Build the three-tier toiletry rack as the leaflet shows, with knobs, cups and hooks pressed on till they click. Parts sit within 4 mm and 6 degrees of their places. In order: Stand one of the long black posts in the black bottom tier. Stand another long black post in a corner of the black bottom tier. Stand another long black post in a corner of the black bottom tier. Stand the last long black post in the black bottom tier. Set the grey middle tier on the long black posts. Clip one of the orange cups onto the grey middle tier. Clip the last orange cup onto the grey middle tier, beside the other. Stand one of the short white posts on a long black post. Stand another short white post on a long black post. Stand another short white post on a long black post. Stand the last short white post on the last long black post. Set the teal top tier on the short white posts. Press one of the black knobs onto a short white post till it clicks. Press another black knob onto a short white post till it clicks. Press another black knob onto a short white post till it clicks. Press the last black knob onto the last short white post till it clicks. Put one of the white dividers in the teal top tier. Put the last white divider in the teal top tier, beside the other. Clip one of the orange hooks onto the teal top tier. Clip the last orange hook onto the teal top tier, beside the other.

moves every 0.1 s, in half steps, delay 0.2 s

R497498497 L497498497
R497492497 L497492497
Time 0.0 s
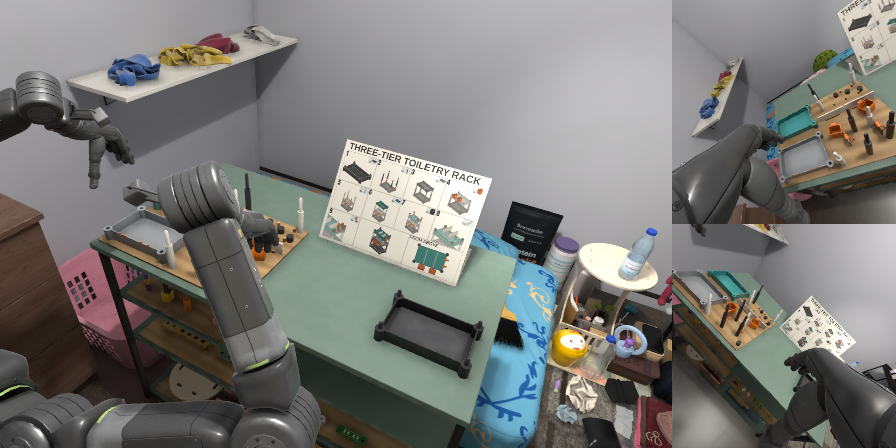C535 R467618386500600500525500597096t515488623i521606624m504606625r487607622l472604602e489631325 L383623467500600500474500403096t515512623i521394624m504394625r487393622l472396602e306609429

R497480495e498486498 L497480495e510500502
R495466493502500498500e499472494 L495464493502500498500e514494501
R495454493e498460491 L496452491e515484497
R495446493e498456502 L495444493e518476492
R497444497e497454505 L497444497e521470488
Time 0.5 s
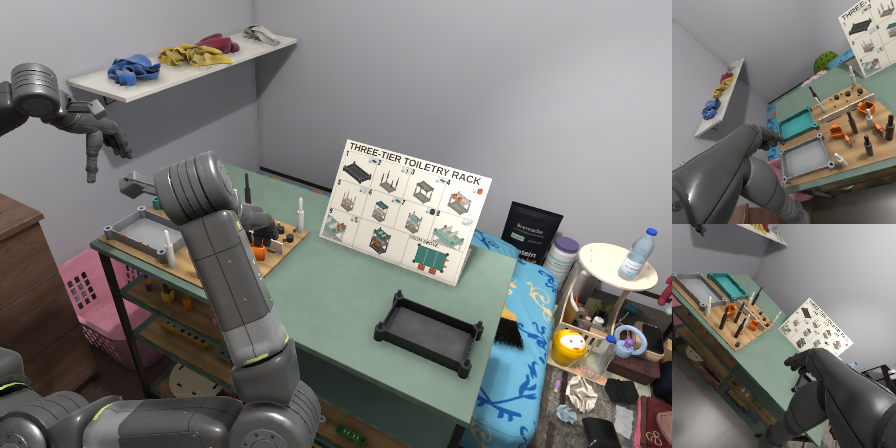C535 R467613385500600501525499597096t515488623i521606624m504606625r487607622l472604602e489628324 L383618466500600501474501403096t515512623i521394624m504394625r487393622l472396602e307608429

R498450500500500500500e497458503 L498450500e517470488
R498458500e498462498 L498460500e513470489
R498454500e498458498 L498456500e511466486
R496452499e497454495 L498452500502500500500e511462486
R496448499e497452495 L496450499e512460484
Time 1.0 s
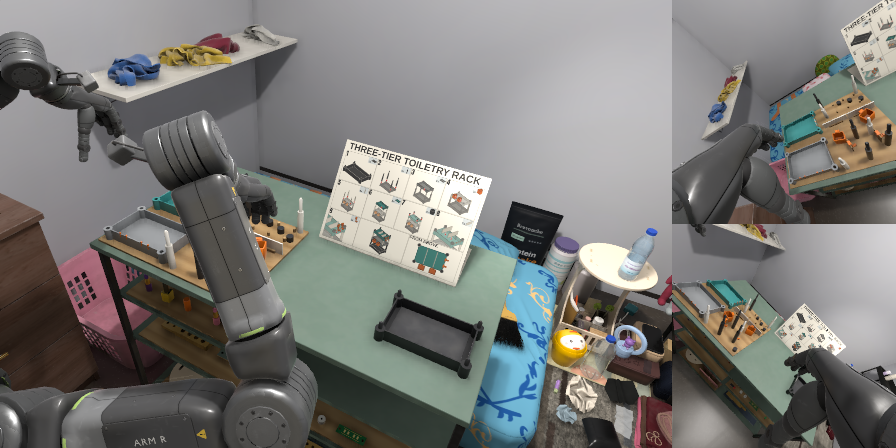C535 R467601385500600501525499597096t515488623i521606624m504606625r487607622l472604602e488617324 L383606465500600501474501403096t515512623i521394624m504394625r487393622l472396602e311601427

R496452499e497454495 L496454499e511462486
R498450502e497454497 L498454502e514462485
R498454502e497456497 L500456502e514462485
R498456500e496460499 L498458502e511464486
R498462500e498466500 L496462499500500500500e511470488
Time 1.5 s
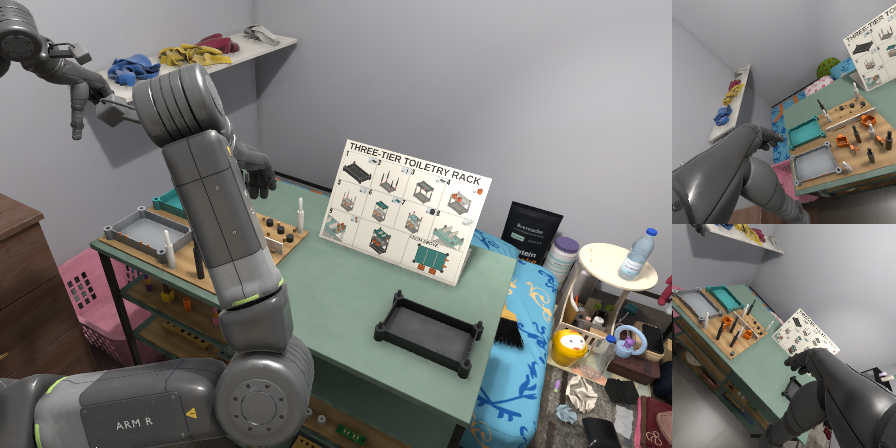C535 R467589385500600501525499597096t515488623i521606624m504606625r487607622l472604602e487605324 L383594466500600501474501403096t515512623i521394624m504394625r487393622l472396602e313591423

R498462500e498466502 L498462500e513470489
R498458502e498462502 L498460500e515468489
R498458502498500500500e498460500 L498462502498500500500e515470489
R498464502e497460493 L498466502e512474491
R498476502e500472490 L498478502e513486495
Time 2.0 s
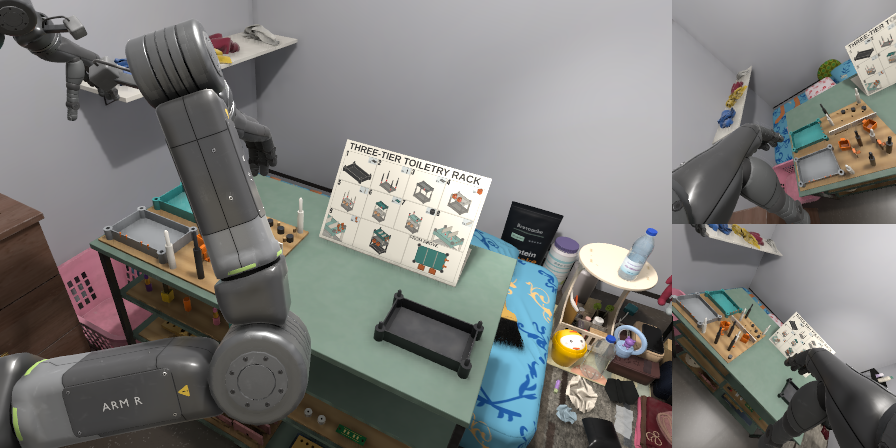C535 R467579386500600501525499597096t515488623i521606624m504606625r487607622l472604602e486595324 L383584466500600501474501403096t515512623i521394624m504394625r487393622l472396602e316582420

R498488502 L498492502e515504499
Le512506501
hold
hold
hold
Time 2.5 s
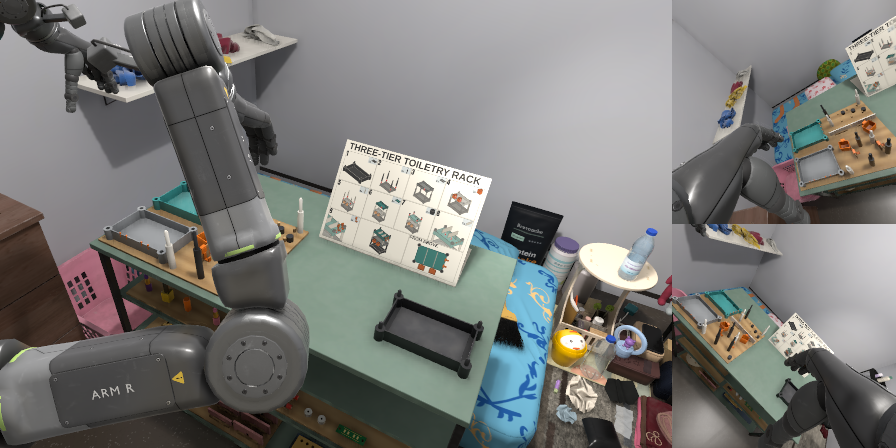C535 R467576386500600500525500597096t515488623i521606624m504606625r487607622l472604602e486589324 L383582467500600500474500403096t515512623i521394624m504394625r487393622l472396602e319581419

hold
B501499499
B505495495
B510488489
B516481483
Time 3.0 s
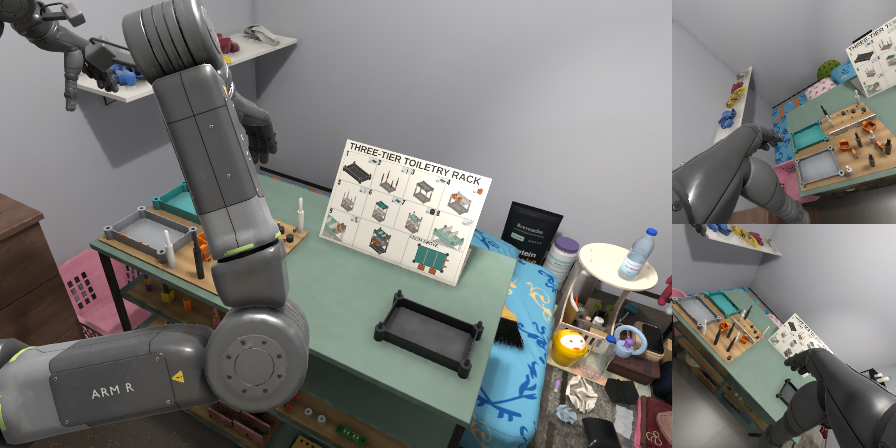C535 R467575386500600500525500597096t515488623i521606624m504606625r487607622l472604602e486589324 L384581467500600500474500403096t515512623i521394624m504394625r487393622l472396602e319580419

R508502502 B521475478
B526468473
B530463468
B534458463
B537454460
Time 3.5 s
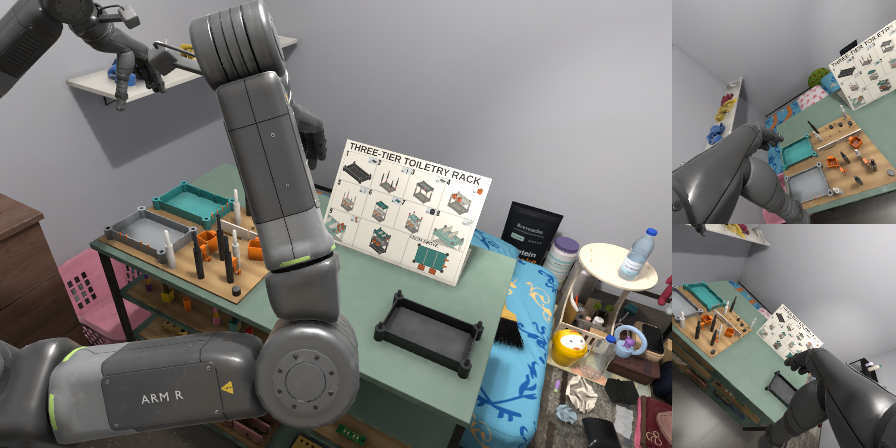C535 R487575383500600500533500594096t515488623i521606624m504606625r487607622l472604602e499589320 L410581470500600500467500406096t515512623i521394624m504394625r487393622l472396602e339580427

B540450457
B542447454
B542447453
B544445452
B544445452
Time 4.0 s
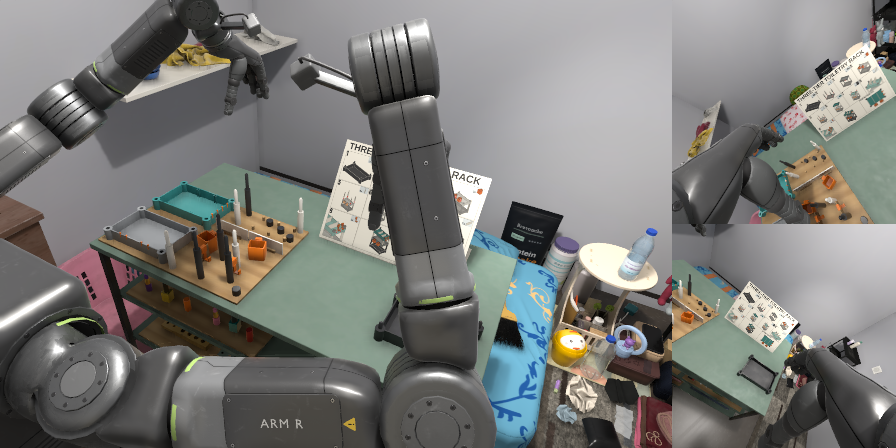C535 R527576373500600500548500588096t515488623i521606624m504606625r487607622l472604602e527589309 L465581471500600500452500412096t515512623i521394624m504394625r487393622l472396602e385580439

B544445453
B542447455
B540450457
B537453459
B533459464
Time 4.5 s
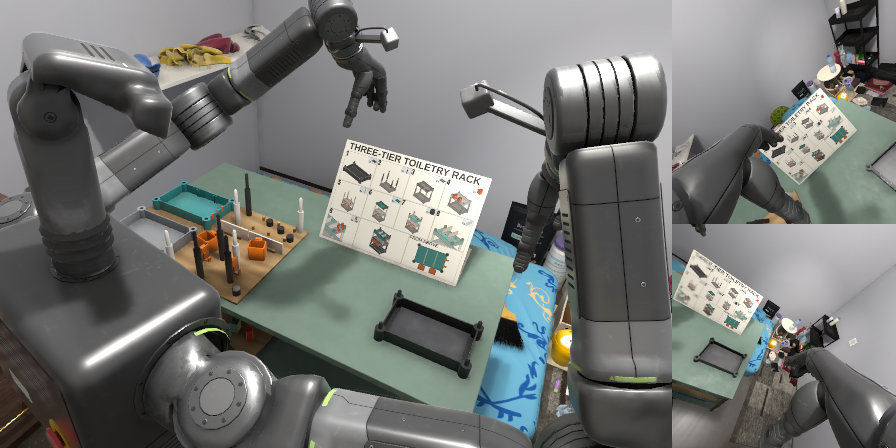C535 R568576355500600500562500578096t515488623i521606624m504606625r487607622l472604602e557589292 L524581462500600500437500422096t515512623i521394624m504394625r487393622l472396602e440580445

B530463468
B526468472
B521475477
B516481483
B510488489
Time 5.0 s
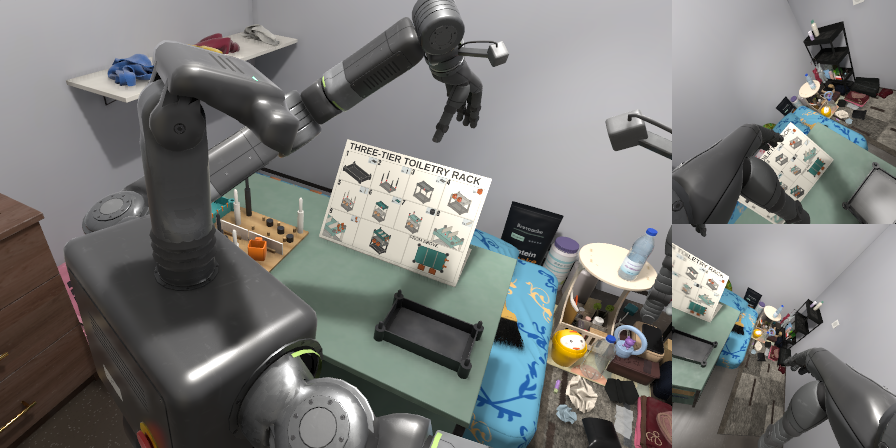C535 R595576337500600500571500570096t515488623i521606624m504606625r487607622l472604602e577589275 L564581449500600500428500430096t515512623i521394624m504394625r487393622l472396602e481580443

B505495495
hold
hold
hold
hold
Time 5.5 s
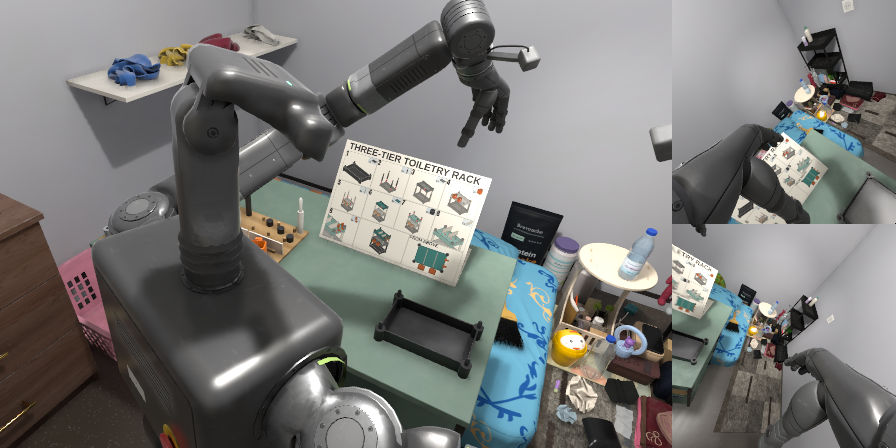C535 R599575333500600500573500568096t515488623i521606624m504606625r487607622l472604602e582589271 L572581446500600500426500432096t515512623i521394624m504394625r487393622l472396602e492580441

hold
hold
hold
hold
hold
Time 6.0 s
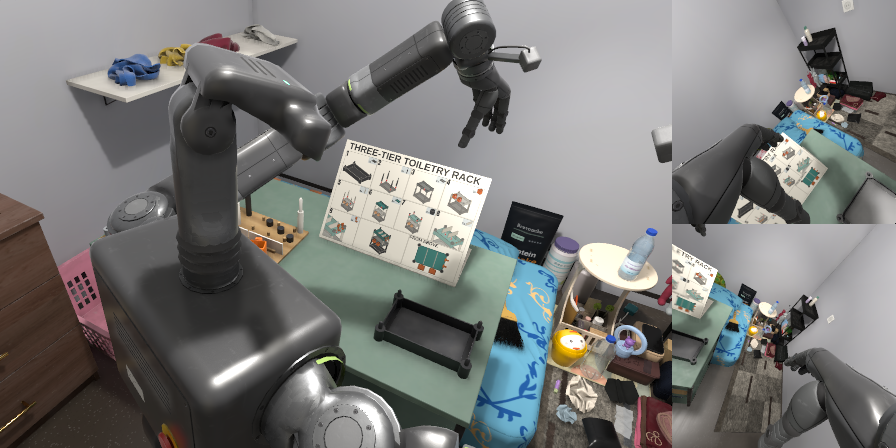C535 R600576333500600500573500568096t515488623i521606624m504606625r487607622l472604602e582589271 L573581446500600500426500432096t515512623i521394624m504394625r487393622l472396602e493580441

R498498500 Li501500500r500505501
Lm501500500r500528499l501515506
Li502500500m502500500r501560478l505546502
Lr502559452l507563477
Lr504534448l506547454
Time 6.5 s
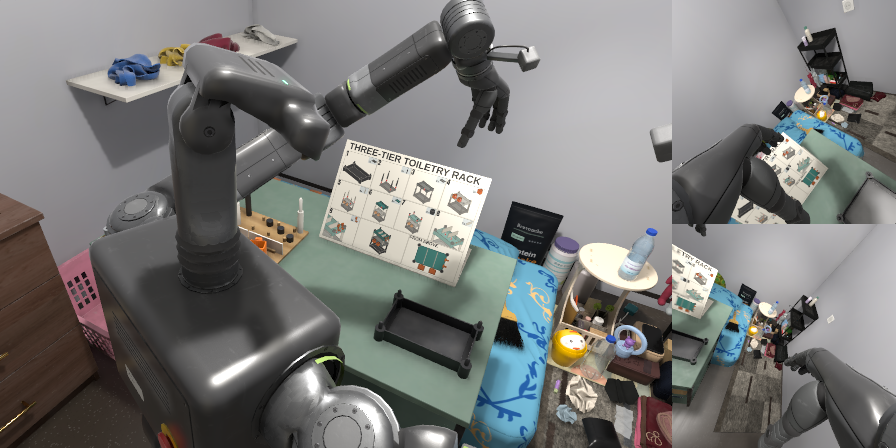C535 R600576333500600500573500568096t515488623i521606624m504606625r487607622l472604602e582589271 L573581446500600500426500432096t515512623i522395624m505394625r487412622l473405607e492580441

Ll503519458
Ll500500480
Lr500499497l501500496
R495506503502498502500 L489502502500502500500t500496501i501507501m500504500l501499497
R491528510505496507500e488512473 L469514503500506500500t500490501i501513501m500510500r500500499e472510535
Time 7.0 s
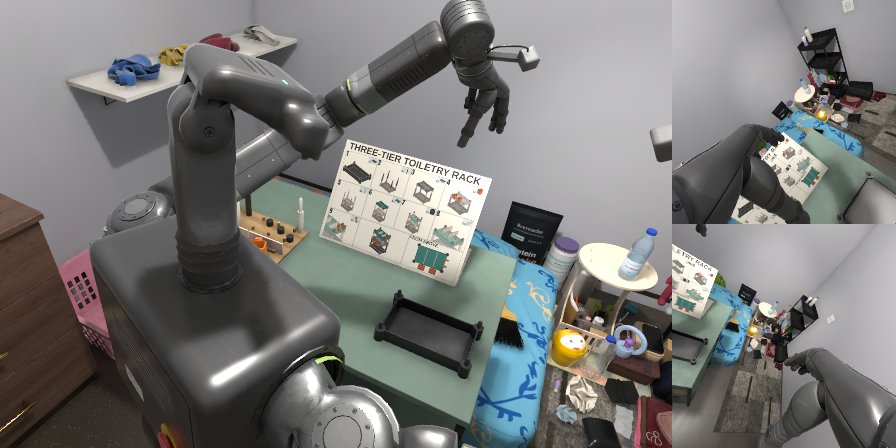C535 R600576333500600500573500568096t515488623i521606624m504606625r487607622l472604602e582589271 L573581446500600500426500432096t515512623i523394624m506394625r490460567l478461562e492580441

R485554519509492512500 L443528508500512500500t500489501i500514501m500512500e438516564
R479578530515488516500 L417540512500518500500t500487500i500512500m500512500e422530581
R477596536516486520500e484532470 L402550515498520500500t500488500i500511500m500512500e406540581
R479602538517486522500e467542445 L398554516498520500500t500487500i500511500m500512500e404544572
R479602536519484523500 L398554514498520502500t500487500i500511500m500512500e402550562
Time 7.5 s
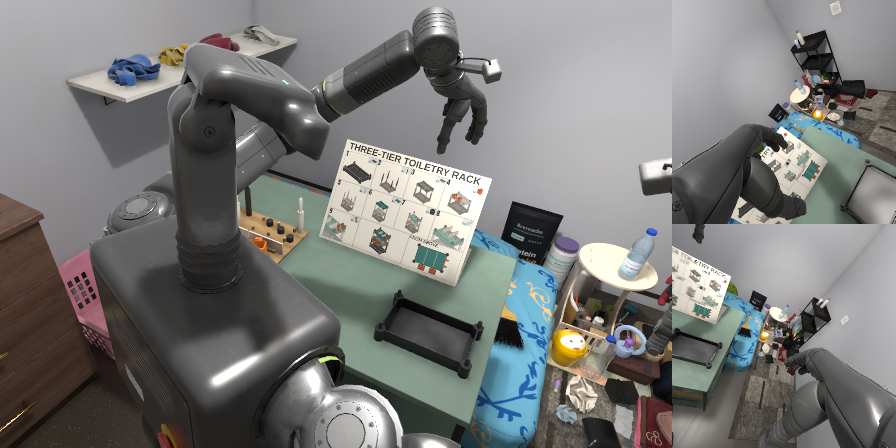C535 R597588338491599507569502573096t515488623i521606624m504606625r487607622l472604602e579594264 L561588448500600501420501440073t515498624i524412626m506408625r490460566l479461560e482584452

R478604534519484523500 L399556512500522502500t500488500i500512500m500512500e406556551
R479604536517486522500 L399552512500522502500t500490500i500511500m500512500e404558542
R479604538517486522500 L398552516498522502500t500491500i500506500m500510500e398556534
R479604538519486523500 L396554515498522502500t500498500i500503500m500505500e389552526
R479604538520486521500 L398554516500522500500t500497500m500503500
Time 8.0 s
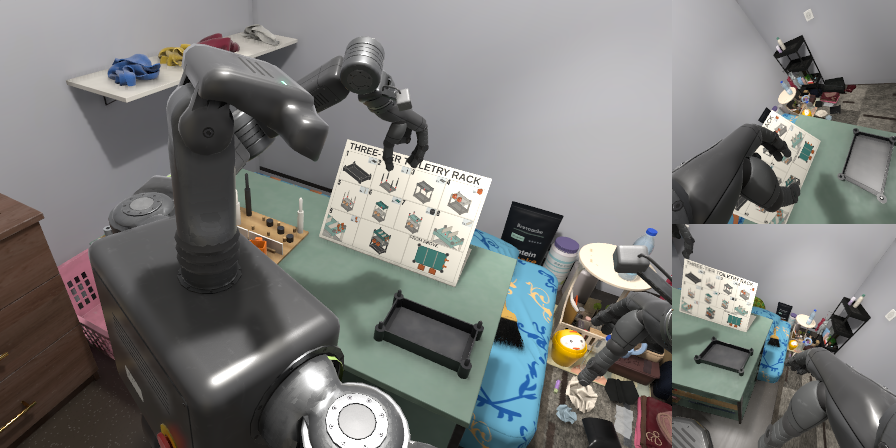C535 R592615348470594518558503581096t515488623i521606624m504606625r487607622l472604602e571602252 L536602451500600501411501455037t515480624i524430626m506427625r490460566l479461560e458597467

R482598535518486520500 L398552514500520500500t500499500i500502500
R483582529515488516500 L398554514498520502500t500490498i499506498m500505498r500500498l500500498
R489558520509492512500 L398554516498522502500t500498500i500500499m501500500r500500501l500501500
R493528511 L400554516500522500500i500498500r500500501l500500501
L400552514500522500500m500498501r500500501l500500501
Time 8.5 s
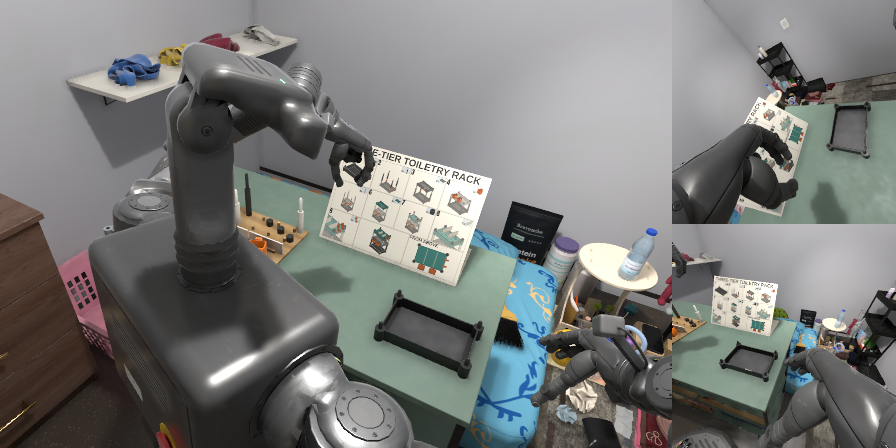C535 R586638357452584526548500588096t515488623i521606624m504606625r487607622l472604602e569604250 L511616454500600500404500472023t515473624i523435625m506434624r490460565l479461559e429609470

L398554514500520502500i500499501
L398554514500520502500
L400554514500520500500
L402554515498522500500
L400554516498522500500e401420404
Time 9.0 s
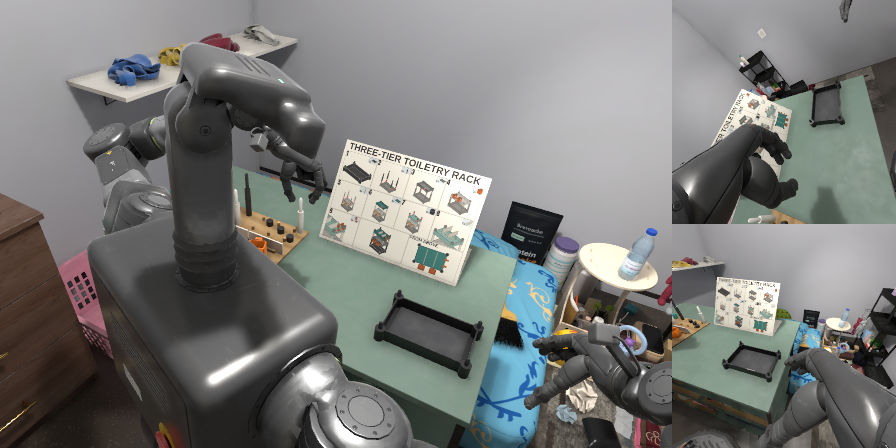C535 R586640358450583526547500588096t515488623i521606624m504606625r487607622l472604602e570604251 L486630458500600501401500490028t515475624i524432626m506432625r490460566l478461560e392609459

L402554517500520500500e424432409
R502500500 L404554517500520500500
L402556515500522502500
L402554517500522500500
L409550514500520500500
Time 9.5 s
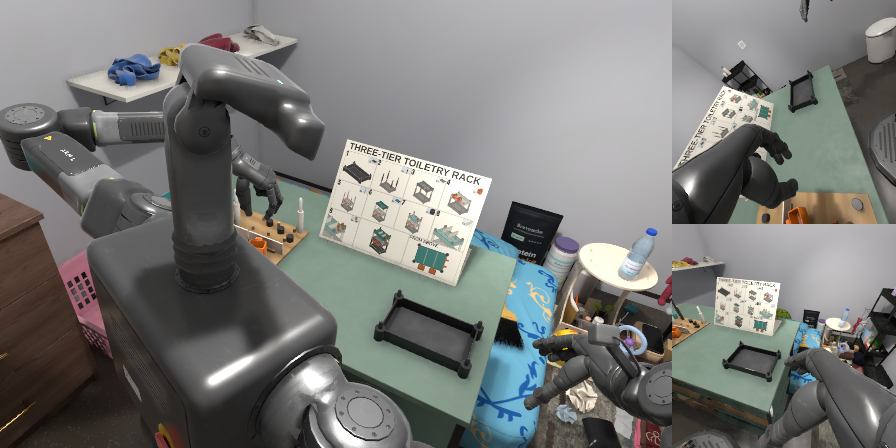C535 R586640357450583526547500588096t515488623i521606624m504606625r487607622l472604602e570605251 L461644461500600500400500508028t515475624i524432626m506432625r490460566l478461560e369591436

L426542512500518500500
L447530508502514502500
L474516506
L493504503
hold
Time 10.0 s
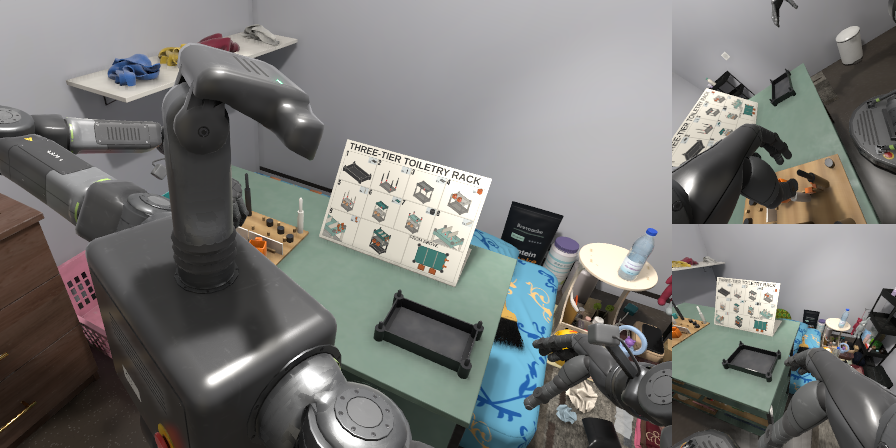C535 R586640357450583526547500588096t515488623i521606624m504606625r487607622l472604602e570605251 L442654464500600500402500522028t515475624i524432626m506432625r490460566l478461560e363587425

hold
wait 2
R503498503 L503498503
hold
hold
R502500502
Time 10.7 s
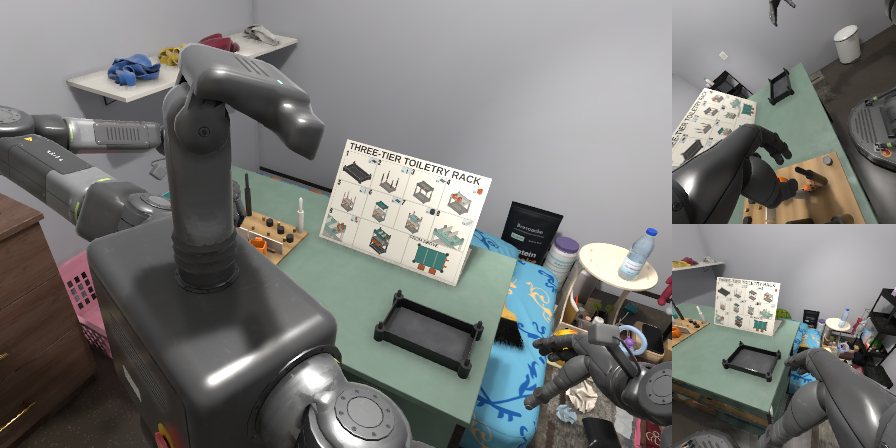C535 R586640357450583526547500588096t515488623i521606624m504606625r487607622l472604602e570605251 L442654464500600500403500523028t515475624i524432626m506432625r490460566l478461560e363587425

hold
hold
L507524495
L510550492
L508576492
L502586498
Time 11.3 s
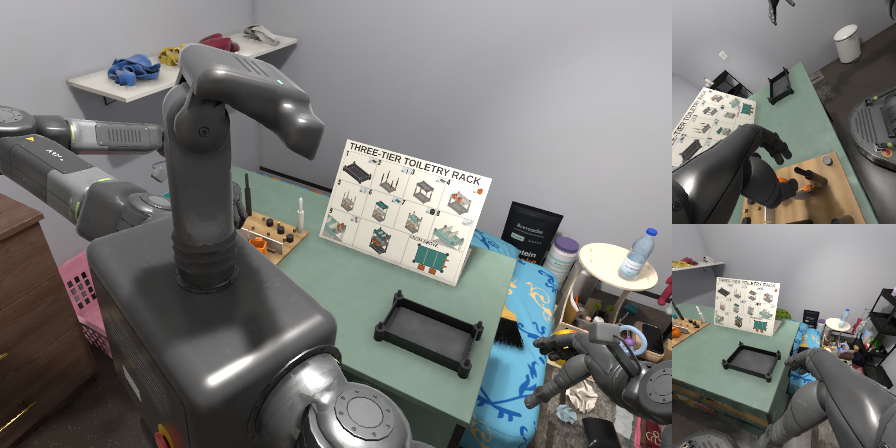C535 R586640358450583526547500588096t515488623i521606624m504606625r487607622l472604602e570605251 L443657464500600500403500523028t515475624i524432626m506432625r490460566l478461560e363587426

L500580500
L502564500t500497500i500504500m500503500
L500540500t500495500i500506500m500505500
L502518500500500500500t500495500i500506500m500505500
L502504502t500495500i500506500m500505500
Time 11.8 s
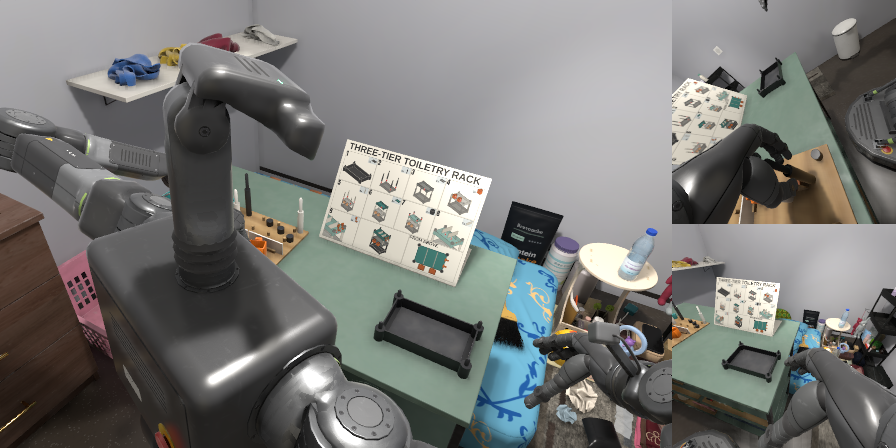C535 R586640358450583526547500588096t515488623i521606624m504606625r487607622l472604602e570605251 L444676463500600500403500523025t515473624i524434626m506433625r490460566l478461560e366591432

Lt500496500i500506500m500505500
Lt500496500i500506500m500505500
Lt500501500i500502500m500505500
Lm500505500
Lt500495499i500504499m500501499
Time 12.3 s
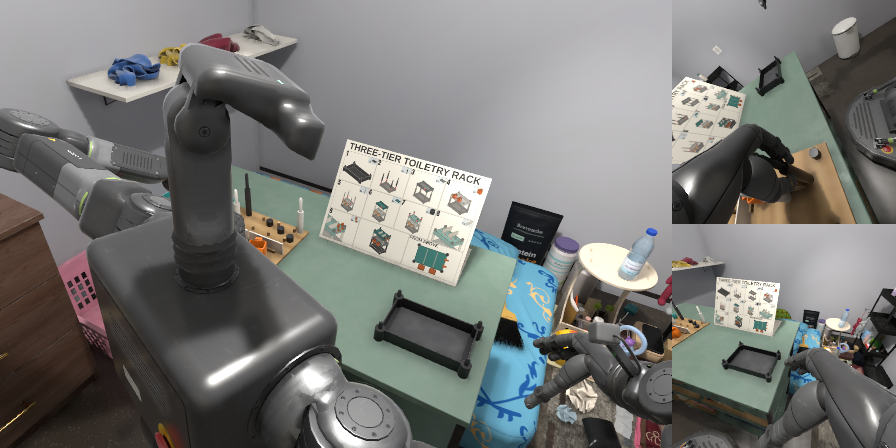C535 R586640358450583526547500588096t515488623i521606624m504606625r487607622l472604602e570605251 L443677463500600500403500522013t515469625i524441626m506441626r490460566l478461560e366591433

Lt501490498i499505499m500500499r500500498l501500498
Lt500492498r500500497
Lm500502499r500500497l501500497
Li499505498r500500497
Lt501494499r500499498l500499498
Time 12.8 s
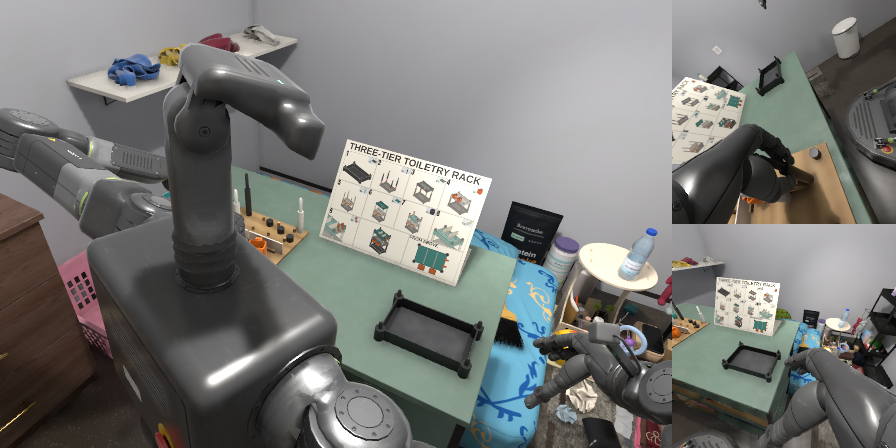C535 R586640358450583526547500588096t515488623i521606624m504606625r487607622l472604602e570605251 L443677463500600500403500523011t515468625i524442626m506441626r490460564l479461558e366591433

L500484500
L502456500
L511426498t502493498r500499499l500500499
L524406495500498500500
L552418489500496500500r500499499
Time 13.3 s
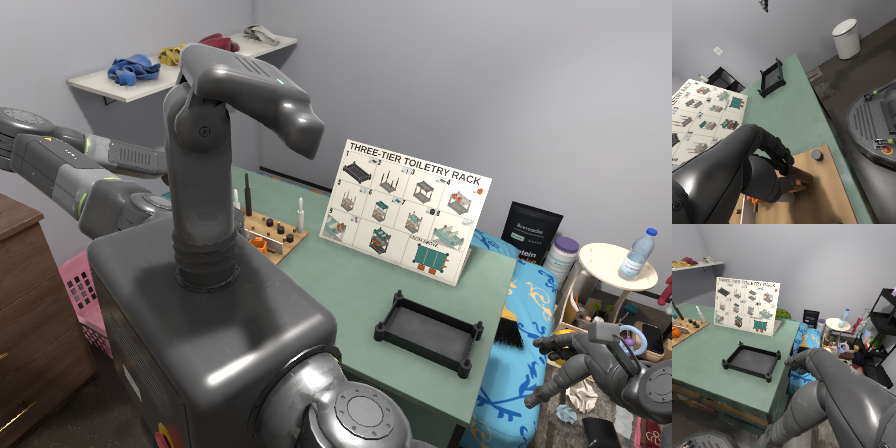C535 R586640358450583526547500588096t515488623i521606624m504606625r487607622l472604602e570605251 L444672463500600500403500522011t514468625i524443626m506442625r490459562l479460556e365590431

L586452481500492500500r500500499
L611486474498488500500t501493498m500503499l500500499
L621500474498488500500i499505498r500500499
L621502474498488500500l500499499
L621500472500488498500r499500499
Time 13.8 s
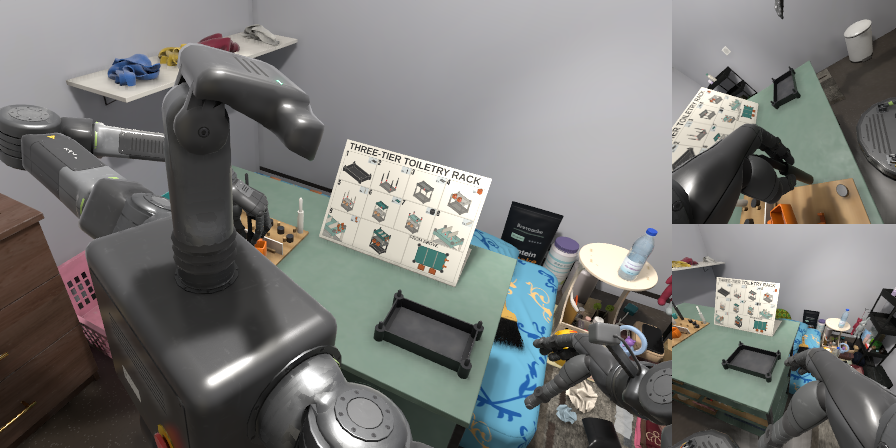C535 R586640358450583526547500588096t515488623i521606624m504606625r487607622l472604602e570605251 L462658458500600500401500516011t515468624i524442626m506442625r490459560l478460554e368590436

L619498472500488498500
L620500470500488498500
L619500472500486500500e612580568
L619500472500486500500
L619498472500488500500
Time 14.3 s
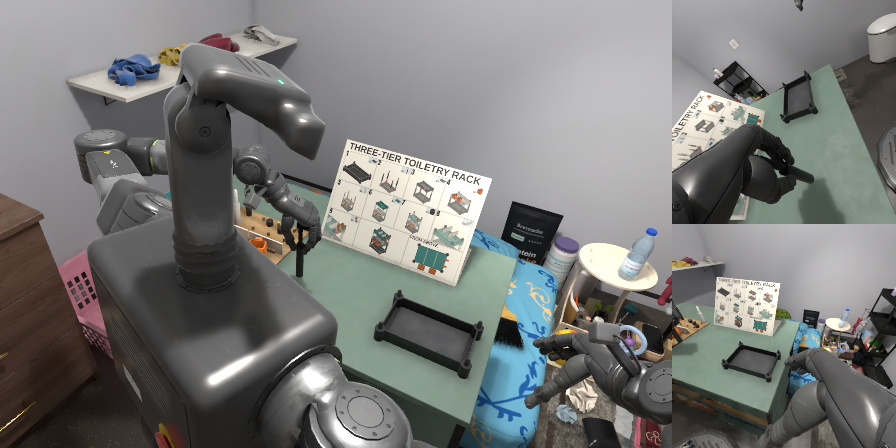C535 R586640358450583526547500588096t515488623i521606624m504606625r487607622l472604602e570605251 L492659451500600500400500507011t515468624i524443626m506442625r490459559l478459554e387609456

L617500471500488500500
L617500471502488498500
L615500473502488498500
L617500471500488498500
L617502471500488500500
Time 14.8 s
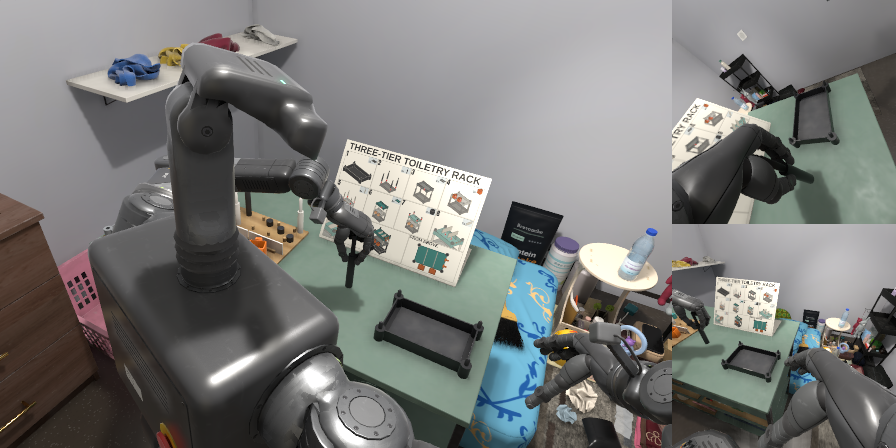C535 R586640358450583526547500588096t515488623i521606624m504606625r487607622l472604602e570605251 L521659444500600500400500496011t515468624i524443626m506442625r490459559l478459554e420625467

L615500473500488500500
L615500471500488498500t502492499i499505499e620504476
L615500473500488498500
L615500473502490498500
L615500473500488498500
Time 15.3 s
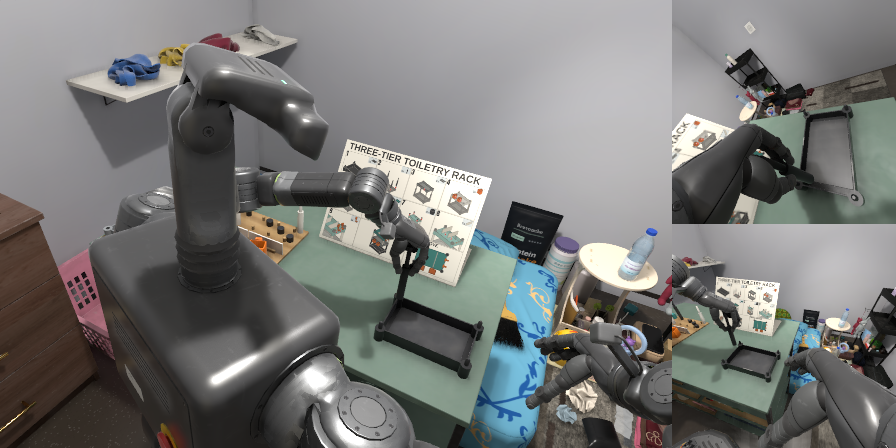C535 R587640358450583526547500588096t515488623i521606624m504606625r487607622l472604602e570605251 L551660437499600500401499485011t515468625i524442626m506442625r490459559l478459554e453630464

L613500472500488498500
L613500474500488498500
L614500475500488498500
L602506476500490498500
L573518484502494498500
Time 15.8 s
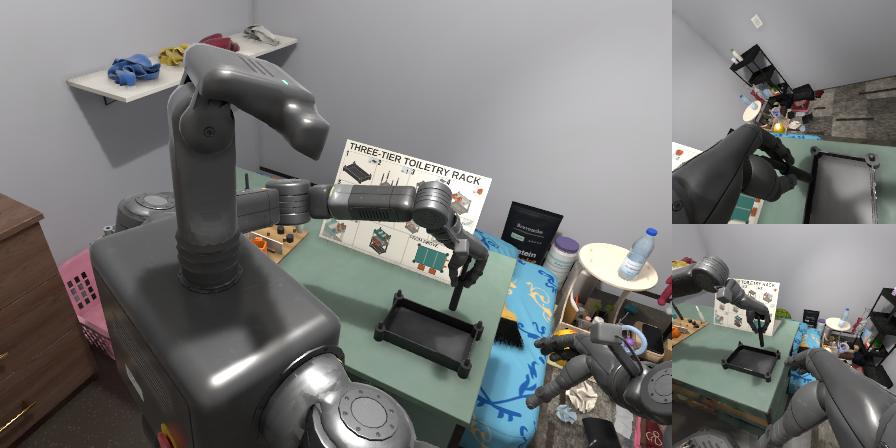C535 R587640358450583526547500588096t515488623i521606624m504606625r487607622l472604602e570605251 L581660430499600500403499475011t516468625i524442626m506442625r490459559l478459554e481628451

L543520491502496498500
L516510500
hold
hold
hold
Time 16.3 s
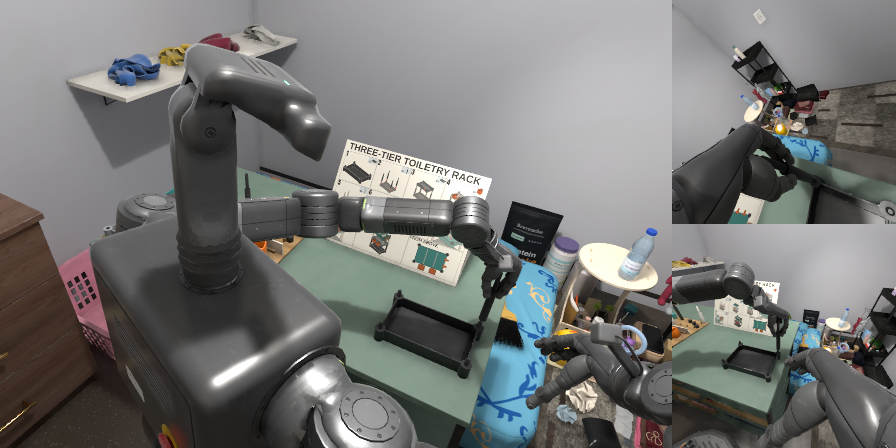C535 R586640358450582526547500588096t515488623i521606624m504606625r487607622l472604602e570605251 L595663426499600501404499471011t516468625i524442626m506442625r490459559l478459554e496625438

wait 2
L496498499
L494498499
hold
L496496501
Le500492502
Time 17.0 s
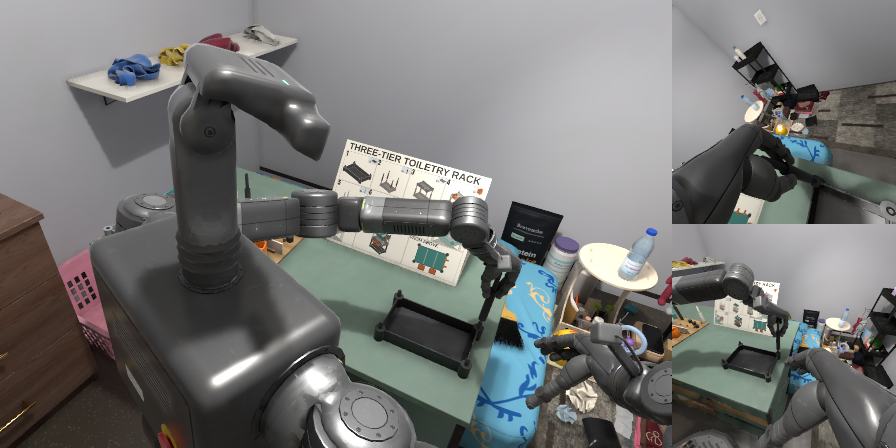C535 R587640358450582526547500588096t515488623i521606624m504606625r487607622l472604602e570605251 L595663427500600501404500471011t516468625i524442626m506442625r490459559l478459554e495626439

hold
L498498500498500500500
L498500502496500499500
L497500503494500499500
L495504503494500499500
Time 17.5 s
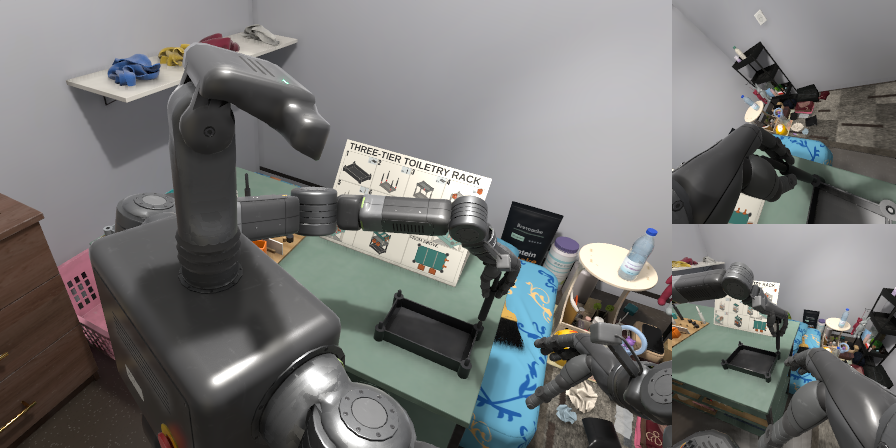C535 R586640358450583526547500588096t515488623i521606624m504606625r487607622l472604602e570605251 L595663427500600500404500471011t516468625i524442626m506442625r490459559l478459554e495625439

L496508501
L496510499
L498510500
L498510500
L498510502
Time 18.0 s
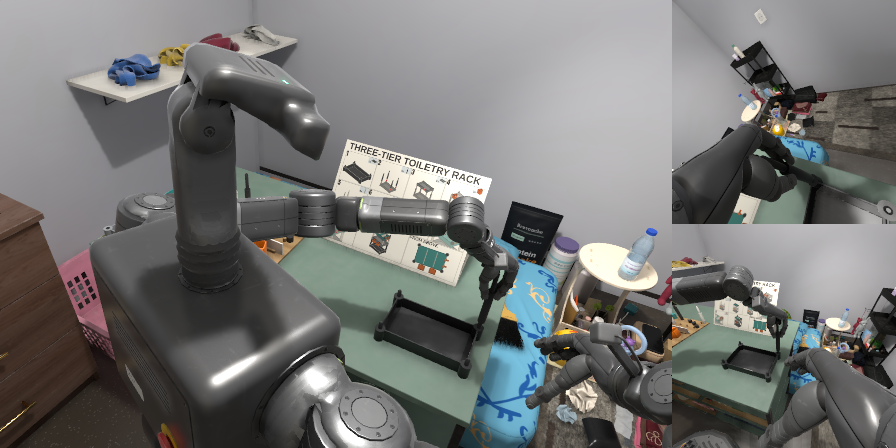C535 R586640358450583526547500588096t515488623i521606624m504606625r487607622l472604602e570605251 L595665427500600497404499471011t516468625i524442626m506442625r490459559l478459554e494626439

L496510501
L496510499
L498510500
L498508500
L498506502
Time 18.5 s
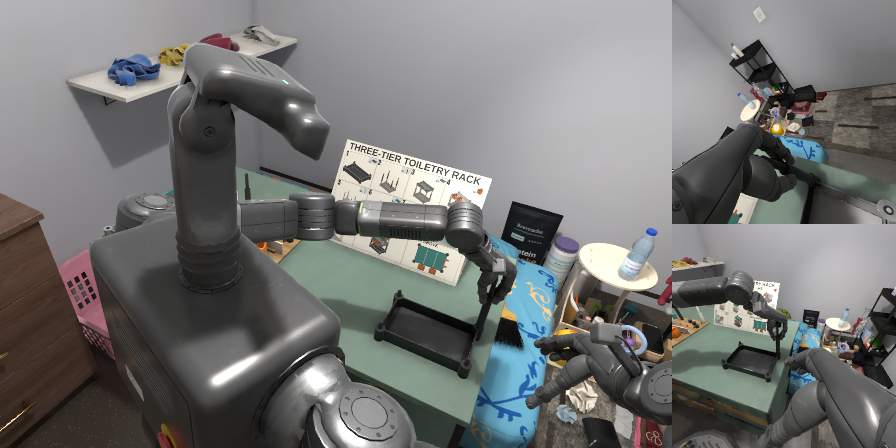C535 R586640358450582526547500588096t515488623i521606624m504606625r487607622l472604602e570605251 L595668427500600497404499471011t516468625i524442626m506442625r490459559l478459554e494628439

hold
hold
hold
L496498499t500495499i499504499m500501500
Lt500499500i500501500m500501500
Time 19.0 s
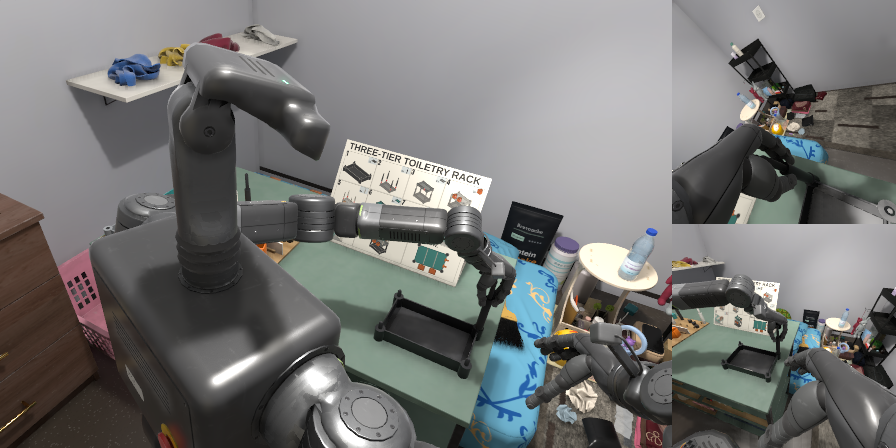C535 R586640358450583526547500588096t515488623i521606624m504606625r487607622l472604602e570605251 L595670427500600497404499471011t516468625i524442626m506442625r490459559l478459554e494629439

Lt500501500i500499500m500499500
L498498502t500501500i500498500m500498500
Lt500502500i500498500m500497500
L498494500t500503500i500497500m500497500
L498468500t500506499i499492499m500493499r500500502l500500501
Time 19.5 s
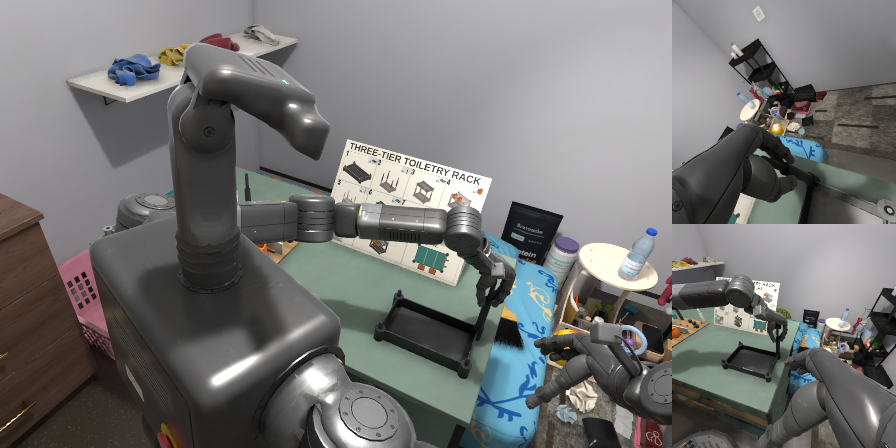C535 R586640358450582526547500588096t515488623i521606624m504606625r487607622l472604602e570605251 L595670427500600497404499471014t515470625i524440626m506440626r490459559l478459554e494629439

L498438500i499491499m500493499r500502503l500500502
L496406501t500503499i500494499r501502503
L487392503r501501503l501502503
L458408515500502500500r500500502l501502503e479458536
L423438530r500500502l501501503
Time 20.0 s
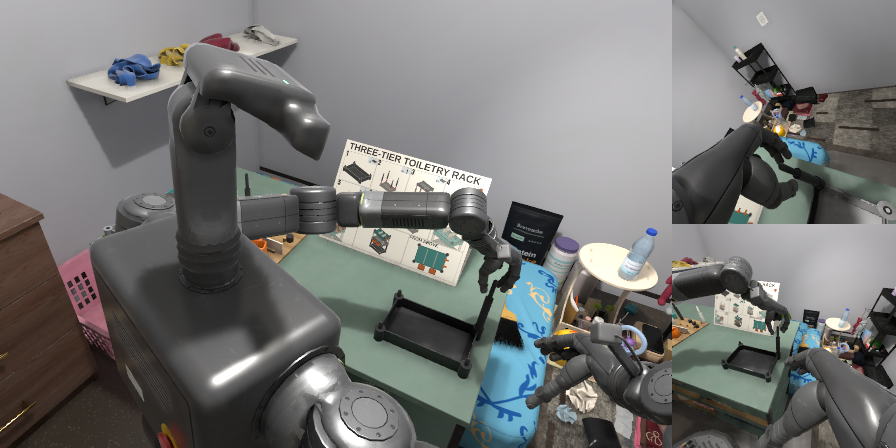C535 R587640358450582526547500588096t515488623i521606624m504606625r487607622l472604602e570605251 L595657427500600497404499471028t515475624i524432625m506432625r490461562l478459555e495624440

L397470540500504502500r500500502
L386492542500506502500
L382502543500506502500t500499500r500499501l500500501
L382504541500506502500
L382504539500506500500e392512551
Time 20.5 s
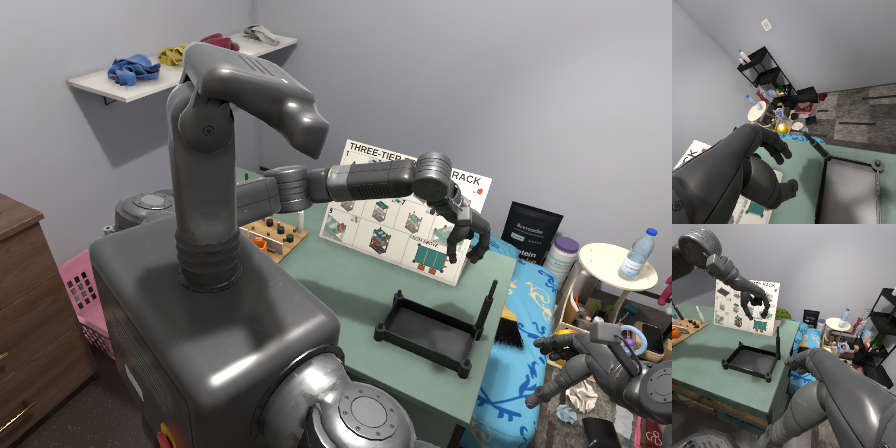C535 R586640358450583526547500588096t515488623i521606624m504606625r487607622l472604602e570604251 L574646435500600497403500474029t515475624i524432625m506432625r490460565l479461559e481621453

L381506536500506500500
L381506536500506502500
L381504535
L381506535500504502500
L382506533500506502500
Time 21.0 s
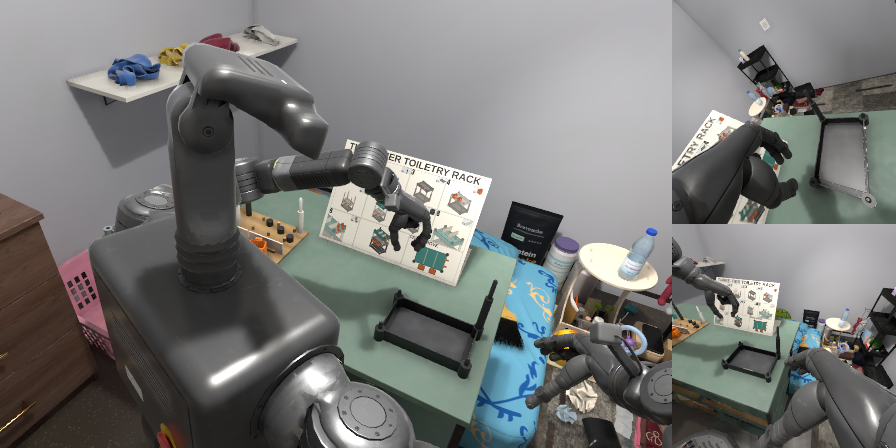C535 R586640358450582526547500588096t515488623i521606624m504606625r487607622l472604602e570605251 L545648445500600498402500479028t515474624i524432625m506432625r490460566l479461560e453625466

L380504530500506502500
L378504530500506500500
L378506530500506500500
L379506528500506500500
L382504524500506502500
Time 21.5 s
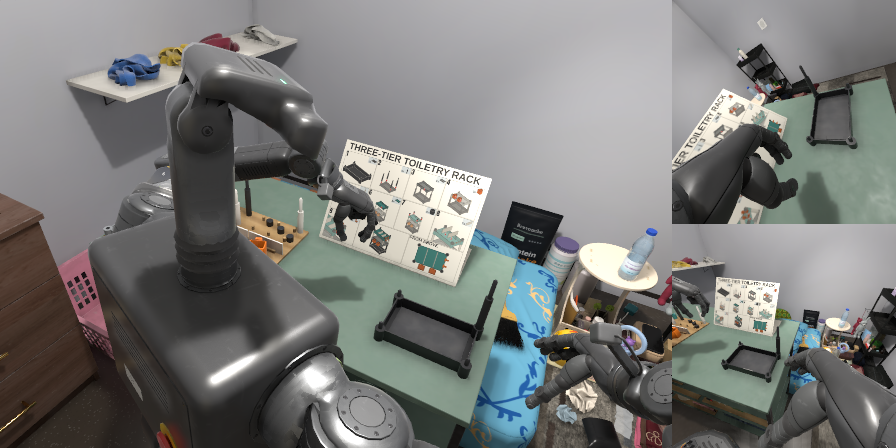C535 R586640358450582526547500588096t515488623i521606624m504606625r487607622l472604602e570605251 L515649452500600499401500483028t515474624i524432625m506432625r490460566l479461560e421623467

L380504524
L380504524500504500500
L380504522500506500500
L381504520500506500500e400398406
L381504520500504502500
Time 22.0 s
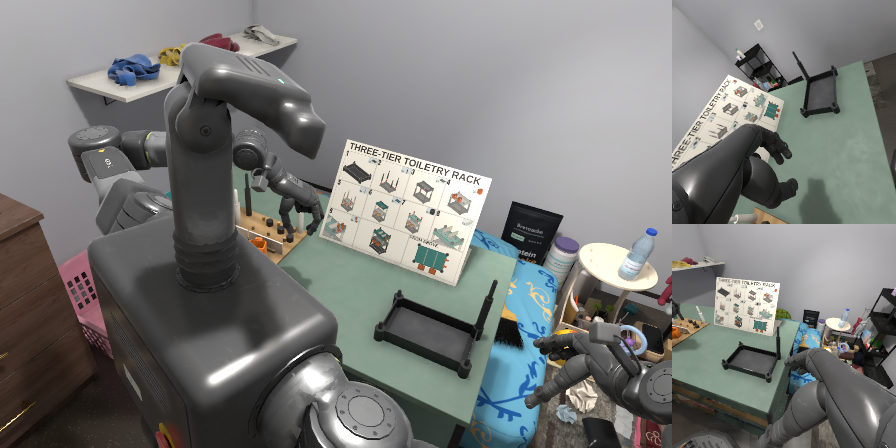C535 R586640358450583526547500588096t515488623i521606624m504606625r487607622l472604602e570605251 L485650459500600500401500487028t515474624i524432625m506432625r490460566l479461560e386607455

L381504520500504500500
L381506516500506500500
L382508514500506500500
L380510514500506502500
L380510514500506502500
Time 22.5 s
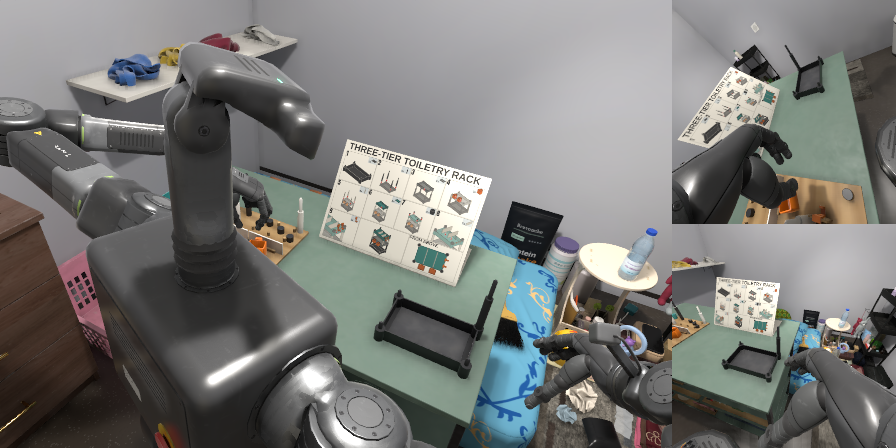C535 R586640358450583526547500588096t515488623i521606624m504606625r487607622l472604602e570604251 L455652463501600500400501492028t515474624i524432625m506432625r490460566l479461560e366586430

L385510511500506502500
L404508509
L426506508500504502500
L460504505
L485500503
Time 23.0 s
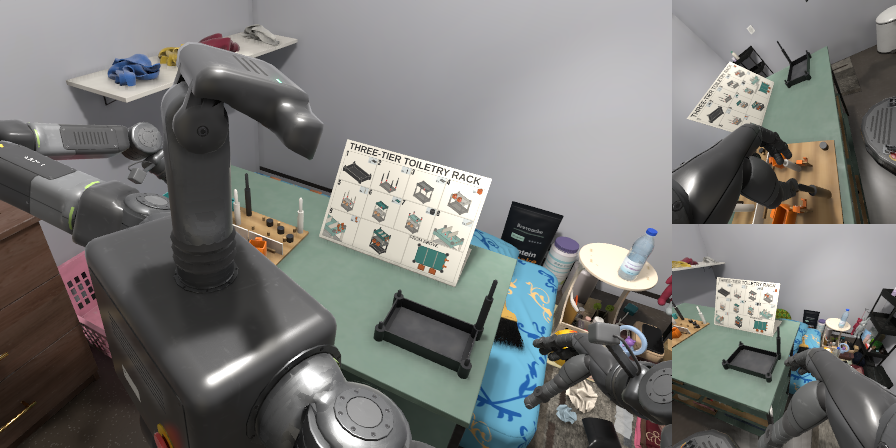C535 R586640358450583526547500588096t515488623i521606624m504606625r487607622l472604602e570604251 L427654465501600500400501495028t515474624i524432625m506432625r490460566l479461560e357584410

hold
hold
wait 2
L503500503
L505500503
L505500503
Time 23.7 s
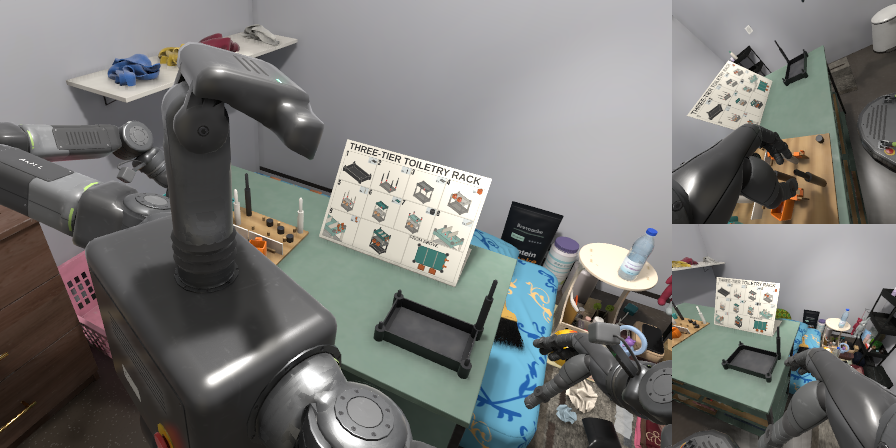C535 R586640358450583526547500588096t515488623i521606624m504606625r487607622l472604602e570605251 L423654465500600500400500496028t515474624i524432625m506432625r490460566l479461560e356585408

hold
L502500500
hold
hold
L502524500
L504552499
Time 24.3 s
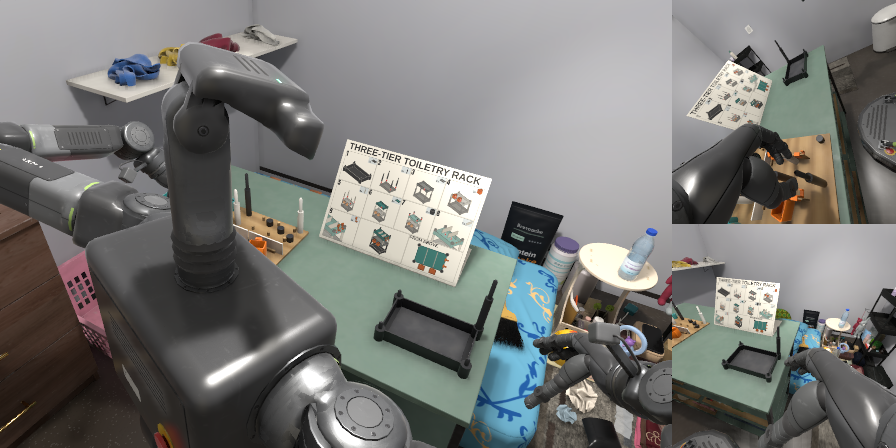C535 R586640358450583526547500588096t515488623i521606624m504606625r487607622l472604602e570605251 L423655466500600500400500496028t515474624i524432625m506432625r490460566l479461560e357585409

L504576501
L502584500
L500578502
L500562500t500498500i500503500m500502500
L502538500t500496500i500505500m500504500
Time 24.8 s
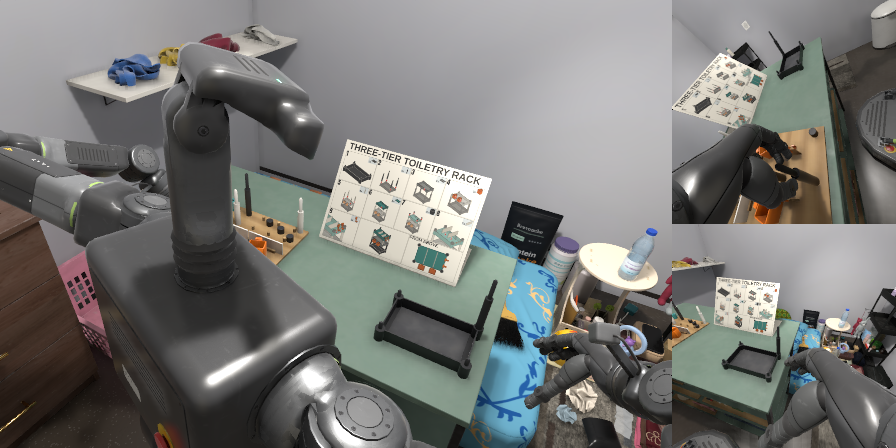C535 R586640358450583526547500588096t515488623i521606624m504606625r487607622l472604602e570605251 L424670465500600499400500496028t515474624i524432625m506432625r490460566l479461560e357588413

L502516500t500496500
Lt500496500i499505500m500504500
L502500500t500496500i499505500m500504500
Li500505500m500504500
Lt500496500i500505500m500504500
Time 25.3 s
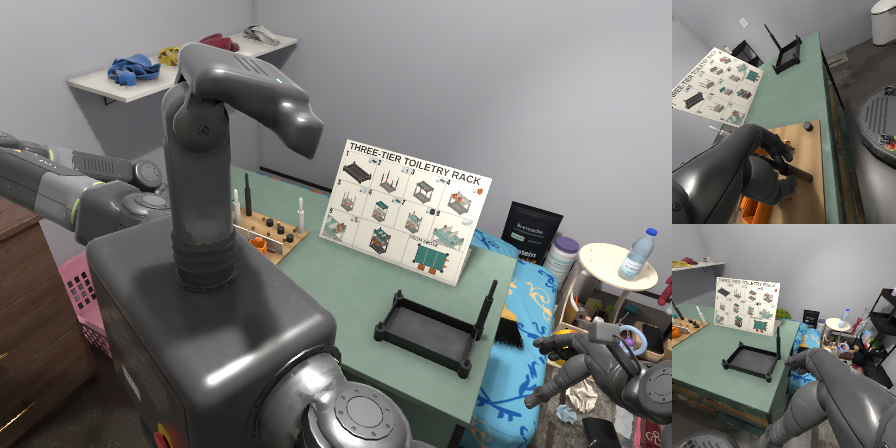C535 R586640358450583526547500588096t515488623i521606624m504606625r487607622l472604602e570604251 L424677466500600500400500496018t515470624i524438625m506437625r490460566l479461560e358591416

Lt500501500i500505500m500504500
Lt500499500i500501500m500499500
Lt500494498i499502499m500501499r500500499l500500499
Lt500492498r500500497l500500497
Li499503499m500503499
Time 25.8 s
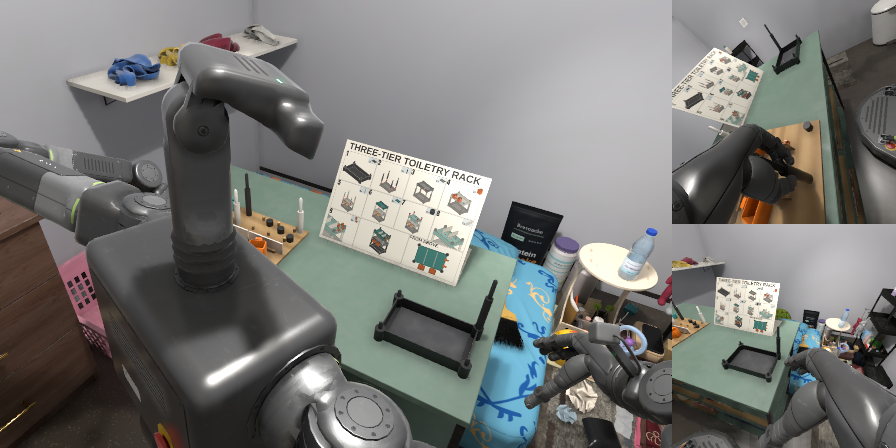C535 R586640358450583526547500588096t515488623i521606624m504606625r487607622l472604602e570604251 L424677465500600500400500496013t515469625i524442626m506440625r490460566l479461560e358591416

Lt501494499r500500497
Lr500500497l501499498
L502484500l501499498
L504456501r500499498l500499498
L527438500
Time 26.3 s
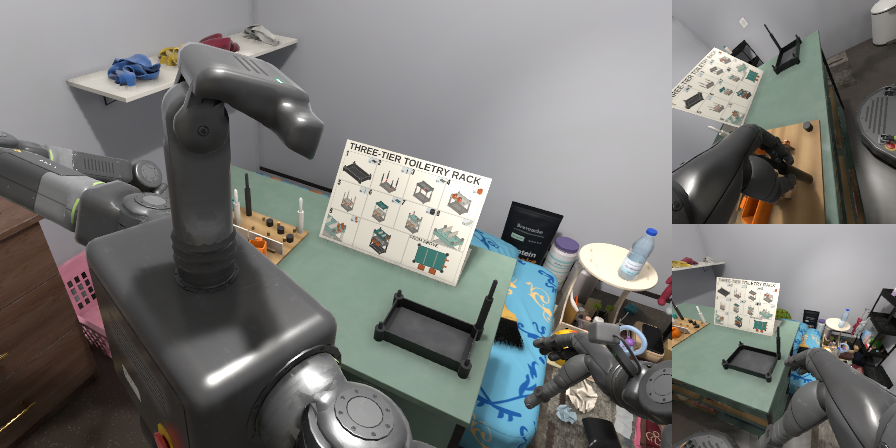C535 R586640358450583526547500588096t515488623i521606624m504606625r487607622l472604602e570605251 L424677465500600500400500496011t515467624i523442626m506440625r490460561l479460556e358591416

L565436494500498500500
L596446491500496500500r499499499l500500499
L611454490500494500500
L616464487
L619476484500496500500
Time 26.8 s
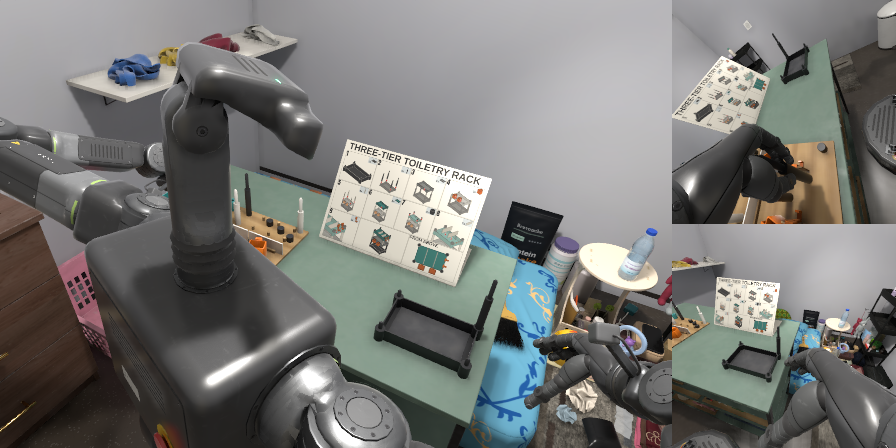C535 R586640358450583526547500588096t515488623i521606624m504606625r487607622l472604602e570605251 L437663464500600500400500494011t515467624i523442626m506440625r490458559l478460554e359586418

L619486480500494498500
L620492478498494498500
L618496476498494498500
L617498473500494500500
L618498469500492500500
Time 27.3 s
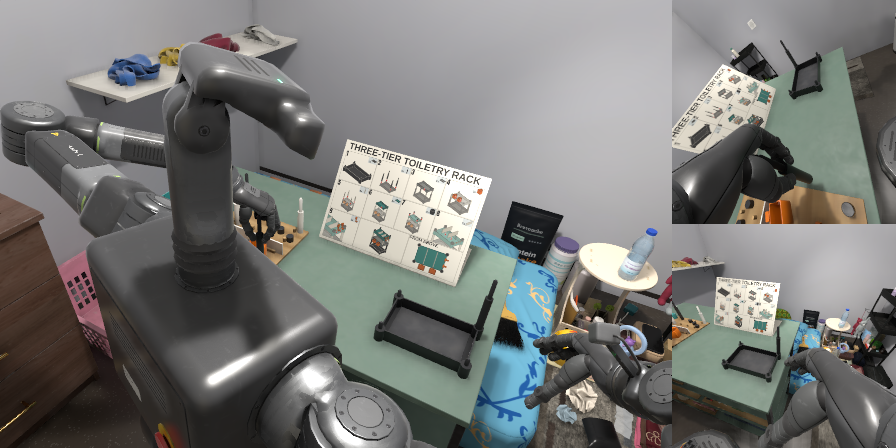C535 R586640358450583526547500588096t515488623i521606624m504606625r487607622l472604602e570604251 L467659459500600500400500491011t515467624i523442626m506440625r490458559l478460554e369589437

L618498467
L617498465500494498500e613596573
L613498462500494498500e622584560
L615498456500494498500e634574549
L611498453500494500500e641564536
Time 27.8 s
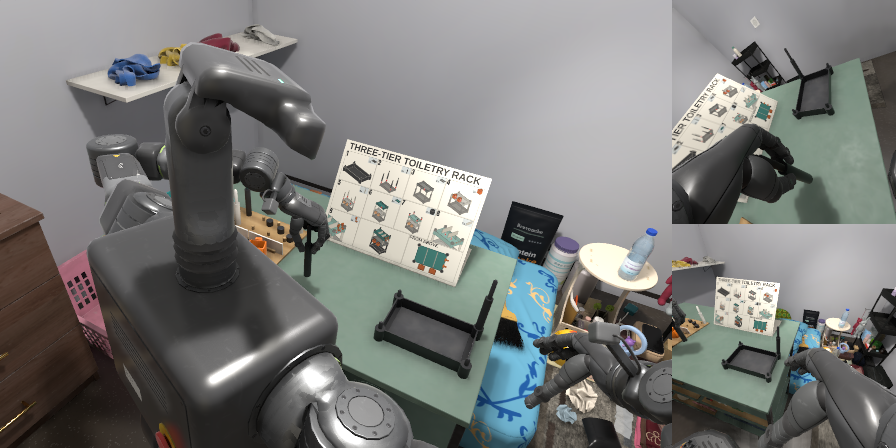C535 R586640358450583526547500588096t515488623i521606624m504606625r487607622l472604602e570605251 L496659451500600500401500486011t515467624i523442626m506440625r490458559l478460554e391613458

L610498451502494500500e644552525
L608498449502494500500
L607498446500494498500
L605498444
L602498441500496500500
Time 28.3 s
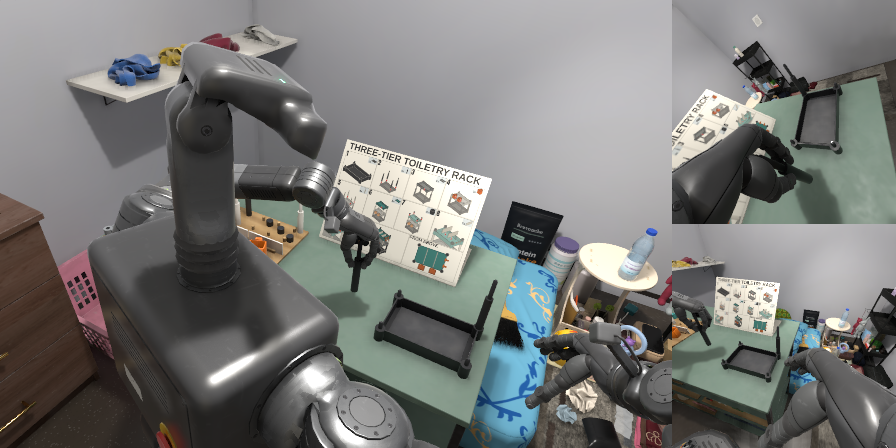C535 R586640358450583526547500588096t515488623i521606624m504606625r487607622l472604602e570604251 L524659439499600500402499480011t515467624i523442626m506440625r490458559l478460554e427628467

L602498439500494500500
L601500435500494498500
L599500434500494498500e616500457
L594500431e610494451
L592500431502496498500e605492444
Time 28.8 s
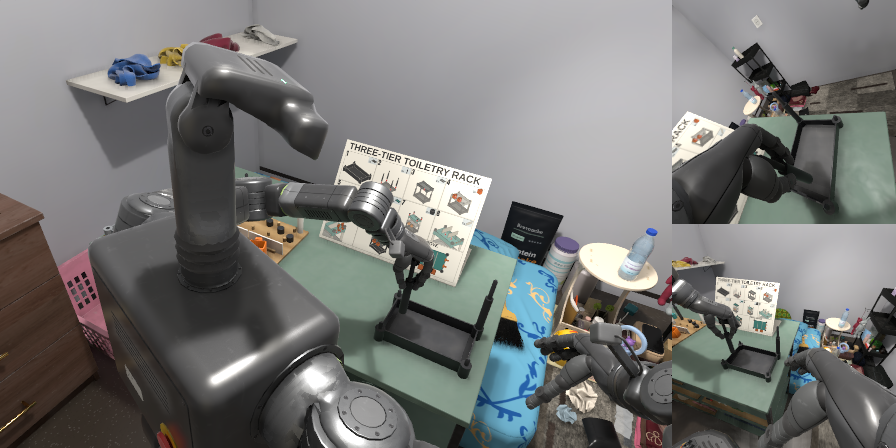C535 R587640358450583526547500588096t515488623i521606624m504606625r487607622l472604602e570604251 L551659424500600499403499476011t515467624i523442626m506440625r490458559l478460554e460633461

L591502426500494498500e599494434
L591504426500494498500
L578510436500496498500
L558520452
L533520473500498498500
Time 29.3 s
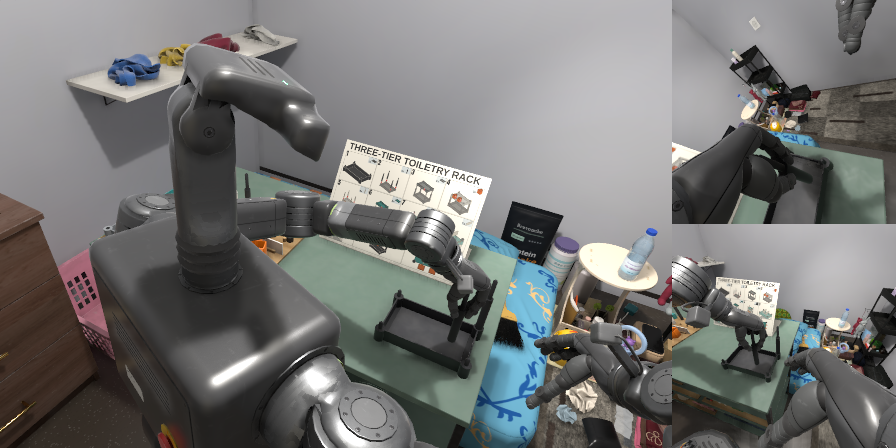C535 R587640358450583526547500588096t515488623i521606624m504606625r487607622l472604602e570605251 L575660405499600500404499472011t515467624i523442626m506440625r490458559l478460554e486631446

L513512489
hold
L498498502498500498500
hold
hold
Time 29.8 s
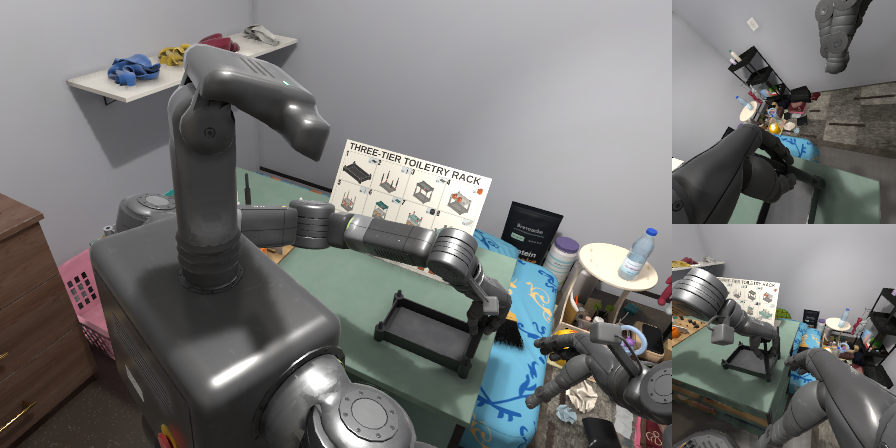C535 R586640358450583526547500588096t515488623i521606624m504606625r487607622l472604602e570605251 L581663400500600500404500470011t515467624i523442626m506440625r490458559l478460554e494632438

L496498499
hold
L496498499
L495500497
L493504496498500498500
L494506499
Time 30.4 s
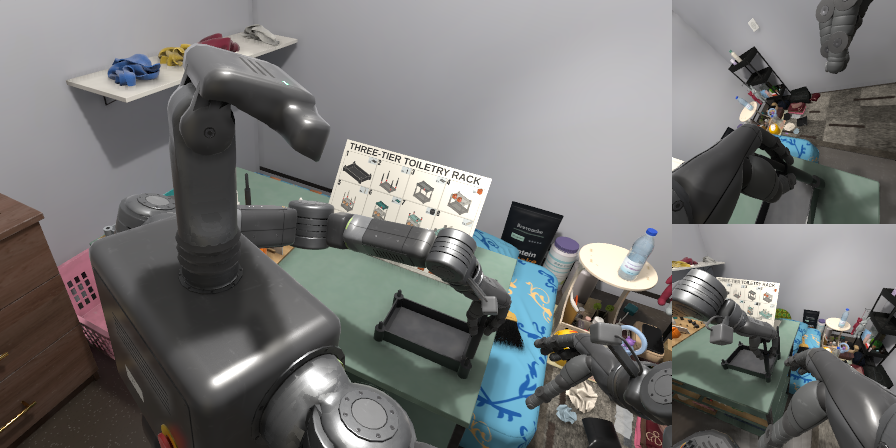C535 R586640358450582526547500588096t515488623i521606624m504606625r487607622l472604602e570605251 L581664400500600500404500470011t515467624i523442626m506440625r490458559l478460554e493632438

L496508501
L498510502
L498510502
L498510500
L498510500
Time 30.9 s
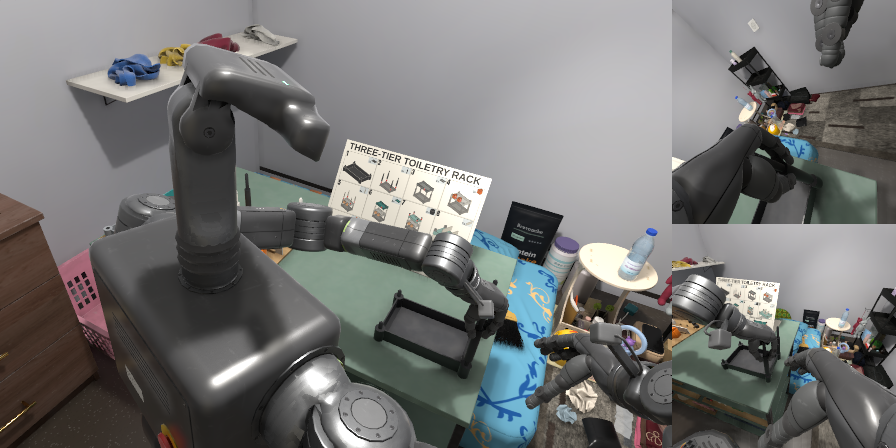C535 R586640358450583526547500588096t515488623i521606624m504606625r487607622l472604602e570605251 L581666400501600499404501470011t515467624i523442626m506440625r490458559l478460554e492634438

L498510500
L498510502
L498510502
L498508502
L498504500
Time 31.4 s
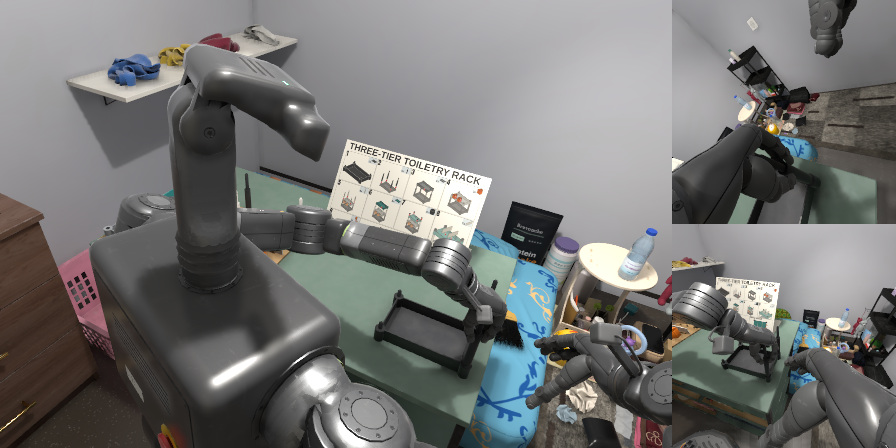C535 R586640358450583526547500588096t515488623i521606624m504606625r487607622l472604602e570605251 L581669400501600499404501470011t515467624i523442626m506440625r490458559l478460554e492636438

hold
hold
hold
hold
hold
L494496499
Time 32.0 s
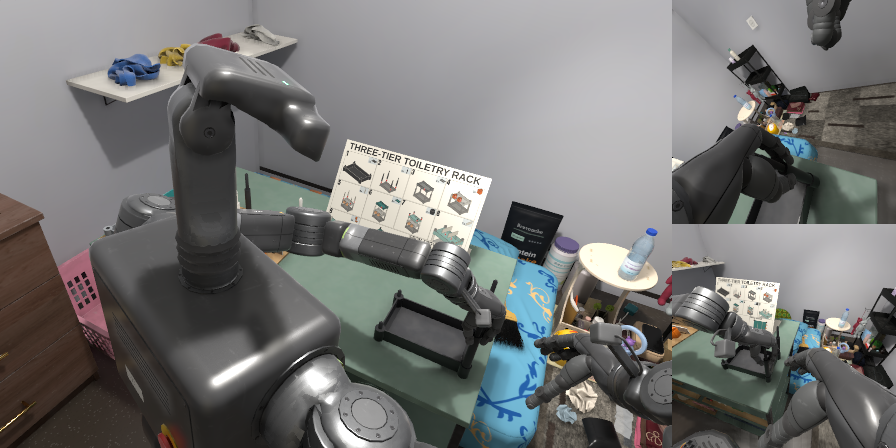C535 R586640358450583526547500588096t515488623i521606624m504606625r487607622l472604602e570605251 L581670400501600499405501470011t515467624i523442626m506440625r490458559l478460554e492636437

L492494498
L494496501
hold
hold
hold
Lt500497499i500502499m500501499
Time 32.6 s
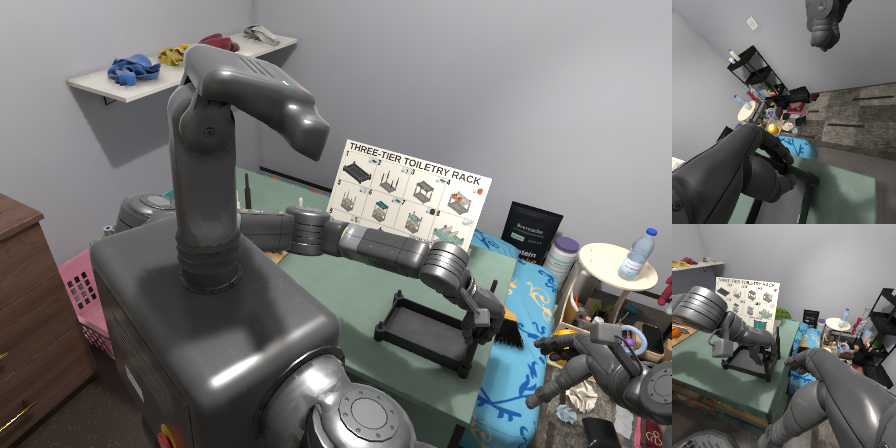C535 R586640358450583526547500588096t515488623i521606624m504606625r487607622l472604602e570605251 L580670400501600499404501470011t515467625i523442626m506440625r490458559l478460554e491636438

L498500500t499500500i500501500m500501500
Lt500501500i500499500m500499500
Lt500502500i500498500m500498500
Lt500502500i500497500m500497500
L496492499t500503500i500497500m500497500
L496470499t500506500i500491500m500494500r500500502l500500502e508480502
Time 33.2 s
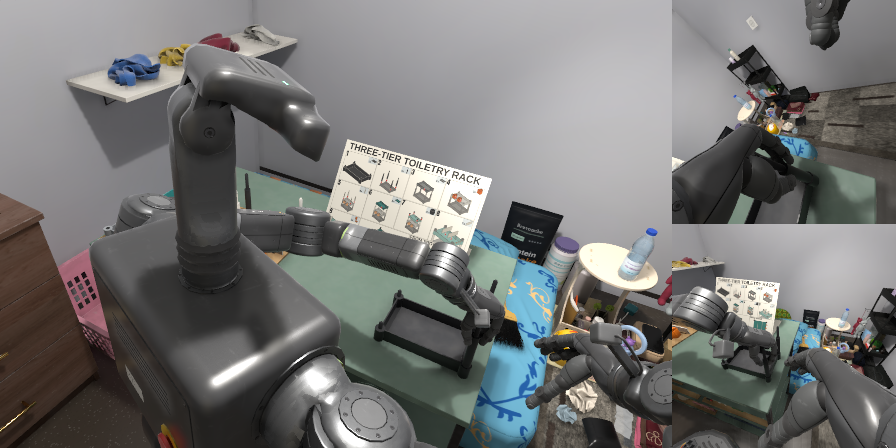C535 R586640358450582526547500588096t515488623i521606624m504606625r487607622l472604602e570605251 L580670399501600499404501470014t515469625i524441626m506439625r490458559l478460554e491637438

L498442502t500505500i500493500r500501505l501502503e513464505
L498410502l501502503
L493396505r500502503l501501504
L470406522r500500502
L443434544t501500500r500500502
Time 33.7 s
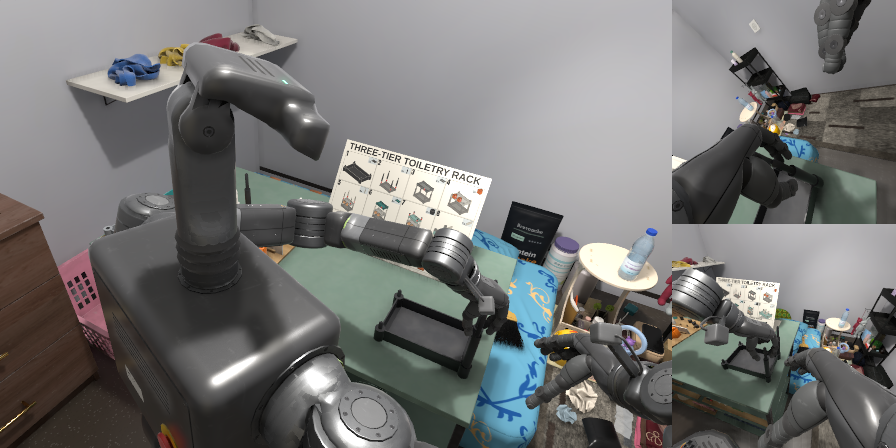C535 R586640358450583526547500588096t515488623i521606624m504606625r487607622l472604602e570605251 L580661400501600499405501470028t514475625i524432626m506432625r490459563l479461556e493631439

L420468564
L408490571
L403504574500500502500e414510564
L404506572
L404506570
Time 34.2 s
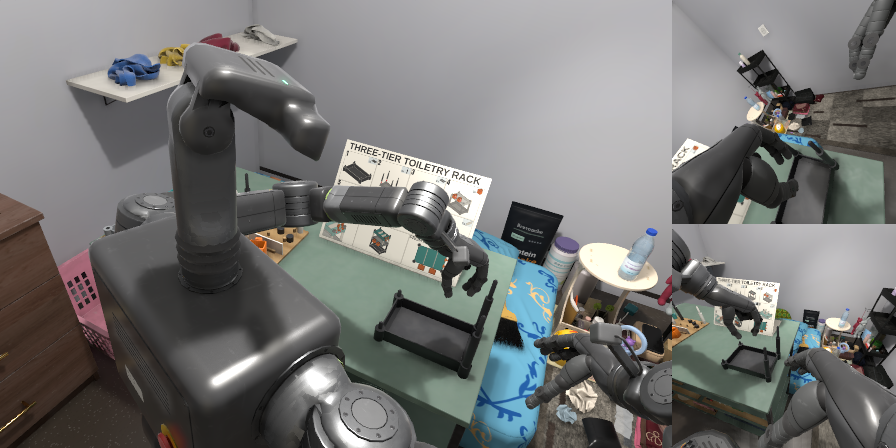C535 R586640358450582526547500588096t515488623i521606624m504606625r487607622l472604602e570605251 L566647411502600499405502470028t515475625i524432626m506432625r490460566l479461559e483627450

L402506568
L400506570
L401506568
L401504566
L401504564e375484519
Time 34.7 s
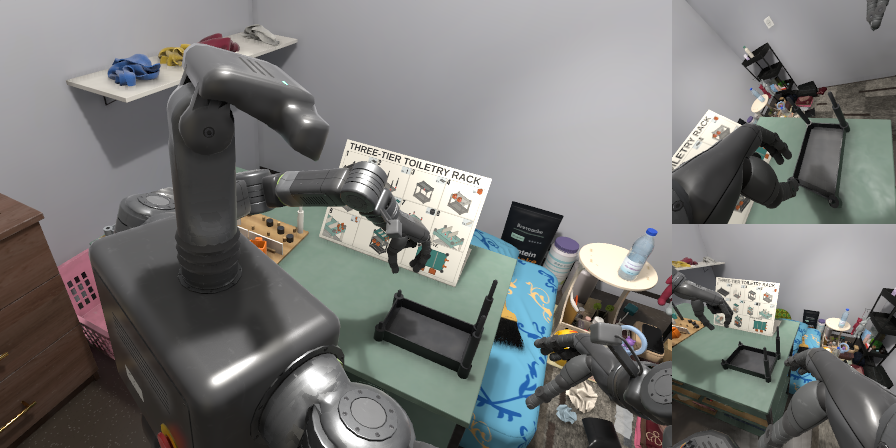C535 R586640358450582526547500588096t515488623i521606624m504606625r487607622l472604602e570605251 L542648428501600499405501470028t515475625i524432626m506432625r490460566l479461559e457630463

L398506563
L398506563
L398504563
L398504561502500502500
L396504558
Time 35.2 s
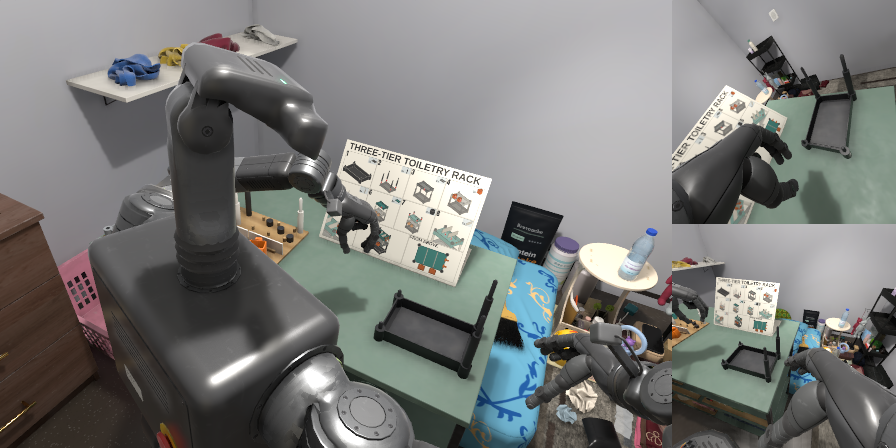C535 R586640358450582526547500588096t515488623i521606624m504606625r487607622l472604602e570605251 L517650444501600499405501470028t515475625i524432626m506432625r490460566l479461559e424627467

L396506558
L395506556
L395506554
L393504554
L393504554e418400420
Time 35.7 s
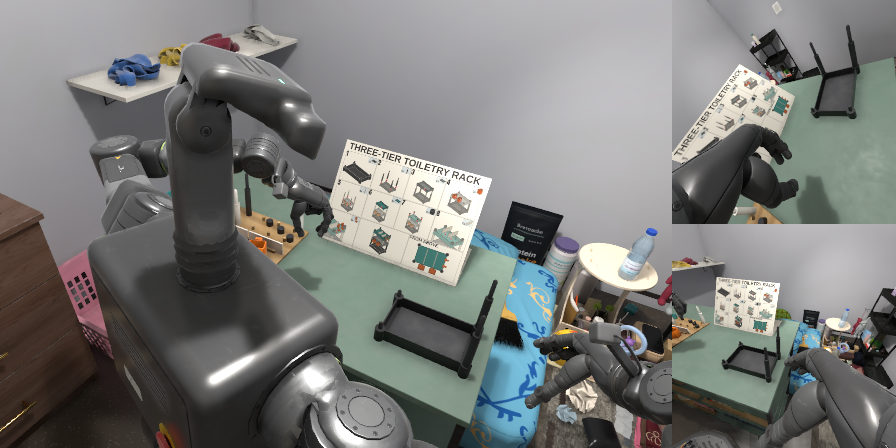C535 R586640358450583526547500588096t515488623i521606624m504606625r487607622l472604602e570605251 L491651459500600500404500471028t515475625i524432626m506432625r490460566l479461559e390612457

L394504552e438416422
L394504552
L394506550
L392506549
L393506545
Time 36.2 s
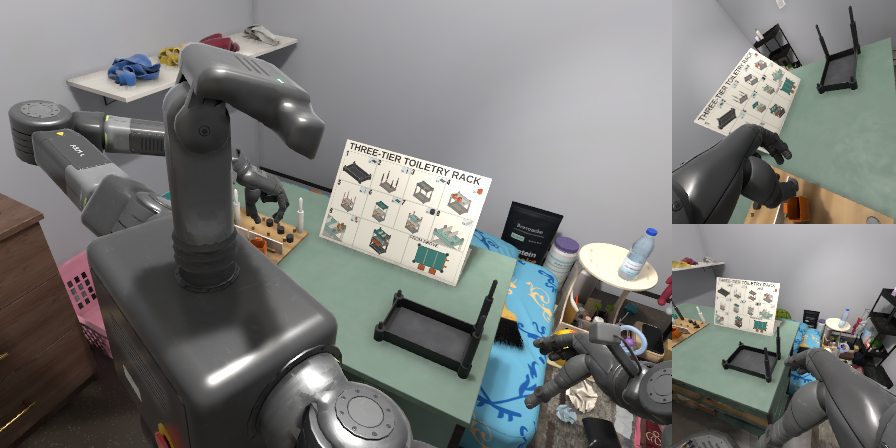C535 R586640358450583526547500588096t515488623i521606624m504606625r487607622l472604602e570604251 L465653472501600500404501470028t515475625i524432626m506432625r490460566l479461559e370588438

L396506544
L410506537
L432504528
L464502514
hold
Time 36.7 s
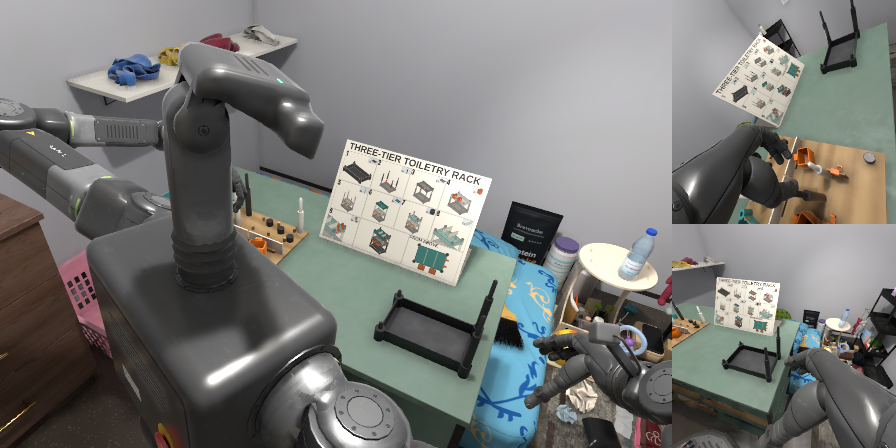C535 R586640358450583526547500588096t515488623i521606624m504606625r487607622l472604602e570604251 L438654483501600500405501470028t515475625i524432626m506432625r490460566l479461559e363584425

L502498502
hold
hold
hold
L502500500
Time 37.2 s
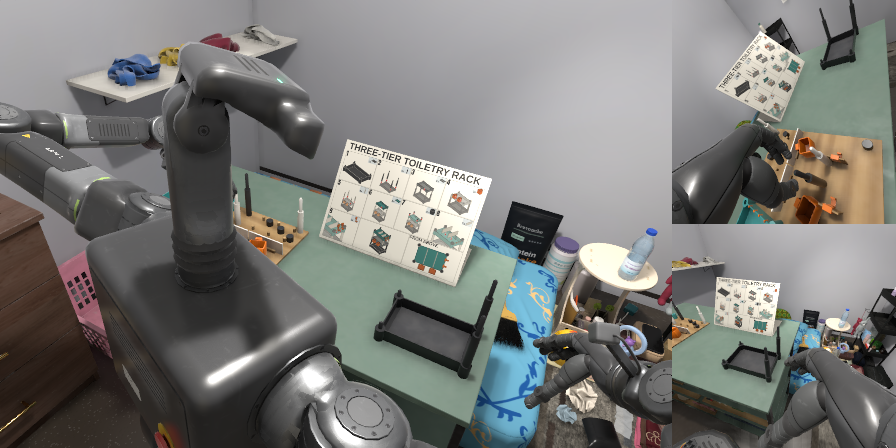C535 R586640358450583526547500588096t515488623i521606624m504606625r487607622l472604602e570604251 L433654485500600500404500470028t515475625i524432626m506432625r490460566l479461559e362585424

L506502501
hold
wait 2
L502524502
L500550502
L500574502
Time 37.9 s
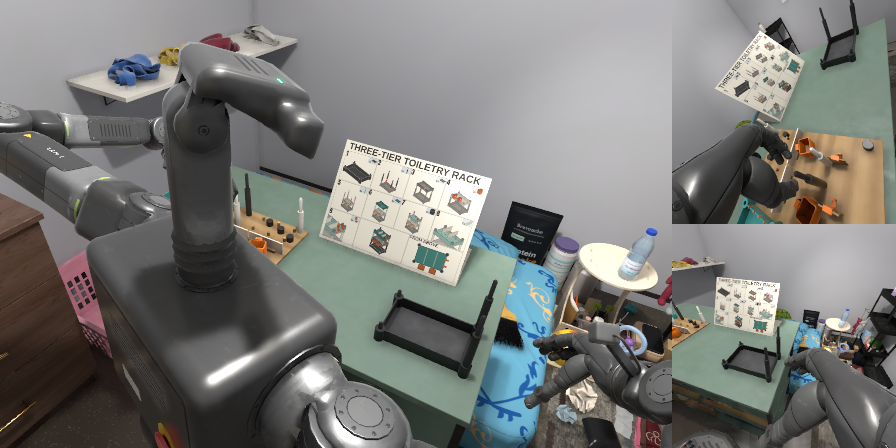C535 R586640358450583526547500588096t515488623i521606624m504606625r487607622l472604602e570604251 L434655485500600500404500470028t515475625i524432626m506432625r490460566l479461559e362585424

L502584500
L502578500
L502562500t500496500i500504500m500502501
L502536500t500494500i500506500m500504501
L502516500t500494500i500506500m500505500
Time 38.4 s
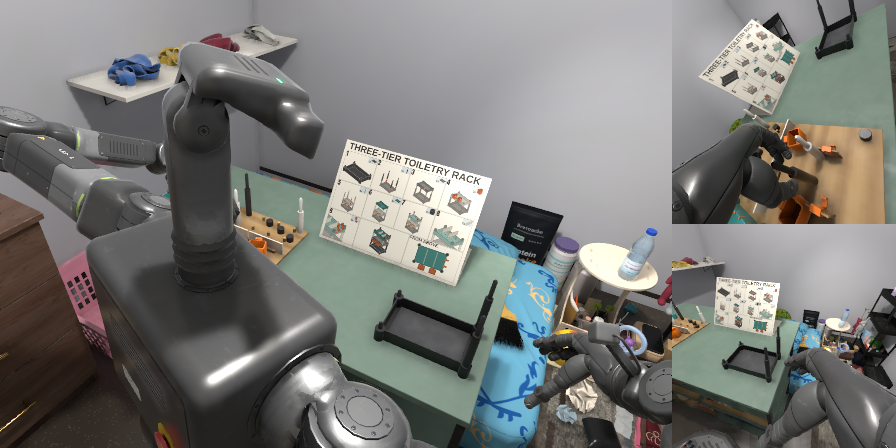C535 R586640358450583526547500588096t515488623i521606624m504606625r487607622l472604602e570604251 L434672485500600500404500470028t515475625i524432626m506432625r490460566l479461559e364589429

Lt500495500i500506500m500506500
Lt500495500i500506500m500506500
Lt500495500i500506500m500506500
Lt500500499i500502499m500506499
Lt500495499i499503499m500502499
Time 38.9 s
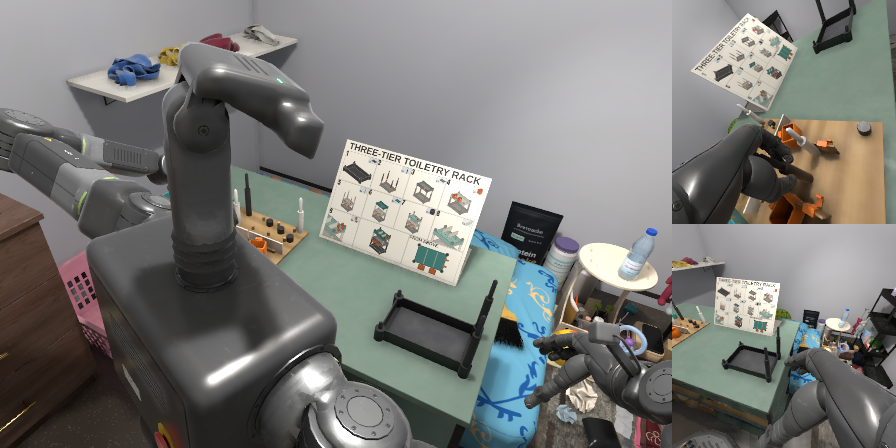C535 R586640358450583526547500588096t515488623i521606624m504606625r487607622l472604602e570604251 L434677485500600500404500470014t515468625i524440626m506439626r490460566l479461559e365591431

Lt500491497i499504498m500502498r500500498l500499498
Lt500491498m500501499r500500497l500500497
Lt500493498i500503499
Lt501494499r500500497l500499498
Lr500499498
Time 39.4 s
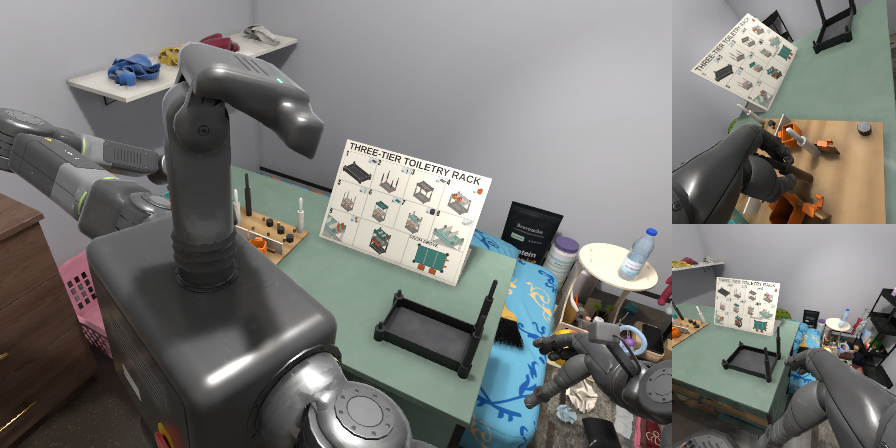C535 R586640358450583526547500588096t515488623i521606624m504606625r487607622l472604602e570604251 L434677485500600500404500470011t515467625i524442626m507441625r490460564l479461558e365591431

Lr500499498l500499499
L502486500
L502460500
L520438502t501494498i499504499m499503499l501500499
L550426505500498500500r500500499
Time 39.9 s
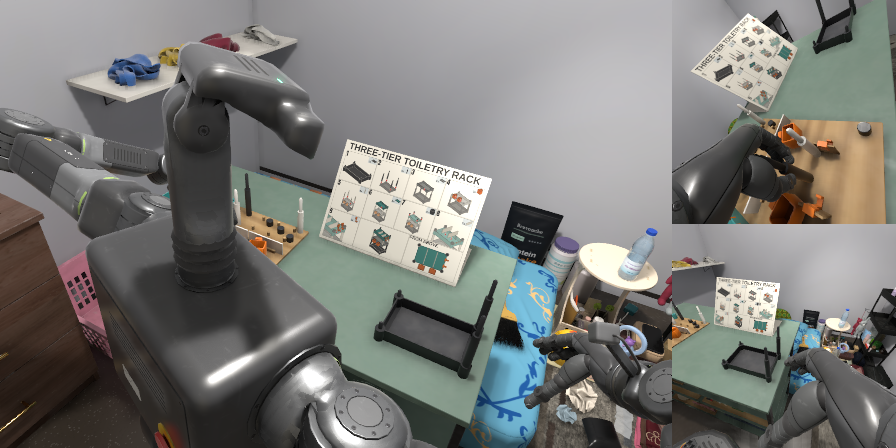C535 R586640358450583526547500588096t515488623i521606624m504606625r487607622l472604602e570604251 L434676485500600500404500470011t515467625i524441626m507440626r490459561l478460555e365590431

L578428508500496500500
L594438509500496500500
L605452507500494500500
L610468503500494500500t501493499
L613482499500492500500
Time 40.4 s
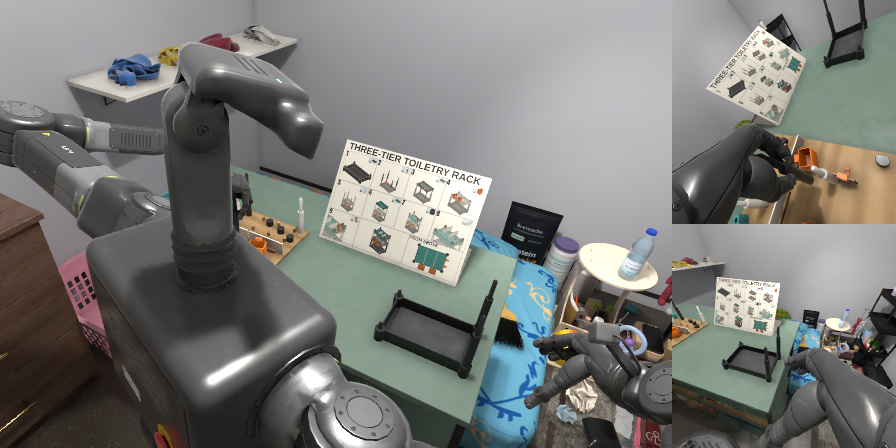C535 R586640358450583526547500588096t515488623i521606624m504606625r487607622l472604602e570604251 L447660486500600500405500468011t515467625i524442626m506441626r490459560l479460554e367588434

L616492496500492500500t501493498l500500499
L615498491500492500500i499504499r500499499
L614500487500492498500
L613500481500492498500
L613500474500492500500
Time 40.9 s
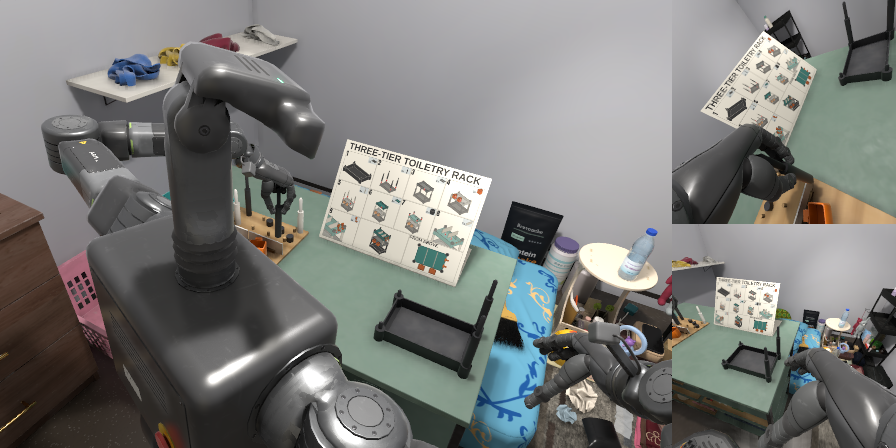C535 R586640358450583526547500588096t515488623i521606624m504606625r487607622l472604602e570604251 L475656486500600500407500463011t516467625i524441626m506441626r490459560l478460554e380602450

L611500470500492500500e600564547
L608500465500494500500e604550540
L605500460500494498500
L603500454500494498500
L602502447502492500500
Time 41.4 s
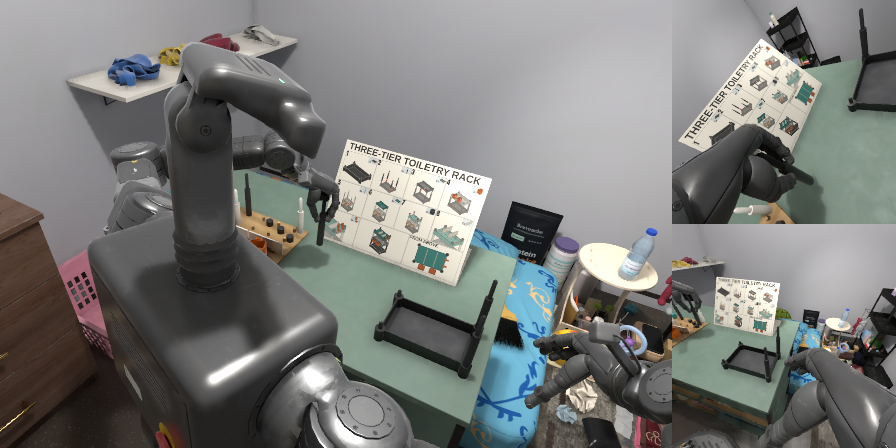C535 R586640358450583526547500588096t515488623i521606624m504606625r487607622l472604602e570605251 L503656479500600500410500457011t516467624i524441626m506441626r490458559l479460554e404619463

L599504445502492500500
L596508440500494500500
L593510435500494498500
L591510435500494498500e605518489
L589510434500494500500e606512483
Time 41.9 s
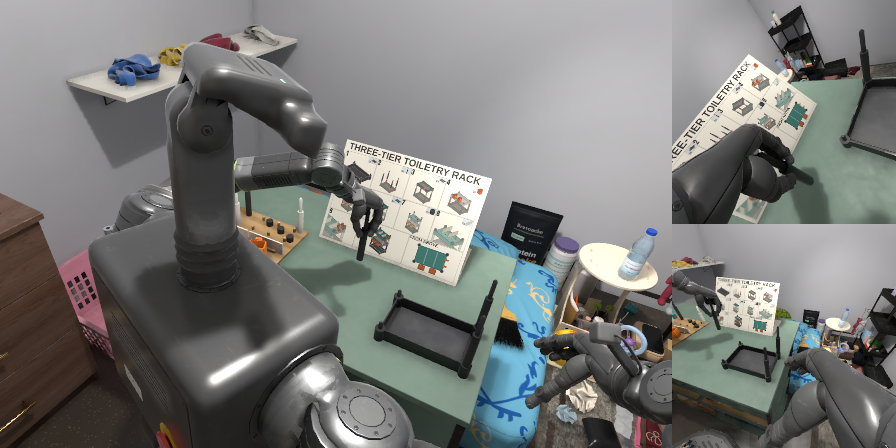C535 R586640358450583526547500588096t515488623i521606624m504606625r487607622l472604602e570604251 L529657466500600500413500451011t516467624i524441626m506441626r490458559l479460554e432629467

L577514442500494500500
L555524455
L530524476500498498500
L510512490500498498500
Lt500494498i499505498m500503498
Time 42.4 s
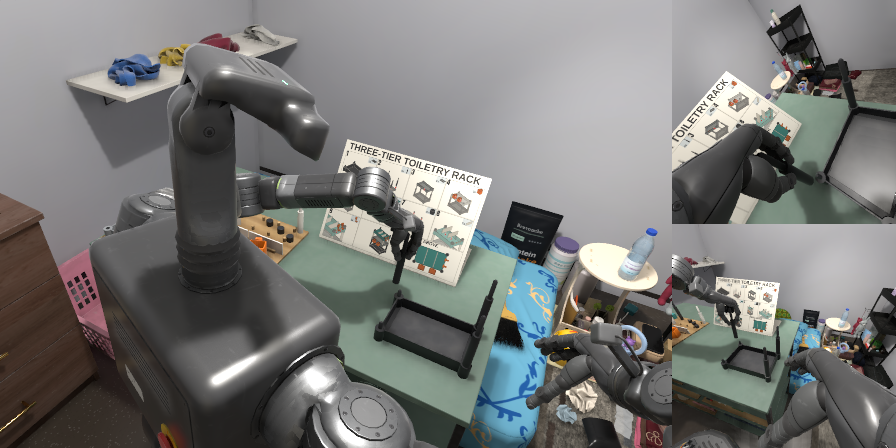C535 R587640358450582526547500588096t515488623i521606624m504606625r487607622l472604602e570605251 L549662451500600500415500447011t516467624i524441626m506441626r490458559l479460554e455633462

hold
hold
hold
hold
L496498501
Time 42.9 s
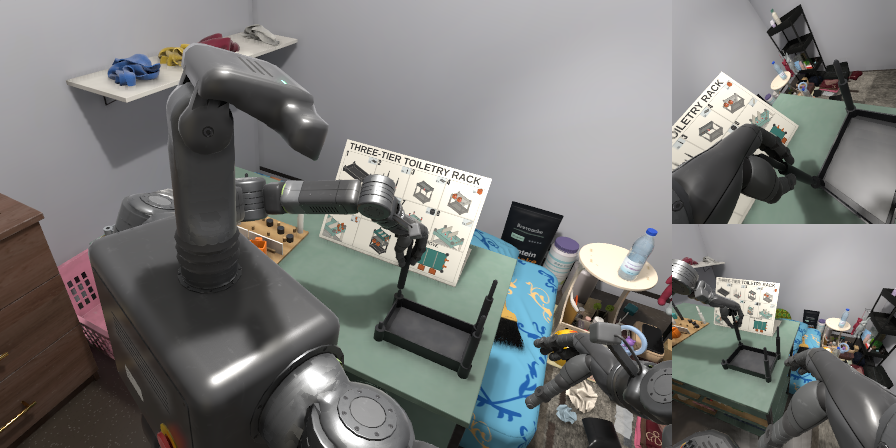C535 R586640358450583526547500588096t515488623i521606624m504606625r487607622l472604602e570605251 L551663450501600500416500446011t515467624i524442625m506441625r490458559l479460554e457634461

L494498501
hold
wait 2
L496500501
L494502501499500496500
L494506501497500495500
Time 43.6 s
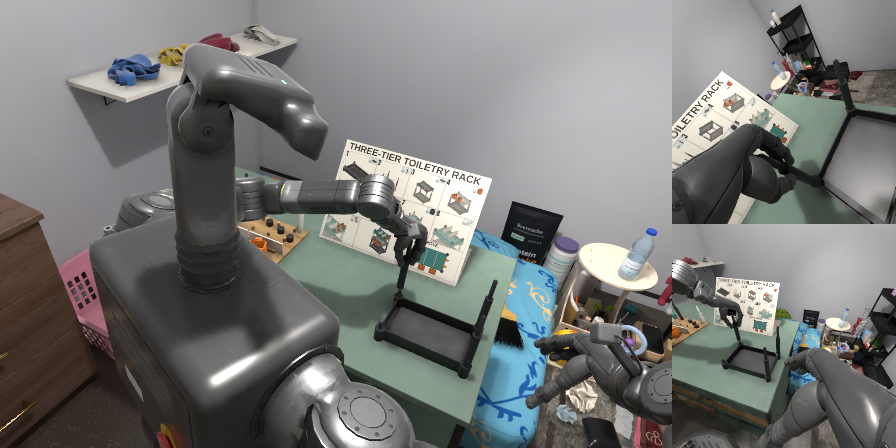C535 R586640358450583526547500588096t515488623i521606624m504606625r487607622l472604602e570605251 L551663450501600500416501446011t515467624i524442625m506441625r490458559l479460554e456634462

L496508501
L498510500498500498500
L498510500
L498510500
L496510501
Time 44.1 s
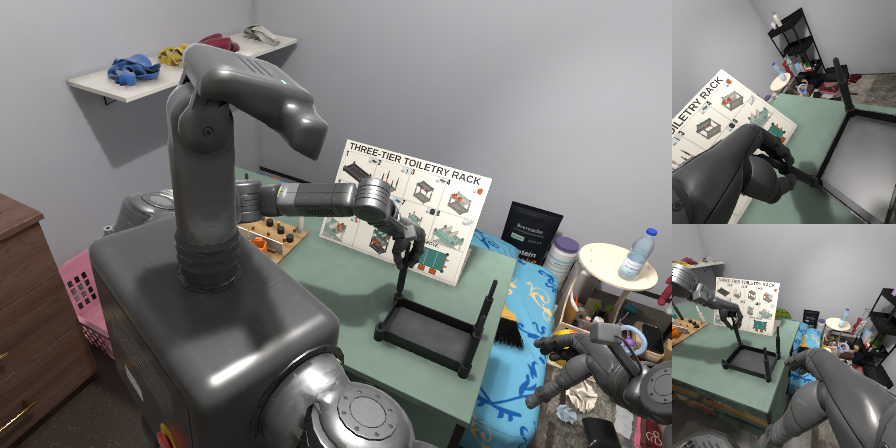C535 R586640358450583526547500588096t515488623i521606624m504606625r487607622l472604602e570605251 L550666450503600499416502446011t515467624i524442625m506441625r490458559l479460554e454636462

L498512502
L498512502
L498510500
L498510500
L498508500
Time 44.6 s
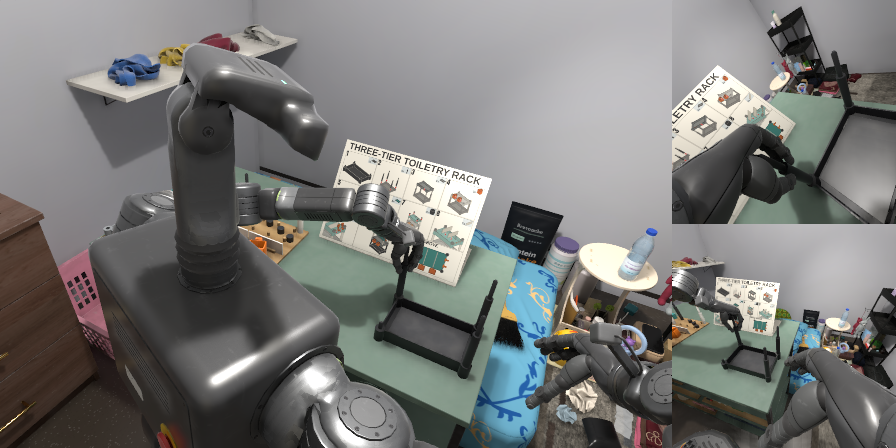C535 R586640358450583526547500588096t515488623i521606624m504606625r487607622l472604602e570605251 L550669450503600498416502447011t515467624i524442625m506441625r490458559l479460554e453637461

hold
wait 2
L498500502t500495499i499503499m500501500
Lt500499500i500501500
Lt500501500i500499500m500499500
L498500500t500501500i500498500m500498500
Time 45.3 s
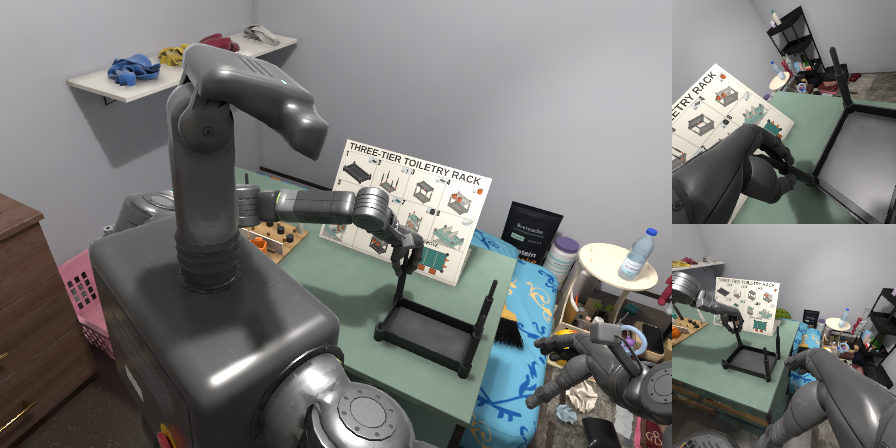C535 R586640358450583526547500588096t515488623i521606624m504606625r487607622l472604602e570605251 L550670450503600499416502447011t515467624i524442625m506441625r490458559l479460554e453638461

Lt500502500i500498500
L498494500t500503500i500497500m500497500
L498470502t500506500i500491500m500493500r500501502l500500502
L498438502r500500502l500501503
L496408501t500503500r500500503l501502503e517454514
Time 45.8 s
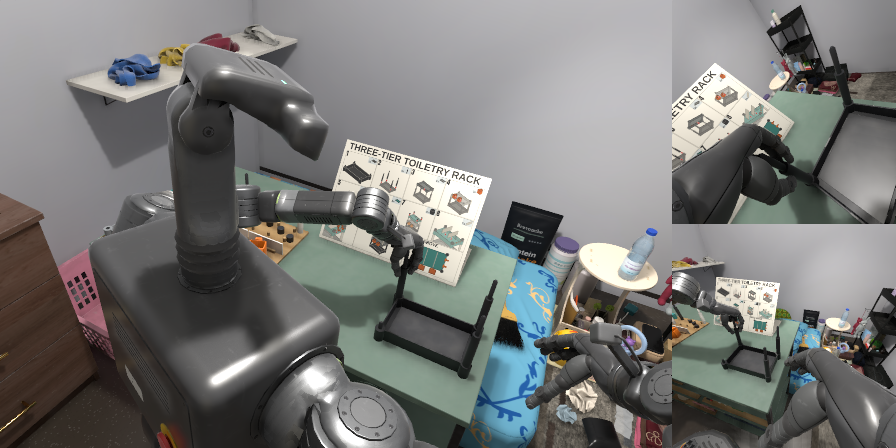C535 R586640358450583526547500588096t515488623i521606624m504606625r487607622l472604602e570605251 L550670450503600498416502446018t515471625i524439626m506438625r490458559l478460554e453638461

L491392504r500500503l501501503
L465410527
L437440551r500500502
L414474571500500502500r500500502l500500501
L409494576l500500501
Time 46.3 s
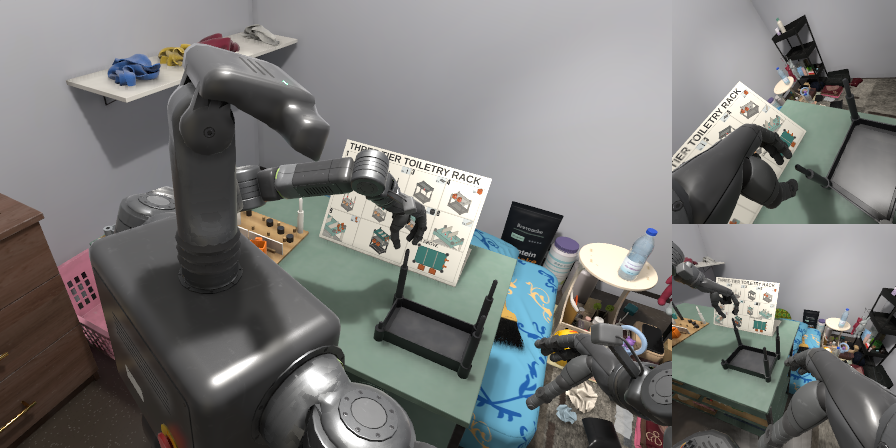C535 R587640357450582526547500588096t515488623i521606624m504606625r487607622l472604602e570605251 L546649453503600499416502446028t515475625i524431626m506432625r490459564l479461558e454629464

L407506577r500501501l500500501
L407506577r500501501e390482504
L405506577502500502500
L404504579
L406506579
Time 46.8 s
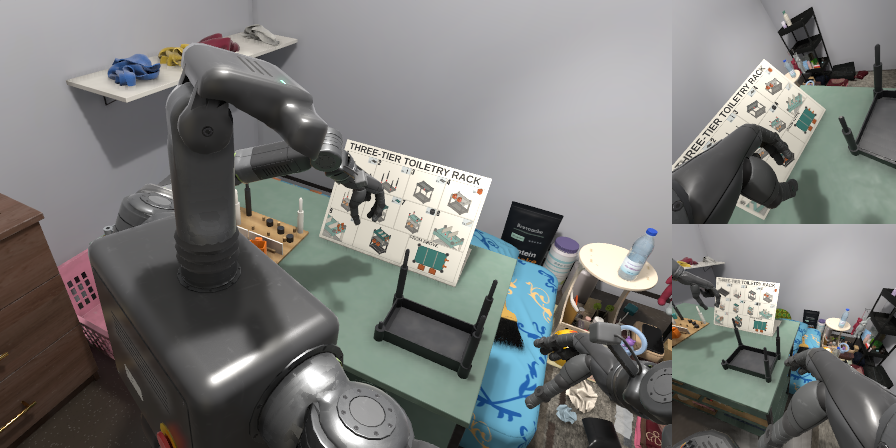C535 R586640358450583526547500588096t515488623i521606624m504606625r487607622l472604602e570605251 L524648472503600499415502447028t515475625i524431626m506432625r490459566l479461559e429626468

L406506579
L406506579
L406506579
L406506579
L407506577
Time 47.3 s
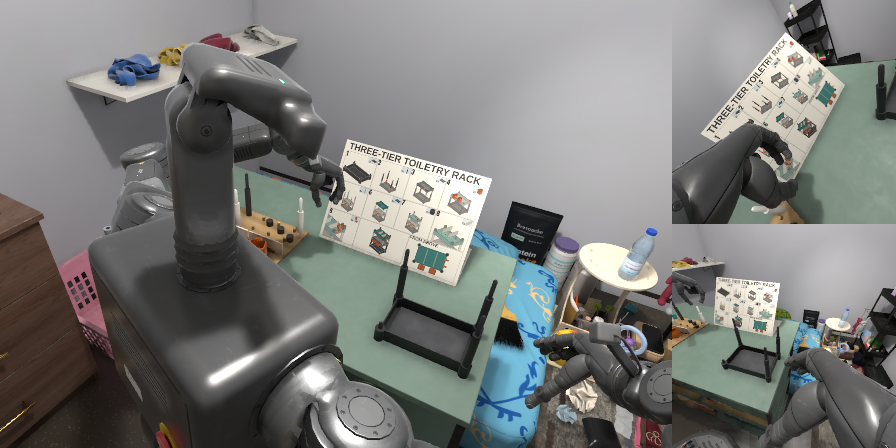C535 R586640358450583526547500588096t515488623i521606624m504606625r487607622l472604602e570605251 L500650492502600499415501447028t515475625i524431626m506432625r490460566l479461559e405620464

L407506577502500502500
L407506575
L409506576
L408506578
L408506580
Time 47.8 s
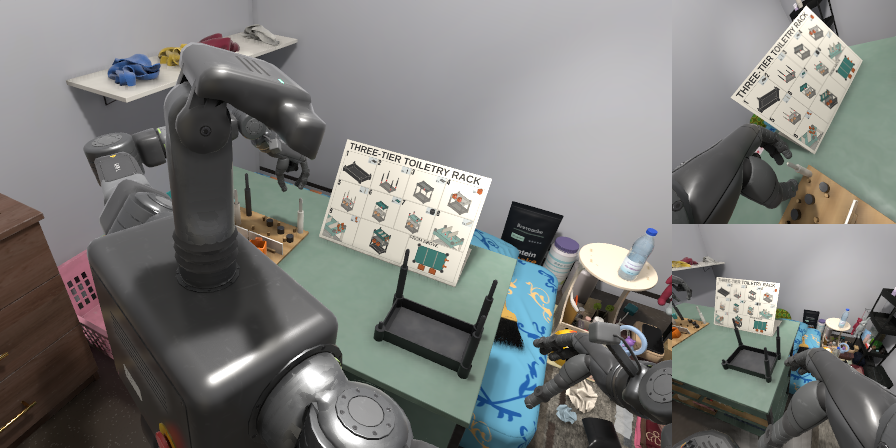C535 R586640358450583526547500588096t515488623i521606624m504606625r487607622l472604602e570605251 L477652511501600500415501447028t515475625i524431626m506432625r490460566l479461559e391612458

L406506579
L407506577502500502500
L411506574
L427504561
L442504548
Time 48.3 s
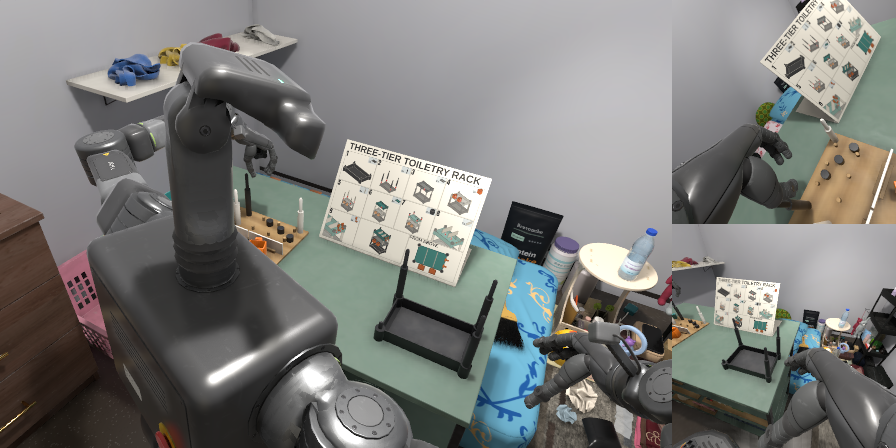C535 R586640358450583526547500588096t515488623i521606624m504606625r487607622l472604602e570605251 L453654531501600500415500447028t515475625i524431626m506432625r490460566l479461559e388610456

L469502526e512500509
L490500508
hold
hold
hold
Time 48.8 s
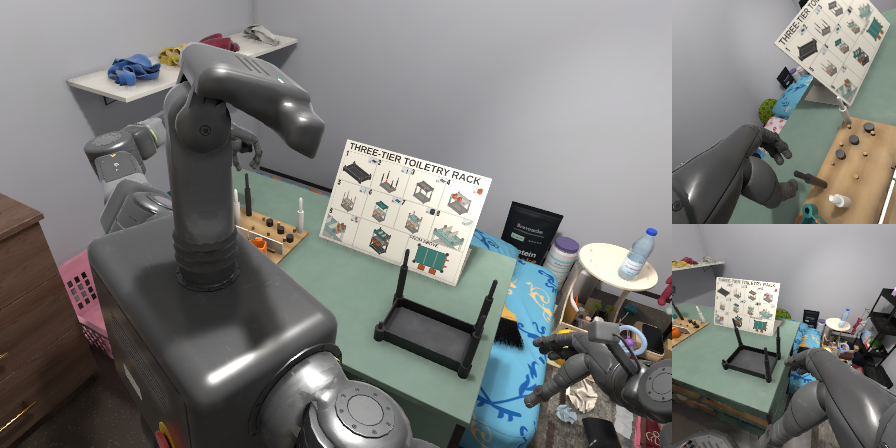C535 R586640358450583526547500588096t515488623i521606624m504606625r487607622l472604602e570605251 L443655540501600500415500447028t515475625i524431626m506432625r490460566l479461559e392612458

hold
hold
L502498500
hold
L504498499
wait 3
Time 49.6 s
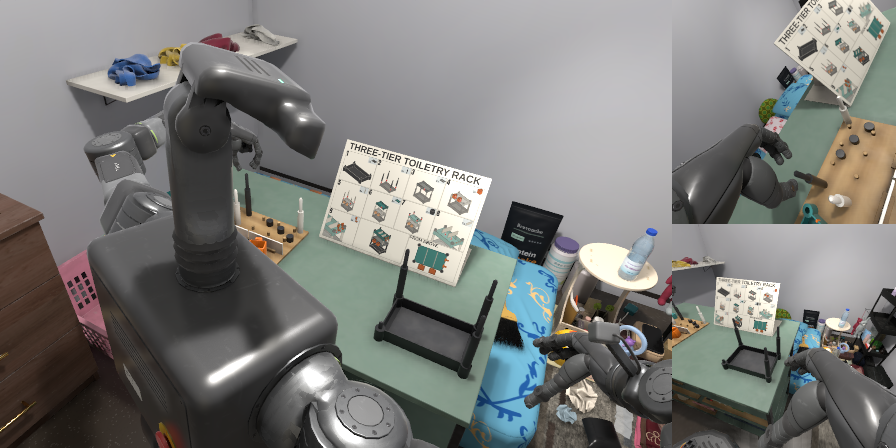C535 R586640358450583526547500588096t515488623i521606624m504606625r487607622l472604602e570605251 L443655540500600500415500447028t515475625i524431626m506432625r490460566l479461559e392612458

L498522498
L498548498
L498574500
L500582500
L500578498
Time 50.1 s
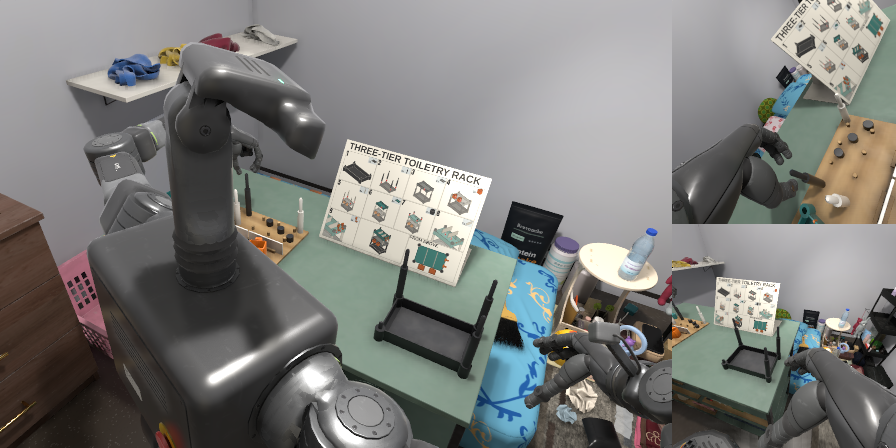C535 R586640358450583526547500588096t515488623i521606624m504606625r487607622l472604602e570605251 L443659539500600500415500447028t515475625i524431626m506432625r490460566l479461559e391613458

L500560498t500496500i499504500m500503500
L500536500t500494500i499506500m500505500
L500516500i500506500
Lt500495500i500506500m501505500
Lt500495500i500506500m501505500
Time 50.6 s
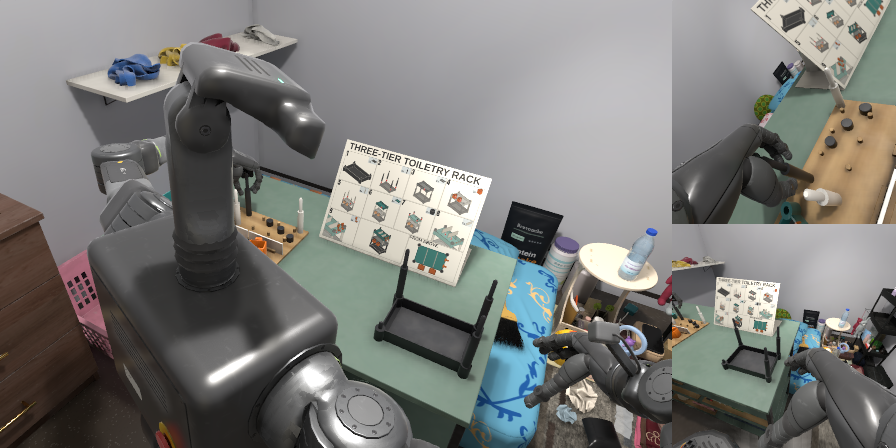C535 R586640358450583526547500588096t515488623i521606624m504606625r487607622l472604602e570605251 L443676539500600500415500447022t515472625i524435626m506435625r490460566l479461559e393617458

Lt500495500i500506500m500505500
Lt500500499i500503500m500503500
Lt501495498i499503499m500502499r500500499
Lt501492497i499503498r500500497l500499498
Lt501491498m500502499l501500497
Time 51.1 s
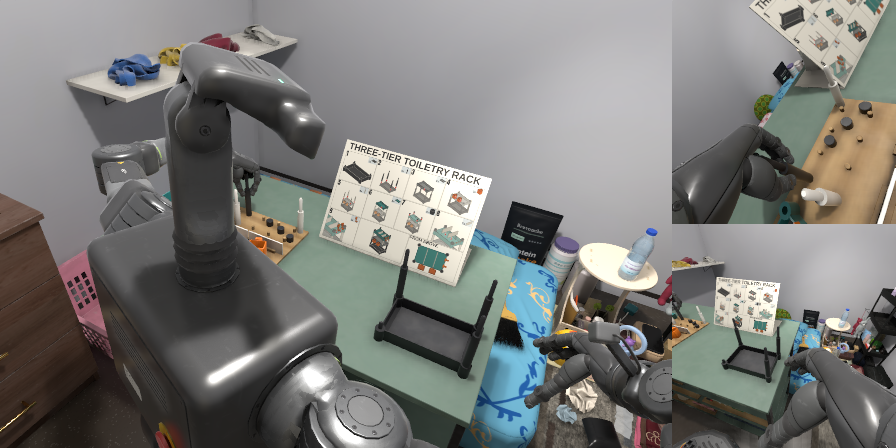C535 R586640358450583526547500588096t515488623i521606624m504606625r487607622l472604602e570605251 L443677539500600500415500447012t515468625i524441626m506440626r490460566l479461559e393618458

Lr500500497l501500497
Lt501493499i499504499m499503499r500500497l501500498
Ll500499498
hold
L502482498t500494498r500499498l500499498
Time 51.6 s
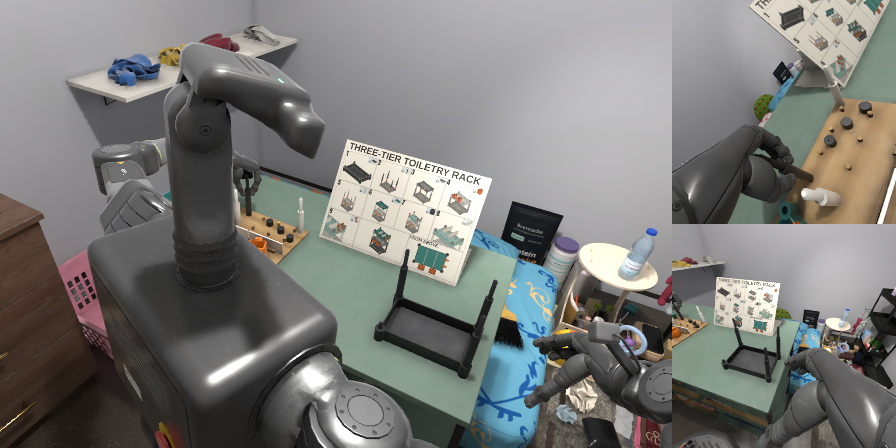C535 R586640358450583526547500588096t515488623i521606624m504606625r487607622l472604602e570605251 L443677539500600500415500447011t515467624i524441626m506440626r490460562l479461556e393618458

L502454498
L514436483
L537436455500498500500
L558452427500496500500
L569474411500494500500
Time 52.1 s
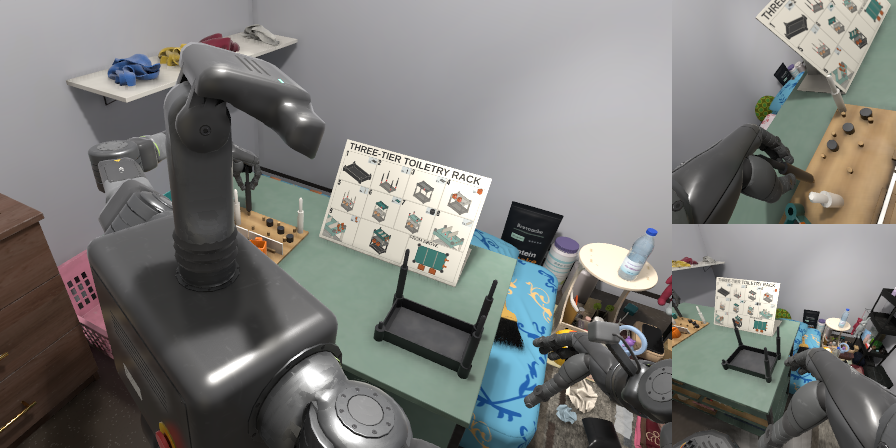C535 R586640358450583526547500588096t515488623i521606624m504606625r487607622l472604602e570605251 L444670539500600500415500447011t515467624i524441626m506440626r491459559l479460554e391615458

L575490406500494500500
L577496407498494500500
L577496405498494500500
L577496405498494500500
L577494405500494498500
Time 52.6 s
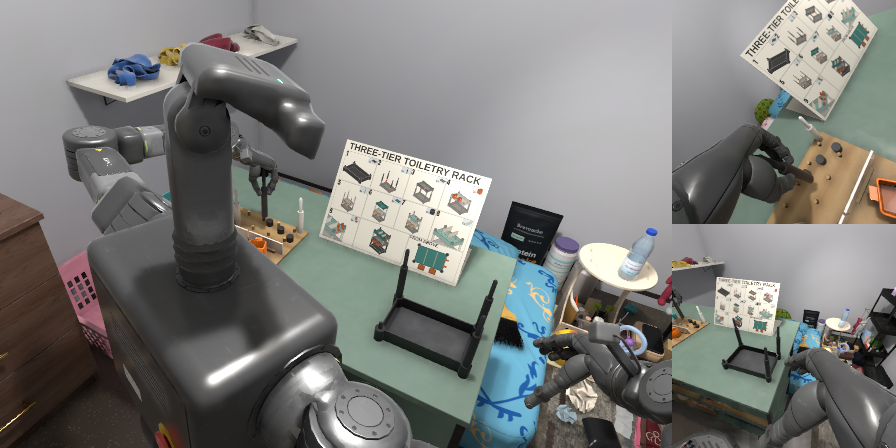C535 R586640358450583526547500588096t515488623i521606624m504606625r487607622l472604602e570605251 L460664518500600501418500443011t515467624i523441626m506440626r490459559l479460553e383606453

L577494407500494498500
L579494405498494500500
L579494407498494500500
L577496407498494500500e548546525
L574496408498494500500e557548527
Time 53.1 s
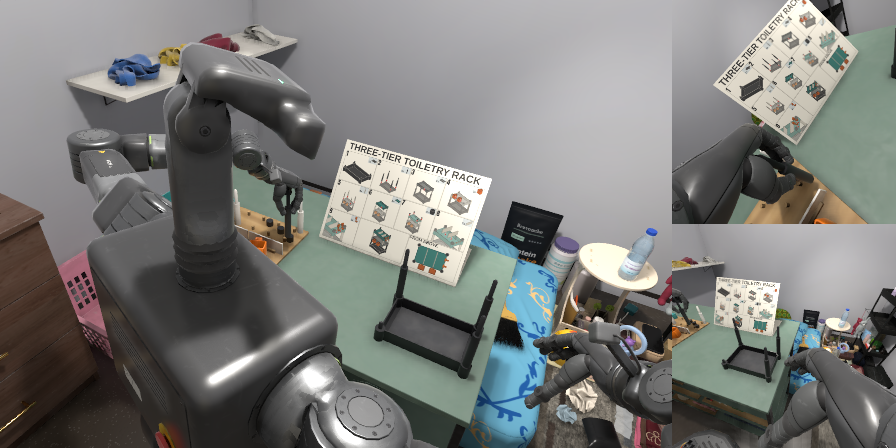C535 R586640358450583526547500588096t515488623i521606624m504606625r487607622l472604602e570605251 L479663494500600501421500439011t515467624i523441626m506440626r490459559l479460553e385609455

L577494405500494500500e573556531
L577496405500494500500e587562530
R500498500 L577496405500494500500
L577496407500494500500
L575496404500494500500
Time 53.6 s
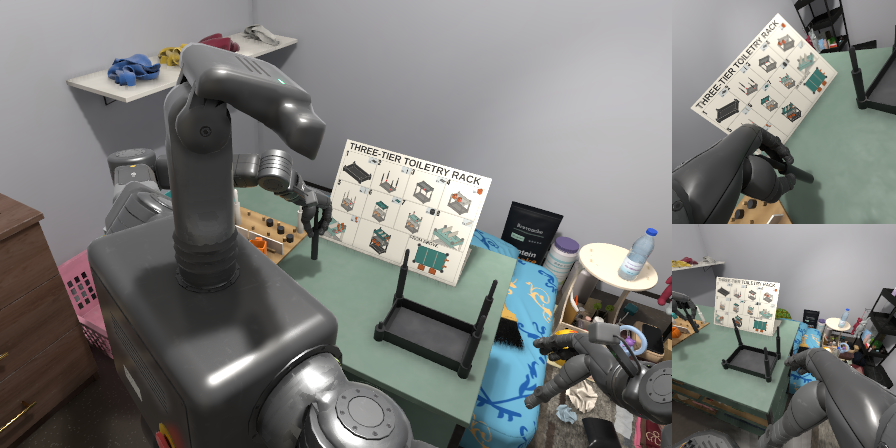C535 R586640358450583526547500588096t515488623i521606624m504606625r487607622l472604602e570605251 L499662470500600500424500435011t515467624i523441626m506440626r490459559l479460553e401623462

L575494406500494500500
L575496406498494502500
L575496406500494500500e641532485
L575496406500494500500e639522476
L573494406500494500500e635514467
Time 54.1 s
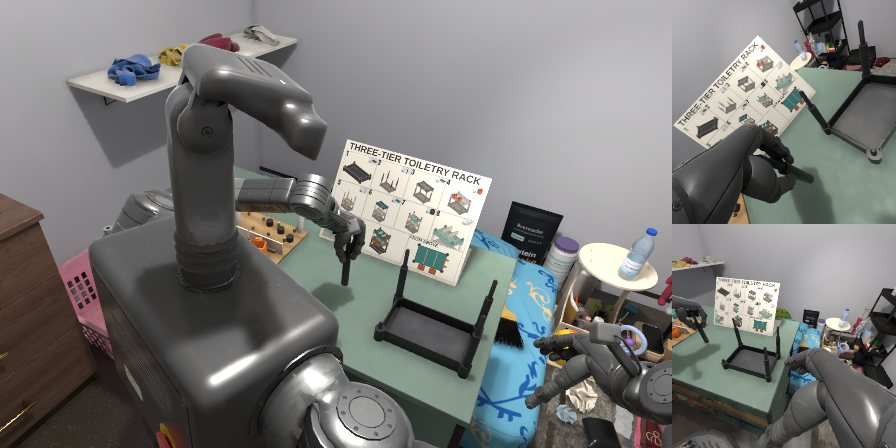C535 R586640358450583526547500588096t515488623i521606624m504606625r487607622l472604602e570605251 L518661446500600500428500430011t515467624i523441626m506440626r490459559l479460553e432637464

L564502416500494500500e614498468
L549514437e580492475
L529516463500498500500e545496484
L510510484
hold
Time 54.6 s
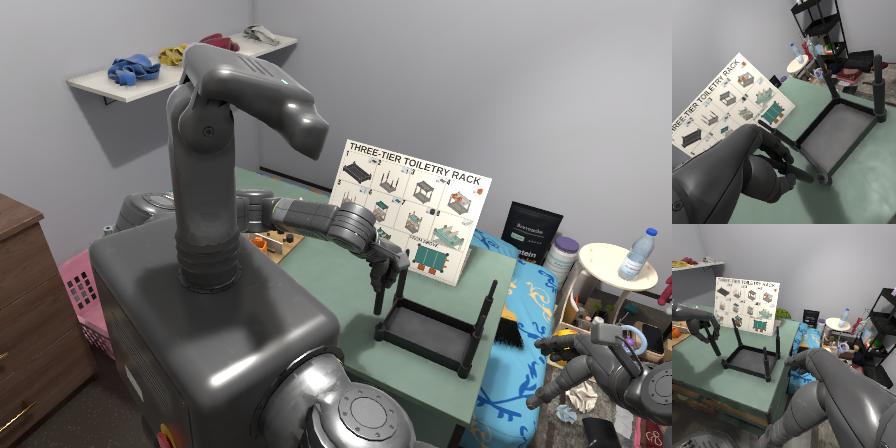C535 R587640357450583526547500588096t515488623i521606624m504606625r487607622l472604602e570604251 L535662425500600501432501427011t515467624i523441626m506440626r490459559l479460553e462639457

hold
hold
hold
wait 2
L495498503
hold
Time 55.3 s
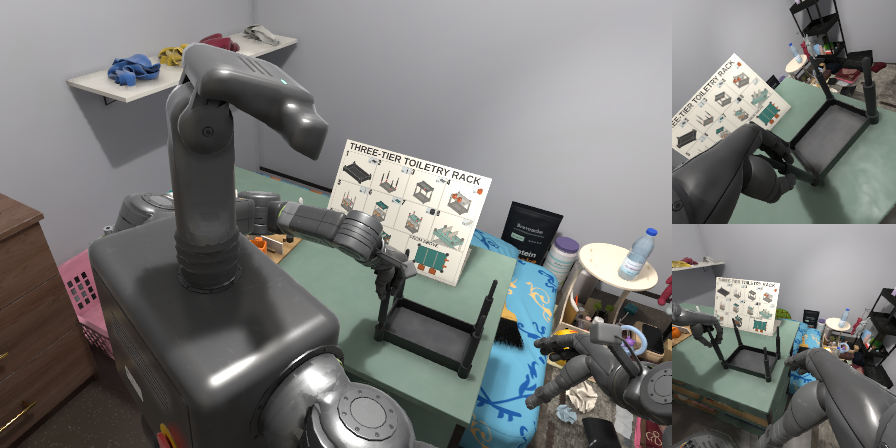C535 R586640358450583526547500588096t515488623i521606624m504606625r487607622l472604602e570605251 L537663423500600500432500427011t515467624i523441626m506440626r490459559l479460553e464639456

Lt499494499m500504498
hold
hold
L500502500
L500506500504500499500
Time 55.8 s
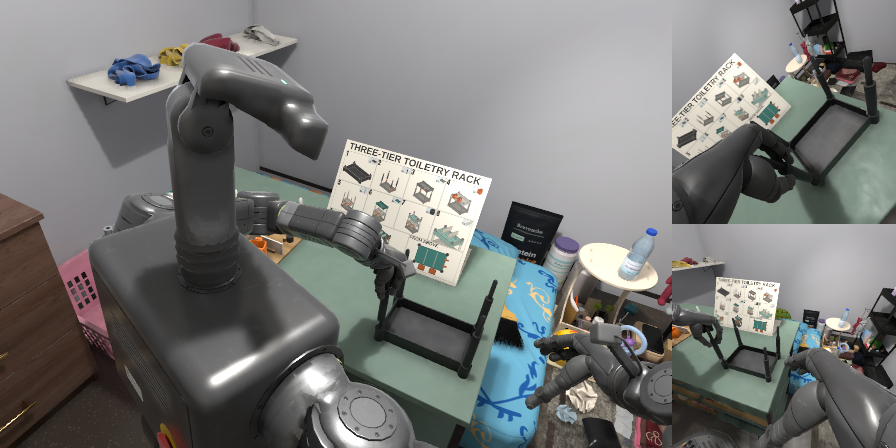C535 R586640358450583526547500588096t515488623i521606624m504606625r487607622l472604602e570605251 L536663423500600500432500427011t514467625i523442626m506441625r490459559l479460553e464639456

L500508500
L498510502502500498500
L498510502
L498512502
L498510500
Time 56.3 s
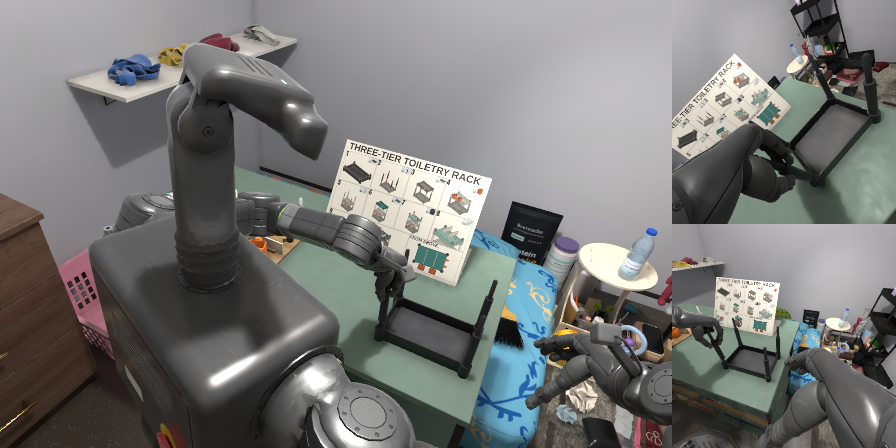C535 R586640358450583526547500588096t515488623i521606624m504606625r487607622l472604602e570605251 L537665423500600502432502427011t513467625i523442626m506441625r490459559l479460553e464640456

L498498500t502493498m500503499
hold
hold
hold
hold
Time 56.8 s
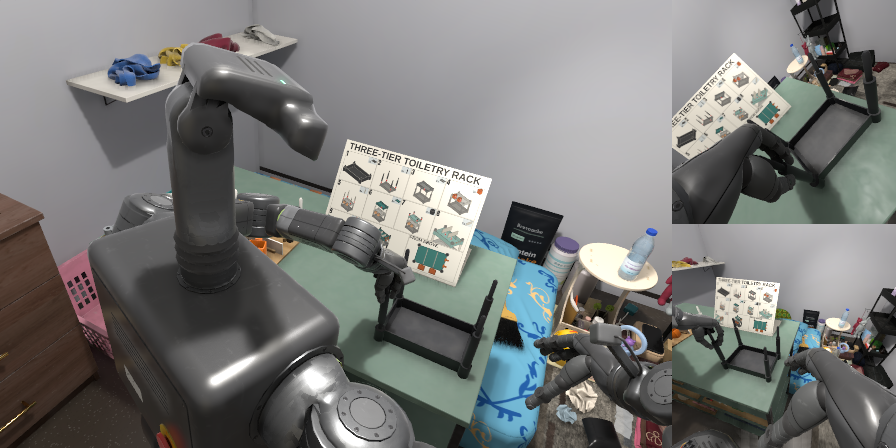C535 R586640358450583526547500588096t515488623i521606624m504606625r487607622l472604602e570605251 L537666423501600502432502427011t514467625i523442626m506441625r490459559l479460553e464641456

hold
L498492502
L498486502
L498486502
hold
hold
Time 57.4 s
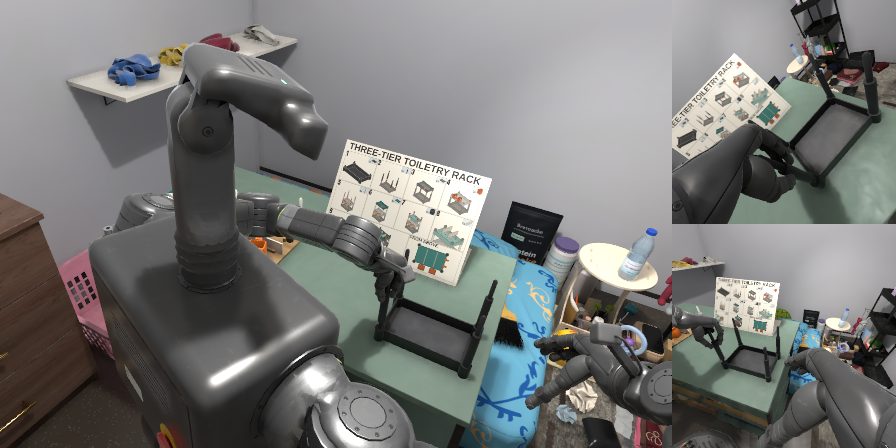C535 R586640358450583526547500588096t515488623i521606624m504606625r487607622l472604602e570605251 L537665423501600502432502427011t514467625i523442626m506441625r490459559l479460553e464640456

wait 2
L498500502498500500500
L498504502
L498508502
L498510502
L498512500
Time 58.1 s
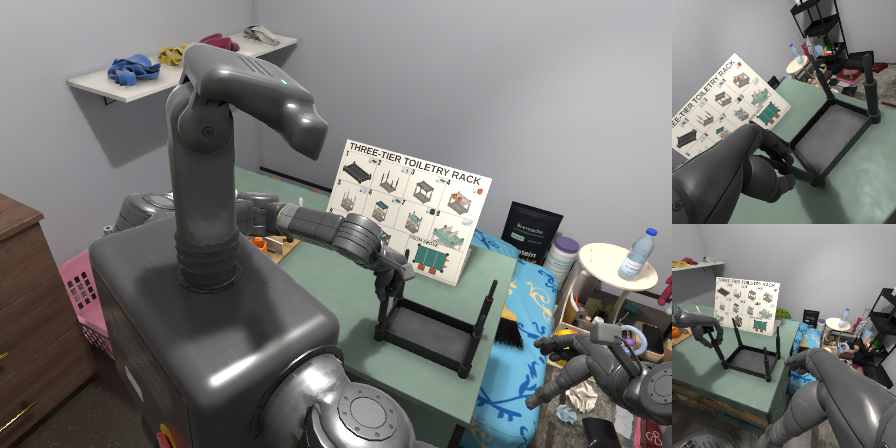C535 R586640358450583526547500588096t515488623i521606624m504606625r487607622l472604602e570605251 L536665423501600501432502427011t514467625i523442626m506441625r490459559l479460553e464640456

L498512500
L498512500
L498510502
L498510502
L500510502
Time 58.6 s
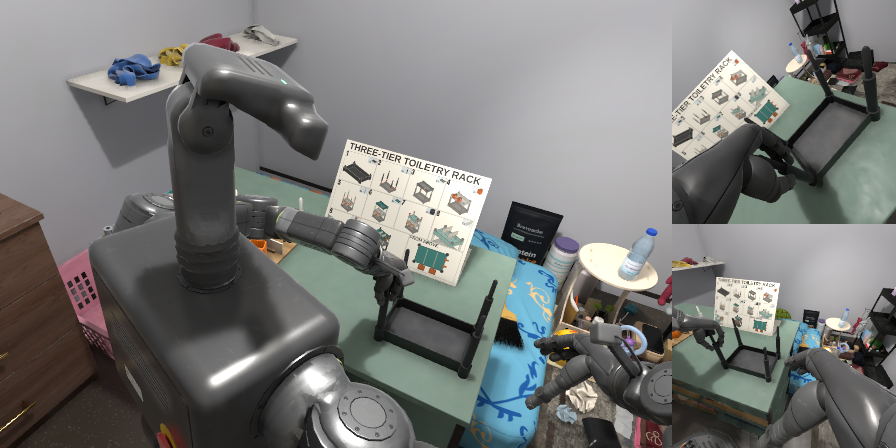C535 R586640358450583526547500588096t515488623i521606624m504606625r487607622l472604602e570605251 L536668423501600501432501427011t514467625i523442626m506441625r490459559l479460553e463642456

L500510500
L498510500
hold
hold
hold
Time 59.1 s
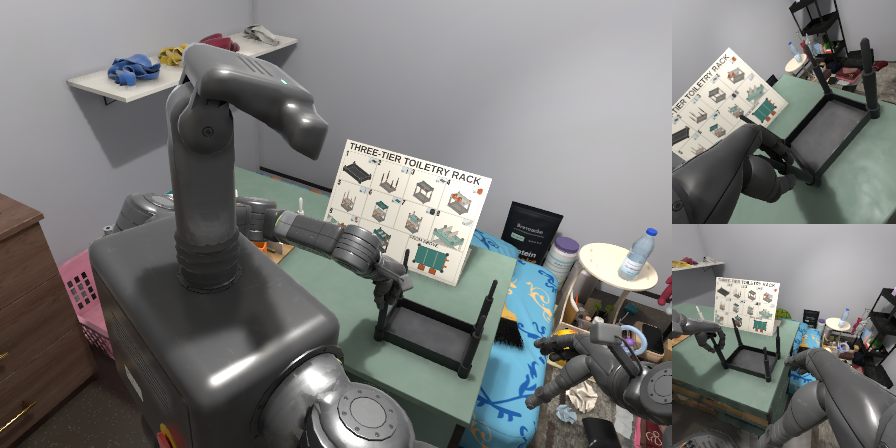C535 R586640358450583526547500588096t515488623i521606624m504606625r487607622l472604602e570605251 L537671423501600501432502427011t514467625i523442626m506441625r490459559l479460553e462643455

Lt500496499i500502499m500501499
L498500502t500499500i500501500m500501500
Lt500501500i500499500m500499500
Lt500502500i500498500m500498500
Lt500502500i500498500
L500496502t500503500i500497500m500497500
L500470500t501506500i500492500m500493500r500500502l500500502
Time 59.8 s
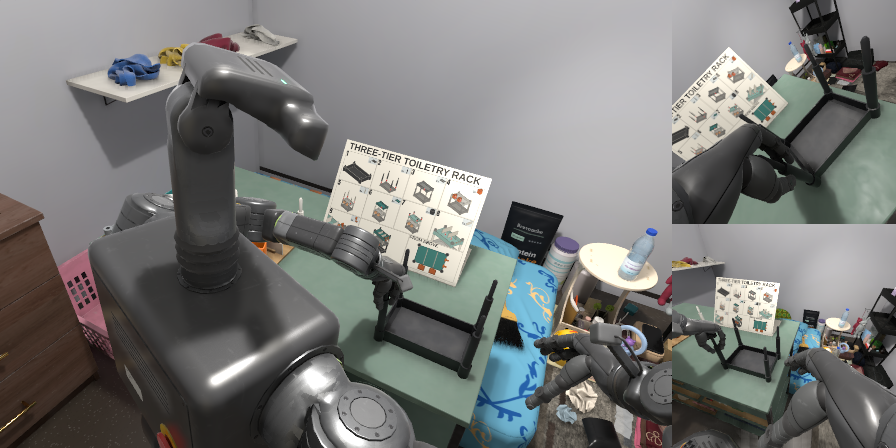C535 R586640358450583526547500588096t515488623i521606624m504606625r487607622l472604602e570605251 L536671423501600501432502427014t514469625i524440626m506440625r490459559l479460553e461643455

L498440500r500501504l500500503e523468509
L498408500r500501504e530430521
L494394509r500501504e525396534
L476414534500498500500l500500502e483388547
L451448563498496502500e433402552
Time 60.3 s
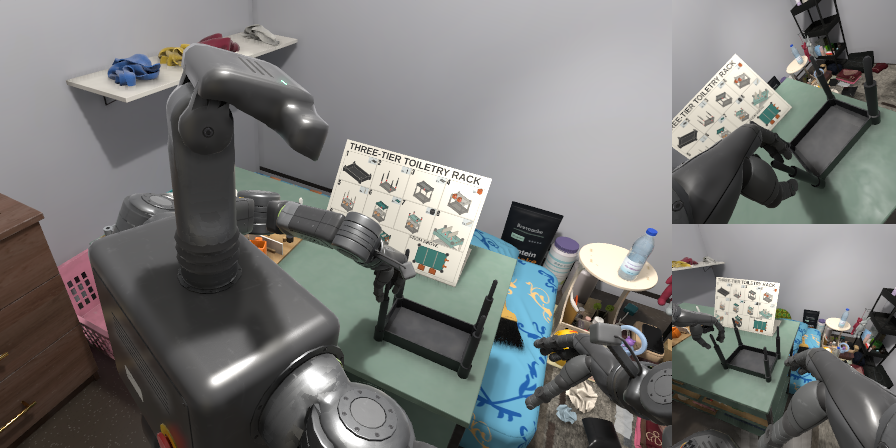C535 R586640358450583526547500588096t515488623i521606624m504606625r487607622l472604602e570605251 L536661423501600501432502427028t515475625i524432626m506432625r491460563l479460556e465637457

L433482585498496502500r499500501e393442547
L427504594498496500500l500501501e378480532
L423518593500496500500t500499500e370500520
L422520589500494500500e371496510
L421520587500494500500l501501501e369496499
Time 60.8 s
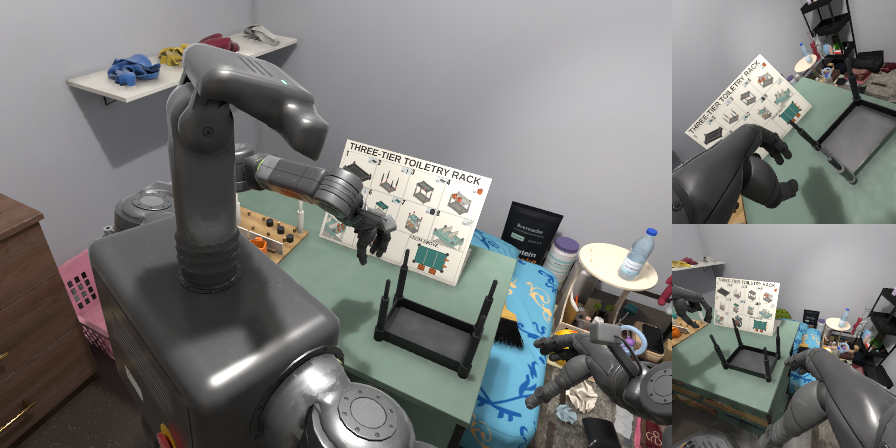C535 R586640358450582526547500588096t515488623i521606624m504606625r487607622l472604602e570605251 L525650439501600501434501425029t515475625i524432626m506432625r490460565l478460558e447618468

L417520586500496500500e367494488
L413520583500496500500e370490479
L410522582500494500500e376480470
L408520578500494500500
L407520575500494500500
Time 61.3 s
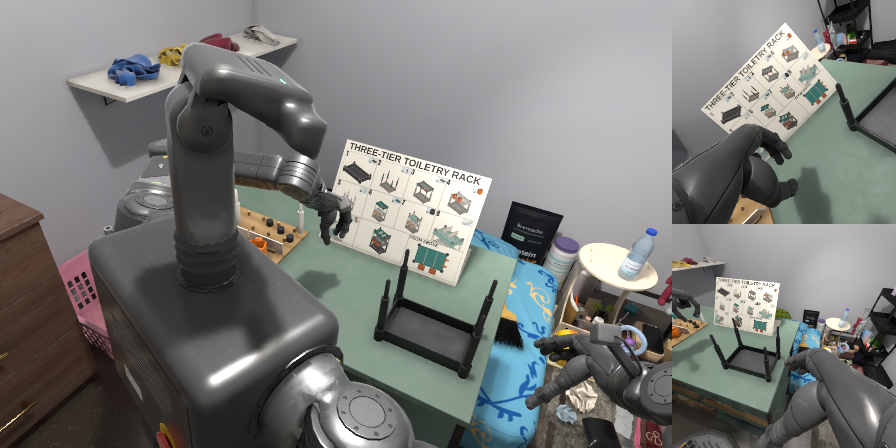C535 R586640358450582526547500588096t515488623i521606624m504606625r487607622l472604602e570605251 L505655460500600501437501422028t515474625i524432626m506432625r490460566l479461559e414617467

L404522570500494500500
L403522566
L400520561500496500500
L398520559500494500500
L395520554500494500500
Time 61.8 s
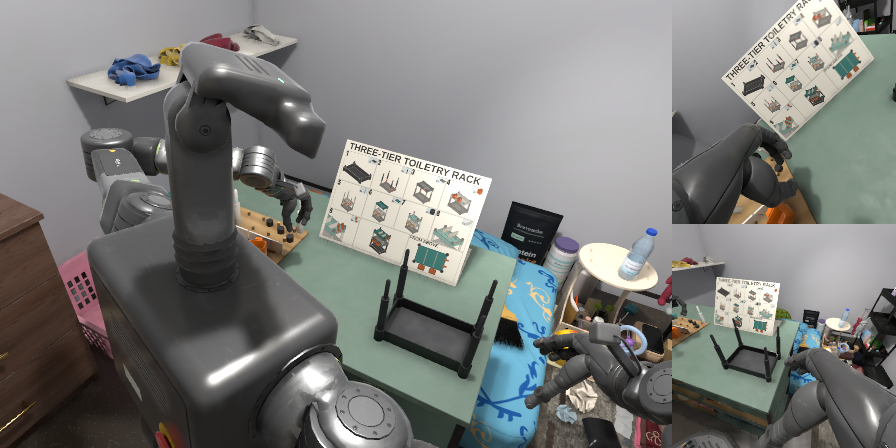C535 R586640358450583526547500588096t515488623i521606624m504606625r487607622l472604602e570604251 L481661479501600500441501420028t515474625i524432626m506432625r490460566l479461559e387608456

L394522550500494500500
L393522545500494500500e453462444
L392522543500494500500
L389520538
L388522534500496502500
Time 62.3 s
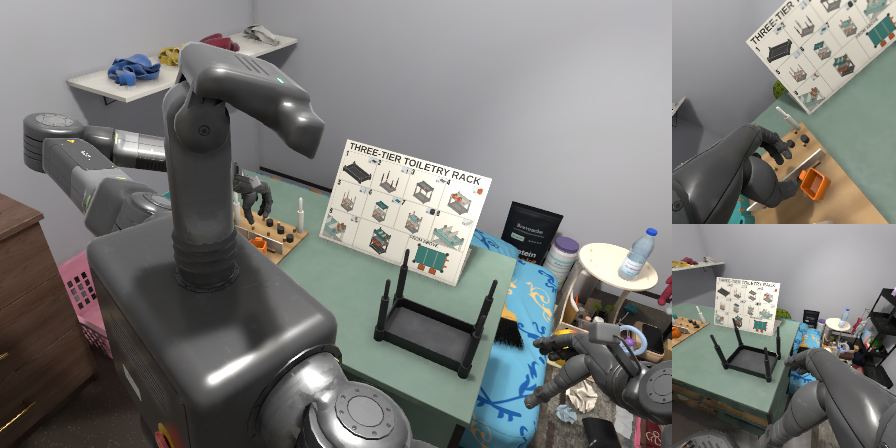C535 R586640358450583526547500588096t515488623i521606624m504606625r487607622l472604602e570604251 L455666492501600500444500417028t515474625i524432626m506432625r490460566l479461559e372596441

L387522530500494502500
L386522525500494502500
L384520521500494500500e487472466
L383520517500494500500e487482468
L384518513e483498467
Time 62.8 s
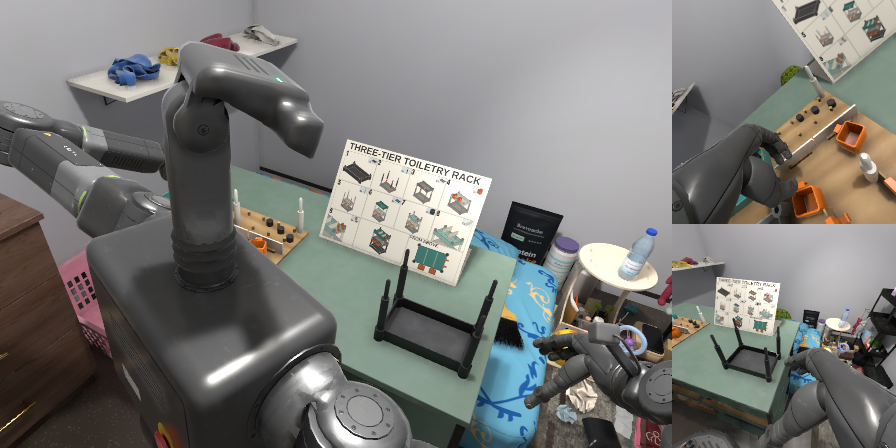C535 R586640358450583526547500588096t515488623i521606624m504606625r487607622l472604602e570604251 L426672500500600500448500415028t515474625i524432626m506432625r490460566l479461559e366587431

L383518510500496502500e476520462
L383518508500496502500
L388520505500496500500
L405516505500496500500
L427512504
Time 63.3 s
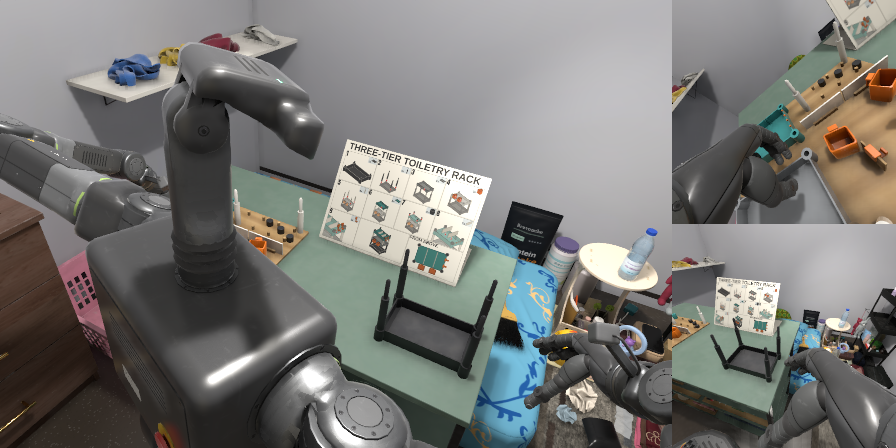C535 R586640358450583526547500588096t515488623i521606624m504606625r487607622l472604602e570605251 L396677503500600500452500412028t515474625i524432626m506432625r490460566l479461559e360588421

L463506502
hold
hold
L502498500
hold
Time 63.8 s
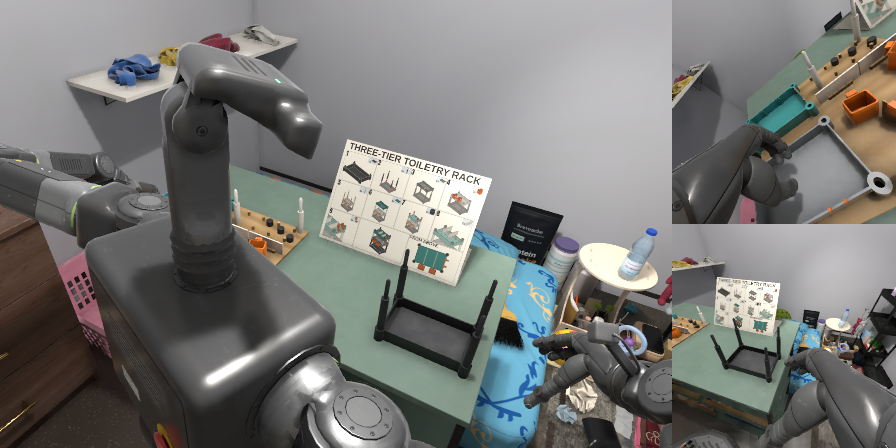C535 R586640358450583526547500588096t515488623i521606624m504606625r487607622l472604602e570605251 L381680504501600500454500411028t515474625i524432626m506432625r490460566l479461559e357596416

Lt500502500i500497500m500499500
Lt500516502i500481500m501489501r500500506l500500501
Lt499537498i499462495m500471499r499490529l500500516
Lt499550488i498448484m499455492r497454548l497480540
Lt499545481i497462485m498453484r494417533l492438539
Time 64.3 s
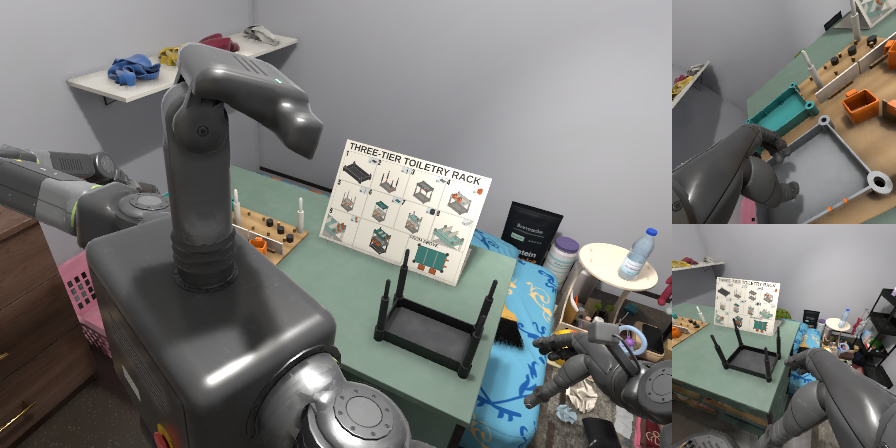C535 R586640358450583526547500588096t515488623i521606624m504606625r487607622l472604602e570605251 L381680504500600500454500411046t515483626i524420626m506425626r490461570l479461560e357596416

Lt498527484i498476486m498469486r499427512l490416508
Lt501512491m499485491r500457493l494438487
Lt503506495m499493495r502482492l499474484
Lt502503497r501490494l500492492
L504512501t501497501i500501500m500500501r500498500l501498498
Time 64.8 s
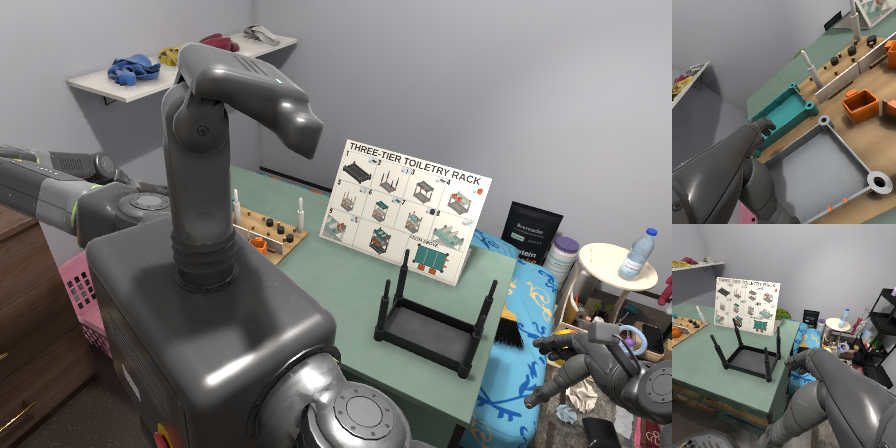C535 R586640358450583526547500588096t515488623i521606624m504606625r487607622l472604602e570605251 L381680504500600500454500411096t514535608i521371608m504373610r487377609l470381590e357596416

L504538499t500493505i500503502m500503502r500502502
L506558499t500497502i500501501m500501501
L504562499t500498502i500502502m500501500
L504546501t500501500i500500501m500501502
L502522500t500499500m500501500
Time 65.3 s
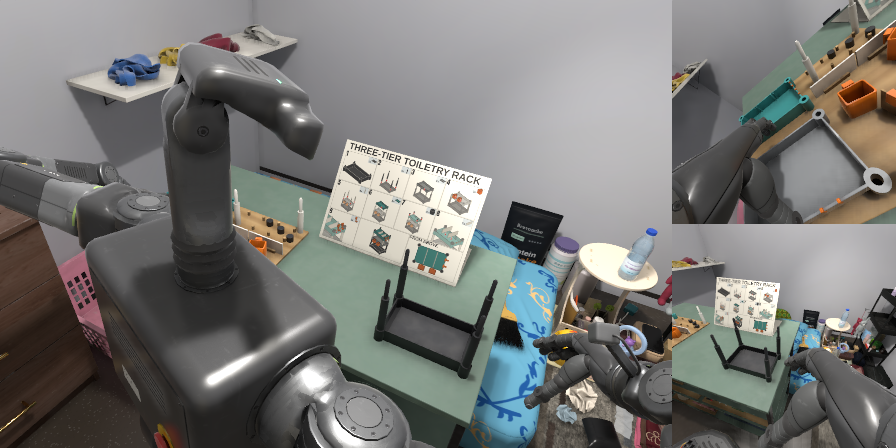C535 R586640358450583526547500588096t515488623i521606624m504606625r487607622l472604602e570605251 L381688504500600500453500411096t515532610i521372608m504372610r487373608l470378587e357599418

Lt500494503i500504502m500503501
Lt500501499i500502501m500501500
Lt500499502i500505504m500503504r500506504l501505505
hold
Lt500498502i500504503m500504504r500505504l501504504
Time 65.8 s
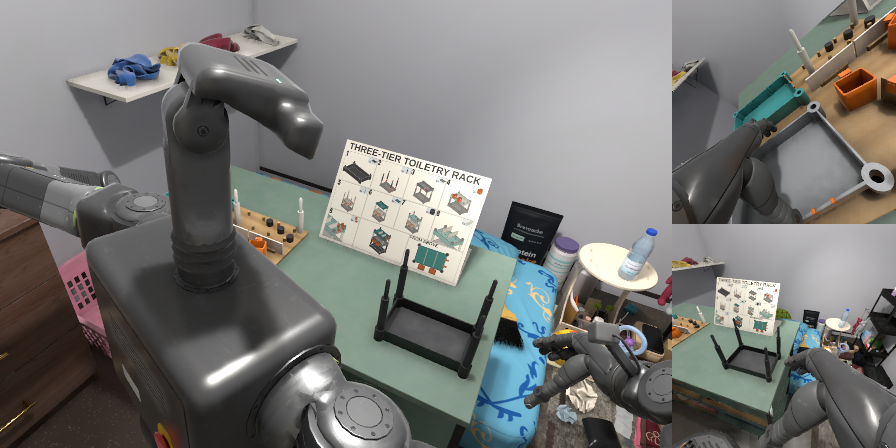C535 R586640358450583526547500588096t515488623i521606624m504606625r487607622l472604602e570605251 L381693504500600500454500411096t515530611i521375611m504374611r487373608l470378587e358603420

Lt500498502i500505504m500505504r500504503l501503503
Lt500498501m500506504r500504503l500503503
Lt500498501i500504503m500505503r500505503l500504504
Lt500497502i500505504m500505504r500504503l500504504
Lt500495503i500505503m500505503r500504503l500505504
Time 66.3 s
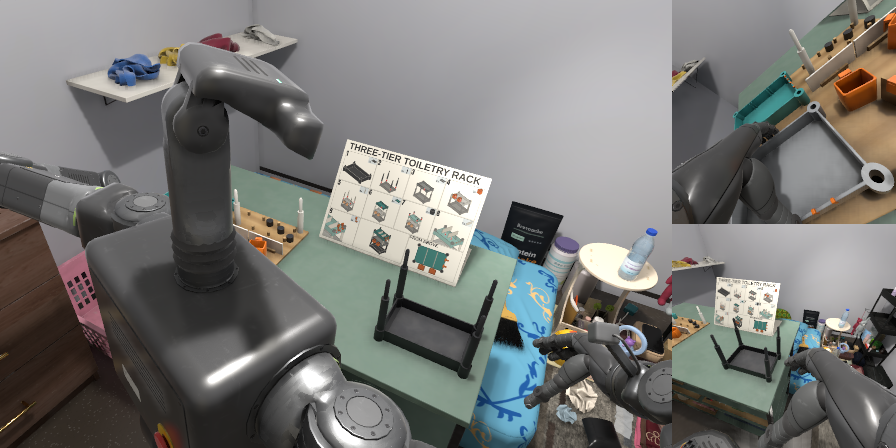C535 R586640358450583526547500588096t515488623i521606624m504606625r487607622l472604602e570605251 L381693504500600500454500411096t515527614i521382617m504381618r488381614l472385594e358603420

Li500501500m500505503r500504503l500505504
Lm500506503r500505503l500504503
Li500504502m500501500r500506503l500504503
Lt500493503i500508504m500502500r500502501
Lt500488504i500510504m500505500r500503501
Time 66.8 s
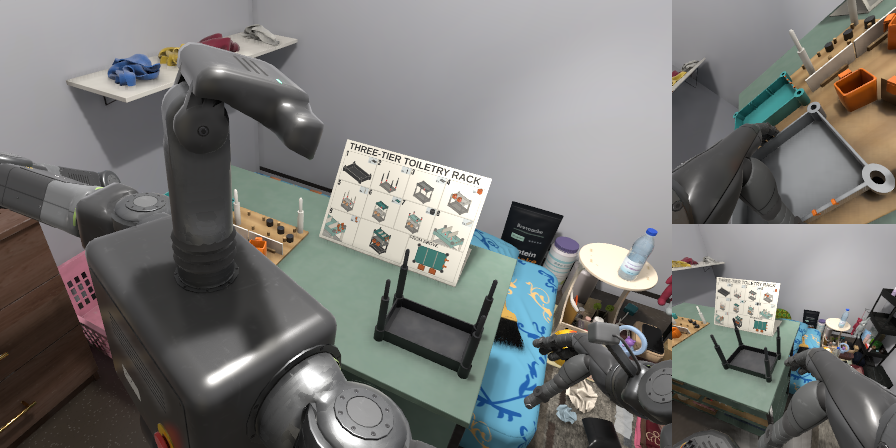C535 R586640358450583526547500588096t515488623i521606624m504606625r487607622l472604602e570605251 L381693504500600500454500411096t515523617i521384618m504386622r488386618l472392600e358603420

Lt499486505i500510504m500506501r500504501
hold
Lt499488504
Lr500503501
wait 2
L502474500
L504442501
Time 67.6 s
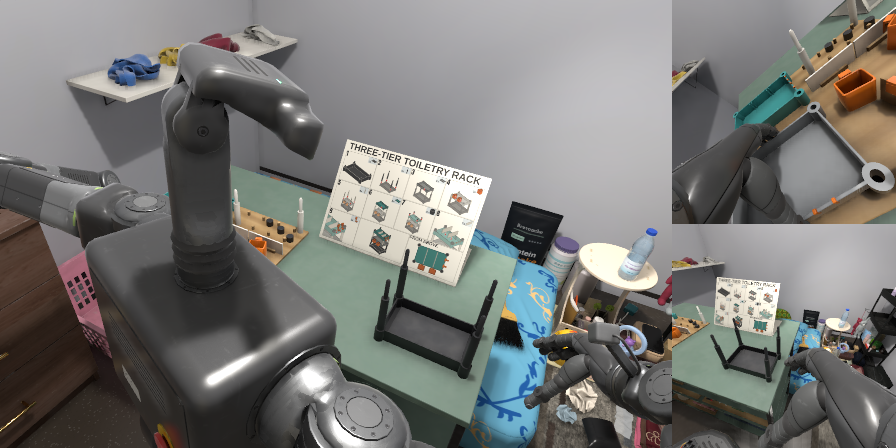C535 R586640358450583526547500588096t515488623i521606624m504606625r487607622l472604602e570605251 L381693504500600500453500411096t515521618i521385619m504387621r487387618l472394601e358603419

L504408501
L510388500
L527386498
L546390494t498489503m500506501r501504501
L563398492
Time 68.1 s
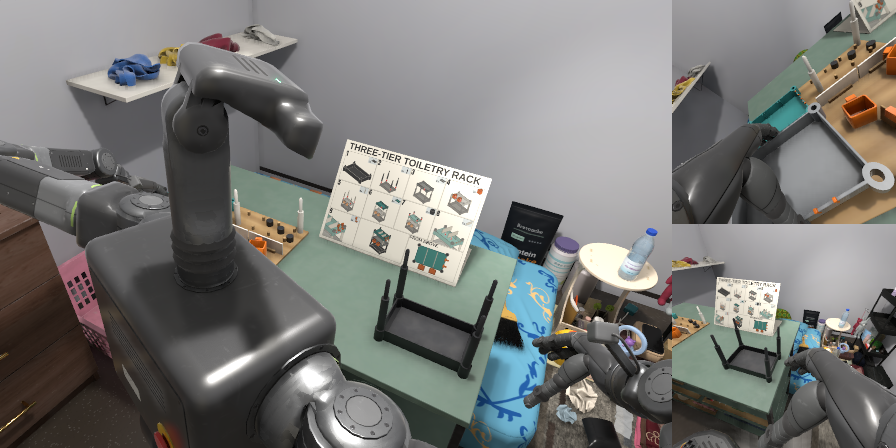C535 R586640358450583526547500588096t515488623i521606624m504606625r487607622l472604602e570605251 L382674504500600500454500411096t516521618i521385619m504386621r487386618l471394601e357595415

L574406490
L587418489
L596430485t497490503m501507502
L605452481
L612470478
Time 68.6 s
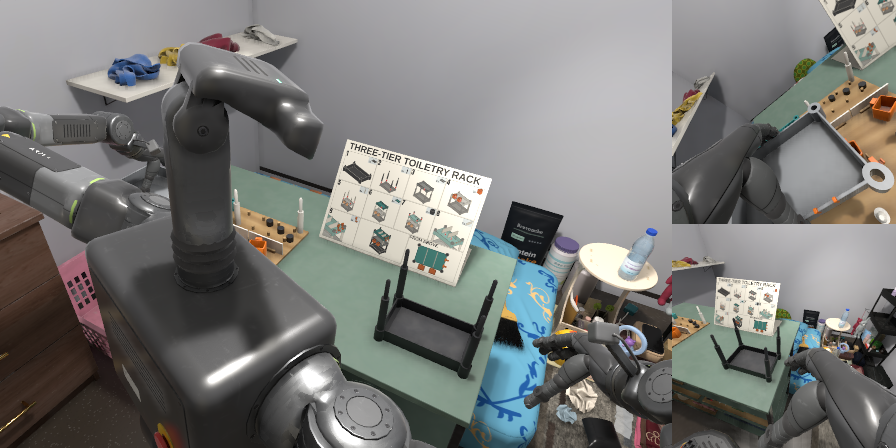C535 R586640358450583526547500588096t515488623i521606624m504606625r487607622l472604602e570605251 L400651501500600500454500411096t516520618i521385619m504386621r488386618l471394601e359580412

L616482477
L618484476
L615486473
L615488471
L615488471
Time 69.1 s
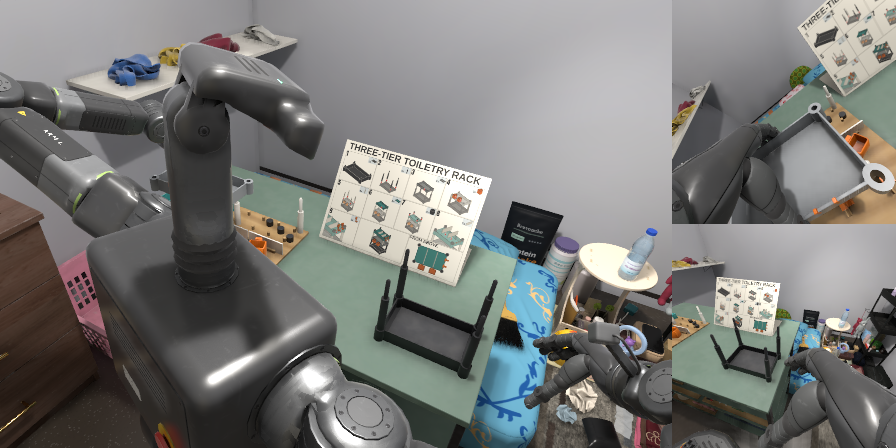C535 R586640358450583526547500588096t515488623i521606624m504606625r487607622l472604602e570605251 L427645495499600500453500412096t515521618i521385619m504386622r488387618l471394601e366569419

L616488469
L612486466
L611488464t497491502
L589490471
L566492478
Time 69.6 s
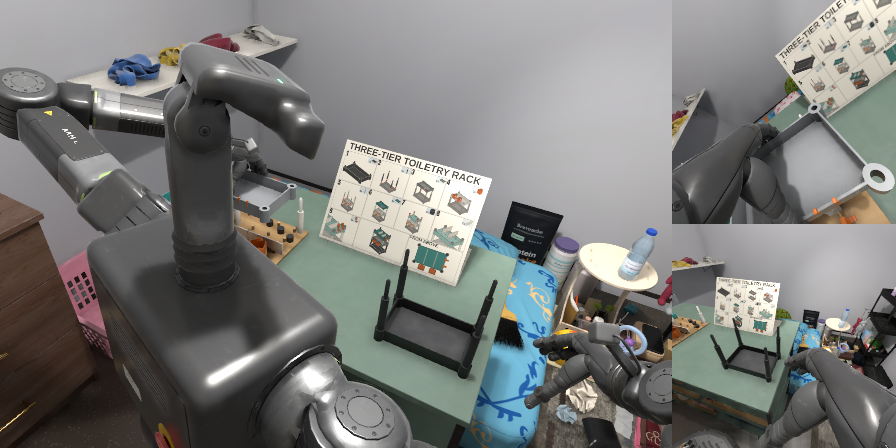C535 R586640358450583526547500588096t515488623i521606624m504606625r487607622l472604602e570605251 L456642487500600500454500411096t515521618i521385619m504386622r488387618l471394601e372574434

L553492481
L552492481500502498500
L550494481e557668556
L552494479e580676553
L554494477
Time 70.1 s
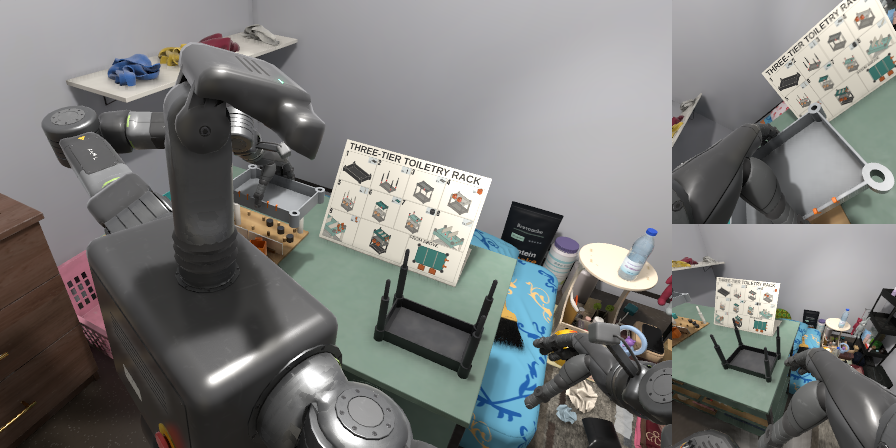C535 R586640358450583526547500588096t515488623i521606624m504606625r487607622l472604602e570605251 L472641481500600500453500412096t515520618i521385619m504386622r488386618l472394601e380596450

L559492476
L573490467500500502500e612558538
L592488457e624530541
L604486450t497493502m500508502r500505502e626500539
L606486448e622478534
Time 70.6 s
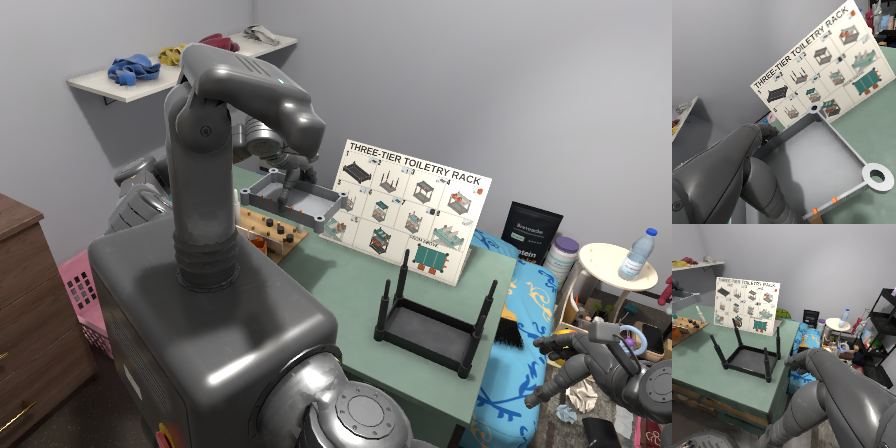C535 R586640358450583526547500588096t515488623i521606624m504606625r487607622l472604602e570605251 L487639474501600500454500411096t515520618i521385619m504386622r488386618l471394601e403627461

L605486446500502500500e615464526
L603486443e612454519
L599486443e604446511
L597488442e604440501
L598488440e604434493
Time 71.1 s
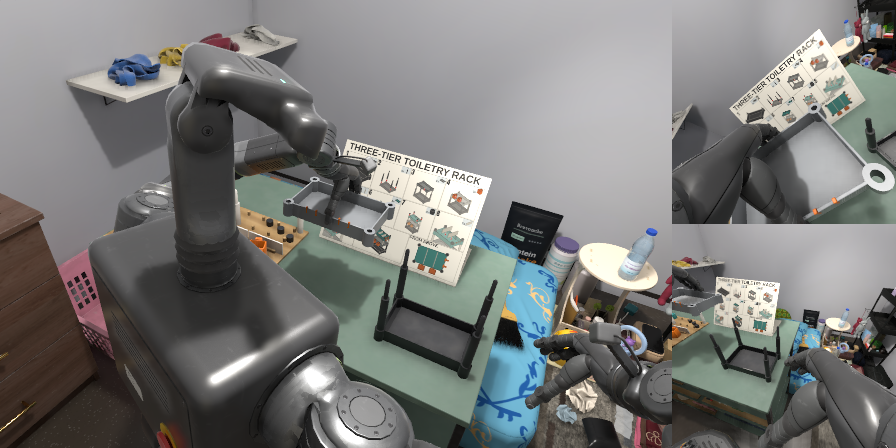C535 R586640358450583526547500588096t515488623i521606624m504606625r487607622l472604602e570605251 L514636461500600500453500412096t515521618i521385619m504387622r488387618l471394601e434621469

L597492436e600432486
L595494435e598432477
L595496435e593426468
L593506435e594434458
L589512434e594462449
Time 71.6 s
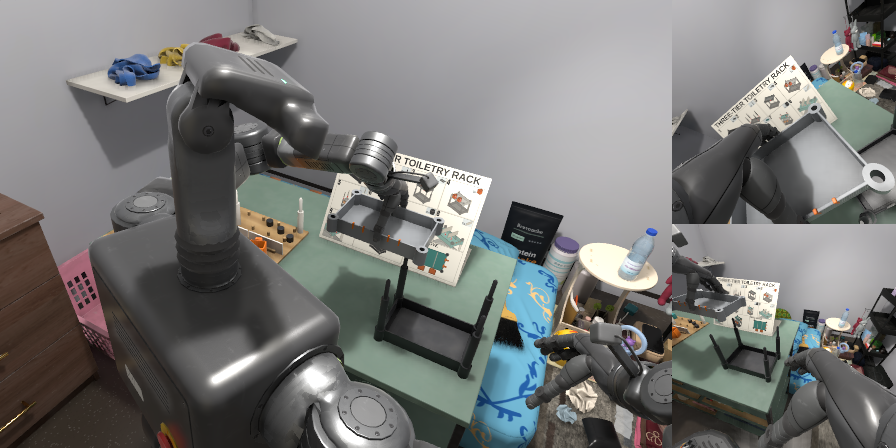C535 R586640358450583526547500588096t515488623i521606624m504606625r487607622l472604602e570605251 L539635445500600500453500412096t515521618i521385619m504387622r488387618l471394601e460605466

L587524432
L585532433t498492502r500506502
L570536444
L551536458
L526524475
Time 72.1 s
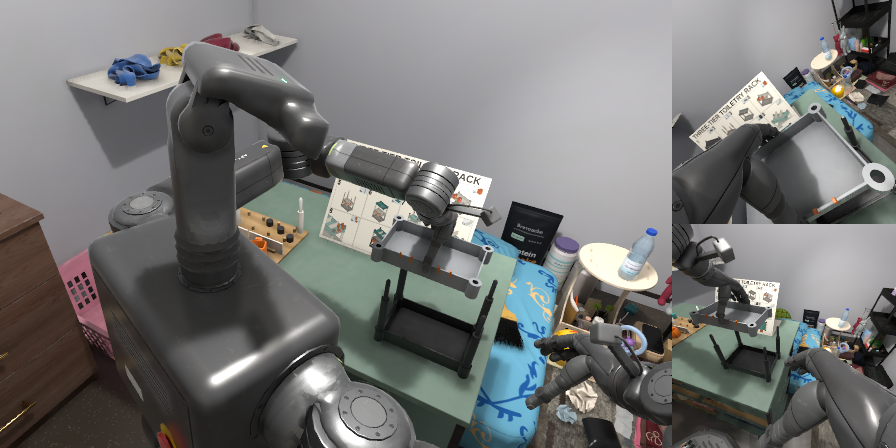C535 R587640358450582526547500588096t515488623i521606624m504606625r487607622l472604602e570604251 L562641428499600500453499412096t516521618i521385619m504387622r488387618l471394601e483598454

hold
L498498500
hold
hold
hold
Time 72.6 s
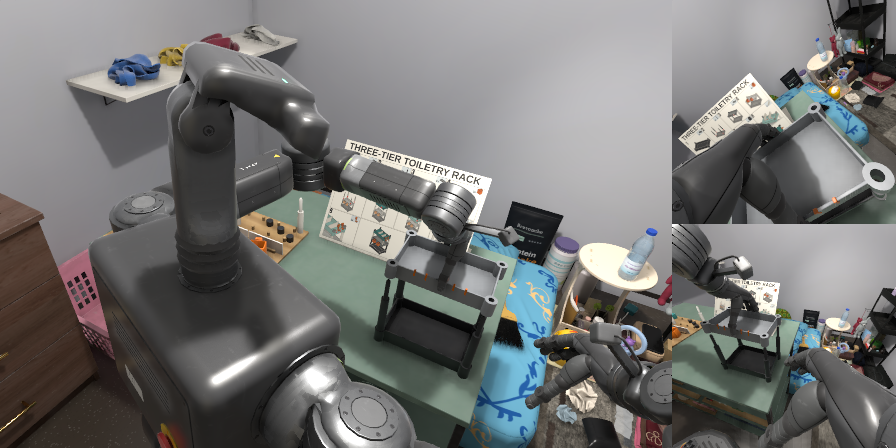C535 R586640358450583526547500588096t515488623i521606624m504606625r487607622l472604602e570604251 L567646424500600500453500412096t516521618i521385619m504387622r488387618l471394601e490602448

L496502501500502498500
L493506503499502496500
L493510503499502496500
L496508501
L498508502
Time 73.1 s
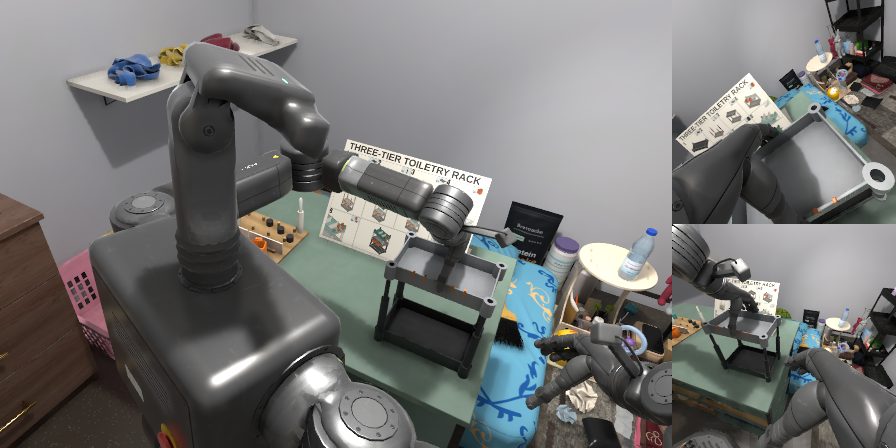C535 R586640358450582526547500588096t515488623i521606624m504606625r487607622l472604602e570604251 L567647424502600499452500412096t516521618i521385619m504387622r488387618l471394601e490602449

L498508500
L498510500e502500498
L496510499
L496508501t496492502r501506502
L498508502
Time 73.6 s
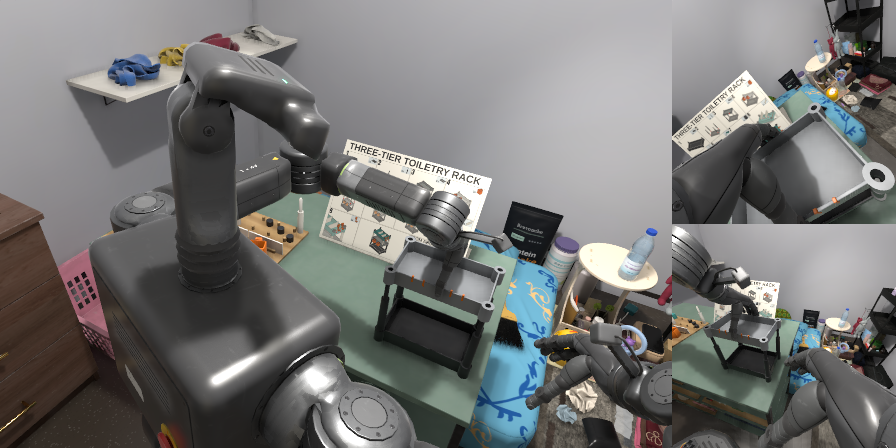C535 R586640358450582526547500588096t515488623i521606624m504606625r487607622l472604602e570604251 L567650424502600499452500412096t516521618i521385619m504387622r488387618l471394601e489604449

L498508502
L498508500
L496508499
L496510499
L496510499
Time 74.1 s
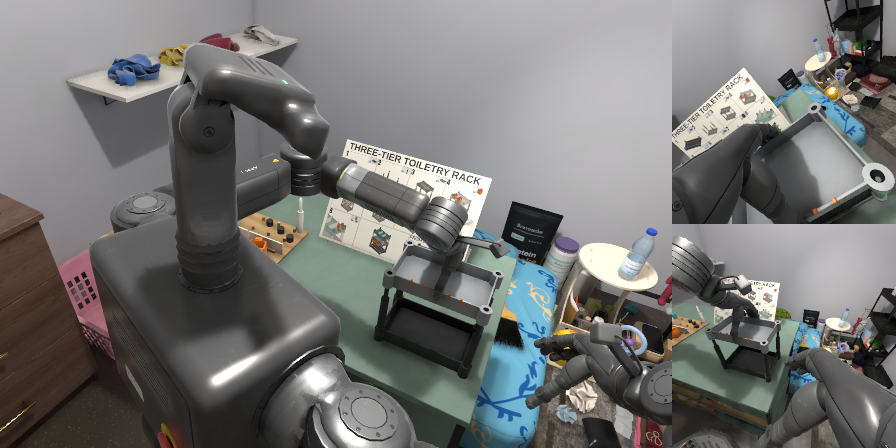C535 R586640358450583526547500588096t515488623i521606624m504606625r487607622l472604602e570605251 L567653425502600499452500412096t515521618i521385619m504387622r488387618l471394601e489605449

L498508502
L498508502
L498508500
L498510500
L498508500
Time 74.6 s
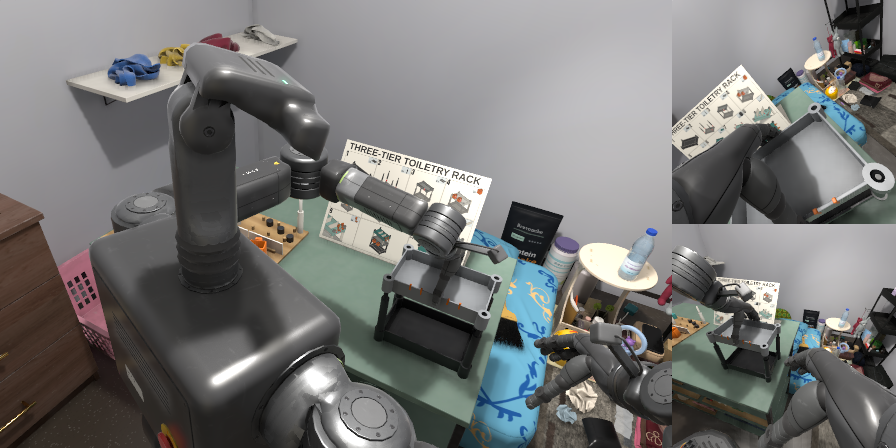C535 R586640358450583526547500588096t515488623i521606624m504606625r487607622l472604602e570605251 L567656425502600499452500412096t515521618i521385619m504387622r488387618l471394601e489607449

L496510499
L496510499
L496510501
L498508502
L498508502
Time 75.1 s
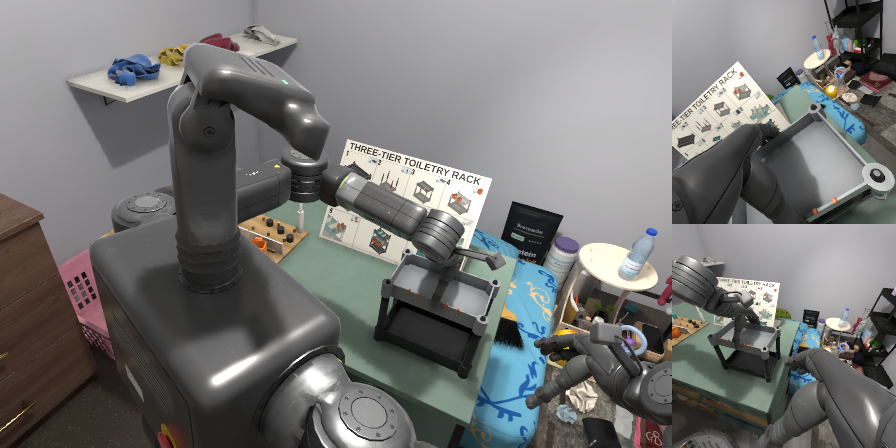C535 R586640358450583526547500588096t515488623i521606624m504606625r487607622l472604602e570605251 L567660424502600499452500412096t515521618i521385619m504387622r488387618l471394601e489609449

L498508500
L498504500
Lm501509502r500507503
L496498499
hold
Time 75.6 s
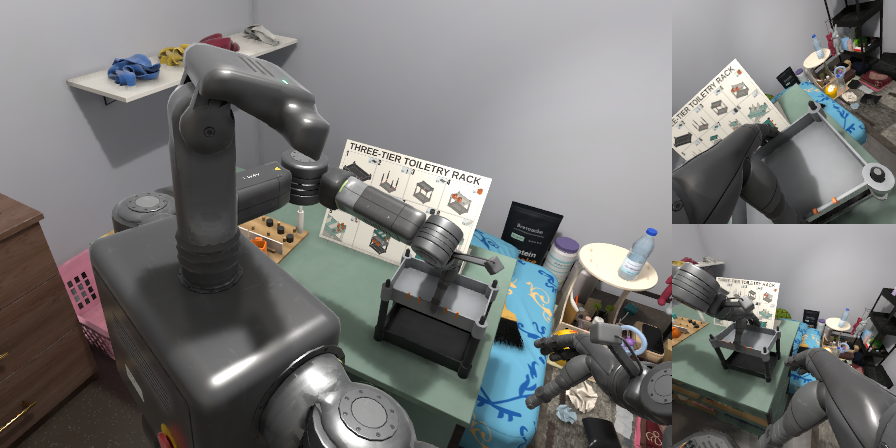C535 R586640358450582526547500588096t515488623i521606624m504606625r487607622l472604602e570605251 L567662425502600499452501412096t515521618i521385619m504387622r488387618l471394601e489611449

Li500509503r501509503
hold
Li500508503m501508501
L498498502t499496502i500504502m500503501r500504501
L498500502t500499500i500499500m500499500r500499500
Lt500501499i500499499m500499499r500499499l500499499
Lt499501499i500499499m500498499r500498499l500498498
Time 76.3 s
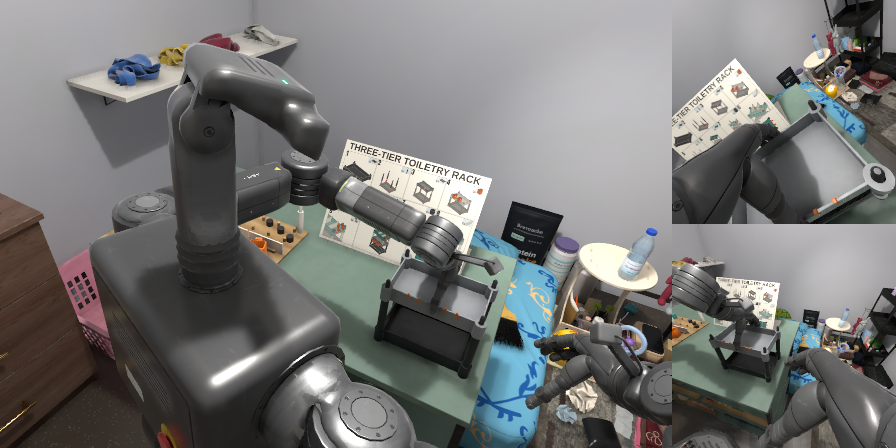C535 R586640358450582526547500588096t515488623i521606624m504606625r487607622l472604602e570605251 L567662424502600499452501412096t516521618i521385619m504387622r488387619l471394601e489611449

Lt502502498i500498498m500498498r500498498l500496497
Lt500503498i500497498m500497498r500497498l500496497
Lt500506496i500495496m500494495r500492494l500491493
Lt496505496i500497498r500494495l499488490
L498484500t498502499
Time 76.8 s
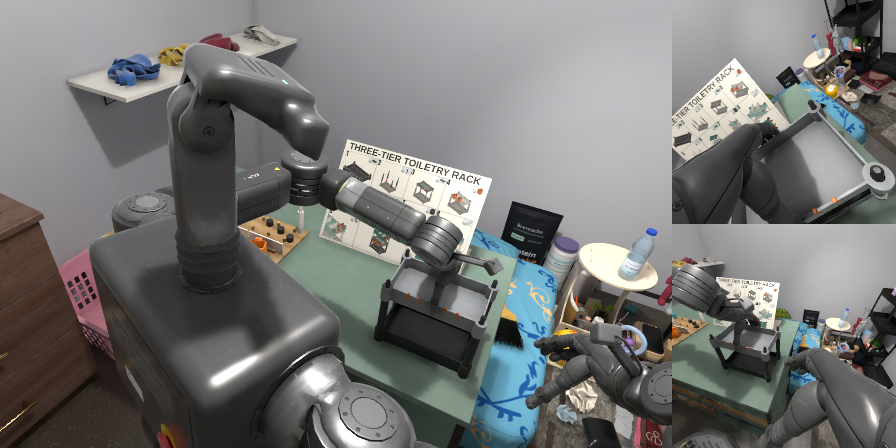C535 R586640358450582526547500588096t515488623i521606624m504606625r487607622l472604602e570605251 L567663425502600499452500412096t517525616i521382617m504384620r488384617l472394601e489611449

L498462500t499498501e502474500
L498444500
L496442499
L496458499
L498478500
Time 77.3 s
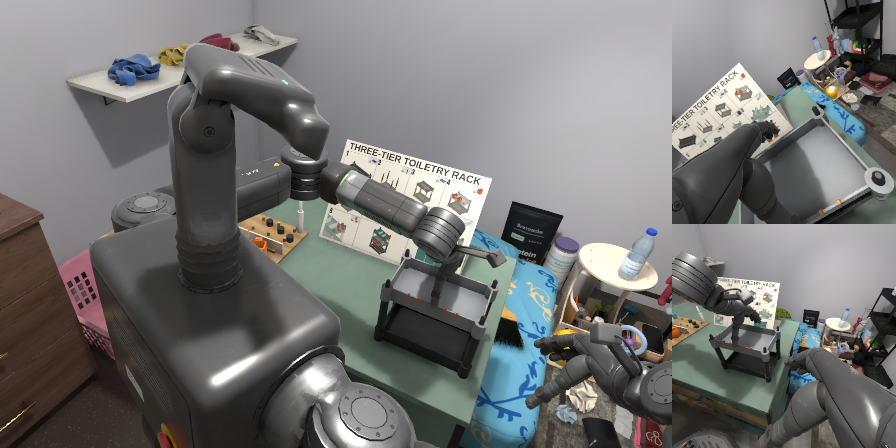C535 R586640358450582526547500588096t515488623i521606624m504606625r487607622l472604602e570605251 L567657425502600499452501412096t515527614i521379615m504379616r488378612l472384594e489607449

hold
L498498500
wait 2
Lt500499501i500503502m500501501r500503501
Lt503494505i501507506m501505504r499525506l500506505
Lt500489507i502513508m501510507r500566492l503543513
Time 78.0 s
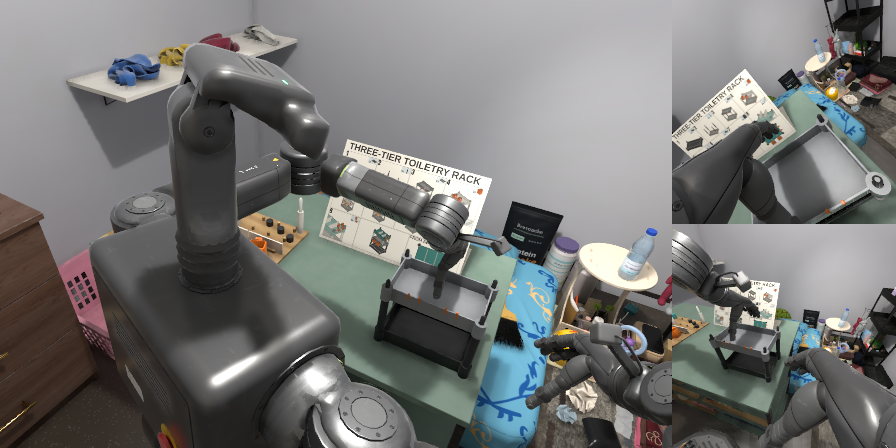C535 R586640358450582526547500588096t515488623i521606624m504606625r487607622l472604602e570605251 L567651424502600499452500412096t515527614i521379615m504379616r488378612l472384593e489605449

Lt500487507i502513508m502513508r502574465l506571492
Lt501491504r503550453l506564464
Lt500495503m501506503r502518466l503532454
Lr501503487l501506473
Lr500501494l501500491
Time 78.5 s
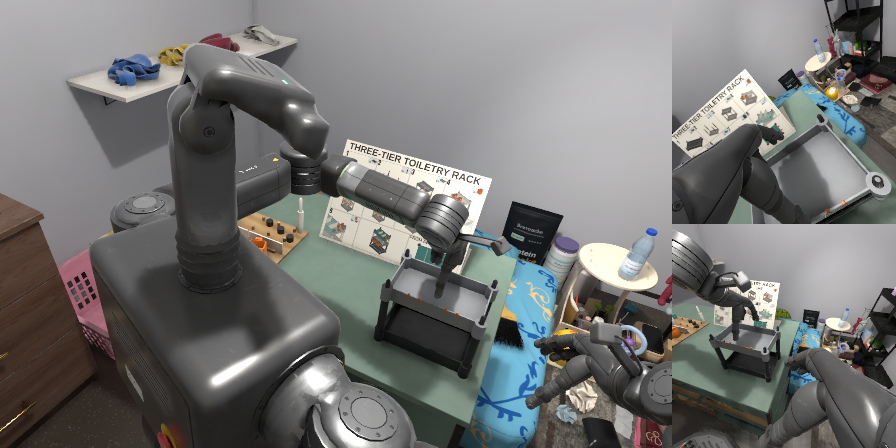C535 R586640358450582526547500588096t515488623i521606624m504606625r487607622l472604602e570605251 L567651424502600499452501412096t516514622i524393624m506391624r489457583l477455588e489605449

Lr500500495l501500497
hold
hold
hold
L474492515500506500500t500491502i500503501m500503500
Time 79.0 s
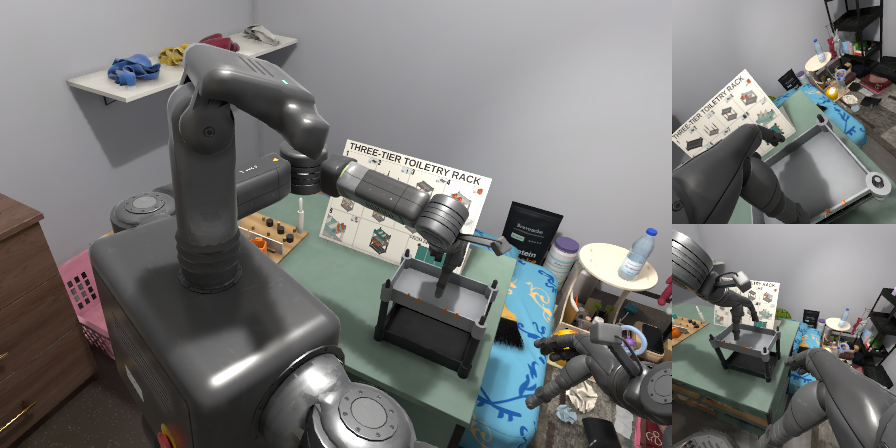C535 R586640358450582526547500588096t515488623i521606624m504606625r487607622l472604602e570605251 L567651424502600499452501412096t515512623i523396625m506394625r490460566l479461560e489605449

L448486531500514500500t500486502i500509501m500509500
L419480547500524500500t500484501i500511500m500511500e414488562
L403480556500530500500t500488500m500511500e390486569
L396484558500530500500t499491500i500503498m500512500e377490564
L396490558500528502500i500506499m500512500
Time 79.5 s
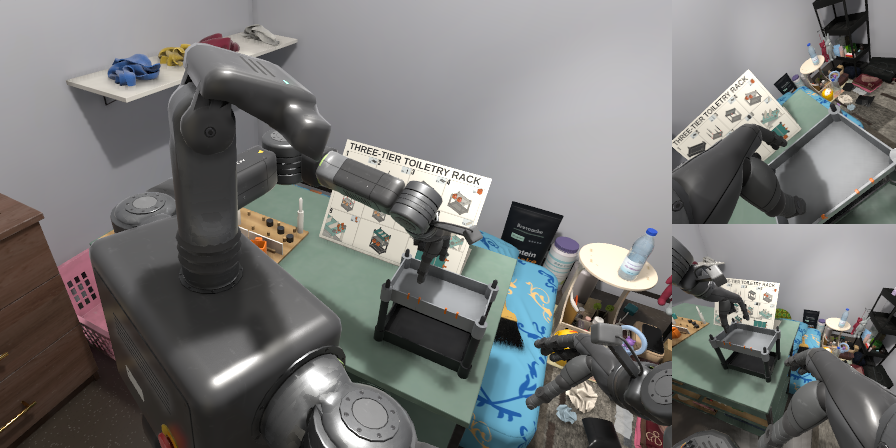C535 R586640358450582526547500588096t515488623i521606624m504606625r487607622l472604602e570605251 L556649431502600499442501419077t516497625i523407627m506403625r490460566l479461559e479604457

L396500558500530502500t500495500i501500500m500499500
L398514559500530502500t501491499i500502500m500499499r500500499l500500499
L399526557500530500500t500499500i500503500m500503500r500499500l500501500
L401534557500528500500t500502500m500505500r500500501e352512503
L401538557500528502500i500505500m500504500r500500501l500500501
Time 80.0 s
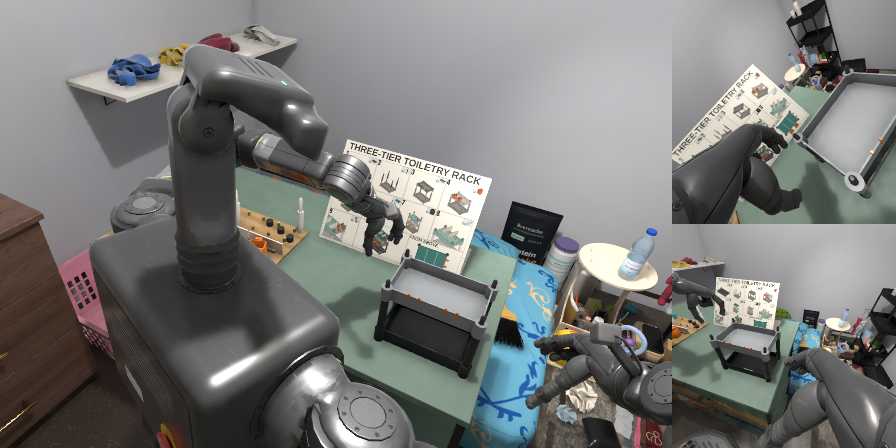C535 R586640358450582526547500588096t515488623i521606624m504606625r487607622l472604602e570605251 L531649446501600499423501436060t515486624i524411625m506411625r490460566l479461559e445604470

L401538557500528502500
L401538555500528500500m500501500
L403536556500528500500
L403538558500530500500
L403538558500530500500
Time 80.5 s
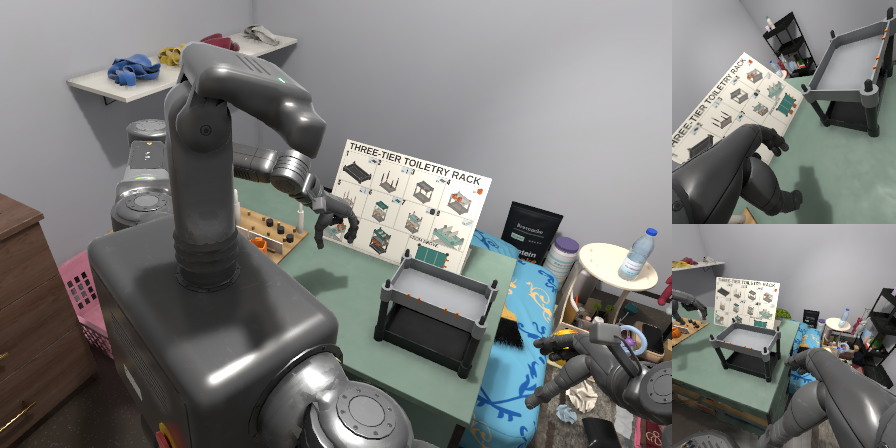C535 R586640358450583526547500588096t515488623i521606624m504606625r487607622l472604602e570604251 L506659460501600499409501458058t515490624i523416625m506416625r490460567l478461560e409607467

L403538558502528500500
L403538558502528500500
L405540556500528502500
L405540556500530500500
L405540556502530500500
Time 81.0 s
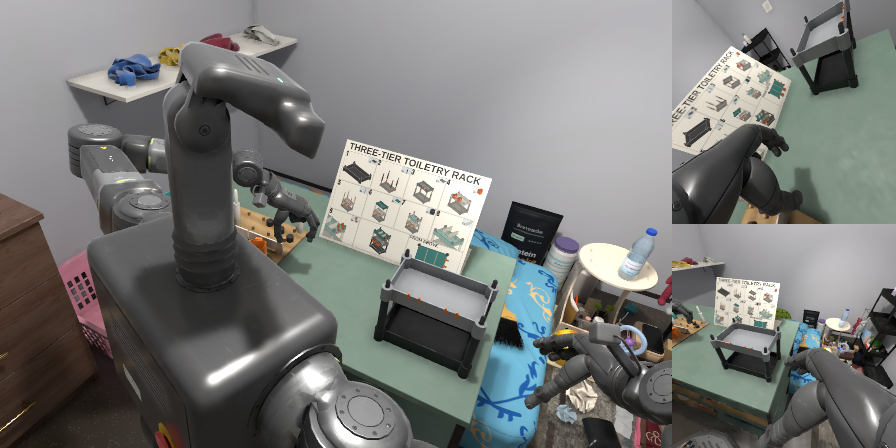C535 R586640358450583526547500588096t515488623i521606624m504606625r487607622l472604602e570604251 L481669474501600500402501481058t515490624i524416625m506416625r490460567l478461560e385606454

L408540555502530500500
L422534546502526500500
L441526536500520500500
L467512519
L488504508
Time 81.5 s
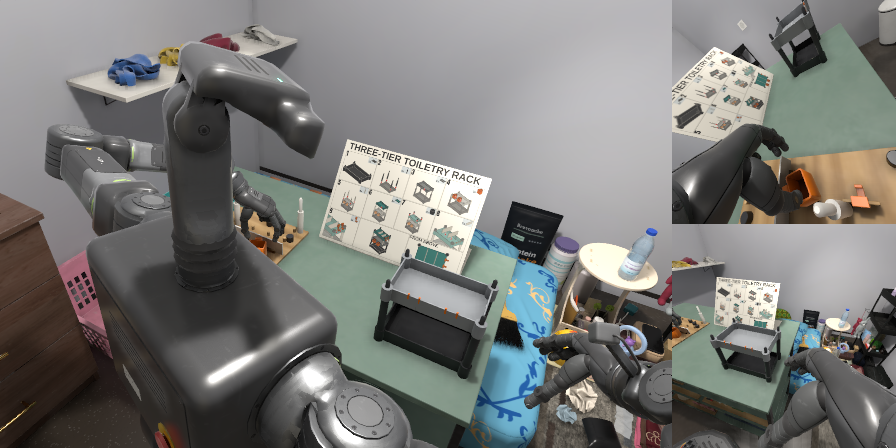C535 R586640358450583526547500588096t515488623i521606624m504606625r487607622l472604602e570604251 L459679487501600500400501505058t515490624i523416625m506416625r490460567l478461560e378604448

hold
hold
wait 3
L504500499
hold
hold
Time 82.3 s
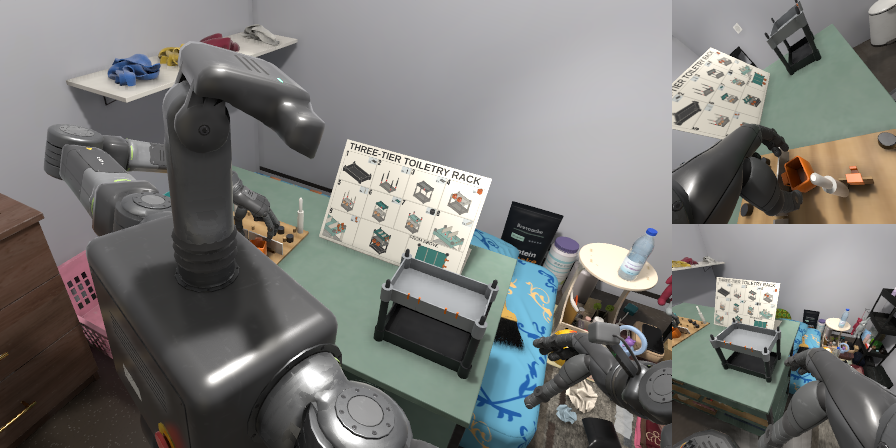C535 R586640358450583526547500588096t515488623i521606624m504606625r487607622l472604602e570604251 L456680489500600500400500507058t515490624i523416625m506416625r490460567l478461560e377604448

hold
L502514500
L504530501
L504540501
L502536502t500498500i500503500m500503500
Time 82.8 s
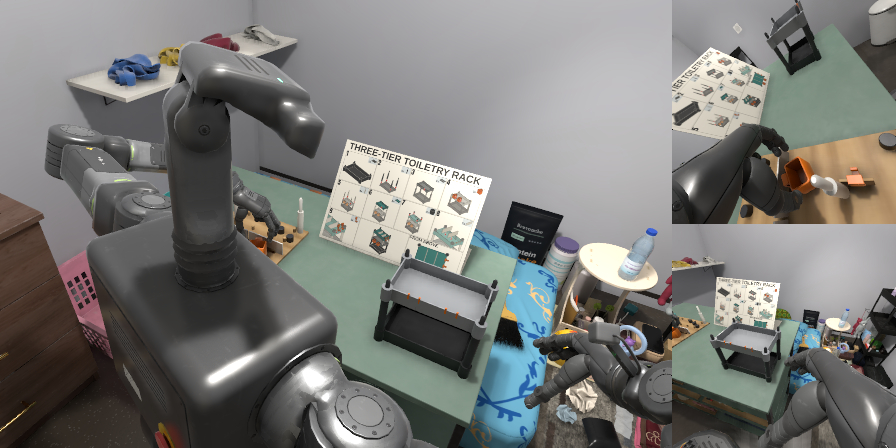C535 R586640358450583526547500588096t515488623i521606624m504606625r487607622l472604602e570604251 L457681489501600500400501507058t515490624i523416625m506416625r490460567l478461560e378604448

L500526502t500495500i500505500m500505500
L500512500i500505500m500505500
Lt500496500i500505500m500505500
Lt500496500i500505500m500505500
Lt500496500i500505500m500505500
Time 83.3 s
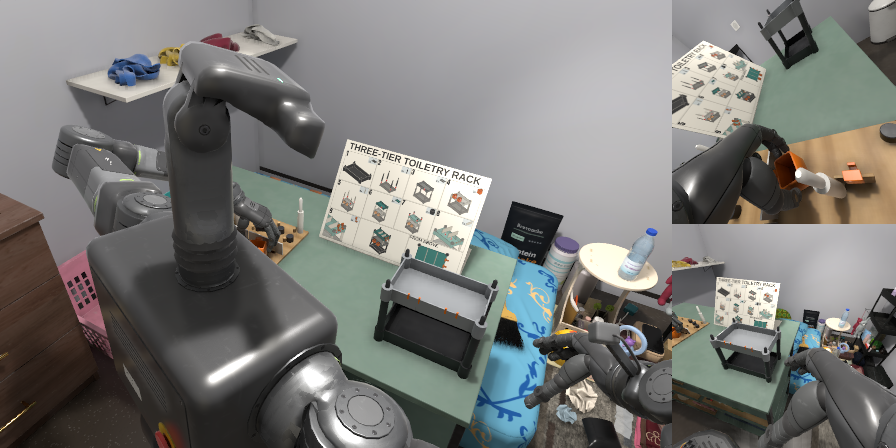C535 R586640358450583526547500588096t515488623i521606624m504606625r487607622l472604602e570604251 L457688489500600500400500507050t515486625i523421625m506421625r490460567l478461560e380605451

Lt500496500i500505500m500505500
Lt500497500i500501500m500501500
Lt500489498i500504499m500504498r500500498l501500498
Lt501481496i499508498m500507497r500500497l501500497
Lt501479496i499510498m500509497
Lt502479496i499511498m500511497r500500497l501500497
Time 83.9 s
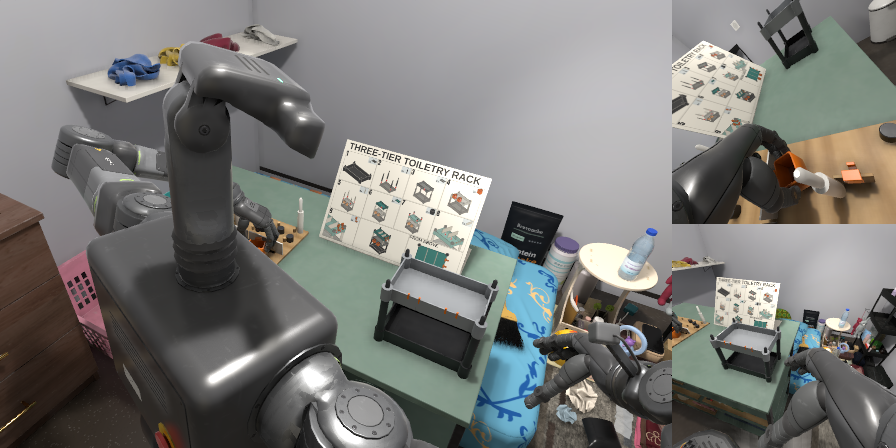C535 R586640358450583526547500588096t515488623i521606624m504606625r487607622l472604602e570604251 L457688489500600500400500507043t515483625i524425626m506425625r490460566l479461559e380605451

Lt502480496r500500497
Ll501500498
L502484500r500500497l500500498
L502458500
L510428494r500499497l500500498
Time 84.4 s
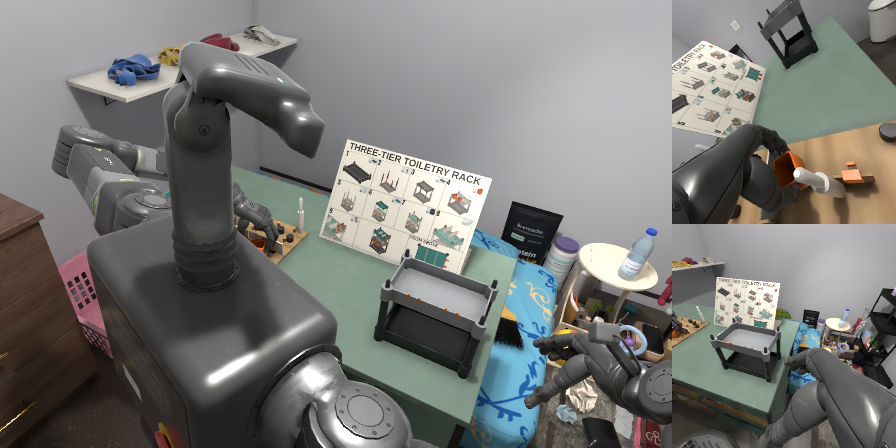C535 R586640358450583526547500588096t515488623i521606624m504606625r487607622l472604602e570604251 L457688489500600500400500507041t515482624i524426625m507426625r490460561l479461555e380605451

L522408483500502500500e481494485
L543408465500504500500e489498493
L563426447500508502500r500499498l500499499e505502505
L580444436500510502500
L587454432500510500500
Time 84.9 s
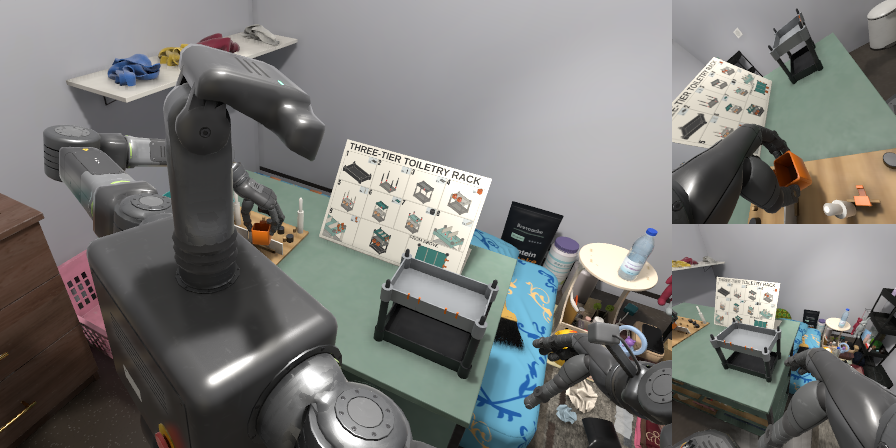C535 R586640358450583526547500588096t515488623i521606624m504606625r487607622l472604602e570605251 L463670484501600500400501509041t515482624i524426625m507426625r490459558l479461553e377604448

L588458430498510500500m499510498r499499499l500499499
L588460428498510500500
L586460429498510500500
L586460429500510498500e562494543
L586460429500510498500e575492542
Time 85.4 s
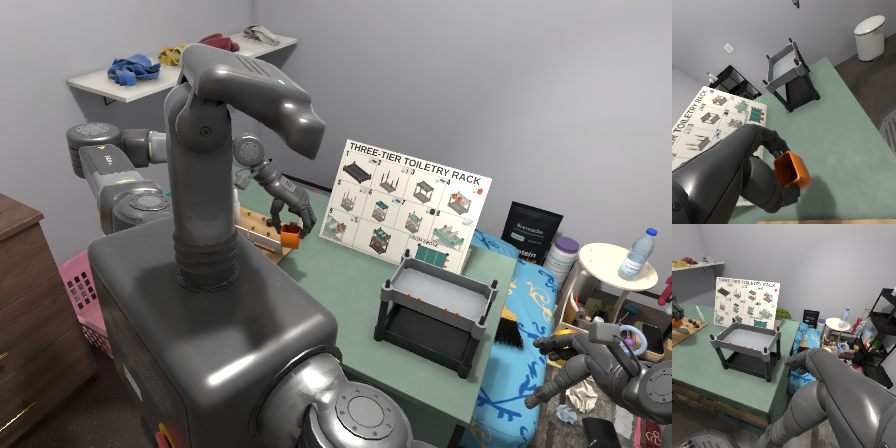C535 R586640358450583526547500588096t515488623i521606624m504606625r487607622l472604602e570605251 L484659467500600500402500518041t515482624i524426625m506426625r490458556l478459551e385605454

L588460430500508498500e585492542
L586462429498508500500e592494539
L588460428500510500500e600486537
L586460429500510500500
L586462429498510498500
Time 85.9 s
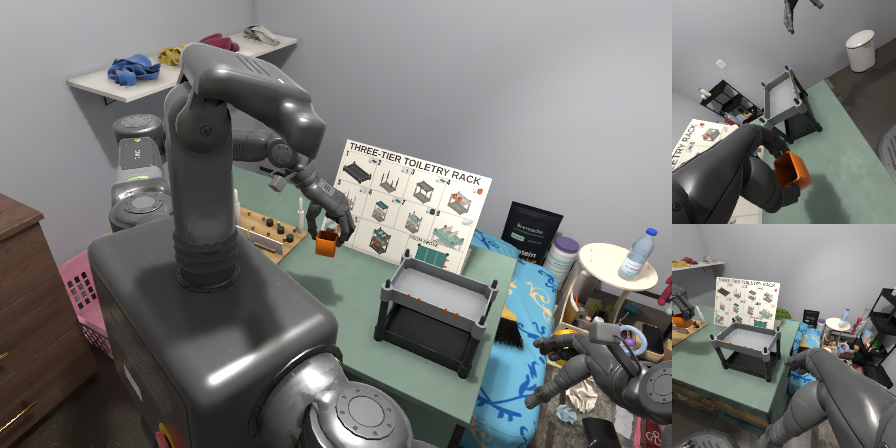C535 R586640358450583526547500588096t515488623i521606624m504606625r487607622l472604602e570605251 L506649449500600500403500526041t515482624i524426625m506426625r490458556l478459551e404604465

L586464429498510498500
L586468427500510498500
L589474426500510498500
L588480428500510500500e617480492
L589492426500510500500e617482483
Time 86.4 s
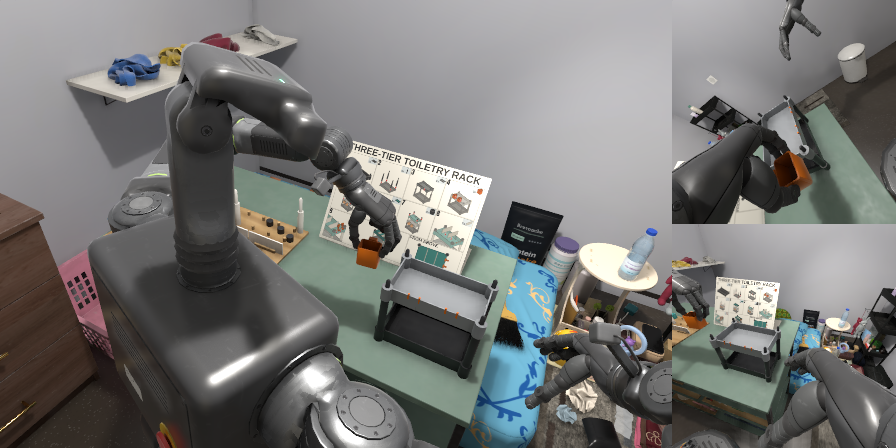C535 R586640358450583526547500588096t515488623i521606624m504606625r487607622l472604602e570604251 L528640431500600500406500534041t515482624i524426625m506426625r490458556l478459551e432600470

L586502427500510498500e610488476
L586512427498510498500
L586520427498510498500
L579532432500508498500
L569542440500508498500
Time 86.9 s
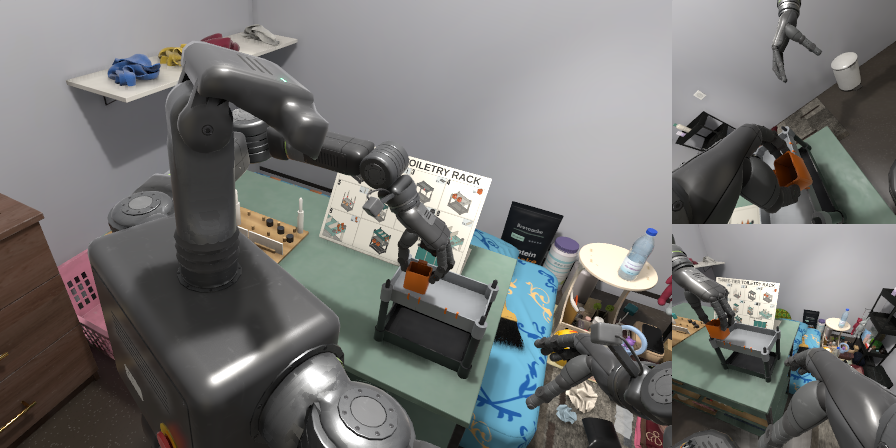C535 R586640358450583526547500588096t515488623i521606624m504606625r487607622l472604602e570604251 L551640412500600499409500542041t515482624i524426625m506426625r490458556l478459551e461597466

L548548460500506498500
L525554479e531524482
L505544495
hold
L496504501
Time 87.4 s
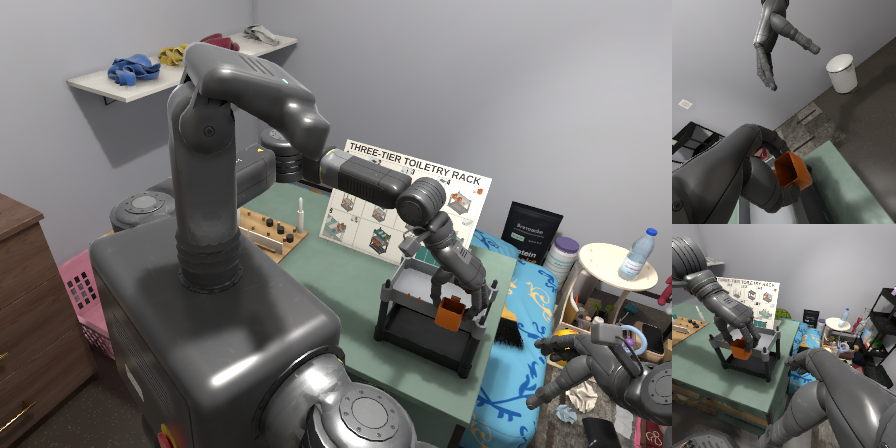C535 R587640358450582526547500588096t515488623i521606624m504606625r487607622l472604602e570604251 L565652401500600500412500547041t515482624i524426625m506426625r490458556l478459551e479603457

hold
hold
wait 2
L494496501
hold
L496496501
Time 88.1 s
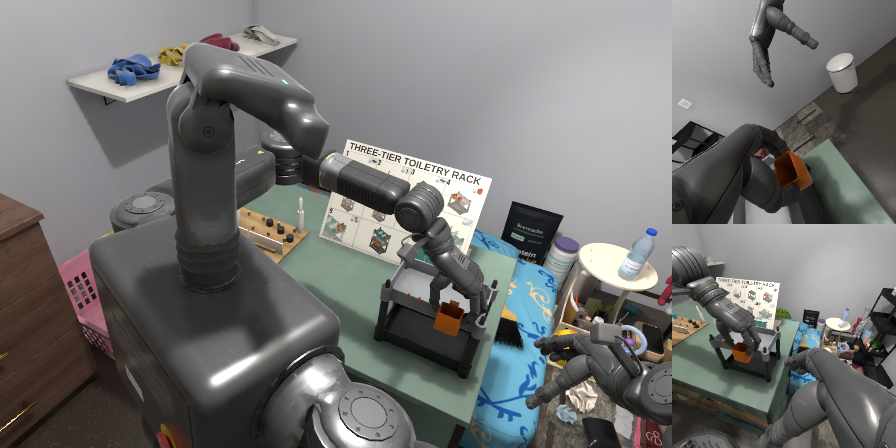C535 R586640358450582526547500588096t515488623i521606624m504606625r487607622l472604602e570604251 L565654401501600500412501547041t515482624i524426625m506426625r490458556l478459551e479604457

hold
hold
L499498504
L501500506
L502502509500502498500
L503504507
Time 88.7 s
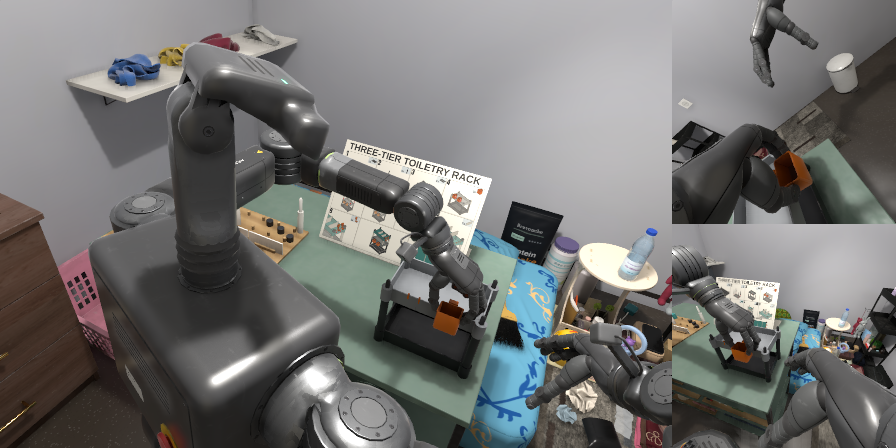C535 R586640358450582526547500588096t515488623i521606624m504606625r487607622l472604602e570604251 L564654401501600500412501547041t515482624i524426625m506426625r490458556l478459551e478604458

L502508502
L498508500
L494506501
L494502501
L495504497
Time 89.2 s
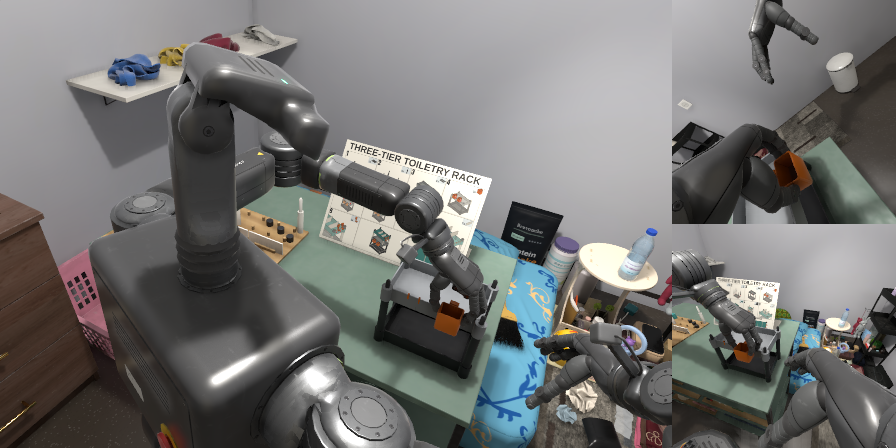C535 R586640358450582526547500588096t515488623i521606624m504606625r487607622l472604602e570604251 L565656402501600500412501548041t515482624i524426625m506426625r490458556l478459551e478606458

L498504498
L500502502
L499500504
L496500499
L496500499
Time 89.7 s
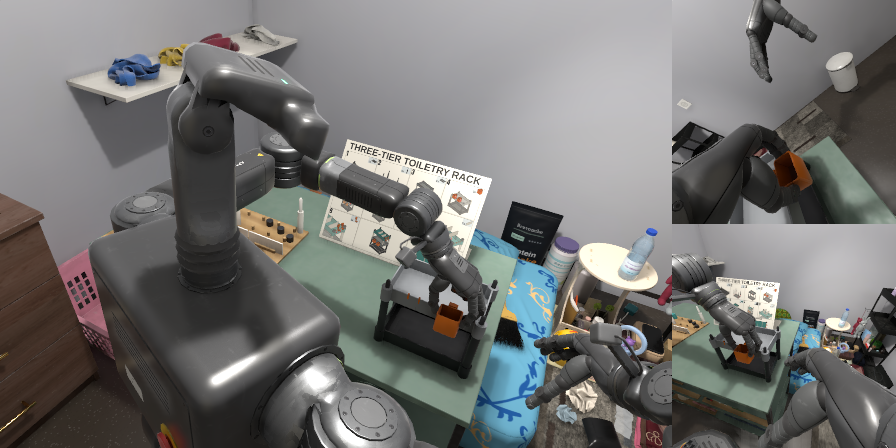C535 R586640358450582526547500588096t515488623i521606624m504606625r487607622l472604602e570604251 L565657402501600500412501548041t515482624i524426625m506426625r490458556l478459551e478606458

L498502500
L498504502
L498508500
L498510502
L498510500
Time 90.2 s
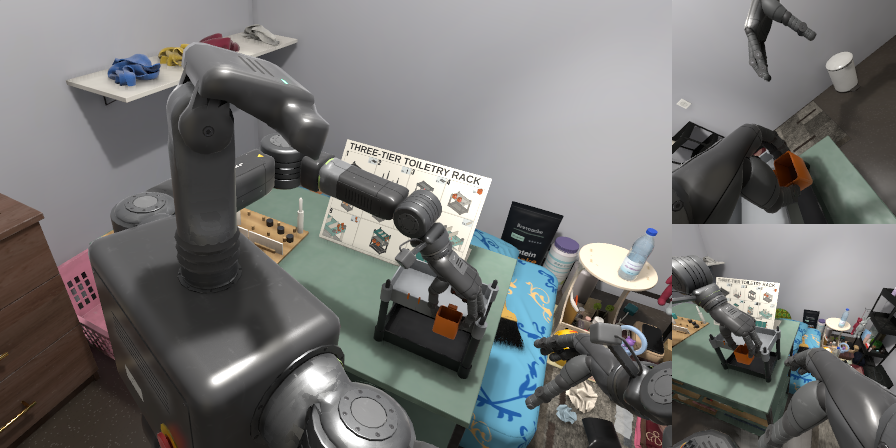C535 R586640358450583526547500588096t515488623i521606624m504606625r487607622l472604602e570604251 L565658402501600500412501548041t516482624i524426625m506426625r490458556l478459551e478607458

L498508500
hold
hold
L496498501
hold
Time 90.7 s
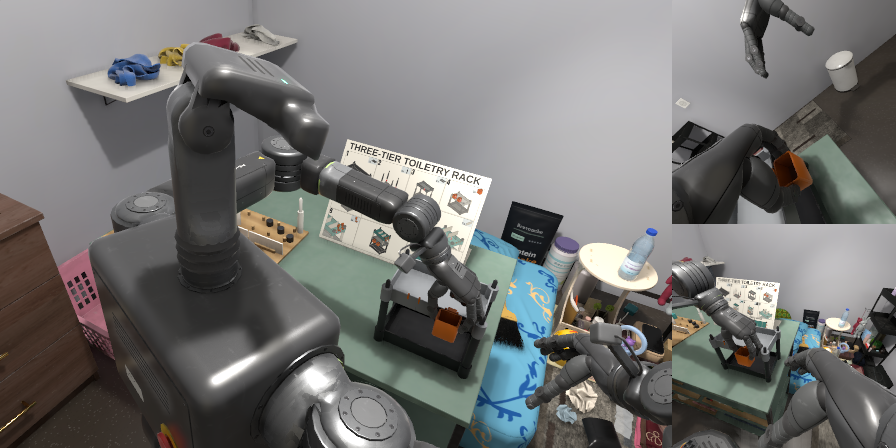C535 R586640358450582526547500588096t515488623i521606624m504606625r487607622l472604602e570604251 L565660402501600500412501548041t516482624i524426625m506426625r490458556l478459551e478608457

Lt502475494i499513497m500512496r500499500l500499500
L498502500t503465489i498518496m499517494
L498506500t503464488i498519495m499518493
L498510500t503463487i498520495m499519493
L498512502
L498514502
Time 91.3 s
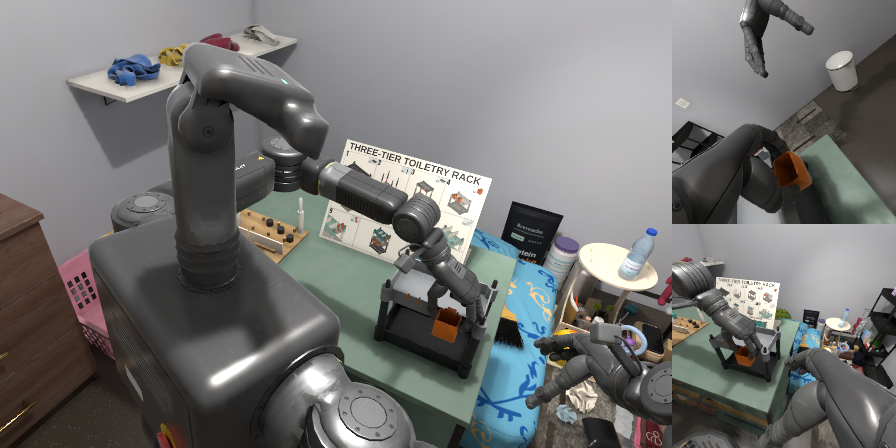C535 R586640358450583526547500588096t515488623i521606624m504606625r487607622l472604602e570604251 L565661402502600500412501548040t516481624i524427625m506427625r490457556l478458551e478609458

L498516502
L496520501
L495522503
L497524503502500502500
L497524503
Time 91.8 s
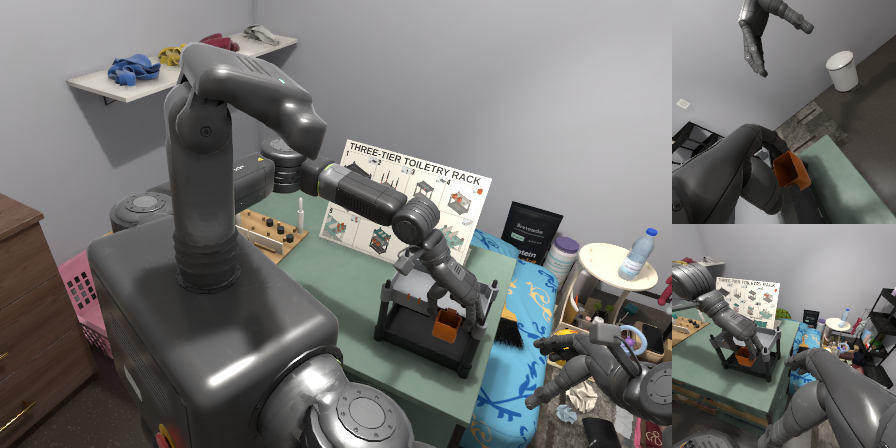C535 R586640357450583526547500588096t515488623i521606624m504606625r487607622l472604602e570604251 L565661402502600500412502548040t515482624i524427625m506427624r490457556l478458551e478609457

L497526503
L497530505
L497532505
L502500502500500500500
hold
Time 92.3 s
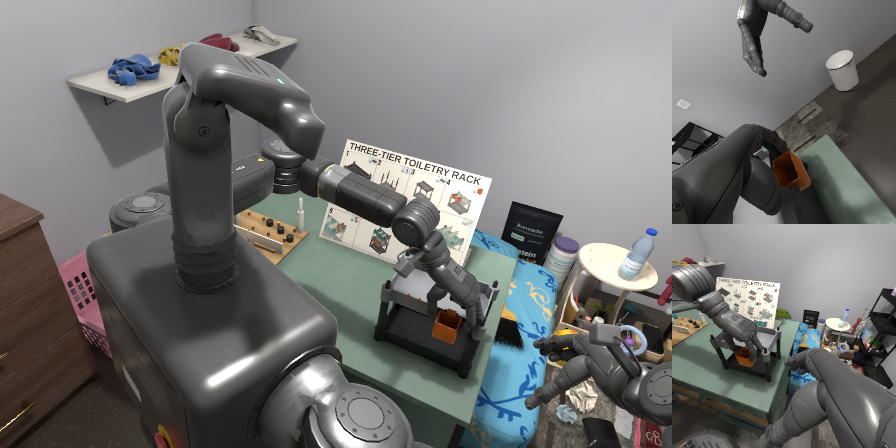C535 R586640357450583526547500588096t515488623i521606624m504606625r487607622l472604602e570604251 L565662401502600500412502548040t515482624i524427625m506428624r490457556l478458551e479610457

hold
L498504502
hold
hold
hold
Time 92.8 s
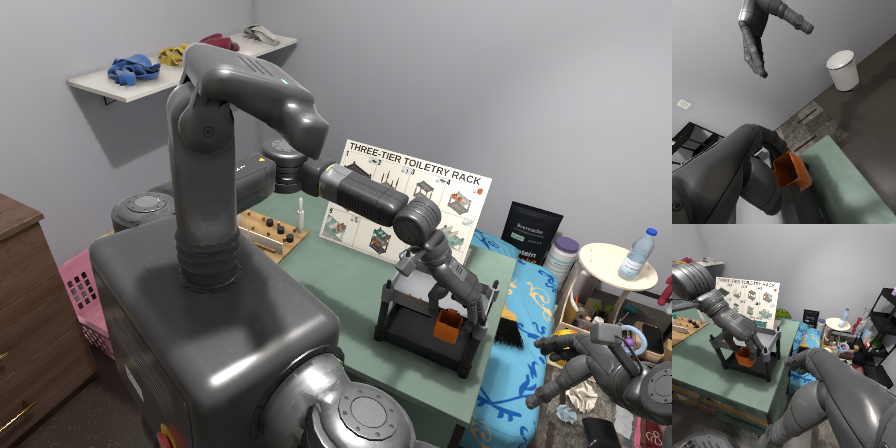C535 R586640358450583526547500588096t515488623i521606624m504606625r487607622l472604602e570605251 L566661402502600500412502548040t516482624i524427625m506427624r490457556l478458551e479609457

L498506502t502474494i499512497m500512496
Lt500494499i500503499m500503499
Lt500501500i500499500m500499500
Lt500501500i500499500m500499500
L498506502t500501500i500498500m500498500
L498498502t500501500i500497500m500497500
L498474502t500505500i500494500m500493500r500501502l500501501
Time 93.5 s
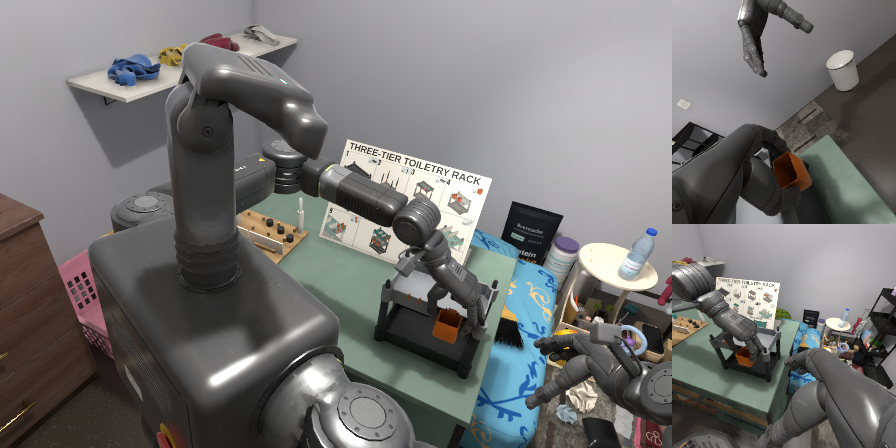C535 R586640358450583526547500588096t515488623i521606624m504606625r487607622l472604602e570604251 L566662402502600500412502548044t515485624i524426625m506426624r490457556l478458551e479610457

L493446505t500503500m500495500r500502504l500500503
L471430518498492500500t500504500i500494500m500494500r500501503l500501504
L445432533496486501500r500503504l501502506e448458531
L421452552495478503500m500498501r500502504l501502503
L408476561495476503500m500499501l501500502
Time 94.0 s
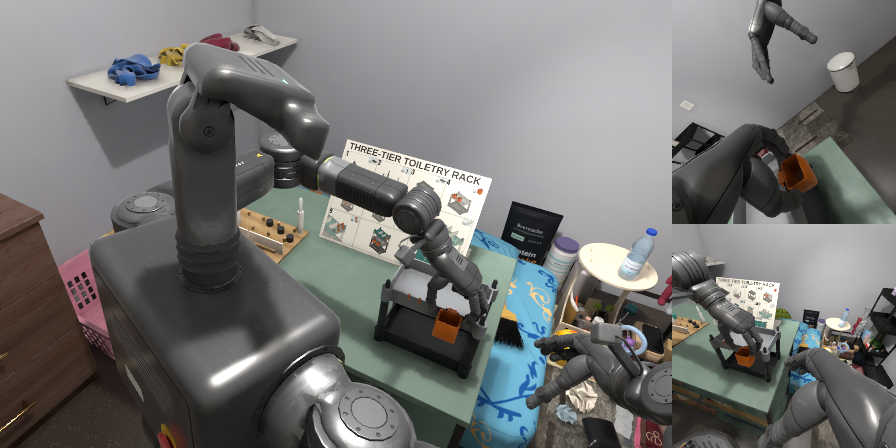C535 R587640358450582526547500588096t515488623i521606624m504606625r487607622l472604602e570604251 L564654403502600500411502546055t515489624i524419625m506419624r490459560l478459554e476606459

L403490564495474503500r500500502l500500502
L401494564493474503500r500500502
L401498564493474503500t500499501e382498524
L401500564493474503500r500499501l501501501
L401504566495474503500r500499501
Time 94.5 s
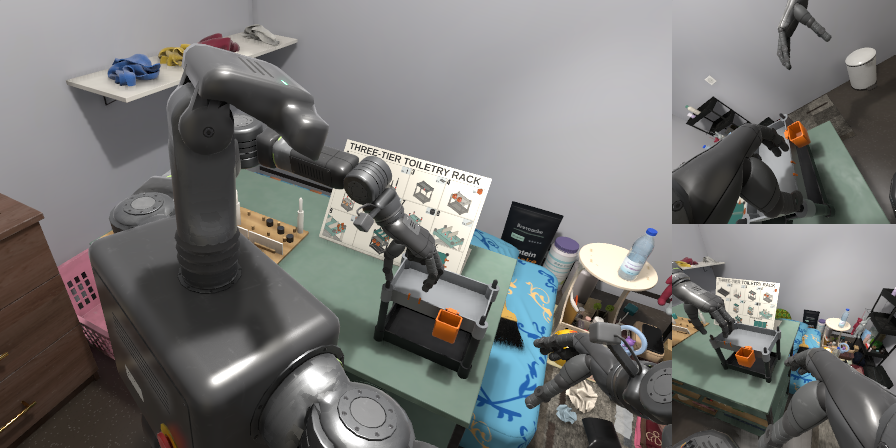C535 R586640358450583526547500588096t515488623i521606624m504606625r487607622l472604602e570605251 L542647417501600496404502527059t515490624i524417625m506417625r490461564l478460559e452602469

L401508564495474503500
L403512564493474503500
L403516564493474503500
L403520564493474503500
L404520562494474501500
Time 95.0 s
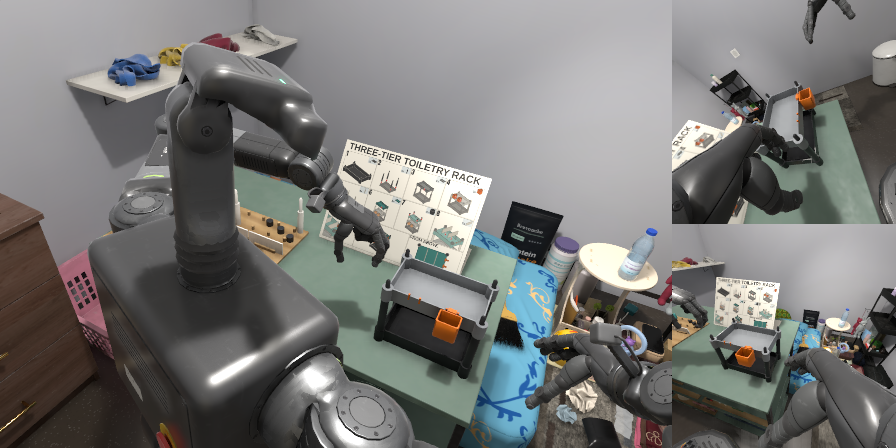C535 R586640358450582526547500588096t515488623i521606624m504606625r487607622l472604602e570605251 L518649433502600491400502504058t515489625i524417625m506417625r490460566l479461560e420604469

L404520562494474501500
L403518564494474501500
L405518565494474501500
L405520565494474499500
L403520564496474499500
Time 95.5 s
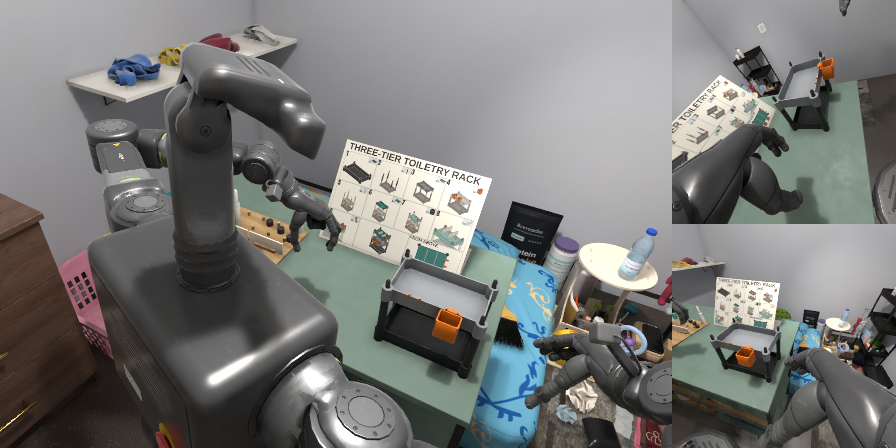C535 R586640358450583526547500588096t515488623i521606624m504606625r487607622l472604602e570605251 L494654449504599486402501481058t515489625i524417625m506417625r490460566l479461560e390605458

L403520564496474499500e430494429
L405520565494474499500e440498431
L405520565494474499500e449498435
L406522563494474499500e460498442
L406522563494476499500
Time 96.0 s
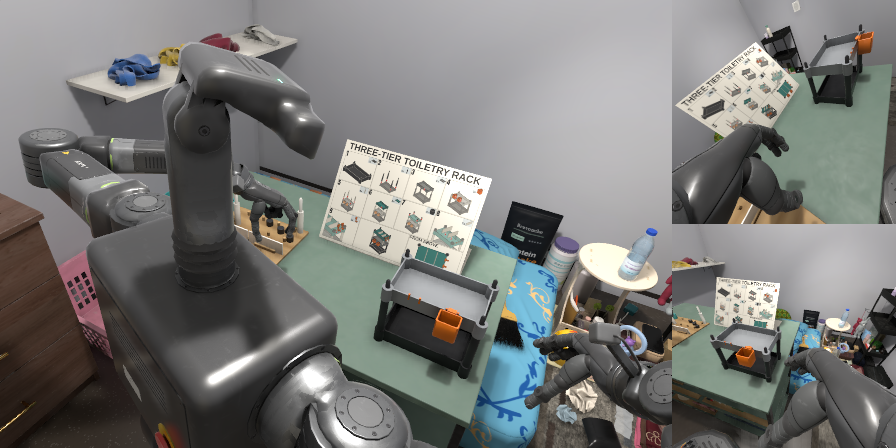C535 R586640358450583526547500588096t515488623i521606624m504606625r487607622l472604602e570604251 L470659465509598483409502459058t515489625i524417625m506417625r490460566l479461560e370603439

L406528563494476499500
L408532561496474499500
L411540560496476499500
L413546558497478497500e490510481
L415552557497476497500e494518488
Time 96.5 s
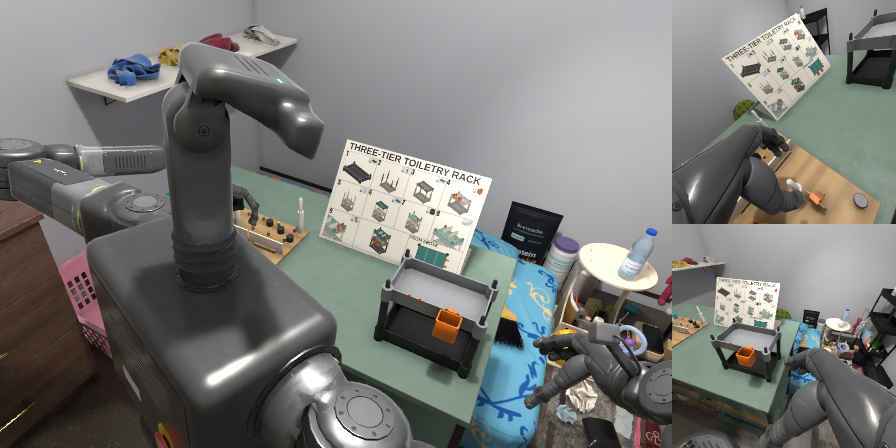C535 R586640358450583526547500588096t515488623i521606624m504606625r487607622l472604602e570604251 L446666480515597481420501440058t515489625i524417625m506417625r490460566l479461560e361602427

L418554555497476497500e496520491
L432548546497480497500
L449536536498486500500
L475520521500492500500
hold
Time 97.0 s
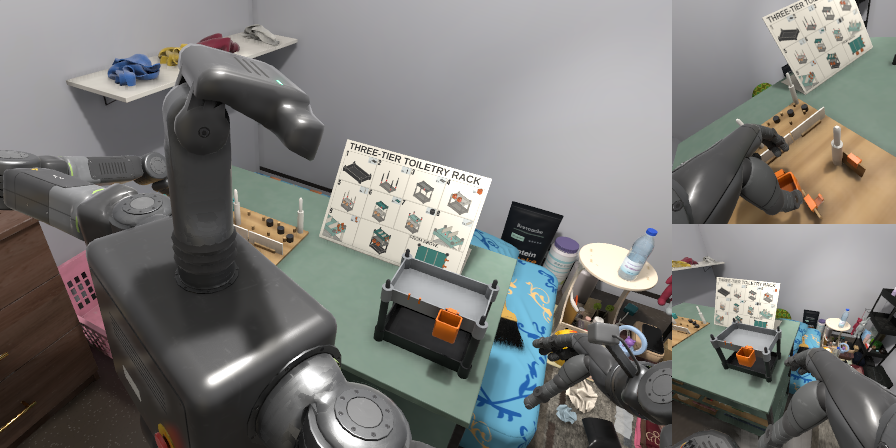C535 R586640358450583526547500588096t515488623i521606624m504606625r487607622l472604602e570605251 L425678494522596481433500426058t515489625i524417625m506417625r490460566l479461560e360606424

hold
L502498498
hold
L502506498
L506520499
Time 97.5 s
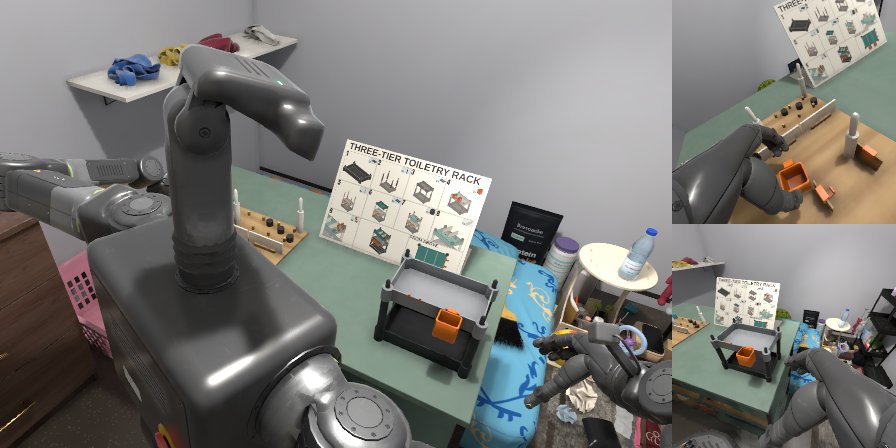C535 R586640358450583526547500588096t515488623i521606624m504606625r487607622l472604602e570605251 L422681496523596481436500423058t515489625i524417625m506417625r490460566l479461560e360607424

L506530499
L506532501
L504526499t500496500i500506501m500505500
L502516498
L500506500i500505500m500505500
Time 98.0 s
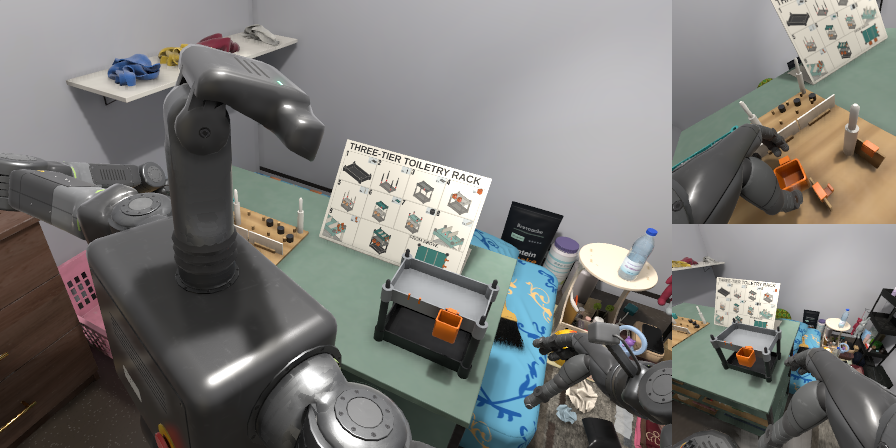C535 R586640358450583526547500588096t515488623i521606624m504606625r487607622l472604602e570605251 L422686496523596481436500423058t515489625i524417625m506417625r490460566l479461560e361608426

Lt500496500i500506500m500505500
L502500500i500506500m500505500
Lt500496500i500506500m500505500
Lt500500499i500501500m500505500
Lt500496499i499503499m500502499
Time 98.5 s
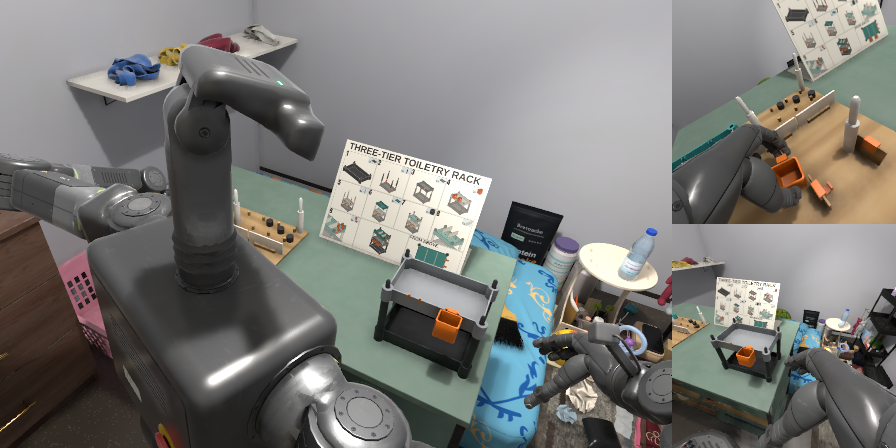C535 R586640358450583526547500588096t515488623i521606624m504606625r487607622l472604602e570605251 L422688496523596481436500423044t515484625i524426626m506425625r490460566l479461560e361609427

Lt500488498i499507498m500504498r500499498l500499498
Lt501479497i499510498m500507498r500500497l501500497
Lt501477496i499510498m500508498l501500497
Li499511498m500509498r500500497l501500497
Lm500511497r500500497
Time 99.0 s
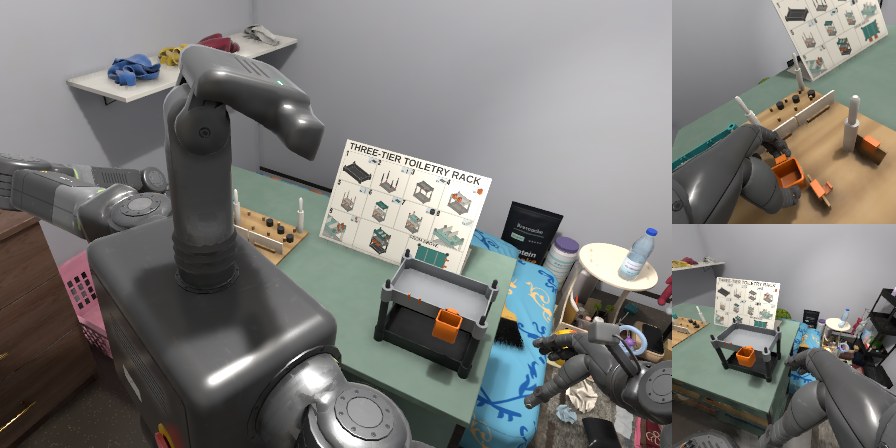C535 R586640358450583526547500588096t515488623i521606624m504606625r487607622l472604602e570605251 L422688496523596481436500423040t515483624i524429625m506427625r490460563l479461558e361609427

Ll500500498
Lr500500497l500500498
L504500501
L506500501i499506499r500499497l500499498
hold
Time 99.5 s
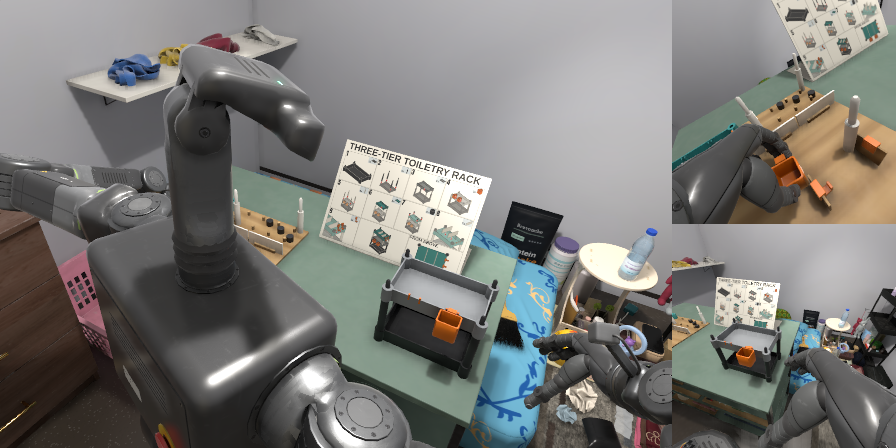C535 R586640358450583526547500588096t515488623i521606624m504606625r487607622l472604602e570605251 L422688496523596481436500423037t516482624i524432625m506426625r490460559l479461554e361609427

L504500501
Lr500499499l500499498
hold
L502498500
L502476500r499498499l500499500
L504446501
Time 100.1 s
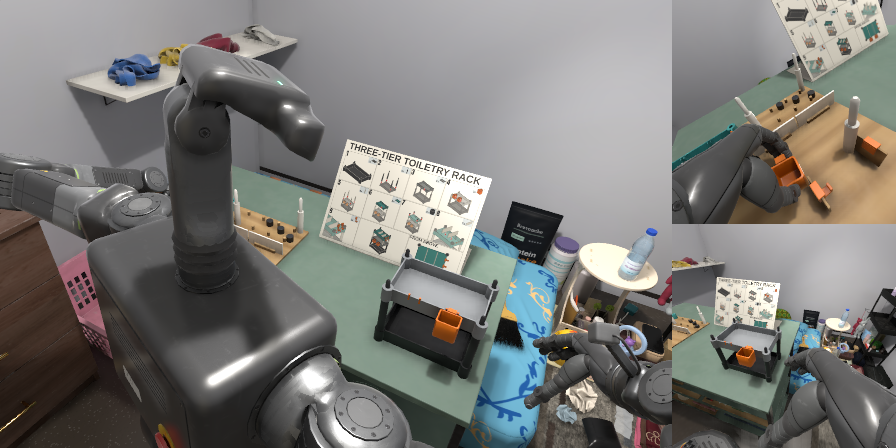C535 R586640358450583526547500588096t515488623i521606624m504606625r487607622l472604602e570605251 L423688496523596481436500423037t516482624i525432625m506426625r490459557l478459551e362609427

L510416500
L523400499
L554412496500498500500
L590440492
L613462491498496500500e521488542
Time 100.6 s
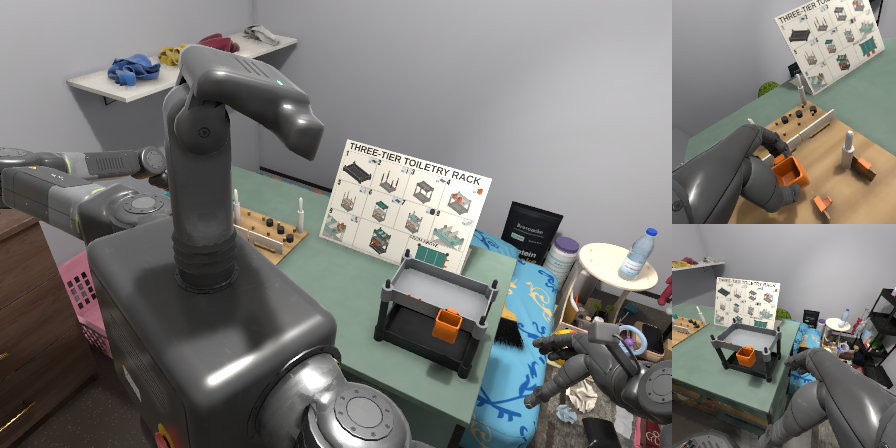C535 R586640358450583526547500588096t515488623i521606624m504606625r487607622l472604602e570605251 L425671496523596482436501423037t516481624i524433625m506426625r490457556l478458551e360605424

L618470488498496500500m500513496e528496549
L614472485500496500500e530498550
L614474479500496500500e535502553
L613472474500494498500
L613474470
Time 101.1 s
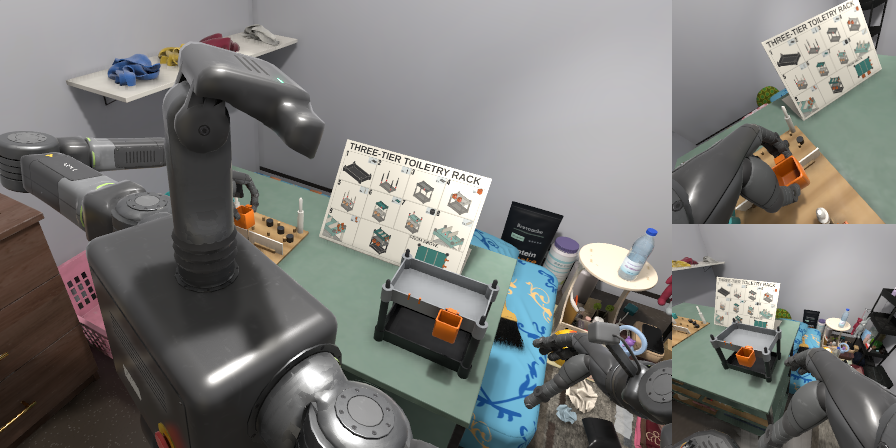C535 R586640358450583526547500588096t515488623i521606624m504606625r487607622l472604602e570604251 L452662492523596482438500421037t516481624i524433625m506426625r490457556l478458551e365601433

R502500500 L612474466500496500500
L609474461500496500500
L607474455500494500500
L606474450
L601474445500494500500
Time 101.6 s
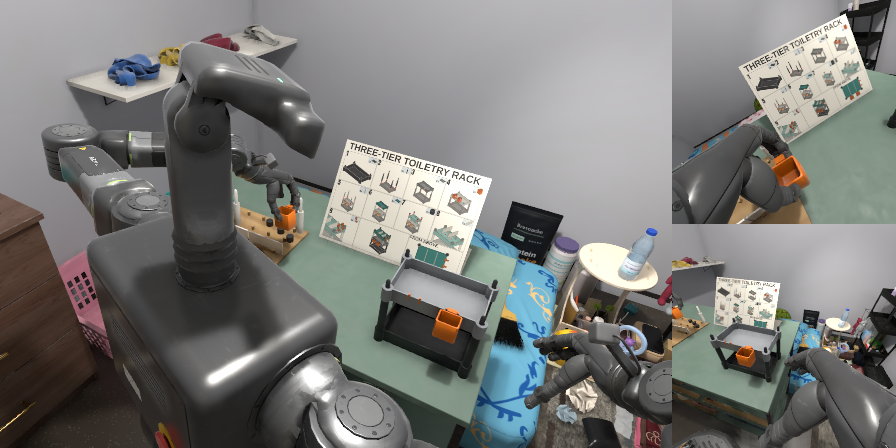C535 R586640358450583526547500588096t515488623i521606624m504606625r487607622l472604602e570604251 L480656484524596483441500419037t516481624i524433625m506426625r490457556l478458551e377603448

L598472440
L595472435500496498500e595502550
L594472429500496498500e602496548
L587474425500494500500
L581476422
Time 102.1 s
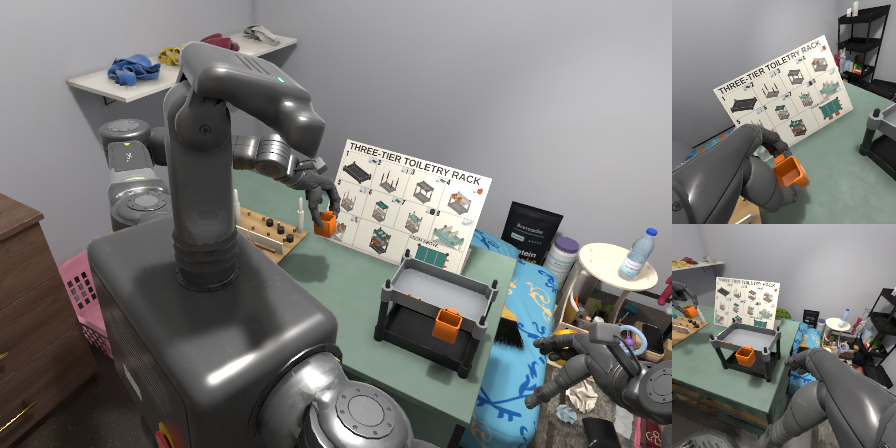C535 R586640358450583526547500588096t515488623i521606624m504606625r487607622l472604602e570604251 L505649469525596484445501417036t516481624i524433625m506426625r490457556l478458551e398606462

L580472418500496500500
L577474413500496500500t499480496i498504499
L572476410500496500500e627484508
L568478407500496500500e628478498
L563480404500496500500
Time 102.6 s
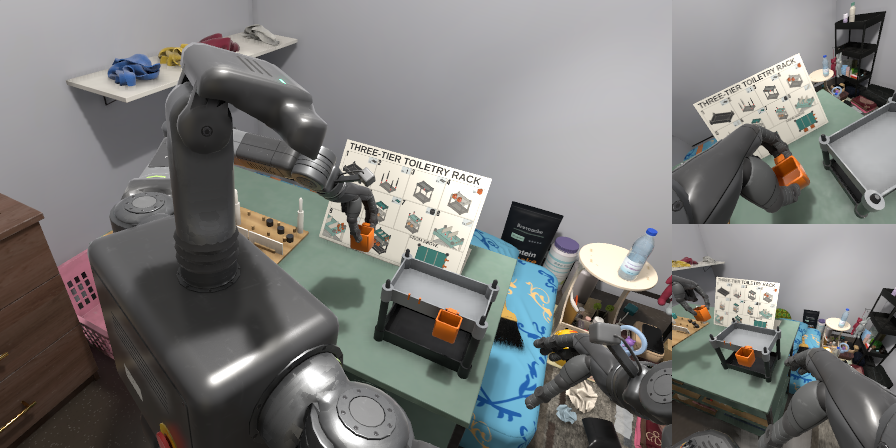C535 R586640358450583526547500588096t515488623i521606624m504606625r487607622l472604602e570605251 L526643448525596485448501414036t516481624i524433625m506426625r490457556l478458551e427605470

L560484401498496500500
L556496398498496500500
L551510401500496500500e620498460
L542534413e602510458
L530550431500498500500e576524464
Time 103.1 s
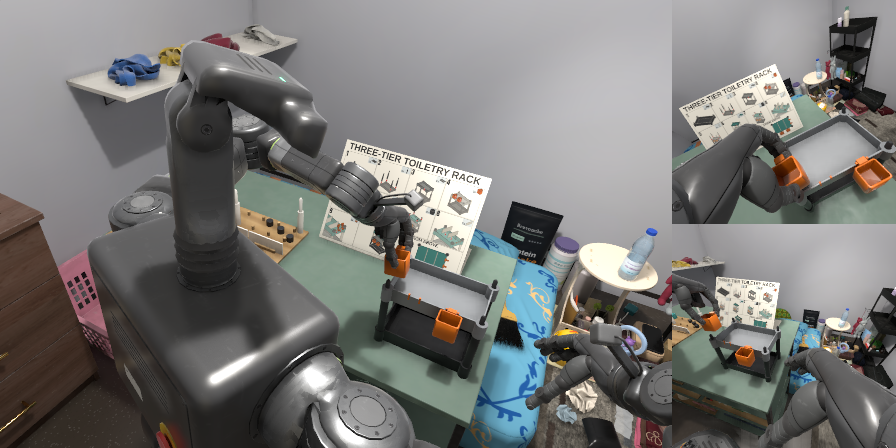C535 R586640358450583526547500588096t515488623i521606624m504606625r487607622l472604602e570604251 L542640424526596486452500413036t515481624i524433625m506426625r490457556l478458551e459601466

L516558458e545534475
L504556482e519532488
L498538498
hold
hold
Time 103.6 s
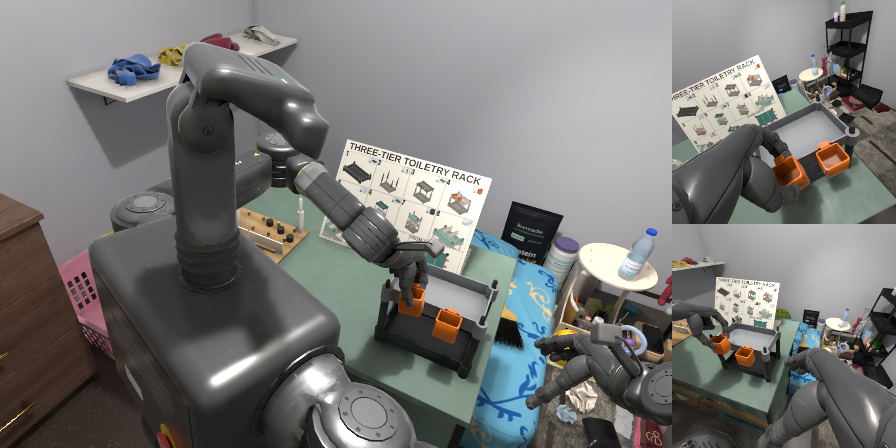C535 R586640358450583526547500588096t515488623i521606624m504606625r487607622l472604602e570604251 L548653411526596486453500412036t515481624i524433625m506426625r490457556l478458551e476607459

hold
hold
hold
L496496501
L494496501
hold
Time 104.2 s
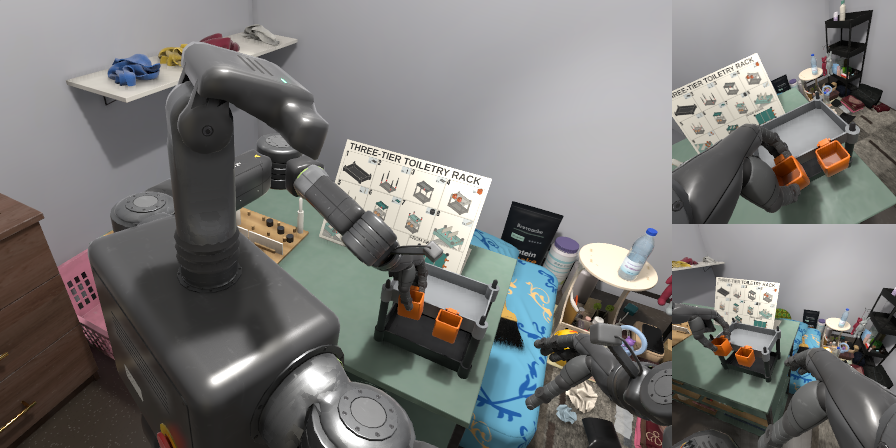C535 R586640358450583526547500588096t515488623i521606624m504606625r487607622l472604602e570604251 L548654411526596486453500412036t515481624i524433625m506426625r490457556l478458551e476608459

hold
hold
L502498502503502503500t498481496
L505498503508506512500
L509500504510510519500
L507502504507508514500
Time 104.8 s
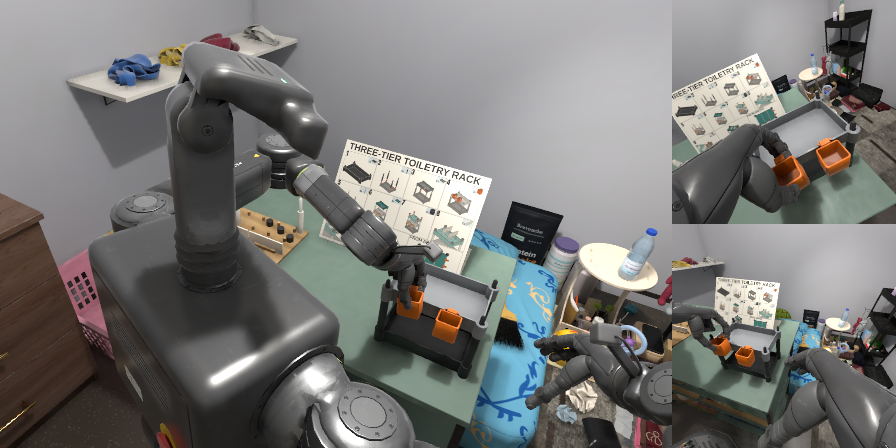C535 R586640358450583526547500588096t515488623i521606624m504606625r487607622l472604602e570604251 L548654411524596487452501412036t515481624i524433625m506426625r490457556l478458551e476608459

L504506501
L498508500
L496506501
L493504503
L496504499
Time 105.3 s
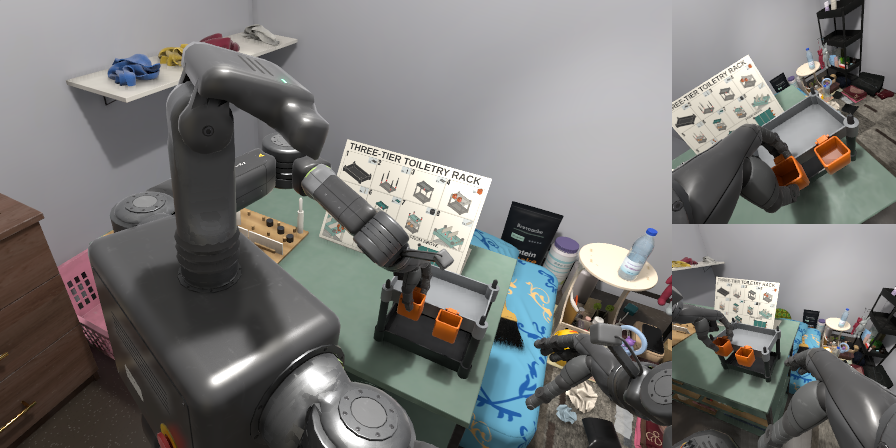C535 R586640358450583526547500588096t515488623i521606624m504606625r487607622l472604602e570604251 L549656412516598490448500415036t514481624i524433625m506426625r490457556l478458551e479606457

L498504500
L500502502
L499502504
L498502500t500481495m501514495
hold
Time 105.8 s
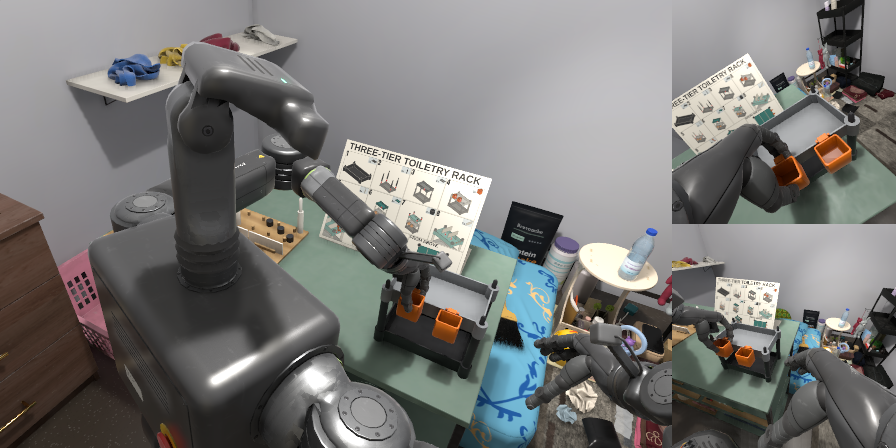C535 R586640358450583526547500588096t515488623i521606624m504606625r487607622l472604602e570604251 L549657412516598491448500415036t514481624i523433625m506426625r490457556l478458551e479607457

L496504499
L498508500
L498498500
hold
Lt501480496i499503500
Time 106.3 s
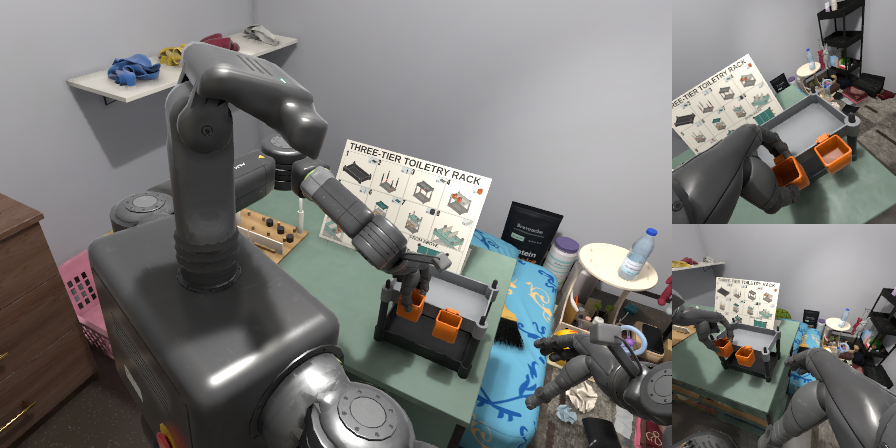C535 R586640358450583526547500588096t515488623i521606624m504606625r487607622l472604602e570604251 L549657412517598491448501414036t514481624i524434625m506426625r490457556l478458551e479607457

hold
hold
hold
hold
hold
L496500499
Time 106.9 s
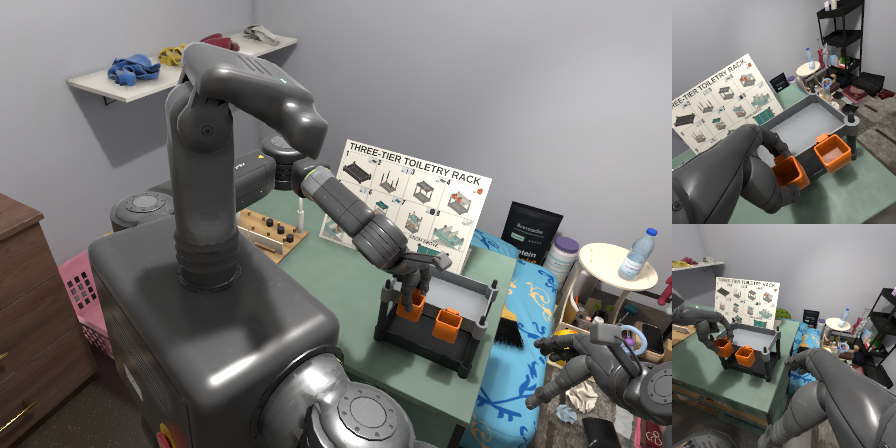C535 R586640358450583526547500588096t515488623i521606624m504606625r487607622l472604602e570604251 L549657412516598491448500415036t515481624i524433625m506426625r490457556l478458551e479607457

hold
L496500499
hold
L498500502
L500502502
L499502504
L499502504
L498500500
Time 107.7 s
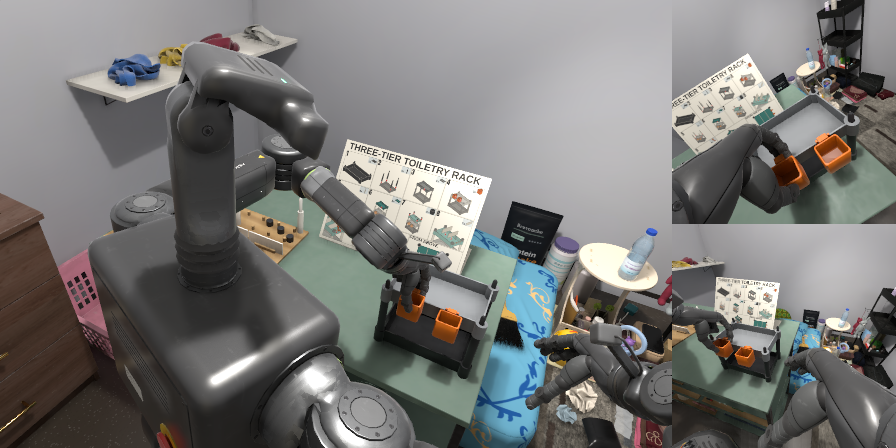C535 R586640358450583526547500588096t515488623i521606624m504606625r487607622l472604602e570604251 L549657412516598491448500415036t515481624i524433625m506426625r490457556l478458551e479607457

hold
hold
L498500502
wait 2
L498490500t502481496i499504499m499514496
L498482500
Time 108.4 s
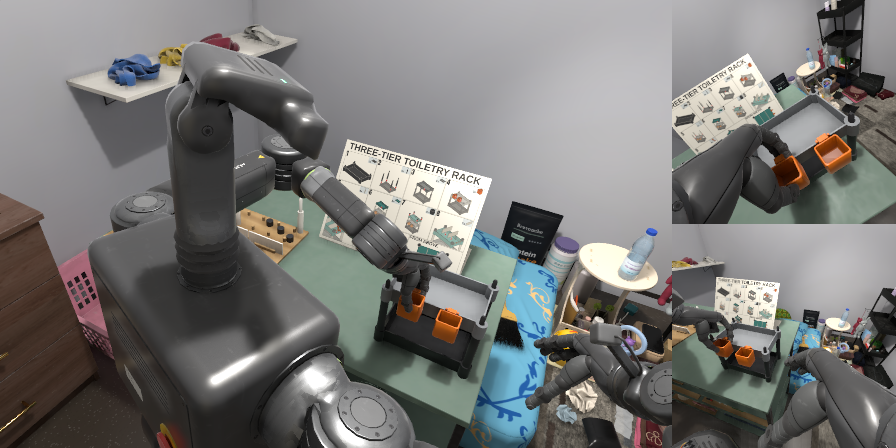C535 R586640358450583526547500588096t515488623i521606624m504606625r487607622l472604602e570604251 L549657412516598491448500415036t515481624i524433625m507426625r490457556l478458551e479607457

L498482500
hold
hold
L498496502t499481496
hold
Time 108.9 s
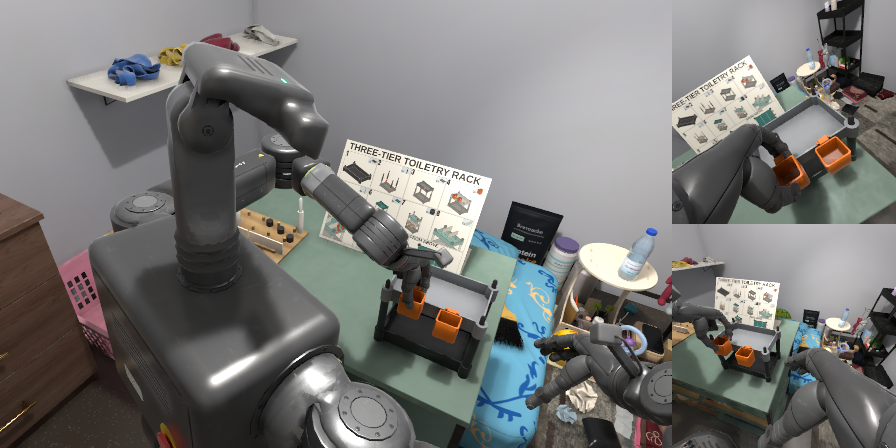C535 R586640358450583526547500588096t515488623i521606624m504606625r487607622l472604602e570604251 L549654412516598491448500415036t517481624i524433625m505426625r490457556l478458551e479606457

hold
L498498500500502500500
L498498502500504500500
L498500502500506498500
L498504502500506498500
L500508500t498481496
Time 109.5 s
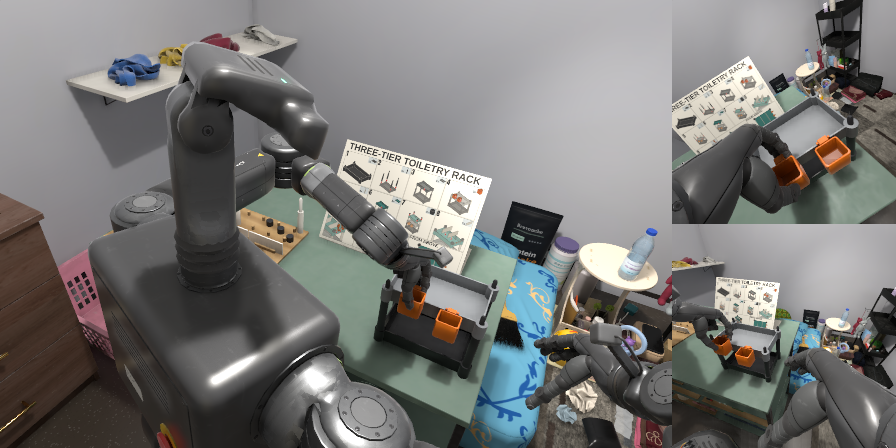C535 R586640358450583526547500588096t515488623i521606624m504606625r487607622l472604602e570604251 L549654412516598490447500415036t516481624i524433625m505426625r490457556l478458551e478606457

L498506502
L495504503
L494504501
L496504499
L498504500
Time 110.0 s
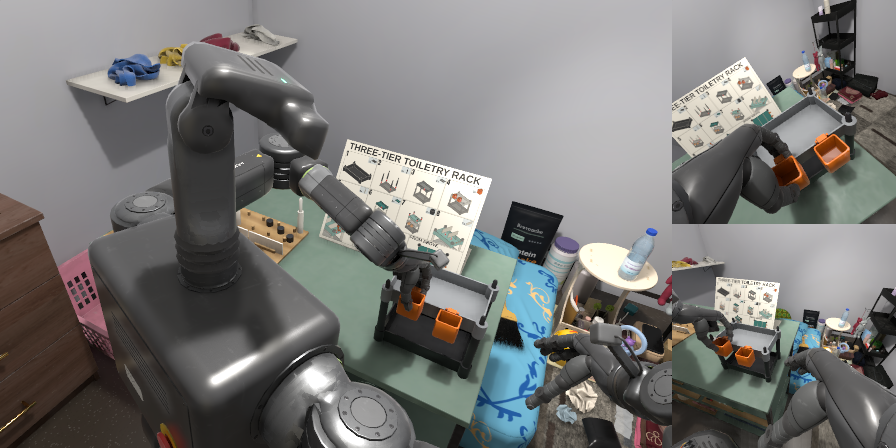C535 R586640358450582526547500588096t515488623i521606624m504606625r487607622l472604602e570604251 L549656412516598490445501417036t515481624i524433625m505426625r490457556l478458551e477607458

L502504502
L500504502
L498502500
L496504499
L496506499
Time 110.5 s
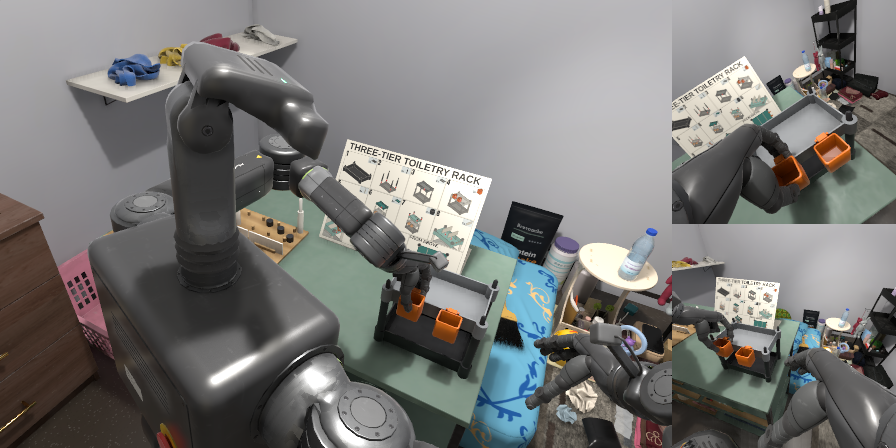C535 R586640358450583526547500588096t515488623i521606624m504606625r487607622l472604602e570604251 L549657412516598490445501417036t515481624i524434625m505426625r490457556l478458551e477608458

L498498502
hold
hold
hold
hold
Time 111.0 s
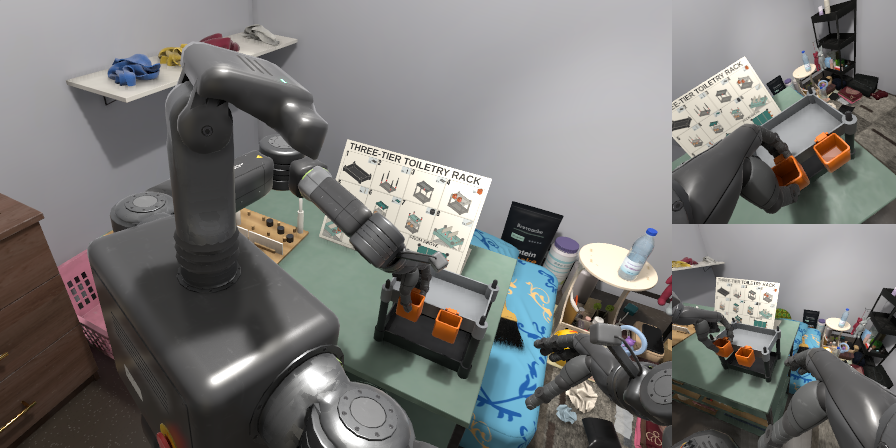C535 R586640358450583526547500588096t515488623i521606624m504606625r487607622l472604602e570604251 L549657412516598490445501417036t515481624i524433625m505426625r490457556l478458551e477608458

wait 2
L496498499
hold
L497500497
hold
L498500500
L498500502
L499502504
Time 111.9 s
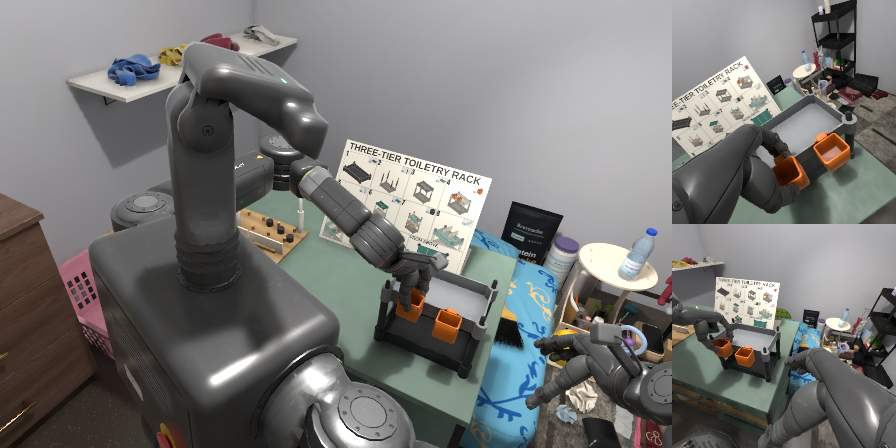C535 R586640358450583526547500588096t515488623i521606624m504606625r487607622l472604602e570604251 L548657412516598490445501417036t515481624i524433625m505426625r490457556l478458551e478608458

hold
L499502504
L498500500
hold
Lt498481496i499503499m501514495
hold
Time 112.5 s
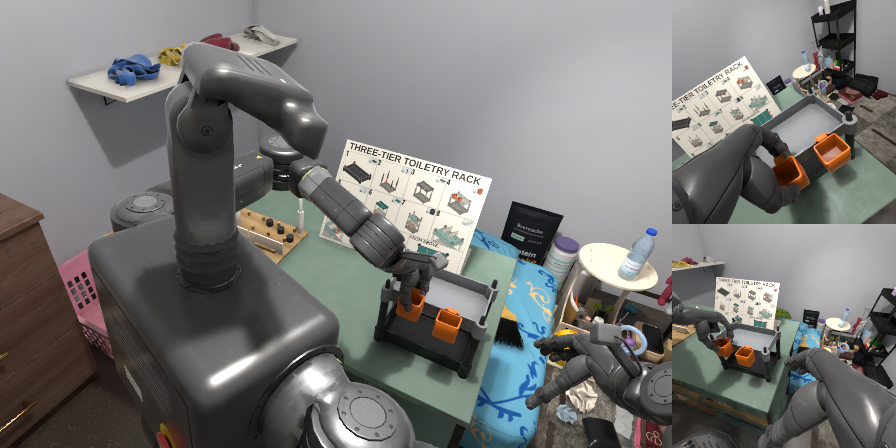C535 R586640358450583526547500588096t515488623i521606624m504606625r487607622l472604602e570604251 L549657412516598490445501417036t515481624i524434625m505426625r490457556l478458551e477608458

hold
hold
L496488501
L496480501
L498480502
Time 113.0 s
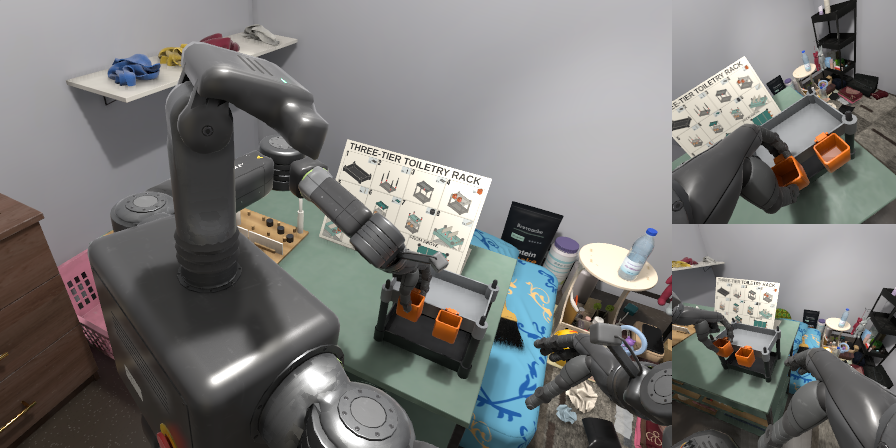C535 R586640358450583526547500588096t515488623i521606624m504606625r487607622l472604602e570604251 L549657412516598490445501417036t514481624i524433625m506426625r490457556l478458551e477608458

hold
hold
Lt501481496
hold
L500498500500496500500
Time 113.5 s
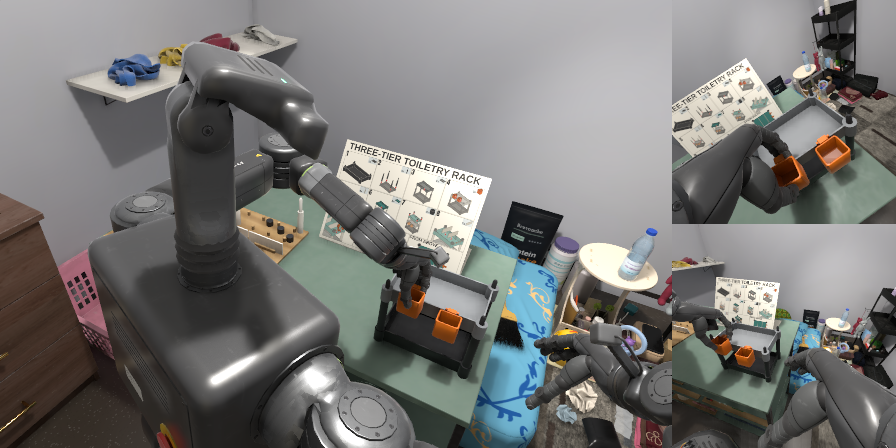C535 R586640358450583526547500588096t515488623i521606624m504606625r487607622l472604602e570604251 L548654412516598490445501417036t514481624i524433625m506426625r490457556l478458551e477607458

L500498498500488502500
L501500496501486504500
L501506496
L500510500
L496508501
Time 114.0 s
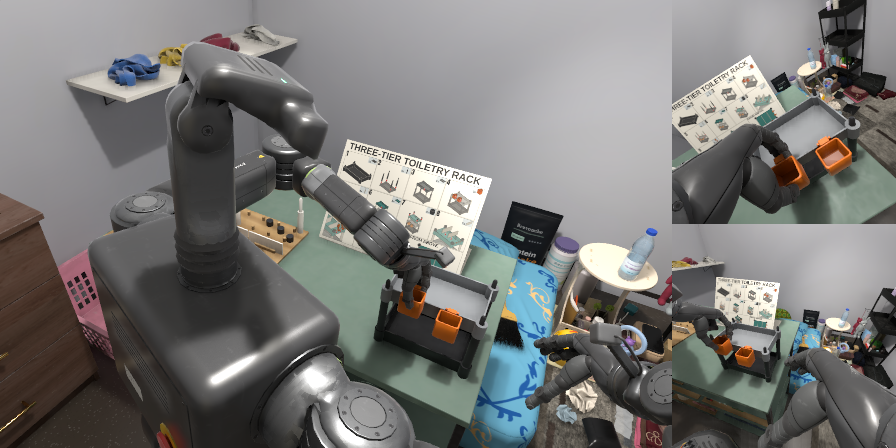C535 R586640358450583526547500588096t515488623i521606624m504606625r487607622l472604602e570604251 L549654412515598491450500414036t515481624i524433625m506426625r490457556l478458551e480607457

L493502503
L494502499
L498504498
L500504500
L501504504
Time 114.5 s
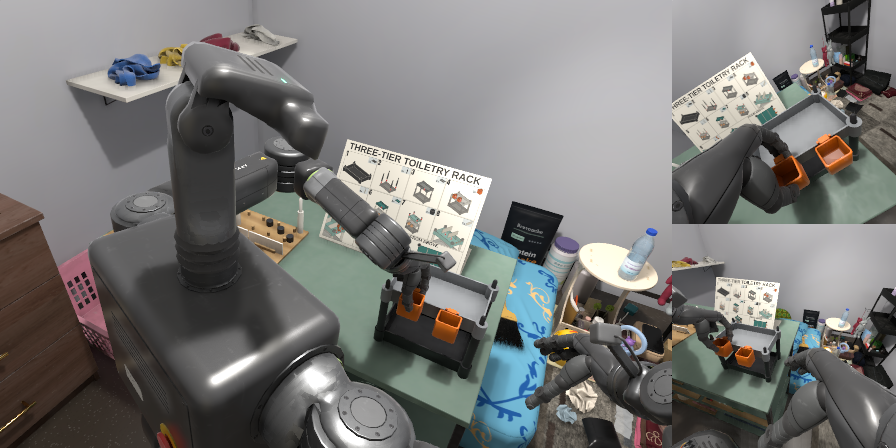C535 R586640358450583526547500588096t515488623i521606624m504606625r487607622l472604602e570604251 L548656412515599492451500413036t515481624i524433625m506426625r490457556l478458551e480608456

L498498500
hold
hold
hold
hold
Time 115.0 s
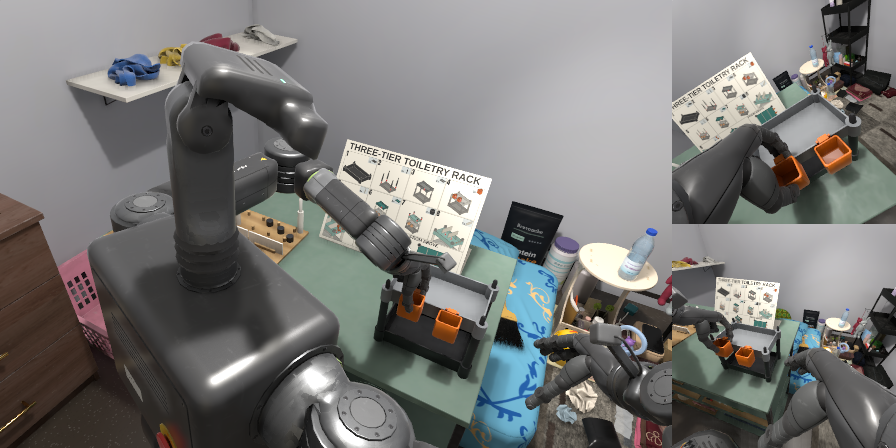C535 R586640358450583526547500588096t515488623i521606624m504606625r487607622l472604602e570604251 L549656411515599492451500413036t515481624i524433625m506426625r490457556l478458551e480608456

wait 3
L496498499
hold
L496500499
hold
L498500502
L499500504
hold
L499502504
L499502504
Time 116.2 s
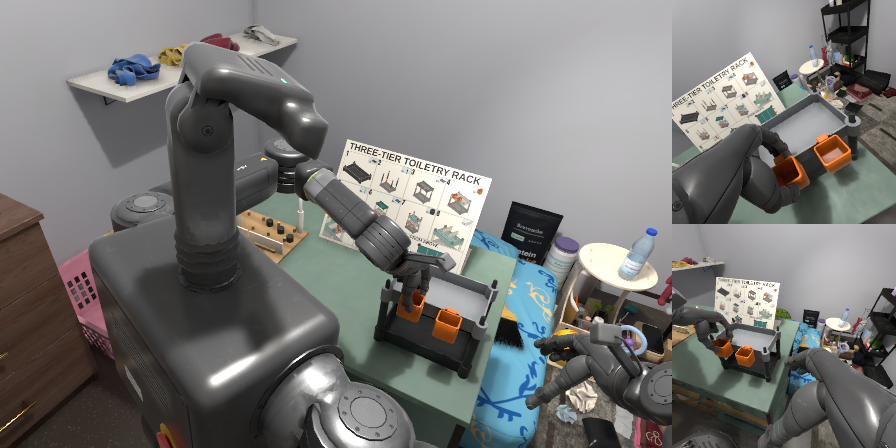C535 R586640358450583526547500588096t515488623i521606624m504606625r487607622l472604602e570604251 L549656411515599492451500413036t515481624i524434625m506426625r490457556l478458551e480608456

L498498502
L498500500
hold
hold
Lt501481496i499502500m500515495
hold
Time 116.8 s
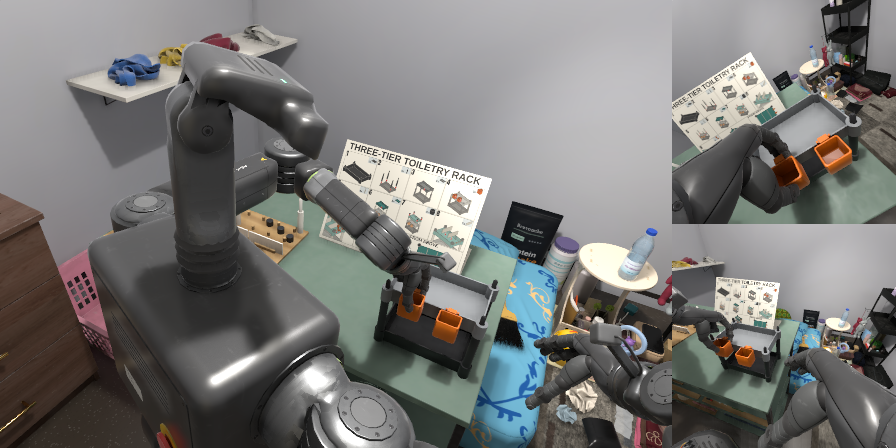C535 R586640358450583526547500588096t515488623i521606624m504606625r487607622l472604602e570604251 L549656412515599492451500413036t515481624i524434625m506426625r490457556l478458551e480608456

hold
L498494502
L498486502
L500486502
hold
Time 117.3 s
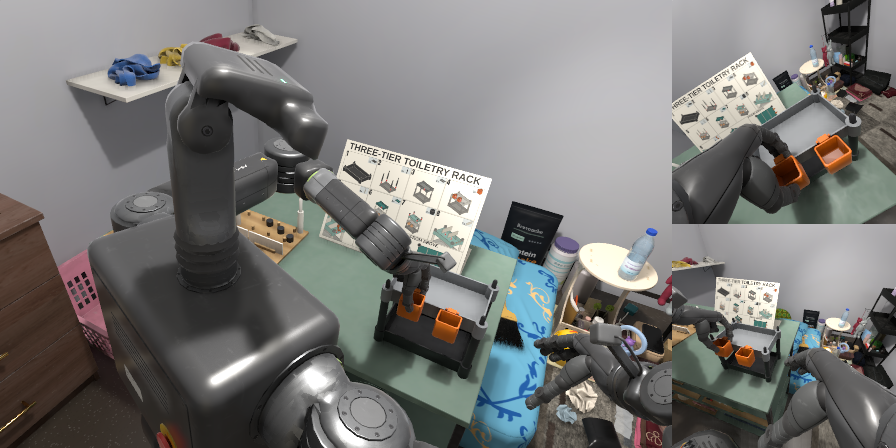C535 R586640358450583526547500588096t515488623i521606624m504606625r487607622l472604602e570604251 L549656412515599492451500413037t515481624i524433625m506426625r490457556l478458551e480608456

hold
hold
L496498501500504498500
L496498501498508498500
L496502501
L498506502
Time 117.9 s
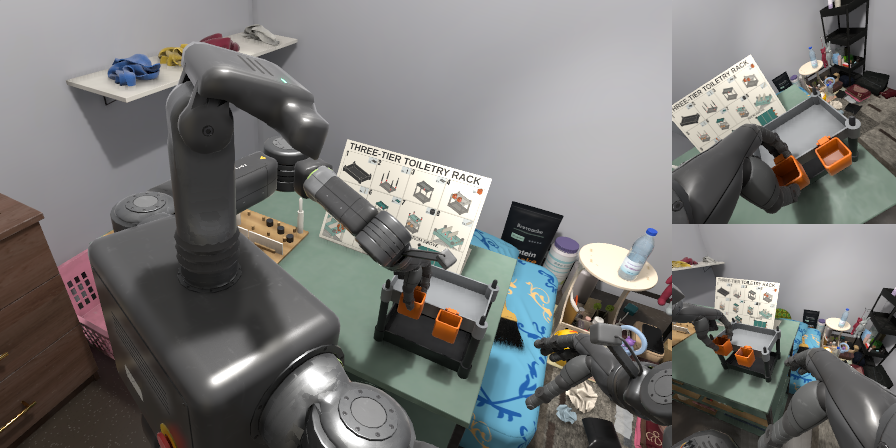C535 R586640358450582526547500588096t515488623i521606624m504606625r487607622l472604602e570604251 L549654412515598492449500414037t515481624i524433625m506426625r490457556l478458551e480608456

L498510502
hold
hold
hold
hold
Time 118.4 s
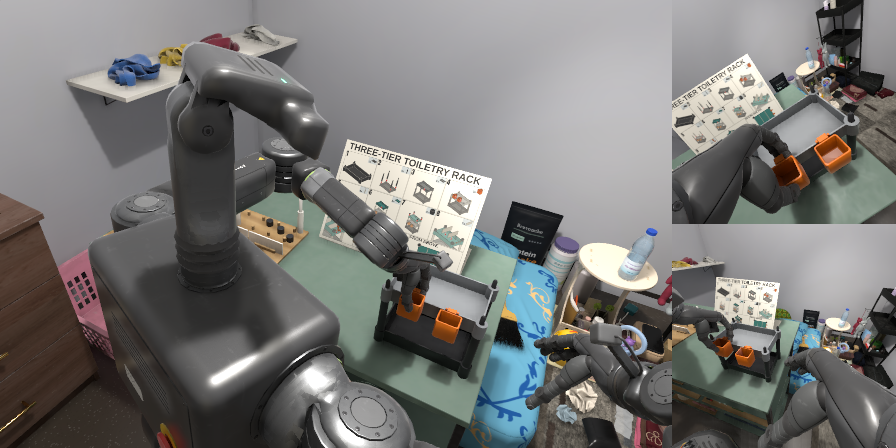C535 R586640358450583526547500588096t515488623i521606624m504606625r487607622l472604602e570604251 L549656412515598490448500415037t515481624i524433625m506426625r490457556l478458551e479609457

L498500500
hold
L498502500
hold
L498502502
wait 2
L496500499
L498498502
hold
L498496502
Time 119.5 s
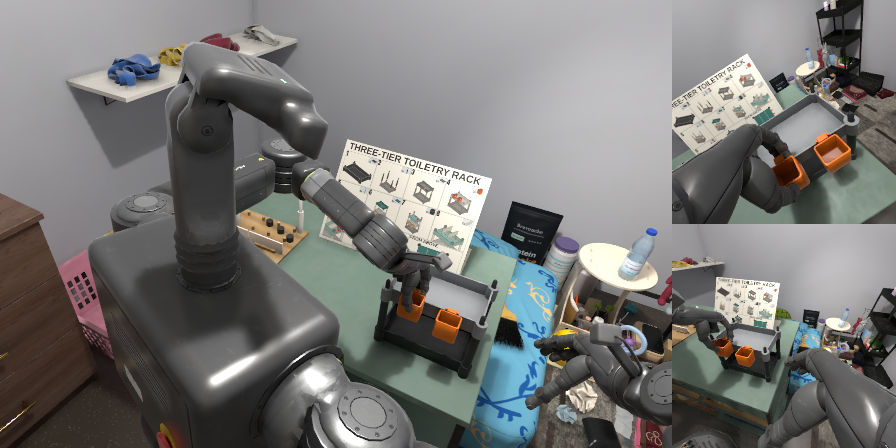C535 R586640358450583526547500588096t515488623i521606624m504606625r487607622l472604602e570604251 L549657412516598491448500415036t515481624i524433625m506426625r490457556l478458551e479609457

L500494500
L500496500
L500500500
hold
L498502500
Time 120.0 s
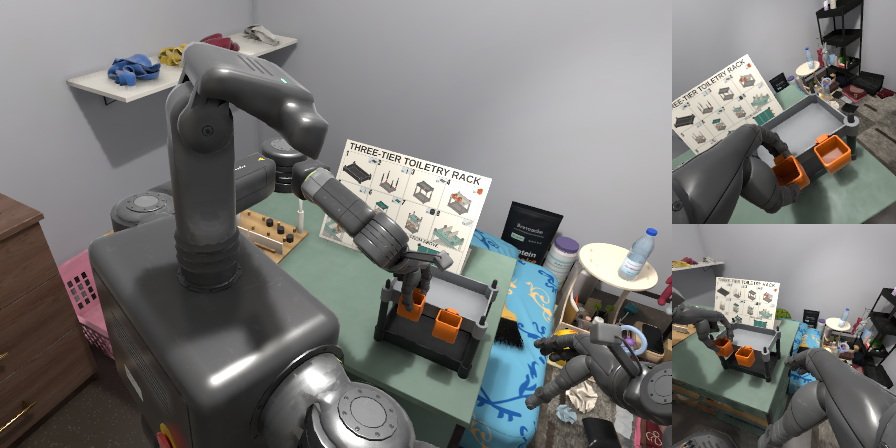C535 R586640358450583526547500588096t515488623i521606624m504606625r487607622l472604602e570604251 L549656412515598490448500415036t515481624i524433625m506426625r490457556l478458551e479609457

Lt499481496
L498502502
hold
L498500500
L497498497
L495498497
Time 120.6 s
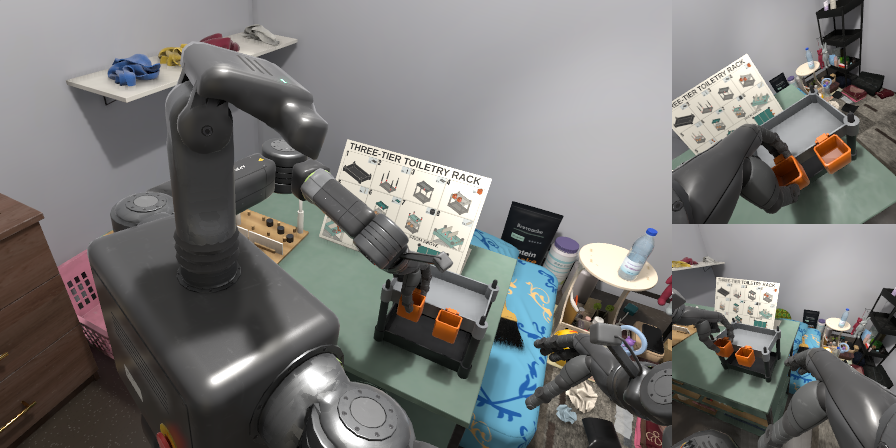C535 R586640358450583526547500588096t515488623i521606624m504606625r487607622l472604602e570604251 L549657412516598491448500415036t515481624i524433625m506426625r490457556l478458551e479609457

L496496499
L495494503
L495496503
L496500501
L496502501
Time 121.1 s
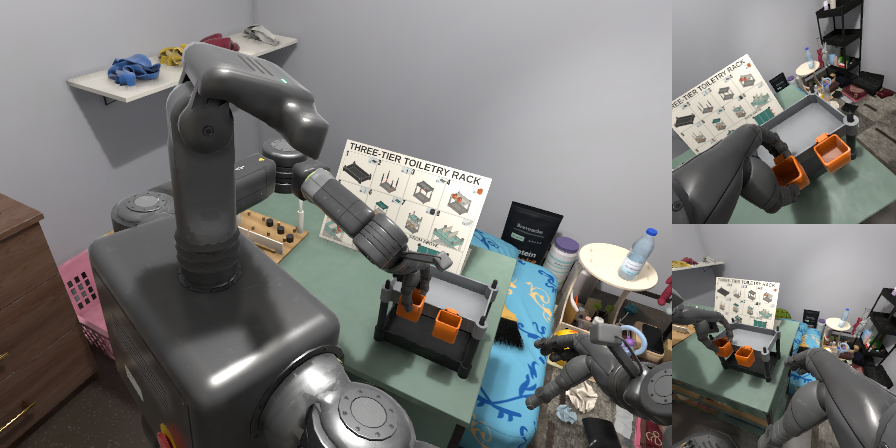C535 R586640358450582526547500588096t515488623i521606624m504606625r487607622l472604602e570604251 L548656412515598491448500415037t515481624i524433625m506426625r490457556l478458551e479609457

hold
L498502500
hold
L498500500
hold
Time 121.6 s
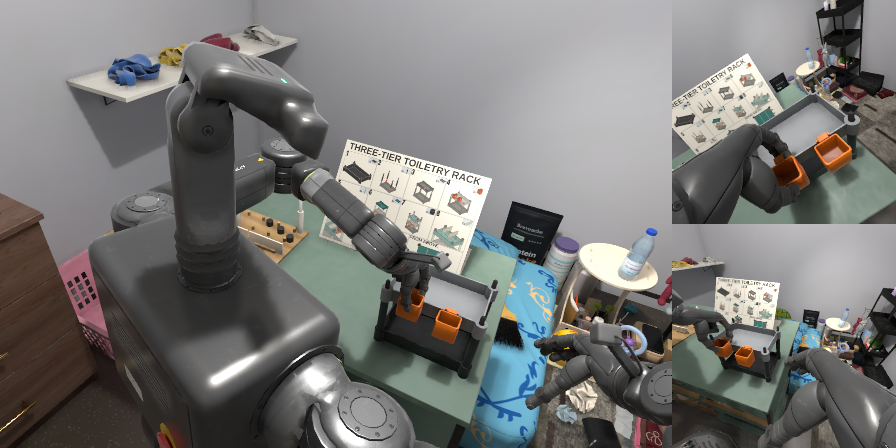C535 R586640358450583526547500588096t515488623i521606624m504606625r487607622l472604602e570604251 L548657412516598491448500415036t515481624i524433625m506426625r490457556l478458551e478610457

L500496502
L497496503
L499496504
L500496502
L502496502
hold
L498500500
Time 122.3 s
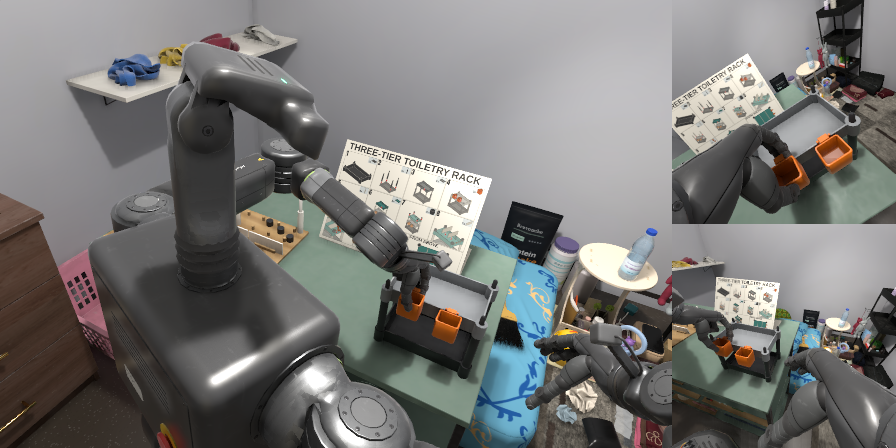C535 R586640358450583526547500588096t515488623i521606624m504606625r487607622l472604602e570604251 L549656412515598490448500415036t515481624i524433625m506426625r490457556l478458551e478609457

hold
L498502502
L498502502
hold
L498502500
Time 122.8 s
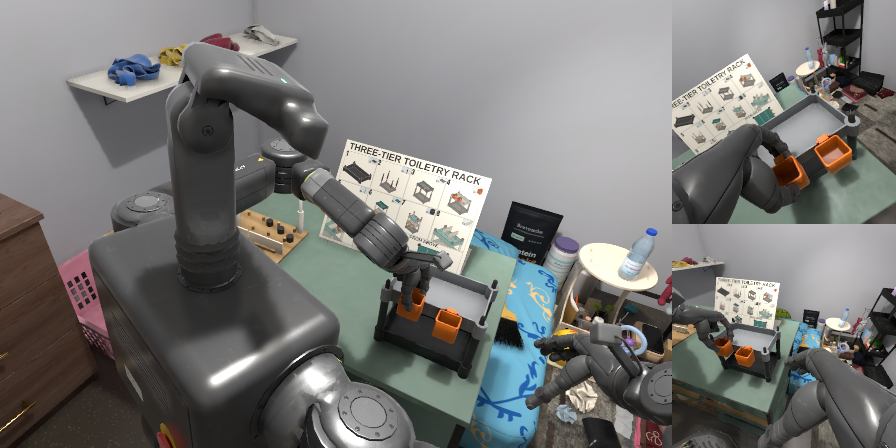C535 R586640358450583526547500588096t515488623i521606624m504606625r487607622l472604602e570604251 L549656412515598490448500415036t515481624i524433625m506426625r490457556l478458551e478610457

hold
L498502502
L498504502
L498502502
hold
L498502502500500500500
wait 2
L498500502500500500500
hold
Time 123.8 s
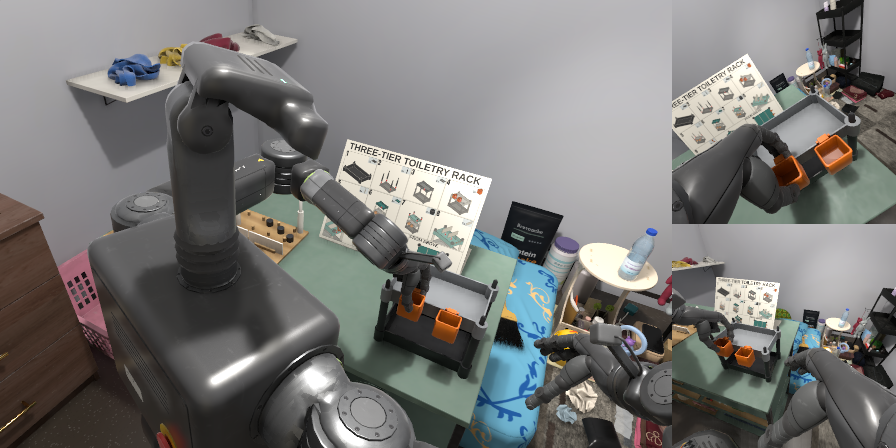C535 R586640358450583526547500588096t515488623i521606624m504606625r487607622l472604602e570604251 L549657412516598491448501415036t515481624i524433625m506426625r490457556l478458551e478610457

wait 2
L496500499
L498498500
L500498500
L502496500
L500494498
L501496496
L498498498
L498502500
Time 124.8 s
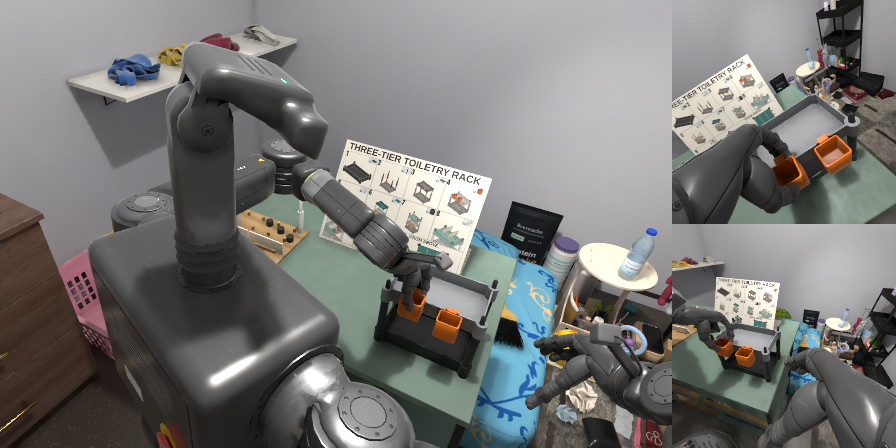C535 R586640358450583526547500588096t515488623i521606624m504606625r487607622l472604602e570604251 L549657412516598491448500415036t515481624i524433625m506426625r490457556l478458551e479610457

hold
L498502502
hold
L498500502
L496498499
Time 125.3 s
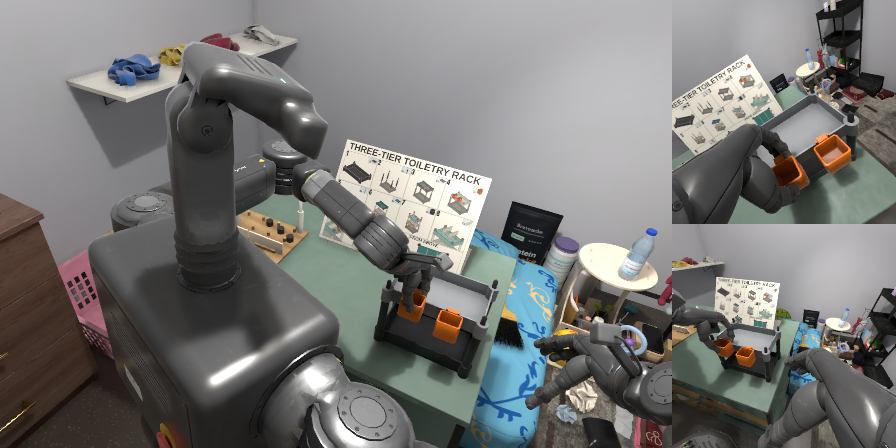C535 R586640358450583526547500588096t515488623i521606624m504606625r487607622l472604602e570604251 L549657412516598491448501415036t515481624i524433625m506426625r490457556l478458551e479610457

L497498497
L498496498
L498494498
L496496499
L496500499
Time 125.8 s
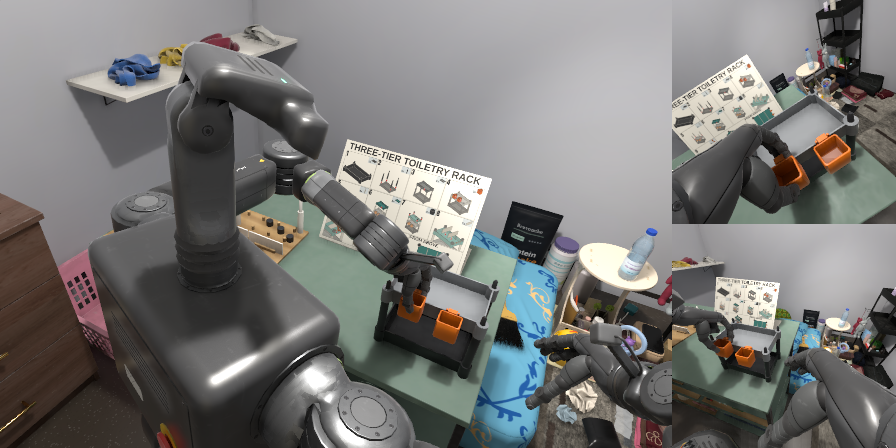C535 R586640358450583526547500588096t515488623i521606624m504606625r487607622l472604602e570604251 L549656411516598491448501415036t515481624i524433625m506426625r490457556l478458551e479610457

L496502501
L498502502
L498502502
L498502500
hold
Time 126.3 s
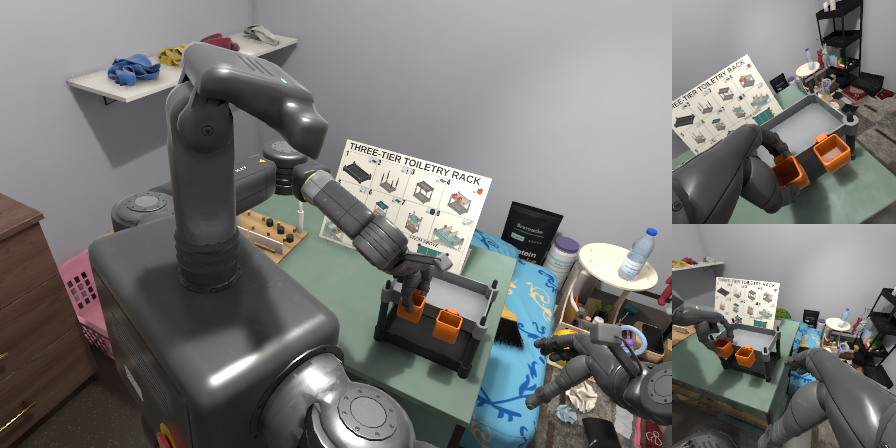C535 R586640358450583526547500588096t515488623i521606624m504606625r487607622l472604602e570604251 L549657411516598491448501415036t515481624i524433625m506426625r490457556l478458551e479610457

L496500499
L494498499
hold
L496496501t498481496i500503499
L495496503
hold
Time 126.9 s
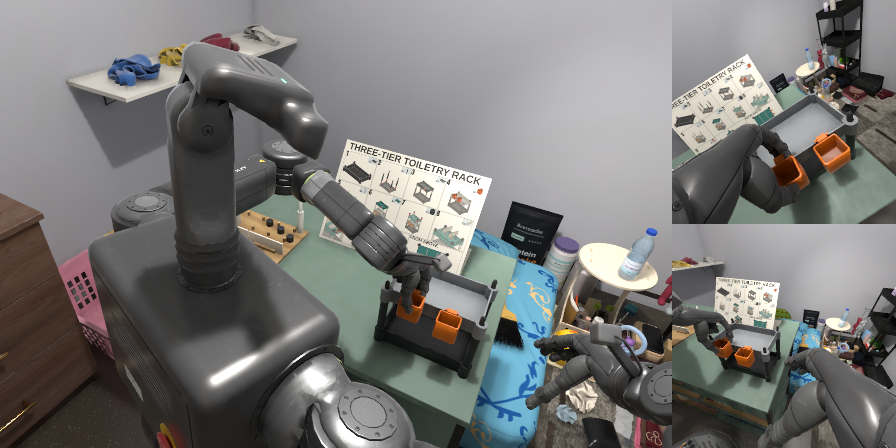C535 R586640358450582526547500588096t515488623i521606624m504606625r487607622l472604602e570604251 L548657411516598491448501415036t515481624i524433625m506426625r490457556l478458551e479610457

L498498502
L498500502
L498502500
L498502500
L498502500
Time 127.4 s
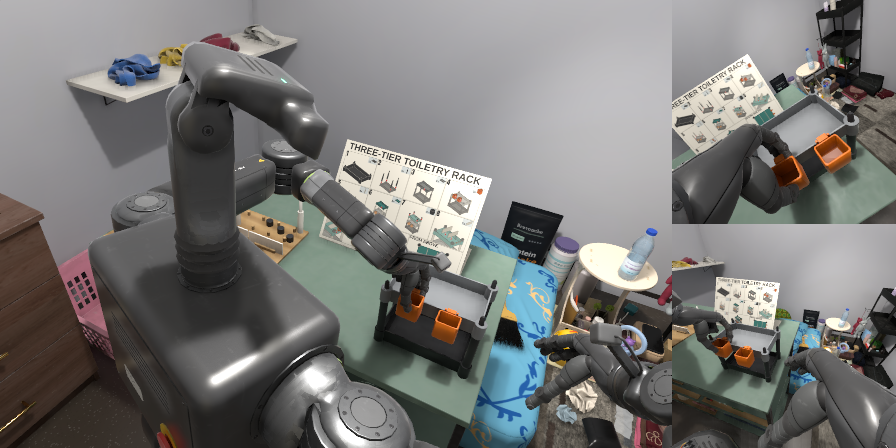C535 R586640358450583526547500588096t515488623i521606624m504606625r487607622l472604602e570604251 L548656412516598491448501415036t514481624i524433625m506426625r490457556l478458551e479610457

hold
L496502499
L494498501
Lt500481496i499502500
L497498503
L499496504
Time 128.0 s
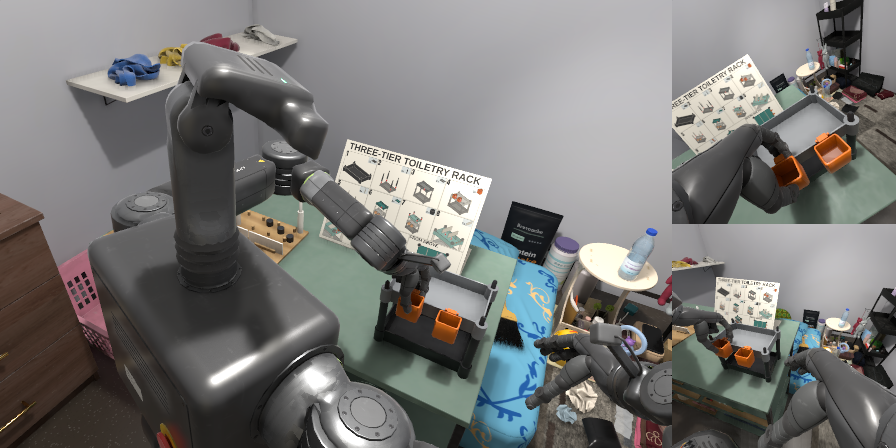C535 R586640358450583526547500588096t515488623i521606624m504606625r487607622l472604602e570604251 L548657411516598491448501415036t514481624i524433625m506426625r490457556l478458551e478610457

L497496505
L497496503
L500494502
L502494502
L500496502
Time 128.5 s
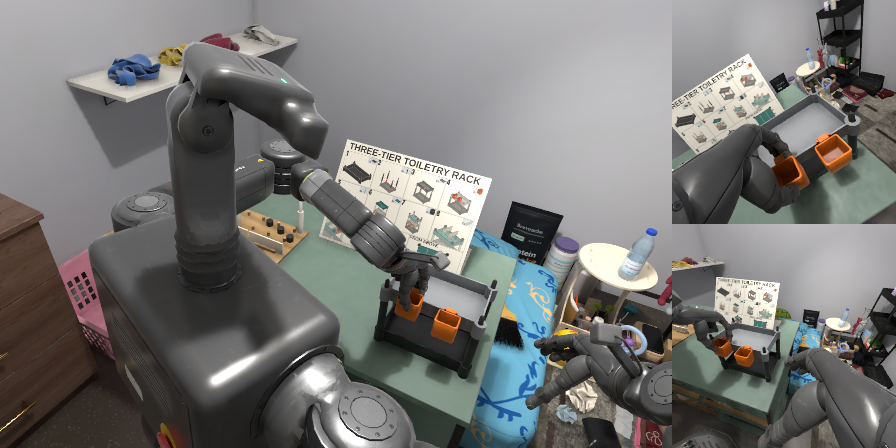C535 R586640358450582526547500588096t515488623i521606624m504606625r487607622l472604602e570604251 L548656412516598491448500415036t514481624i524433625m506426625r490457556l478458551e478610458

L498500502
hold
L498502500
L498502500t501481496i499503499
L498502500
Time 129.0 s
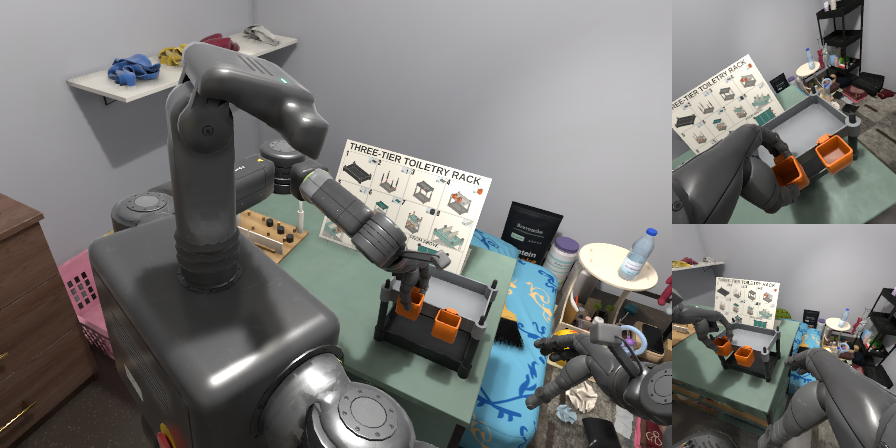C535 R586640358450583526547500588096t515488623i521606624m504606625r487607622l472604602e570604251 L548656413516598491448501415036t514481624i524433625m506426625r490457556l478458551e478610457

L498502502
hold
L496502501
L496504499
hold
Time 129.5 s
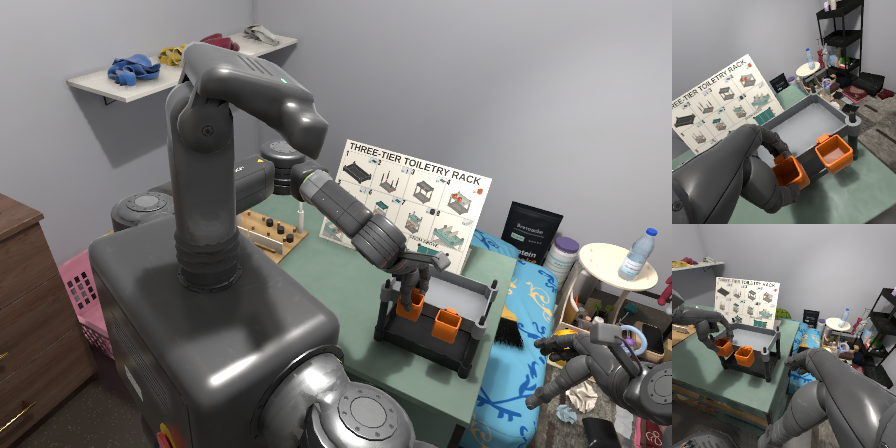C535 R586640358450583526547500588096t515488623i521606624m504606625r487607622l472604602e570604251 L548657413516598491448501415036t515481624i524434625m506426625r490457556l478458551e478611457

hold
L498502500
L498502500500500500500
L498502500502500498500
L496500499
hold
L498500502500500498500
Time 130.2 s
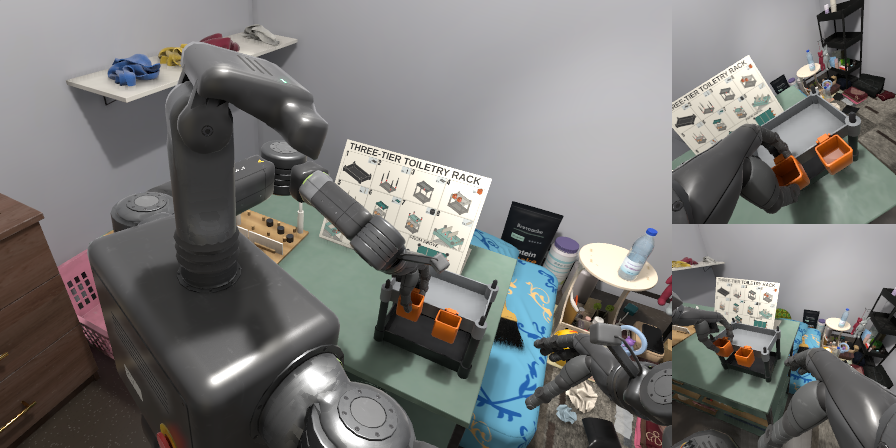C535 R586640358450583526547500588096t515488623i521606624m504606625r487607622l472604602e570604251 L548657412517598492448502415036t515481624i524433625m506426625r490457556l478458551e478611457

hold
hold
L500498502
L500496502
hold
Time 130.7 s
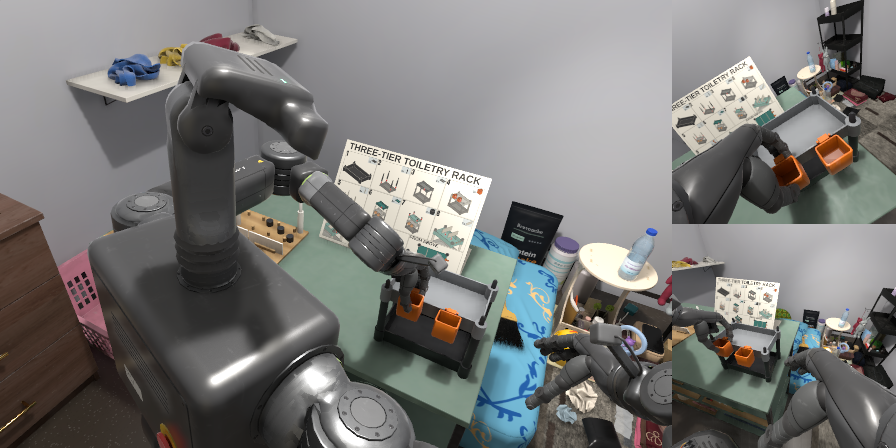C535 R586640358450583526547500588096t515488623i521606624m504606625r487607622l472604602e570604251 L548657412518598493448503415036t515481624i524433625m506426625r490457556l478458551e478611457

L502494502
L503494503
L502496500
L500500500
L498502502
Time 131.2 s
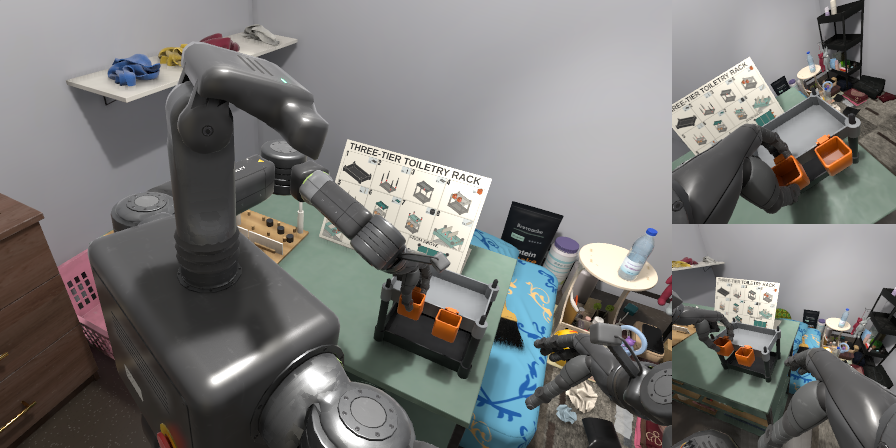C535 R586640358450583526547500588096t515488623i521606624m504606625r487607622l472604602e570604251 L549656413518598492448503415036t515481624i524433625m506426625r490457556l478458551e478611457

L498502502
L498502502
L498502500
hold
L496502501
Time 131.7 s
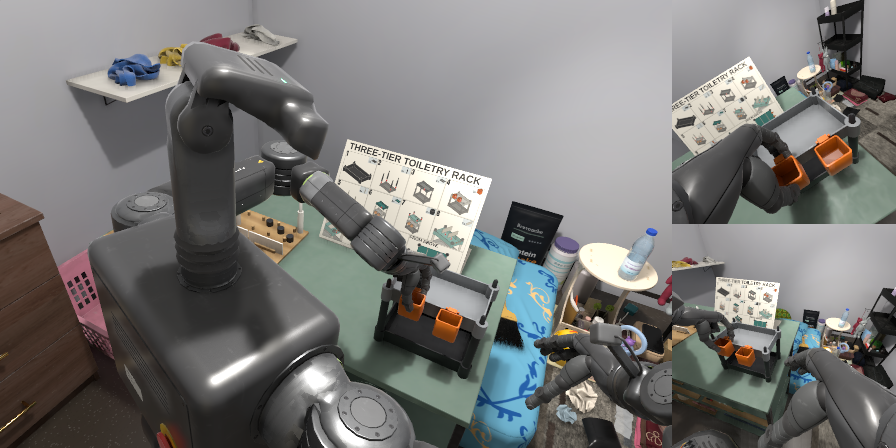C535 R586640358450583526547500588096t515488623i521606624m504606625r487607622l472604602e570604251 L549657413518598493448503415036t515481624i524433625m506426625r490457556l478458551e478611457

L496500501
L500498500
hold
hold
L498500502
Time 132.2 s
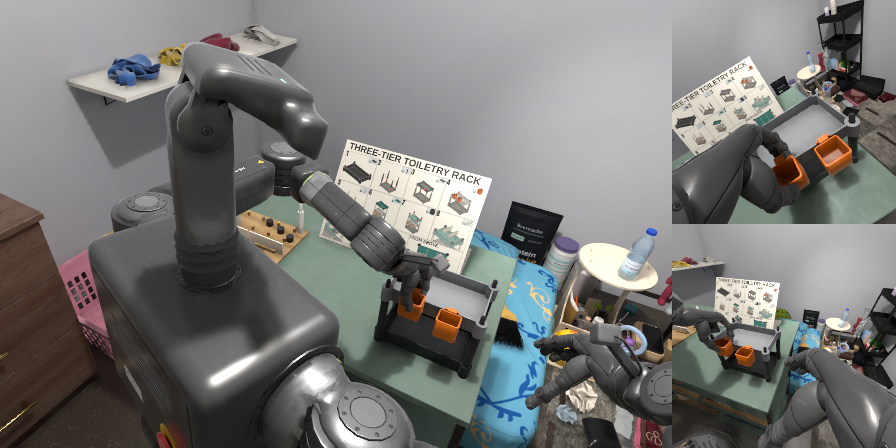C535 R586640358450583526547500588096t515488623i521606624m504606625r487607622l472604602e570604251 L549657413518598493448503415036t515481624i524433625m506426625r490457556l478458551e478611457

L498502502
hold
L498502500
hold
L500498498
L498498500
L498500502
hold
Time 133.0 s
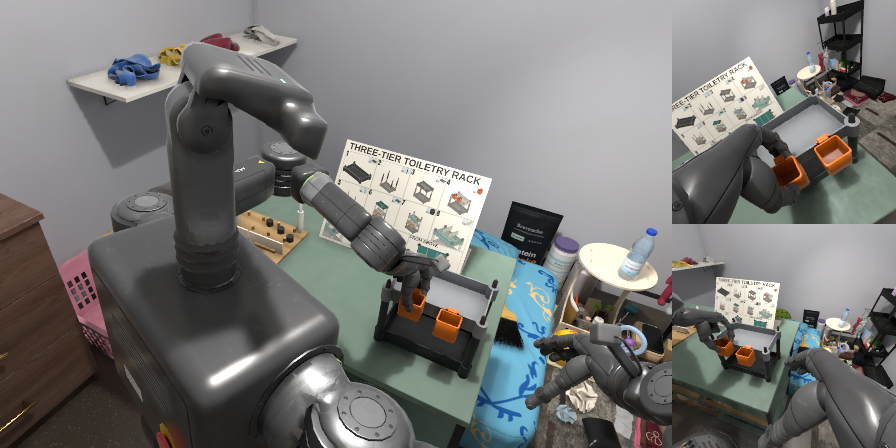C535 R586640358450583526547500588096t515488623i521606624m504606625r487607622l472604602e570604251 L549657412518598493448503415036t515481624i524433625m506426625r490457556l478458551e478611457

L498502502
hold
L500502500
L500500498
hold
L498500500
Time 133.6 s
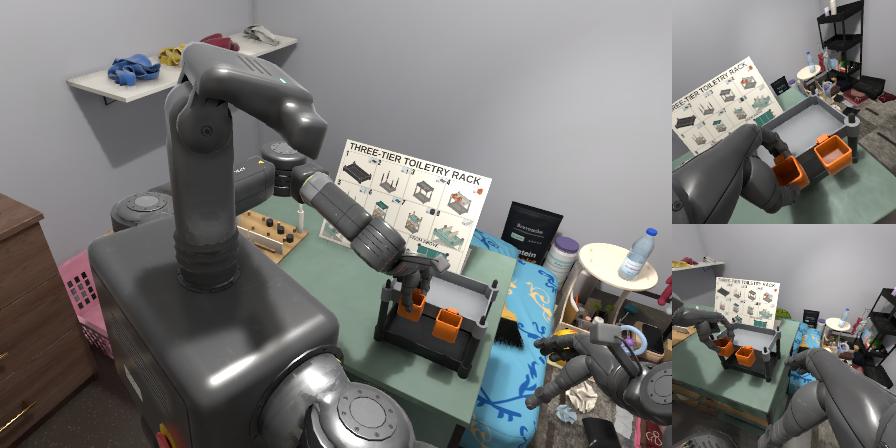C535 R586640358450583526547500588096t515488623i521606624m504606625r487607622l472604602e570604251 L549657412518598493448503415036t515481624i524433625m506426625r490457556l478458551e478611457

hold
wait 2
L498498498
L499496496
L499496494
L498496498
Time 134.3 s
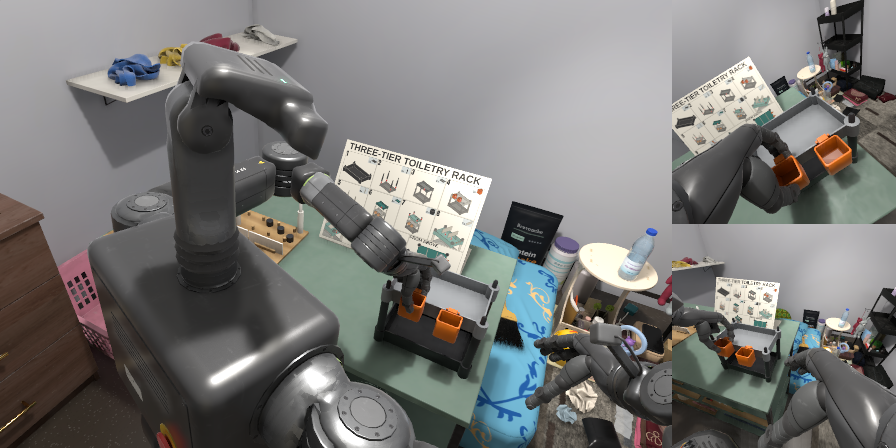C535 R586640358450583526547500588096t515488623i521606624m504606625r487607622l472604602e570604251 L549657412518598493448503415036t515481624i524433625m506426625r490457556l478458551e479611457

L496494499
L496496499
L498498500
hold
L498502500
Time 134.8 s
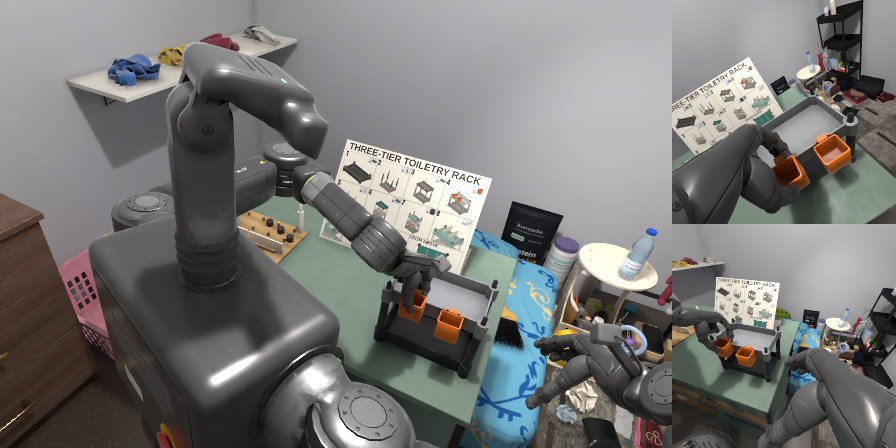C535 R586640358450583526547500588096t515488623i521606624m504606625r487607622l472604602e570604251 L549656411518598493448503415036t515481624i524433625m506426625r490457556l478458551e479611457

hold
L498502502
hold
hold
hold
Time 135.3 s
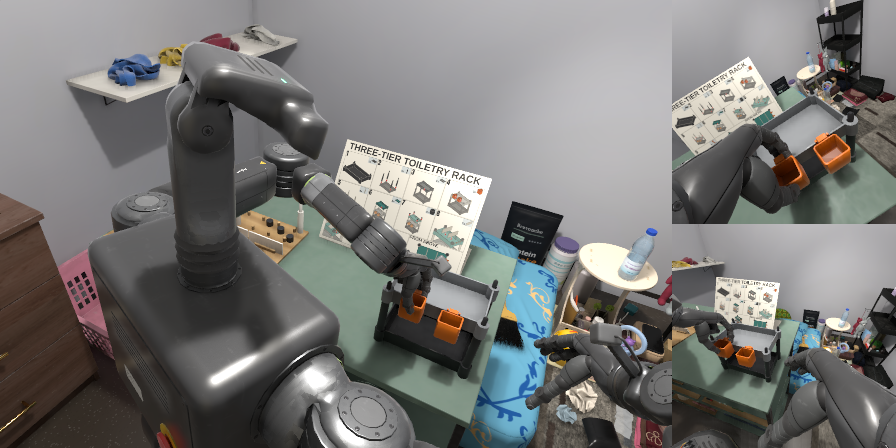C535 R586640358450583526547500588096t515488623i521606624m504606625r487607622l472604602e570604251 L549657411518598493448503415036t515481624i524433625m506426625r490457556l478458551e479611456

L498488500
L498480500
L498480500
L498490502
hold
hold
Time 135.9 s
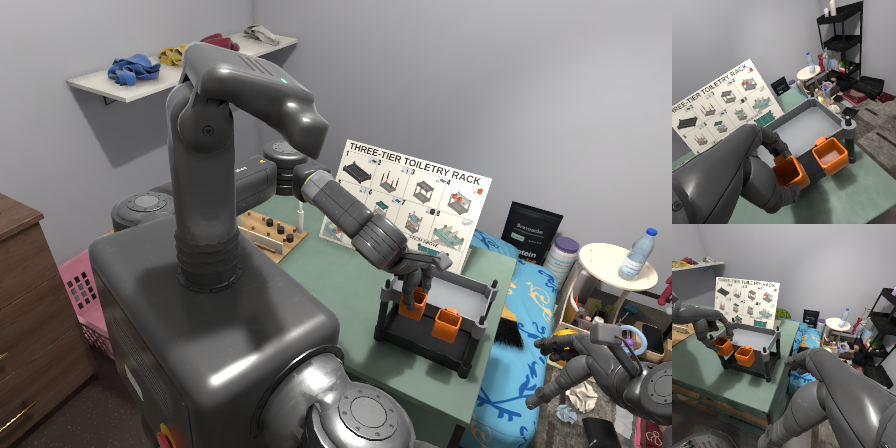C535 R586640358450582526547500588096t515488623i521606624m504606625r487607622l472604602e570604251 L549654411518598492448503415036t515481624i524433625m506426625r490457556l478458551e479610456

Lt499481496i499502500
L497498503498500502500
L494498507497500505500
L494502507494500507500
L497506503
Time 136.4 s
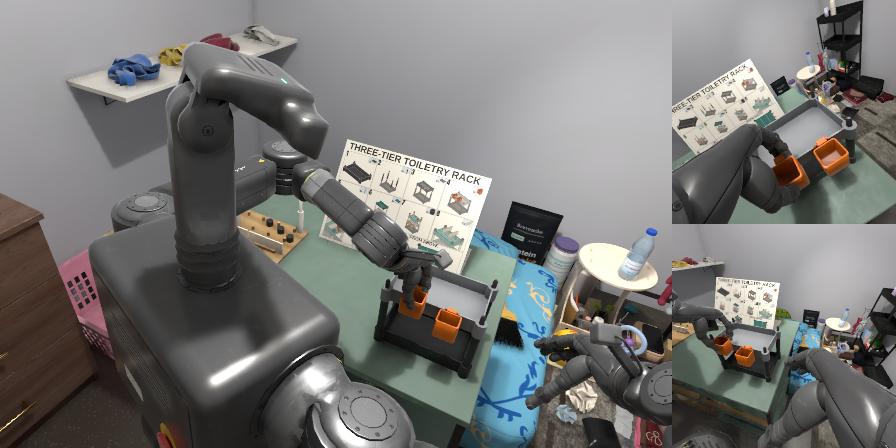C535 R586640358450582526547500588096t515488623i521606624m504606625r487607622l472604602e570604251 L549654412517598492448502415037t515481624i524433625m506426625r490457556l478458551e479610457

L498510500
L498506502
L496504501
L496502501
L497504497
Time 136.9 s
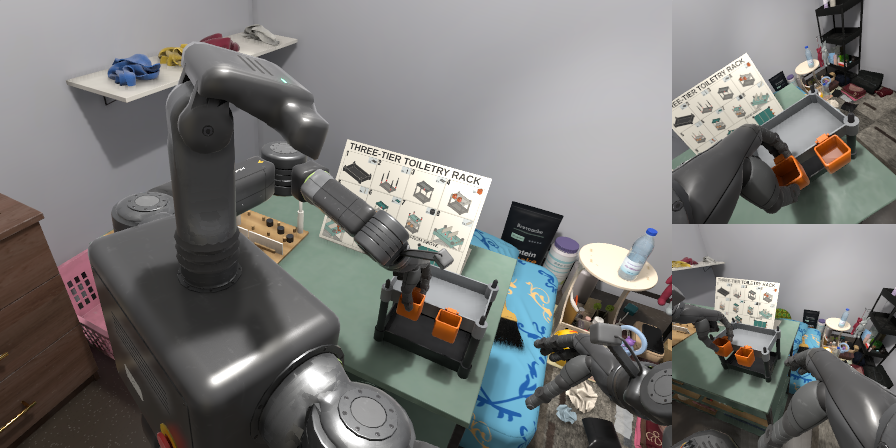C535 R586640358450582526547500588096t515488623i521606624m504606625r487607622l472604602e570604251 L549656412514598490448499415037t515481624i524433625m506426625r490457556l478458551e478611457

L500502500
L500502502
hold
L498498502
L496498499
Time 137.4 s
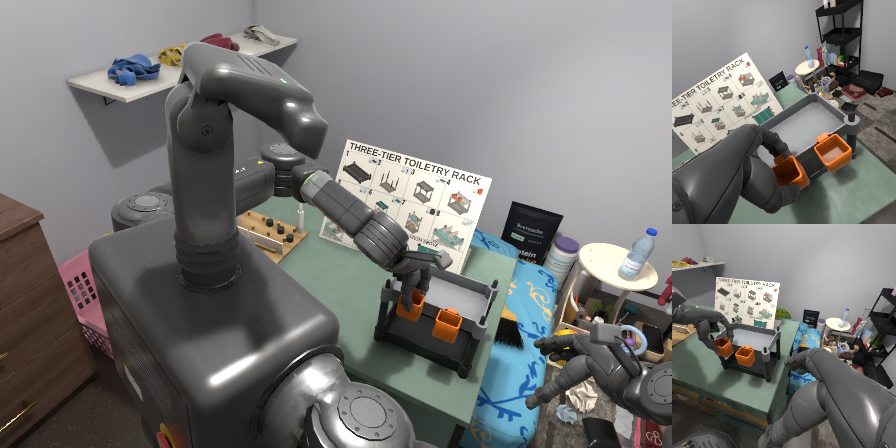C535 R586640358450583526547500588096t515488623i521606624m504606625r487607622l472604602e570604251 L549657412515598490448499415036t515481624i524433625m506426625r490457556l478458551e478612457

hold
L498500500
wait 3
L497500497
hold
L497500497
hold
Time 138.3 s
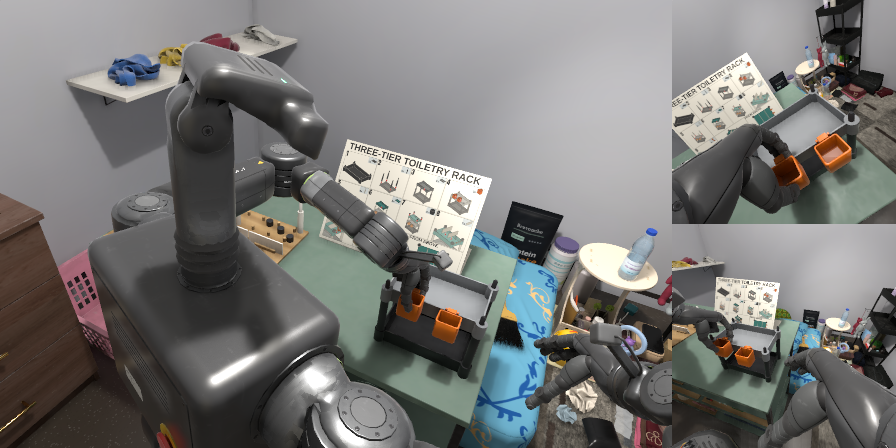C535 R586640358450583526547500588096t515488623i521606624m504606625r487607622l472604602e570604251 L548656412515598490448499415037t515481624i524433625m506426625r490457556l478458551e478612457

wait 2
L498502502
L499502504
hold
L499502504
hold
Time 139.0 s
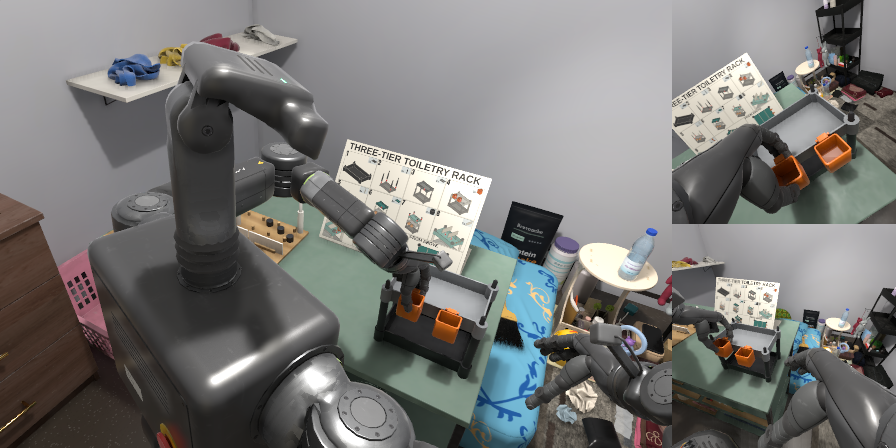C535 R586640358450583526547500588096t515488623i521606624m504606625r487607622l472604602e570604251 L548657412515598490448499415036t515481624i524433625m506426625r490457556l478458551e478612457

L498504500
hold
L498498502500500500500
L499500504
hold
L498500502
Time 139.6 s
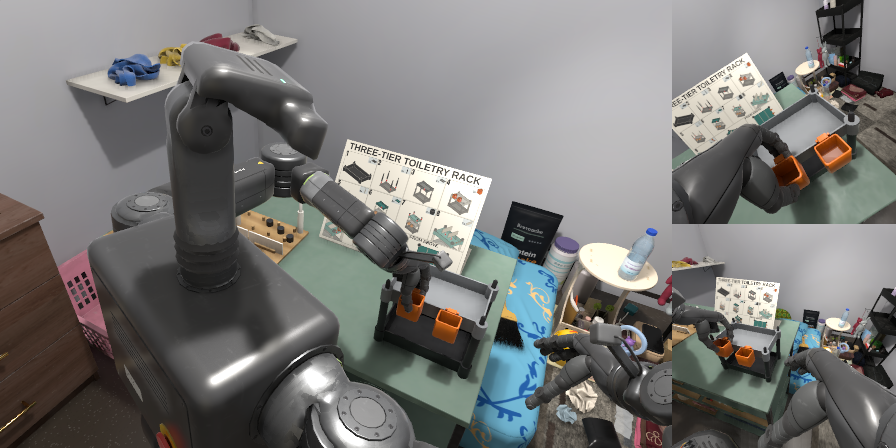C535 R586640358450583526547500588096t515488623i521606624m504606625r487607622l472604602e570604251 L548657412515598490448499415036t515481624i524433625m506426625r490457556l478458551e478612457

hold
hold
L498492502500500502500
L498484502
L500482502
hold
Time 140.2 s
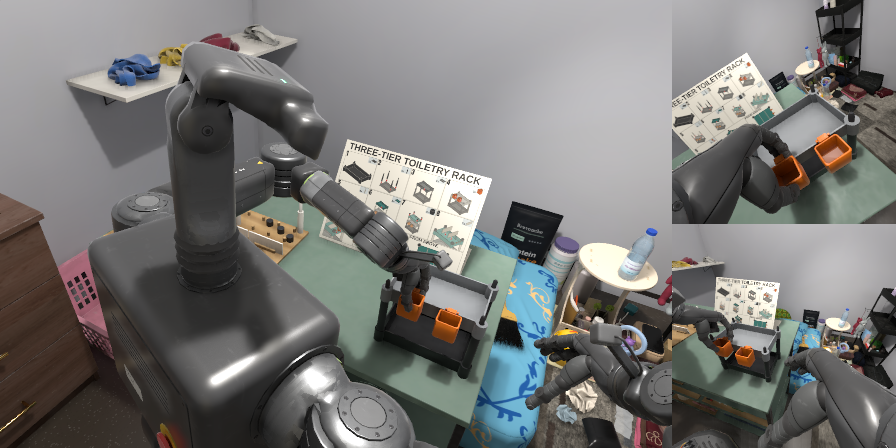C535 R586640358450583526547500588096t515488623i521606624m504606625r487607622l472604602e570604251 L548656412514598490448499415036t515481624i524433625m506426625r490457556l478458551e478612457

hold
hold
L498498500
L497498497500500498500
L497500495501500496500
L497504497
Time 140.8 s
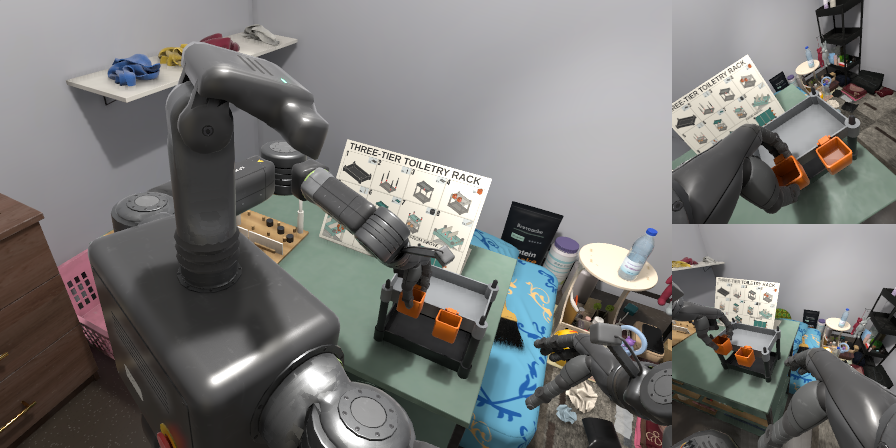C535 R586640358450583526547500588096t515488623i521606624m504606625r487607622l472604602e570604251 L549654412514598490448499415036t515481624i524433625m506426625r490457556l478458551e478611457

L498508500
L498510502
hold
L498502500
hold
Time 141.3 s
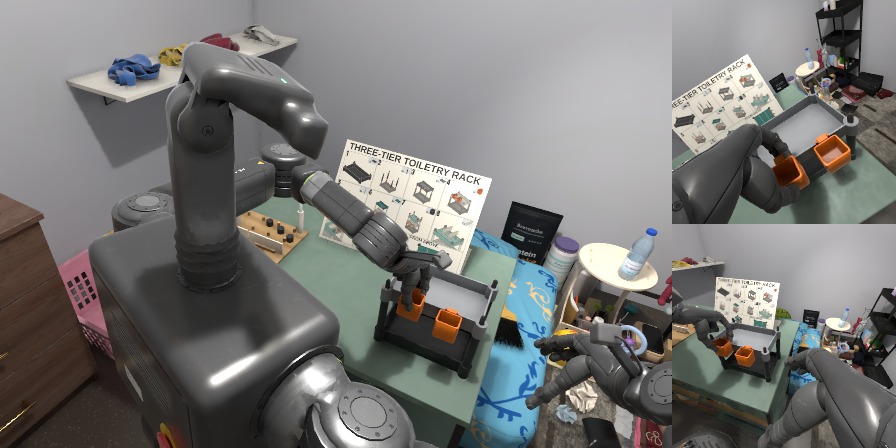C535 R586640358450583526547500588096t515488623i521606624m504606625r487607622l472604602e570604251 L549656412516598490447500415036t515481624i524433625m506426625r490457556l478458551e478612457

hold
hold
hold
L496500501
hold
L498502502
L498502500
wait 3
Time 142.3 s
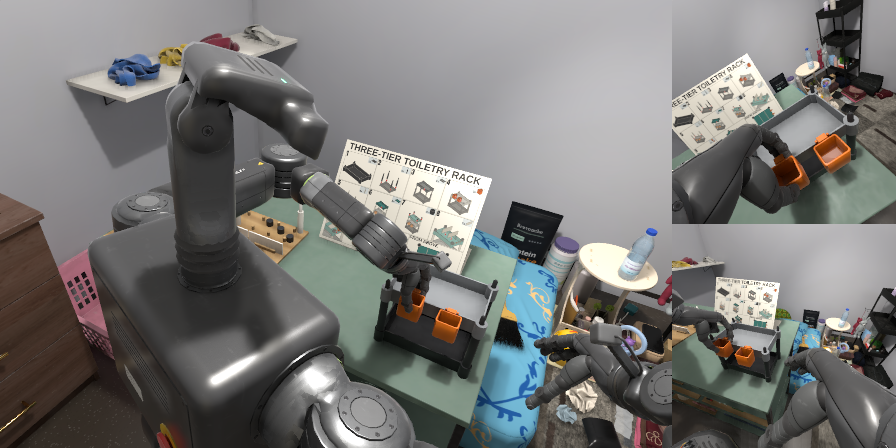C535 R586640358450583526547500588096t515488623i521606624m504606625r487607622l472604602e570604251 L549657412516598490448500415036t515481624i524433625m506426625r490457556l478458551e478612457

L498498502
hold
hold
L500496500
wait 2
L498500500
hold
L498502500
L498502502
hold
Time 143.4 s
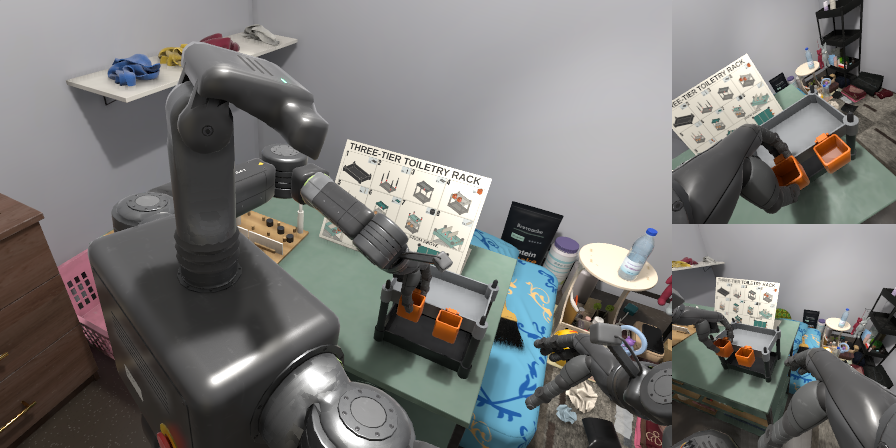C535 R586640358450583526547500588096t515488623i521606624m504606625r487607622l472604602e570604251 L549657412516598490448500415036t515481624i524433625m506426625r490457556l478458551e478612457

L498502500
L498500498
L496498499
L494498499
L494496501
L495496503
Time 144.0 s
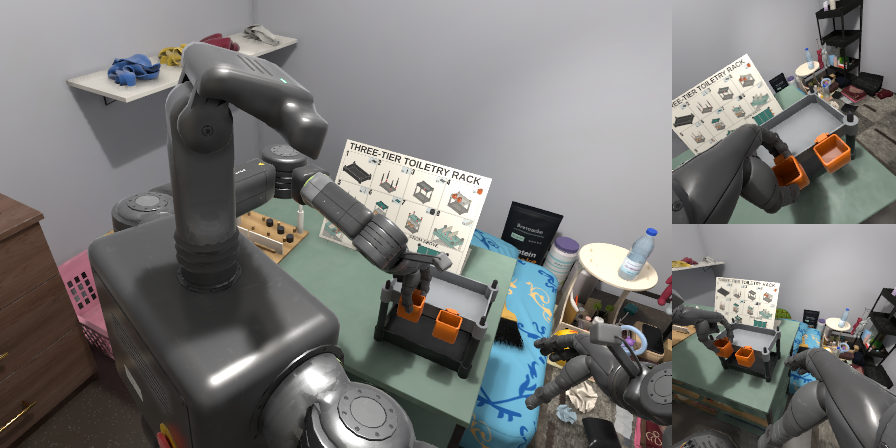C535 R586640358450583526547500588096t515488623i521606624m504606625r487607622l472604602e570604251 L549657412516598490447500415036t515481624i524433625m506426625r490457556l478458551e479613457

L497498503
L498500502
hold
L498502500
hold
L496502499
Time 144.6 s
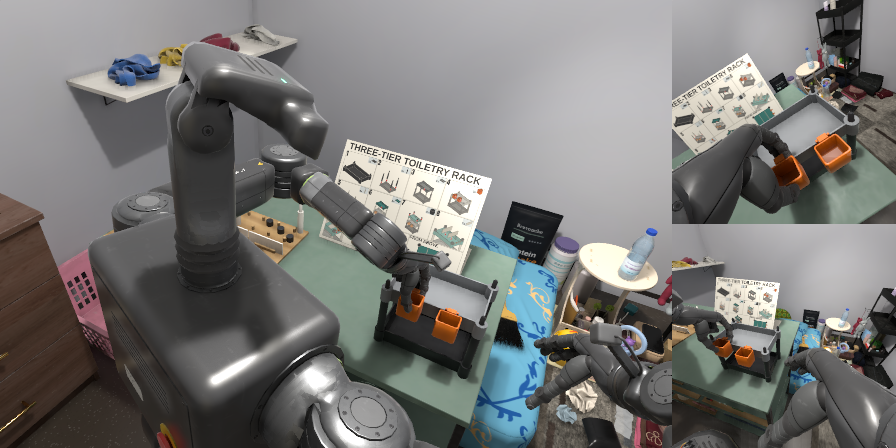C535 R586640358450583526547500588096t515488623i521606624m504606625r487607622l472604602e570604251 L548657412516598490448500415037t515481624i524433625m506426625r490457556l478458551e478613457

L496500499
L498498502
hold
L497496503
L499494504
L501496504
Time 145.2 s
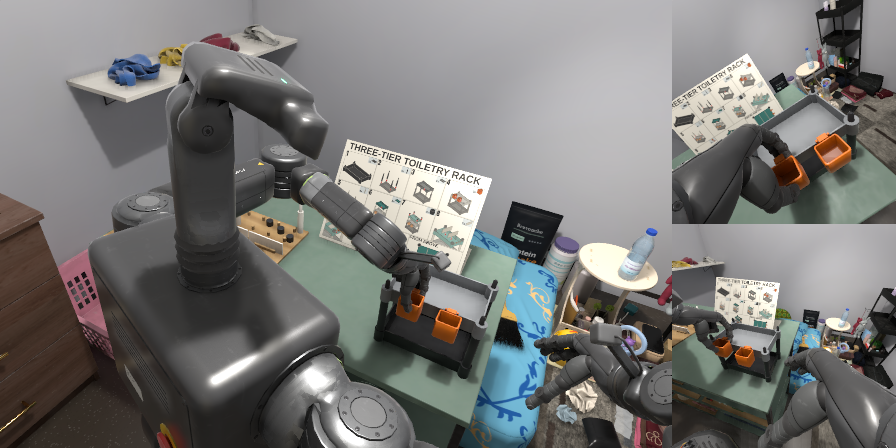C535 R586640358450582526547500588096t515488623i521606624m504606625r487607622l472604602e570604251 L548657412516598490447500415037t515481624i524433625m506426625r490457556l478458551e478613457

hold
L500500500
L498502500
hold
L498502502
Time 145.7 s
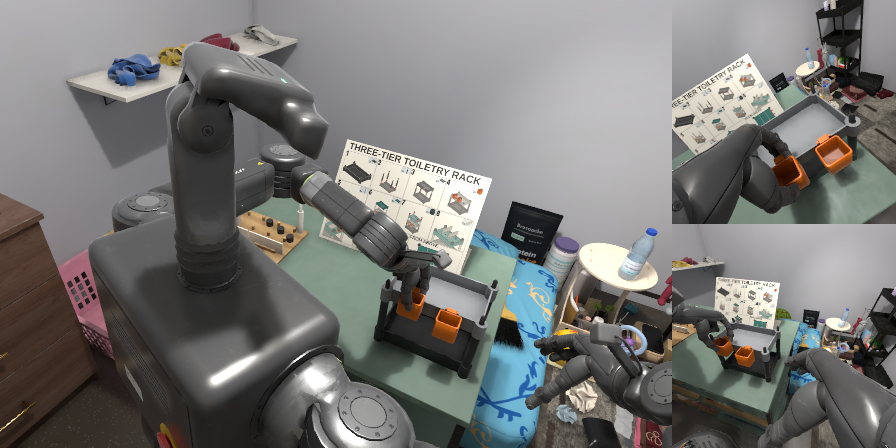C535 R586640358450583526547500588096t515488623i521606624m504606625r487607622l472604602e570604251 L549656412516598490447500415036t515481624i524433625m506426625r490457556l478458551e478612457

Lt498481496m500514495
L498502502
L496502499
L496504499
hold
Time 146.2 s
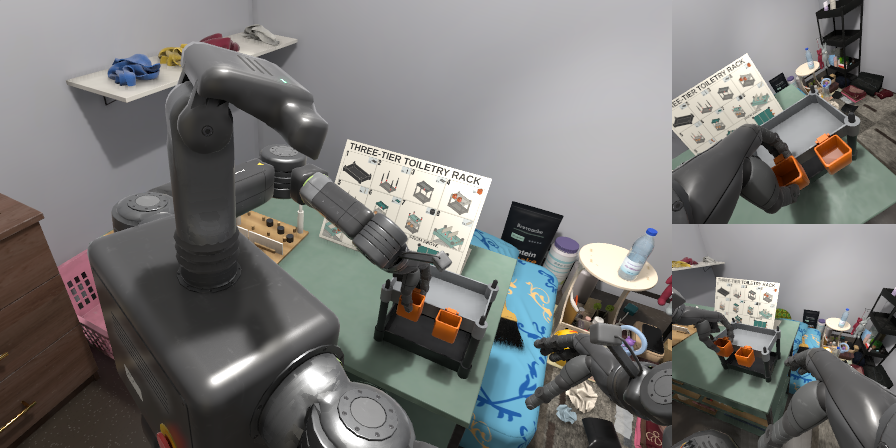C535 R586640358450583526547500588096t515488623i521606624m504606625r487607622l472604602e570604251 L549657412516598490447500415036t515481624i524433625m506426625r490457556l478458551e478613457

L498502502
hold
L498502502500500500500
hold
L496500499
L498500500500500500500
hold
L498500502
L496498501
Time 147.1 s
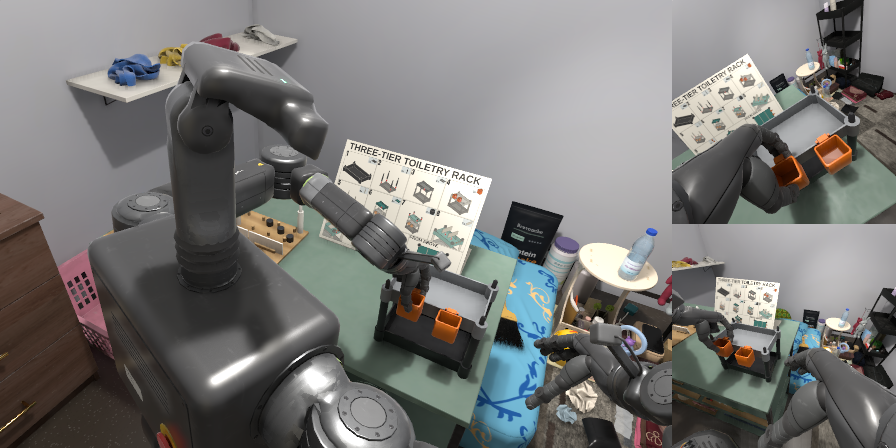C535 R586640358450583526547500588096t515488623i521606624m504606625r487607622l472604602e570604251 L549657412516598491448501415037t514481624i524433625m506426624r490457556l478458551e478613457

L496496501
hold
L500496500
L502496500t500481496i499503499
hold
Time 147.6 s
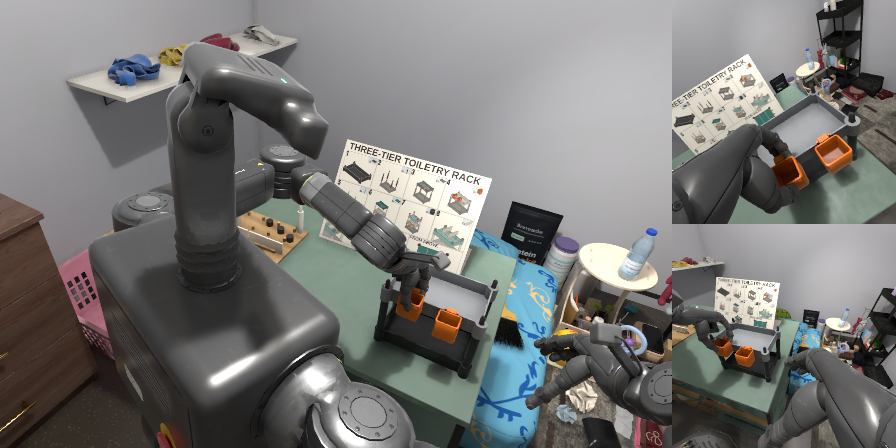C535 R586640358450583526547500588096t515488623i521606624m504606625r487607622l472604602e570604251 L548657412516598491448501415037t514481624i524433625m506426624r490457556l478458551e478613457

L500498500
L498500500
L498502500
L498502502
L498502502
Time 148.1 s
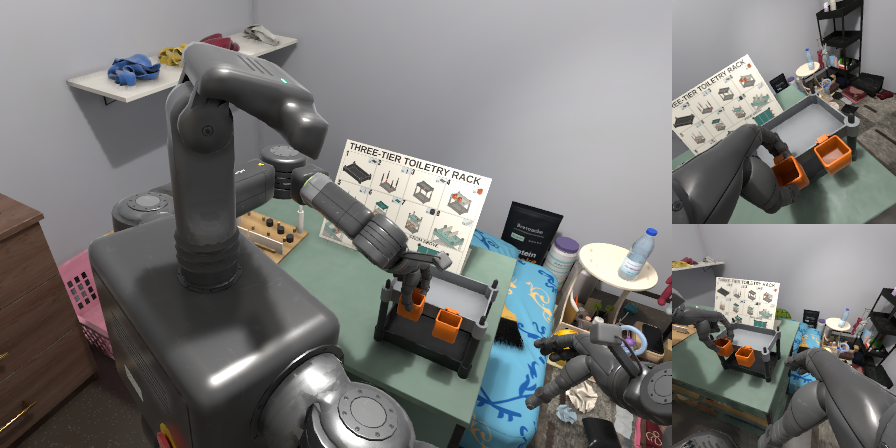C535 R586640358450583526547500588096t515488623i521606624m504606625r487607622l472604602e570604251 L549657412516598491448501415036t514481624i524433625m506426624r490457556l478458551e478613457

hold
L496502499
L496500499t501481496i499502500
L494498499500500500500
hold
L494496499
L496496501
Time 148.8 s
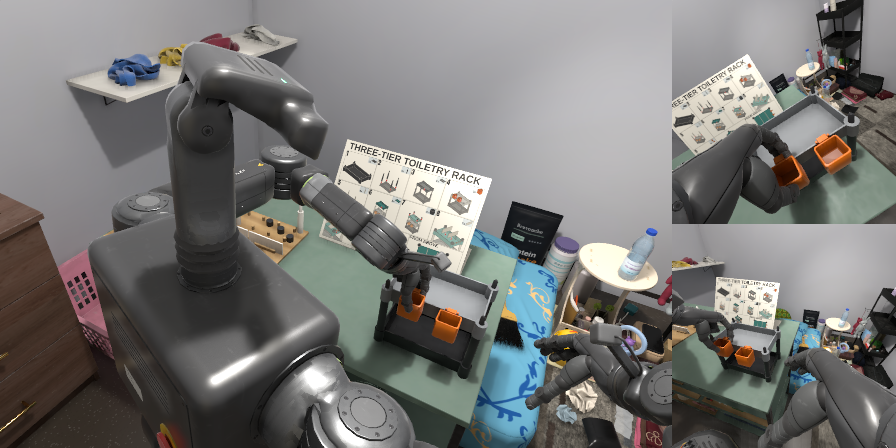C535 R586640358450583526547500588096t515488623i521606624m504606625r487607622l472604602e570604251 L549657412517598491448501415037t515481624i524433625m506426624r490457556l478458551e478613457

L495496503
L497494505
L499494506
L499498504
hold
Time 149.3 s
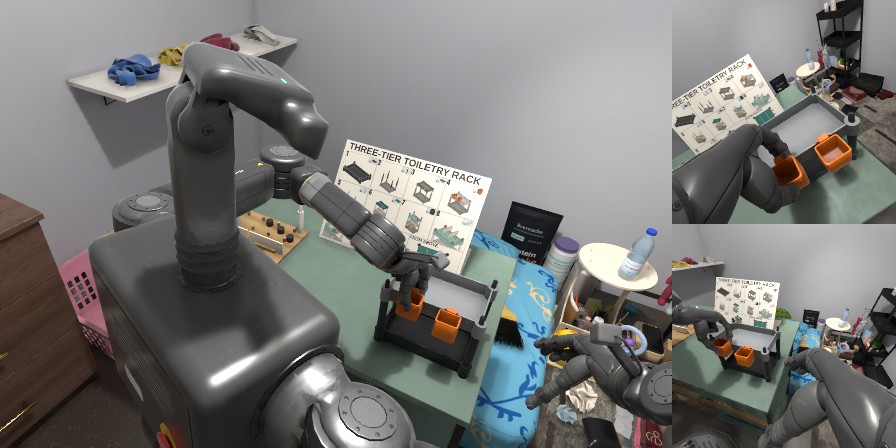C535 R586640358450583526547500588096t515488623i521606624m504606625r487607622l472604602e570604251 L548656412516598491448501415037t515481624i524433625m506426624r490457556l478458551e478613457

L498502502
hold
L498502502
hold
L498502500
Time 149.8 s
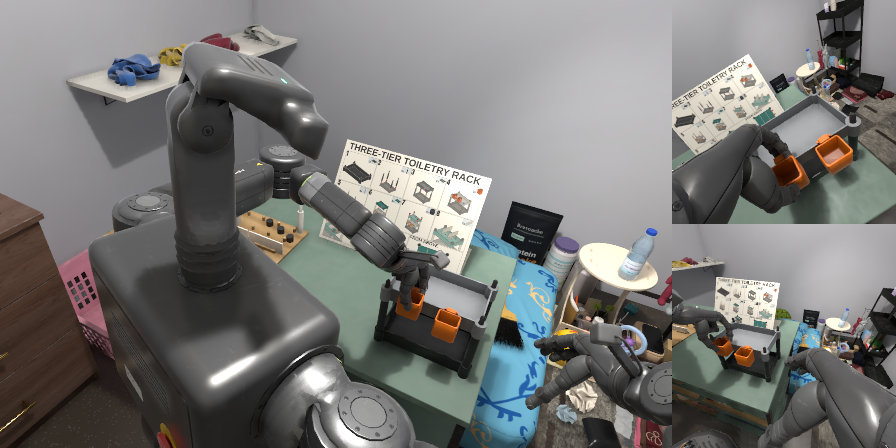C535 R586640358450583526547500588096t515488623i521606624m504606625r487607622l472604602e570604251 L548657413516598491448501415037t515481624i524433625m506426624r490457556l478458551e477613458

hold
L496502499
L496500499
L500498500
L502498502
L500496502
L500494500
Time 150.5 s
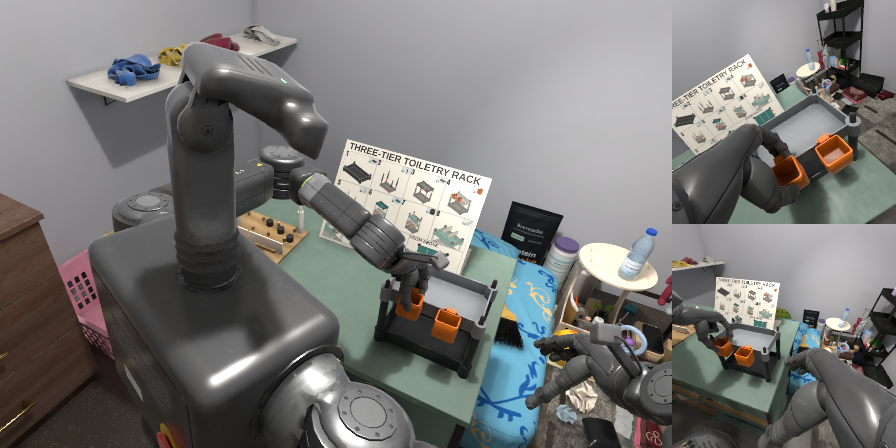C535 R586640358450583526547500588096t515488623i521606624m504606625r487607622l472604602e570604251 L548657413517598491448501415036t515481624i524433625m506426624r490457556l478458551e477613457

L502496498
hold
L498500500
L498502500
L498502502
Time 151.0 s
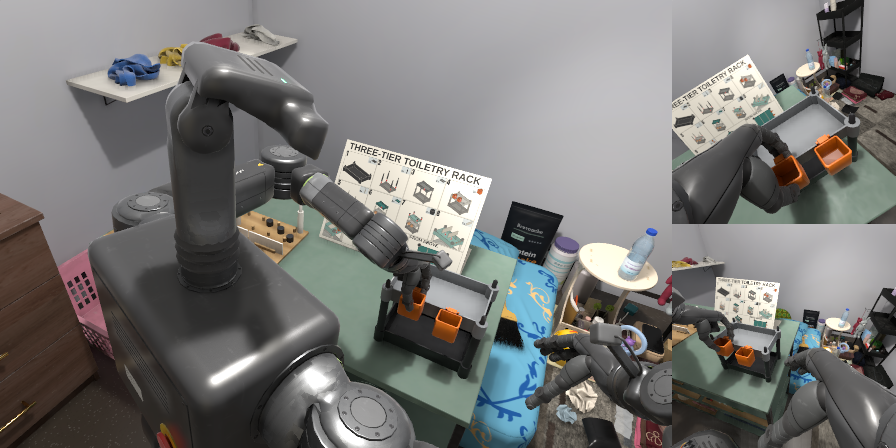C535 R586640358450583526547500588096t515488623i521606624m504606625r487607622l472604602e570604251 L549656413516598491448501415036t515481624i524433625m506426624r490457556l478458551e478613457

L498502502
hold
hold
L498502502
hold
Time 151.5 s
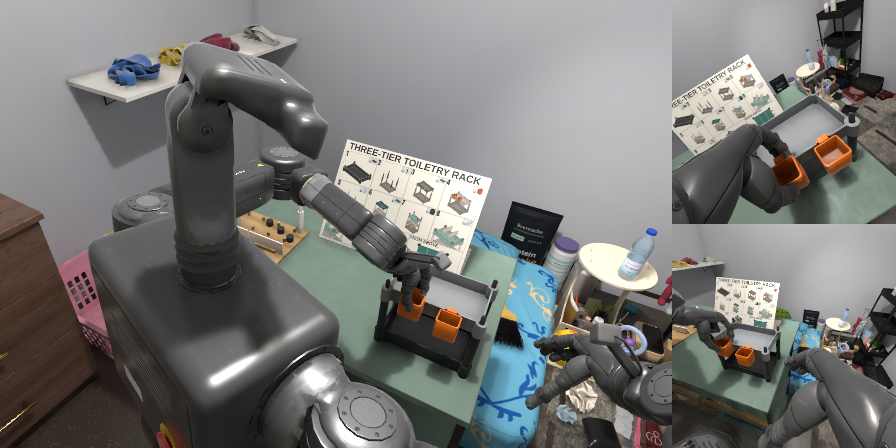C535 R586640358450583526547500588096t515488623i521606624m504606625r487607622l472604602e570604251 L549657413517598491448501415036t515481624i524433625m506426624r490457556l478458551e478614457

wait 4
L498500502
L498500502500500500500
hold
hold
hold
L500498500
L500496498
hold
L498496498
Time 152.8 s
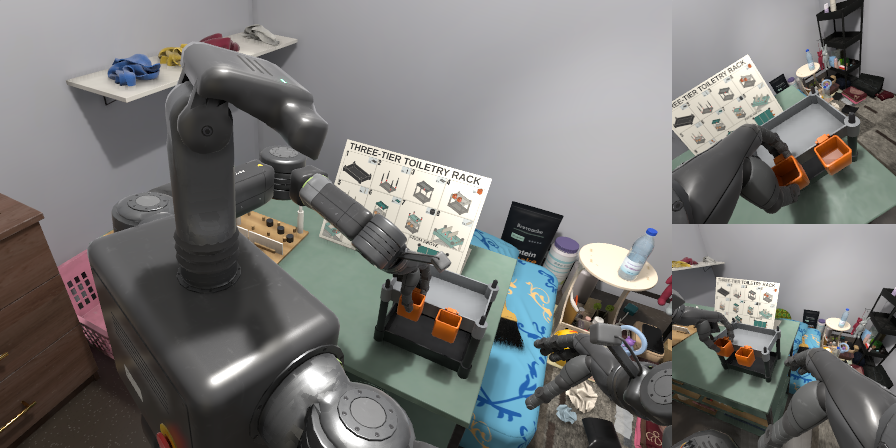C535 R586640358450583526547500588096t515488623i521606624m504606625r487607622l472604602e570604251 L549657412517598491448501415036t515481624i524433625m506426624r490457556l478458551e478614457

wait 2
L498498500
L498500500
hold
L498502500
hold
L498502502
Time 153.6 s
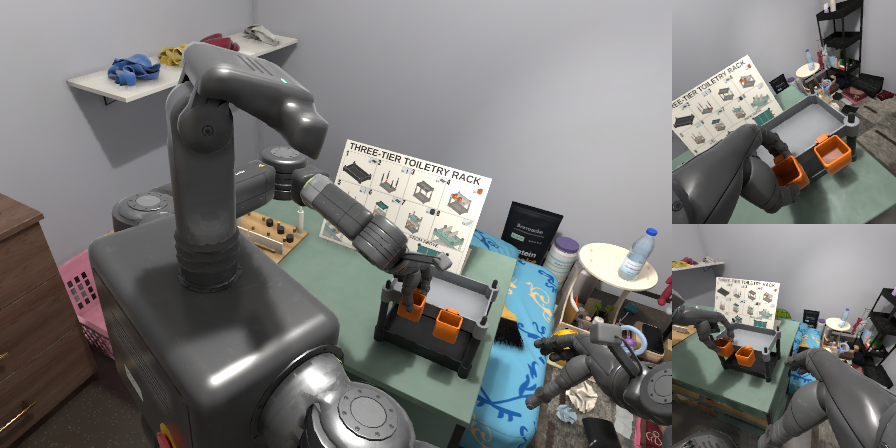C535 R586640358450583526547500588096t515488623i521606624m504606625r487607622l472604602e570604251 L549657412517598491448501415036t515481624i524433625m506426624r490457556l478458551e478614457

L496502501
L496498499
L495496497500500500500
L497498497
L496496499
L496496501
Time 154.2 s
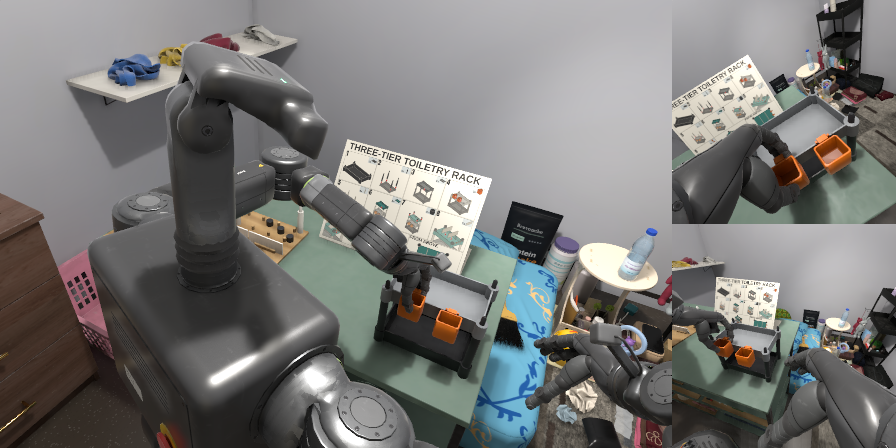C535 R586640358450583526547500588096t515488623i521606624m504606625r487607622l472604602e570604251 L549657412517598491448501415036t515481624i524433625m506426624r490457556l478458551e478614457

L495498503
hold
L498500502
L498502502
hold
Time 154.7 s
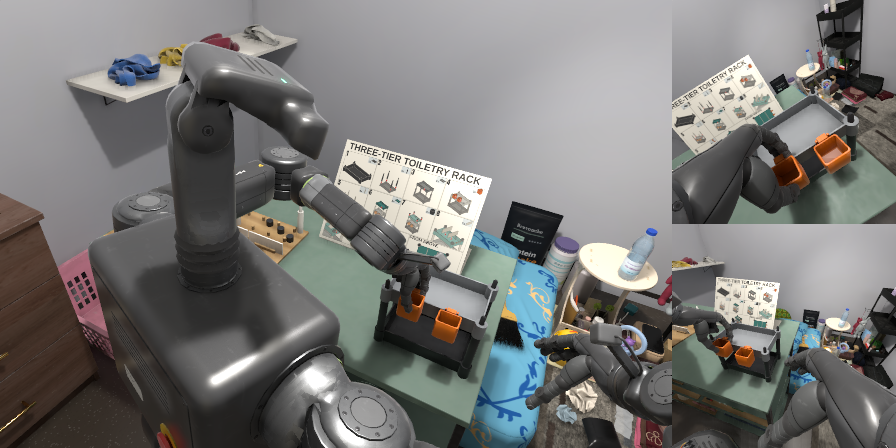C535 R586640358450583526547500588096t515488623i521606624m504606625r487607622l472604602e570604251 L548657412517598491448501415037t515481624i524433625m506426624r490457556l478458551e478614457

L498502500
hold
L496500501
L494498501
hold
L495496503
Lt499481496i499504499m500514496
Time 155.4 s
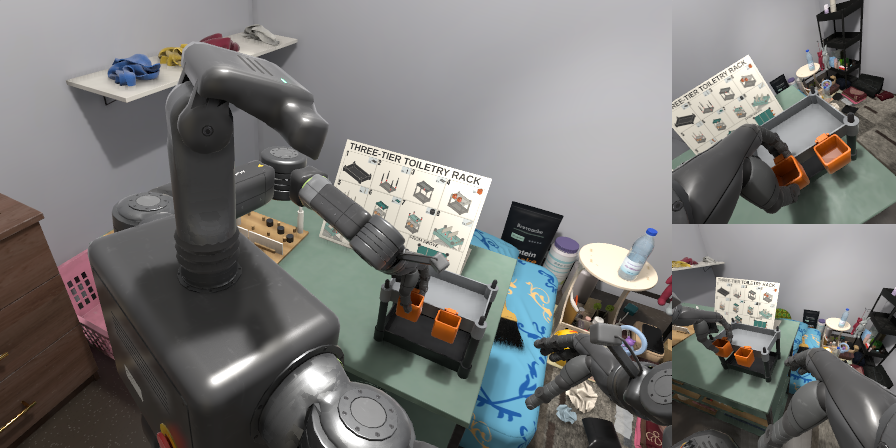C535 R586640358450583526547500588096t515488623i521606624m504606625r487607622l472604602e570604251 L548657412517598491448501415037t515481624i524433625m506426624r490457556l478458551e478614457

L497498503
hold
L500500502
L500502500
L498502500
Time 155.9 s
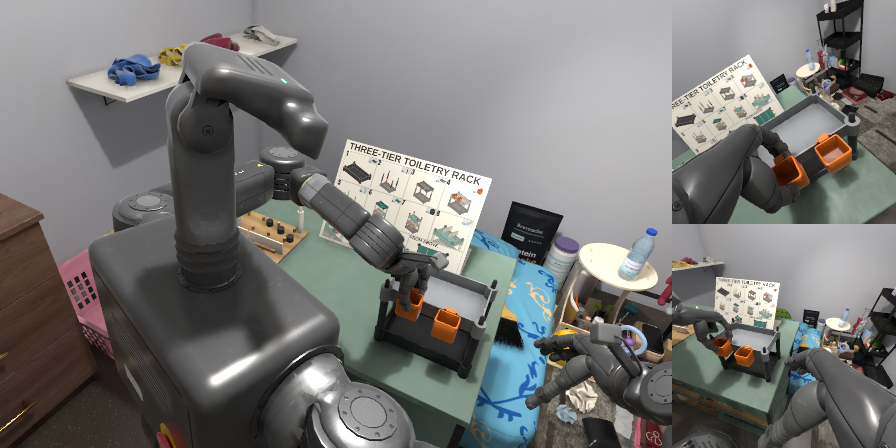C535 R586640358450583526547500588096t515488623i521606624m504606625r487607622l472604602e570604251 L548657412517598491448501415036t515481624i523433625m506426625r490457556l478458551e477614457

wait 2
L496500501
L495498503
L497498503
L499496504
L499496504
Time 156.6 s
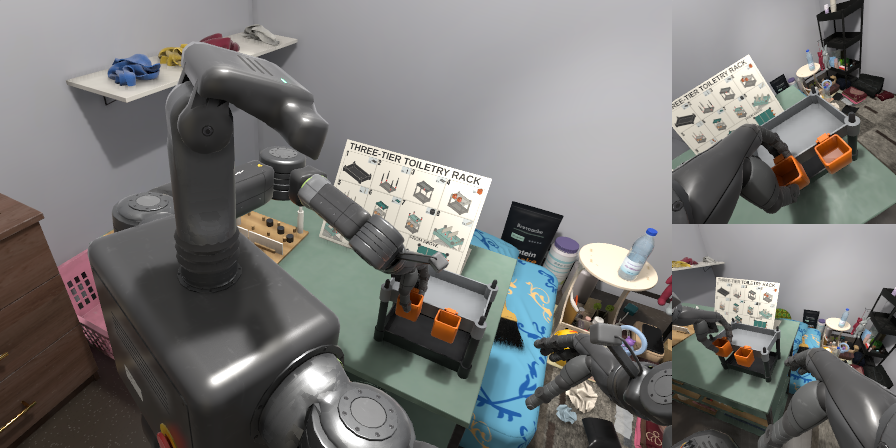C535 R586640358450582526547500588096t515488623i521606624m504606625r487607622l472604602e570604251 L548657412517598491448501415036t515481624i523433625m506426625r490457556l478458551e477614457

hold
L500500502
hold
L498502500
hold
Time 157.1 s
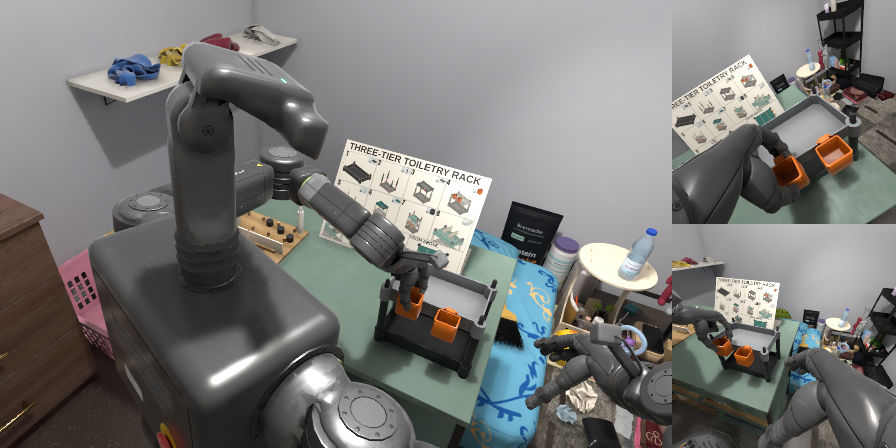C535 R586640358450583526547500588096t515488623i521606624m504606625r487607622l472604602e570604251 L548656413517598491448501415036t515481624i523433625m506426625r490457556l478458551e477614458

L498502502
L498502502
L496500501
L500498502
hold
hold
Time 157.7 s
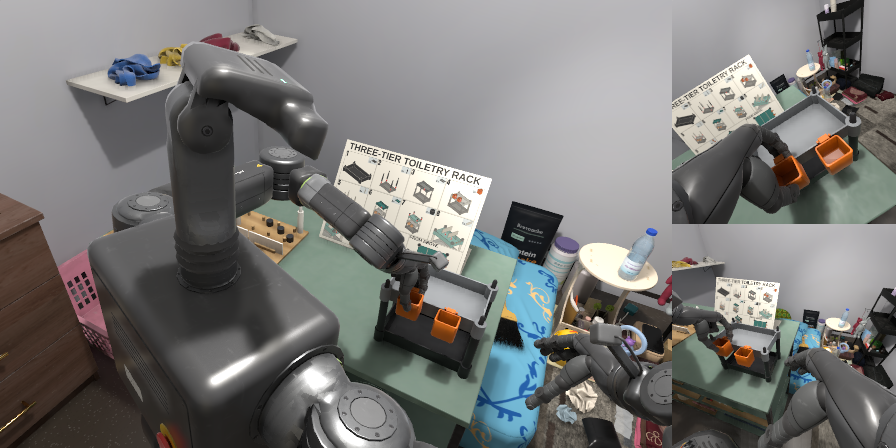C535 R586640358450583526547500588096t515488623i521606624m504606625r487607622l472604602e570604251 L548657413517598491448501415036t515481624i523433625m506426625r490457556l478458551e477614457

L500500502
L500502502
L498502502
hold
L498500500
L500498500
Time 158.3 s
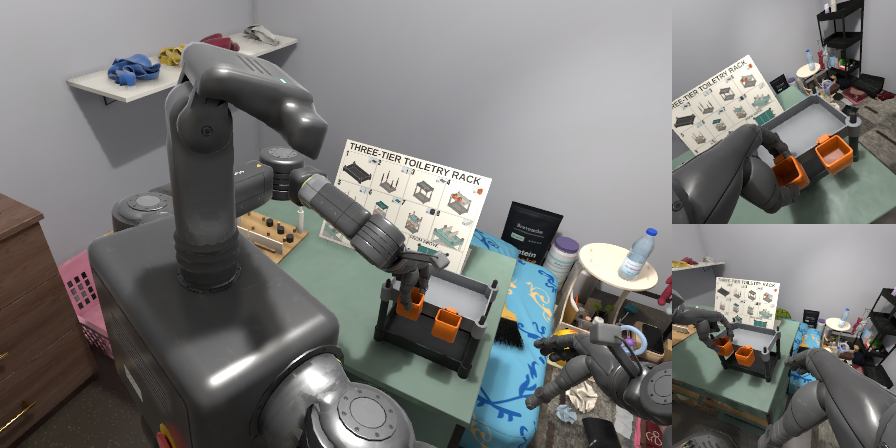C535 R586640358450583526547500588096t515488623i521606624m504606625r487607622l472604602e570604251 L548657413517598491448501415036t515481624i523434625m506426625r490457556l478458551e477614457

L502498502
hold
hold
hold
L498488500
L498478500
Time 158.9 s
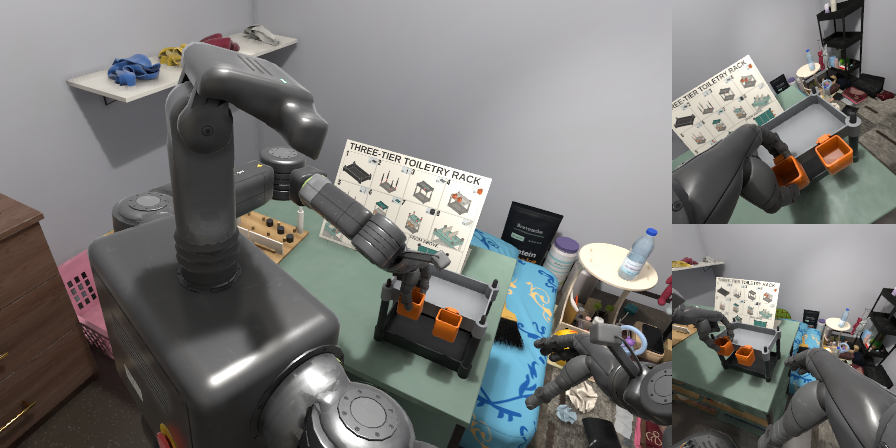C535 R586640358450583526547500588096t515488623i521606624m504606625r487607622l472604602e570604251 L549657413517598491448501415036t515481624i523434625m506426625r490457556l478458551e477614457

L498480500
hold
hold
hold
L498470502
L501444504
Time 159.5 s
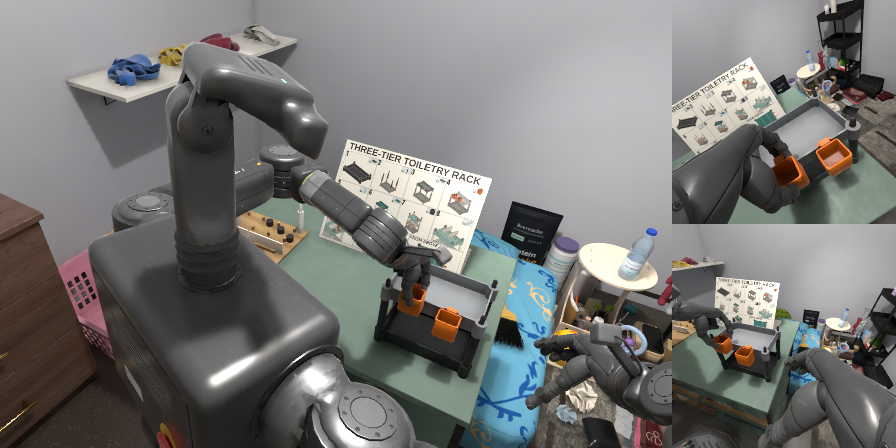C535 R586640358450583526547500588096t515488623i521606624m504606625r487607622l472604602e570604251 L549654413517598491448501415036t515481624i523433625m506426625r490457556l478458551e478613457

L514436522
L528454541500500502500
L540496560499500504500e490490506
L545538566e491510504
L535558553500500502500
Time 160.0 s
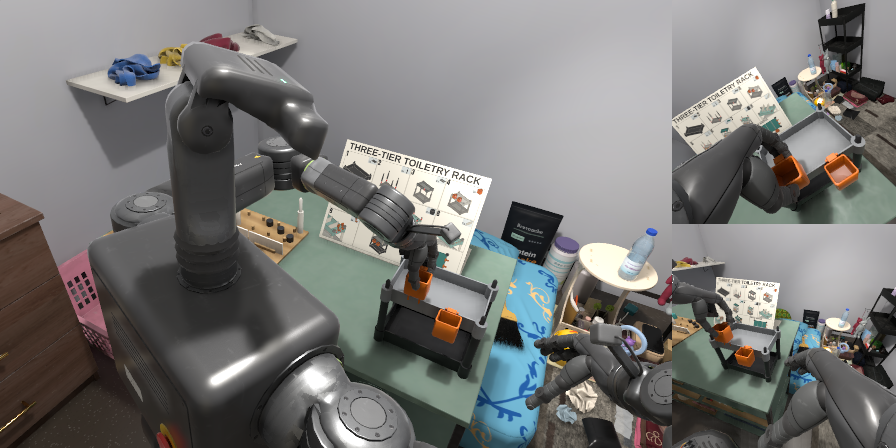C535 R586640357450583526547500588096t515488623i521606624m504606625r487607622l472604602e570604251 L552644417516598491448501415036t515481624i523433625m506426625r490457556l478458551e477608458

L520554531
L508532512
L499512504
hold
hold
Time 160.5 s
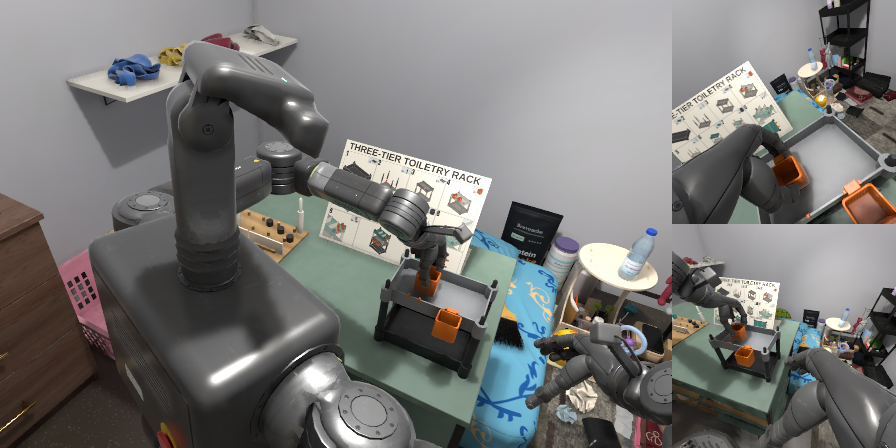C535 R586640358450583526547500588096t515488623i521606624m504606625r487607622l472604602e570604251 L559654427514599490447499415036t515481624i523433625m506426625r490457556l478458551e476612459

hold
L498500500
L498504500
L497508497
L497510497
L498508500
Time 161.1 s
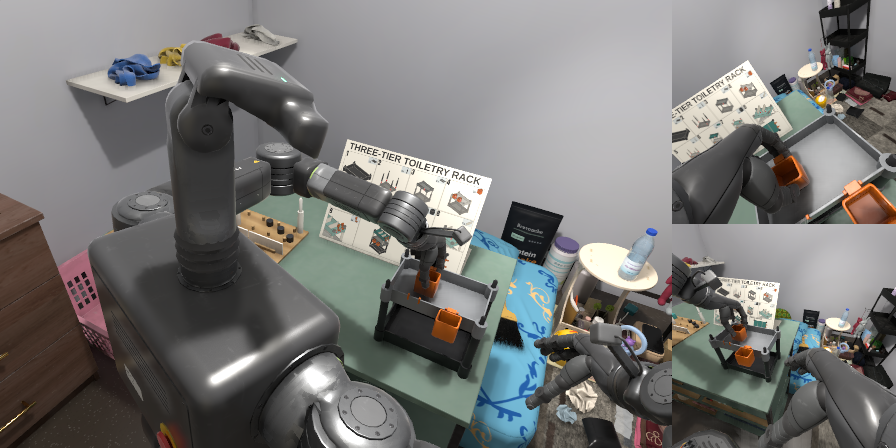C535 R586640358450583526547500588096t515488623i521606624m504606625r487607622l472604602e570604251 L559655427514598490447499415036t515481624i523433625m506426625r490457556l478458551e476612459

L498506502
L498504502
hold
L498500500
hold
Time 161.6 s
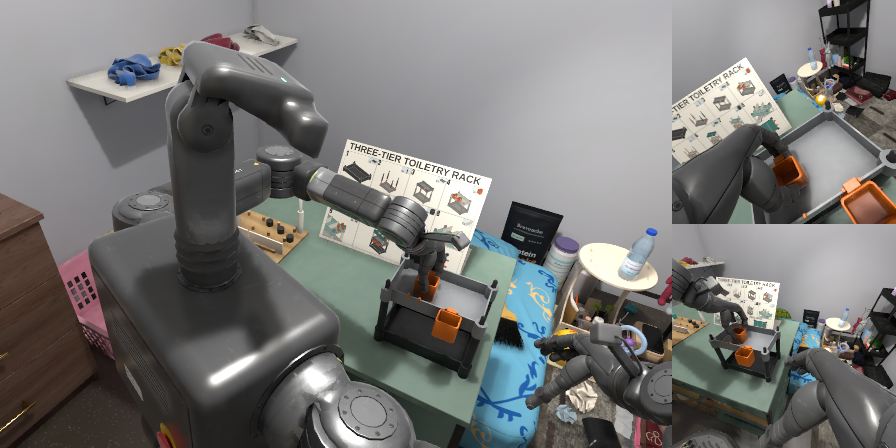C535 R586640358450583526547500588096t515488623i521606624m504606625r487607622l472604602e570604251 L559657427514598490447499415036t515481624i523433625m506426625r490457556l478458551e475614458

hold
L498498502
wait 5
Lt500488498i500502499m500508498
Lt500498500i500501500m500502500
Lt500501500i500499500m500499500
Lt500501500i500498500m500499500
Lt500502500i500497500m500498500
Lt500502500i500497500m500498500
Lt500507500i500488500m500492500r500501502l500501502
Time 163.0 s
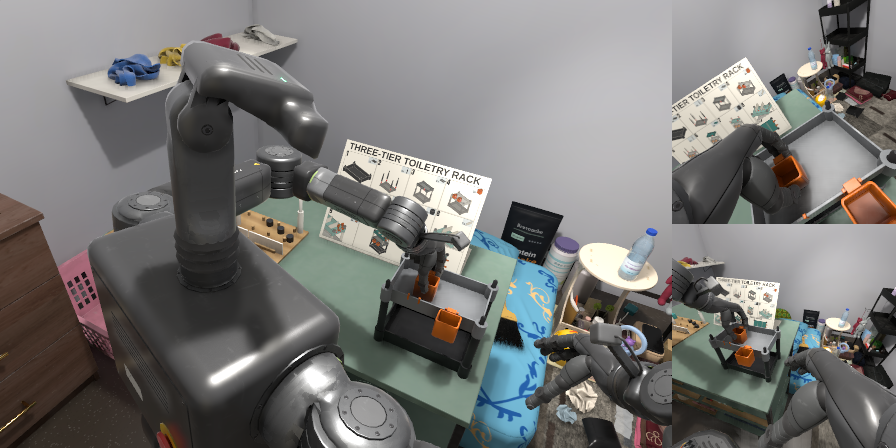C535 R586640358450583526547500588096t515488623i521606624m504606625r487607622l472604602e570604251 L559657427514598490447499415040t515483624i524432625m506424625r490457556l478458551e476614458

L496498499i500487500m501492500r500501504l500501503
Lm501495500r501503505l501502505
Li500495500m501500500r500501506l501501503
Lr500500504
Lr500500504l501501503
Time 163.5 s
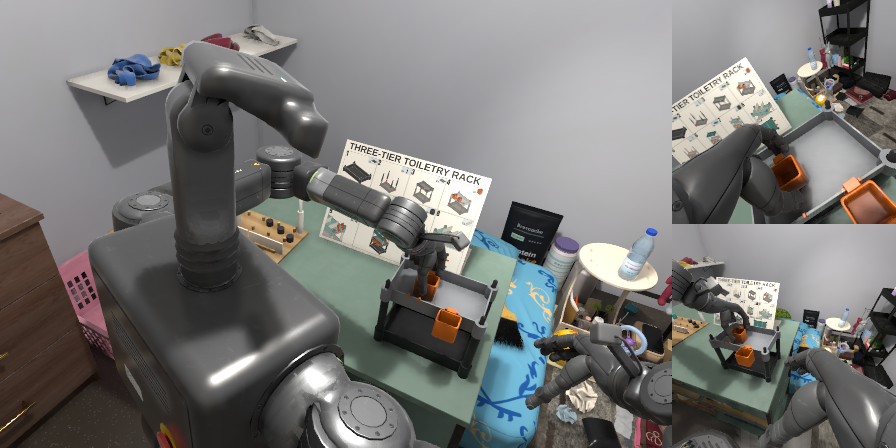C535 R586640358450583526547500588096t515488623i521606624m504606625r487607622l472604602e570604251 L559657427514598490447499415058t515490624i524418625m506416625r490460561l478460555e475614458

Lr500500502
Lr500500502
Lr500500501l500500502
hold
Ll500500501
L498496500
L498476500
L498452500500502500500
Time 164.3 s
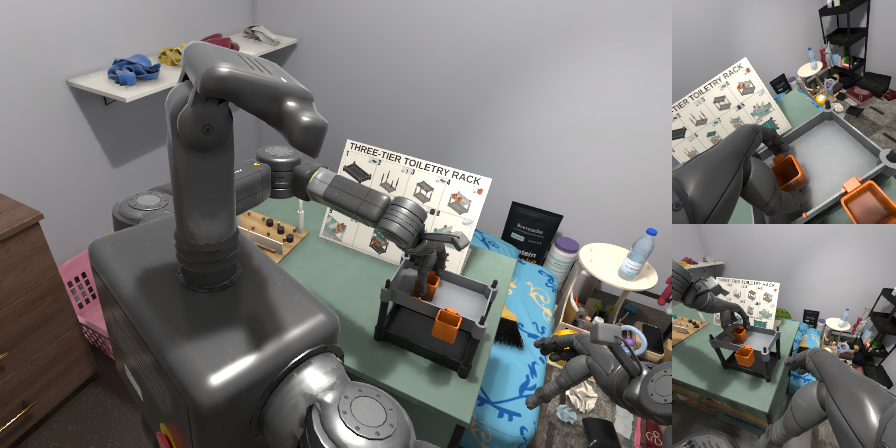C535 R586640358450583526547500588096t515488623i521606624m504606625r487607622l472604602e570604251 L559657427514598490447499415058t515490624i524417625m507417625r490460566l479461560e475614458

L498438502500512500500
L498444502498528498500
L497462503498542498500
L495486503497552497500
L495500503495558497500e452506522
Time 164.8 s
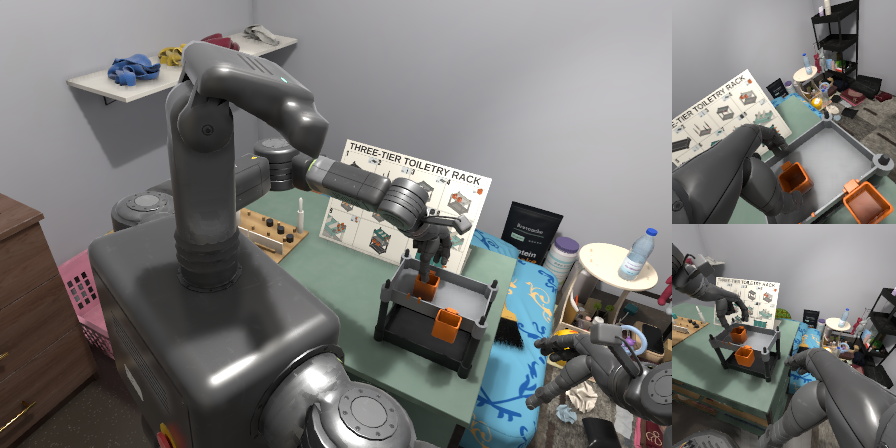C535 R587640358450582526547500588096t515488623i521606624m504606625r487607622l472604602e570604251 L559647427514598489440499420058t515490624i524417625m507417625r490460566l479461560e474609460

L496504501495558495500
L498502502495558495500
L498504502495558497500
L498504502494560499500
L498504502494560499500
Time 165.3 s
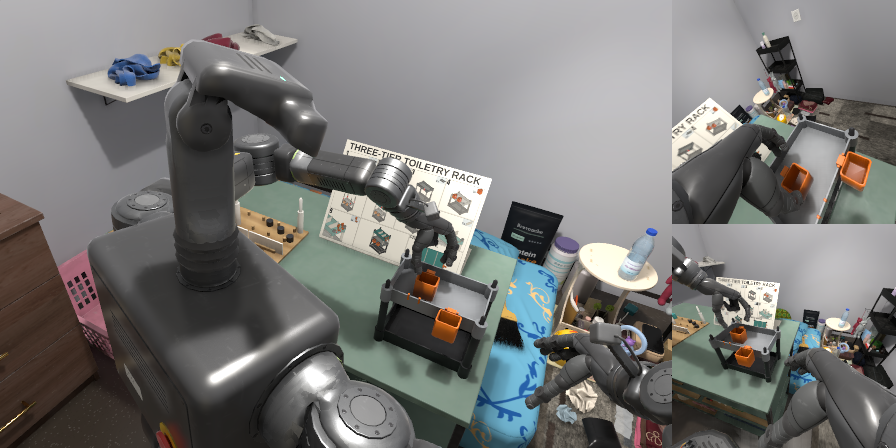C535 R586640358450583526547500588096t515488623i521606624m504606625r487607622l472604602e570604251 L559646427509598480410499457058t515490624i524417625m507417625r490460566l479461560e463611465

L500504502494558499500
L499504504494558499500
L500504502496558499500
L498504500496558499500
L496502499496550499500
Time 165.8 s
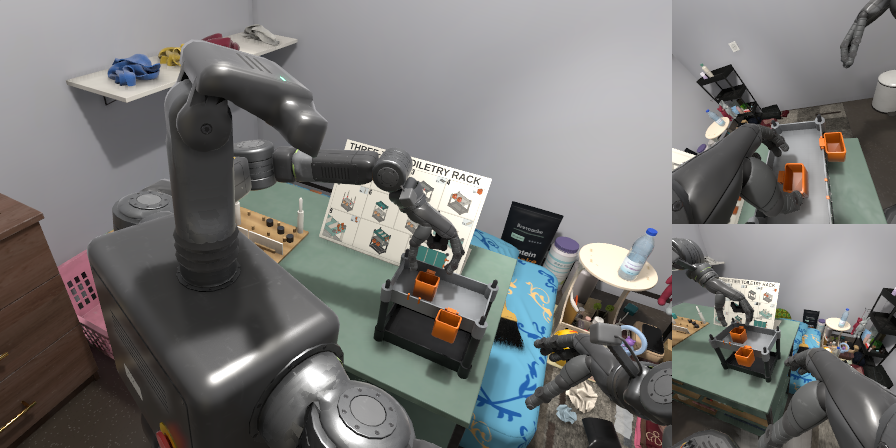C535 R586640358450583526547500588096t515488623i521606624m504606625r487607622l472604602e570604251 L559648427497596473400499507058t515490624i524417625m507417625r490460566l479461560e462615465

L498500500496540499500
L498500500498524500500e520498492
L498500500500510500500
hold
hold
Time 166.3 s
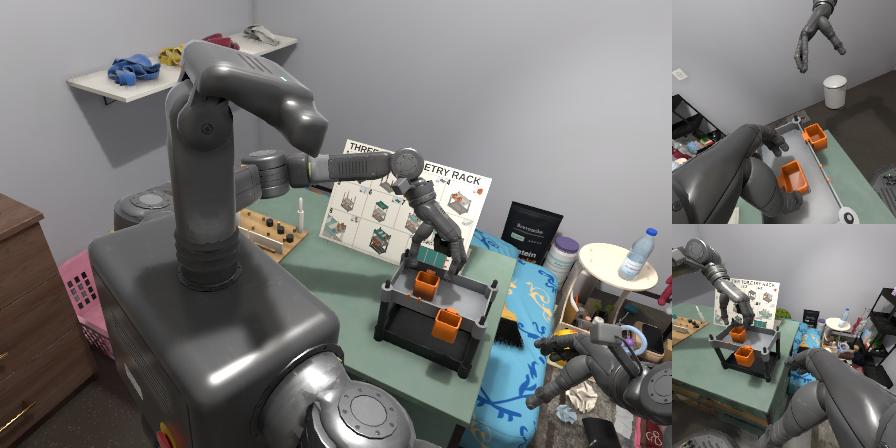C535 R587640358450583526547500588096t515488623i521606624m504606625r487607622l472604602e570604251 L559649427487596473410500544058t515490624i524417625m507417625r490460566l479461560e468617462

L496498501500500500500
L496504501
L496518501
L496532501502500502500
L496538501
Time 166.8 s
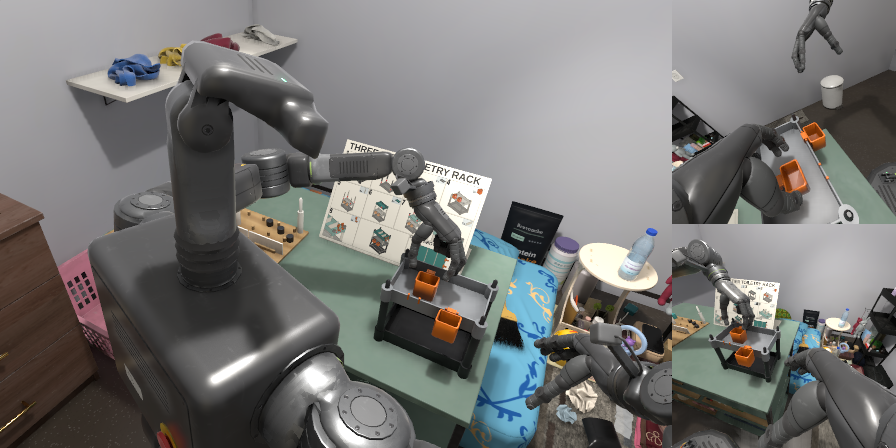C535 R586640358450583526547500588096t515488623i521606624m504606625r487607622l472604602e570604251 L558649427487596474411500545058t515490624i524417625m507417625r490460566l479461560e468617462

L496530499t500495500i500505500m500504500
L498518500t500494500m500505500
L498508500i500505500m500505500
Lt500496500i500505500m500505500
Lt500496500i500505500m500505500
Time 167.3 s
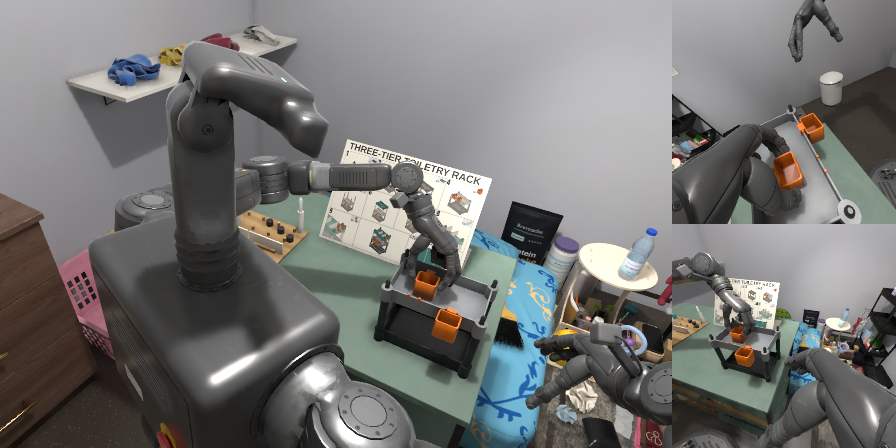C535 R586640358450582526547500588096t515488623i521606624m504606625r487607622l472604602e570604251 L558657427485596474411499545050t515486624i524421625m507421625r490460566l479461560e468621461

Lt500496500i500505500m500505500
Lt500501500i499500500m500501500
Lt501494499i499502499m500502499r500500499l500500499
Lt501485498i499506499m499505498r500500497l500500497
Lt501479496i500509499m499509498l501500497
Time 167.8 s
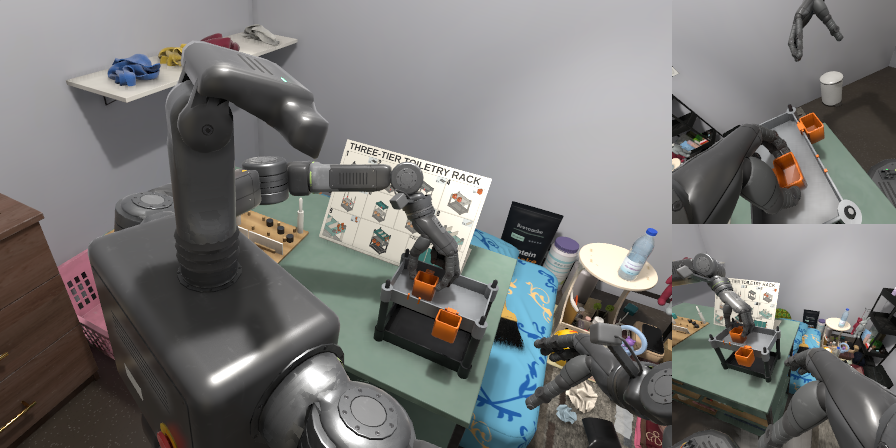C535 R586640358450583526547500588096t515488623i521606624m504606625r487607622l472604602e570604251 L558657427486596474411499545044t515484624i524425625m507425625r490460566l479461560e468621461

Lr500500497
Lt501480496i499511498m500510498r500500497l501499498
Lm500511497l501500498
L496496501r500500497l500500498
L496478499r500500497l500500498
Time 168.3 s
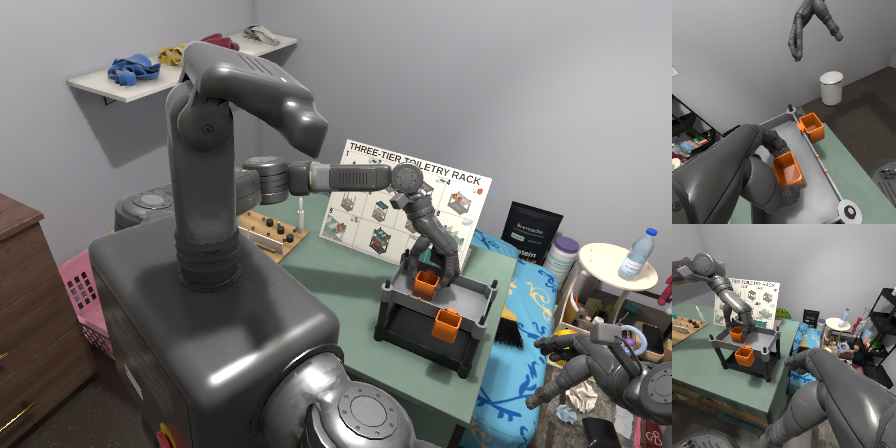C535 R586640358450582526547500588096t515488623i521606624m504606625r487607622l472604602e570604251 L558657427486596474411499545041t515481624i524426625m506426625r490460562l479460556e468621461

L497452497
L484432480r500499497l500499498
L465428455500502500500e485466513
L449442435498504500500e476472515
L443466426498506500500r499499499l500499499
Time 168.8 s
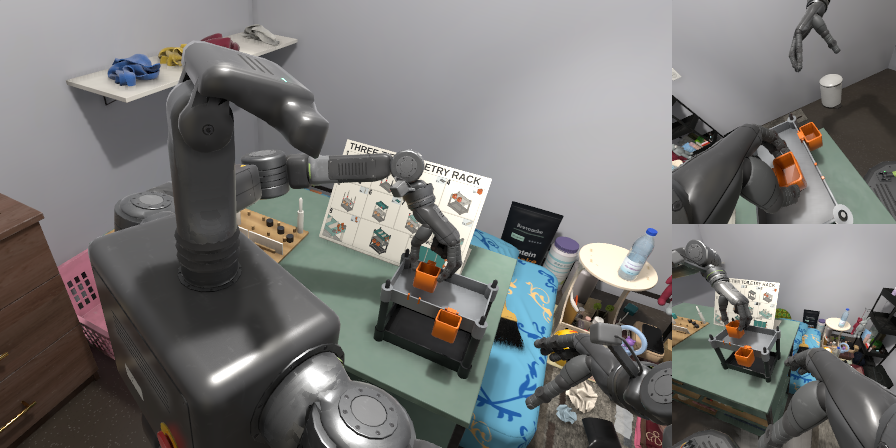C535 R587640358450582526547500588096t515488623i521606624m504606625r487607622l472604602e570604251 L556648424486596474411499545041t515482624i523426625m506426625r490459558l479460553e468618462

L454506440
L473540465
L489558485r500498499l500499499
L495556497
L498536502
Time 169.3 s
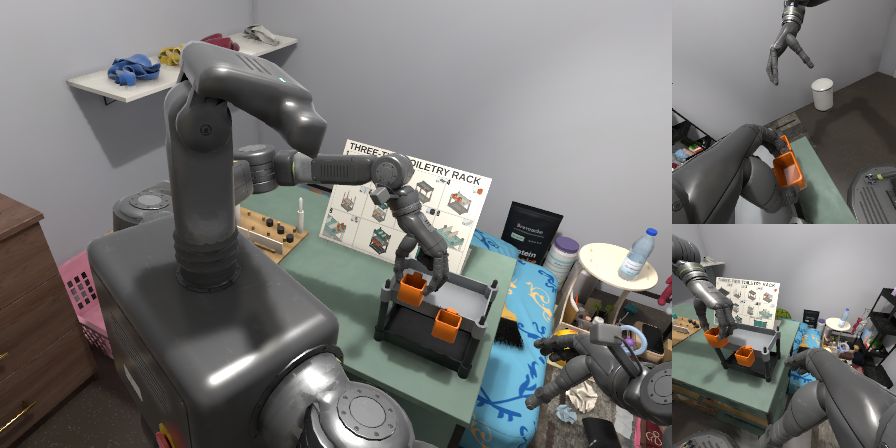C535 R586640358450583526547500588096t515488623i521606624m504606625r487607622l472604602e570604251 L546647411485595474412499548041t515482624i523426625m506426625r490458557l478459551e463616464

L498516502
hold
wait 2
L500498502500500498500
L505500505502498498500
L505504505
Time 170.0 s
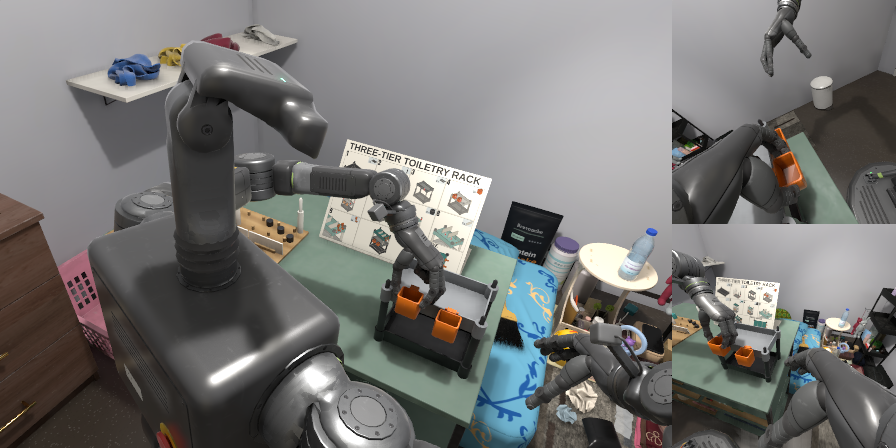C535 R586640358450583526547500588096t515488623i521606624m504606625r487607622l472604602e570604251 L546654411485595474412499548041t515482624i523426625m506426625r490457556l478458551e462621464

L502508500
L498510500
L496506501
L493502503
L496502499
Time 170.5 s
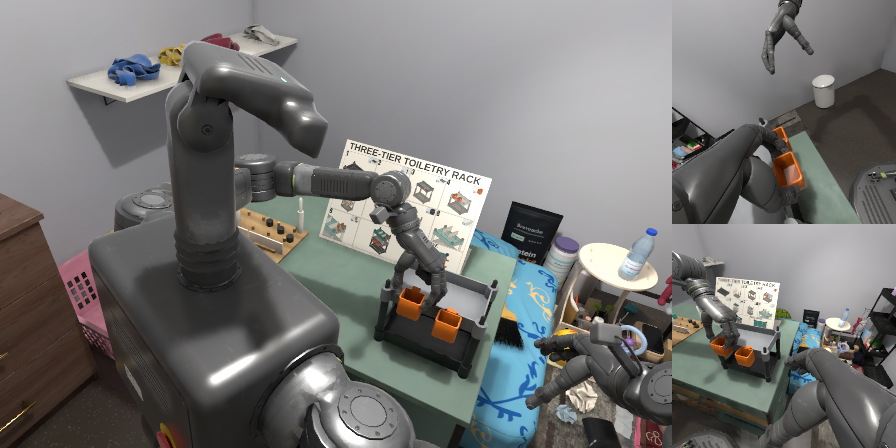C535 R586640358450582526547500588096t515488623i521606624m504606625r487607622l472604602e570604251 L548656411486596475412499547041t515482624i523426625m506426625r490457556l478458551e462621464

L498504498
L500504502
hold
L498500502
L497500497
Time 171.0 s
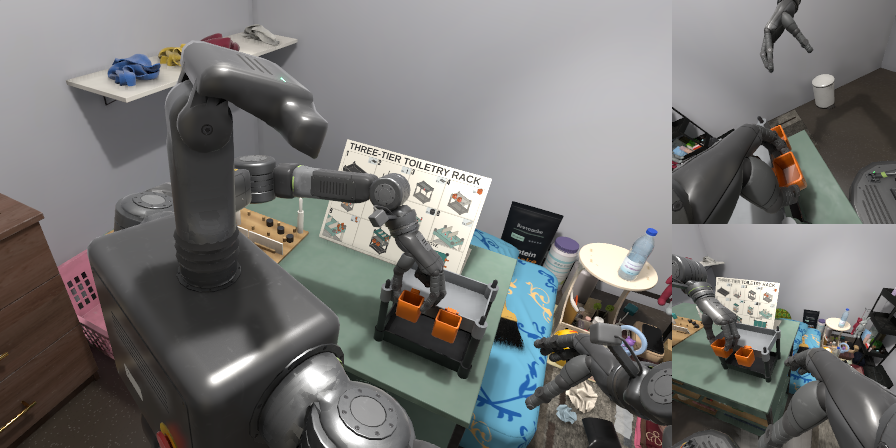C535 R586640358450583526547500588096t515488623i521606624m504606625r487607622l472604602e570604251 L547657411486596475412499547041t515482624i523426625m506426625r490457556l478458551e462622463

L496502499
L498504500
L498508502
L498510500
L498510502
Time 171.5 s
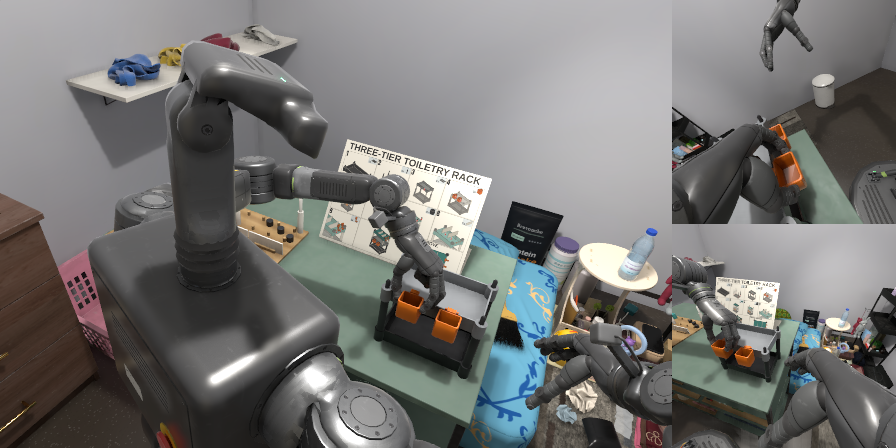C535 R586640358450583526547500588096t515488623i521606624m504606625r487607622l472604602e570604251 L547658411486596475412499547041t515482624i523426625m506426625r490457556l478458551e462623463

L498508502
hold
hold
L498498500
hold
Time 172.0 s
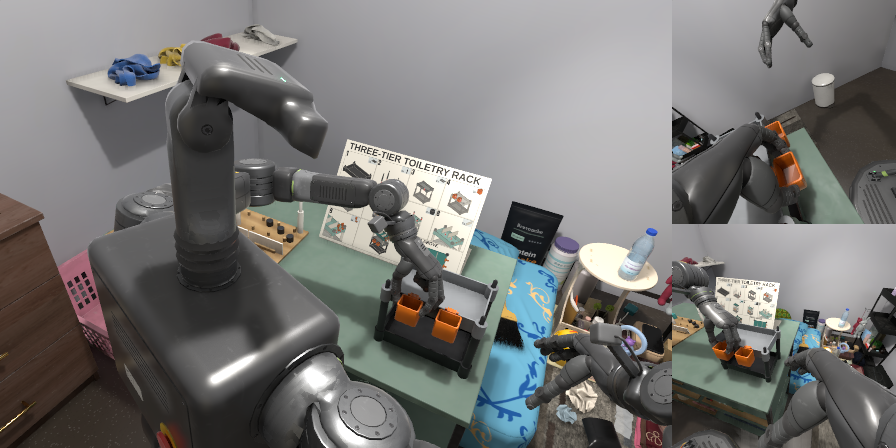C535 R586640358450583526547500588096t515488623i521606624m504606625r487607622l472604602e570604251 L547660411486596475412499547041t515482624i523426625m506426625r490457556l478458551e461624463

Lt501478495i499511498m499511497
L498502500t502467490i499517496m499516494
L498506502t503464489i499518496m499518494
L498510502t503463488i498519496m500519494
L496512501i498519495
L496516501
L496518501e500500500
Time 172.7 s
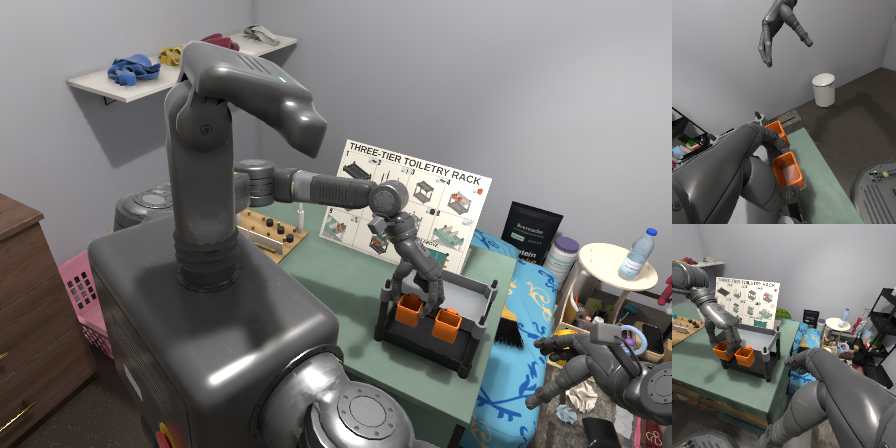C535 R586640358450583526547500588096t515488623i521606624m504606625r487607622l472604602e570604251 L548661411486596475412500547040t515481624i524427625m507427625r490457556l478458551e461624463

L498520502
L497522503
L496524501
L495524503t503463487
L495528503
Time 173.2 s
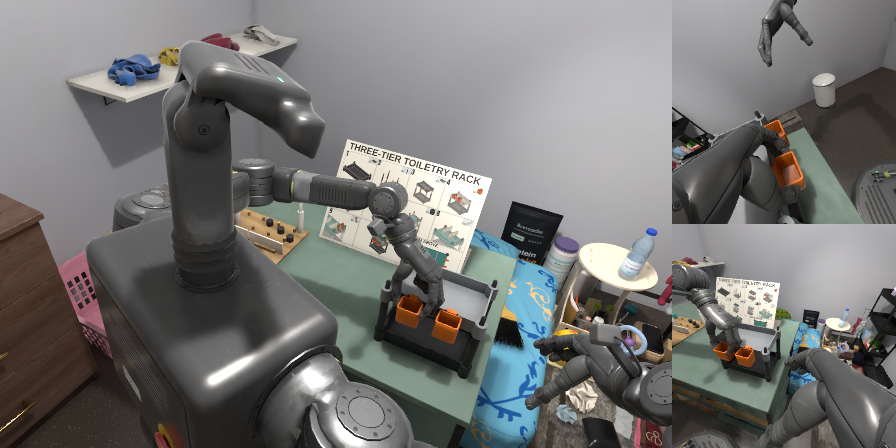C535 R586640357450583526547500588096t515488623i521606624m504606625r487607622l472604602e570604251 L548662411487596475412500547040t516482624i524427625m507427624r490457556l478458551e461624463

L497530503
L502500502500500500500
L497500503500500502500
hold
hold
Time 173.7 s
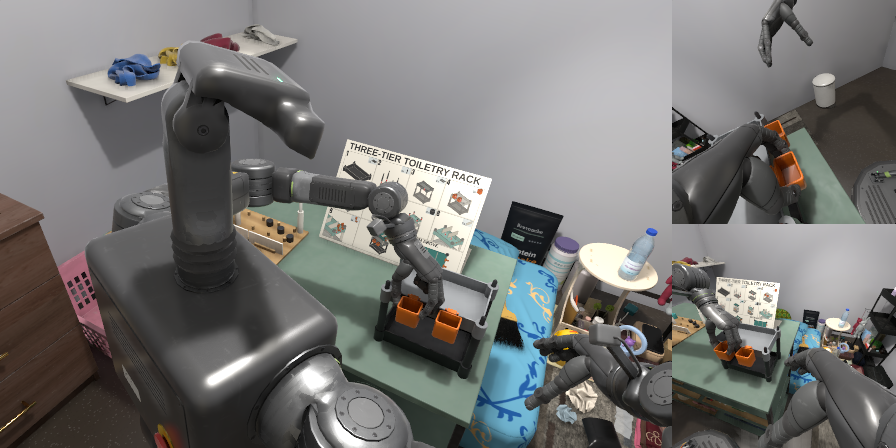C535 R586640357450583526547500588096t515488623i521606624m504606625r487607622l472604602e570604251 L548661411487596475412500547040t516482624i524427625m507427625r490457556l478458551e461624463

hold
hold
L494504501t503466490i498517496m499516495
L494502501t501484497i499508499m499507498
L496502501t500501500i500499500m500500501
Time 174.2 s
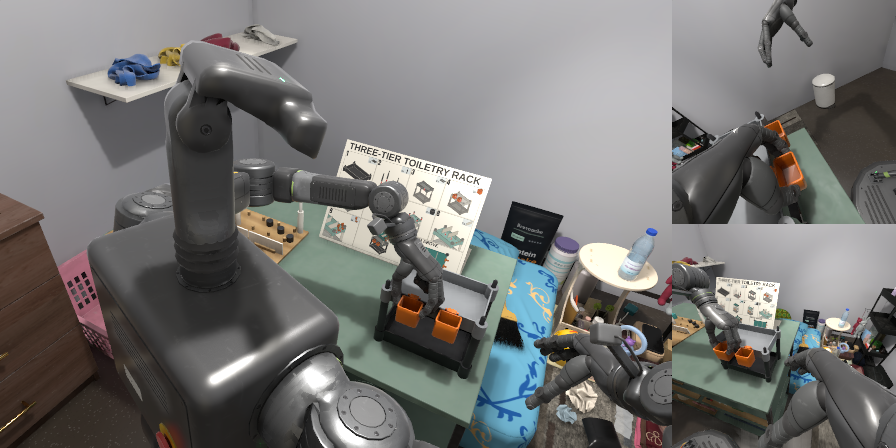C535 R586640358450583526547500588096t515488623i521606624m504606625r487607622l472604602e570604251 L548661411487596475412500547040t516482624i524427625m507427625r490457556l478458551e461624463

Lt500501500m500499500
Lt500501500i500499500m500499500
L496498501t500501500i500498500m500498500
L496476501t500503500i500496500m500497500
L495450505502498500500t500494500i499503500m499503500r500503510l501503509
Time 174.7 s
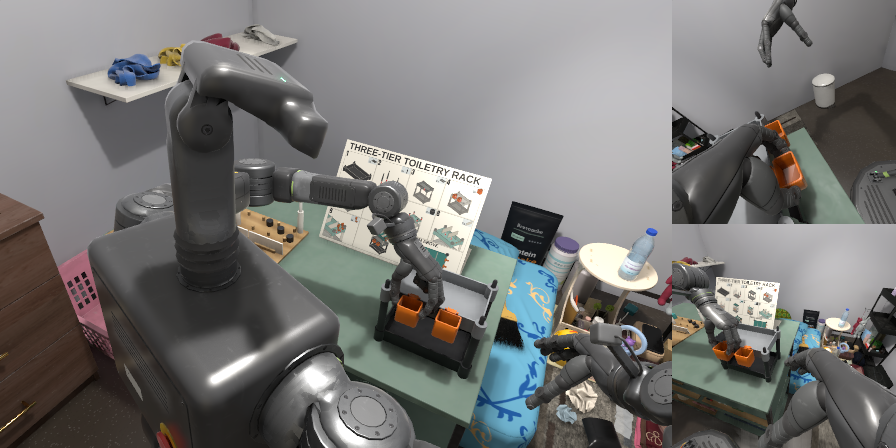C535 R586640358450583526547500588096t515488623i521606624m504606625r487607622l472604602e570604251 L547661411486596475412500547045t516484624i524425625m507425625r490457556l478458551e461624463

L482434525502496498500t501479496i499511498m499511497r500503508l501503507
L468434550504494499500t502465491i498518496m499517495r500501504l501501503
L452456575505490497500t503466488i498518495m499517494r500500497l501499498
L445482588505488497500t498510504i501496502m500497503r500500503l500500502e423482522
L441502595507486497500t498521508i501492504m501492505r500501503l500501503
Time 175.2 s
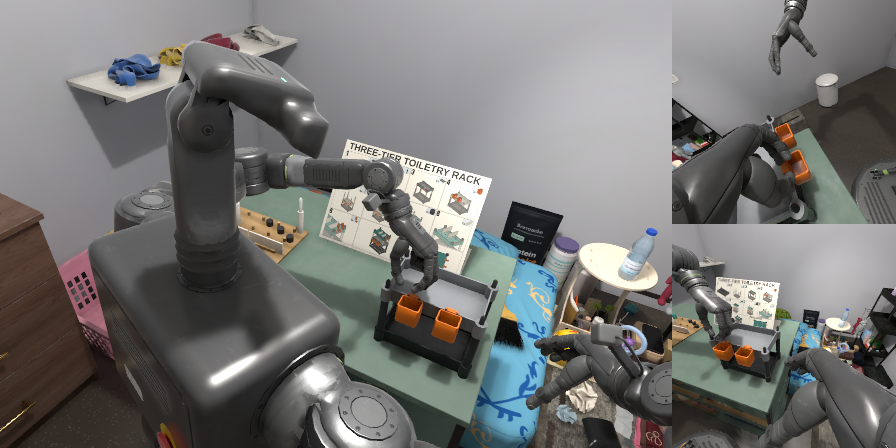C535 R587640358450582526547500588096t515488623i521606624m504606625r487607622l472604602e570604251 L544649418488596476410499544008t517460619i523437623m506437622r490459563l479460556e458619466

L441506595507486497500r500500504
L441512595507488497500l500500501
L441514597507488497500r500500501l500500501
L441514597507488497500
L441512595506486499500e431490497
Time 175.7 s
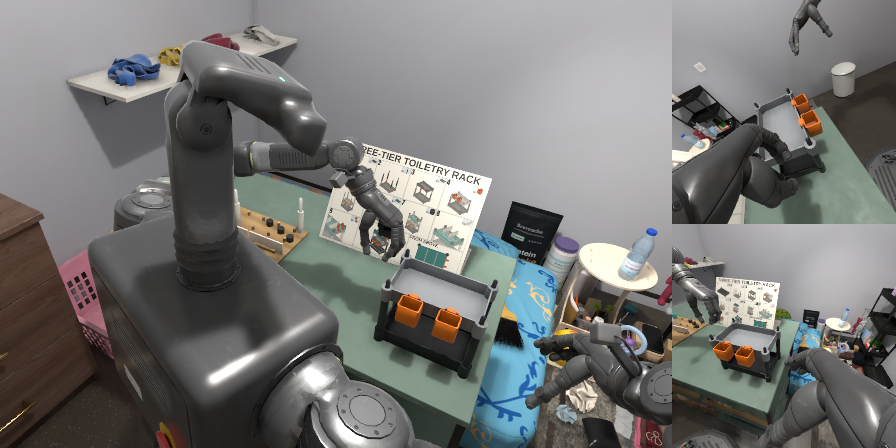C535 R586640358450582526547500588096t515488623i521606624m504606625r487607622l472604602e570604251 L530650442493598480406500533028t515475625i523432626m507432626r490460566l479461559e437617469

L442512593508486500500
L442512593509486498500
L443514596509486498500
L443514596506488499500
L443512596506488499500
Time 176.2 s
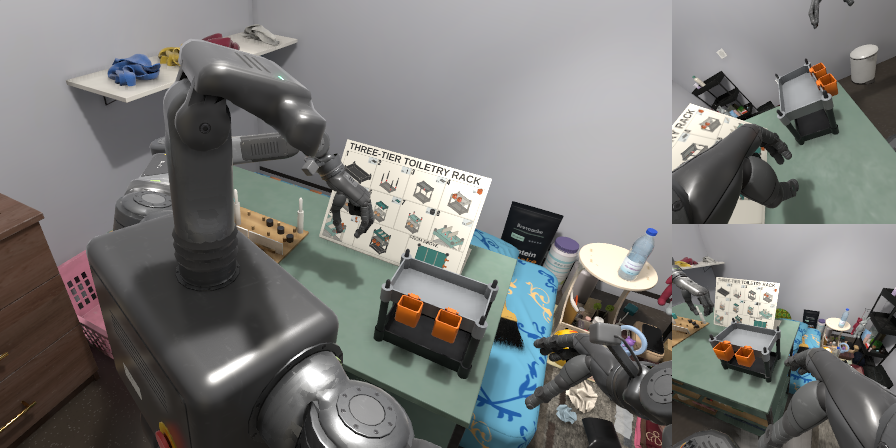C535 R586640358450583526547500588096t515488623i521606624m504606625r487607622l472604602e570604251 L515654466497599486402500522029t515475625i523432626m507432626r490460566l478461560e419615468

L442514593506488499500
L444512594509486498500
L444512594508486500500e477490495
L444512594508488500500
L444514594508488500500
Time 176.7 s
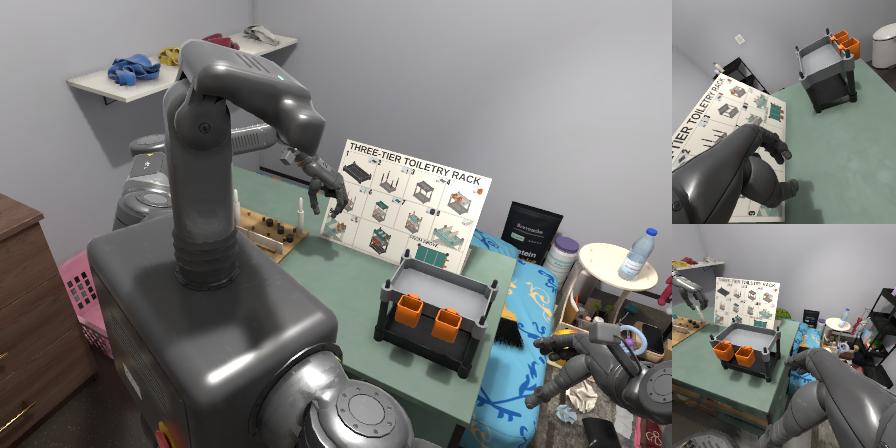C535 R586640358450583526547500588096t515488623i521606624m504606625r487607622l472604602e570604251 L501657491499600492401500510029t515475625i523432626m507432626r490460566l478461560e410615466

L444516594508486500500
L446516592508486500500
L454512576508488500500
L464510558506492501500
L481504530504496501500
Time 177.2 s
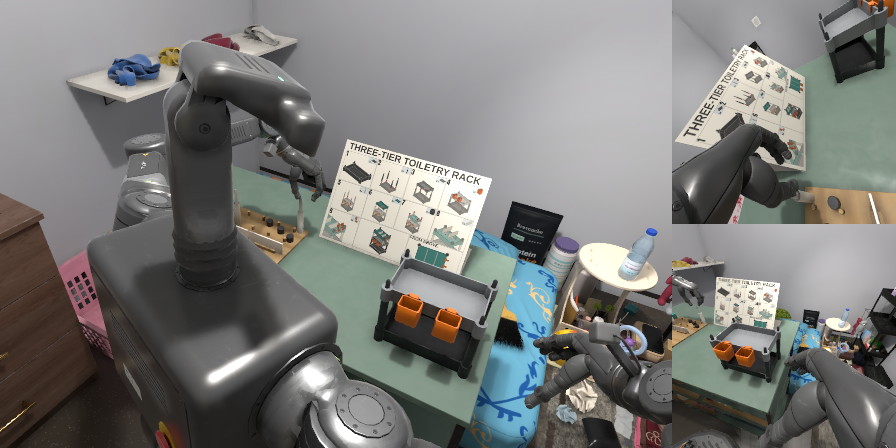C535 R586640358450583526547500588096t515488623i521606624m504606625r487607622l472604602e570604251 L487661514500600498400500499029t515475625i523432626m507432626r490460566l478461560e407614465

hold
hold
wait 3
L502500498
hold
hold
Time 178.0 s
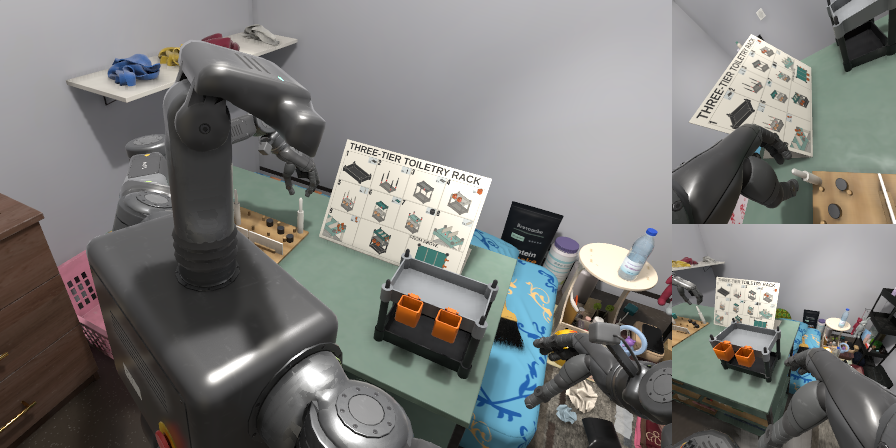C535 R586640358450583526547500588096t515488623i521606624m504606625r487607622l472604602e570604251 L484662520500600500400500497029t515475625i523432626m507432626r490460566l478461560e408615466

hold
L500518500
L502542500
L502566500
L502574500e508518500
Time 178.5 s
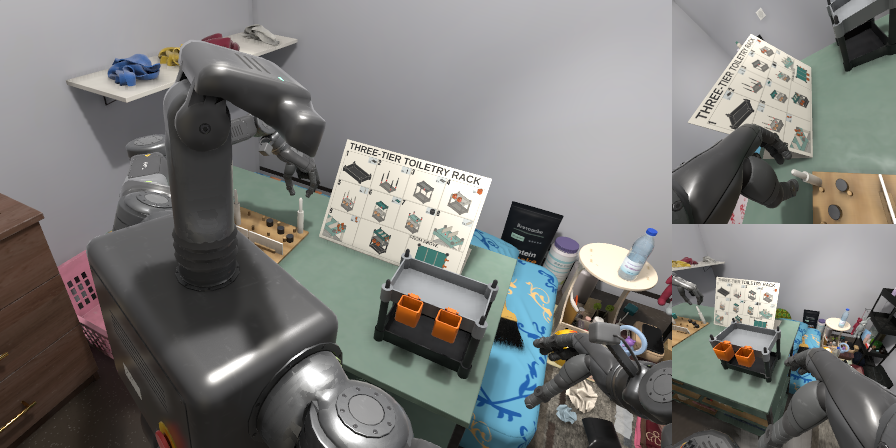C535 R586640358450583526547500588096t515488623i521606624m504606625r487607622l472604602e570604251 L484664520500600500400500497029t515475625i523432626m507432626r490460566l478461560e408615466

L500568500
L500552500t500496500i500504500m500504500
L498532500t500493500i500506500m500506500
L500514498i500506500m500506500
L500502500t500494500i500506500m500506500
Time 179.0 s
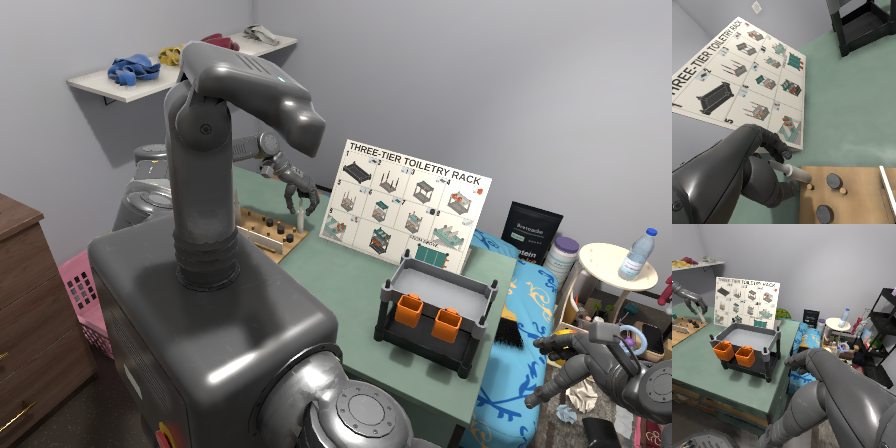C535 R586640358450583526547500588096t515488623i521606624m504606625r487607622l472604602e570604251 L485680520500600500400500497027t515474625i523433626m507432626r490460566l478461560e410620465

Lt499495500i500506500m500506500
Lt499495500i500507500m500506500
Lt500497499i500502499m500502499
Lt501491497i500503498m499503498r500500498l500500498
Lr500500497l501500497
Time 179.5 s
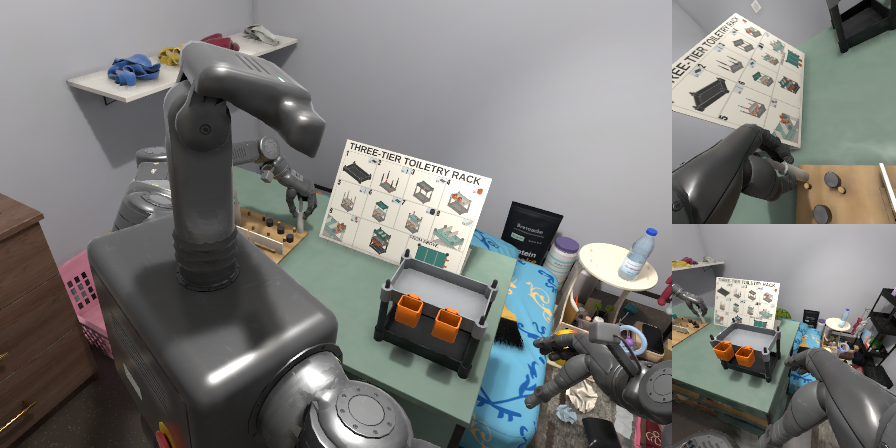C535 R586640358450583526547500588096t515488623i521606624m504606625r487607622l472604602e570604251 L485682520500600500400500496012t515468625i524441626m507441626r490460566l478461560e411621465

Lt501491497i499504499m500505498
Li499505499r500500497l501499497
hold
Lt500492498r500500497
Lr500499498l500499498
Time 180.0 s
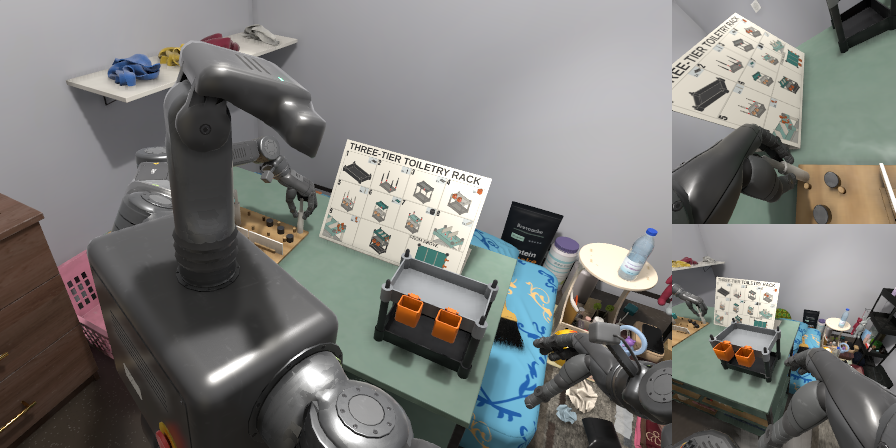C535 R586640358450583526547500588096t515488623i521606624m504606625r487607622l472604602e570604251 L485682520500600500400500497011t516467624i524441626m507441626r490460563l479461556e411621465

L500482498
L501456496
L518438484
L549440458500496500500
L576452435500494500500
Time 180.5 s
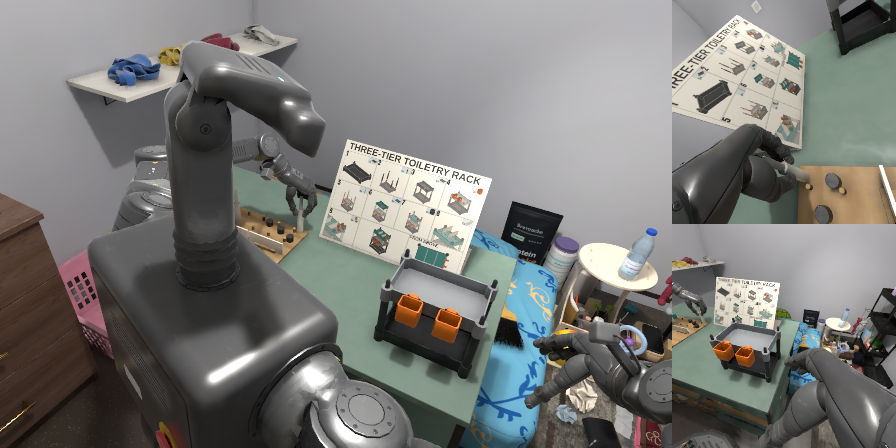C535 R586640358450583526547500588096t515488623i521606624m504606625r487607622l472604602e570604251 L485679520500600500400500497011t515467625i524442626m507441626r490459560l479459554e410620465

L587460425500494500500
L589464424500494500500
L589466424500494500500e531490509
L587466425498494498500e539490511
L587466425498494498500e545494510
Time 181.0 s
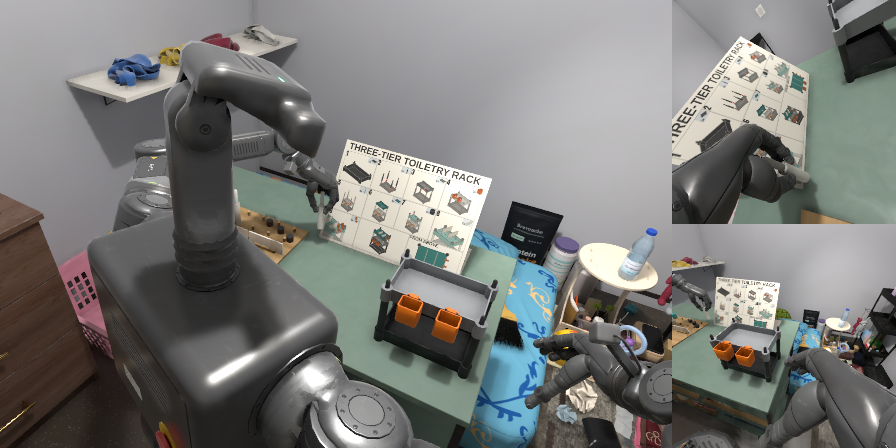C535 R586640358450583526547500588096t515488623i521606624m504606625r487607622l472604602e570604251 L502667505500600500400500492011t515467625i524442626m507441626r490459560l479459554e412617466

L587466425500494500500e555498510
L589466424500494500500e563494510
L587464423500494500500
L585466425500494500500t502491498r500499499
L587466425500494500500
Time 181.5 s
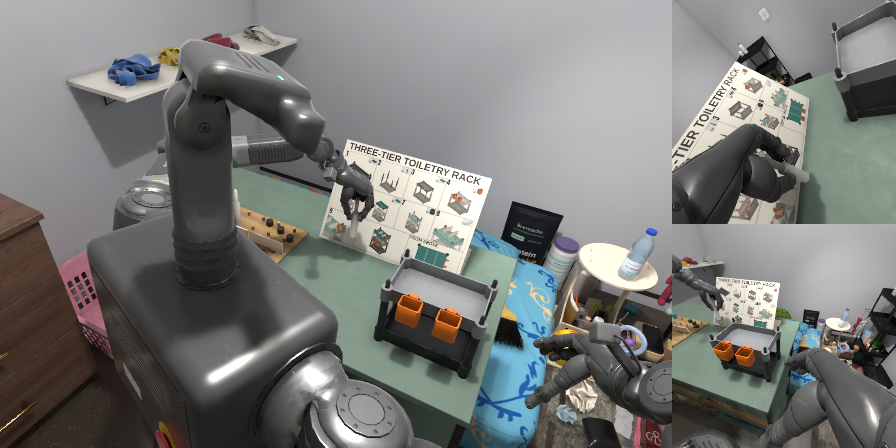C535 R586640358450583526547500588096t515488623i521606624m504606625r487607622l472604602e570604251 L524659487500600500401500487011t515467625i524442626m507441626r490459560l479459554e424615469

L587466425500494498500
L587466425500494498500
L585466425500494500500e593482488
L585466425500494500500e596476483
L585464423500494500500e598476475
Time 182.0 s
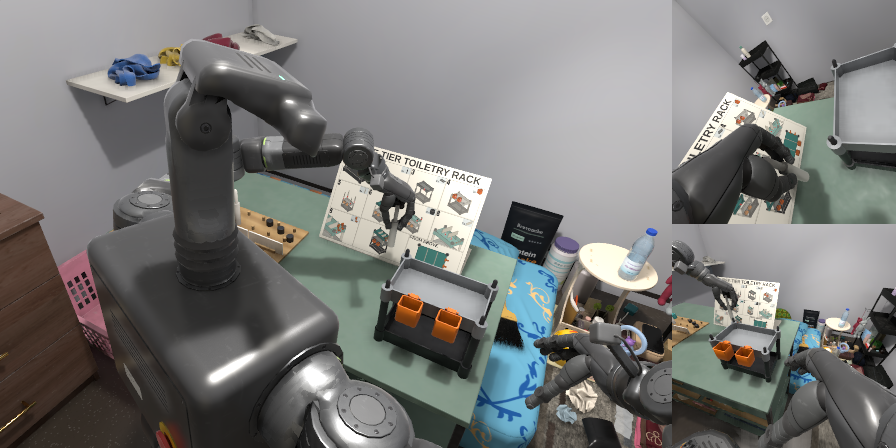C535 R586640358450583526547500588096t515488623i521606624m504606625r487607622l472604602e570604251 L546651468500600500402500482011t516467625i524442626m507441626r490458559l479459553e445614469

L585466425500494498500e597478469
L584466427500494498500
L584466427500494498500
L585464425500494500500
L585464425500494500500
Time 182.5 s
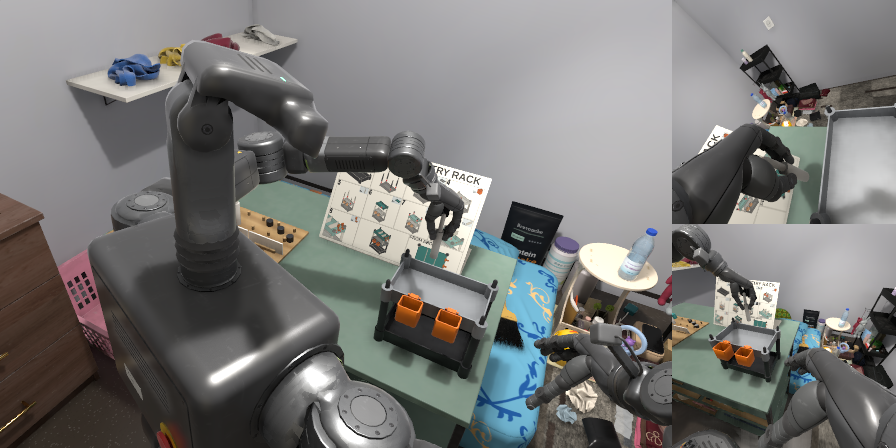C535 R587640358450583526547500588096t515488623i521606624m504606625r487607622l472604602e570604251 L569643449500600500403500476011t516467625i524442626m507441626r490458559l479459553e469608462

L585466425500494498500
L574476435e577474431
L557494449500496498500t500492498
L534502469
L511504486
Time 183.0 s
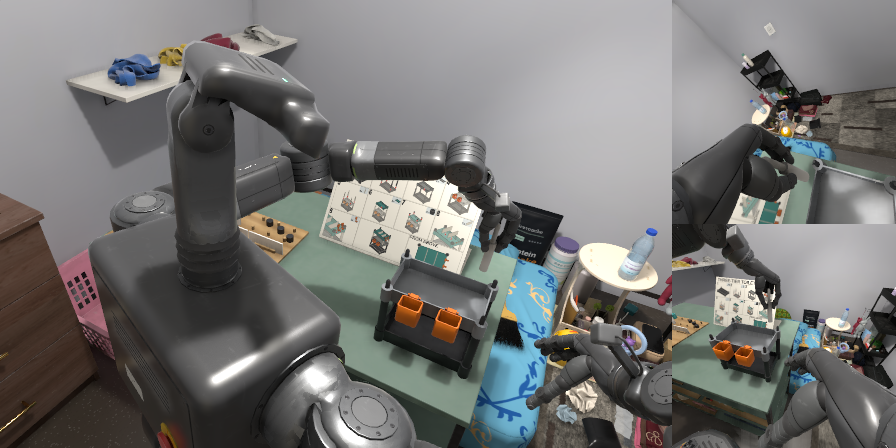C535 R587640358450583526547500588096t515488623i521606624m504606625r487607622l472604602e570604251 L590636430500600500404500472011t516467625i524442626m507441626r490458559l479459553e492602446

hold
hold
hold
hold
hold
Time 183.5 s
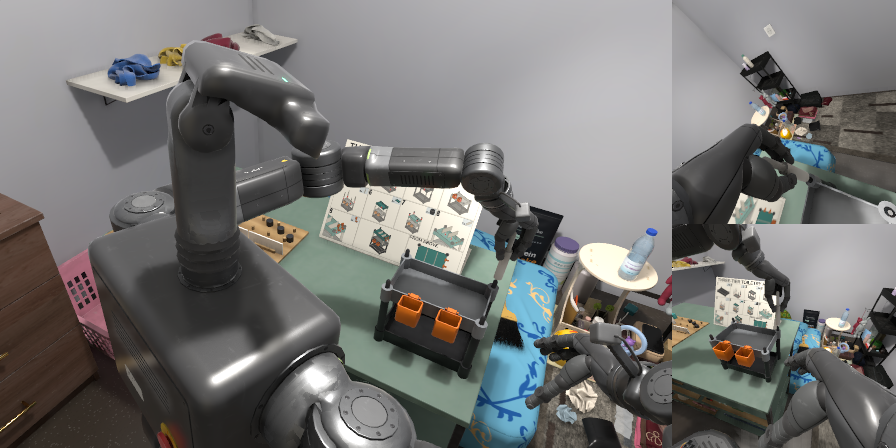C535 R586640358450583526547500588096t515488623i521606624m504606625r487607622l472604602e570604251 L595636426500600500404500471011t516467625i524442626m507441626r490458559l479459553e496602442

hold
L496496501
hold
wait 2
L496498501
L495502503
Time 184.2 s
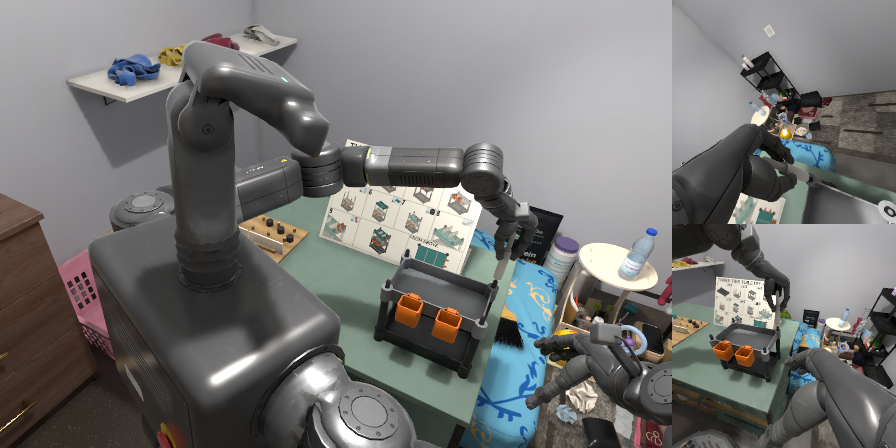C535 R586640358450582526547500588096t515488623i521606624m504606625r487607622l472604602e570604251 L595636426500600500404500471011t516467625i524442626m507441626r490458559l479459553e496602442

L495506505
L495508503
L496508501
L498508500
L498510500
L498510500
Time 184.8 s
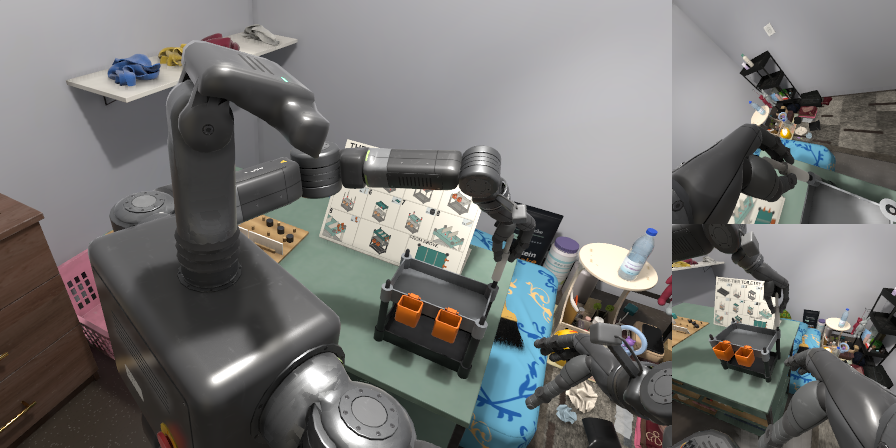C535 R586640358450583526547500588096t515488623i521606624m504606625r487607622l472604602e570604251 L594638427500600500404500471011t516467625i524442626m507441626r490458559l479459553e496603443

L496510499
L496510501
L496510501t499491498m500503499
L498510502
L498508500
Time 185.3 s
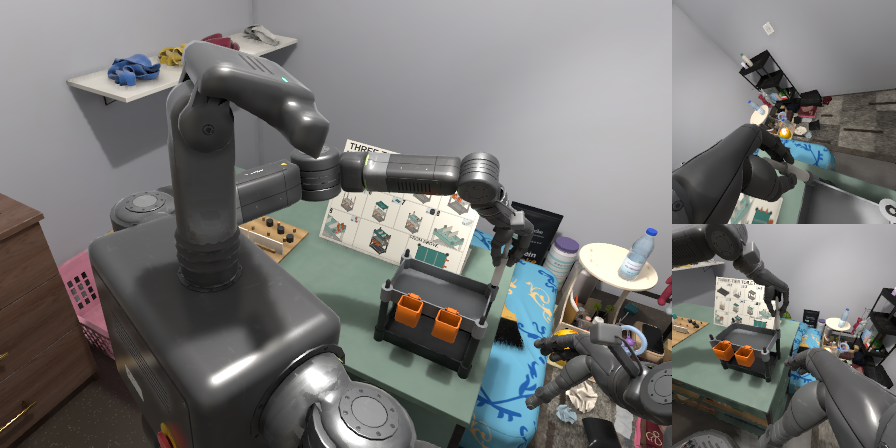C535 R586640358450582526547500588096t515488623i521606624m504606625r487607622l472604602e570604251 L595641427500600500404500471011t516467625i524442626m507441626r490458559l479459553e495605443

L496506499
hold
hold
Lt501493498i499504499
L498500502t500497499i500502499m500502499
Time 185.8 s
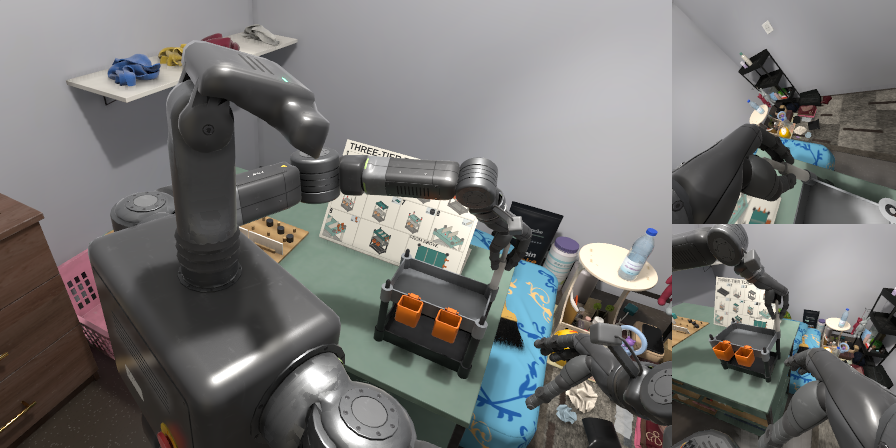C535 R586640358450582526547500588096t515488623i521606624m504606625r487607622l472604602e570604251 L594643427500600500404500471011t515467625i524442626m507440626r490458559l479459553e495606443

Lt500501500i500499500m500499500
Lt500501500
Lt500502500i500498500m500498500
L498494500t500502500i500497500m500497500
L498470500t500504500i500494500m500495500
L496440499t500507500i500491500m500492500r500500502l500501502
L494408501t500505499m499495499r499500503l500500503
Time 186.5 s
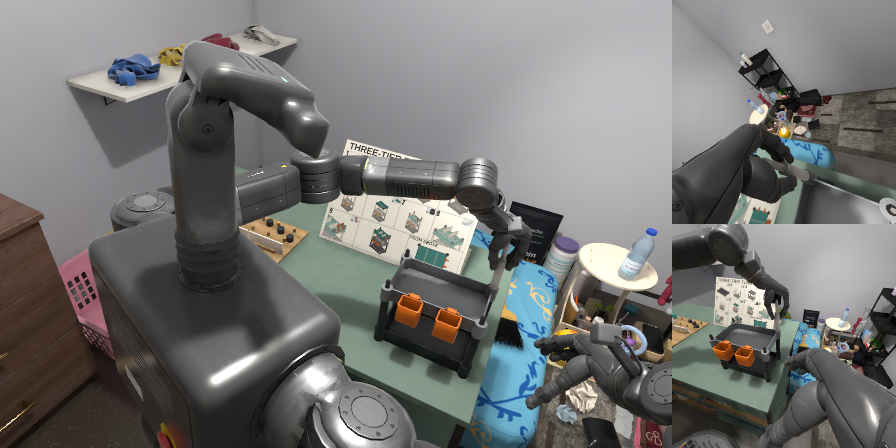C535 R587640358450582526547500588096t515488623i521606624m504606625r487607622l472604602e570604251 L595643427500600500404500471017t515470625i524439626m507437626r490458559l479459553e495606443

L483398502i499497499r499499504l500500503e496442499
L451420516500502500500i499500500r500500502l500500503
L415462530500504500500r500500502
L393498539500504500500t500499500
L386514540498506502500r500500502l500500501
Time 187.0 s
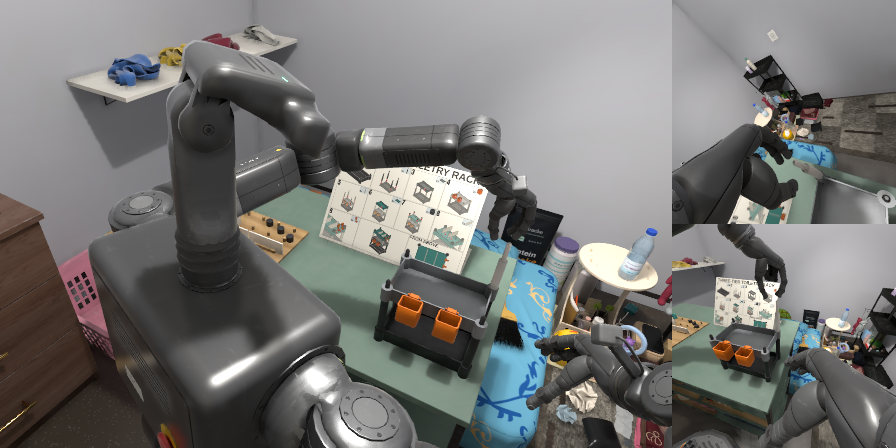C535 R587640357450582526547500588096t515488623i521606624m504606625r487607622l472604602e570604251 L589624429500600500404500472029t515475624i523432625m506432625r490458563l478460557e494596444

L384524539500506502500r500501501e401524568
L385528537500506502500r500501501l500501501e398522559
L385530535500506502500r500501501e392524551
L387530536498506502500l501501501
L389530536498506502500r500501501
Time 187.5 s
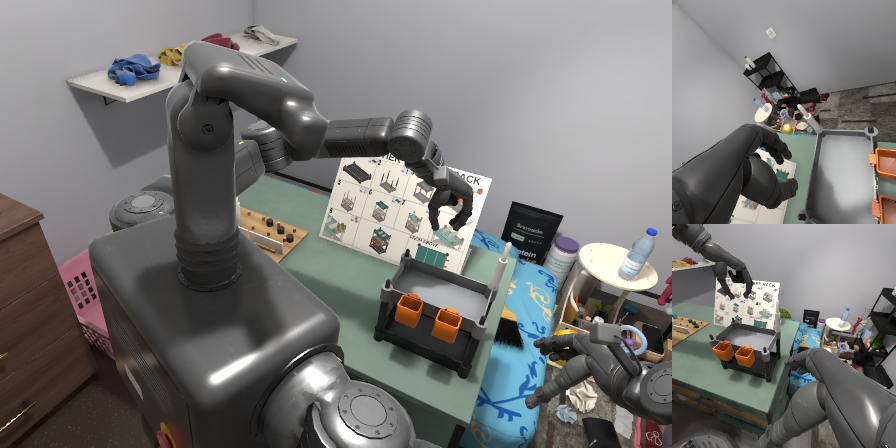C535 R586640358450582526547500588096t515488623i521606624m504606625r487607622l472604602e570604251 L561628438501600500403501476028t515474624i523432626m506432625r490459565l478460559e470601462

L387530538500506502500
L387530538500506500500
L387530538500506500500
L389530538500506502500
L389528536500506502500e376502488
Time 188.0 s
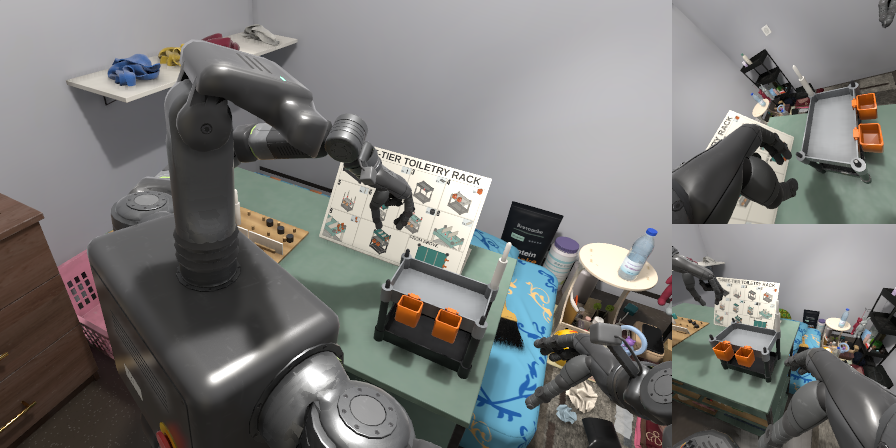C535 R586640358450582526547500588096t515488623i521606624m504606625r487607622l472604602e570604251 L534636448501600500402501481028t515474624i523432626m506432625r490460566l479461560e441607470

L389528538e370496479
L389530536498506500500e370494466
L391530539498506502500e376492458
L391528539500506502500
L389530538500506500500
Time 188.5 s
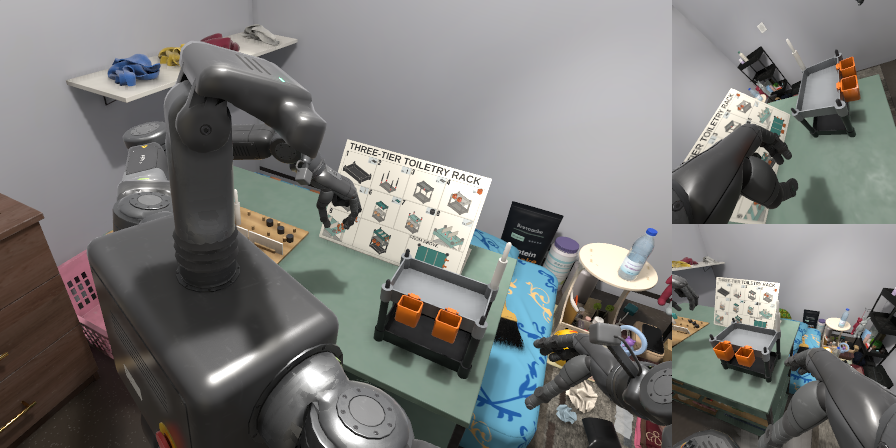C535 R586640358450582526547500588096t515488623i521606624m504606625r487607622l472604602e570604251 L506644457501600500401501486028t515474624i523432626m506432625r490460566l479461560e408609466

L389530536500506500500
L389530538500504500500
L393528537500506502500
L391530539500506502500
L393532539500506500500e443474434
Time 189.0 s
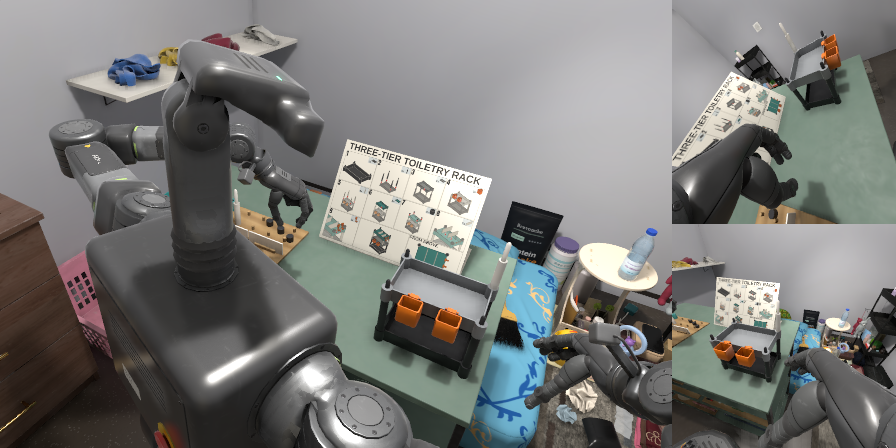C535 R586640358450583526547500588096t515488623i521606624m504606625r487607622l472604602e570604251 L478651466501600500400501490028t515474624i523432626m506432625r490460566l479461560e380603451

L393532539500506500500e451482437
L395532536
L411526531500504502500
L431522523500504502500
L464512514
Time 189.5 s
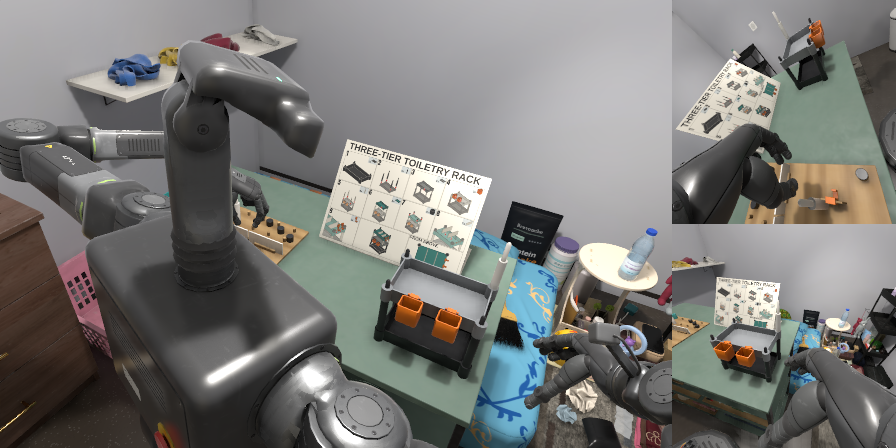C535 R586640358450583526547500588096t515488623i521606624m504606625r487607622l472604602e570604251 L451659475501600500400501495028t515474624i523432626m506432625r490460566l479461560e366596435

hold
hold
hold
hold
hold
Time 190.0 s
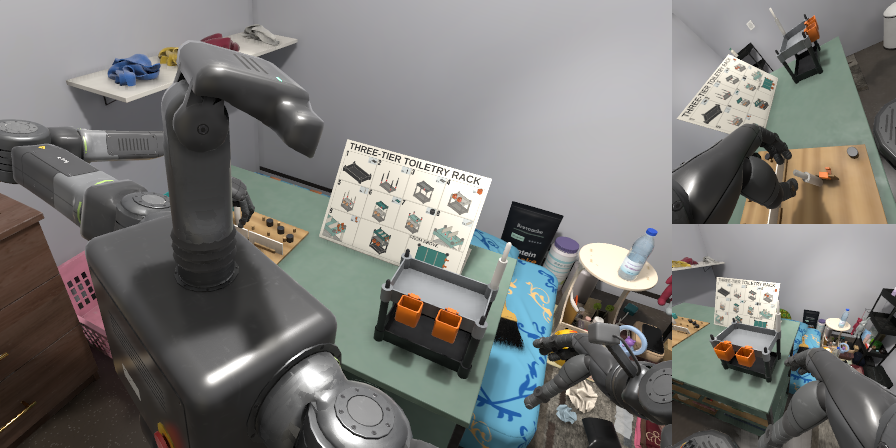C535 R586640358450583526547500588096t515488623i521606624m504606625r487607622l472604602e570604251 L444662478500600500400500496028t515474624i523432626m506432625r490460566l479461560e364595431

L506500501
hold
hold
hold
L502522502
L502546502
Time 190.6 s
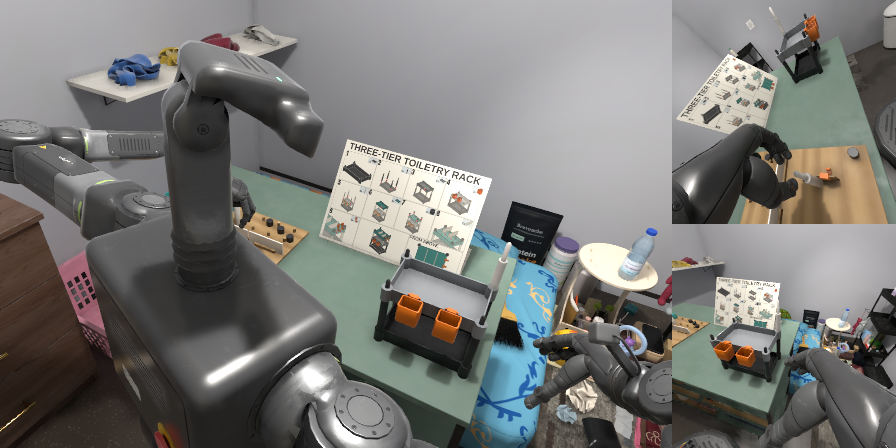C535 R586640358450583526547500588096t515488623i521606624m504606625r487607622l472604602e570604251 L445662478500600500400500496028t515474624i523432626m506432625r490460566l479461560e364595431

L500570502
L500578502
L500572500
L502556500t500498500i500504500m500502500
L502534500t500496500i500506500m500505500
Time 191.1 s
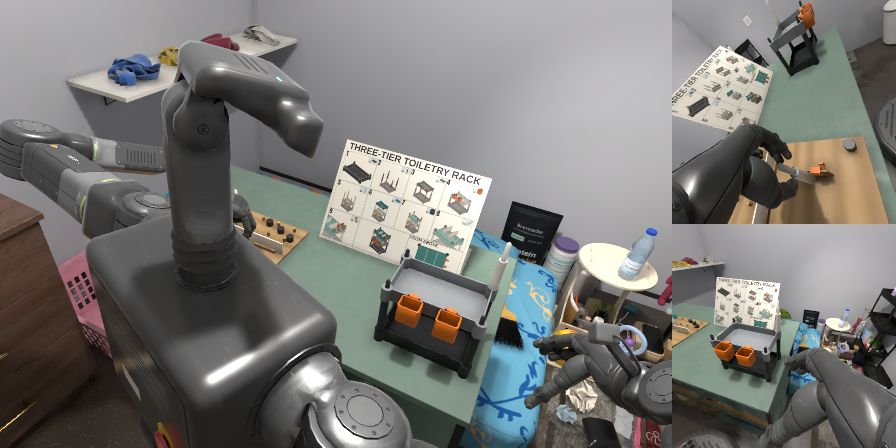C535 R586640358450583526547500588096t515488623i521606624m504606625r487607622l472604602e570604251 L445676478500600499400500496028t515474624i523432626m506432625r490460566l479461560e366597435

L502516500t500496500i500506499
Lt500496500i500506499m500505500
Lt500496500i500505500m500505500
Lm500505500
Lt500499500i500504500m500505500
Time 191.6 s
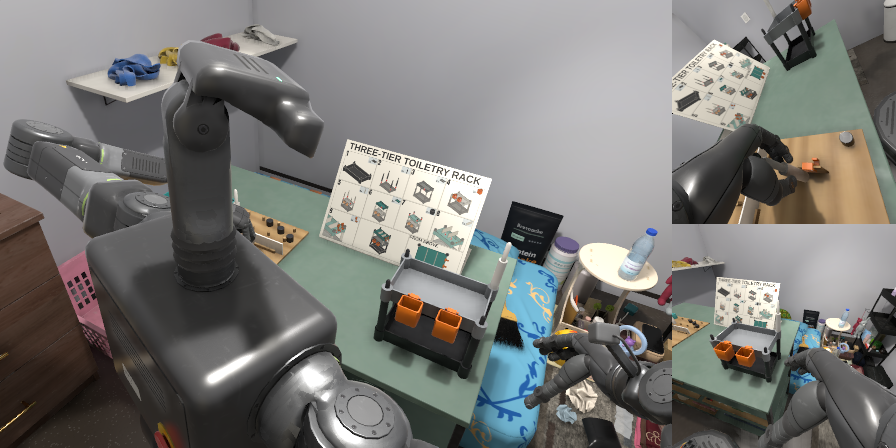C535 R586640358450583526547500588096t515488623i521606624m504606625r487607622l472604602e570604251 L445682478500600500400500496016t515470624i523440625m506437625r490460566l479461560e368598438

Lt500501500i500499500m500505500
Lt500498499i500502499m500500499
Lt500492498i500503499m500501499r500500498l500500498
Lt500493498m500500499r500500497l500500497
Lt500495499r500500497
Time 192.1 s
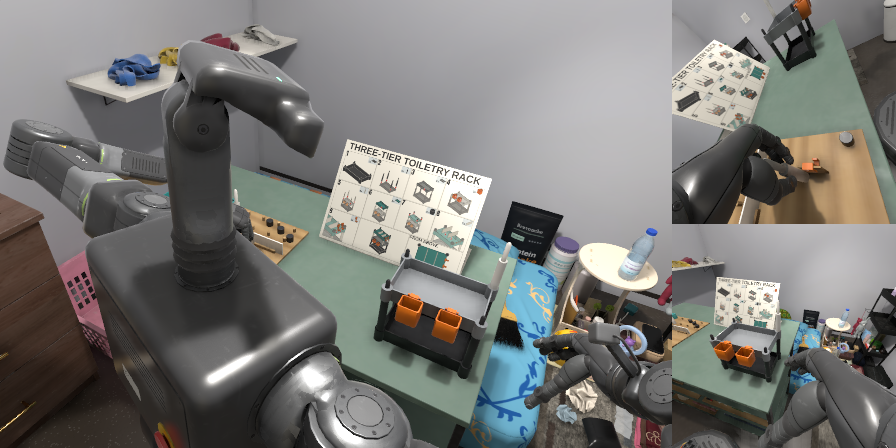C535 R586640358450583526547500588096t515488623i521606624m504606625r487607622l472604602e570604251 L445682478500600500400500496013t515470624i524442625m506442625r490460566l479461560e368598437

Lm500502499r500500497l501499498
Lr500499498l500499498
L500484500t501496499
L500458500
L506428499
L513404497
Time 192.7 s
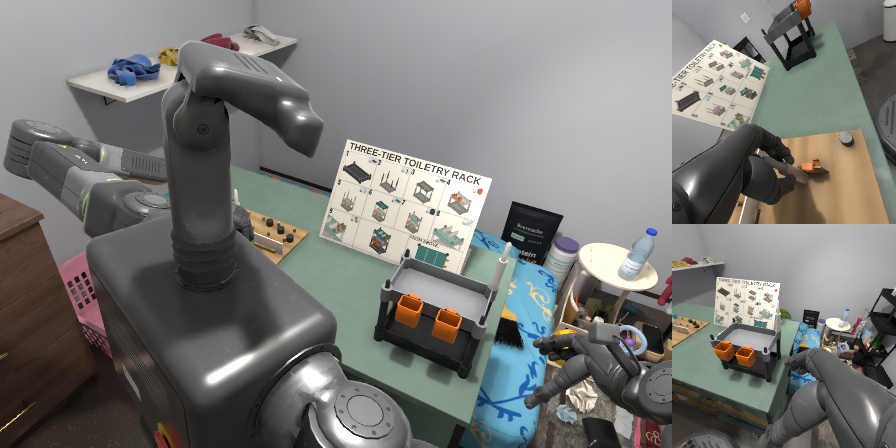C535 R586640358450583526547500588096t515488623i521606624m504606625r487607622l472604602e570604251 L445681478500600500400500496012t515468624i524442625m506441625r490459562l478460556e368598437

L536404488
L567426476500496500500t501495499i499503499r500499499l501500499e508506512
L593450468t501494499r500499498
L607462463500494500500
L608470459500494500500l500499499
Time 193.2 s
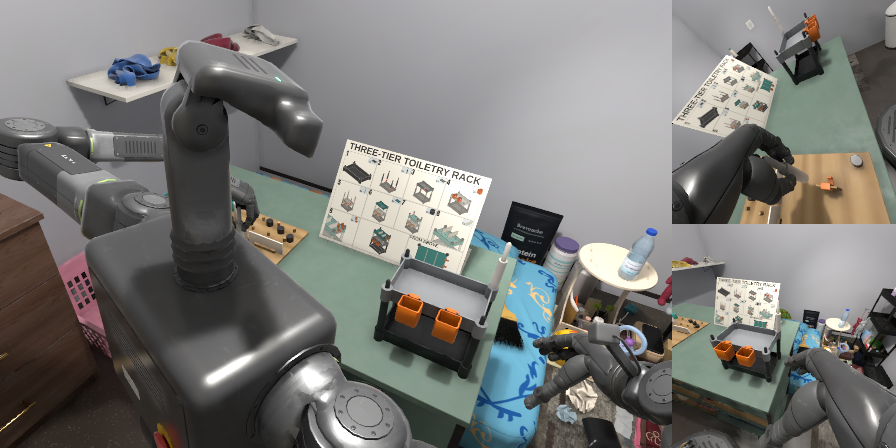C535 R586640357450583526547500588096t515488623i521606624m504606625r487607622l472604602e570604251 L451662475500600500400500495012t515468624i524442625m506441625r490459561l478460555e366596434

L609470455500494500500
L607472455498494500500
L607472455498494498500
L605472454500494498500
L603470452500494498500
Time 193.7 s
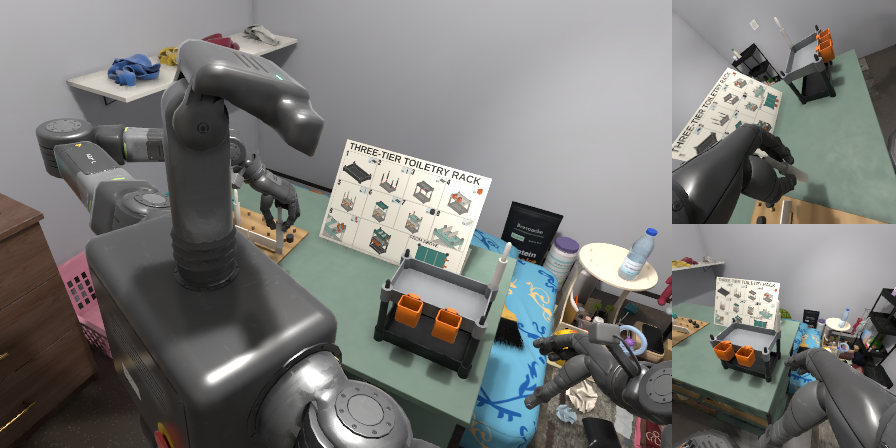C535 R586640358450583526547500588096t515488623i521606624m504606625r487607622l472604602e570604251 L478653465499600500400500491011t515468624i524442625m506441625r490458560l479459554e378602449

L604470448500494500500
L603472445500494500500e623522555
L600472447500494500500e627512545
L601472445500494500500e631506536
L599472443500494500500e633502526
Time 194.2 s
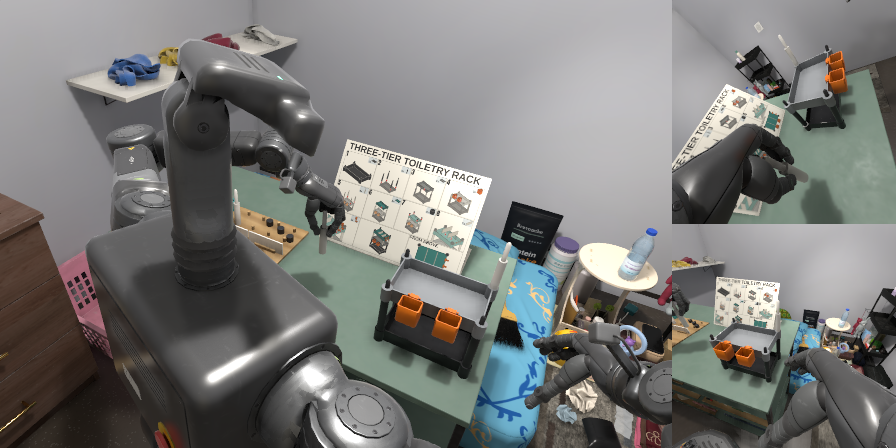C535 R586640358450583526547500588096t515488623i521606624m504606625r487607622l472604602e570604251 L504647452500600500401500486011t515468624i524442625m506441625r490458560l479459554e404610465

L597472442500494498500
L597474442500494498500
L596476438500494498500
L595478435500494500500
L595480435500494500500e625482473
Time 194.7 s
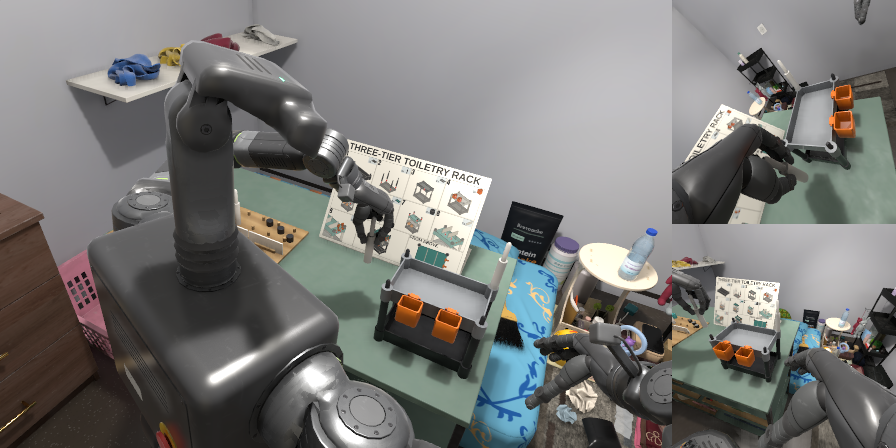C535 R586640358450583526547500588096t515488623i521606624m504606625r487607622l472604602e570604251 L529640438500600500402500480011t515468624i524442625m506441625r490458560l479459554e437610470

L595482435500494498500e619480464
L591484435500496498500e611482455
L589486432500496498500e606484448
L590490430500494498500e606484438
L590490428500494498500e599484432
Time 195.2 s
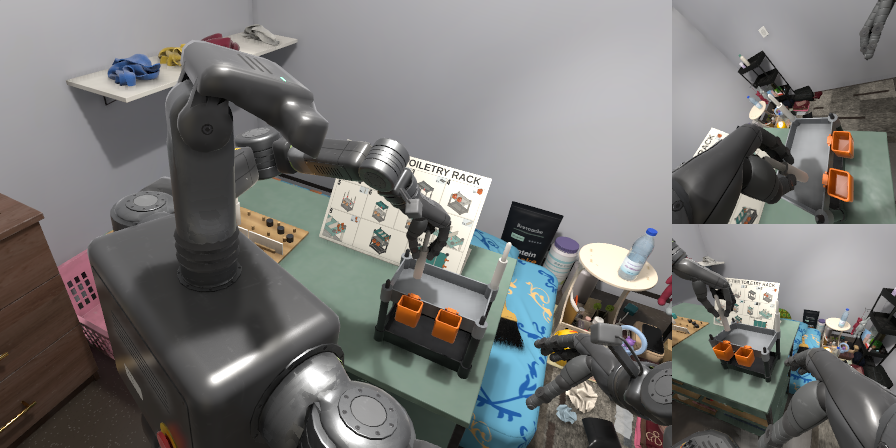C535 R587640358450583526547500588096t515488623i521606624m504606625r487607622l472604602e570604251 L554635422500600500403500476011t515468624i524442625m506441625r490458560l479459554e468606463

L588490428498494498500e593484427
L576498435498494498500
L556512451500496498500
L533514473
hold
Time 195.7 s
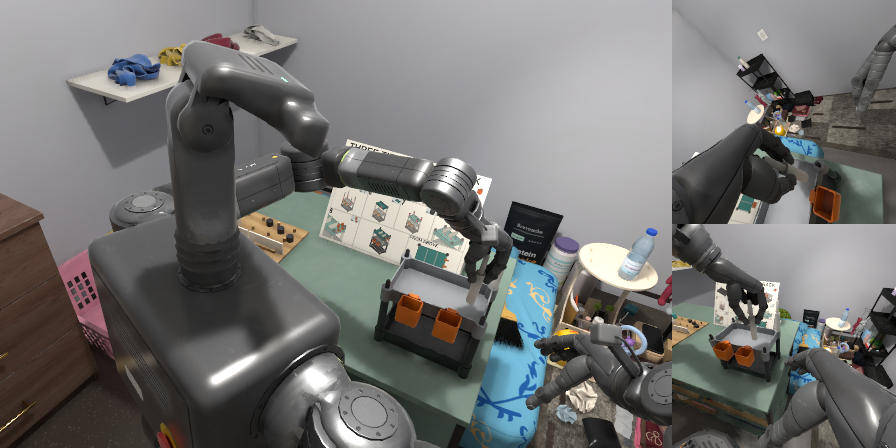C535 R587640358450582526547500588096t515488623i521606624m504606625r487607622l472604602e570604251 L577634404500600499404499471011t515468624i524442625m506441625r490458560l479459554e492603446

L500500498
L496498501
hold
hold
L496502501496500499500
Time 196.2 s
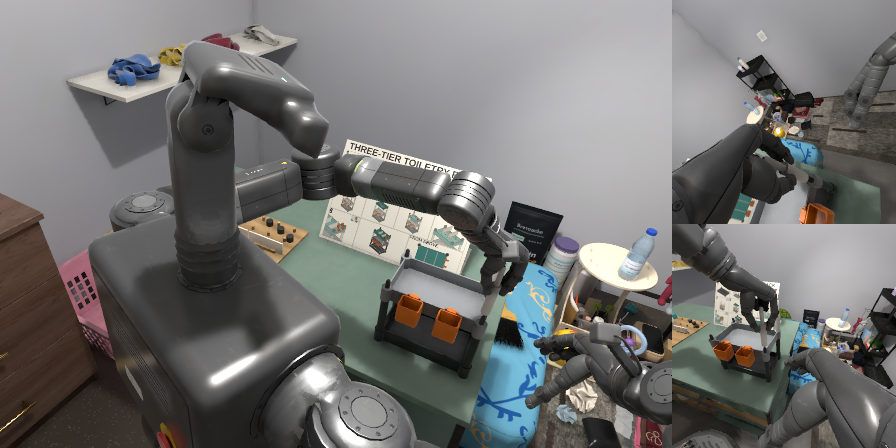C535 R586640358450583526547500588096t515488623i521606624m504606625r487607622l472604602e570604251 L581636400500600500405500470011t515468624i524442625m506441625r490458560l479459554e496603442

L494504501493500496500
L494506501i499504499r500500499
L496508501
L498510502
L498510500
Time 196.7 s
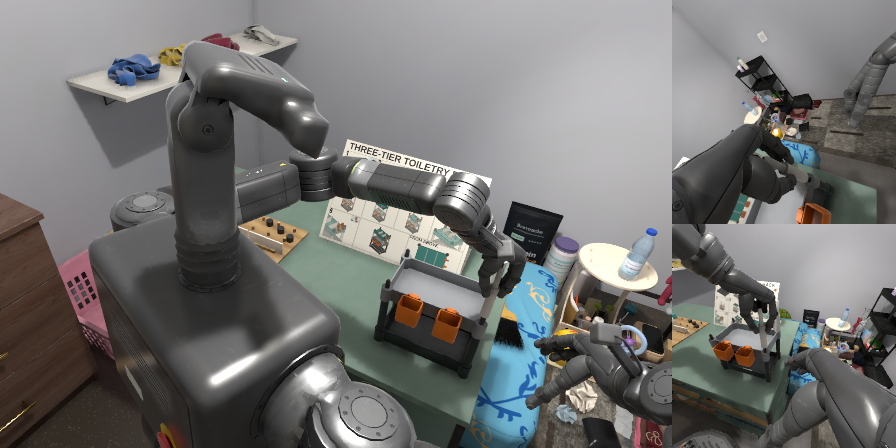C535 R586640358450583526547500588096t515488623i521606624m504606625r487607622l472604602e570604251 L581638400502600497405501470011t515468624i524442626m506441625r490458559l479459554e495605443

L498510500
L498510500
L496510501
L496510501
L498510502
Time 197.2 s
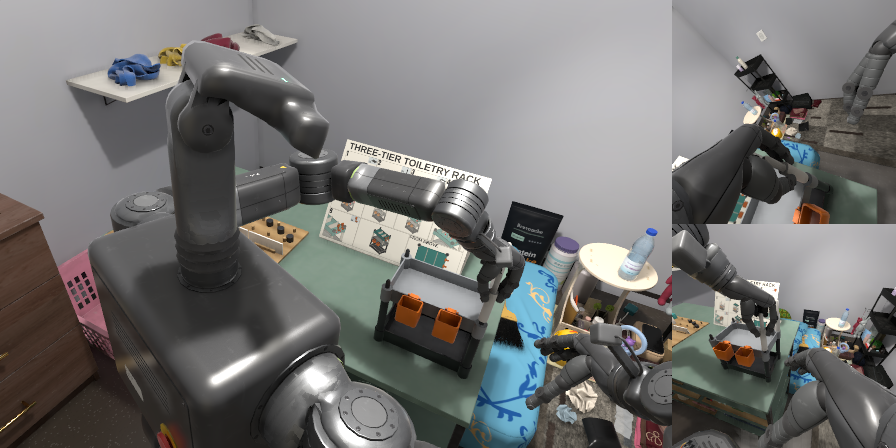C535 R586640358450582526547500588096t515488623i521606624m504606625r487607622l472604602e570604251 L581641400502600497405501470011t515468624i524442626m506441625r490458559l479459554e495607443

L498510500
L498506500
hold
hold
hold
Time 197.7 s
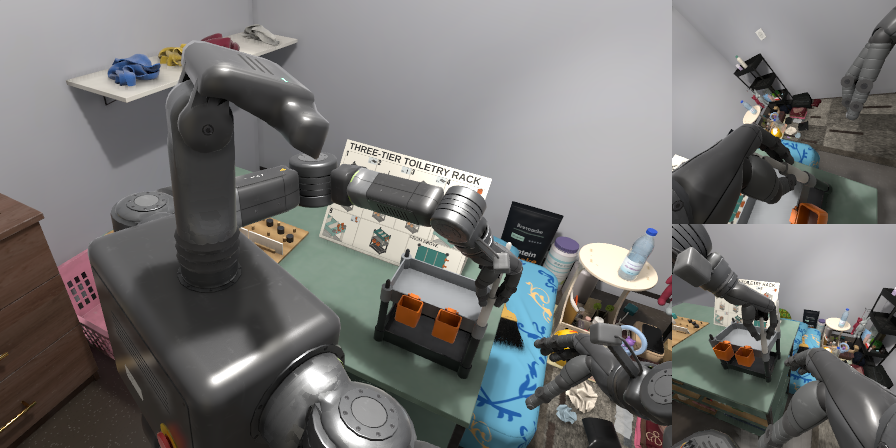C535 R586640358450583526547500588096t515488623i521606624m504606625r487607622l472604602e570604251 L581644400502600497405501470011t515468624i524442626m506441625r490458559l479459554e495609443

hold
L496498501
L492496500
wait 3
L498500500t501496499i499503499m500501500
Lt500499500i500501500
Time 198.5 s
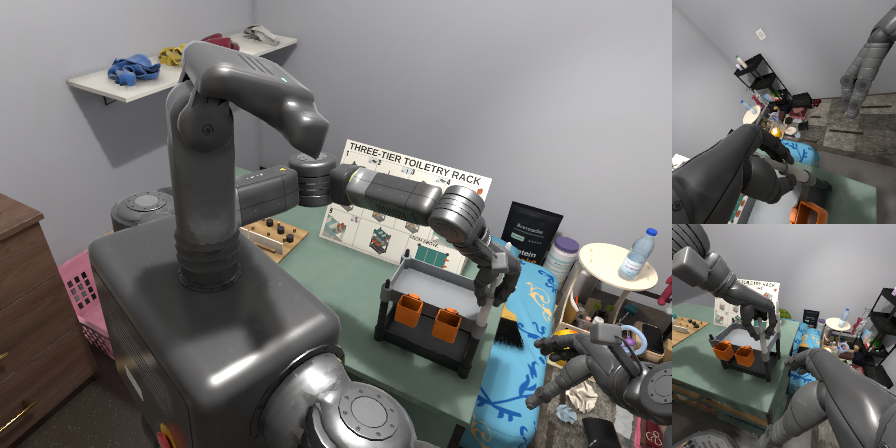C535 R586640358450582526547500588096t515488623i521606624m504606625r487607622l472604602e570604251 L580643400502600497405501470011t515468624i524442626m506441625r490458559l479459554e494609444

Lt500501500i500499500m500499500
Lt500501500i500499500
Lt500502500i500498500m500498500
L496494501t500503500i500497500m500497500
L496472501t500505500i500493500m500494500r500500501l500500501
L496442501t500505500i500492500m500493500r500500502l500502503e505464497
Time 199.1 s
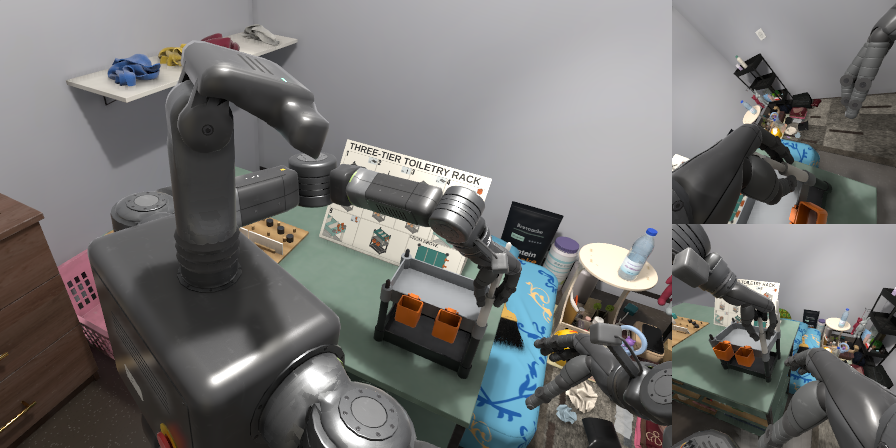C535 R586640358450582526547500588096t515488623i521606624m504606625r487607622l472604602e570604251 L580644400502600497405501470015t515470625i524440626m506439625r490458559l479459554e494609444

L496410501t500503500l500501504e505446495
L488396508r500500502l500501504e500440498
L462422530500498500500r500500502l501501502e479460520
L436462555500496502500l501500502e450486548
L418498574500494502500r500500502
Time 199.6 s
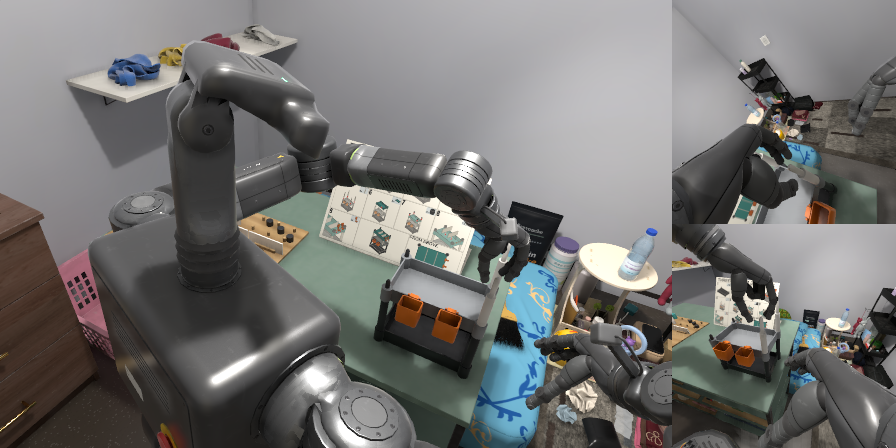C535 R587640358450582526547500588096t515488623i521606624m504606625r487607622l472604602e570604251 L579626401502600497405501470028t515475625i524432626m506432625r490458562l478461558e494600444

L412514579l500500501
L411522576500496500500r500500502
L411522574500496500500
L411522574500496502500r500501501
L411522576500496502500r500501501e396516544
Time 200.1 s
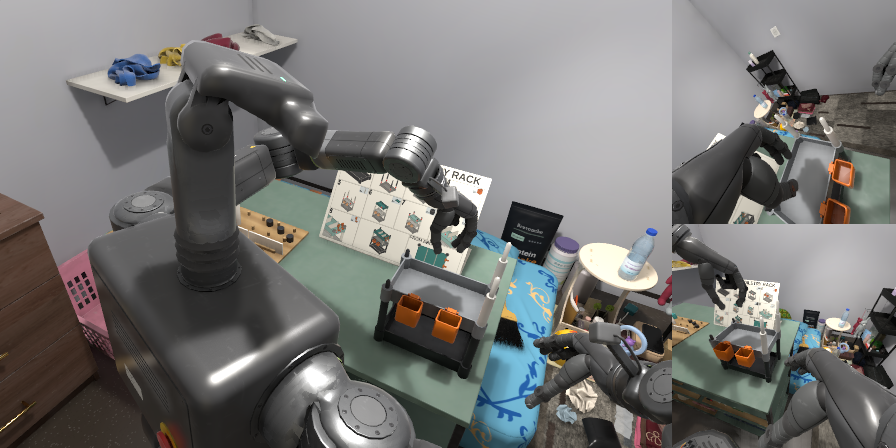C535 R586640358450583526547500588096t515488623i521606624m504606625r487607622l472604602e570604251 L559627419502600497406501466028t515475625i524432626m506432625r490459564l479461560e477602458

L411524576500496502500
L410524578502496500500
L411524576502496500500r500500501
L411522576502496502500
L413522575500496502500
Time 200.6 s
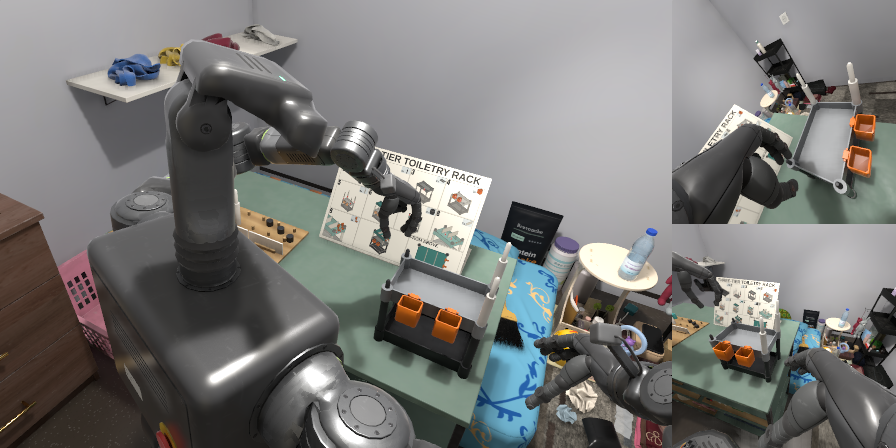C535 R586640358450582526547500588096t515488623i521606624m504606625r487607622l472604602e570604251 L537633438502600498407501463028t515475625i524432626m506432625r490460565l479461560e450607469

L413522577500496500500
L413522577500496500500
L410522578500494500500e384494480
L413522577e391488473
L413524577502496502500e396488468
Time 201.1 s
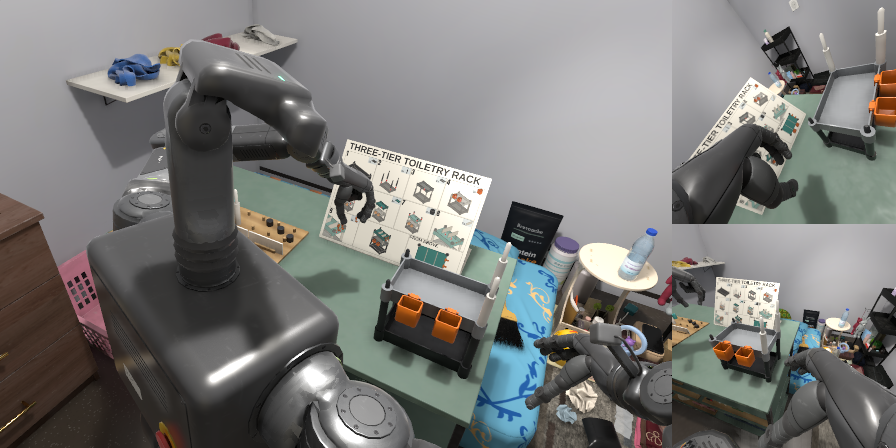C535 R586640358450582526547500588096t515488623i521606624m504606625r487607622l472604602e570604251 L515639457502600498409501459028t515475625i524432626m506432625r490459566l479461560e421611469

L413524575502496502500
L412524579500494500500
L412524579500494500500
L413524577
L413524577502496502500
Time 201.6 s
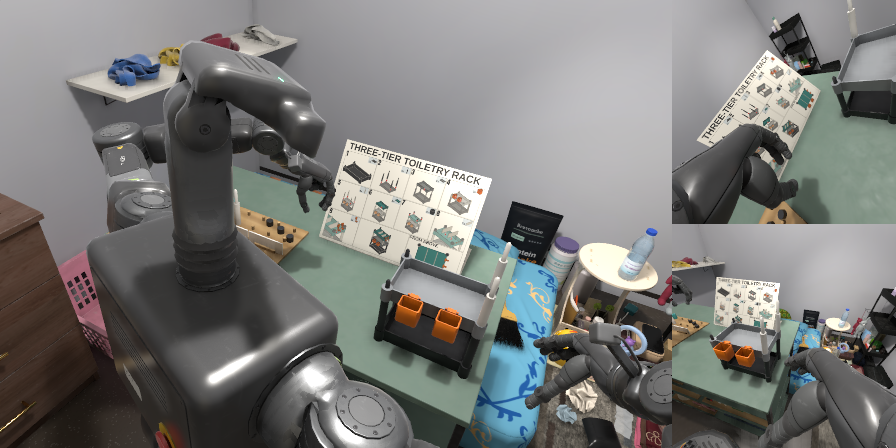C535 R586640358450583526547500588096t515488623i521606624m504606625r487607622l472604602e570604251 L494646477501600498410500456028t515475625i524432626m506432625r490459566l479461560e395608461

L413522577502496500500
L415522577500494500500
L415524575
L415524577502496500500
L415524575502496500500
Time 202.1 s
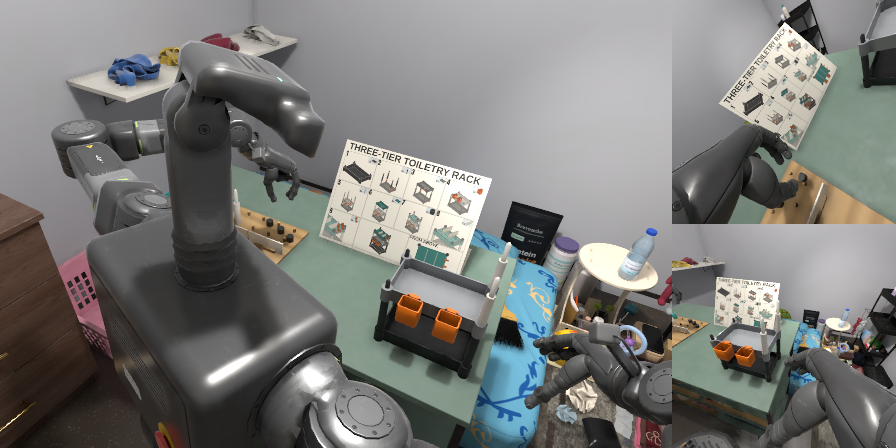C535 R586640358450583526547500588096t515488623i521606624m504606625r487607622l472604602e570604251 L472651496501600499412500452028t515475625i524432626m506432625r490459566l479461560e381603451

L413522577502494502500
L413524575
L415522577502496500500
L418522574502496500500
L430520564502496500500
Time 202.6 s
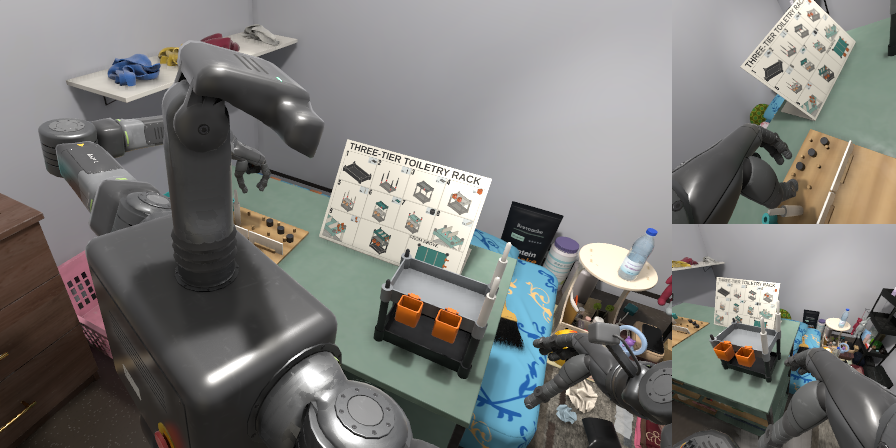C535 R586640358450583526547500588096t515488623i521606624m504606625r487607622l472604602e570604251 L450658515500600499414500449028t515475625i524432626m506432625r490459566l479461560e377601448

L449514546
L471506526500498502500
hold
hold
L502498498
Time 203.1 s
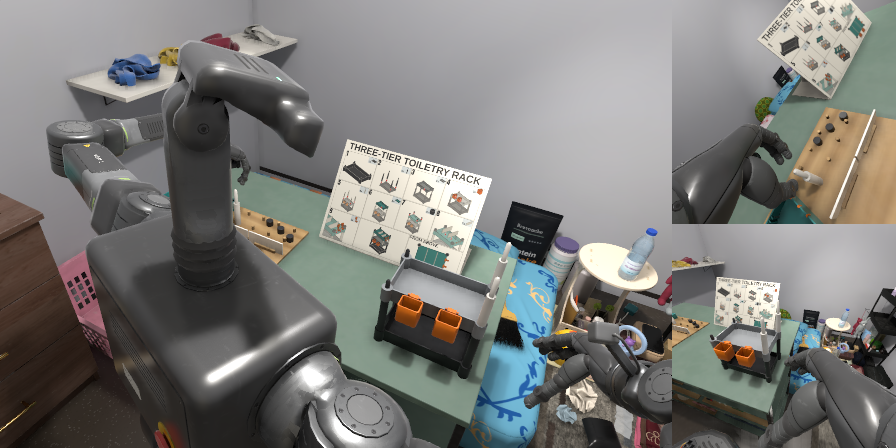C535 R586640358450583526547500588096t515488623i521606624m504606625r487607622l472604602e570604251 L436662527500600499415500447028t515475625i524432626m506432625r490459566l479461560e379602449

hold
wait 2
L504500499
L506500499
hold
hold
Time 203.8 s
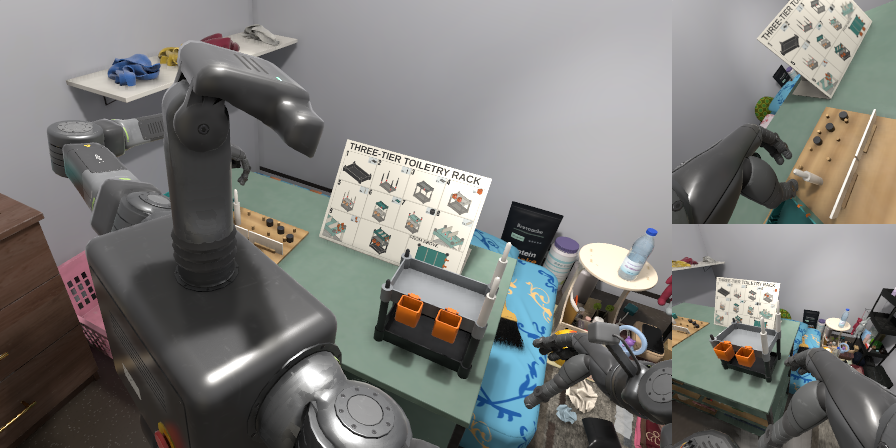C535 R586640358450583526547500588096t515488623i521606624m504606625r487607622l472604602e570604251 L436662527500600500415500447028t515475625i524432626m506432625r490459566l479461560e379602449

hold
L500520500
L502544500
L502568498
L502576500
L500572500
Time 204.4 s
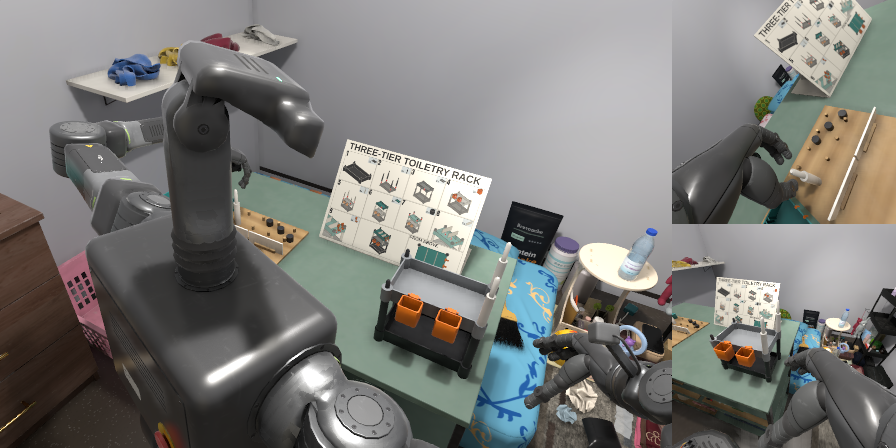C535 R586640358450583526547500588096t515488623i521606624m504606625r487607622l472604602e570604251 L437666527500600500415500447028t515475625i524432626m506432625r490459566l479461560e380603450

L500556500t500496500i500505500m500503500
L500532500t500494500i500507500m500505500
L502514498t500494500i500507500m500505500
Lt500495500i500507500m500505500
Lt500495500i500507500m500505500
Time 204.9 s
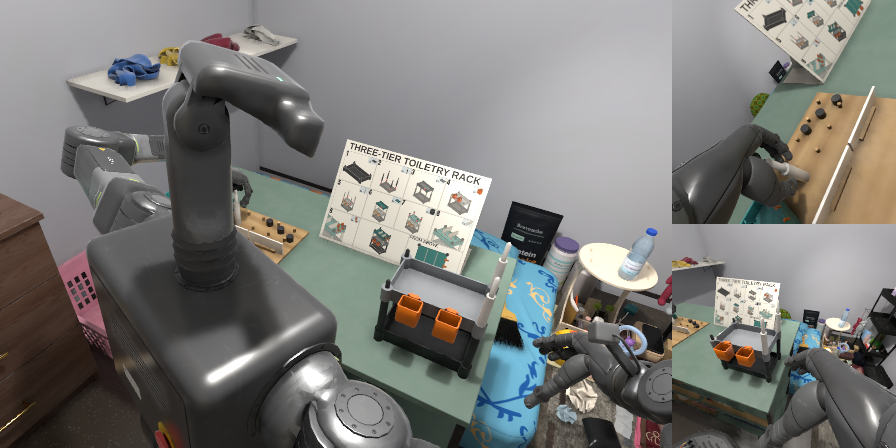C535 R586640358450583526547500588096t515488623i521606624m504606625r487607622l472604602e570604251 L437682527500600499415500447022t515472625i524436626m506434625r490459566l479461560e383606453

Lt500495500i500507499m500505500
Lt500500499i499502499m500505500
Lt500495498i499504498m500501499r500500499
Lt501491497m500501498r500500497l500500498
Lt501492498m500500499l501500497
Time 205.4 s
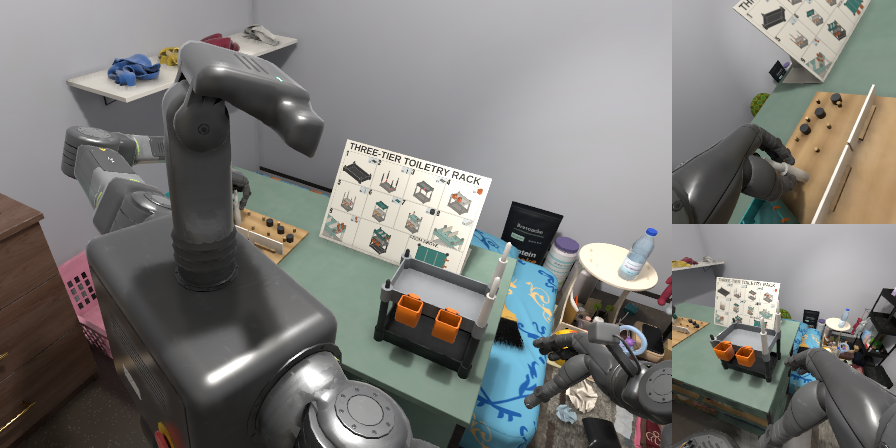C535 R586640358450583526547500588096t515488623i521606624m504606625r487607622l472604602e570604251 L437682527500600500415500447012t515469625i524443626m506441626r490459566l479461560e383606453

Lm500502499r500500497
Lr500500497l501499497
Li499504499
hold
L500484500r499499498l500499499
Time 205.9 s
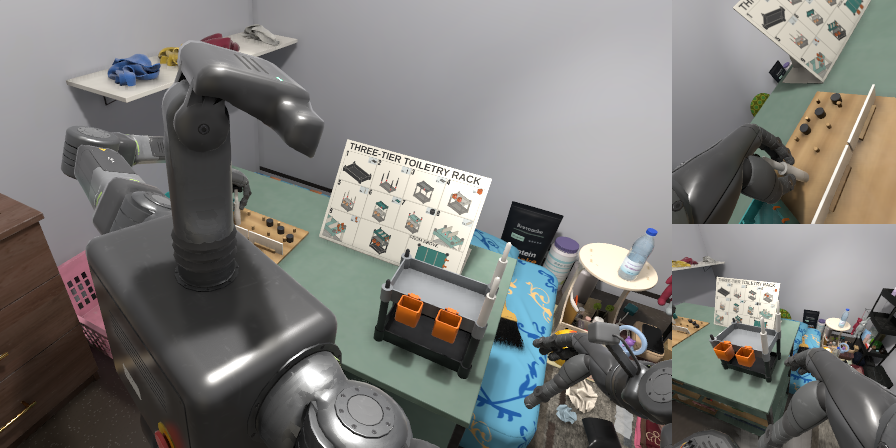C535 R586640358450583526547500588096t515488623i521606624m504606625r487607622l472604602e570604251 L437682527500600500415500447011t515468624i524443626m506440625r491460562l479461556e383606453

L502458498
L517436489
L541424474l500500499
L563434457
L582448445
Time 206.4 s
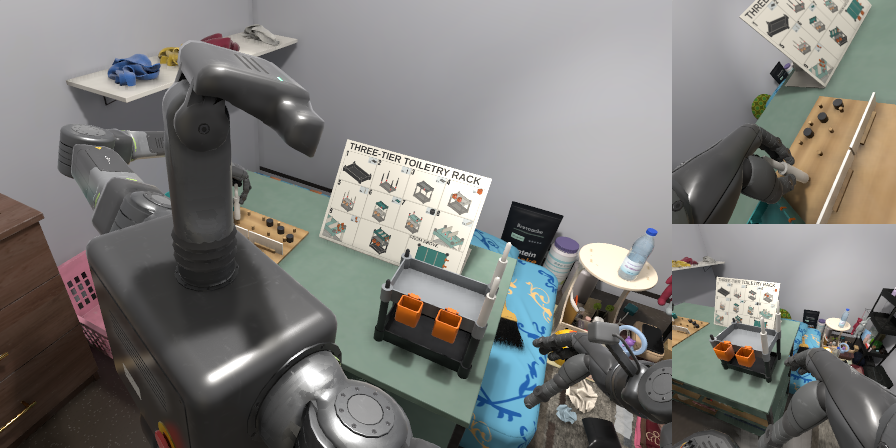C535 R586640358450583526547500588096t515488623i521606624m504606625r487607622l472604602e570604251 L438675527500600500415500447011t515468624i524443626m506440625r490459560l479459554e381604451

L592464439
L597468436
L594470437
L594468437
L594468437
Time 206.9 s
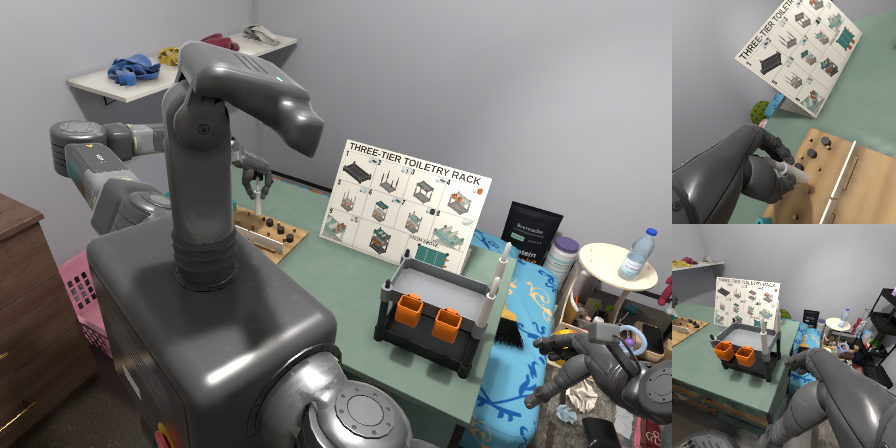C535 R586640358450583526547500588096t515488623i521606624m504606625r487607622l472604602e570604251 L457663513500600500415500447011t515468624i524443626m506440625r490459559l478459554e380603450

L595468435
L594470437e542514532
L594468437e552510534
L594468437
L593472435
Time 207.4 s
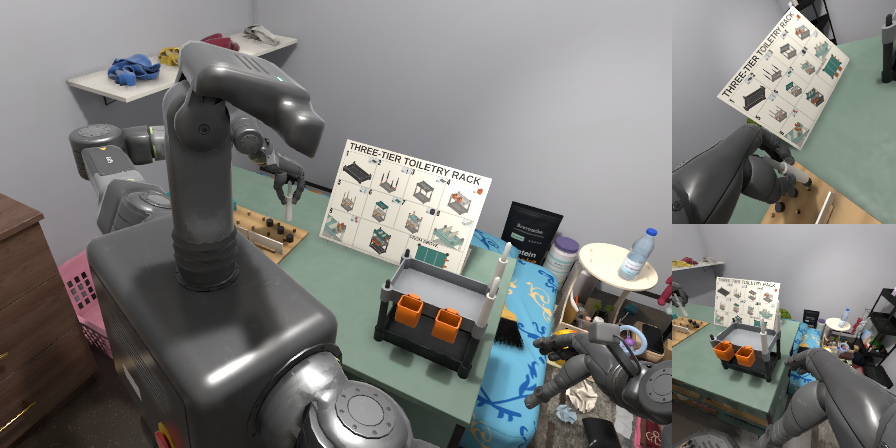C535 R586640358450583526547500588096t515488623i521606624m504606625r487607622l472604602e570604251 L480656497500600500415500447011t515468624i524443626m506440625r490459559l478459554e387607456

L593470435
L592468437
L592468437
L592470437e596502528
L592468437e601496523
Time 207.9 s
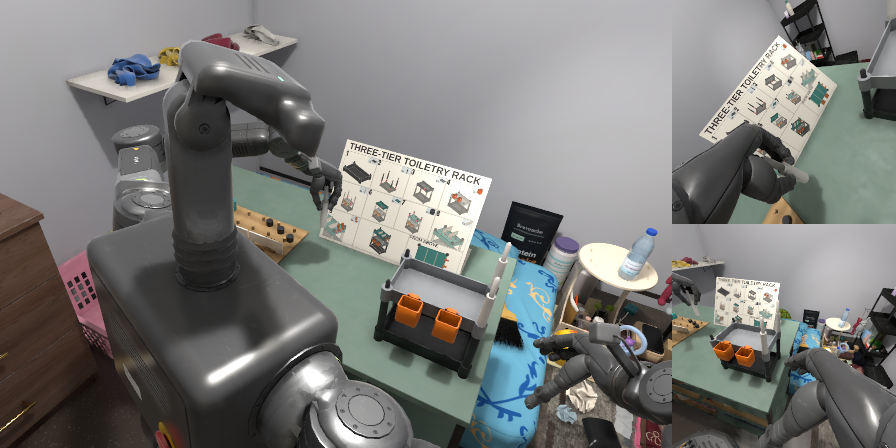C535 R586640358450583526547500588096t515488623i521606624m504606625r487607622l472604602e570604251 L504648481500600500415500447011t515468624i524443626m506440625r490459559l478459554e405610465

L592468437e607494516
L592468437e611494509
L592470437e610490503
L590470438
L590468436500500498500
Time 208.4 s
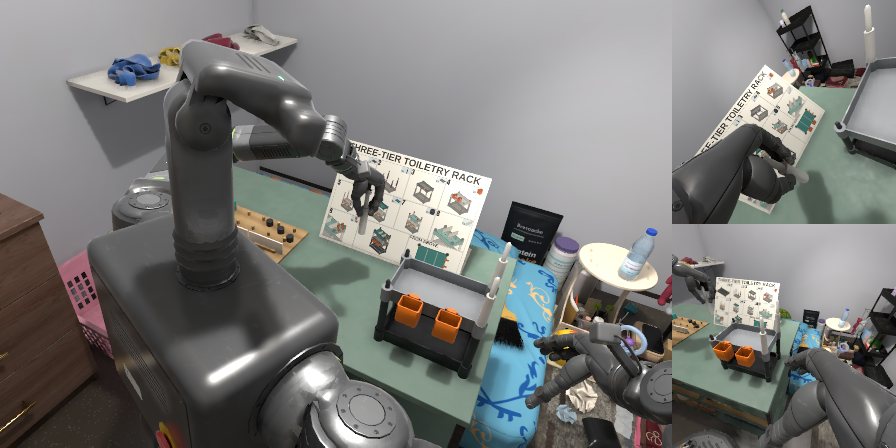C535 R586640358450583526547500588096t515488623i521606624m504606625r487607622l472604602e570604251 L528640466500600500415499447011t515468624i524443626m506440625r490459559l478459554e432610470

L578478444
L561496456
L536506475
L513504489
hold
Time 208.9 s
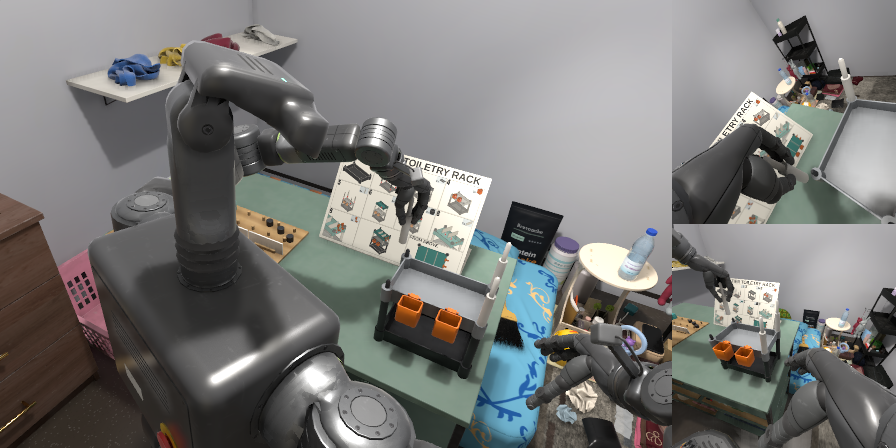C535 R587640358450582526547500588096t515488623i521606624m504606625r487607622l472604602e570604251 L549635451500600500415500447011t515468624i524443626m506440625r490459559l478459554e456607467

hold
hold
hold
hold
L496498501
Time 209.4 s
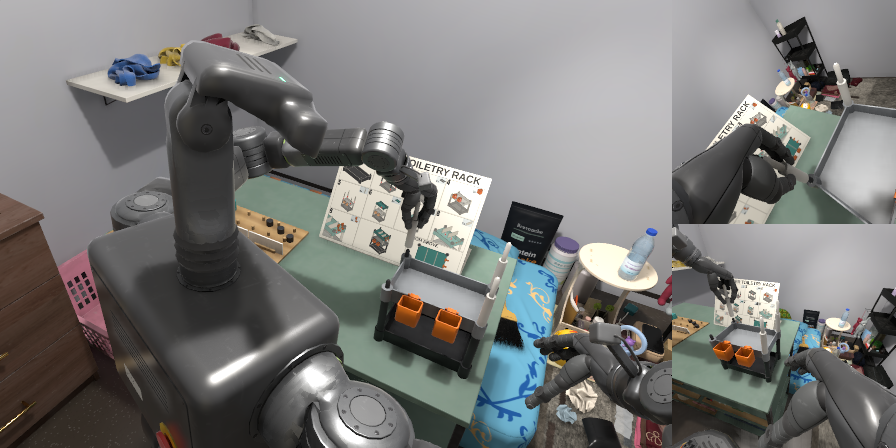C535 R586640358450583526547500588096t515488623i521606624m504606625r487607622l472604602e570604251 L551636450500600500415500447011t515468624i524443626m506440625r490459559l478459554e459608467

hold
hold
L496498501
hold
hold
hold
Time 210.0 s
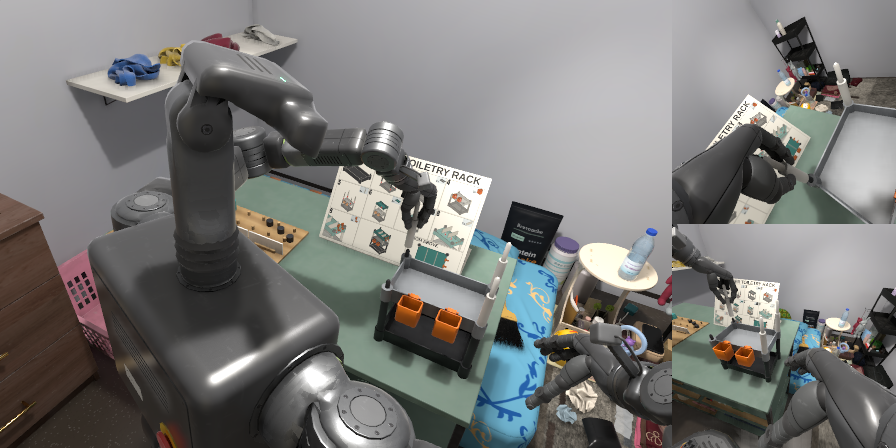C535 R586640358450583526547500588096t515488623i521606624m504606625r487607622l472604602e570604251 L551636450500600500415500447011t515468624i524443626m506440625r490459559l478459554e458608467

L496502499500500498500
L494506499499500494500
L494508499
L496508499
L498510500
L498512500
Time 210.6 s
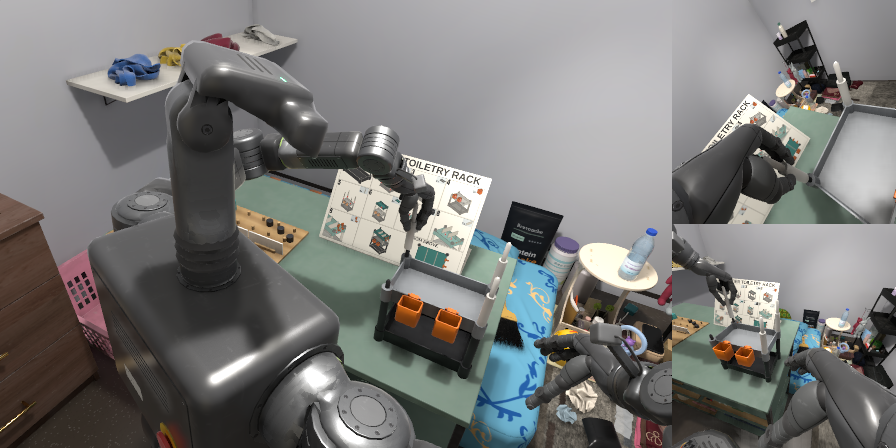C535 R586640358450583526547500588096t515488623i521606624m504606625r487607622l472604602e570604251 L550638450503600499415502447011t515468624i524443626m506440625r490459559l478459554e457609467

L498512500
L496510501
L496510501
L498510502e500496500
L498510500t502493499m500504499e500498500
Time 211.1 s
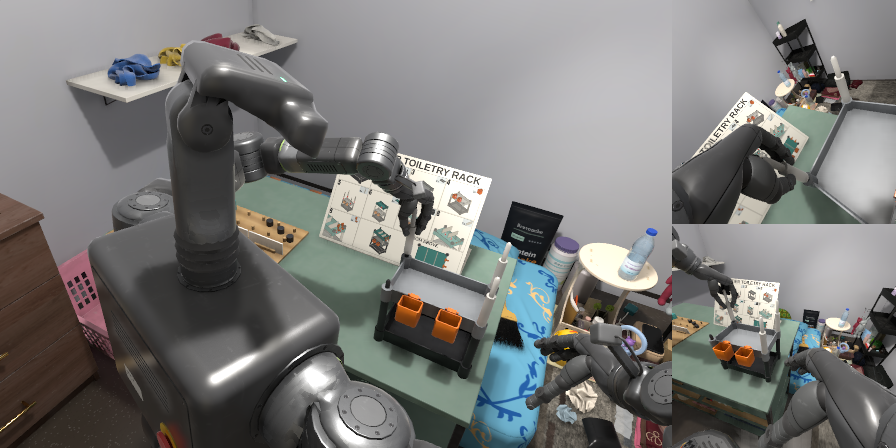C535 R586640358450582526547500588096t515488623i521606624m504606625r487607622l472604602e570604251 L550641450503600500415502447011t515468624i524443626m506440625r490459559l478459554e456611467

L498508500
L496506499
hold
hold
hold
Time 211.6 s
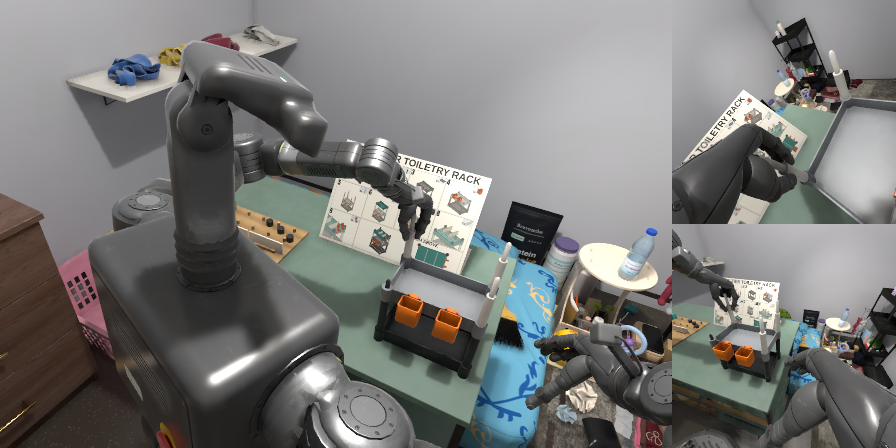C535 R586640358450582526547500588096t515488623i521606624m504606625r487607622l472604602e570604251 L550643450503600499415502447011t516468625i524443626m507441625r490459559l478459554e456611467

L498500502t500496499i499503499m500501499
Lt500499500i500501500m500501500
Lt500501500i500499500m500499500
Lt500502500i500498500m500498500
Lt500502500i500498500m500497500
L498496500t500503500i500497500m500497500
L498470500t500506500i500491500m500493500r500500502l500500502
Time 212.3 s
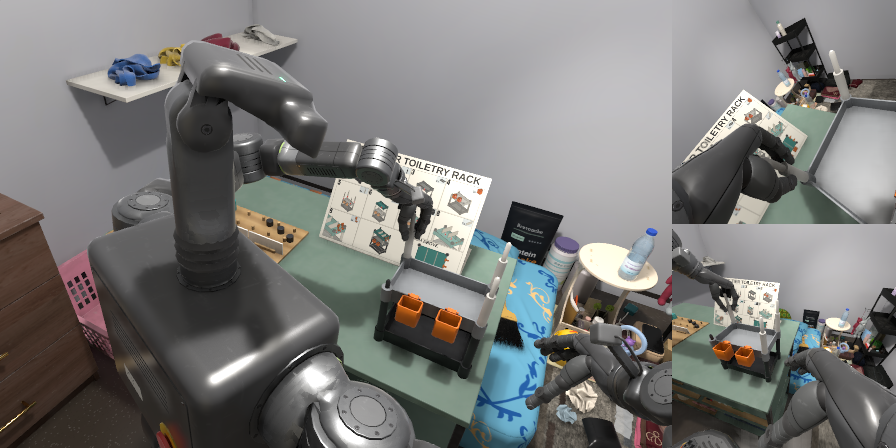C535 R586640358450583526547500588096t515488623i521606624m504606625r487607622l472604602e570604251 L550643450503600499415502447014t516469625i524442626m507440625r490459559l478459554e456612467

L496438499i499491500r500501504l501502503
L494408501t500503499r500501505
L483396504i500498499r500501504l501501503
L446426510500510500500r500500502
L408466516500518500500t499500500r500500502l500500502e409490520
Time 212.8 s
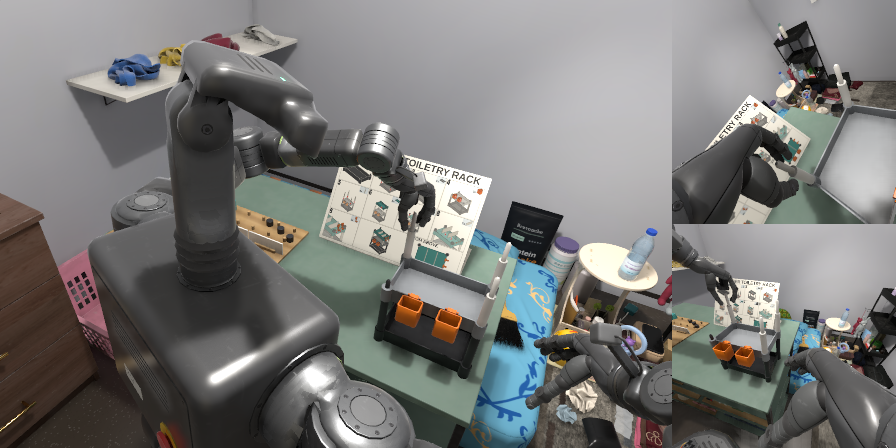C535 R586640358450582526547500588096t515488623i521606624m504606625r487607622l472604602e570604251 L550633450503600499415502447028t516475625i524432626m507432625r490460563l479461556e457607467

L384504521500524502500e379508520
L379518520500524502500l500500501
L381528518500524502500
L383532518500524500500
L383532518500524500500
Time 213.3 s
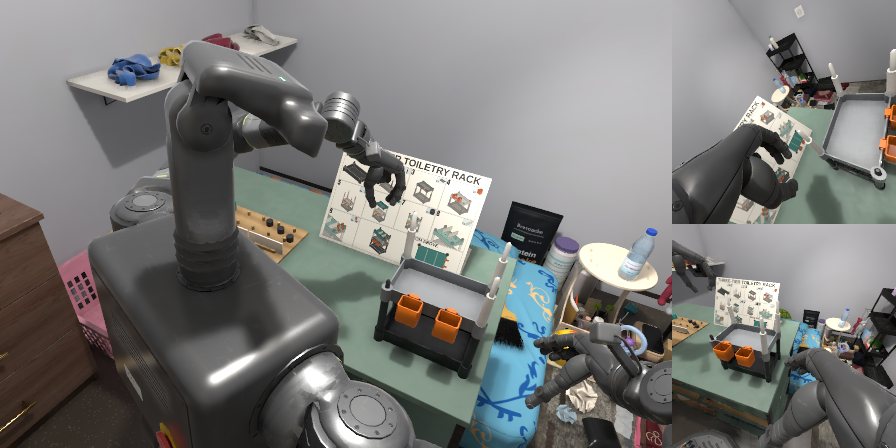C535 R586640358450583526547500588096t515488623i521606624m504606625r487607622l472604602e570604251 L529626453502600500409502460028t515475624i524432625m507432625r490460566l479461559e436605470

L383532520500524502500
L383532520500524502500
L384532521500524502500
L385532519500524502500
L385532519500524502500
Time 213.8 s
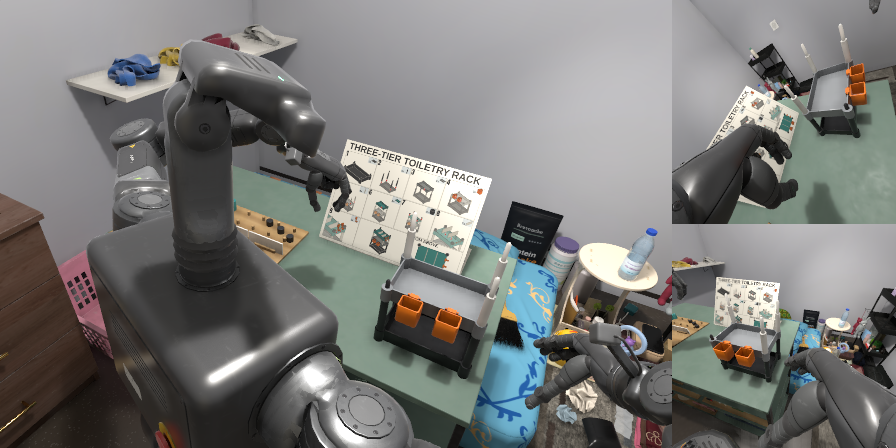C535 R586640358450582526547500588096t515488623i521606624m504606625r487607622l472604602e570604251 L500634458502600500402502479028t515475624i524432625m507432625r490460566l479461559e400607463

L385530519500524502500
L384530521500524500500e417466413
L386532521500524500500
L386532521500524500500
L386532521500524502500
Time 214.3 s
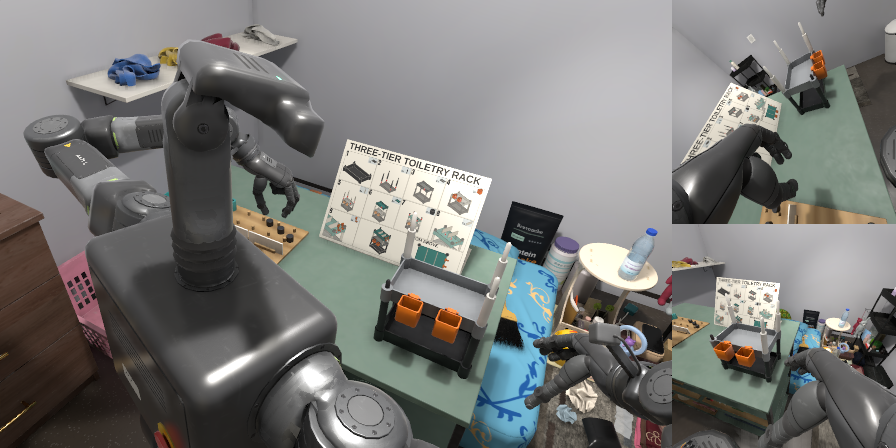C535 R586640358450583526547500588096t515488623i521606624m504606625r487607622l472604602e570604251 L470642463501600500400501500028t515475624i524432625m507432625r490460566l479461559e372598442

L386532521500524502500
L386532521500526502500
L387532519502526502500
L384532521502524502500
L387532519502524502500
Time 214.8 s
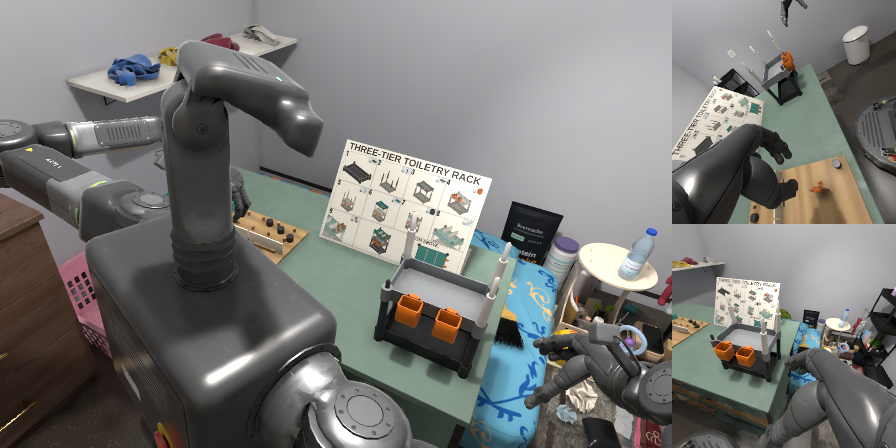C535 R586640358450583526547500588096t515488623i521606624m504606625r487607622l472604602e570604251 L441650468501600499402501520028t515475624i524432625m507432625r490460566l479461559e361594426

L389532520500524502500
L391534520500524502500e495512493
L406530518500520502500
L429522515502516502500
L461512508502510502500
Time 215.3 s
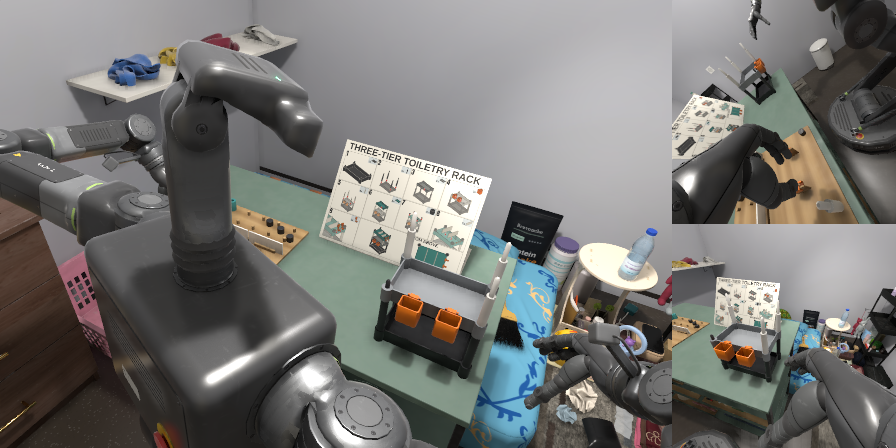C535 R586640358450583526547500588096t515488623i521606624m504606625r487607622l472604602e570604251 L412659472501600500408501540028t515475624i524432625m507432625r490460566l479461559e358595419

L487504503
hold
hold
hold
hold
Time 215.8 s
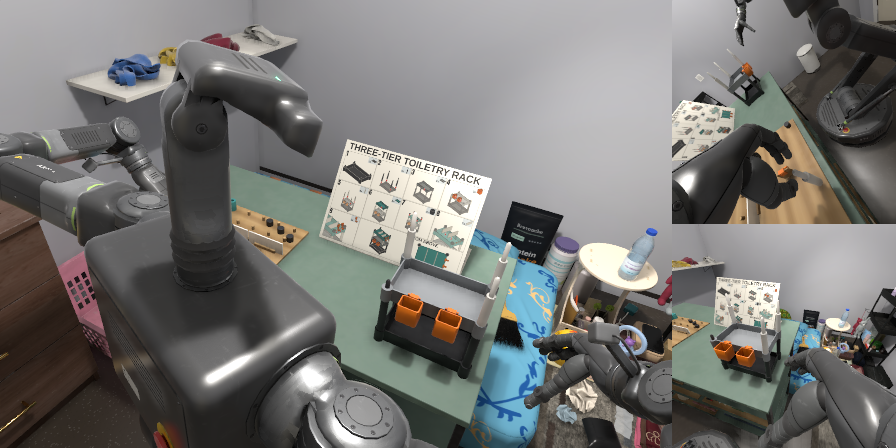C535 R586640358450583526547500588096t515488623i521606624m504606625r487607622l472604602e570604251 L402662474501600500412501547028t515475624i524432625m507432625r490460566l479461559e358596419

L504498501
L506498501
L508500502
hold
hold
hold
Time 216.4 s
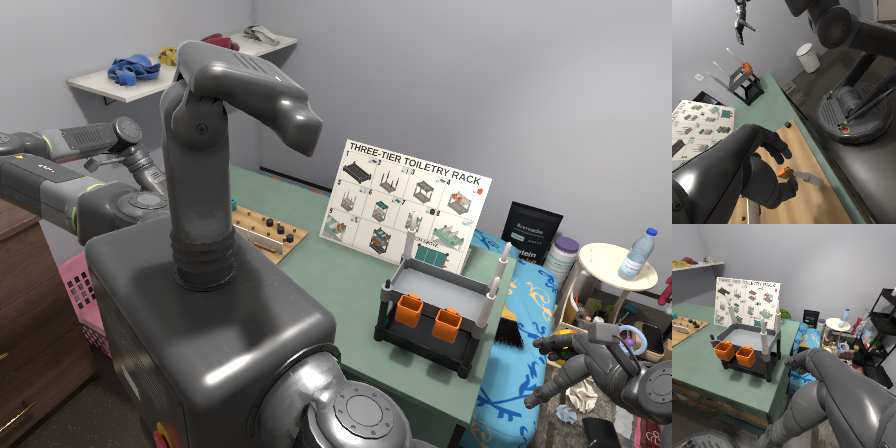C535 R586640358450583526547500588096t515488623i521606624m504606625r487607622l472604602e570604251 L403662474500600500412500547028t515475624i524432625m507432625r490460566l479461559e358596420

L500520500
L500544500
L502568502
L502576502
L502570500
L500554500t500497500i500502500m500503500
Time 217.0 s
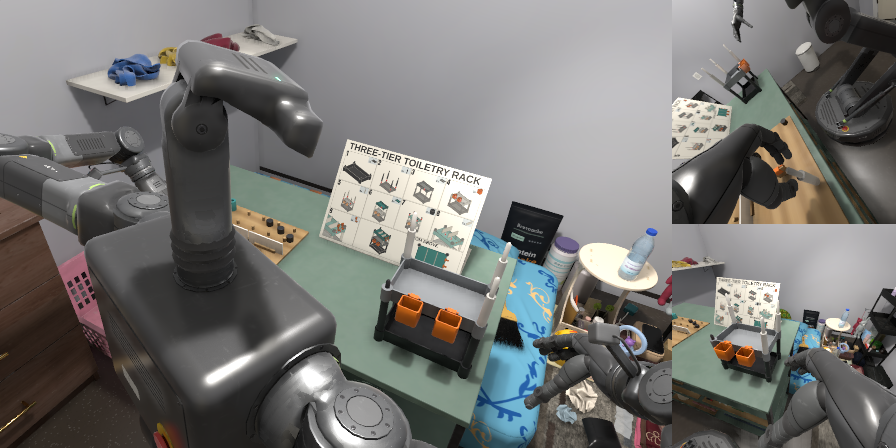C535 R586640358450583526547500588096t515488623i521606624m504606625r487607622l472604602e570604251 L403670474500600500412500547028t515475624i524432625m507432625r490460566l479461559e359597422

L502532500t500495500i500504500m500505500
L502514500t500495500m500505500
Lt500495500i500504500m500505500
Lt500496500i500504500m500505500
Lt500496500i500504500m500505500
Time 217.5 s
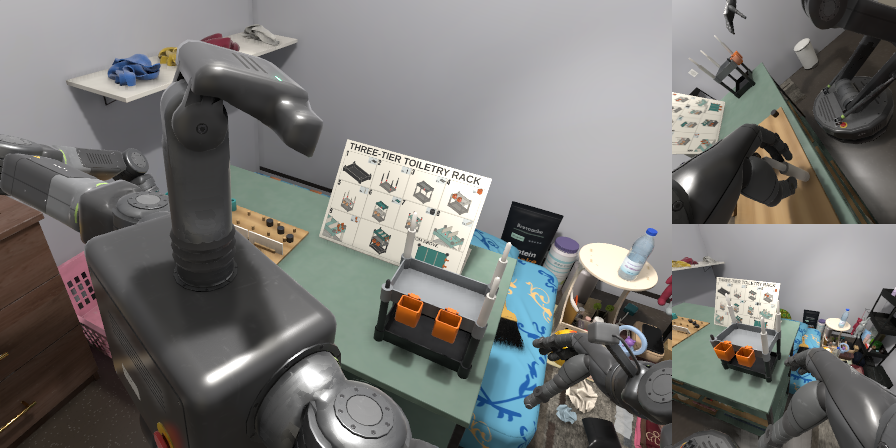C535 R586640358450583526547500588096t515488623i521606624m504606625r487607622l472604602e570604251 L403682474500600500412500547020t515471624i524435625m507436625r490460566l479461559e361599426

Lt500496500i500504500m500505500
Lt500501500i500504501m500501500
Li500504500
Li499506500
Lt500494499i499502499m500503499
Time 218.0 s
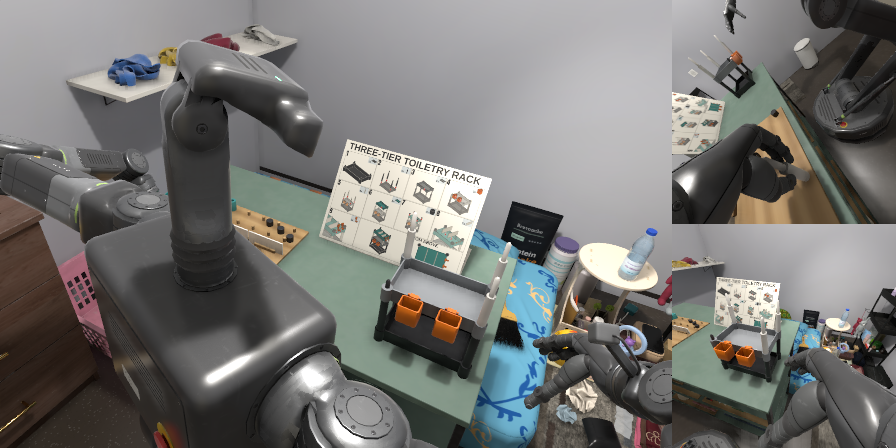C535 R586640358450583526547500588096t515488623i521606624m504606625r487607622l472604602e570604251 L403682474500600500412500547013t515468625i524440626m507441626r490460566l479461559e361599426

Lt501491498m500504498r500500498l500499498
L502500500r500500497
Lt501493498m499503499l501500497
L502484500i500503499r500500497l501500498
L504456501r500499498
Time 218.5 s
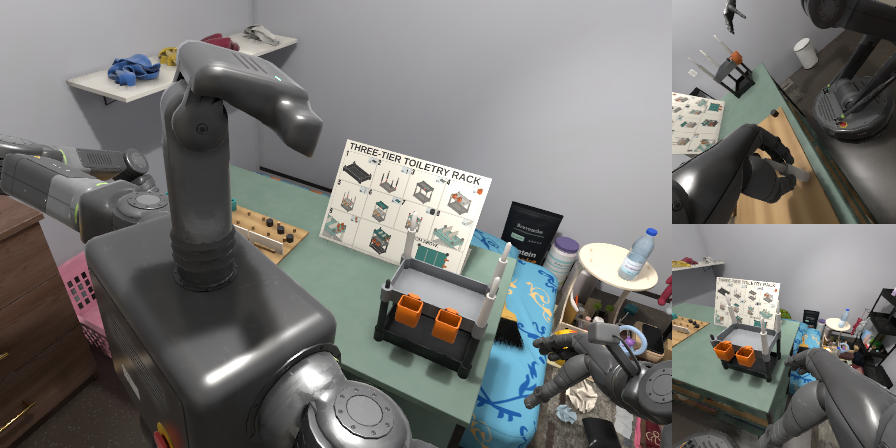C535 R586640358450583526547500588096t515488623i521606624m504606625r487607622l472604602e570604251 L403682474500600500412500547011t515468625i524442626m507441625r490460564l478460558e361599426

L527438500500496500500
L566436499500490500500
L599446498500486500500
L613456497500484502500t500495499i499503499m500504498r500499499l500500499
L618462494498482500500
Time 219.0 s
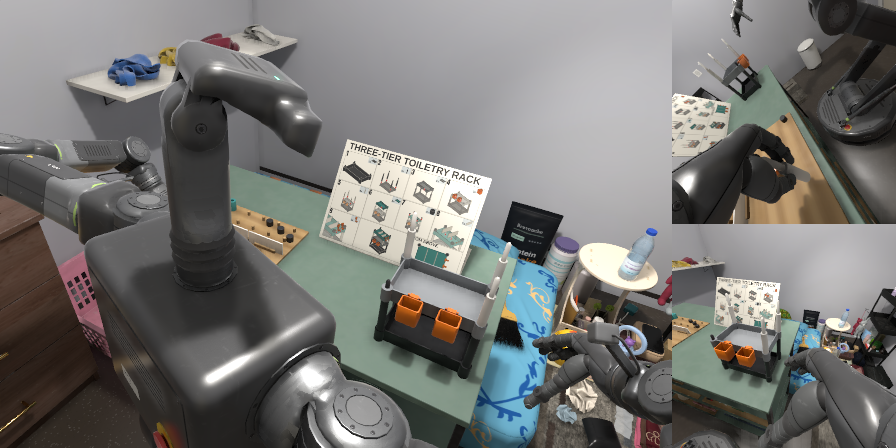C535 R586640358450583526547500588096t515488623i521606624m504606625r487607622l472604602e570604251 L408672474500600501410500544011t515467624i524442626m506441626r490459562l479460556e360597423

L619464490498482500500
L616466487500482498500
L615468483500482498500t500493498r500500499
R502500500 L617468480500482498500t500494499
L616468475500482500500t500493498l500499499
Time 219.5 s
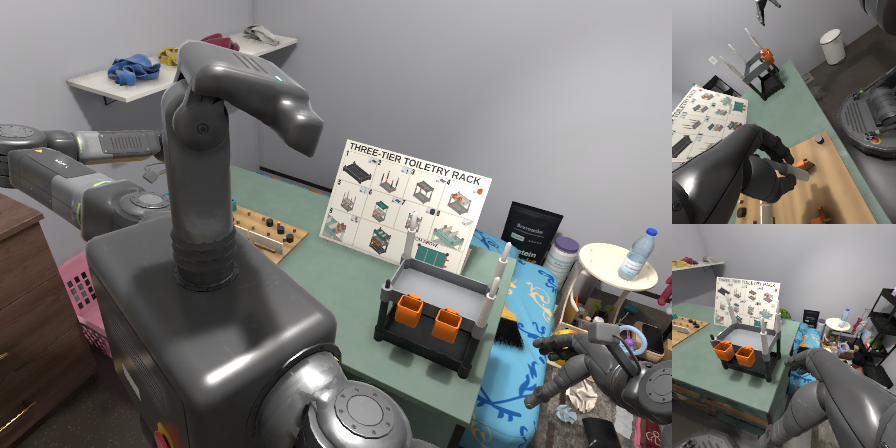C535 R586640358450583526547500588096t515488623i521606624m504606625r487607622l472604602e570604251 L437663472500600500405500530011t515468625i524442625m506441625r490458561l479460555e363597430

L615466471500480500500
L614466468500480498500
L613466464500480498500t500494499
L612468460500480498500t499495499
L609468455500480500500l501500501
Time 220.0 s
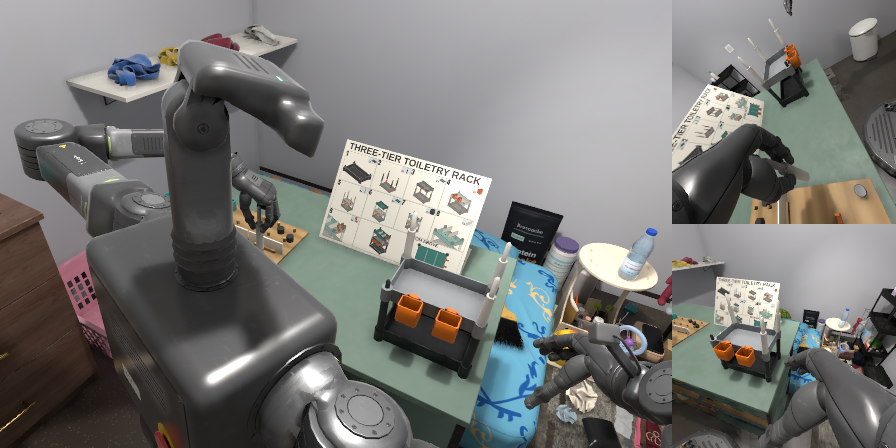C535 R586640358450583526547500588096t515488623i521606624m504606625r487607622l472604602e570604251 L466655466500600500401500515011t515468624i524442625m506441625r490458560l478459554e372599442

L607466453498482500500
L604466450498482500500e598520565
L603468445500480498500e611512560
L602468441500480498500e619506556
L601468437500480500500
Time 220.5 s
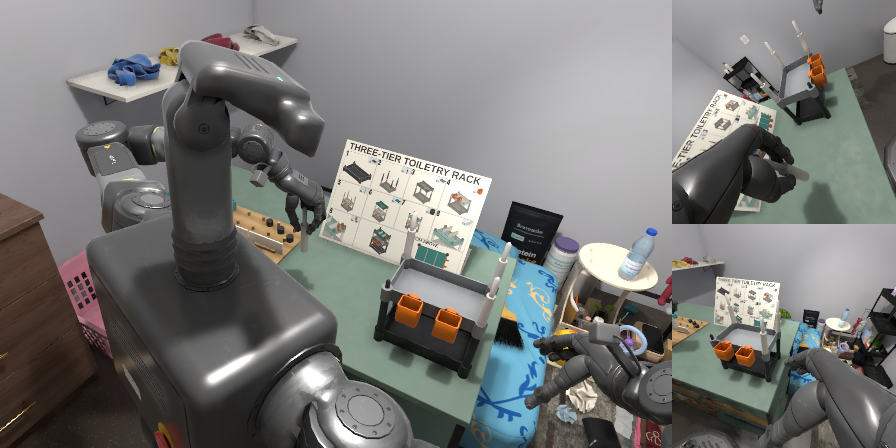C535 R586640358450583526547500588096t515488623i521606624m504606625r487607622l472604602e570604251 L493647454500600500400500499011t514468625i524442625m506441625r490458560l479459555e392606459

L597468434500482500500
L596466431500482500500
L590470430500482500500
L591470426500482498500
L579480432500484498500e630482489
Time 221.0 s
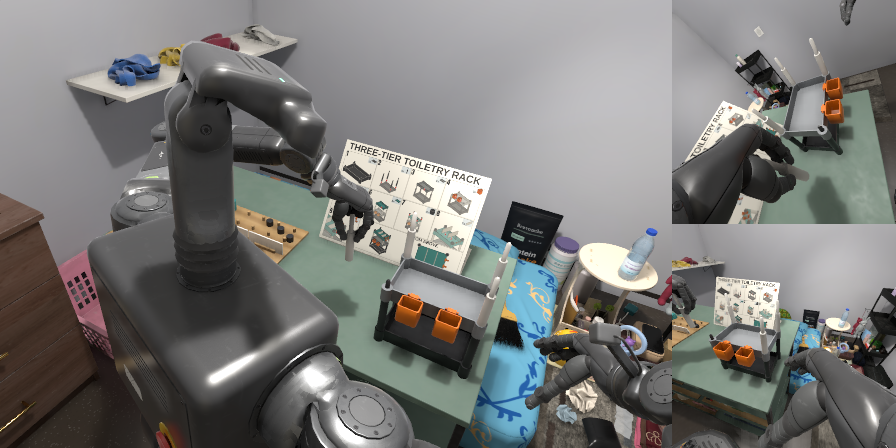C535 R586640358450583526547500588096t515488623i521606624m504606625r487607622l472604602e570604251 L518639438500600500402500483011t514468625i524442625m506441625r490458560l479459555e425606470

L559496446500488498500e596486485
L534506467500492500500
L513506487
L500502498
hold
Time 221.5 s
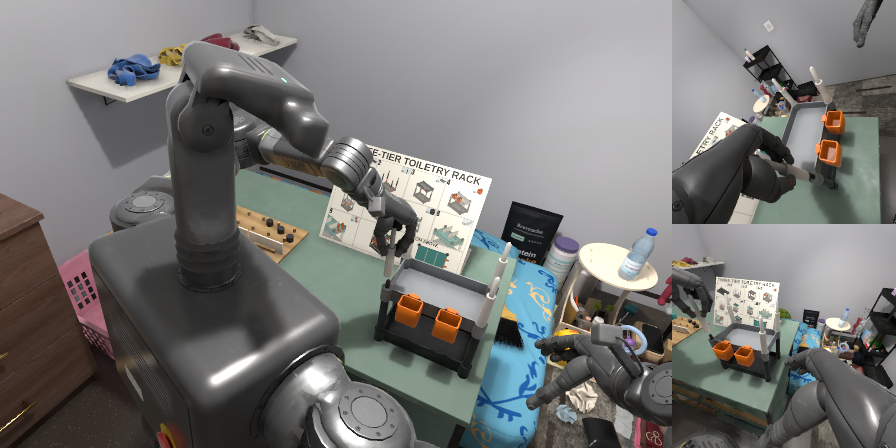C535 R587640357450582526547500588096t515488623i521606624m504606625r487607622l472604602e570604251 L536636423500600501404500471011t514468625i524442625m506441625r490458560l479459555e454603468

hold
hold
hold
L496498501
L494498501t501494499
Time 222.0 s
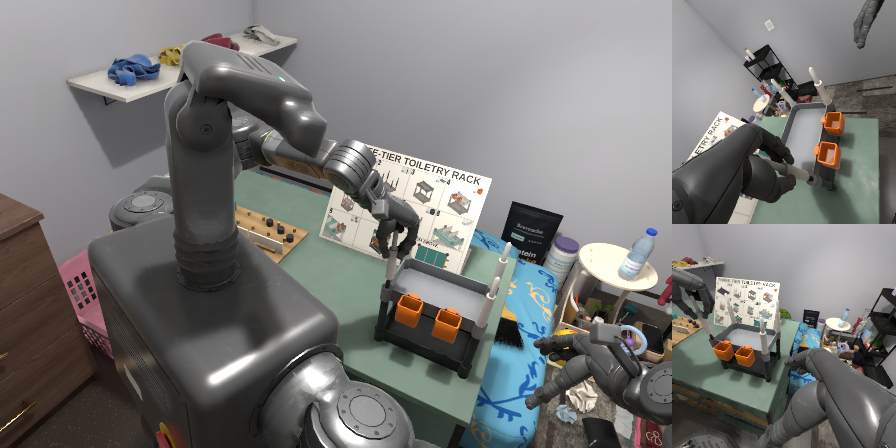C535 R586640358450583526547500588096t515488623i521606624m504606625r487607622l472604602e570604251 L536636423500600500405500470011t514468625i524442625m506441625r490458560l479459555e455603468

hold
hold
hold
L500500502
L502502502501500504500
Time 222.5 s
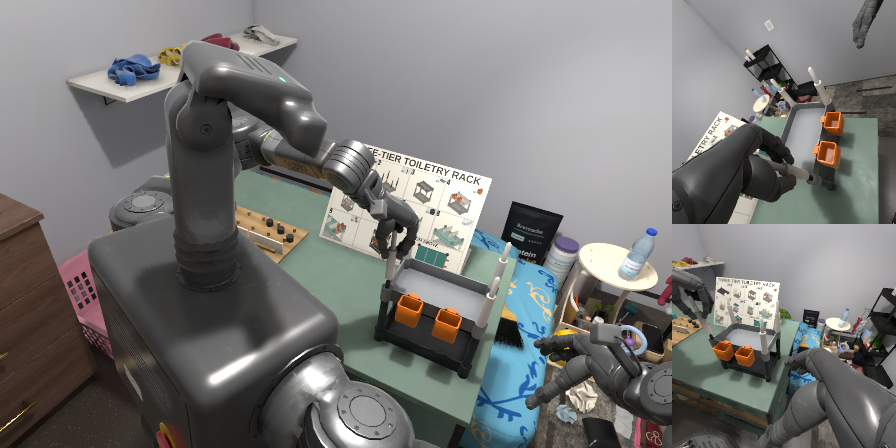C535 R586640358450583526547500588096t515488623i521606624m504606625r487607622l472604602e570604251 L536636423500600500404500470011t515468625i524442625m506441625r490458560l479459555e454603468

L502506502
L500508500
L498512502
L496512501
L496510501
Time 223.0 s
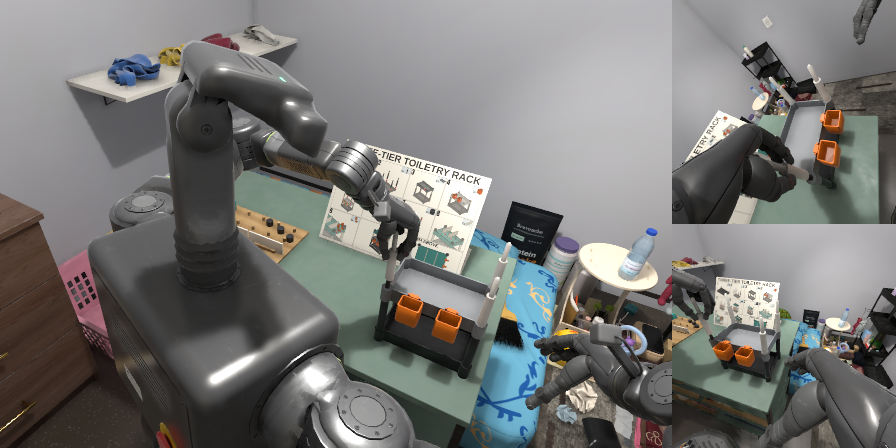C535 R586640358450582526547500588096t515488623i521606624m504606625r487607622l472604602e570604251 L537637423498600501405498470011t515468625i524442625m506441625r490458560l479459555e455604468

L498510500
L498510500
L498510500
L498510502
L498512502
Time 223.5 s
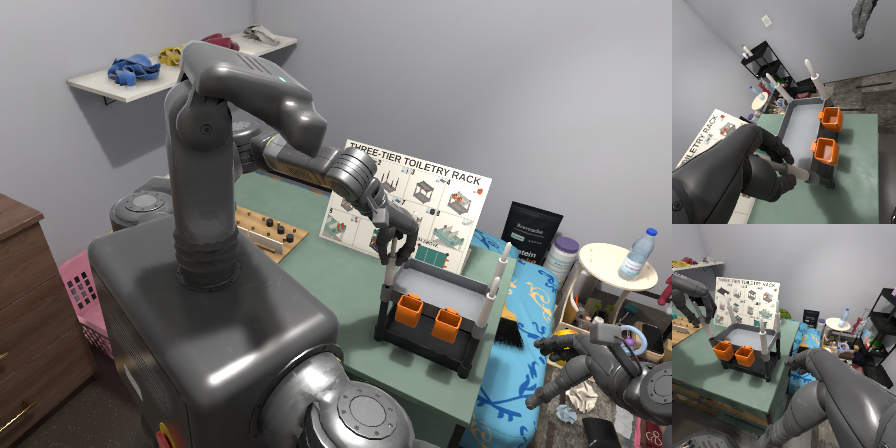C535 R586640358450583526547500588096t515488623i521606624m504606625r487607622l472604602e570604251 L536641423498600501404498470011t515468625i524442625m506441625r490458560l479459555e455606468

L498510502
hold
hold
hold
L498500500t500496499i500501500m500502500
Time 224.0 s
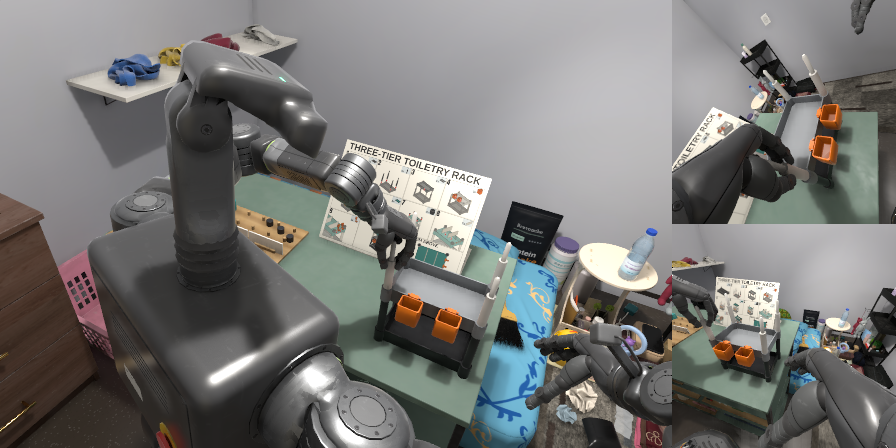C535 R586640358450583526547500588096t515488623i521606624m504606625r487607622l472604602e570604251 L536643423498600501404498470011t515468625i524442625m506441625r490458560l479459555e455607468

Lt500499500i500501500m500501500
Lt500501500i500499500m500499500
L498500502t500502500i500498500m500498500
Lt500502500i500497500
L498496502t500503500i500497500m500497500
L498470502t500506500i500493500m500493500r500500502l500501501
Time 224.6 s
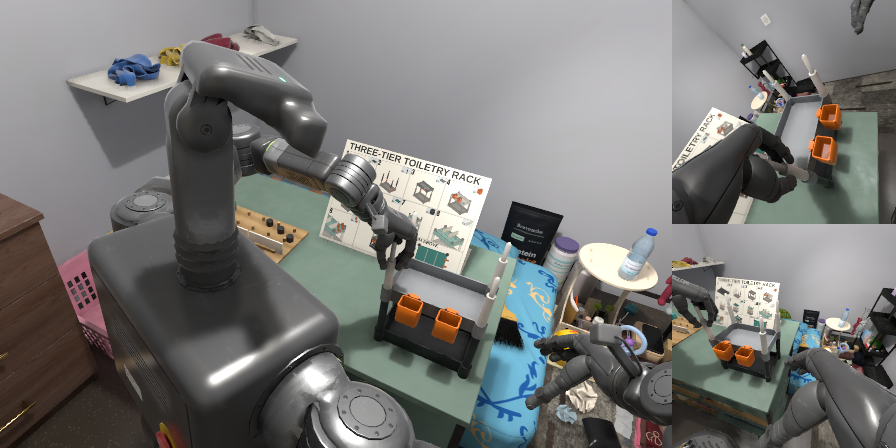C535 R586640358450583526547500588096t515488623i521606624m504606625r487607622l472604602e570604251 L536644423498600501404498470015t515470625i524440626m506440626r490458560l479459555e455607468

L498440502i500493500l500500502
L495408503l500500502
L488398509500498502500t500501499m500498499r500500502l500500502e498442500
L459428534500494500500e459460507
L431476560500488500500r500500502l500500502e416490516
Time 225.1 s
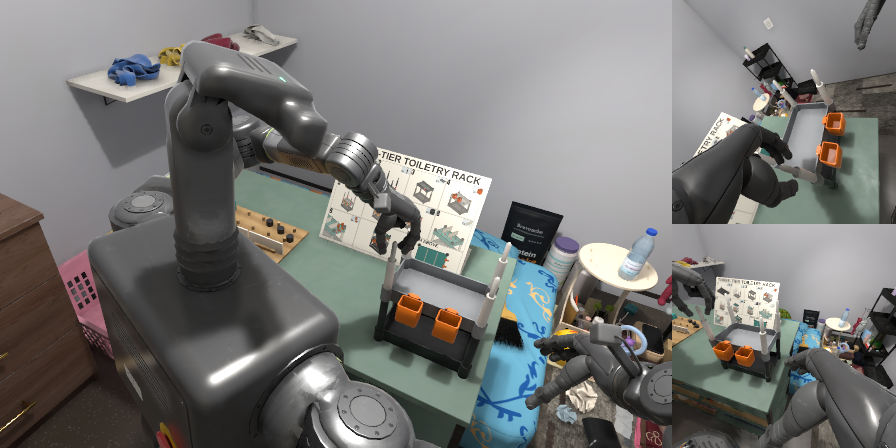C535 R586640358450582526547500588096t515488623i521606624m504606625r487607622l472604602e570604251 L536631424498600501405498470028t515475625i524432626m506432626r490458562l479460557e456602468

L413514577500486500500t500499500r500500502l500500501
L410530580500486500500
L413536577500486500500r500501501l500501501
L413536577500486500500
L413536575500486500500r500501501
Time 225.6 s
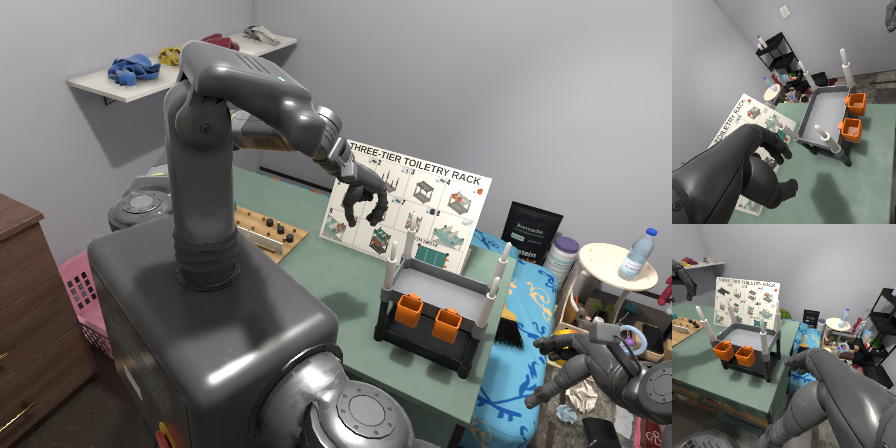C535 R586640358450583526547500588096t515488623i521606624m504606625r487607622l472604602e570604251 L518629439498600501408498461028t515475624i524432626m506432625r490459565l478460559e435600470

L413536577500486500500
L415536577500486500500
L413536577500486500500
L415536577500486500500
L415536577500484500500
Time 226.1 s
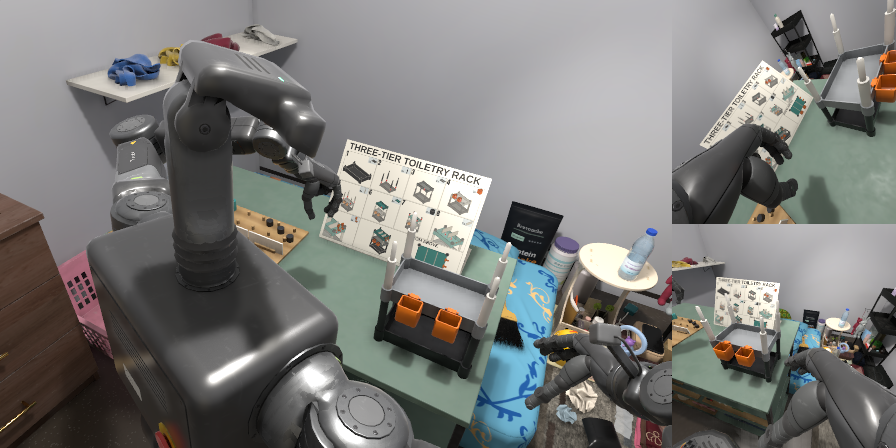C535 R586640358450583526547500588096t515488623i521606624m504606625r487607622l472604602e570604251 L497638459498600500414499450027t515474624i524432626m506432625r490460566l478461559e404605465

L415538577500484500500
L415536575500486500500
L413536577500486500500
L415536577500486500500
L415538577500486500500e458490458
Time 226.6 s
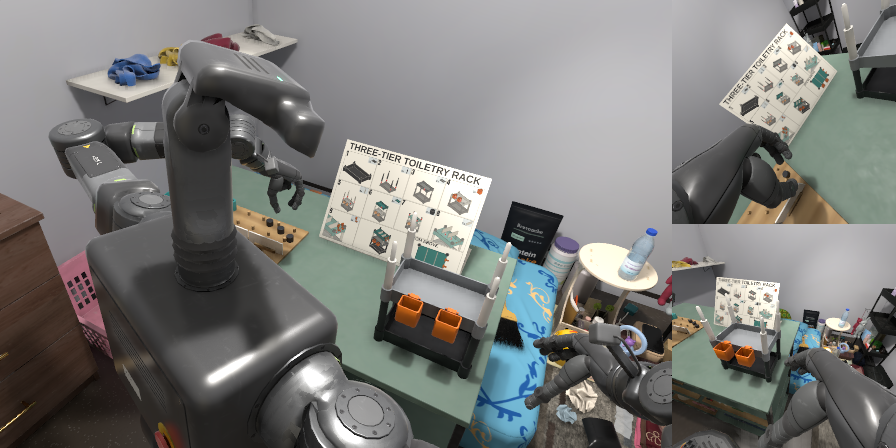C535 R586640358450583526547500588096t515488623i521606624m504606625r487607622l472604602e570604251 L475647478499600500421499439027t515474624i524432626m506432625r490460566l478461559e381603451

L414538579500486500500e467492464
L414536579502486500500e472496469
L415536577502486500500
L417536576500484498500
L415538575500484500500
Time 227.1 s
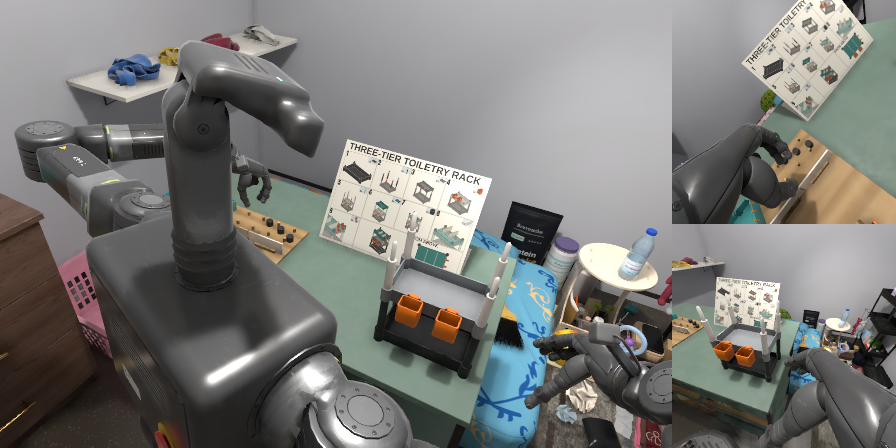C535 R586640358450583526547500588096t515488623i521606624m504606625r487607622l472604602e570604251 L454657497499600500429499430027t515474624i524432626m506432625r490460566l478461559e371600441

L417536576502486500500
L417534577502486500500
L415536577500486500500
L417536576500486500500
L417538576502486500500
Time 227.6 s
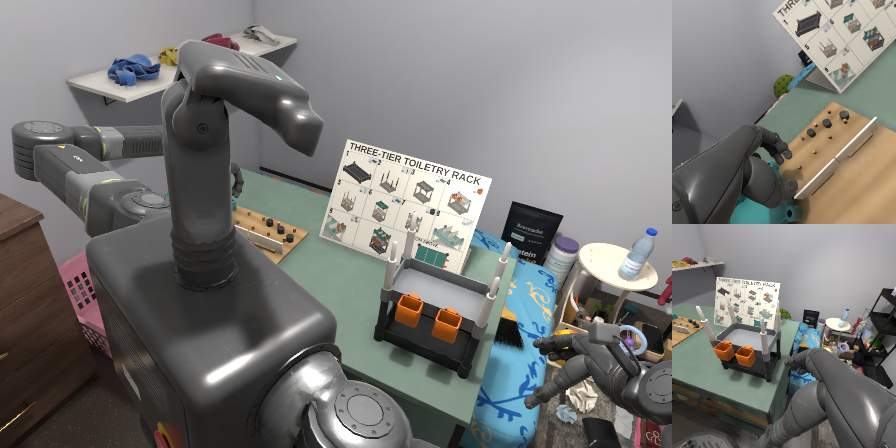C535 R586640358450583526547500588096t515488623i521606624m504606625r487607622l472604602e570604251 L432666516500600499438499421027t515474624i524432626m506432625r490460566l478461559e369599439

L417536577502486500500
L417536576502486500500
L418534574502486500500
L430530562502488500500
L446522549502490502500
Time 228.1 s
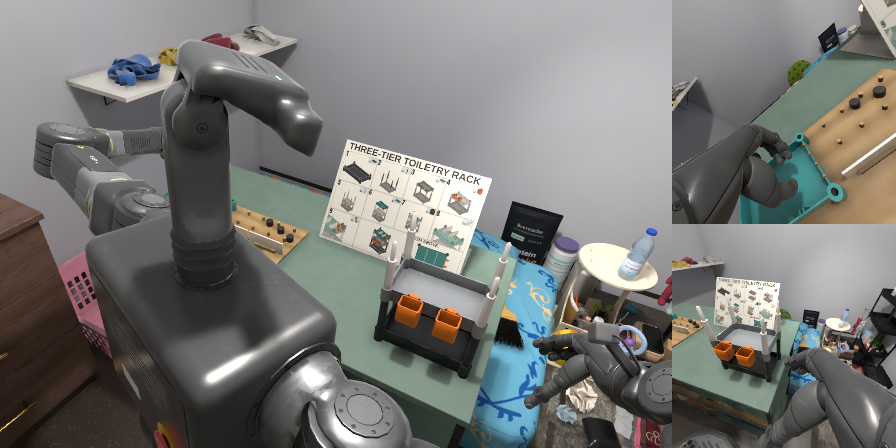C535 R586640358450583526547500588096t515488623i521606624m504606625r487607622l472604602e570604251 L411676535501600499448500415027t515474624i524432626m506432625r490460566l478461559e375602445

L471512526
hold
hold
hold
L502496500
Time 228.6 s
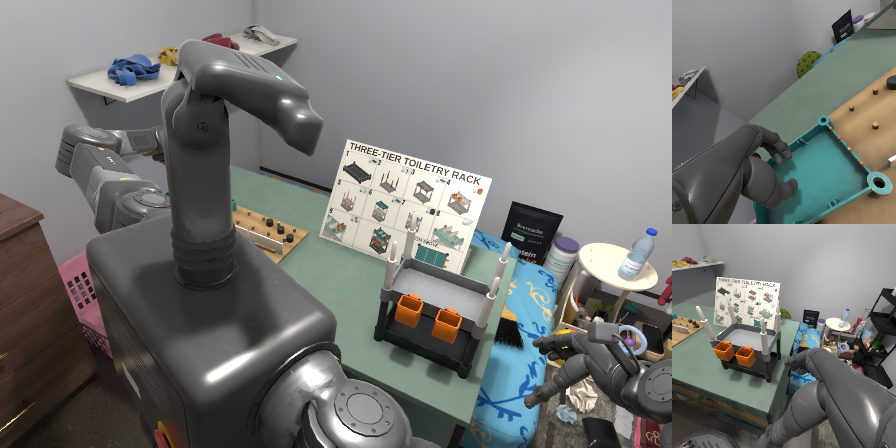C535 R586640358450583526547500588096t515488623i521606624m504606625r487607622l472604602e570604251 L401680544500600500453500412027t515474624i524432626m506432625r490460566l478461559e381606452

Li499499500
L502498500t500507501i500490500m500496501r500500501
Lt499527501i500469498m500481501r499498514l501501506
Lt499546493i499451488m499463496r497477541l499494528
Lt501552482i497454484m498449486r496436545l495460545
Lt500537482m498457483r496413521l490421523
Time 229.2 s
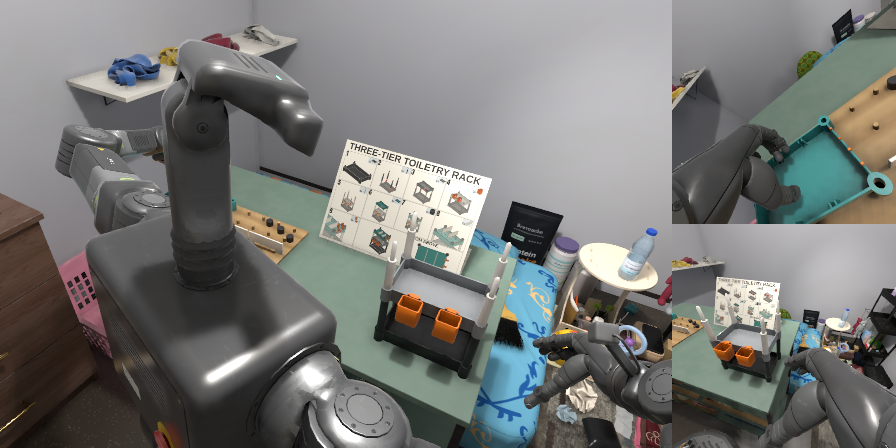C535 R586640358450583526547500588096t515488623i521606624m504606625r487607622l472604602e570604251 L401680544500600500453500412060t514491626i524412625m506420626r490460575l479462563e381606452

Lt500518488i498485491r500433497l490425498
Lt500507494i499493495l495454479
Lt501502497m500497498r502491495l501487489
L502502498t501497502i500503502m500503503r501501502
L502524498t500498501m500502501r500502503
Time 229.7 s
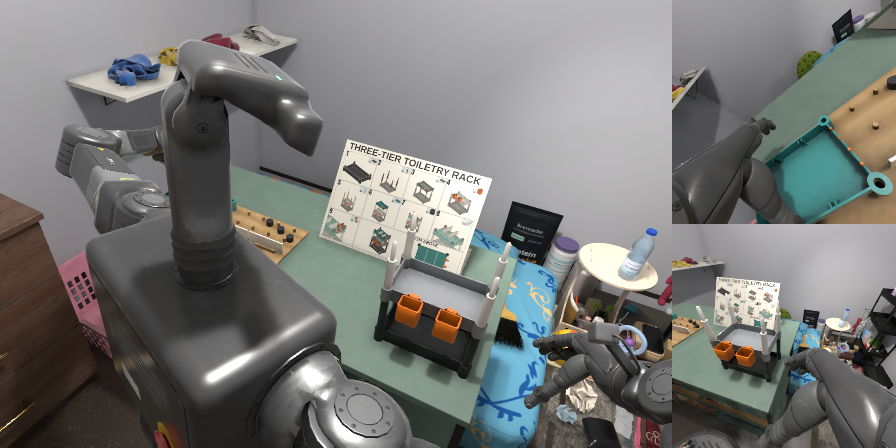C535 R586640358450583526547500588096t515488623i521606624m504606625r487607622l472604602e570604251 L401680544500600500453500412096t515536608i521371608m504370609r487372605l467379588e381606452

L504550499i500503502m500503502r500501501
L502562498t500498501i500501501r500501501
L502556498t500493505i500503502m500503502
L500534498500498500500t500499501i500501500m500501500
Lm500500501
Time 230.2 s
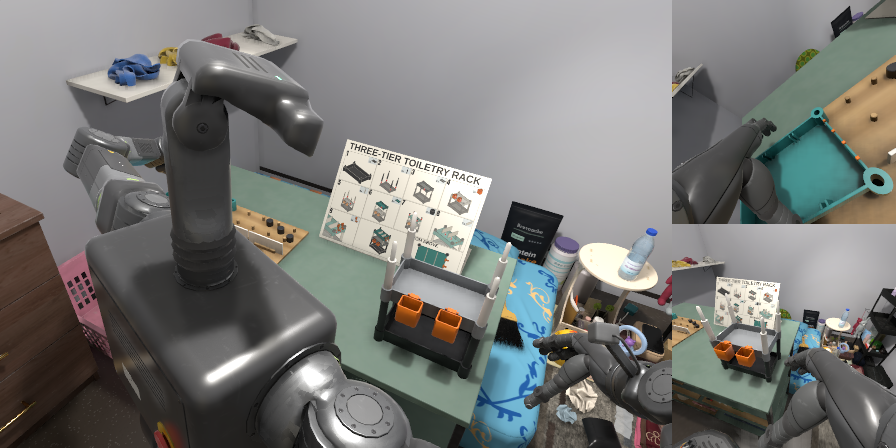C535 R586640358450583526547500588096t515488623i521606624m504606625r487607622l472604602e570604251 L402690544500600500453500412096t515533609i521374610m504373611r488373607l470378587e384608454

L500498500m500499500
Lt500499501i500500501m500502502r500503502l501502502
Lt500496503i500502502m500505504r500505504l501503504
Lt500495503i500503503m500505504r500505504
Lt500496503i500504504m500505504r500504504l501504504
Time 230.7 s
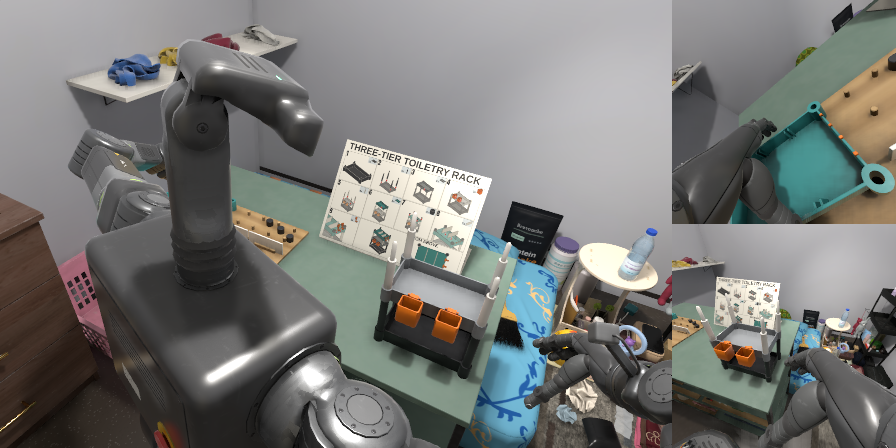C535 R586640358450583526547500588096t515488623i521606624m504606625r487607622l472604602e570604251 L402693544500600500454500411096t515532611i521375611m504375613r488375609l471379588e386610455

Li500503503m500505504r500505504l501505505
Li500505504m500505504r500505504l500505505
Lt500498501i500506504m500506503r500506504l500505504
Lt500497502i500506504m500506504r500506504l500505504
Lt500496502i500506503m500506503r500506503l500506504
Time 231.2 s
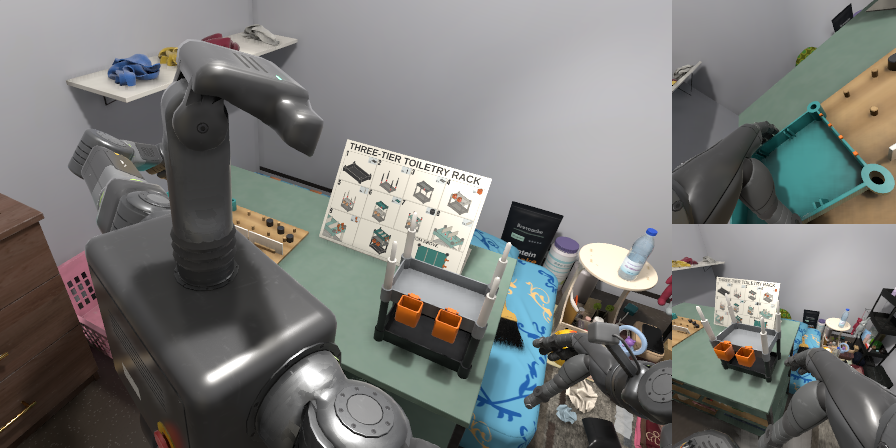C535 R586640358450583526547500588096t515488623i521606624m504606625r487607622l472604602e570604251 L402693544500600500454500411096t515527615i521381616m504383619r488383616l472387596e386610455

Lt500496503i501500500m500499500r500506503l500508505
Lt500496502i500502501m500501499r500502501l500501500
Lt500491503i500505502m500503500r500503501
Lt500487504i500509503m500505501r500505501
Li500509503m500505501
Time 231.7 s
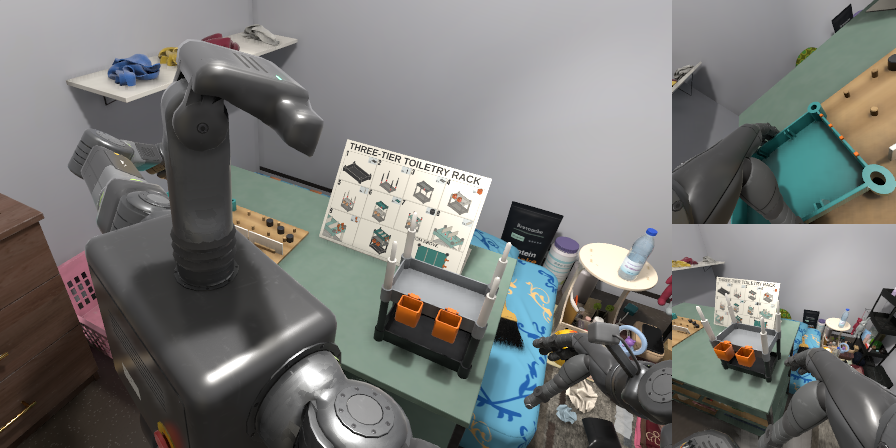C535 R586640358450583526547500588096t515488623i521606624m504606625r487607622l472604602e570604251 L402693544500600500453500412096t515523617i521384618m504386621r488386619l472396602e386610455

Lt499490503m500506501
Lt498491503r500504501
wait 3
L502472498
L507442497
L522416484t498492503m500506502
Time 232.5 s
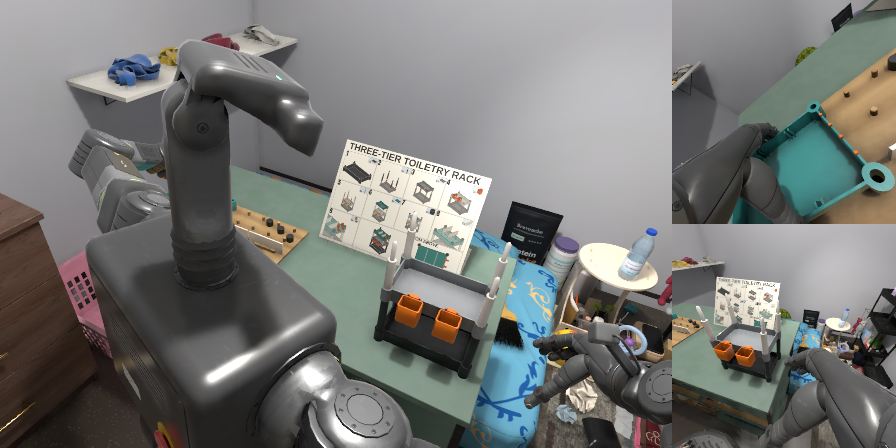C535 R586640358450583526547500588096t515488623i521606624m504606625r487607622l472604602e570604251 L402693544500600500453500412096t516521618i521385618m504386621r488386618l472393600e386610455

L544410467
L566418452
L580434444e459486462
L588446438
L590450438
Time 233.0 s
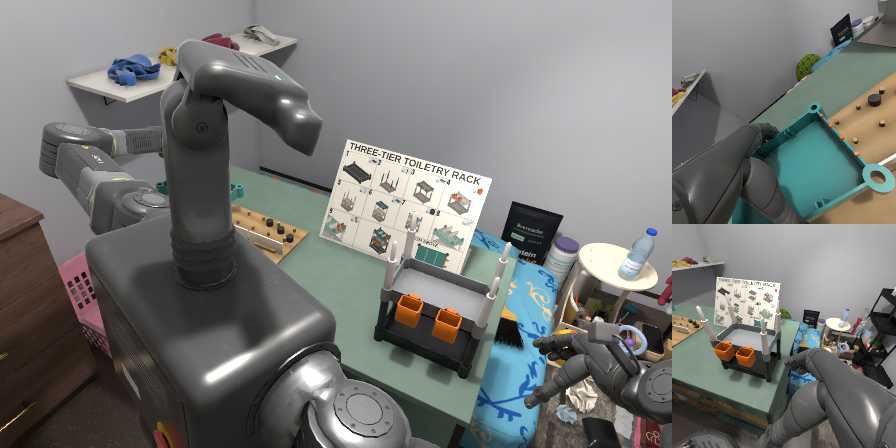C535 R586640358450583526547500588096t515488623i521606624m504606625r487607622l472604602e570604251 L411674537500600500453500411096t516522618i521386619m504387621r488387618l472393600e376603447

L590452436
L590452436t498492502
L591454435
L591454435
L591454435
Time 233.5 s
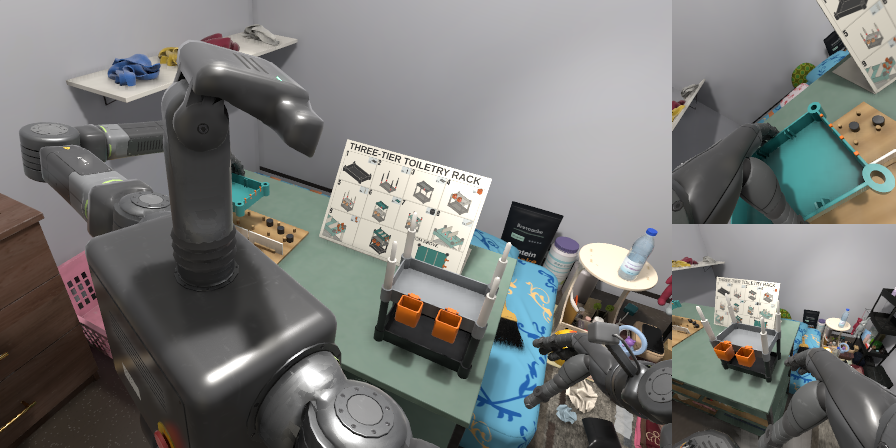C535 R586640358450583526547500588096t515488623i521606624m504606625r487607622l472604602e570604251 L433662521500600501454500411096t516521618i521386619m504387621r488387618l472393600e371600441

L593454435
L592454437
L590454436
L590454436
L591454435
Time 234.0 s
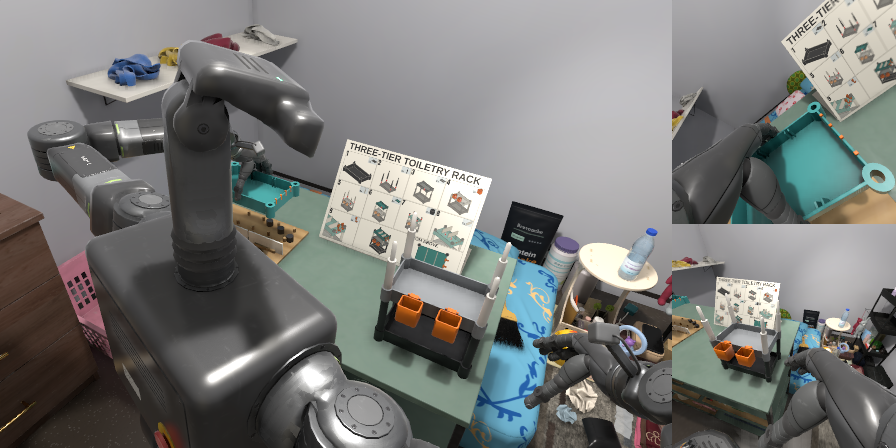C535 R586640358450583526547500588096t515488623i521606624m504606625r487607622l472604602e570604251 L456651504500600501454500411096t516521618i521386619m504386621r488387618l472393600e374601445

L593454435
L591454435t497494502i499509504m501507502
L590454436e578500555
L590454436e589492551
L590452436
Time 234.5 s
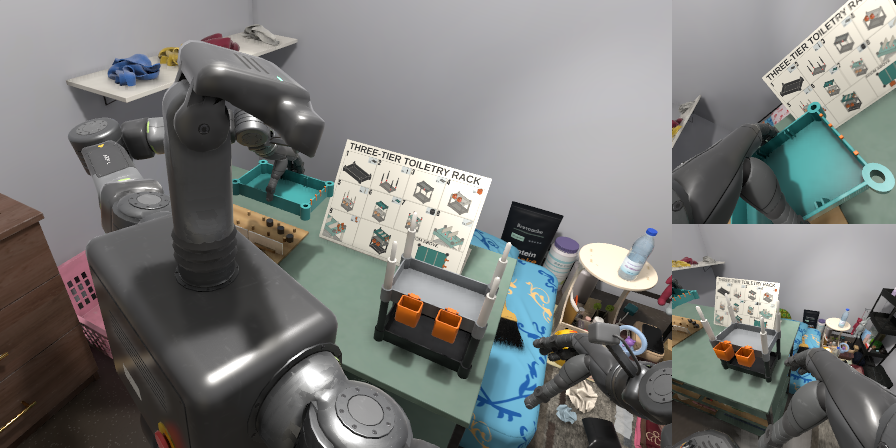C535 R586640358450583526547500588096t515488623i521606624m504606625r487607622l472604602e570604251 L478640488500600500454500411096t516521618i521386619m504387622r488387618l472393600e387604456

L591454435498500500500
L591456435
L591454435
L588456436e616472520
L589456434
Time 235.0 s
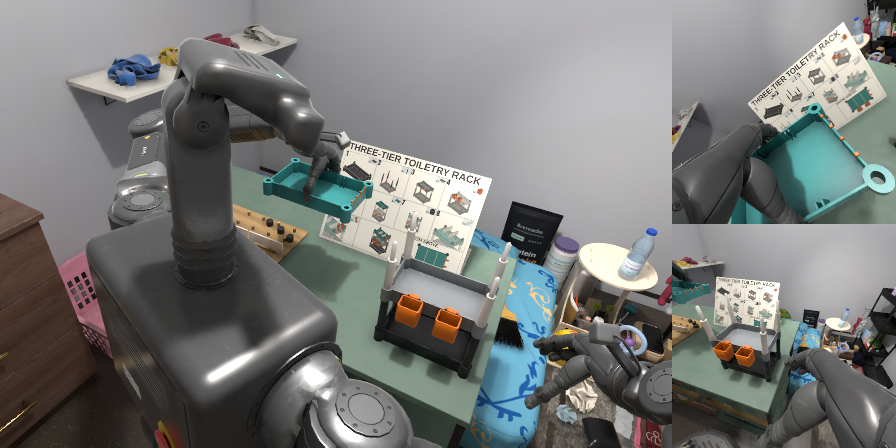C535 R586640358450583526547500588096t515488623i521606624m504606625r487607622l472604602e570604251 L501629472500600500454500411096t515522618i521386619m504387622r488387618l472393600e412602468

L589458434i500508503r501504502e617456500
L589462432e609438488
Re500500500 L591468433e601430478
L592474431r500506502e599432469
L594482431e603448462
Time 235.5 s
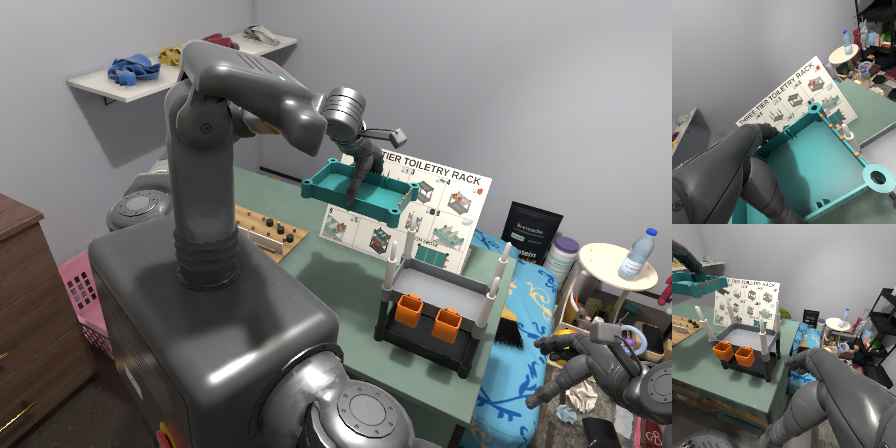C535 R586640358450583526547500588096t515488623i521606624m504606625r487607622l472604602e570604251 L524619455500600500454500411096t515522618i521386619m504387622r488387618l472393600e442592469

L594490431e604464456
L592498431e603482452
L591500433e600492447
L591502433e595498442
L589506434e590500436
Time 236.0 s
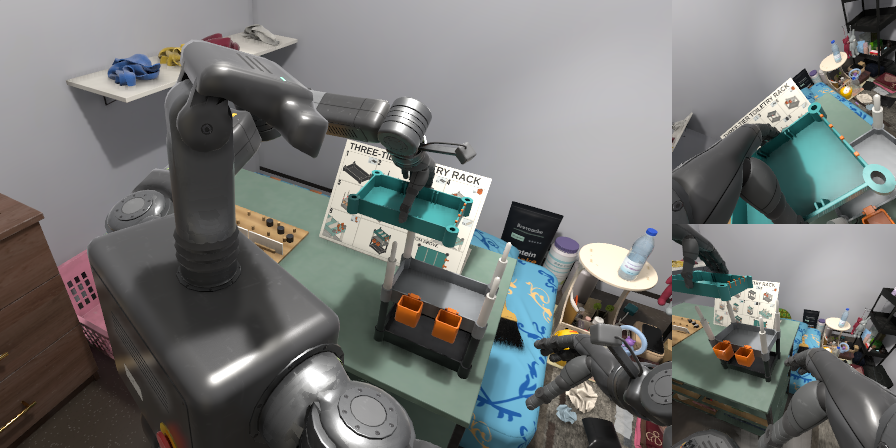C535 R587640358450582526547500588096t515488623i521606624m504606625r487607622l472604602e570604251 L548617438499600500454499411096t515522618i521386619m504387622r488387619l472393600e468581459

L572514445e573500443
L550516462
L523510481
hold
hold
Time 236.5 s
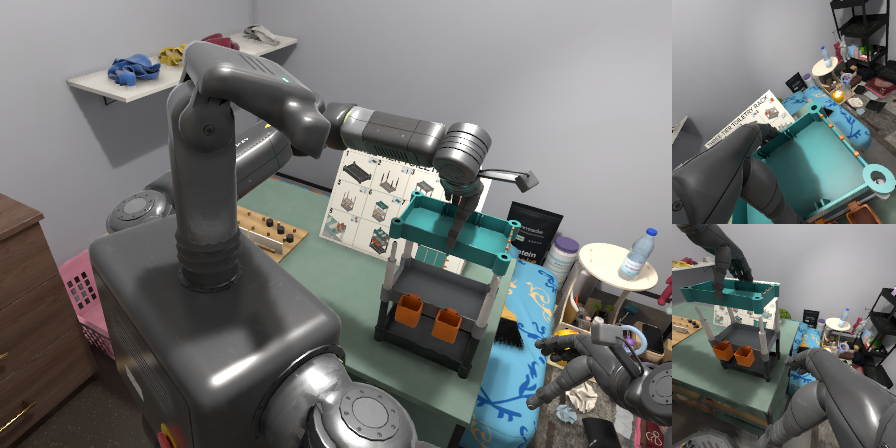C535 R587640357450582526547500588096t515488623i521606624m504606625r487607622l472604602e570604251 L567621424499600500454499411096t515522618i521386619m504387622r488387619l472393600e488581446

hold
L498498500
L498500500500500498500
L495504503500502498500t499493502i499508503m500507501r501506502
L493506505498502498500
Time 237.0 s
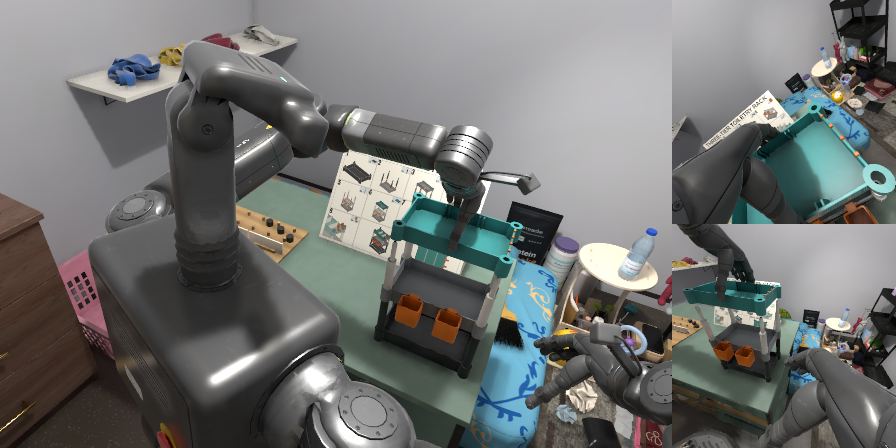C535 R586640358450583526547500588096t515488623i521606624m504606625r487607622l472604602e570604251 L568621424500600500454500411096t515522618i521386619m504387622r488387619l472393600e489581445

L495508505
L496508501500500498500
L498508500
L496508499
L496508499
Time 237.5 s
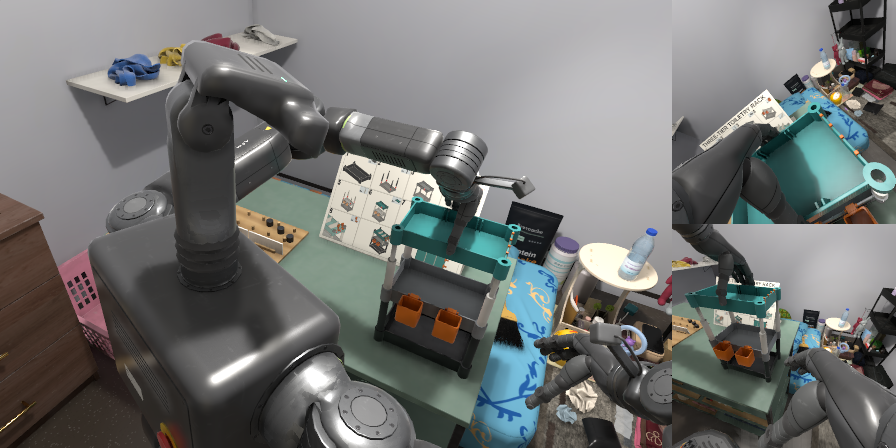C535 R586640358450583526547500588096t515488623i521606624m504606625r487607622l472604602e570604251 L567624425502600500453500412096t517522618i521386619m504387622r488388619l472393600e488583446

L496510501t496493502r501506502
L498510502
L498510500
L498508500
L496508499
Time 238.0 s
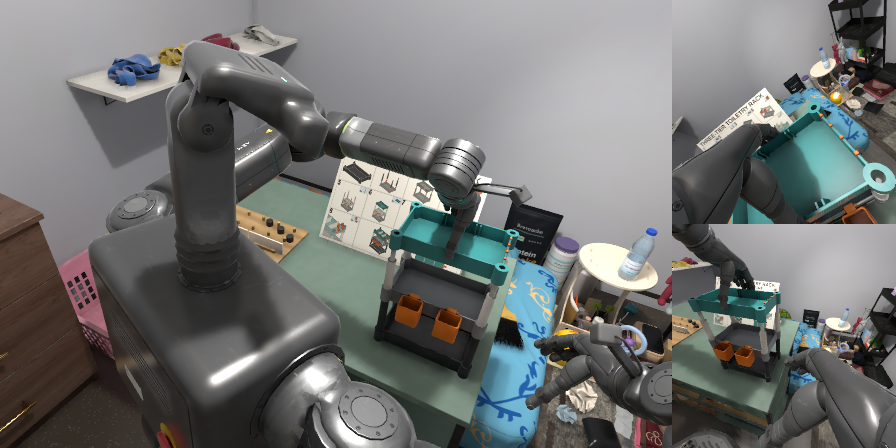C535 R587640358450583526547500588096t515488623i521606624m504606625r487607622l472604602e570604251 L567627425502600500453500412096t516522618i521386619m504387622r488388619l472393600e488584447

L496508501
L496510501
L496510499
L496508499
L498508500
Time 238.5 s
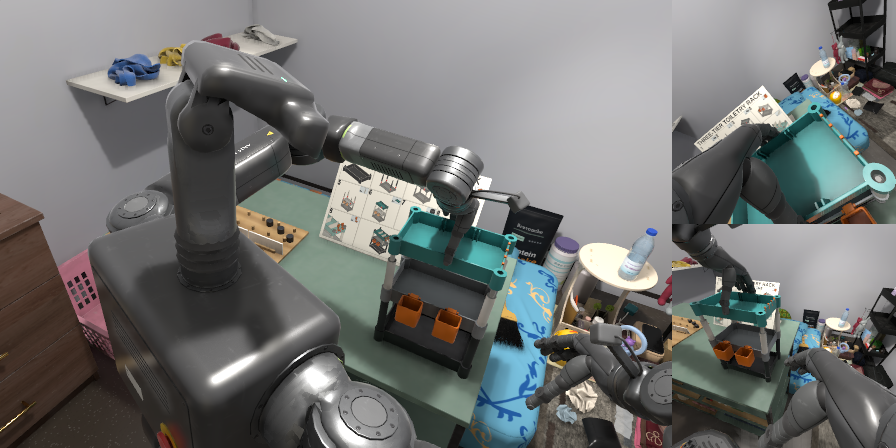C535 R587640358450583526547500588096t515488623i521606624m504606625r487607622l472604602e570604251 L567630425502600500453500412096t516522618i521386619m504387622r488388619l472393600e488586447

L498508502
L498510502
L496508501
L496508499
L496508499
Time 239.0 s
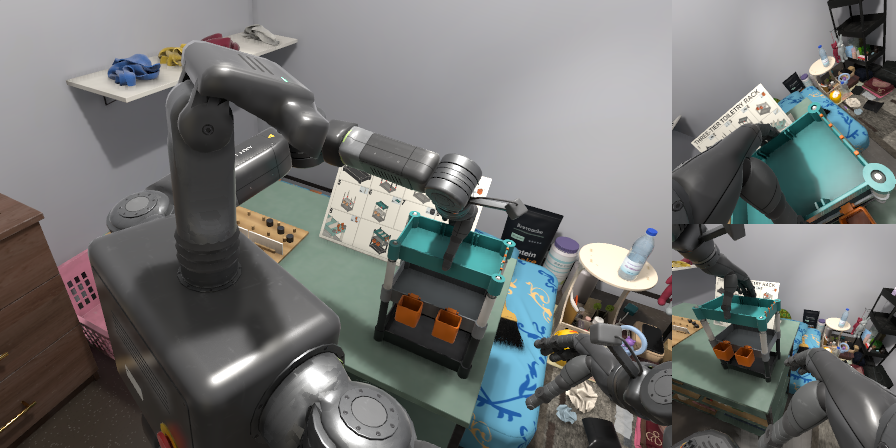C535 R587640358450582526547500588096t515488623i521606624m504606625r487607622l472604602e570604251 L567633425501600500453500412096t516522618i521386619m504387622r488388619l472393600e489588447

L498506500
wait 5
L496496501
hold
Lt495493502i501509503
L496496499
hold
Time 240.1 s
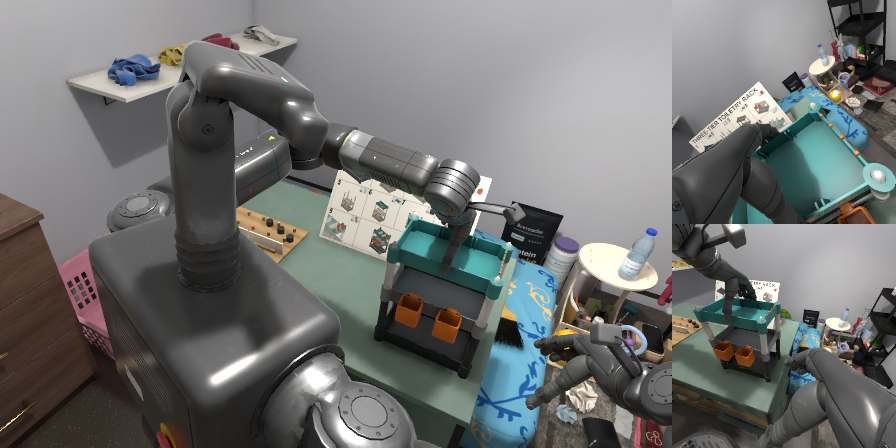C535 R587640358450582526547500588096t515488623i521606624m504606625r487607622l472604602e570604251 L567635425501600500453500412096t516522618i521386619m504387622r488388619l472393600e489589448

hold
L498500500t499496502i500504502m500503501r500503501
Lt501500500i499500500m499500500r499500500
Lt500501499i500499499m500499499r500499499l500499499
Lt500501499i500499499m500498499r500498499l500498499
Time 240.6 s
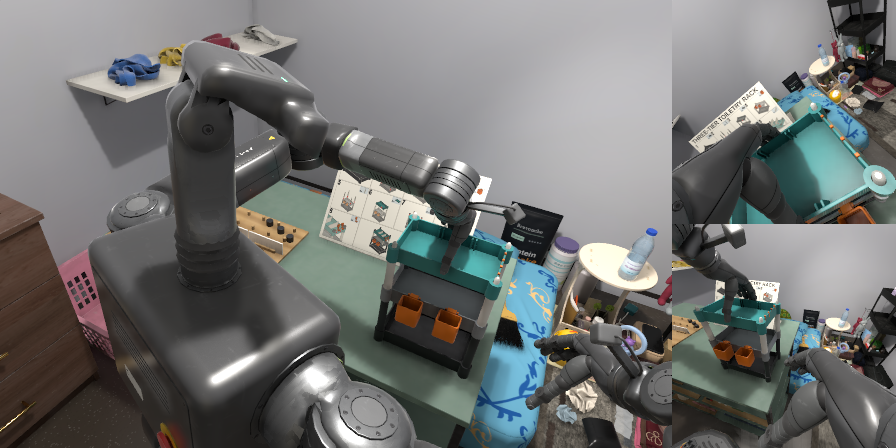C535 R587640358450582526547500588096t515488623i521606624m504606625r487607622l472604602e570604251 L567635424502600500453501412096t515523618i521386619m504387622r488387619l472393600e489589448

L496498501t499501499i500498498m500498498r501498498l500497498
Lt499502498i500497498m500497498r500497498l500497498
Lt499505496i500494495m500494495r500492494l500491493
L498494502t500504497i500495497m500494496
L498476500t500501499i500498499r499496497
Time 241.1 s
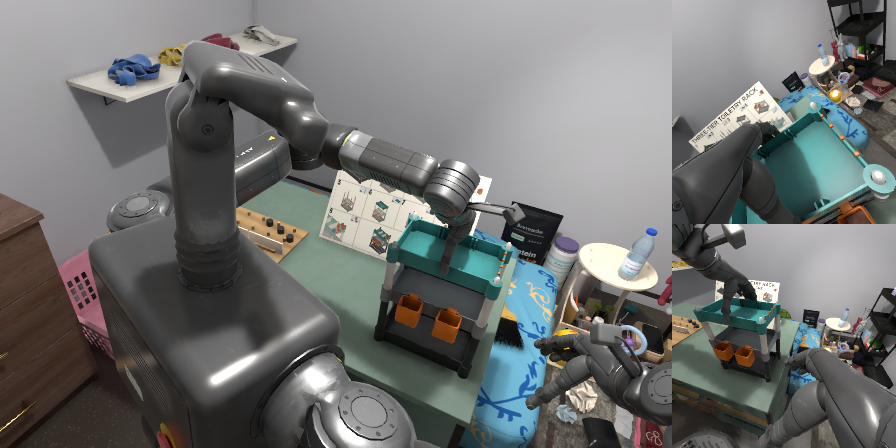C535 R587640358450582526547500588096t515488623i521606624m504606625r487607622l472604602e570604251 L567635424502600500453500412096t515526615i521383617m504384619r488384616l472390598e489590448

L496454499
L496442499l500499499e500466492
L496446501e498466491
L498464500
hold
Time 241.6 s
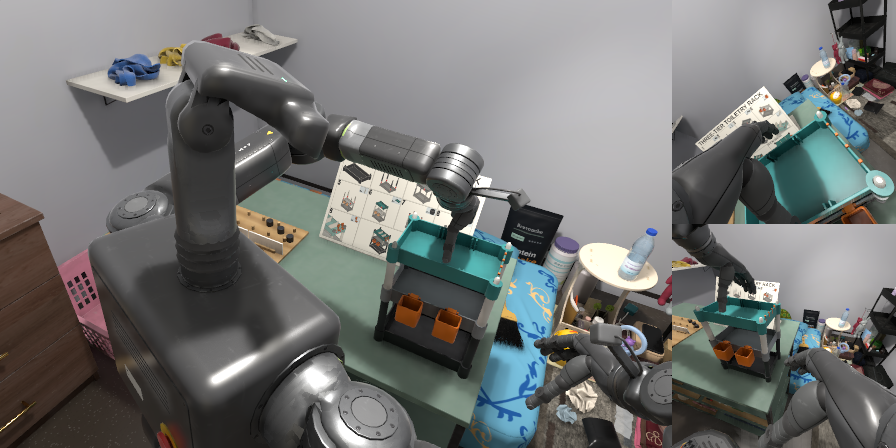C535 R586640358450582526547500588096t515488623i521606624m504606625r487607622l472604602e570604251 L567627425502600500453501412096t515528614i521380615m504379616r487378612l472382592e488586447

hold
hold
Lt500499501
Lt500497503i501504504m500502502r500509503l500502501
Lt503492506i502509507m501507505r500543504l501522513
Lt502488507i502513508m502512507r502574480l505557510
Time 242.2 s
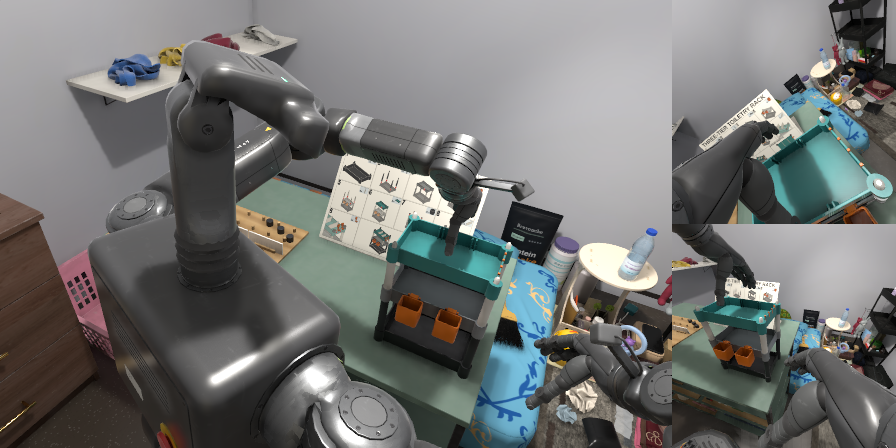C535 R587640358450582526547500588096t515488623i521606624m504606625r487607622l472604602e570604251 L567624424501600500453500412096t515527614i521380615m504379616r487378612l472382591e488583446

Lt502488506i502511506m502513507r502567455l507573481
Lr504534455l506553455
Lt498496501r502508477l504522461
Lt498499501r500501494l501502481
Lr500500498
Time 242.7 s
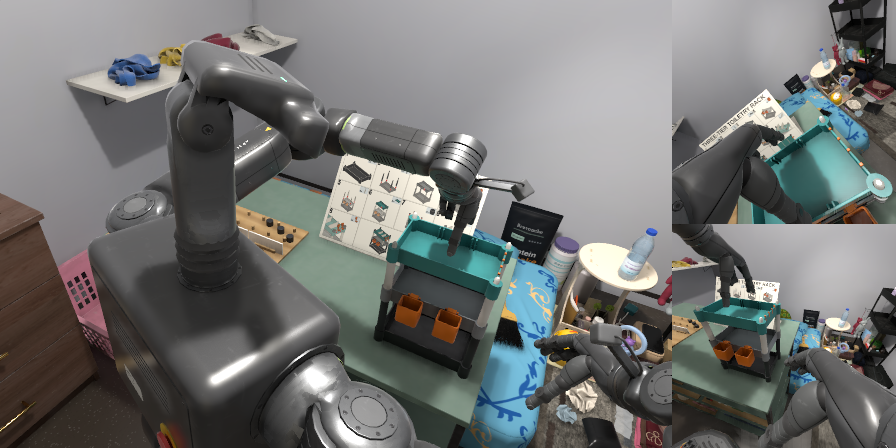C535 R586640358450582526547500588096t515488623i521606624m504606625r487607622l472604602e570604251 L567624424502600500453500412096t517513623i524393624m506393625r490459573l478461570e488583446

Lr500500495l501500497
Lr500500498
Lr500500498
L496498501t500496501i500501500m500502500r500500499
L482494514t500487501i500507501m500508500
L462488532500498500500t500483501i500512501m500513500
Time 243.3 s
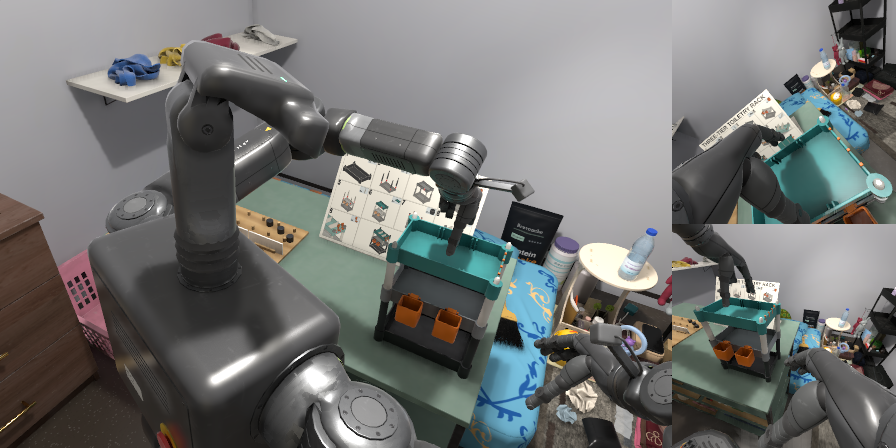C535 R586640358450582526547500588096t515488623i521606624m504606625r487607622l472604602e570604251 L567624424502600500453501412096t515512623i524394624m506394625r490459567l479461560e488583446

L438484556500494500500t500485501i500514501m500513501
L422484572500492500500t500487500i500512500m500513500
L412492580500492500500t500487500i500512500m500512500e416500555
L412504582500494502500t500489500i500511500m500512500e408506553
L414518579500494502500t500490500i500512500m500512500e409516547
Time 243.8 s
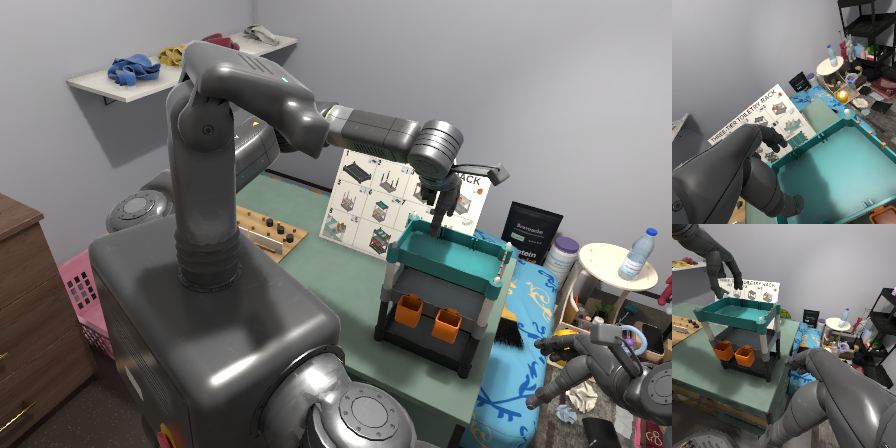C535 R586640358450582526547500588096t515488623i521606624m504606625r487607622l472604602e570604251 L557622434502600500456501410068t515493624i524410626m506410626r490459567l479461559e478583455

L415534577500492502500t500492500i500512500m500512500e410526543
L417544576500492500500t500498500i500501500m500501500r500500499e406528536
L420548574500494500500t500503500i500501500m500501500
L422558572500494502500t500498500i500503500m500502500
L424562571500494502500t500496499m500505499
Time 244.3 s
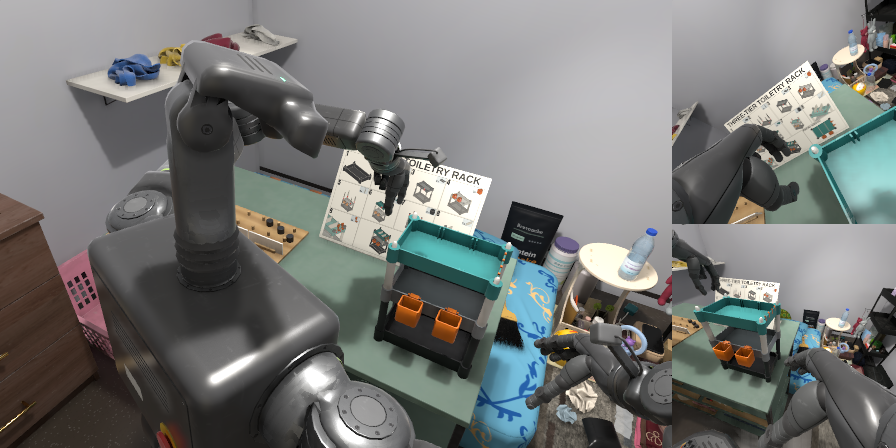C535 R587640358450582526547500588096t515488623i521606624m504606625r487607622l472604602e570604251 L536627454501600500461500408037t515479624i524427626m506427625r490459566l479461559e454587466

L425564569500494500500t500500501i500501500m500501500
L425564569500494500500t500499500i500501500m500501500
L425566567500494500500t500494499i499504499m500503499r500500499l500499499e418528498
L427566568500494500500t500498500i500502500m500501500r500501500l500499500
L427564568502494500500i500499500
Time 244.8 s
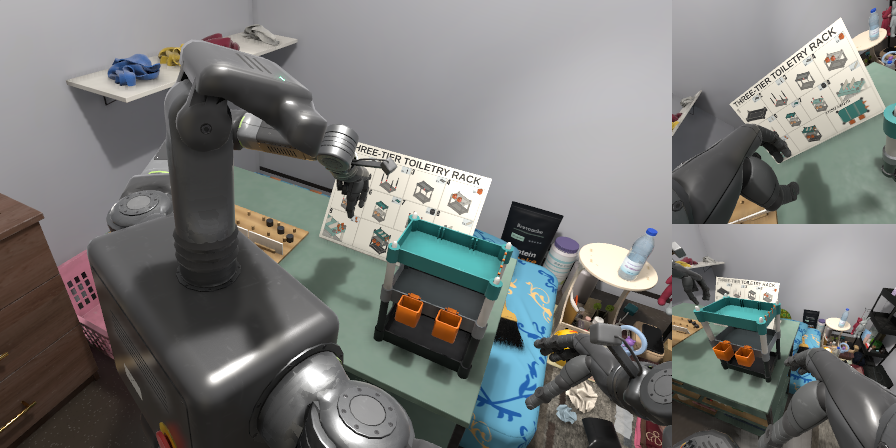C535 R586640358450582526547500588096t515488623i521606624m504606625r487607622l472604602e570604251 L517643472501600500466500406036t515479625i524428626m506428625r490459566l479461559e431598470

L427566569502492500500r500500501l500500501
L427566568500494500500i500499500
L428568566500494500500
L428570566500494500500
L430570564500494500500
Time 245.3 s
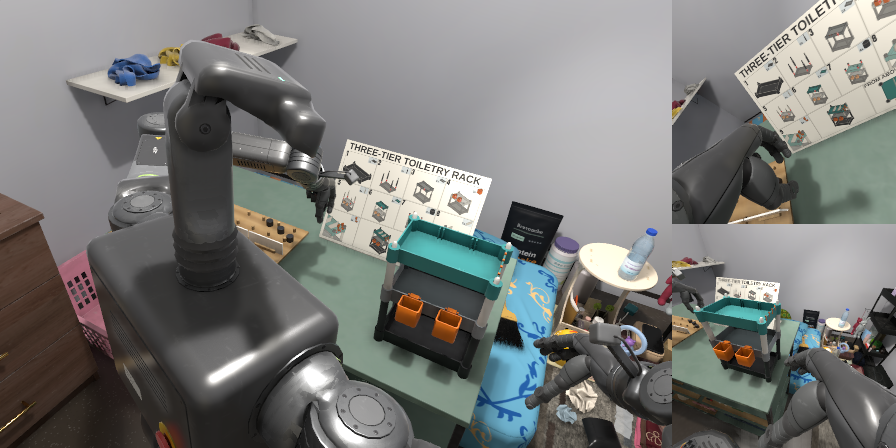C535 R586640358450583526547500588096t515488623i521606624m504606625r487607622l472604602e570604251 L499660489500600500471500404033t515477625i524429625m506429625r490460566l479461560e412604468

L432570565500494500500e464508486
L434572563502494500500e472508487
L448568548502494500500e483512492
L467560527e495514497
L485540513e502508500
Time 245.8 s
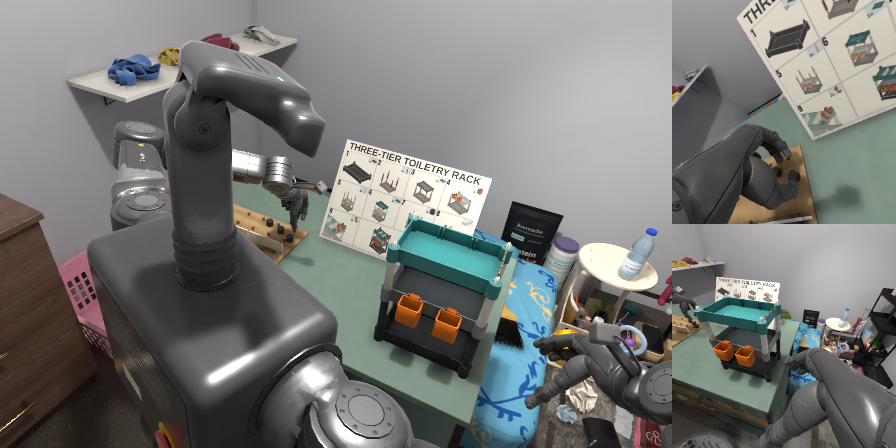C535 R586640358450583526547500588096t515488623i521606624m504606625r487607622l472604602e570604251 L482678505500600500476500403033t515477625i524429625m506429625r490460566l479461560e401608464

hold
L502500500
hold
hold
hold
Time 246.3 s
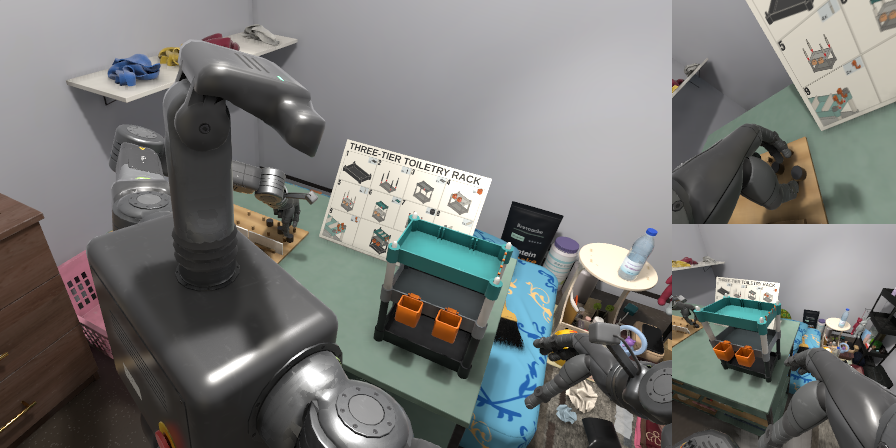C535 R586640358450583526547500588096t515488623i521606624m504606625r487607622l472604602e570604251 L477687509500600500478500403033t515477625i524429625m506429625r490460566l479461560e401610463

hold
L502500500
L504500499
hold
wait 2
L498522500
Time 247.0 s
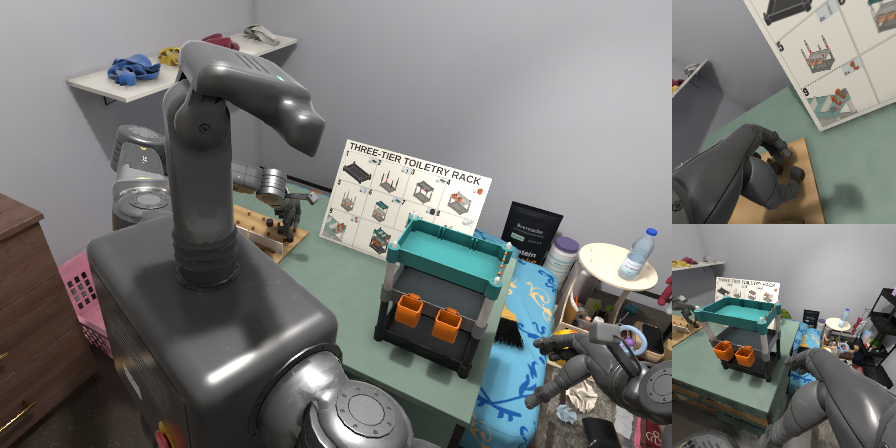C535 R586640358450583526547500588096t515488623i521606624m504606625r487607622l472604602e570604251 L478687509500600500478500403033t515477625i524429625m506429625r490460566l479461560e401610464

L498544500t500496500i500503500m500502500
L498542500t500494500i500505500m500505500
L500520500t500494500i500505500
Lt500495500i500505500m500505500
Lt500495500i500505500m500505500
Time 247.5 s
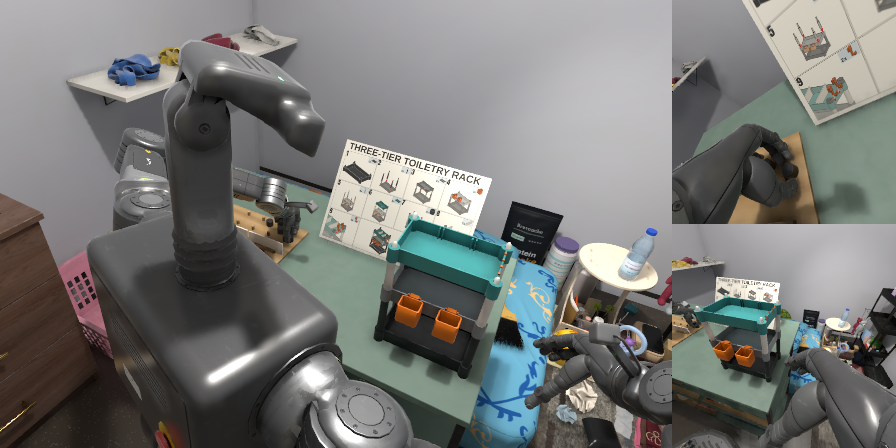C535 R586640358450583526547500588096t515488623i521606624m504606625r487607622l472604602e570604251 L478694509500600500478500403026t515473625i524433625m506432625r490460566l479461560e403612464

Lt500495500i500505500m500505500
Lt500495500i500505500m500505500
Lt500495498i500502499m500502499
Lt501485495i499506498m500506497r500500497l500500498
Lt503476490i498510496m500510495l501500497
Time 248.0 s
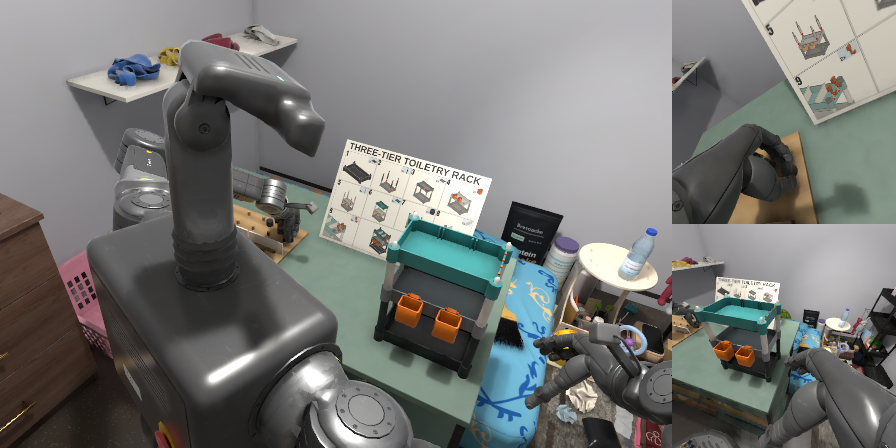C535 R586640358450583526547500588096t515488623i521606624m504606625r487607622l472604602e570604251 L478694509500600500478500403016t515469625i524438626m506438626r490460566l479461560e403612464

Lt503475490i498512496m499511495r500500497
Li497513496m499512495r500500497l501499497
Li497514495r500500497
Lr500500497l500500498
L502484498r500500497l500500498
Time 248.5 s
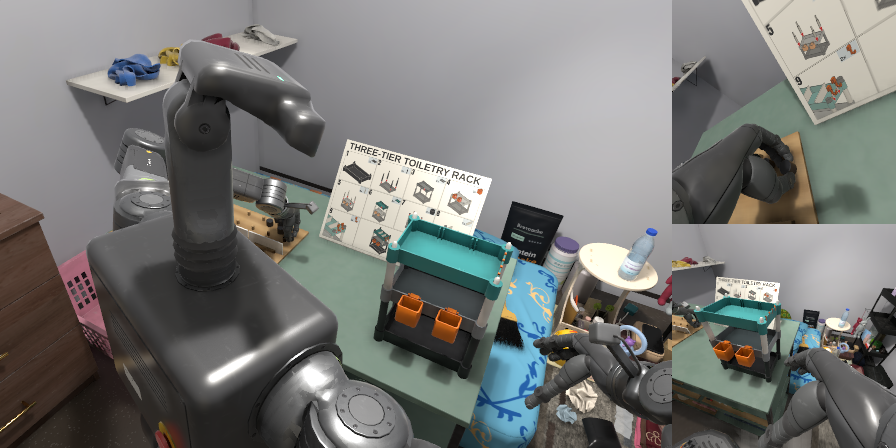C535 R586640358450583526547500588096t515488623i521606624m504606625r487607622l472604602e570604251 L478694509500600500478500403012t515465623i524438626m505438625r490460562l479460556e403612464

L505456497
L520432486500504500500r500499497l500499498
L542420470500512500500
L564418455500518500500
L576420447500520500500r500499499l500499498e530480513
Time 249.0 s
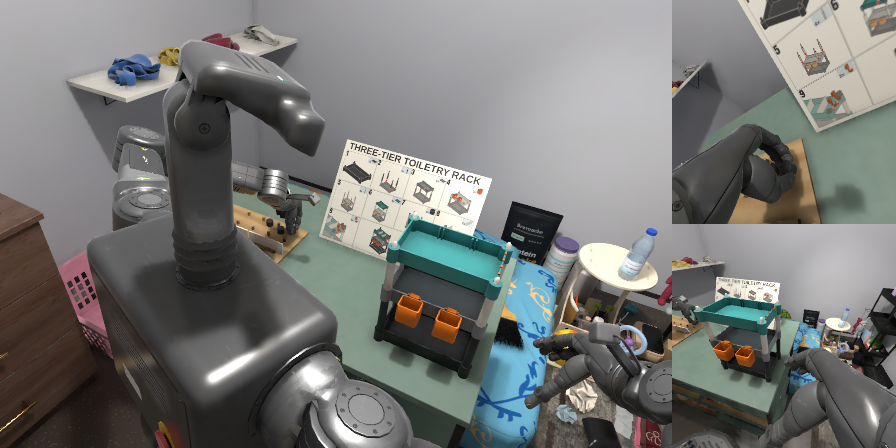C535 R586640358450583526547500588096t515488623i521606624m504606625r487607622l472604602e570604251 L480685507500600500476500403012t515465624i524438625m505439625r490459558l479459553e402610464

L578426444500520500500e542480516
L581428442498520500500e545482517
L580430444498520502500t502478491r499499499e554480516
L580430444500522500500e560478516
L581428442500522500500
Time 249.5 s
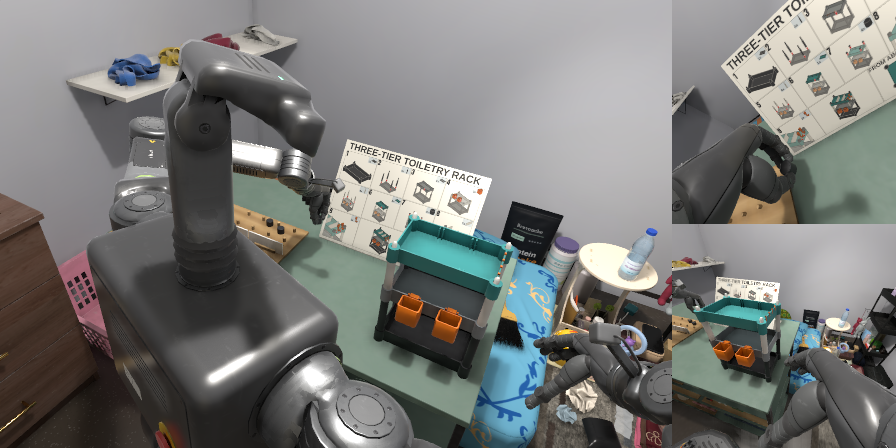C535 R586640358450583526547500588096t515488623i521606624m504606625r487607622l472604602e570604251 L499666494500600500460500408012t515465624i524438625m505439625r490458557l478458551e409606467

L579432442500520500500
L580428444500520500500
L580430444500520500500
L580430444498522500500e571466502
L578430444498522500500e575460496
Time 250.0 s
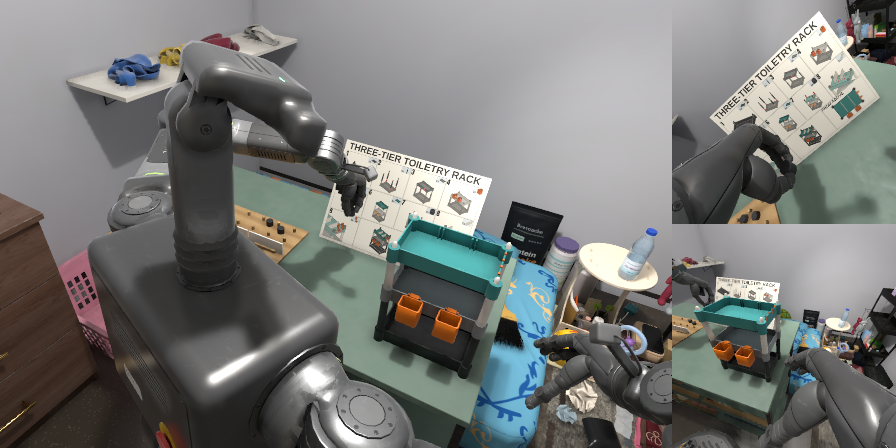C535 R586640358450583526547500588096t515488623i521606624m504606625r487607622l472604602e570604251 L520649479500600500444500417012t515465624i524438625m505439625r490458556l478458551e425600470

L578430444500522498500
L579432442500520498500
L581438442500520500500
L586440439500522500500
L588450438500522498500e586472474
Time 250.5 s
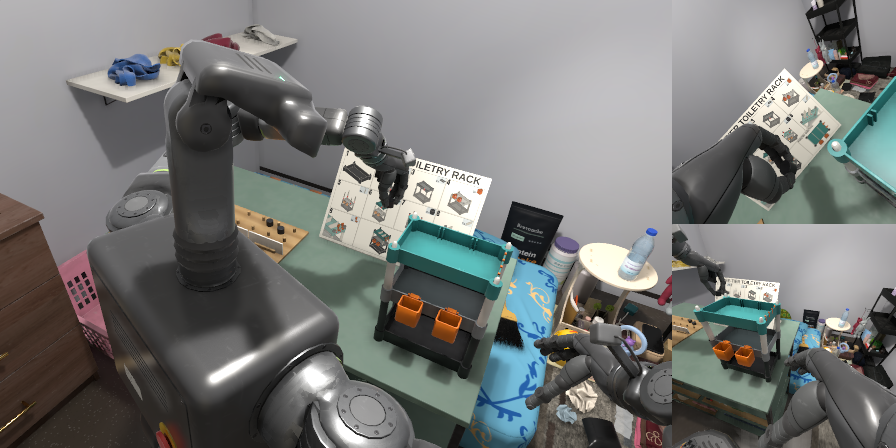C535 R586640358450583526547500588096t515488623i521606624m504606625r487607622l472604602e570604251 L540632465500600500429500429012t515465624i524438625m505439625r490458556l478458551e444592469

L591462435500524498500e586476466
L593472433500524498500e587482462
L594480431500526498500e587492458
L594486431500526498500t501478492r500499500e587496452
L594492431500526500500e586500446
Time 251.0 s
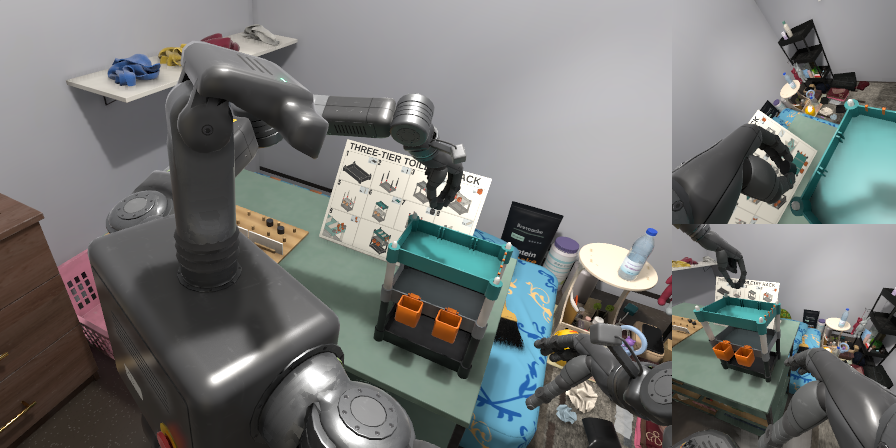C535 R587640358450583526547500588096t515488623i521606624m504606625r487607622l472604602e570604251 L564622449500600500416500445012t515465624i524438625m505439625r490458556l478458551e466586462

L594494431500524498500e588504438
L596496431500524498500e583506431
L583504441498522498500e572508434
L559516458500516498500
L532520477500508498500
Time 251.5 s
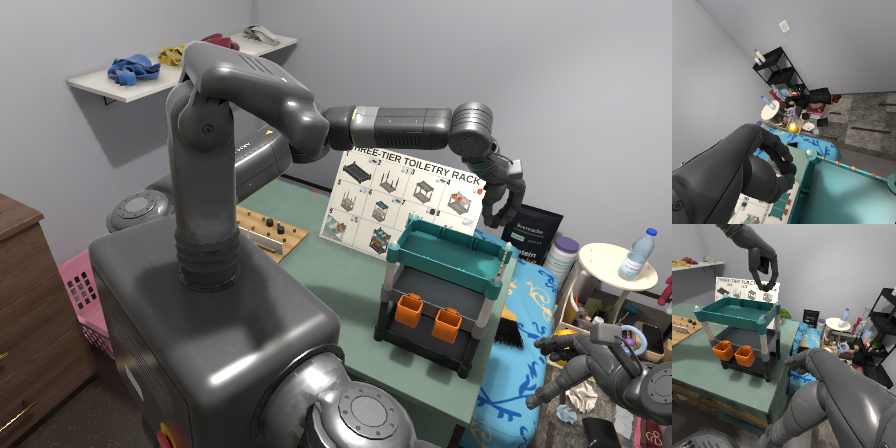C535 R587640358450583526547500588096t515488623i521606624m504606625r487607622l472604602e570604251 L589620431499600500406499465012t514466624i524439625m505439625r490457556l478458551e488585447

L510512492500504498500
hold
hold
hold
hold
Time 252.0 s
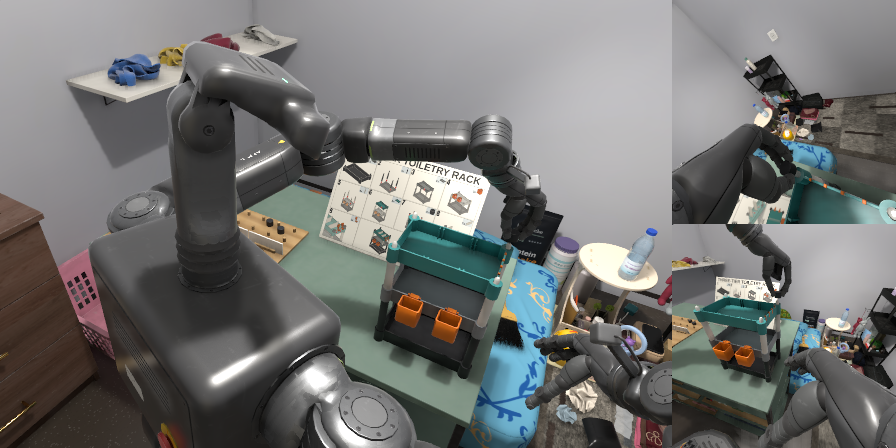C535 R586640358450583526547500588096t515488623i521606624m504606625r487607622l472604602e570604251 L595624427500600500404500471012t514466624i524439625m505439625r490457556l478458551e496588440

Lt504477491
hold
L494496501
hold
hold
hold
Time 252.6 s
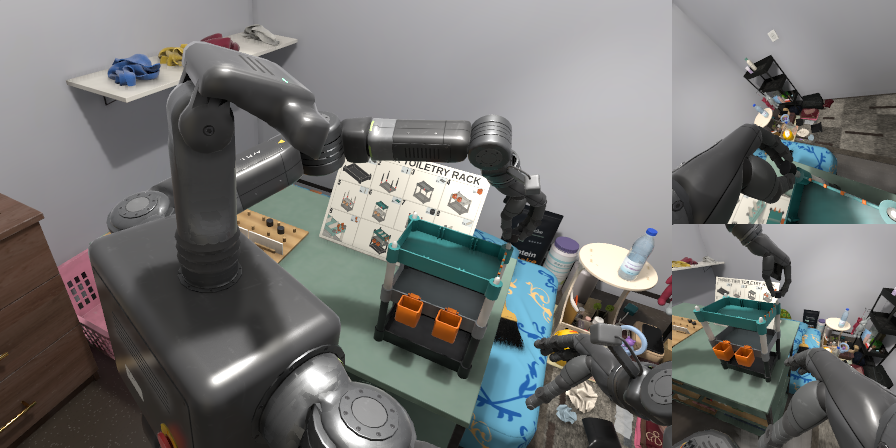C535 R587640358450582526547500588096t515488623i521606624m504606625r487607622l472604602e570604251 L595624427500600500404500471012t514466624i524439625m505439625r490457556l478458551e495588440

L496498499
L494500499507500497500
L491504496512500494500
L492508498
L494510499
L498512502
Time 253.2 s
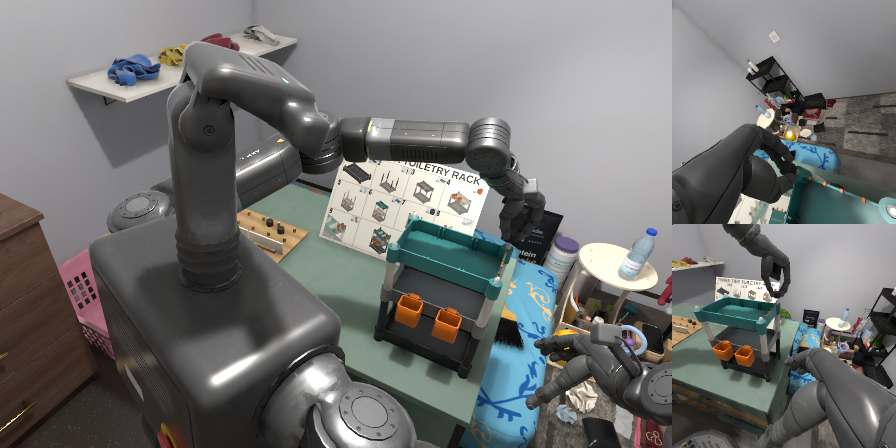C535 R587640358450582526547500588096t515488623i521606624m504606625r487607622l472604602e570604251 L594624426502600504404503471012t514466624i524439625m505439625r490457556l478458551e495587441

L498510500
L496510499
L496508499
L496510501
L496510501
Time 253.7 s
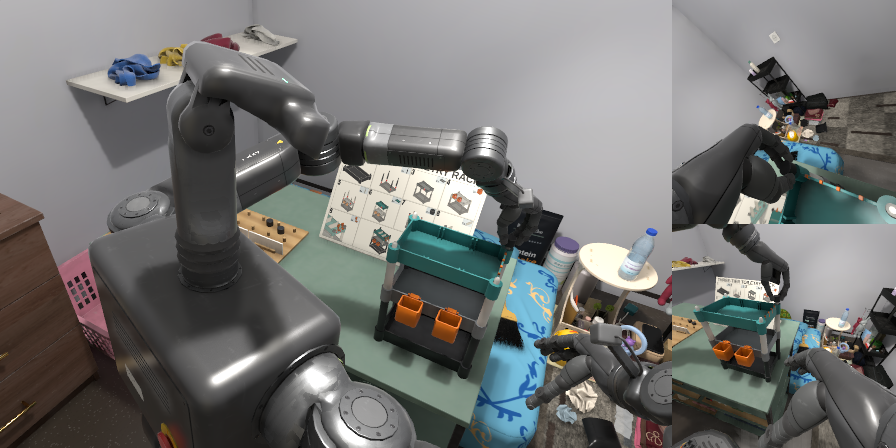C535 R587640358450582526547500588096t515488623i521606624m504606625r487607622l472604602e570604251 L594627426502600505404504471012t514466624i524439625m505439625r490457556l478458551e494589442

L496510499
L498512500
L498514502
L496518501
L496520501
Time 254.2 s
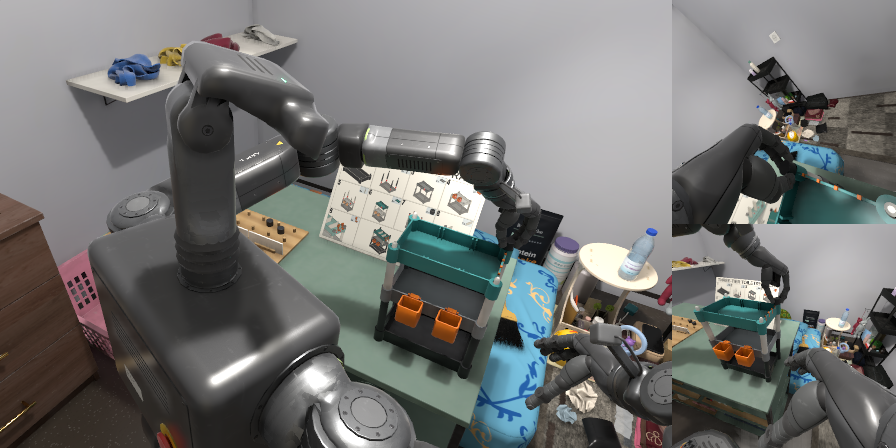C535 R586640358450583526547500588096t515488623i521606624m504606625r487607622l472604602e570604251 L594629426503600505405504471012t514466624i524439625m505439625r490457556l478458551e494590442

L498524502
L498524502
L496526501t503477491i498512496
L496530501
L497532503
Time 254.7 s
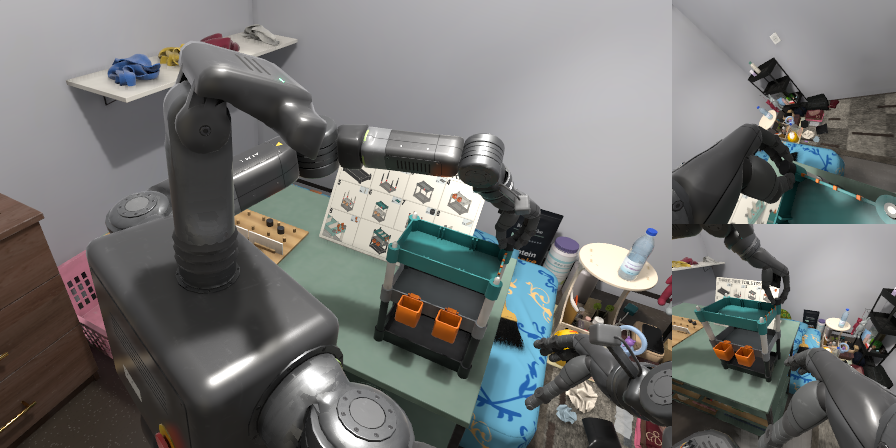C535 R586640357450583526547500588096t515488623i521606624m504606625r487607622l472604602e570604251 L594629426504600505405505471011t514465624i524439625m505439624r490457556l478458551e494591443

L500500502500500502500
hold
L500500502
hold
hold
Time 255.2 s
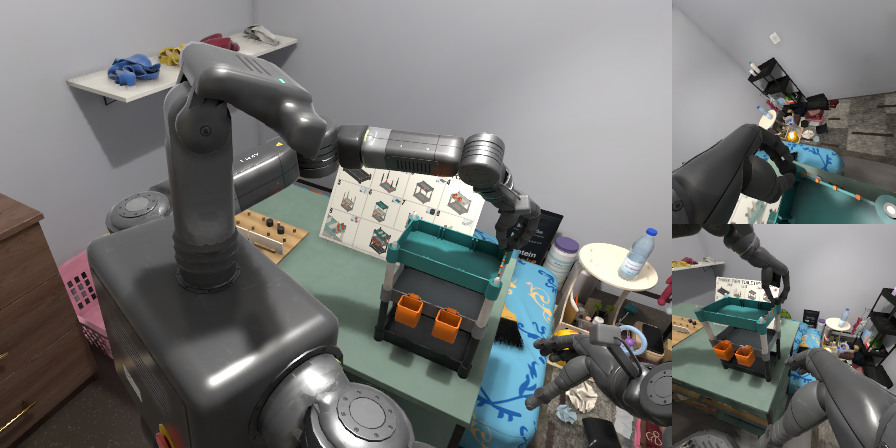C535 R586640357450582526547500588096t515488623i521606624m504606625r487607622l472604602e570604251 L594629426504600505405505471011t514465624i524439625m505439625r490457556l478458551e494591443

hold
hold
L496502501500500502500t502488496i499506498m500506498
L496504501t500500501i500501500m500501500
Lt500501500i500499500m500499500
Lt500501500i500498500m500498500
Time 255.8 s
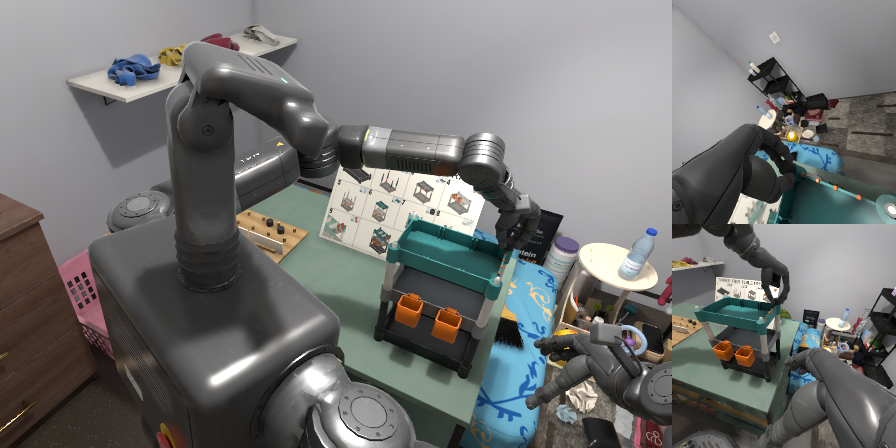C535 R586640358450583526547500588096t515488623i521606624m504606625r487607622l472604602e570604251 L594629426503600505405504471012t514466624i524439625m505438625r490457556l478458551e494591443

Lt500501499i500498500m500497500
L496496501t500502500i500497500m500497500
L489474502t500510500i499492500m500491500r500502503l500501503
L479450503t501509500m501492500r500503504
L445446508500506500500m501496500r500503504l501502506
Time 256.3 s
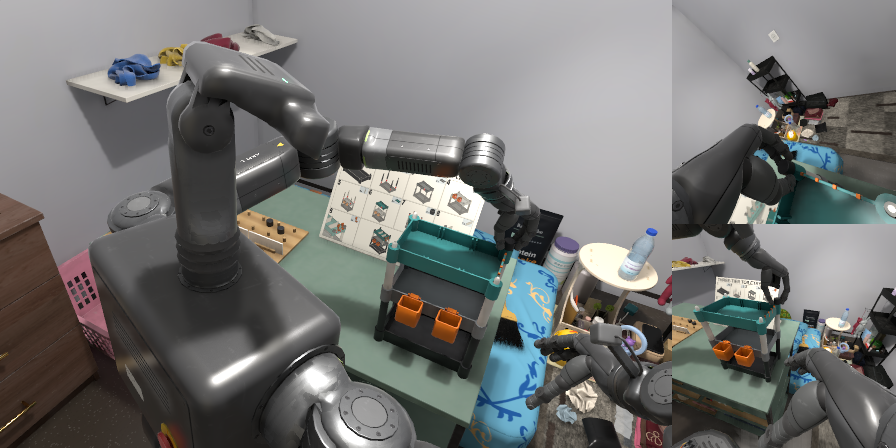C535 R587640358450582526547500588096t515488623i521606624m504606625r487607622l472604602e570604251 L594630426502600505404504471019t514469624i524435625m505435625r490457556l478458551e494591443

L413460515500514500500t501502500i500499500r500501505l500501503
L390476522498518500500r500500504l500500503e412494572
L384490523498518502500r500499503l500500502e407498567
L384502521498518502500r500500502e404506560
L385508517497518503500r500500502e402514554
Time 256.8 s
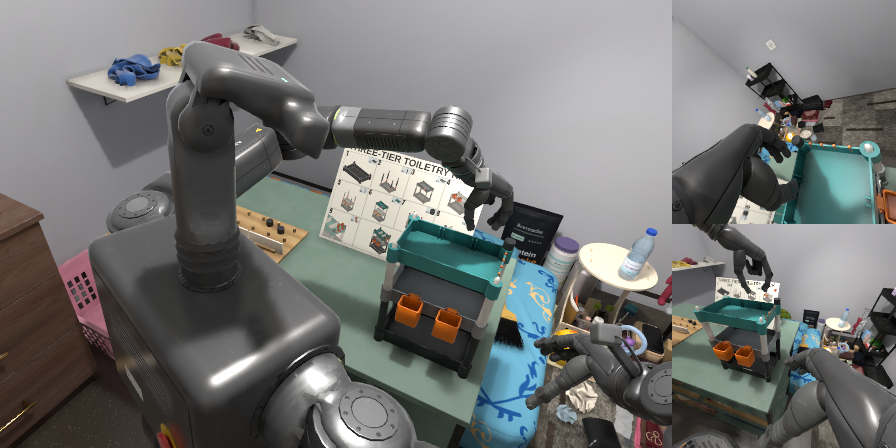C535 R586640358450582526547500588096t515488623i521606624m504606625r487607622l472604602e570604251 L576620430504600505402504479033t515477624i524429625m506429625r490460563l478460557e482587453

L385508519497518503500l501500501e399520547
L385510519500518502500e395520540
L386516521500518502500e394522531
L387522519498518502500l500501501e390524524
L389530520497518503500
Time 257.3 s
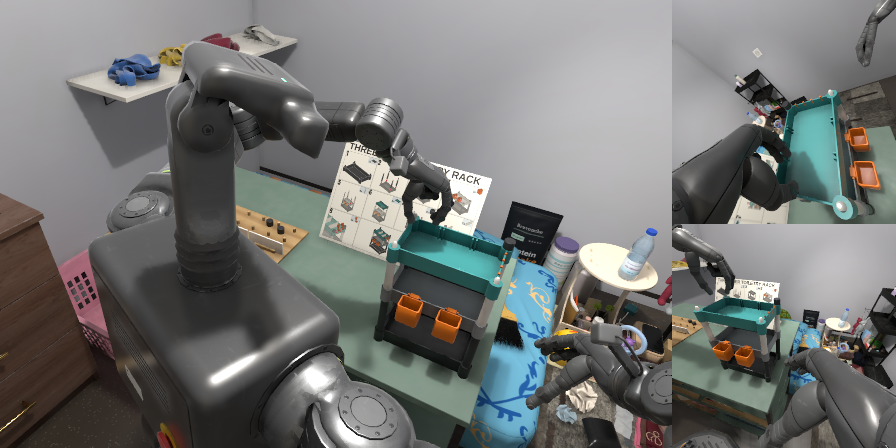C535 R587640358450582526547500588096t515488623i521606624m504606625r487607622l472604602e570604251 L548622435504600504400504494033t515477624i524429625m506429625r490460566l479460559e456590466

L391538518497518503500
L398546518498516502500
L399556518498516502500
L401562519500516502500
L406564518500514502500
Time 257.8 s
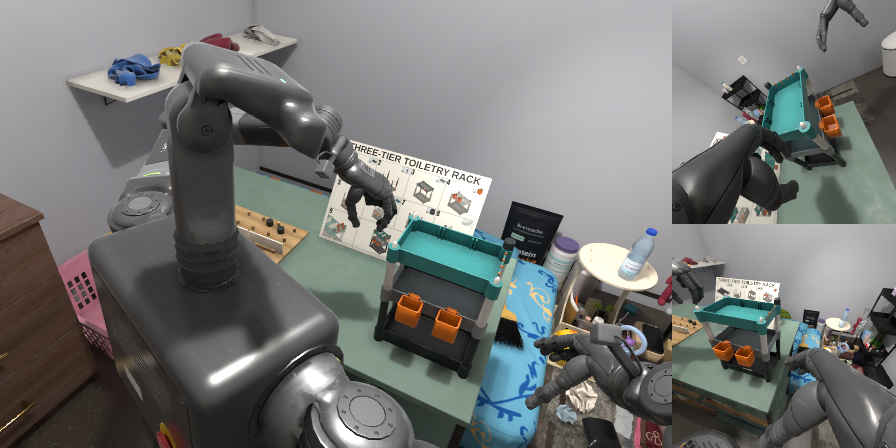C535 R586640358450582526547500588096t515488623i521606624m504606625r487607622l472604602e570604251 L522632439503600502400503509033t515477624i524429625m506429625r490460566l478461559e428598470

L408566516500514502500
L410566516498514502500
L410566516498514502500
L410566516500514502500
L410566516500514502500
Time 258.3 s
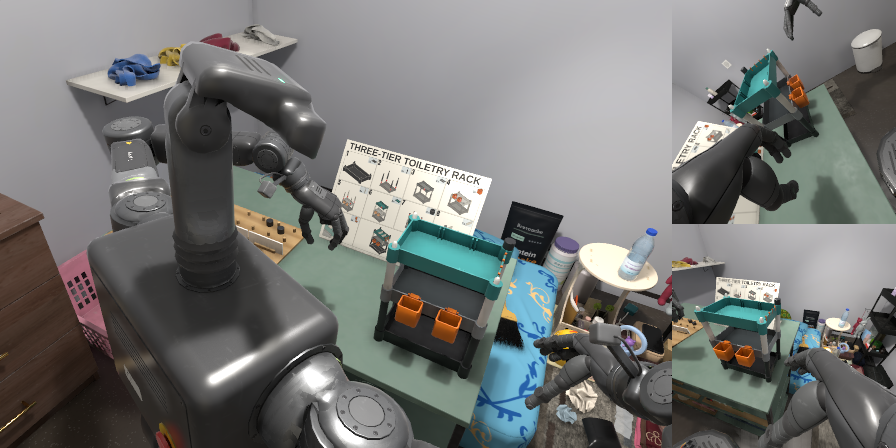C535 R586640358450583526547500588096t515488623i521606624m504606625r487607622l472604602e570604251 L498649443502600501402502521033t515477624i524429625m506429625r490460566l478461559e400605463

L410568516500514502500
L410568518500514502500
L410568518500514502500
L412568517500514502500
L412570517500514502500
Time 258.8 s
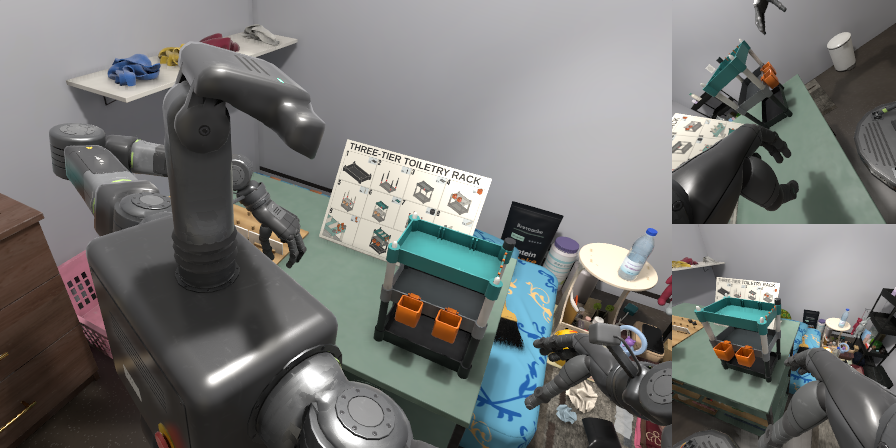C535 R586640358450583526547500588096t515488623i521606624m504606625r487607622l472604602e570604251 L475666447501600501406501533033t515477624i524429625m506429625r490460566l478461559e379604450

L412570517500516502500e471492467
L416568516500514502500e476494472
L431556513500512500500e484500480
L446544510500510502500e489498487
L472522508
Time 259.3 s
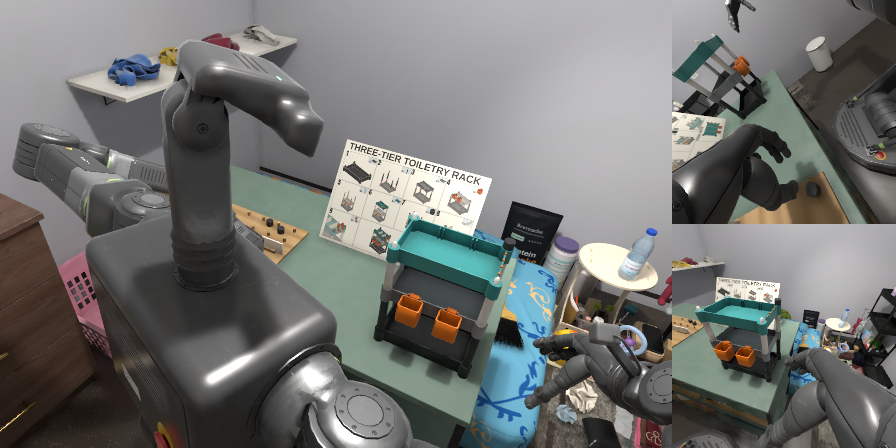C535 R586640358450583526547500588096t515488623i521606624m504606625r487607622l472604602e570604251 L453683451500600500410501544033t515477624i524429625m506429625r490460566l478461559e370600440

hold
hold
hold
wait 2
L506500501
hold
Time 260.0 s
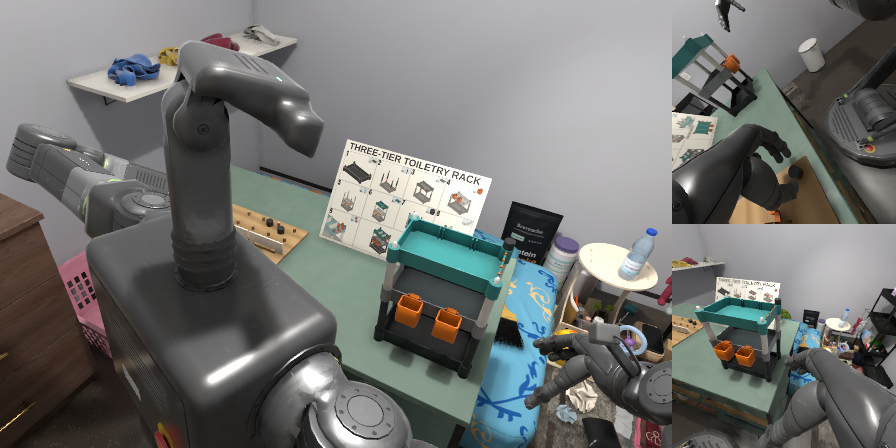C535 R586640358450583526547500588096t515488623i521606624m504606625r487607622l472604602e570604251 L448687452500600500412500547033t515477624i524429625m506429625r490460566l478461559e369600438

hold
hold
L504524501
L506546501t500498500i500503500m500502500
L506542501t500496500i500505500m500504500
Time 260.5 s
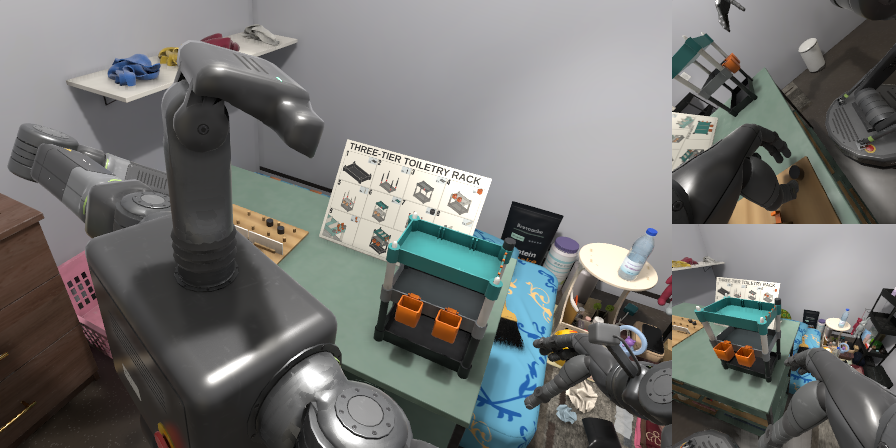C535 R586640358450583526547500588096t515488623i521606624m504606625r487607622l472604602e570604251 L449688452500600500412500547033t515477624i524429625m506429625r490460566l478461559e369600439

L502520502i500505500
Lt500497500i500505500m500504500
Lt500497500i500505500m500504500
Lt500497500i500505500m500504500
Lt500497500i500505500m500504500
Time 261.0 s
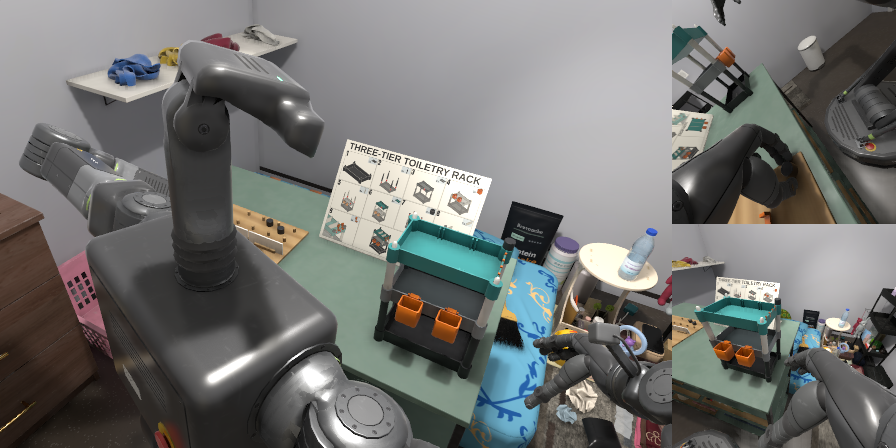C535 R586640358450583526547500588096t515488623i521606624m504606625r487607622l472604602e570604251 L449695452500600500412500547023t515473624i524435625m506434625r490460566l478461559e372602442

Lt500497500i500506500m500504500
Lt500501500i500501499m500504500
Li500500499m500504500
Lm500505500
Lt500498500i500501500m501500500
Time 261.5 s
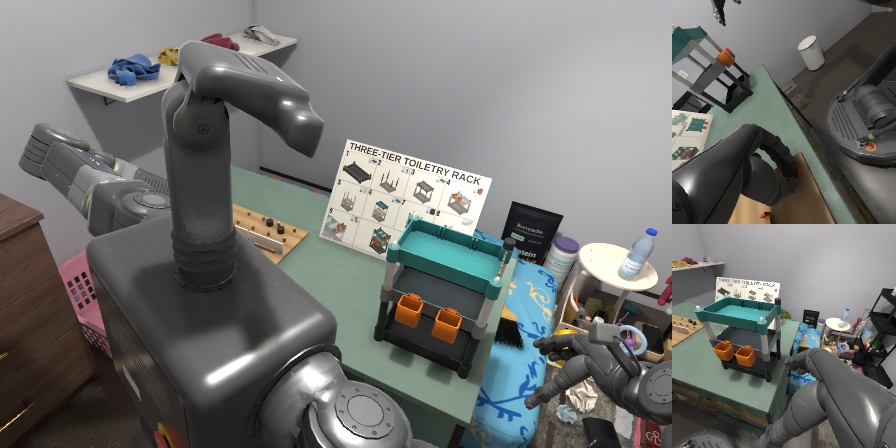C535 R586640358450583526547500588096t515488623i521606624m504606625r487607622l472604602e570604251 L449694452500600500412500547017t515472624i524440625m506440625r490460566l478461559e372602442

Lt501489498i499504499m500502498r500500499l500500499
Lt501486497i499506499m500503498r500500497l501500497
Lm499505498
Lt501487496i499507497m500506497r500500497l501499497
Lt501485496i498509497m500508497r500500497l501499497
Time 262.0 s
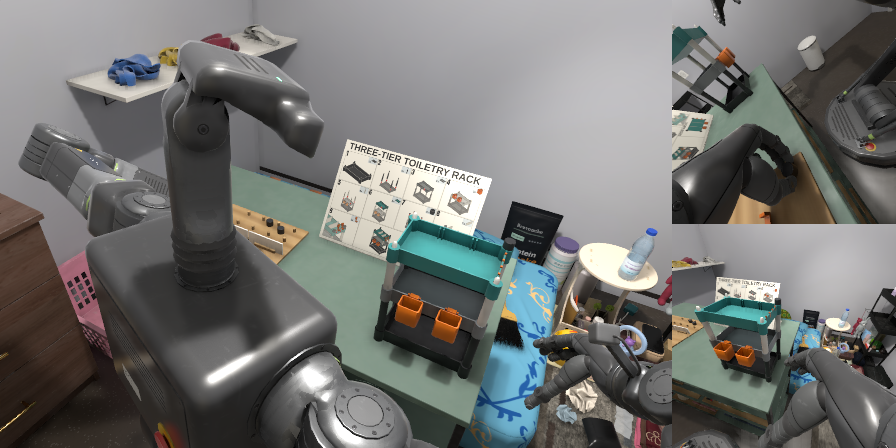C535 R586640358450583526547500588096t515488623i521606624m504606625r487607622l472604602e570604251 L449695452500600500412500547015t515470624i524440625m506440625r490460564l479461558e372602442

Lt501484495
Lt502483495i498509497m499507497r500500497l500500498
Lt502483494r500499497l500500498
Lt502482494m499508496l500500498
Li498510496r500499498l500499498
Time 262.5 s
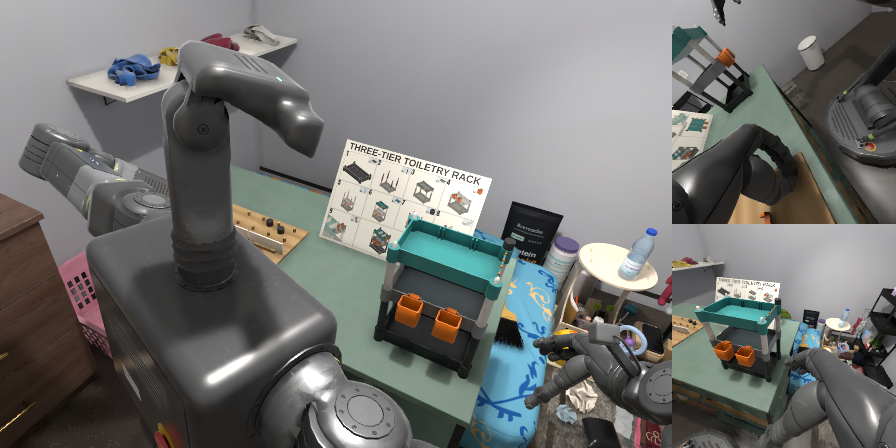C535 R586640358450583526547500588096t515488623i521606624m504606625r487607622l472604602e570604251 L449695452500600500412500547014t515469624i524440625m506441625r490460560l479460554e372602442

Lt502482494r500499498
L502494500i498511496
L506474499t502481493r500499499l500499499
L515448497t502480493m500508496r499499499
L538430494500496500500
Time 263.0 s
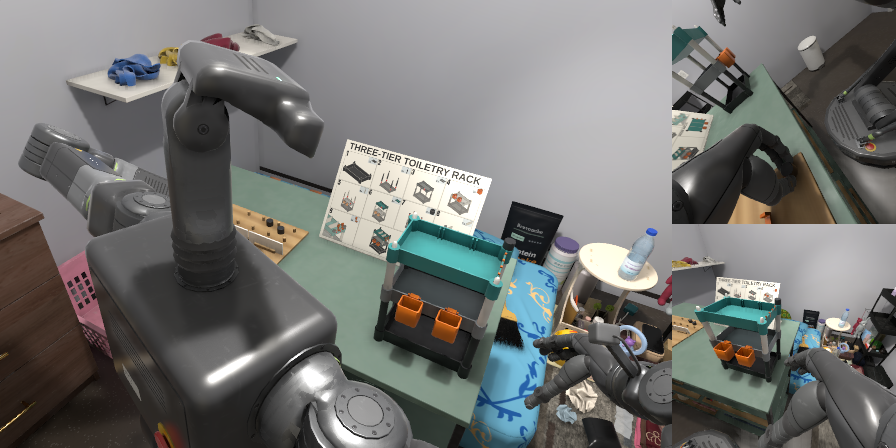C535 R586640358450583526547500588096t515488623i521606624m504606625r487607622l472604602e570604251 L449694452500600500412500547013t515469624i523440625m506442624r490459557l478459551e372602442

L564424488500492500500t502480493i498512496m500509496r499499499
L582424484500490500500t502479493
L588424483500490500500r500499500
L588426483500490500500t502478492i498512495
L588428481498490500500t503477492i498513495
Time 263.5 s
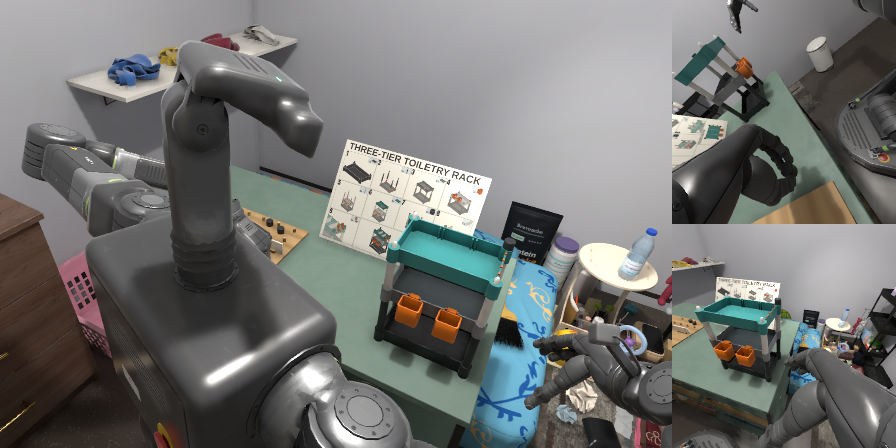C535 R586640357450583526547500588096t515488623i521606624m504606625r487607622l472604602e570604251 L462676450500600500409500542013t515469624i523440625m506442624r489457556l478458551e372601442

L589428479498490500500
L587428477500490500500
L587428477500490500500
L588428475500490498500
L586430474498490498500e587494549
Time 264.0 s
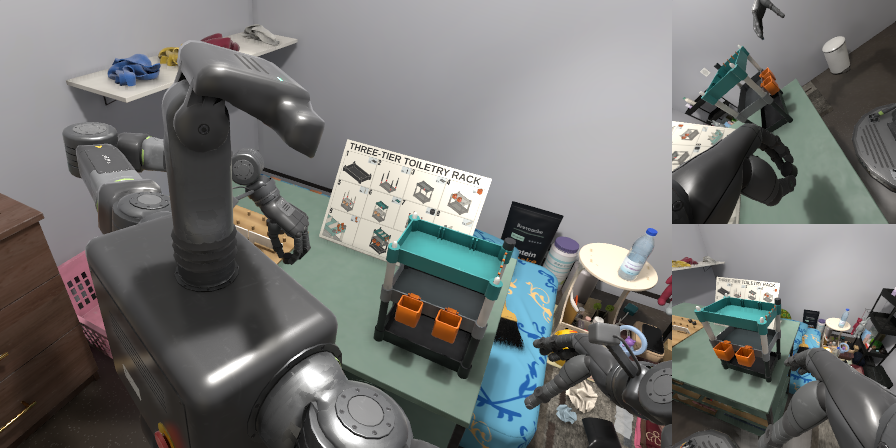C535 R586640358450583526547500588096t515488623i521606624m504606625r487607622l472604602e570604251 L484658444500600500406500535013t515469624i524441625m506442624r490457556l478458551e384605453

L586430472500490500500
L584428474500490500500
L585428470500492500500
L585428470500492498500
L585430468500490498500
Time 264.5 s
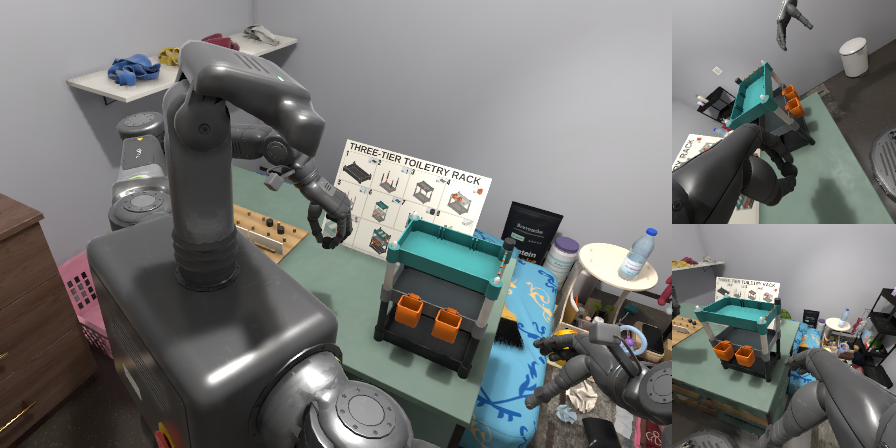C535 R586640358450583526547500588096t515488623i521606624m504606625r487607622l472604602e570604251 L506641438500600500404500527013t515469624i524441625m506442624r490457556l478458551e407603466

L586432466500490500500e608456510
L586436464500490500500
L589444461500490500500
L592454457500488498500
L595470454500488498500
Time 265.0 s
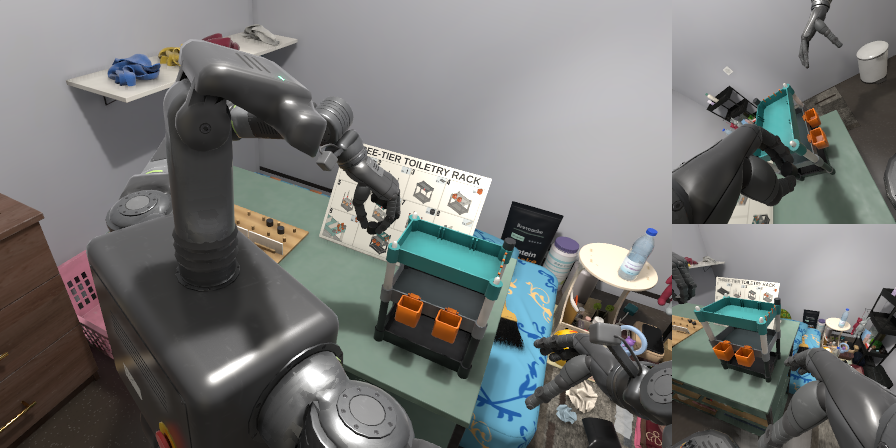C535 R586640358450583526547500588096t515488623i521606624m504606625r487607622l472604602e570604251 L528624429500600500402500519013t515469624i524441625m506442624r490457556l478458551e434594470

L597486452500488498500e607470471
L598494448498488498500e605474462
L598498448500488498500e600476455
L596498446500488498500
L594502446500488498500
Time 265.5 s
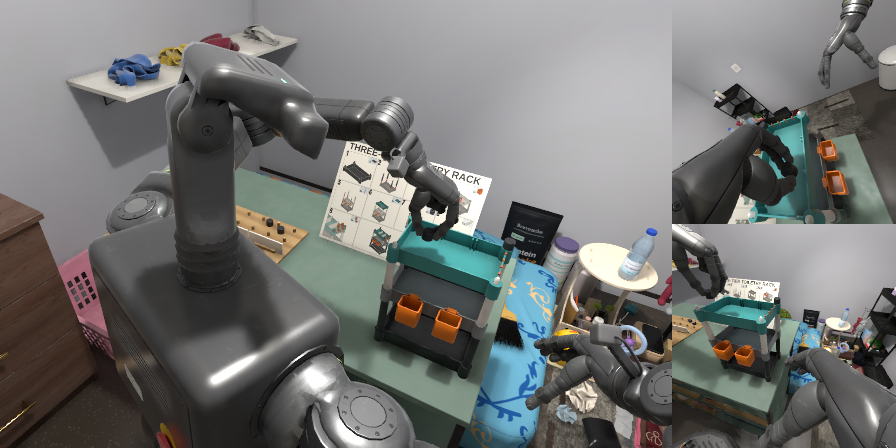C535 R587640358450583526547500588096t515488623i521606624m504606625r487607622l472604602e570604251 L553619417500600499400500508013t515469624i524441625m506442624r490457556l478458551e462586464

L593506443500488498500
L589510444500488498500
L567520456500490498500
L541528474
L516522491e518504486
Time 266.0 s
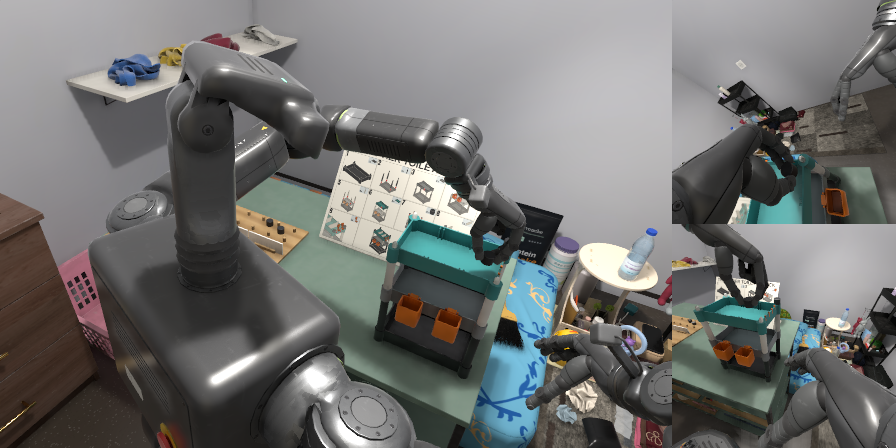C535 R587640358450583526547500588096t515488623i521606624m504606625r487607622l472604602e570604251 L577620402499600500400499498013t515469624i524441625m506442624r490457556l478458551e486584449

hold
hold
L496498499
hold
hold
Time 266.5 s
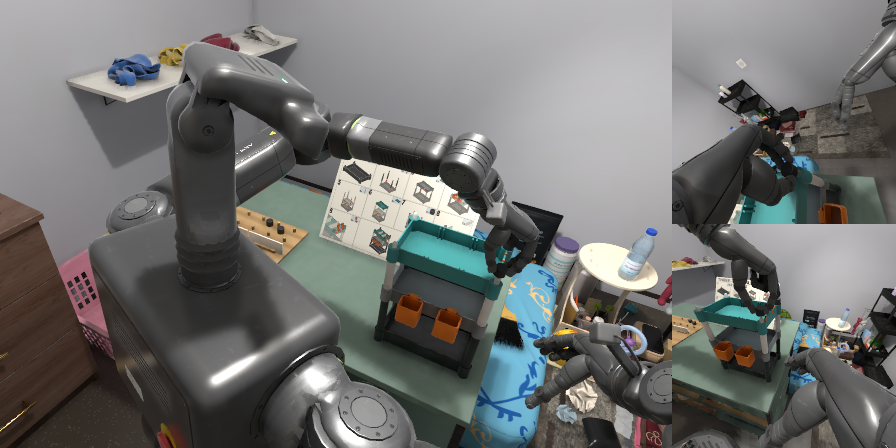C535 R586640358450583526547500588096t515488623i521606624m504606625r487607622l472604602e570604251 L581624400500600500400500497013t515469624i524441625m506442624r490457556l478458551e491585444

hold
L494496501
L492496500
hold
hold
hold
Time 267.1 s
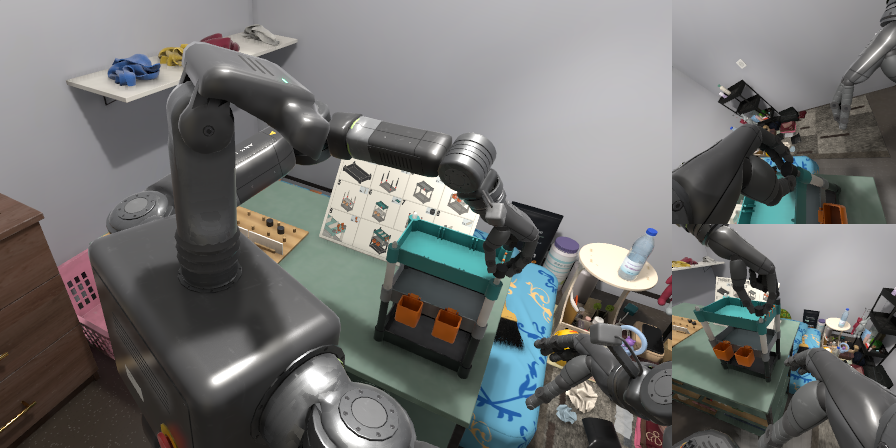C535 R587640358450582526547500588096t515488623i521606624m504606625r487607622l472604602e570604251 L581624400500600500400500497013t515469624i524441625m506442624r490457556l478458551e491585445

L498498502498500500500
L499500504490500498500
L499504504489498495500
L497508503
L496508501496500499500
L496510499
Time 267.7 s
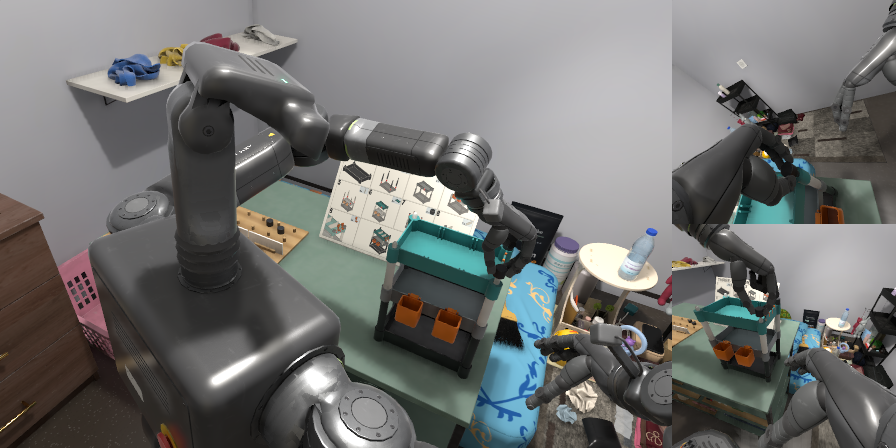C535 R587640358450582526547500588096t515488623i521606624m504606625r487607622l472604602e570604251 L581625400502600495400502496013t515469624i524441625m506442624r490457556l478458551e490586446

L498510500
L498510500
L498510500
L496510499t504477492
L496510499
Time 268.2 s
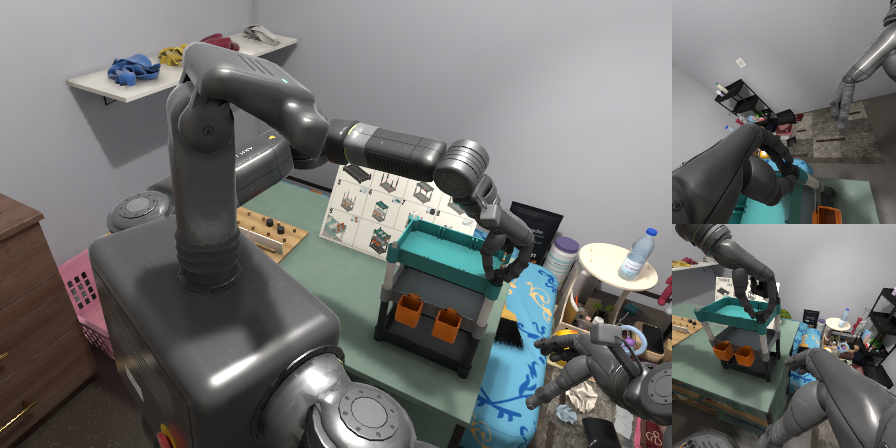C535 R587640358450582526547500588096t515488623i521606624m504606625r487607622l472604602e570604251 L581628400502600494400501496013t515469624i524441625m506442624r490457556l478458551e490589447

L496510501
L496514501
L498516502
L498520502
L498522502
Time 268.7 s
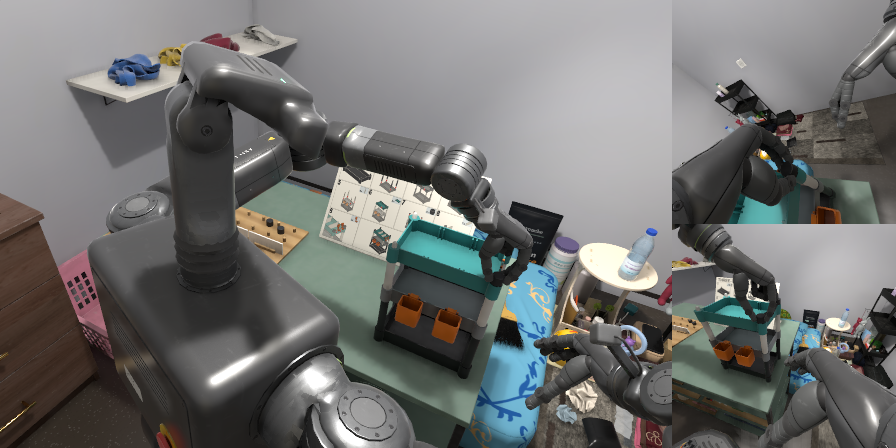C535 R586640358450583526547500588096t515488623i521606624m504606625r487607622l472604602e570604251 L581629400503600493400502496013t515469624i524441625m506442624r490457556l478458551e489590447

L496524501
L496526501
L496528501502500502500t503477491i498511496m499509496
L498530502
L500500502500500500500
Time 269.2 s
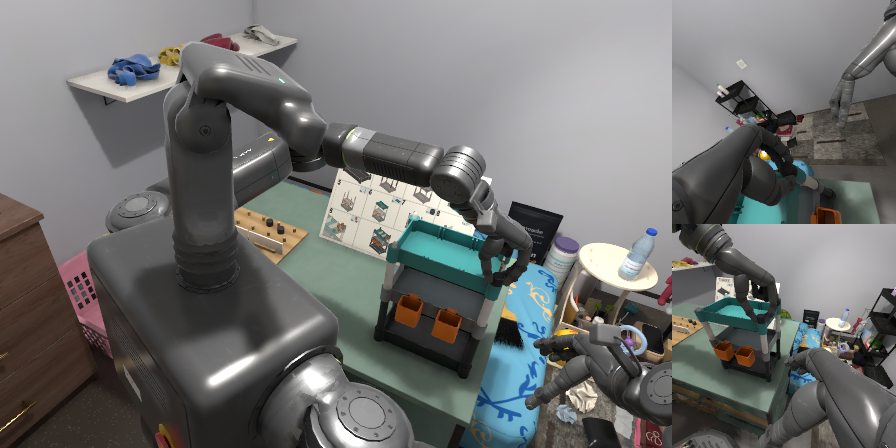C535 R586640357450583526547500588096t515488623i521606624m504606625r487607622l472604602e570604251 L581630400503600494400503496012t515469624i524441625m506442624r490457556l478458551e489590447

L498498502500500502500
hold
hold
hold
hold
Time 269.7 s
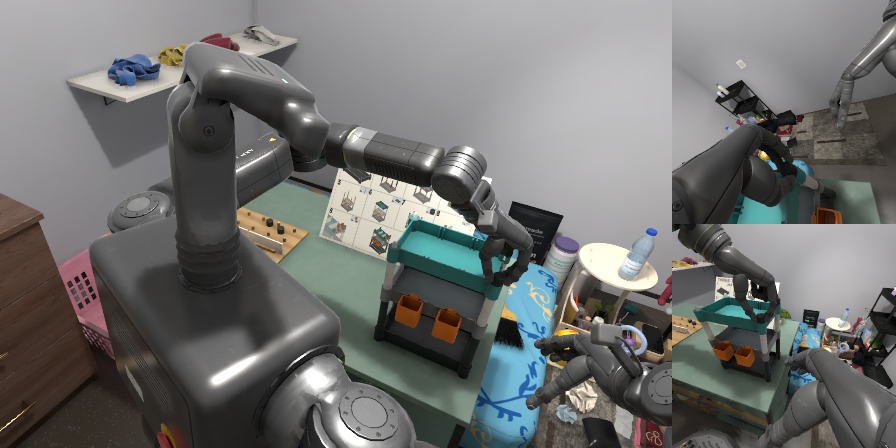C535 R587640358450582526547500588096t515488623i521606624m504606625r487607622l472604602e570604251 L581629400503600494400503496012t514468623i524440625m505442624r490457556l478458551e489590447

L496502501500500502500t502482494i498510497m500508497
L498504502t501493498i499504499m500503499
Lt500501500i500499500m500499500
Lt500501500i500499500m500499500
Lt500501500i500498500m500498500
L496496501t500502500i500498500m500498500
L490472506t500505500i500494500m500493500r500500501l500500501
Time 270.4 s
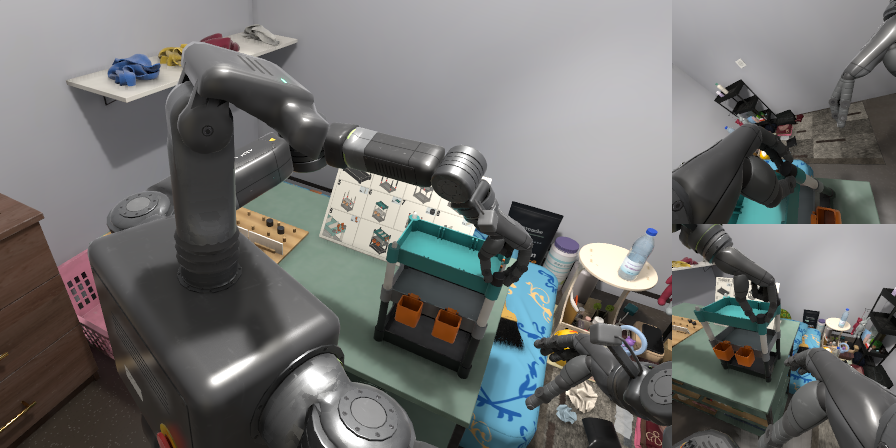C535 R586640358450583526547500588096t515488623i521606624m504606625r487607622l472604602e570604251 L581630400502600494400502496016t514470624i524439625m506441624r490457556l478458551e490590447

L482448516t501507501i500492500m500490501r500503503l500501504
L458448542502500500500t501505501r500502506l500501503
L433466569m501495501r500500504l501502505e436488549
L417484586r500500503l501500503e414496561
L414496589r500500502l500500503
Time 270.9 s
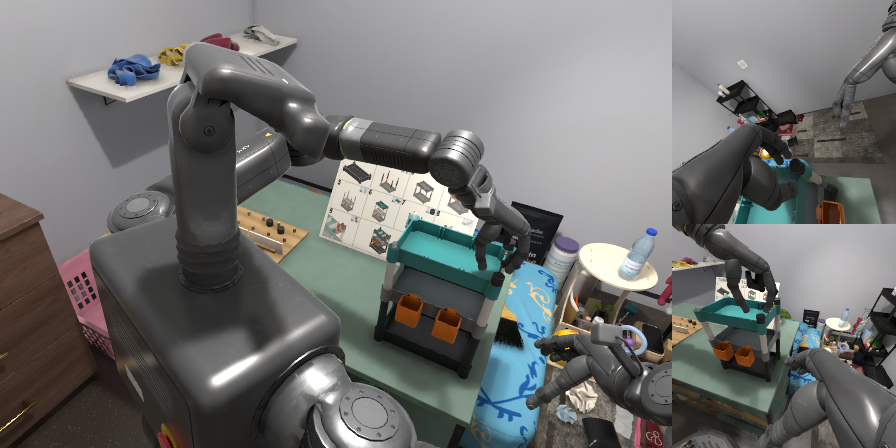C535 R587640357450582526547500588096t515488623i521606624m504606625r487607622l472604602e570604251 L577623404502600494400502496031t515477624i524431625m506431625r490459559l478459554e486588450

L414502589502500500500r500500502l500500502
L414508589r500500502
L416508588r500500502
L415512587r500500502l501500501e403518531
L415518585502500502500r500500502e400516524
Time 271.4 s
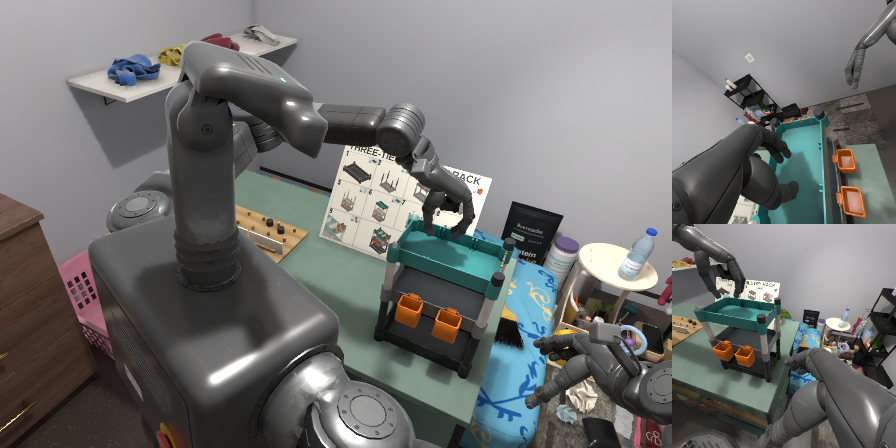C535 R586640358450583526547500588096t515488623i521606624m504606625r487607622l472604602e570604251 L557622426502600495400502496033t515478625i524430625m507429625r490459564l478460558e463590464

L416522588r500501501
L419530584r500501501l500501501
L419538584
L422550581502500502500
L425556577
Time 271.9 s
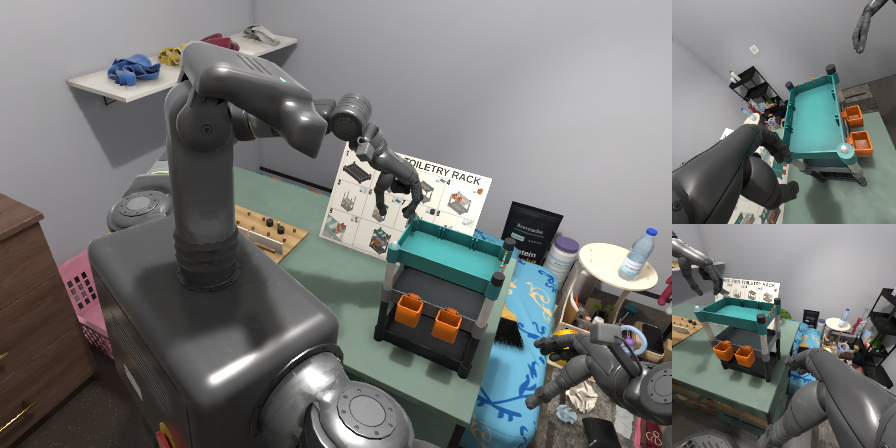C535 R586640358450583526547500588096t515488623i521606624m504606625r487607622l472604602e570604251 L536627448502600496400502496033t515478625i524430625m507429625r490460566l479460559e437596470

L427562576e420524490
L429562576502500500500e421520486
L430562574e430520484
L430562574e438522482
L428564574e443518481
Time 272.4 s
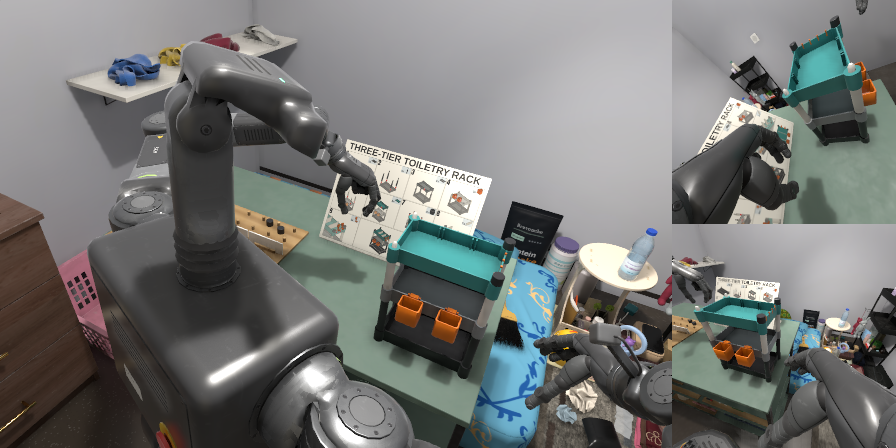C535 R586640358450583526547500588096t515488623i521606624m504606625r487607622l472604602e570604251 L518642467501600497400501496033t515478625i524430625m507429625r490460566l478461560e416603469

L428564574502500500500e453510483
L428566574
L430562574502500500500
L430564574
L430564574502500500500
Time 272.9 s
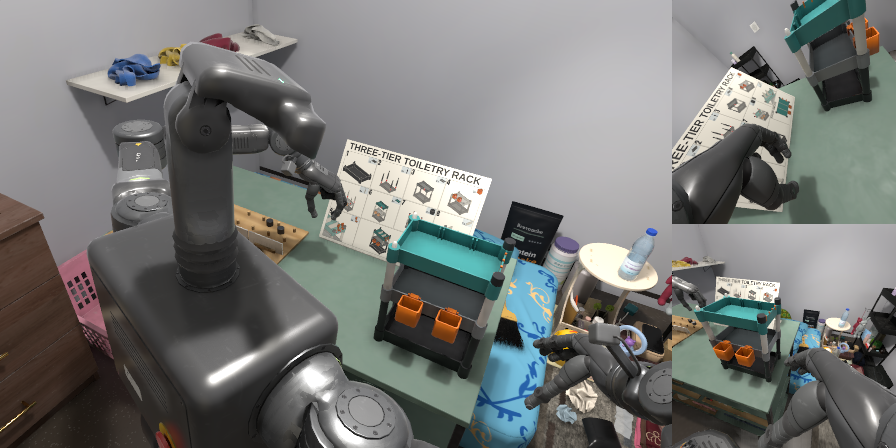C535 R586640358450583526547500588096t515488623i521606624m504606625r487607622l472604602e570605251 L500658486501600498400501497033t515478625i524430625m507429625r490460566l478461560e402607464

L430564574
R500500500 L432566575
L432568573502500500500
L433566569
L444556559
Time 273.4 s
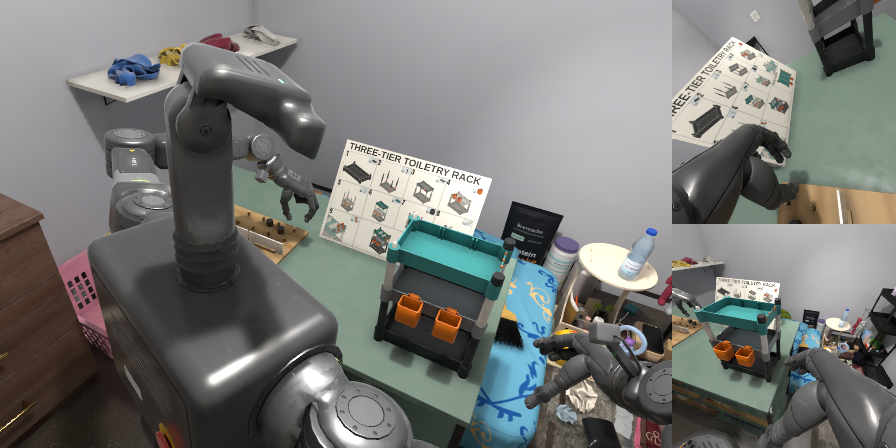C535 R586640358450583526547500588096t515488623i521606624m504606625r487607622l472604602e570605251 L482675505501600499400501496033t515478625i524430625m507429625r490460566l478461560e398611462

L457542546502500502500
L476522525
L492508508
hold
hold
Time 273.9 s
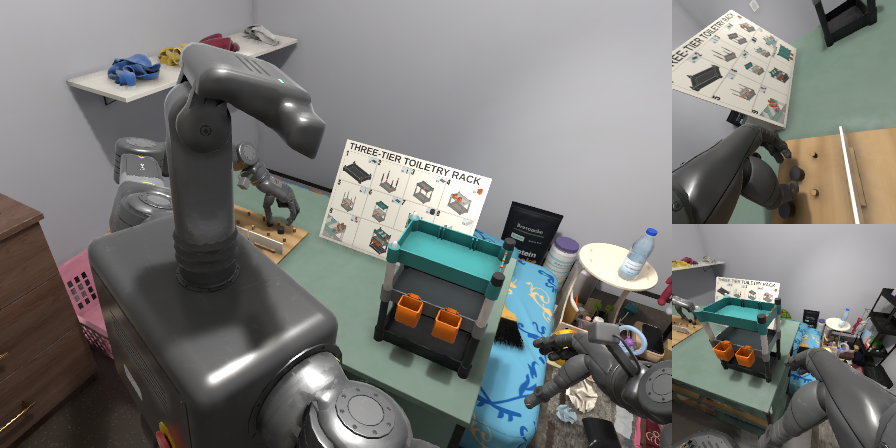C535 R586640358450583526547500588096t515488623i521606624m504606625r487607622l472604602e570605251 L470687518500600499400500496033t515478625i524430625m507429625r490460566l478461560e401616463

hold
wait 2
L502498498
hold
hold
L500498500
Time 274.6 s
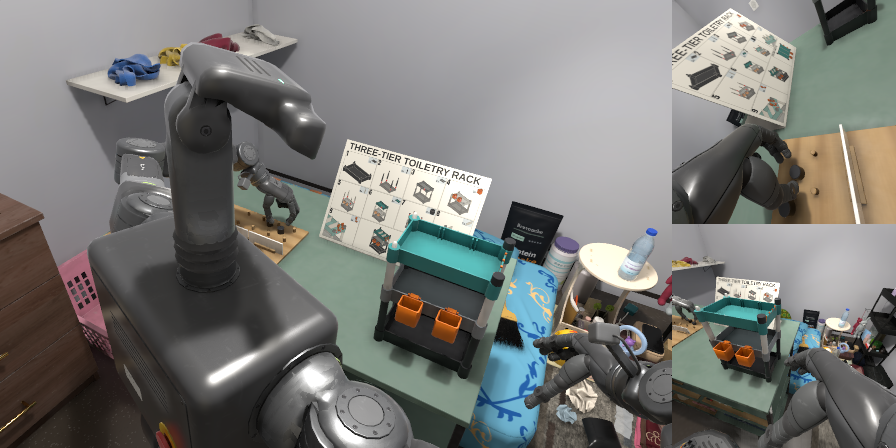C535 R586640358450583526547500588096t515488623i521606624m504606625r487607622l472604602e570605251 L470688519500600500400500496033t515478625i524430625m507429625r490460566l478461560e401616463

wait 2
L500522500
L500544498t500496500i500503500m500503500e514510503
L500540498t500494500i500505500m500505500
L502516500t500494500i500505500m500505500
L500504500t500495500i500505500m500505500
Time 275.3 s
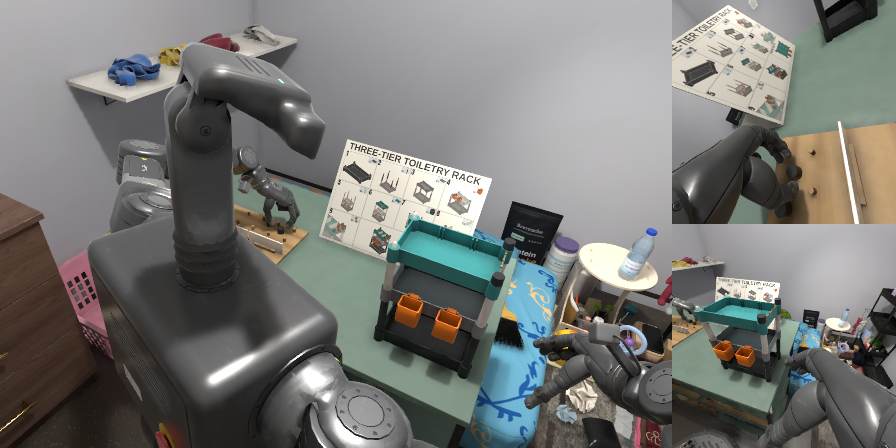C535 R586640358450583526547500588096t515488623i521606624m504606625r487607622l472604602e570605251 L470692518500600499400500496032t515477625i524430625m507430625r490460566l478461560e403617463

Lt500495500i500505500m500505500
Lt500495500i500505500m500505500
Lt500497500i500505500m500506500
Lt500494498i500502499m500503499
Lt501484495i499506498m499506497r500500498l500499498
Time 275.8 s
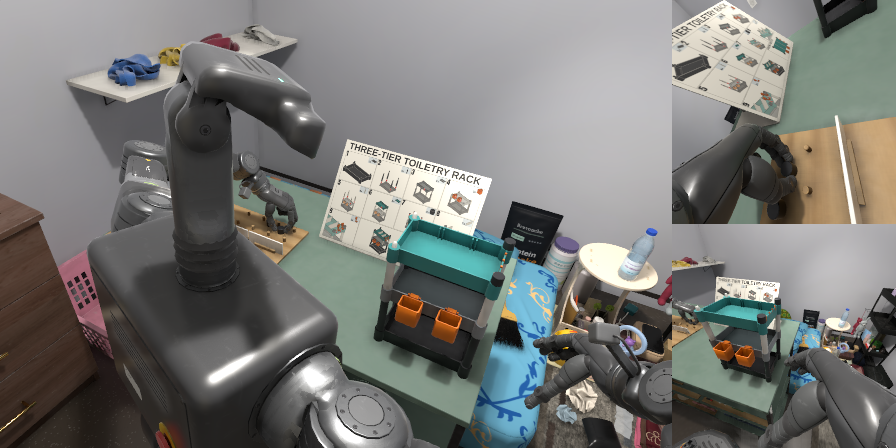C535 R586640358450583526547500588096t515488623i521606624m504606625r487607622l472604602e570604251 L470694519500600500400500496017t515470625i524438626m507438626r490460566l478461560e404618464

Lt503475491i498510496m499510495r500500497l501500497
Lt503474490i498512495m499511494l501499497
Li497514495m500512494r500500497l501499497
Lr500500497
Lr500500497l500500498
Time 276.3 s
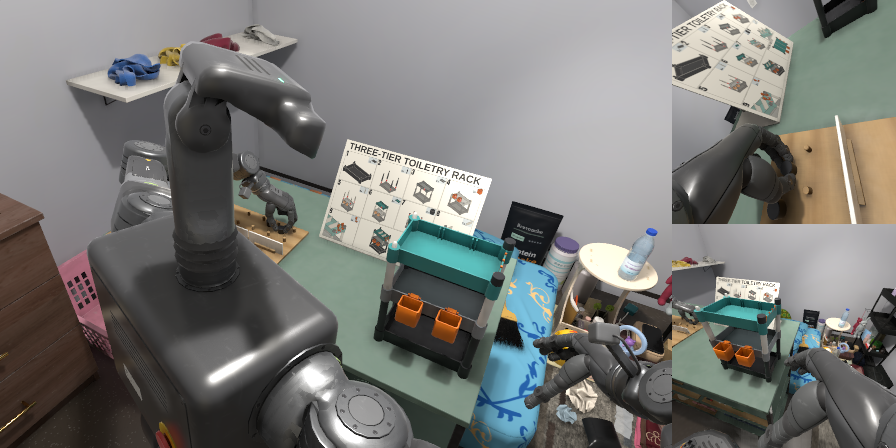C535 R586640358450583526547500588096t515488623i521606624m504606625r487607622l472604602e570604251 L470694519500600500400500496013t515467624i524439625m506440625r490460563l479460557e404618464

L503484497m499511495r500500497l500500498
L506458493
L522434483500496500500i498514495r500499497l500499498
L543426463500492500500
L564426445500488500500
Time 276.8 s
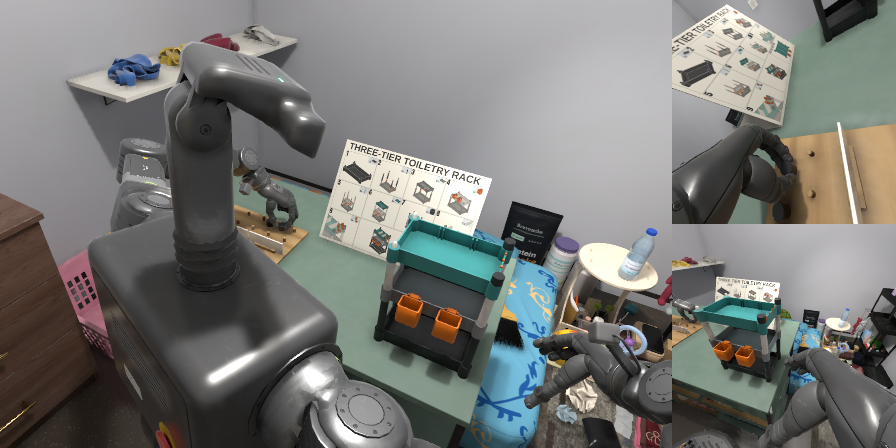C535 R586640358450583526547500588096t515488623i521606624m504606625r487607622l472604602e570604251 L471689518500600500400500496013t515467624i523438625m506440625r490460559l479460553e402616463

L572428436500486500500r500499499l500499498
L574430437500486500500
L576430437498486500500
L576432437498486500500r500499499
L576432435498486500500e524482512
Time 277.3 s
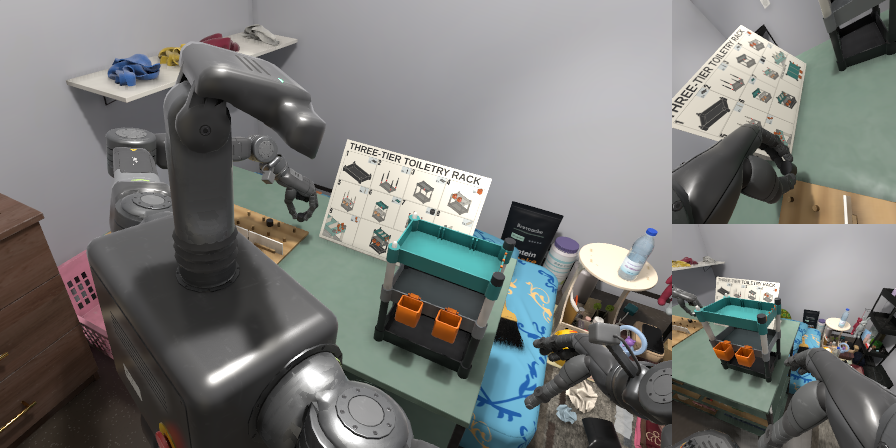C535 R586640358450583526547500588096t515488623i521606624m504606625r487607622l472604602e570604251 L487671504500600500401500486013t515467624i524439625m506440625r490459557l478458551e399610462

L574432435500486500500e530482513
L574432437500486500500e541482518
L576434435500486500500e551482520
L574434437498486500500
L576430435498486498500
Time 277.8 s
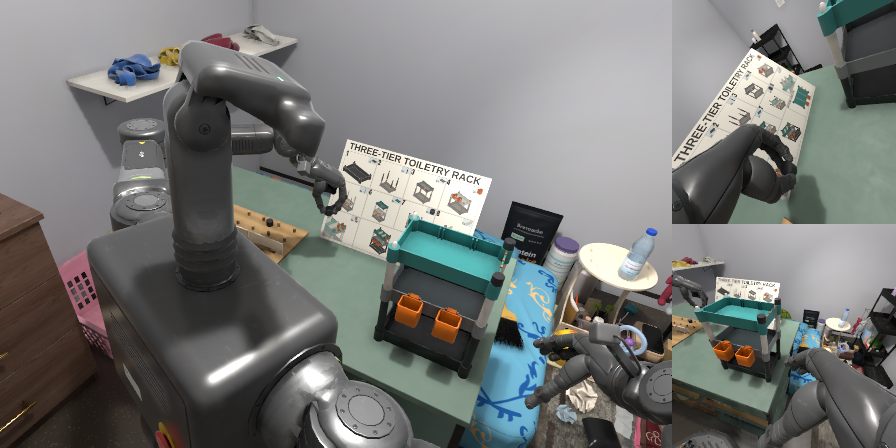C535 R586640358450583526547500588096t515488623i521606624m504606625r487607622l472604602e570604251 L506655488500600500404500474013t515467624i524439625m506440625r490458556l478458551e405606465

L574434437500486500500
L574432435500486500500
L574432437500486500500
L572434436500486500500
L574436435500486500500
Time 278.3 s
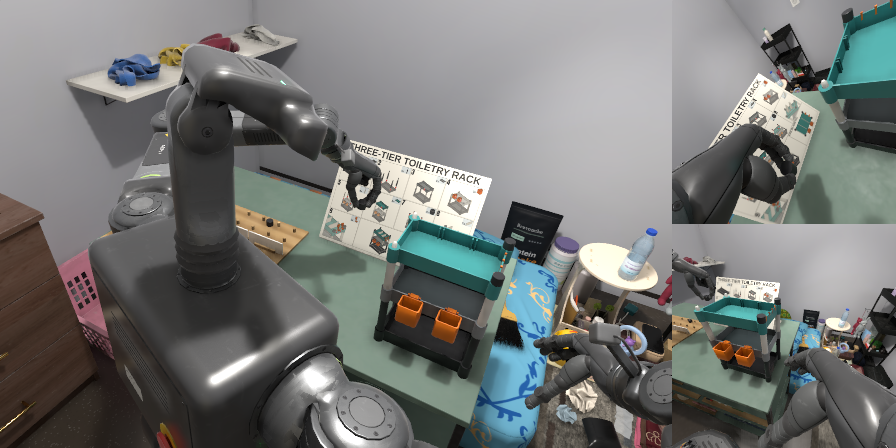C535 R586640358450583526547500588096t515488623i521606624m504606625r487607622l472604602e570605251 L525638472500600500408500462013t515467624i524439625m506440625r490458556l478458551e422601470

L577440433500486500500e601456490
L579446432500486500500e602452482
L570462438500486500500
L554488451500488500500
L531504472t501476491m500511496r499499499
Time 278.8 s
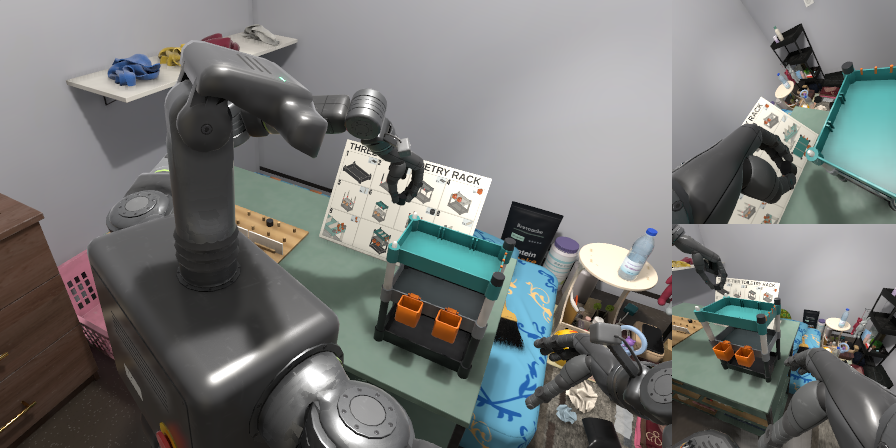C535 R586640358450583526547500588096t515488623i521606624m504606625r487607622l472604602e570604251 L545623455500600500413499451013t515467624i524439625m506440625r490458556l478458551e447591469

L513506489500498498500
hold
hold
hold
hold
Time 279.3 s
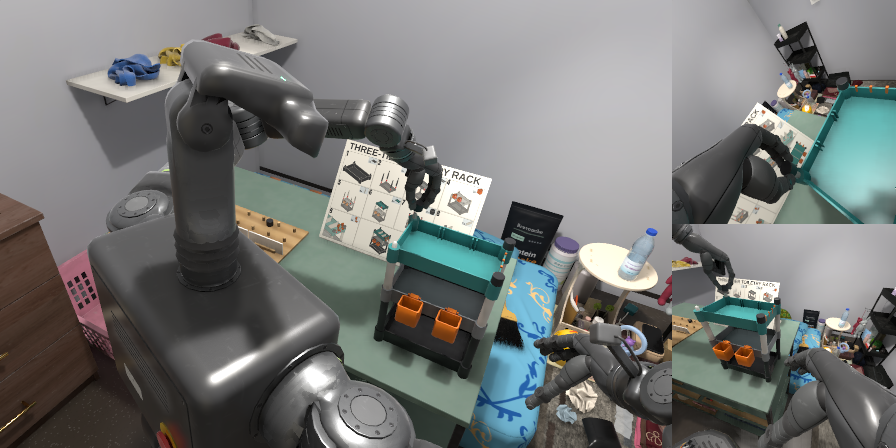C535 R586640358450583526547500588096t515488623i521606624m504606625r487607622l472604602e570604251 L551624450500600500415500447013t514467624i524439625m507439626r490457556l478458550e457589466

hold
L496498501
L494498501t504476490m499512494
hold
hold
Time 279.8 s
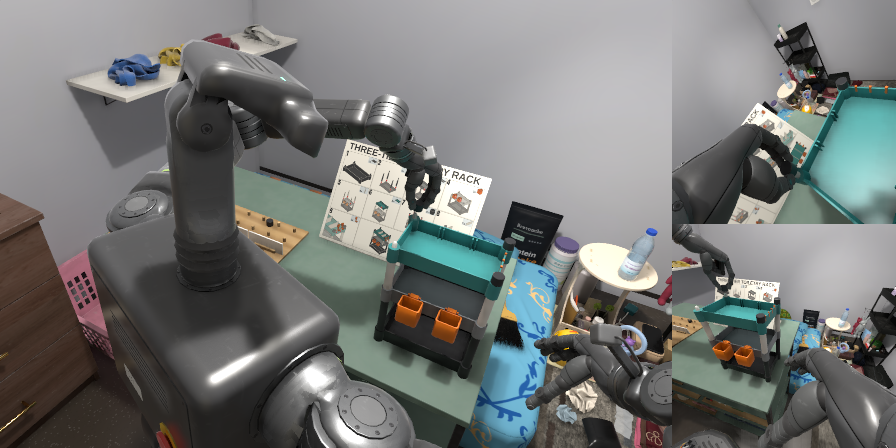C535 R587640358450582526547500588096t515488623i521606624m504606625r487607622l472604602e570604251 L551624450500600500415500447013t514467624i524439625m507439626r490457556l478458550e457589466

hold
L496498501
L494500501499500496500
L492504500
L494508499
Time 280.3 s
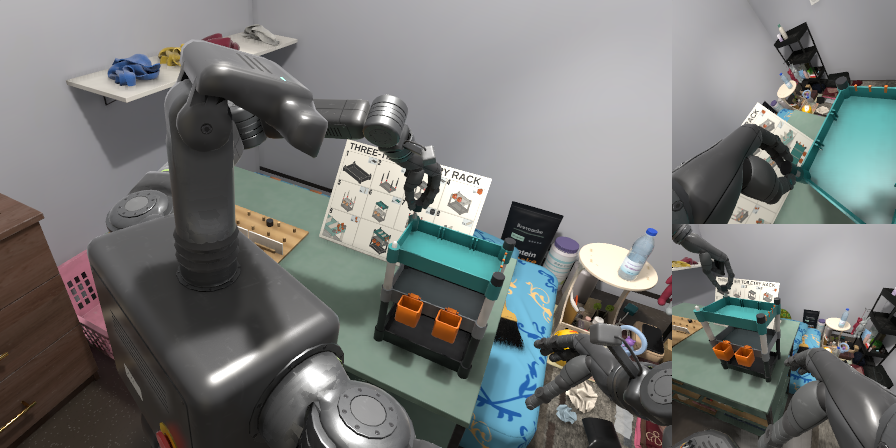C535 R587640358450582526547500588096t515488623i521606624m504606625r487607622l472604602e570604251 L550624450500600500415500447013t515467624i524439625m507440625r490457556l478458550e456589466

L496510499
L498512500
L498512502
L496512501
L496510501
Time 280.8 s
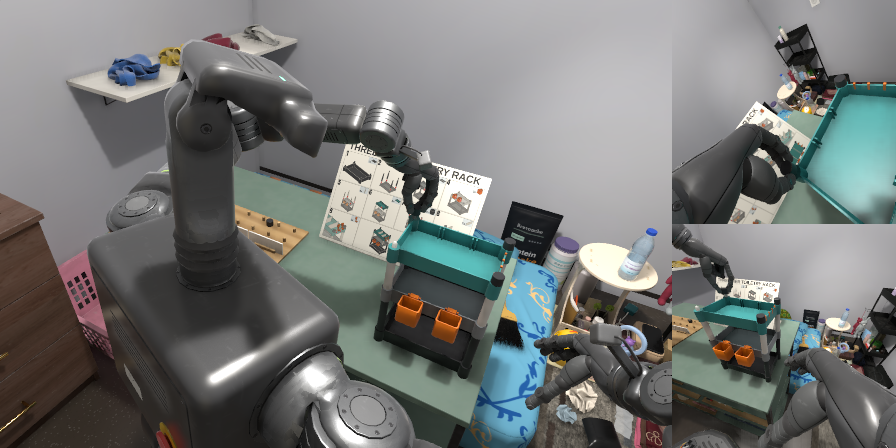C535 R586640358450582526547500588096t515488623i521606624m504606625r487607622l472604602e570604251 L550626450502600499415501447013t515467624i524439625m507440625r490457556l478458550e455591467

L496510501
L498510502
L498510500
L498514500
L496516501
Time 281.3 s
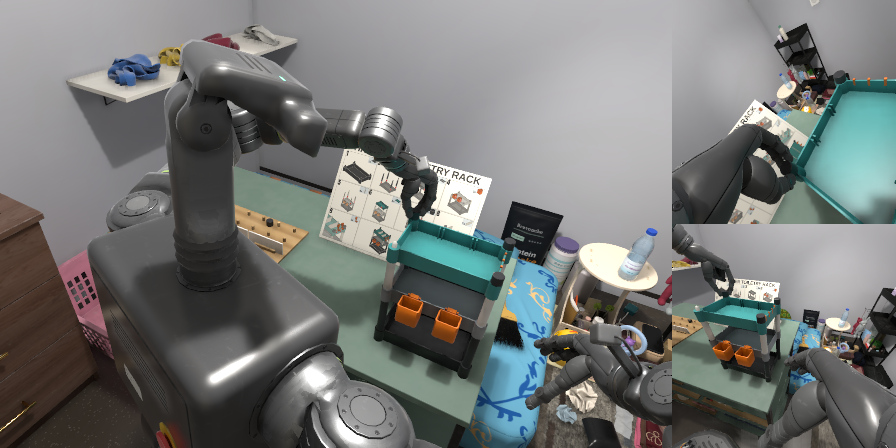C535 R586640358450583526547500588096t515488623i521606624m504606625r487607622l472604602e570604251 L550629450502600500415502447013t515467624i524439625m507440625r490457556l478458550e455593467

L496520501
L498522502
L498524500
L496526501
L496528501
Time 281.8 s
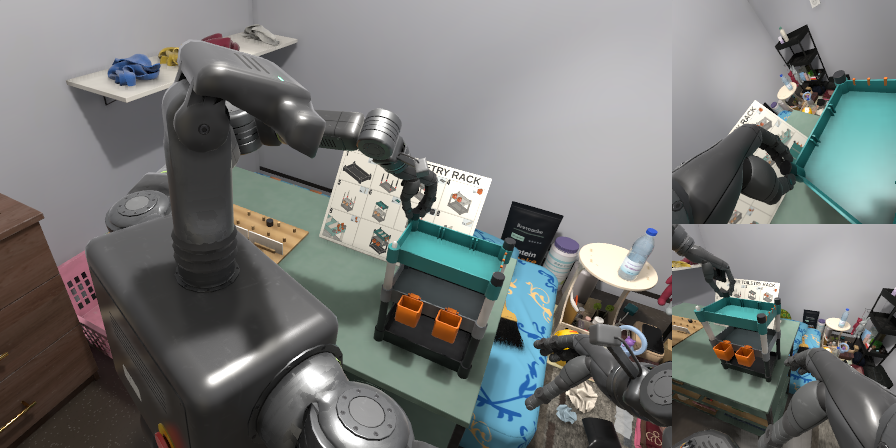C535 R586640357450583526547500588096t515488623i521606624m504606625r487607622l472604602e570604251 L550629450503600500415503447012t515467624i524439625m507440624r490457556l478458550e455593467

L496530501
L500500502500500502500
hold
L500502502
hold
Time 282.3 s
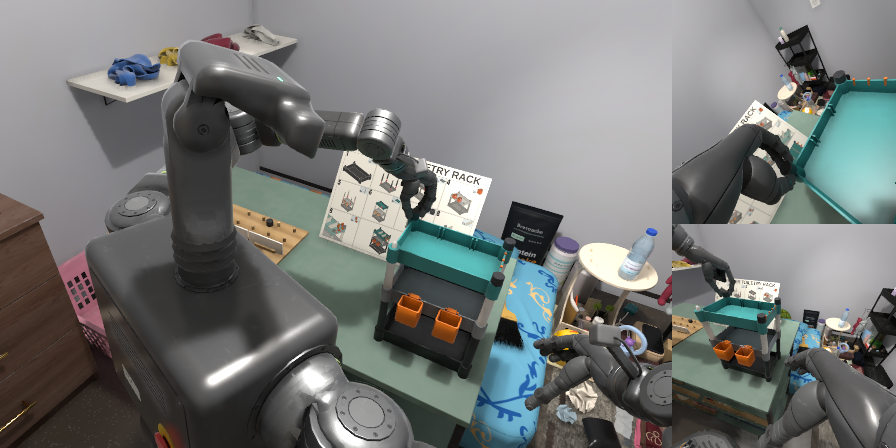C535 R586640357450583526547500588096t515488623i521606624m504606625r487607622l472604602e570604251 L550629450503600500415503447013t514467624i524439625m507440624r490457556l478458550e454594467

hold
hold
L496504499500500502500t502482494i499509497m499508497
Lt501495498i500503499m500502499
Lt500501500i500499500m500499500
L496504499500500502500t500501500i499498500
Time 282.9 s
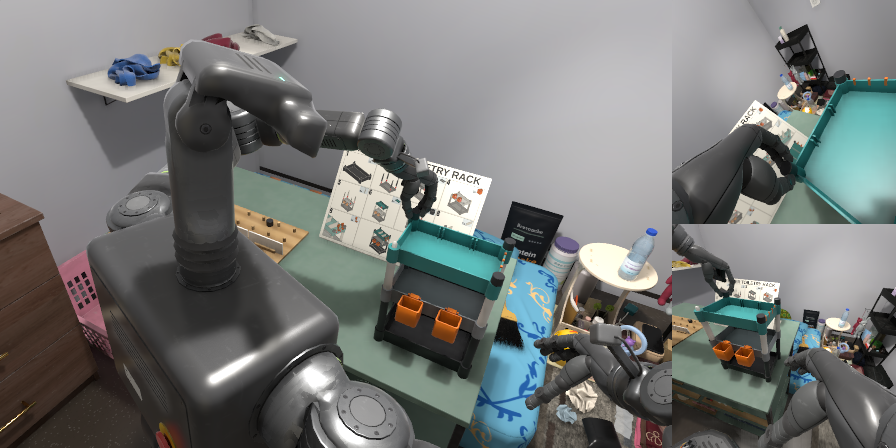C535 R586640358450583526547500588096t515488623i521606624m504606625r487607622l472604602e570604251 L550629450503600500415502447013t514467624i524439625m507440624r490457556l478458550e455593467

Lt500501500i499498500m500498500
L496498501t500502500i500498500m500497500
L490476506t500506500i500494500m500493500r500501502l500501501
L480458516500496500500t500508500i500493500m500492500r500502504l500501503
L457470537500490500500t501506500i500494500r500502507l501502506
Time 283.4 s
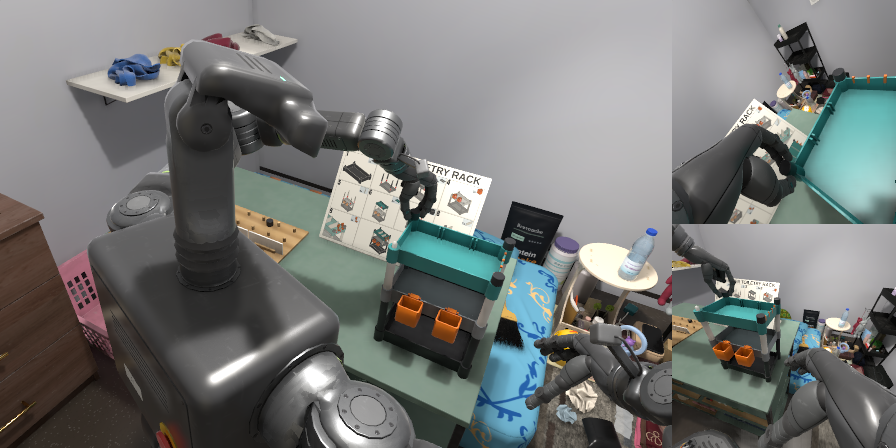C535 R586640358450582526547500588096t515488623i521606624m504606625r487607622l472604602e570604251 L550630450502600500415501447019t514471624i524436625m507437624r490457556l478458550e455593467

L431500558500482500500i500498500l501501504
L417528569500478500500m500499501e414516515
L416540571500478500500r500500502l500500502e413518511
L421548568500480500500r500500502
L422554564500482502500r500500502
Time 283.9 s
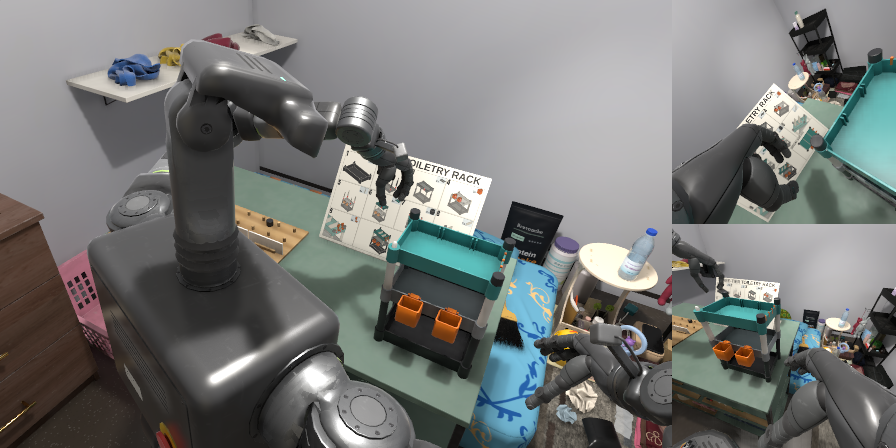C535 R586640358450583526547500588096t515488623i521606624m504606625r487607622l472604602e570604251 L536628462502600500422502437033t515477624i524430625m507429625r490459563l478460556e443593469

L424556565500482502500r500500502l500500502
L424558565500482502500
L424556565500480500500
L424556565500480500500l501501501
L424556565500482500500e432514484
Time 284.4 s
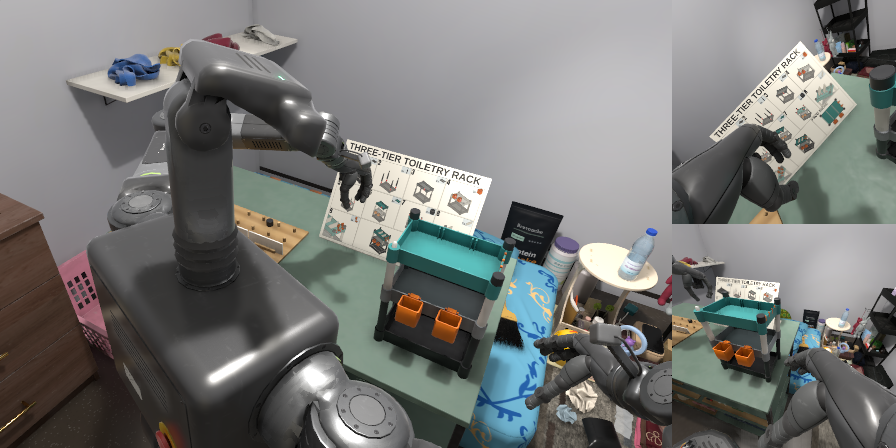C535 R586640358450582526547500588096t515488623i521606624m504606625r487607622l472604602e570604251 L517642478501600500434501425033t515478624i524430625m507429625r490459566l478460559e423600470

L424558565500482500500e440510482
L426554565500482500500
L424556565500480502500
L424558565502480502500
L426556565502480500500
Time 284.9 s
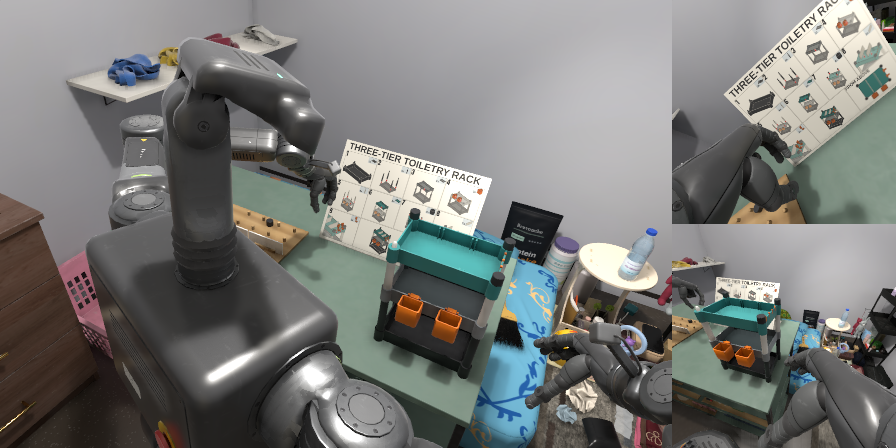C535 R586640358450583526547500588096t515488623i521606624m504606625r487607622l472604602e570604251 L498657495501600500447500415033t515478624i524430625m507429625r490459566l479461560e406605466

L426556565500482500500
L424556565500482500500
L424556563500482500500
L426558563500480500500
L426558563500480500500
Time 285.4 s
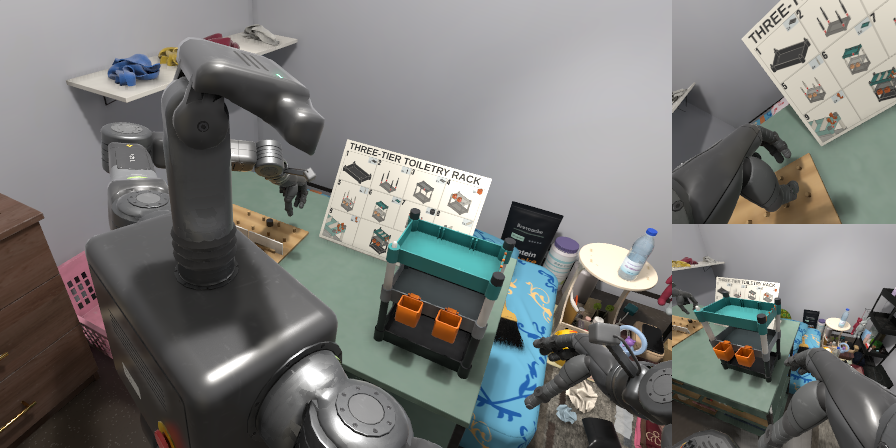C535 R586640358450583526547500588096t515488623i521606624m504606625r487607622l472604602e570604251 L479672511500600500461500408033t515478624i524430625m507429625r490459566l479461560e397607462

L429558560502482500500
L441550550502486500500
L457538537502490500500
L477520521500494500500
hold
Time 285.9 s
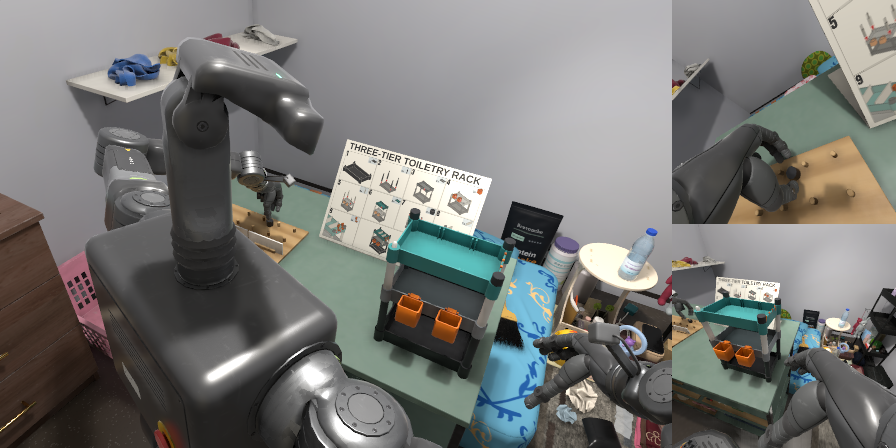C535 R586640358450583526547500588096t515488623i521606624m504606625r487607622l472604602e570604251 L462686526500600500475500403033t515478624i524430625m507429625r490459566l479461560e394610460

L500498500
hold
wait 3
L504500499
hold
hold
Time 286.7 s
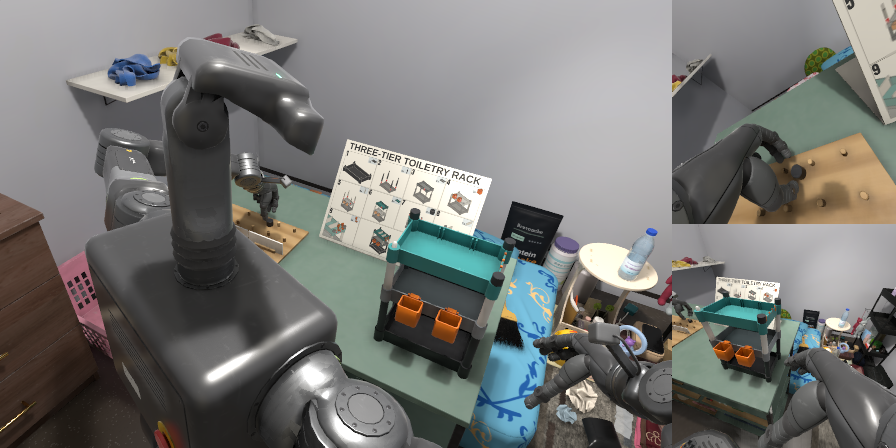C535 R586640358450583526547500588096t515488623i521606624m504606625r487607622l472604602e570604251 L460687527500600500477500403033t515478624i524430625m507429625r490459566l479461560e394610460

hold
L502522500e511500507
L502542500t500498501i500502500m500503500
L504538501t500496501i500504500m500505500
L502518500t500496500i500504500m500505500
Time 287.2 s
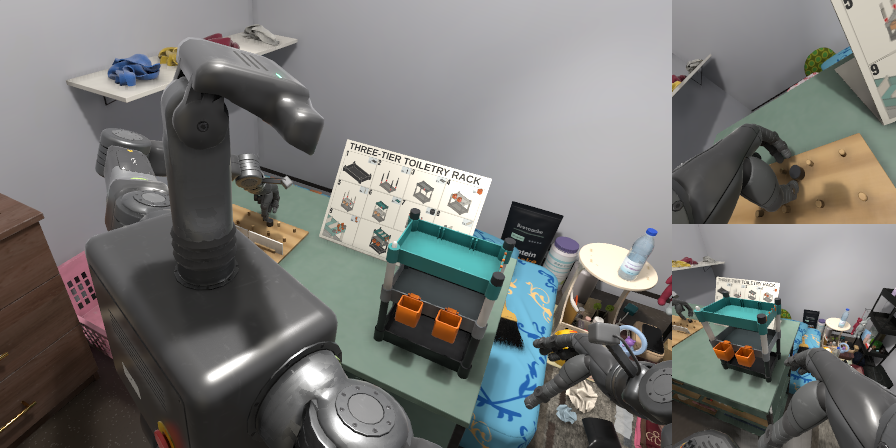C535 R586640358450583526547500588096t515488623i521606624m504606625r487607622l472604602e570604251 L460689527500600500477500403033t515478624i524430625m507429625r490459566l479461560e395610461

Lt500494500i500504500m500505500
Lt500494500i500504500m500505500
Li500504500m500506500
Lt500495500i500505500m500506500
Lt500500499i500505500m499500499
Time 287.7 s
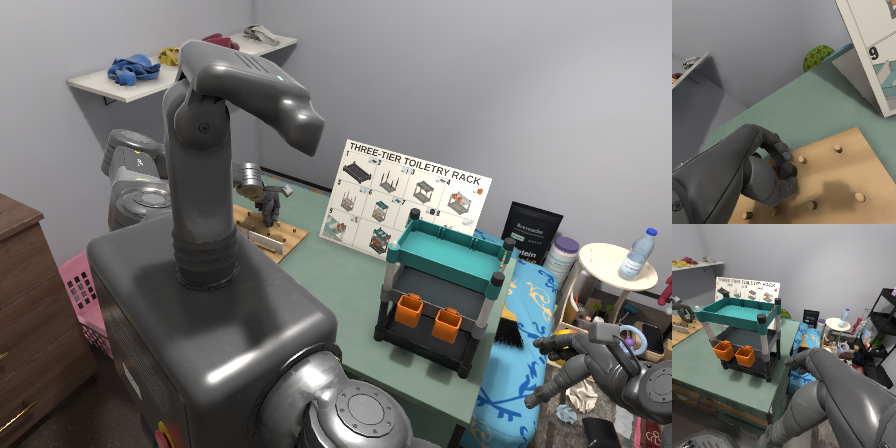C535 R586640358450583526547500588096t515488623i521606624m504606625r487607622l472604602e570604251 L461694527500600500477500403020t515471625i524435625m507436626r490459566l479461560e397612462

Li500505500
Lt500492498i500502499m499505498
Lt501482495i499505498m500510497r500500498l500499498
Lt502481496r500500497l501500497
Lt502481494i498507497m500510496l501500497
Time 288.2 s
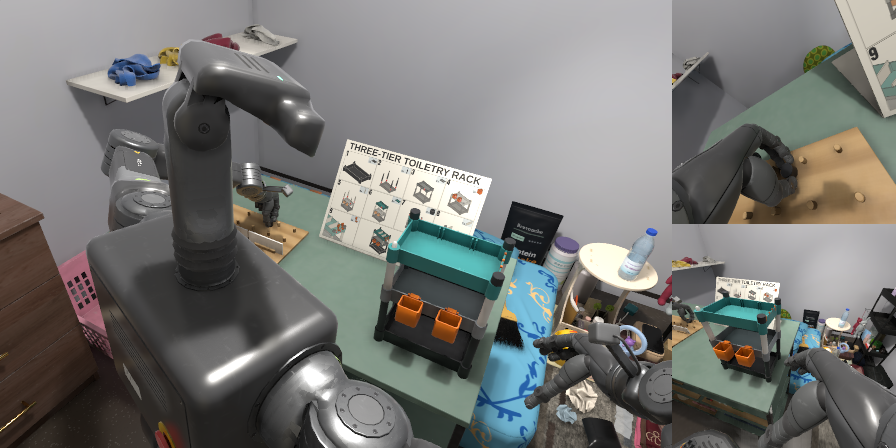C535 R586640358450583526547500588096t515488623i521606624m504606625r487607622l472604602e570604251 L461694527500600500477500403017t515471624i524440626m506438625r490459566l479461560e397612462

Lt502481494i498508497m499511495r500500497l501500498
L500484498r500500497l501500498
L504460493l500500498
L517440477500506500500r500500497l500500498
L536432451500514500500
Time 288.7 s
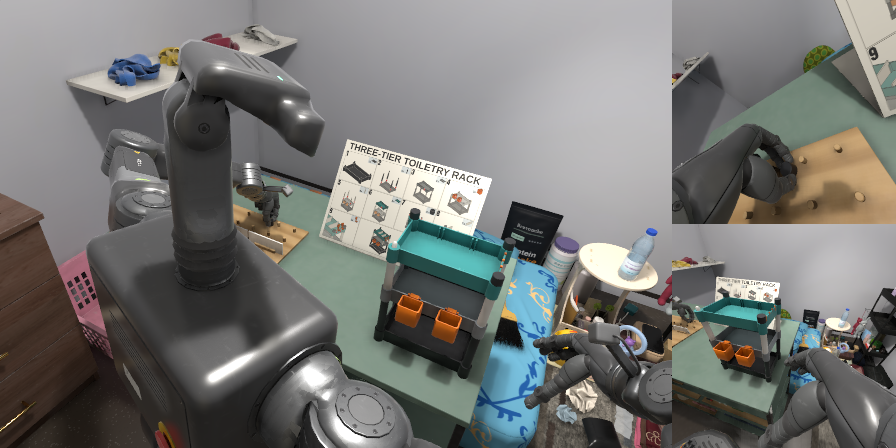C535 R586640358450583526547500588096t515488623i521606624m504606625r487607622l472604602e570604251 L461694527500600500477500403014t516468624i523440625m506439625r490460562l479461556e397611461

L551434430500520500500t501482494r500499497l500499498
L559438421500524500500t501480493i499509497m500512495l500499498
L559442419500524502500t501478492i499510497m500513495r500499498
L560444417500524502500t502476491i498511496m500514494r500499498l500499499
L560444417498524500500t502475490i498511496m499515493l500499499
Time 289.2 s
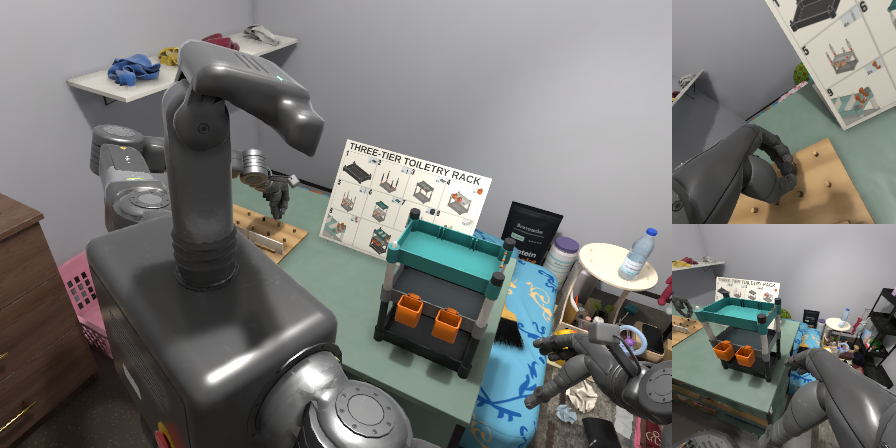C535 R586640358450583526547500588096t515488623i521606624m504606625r487607622l472604602e570604251 L470678515500600500466501406013t516468624i524440625m506439625r490459558l479460553e392608459

L562444418498524500500r500499499
L562444418498524500500r500498499
L562444418498524500500e526490514
L559446419498524500500t501478492i498510497m501514494e529488515
L560444417500524500500t501475491i498511496m500515493e537486519
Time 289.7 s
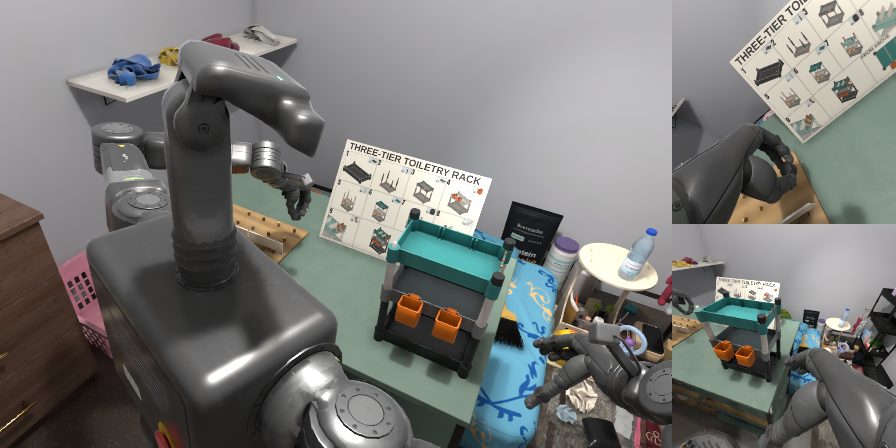C535 R586640358450583526547500588096t515488623i521606624m504606625r487607622l472604602e570604251 L485664494500600500447500415012t516467624i524440625m505440626r490458556l478459551e394607460

R500500500 L560446417500524500500t501478492i498510497m500514494
L559444419500524500500t501480493i498508497m499513494
L559442419498524500500t501478492i498509497m500514493
L557444419498524500500t501480493i498508497m500513494
L559446419498524500500t500482494i498507497m500512494e567474519
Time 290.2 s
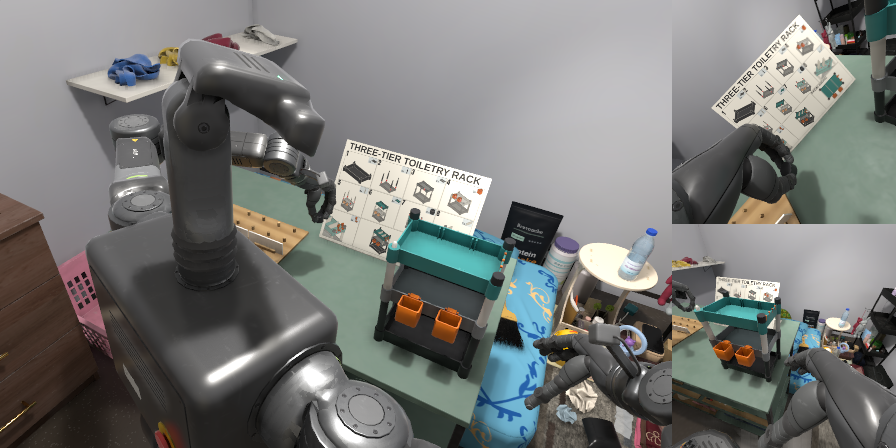C535 R586640358450583526547500588096t515488623i521606624m504606625r487607622l472604602e570604251 L500650473500600501430501428013t516468624i524440625m506440626r490457556l478459551e404604465

L559444419500524500500e576472517
L559444419500524500500e579470514
L558446417500524500500
L560446417498524500500
L560448417498524500500
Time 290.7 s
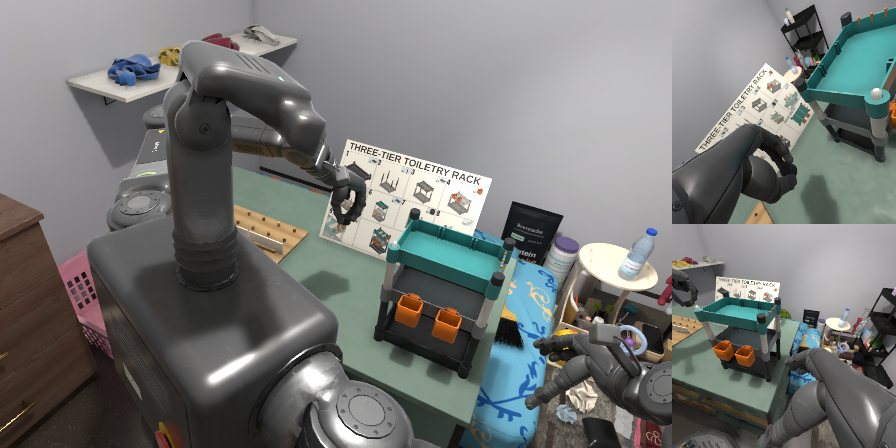C535 R586640358450583526547500588096t515488623i521606624m504606625r487607622l472604602e570604251 L515637453500600500417500444013t516468625i523440625m506440625r490457556l478459551e421598469

L560452417498524500500
L560454415500526500500e591464488
L552468426500522500500
L540490443500516500500
L522504466498510500500
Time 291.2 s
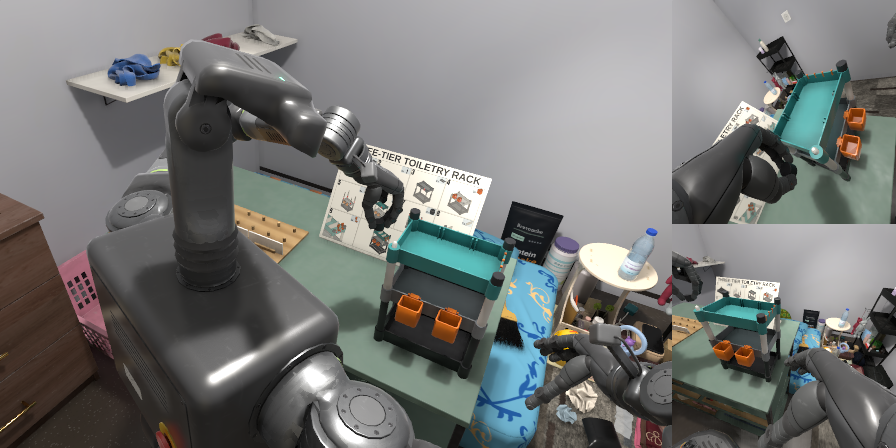C535 R586640358450583526547500588096t515488623i521606624m504606625r487607622l472604602e570604251 L531624431500600500407500463013t516468625i523440625m506440625r490457556l478459551e444590469

hold
L498500500
L498498502500500498500
hold
Li499506498
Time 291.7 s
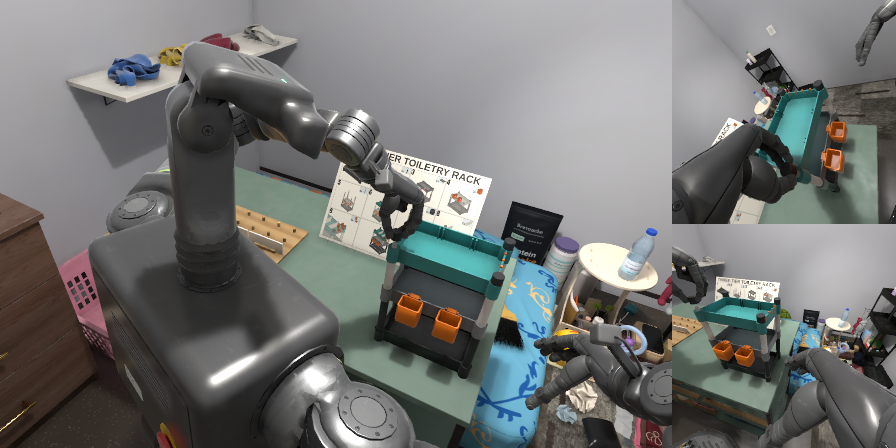C535 R586640358450583526547500588096t515488623i521606624m504606625r487607622l472604602e570604251 L536624423499600499404499471013t516468625i523440625m506440625r490457556l478459551e453589467

hold
hold
L495498503
L493498505
hold
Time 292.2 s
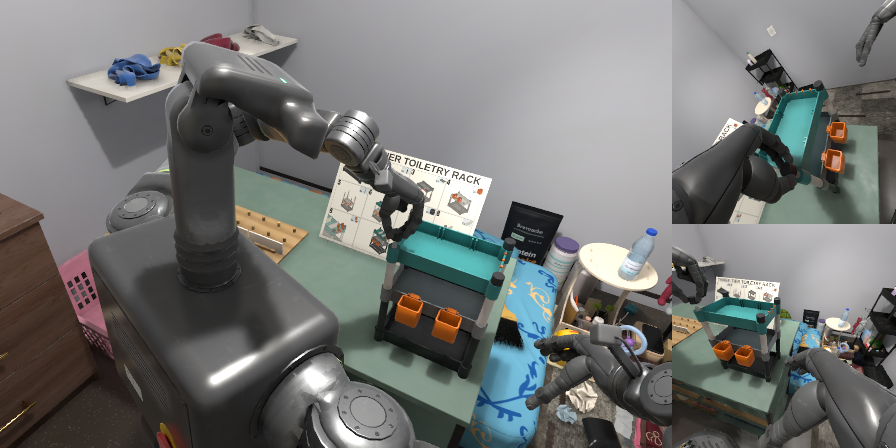C535 R586640358450582526547500588096t515488623i521606624m504606625r487607622l472604602e570604251 L537624423500600500404500471013t516468625i523440625m506440625r490457556l478459551e453589467

hold
hold
L498500500
L500502498506500501500
L501504496512500503500
L501506496510500502500
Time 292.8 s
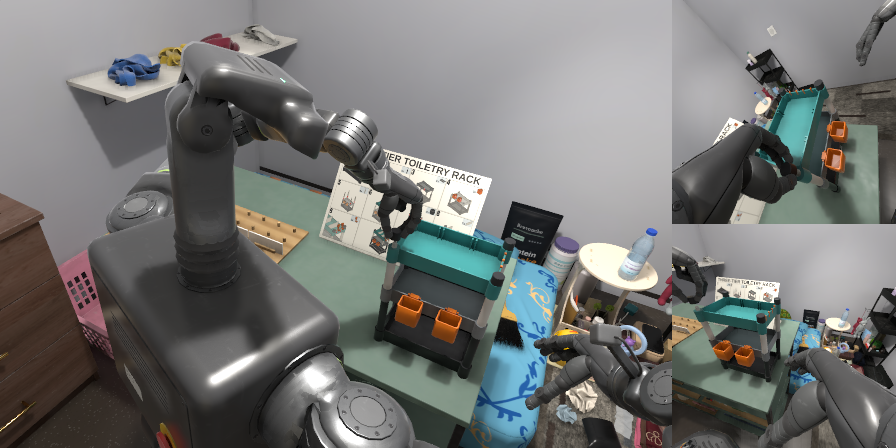C535 R586640358450583526547500588096t515488623i521606624m504606625r487607622l472604602e570604251 L536624423500600500404500471013t516468625i523440625m506440625r490457556l478459551e452589467

L498510498
L496512501502500500500t499482494i499506499m500513494
L496512501
L498510502
L498510500
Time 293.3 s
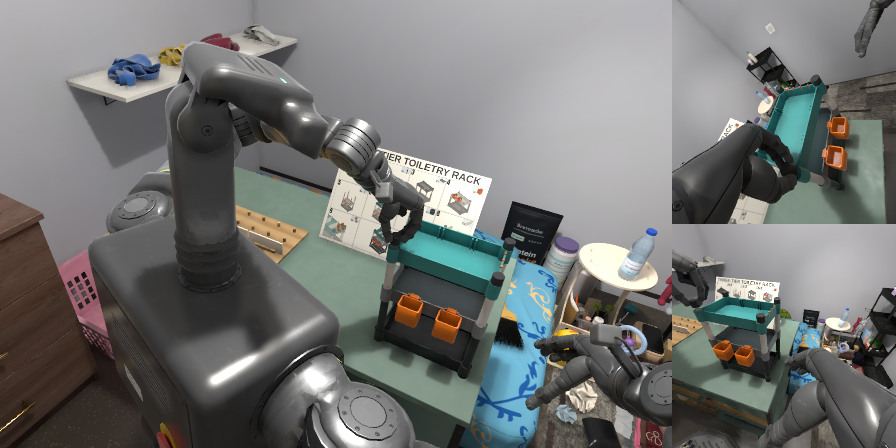C535 R586640358450582526547500588096t515488623i521606624m504606625r487607622l472604602e570604251 L536626423498600506404500471013t516468625i524440625m507440625r490457556l478459551e455588466

L498510500
L498512502
L498512502
L498514502t500479493i499506498m498514493
L498516502t501476491i499507497m498515492
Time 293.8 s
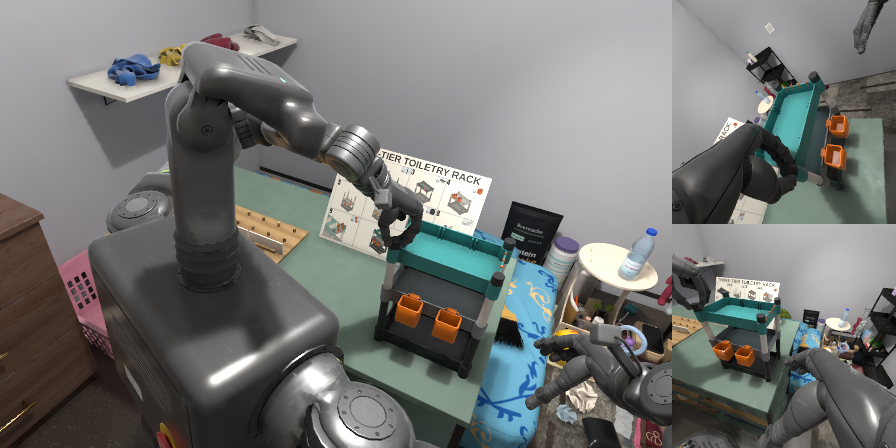C535 R586640358450583526547500588096t515488623i521606624m504606625r487607622l472604602e570604251 L537629423499600506404501471013t515469625i524441625m507440625r490457556l478459551e455590467

L498518502t502474490i499508497m499516492
L498522502i499507497
L497524503
L496524501t502473489i498509496m498512495
L496526501
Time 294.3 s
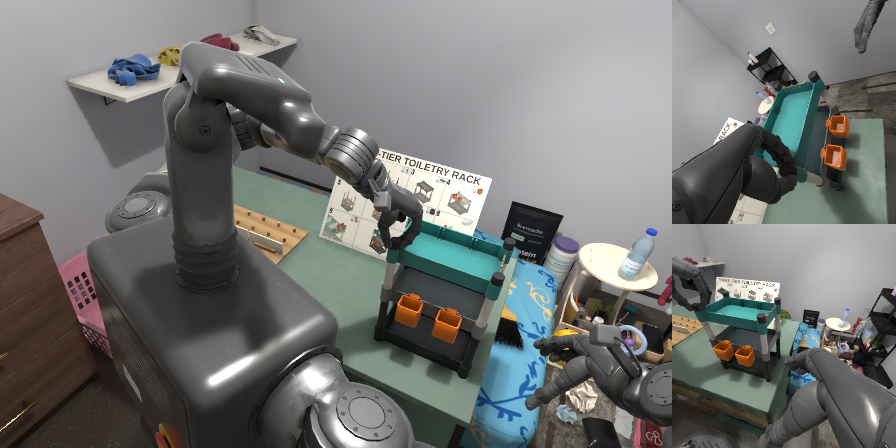C535 R586640357450583526547500588096t515488623i521606624m504606625r487607622l472604602e570604251 L537629423500600506404501471012t516469625i524442624m508441624r490457556l478459551e455591467

L499500504500500500500
L497498503500500502500
hold
L498502502
hold
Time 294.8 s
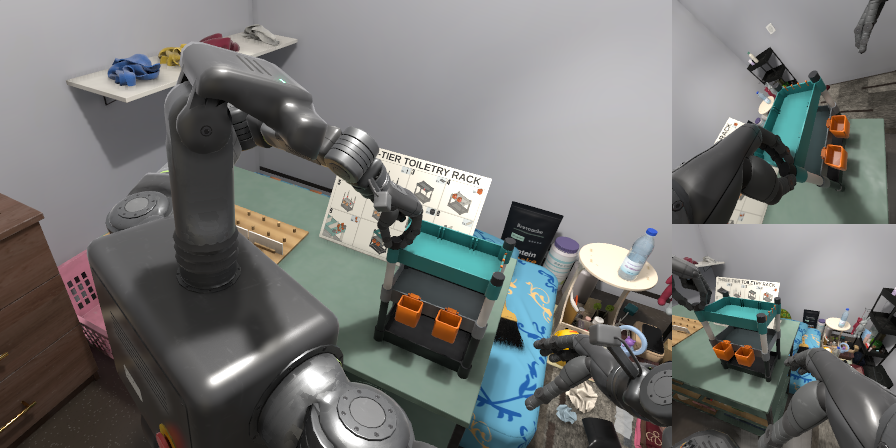C535 R586640358450582526547500588096t515488623i521606624m504606625r487607622l472604602e570604251 L537629423499600506404501471012t515468624i524442624m507440625r490457556l478459551e455591467

hold
L496504501498500502500t502479493i498507498m499511496
Lt501492498i499503499m500504499
Lt500501500i500499500m500499500
L498504502500500502500t500501500
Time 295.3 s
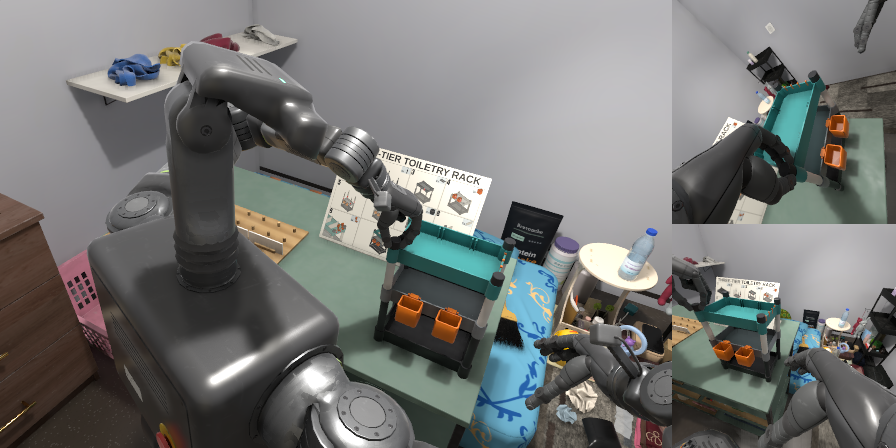C535 R586640357450583526547500588096t515488623i521606624m504606625r487607622l472604602e570604251 L537629423499600506404501471012t515468624i524442624m506440625r490457556l478459551e455591467

Lt500501500i500498500m500498500
L498498502t500502500i500498500m500498500
L496474501t500505499i500494500m500494500r500501501l500500501
L492450506t500500499i500497501m500499500r500502502
L478456534500492500500t500498500i500500501m500501500r500502502
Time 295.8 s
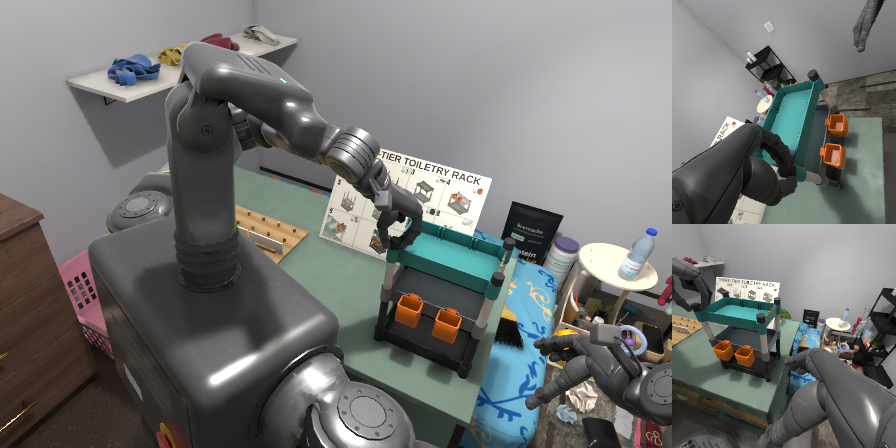C535 R586640358450583526547500588096t515488623i521606624m504606625r487607622l472604602e570604251 L536629423498600505404500471018t515471624i524439624m507437625r490457556l478459551e455591467

L459486564498484500500r500502503l500500501
L444520586498480500500r500501506l501502503
L439542589498478500500t500499500l501501503e408530516
L439556587498478500500i500499500r500501503l501503504e408532510
L440558583500478498500r500500502l501502503
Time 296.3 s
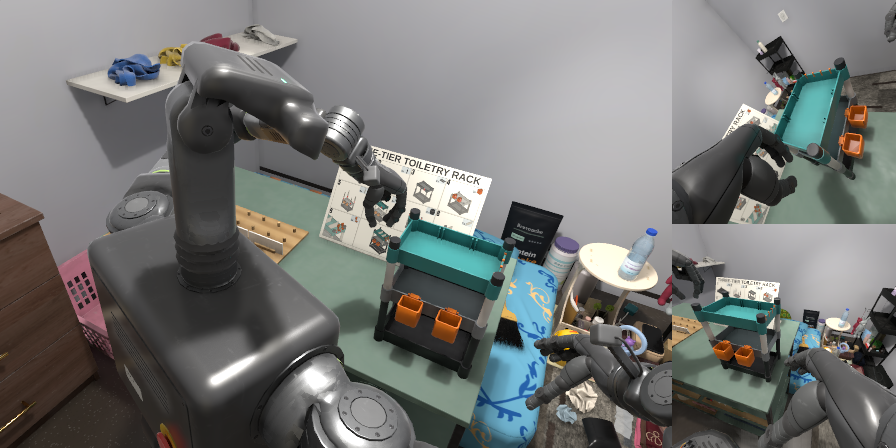C535 R586640358450582526547500588096t515488623i521606624m504606625r487607622l472604602e570604251 L528626436498600504408500461018t515470624i524438625m507437625r490460561l478460554e444591469

L437560580500478500500r500500502
L433562579500478500500l500500502
L433562577498478500500r500500502
L429562576498478498500
L428560574498478498500l500499501
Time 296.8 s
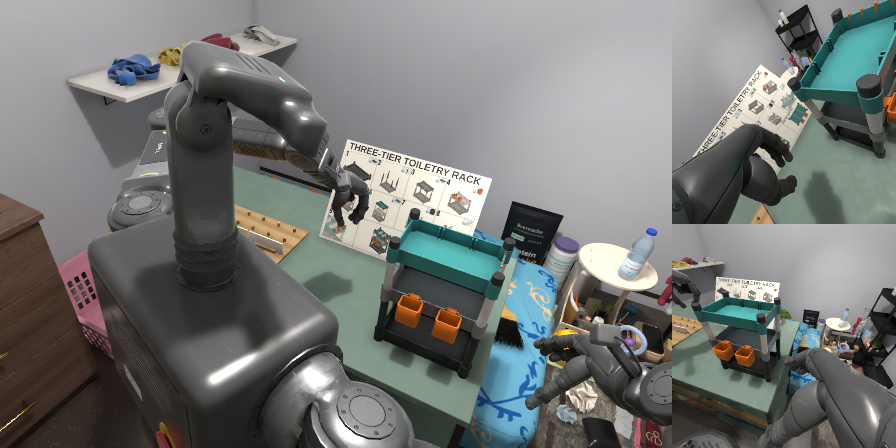C535 R586640358450582526547500588096t515488623i521606624m504606625r487607622l472604602e570604251 L513641456498600503417500444018t515470624i524437625m507437625r490460565l479462558e421600469

L428560572500480500500
L427560569500478500500
L423560569500478500500
L422560564500478498500
L420560564500478498500
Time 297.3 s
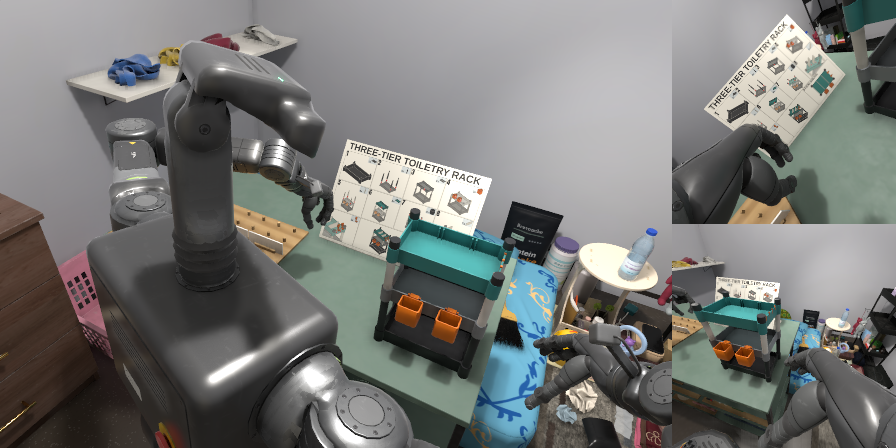C535 R586640358450583526547500588096t515488623i521606624m504606625r487607622l472604602e570604251 L495657474498600501429500429018t515470624i524437625m507437625r490460566l479461559e400606463

L418562561498480500500
L417562559498480500500
L417560557500480500500
L418560553500478498500
L431550544500482498500
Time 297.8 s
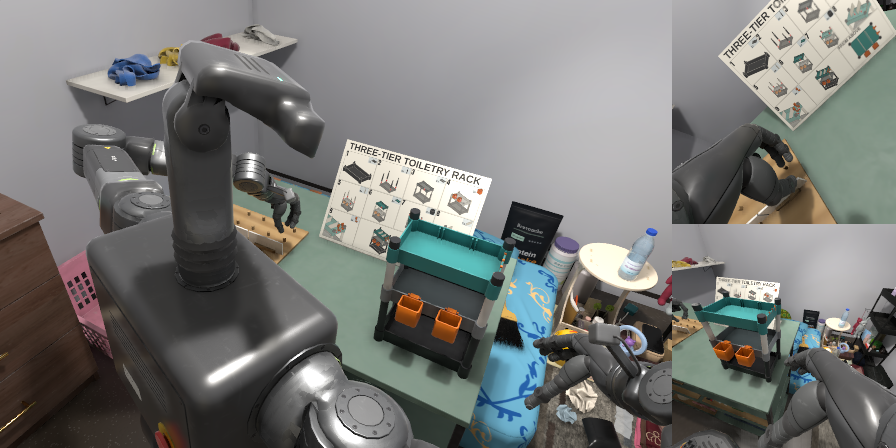C535 R586640358450583526547500588096t515488623i521606624m504606625r487607622l472604602e570604251 L474672490499600500443499418018t515470624i524437625m507437625r490460566l479461559e386606455

L445538535500486500500
L471520520500492500500
hold
hold
hold
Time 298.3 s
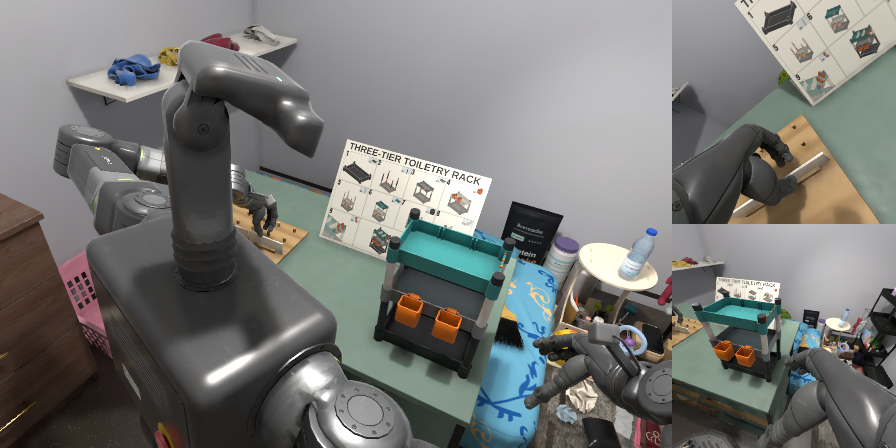C535 R586640358450583526547500588096t515488623i521606624m504606625r487607622l472604602e570604251 L461682499500600500453500412018t515470624i524437625m507437625r490460566l479461559e380605451

hold
hold
L504498499
L505498497
hold
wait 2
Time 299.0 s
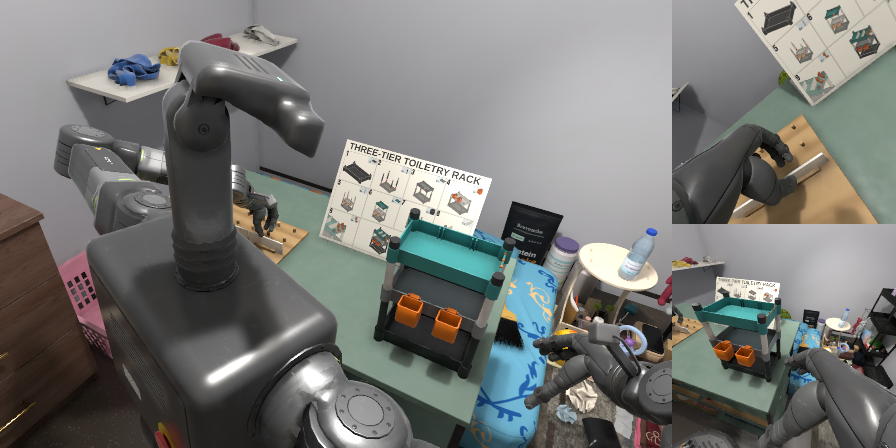C535 R586640358450583526547500588096t515488623i521606624m504606625r487607622l472604602e570604251 L461682498500600500453500412018t515470624i524437625m507437625r490460566l479461559e381605451

L502512502507500497500
L502526502512500494500
L500540500
L500544500t500498500i500502500m500502500
L502532500t500496500i500504500m500504500
L502516500i500504500m500504500
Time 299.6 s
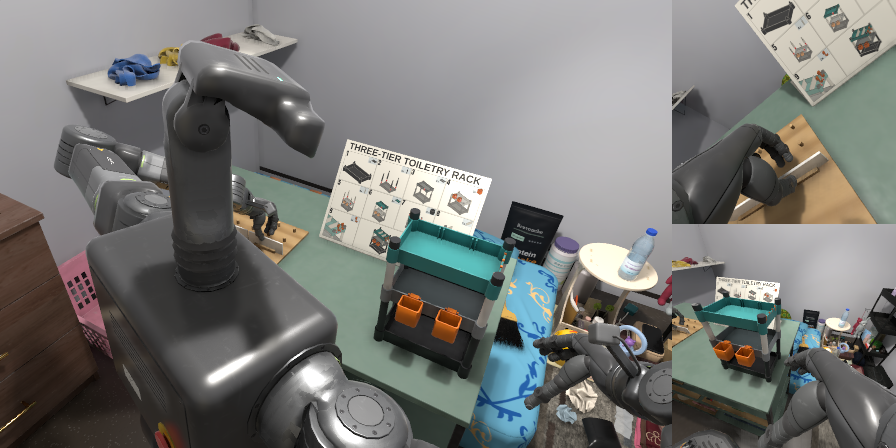C535 R586640358450583526547500588096t515488623i521606624m504606625r487607622l472604602e570604251 L461687499502600505453505412018t515470624i524437625m507437625r490460566l479461559e381606451

Lt500496500i500505500m500504500
L500500500t499496500i500505500m500505500
Li500505500
Lt500496500i500505500m500505500
Lt500496500i500505500m500505500
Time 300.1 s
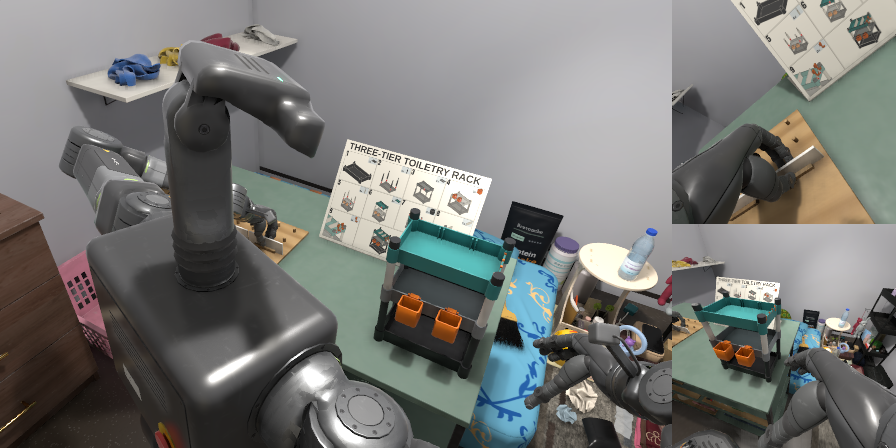C535 R586640358450583526547500588096t515488623i521606624m504606625r487607622l472604602e570604251 L461691499503600505453506412007t515465624i524443625m507443625r490460566l479461559e383607453

Lt500499500i499503500m500502500
Lt501496498i499502499m499501499r500500499
Lt501491497i498503498m499502498r500500497l500500497
Ll501500497
Li499504498m500504498r500500497
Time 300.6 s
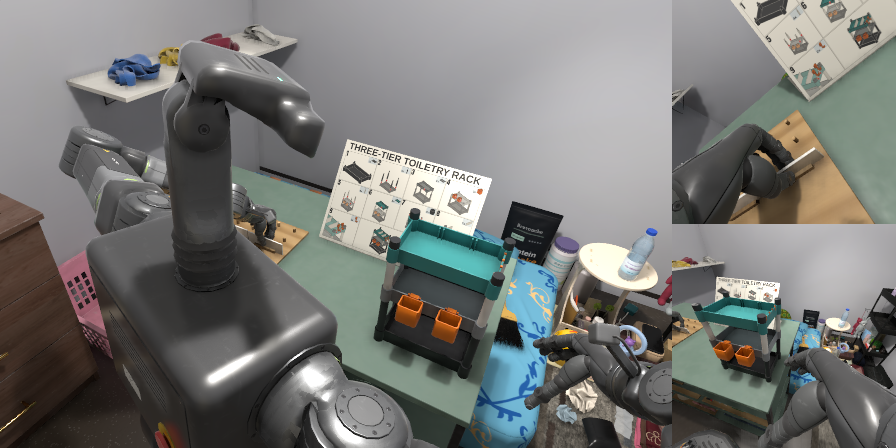C535 R586640358450583526547500588096t515488623i521606624m504606625r487607622l472604602e570604251 L462691499503600505453506412002t515463625i524447626m507447625r490460566l479461559e383607453

Lr500500497l501499498
L500492500l501499498
L500482500r500500497l500500498
L500466500r499500497l500500498
L500448500
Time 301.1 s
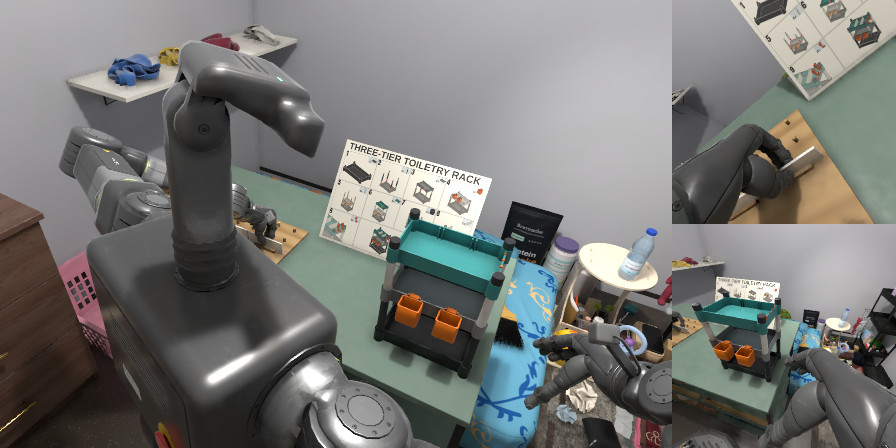C535 R586640358450583526547500588096t515488623i521606624m504606625r487607622l472604602e570604251 L461691499502600505453505412000t515462624i524447625m506447625r491460561l479460555e383607453

L507428495500502500500i499504499r500499498l500499498
L519408488500508500500
L541406474500516500500
L563418459500524500500r499499498l500499499
L580434446500530500500
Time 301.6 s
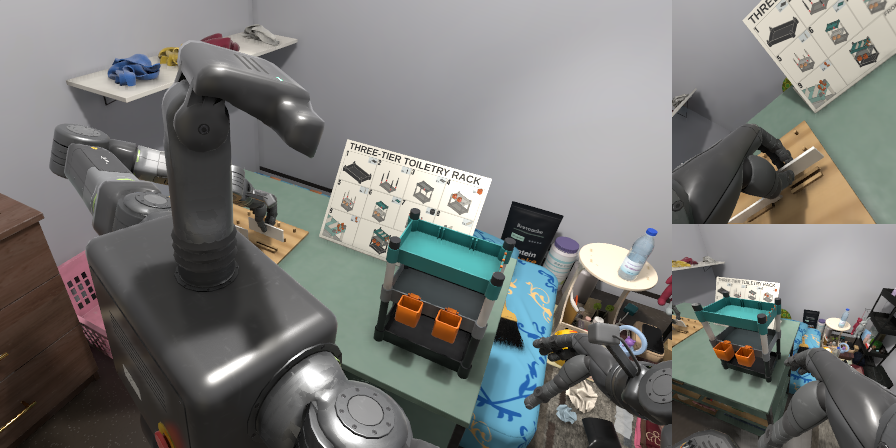C535 R586640358450583526547500588096t515488623i521606624m504606625r487607622l472604602e570604251 L463676498503600505452506413000t515462624i524447625m506447625r490459558l479459552e379604449

L585440443500532500500
L585442443500532500500r500498499
L585442443498532500500
L585440441498534500500
L583442441500534500500
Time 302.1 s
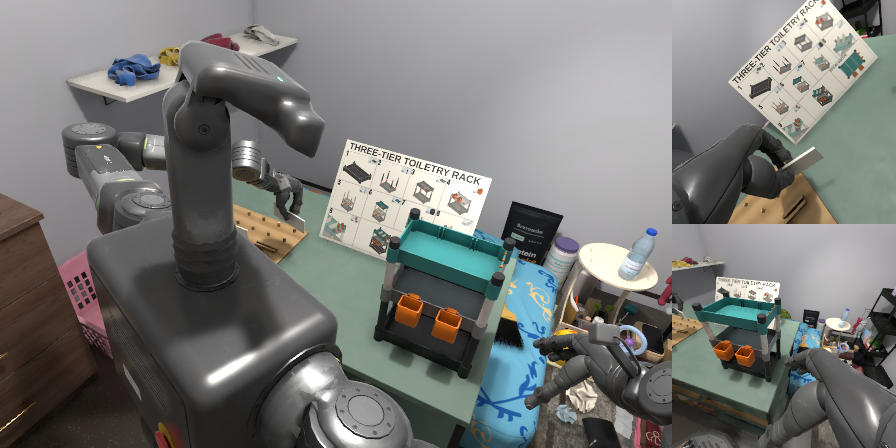C535 R586640358450583526547500588096t515488623i521606624m504606625r487607622l472604602e570604251 L481659485504600505432506427000t515462624i524447625m506447625r490458556l478458551e384605454

L585442441500532500500e571496539
L585442443500532500500e576490538
L583440443498532500500
L583442441498532500500
L583440443498532500500
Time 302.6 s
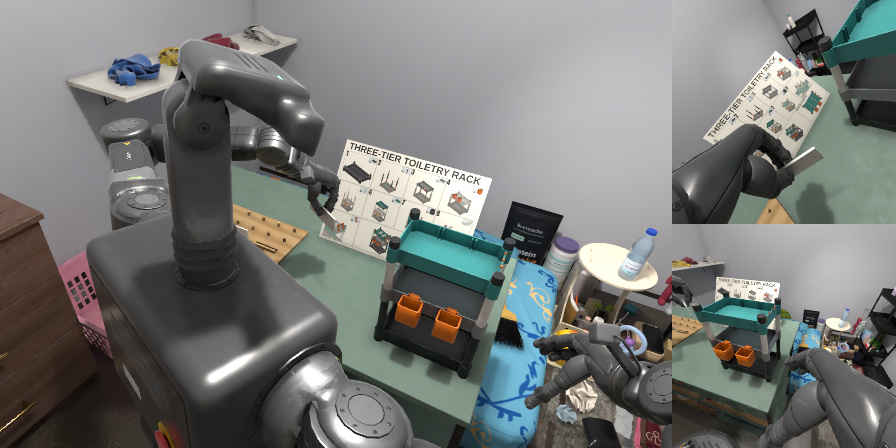C535 R586640358450583526547500588096t515488623i521606624m504606625r487607622l472604602e570604251 L503644470505600503414506450000t515462624i524447625m506447625r490457556l478458551e401605464

L583440443500532500500
L583440443500532500500
L583442441500532498500e596474510
L583444441500534498500e596472503
L585444441500534500500e601470496
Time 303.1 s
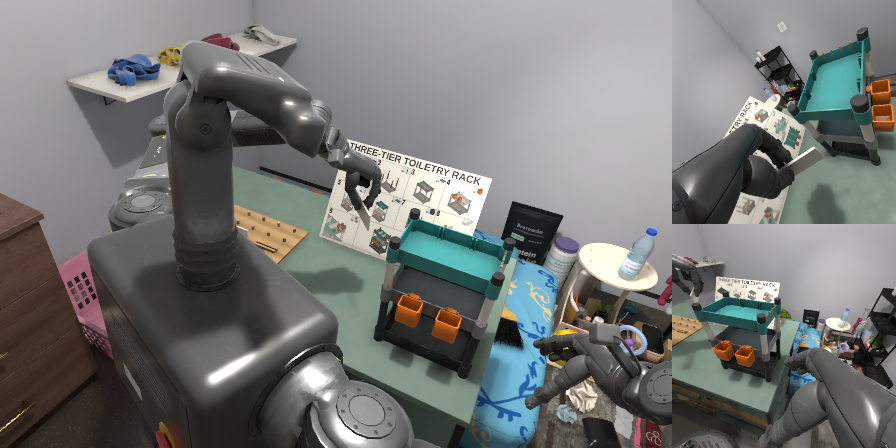C535 R586640358450583526547500588096t515488623i521606624m504606625r487607622l472604602e570604251 L524629455505600501403505476000t515462624i524447625m506447625r490457556l478458551e424602470

L586450439498534500500
L588458438498534498500
L590478436500534498500
L591498435500536498500
L591514435500536500500
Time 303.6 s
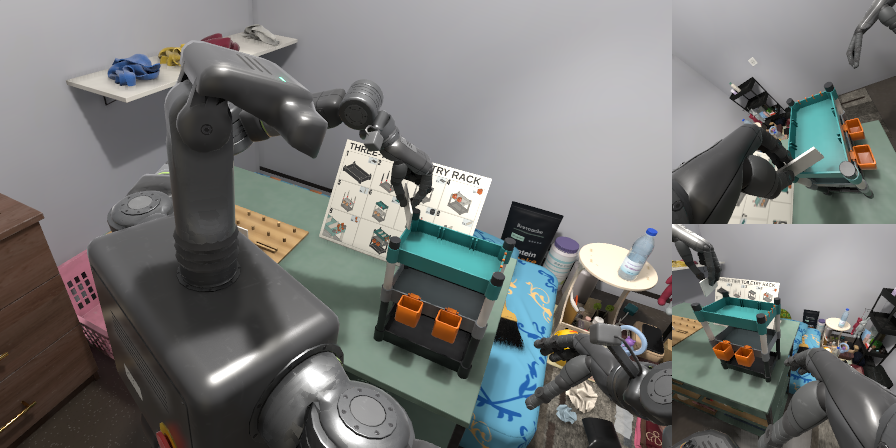C535 R586640358450583526547500588096t515488623i521606624m504606625r487607622l472604602e570604251 L546617440505600499400505505000t515462624i524447625m506447625r490457556l478458551e450596469

L590520436500536500500e596510458
L578524444500532498500e581508459
L556526460500524498500t500492498
L530520478500514498500
L510510492
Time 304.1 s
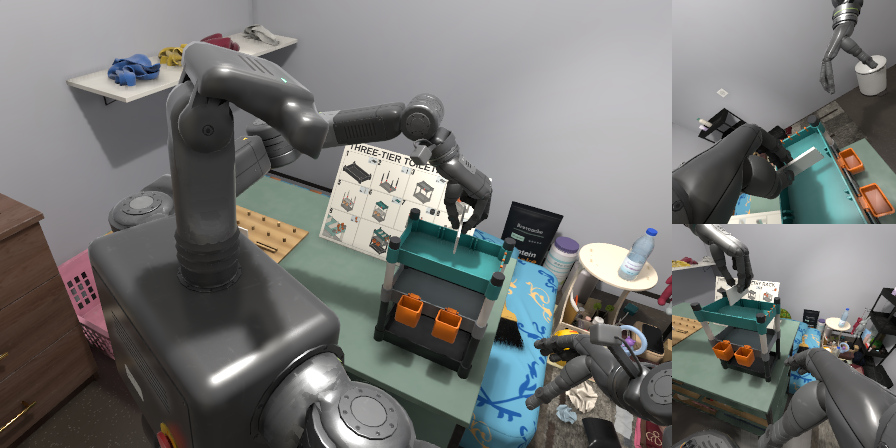C535 R587640358450583526547500588096t515488623i521606624m504606625r487607622l472604602e570604251 L569620424504600498407505536000t515462624i524447625m506447625r490457556l478458551e475597459

hold
L496498501
hold
hold
hold
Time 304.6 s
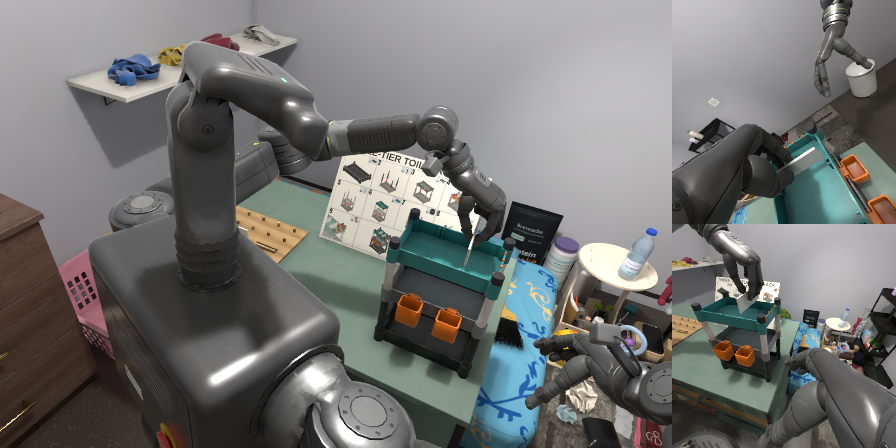C535 R586640358450583526547500588096t515488623i521606624m504606625r487607622l472604602e570604251 L574623421505600498409505542000t514462624i524447625m506446625r490457556l478458551e479599457

L494498501
L492496500
hold
hold
hold
L498500500502502500500
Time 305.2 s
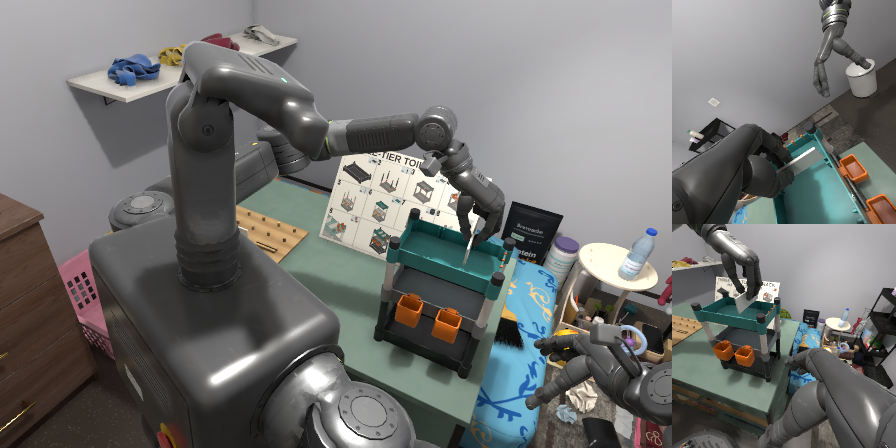C535 R586640358450583526547500588096t515488623i521606624m504606625r487607622l472604602e570604251 L573623421505600498409505541000t514462624i524447625m506446625r490457556l478458551e479599457

L499502496508504500500
L499504496513506499500
L499506496
L498508500
L496506501500504500500
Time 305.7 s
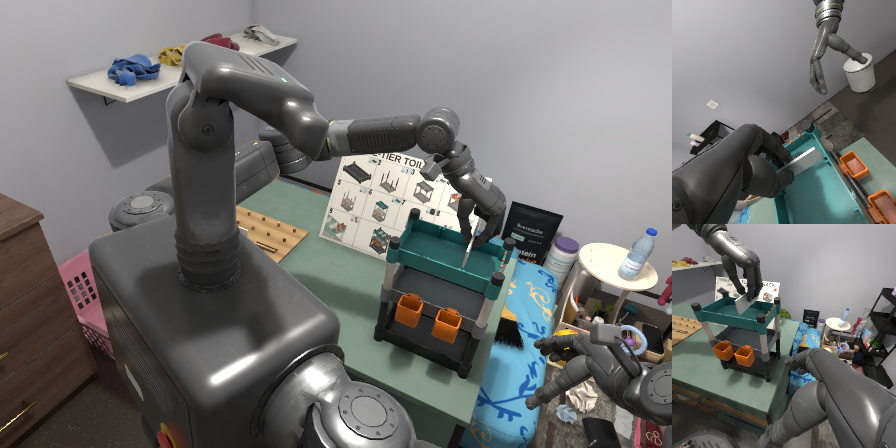C535 R587640358450582526547500588096t515488623i521606624m504606625r487607622l472604602e570604251 L573624420505600503410503544000t514462624i524447625m506446625r490457556l478458551e480598456

L494504501500506500500
L495502497
L497502495498500500500
L498504498496500501500
L498504502493500503500
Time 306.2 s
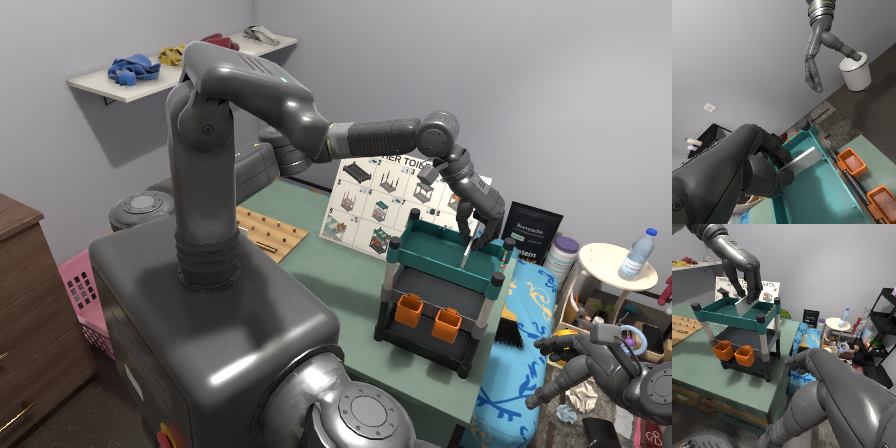C535 R586640358450583526547500588096t515488623i521606624m504606625r487607622l472604602e570604251 L573625420505600503412503547000t514462624i524447626m506447625r490457556l478458551e480599456

L495502503495496503500
L495500503496492501500
L497500503498496502500
L500504502498502502500
L500508500
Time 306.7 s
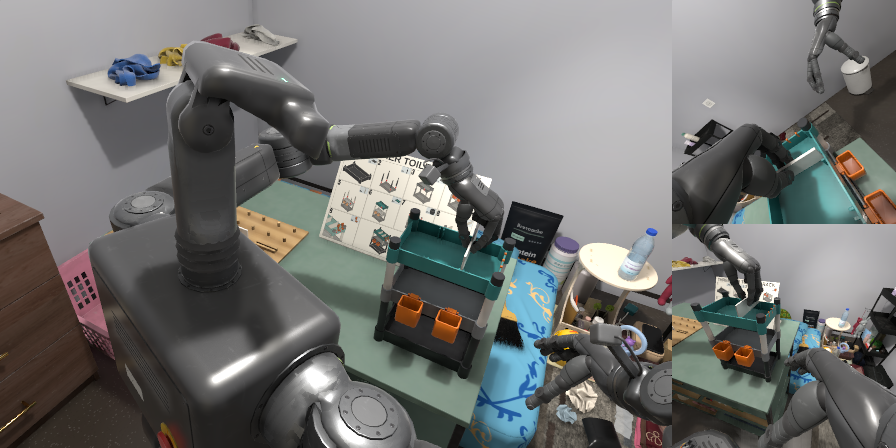C535 R587640358450582526547500588096t515488623i521606624m504606625r487607622l472604602e570604251 L573627420503600499410503544000t514462624i524447625m506446625r490457556l478458551e480600457

L498510500
L496510501498500500500
L496510501
L496510501
L498510502
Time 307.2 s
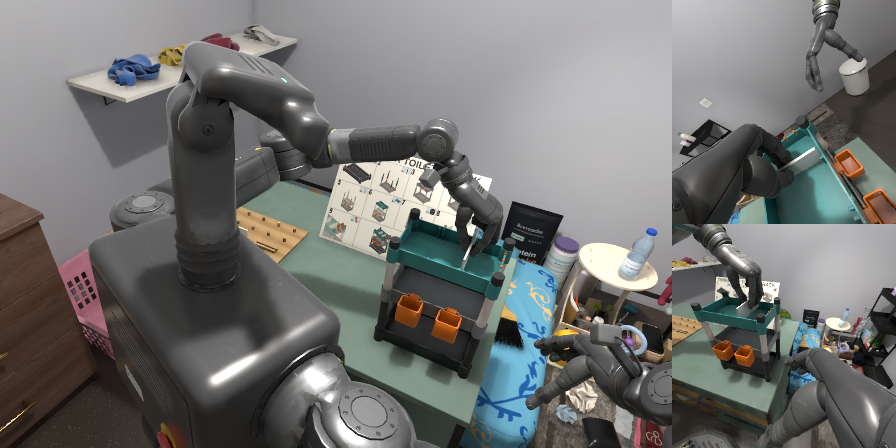C535 R587640358450582526547500588096t515488623i521606624m504606625r487607622l472604602e570604251 L573629420502600498411503545000t514462624i524447625m506446625r490457556l478458551e480602456

L498510502500500502500
L498510502
hold
hold
hold
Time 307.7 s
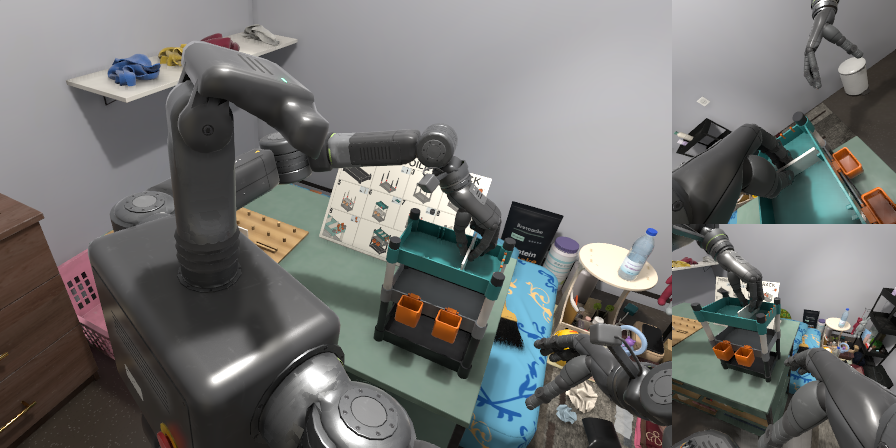C535 R587640358450582526547500588096t515488623i521606624m504606625r487607622l472604602e570604251 L573632421502600498411502545000t514462624i524447625m506446625r490457556l478458551e480604457

L498500500t500495498i500502499m500502499
Lt500499500i500501500m500501500
Lt500501500i500499500m500499500
Lt500502500i500498500m500498500
Lt500502500i500497500m500498500
L496494501t500503500i500497500m500497500
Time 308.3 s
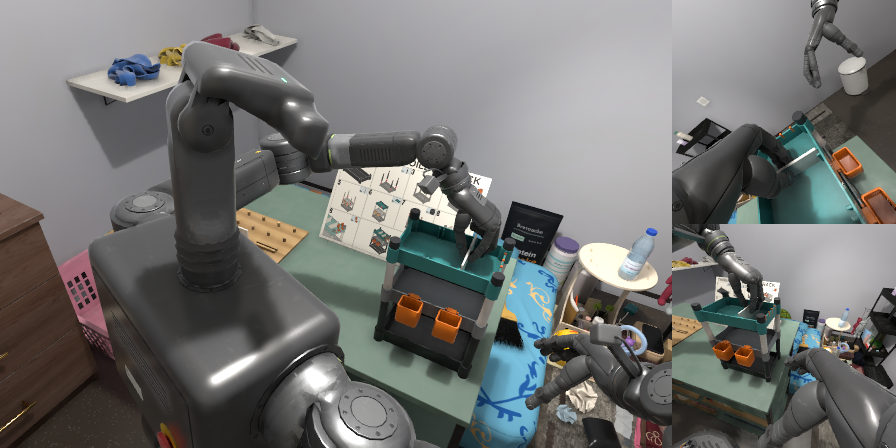C535 R586640358450583526547500588096t515488623i521606624m504606625r487607622l472604602e570604251 L573633421502600498411502545002t514463625i524446626m507445625r490457556l478458551e480604456

L496472501t500506500i500492500m500493500r500502502l500501502
L491446504t501501500i500497500m500497500r500501504l501503503
L469436518500492500500t501503500i500495500m500495500r500503505l500502505e477462513
L443442534500482500500r500501506l500501503e448462529
L418468553500474500500r500500504l500500502
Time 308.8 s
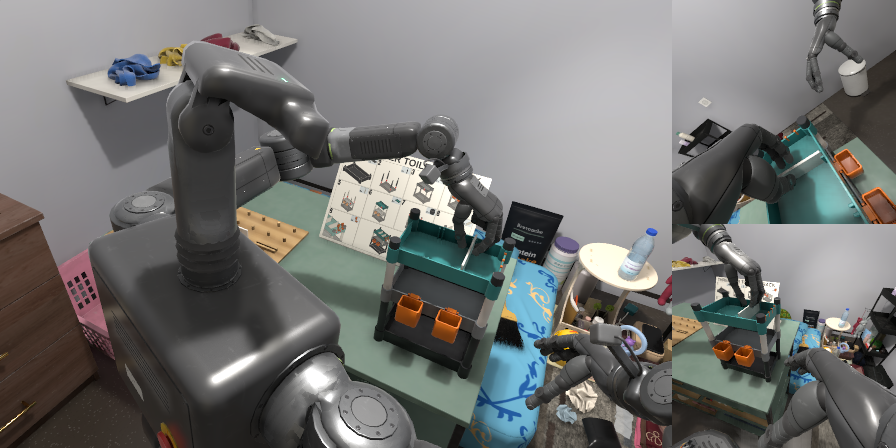C535 R587640358450582526547500588096t515488623i521606624m504606625r487607622l472604602e570604251 L572626421502600497411503545013t515467625i524439626m507440625r490459559l479461554e480602456

L406492561500470500500r500500504l501500502
L403508564500470500500t500501500r500500502
L404512562500470500500r500500502l501500502
L404520560500470502500l500500502
L404526560500470502500r500500501e393508519
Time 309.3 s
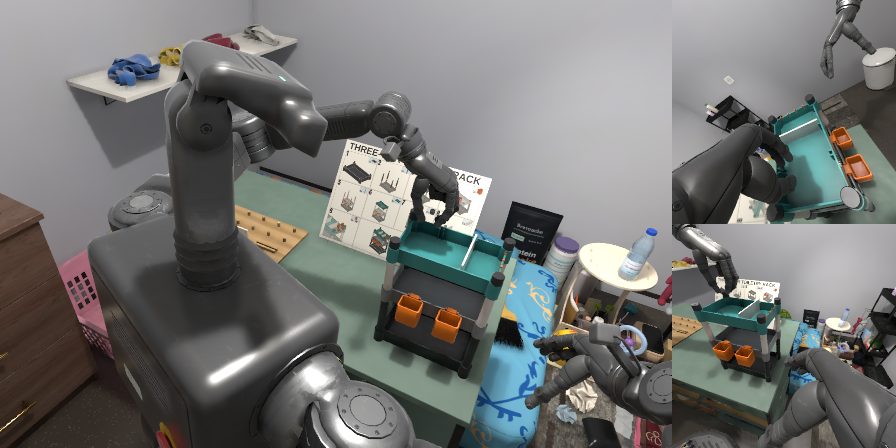C535 R586640358450583526547500588096t515488623i521606624m504606625r487607622l472604602e570604251 L552622435503600498403503522017t515469624i524437626m507437625r490460565l479461558e460598466

L406532561500472502500
L406536561500472502500
L408542561500472502500
L408544561502472502500
L411546560502472500500
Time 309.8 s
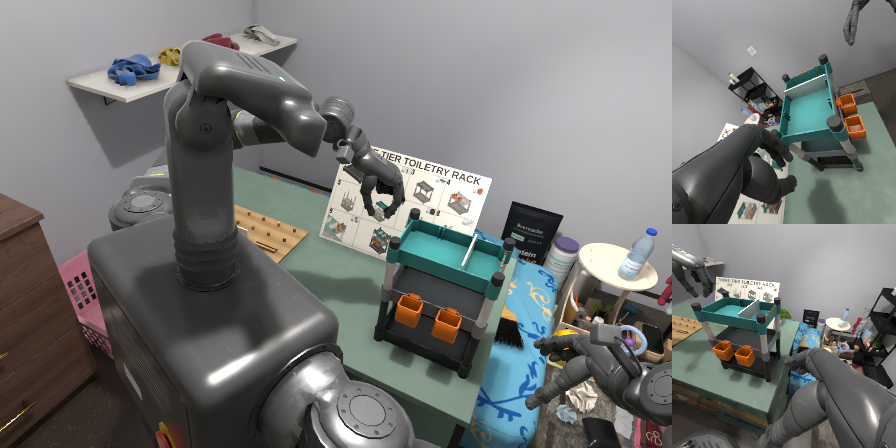C535 R586640358450582526547500588096t515488623i521606624m504606625r487607622l472604602e570604251 L528630450502600499400502497018t515470624i524437626m507437625r490460566l478461559e433602470

L411546558500472500500
L411546558500472502500
L411546558500472502500
L411546558500470502500
L411546558500470502500
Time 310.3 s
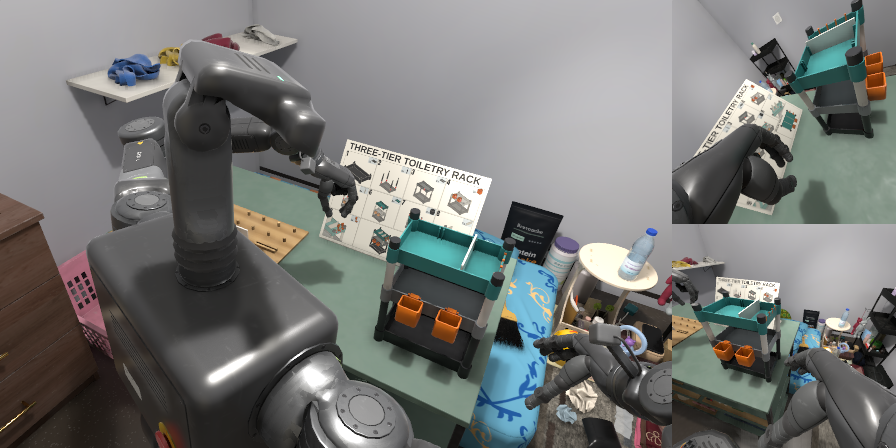C535 R586640358450583526547500588096t515488623i521606624m504606625r487607622l472604602e570604251 L506642465502600500404502472018t515470624i524437626m507437625r490460566l478461559e407606466

L411548560502472502500
L412548560502472500500
L412548560500472500500
L412546560500472502500
L413546558500472502500
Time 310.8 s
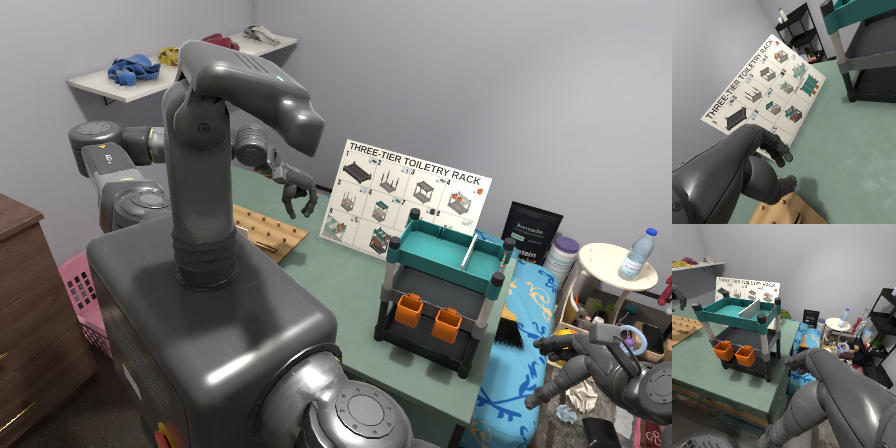C535 R586640358450583526547500588096t515488623i521606624m504606625r487607622l472604602e570604251 L484654480502600500414501449018t515470624i524437626m507437625r490460566l478461559e386605455

L411546558500472502500e459488464
L413546558500472500500e466492468
L412546560502472500500e472494471
L412546560502470500500
L413548558500470502500
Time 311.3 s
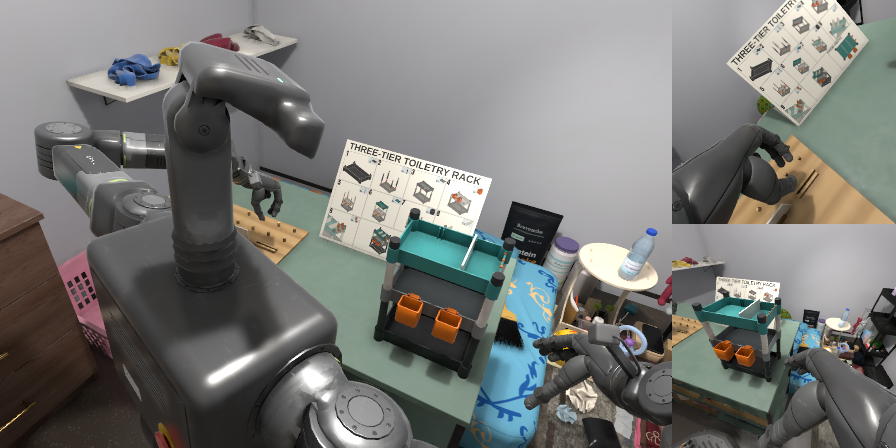C535 R586640358450583526547500588096t515488623i521606624m504606625r487607622l472604602e570604251 L462666494501600500429500430018t515470624i524437626m507437625r490460566l478461559e375602446

L413550558500472502500
L418550555500474502500
L430542548500478500500
L447534535500482500500
L471518520
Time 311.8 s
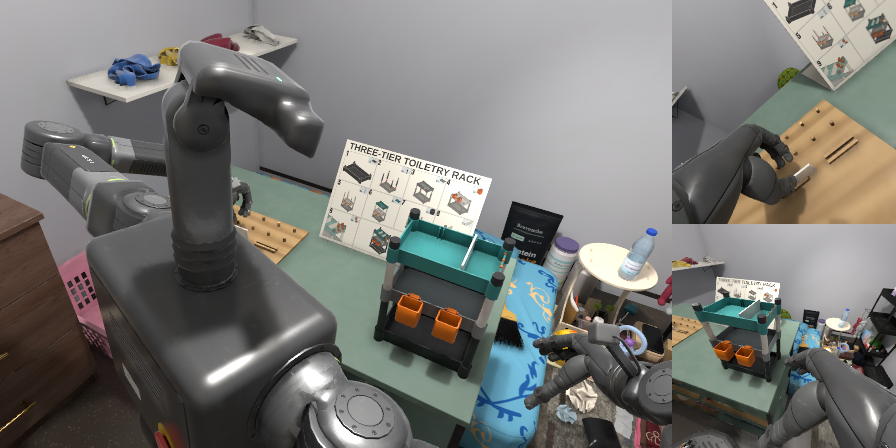C535 R586640358450583526547500588096t515488623i521606624m504606625r487607622l472604602e570604251 L440678509500600499448500415018t515470624i524437626m507437625r490460566l478461559e372600442

L492506506502496502500
hold
hold
hold
hold
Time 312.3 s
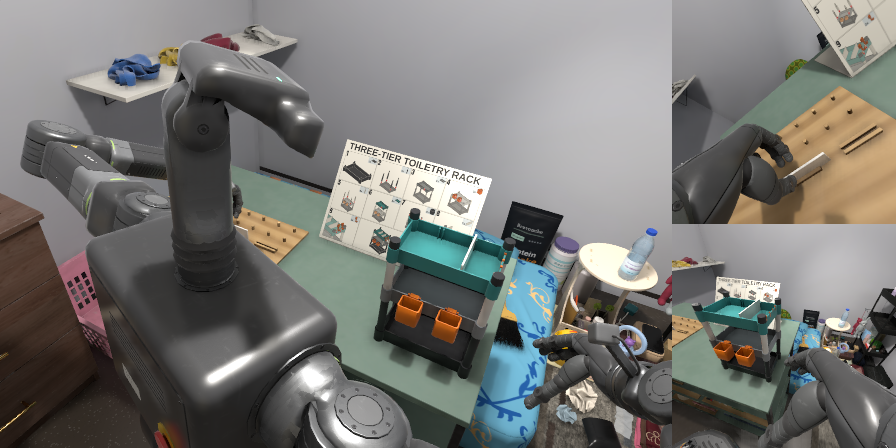C535 R586640358450583526547500588096t515488623i521606624m504606625r487607622l472604602e570604251 L434682512500600500453500412018t515470624i524437626m507437625r490460566l478461559e372600442

hold
L504498501
L506500499
hold
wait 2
L500516500
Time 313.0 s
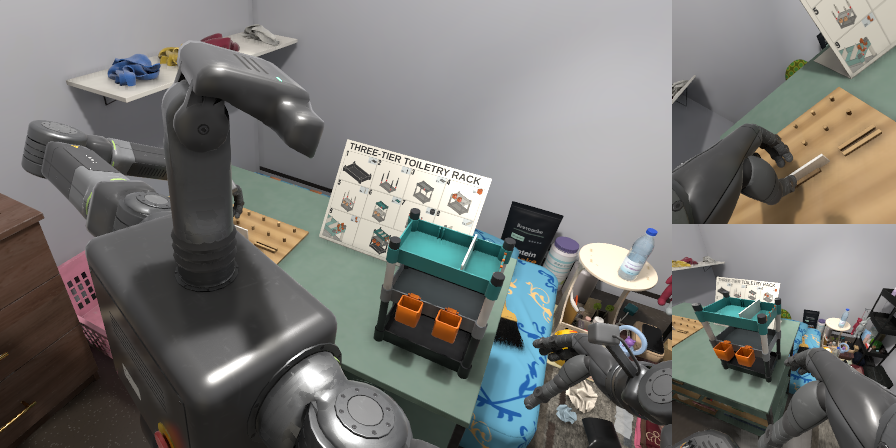C535 R586640358450583526547500588096t515488623i521606624m504606625r487607622l472604602e570604251 L435682512500600500453500412018t515470624i524437626m507437625r490460566l478461559e372600443

L500532500500500498500
L500542500
L500538500t500497500i500503500m500503500
L502526500t500495500i500506500m500505500
L502512500t500495500m500505500
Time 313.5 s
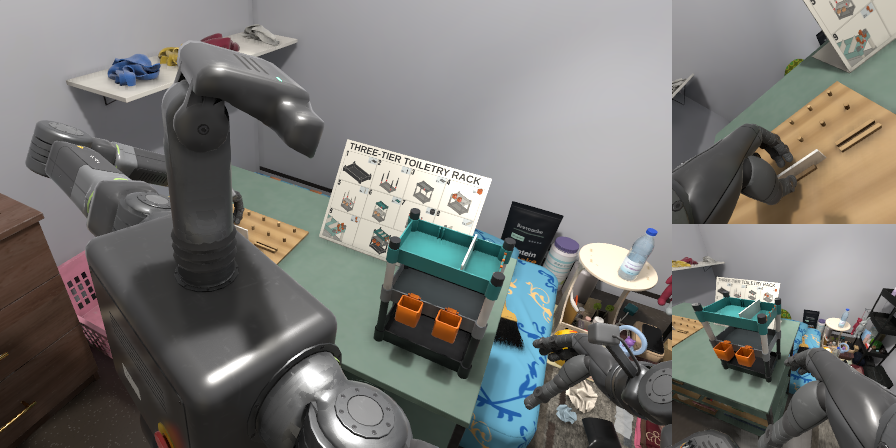C535 R586640358450583526547500588096t515488623i521606624m504606625r487607622l472604602e570604251 L435688512501600500453500412018t515470624i524437626m507437625r490460566l478461559e373601444

Lt500495500i500506500m500505500
L500500500t500495500i500506500m500505500
Lt500495500i500506500m500505500
Lt500495500m500505500
Lt500496498i499503498m499501499
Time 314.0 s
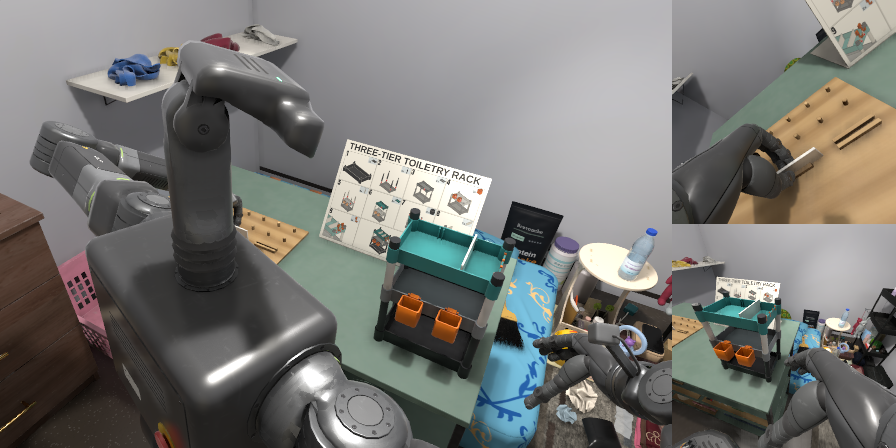C535 R586640358450583526547500588096t515488623i521606624m504606625r487607622l472604602e570604251 L435691512501600500453501412003t515463625i524445626m507445625r490460566l478461559e375602445

Lt501492497i498505498m499502498r500500498l501500498
Lt501490496m499503497r500500497
Li499506498m500504498l501499497
Lr500500497
Lr500500497l501500498
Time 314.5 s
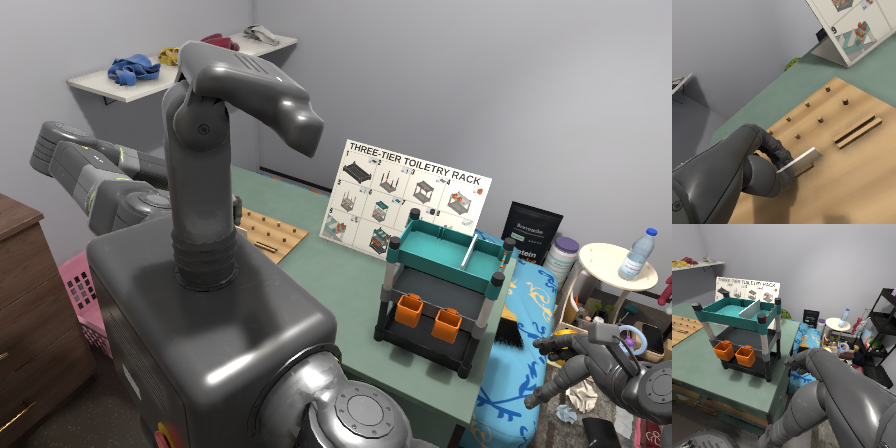C535 R586640358450583526547500588096t515488623i521606624m504606625r487607622l472604602e570604251 L435691512501600500453501412000t515461624i524446626m506446625r490460564l479461558e375602445

Li498506498r500500497l500500498
L502492500
L502482500r500500497l500500498
L502466500
L502452498r500499497l500499498
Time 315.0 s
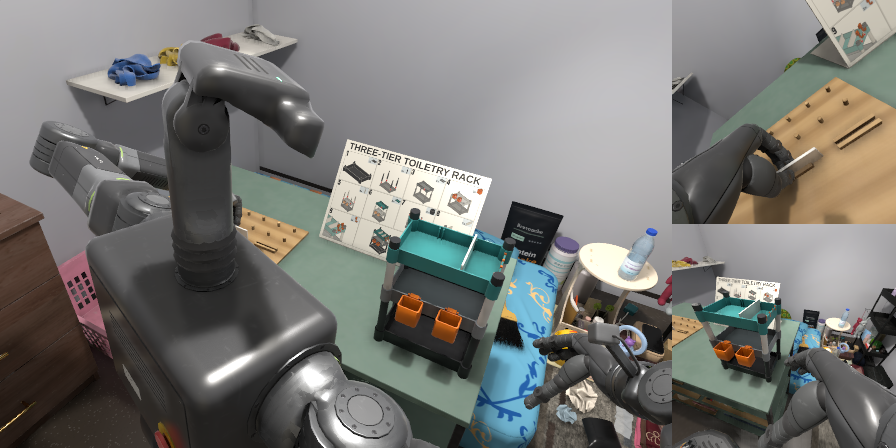C535 R586640358450583526547500588096t515488623i521606624m504606625r487607622l472604602e570604251 L435690512501600500453500412000t515461624i524446626m506446625r490460560l479460554e375602445

L515438489502506500500
L541428474500514500500
L563426459500522500500r499499499l500499499e489500487
L577434448500526500500
L582442445500528500500
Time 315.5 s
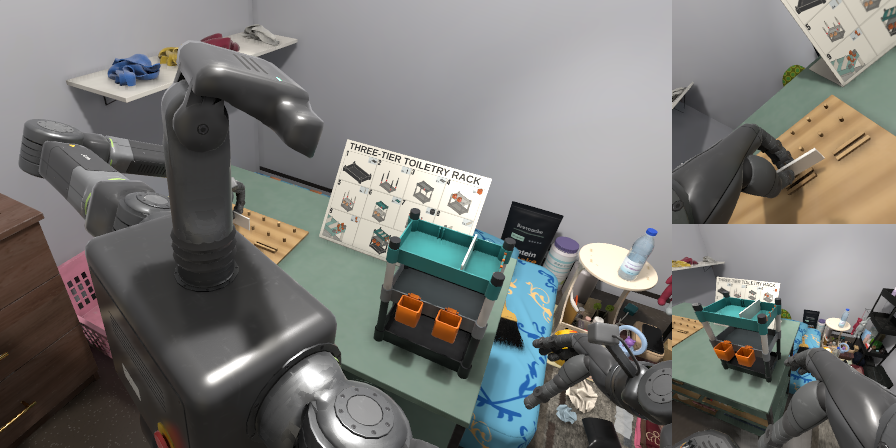C535 R586640358450583526547500588096t515488623i521606624m504606625r487607622l472604602e570604251 L440676509501600501448501415000t515461624i524447626m506446625r490459557l479459552e371599442

L587446444500530500500r500499499
L587446444500530498500
L587448444500530498500
L587448444500530498500
L587448444498530500500
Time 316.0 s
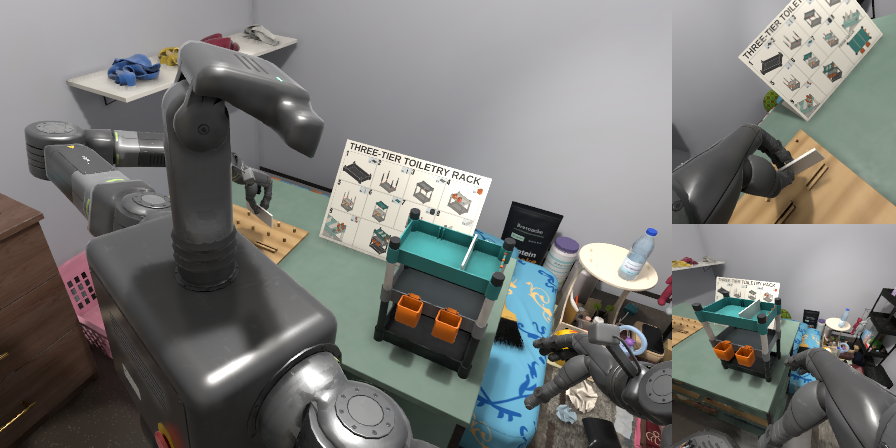C535 R586640358450583526547500588096t515488623i521606624m504606625r487607622l472604602e570604251 L461662495501600502428502430000t515461624i524447626m506446625r490458556l478459551e373600443

L587446444498530500500
L587446444500530500500
L585448443500530498500
L585448441500530498500
L585448443500530498500
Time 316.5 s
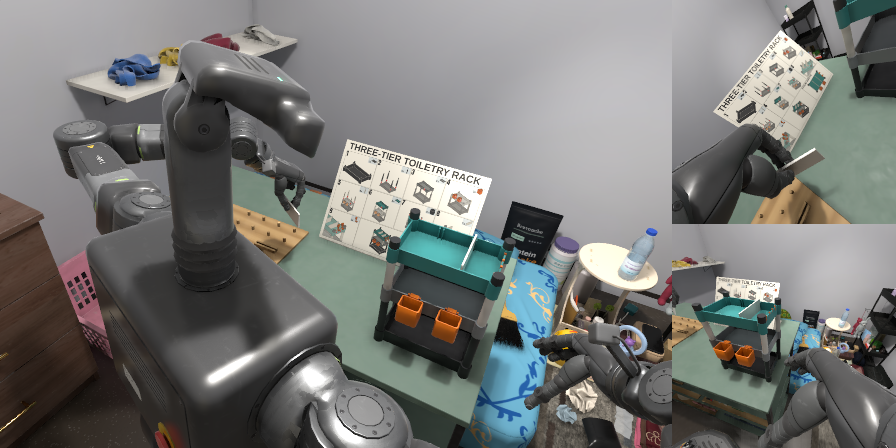C535 R586640358450583526547500588096t515488623i521606624m504606625r487607622l472604602e570604251 L482649481502600501413502451000t515461624i524447626m506446625r490458556l478459551e382603452

L587446442498530498500e576500546
L587448444498530500500
L584446445500530500500
L585448443500530498500
L585446443498530498500
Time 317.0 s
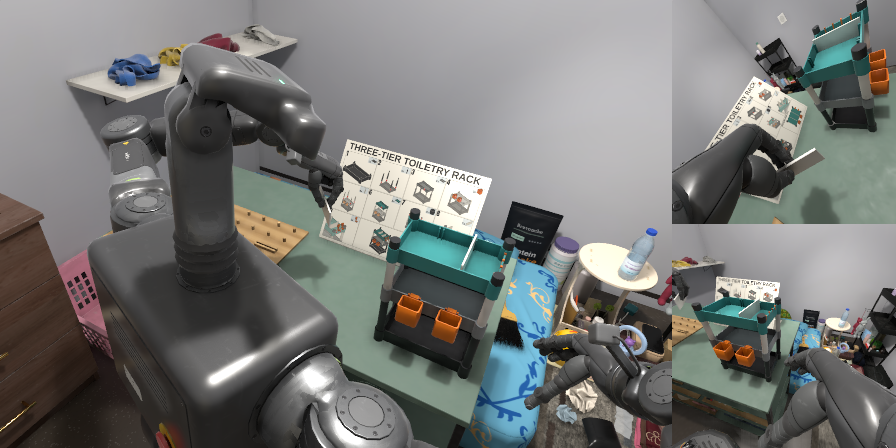C535 R586640358450583526547500588096t515488623i521606624m504606625r487607622l472604602e570605251 L504636466503600500403503476000t515461624i524447626m506446625r490458556l478459551e400605463

L583448443498530498500
L583446443500530498500
L583448443500530498500
L585448443500530498500e606472502
L585458441498530498500e604474495
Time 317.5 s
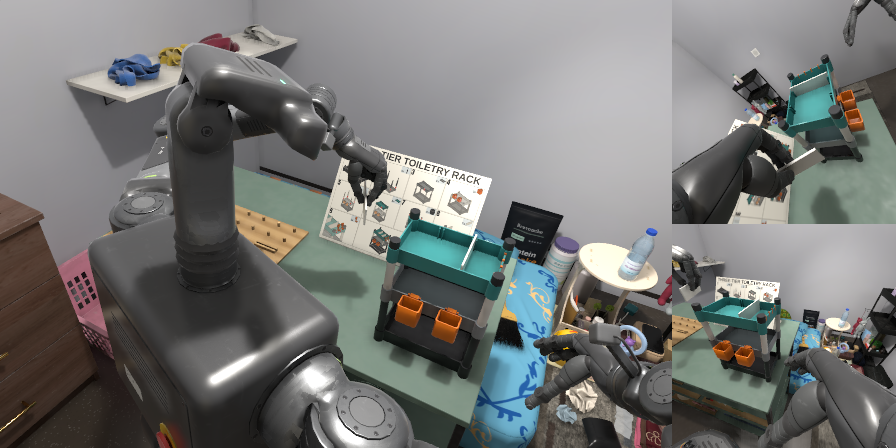C535 R586640358450583526547500588096t515488623i521606624m504606625r487607622l472604602e570605251 L525623452504600499400504502000t515461624i524447626m506446625r490458556l478459551e424602470

L590470438498530498500
L590492438498530498500
L588514440500532498500
L573530449500528498500
L554536463500520498500
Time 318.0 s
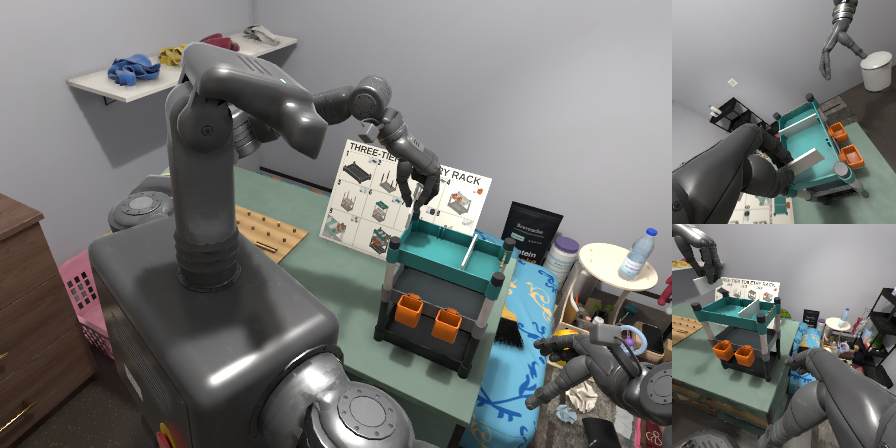C535 R586640358450583526547500588096t515488623i521606624m504606625r487607622l472604602e570604251 L548616436504600497404505529000t515461624i524447626m506446625r490458556l478459551e452597468

L530528478498512498500
hold
hold
hold
L498498500
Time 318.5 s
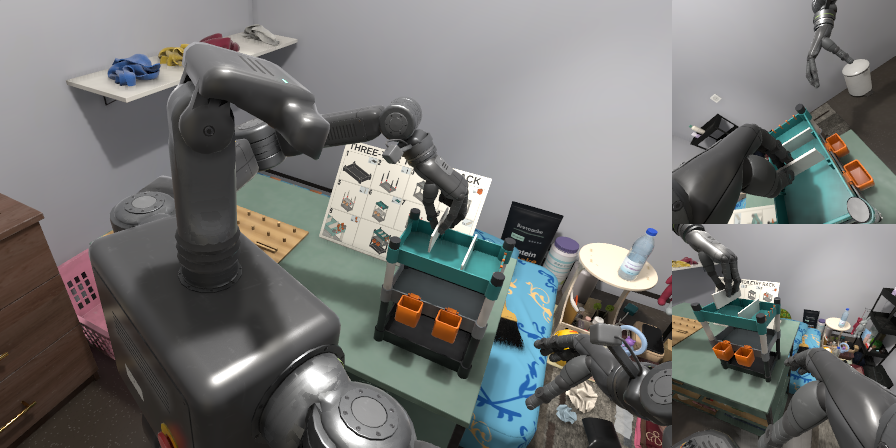C535 R586640358450583526547500588096t515488623i521606624m504606625r487607622l472604602e570604251 L558623429505600496409506541000t515461624i524447626m506446625r490458556l478459551e465602465

L498500500502500498500
L497502495508500500500
L494504492513502499500
L494506492511500498500
L495508497
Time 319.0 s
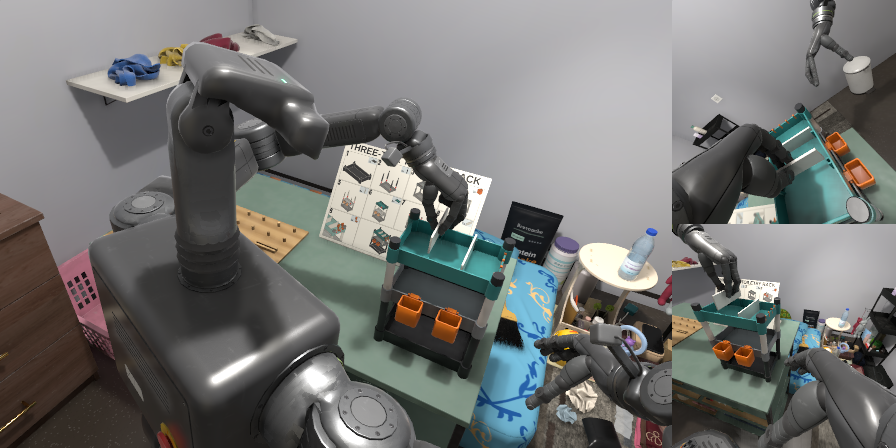C535 R587640358450582526547500588096t515488623i521606624m504606625r487607622l472604602e570604251 L558623429505600500409505541000t515461624i524447626m506446625r490458556l478459551e465601465

L496506501502502498500
L495504503500506500500e496498501
L494502499
L497502497
L497504495498502502500
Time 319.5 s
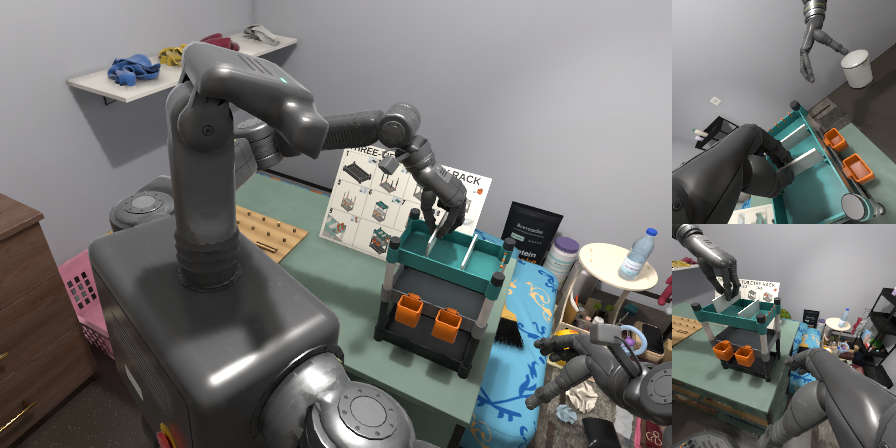C535 R586640358450583526547500588096t515488623i521606624m504606625r487607622l472604602e570604251 L558625429506600503410504544000t515461624i524447626m506446625r490458556l478459551e464601465

L500504498493502503500
L498502502493498503500
L495502505496492501500
L495502505498494502500
L497504503498500502500
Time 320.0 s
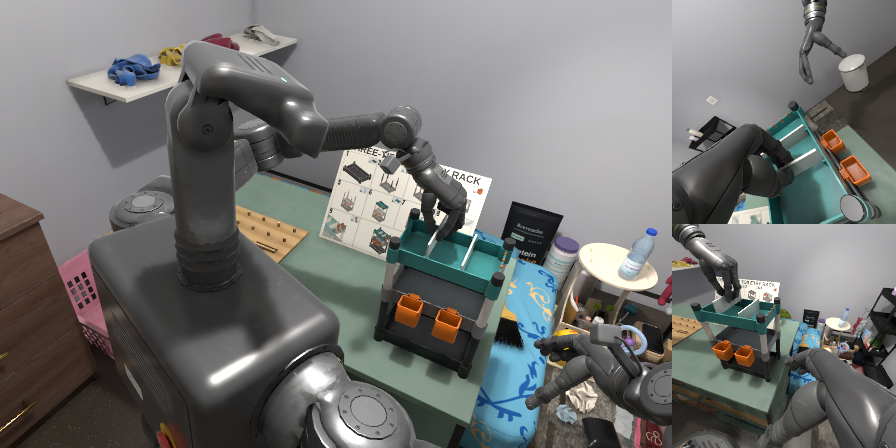C535 R587640358450582526547500588096t515488623i521606624m504606625r487607622l472604602e570604251 L558626428504600500410504543000t515461624i524447626m506446625r490458556l478459551e465602465

L500506502498502502500
L500508500
L498510500
L498510500
L498510502498500500500
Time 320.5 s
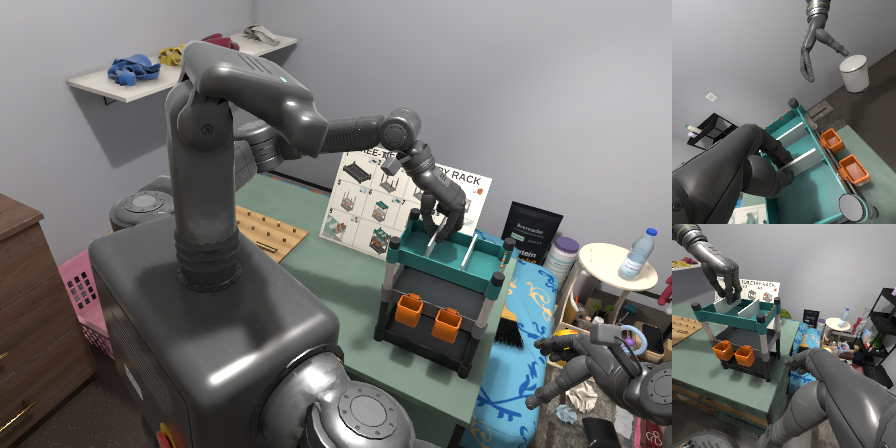C535 R587640358450582526547500588096t515488623i521606624m504606625r487607622l472604602e570604251 L558628428503600498409503542000t515461624i524447626m506446625r490458556l478459551e464603465

L498510502
L496510501
L496510501
L498508502
hold
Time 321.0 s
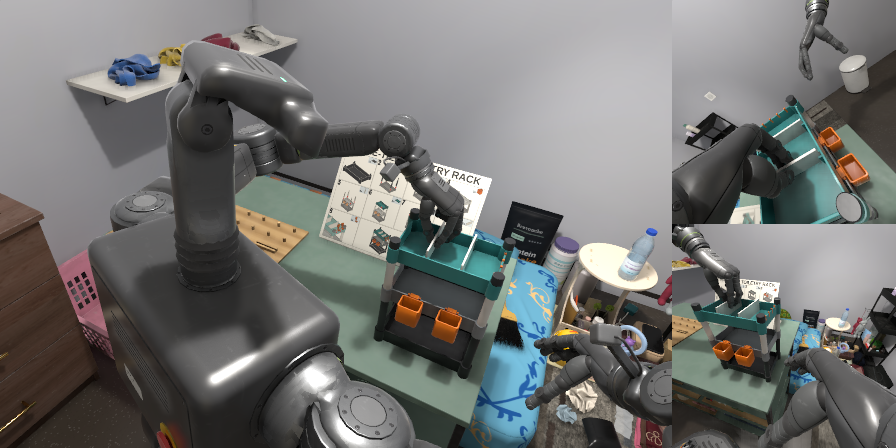C535 R586640358450583526547500588096t515488623i521606624m504606625r487607622l472604602e570604251 L558632429503600497409504542000t515461624i524447626m506446625r490458556l478459551e464605465

hold
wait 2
L496498499
L494498501
L494498501
L494496501500500502500
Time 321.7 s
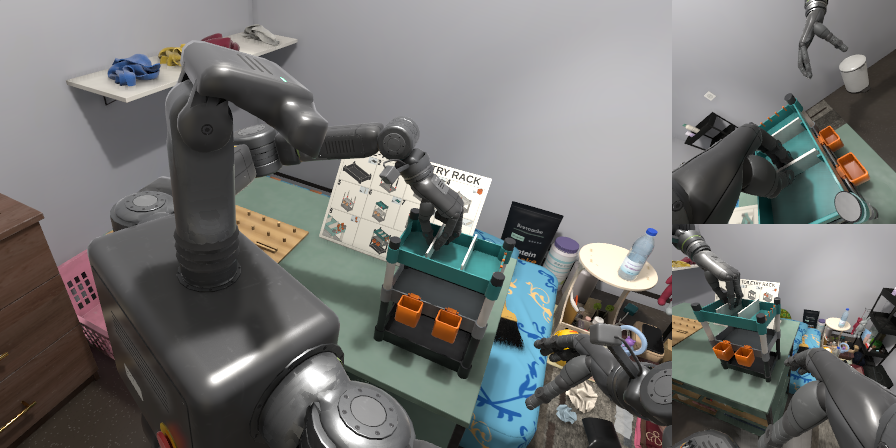C535 R586640358450582526547500588096t515488623i521606624m504606625r487607622l472604602e570604251 L558633429503600498409504542000t515461624i524447626m506446625r490458556l478459551e464606465

Lt501492498i498507498m500503499r500499500
hold
hold
L498500502t500494498i499504498m500502499
Lt500498499i500501499m500501499
L496500499t500501500i500499500m500499500
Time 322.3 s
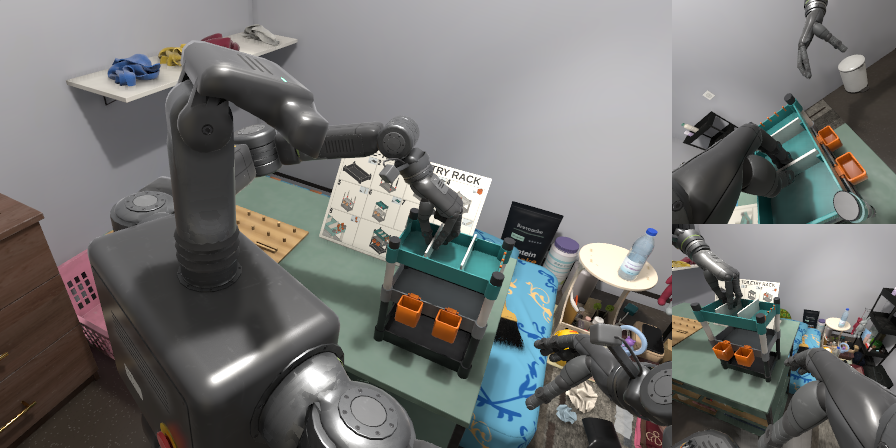C535 R587640358450582526547500588096t515488623i521606624m504606625r487607622l472604602e570604251 L557632429502600497409503542000t515461625i523447626m507446625r490457556l478459551e464605465

L496500499i500499500m500498500
Lt500502500i500498500m500498500
L498494502t500503500i500498500m500497500
L496470501t500506500i500492500m500494500r500501501l500501501
L491446502t500502500i500496500m500499500r500502503
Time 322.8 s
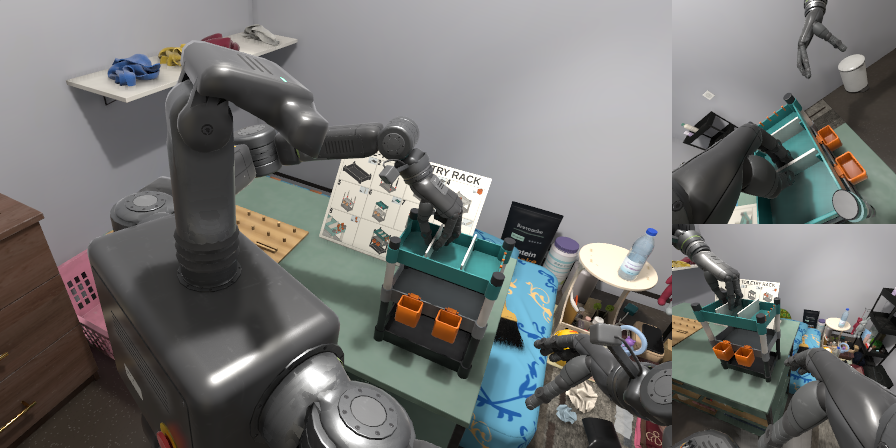C535 R586640358450583526547500588096t515488623i521606624m504606625r487607622l472604602e570604251 L557633429502600497409503542004t515463625i524445626m507444625r490457556l478459551e464606465

L462442512t500506500i500493499m500495500r500501503l501502505
L429458525500502500500t501505500i500494499m499494500r500502507l501501505e438482521
L401486537l500501503
L392514541l500500502
L393534539t500501500r500500502l500500502
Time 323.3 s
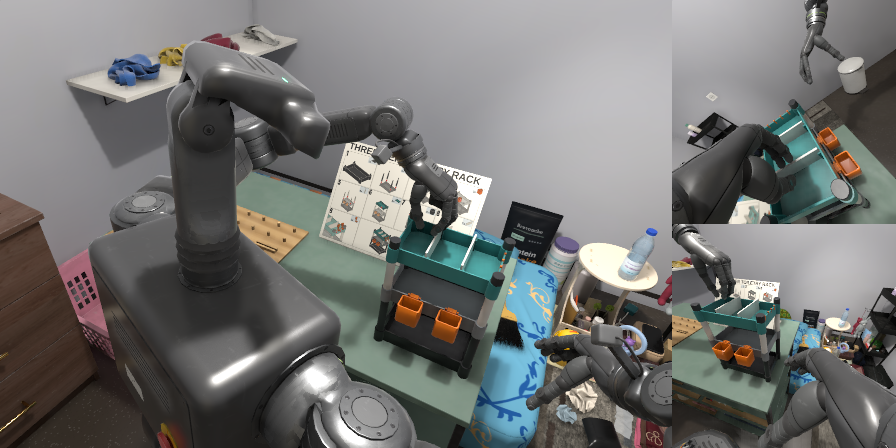C535 R587640358450582526547500588096t515488623i521606624m504606625r487607622l472604602e570604251 L551623431502600498409503542018t515470625i524437625m507437625r490459560l479461555e458601467

L395542538500502502500r500500502
L397548536502502502500l501500502
L399552537
L401554537e387512484
L401556537500502502500
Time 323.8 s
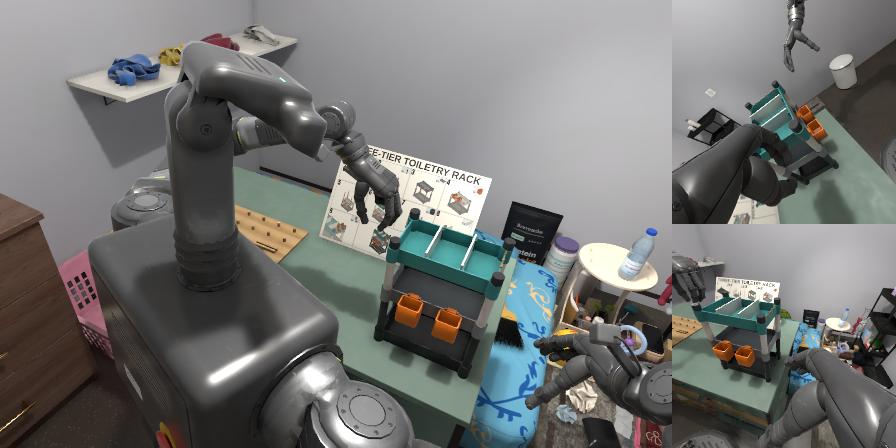C535 R586640358450583526547500588096t515488623i521606624m504606625r487607622l472604602e570604251 L525631441502600498410503543023t515472625i524434625m506434625r490460566l478461558e431607470

L401556537
L401558537
L401558537502502502500
L404556536
L404556536
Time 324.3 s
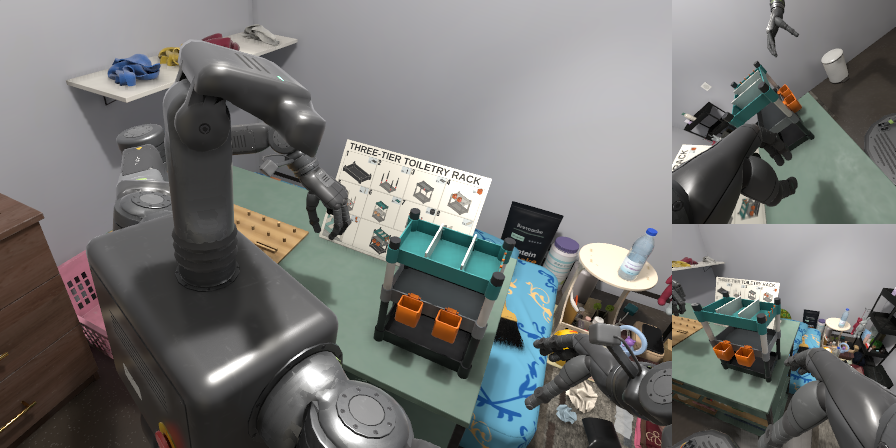C535 R586640358450583526547500588096t515488623i521606624m504606625r487607622l472604602e570604251 L500645450502600498410502544023t515472625i524434625m506434625r490460566l479461559e402610464

L406556536
L405558538
L403558537502502502500
L404558536
L404558536
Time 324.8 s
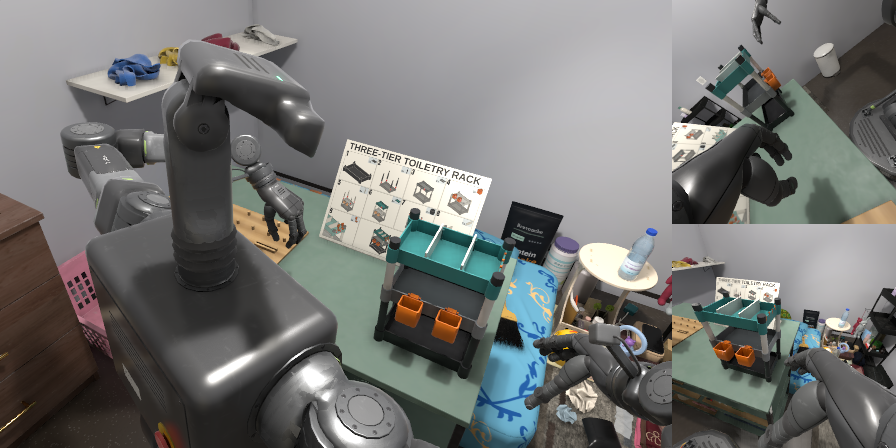C535 R586640358450583526547500588096t515488623i521606624m504606625r487607622l472604602e570604251 L476660459501600499411501545023t515472625i524434625m506434625r490460566l479461559e382604452

L406558536e472482469
L410556535e477490474
L423548532502502500500
L441536524
L466522513
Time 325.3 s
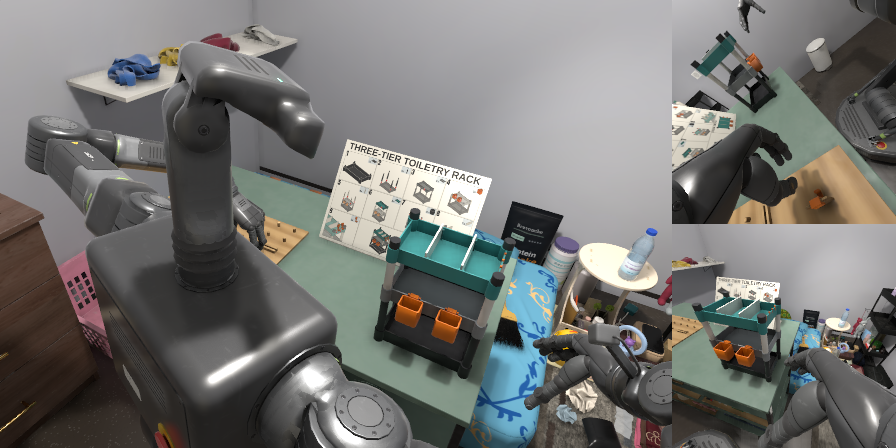C535 R586640358450583526547500588096t515488623i521606624m504606625r487607622l472604602e570604251 L451675468500600499411501545023t515472625i524434625m506434625r490460566l479461559e373598443

hold
hold
hold
hold
hold
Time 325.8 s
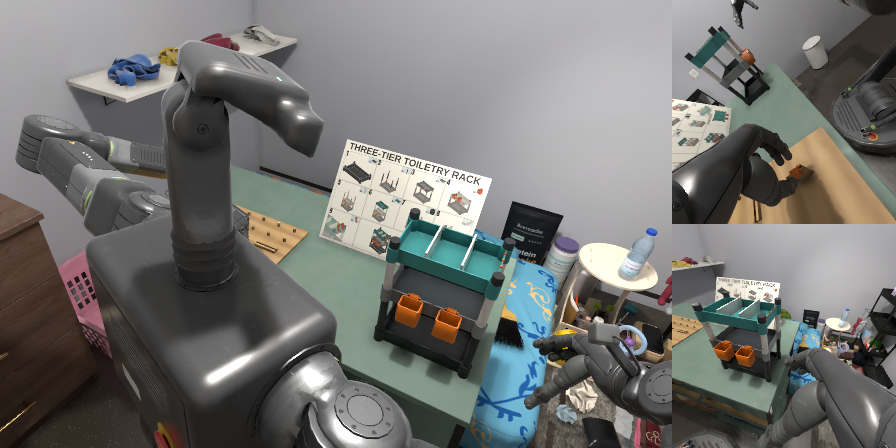C535 R586640358450583526547500588096t515488623i521606624m504606625r487607622l472604602e570604251 L443680471500600500411500546023t515472625i524434625m506434625r490460566l479461559e371597441

L504500501
L506500501
hold
hold
hold
L502514500
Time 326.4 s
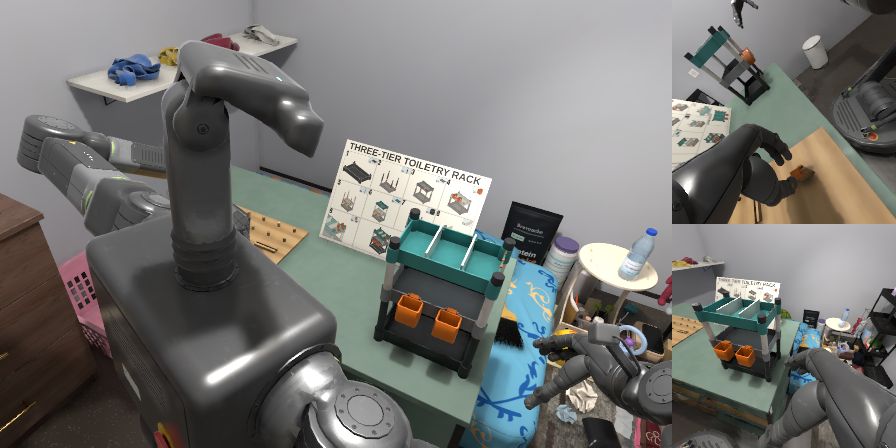C535 R586640358450583526547500588096t515488623i521606624m504606625r487607622l472604602e570604251 L444680471500600500411500546023t515472625i524434625m506434625r490460566l479461559e372597442

L502528500
L500534500
L500530502500500502500t500497500i500502500m500503500
L500520500t500495500i500504500m500505500
L502510500t500495500i500504500m500505500
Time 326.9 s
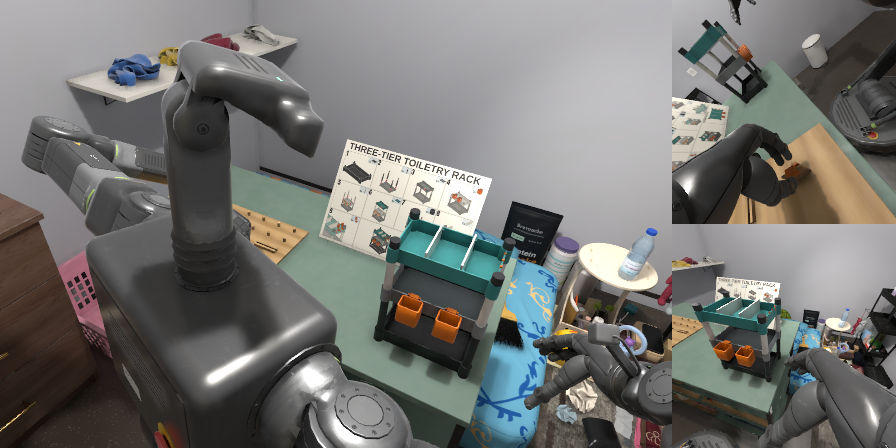C535 R586640358450583526547500588096t515488623i521606624m504606625r487607622l472604602e570604251 L444685471500600500411500546023t515472625i524434625m506434625r490460566l479461559e373598443

L502504500t500495500i500504500m500505500
Lt500495500i500504500m500505500
Lt500495500i500504500m500505500
Lt500495500i500505500m500505500
Lt500500499i500505500m500500499
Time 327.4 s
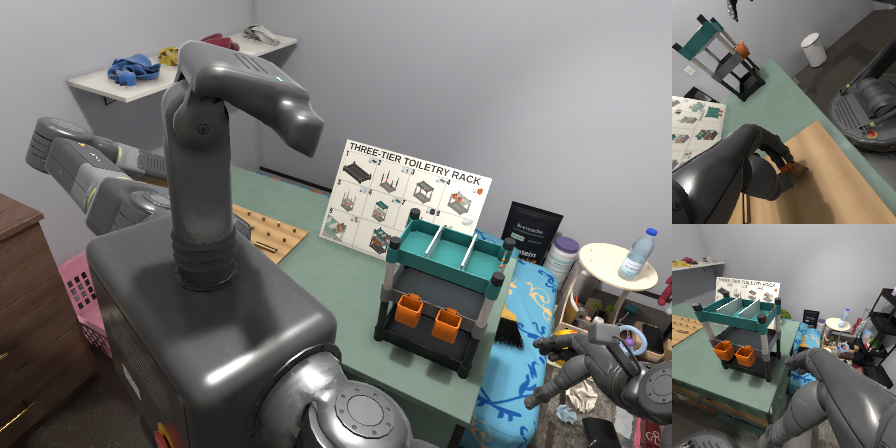C535 R586640358450583526547500588096t515488623i521606624m504606625r487607622l472604602e570604251 L444688471499600500411500546009t515465625i524440625m506441626r490460566l479461559e374599444

Lt500496499i500501500m500502499
Lt500491497i499502499m500504498r500500499l500500499
Lt501486496i499503498m500506498r500500497l500500497
Lt501486496i499505498m500507497
Lt501487496r500500497
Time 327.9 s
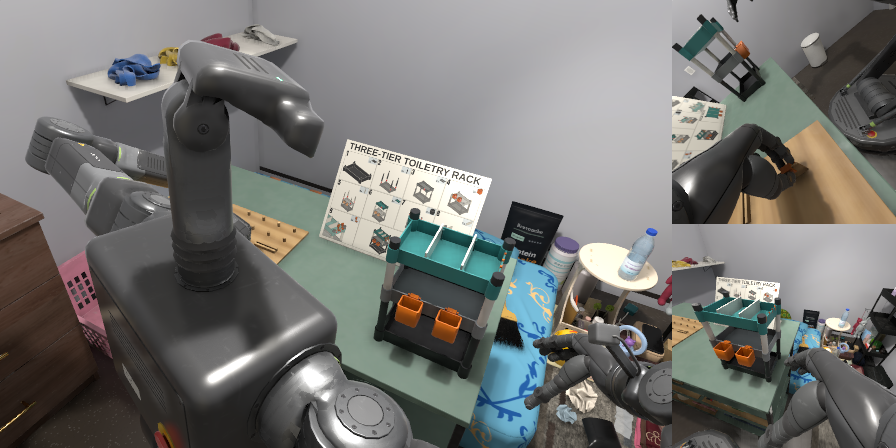C535 R586640358450583526547500588096t515488623i521606624m504606625r487607622l472604602e570604251 L444688471499600500411499546007t515464625i524442626m506443626r490460565l479461559e374599444

Lr500500497l501499498
L502492500l501499498
L502482500r500500497l501499498
L502464500r500500497l500500498
L500446500
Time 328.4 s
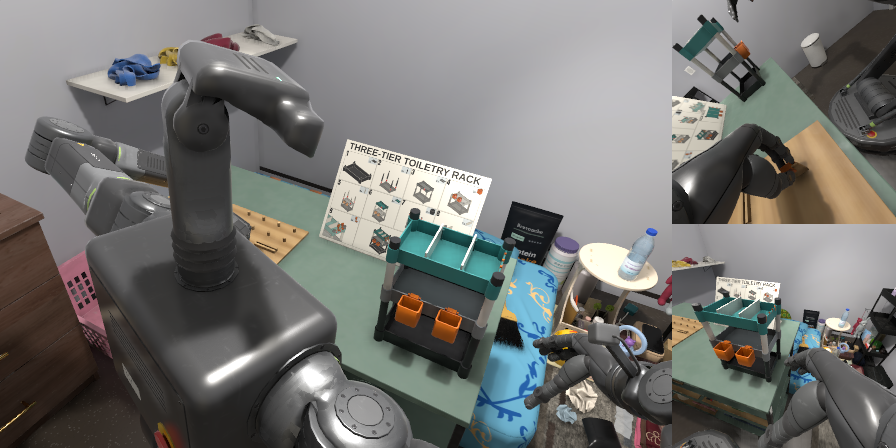C535 R586640358450583526547500588096t515488623i521606624m504606625r487607622l472604602e570604251 L444687471499600500411499546006t515463625i524442625m507443626r490460561l479460555e374599444

L509426498t501488496r500499498l500500498
L522408493
L547406484
L574420474r499499499l500499499
L591434467
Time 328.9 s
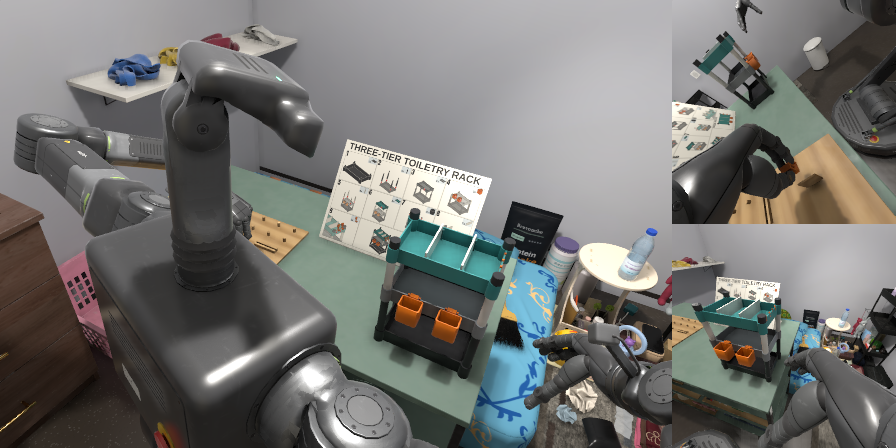C535 R586640358450583526547500588096t515488623i521606624m504606625r487607622l472604602e570604251 L447670470500600500411499546006t516463625i524442625m507443626r491459558l479460552e371596440

L598440465
L600442465r500499499
L600442465
L600442465
L601442463
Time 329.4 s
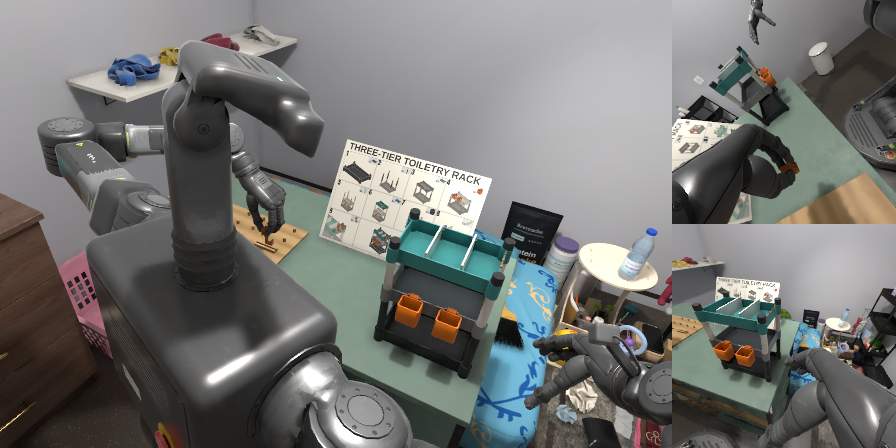C535 R586640358450583526547500588096t515488623i521606624m504606625r487607622l472604602e570604251 L469654462499600500411499546006t516463625i524442625m507443626r490458557l478459551e377600448

L601444463498500498500
L600444465e599520553
L600444465e601510550
L600444465
L599444463
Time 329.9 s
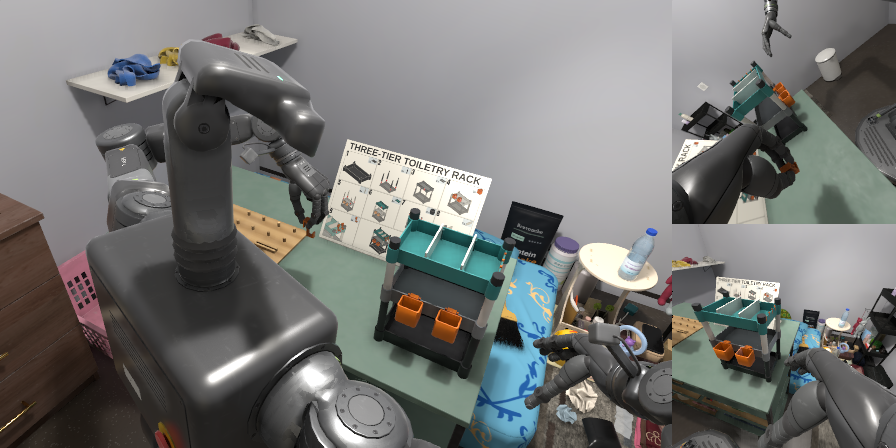C535 R586640358450583526547500588096t515488623i521606624m504606625r487607622l472604602e570604251 L494640453500600500411500546006t516463625i524442625m507443626r490458556l478459551e397609462

L598442465
L599444463
L599446463
L597448463
L599452463e615466491
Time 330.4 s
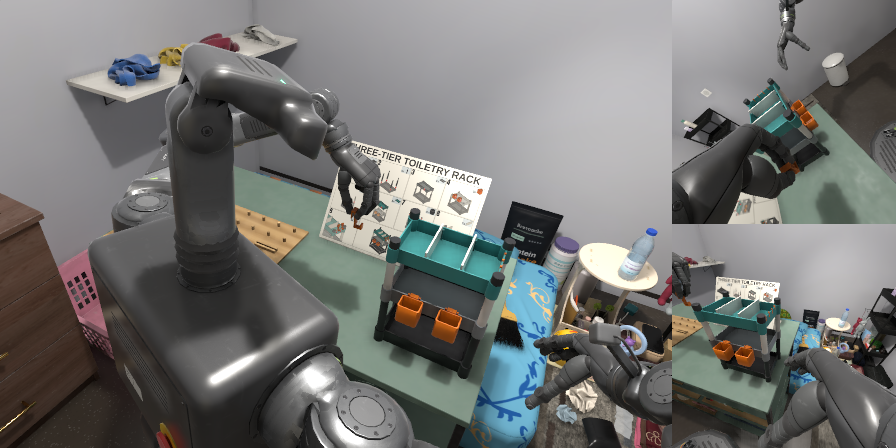C535 R586640358450583526547500588096t515488623i521606624m504606625r487607622l472604602e570605251 L520626444500600500411500546006t516463625i524442625m507443626r490458556l478459551e426607470

L601460461e608462484
L605466462e608464475
L605476462
L607482461
L607490461
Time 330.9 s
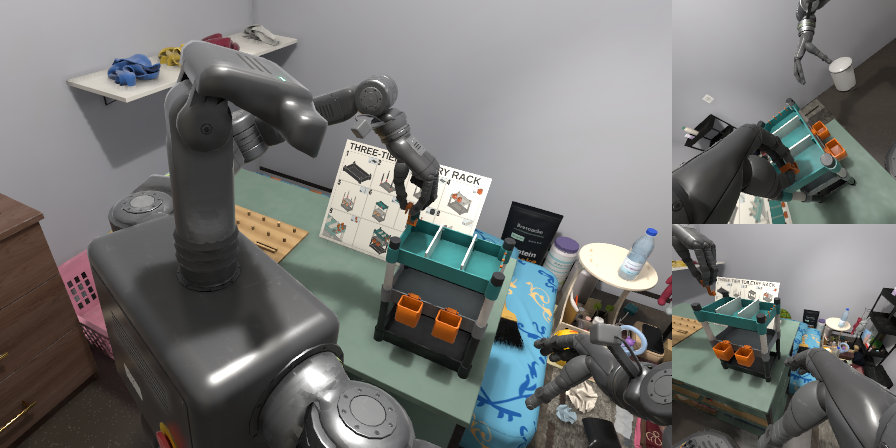C535 R586640358450583526547500588096t515488623i521606624m504606625r487607622l472604602e570604251 L546616434499600499411499546006t516463625i524442625m507443626r490458556l478459551e455599468

L607496461
L605502460
L607508461
L603520462
L594532466
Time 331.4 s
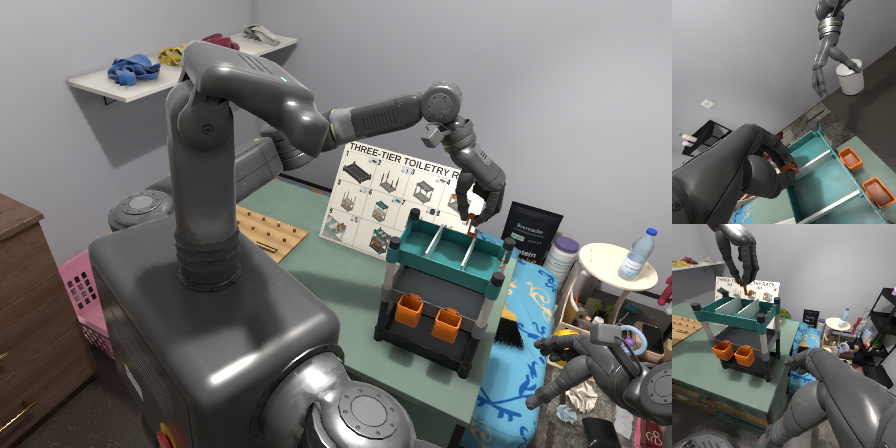C535 R587640358450583526547500588096t515488623i521606624m504606625r487607622l472604602e570604251 L574614424499600499411499547006t516463625i524442625m507443626r490458556l478459551e481595455

L569544477
L538552488e529516472
L511544498
L499522504500500498500
hold
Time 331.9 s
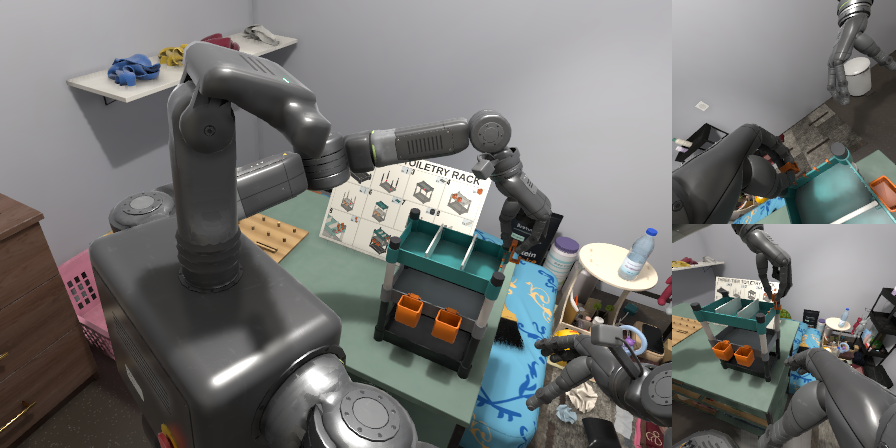C535 R587640358450582526547500588096t515488623i521606624m504606625r487607622l472604602e570604251 L592624417499600500412499547006t516463625i524442625m507443626r490458556l478459551e498596439

hold
hold
hold
hold
L494498501
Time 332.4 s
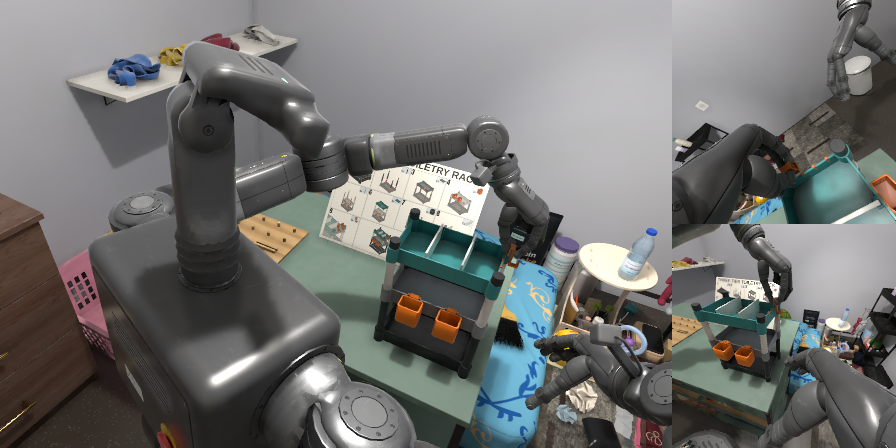C535 R587640358450582526547500588096t515488623i521606624m504606625r487607622l472604602e570604251 L592626417500600500412500547006t516463625i524442625m507443626r490458556l478459551e498597440

L492496500
hold
hold
L496498501
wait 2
L496498501500502500500
L491498504498504500500t502488496i499506498r500499499
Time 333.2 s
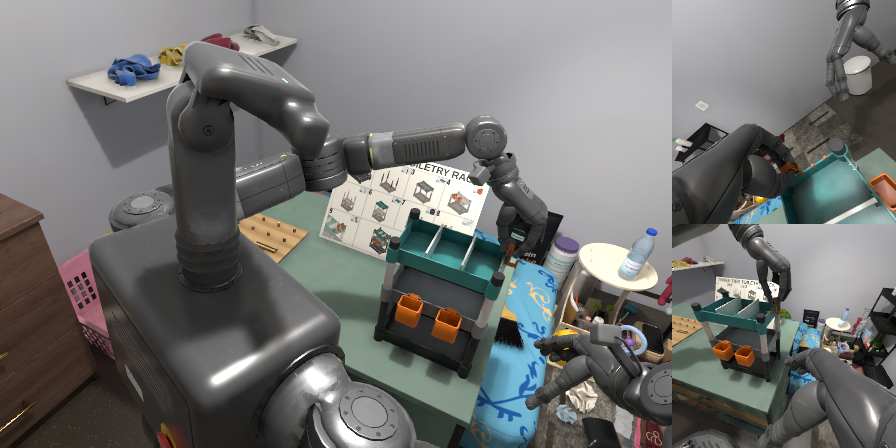C535 R587640358450582526547500588096t515488623i521606624m504606625r487607622l472604602e570604251 L591626418500600500412500547006t516463625i524442625m507443626r490458556l478459551e497598441

L488500508496506499500
L488504506
L491508504
L496508501
L498504502
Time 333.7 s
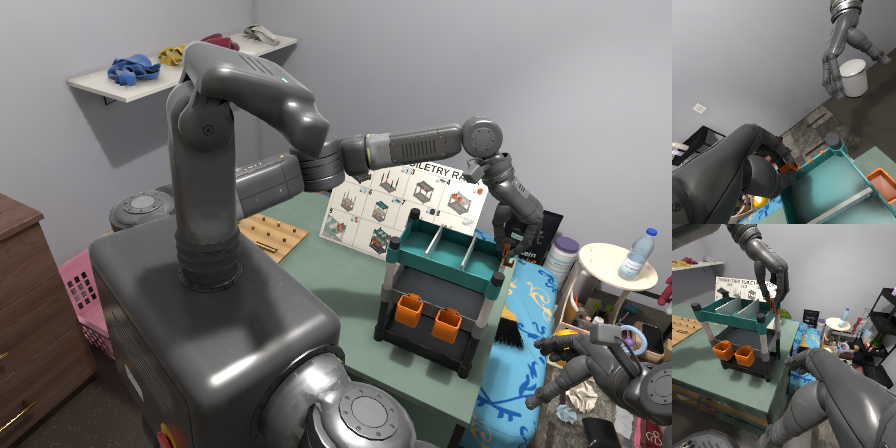C535 R586640358450583526547500588096t515488623i521606624m504606625r487607622l472604602e570604251 L590627419500600498413501549006t516463625i524442625m507443626r490457556l478459551e496599442

L496500499
L494500499
L494502499
L496504501
L498506502
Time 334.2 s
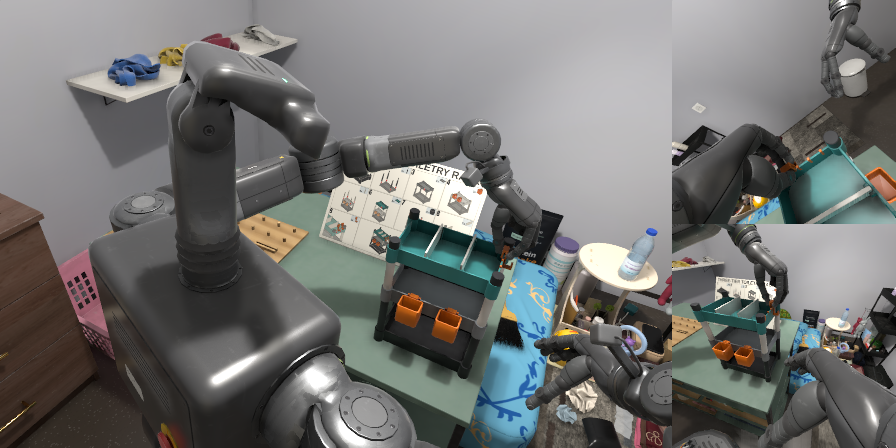C535 R587640358450582526547500588096t515488623i521606624m504606625r487607622l472604602e570604251 L590628419500600498413501549006t516463625i524442625m507443626r490457556l478459551e495600443

L498508502
L496498499
L496496501
hold
hold
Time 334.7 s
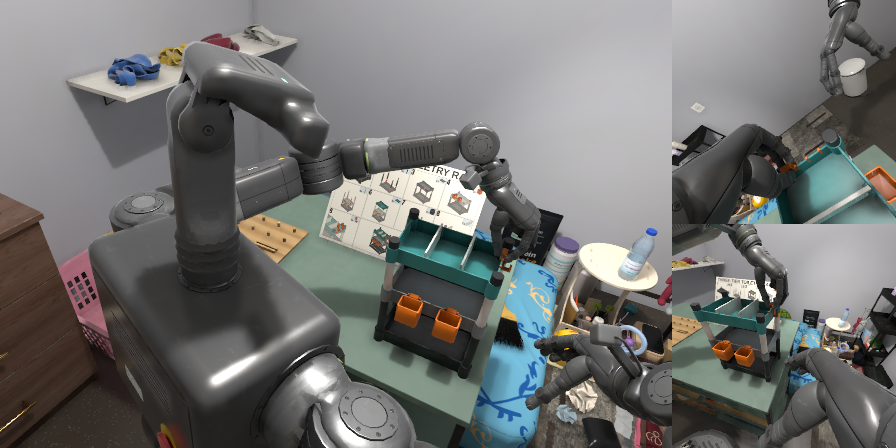C535 R587640358450582526547500588096t515488623i521606624m504606625r487607622l472604602e570604251 L590629419500600498413501549006t516463625i524442625m507443626r490457556l478459551e495601443

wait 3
L498498500
hold
hold
L498498500
hold
hold
L496498501
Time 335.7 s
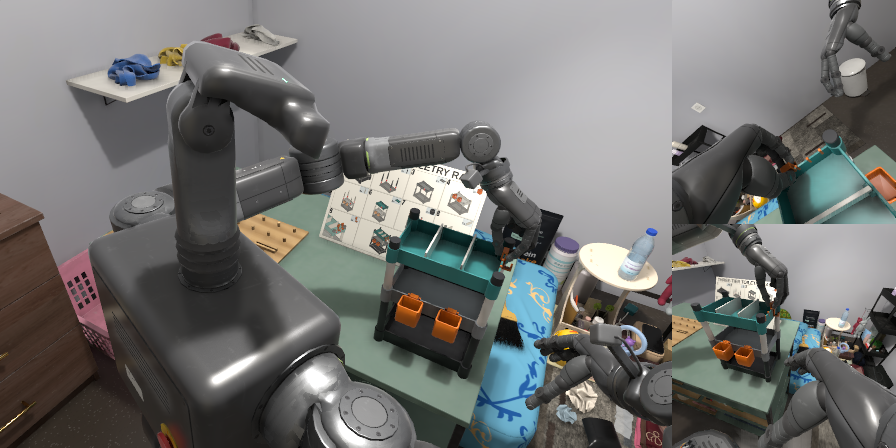C535 R586640358450583526547500588096t515488623i521606624m504606625r487607622l472604602e570604251 L590629419500600498413501549006t516463625i524442625m507443626r490457556l478459551e496601442

L494498501
L493498503
L493498503
hold
L496500499
L498500500
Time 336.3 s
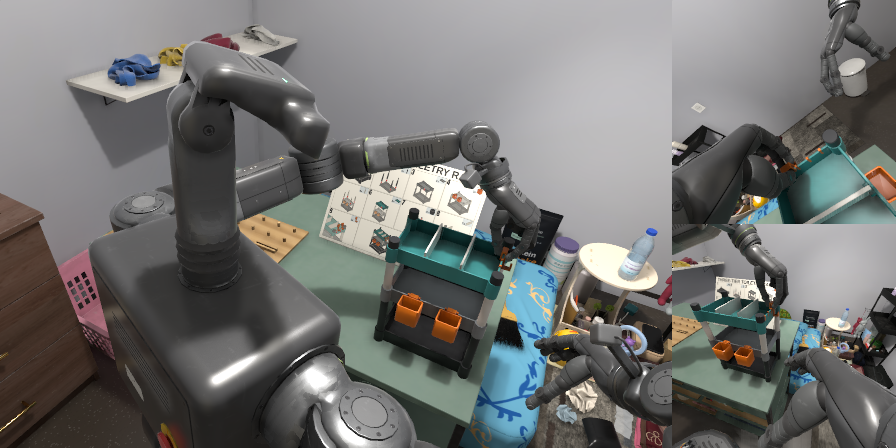C535 R587640358450582526547500588096t515488623i521606624m504606625r487607622l472604602e570604251 L590629419500600498413501549006t516463625i524442625m507443626r490457556l478459551e495601443

L498500500
L498502500t500489496
L498506500
L498510500
L496510501
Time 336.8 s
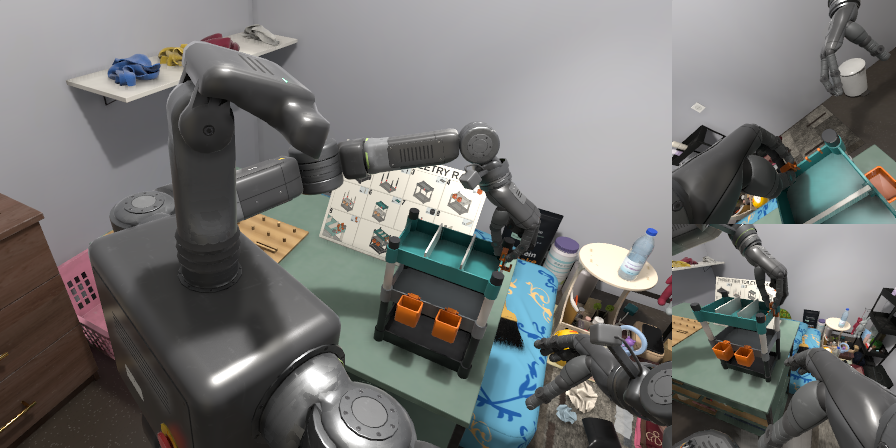C535 R587640358450582526547500588096t515488623i521606624m504606625r487607622l472604602e570604251 L590630419500600498413501549006t516463625i524442625m507443626r490457556l478459551e495601443

L496508501
hold
hold
L496498499
hold
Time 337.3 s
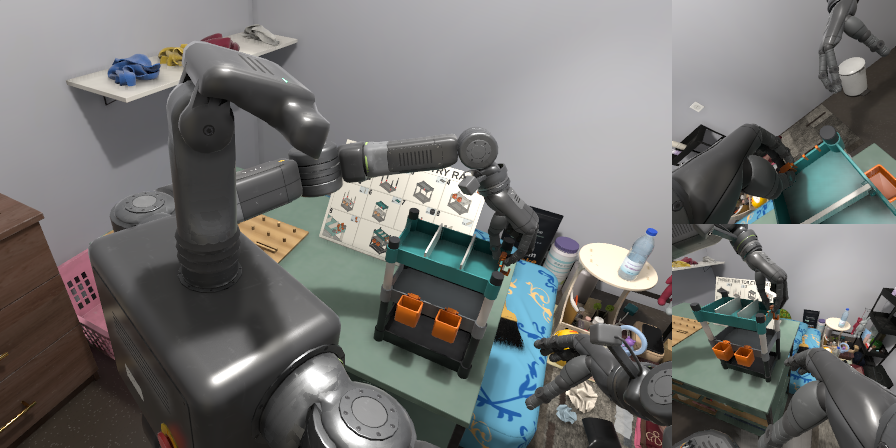C535 R587640358450582526547500588096t515488623i521606624m504606625r487607622l472604602e570604251 L590632419500600498413501549006t516463624i524442625m507443626r490457556l478459551e495603443

hold
Lt501486496i498507498m499507497
L498502502t503477491i498511495m499512494r500500501
L498506502t504470486i497515493m499515492
L496508499
L496512499m498516492r500500499
L496514501
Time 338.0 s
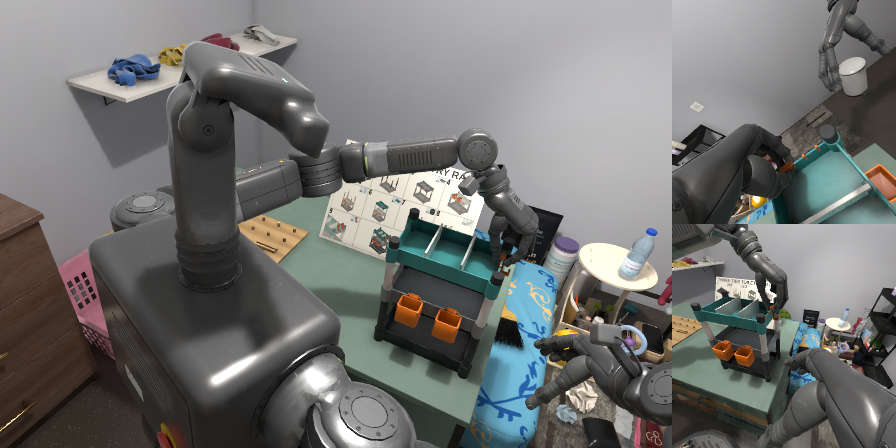C535 R586640358450583526547500588096t515488623i521606624m504606625r487607622l472604602e570604251 L590633419500600498413501549004t516462624i524443625m507443625r490457557l478459551e495603443

L496516501
L496520501
L496522501
L496524501
L496528501t503470486i497514495
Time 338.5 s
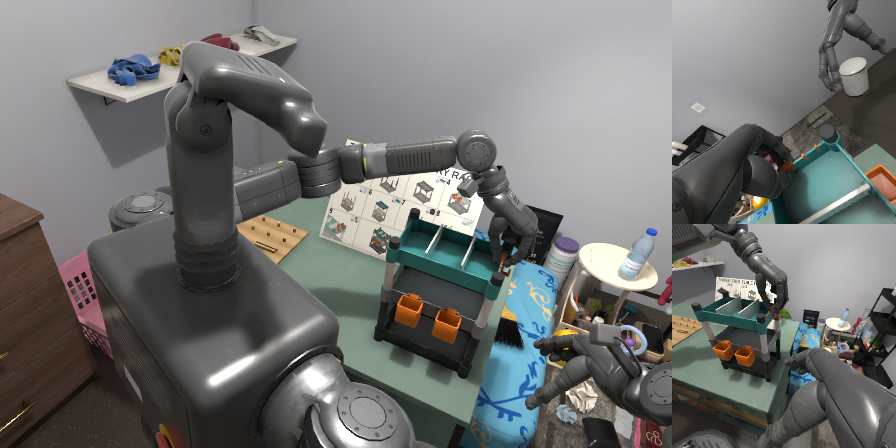C535 R586640357450583526547500588096t515488623i521606624m504606625r487607622l472604602e570604251 L590633419501600498413502549004t516462624i524443625m507443625r490457556l478459551e495603443

L498530502
L500500502500500500500
L498500502500500502500
L498502502
hold
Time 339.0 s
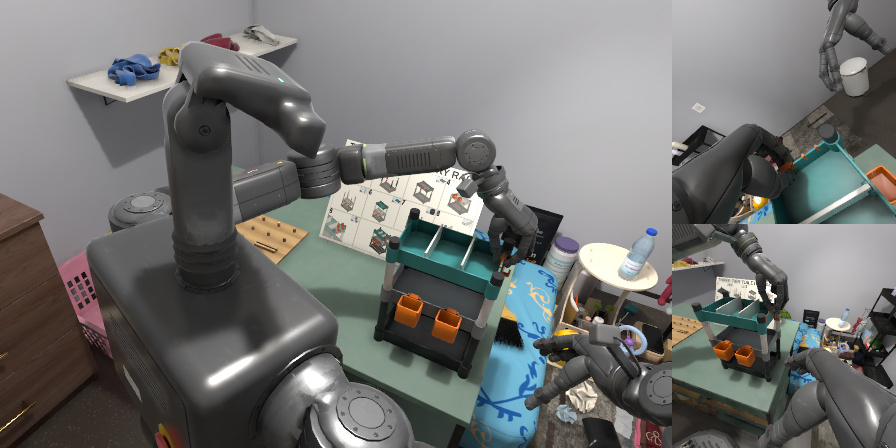C535 R586640357450583526547500588096t515488623i521606624m504606625r487607622l472604602e570604251 L590633419501600498413502549004t516462624i523442625m507443625r490457556l478459551e495604443

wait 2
L494504501t503472488i498513495m498514493
Lt501487495i499506498m499507497
Lt500501500i499500500m501500500
Lt500501500i500499500m501499500
Lt500501500i500498500m500498500
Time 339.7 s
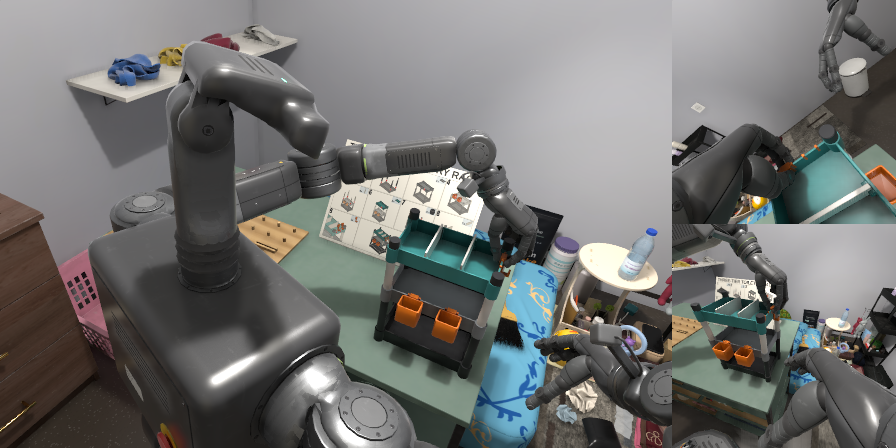C535 R587640358450583526547500588096t515488623i521606624m504606625r487607622l472604602e570604251 L590633419501600498413502549005t516462624i524442625m506443625r490457556l478459551e495604443

L496500501t500502500i500498500m500498500
L496474501t500504500i500496500m500497500
L489448504t500508500i500492500m500492500r500500503l500500503
L460436512m499493499r500501504l500501503
L429444525i500497500m499496500r500502507l501502506
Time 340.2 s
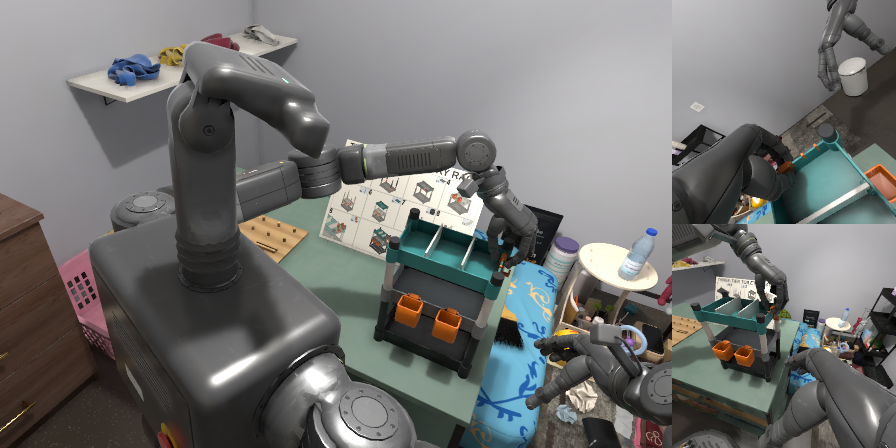C535 R587640358450582526547500588096t515488623i521606624m504606625r487607622l472604602e570604251 L590632419500600498413501549012t516466624i523439626m507439626r490457556l478459551e495603443

L403464537i500501500m499500500r500501504l500502504e425494567
L392482543r499499503l500500503
L388496542500500502500r500500502l500500502
L390502541r500500502
L390506541
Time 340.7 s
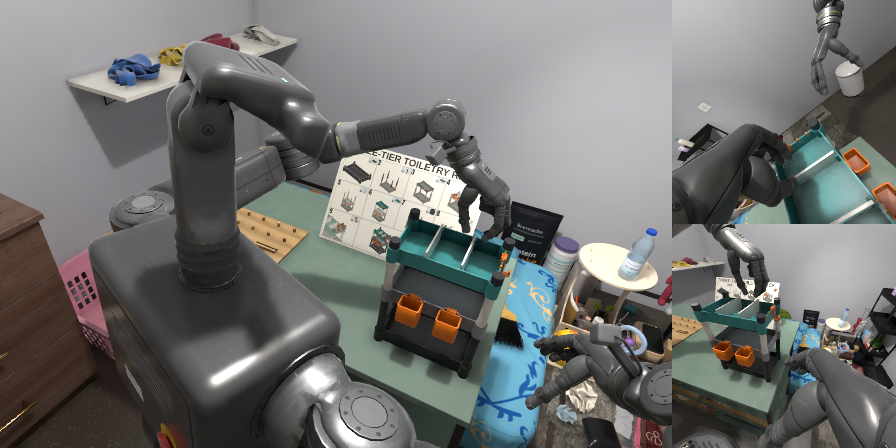C535 R586640358450583526547500588096t515488623i521606624m504606625r487607622l472604602e570604251 L572621425501600498413502549024t515472624i524434625m506434625r490459563l478461557e481600456

L390510541r500501501l500500501
L388516540500500502500r500501501e394516535
L390522541r500501501
L390528541
L395534540500500500500
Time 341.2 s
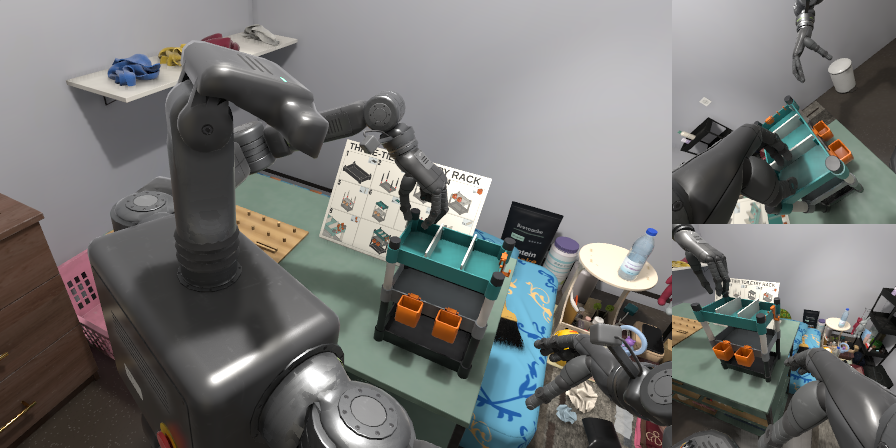C535 R587640358450582526547500588096t515488623i521606624m504606625r487607622l472604602e570604251 L546623436501600498413501549023t515472624i524434625m506434625r490460565l478461559e456606467

L395538540
L397540540
L397544540500500502500
L399546539
L399546537
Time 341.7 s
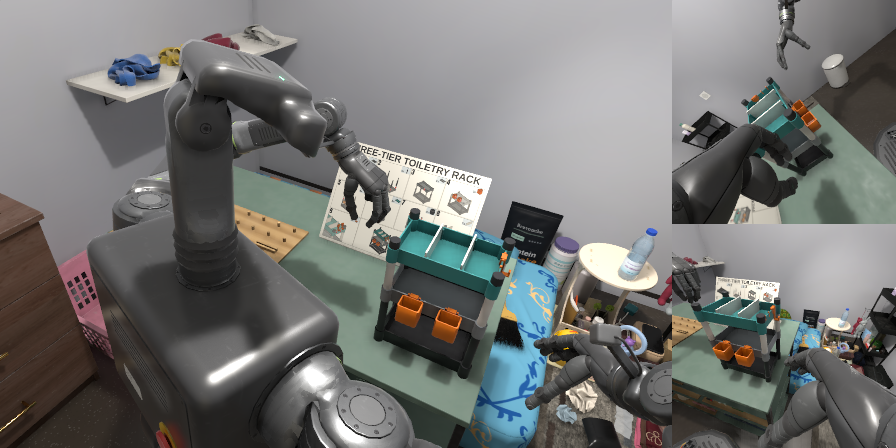C535 R586640358450582526547500588096t515488623i521606624m504606625r487607622l472604602e570604251 L519632446501600499412502548023t515472624i524434625m506434625r490460566l478461559e427611470

L401546539
L401546539502498502500
L401546539
L399546537
L399546539
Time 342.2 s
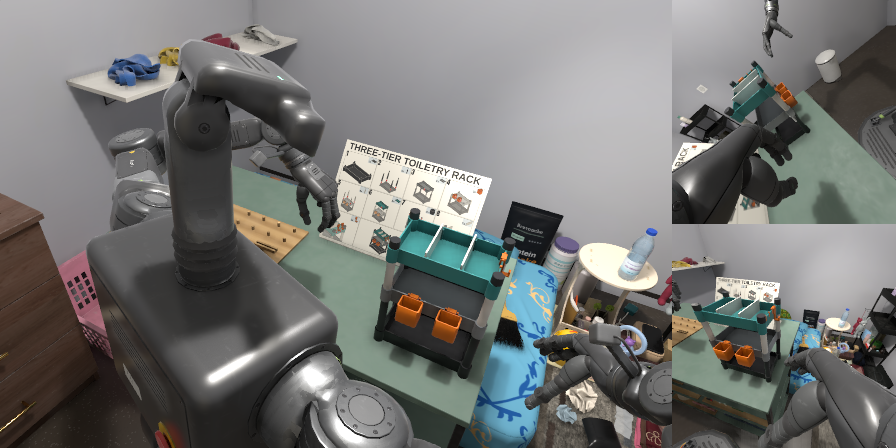C535 R586640358450583526547500588096t515488623i521606624m504606625r487607622l472604602e570604251 L494644455500600499412501548023t515472624i524434625m506434625r490460566l478461559e399611462

L401546539
L401546539
L401548539e449466454
L401548539
L403546539
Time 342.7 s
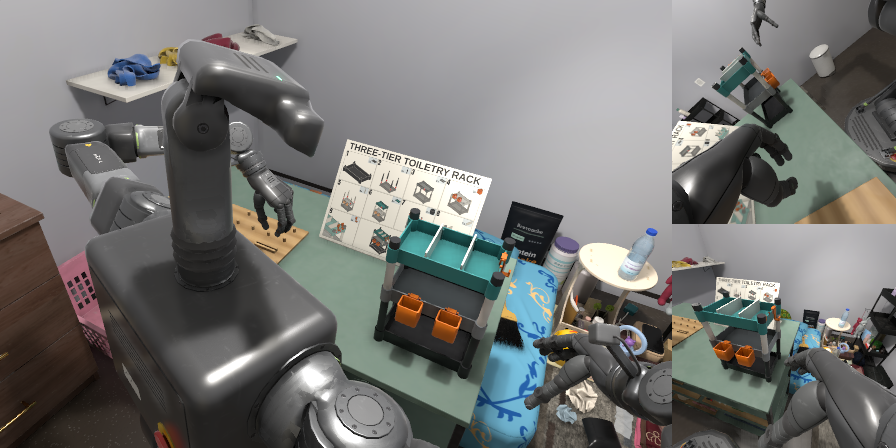C535 R586640358450583526547500588096t515488623i521606624m504606625r487607622l472604602e570604251 L469656465500600499412500547023t515472624i524434625m506434625r490460566l478461559e379601449

L401546539
L403548537
L403550537502498500500
L403550537
L406548536
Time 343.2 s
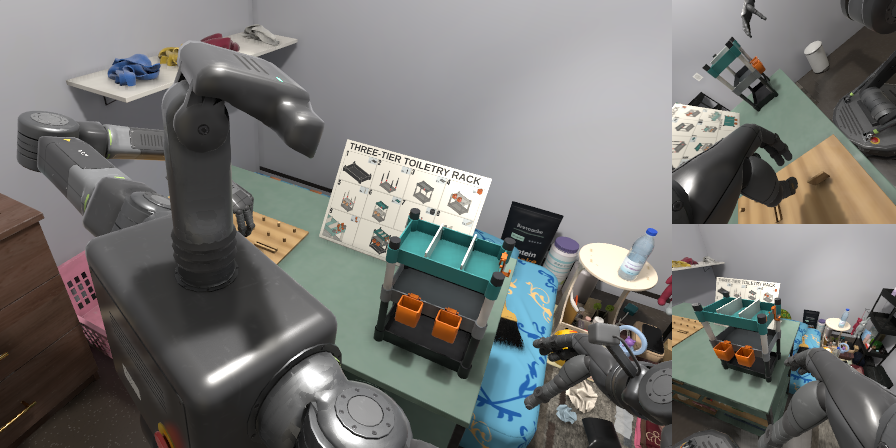C535 R586640358450583526547500588096t515488623i521606624m504606625r487607622l472604602e570604251 L444668474500600499412501547023t515472624i524434625m506434625r490460566l478461559e371595441

L422542529
L441534524
L468520513
hold
hold
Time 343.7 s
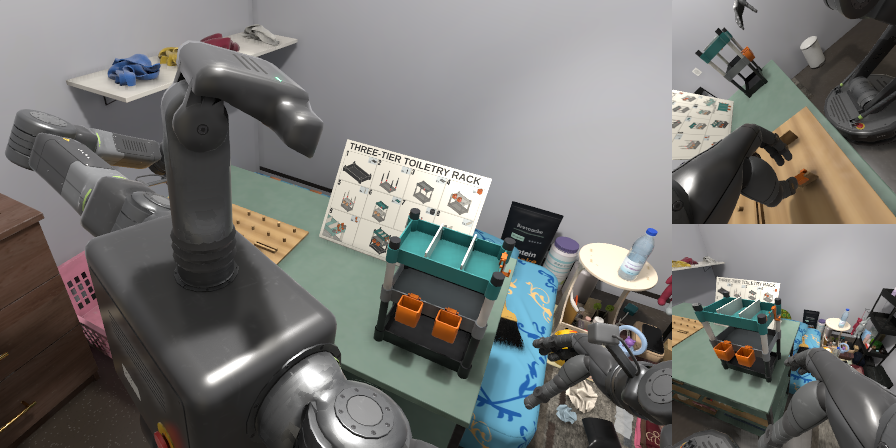C535 R586640358450583526547500588096t515488623i521606624m504606625r487607622l472604602e570604251 L422679483501600500411501546023t515472624i524434625m506434625r490460566l478461559e370594439

hold
hold
hold
L506498501
hold
L506500499
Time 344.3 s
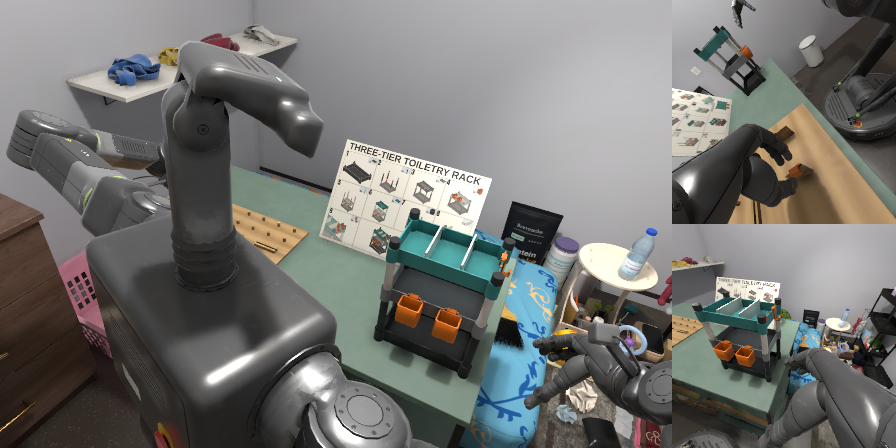C535 R586640358450583526547500588096t515488623i521606624m504606625r487607622l472604602e570604251 L421680483500600500411500546023t515472624i524434625m506434625r490460566l478461559e370594439

hold
hold
L502498500
L502504500
L502524500
L502542498t500497500i500504500m500504500
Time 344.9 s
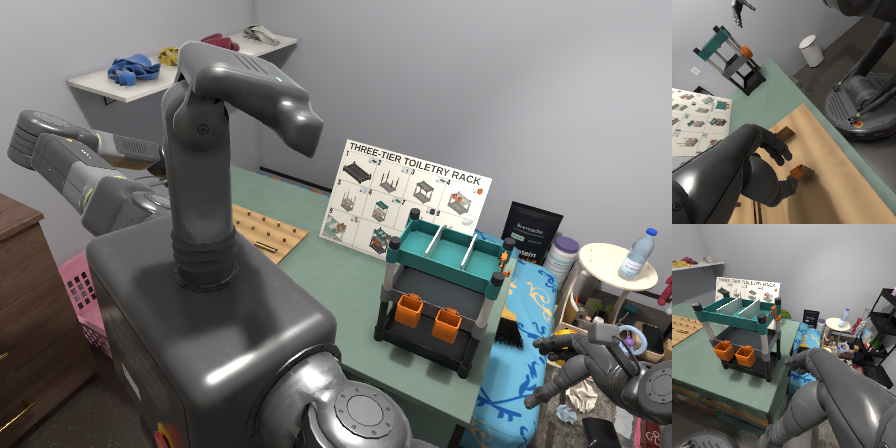C535 R586640358450583526547500588096t515488623i521606624m504606625r487607622l472604602e570604251 L422681483500600500411500546023t515472624i524434625m506434625r490460566l478461559e370595440

L502536498t500495500i500505500m500505500
L502518500i500505500m500505500
Lt499495500i500506500m500506500
Lt499496500i500506500m500505500
Lt500496500i500506500m500506500
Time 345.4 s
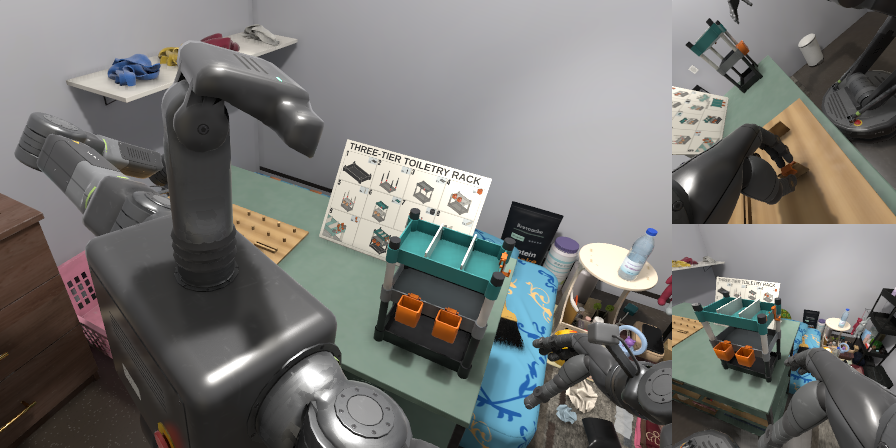C535 R586640358450583526547500588096t515488623i521606624m504606625r487607622l472604602e570604251 L422687483500600500412500547015t516468624i524439626m506439626r490460566l478461559e372597442

Lt500495500i500501500m500501500
Lt500496499i500503499m500502499
Lt501492497i499505498m500504497r500500498l501500499
Lt501489495i498507497m500507496r500500497l501500497
Lt501489496
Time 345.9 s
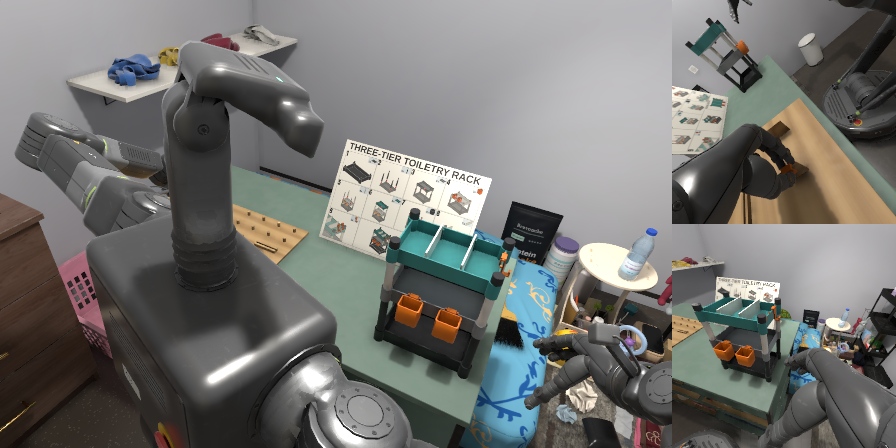C535 R586640358450583526547500588096t515488623i521606624m504606625r487607622l472604602e570604251 L422687483500600500411500546007t515465625i524443626m506442626r490460566l478461559e372597442

Lm499506498r500500497l501500497
Lt501490497i499506498m499505498r500500497
Ll500500498
Lr500500497l500500498
hold
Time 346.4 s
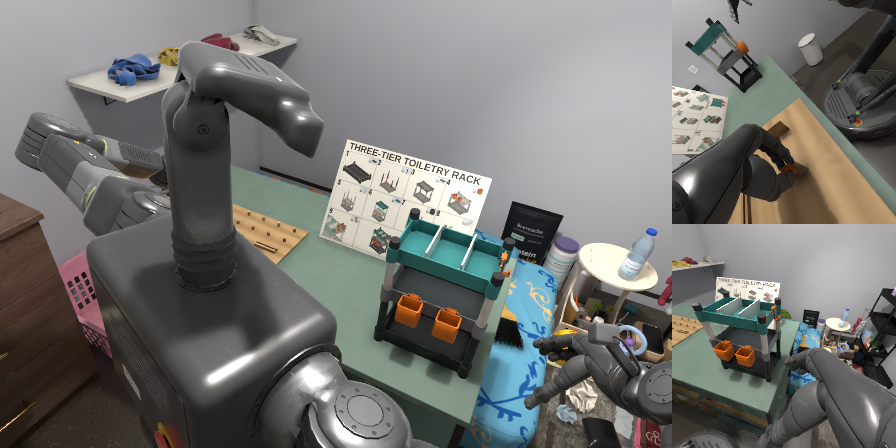C535 R586640358450583526547500588096t515488623i521606624m504606625r487607622l472604602e570604251 L422687483500600500411500547006t515464624i523443625m506443625r490460561l479461555e372597442

Lr500499497l500499498
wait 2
L500488500r499499499l500499499
L500474500
L500454500
L502438500r500498499l500499499
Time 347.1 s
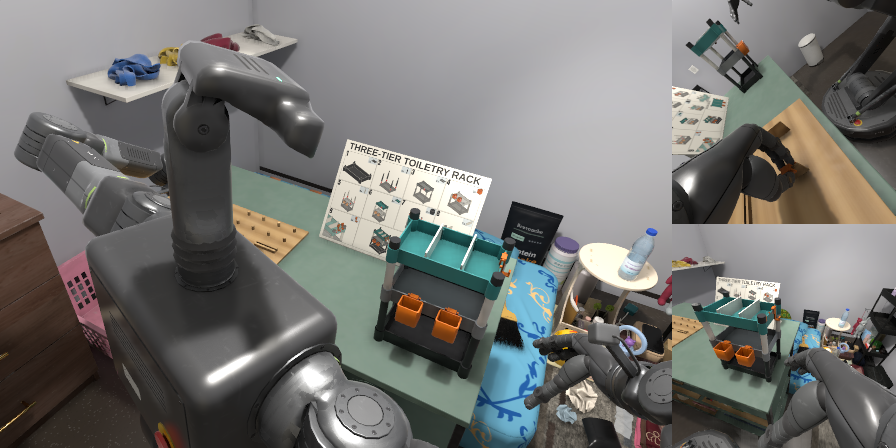C535 R586640358450583526547500588096t515488623i521606624m504606625r487607622l472604602e570604251 L422686483500600500411500546006t515464624i523443626m506443625r490459557l478459552e372596442

L513416495
L532406487
L560414473
L582430463
L596442458
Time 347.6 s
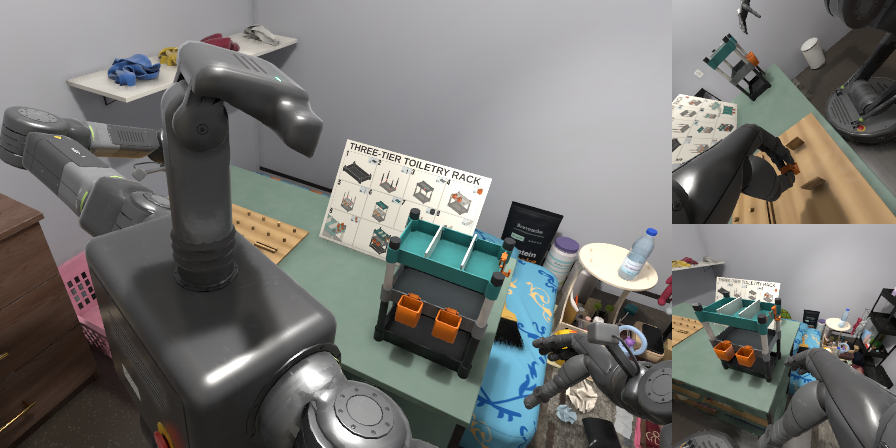C535 R586640358450583526547500588096t515488623i521606624m504606625r487607622l472604602e570604251 L425668481500600501411500546006t515464624i523443625m506443625r490457556l478458551e368592436

L600444457
L600448457
L600450457
L600452455
L599452455
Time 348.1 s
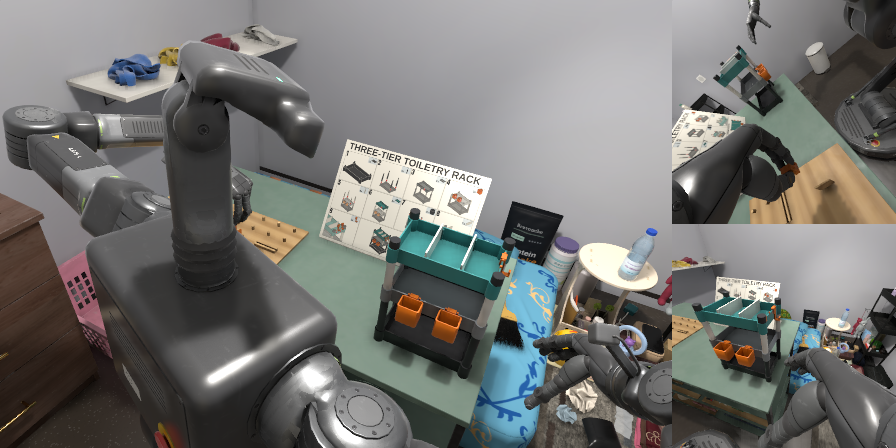C535 R586640358450583526547500588096t515488623i521606624m504606625r487607622l472604602e570604251 L449654470500600501412499547006t515464624i523443625m506443625r490457556l478458551e369591438

L598452457
L600450455
L598450457
L600450455
L600452455e598544563
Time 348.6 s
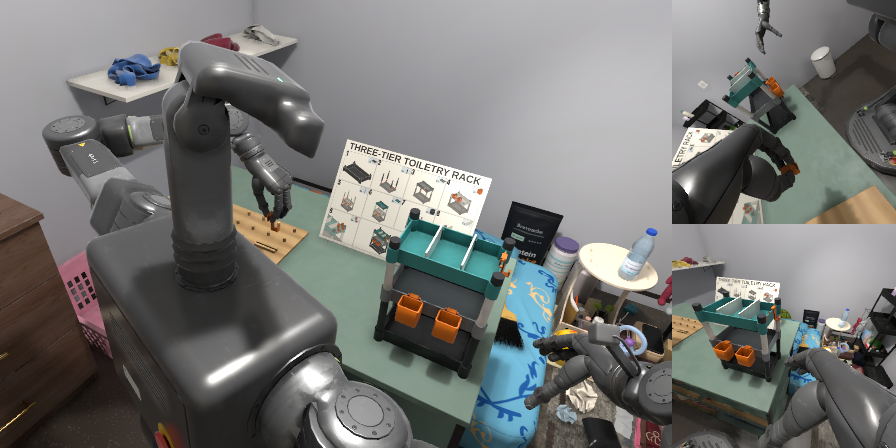C535 R586640358450583526547500588096t515488623i521606624m504606625r487607622l472604602e570604251 L474641459500600500412500547006t515464624i523443625m506443625r490457556l478458551e379601450

L600452455
L599450455
L599450455
L596452456
L596452456
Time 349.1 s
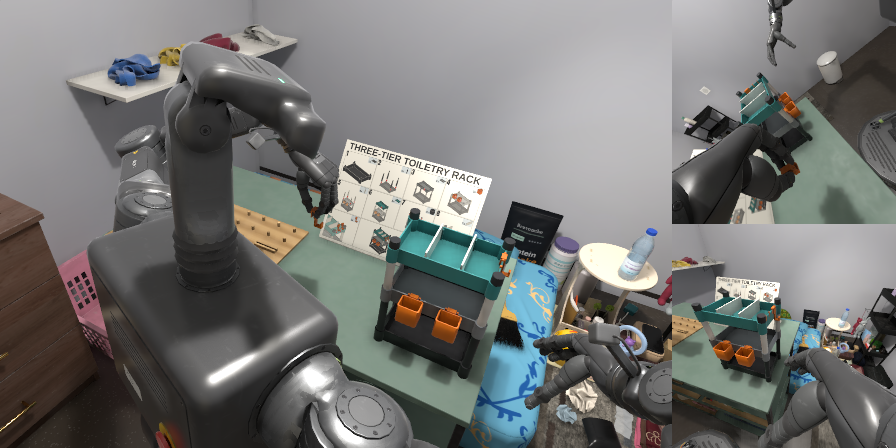C535 R586640358450583526547500588096t515488623i521606624m504606625r487607622l472604602e570604251 L499629448500600500412500547006t515464624i523443625m506443625r490457556l478458551e405611465

L599452455
L599454453e620472505
L601460453
L601466453
L601476453
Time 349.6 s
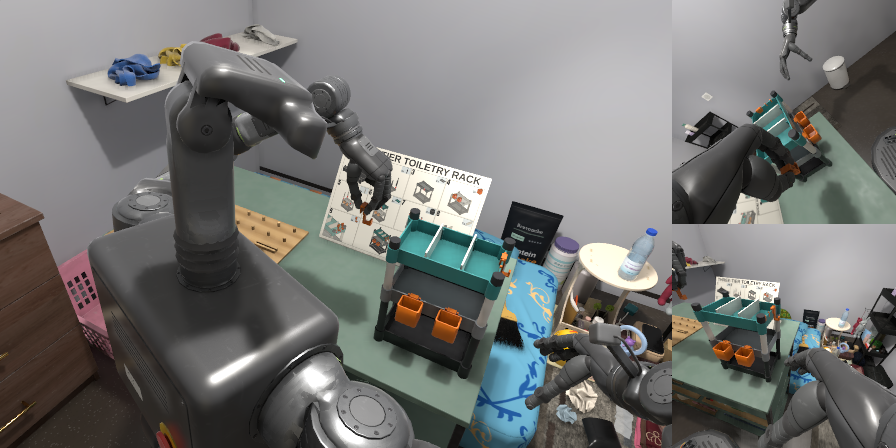C535 R586640358450583526547500588096t515488623i521606624m504606625r487607622l472604602e570604251 L524618436499600500412499547006t515464624i523443625m506443625r490457556l478458551e437609470

L603484452
L603490452
L603492452
L603496454499502496500e588478454
L603502452
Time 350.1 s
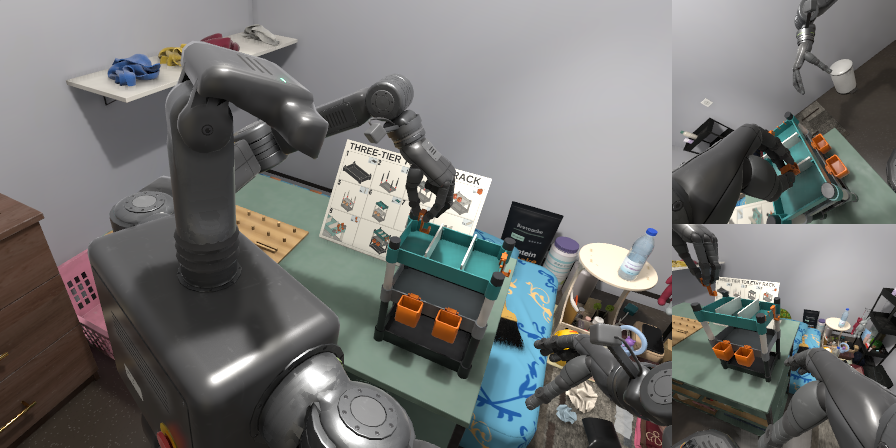C535 R587640358450583526547500588096t515488623i521606624m504606625r487607622l472604602e570604251 L550613424499600500412499547006t515464624i523443625m506443625r490457556l478458551e465602464

L601508453
L601516453500500498500
L594528458
L580542463
L550552479
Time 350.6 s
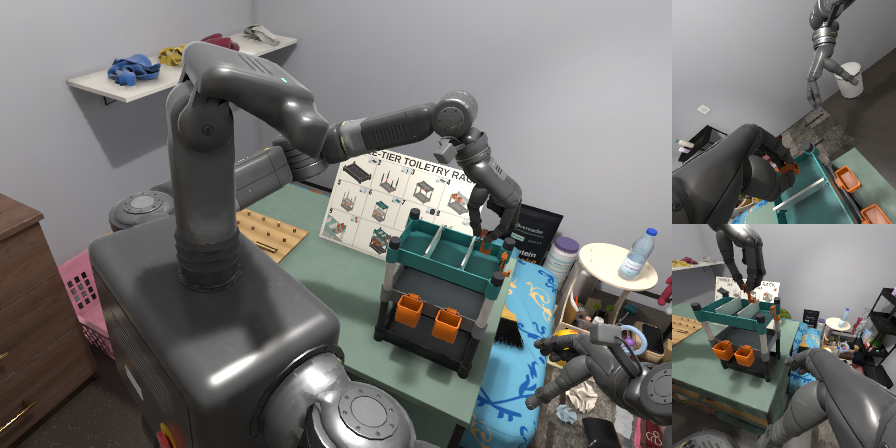C535 R587640358450583526547500588096t515488623i521606624m504606625r487607622l472604602e570604251 L577615412500600500412500547006t515464624i523443625m506443625r490457556l478458551e488598450

L522550493
L504532501
hold
L496500501
hold
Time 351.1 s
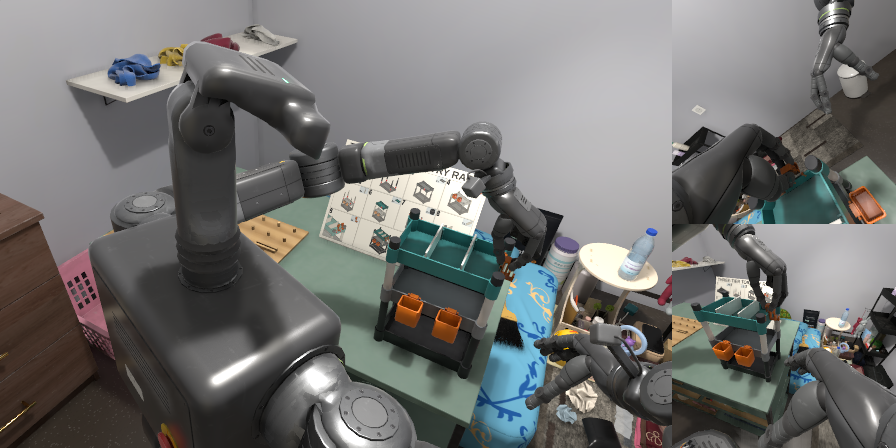C535 R586640358450583526547500588096t515488623i521606624m504606625r487607622l472604602e570604251 L587626408500600500412500547006t515464624i523443625m506443625r490457556l478458551e496603442

hold
hold
hold
L494498501
hold
hold
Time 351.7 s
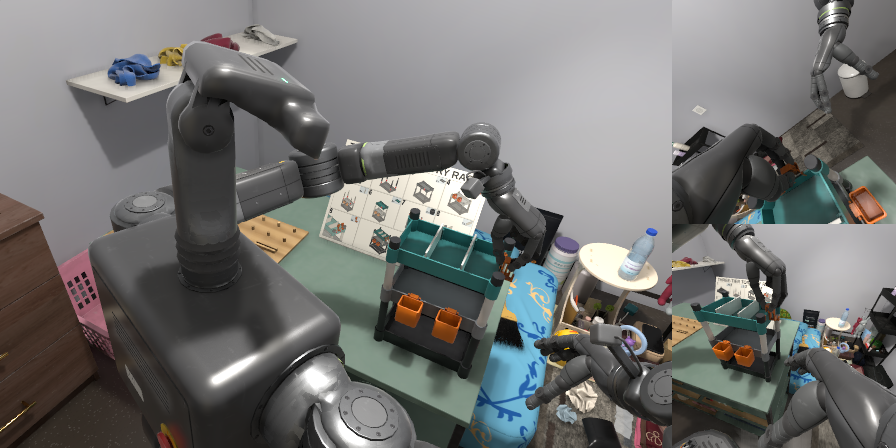C535 R587640358450582526547500588096t515488623i521606624m504606625r487607622l472604602e570604251 L586626408501600500412501547006t515464624i523443625m506443625r490457556l478458551e496603442

hold
L496496501
L493496503498498500500
L488498506497498497500
L488504506
L491508504498500500500
L496506501
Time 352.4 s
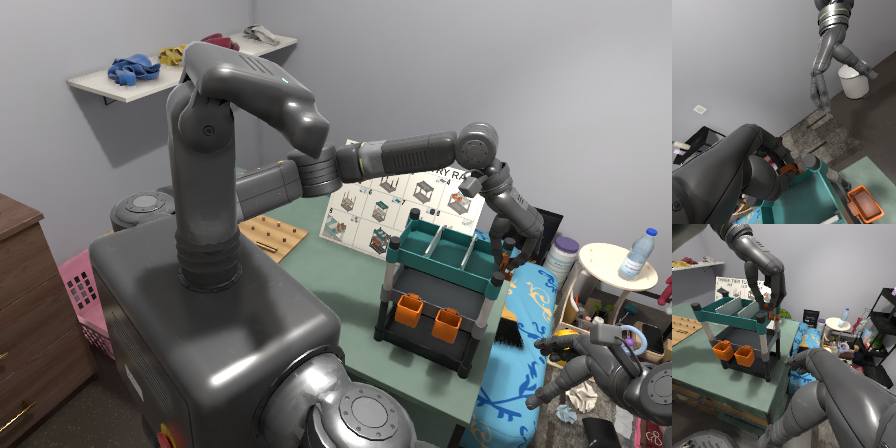C535 R587640358450582526547500588096t515488623i521606624m504606625r487607622l472604602e570604251 L585626408501600499412502547006t515464624i523443625m506443625r490457556l478458551e494604444

L498504502
L496502501
L494500499
L494500499
L496502499
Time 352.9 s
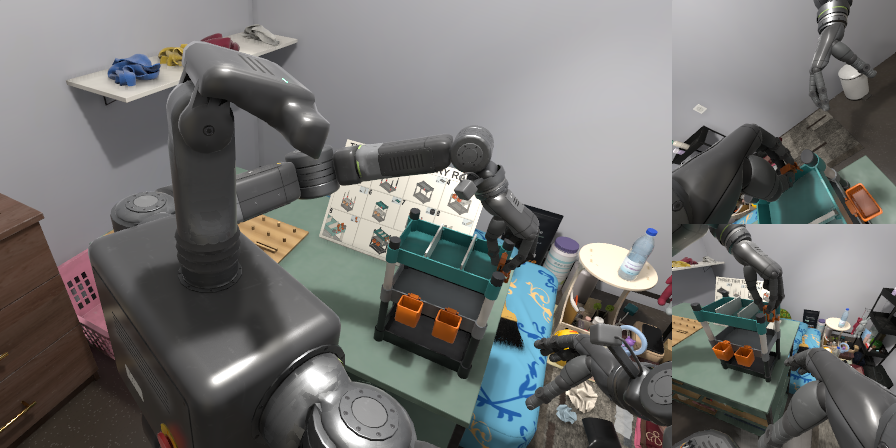C535 R587640358450582526547500588096t515488623i521606624m504606625r487607622l472604602e570604251 L585628409501600498412502547006t515464624i523443625m506443625r490457556l478458551e494605445

L498506502
L498510502
L498512502
L496510501
L496508501e498500502
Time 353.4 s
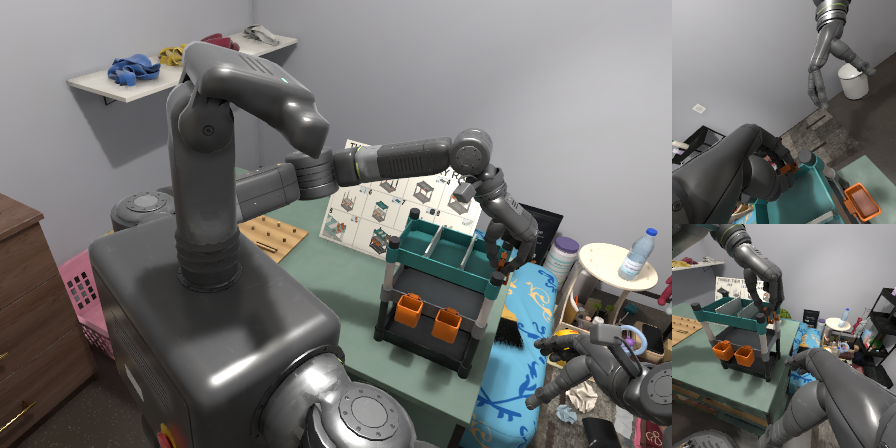C535 R587640358450582526547500588096t515488623i521606624m504606625r487607622l472604602e570604251 L585629408501600498412502547006t515464624i523443625m506443625r490457556l478458551e493606445

L496508501e500496502
L498504500
hold
hold
L496498501
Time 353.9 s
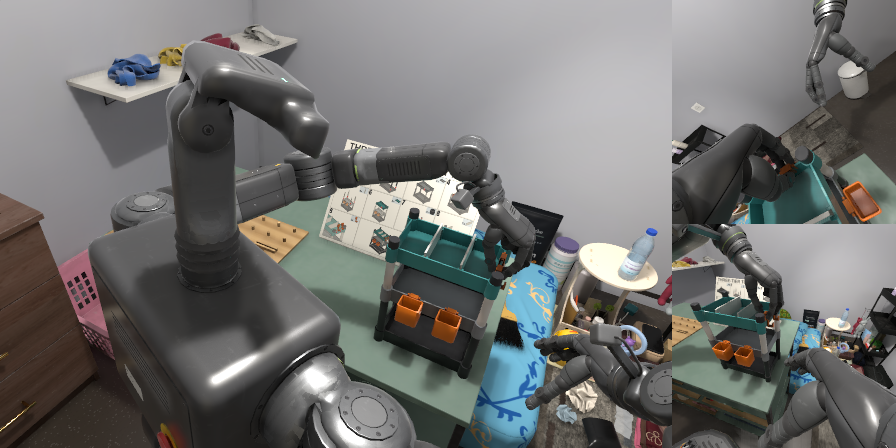C535 R586640358450582526547500588096t515488623i521606624m504606625r487607622l472604602e570604251 L585632408501600498412502547006t515464624i523443625m506443625r490457556l478458551e493607446

hold
L496500501t501483494i498510496m499509496r500500501l501501501
L498504502t503473488i497515494m499513493
L498508502t503472488m499514493
L496510501t503472487i497515493r500500499
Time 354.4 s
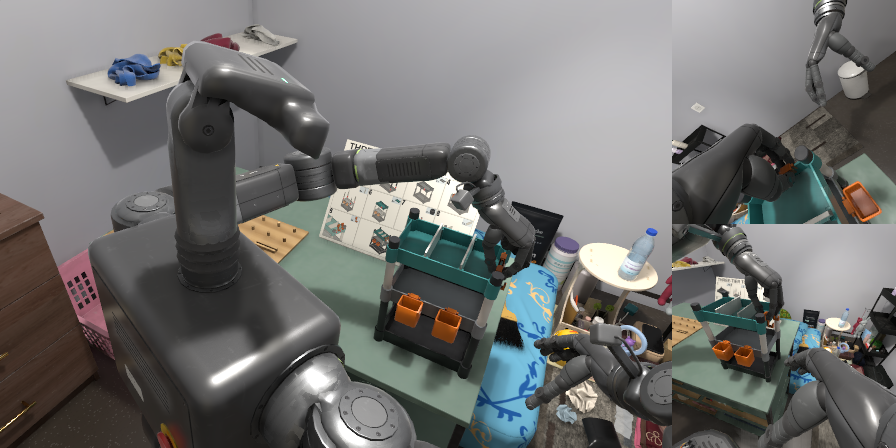C535 R586640358450583526547500588096t515488623i521606624m504606625r487607622l472604602e570604251 L585632408501600498412502547005t514464624i523444625m506444625r490457556l478458551e493607446

L496514501l500499499
L498516502i498516493
L498518502
L498522502
L498524502
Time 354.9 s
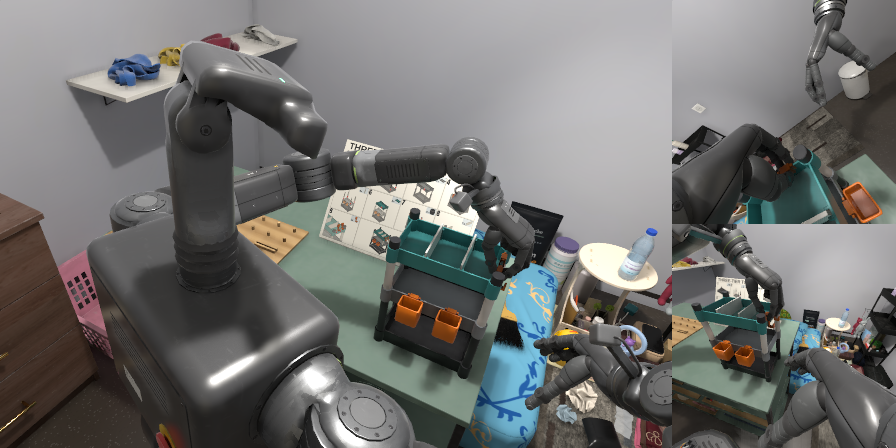C535 R586640357450583526547500588096t515488623i521606624m504606625r487607622l472604602e570604251 L585633408502600498412503547004t514463623i523444625m505444625r490457556l478458551e493608446

L497524503i497512495
L497526503
L497528503
L497530503
L499500504500500502500
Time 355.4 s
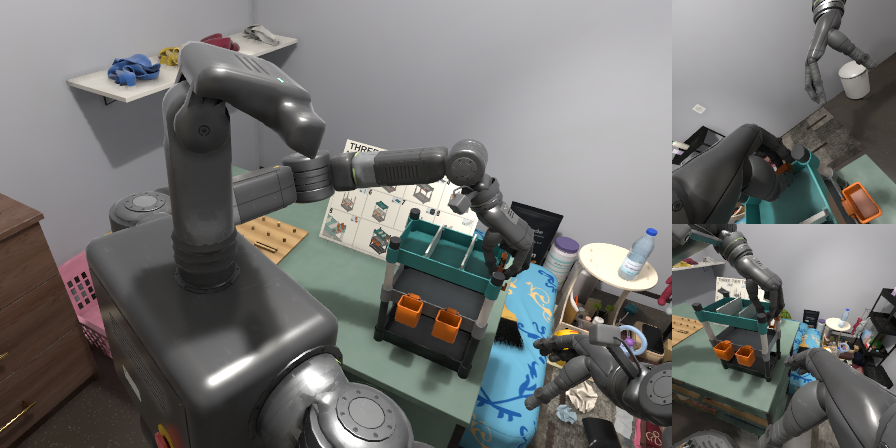C535 R586640357450583526547500588096t515488623i521606624m504606625r487607622l472604602e570604251 L584633408503600498412504547002t513462623i525446625m505444624r490457556l478458551e492608446

hold
hold
hold
hold
hold
hold
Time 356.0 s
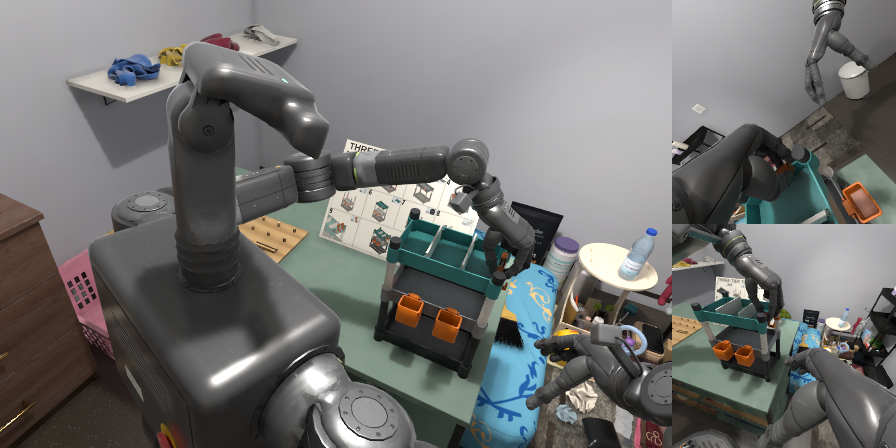C535 R587640358450582526547500588096t515488623i521606624m504606625r487607622l472604602e570604251 L585633408502600498412503547003t513462623i525445625m505444625r490457556l478458551e492608446

L498504502t504482493i497509496m500510495
L498504502502500502500t501496499i499502499m500502499
Lt500501500i500499500m500499500
Lt500501500i500499500m500499500
L498504502t500502500i500498500m500498500
L496498501t500502500i500498500m500498500
L496472501t501507500i501491500m500493500r500501502l500501501
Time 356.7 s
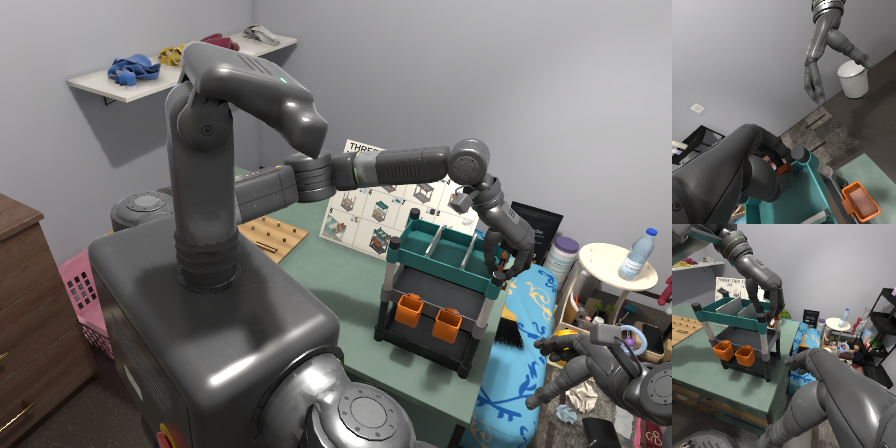C535 R586640358450583526547500588096t515488623i521606624m504606625r487607622l472604602e570604251 L585633408501600498412502547007t513464623i526444625m505442625r490457556l478458551e493608445

L490442500t501504500i500494500m501497500r500502503
L466422494t502508501i498490500m501493500r500502506l501502505
L437418490t501511501i498489500m501489500r500500504l500501503
L410426488t501511501i498490500m500489500r500500503l501502504
L401442486m500493500r500500502l501502503e447476543
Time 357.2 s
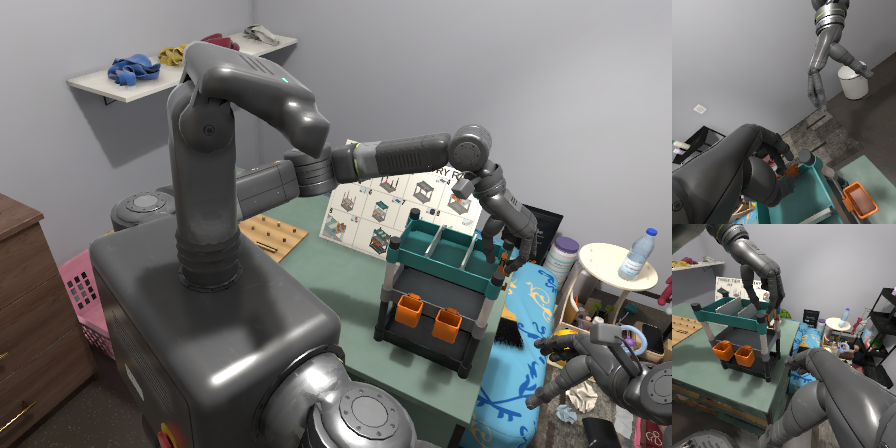C535 R587640358450582526547500588096t515488623i521606624m504606625r487607622l472604602e570604251 L582625408501600498412502547020t514470624i525435625m506436625r490459559l478459553e492604446

L409456487
L429466488r500500502l500500502
L459480493498500502500r500500502
Lr500500502
Lr500500502l500500501
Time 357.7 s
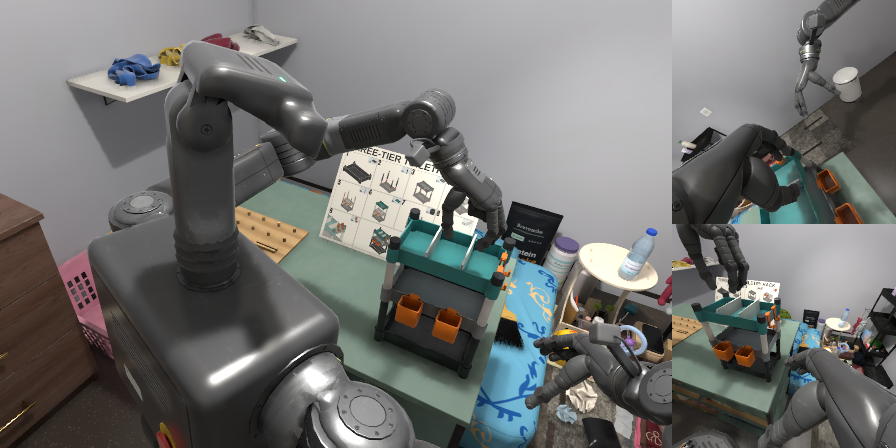C535 R586640358450583526547500588096t515488623i521606624m504606625r487607622l472604602e570604251 L562611405502600499412502547041t515481625i523425625m506425625r490459563l479462558e481598455

hold
hold
hold
hold
hold
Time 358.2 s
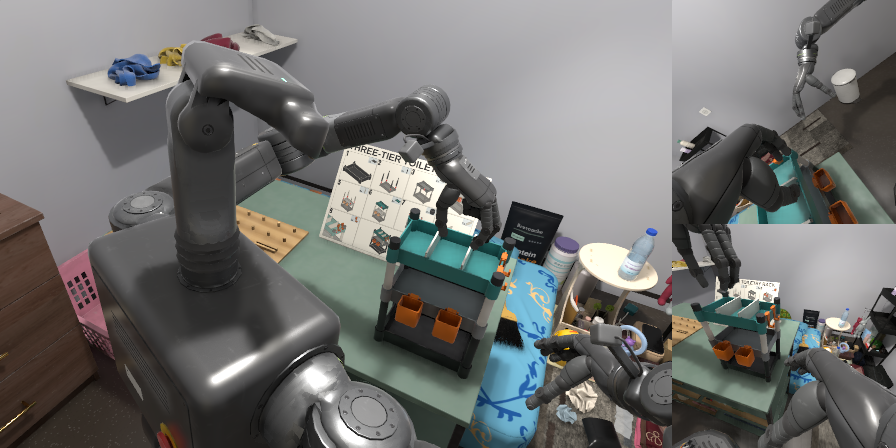C535 R587640358450582526547500588096t515488623i521606624m504606625r487607622l472604602e570604251 L560611405501600498412502547041t515481625i523425625m506425625r490459566l479462559e480598456

hold
hold
hold
hold
hold
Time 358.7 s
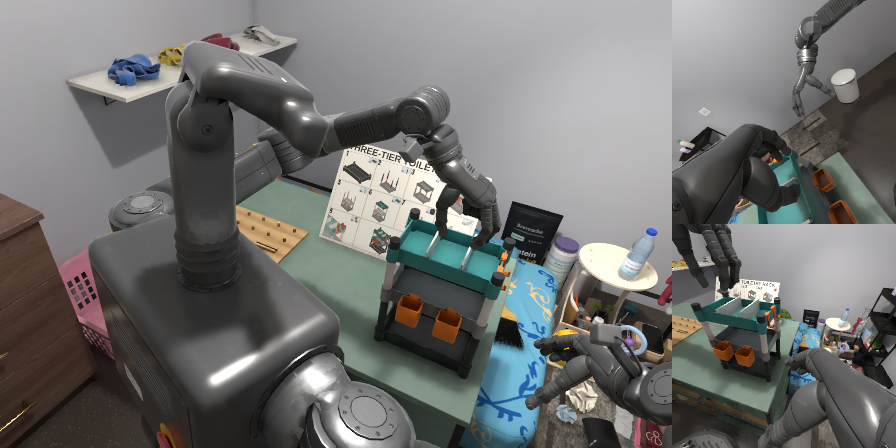C535 R586640358450583526547500588096t515488623i521606624m504606625r487607622l472604602e570604251 L560611404501600498412502547041t515481625i523425625m506425625r490459566l479462559e480598456

done
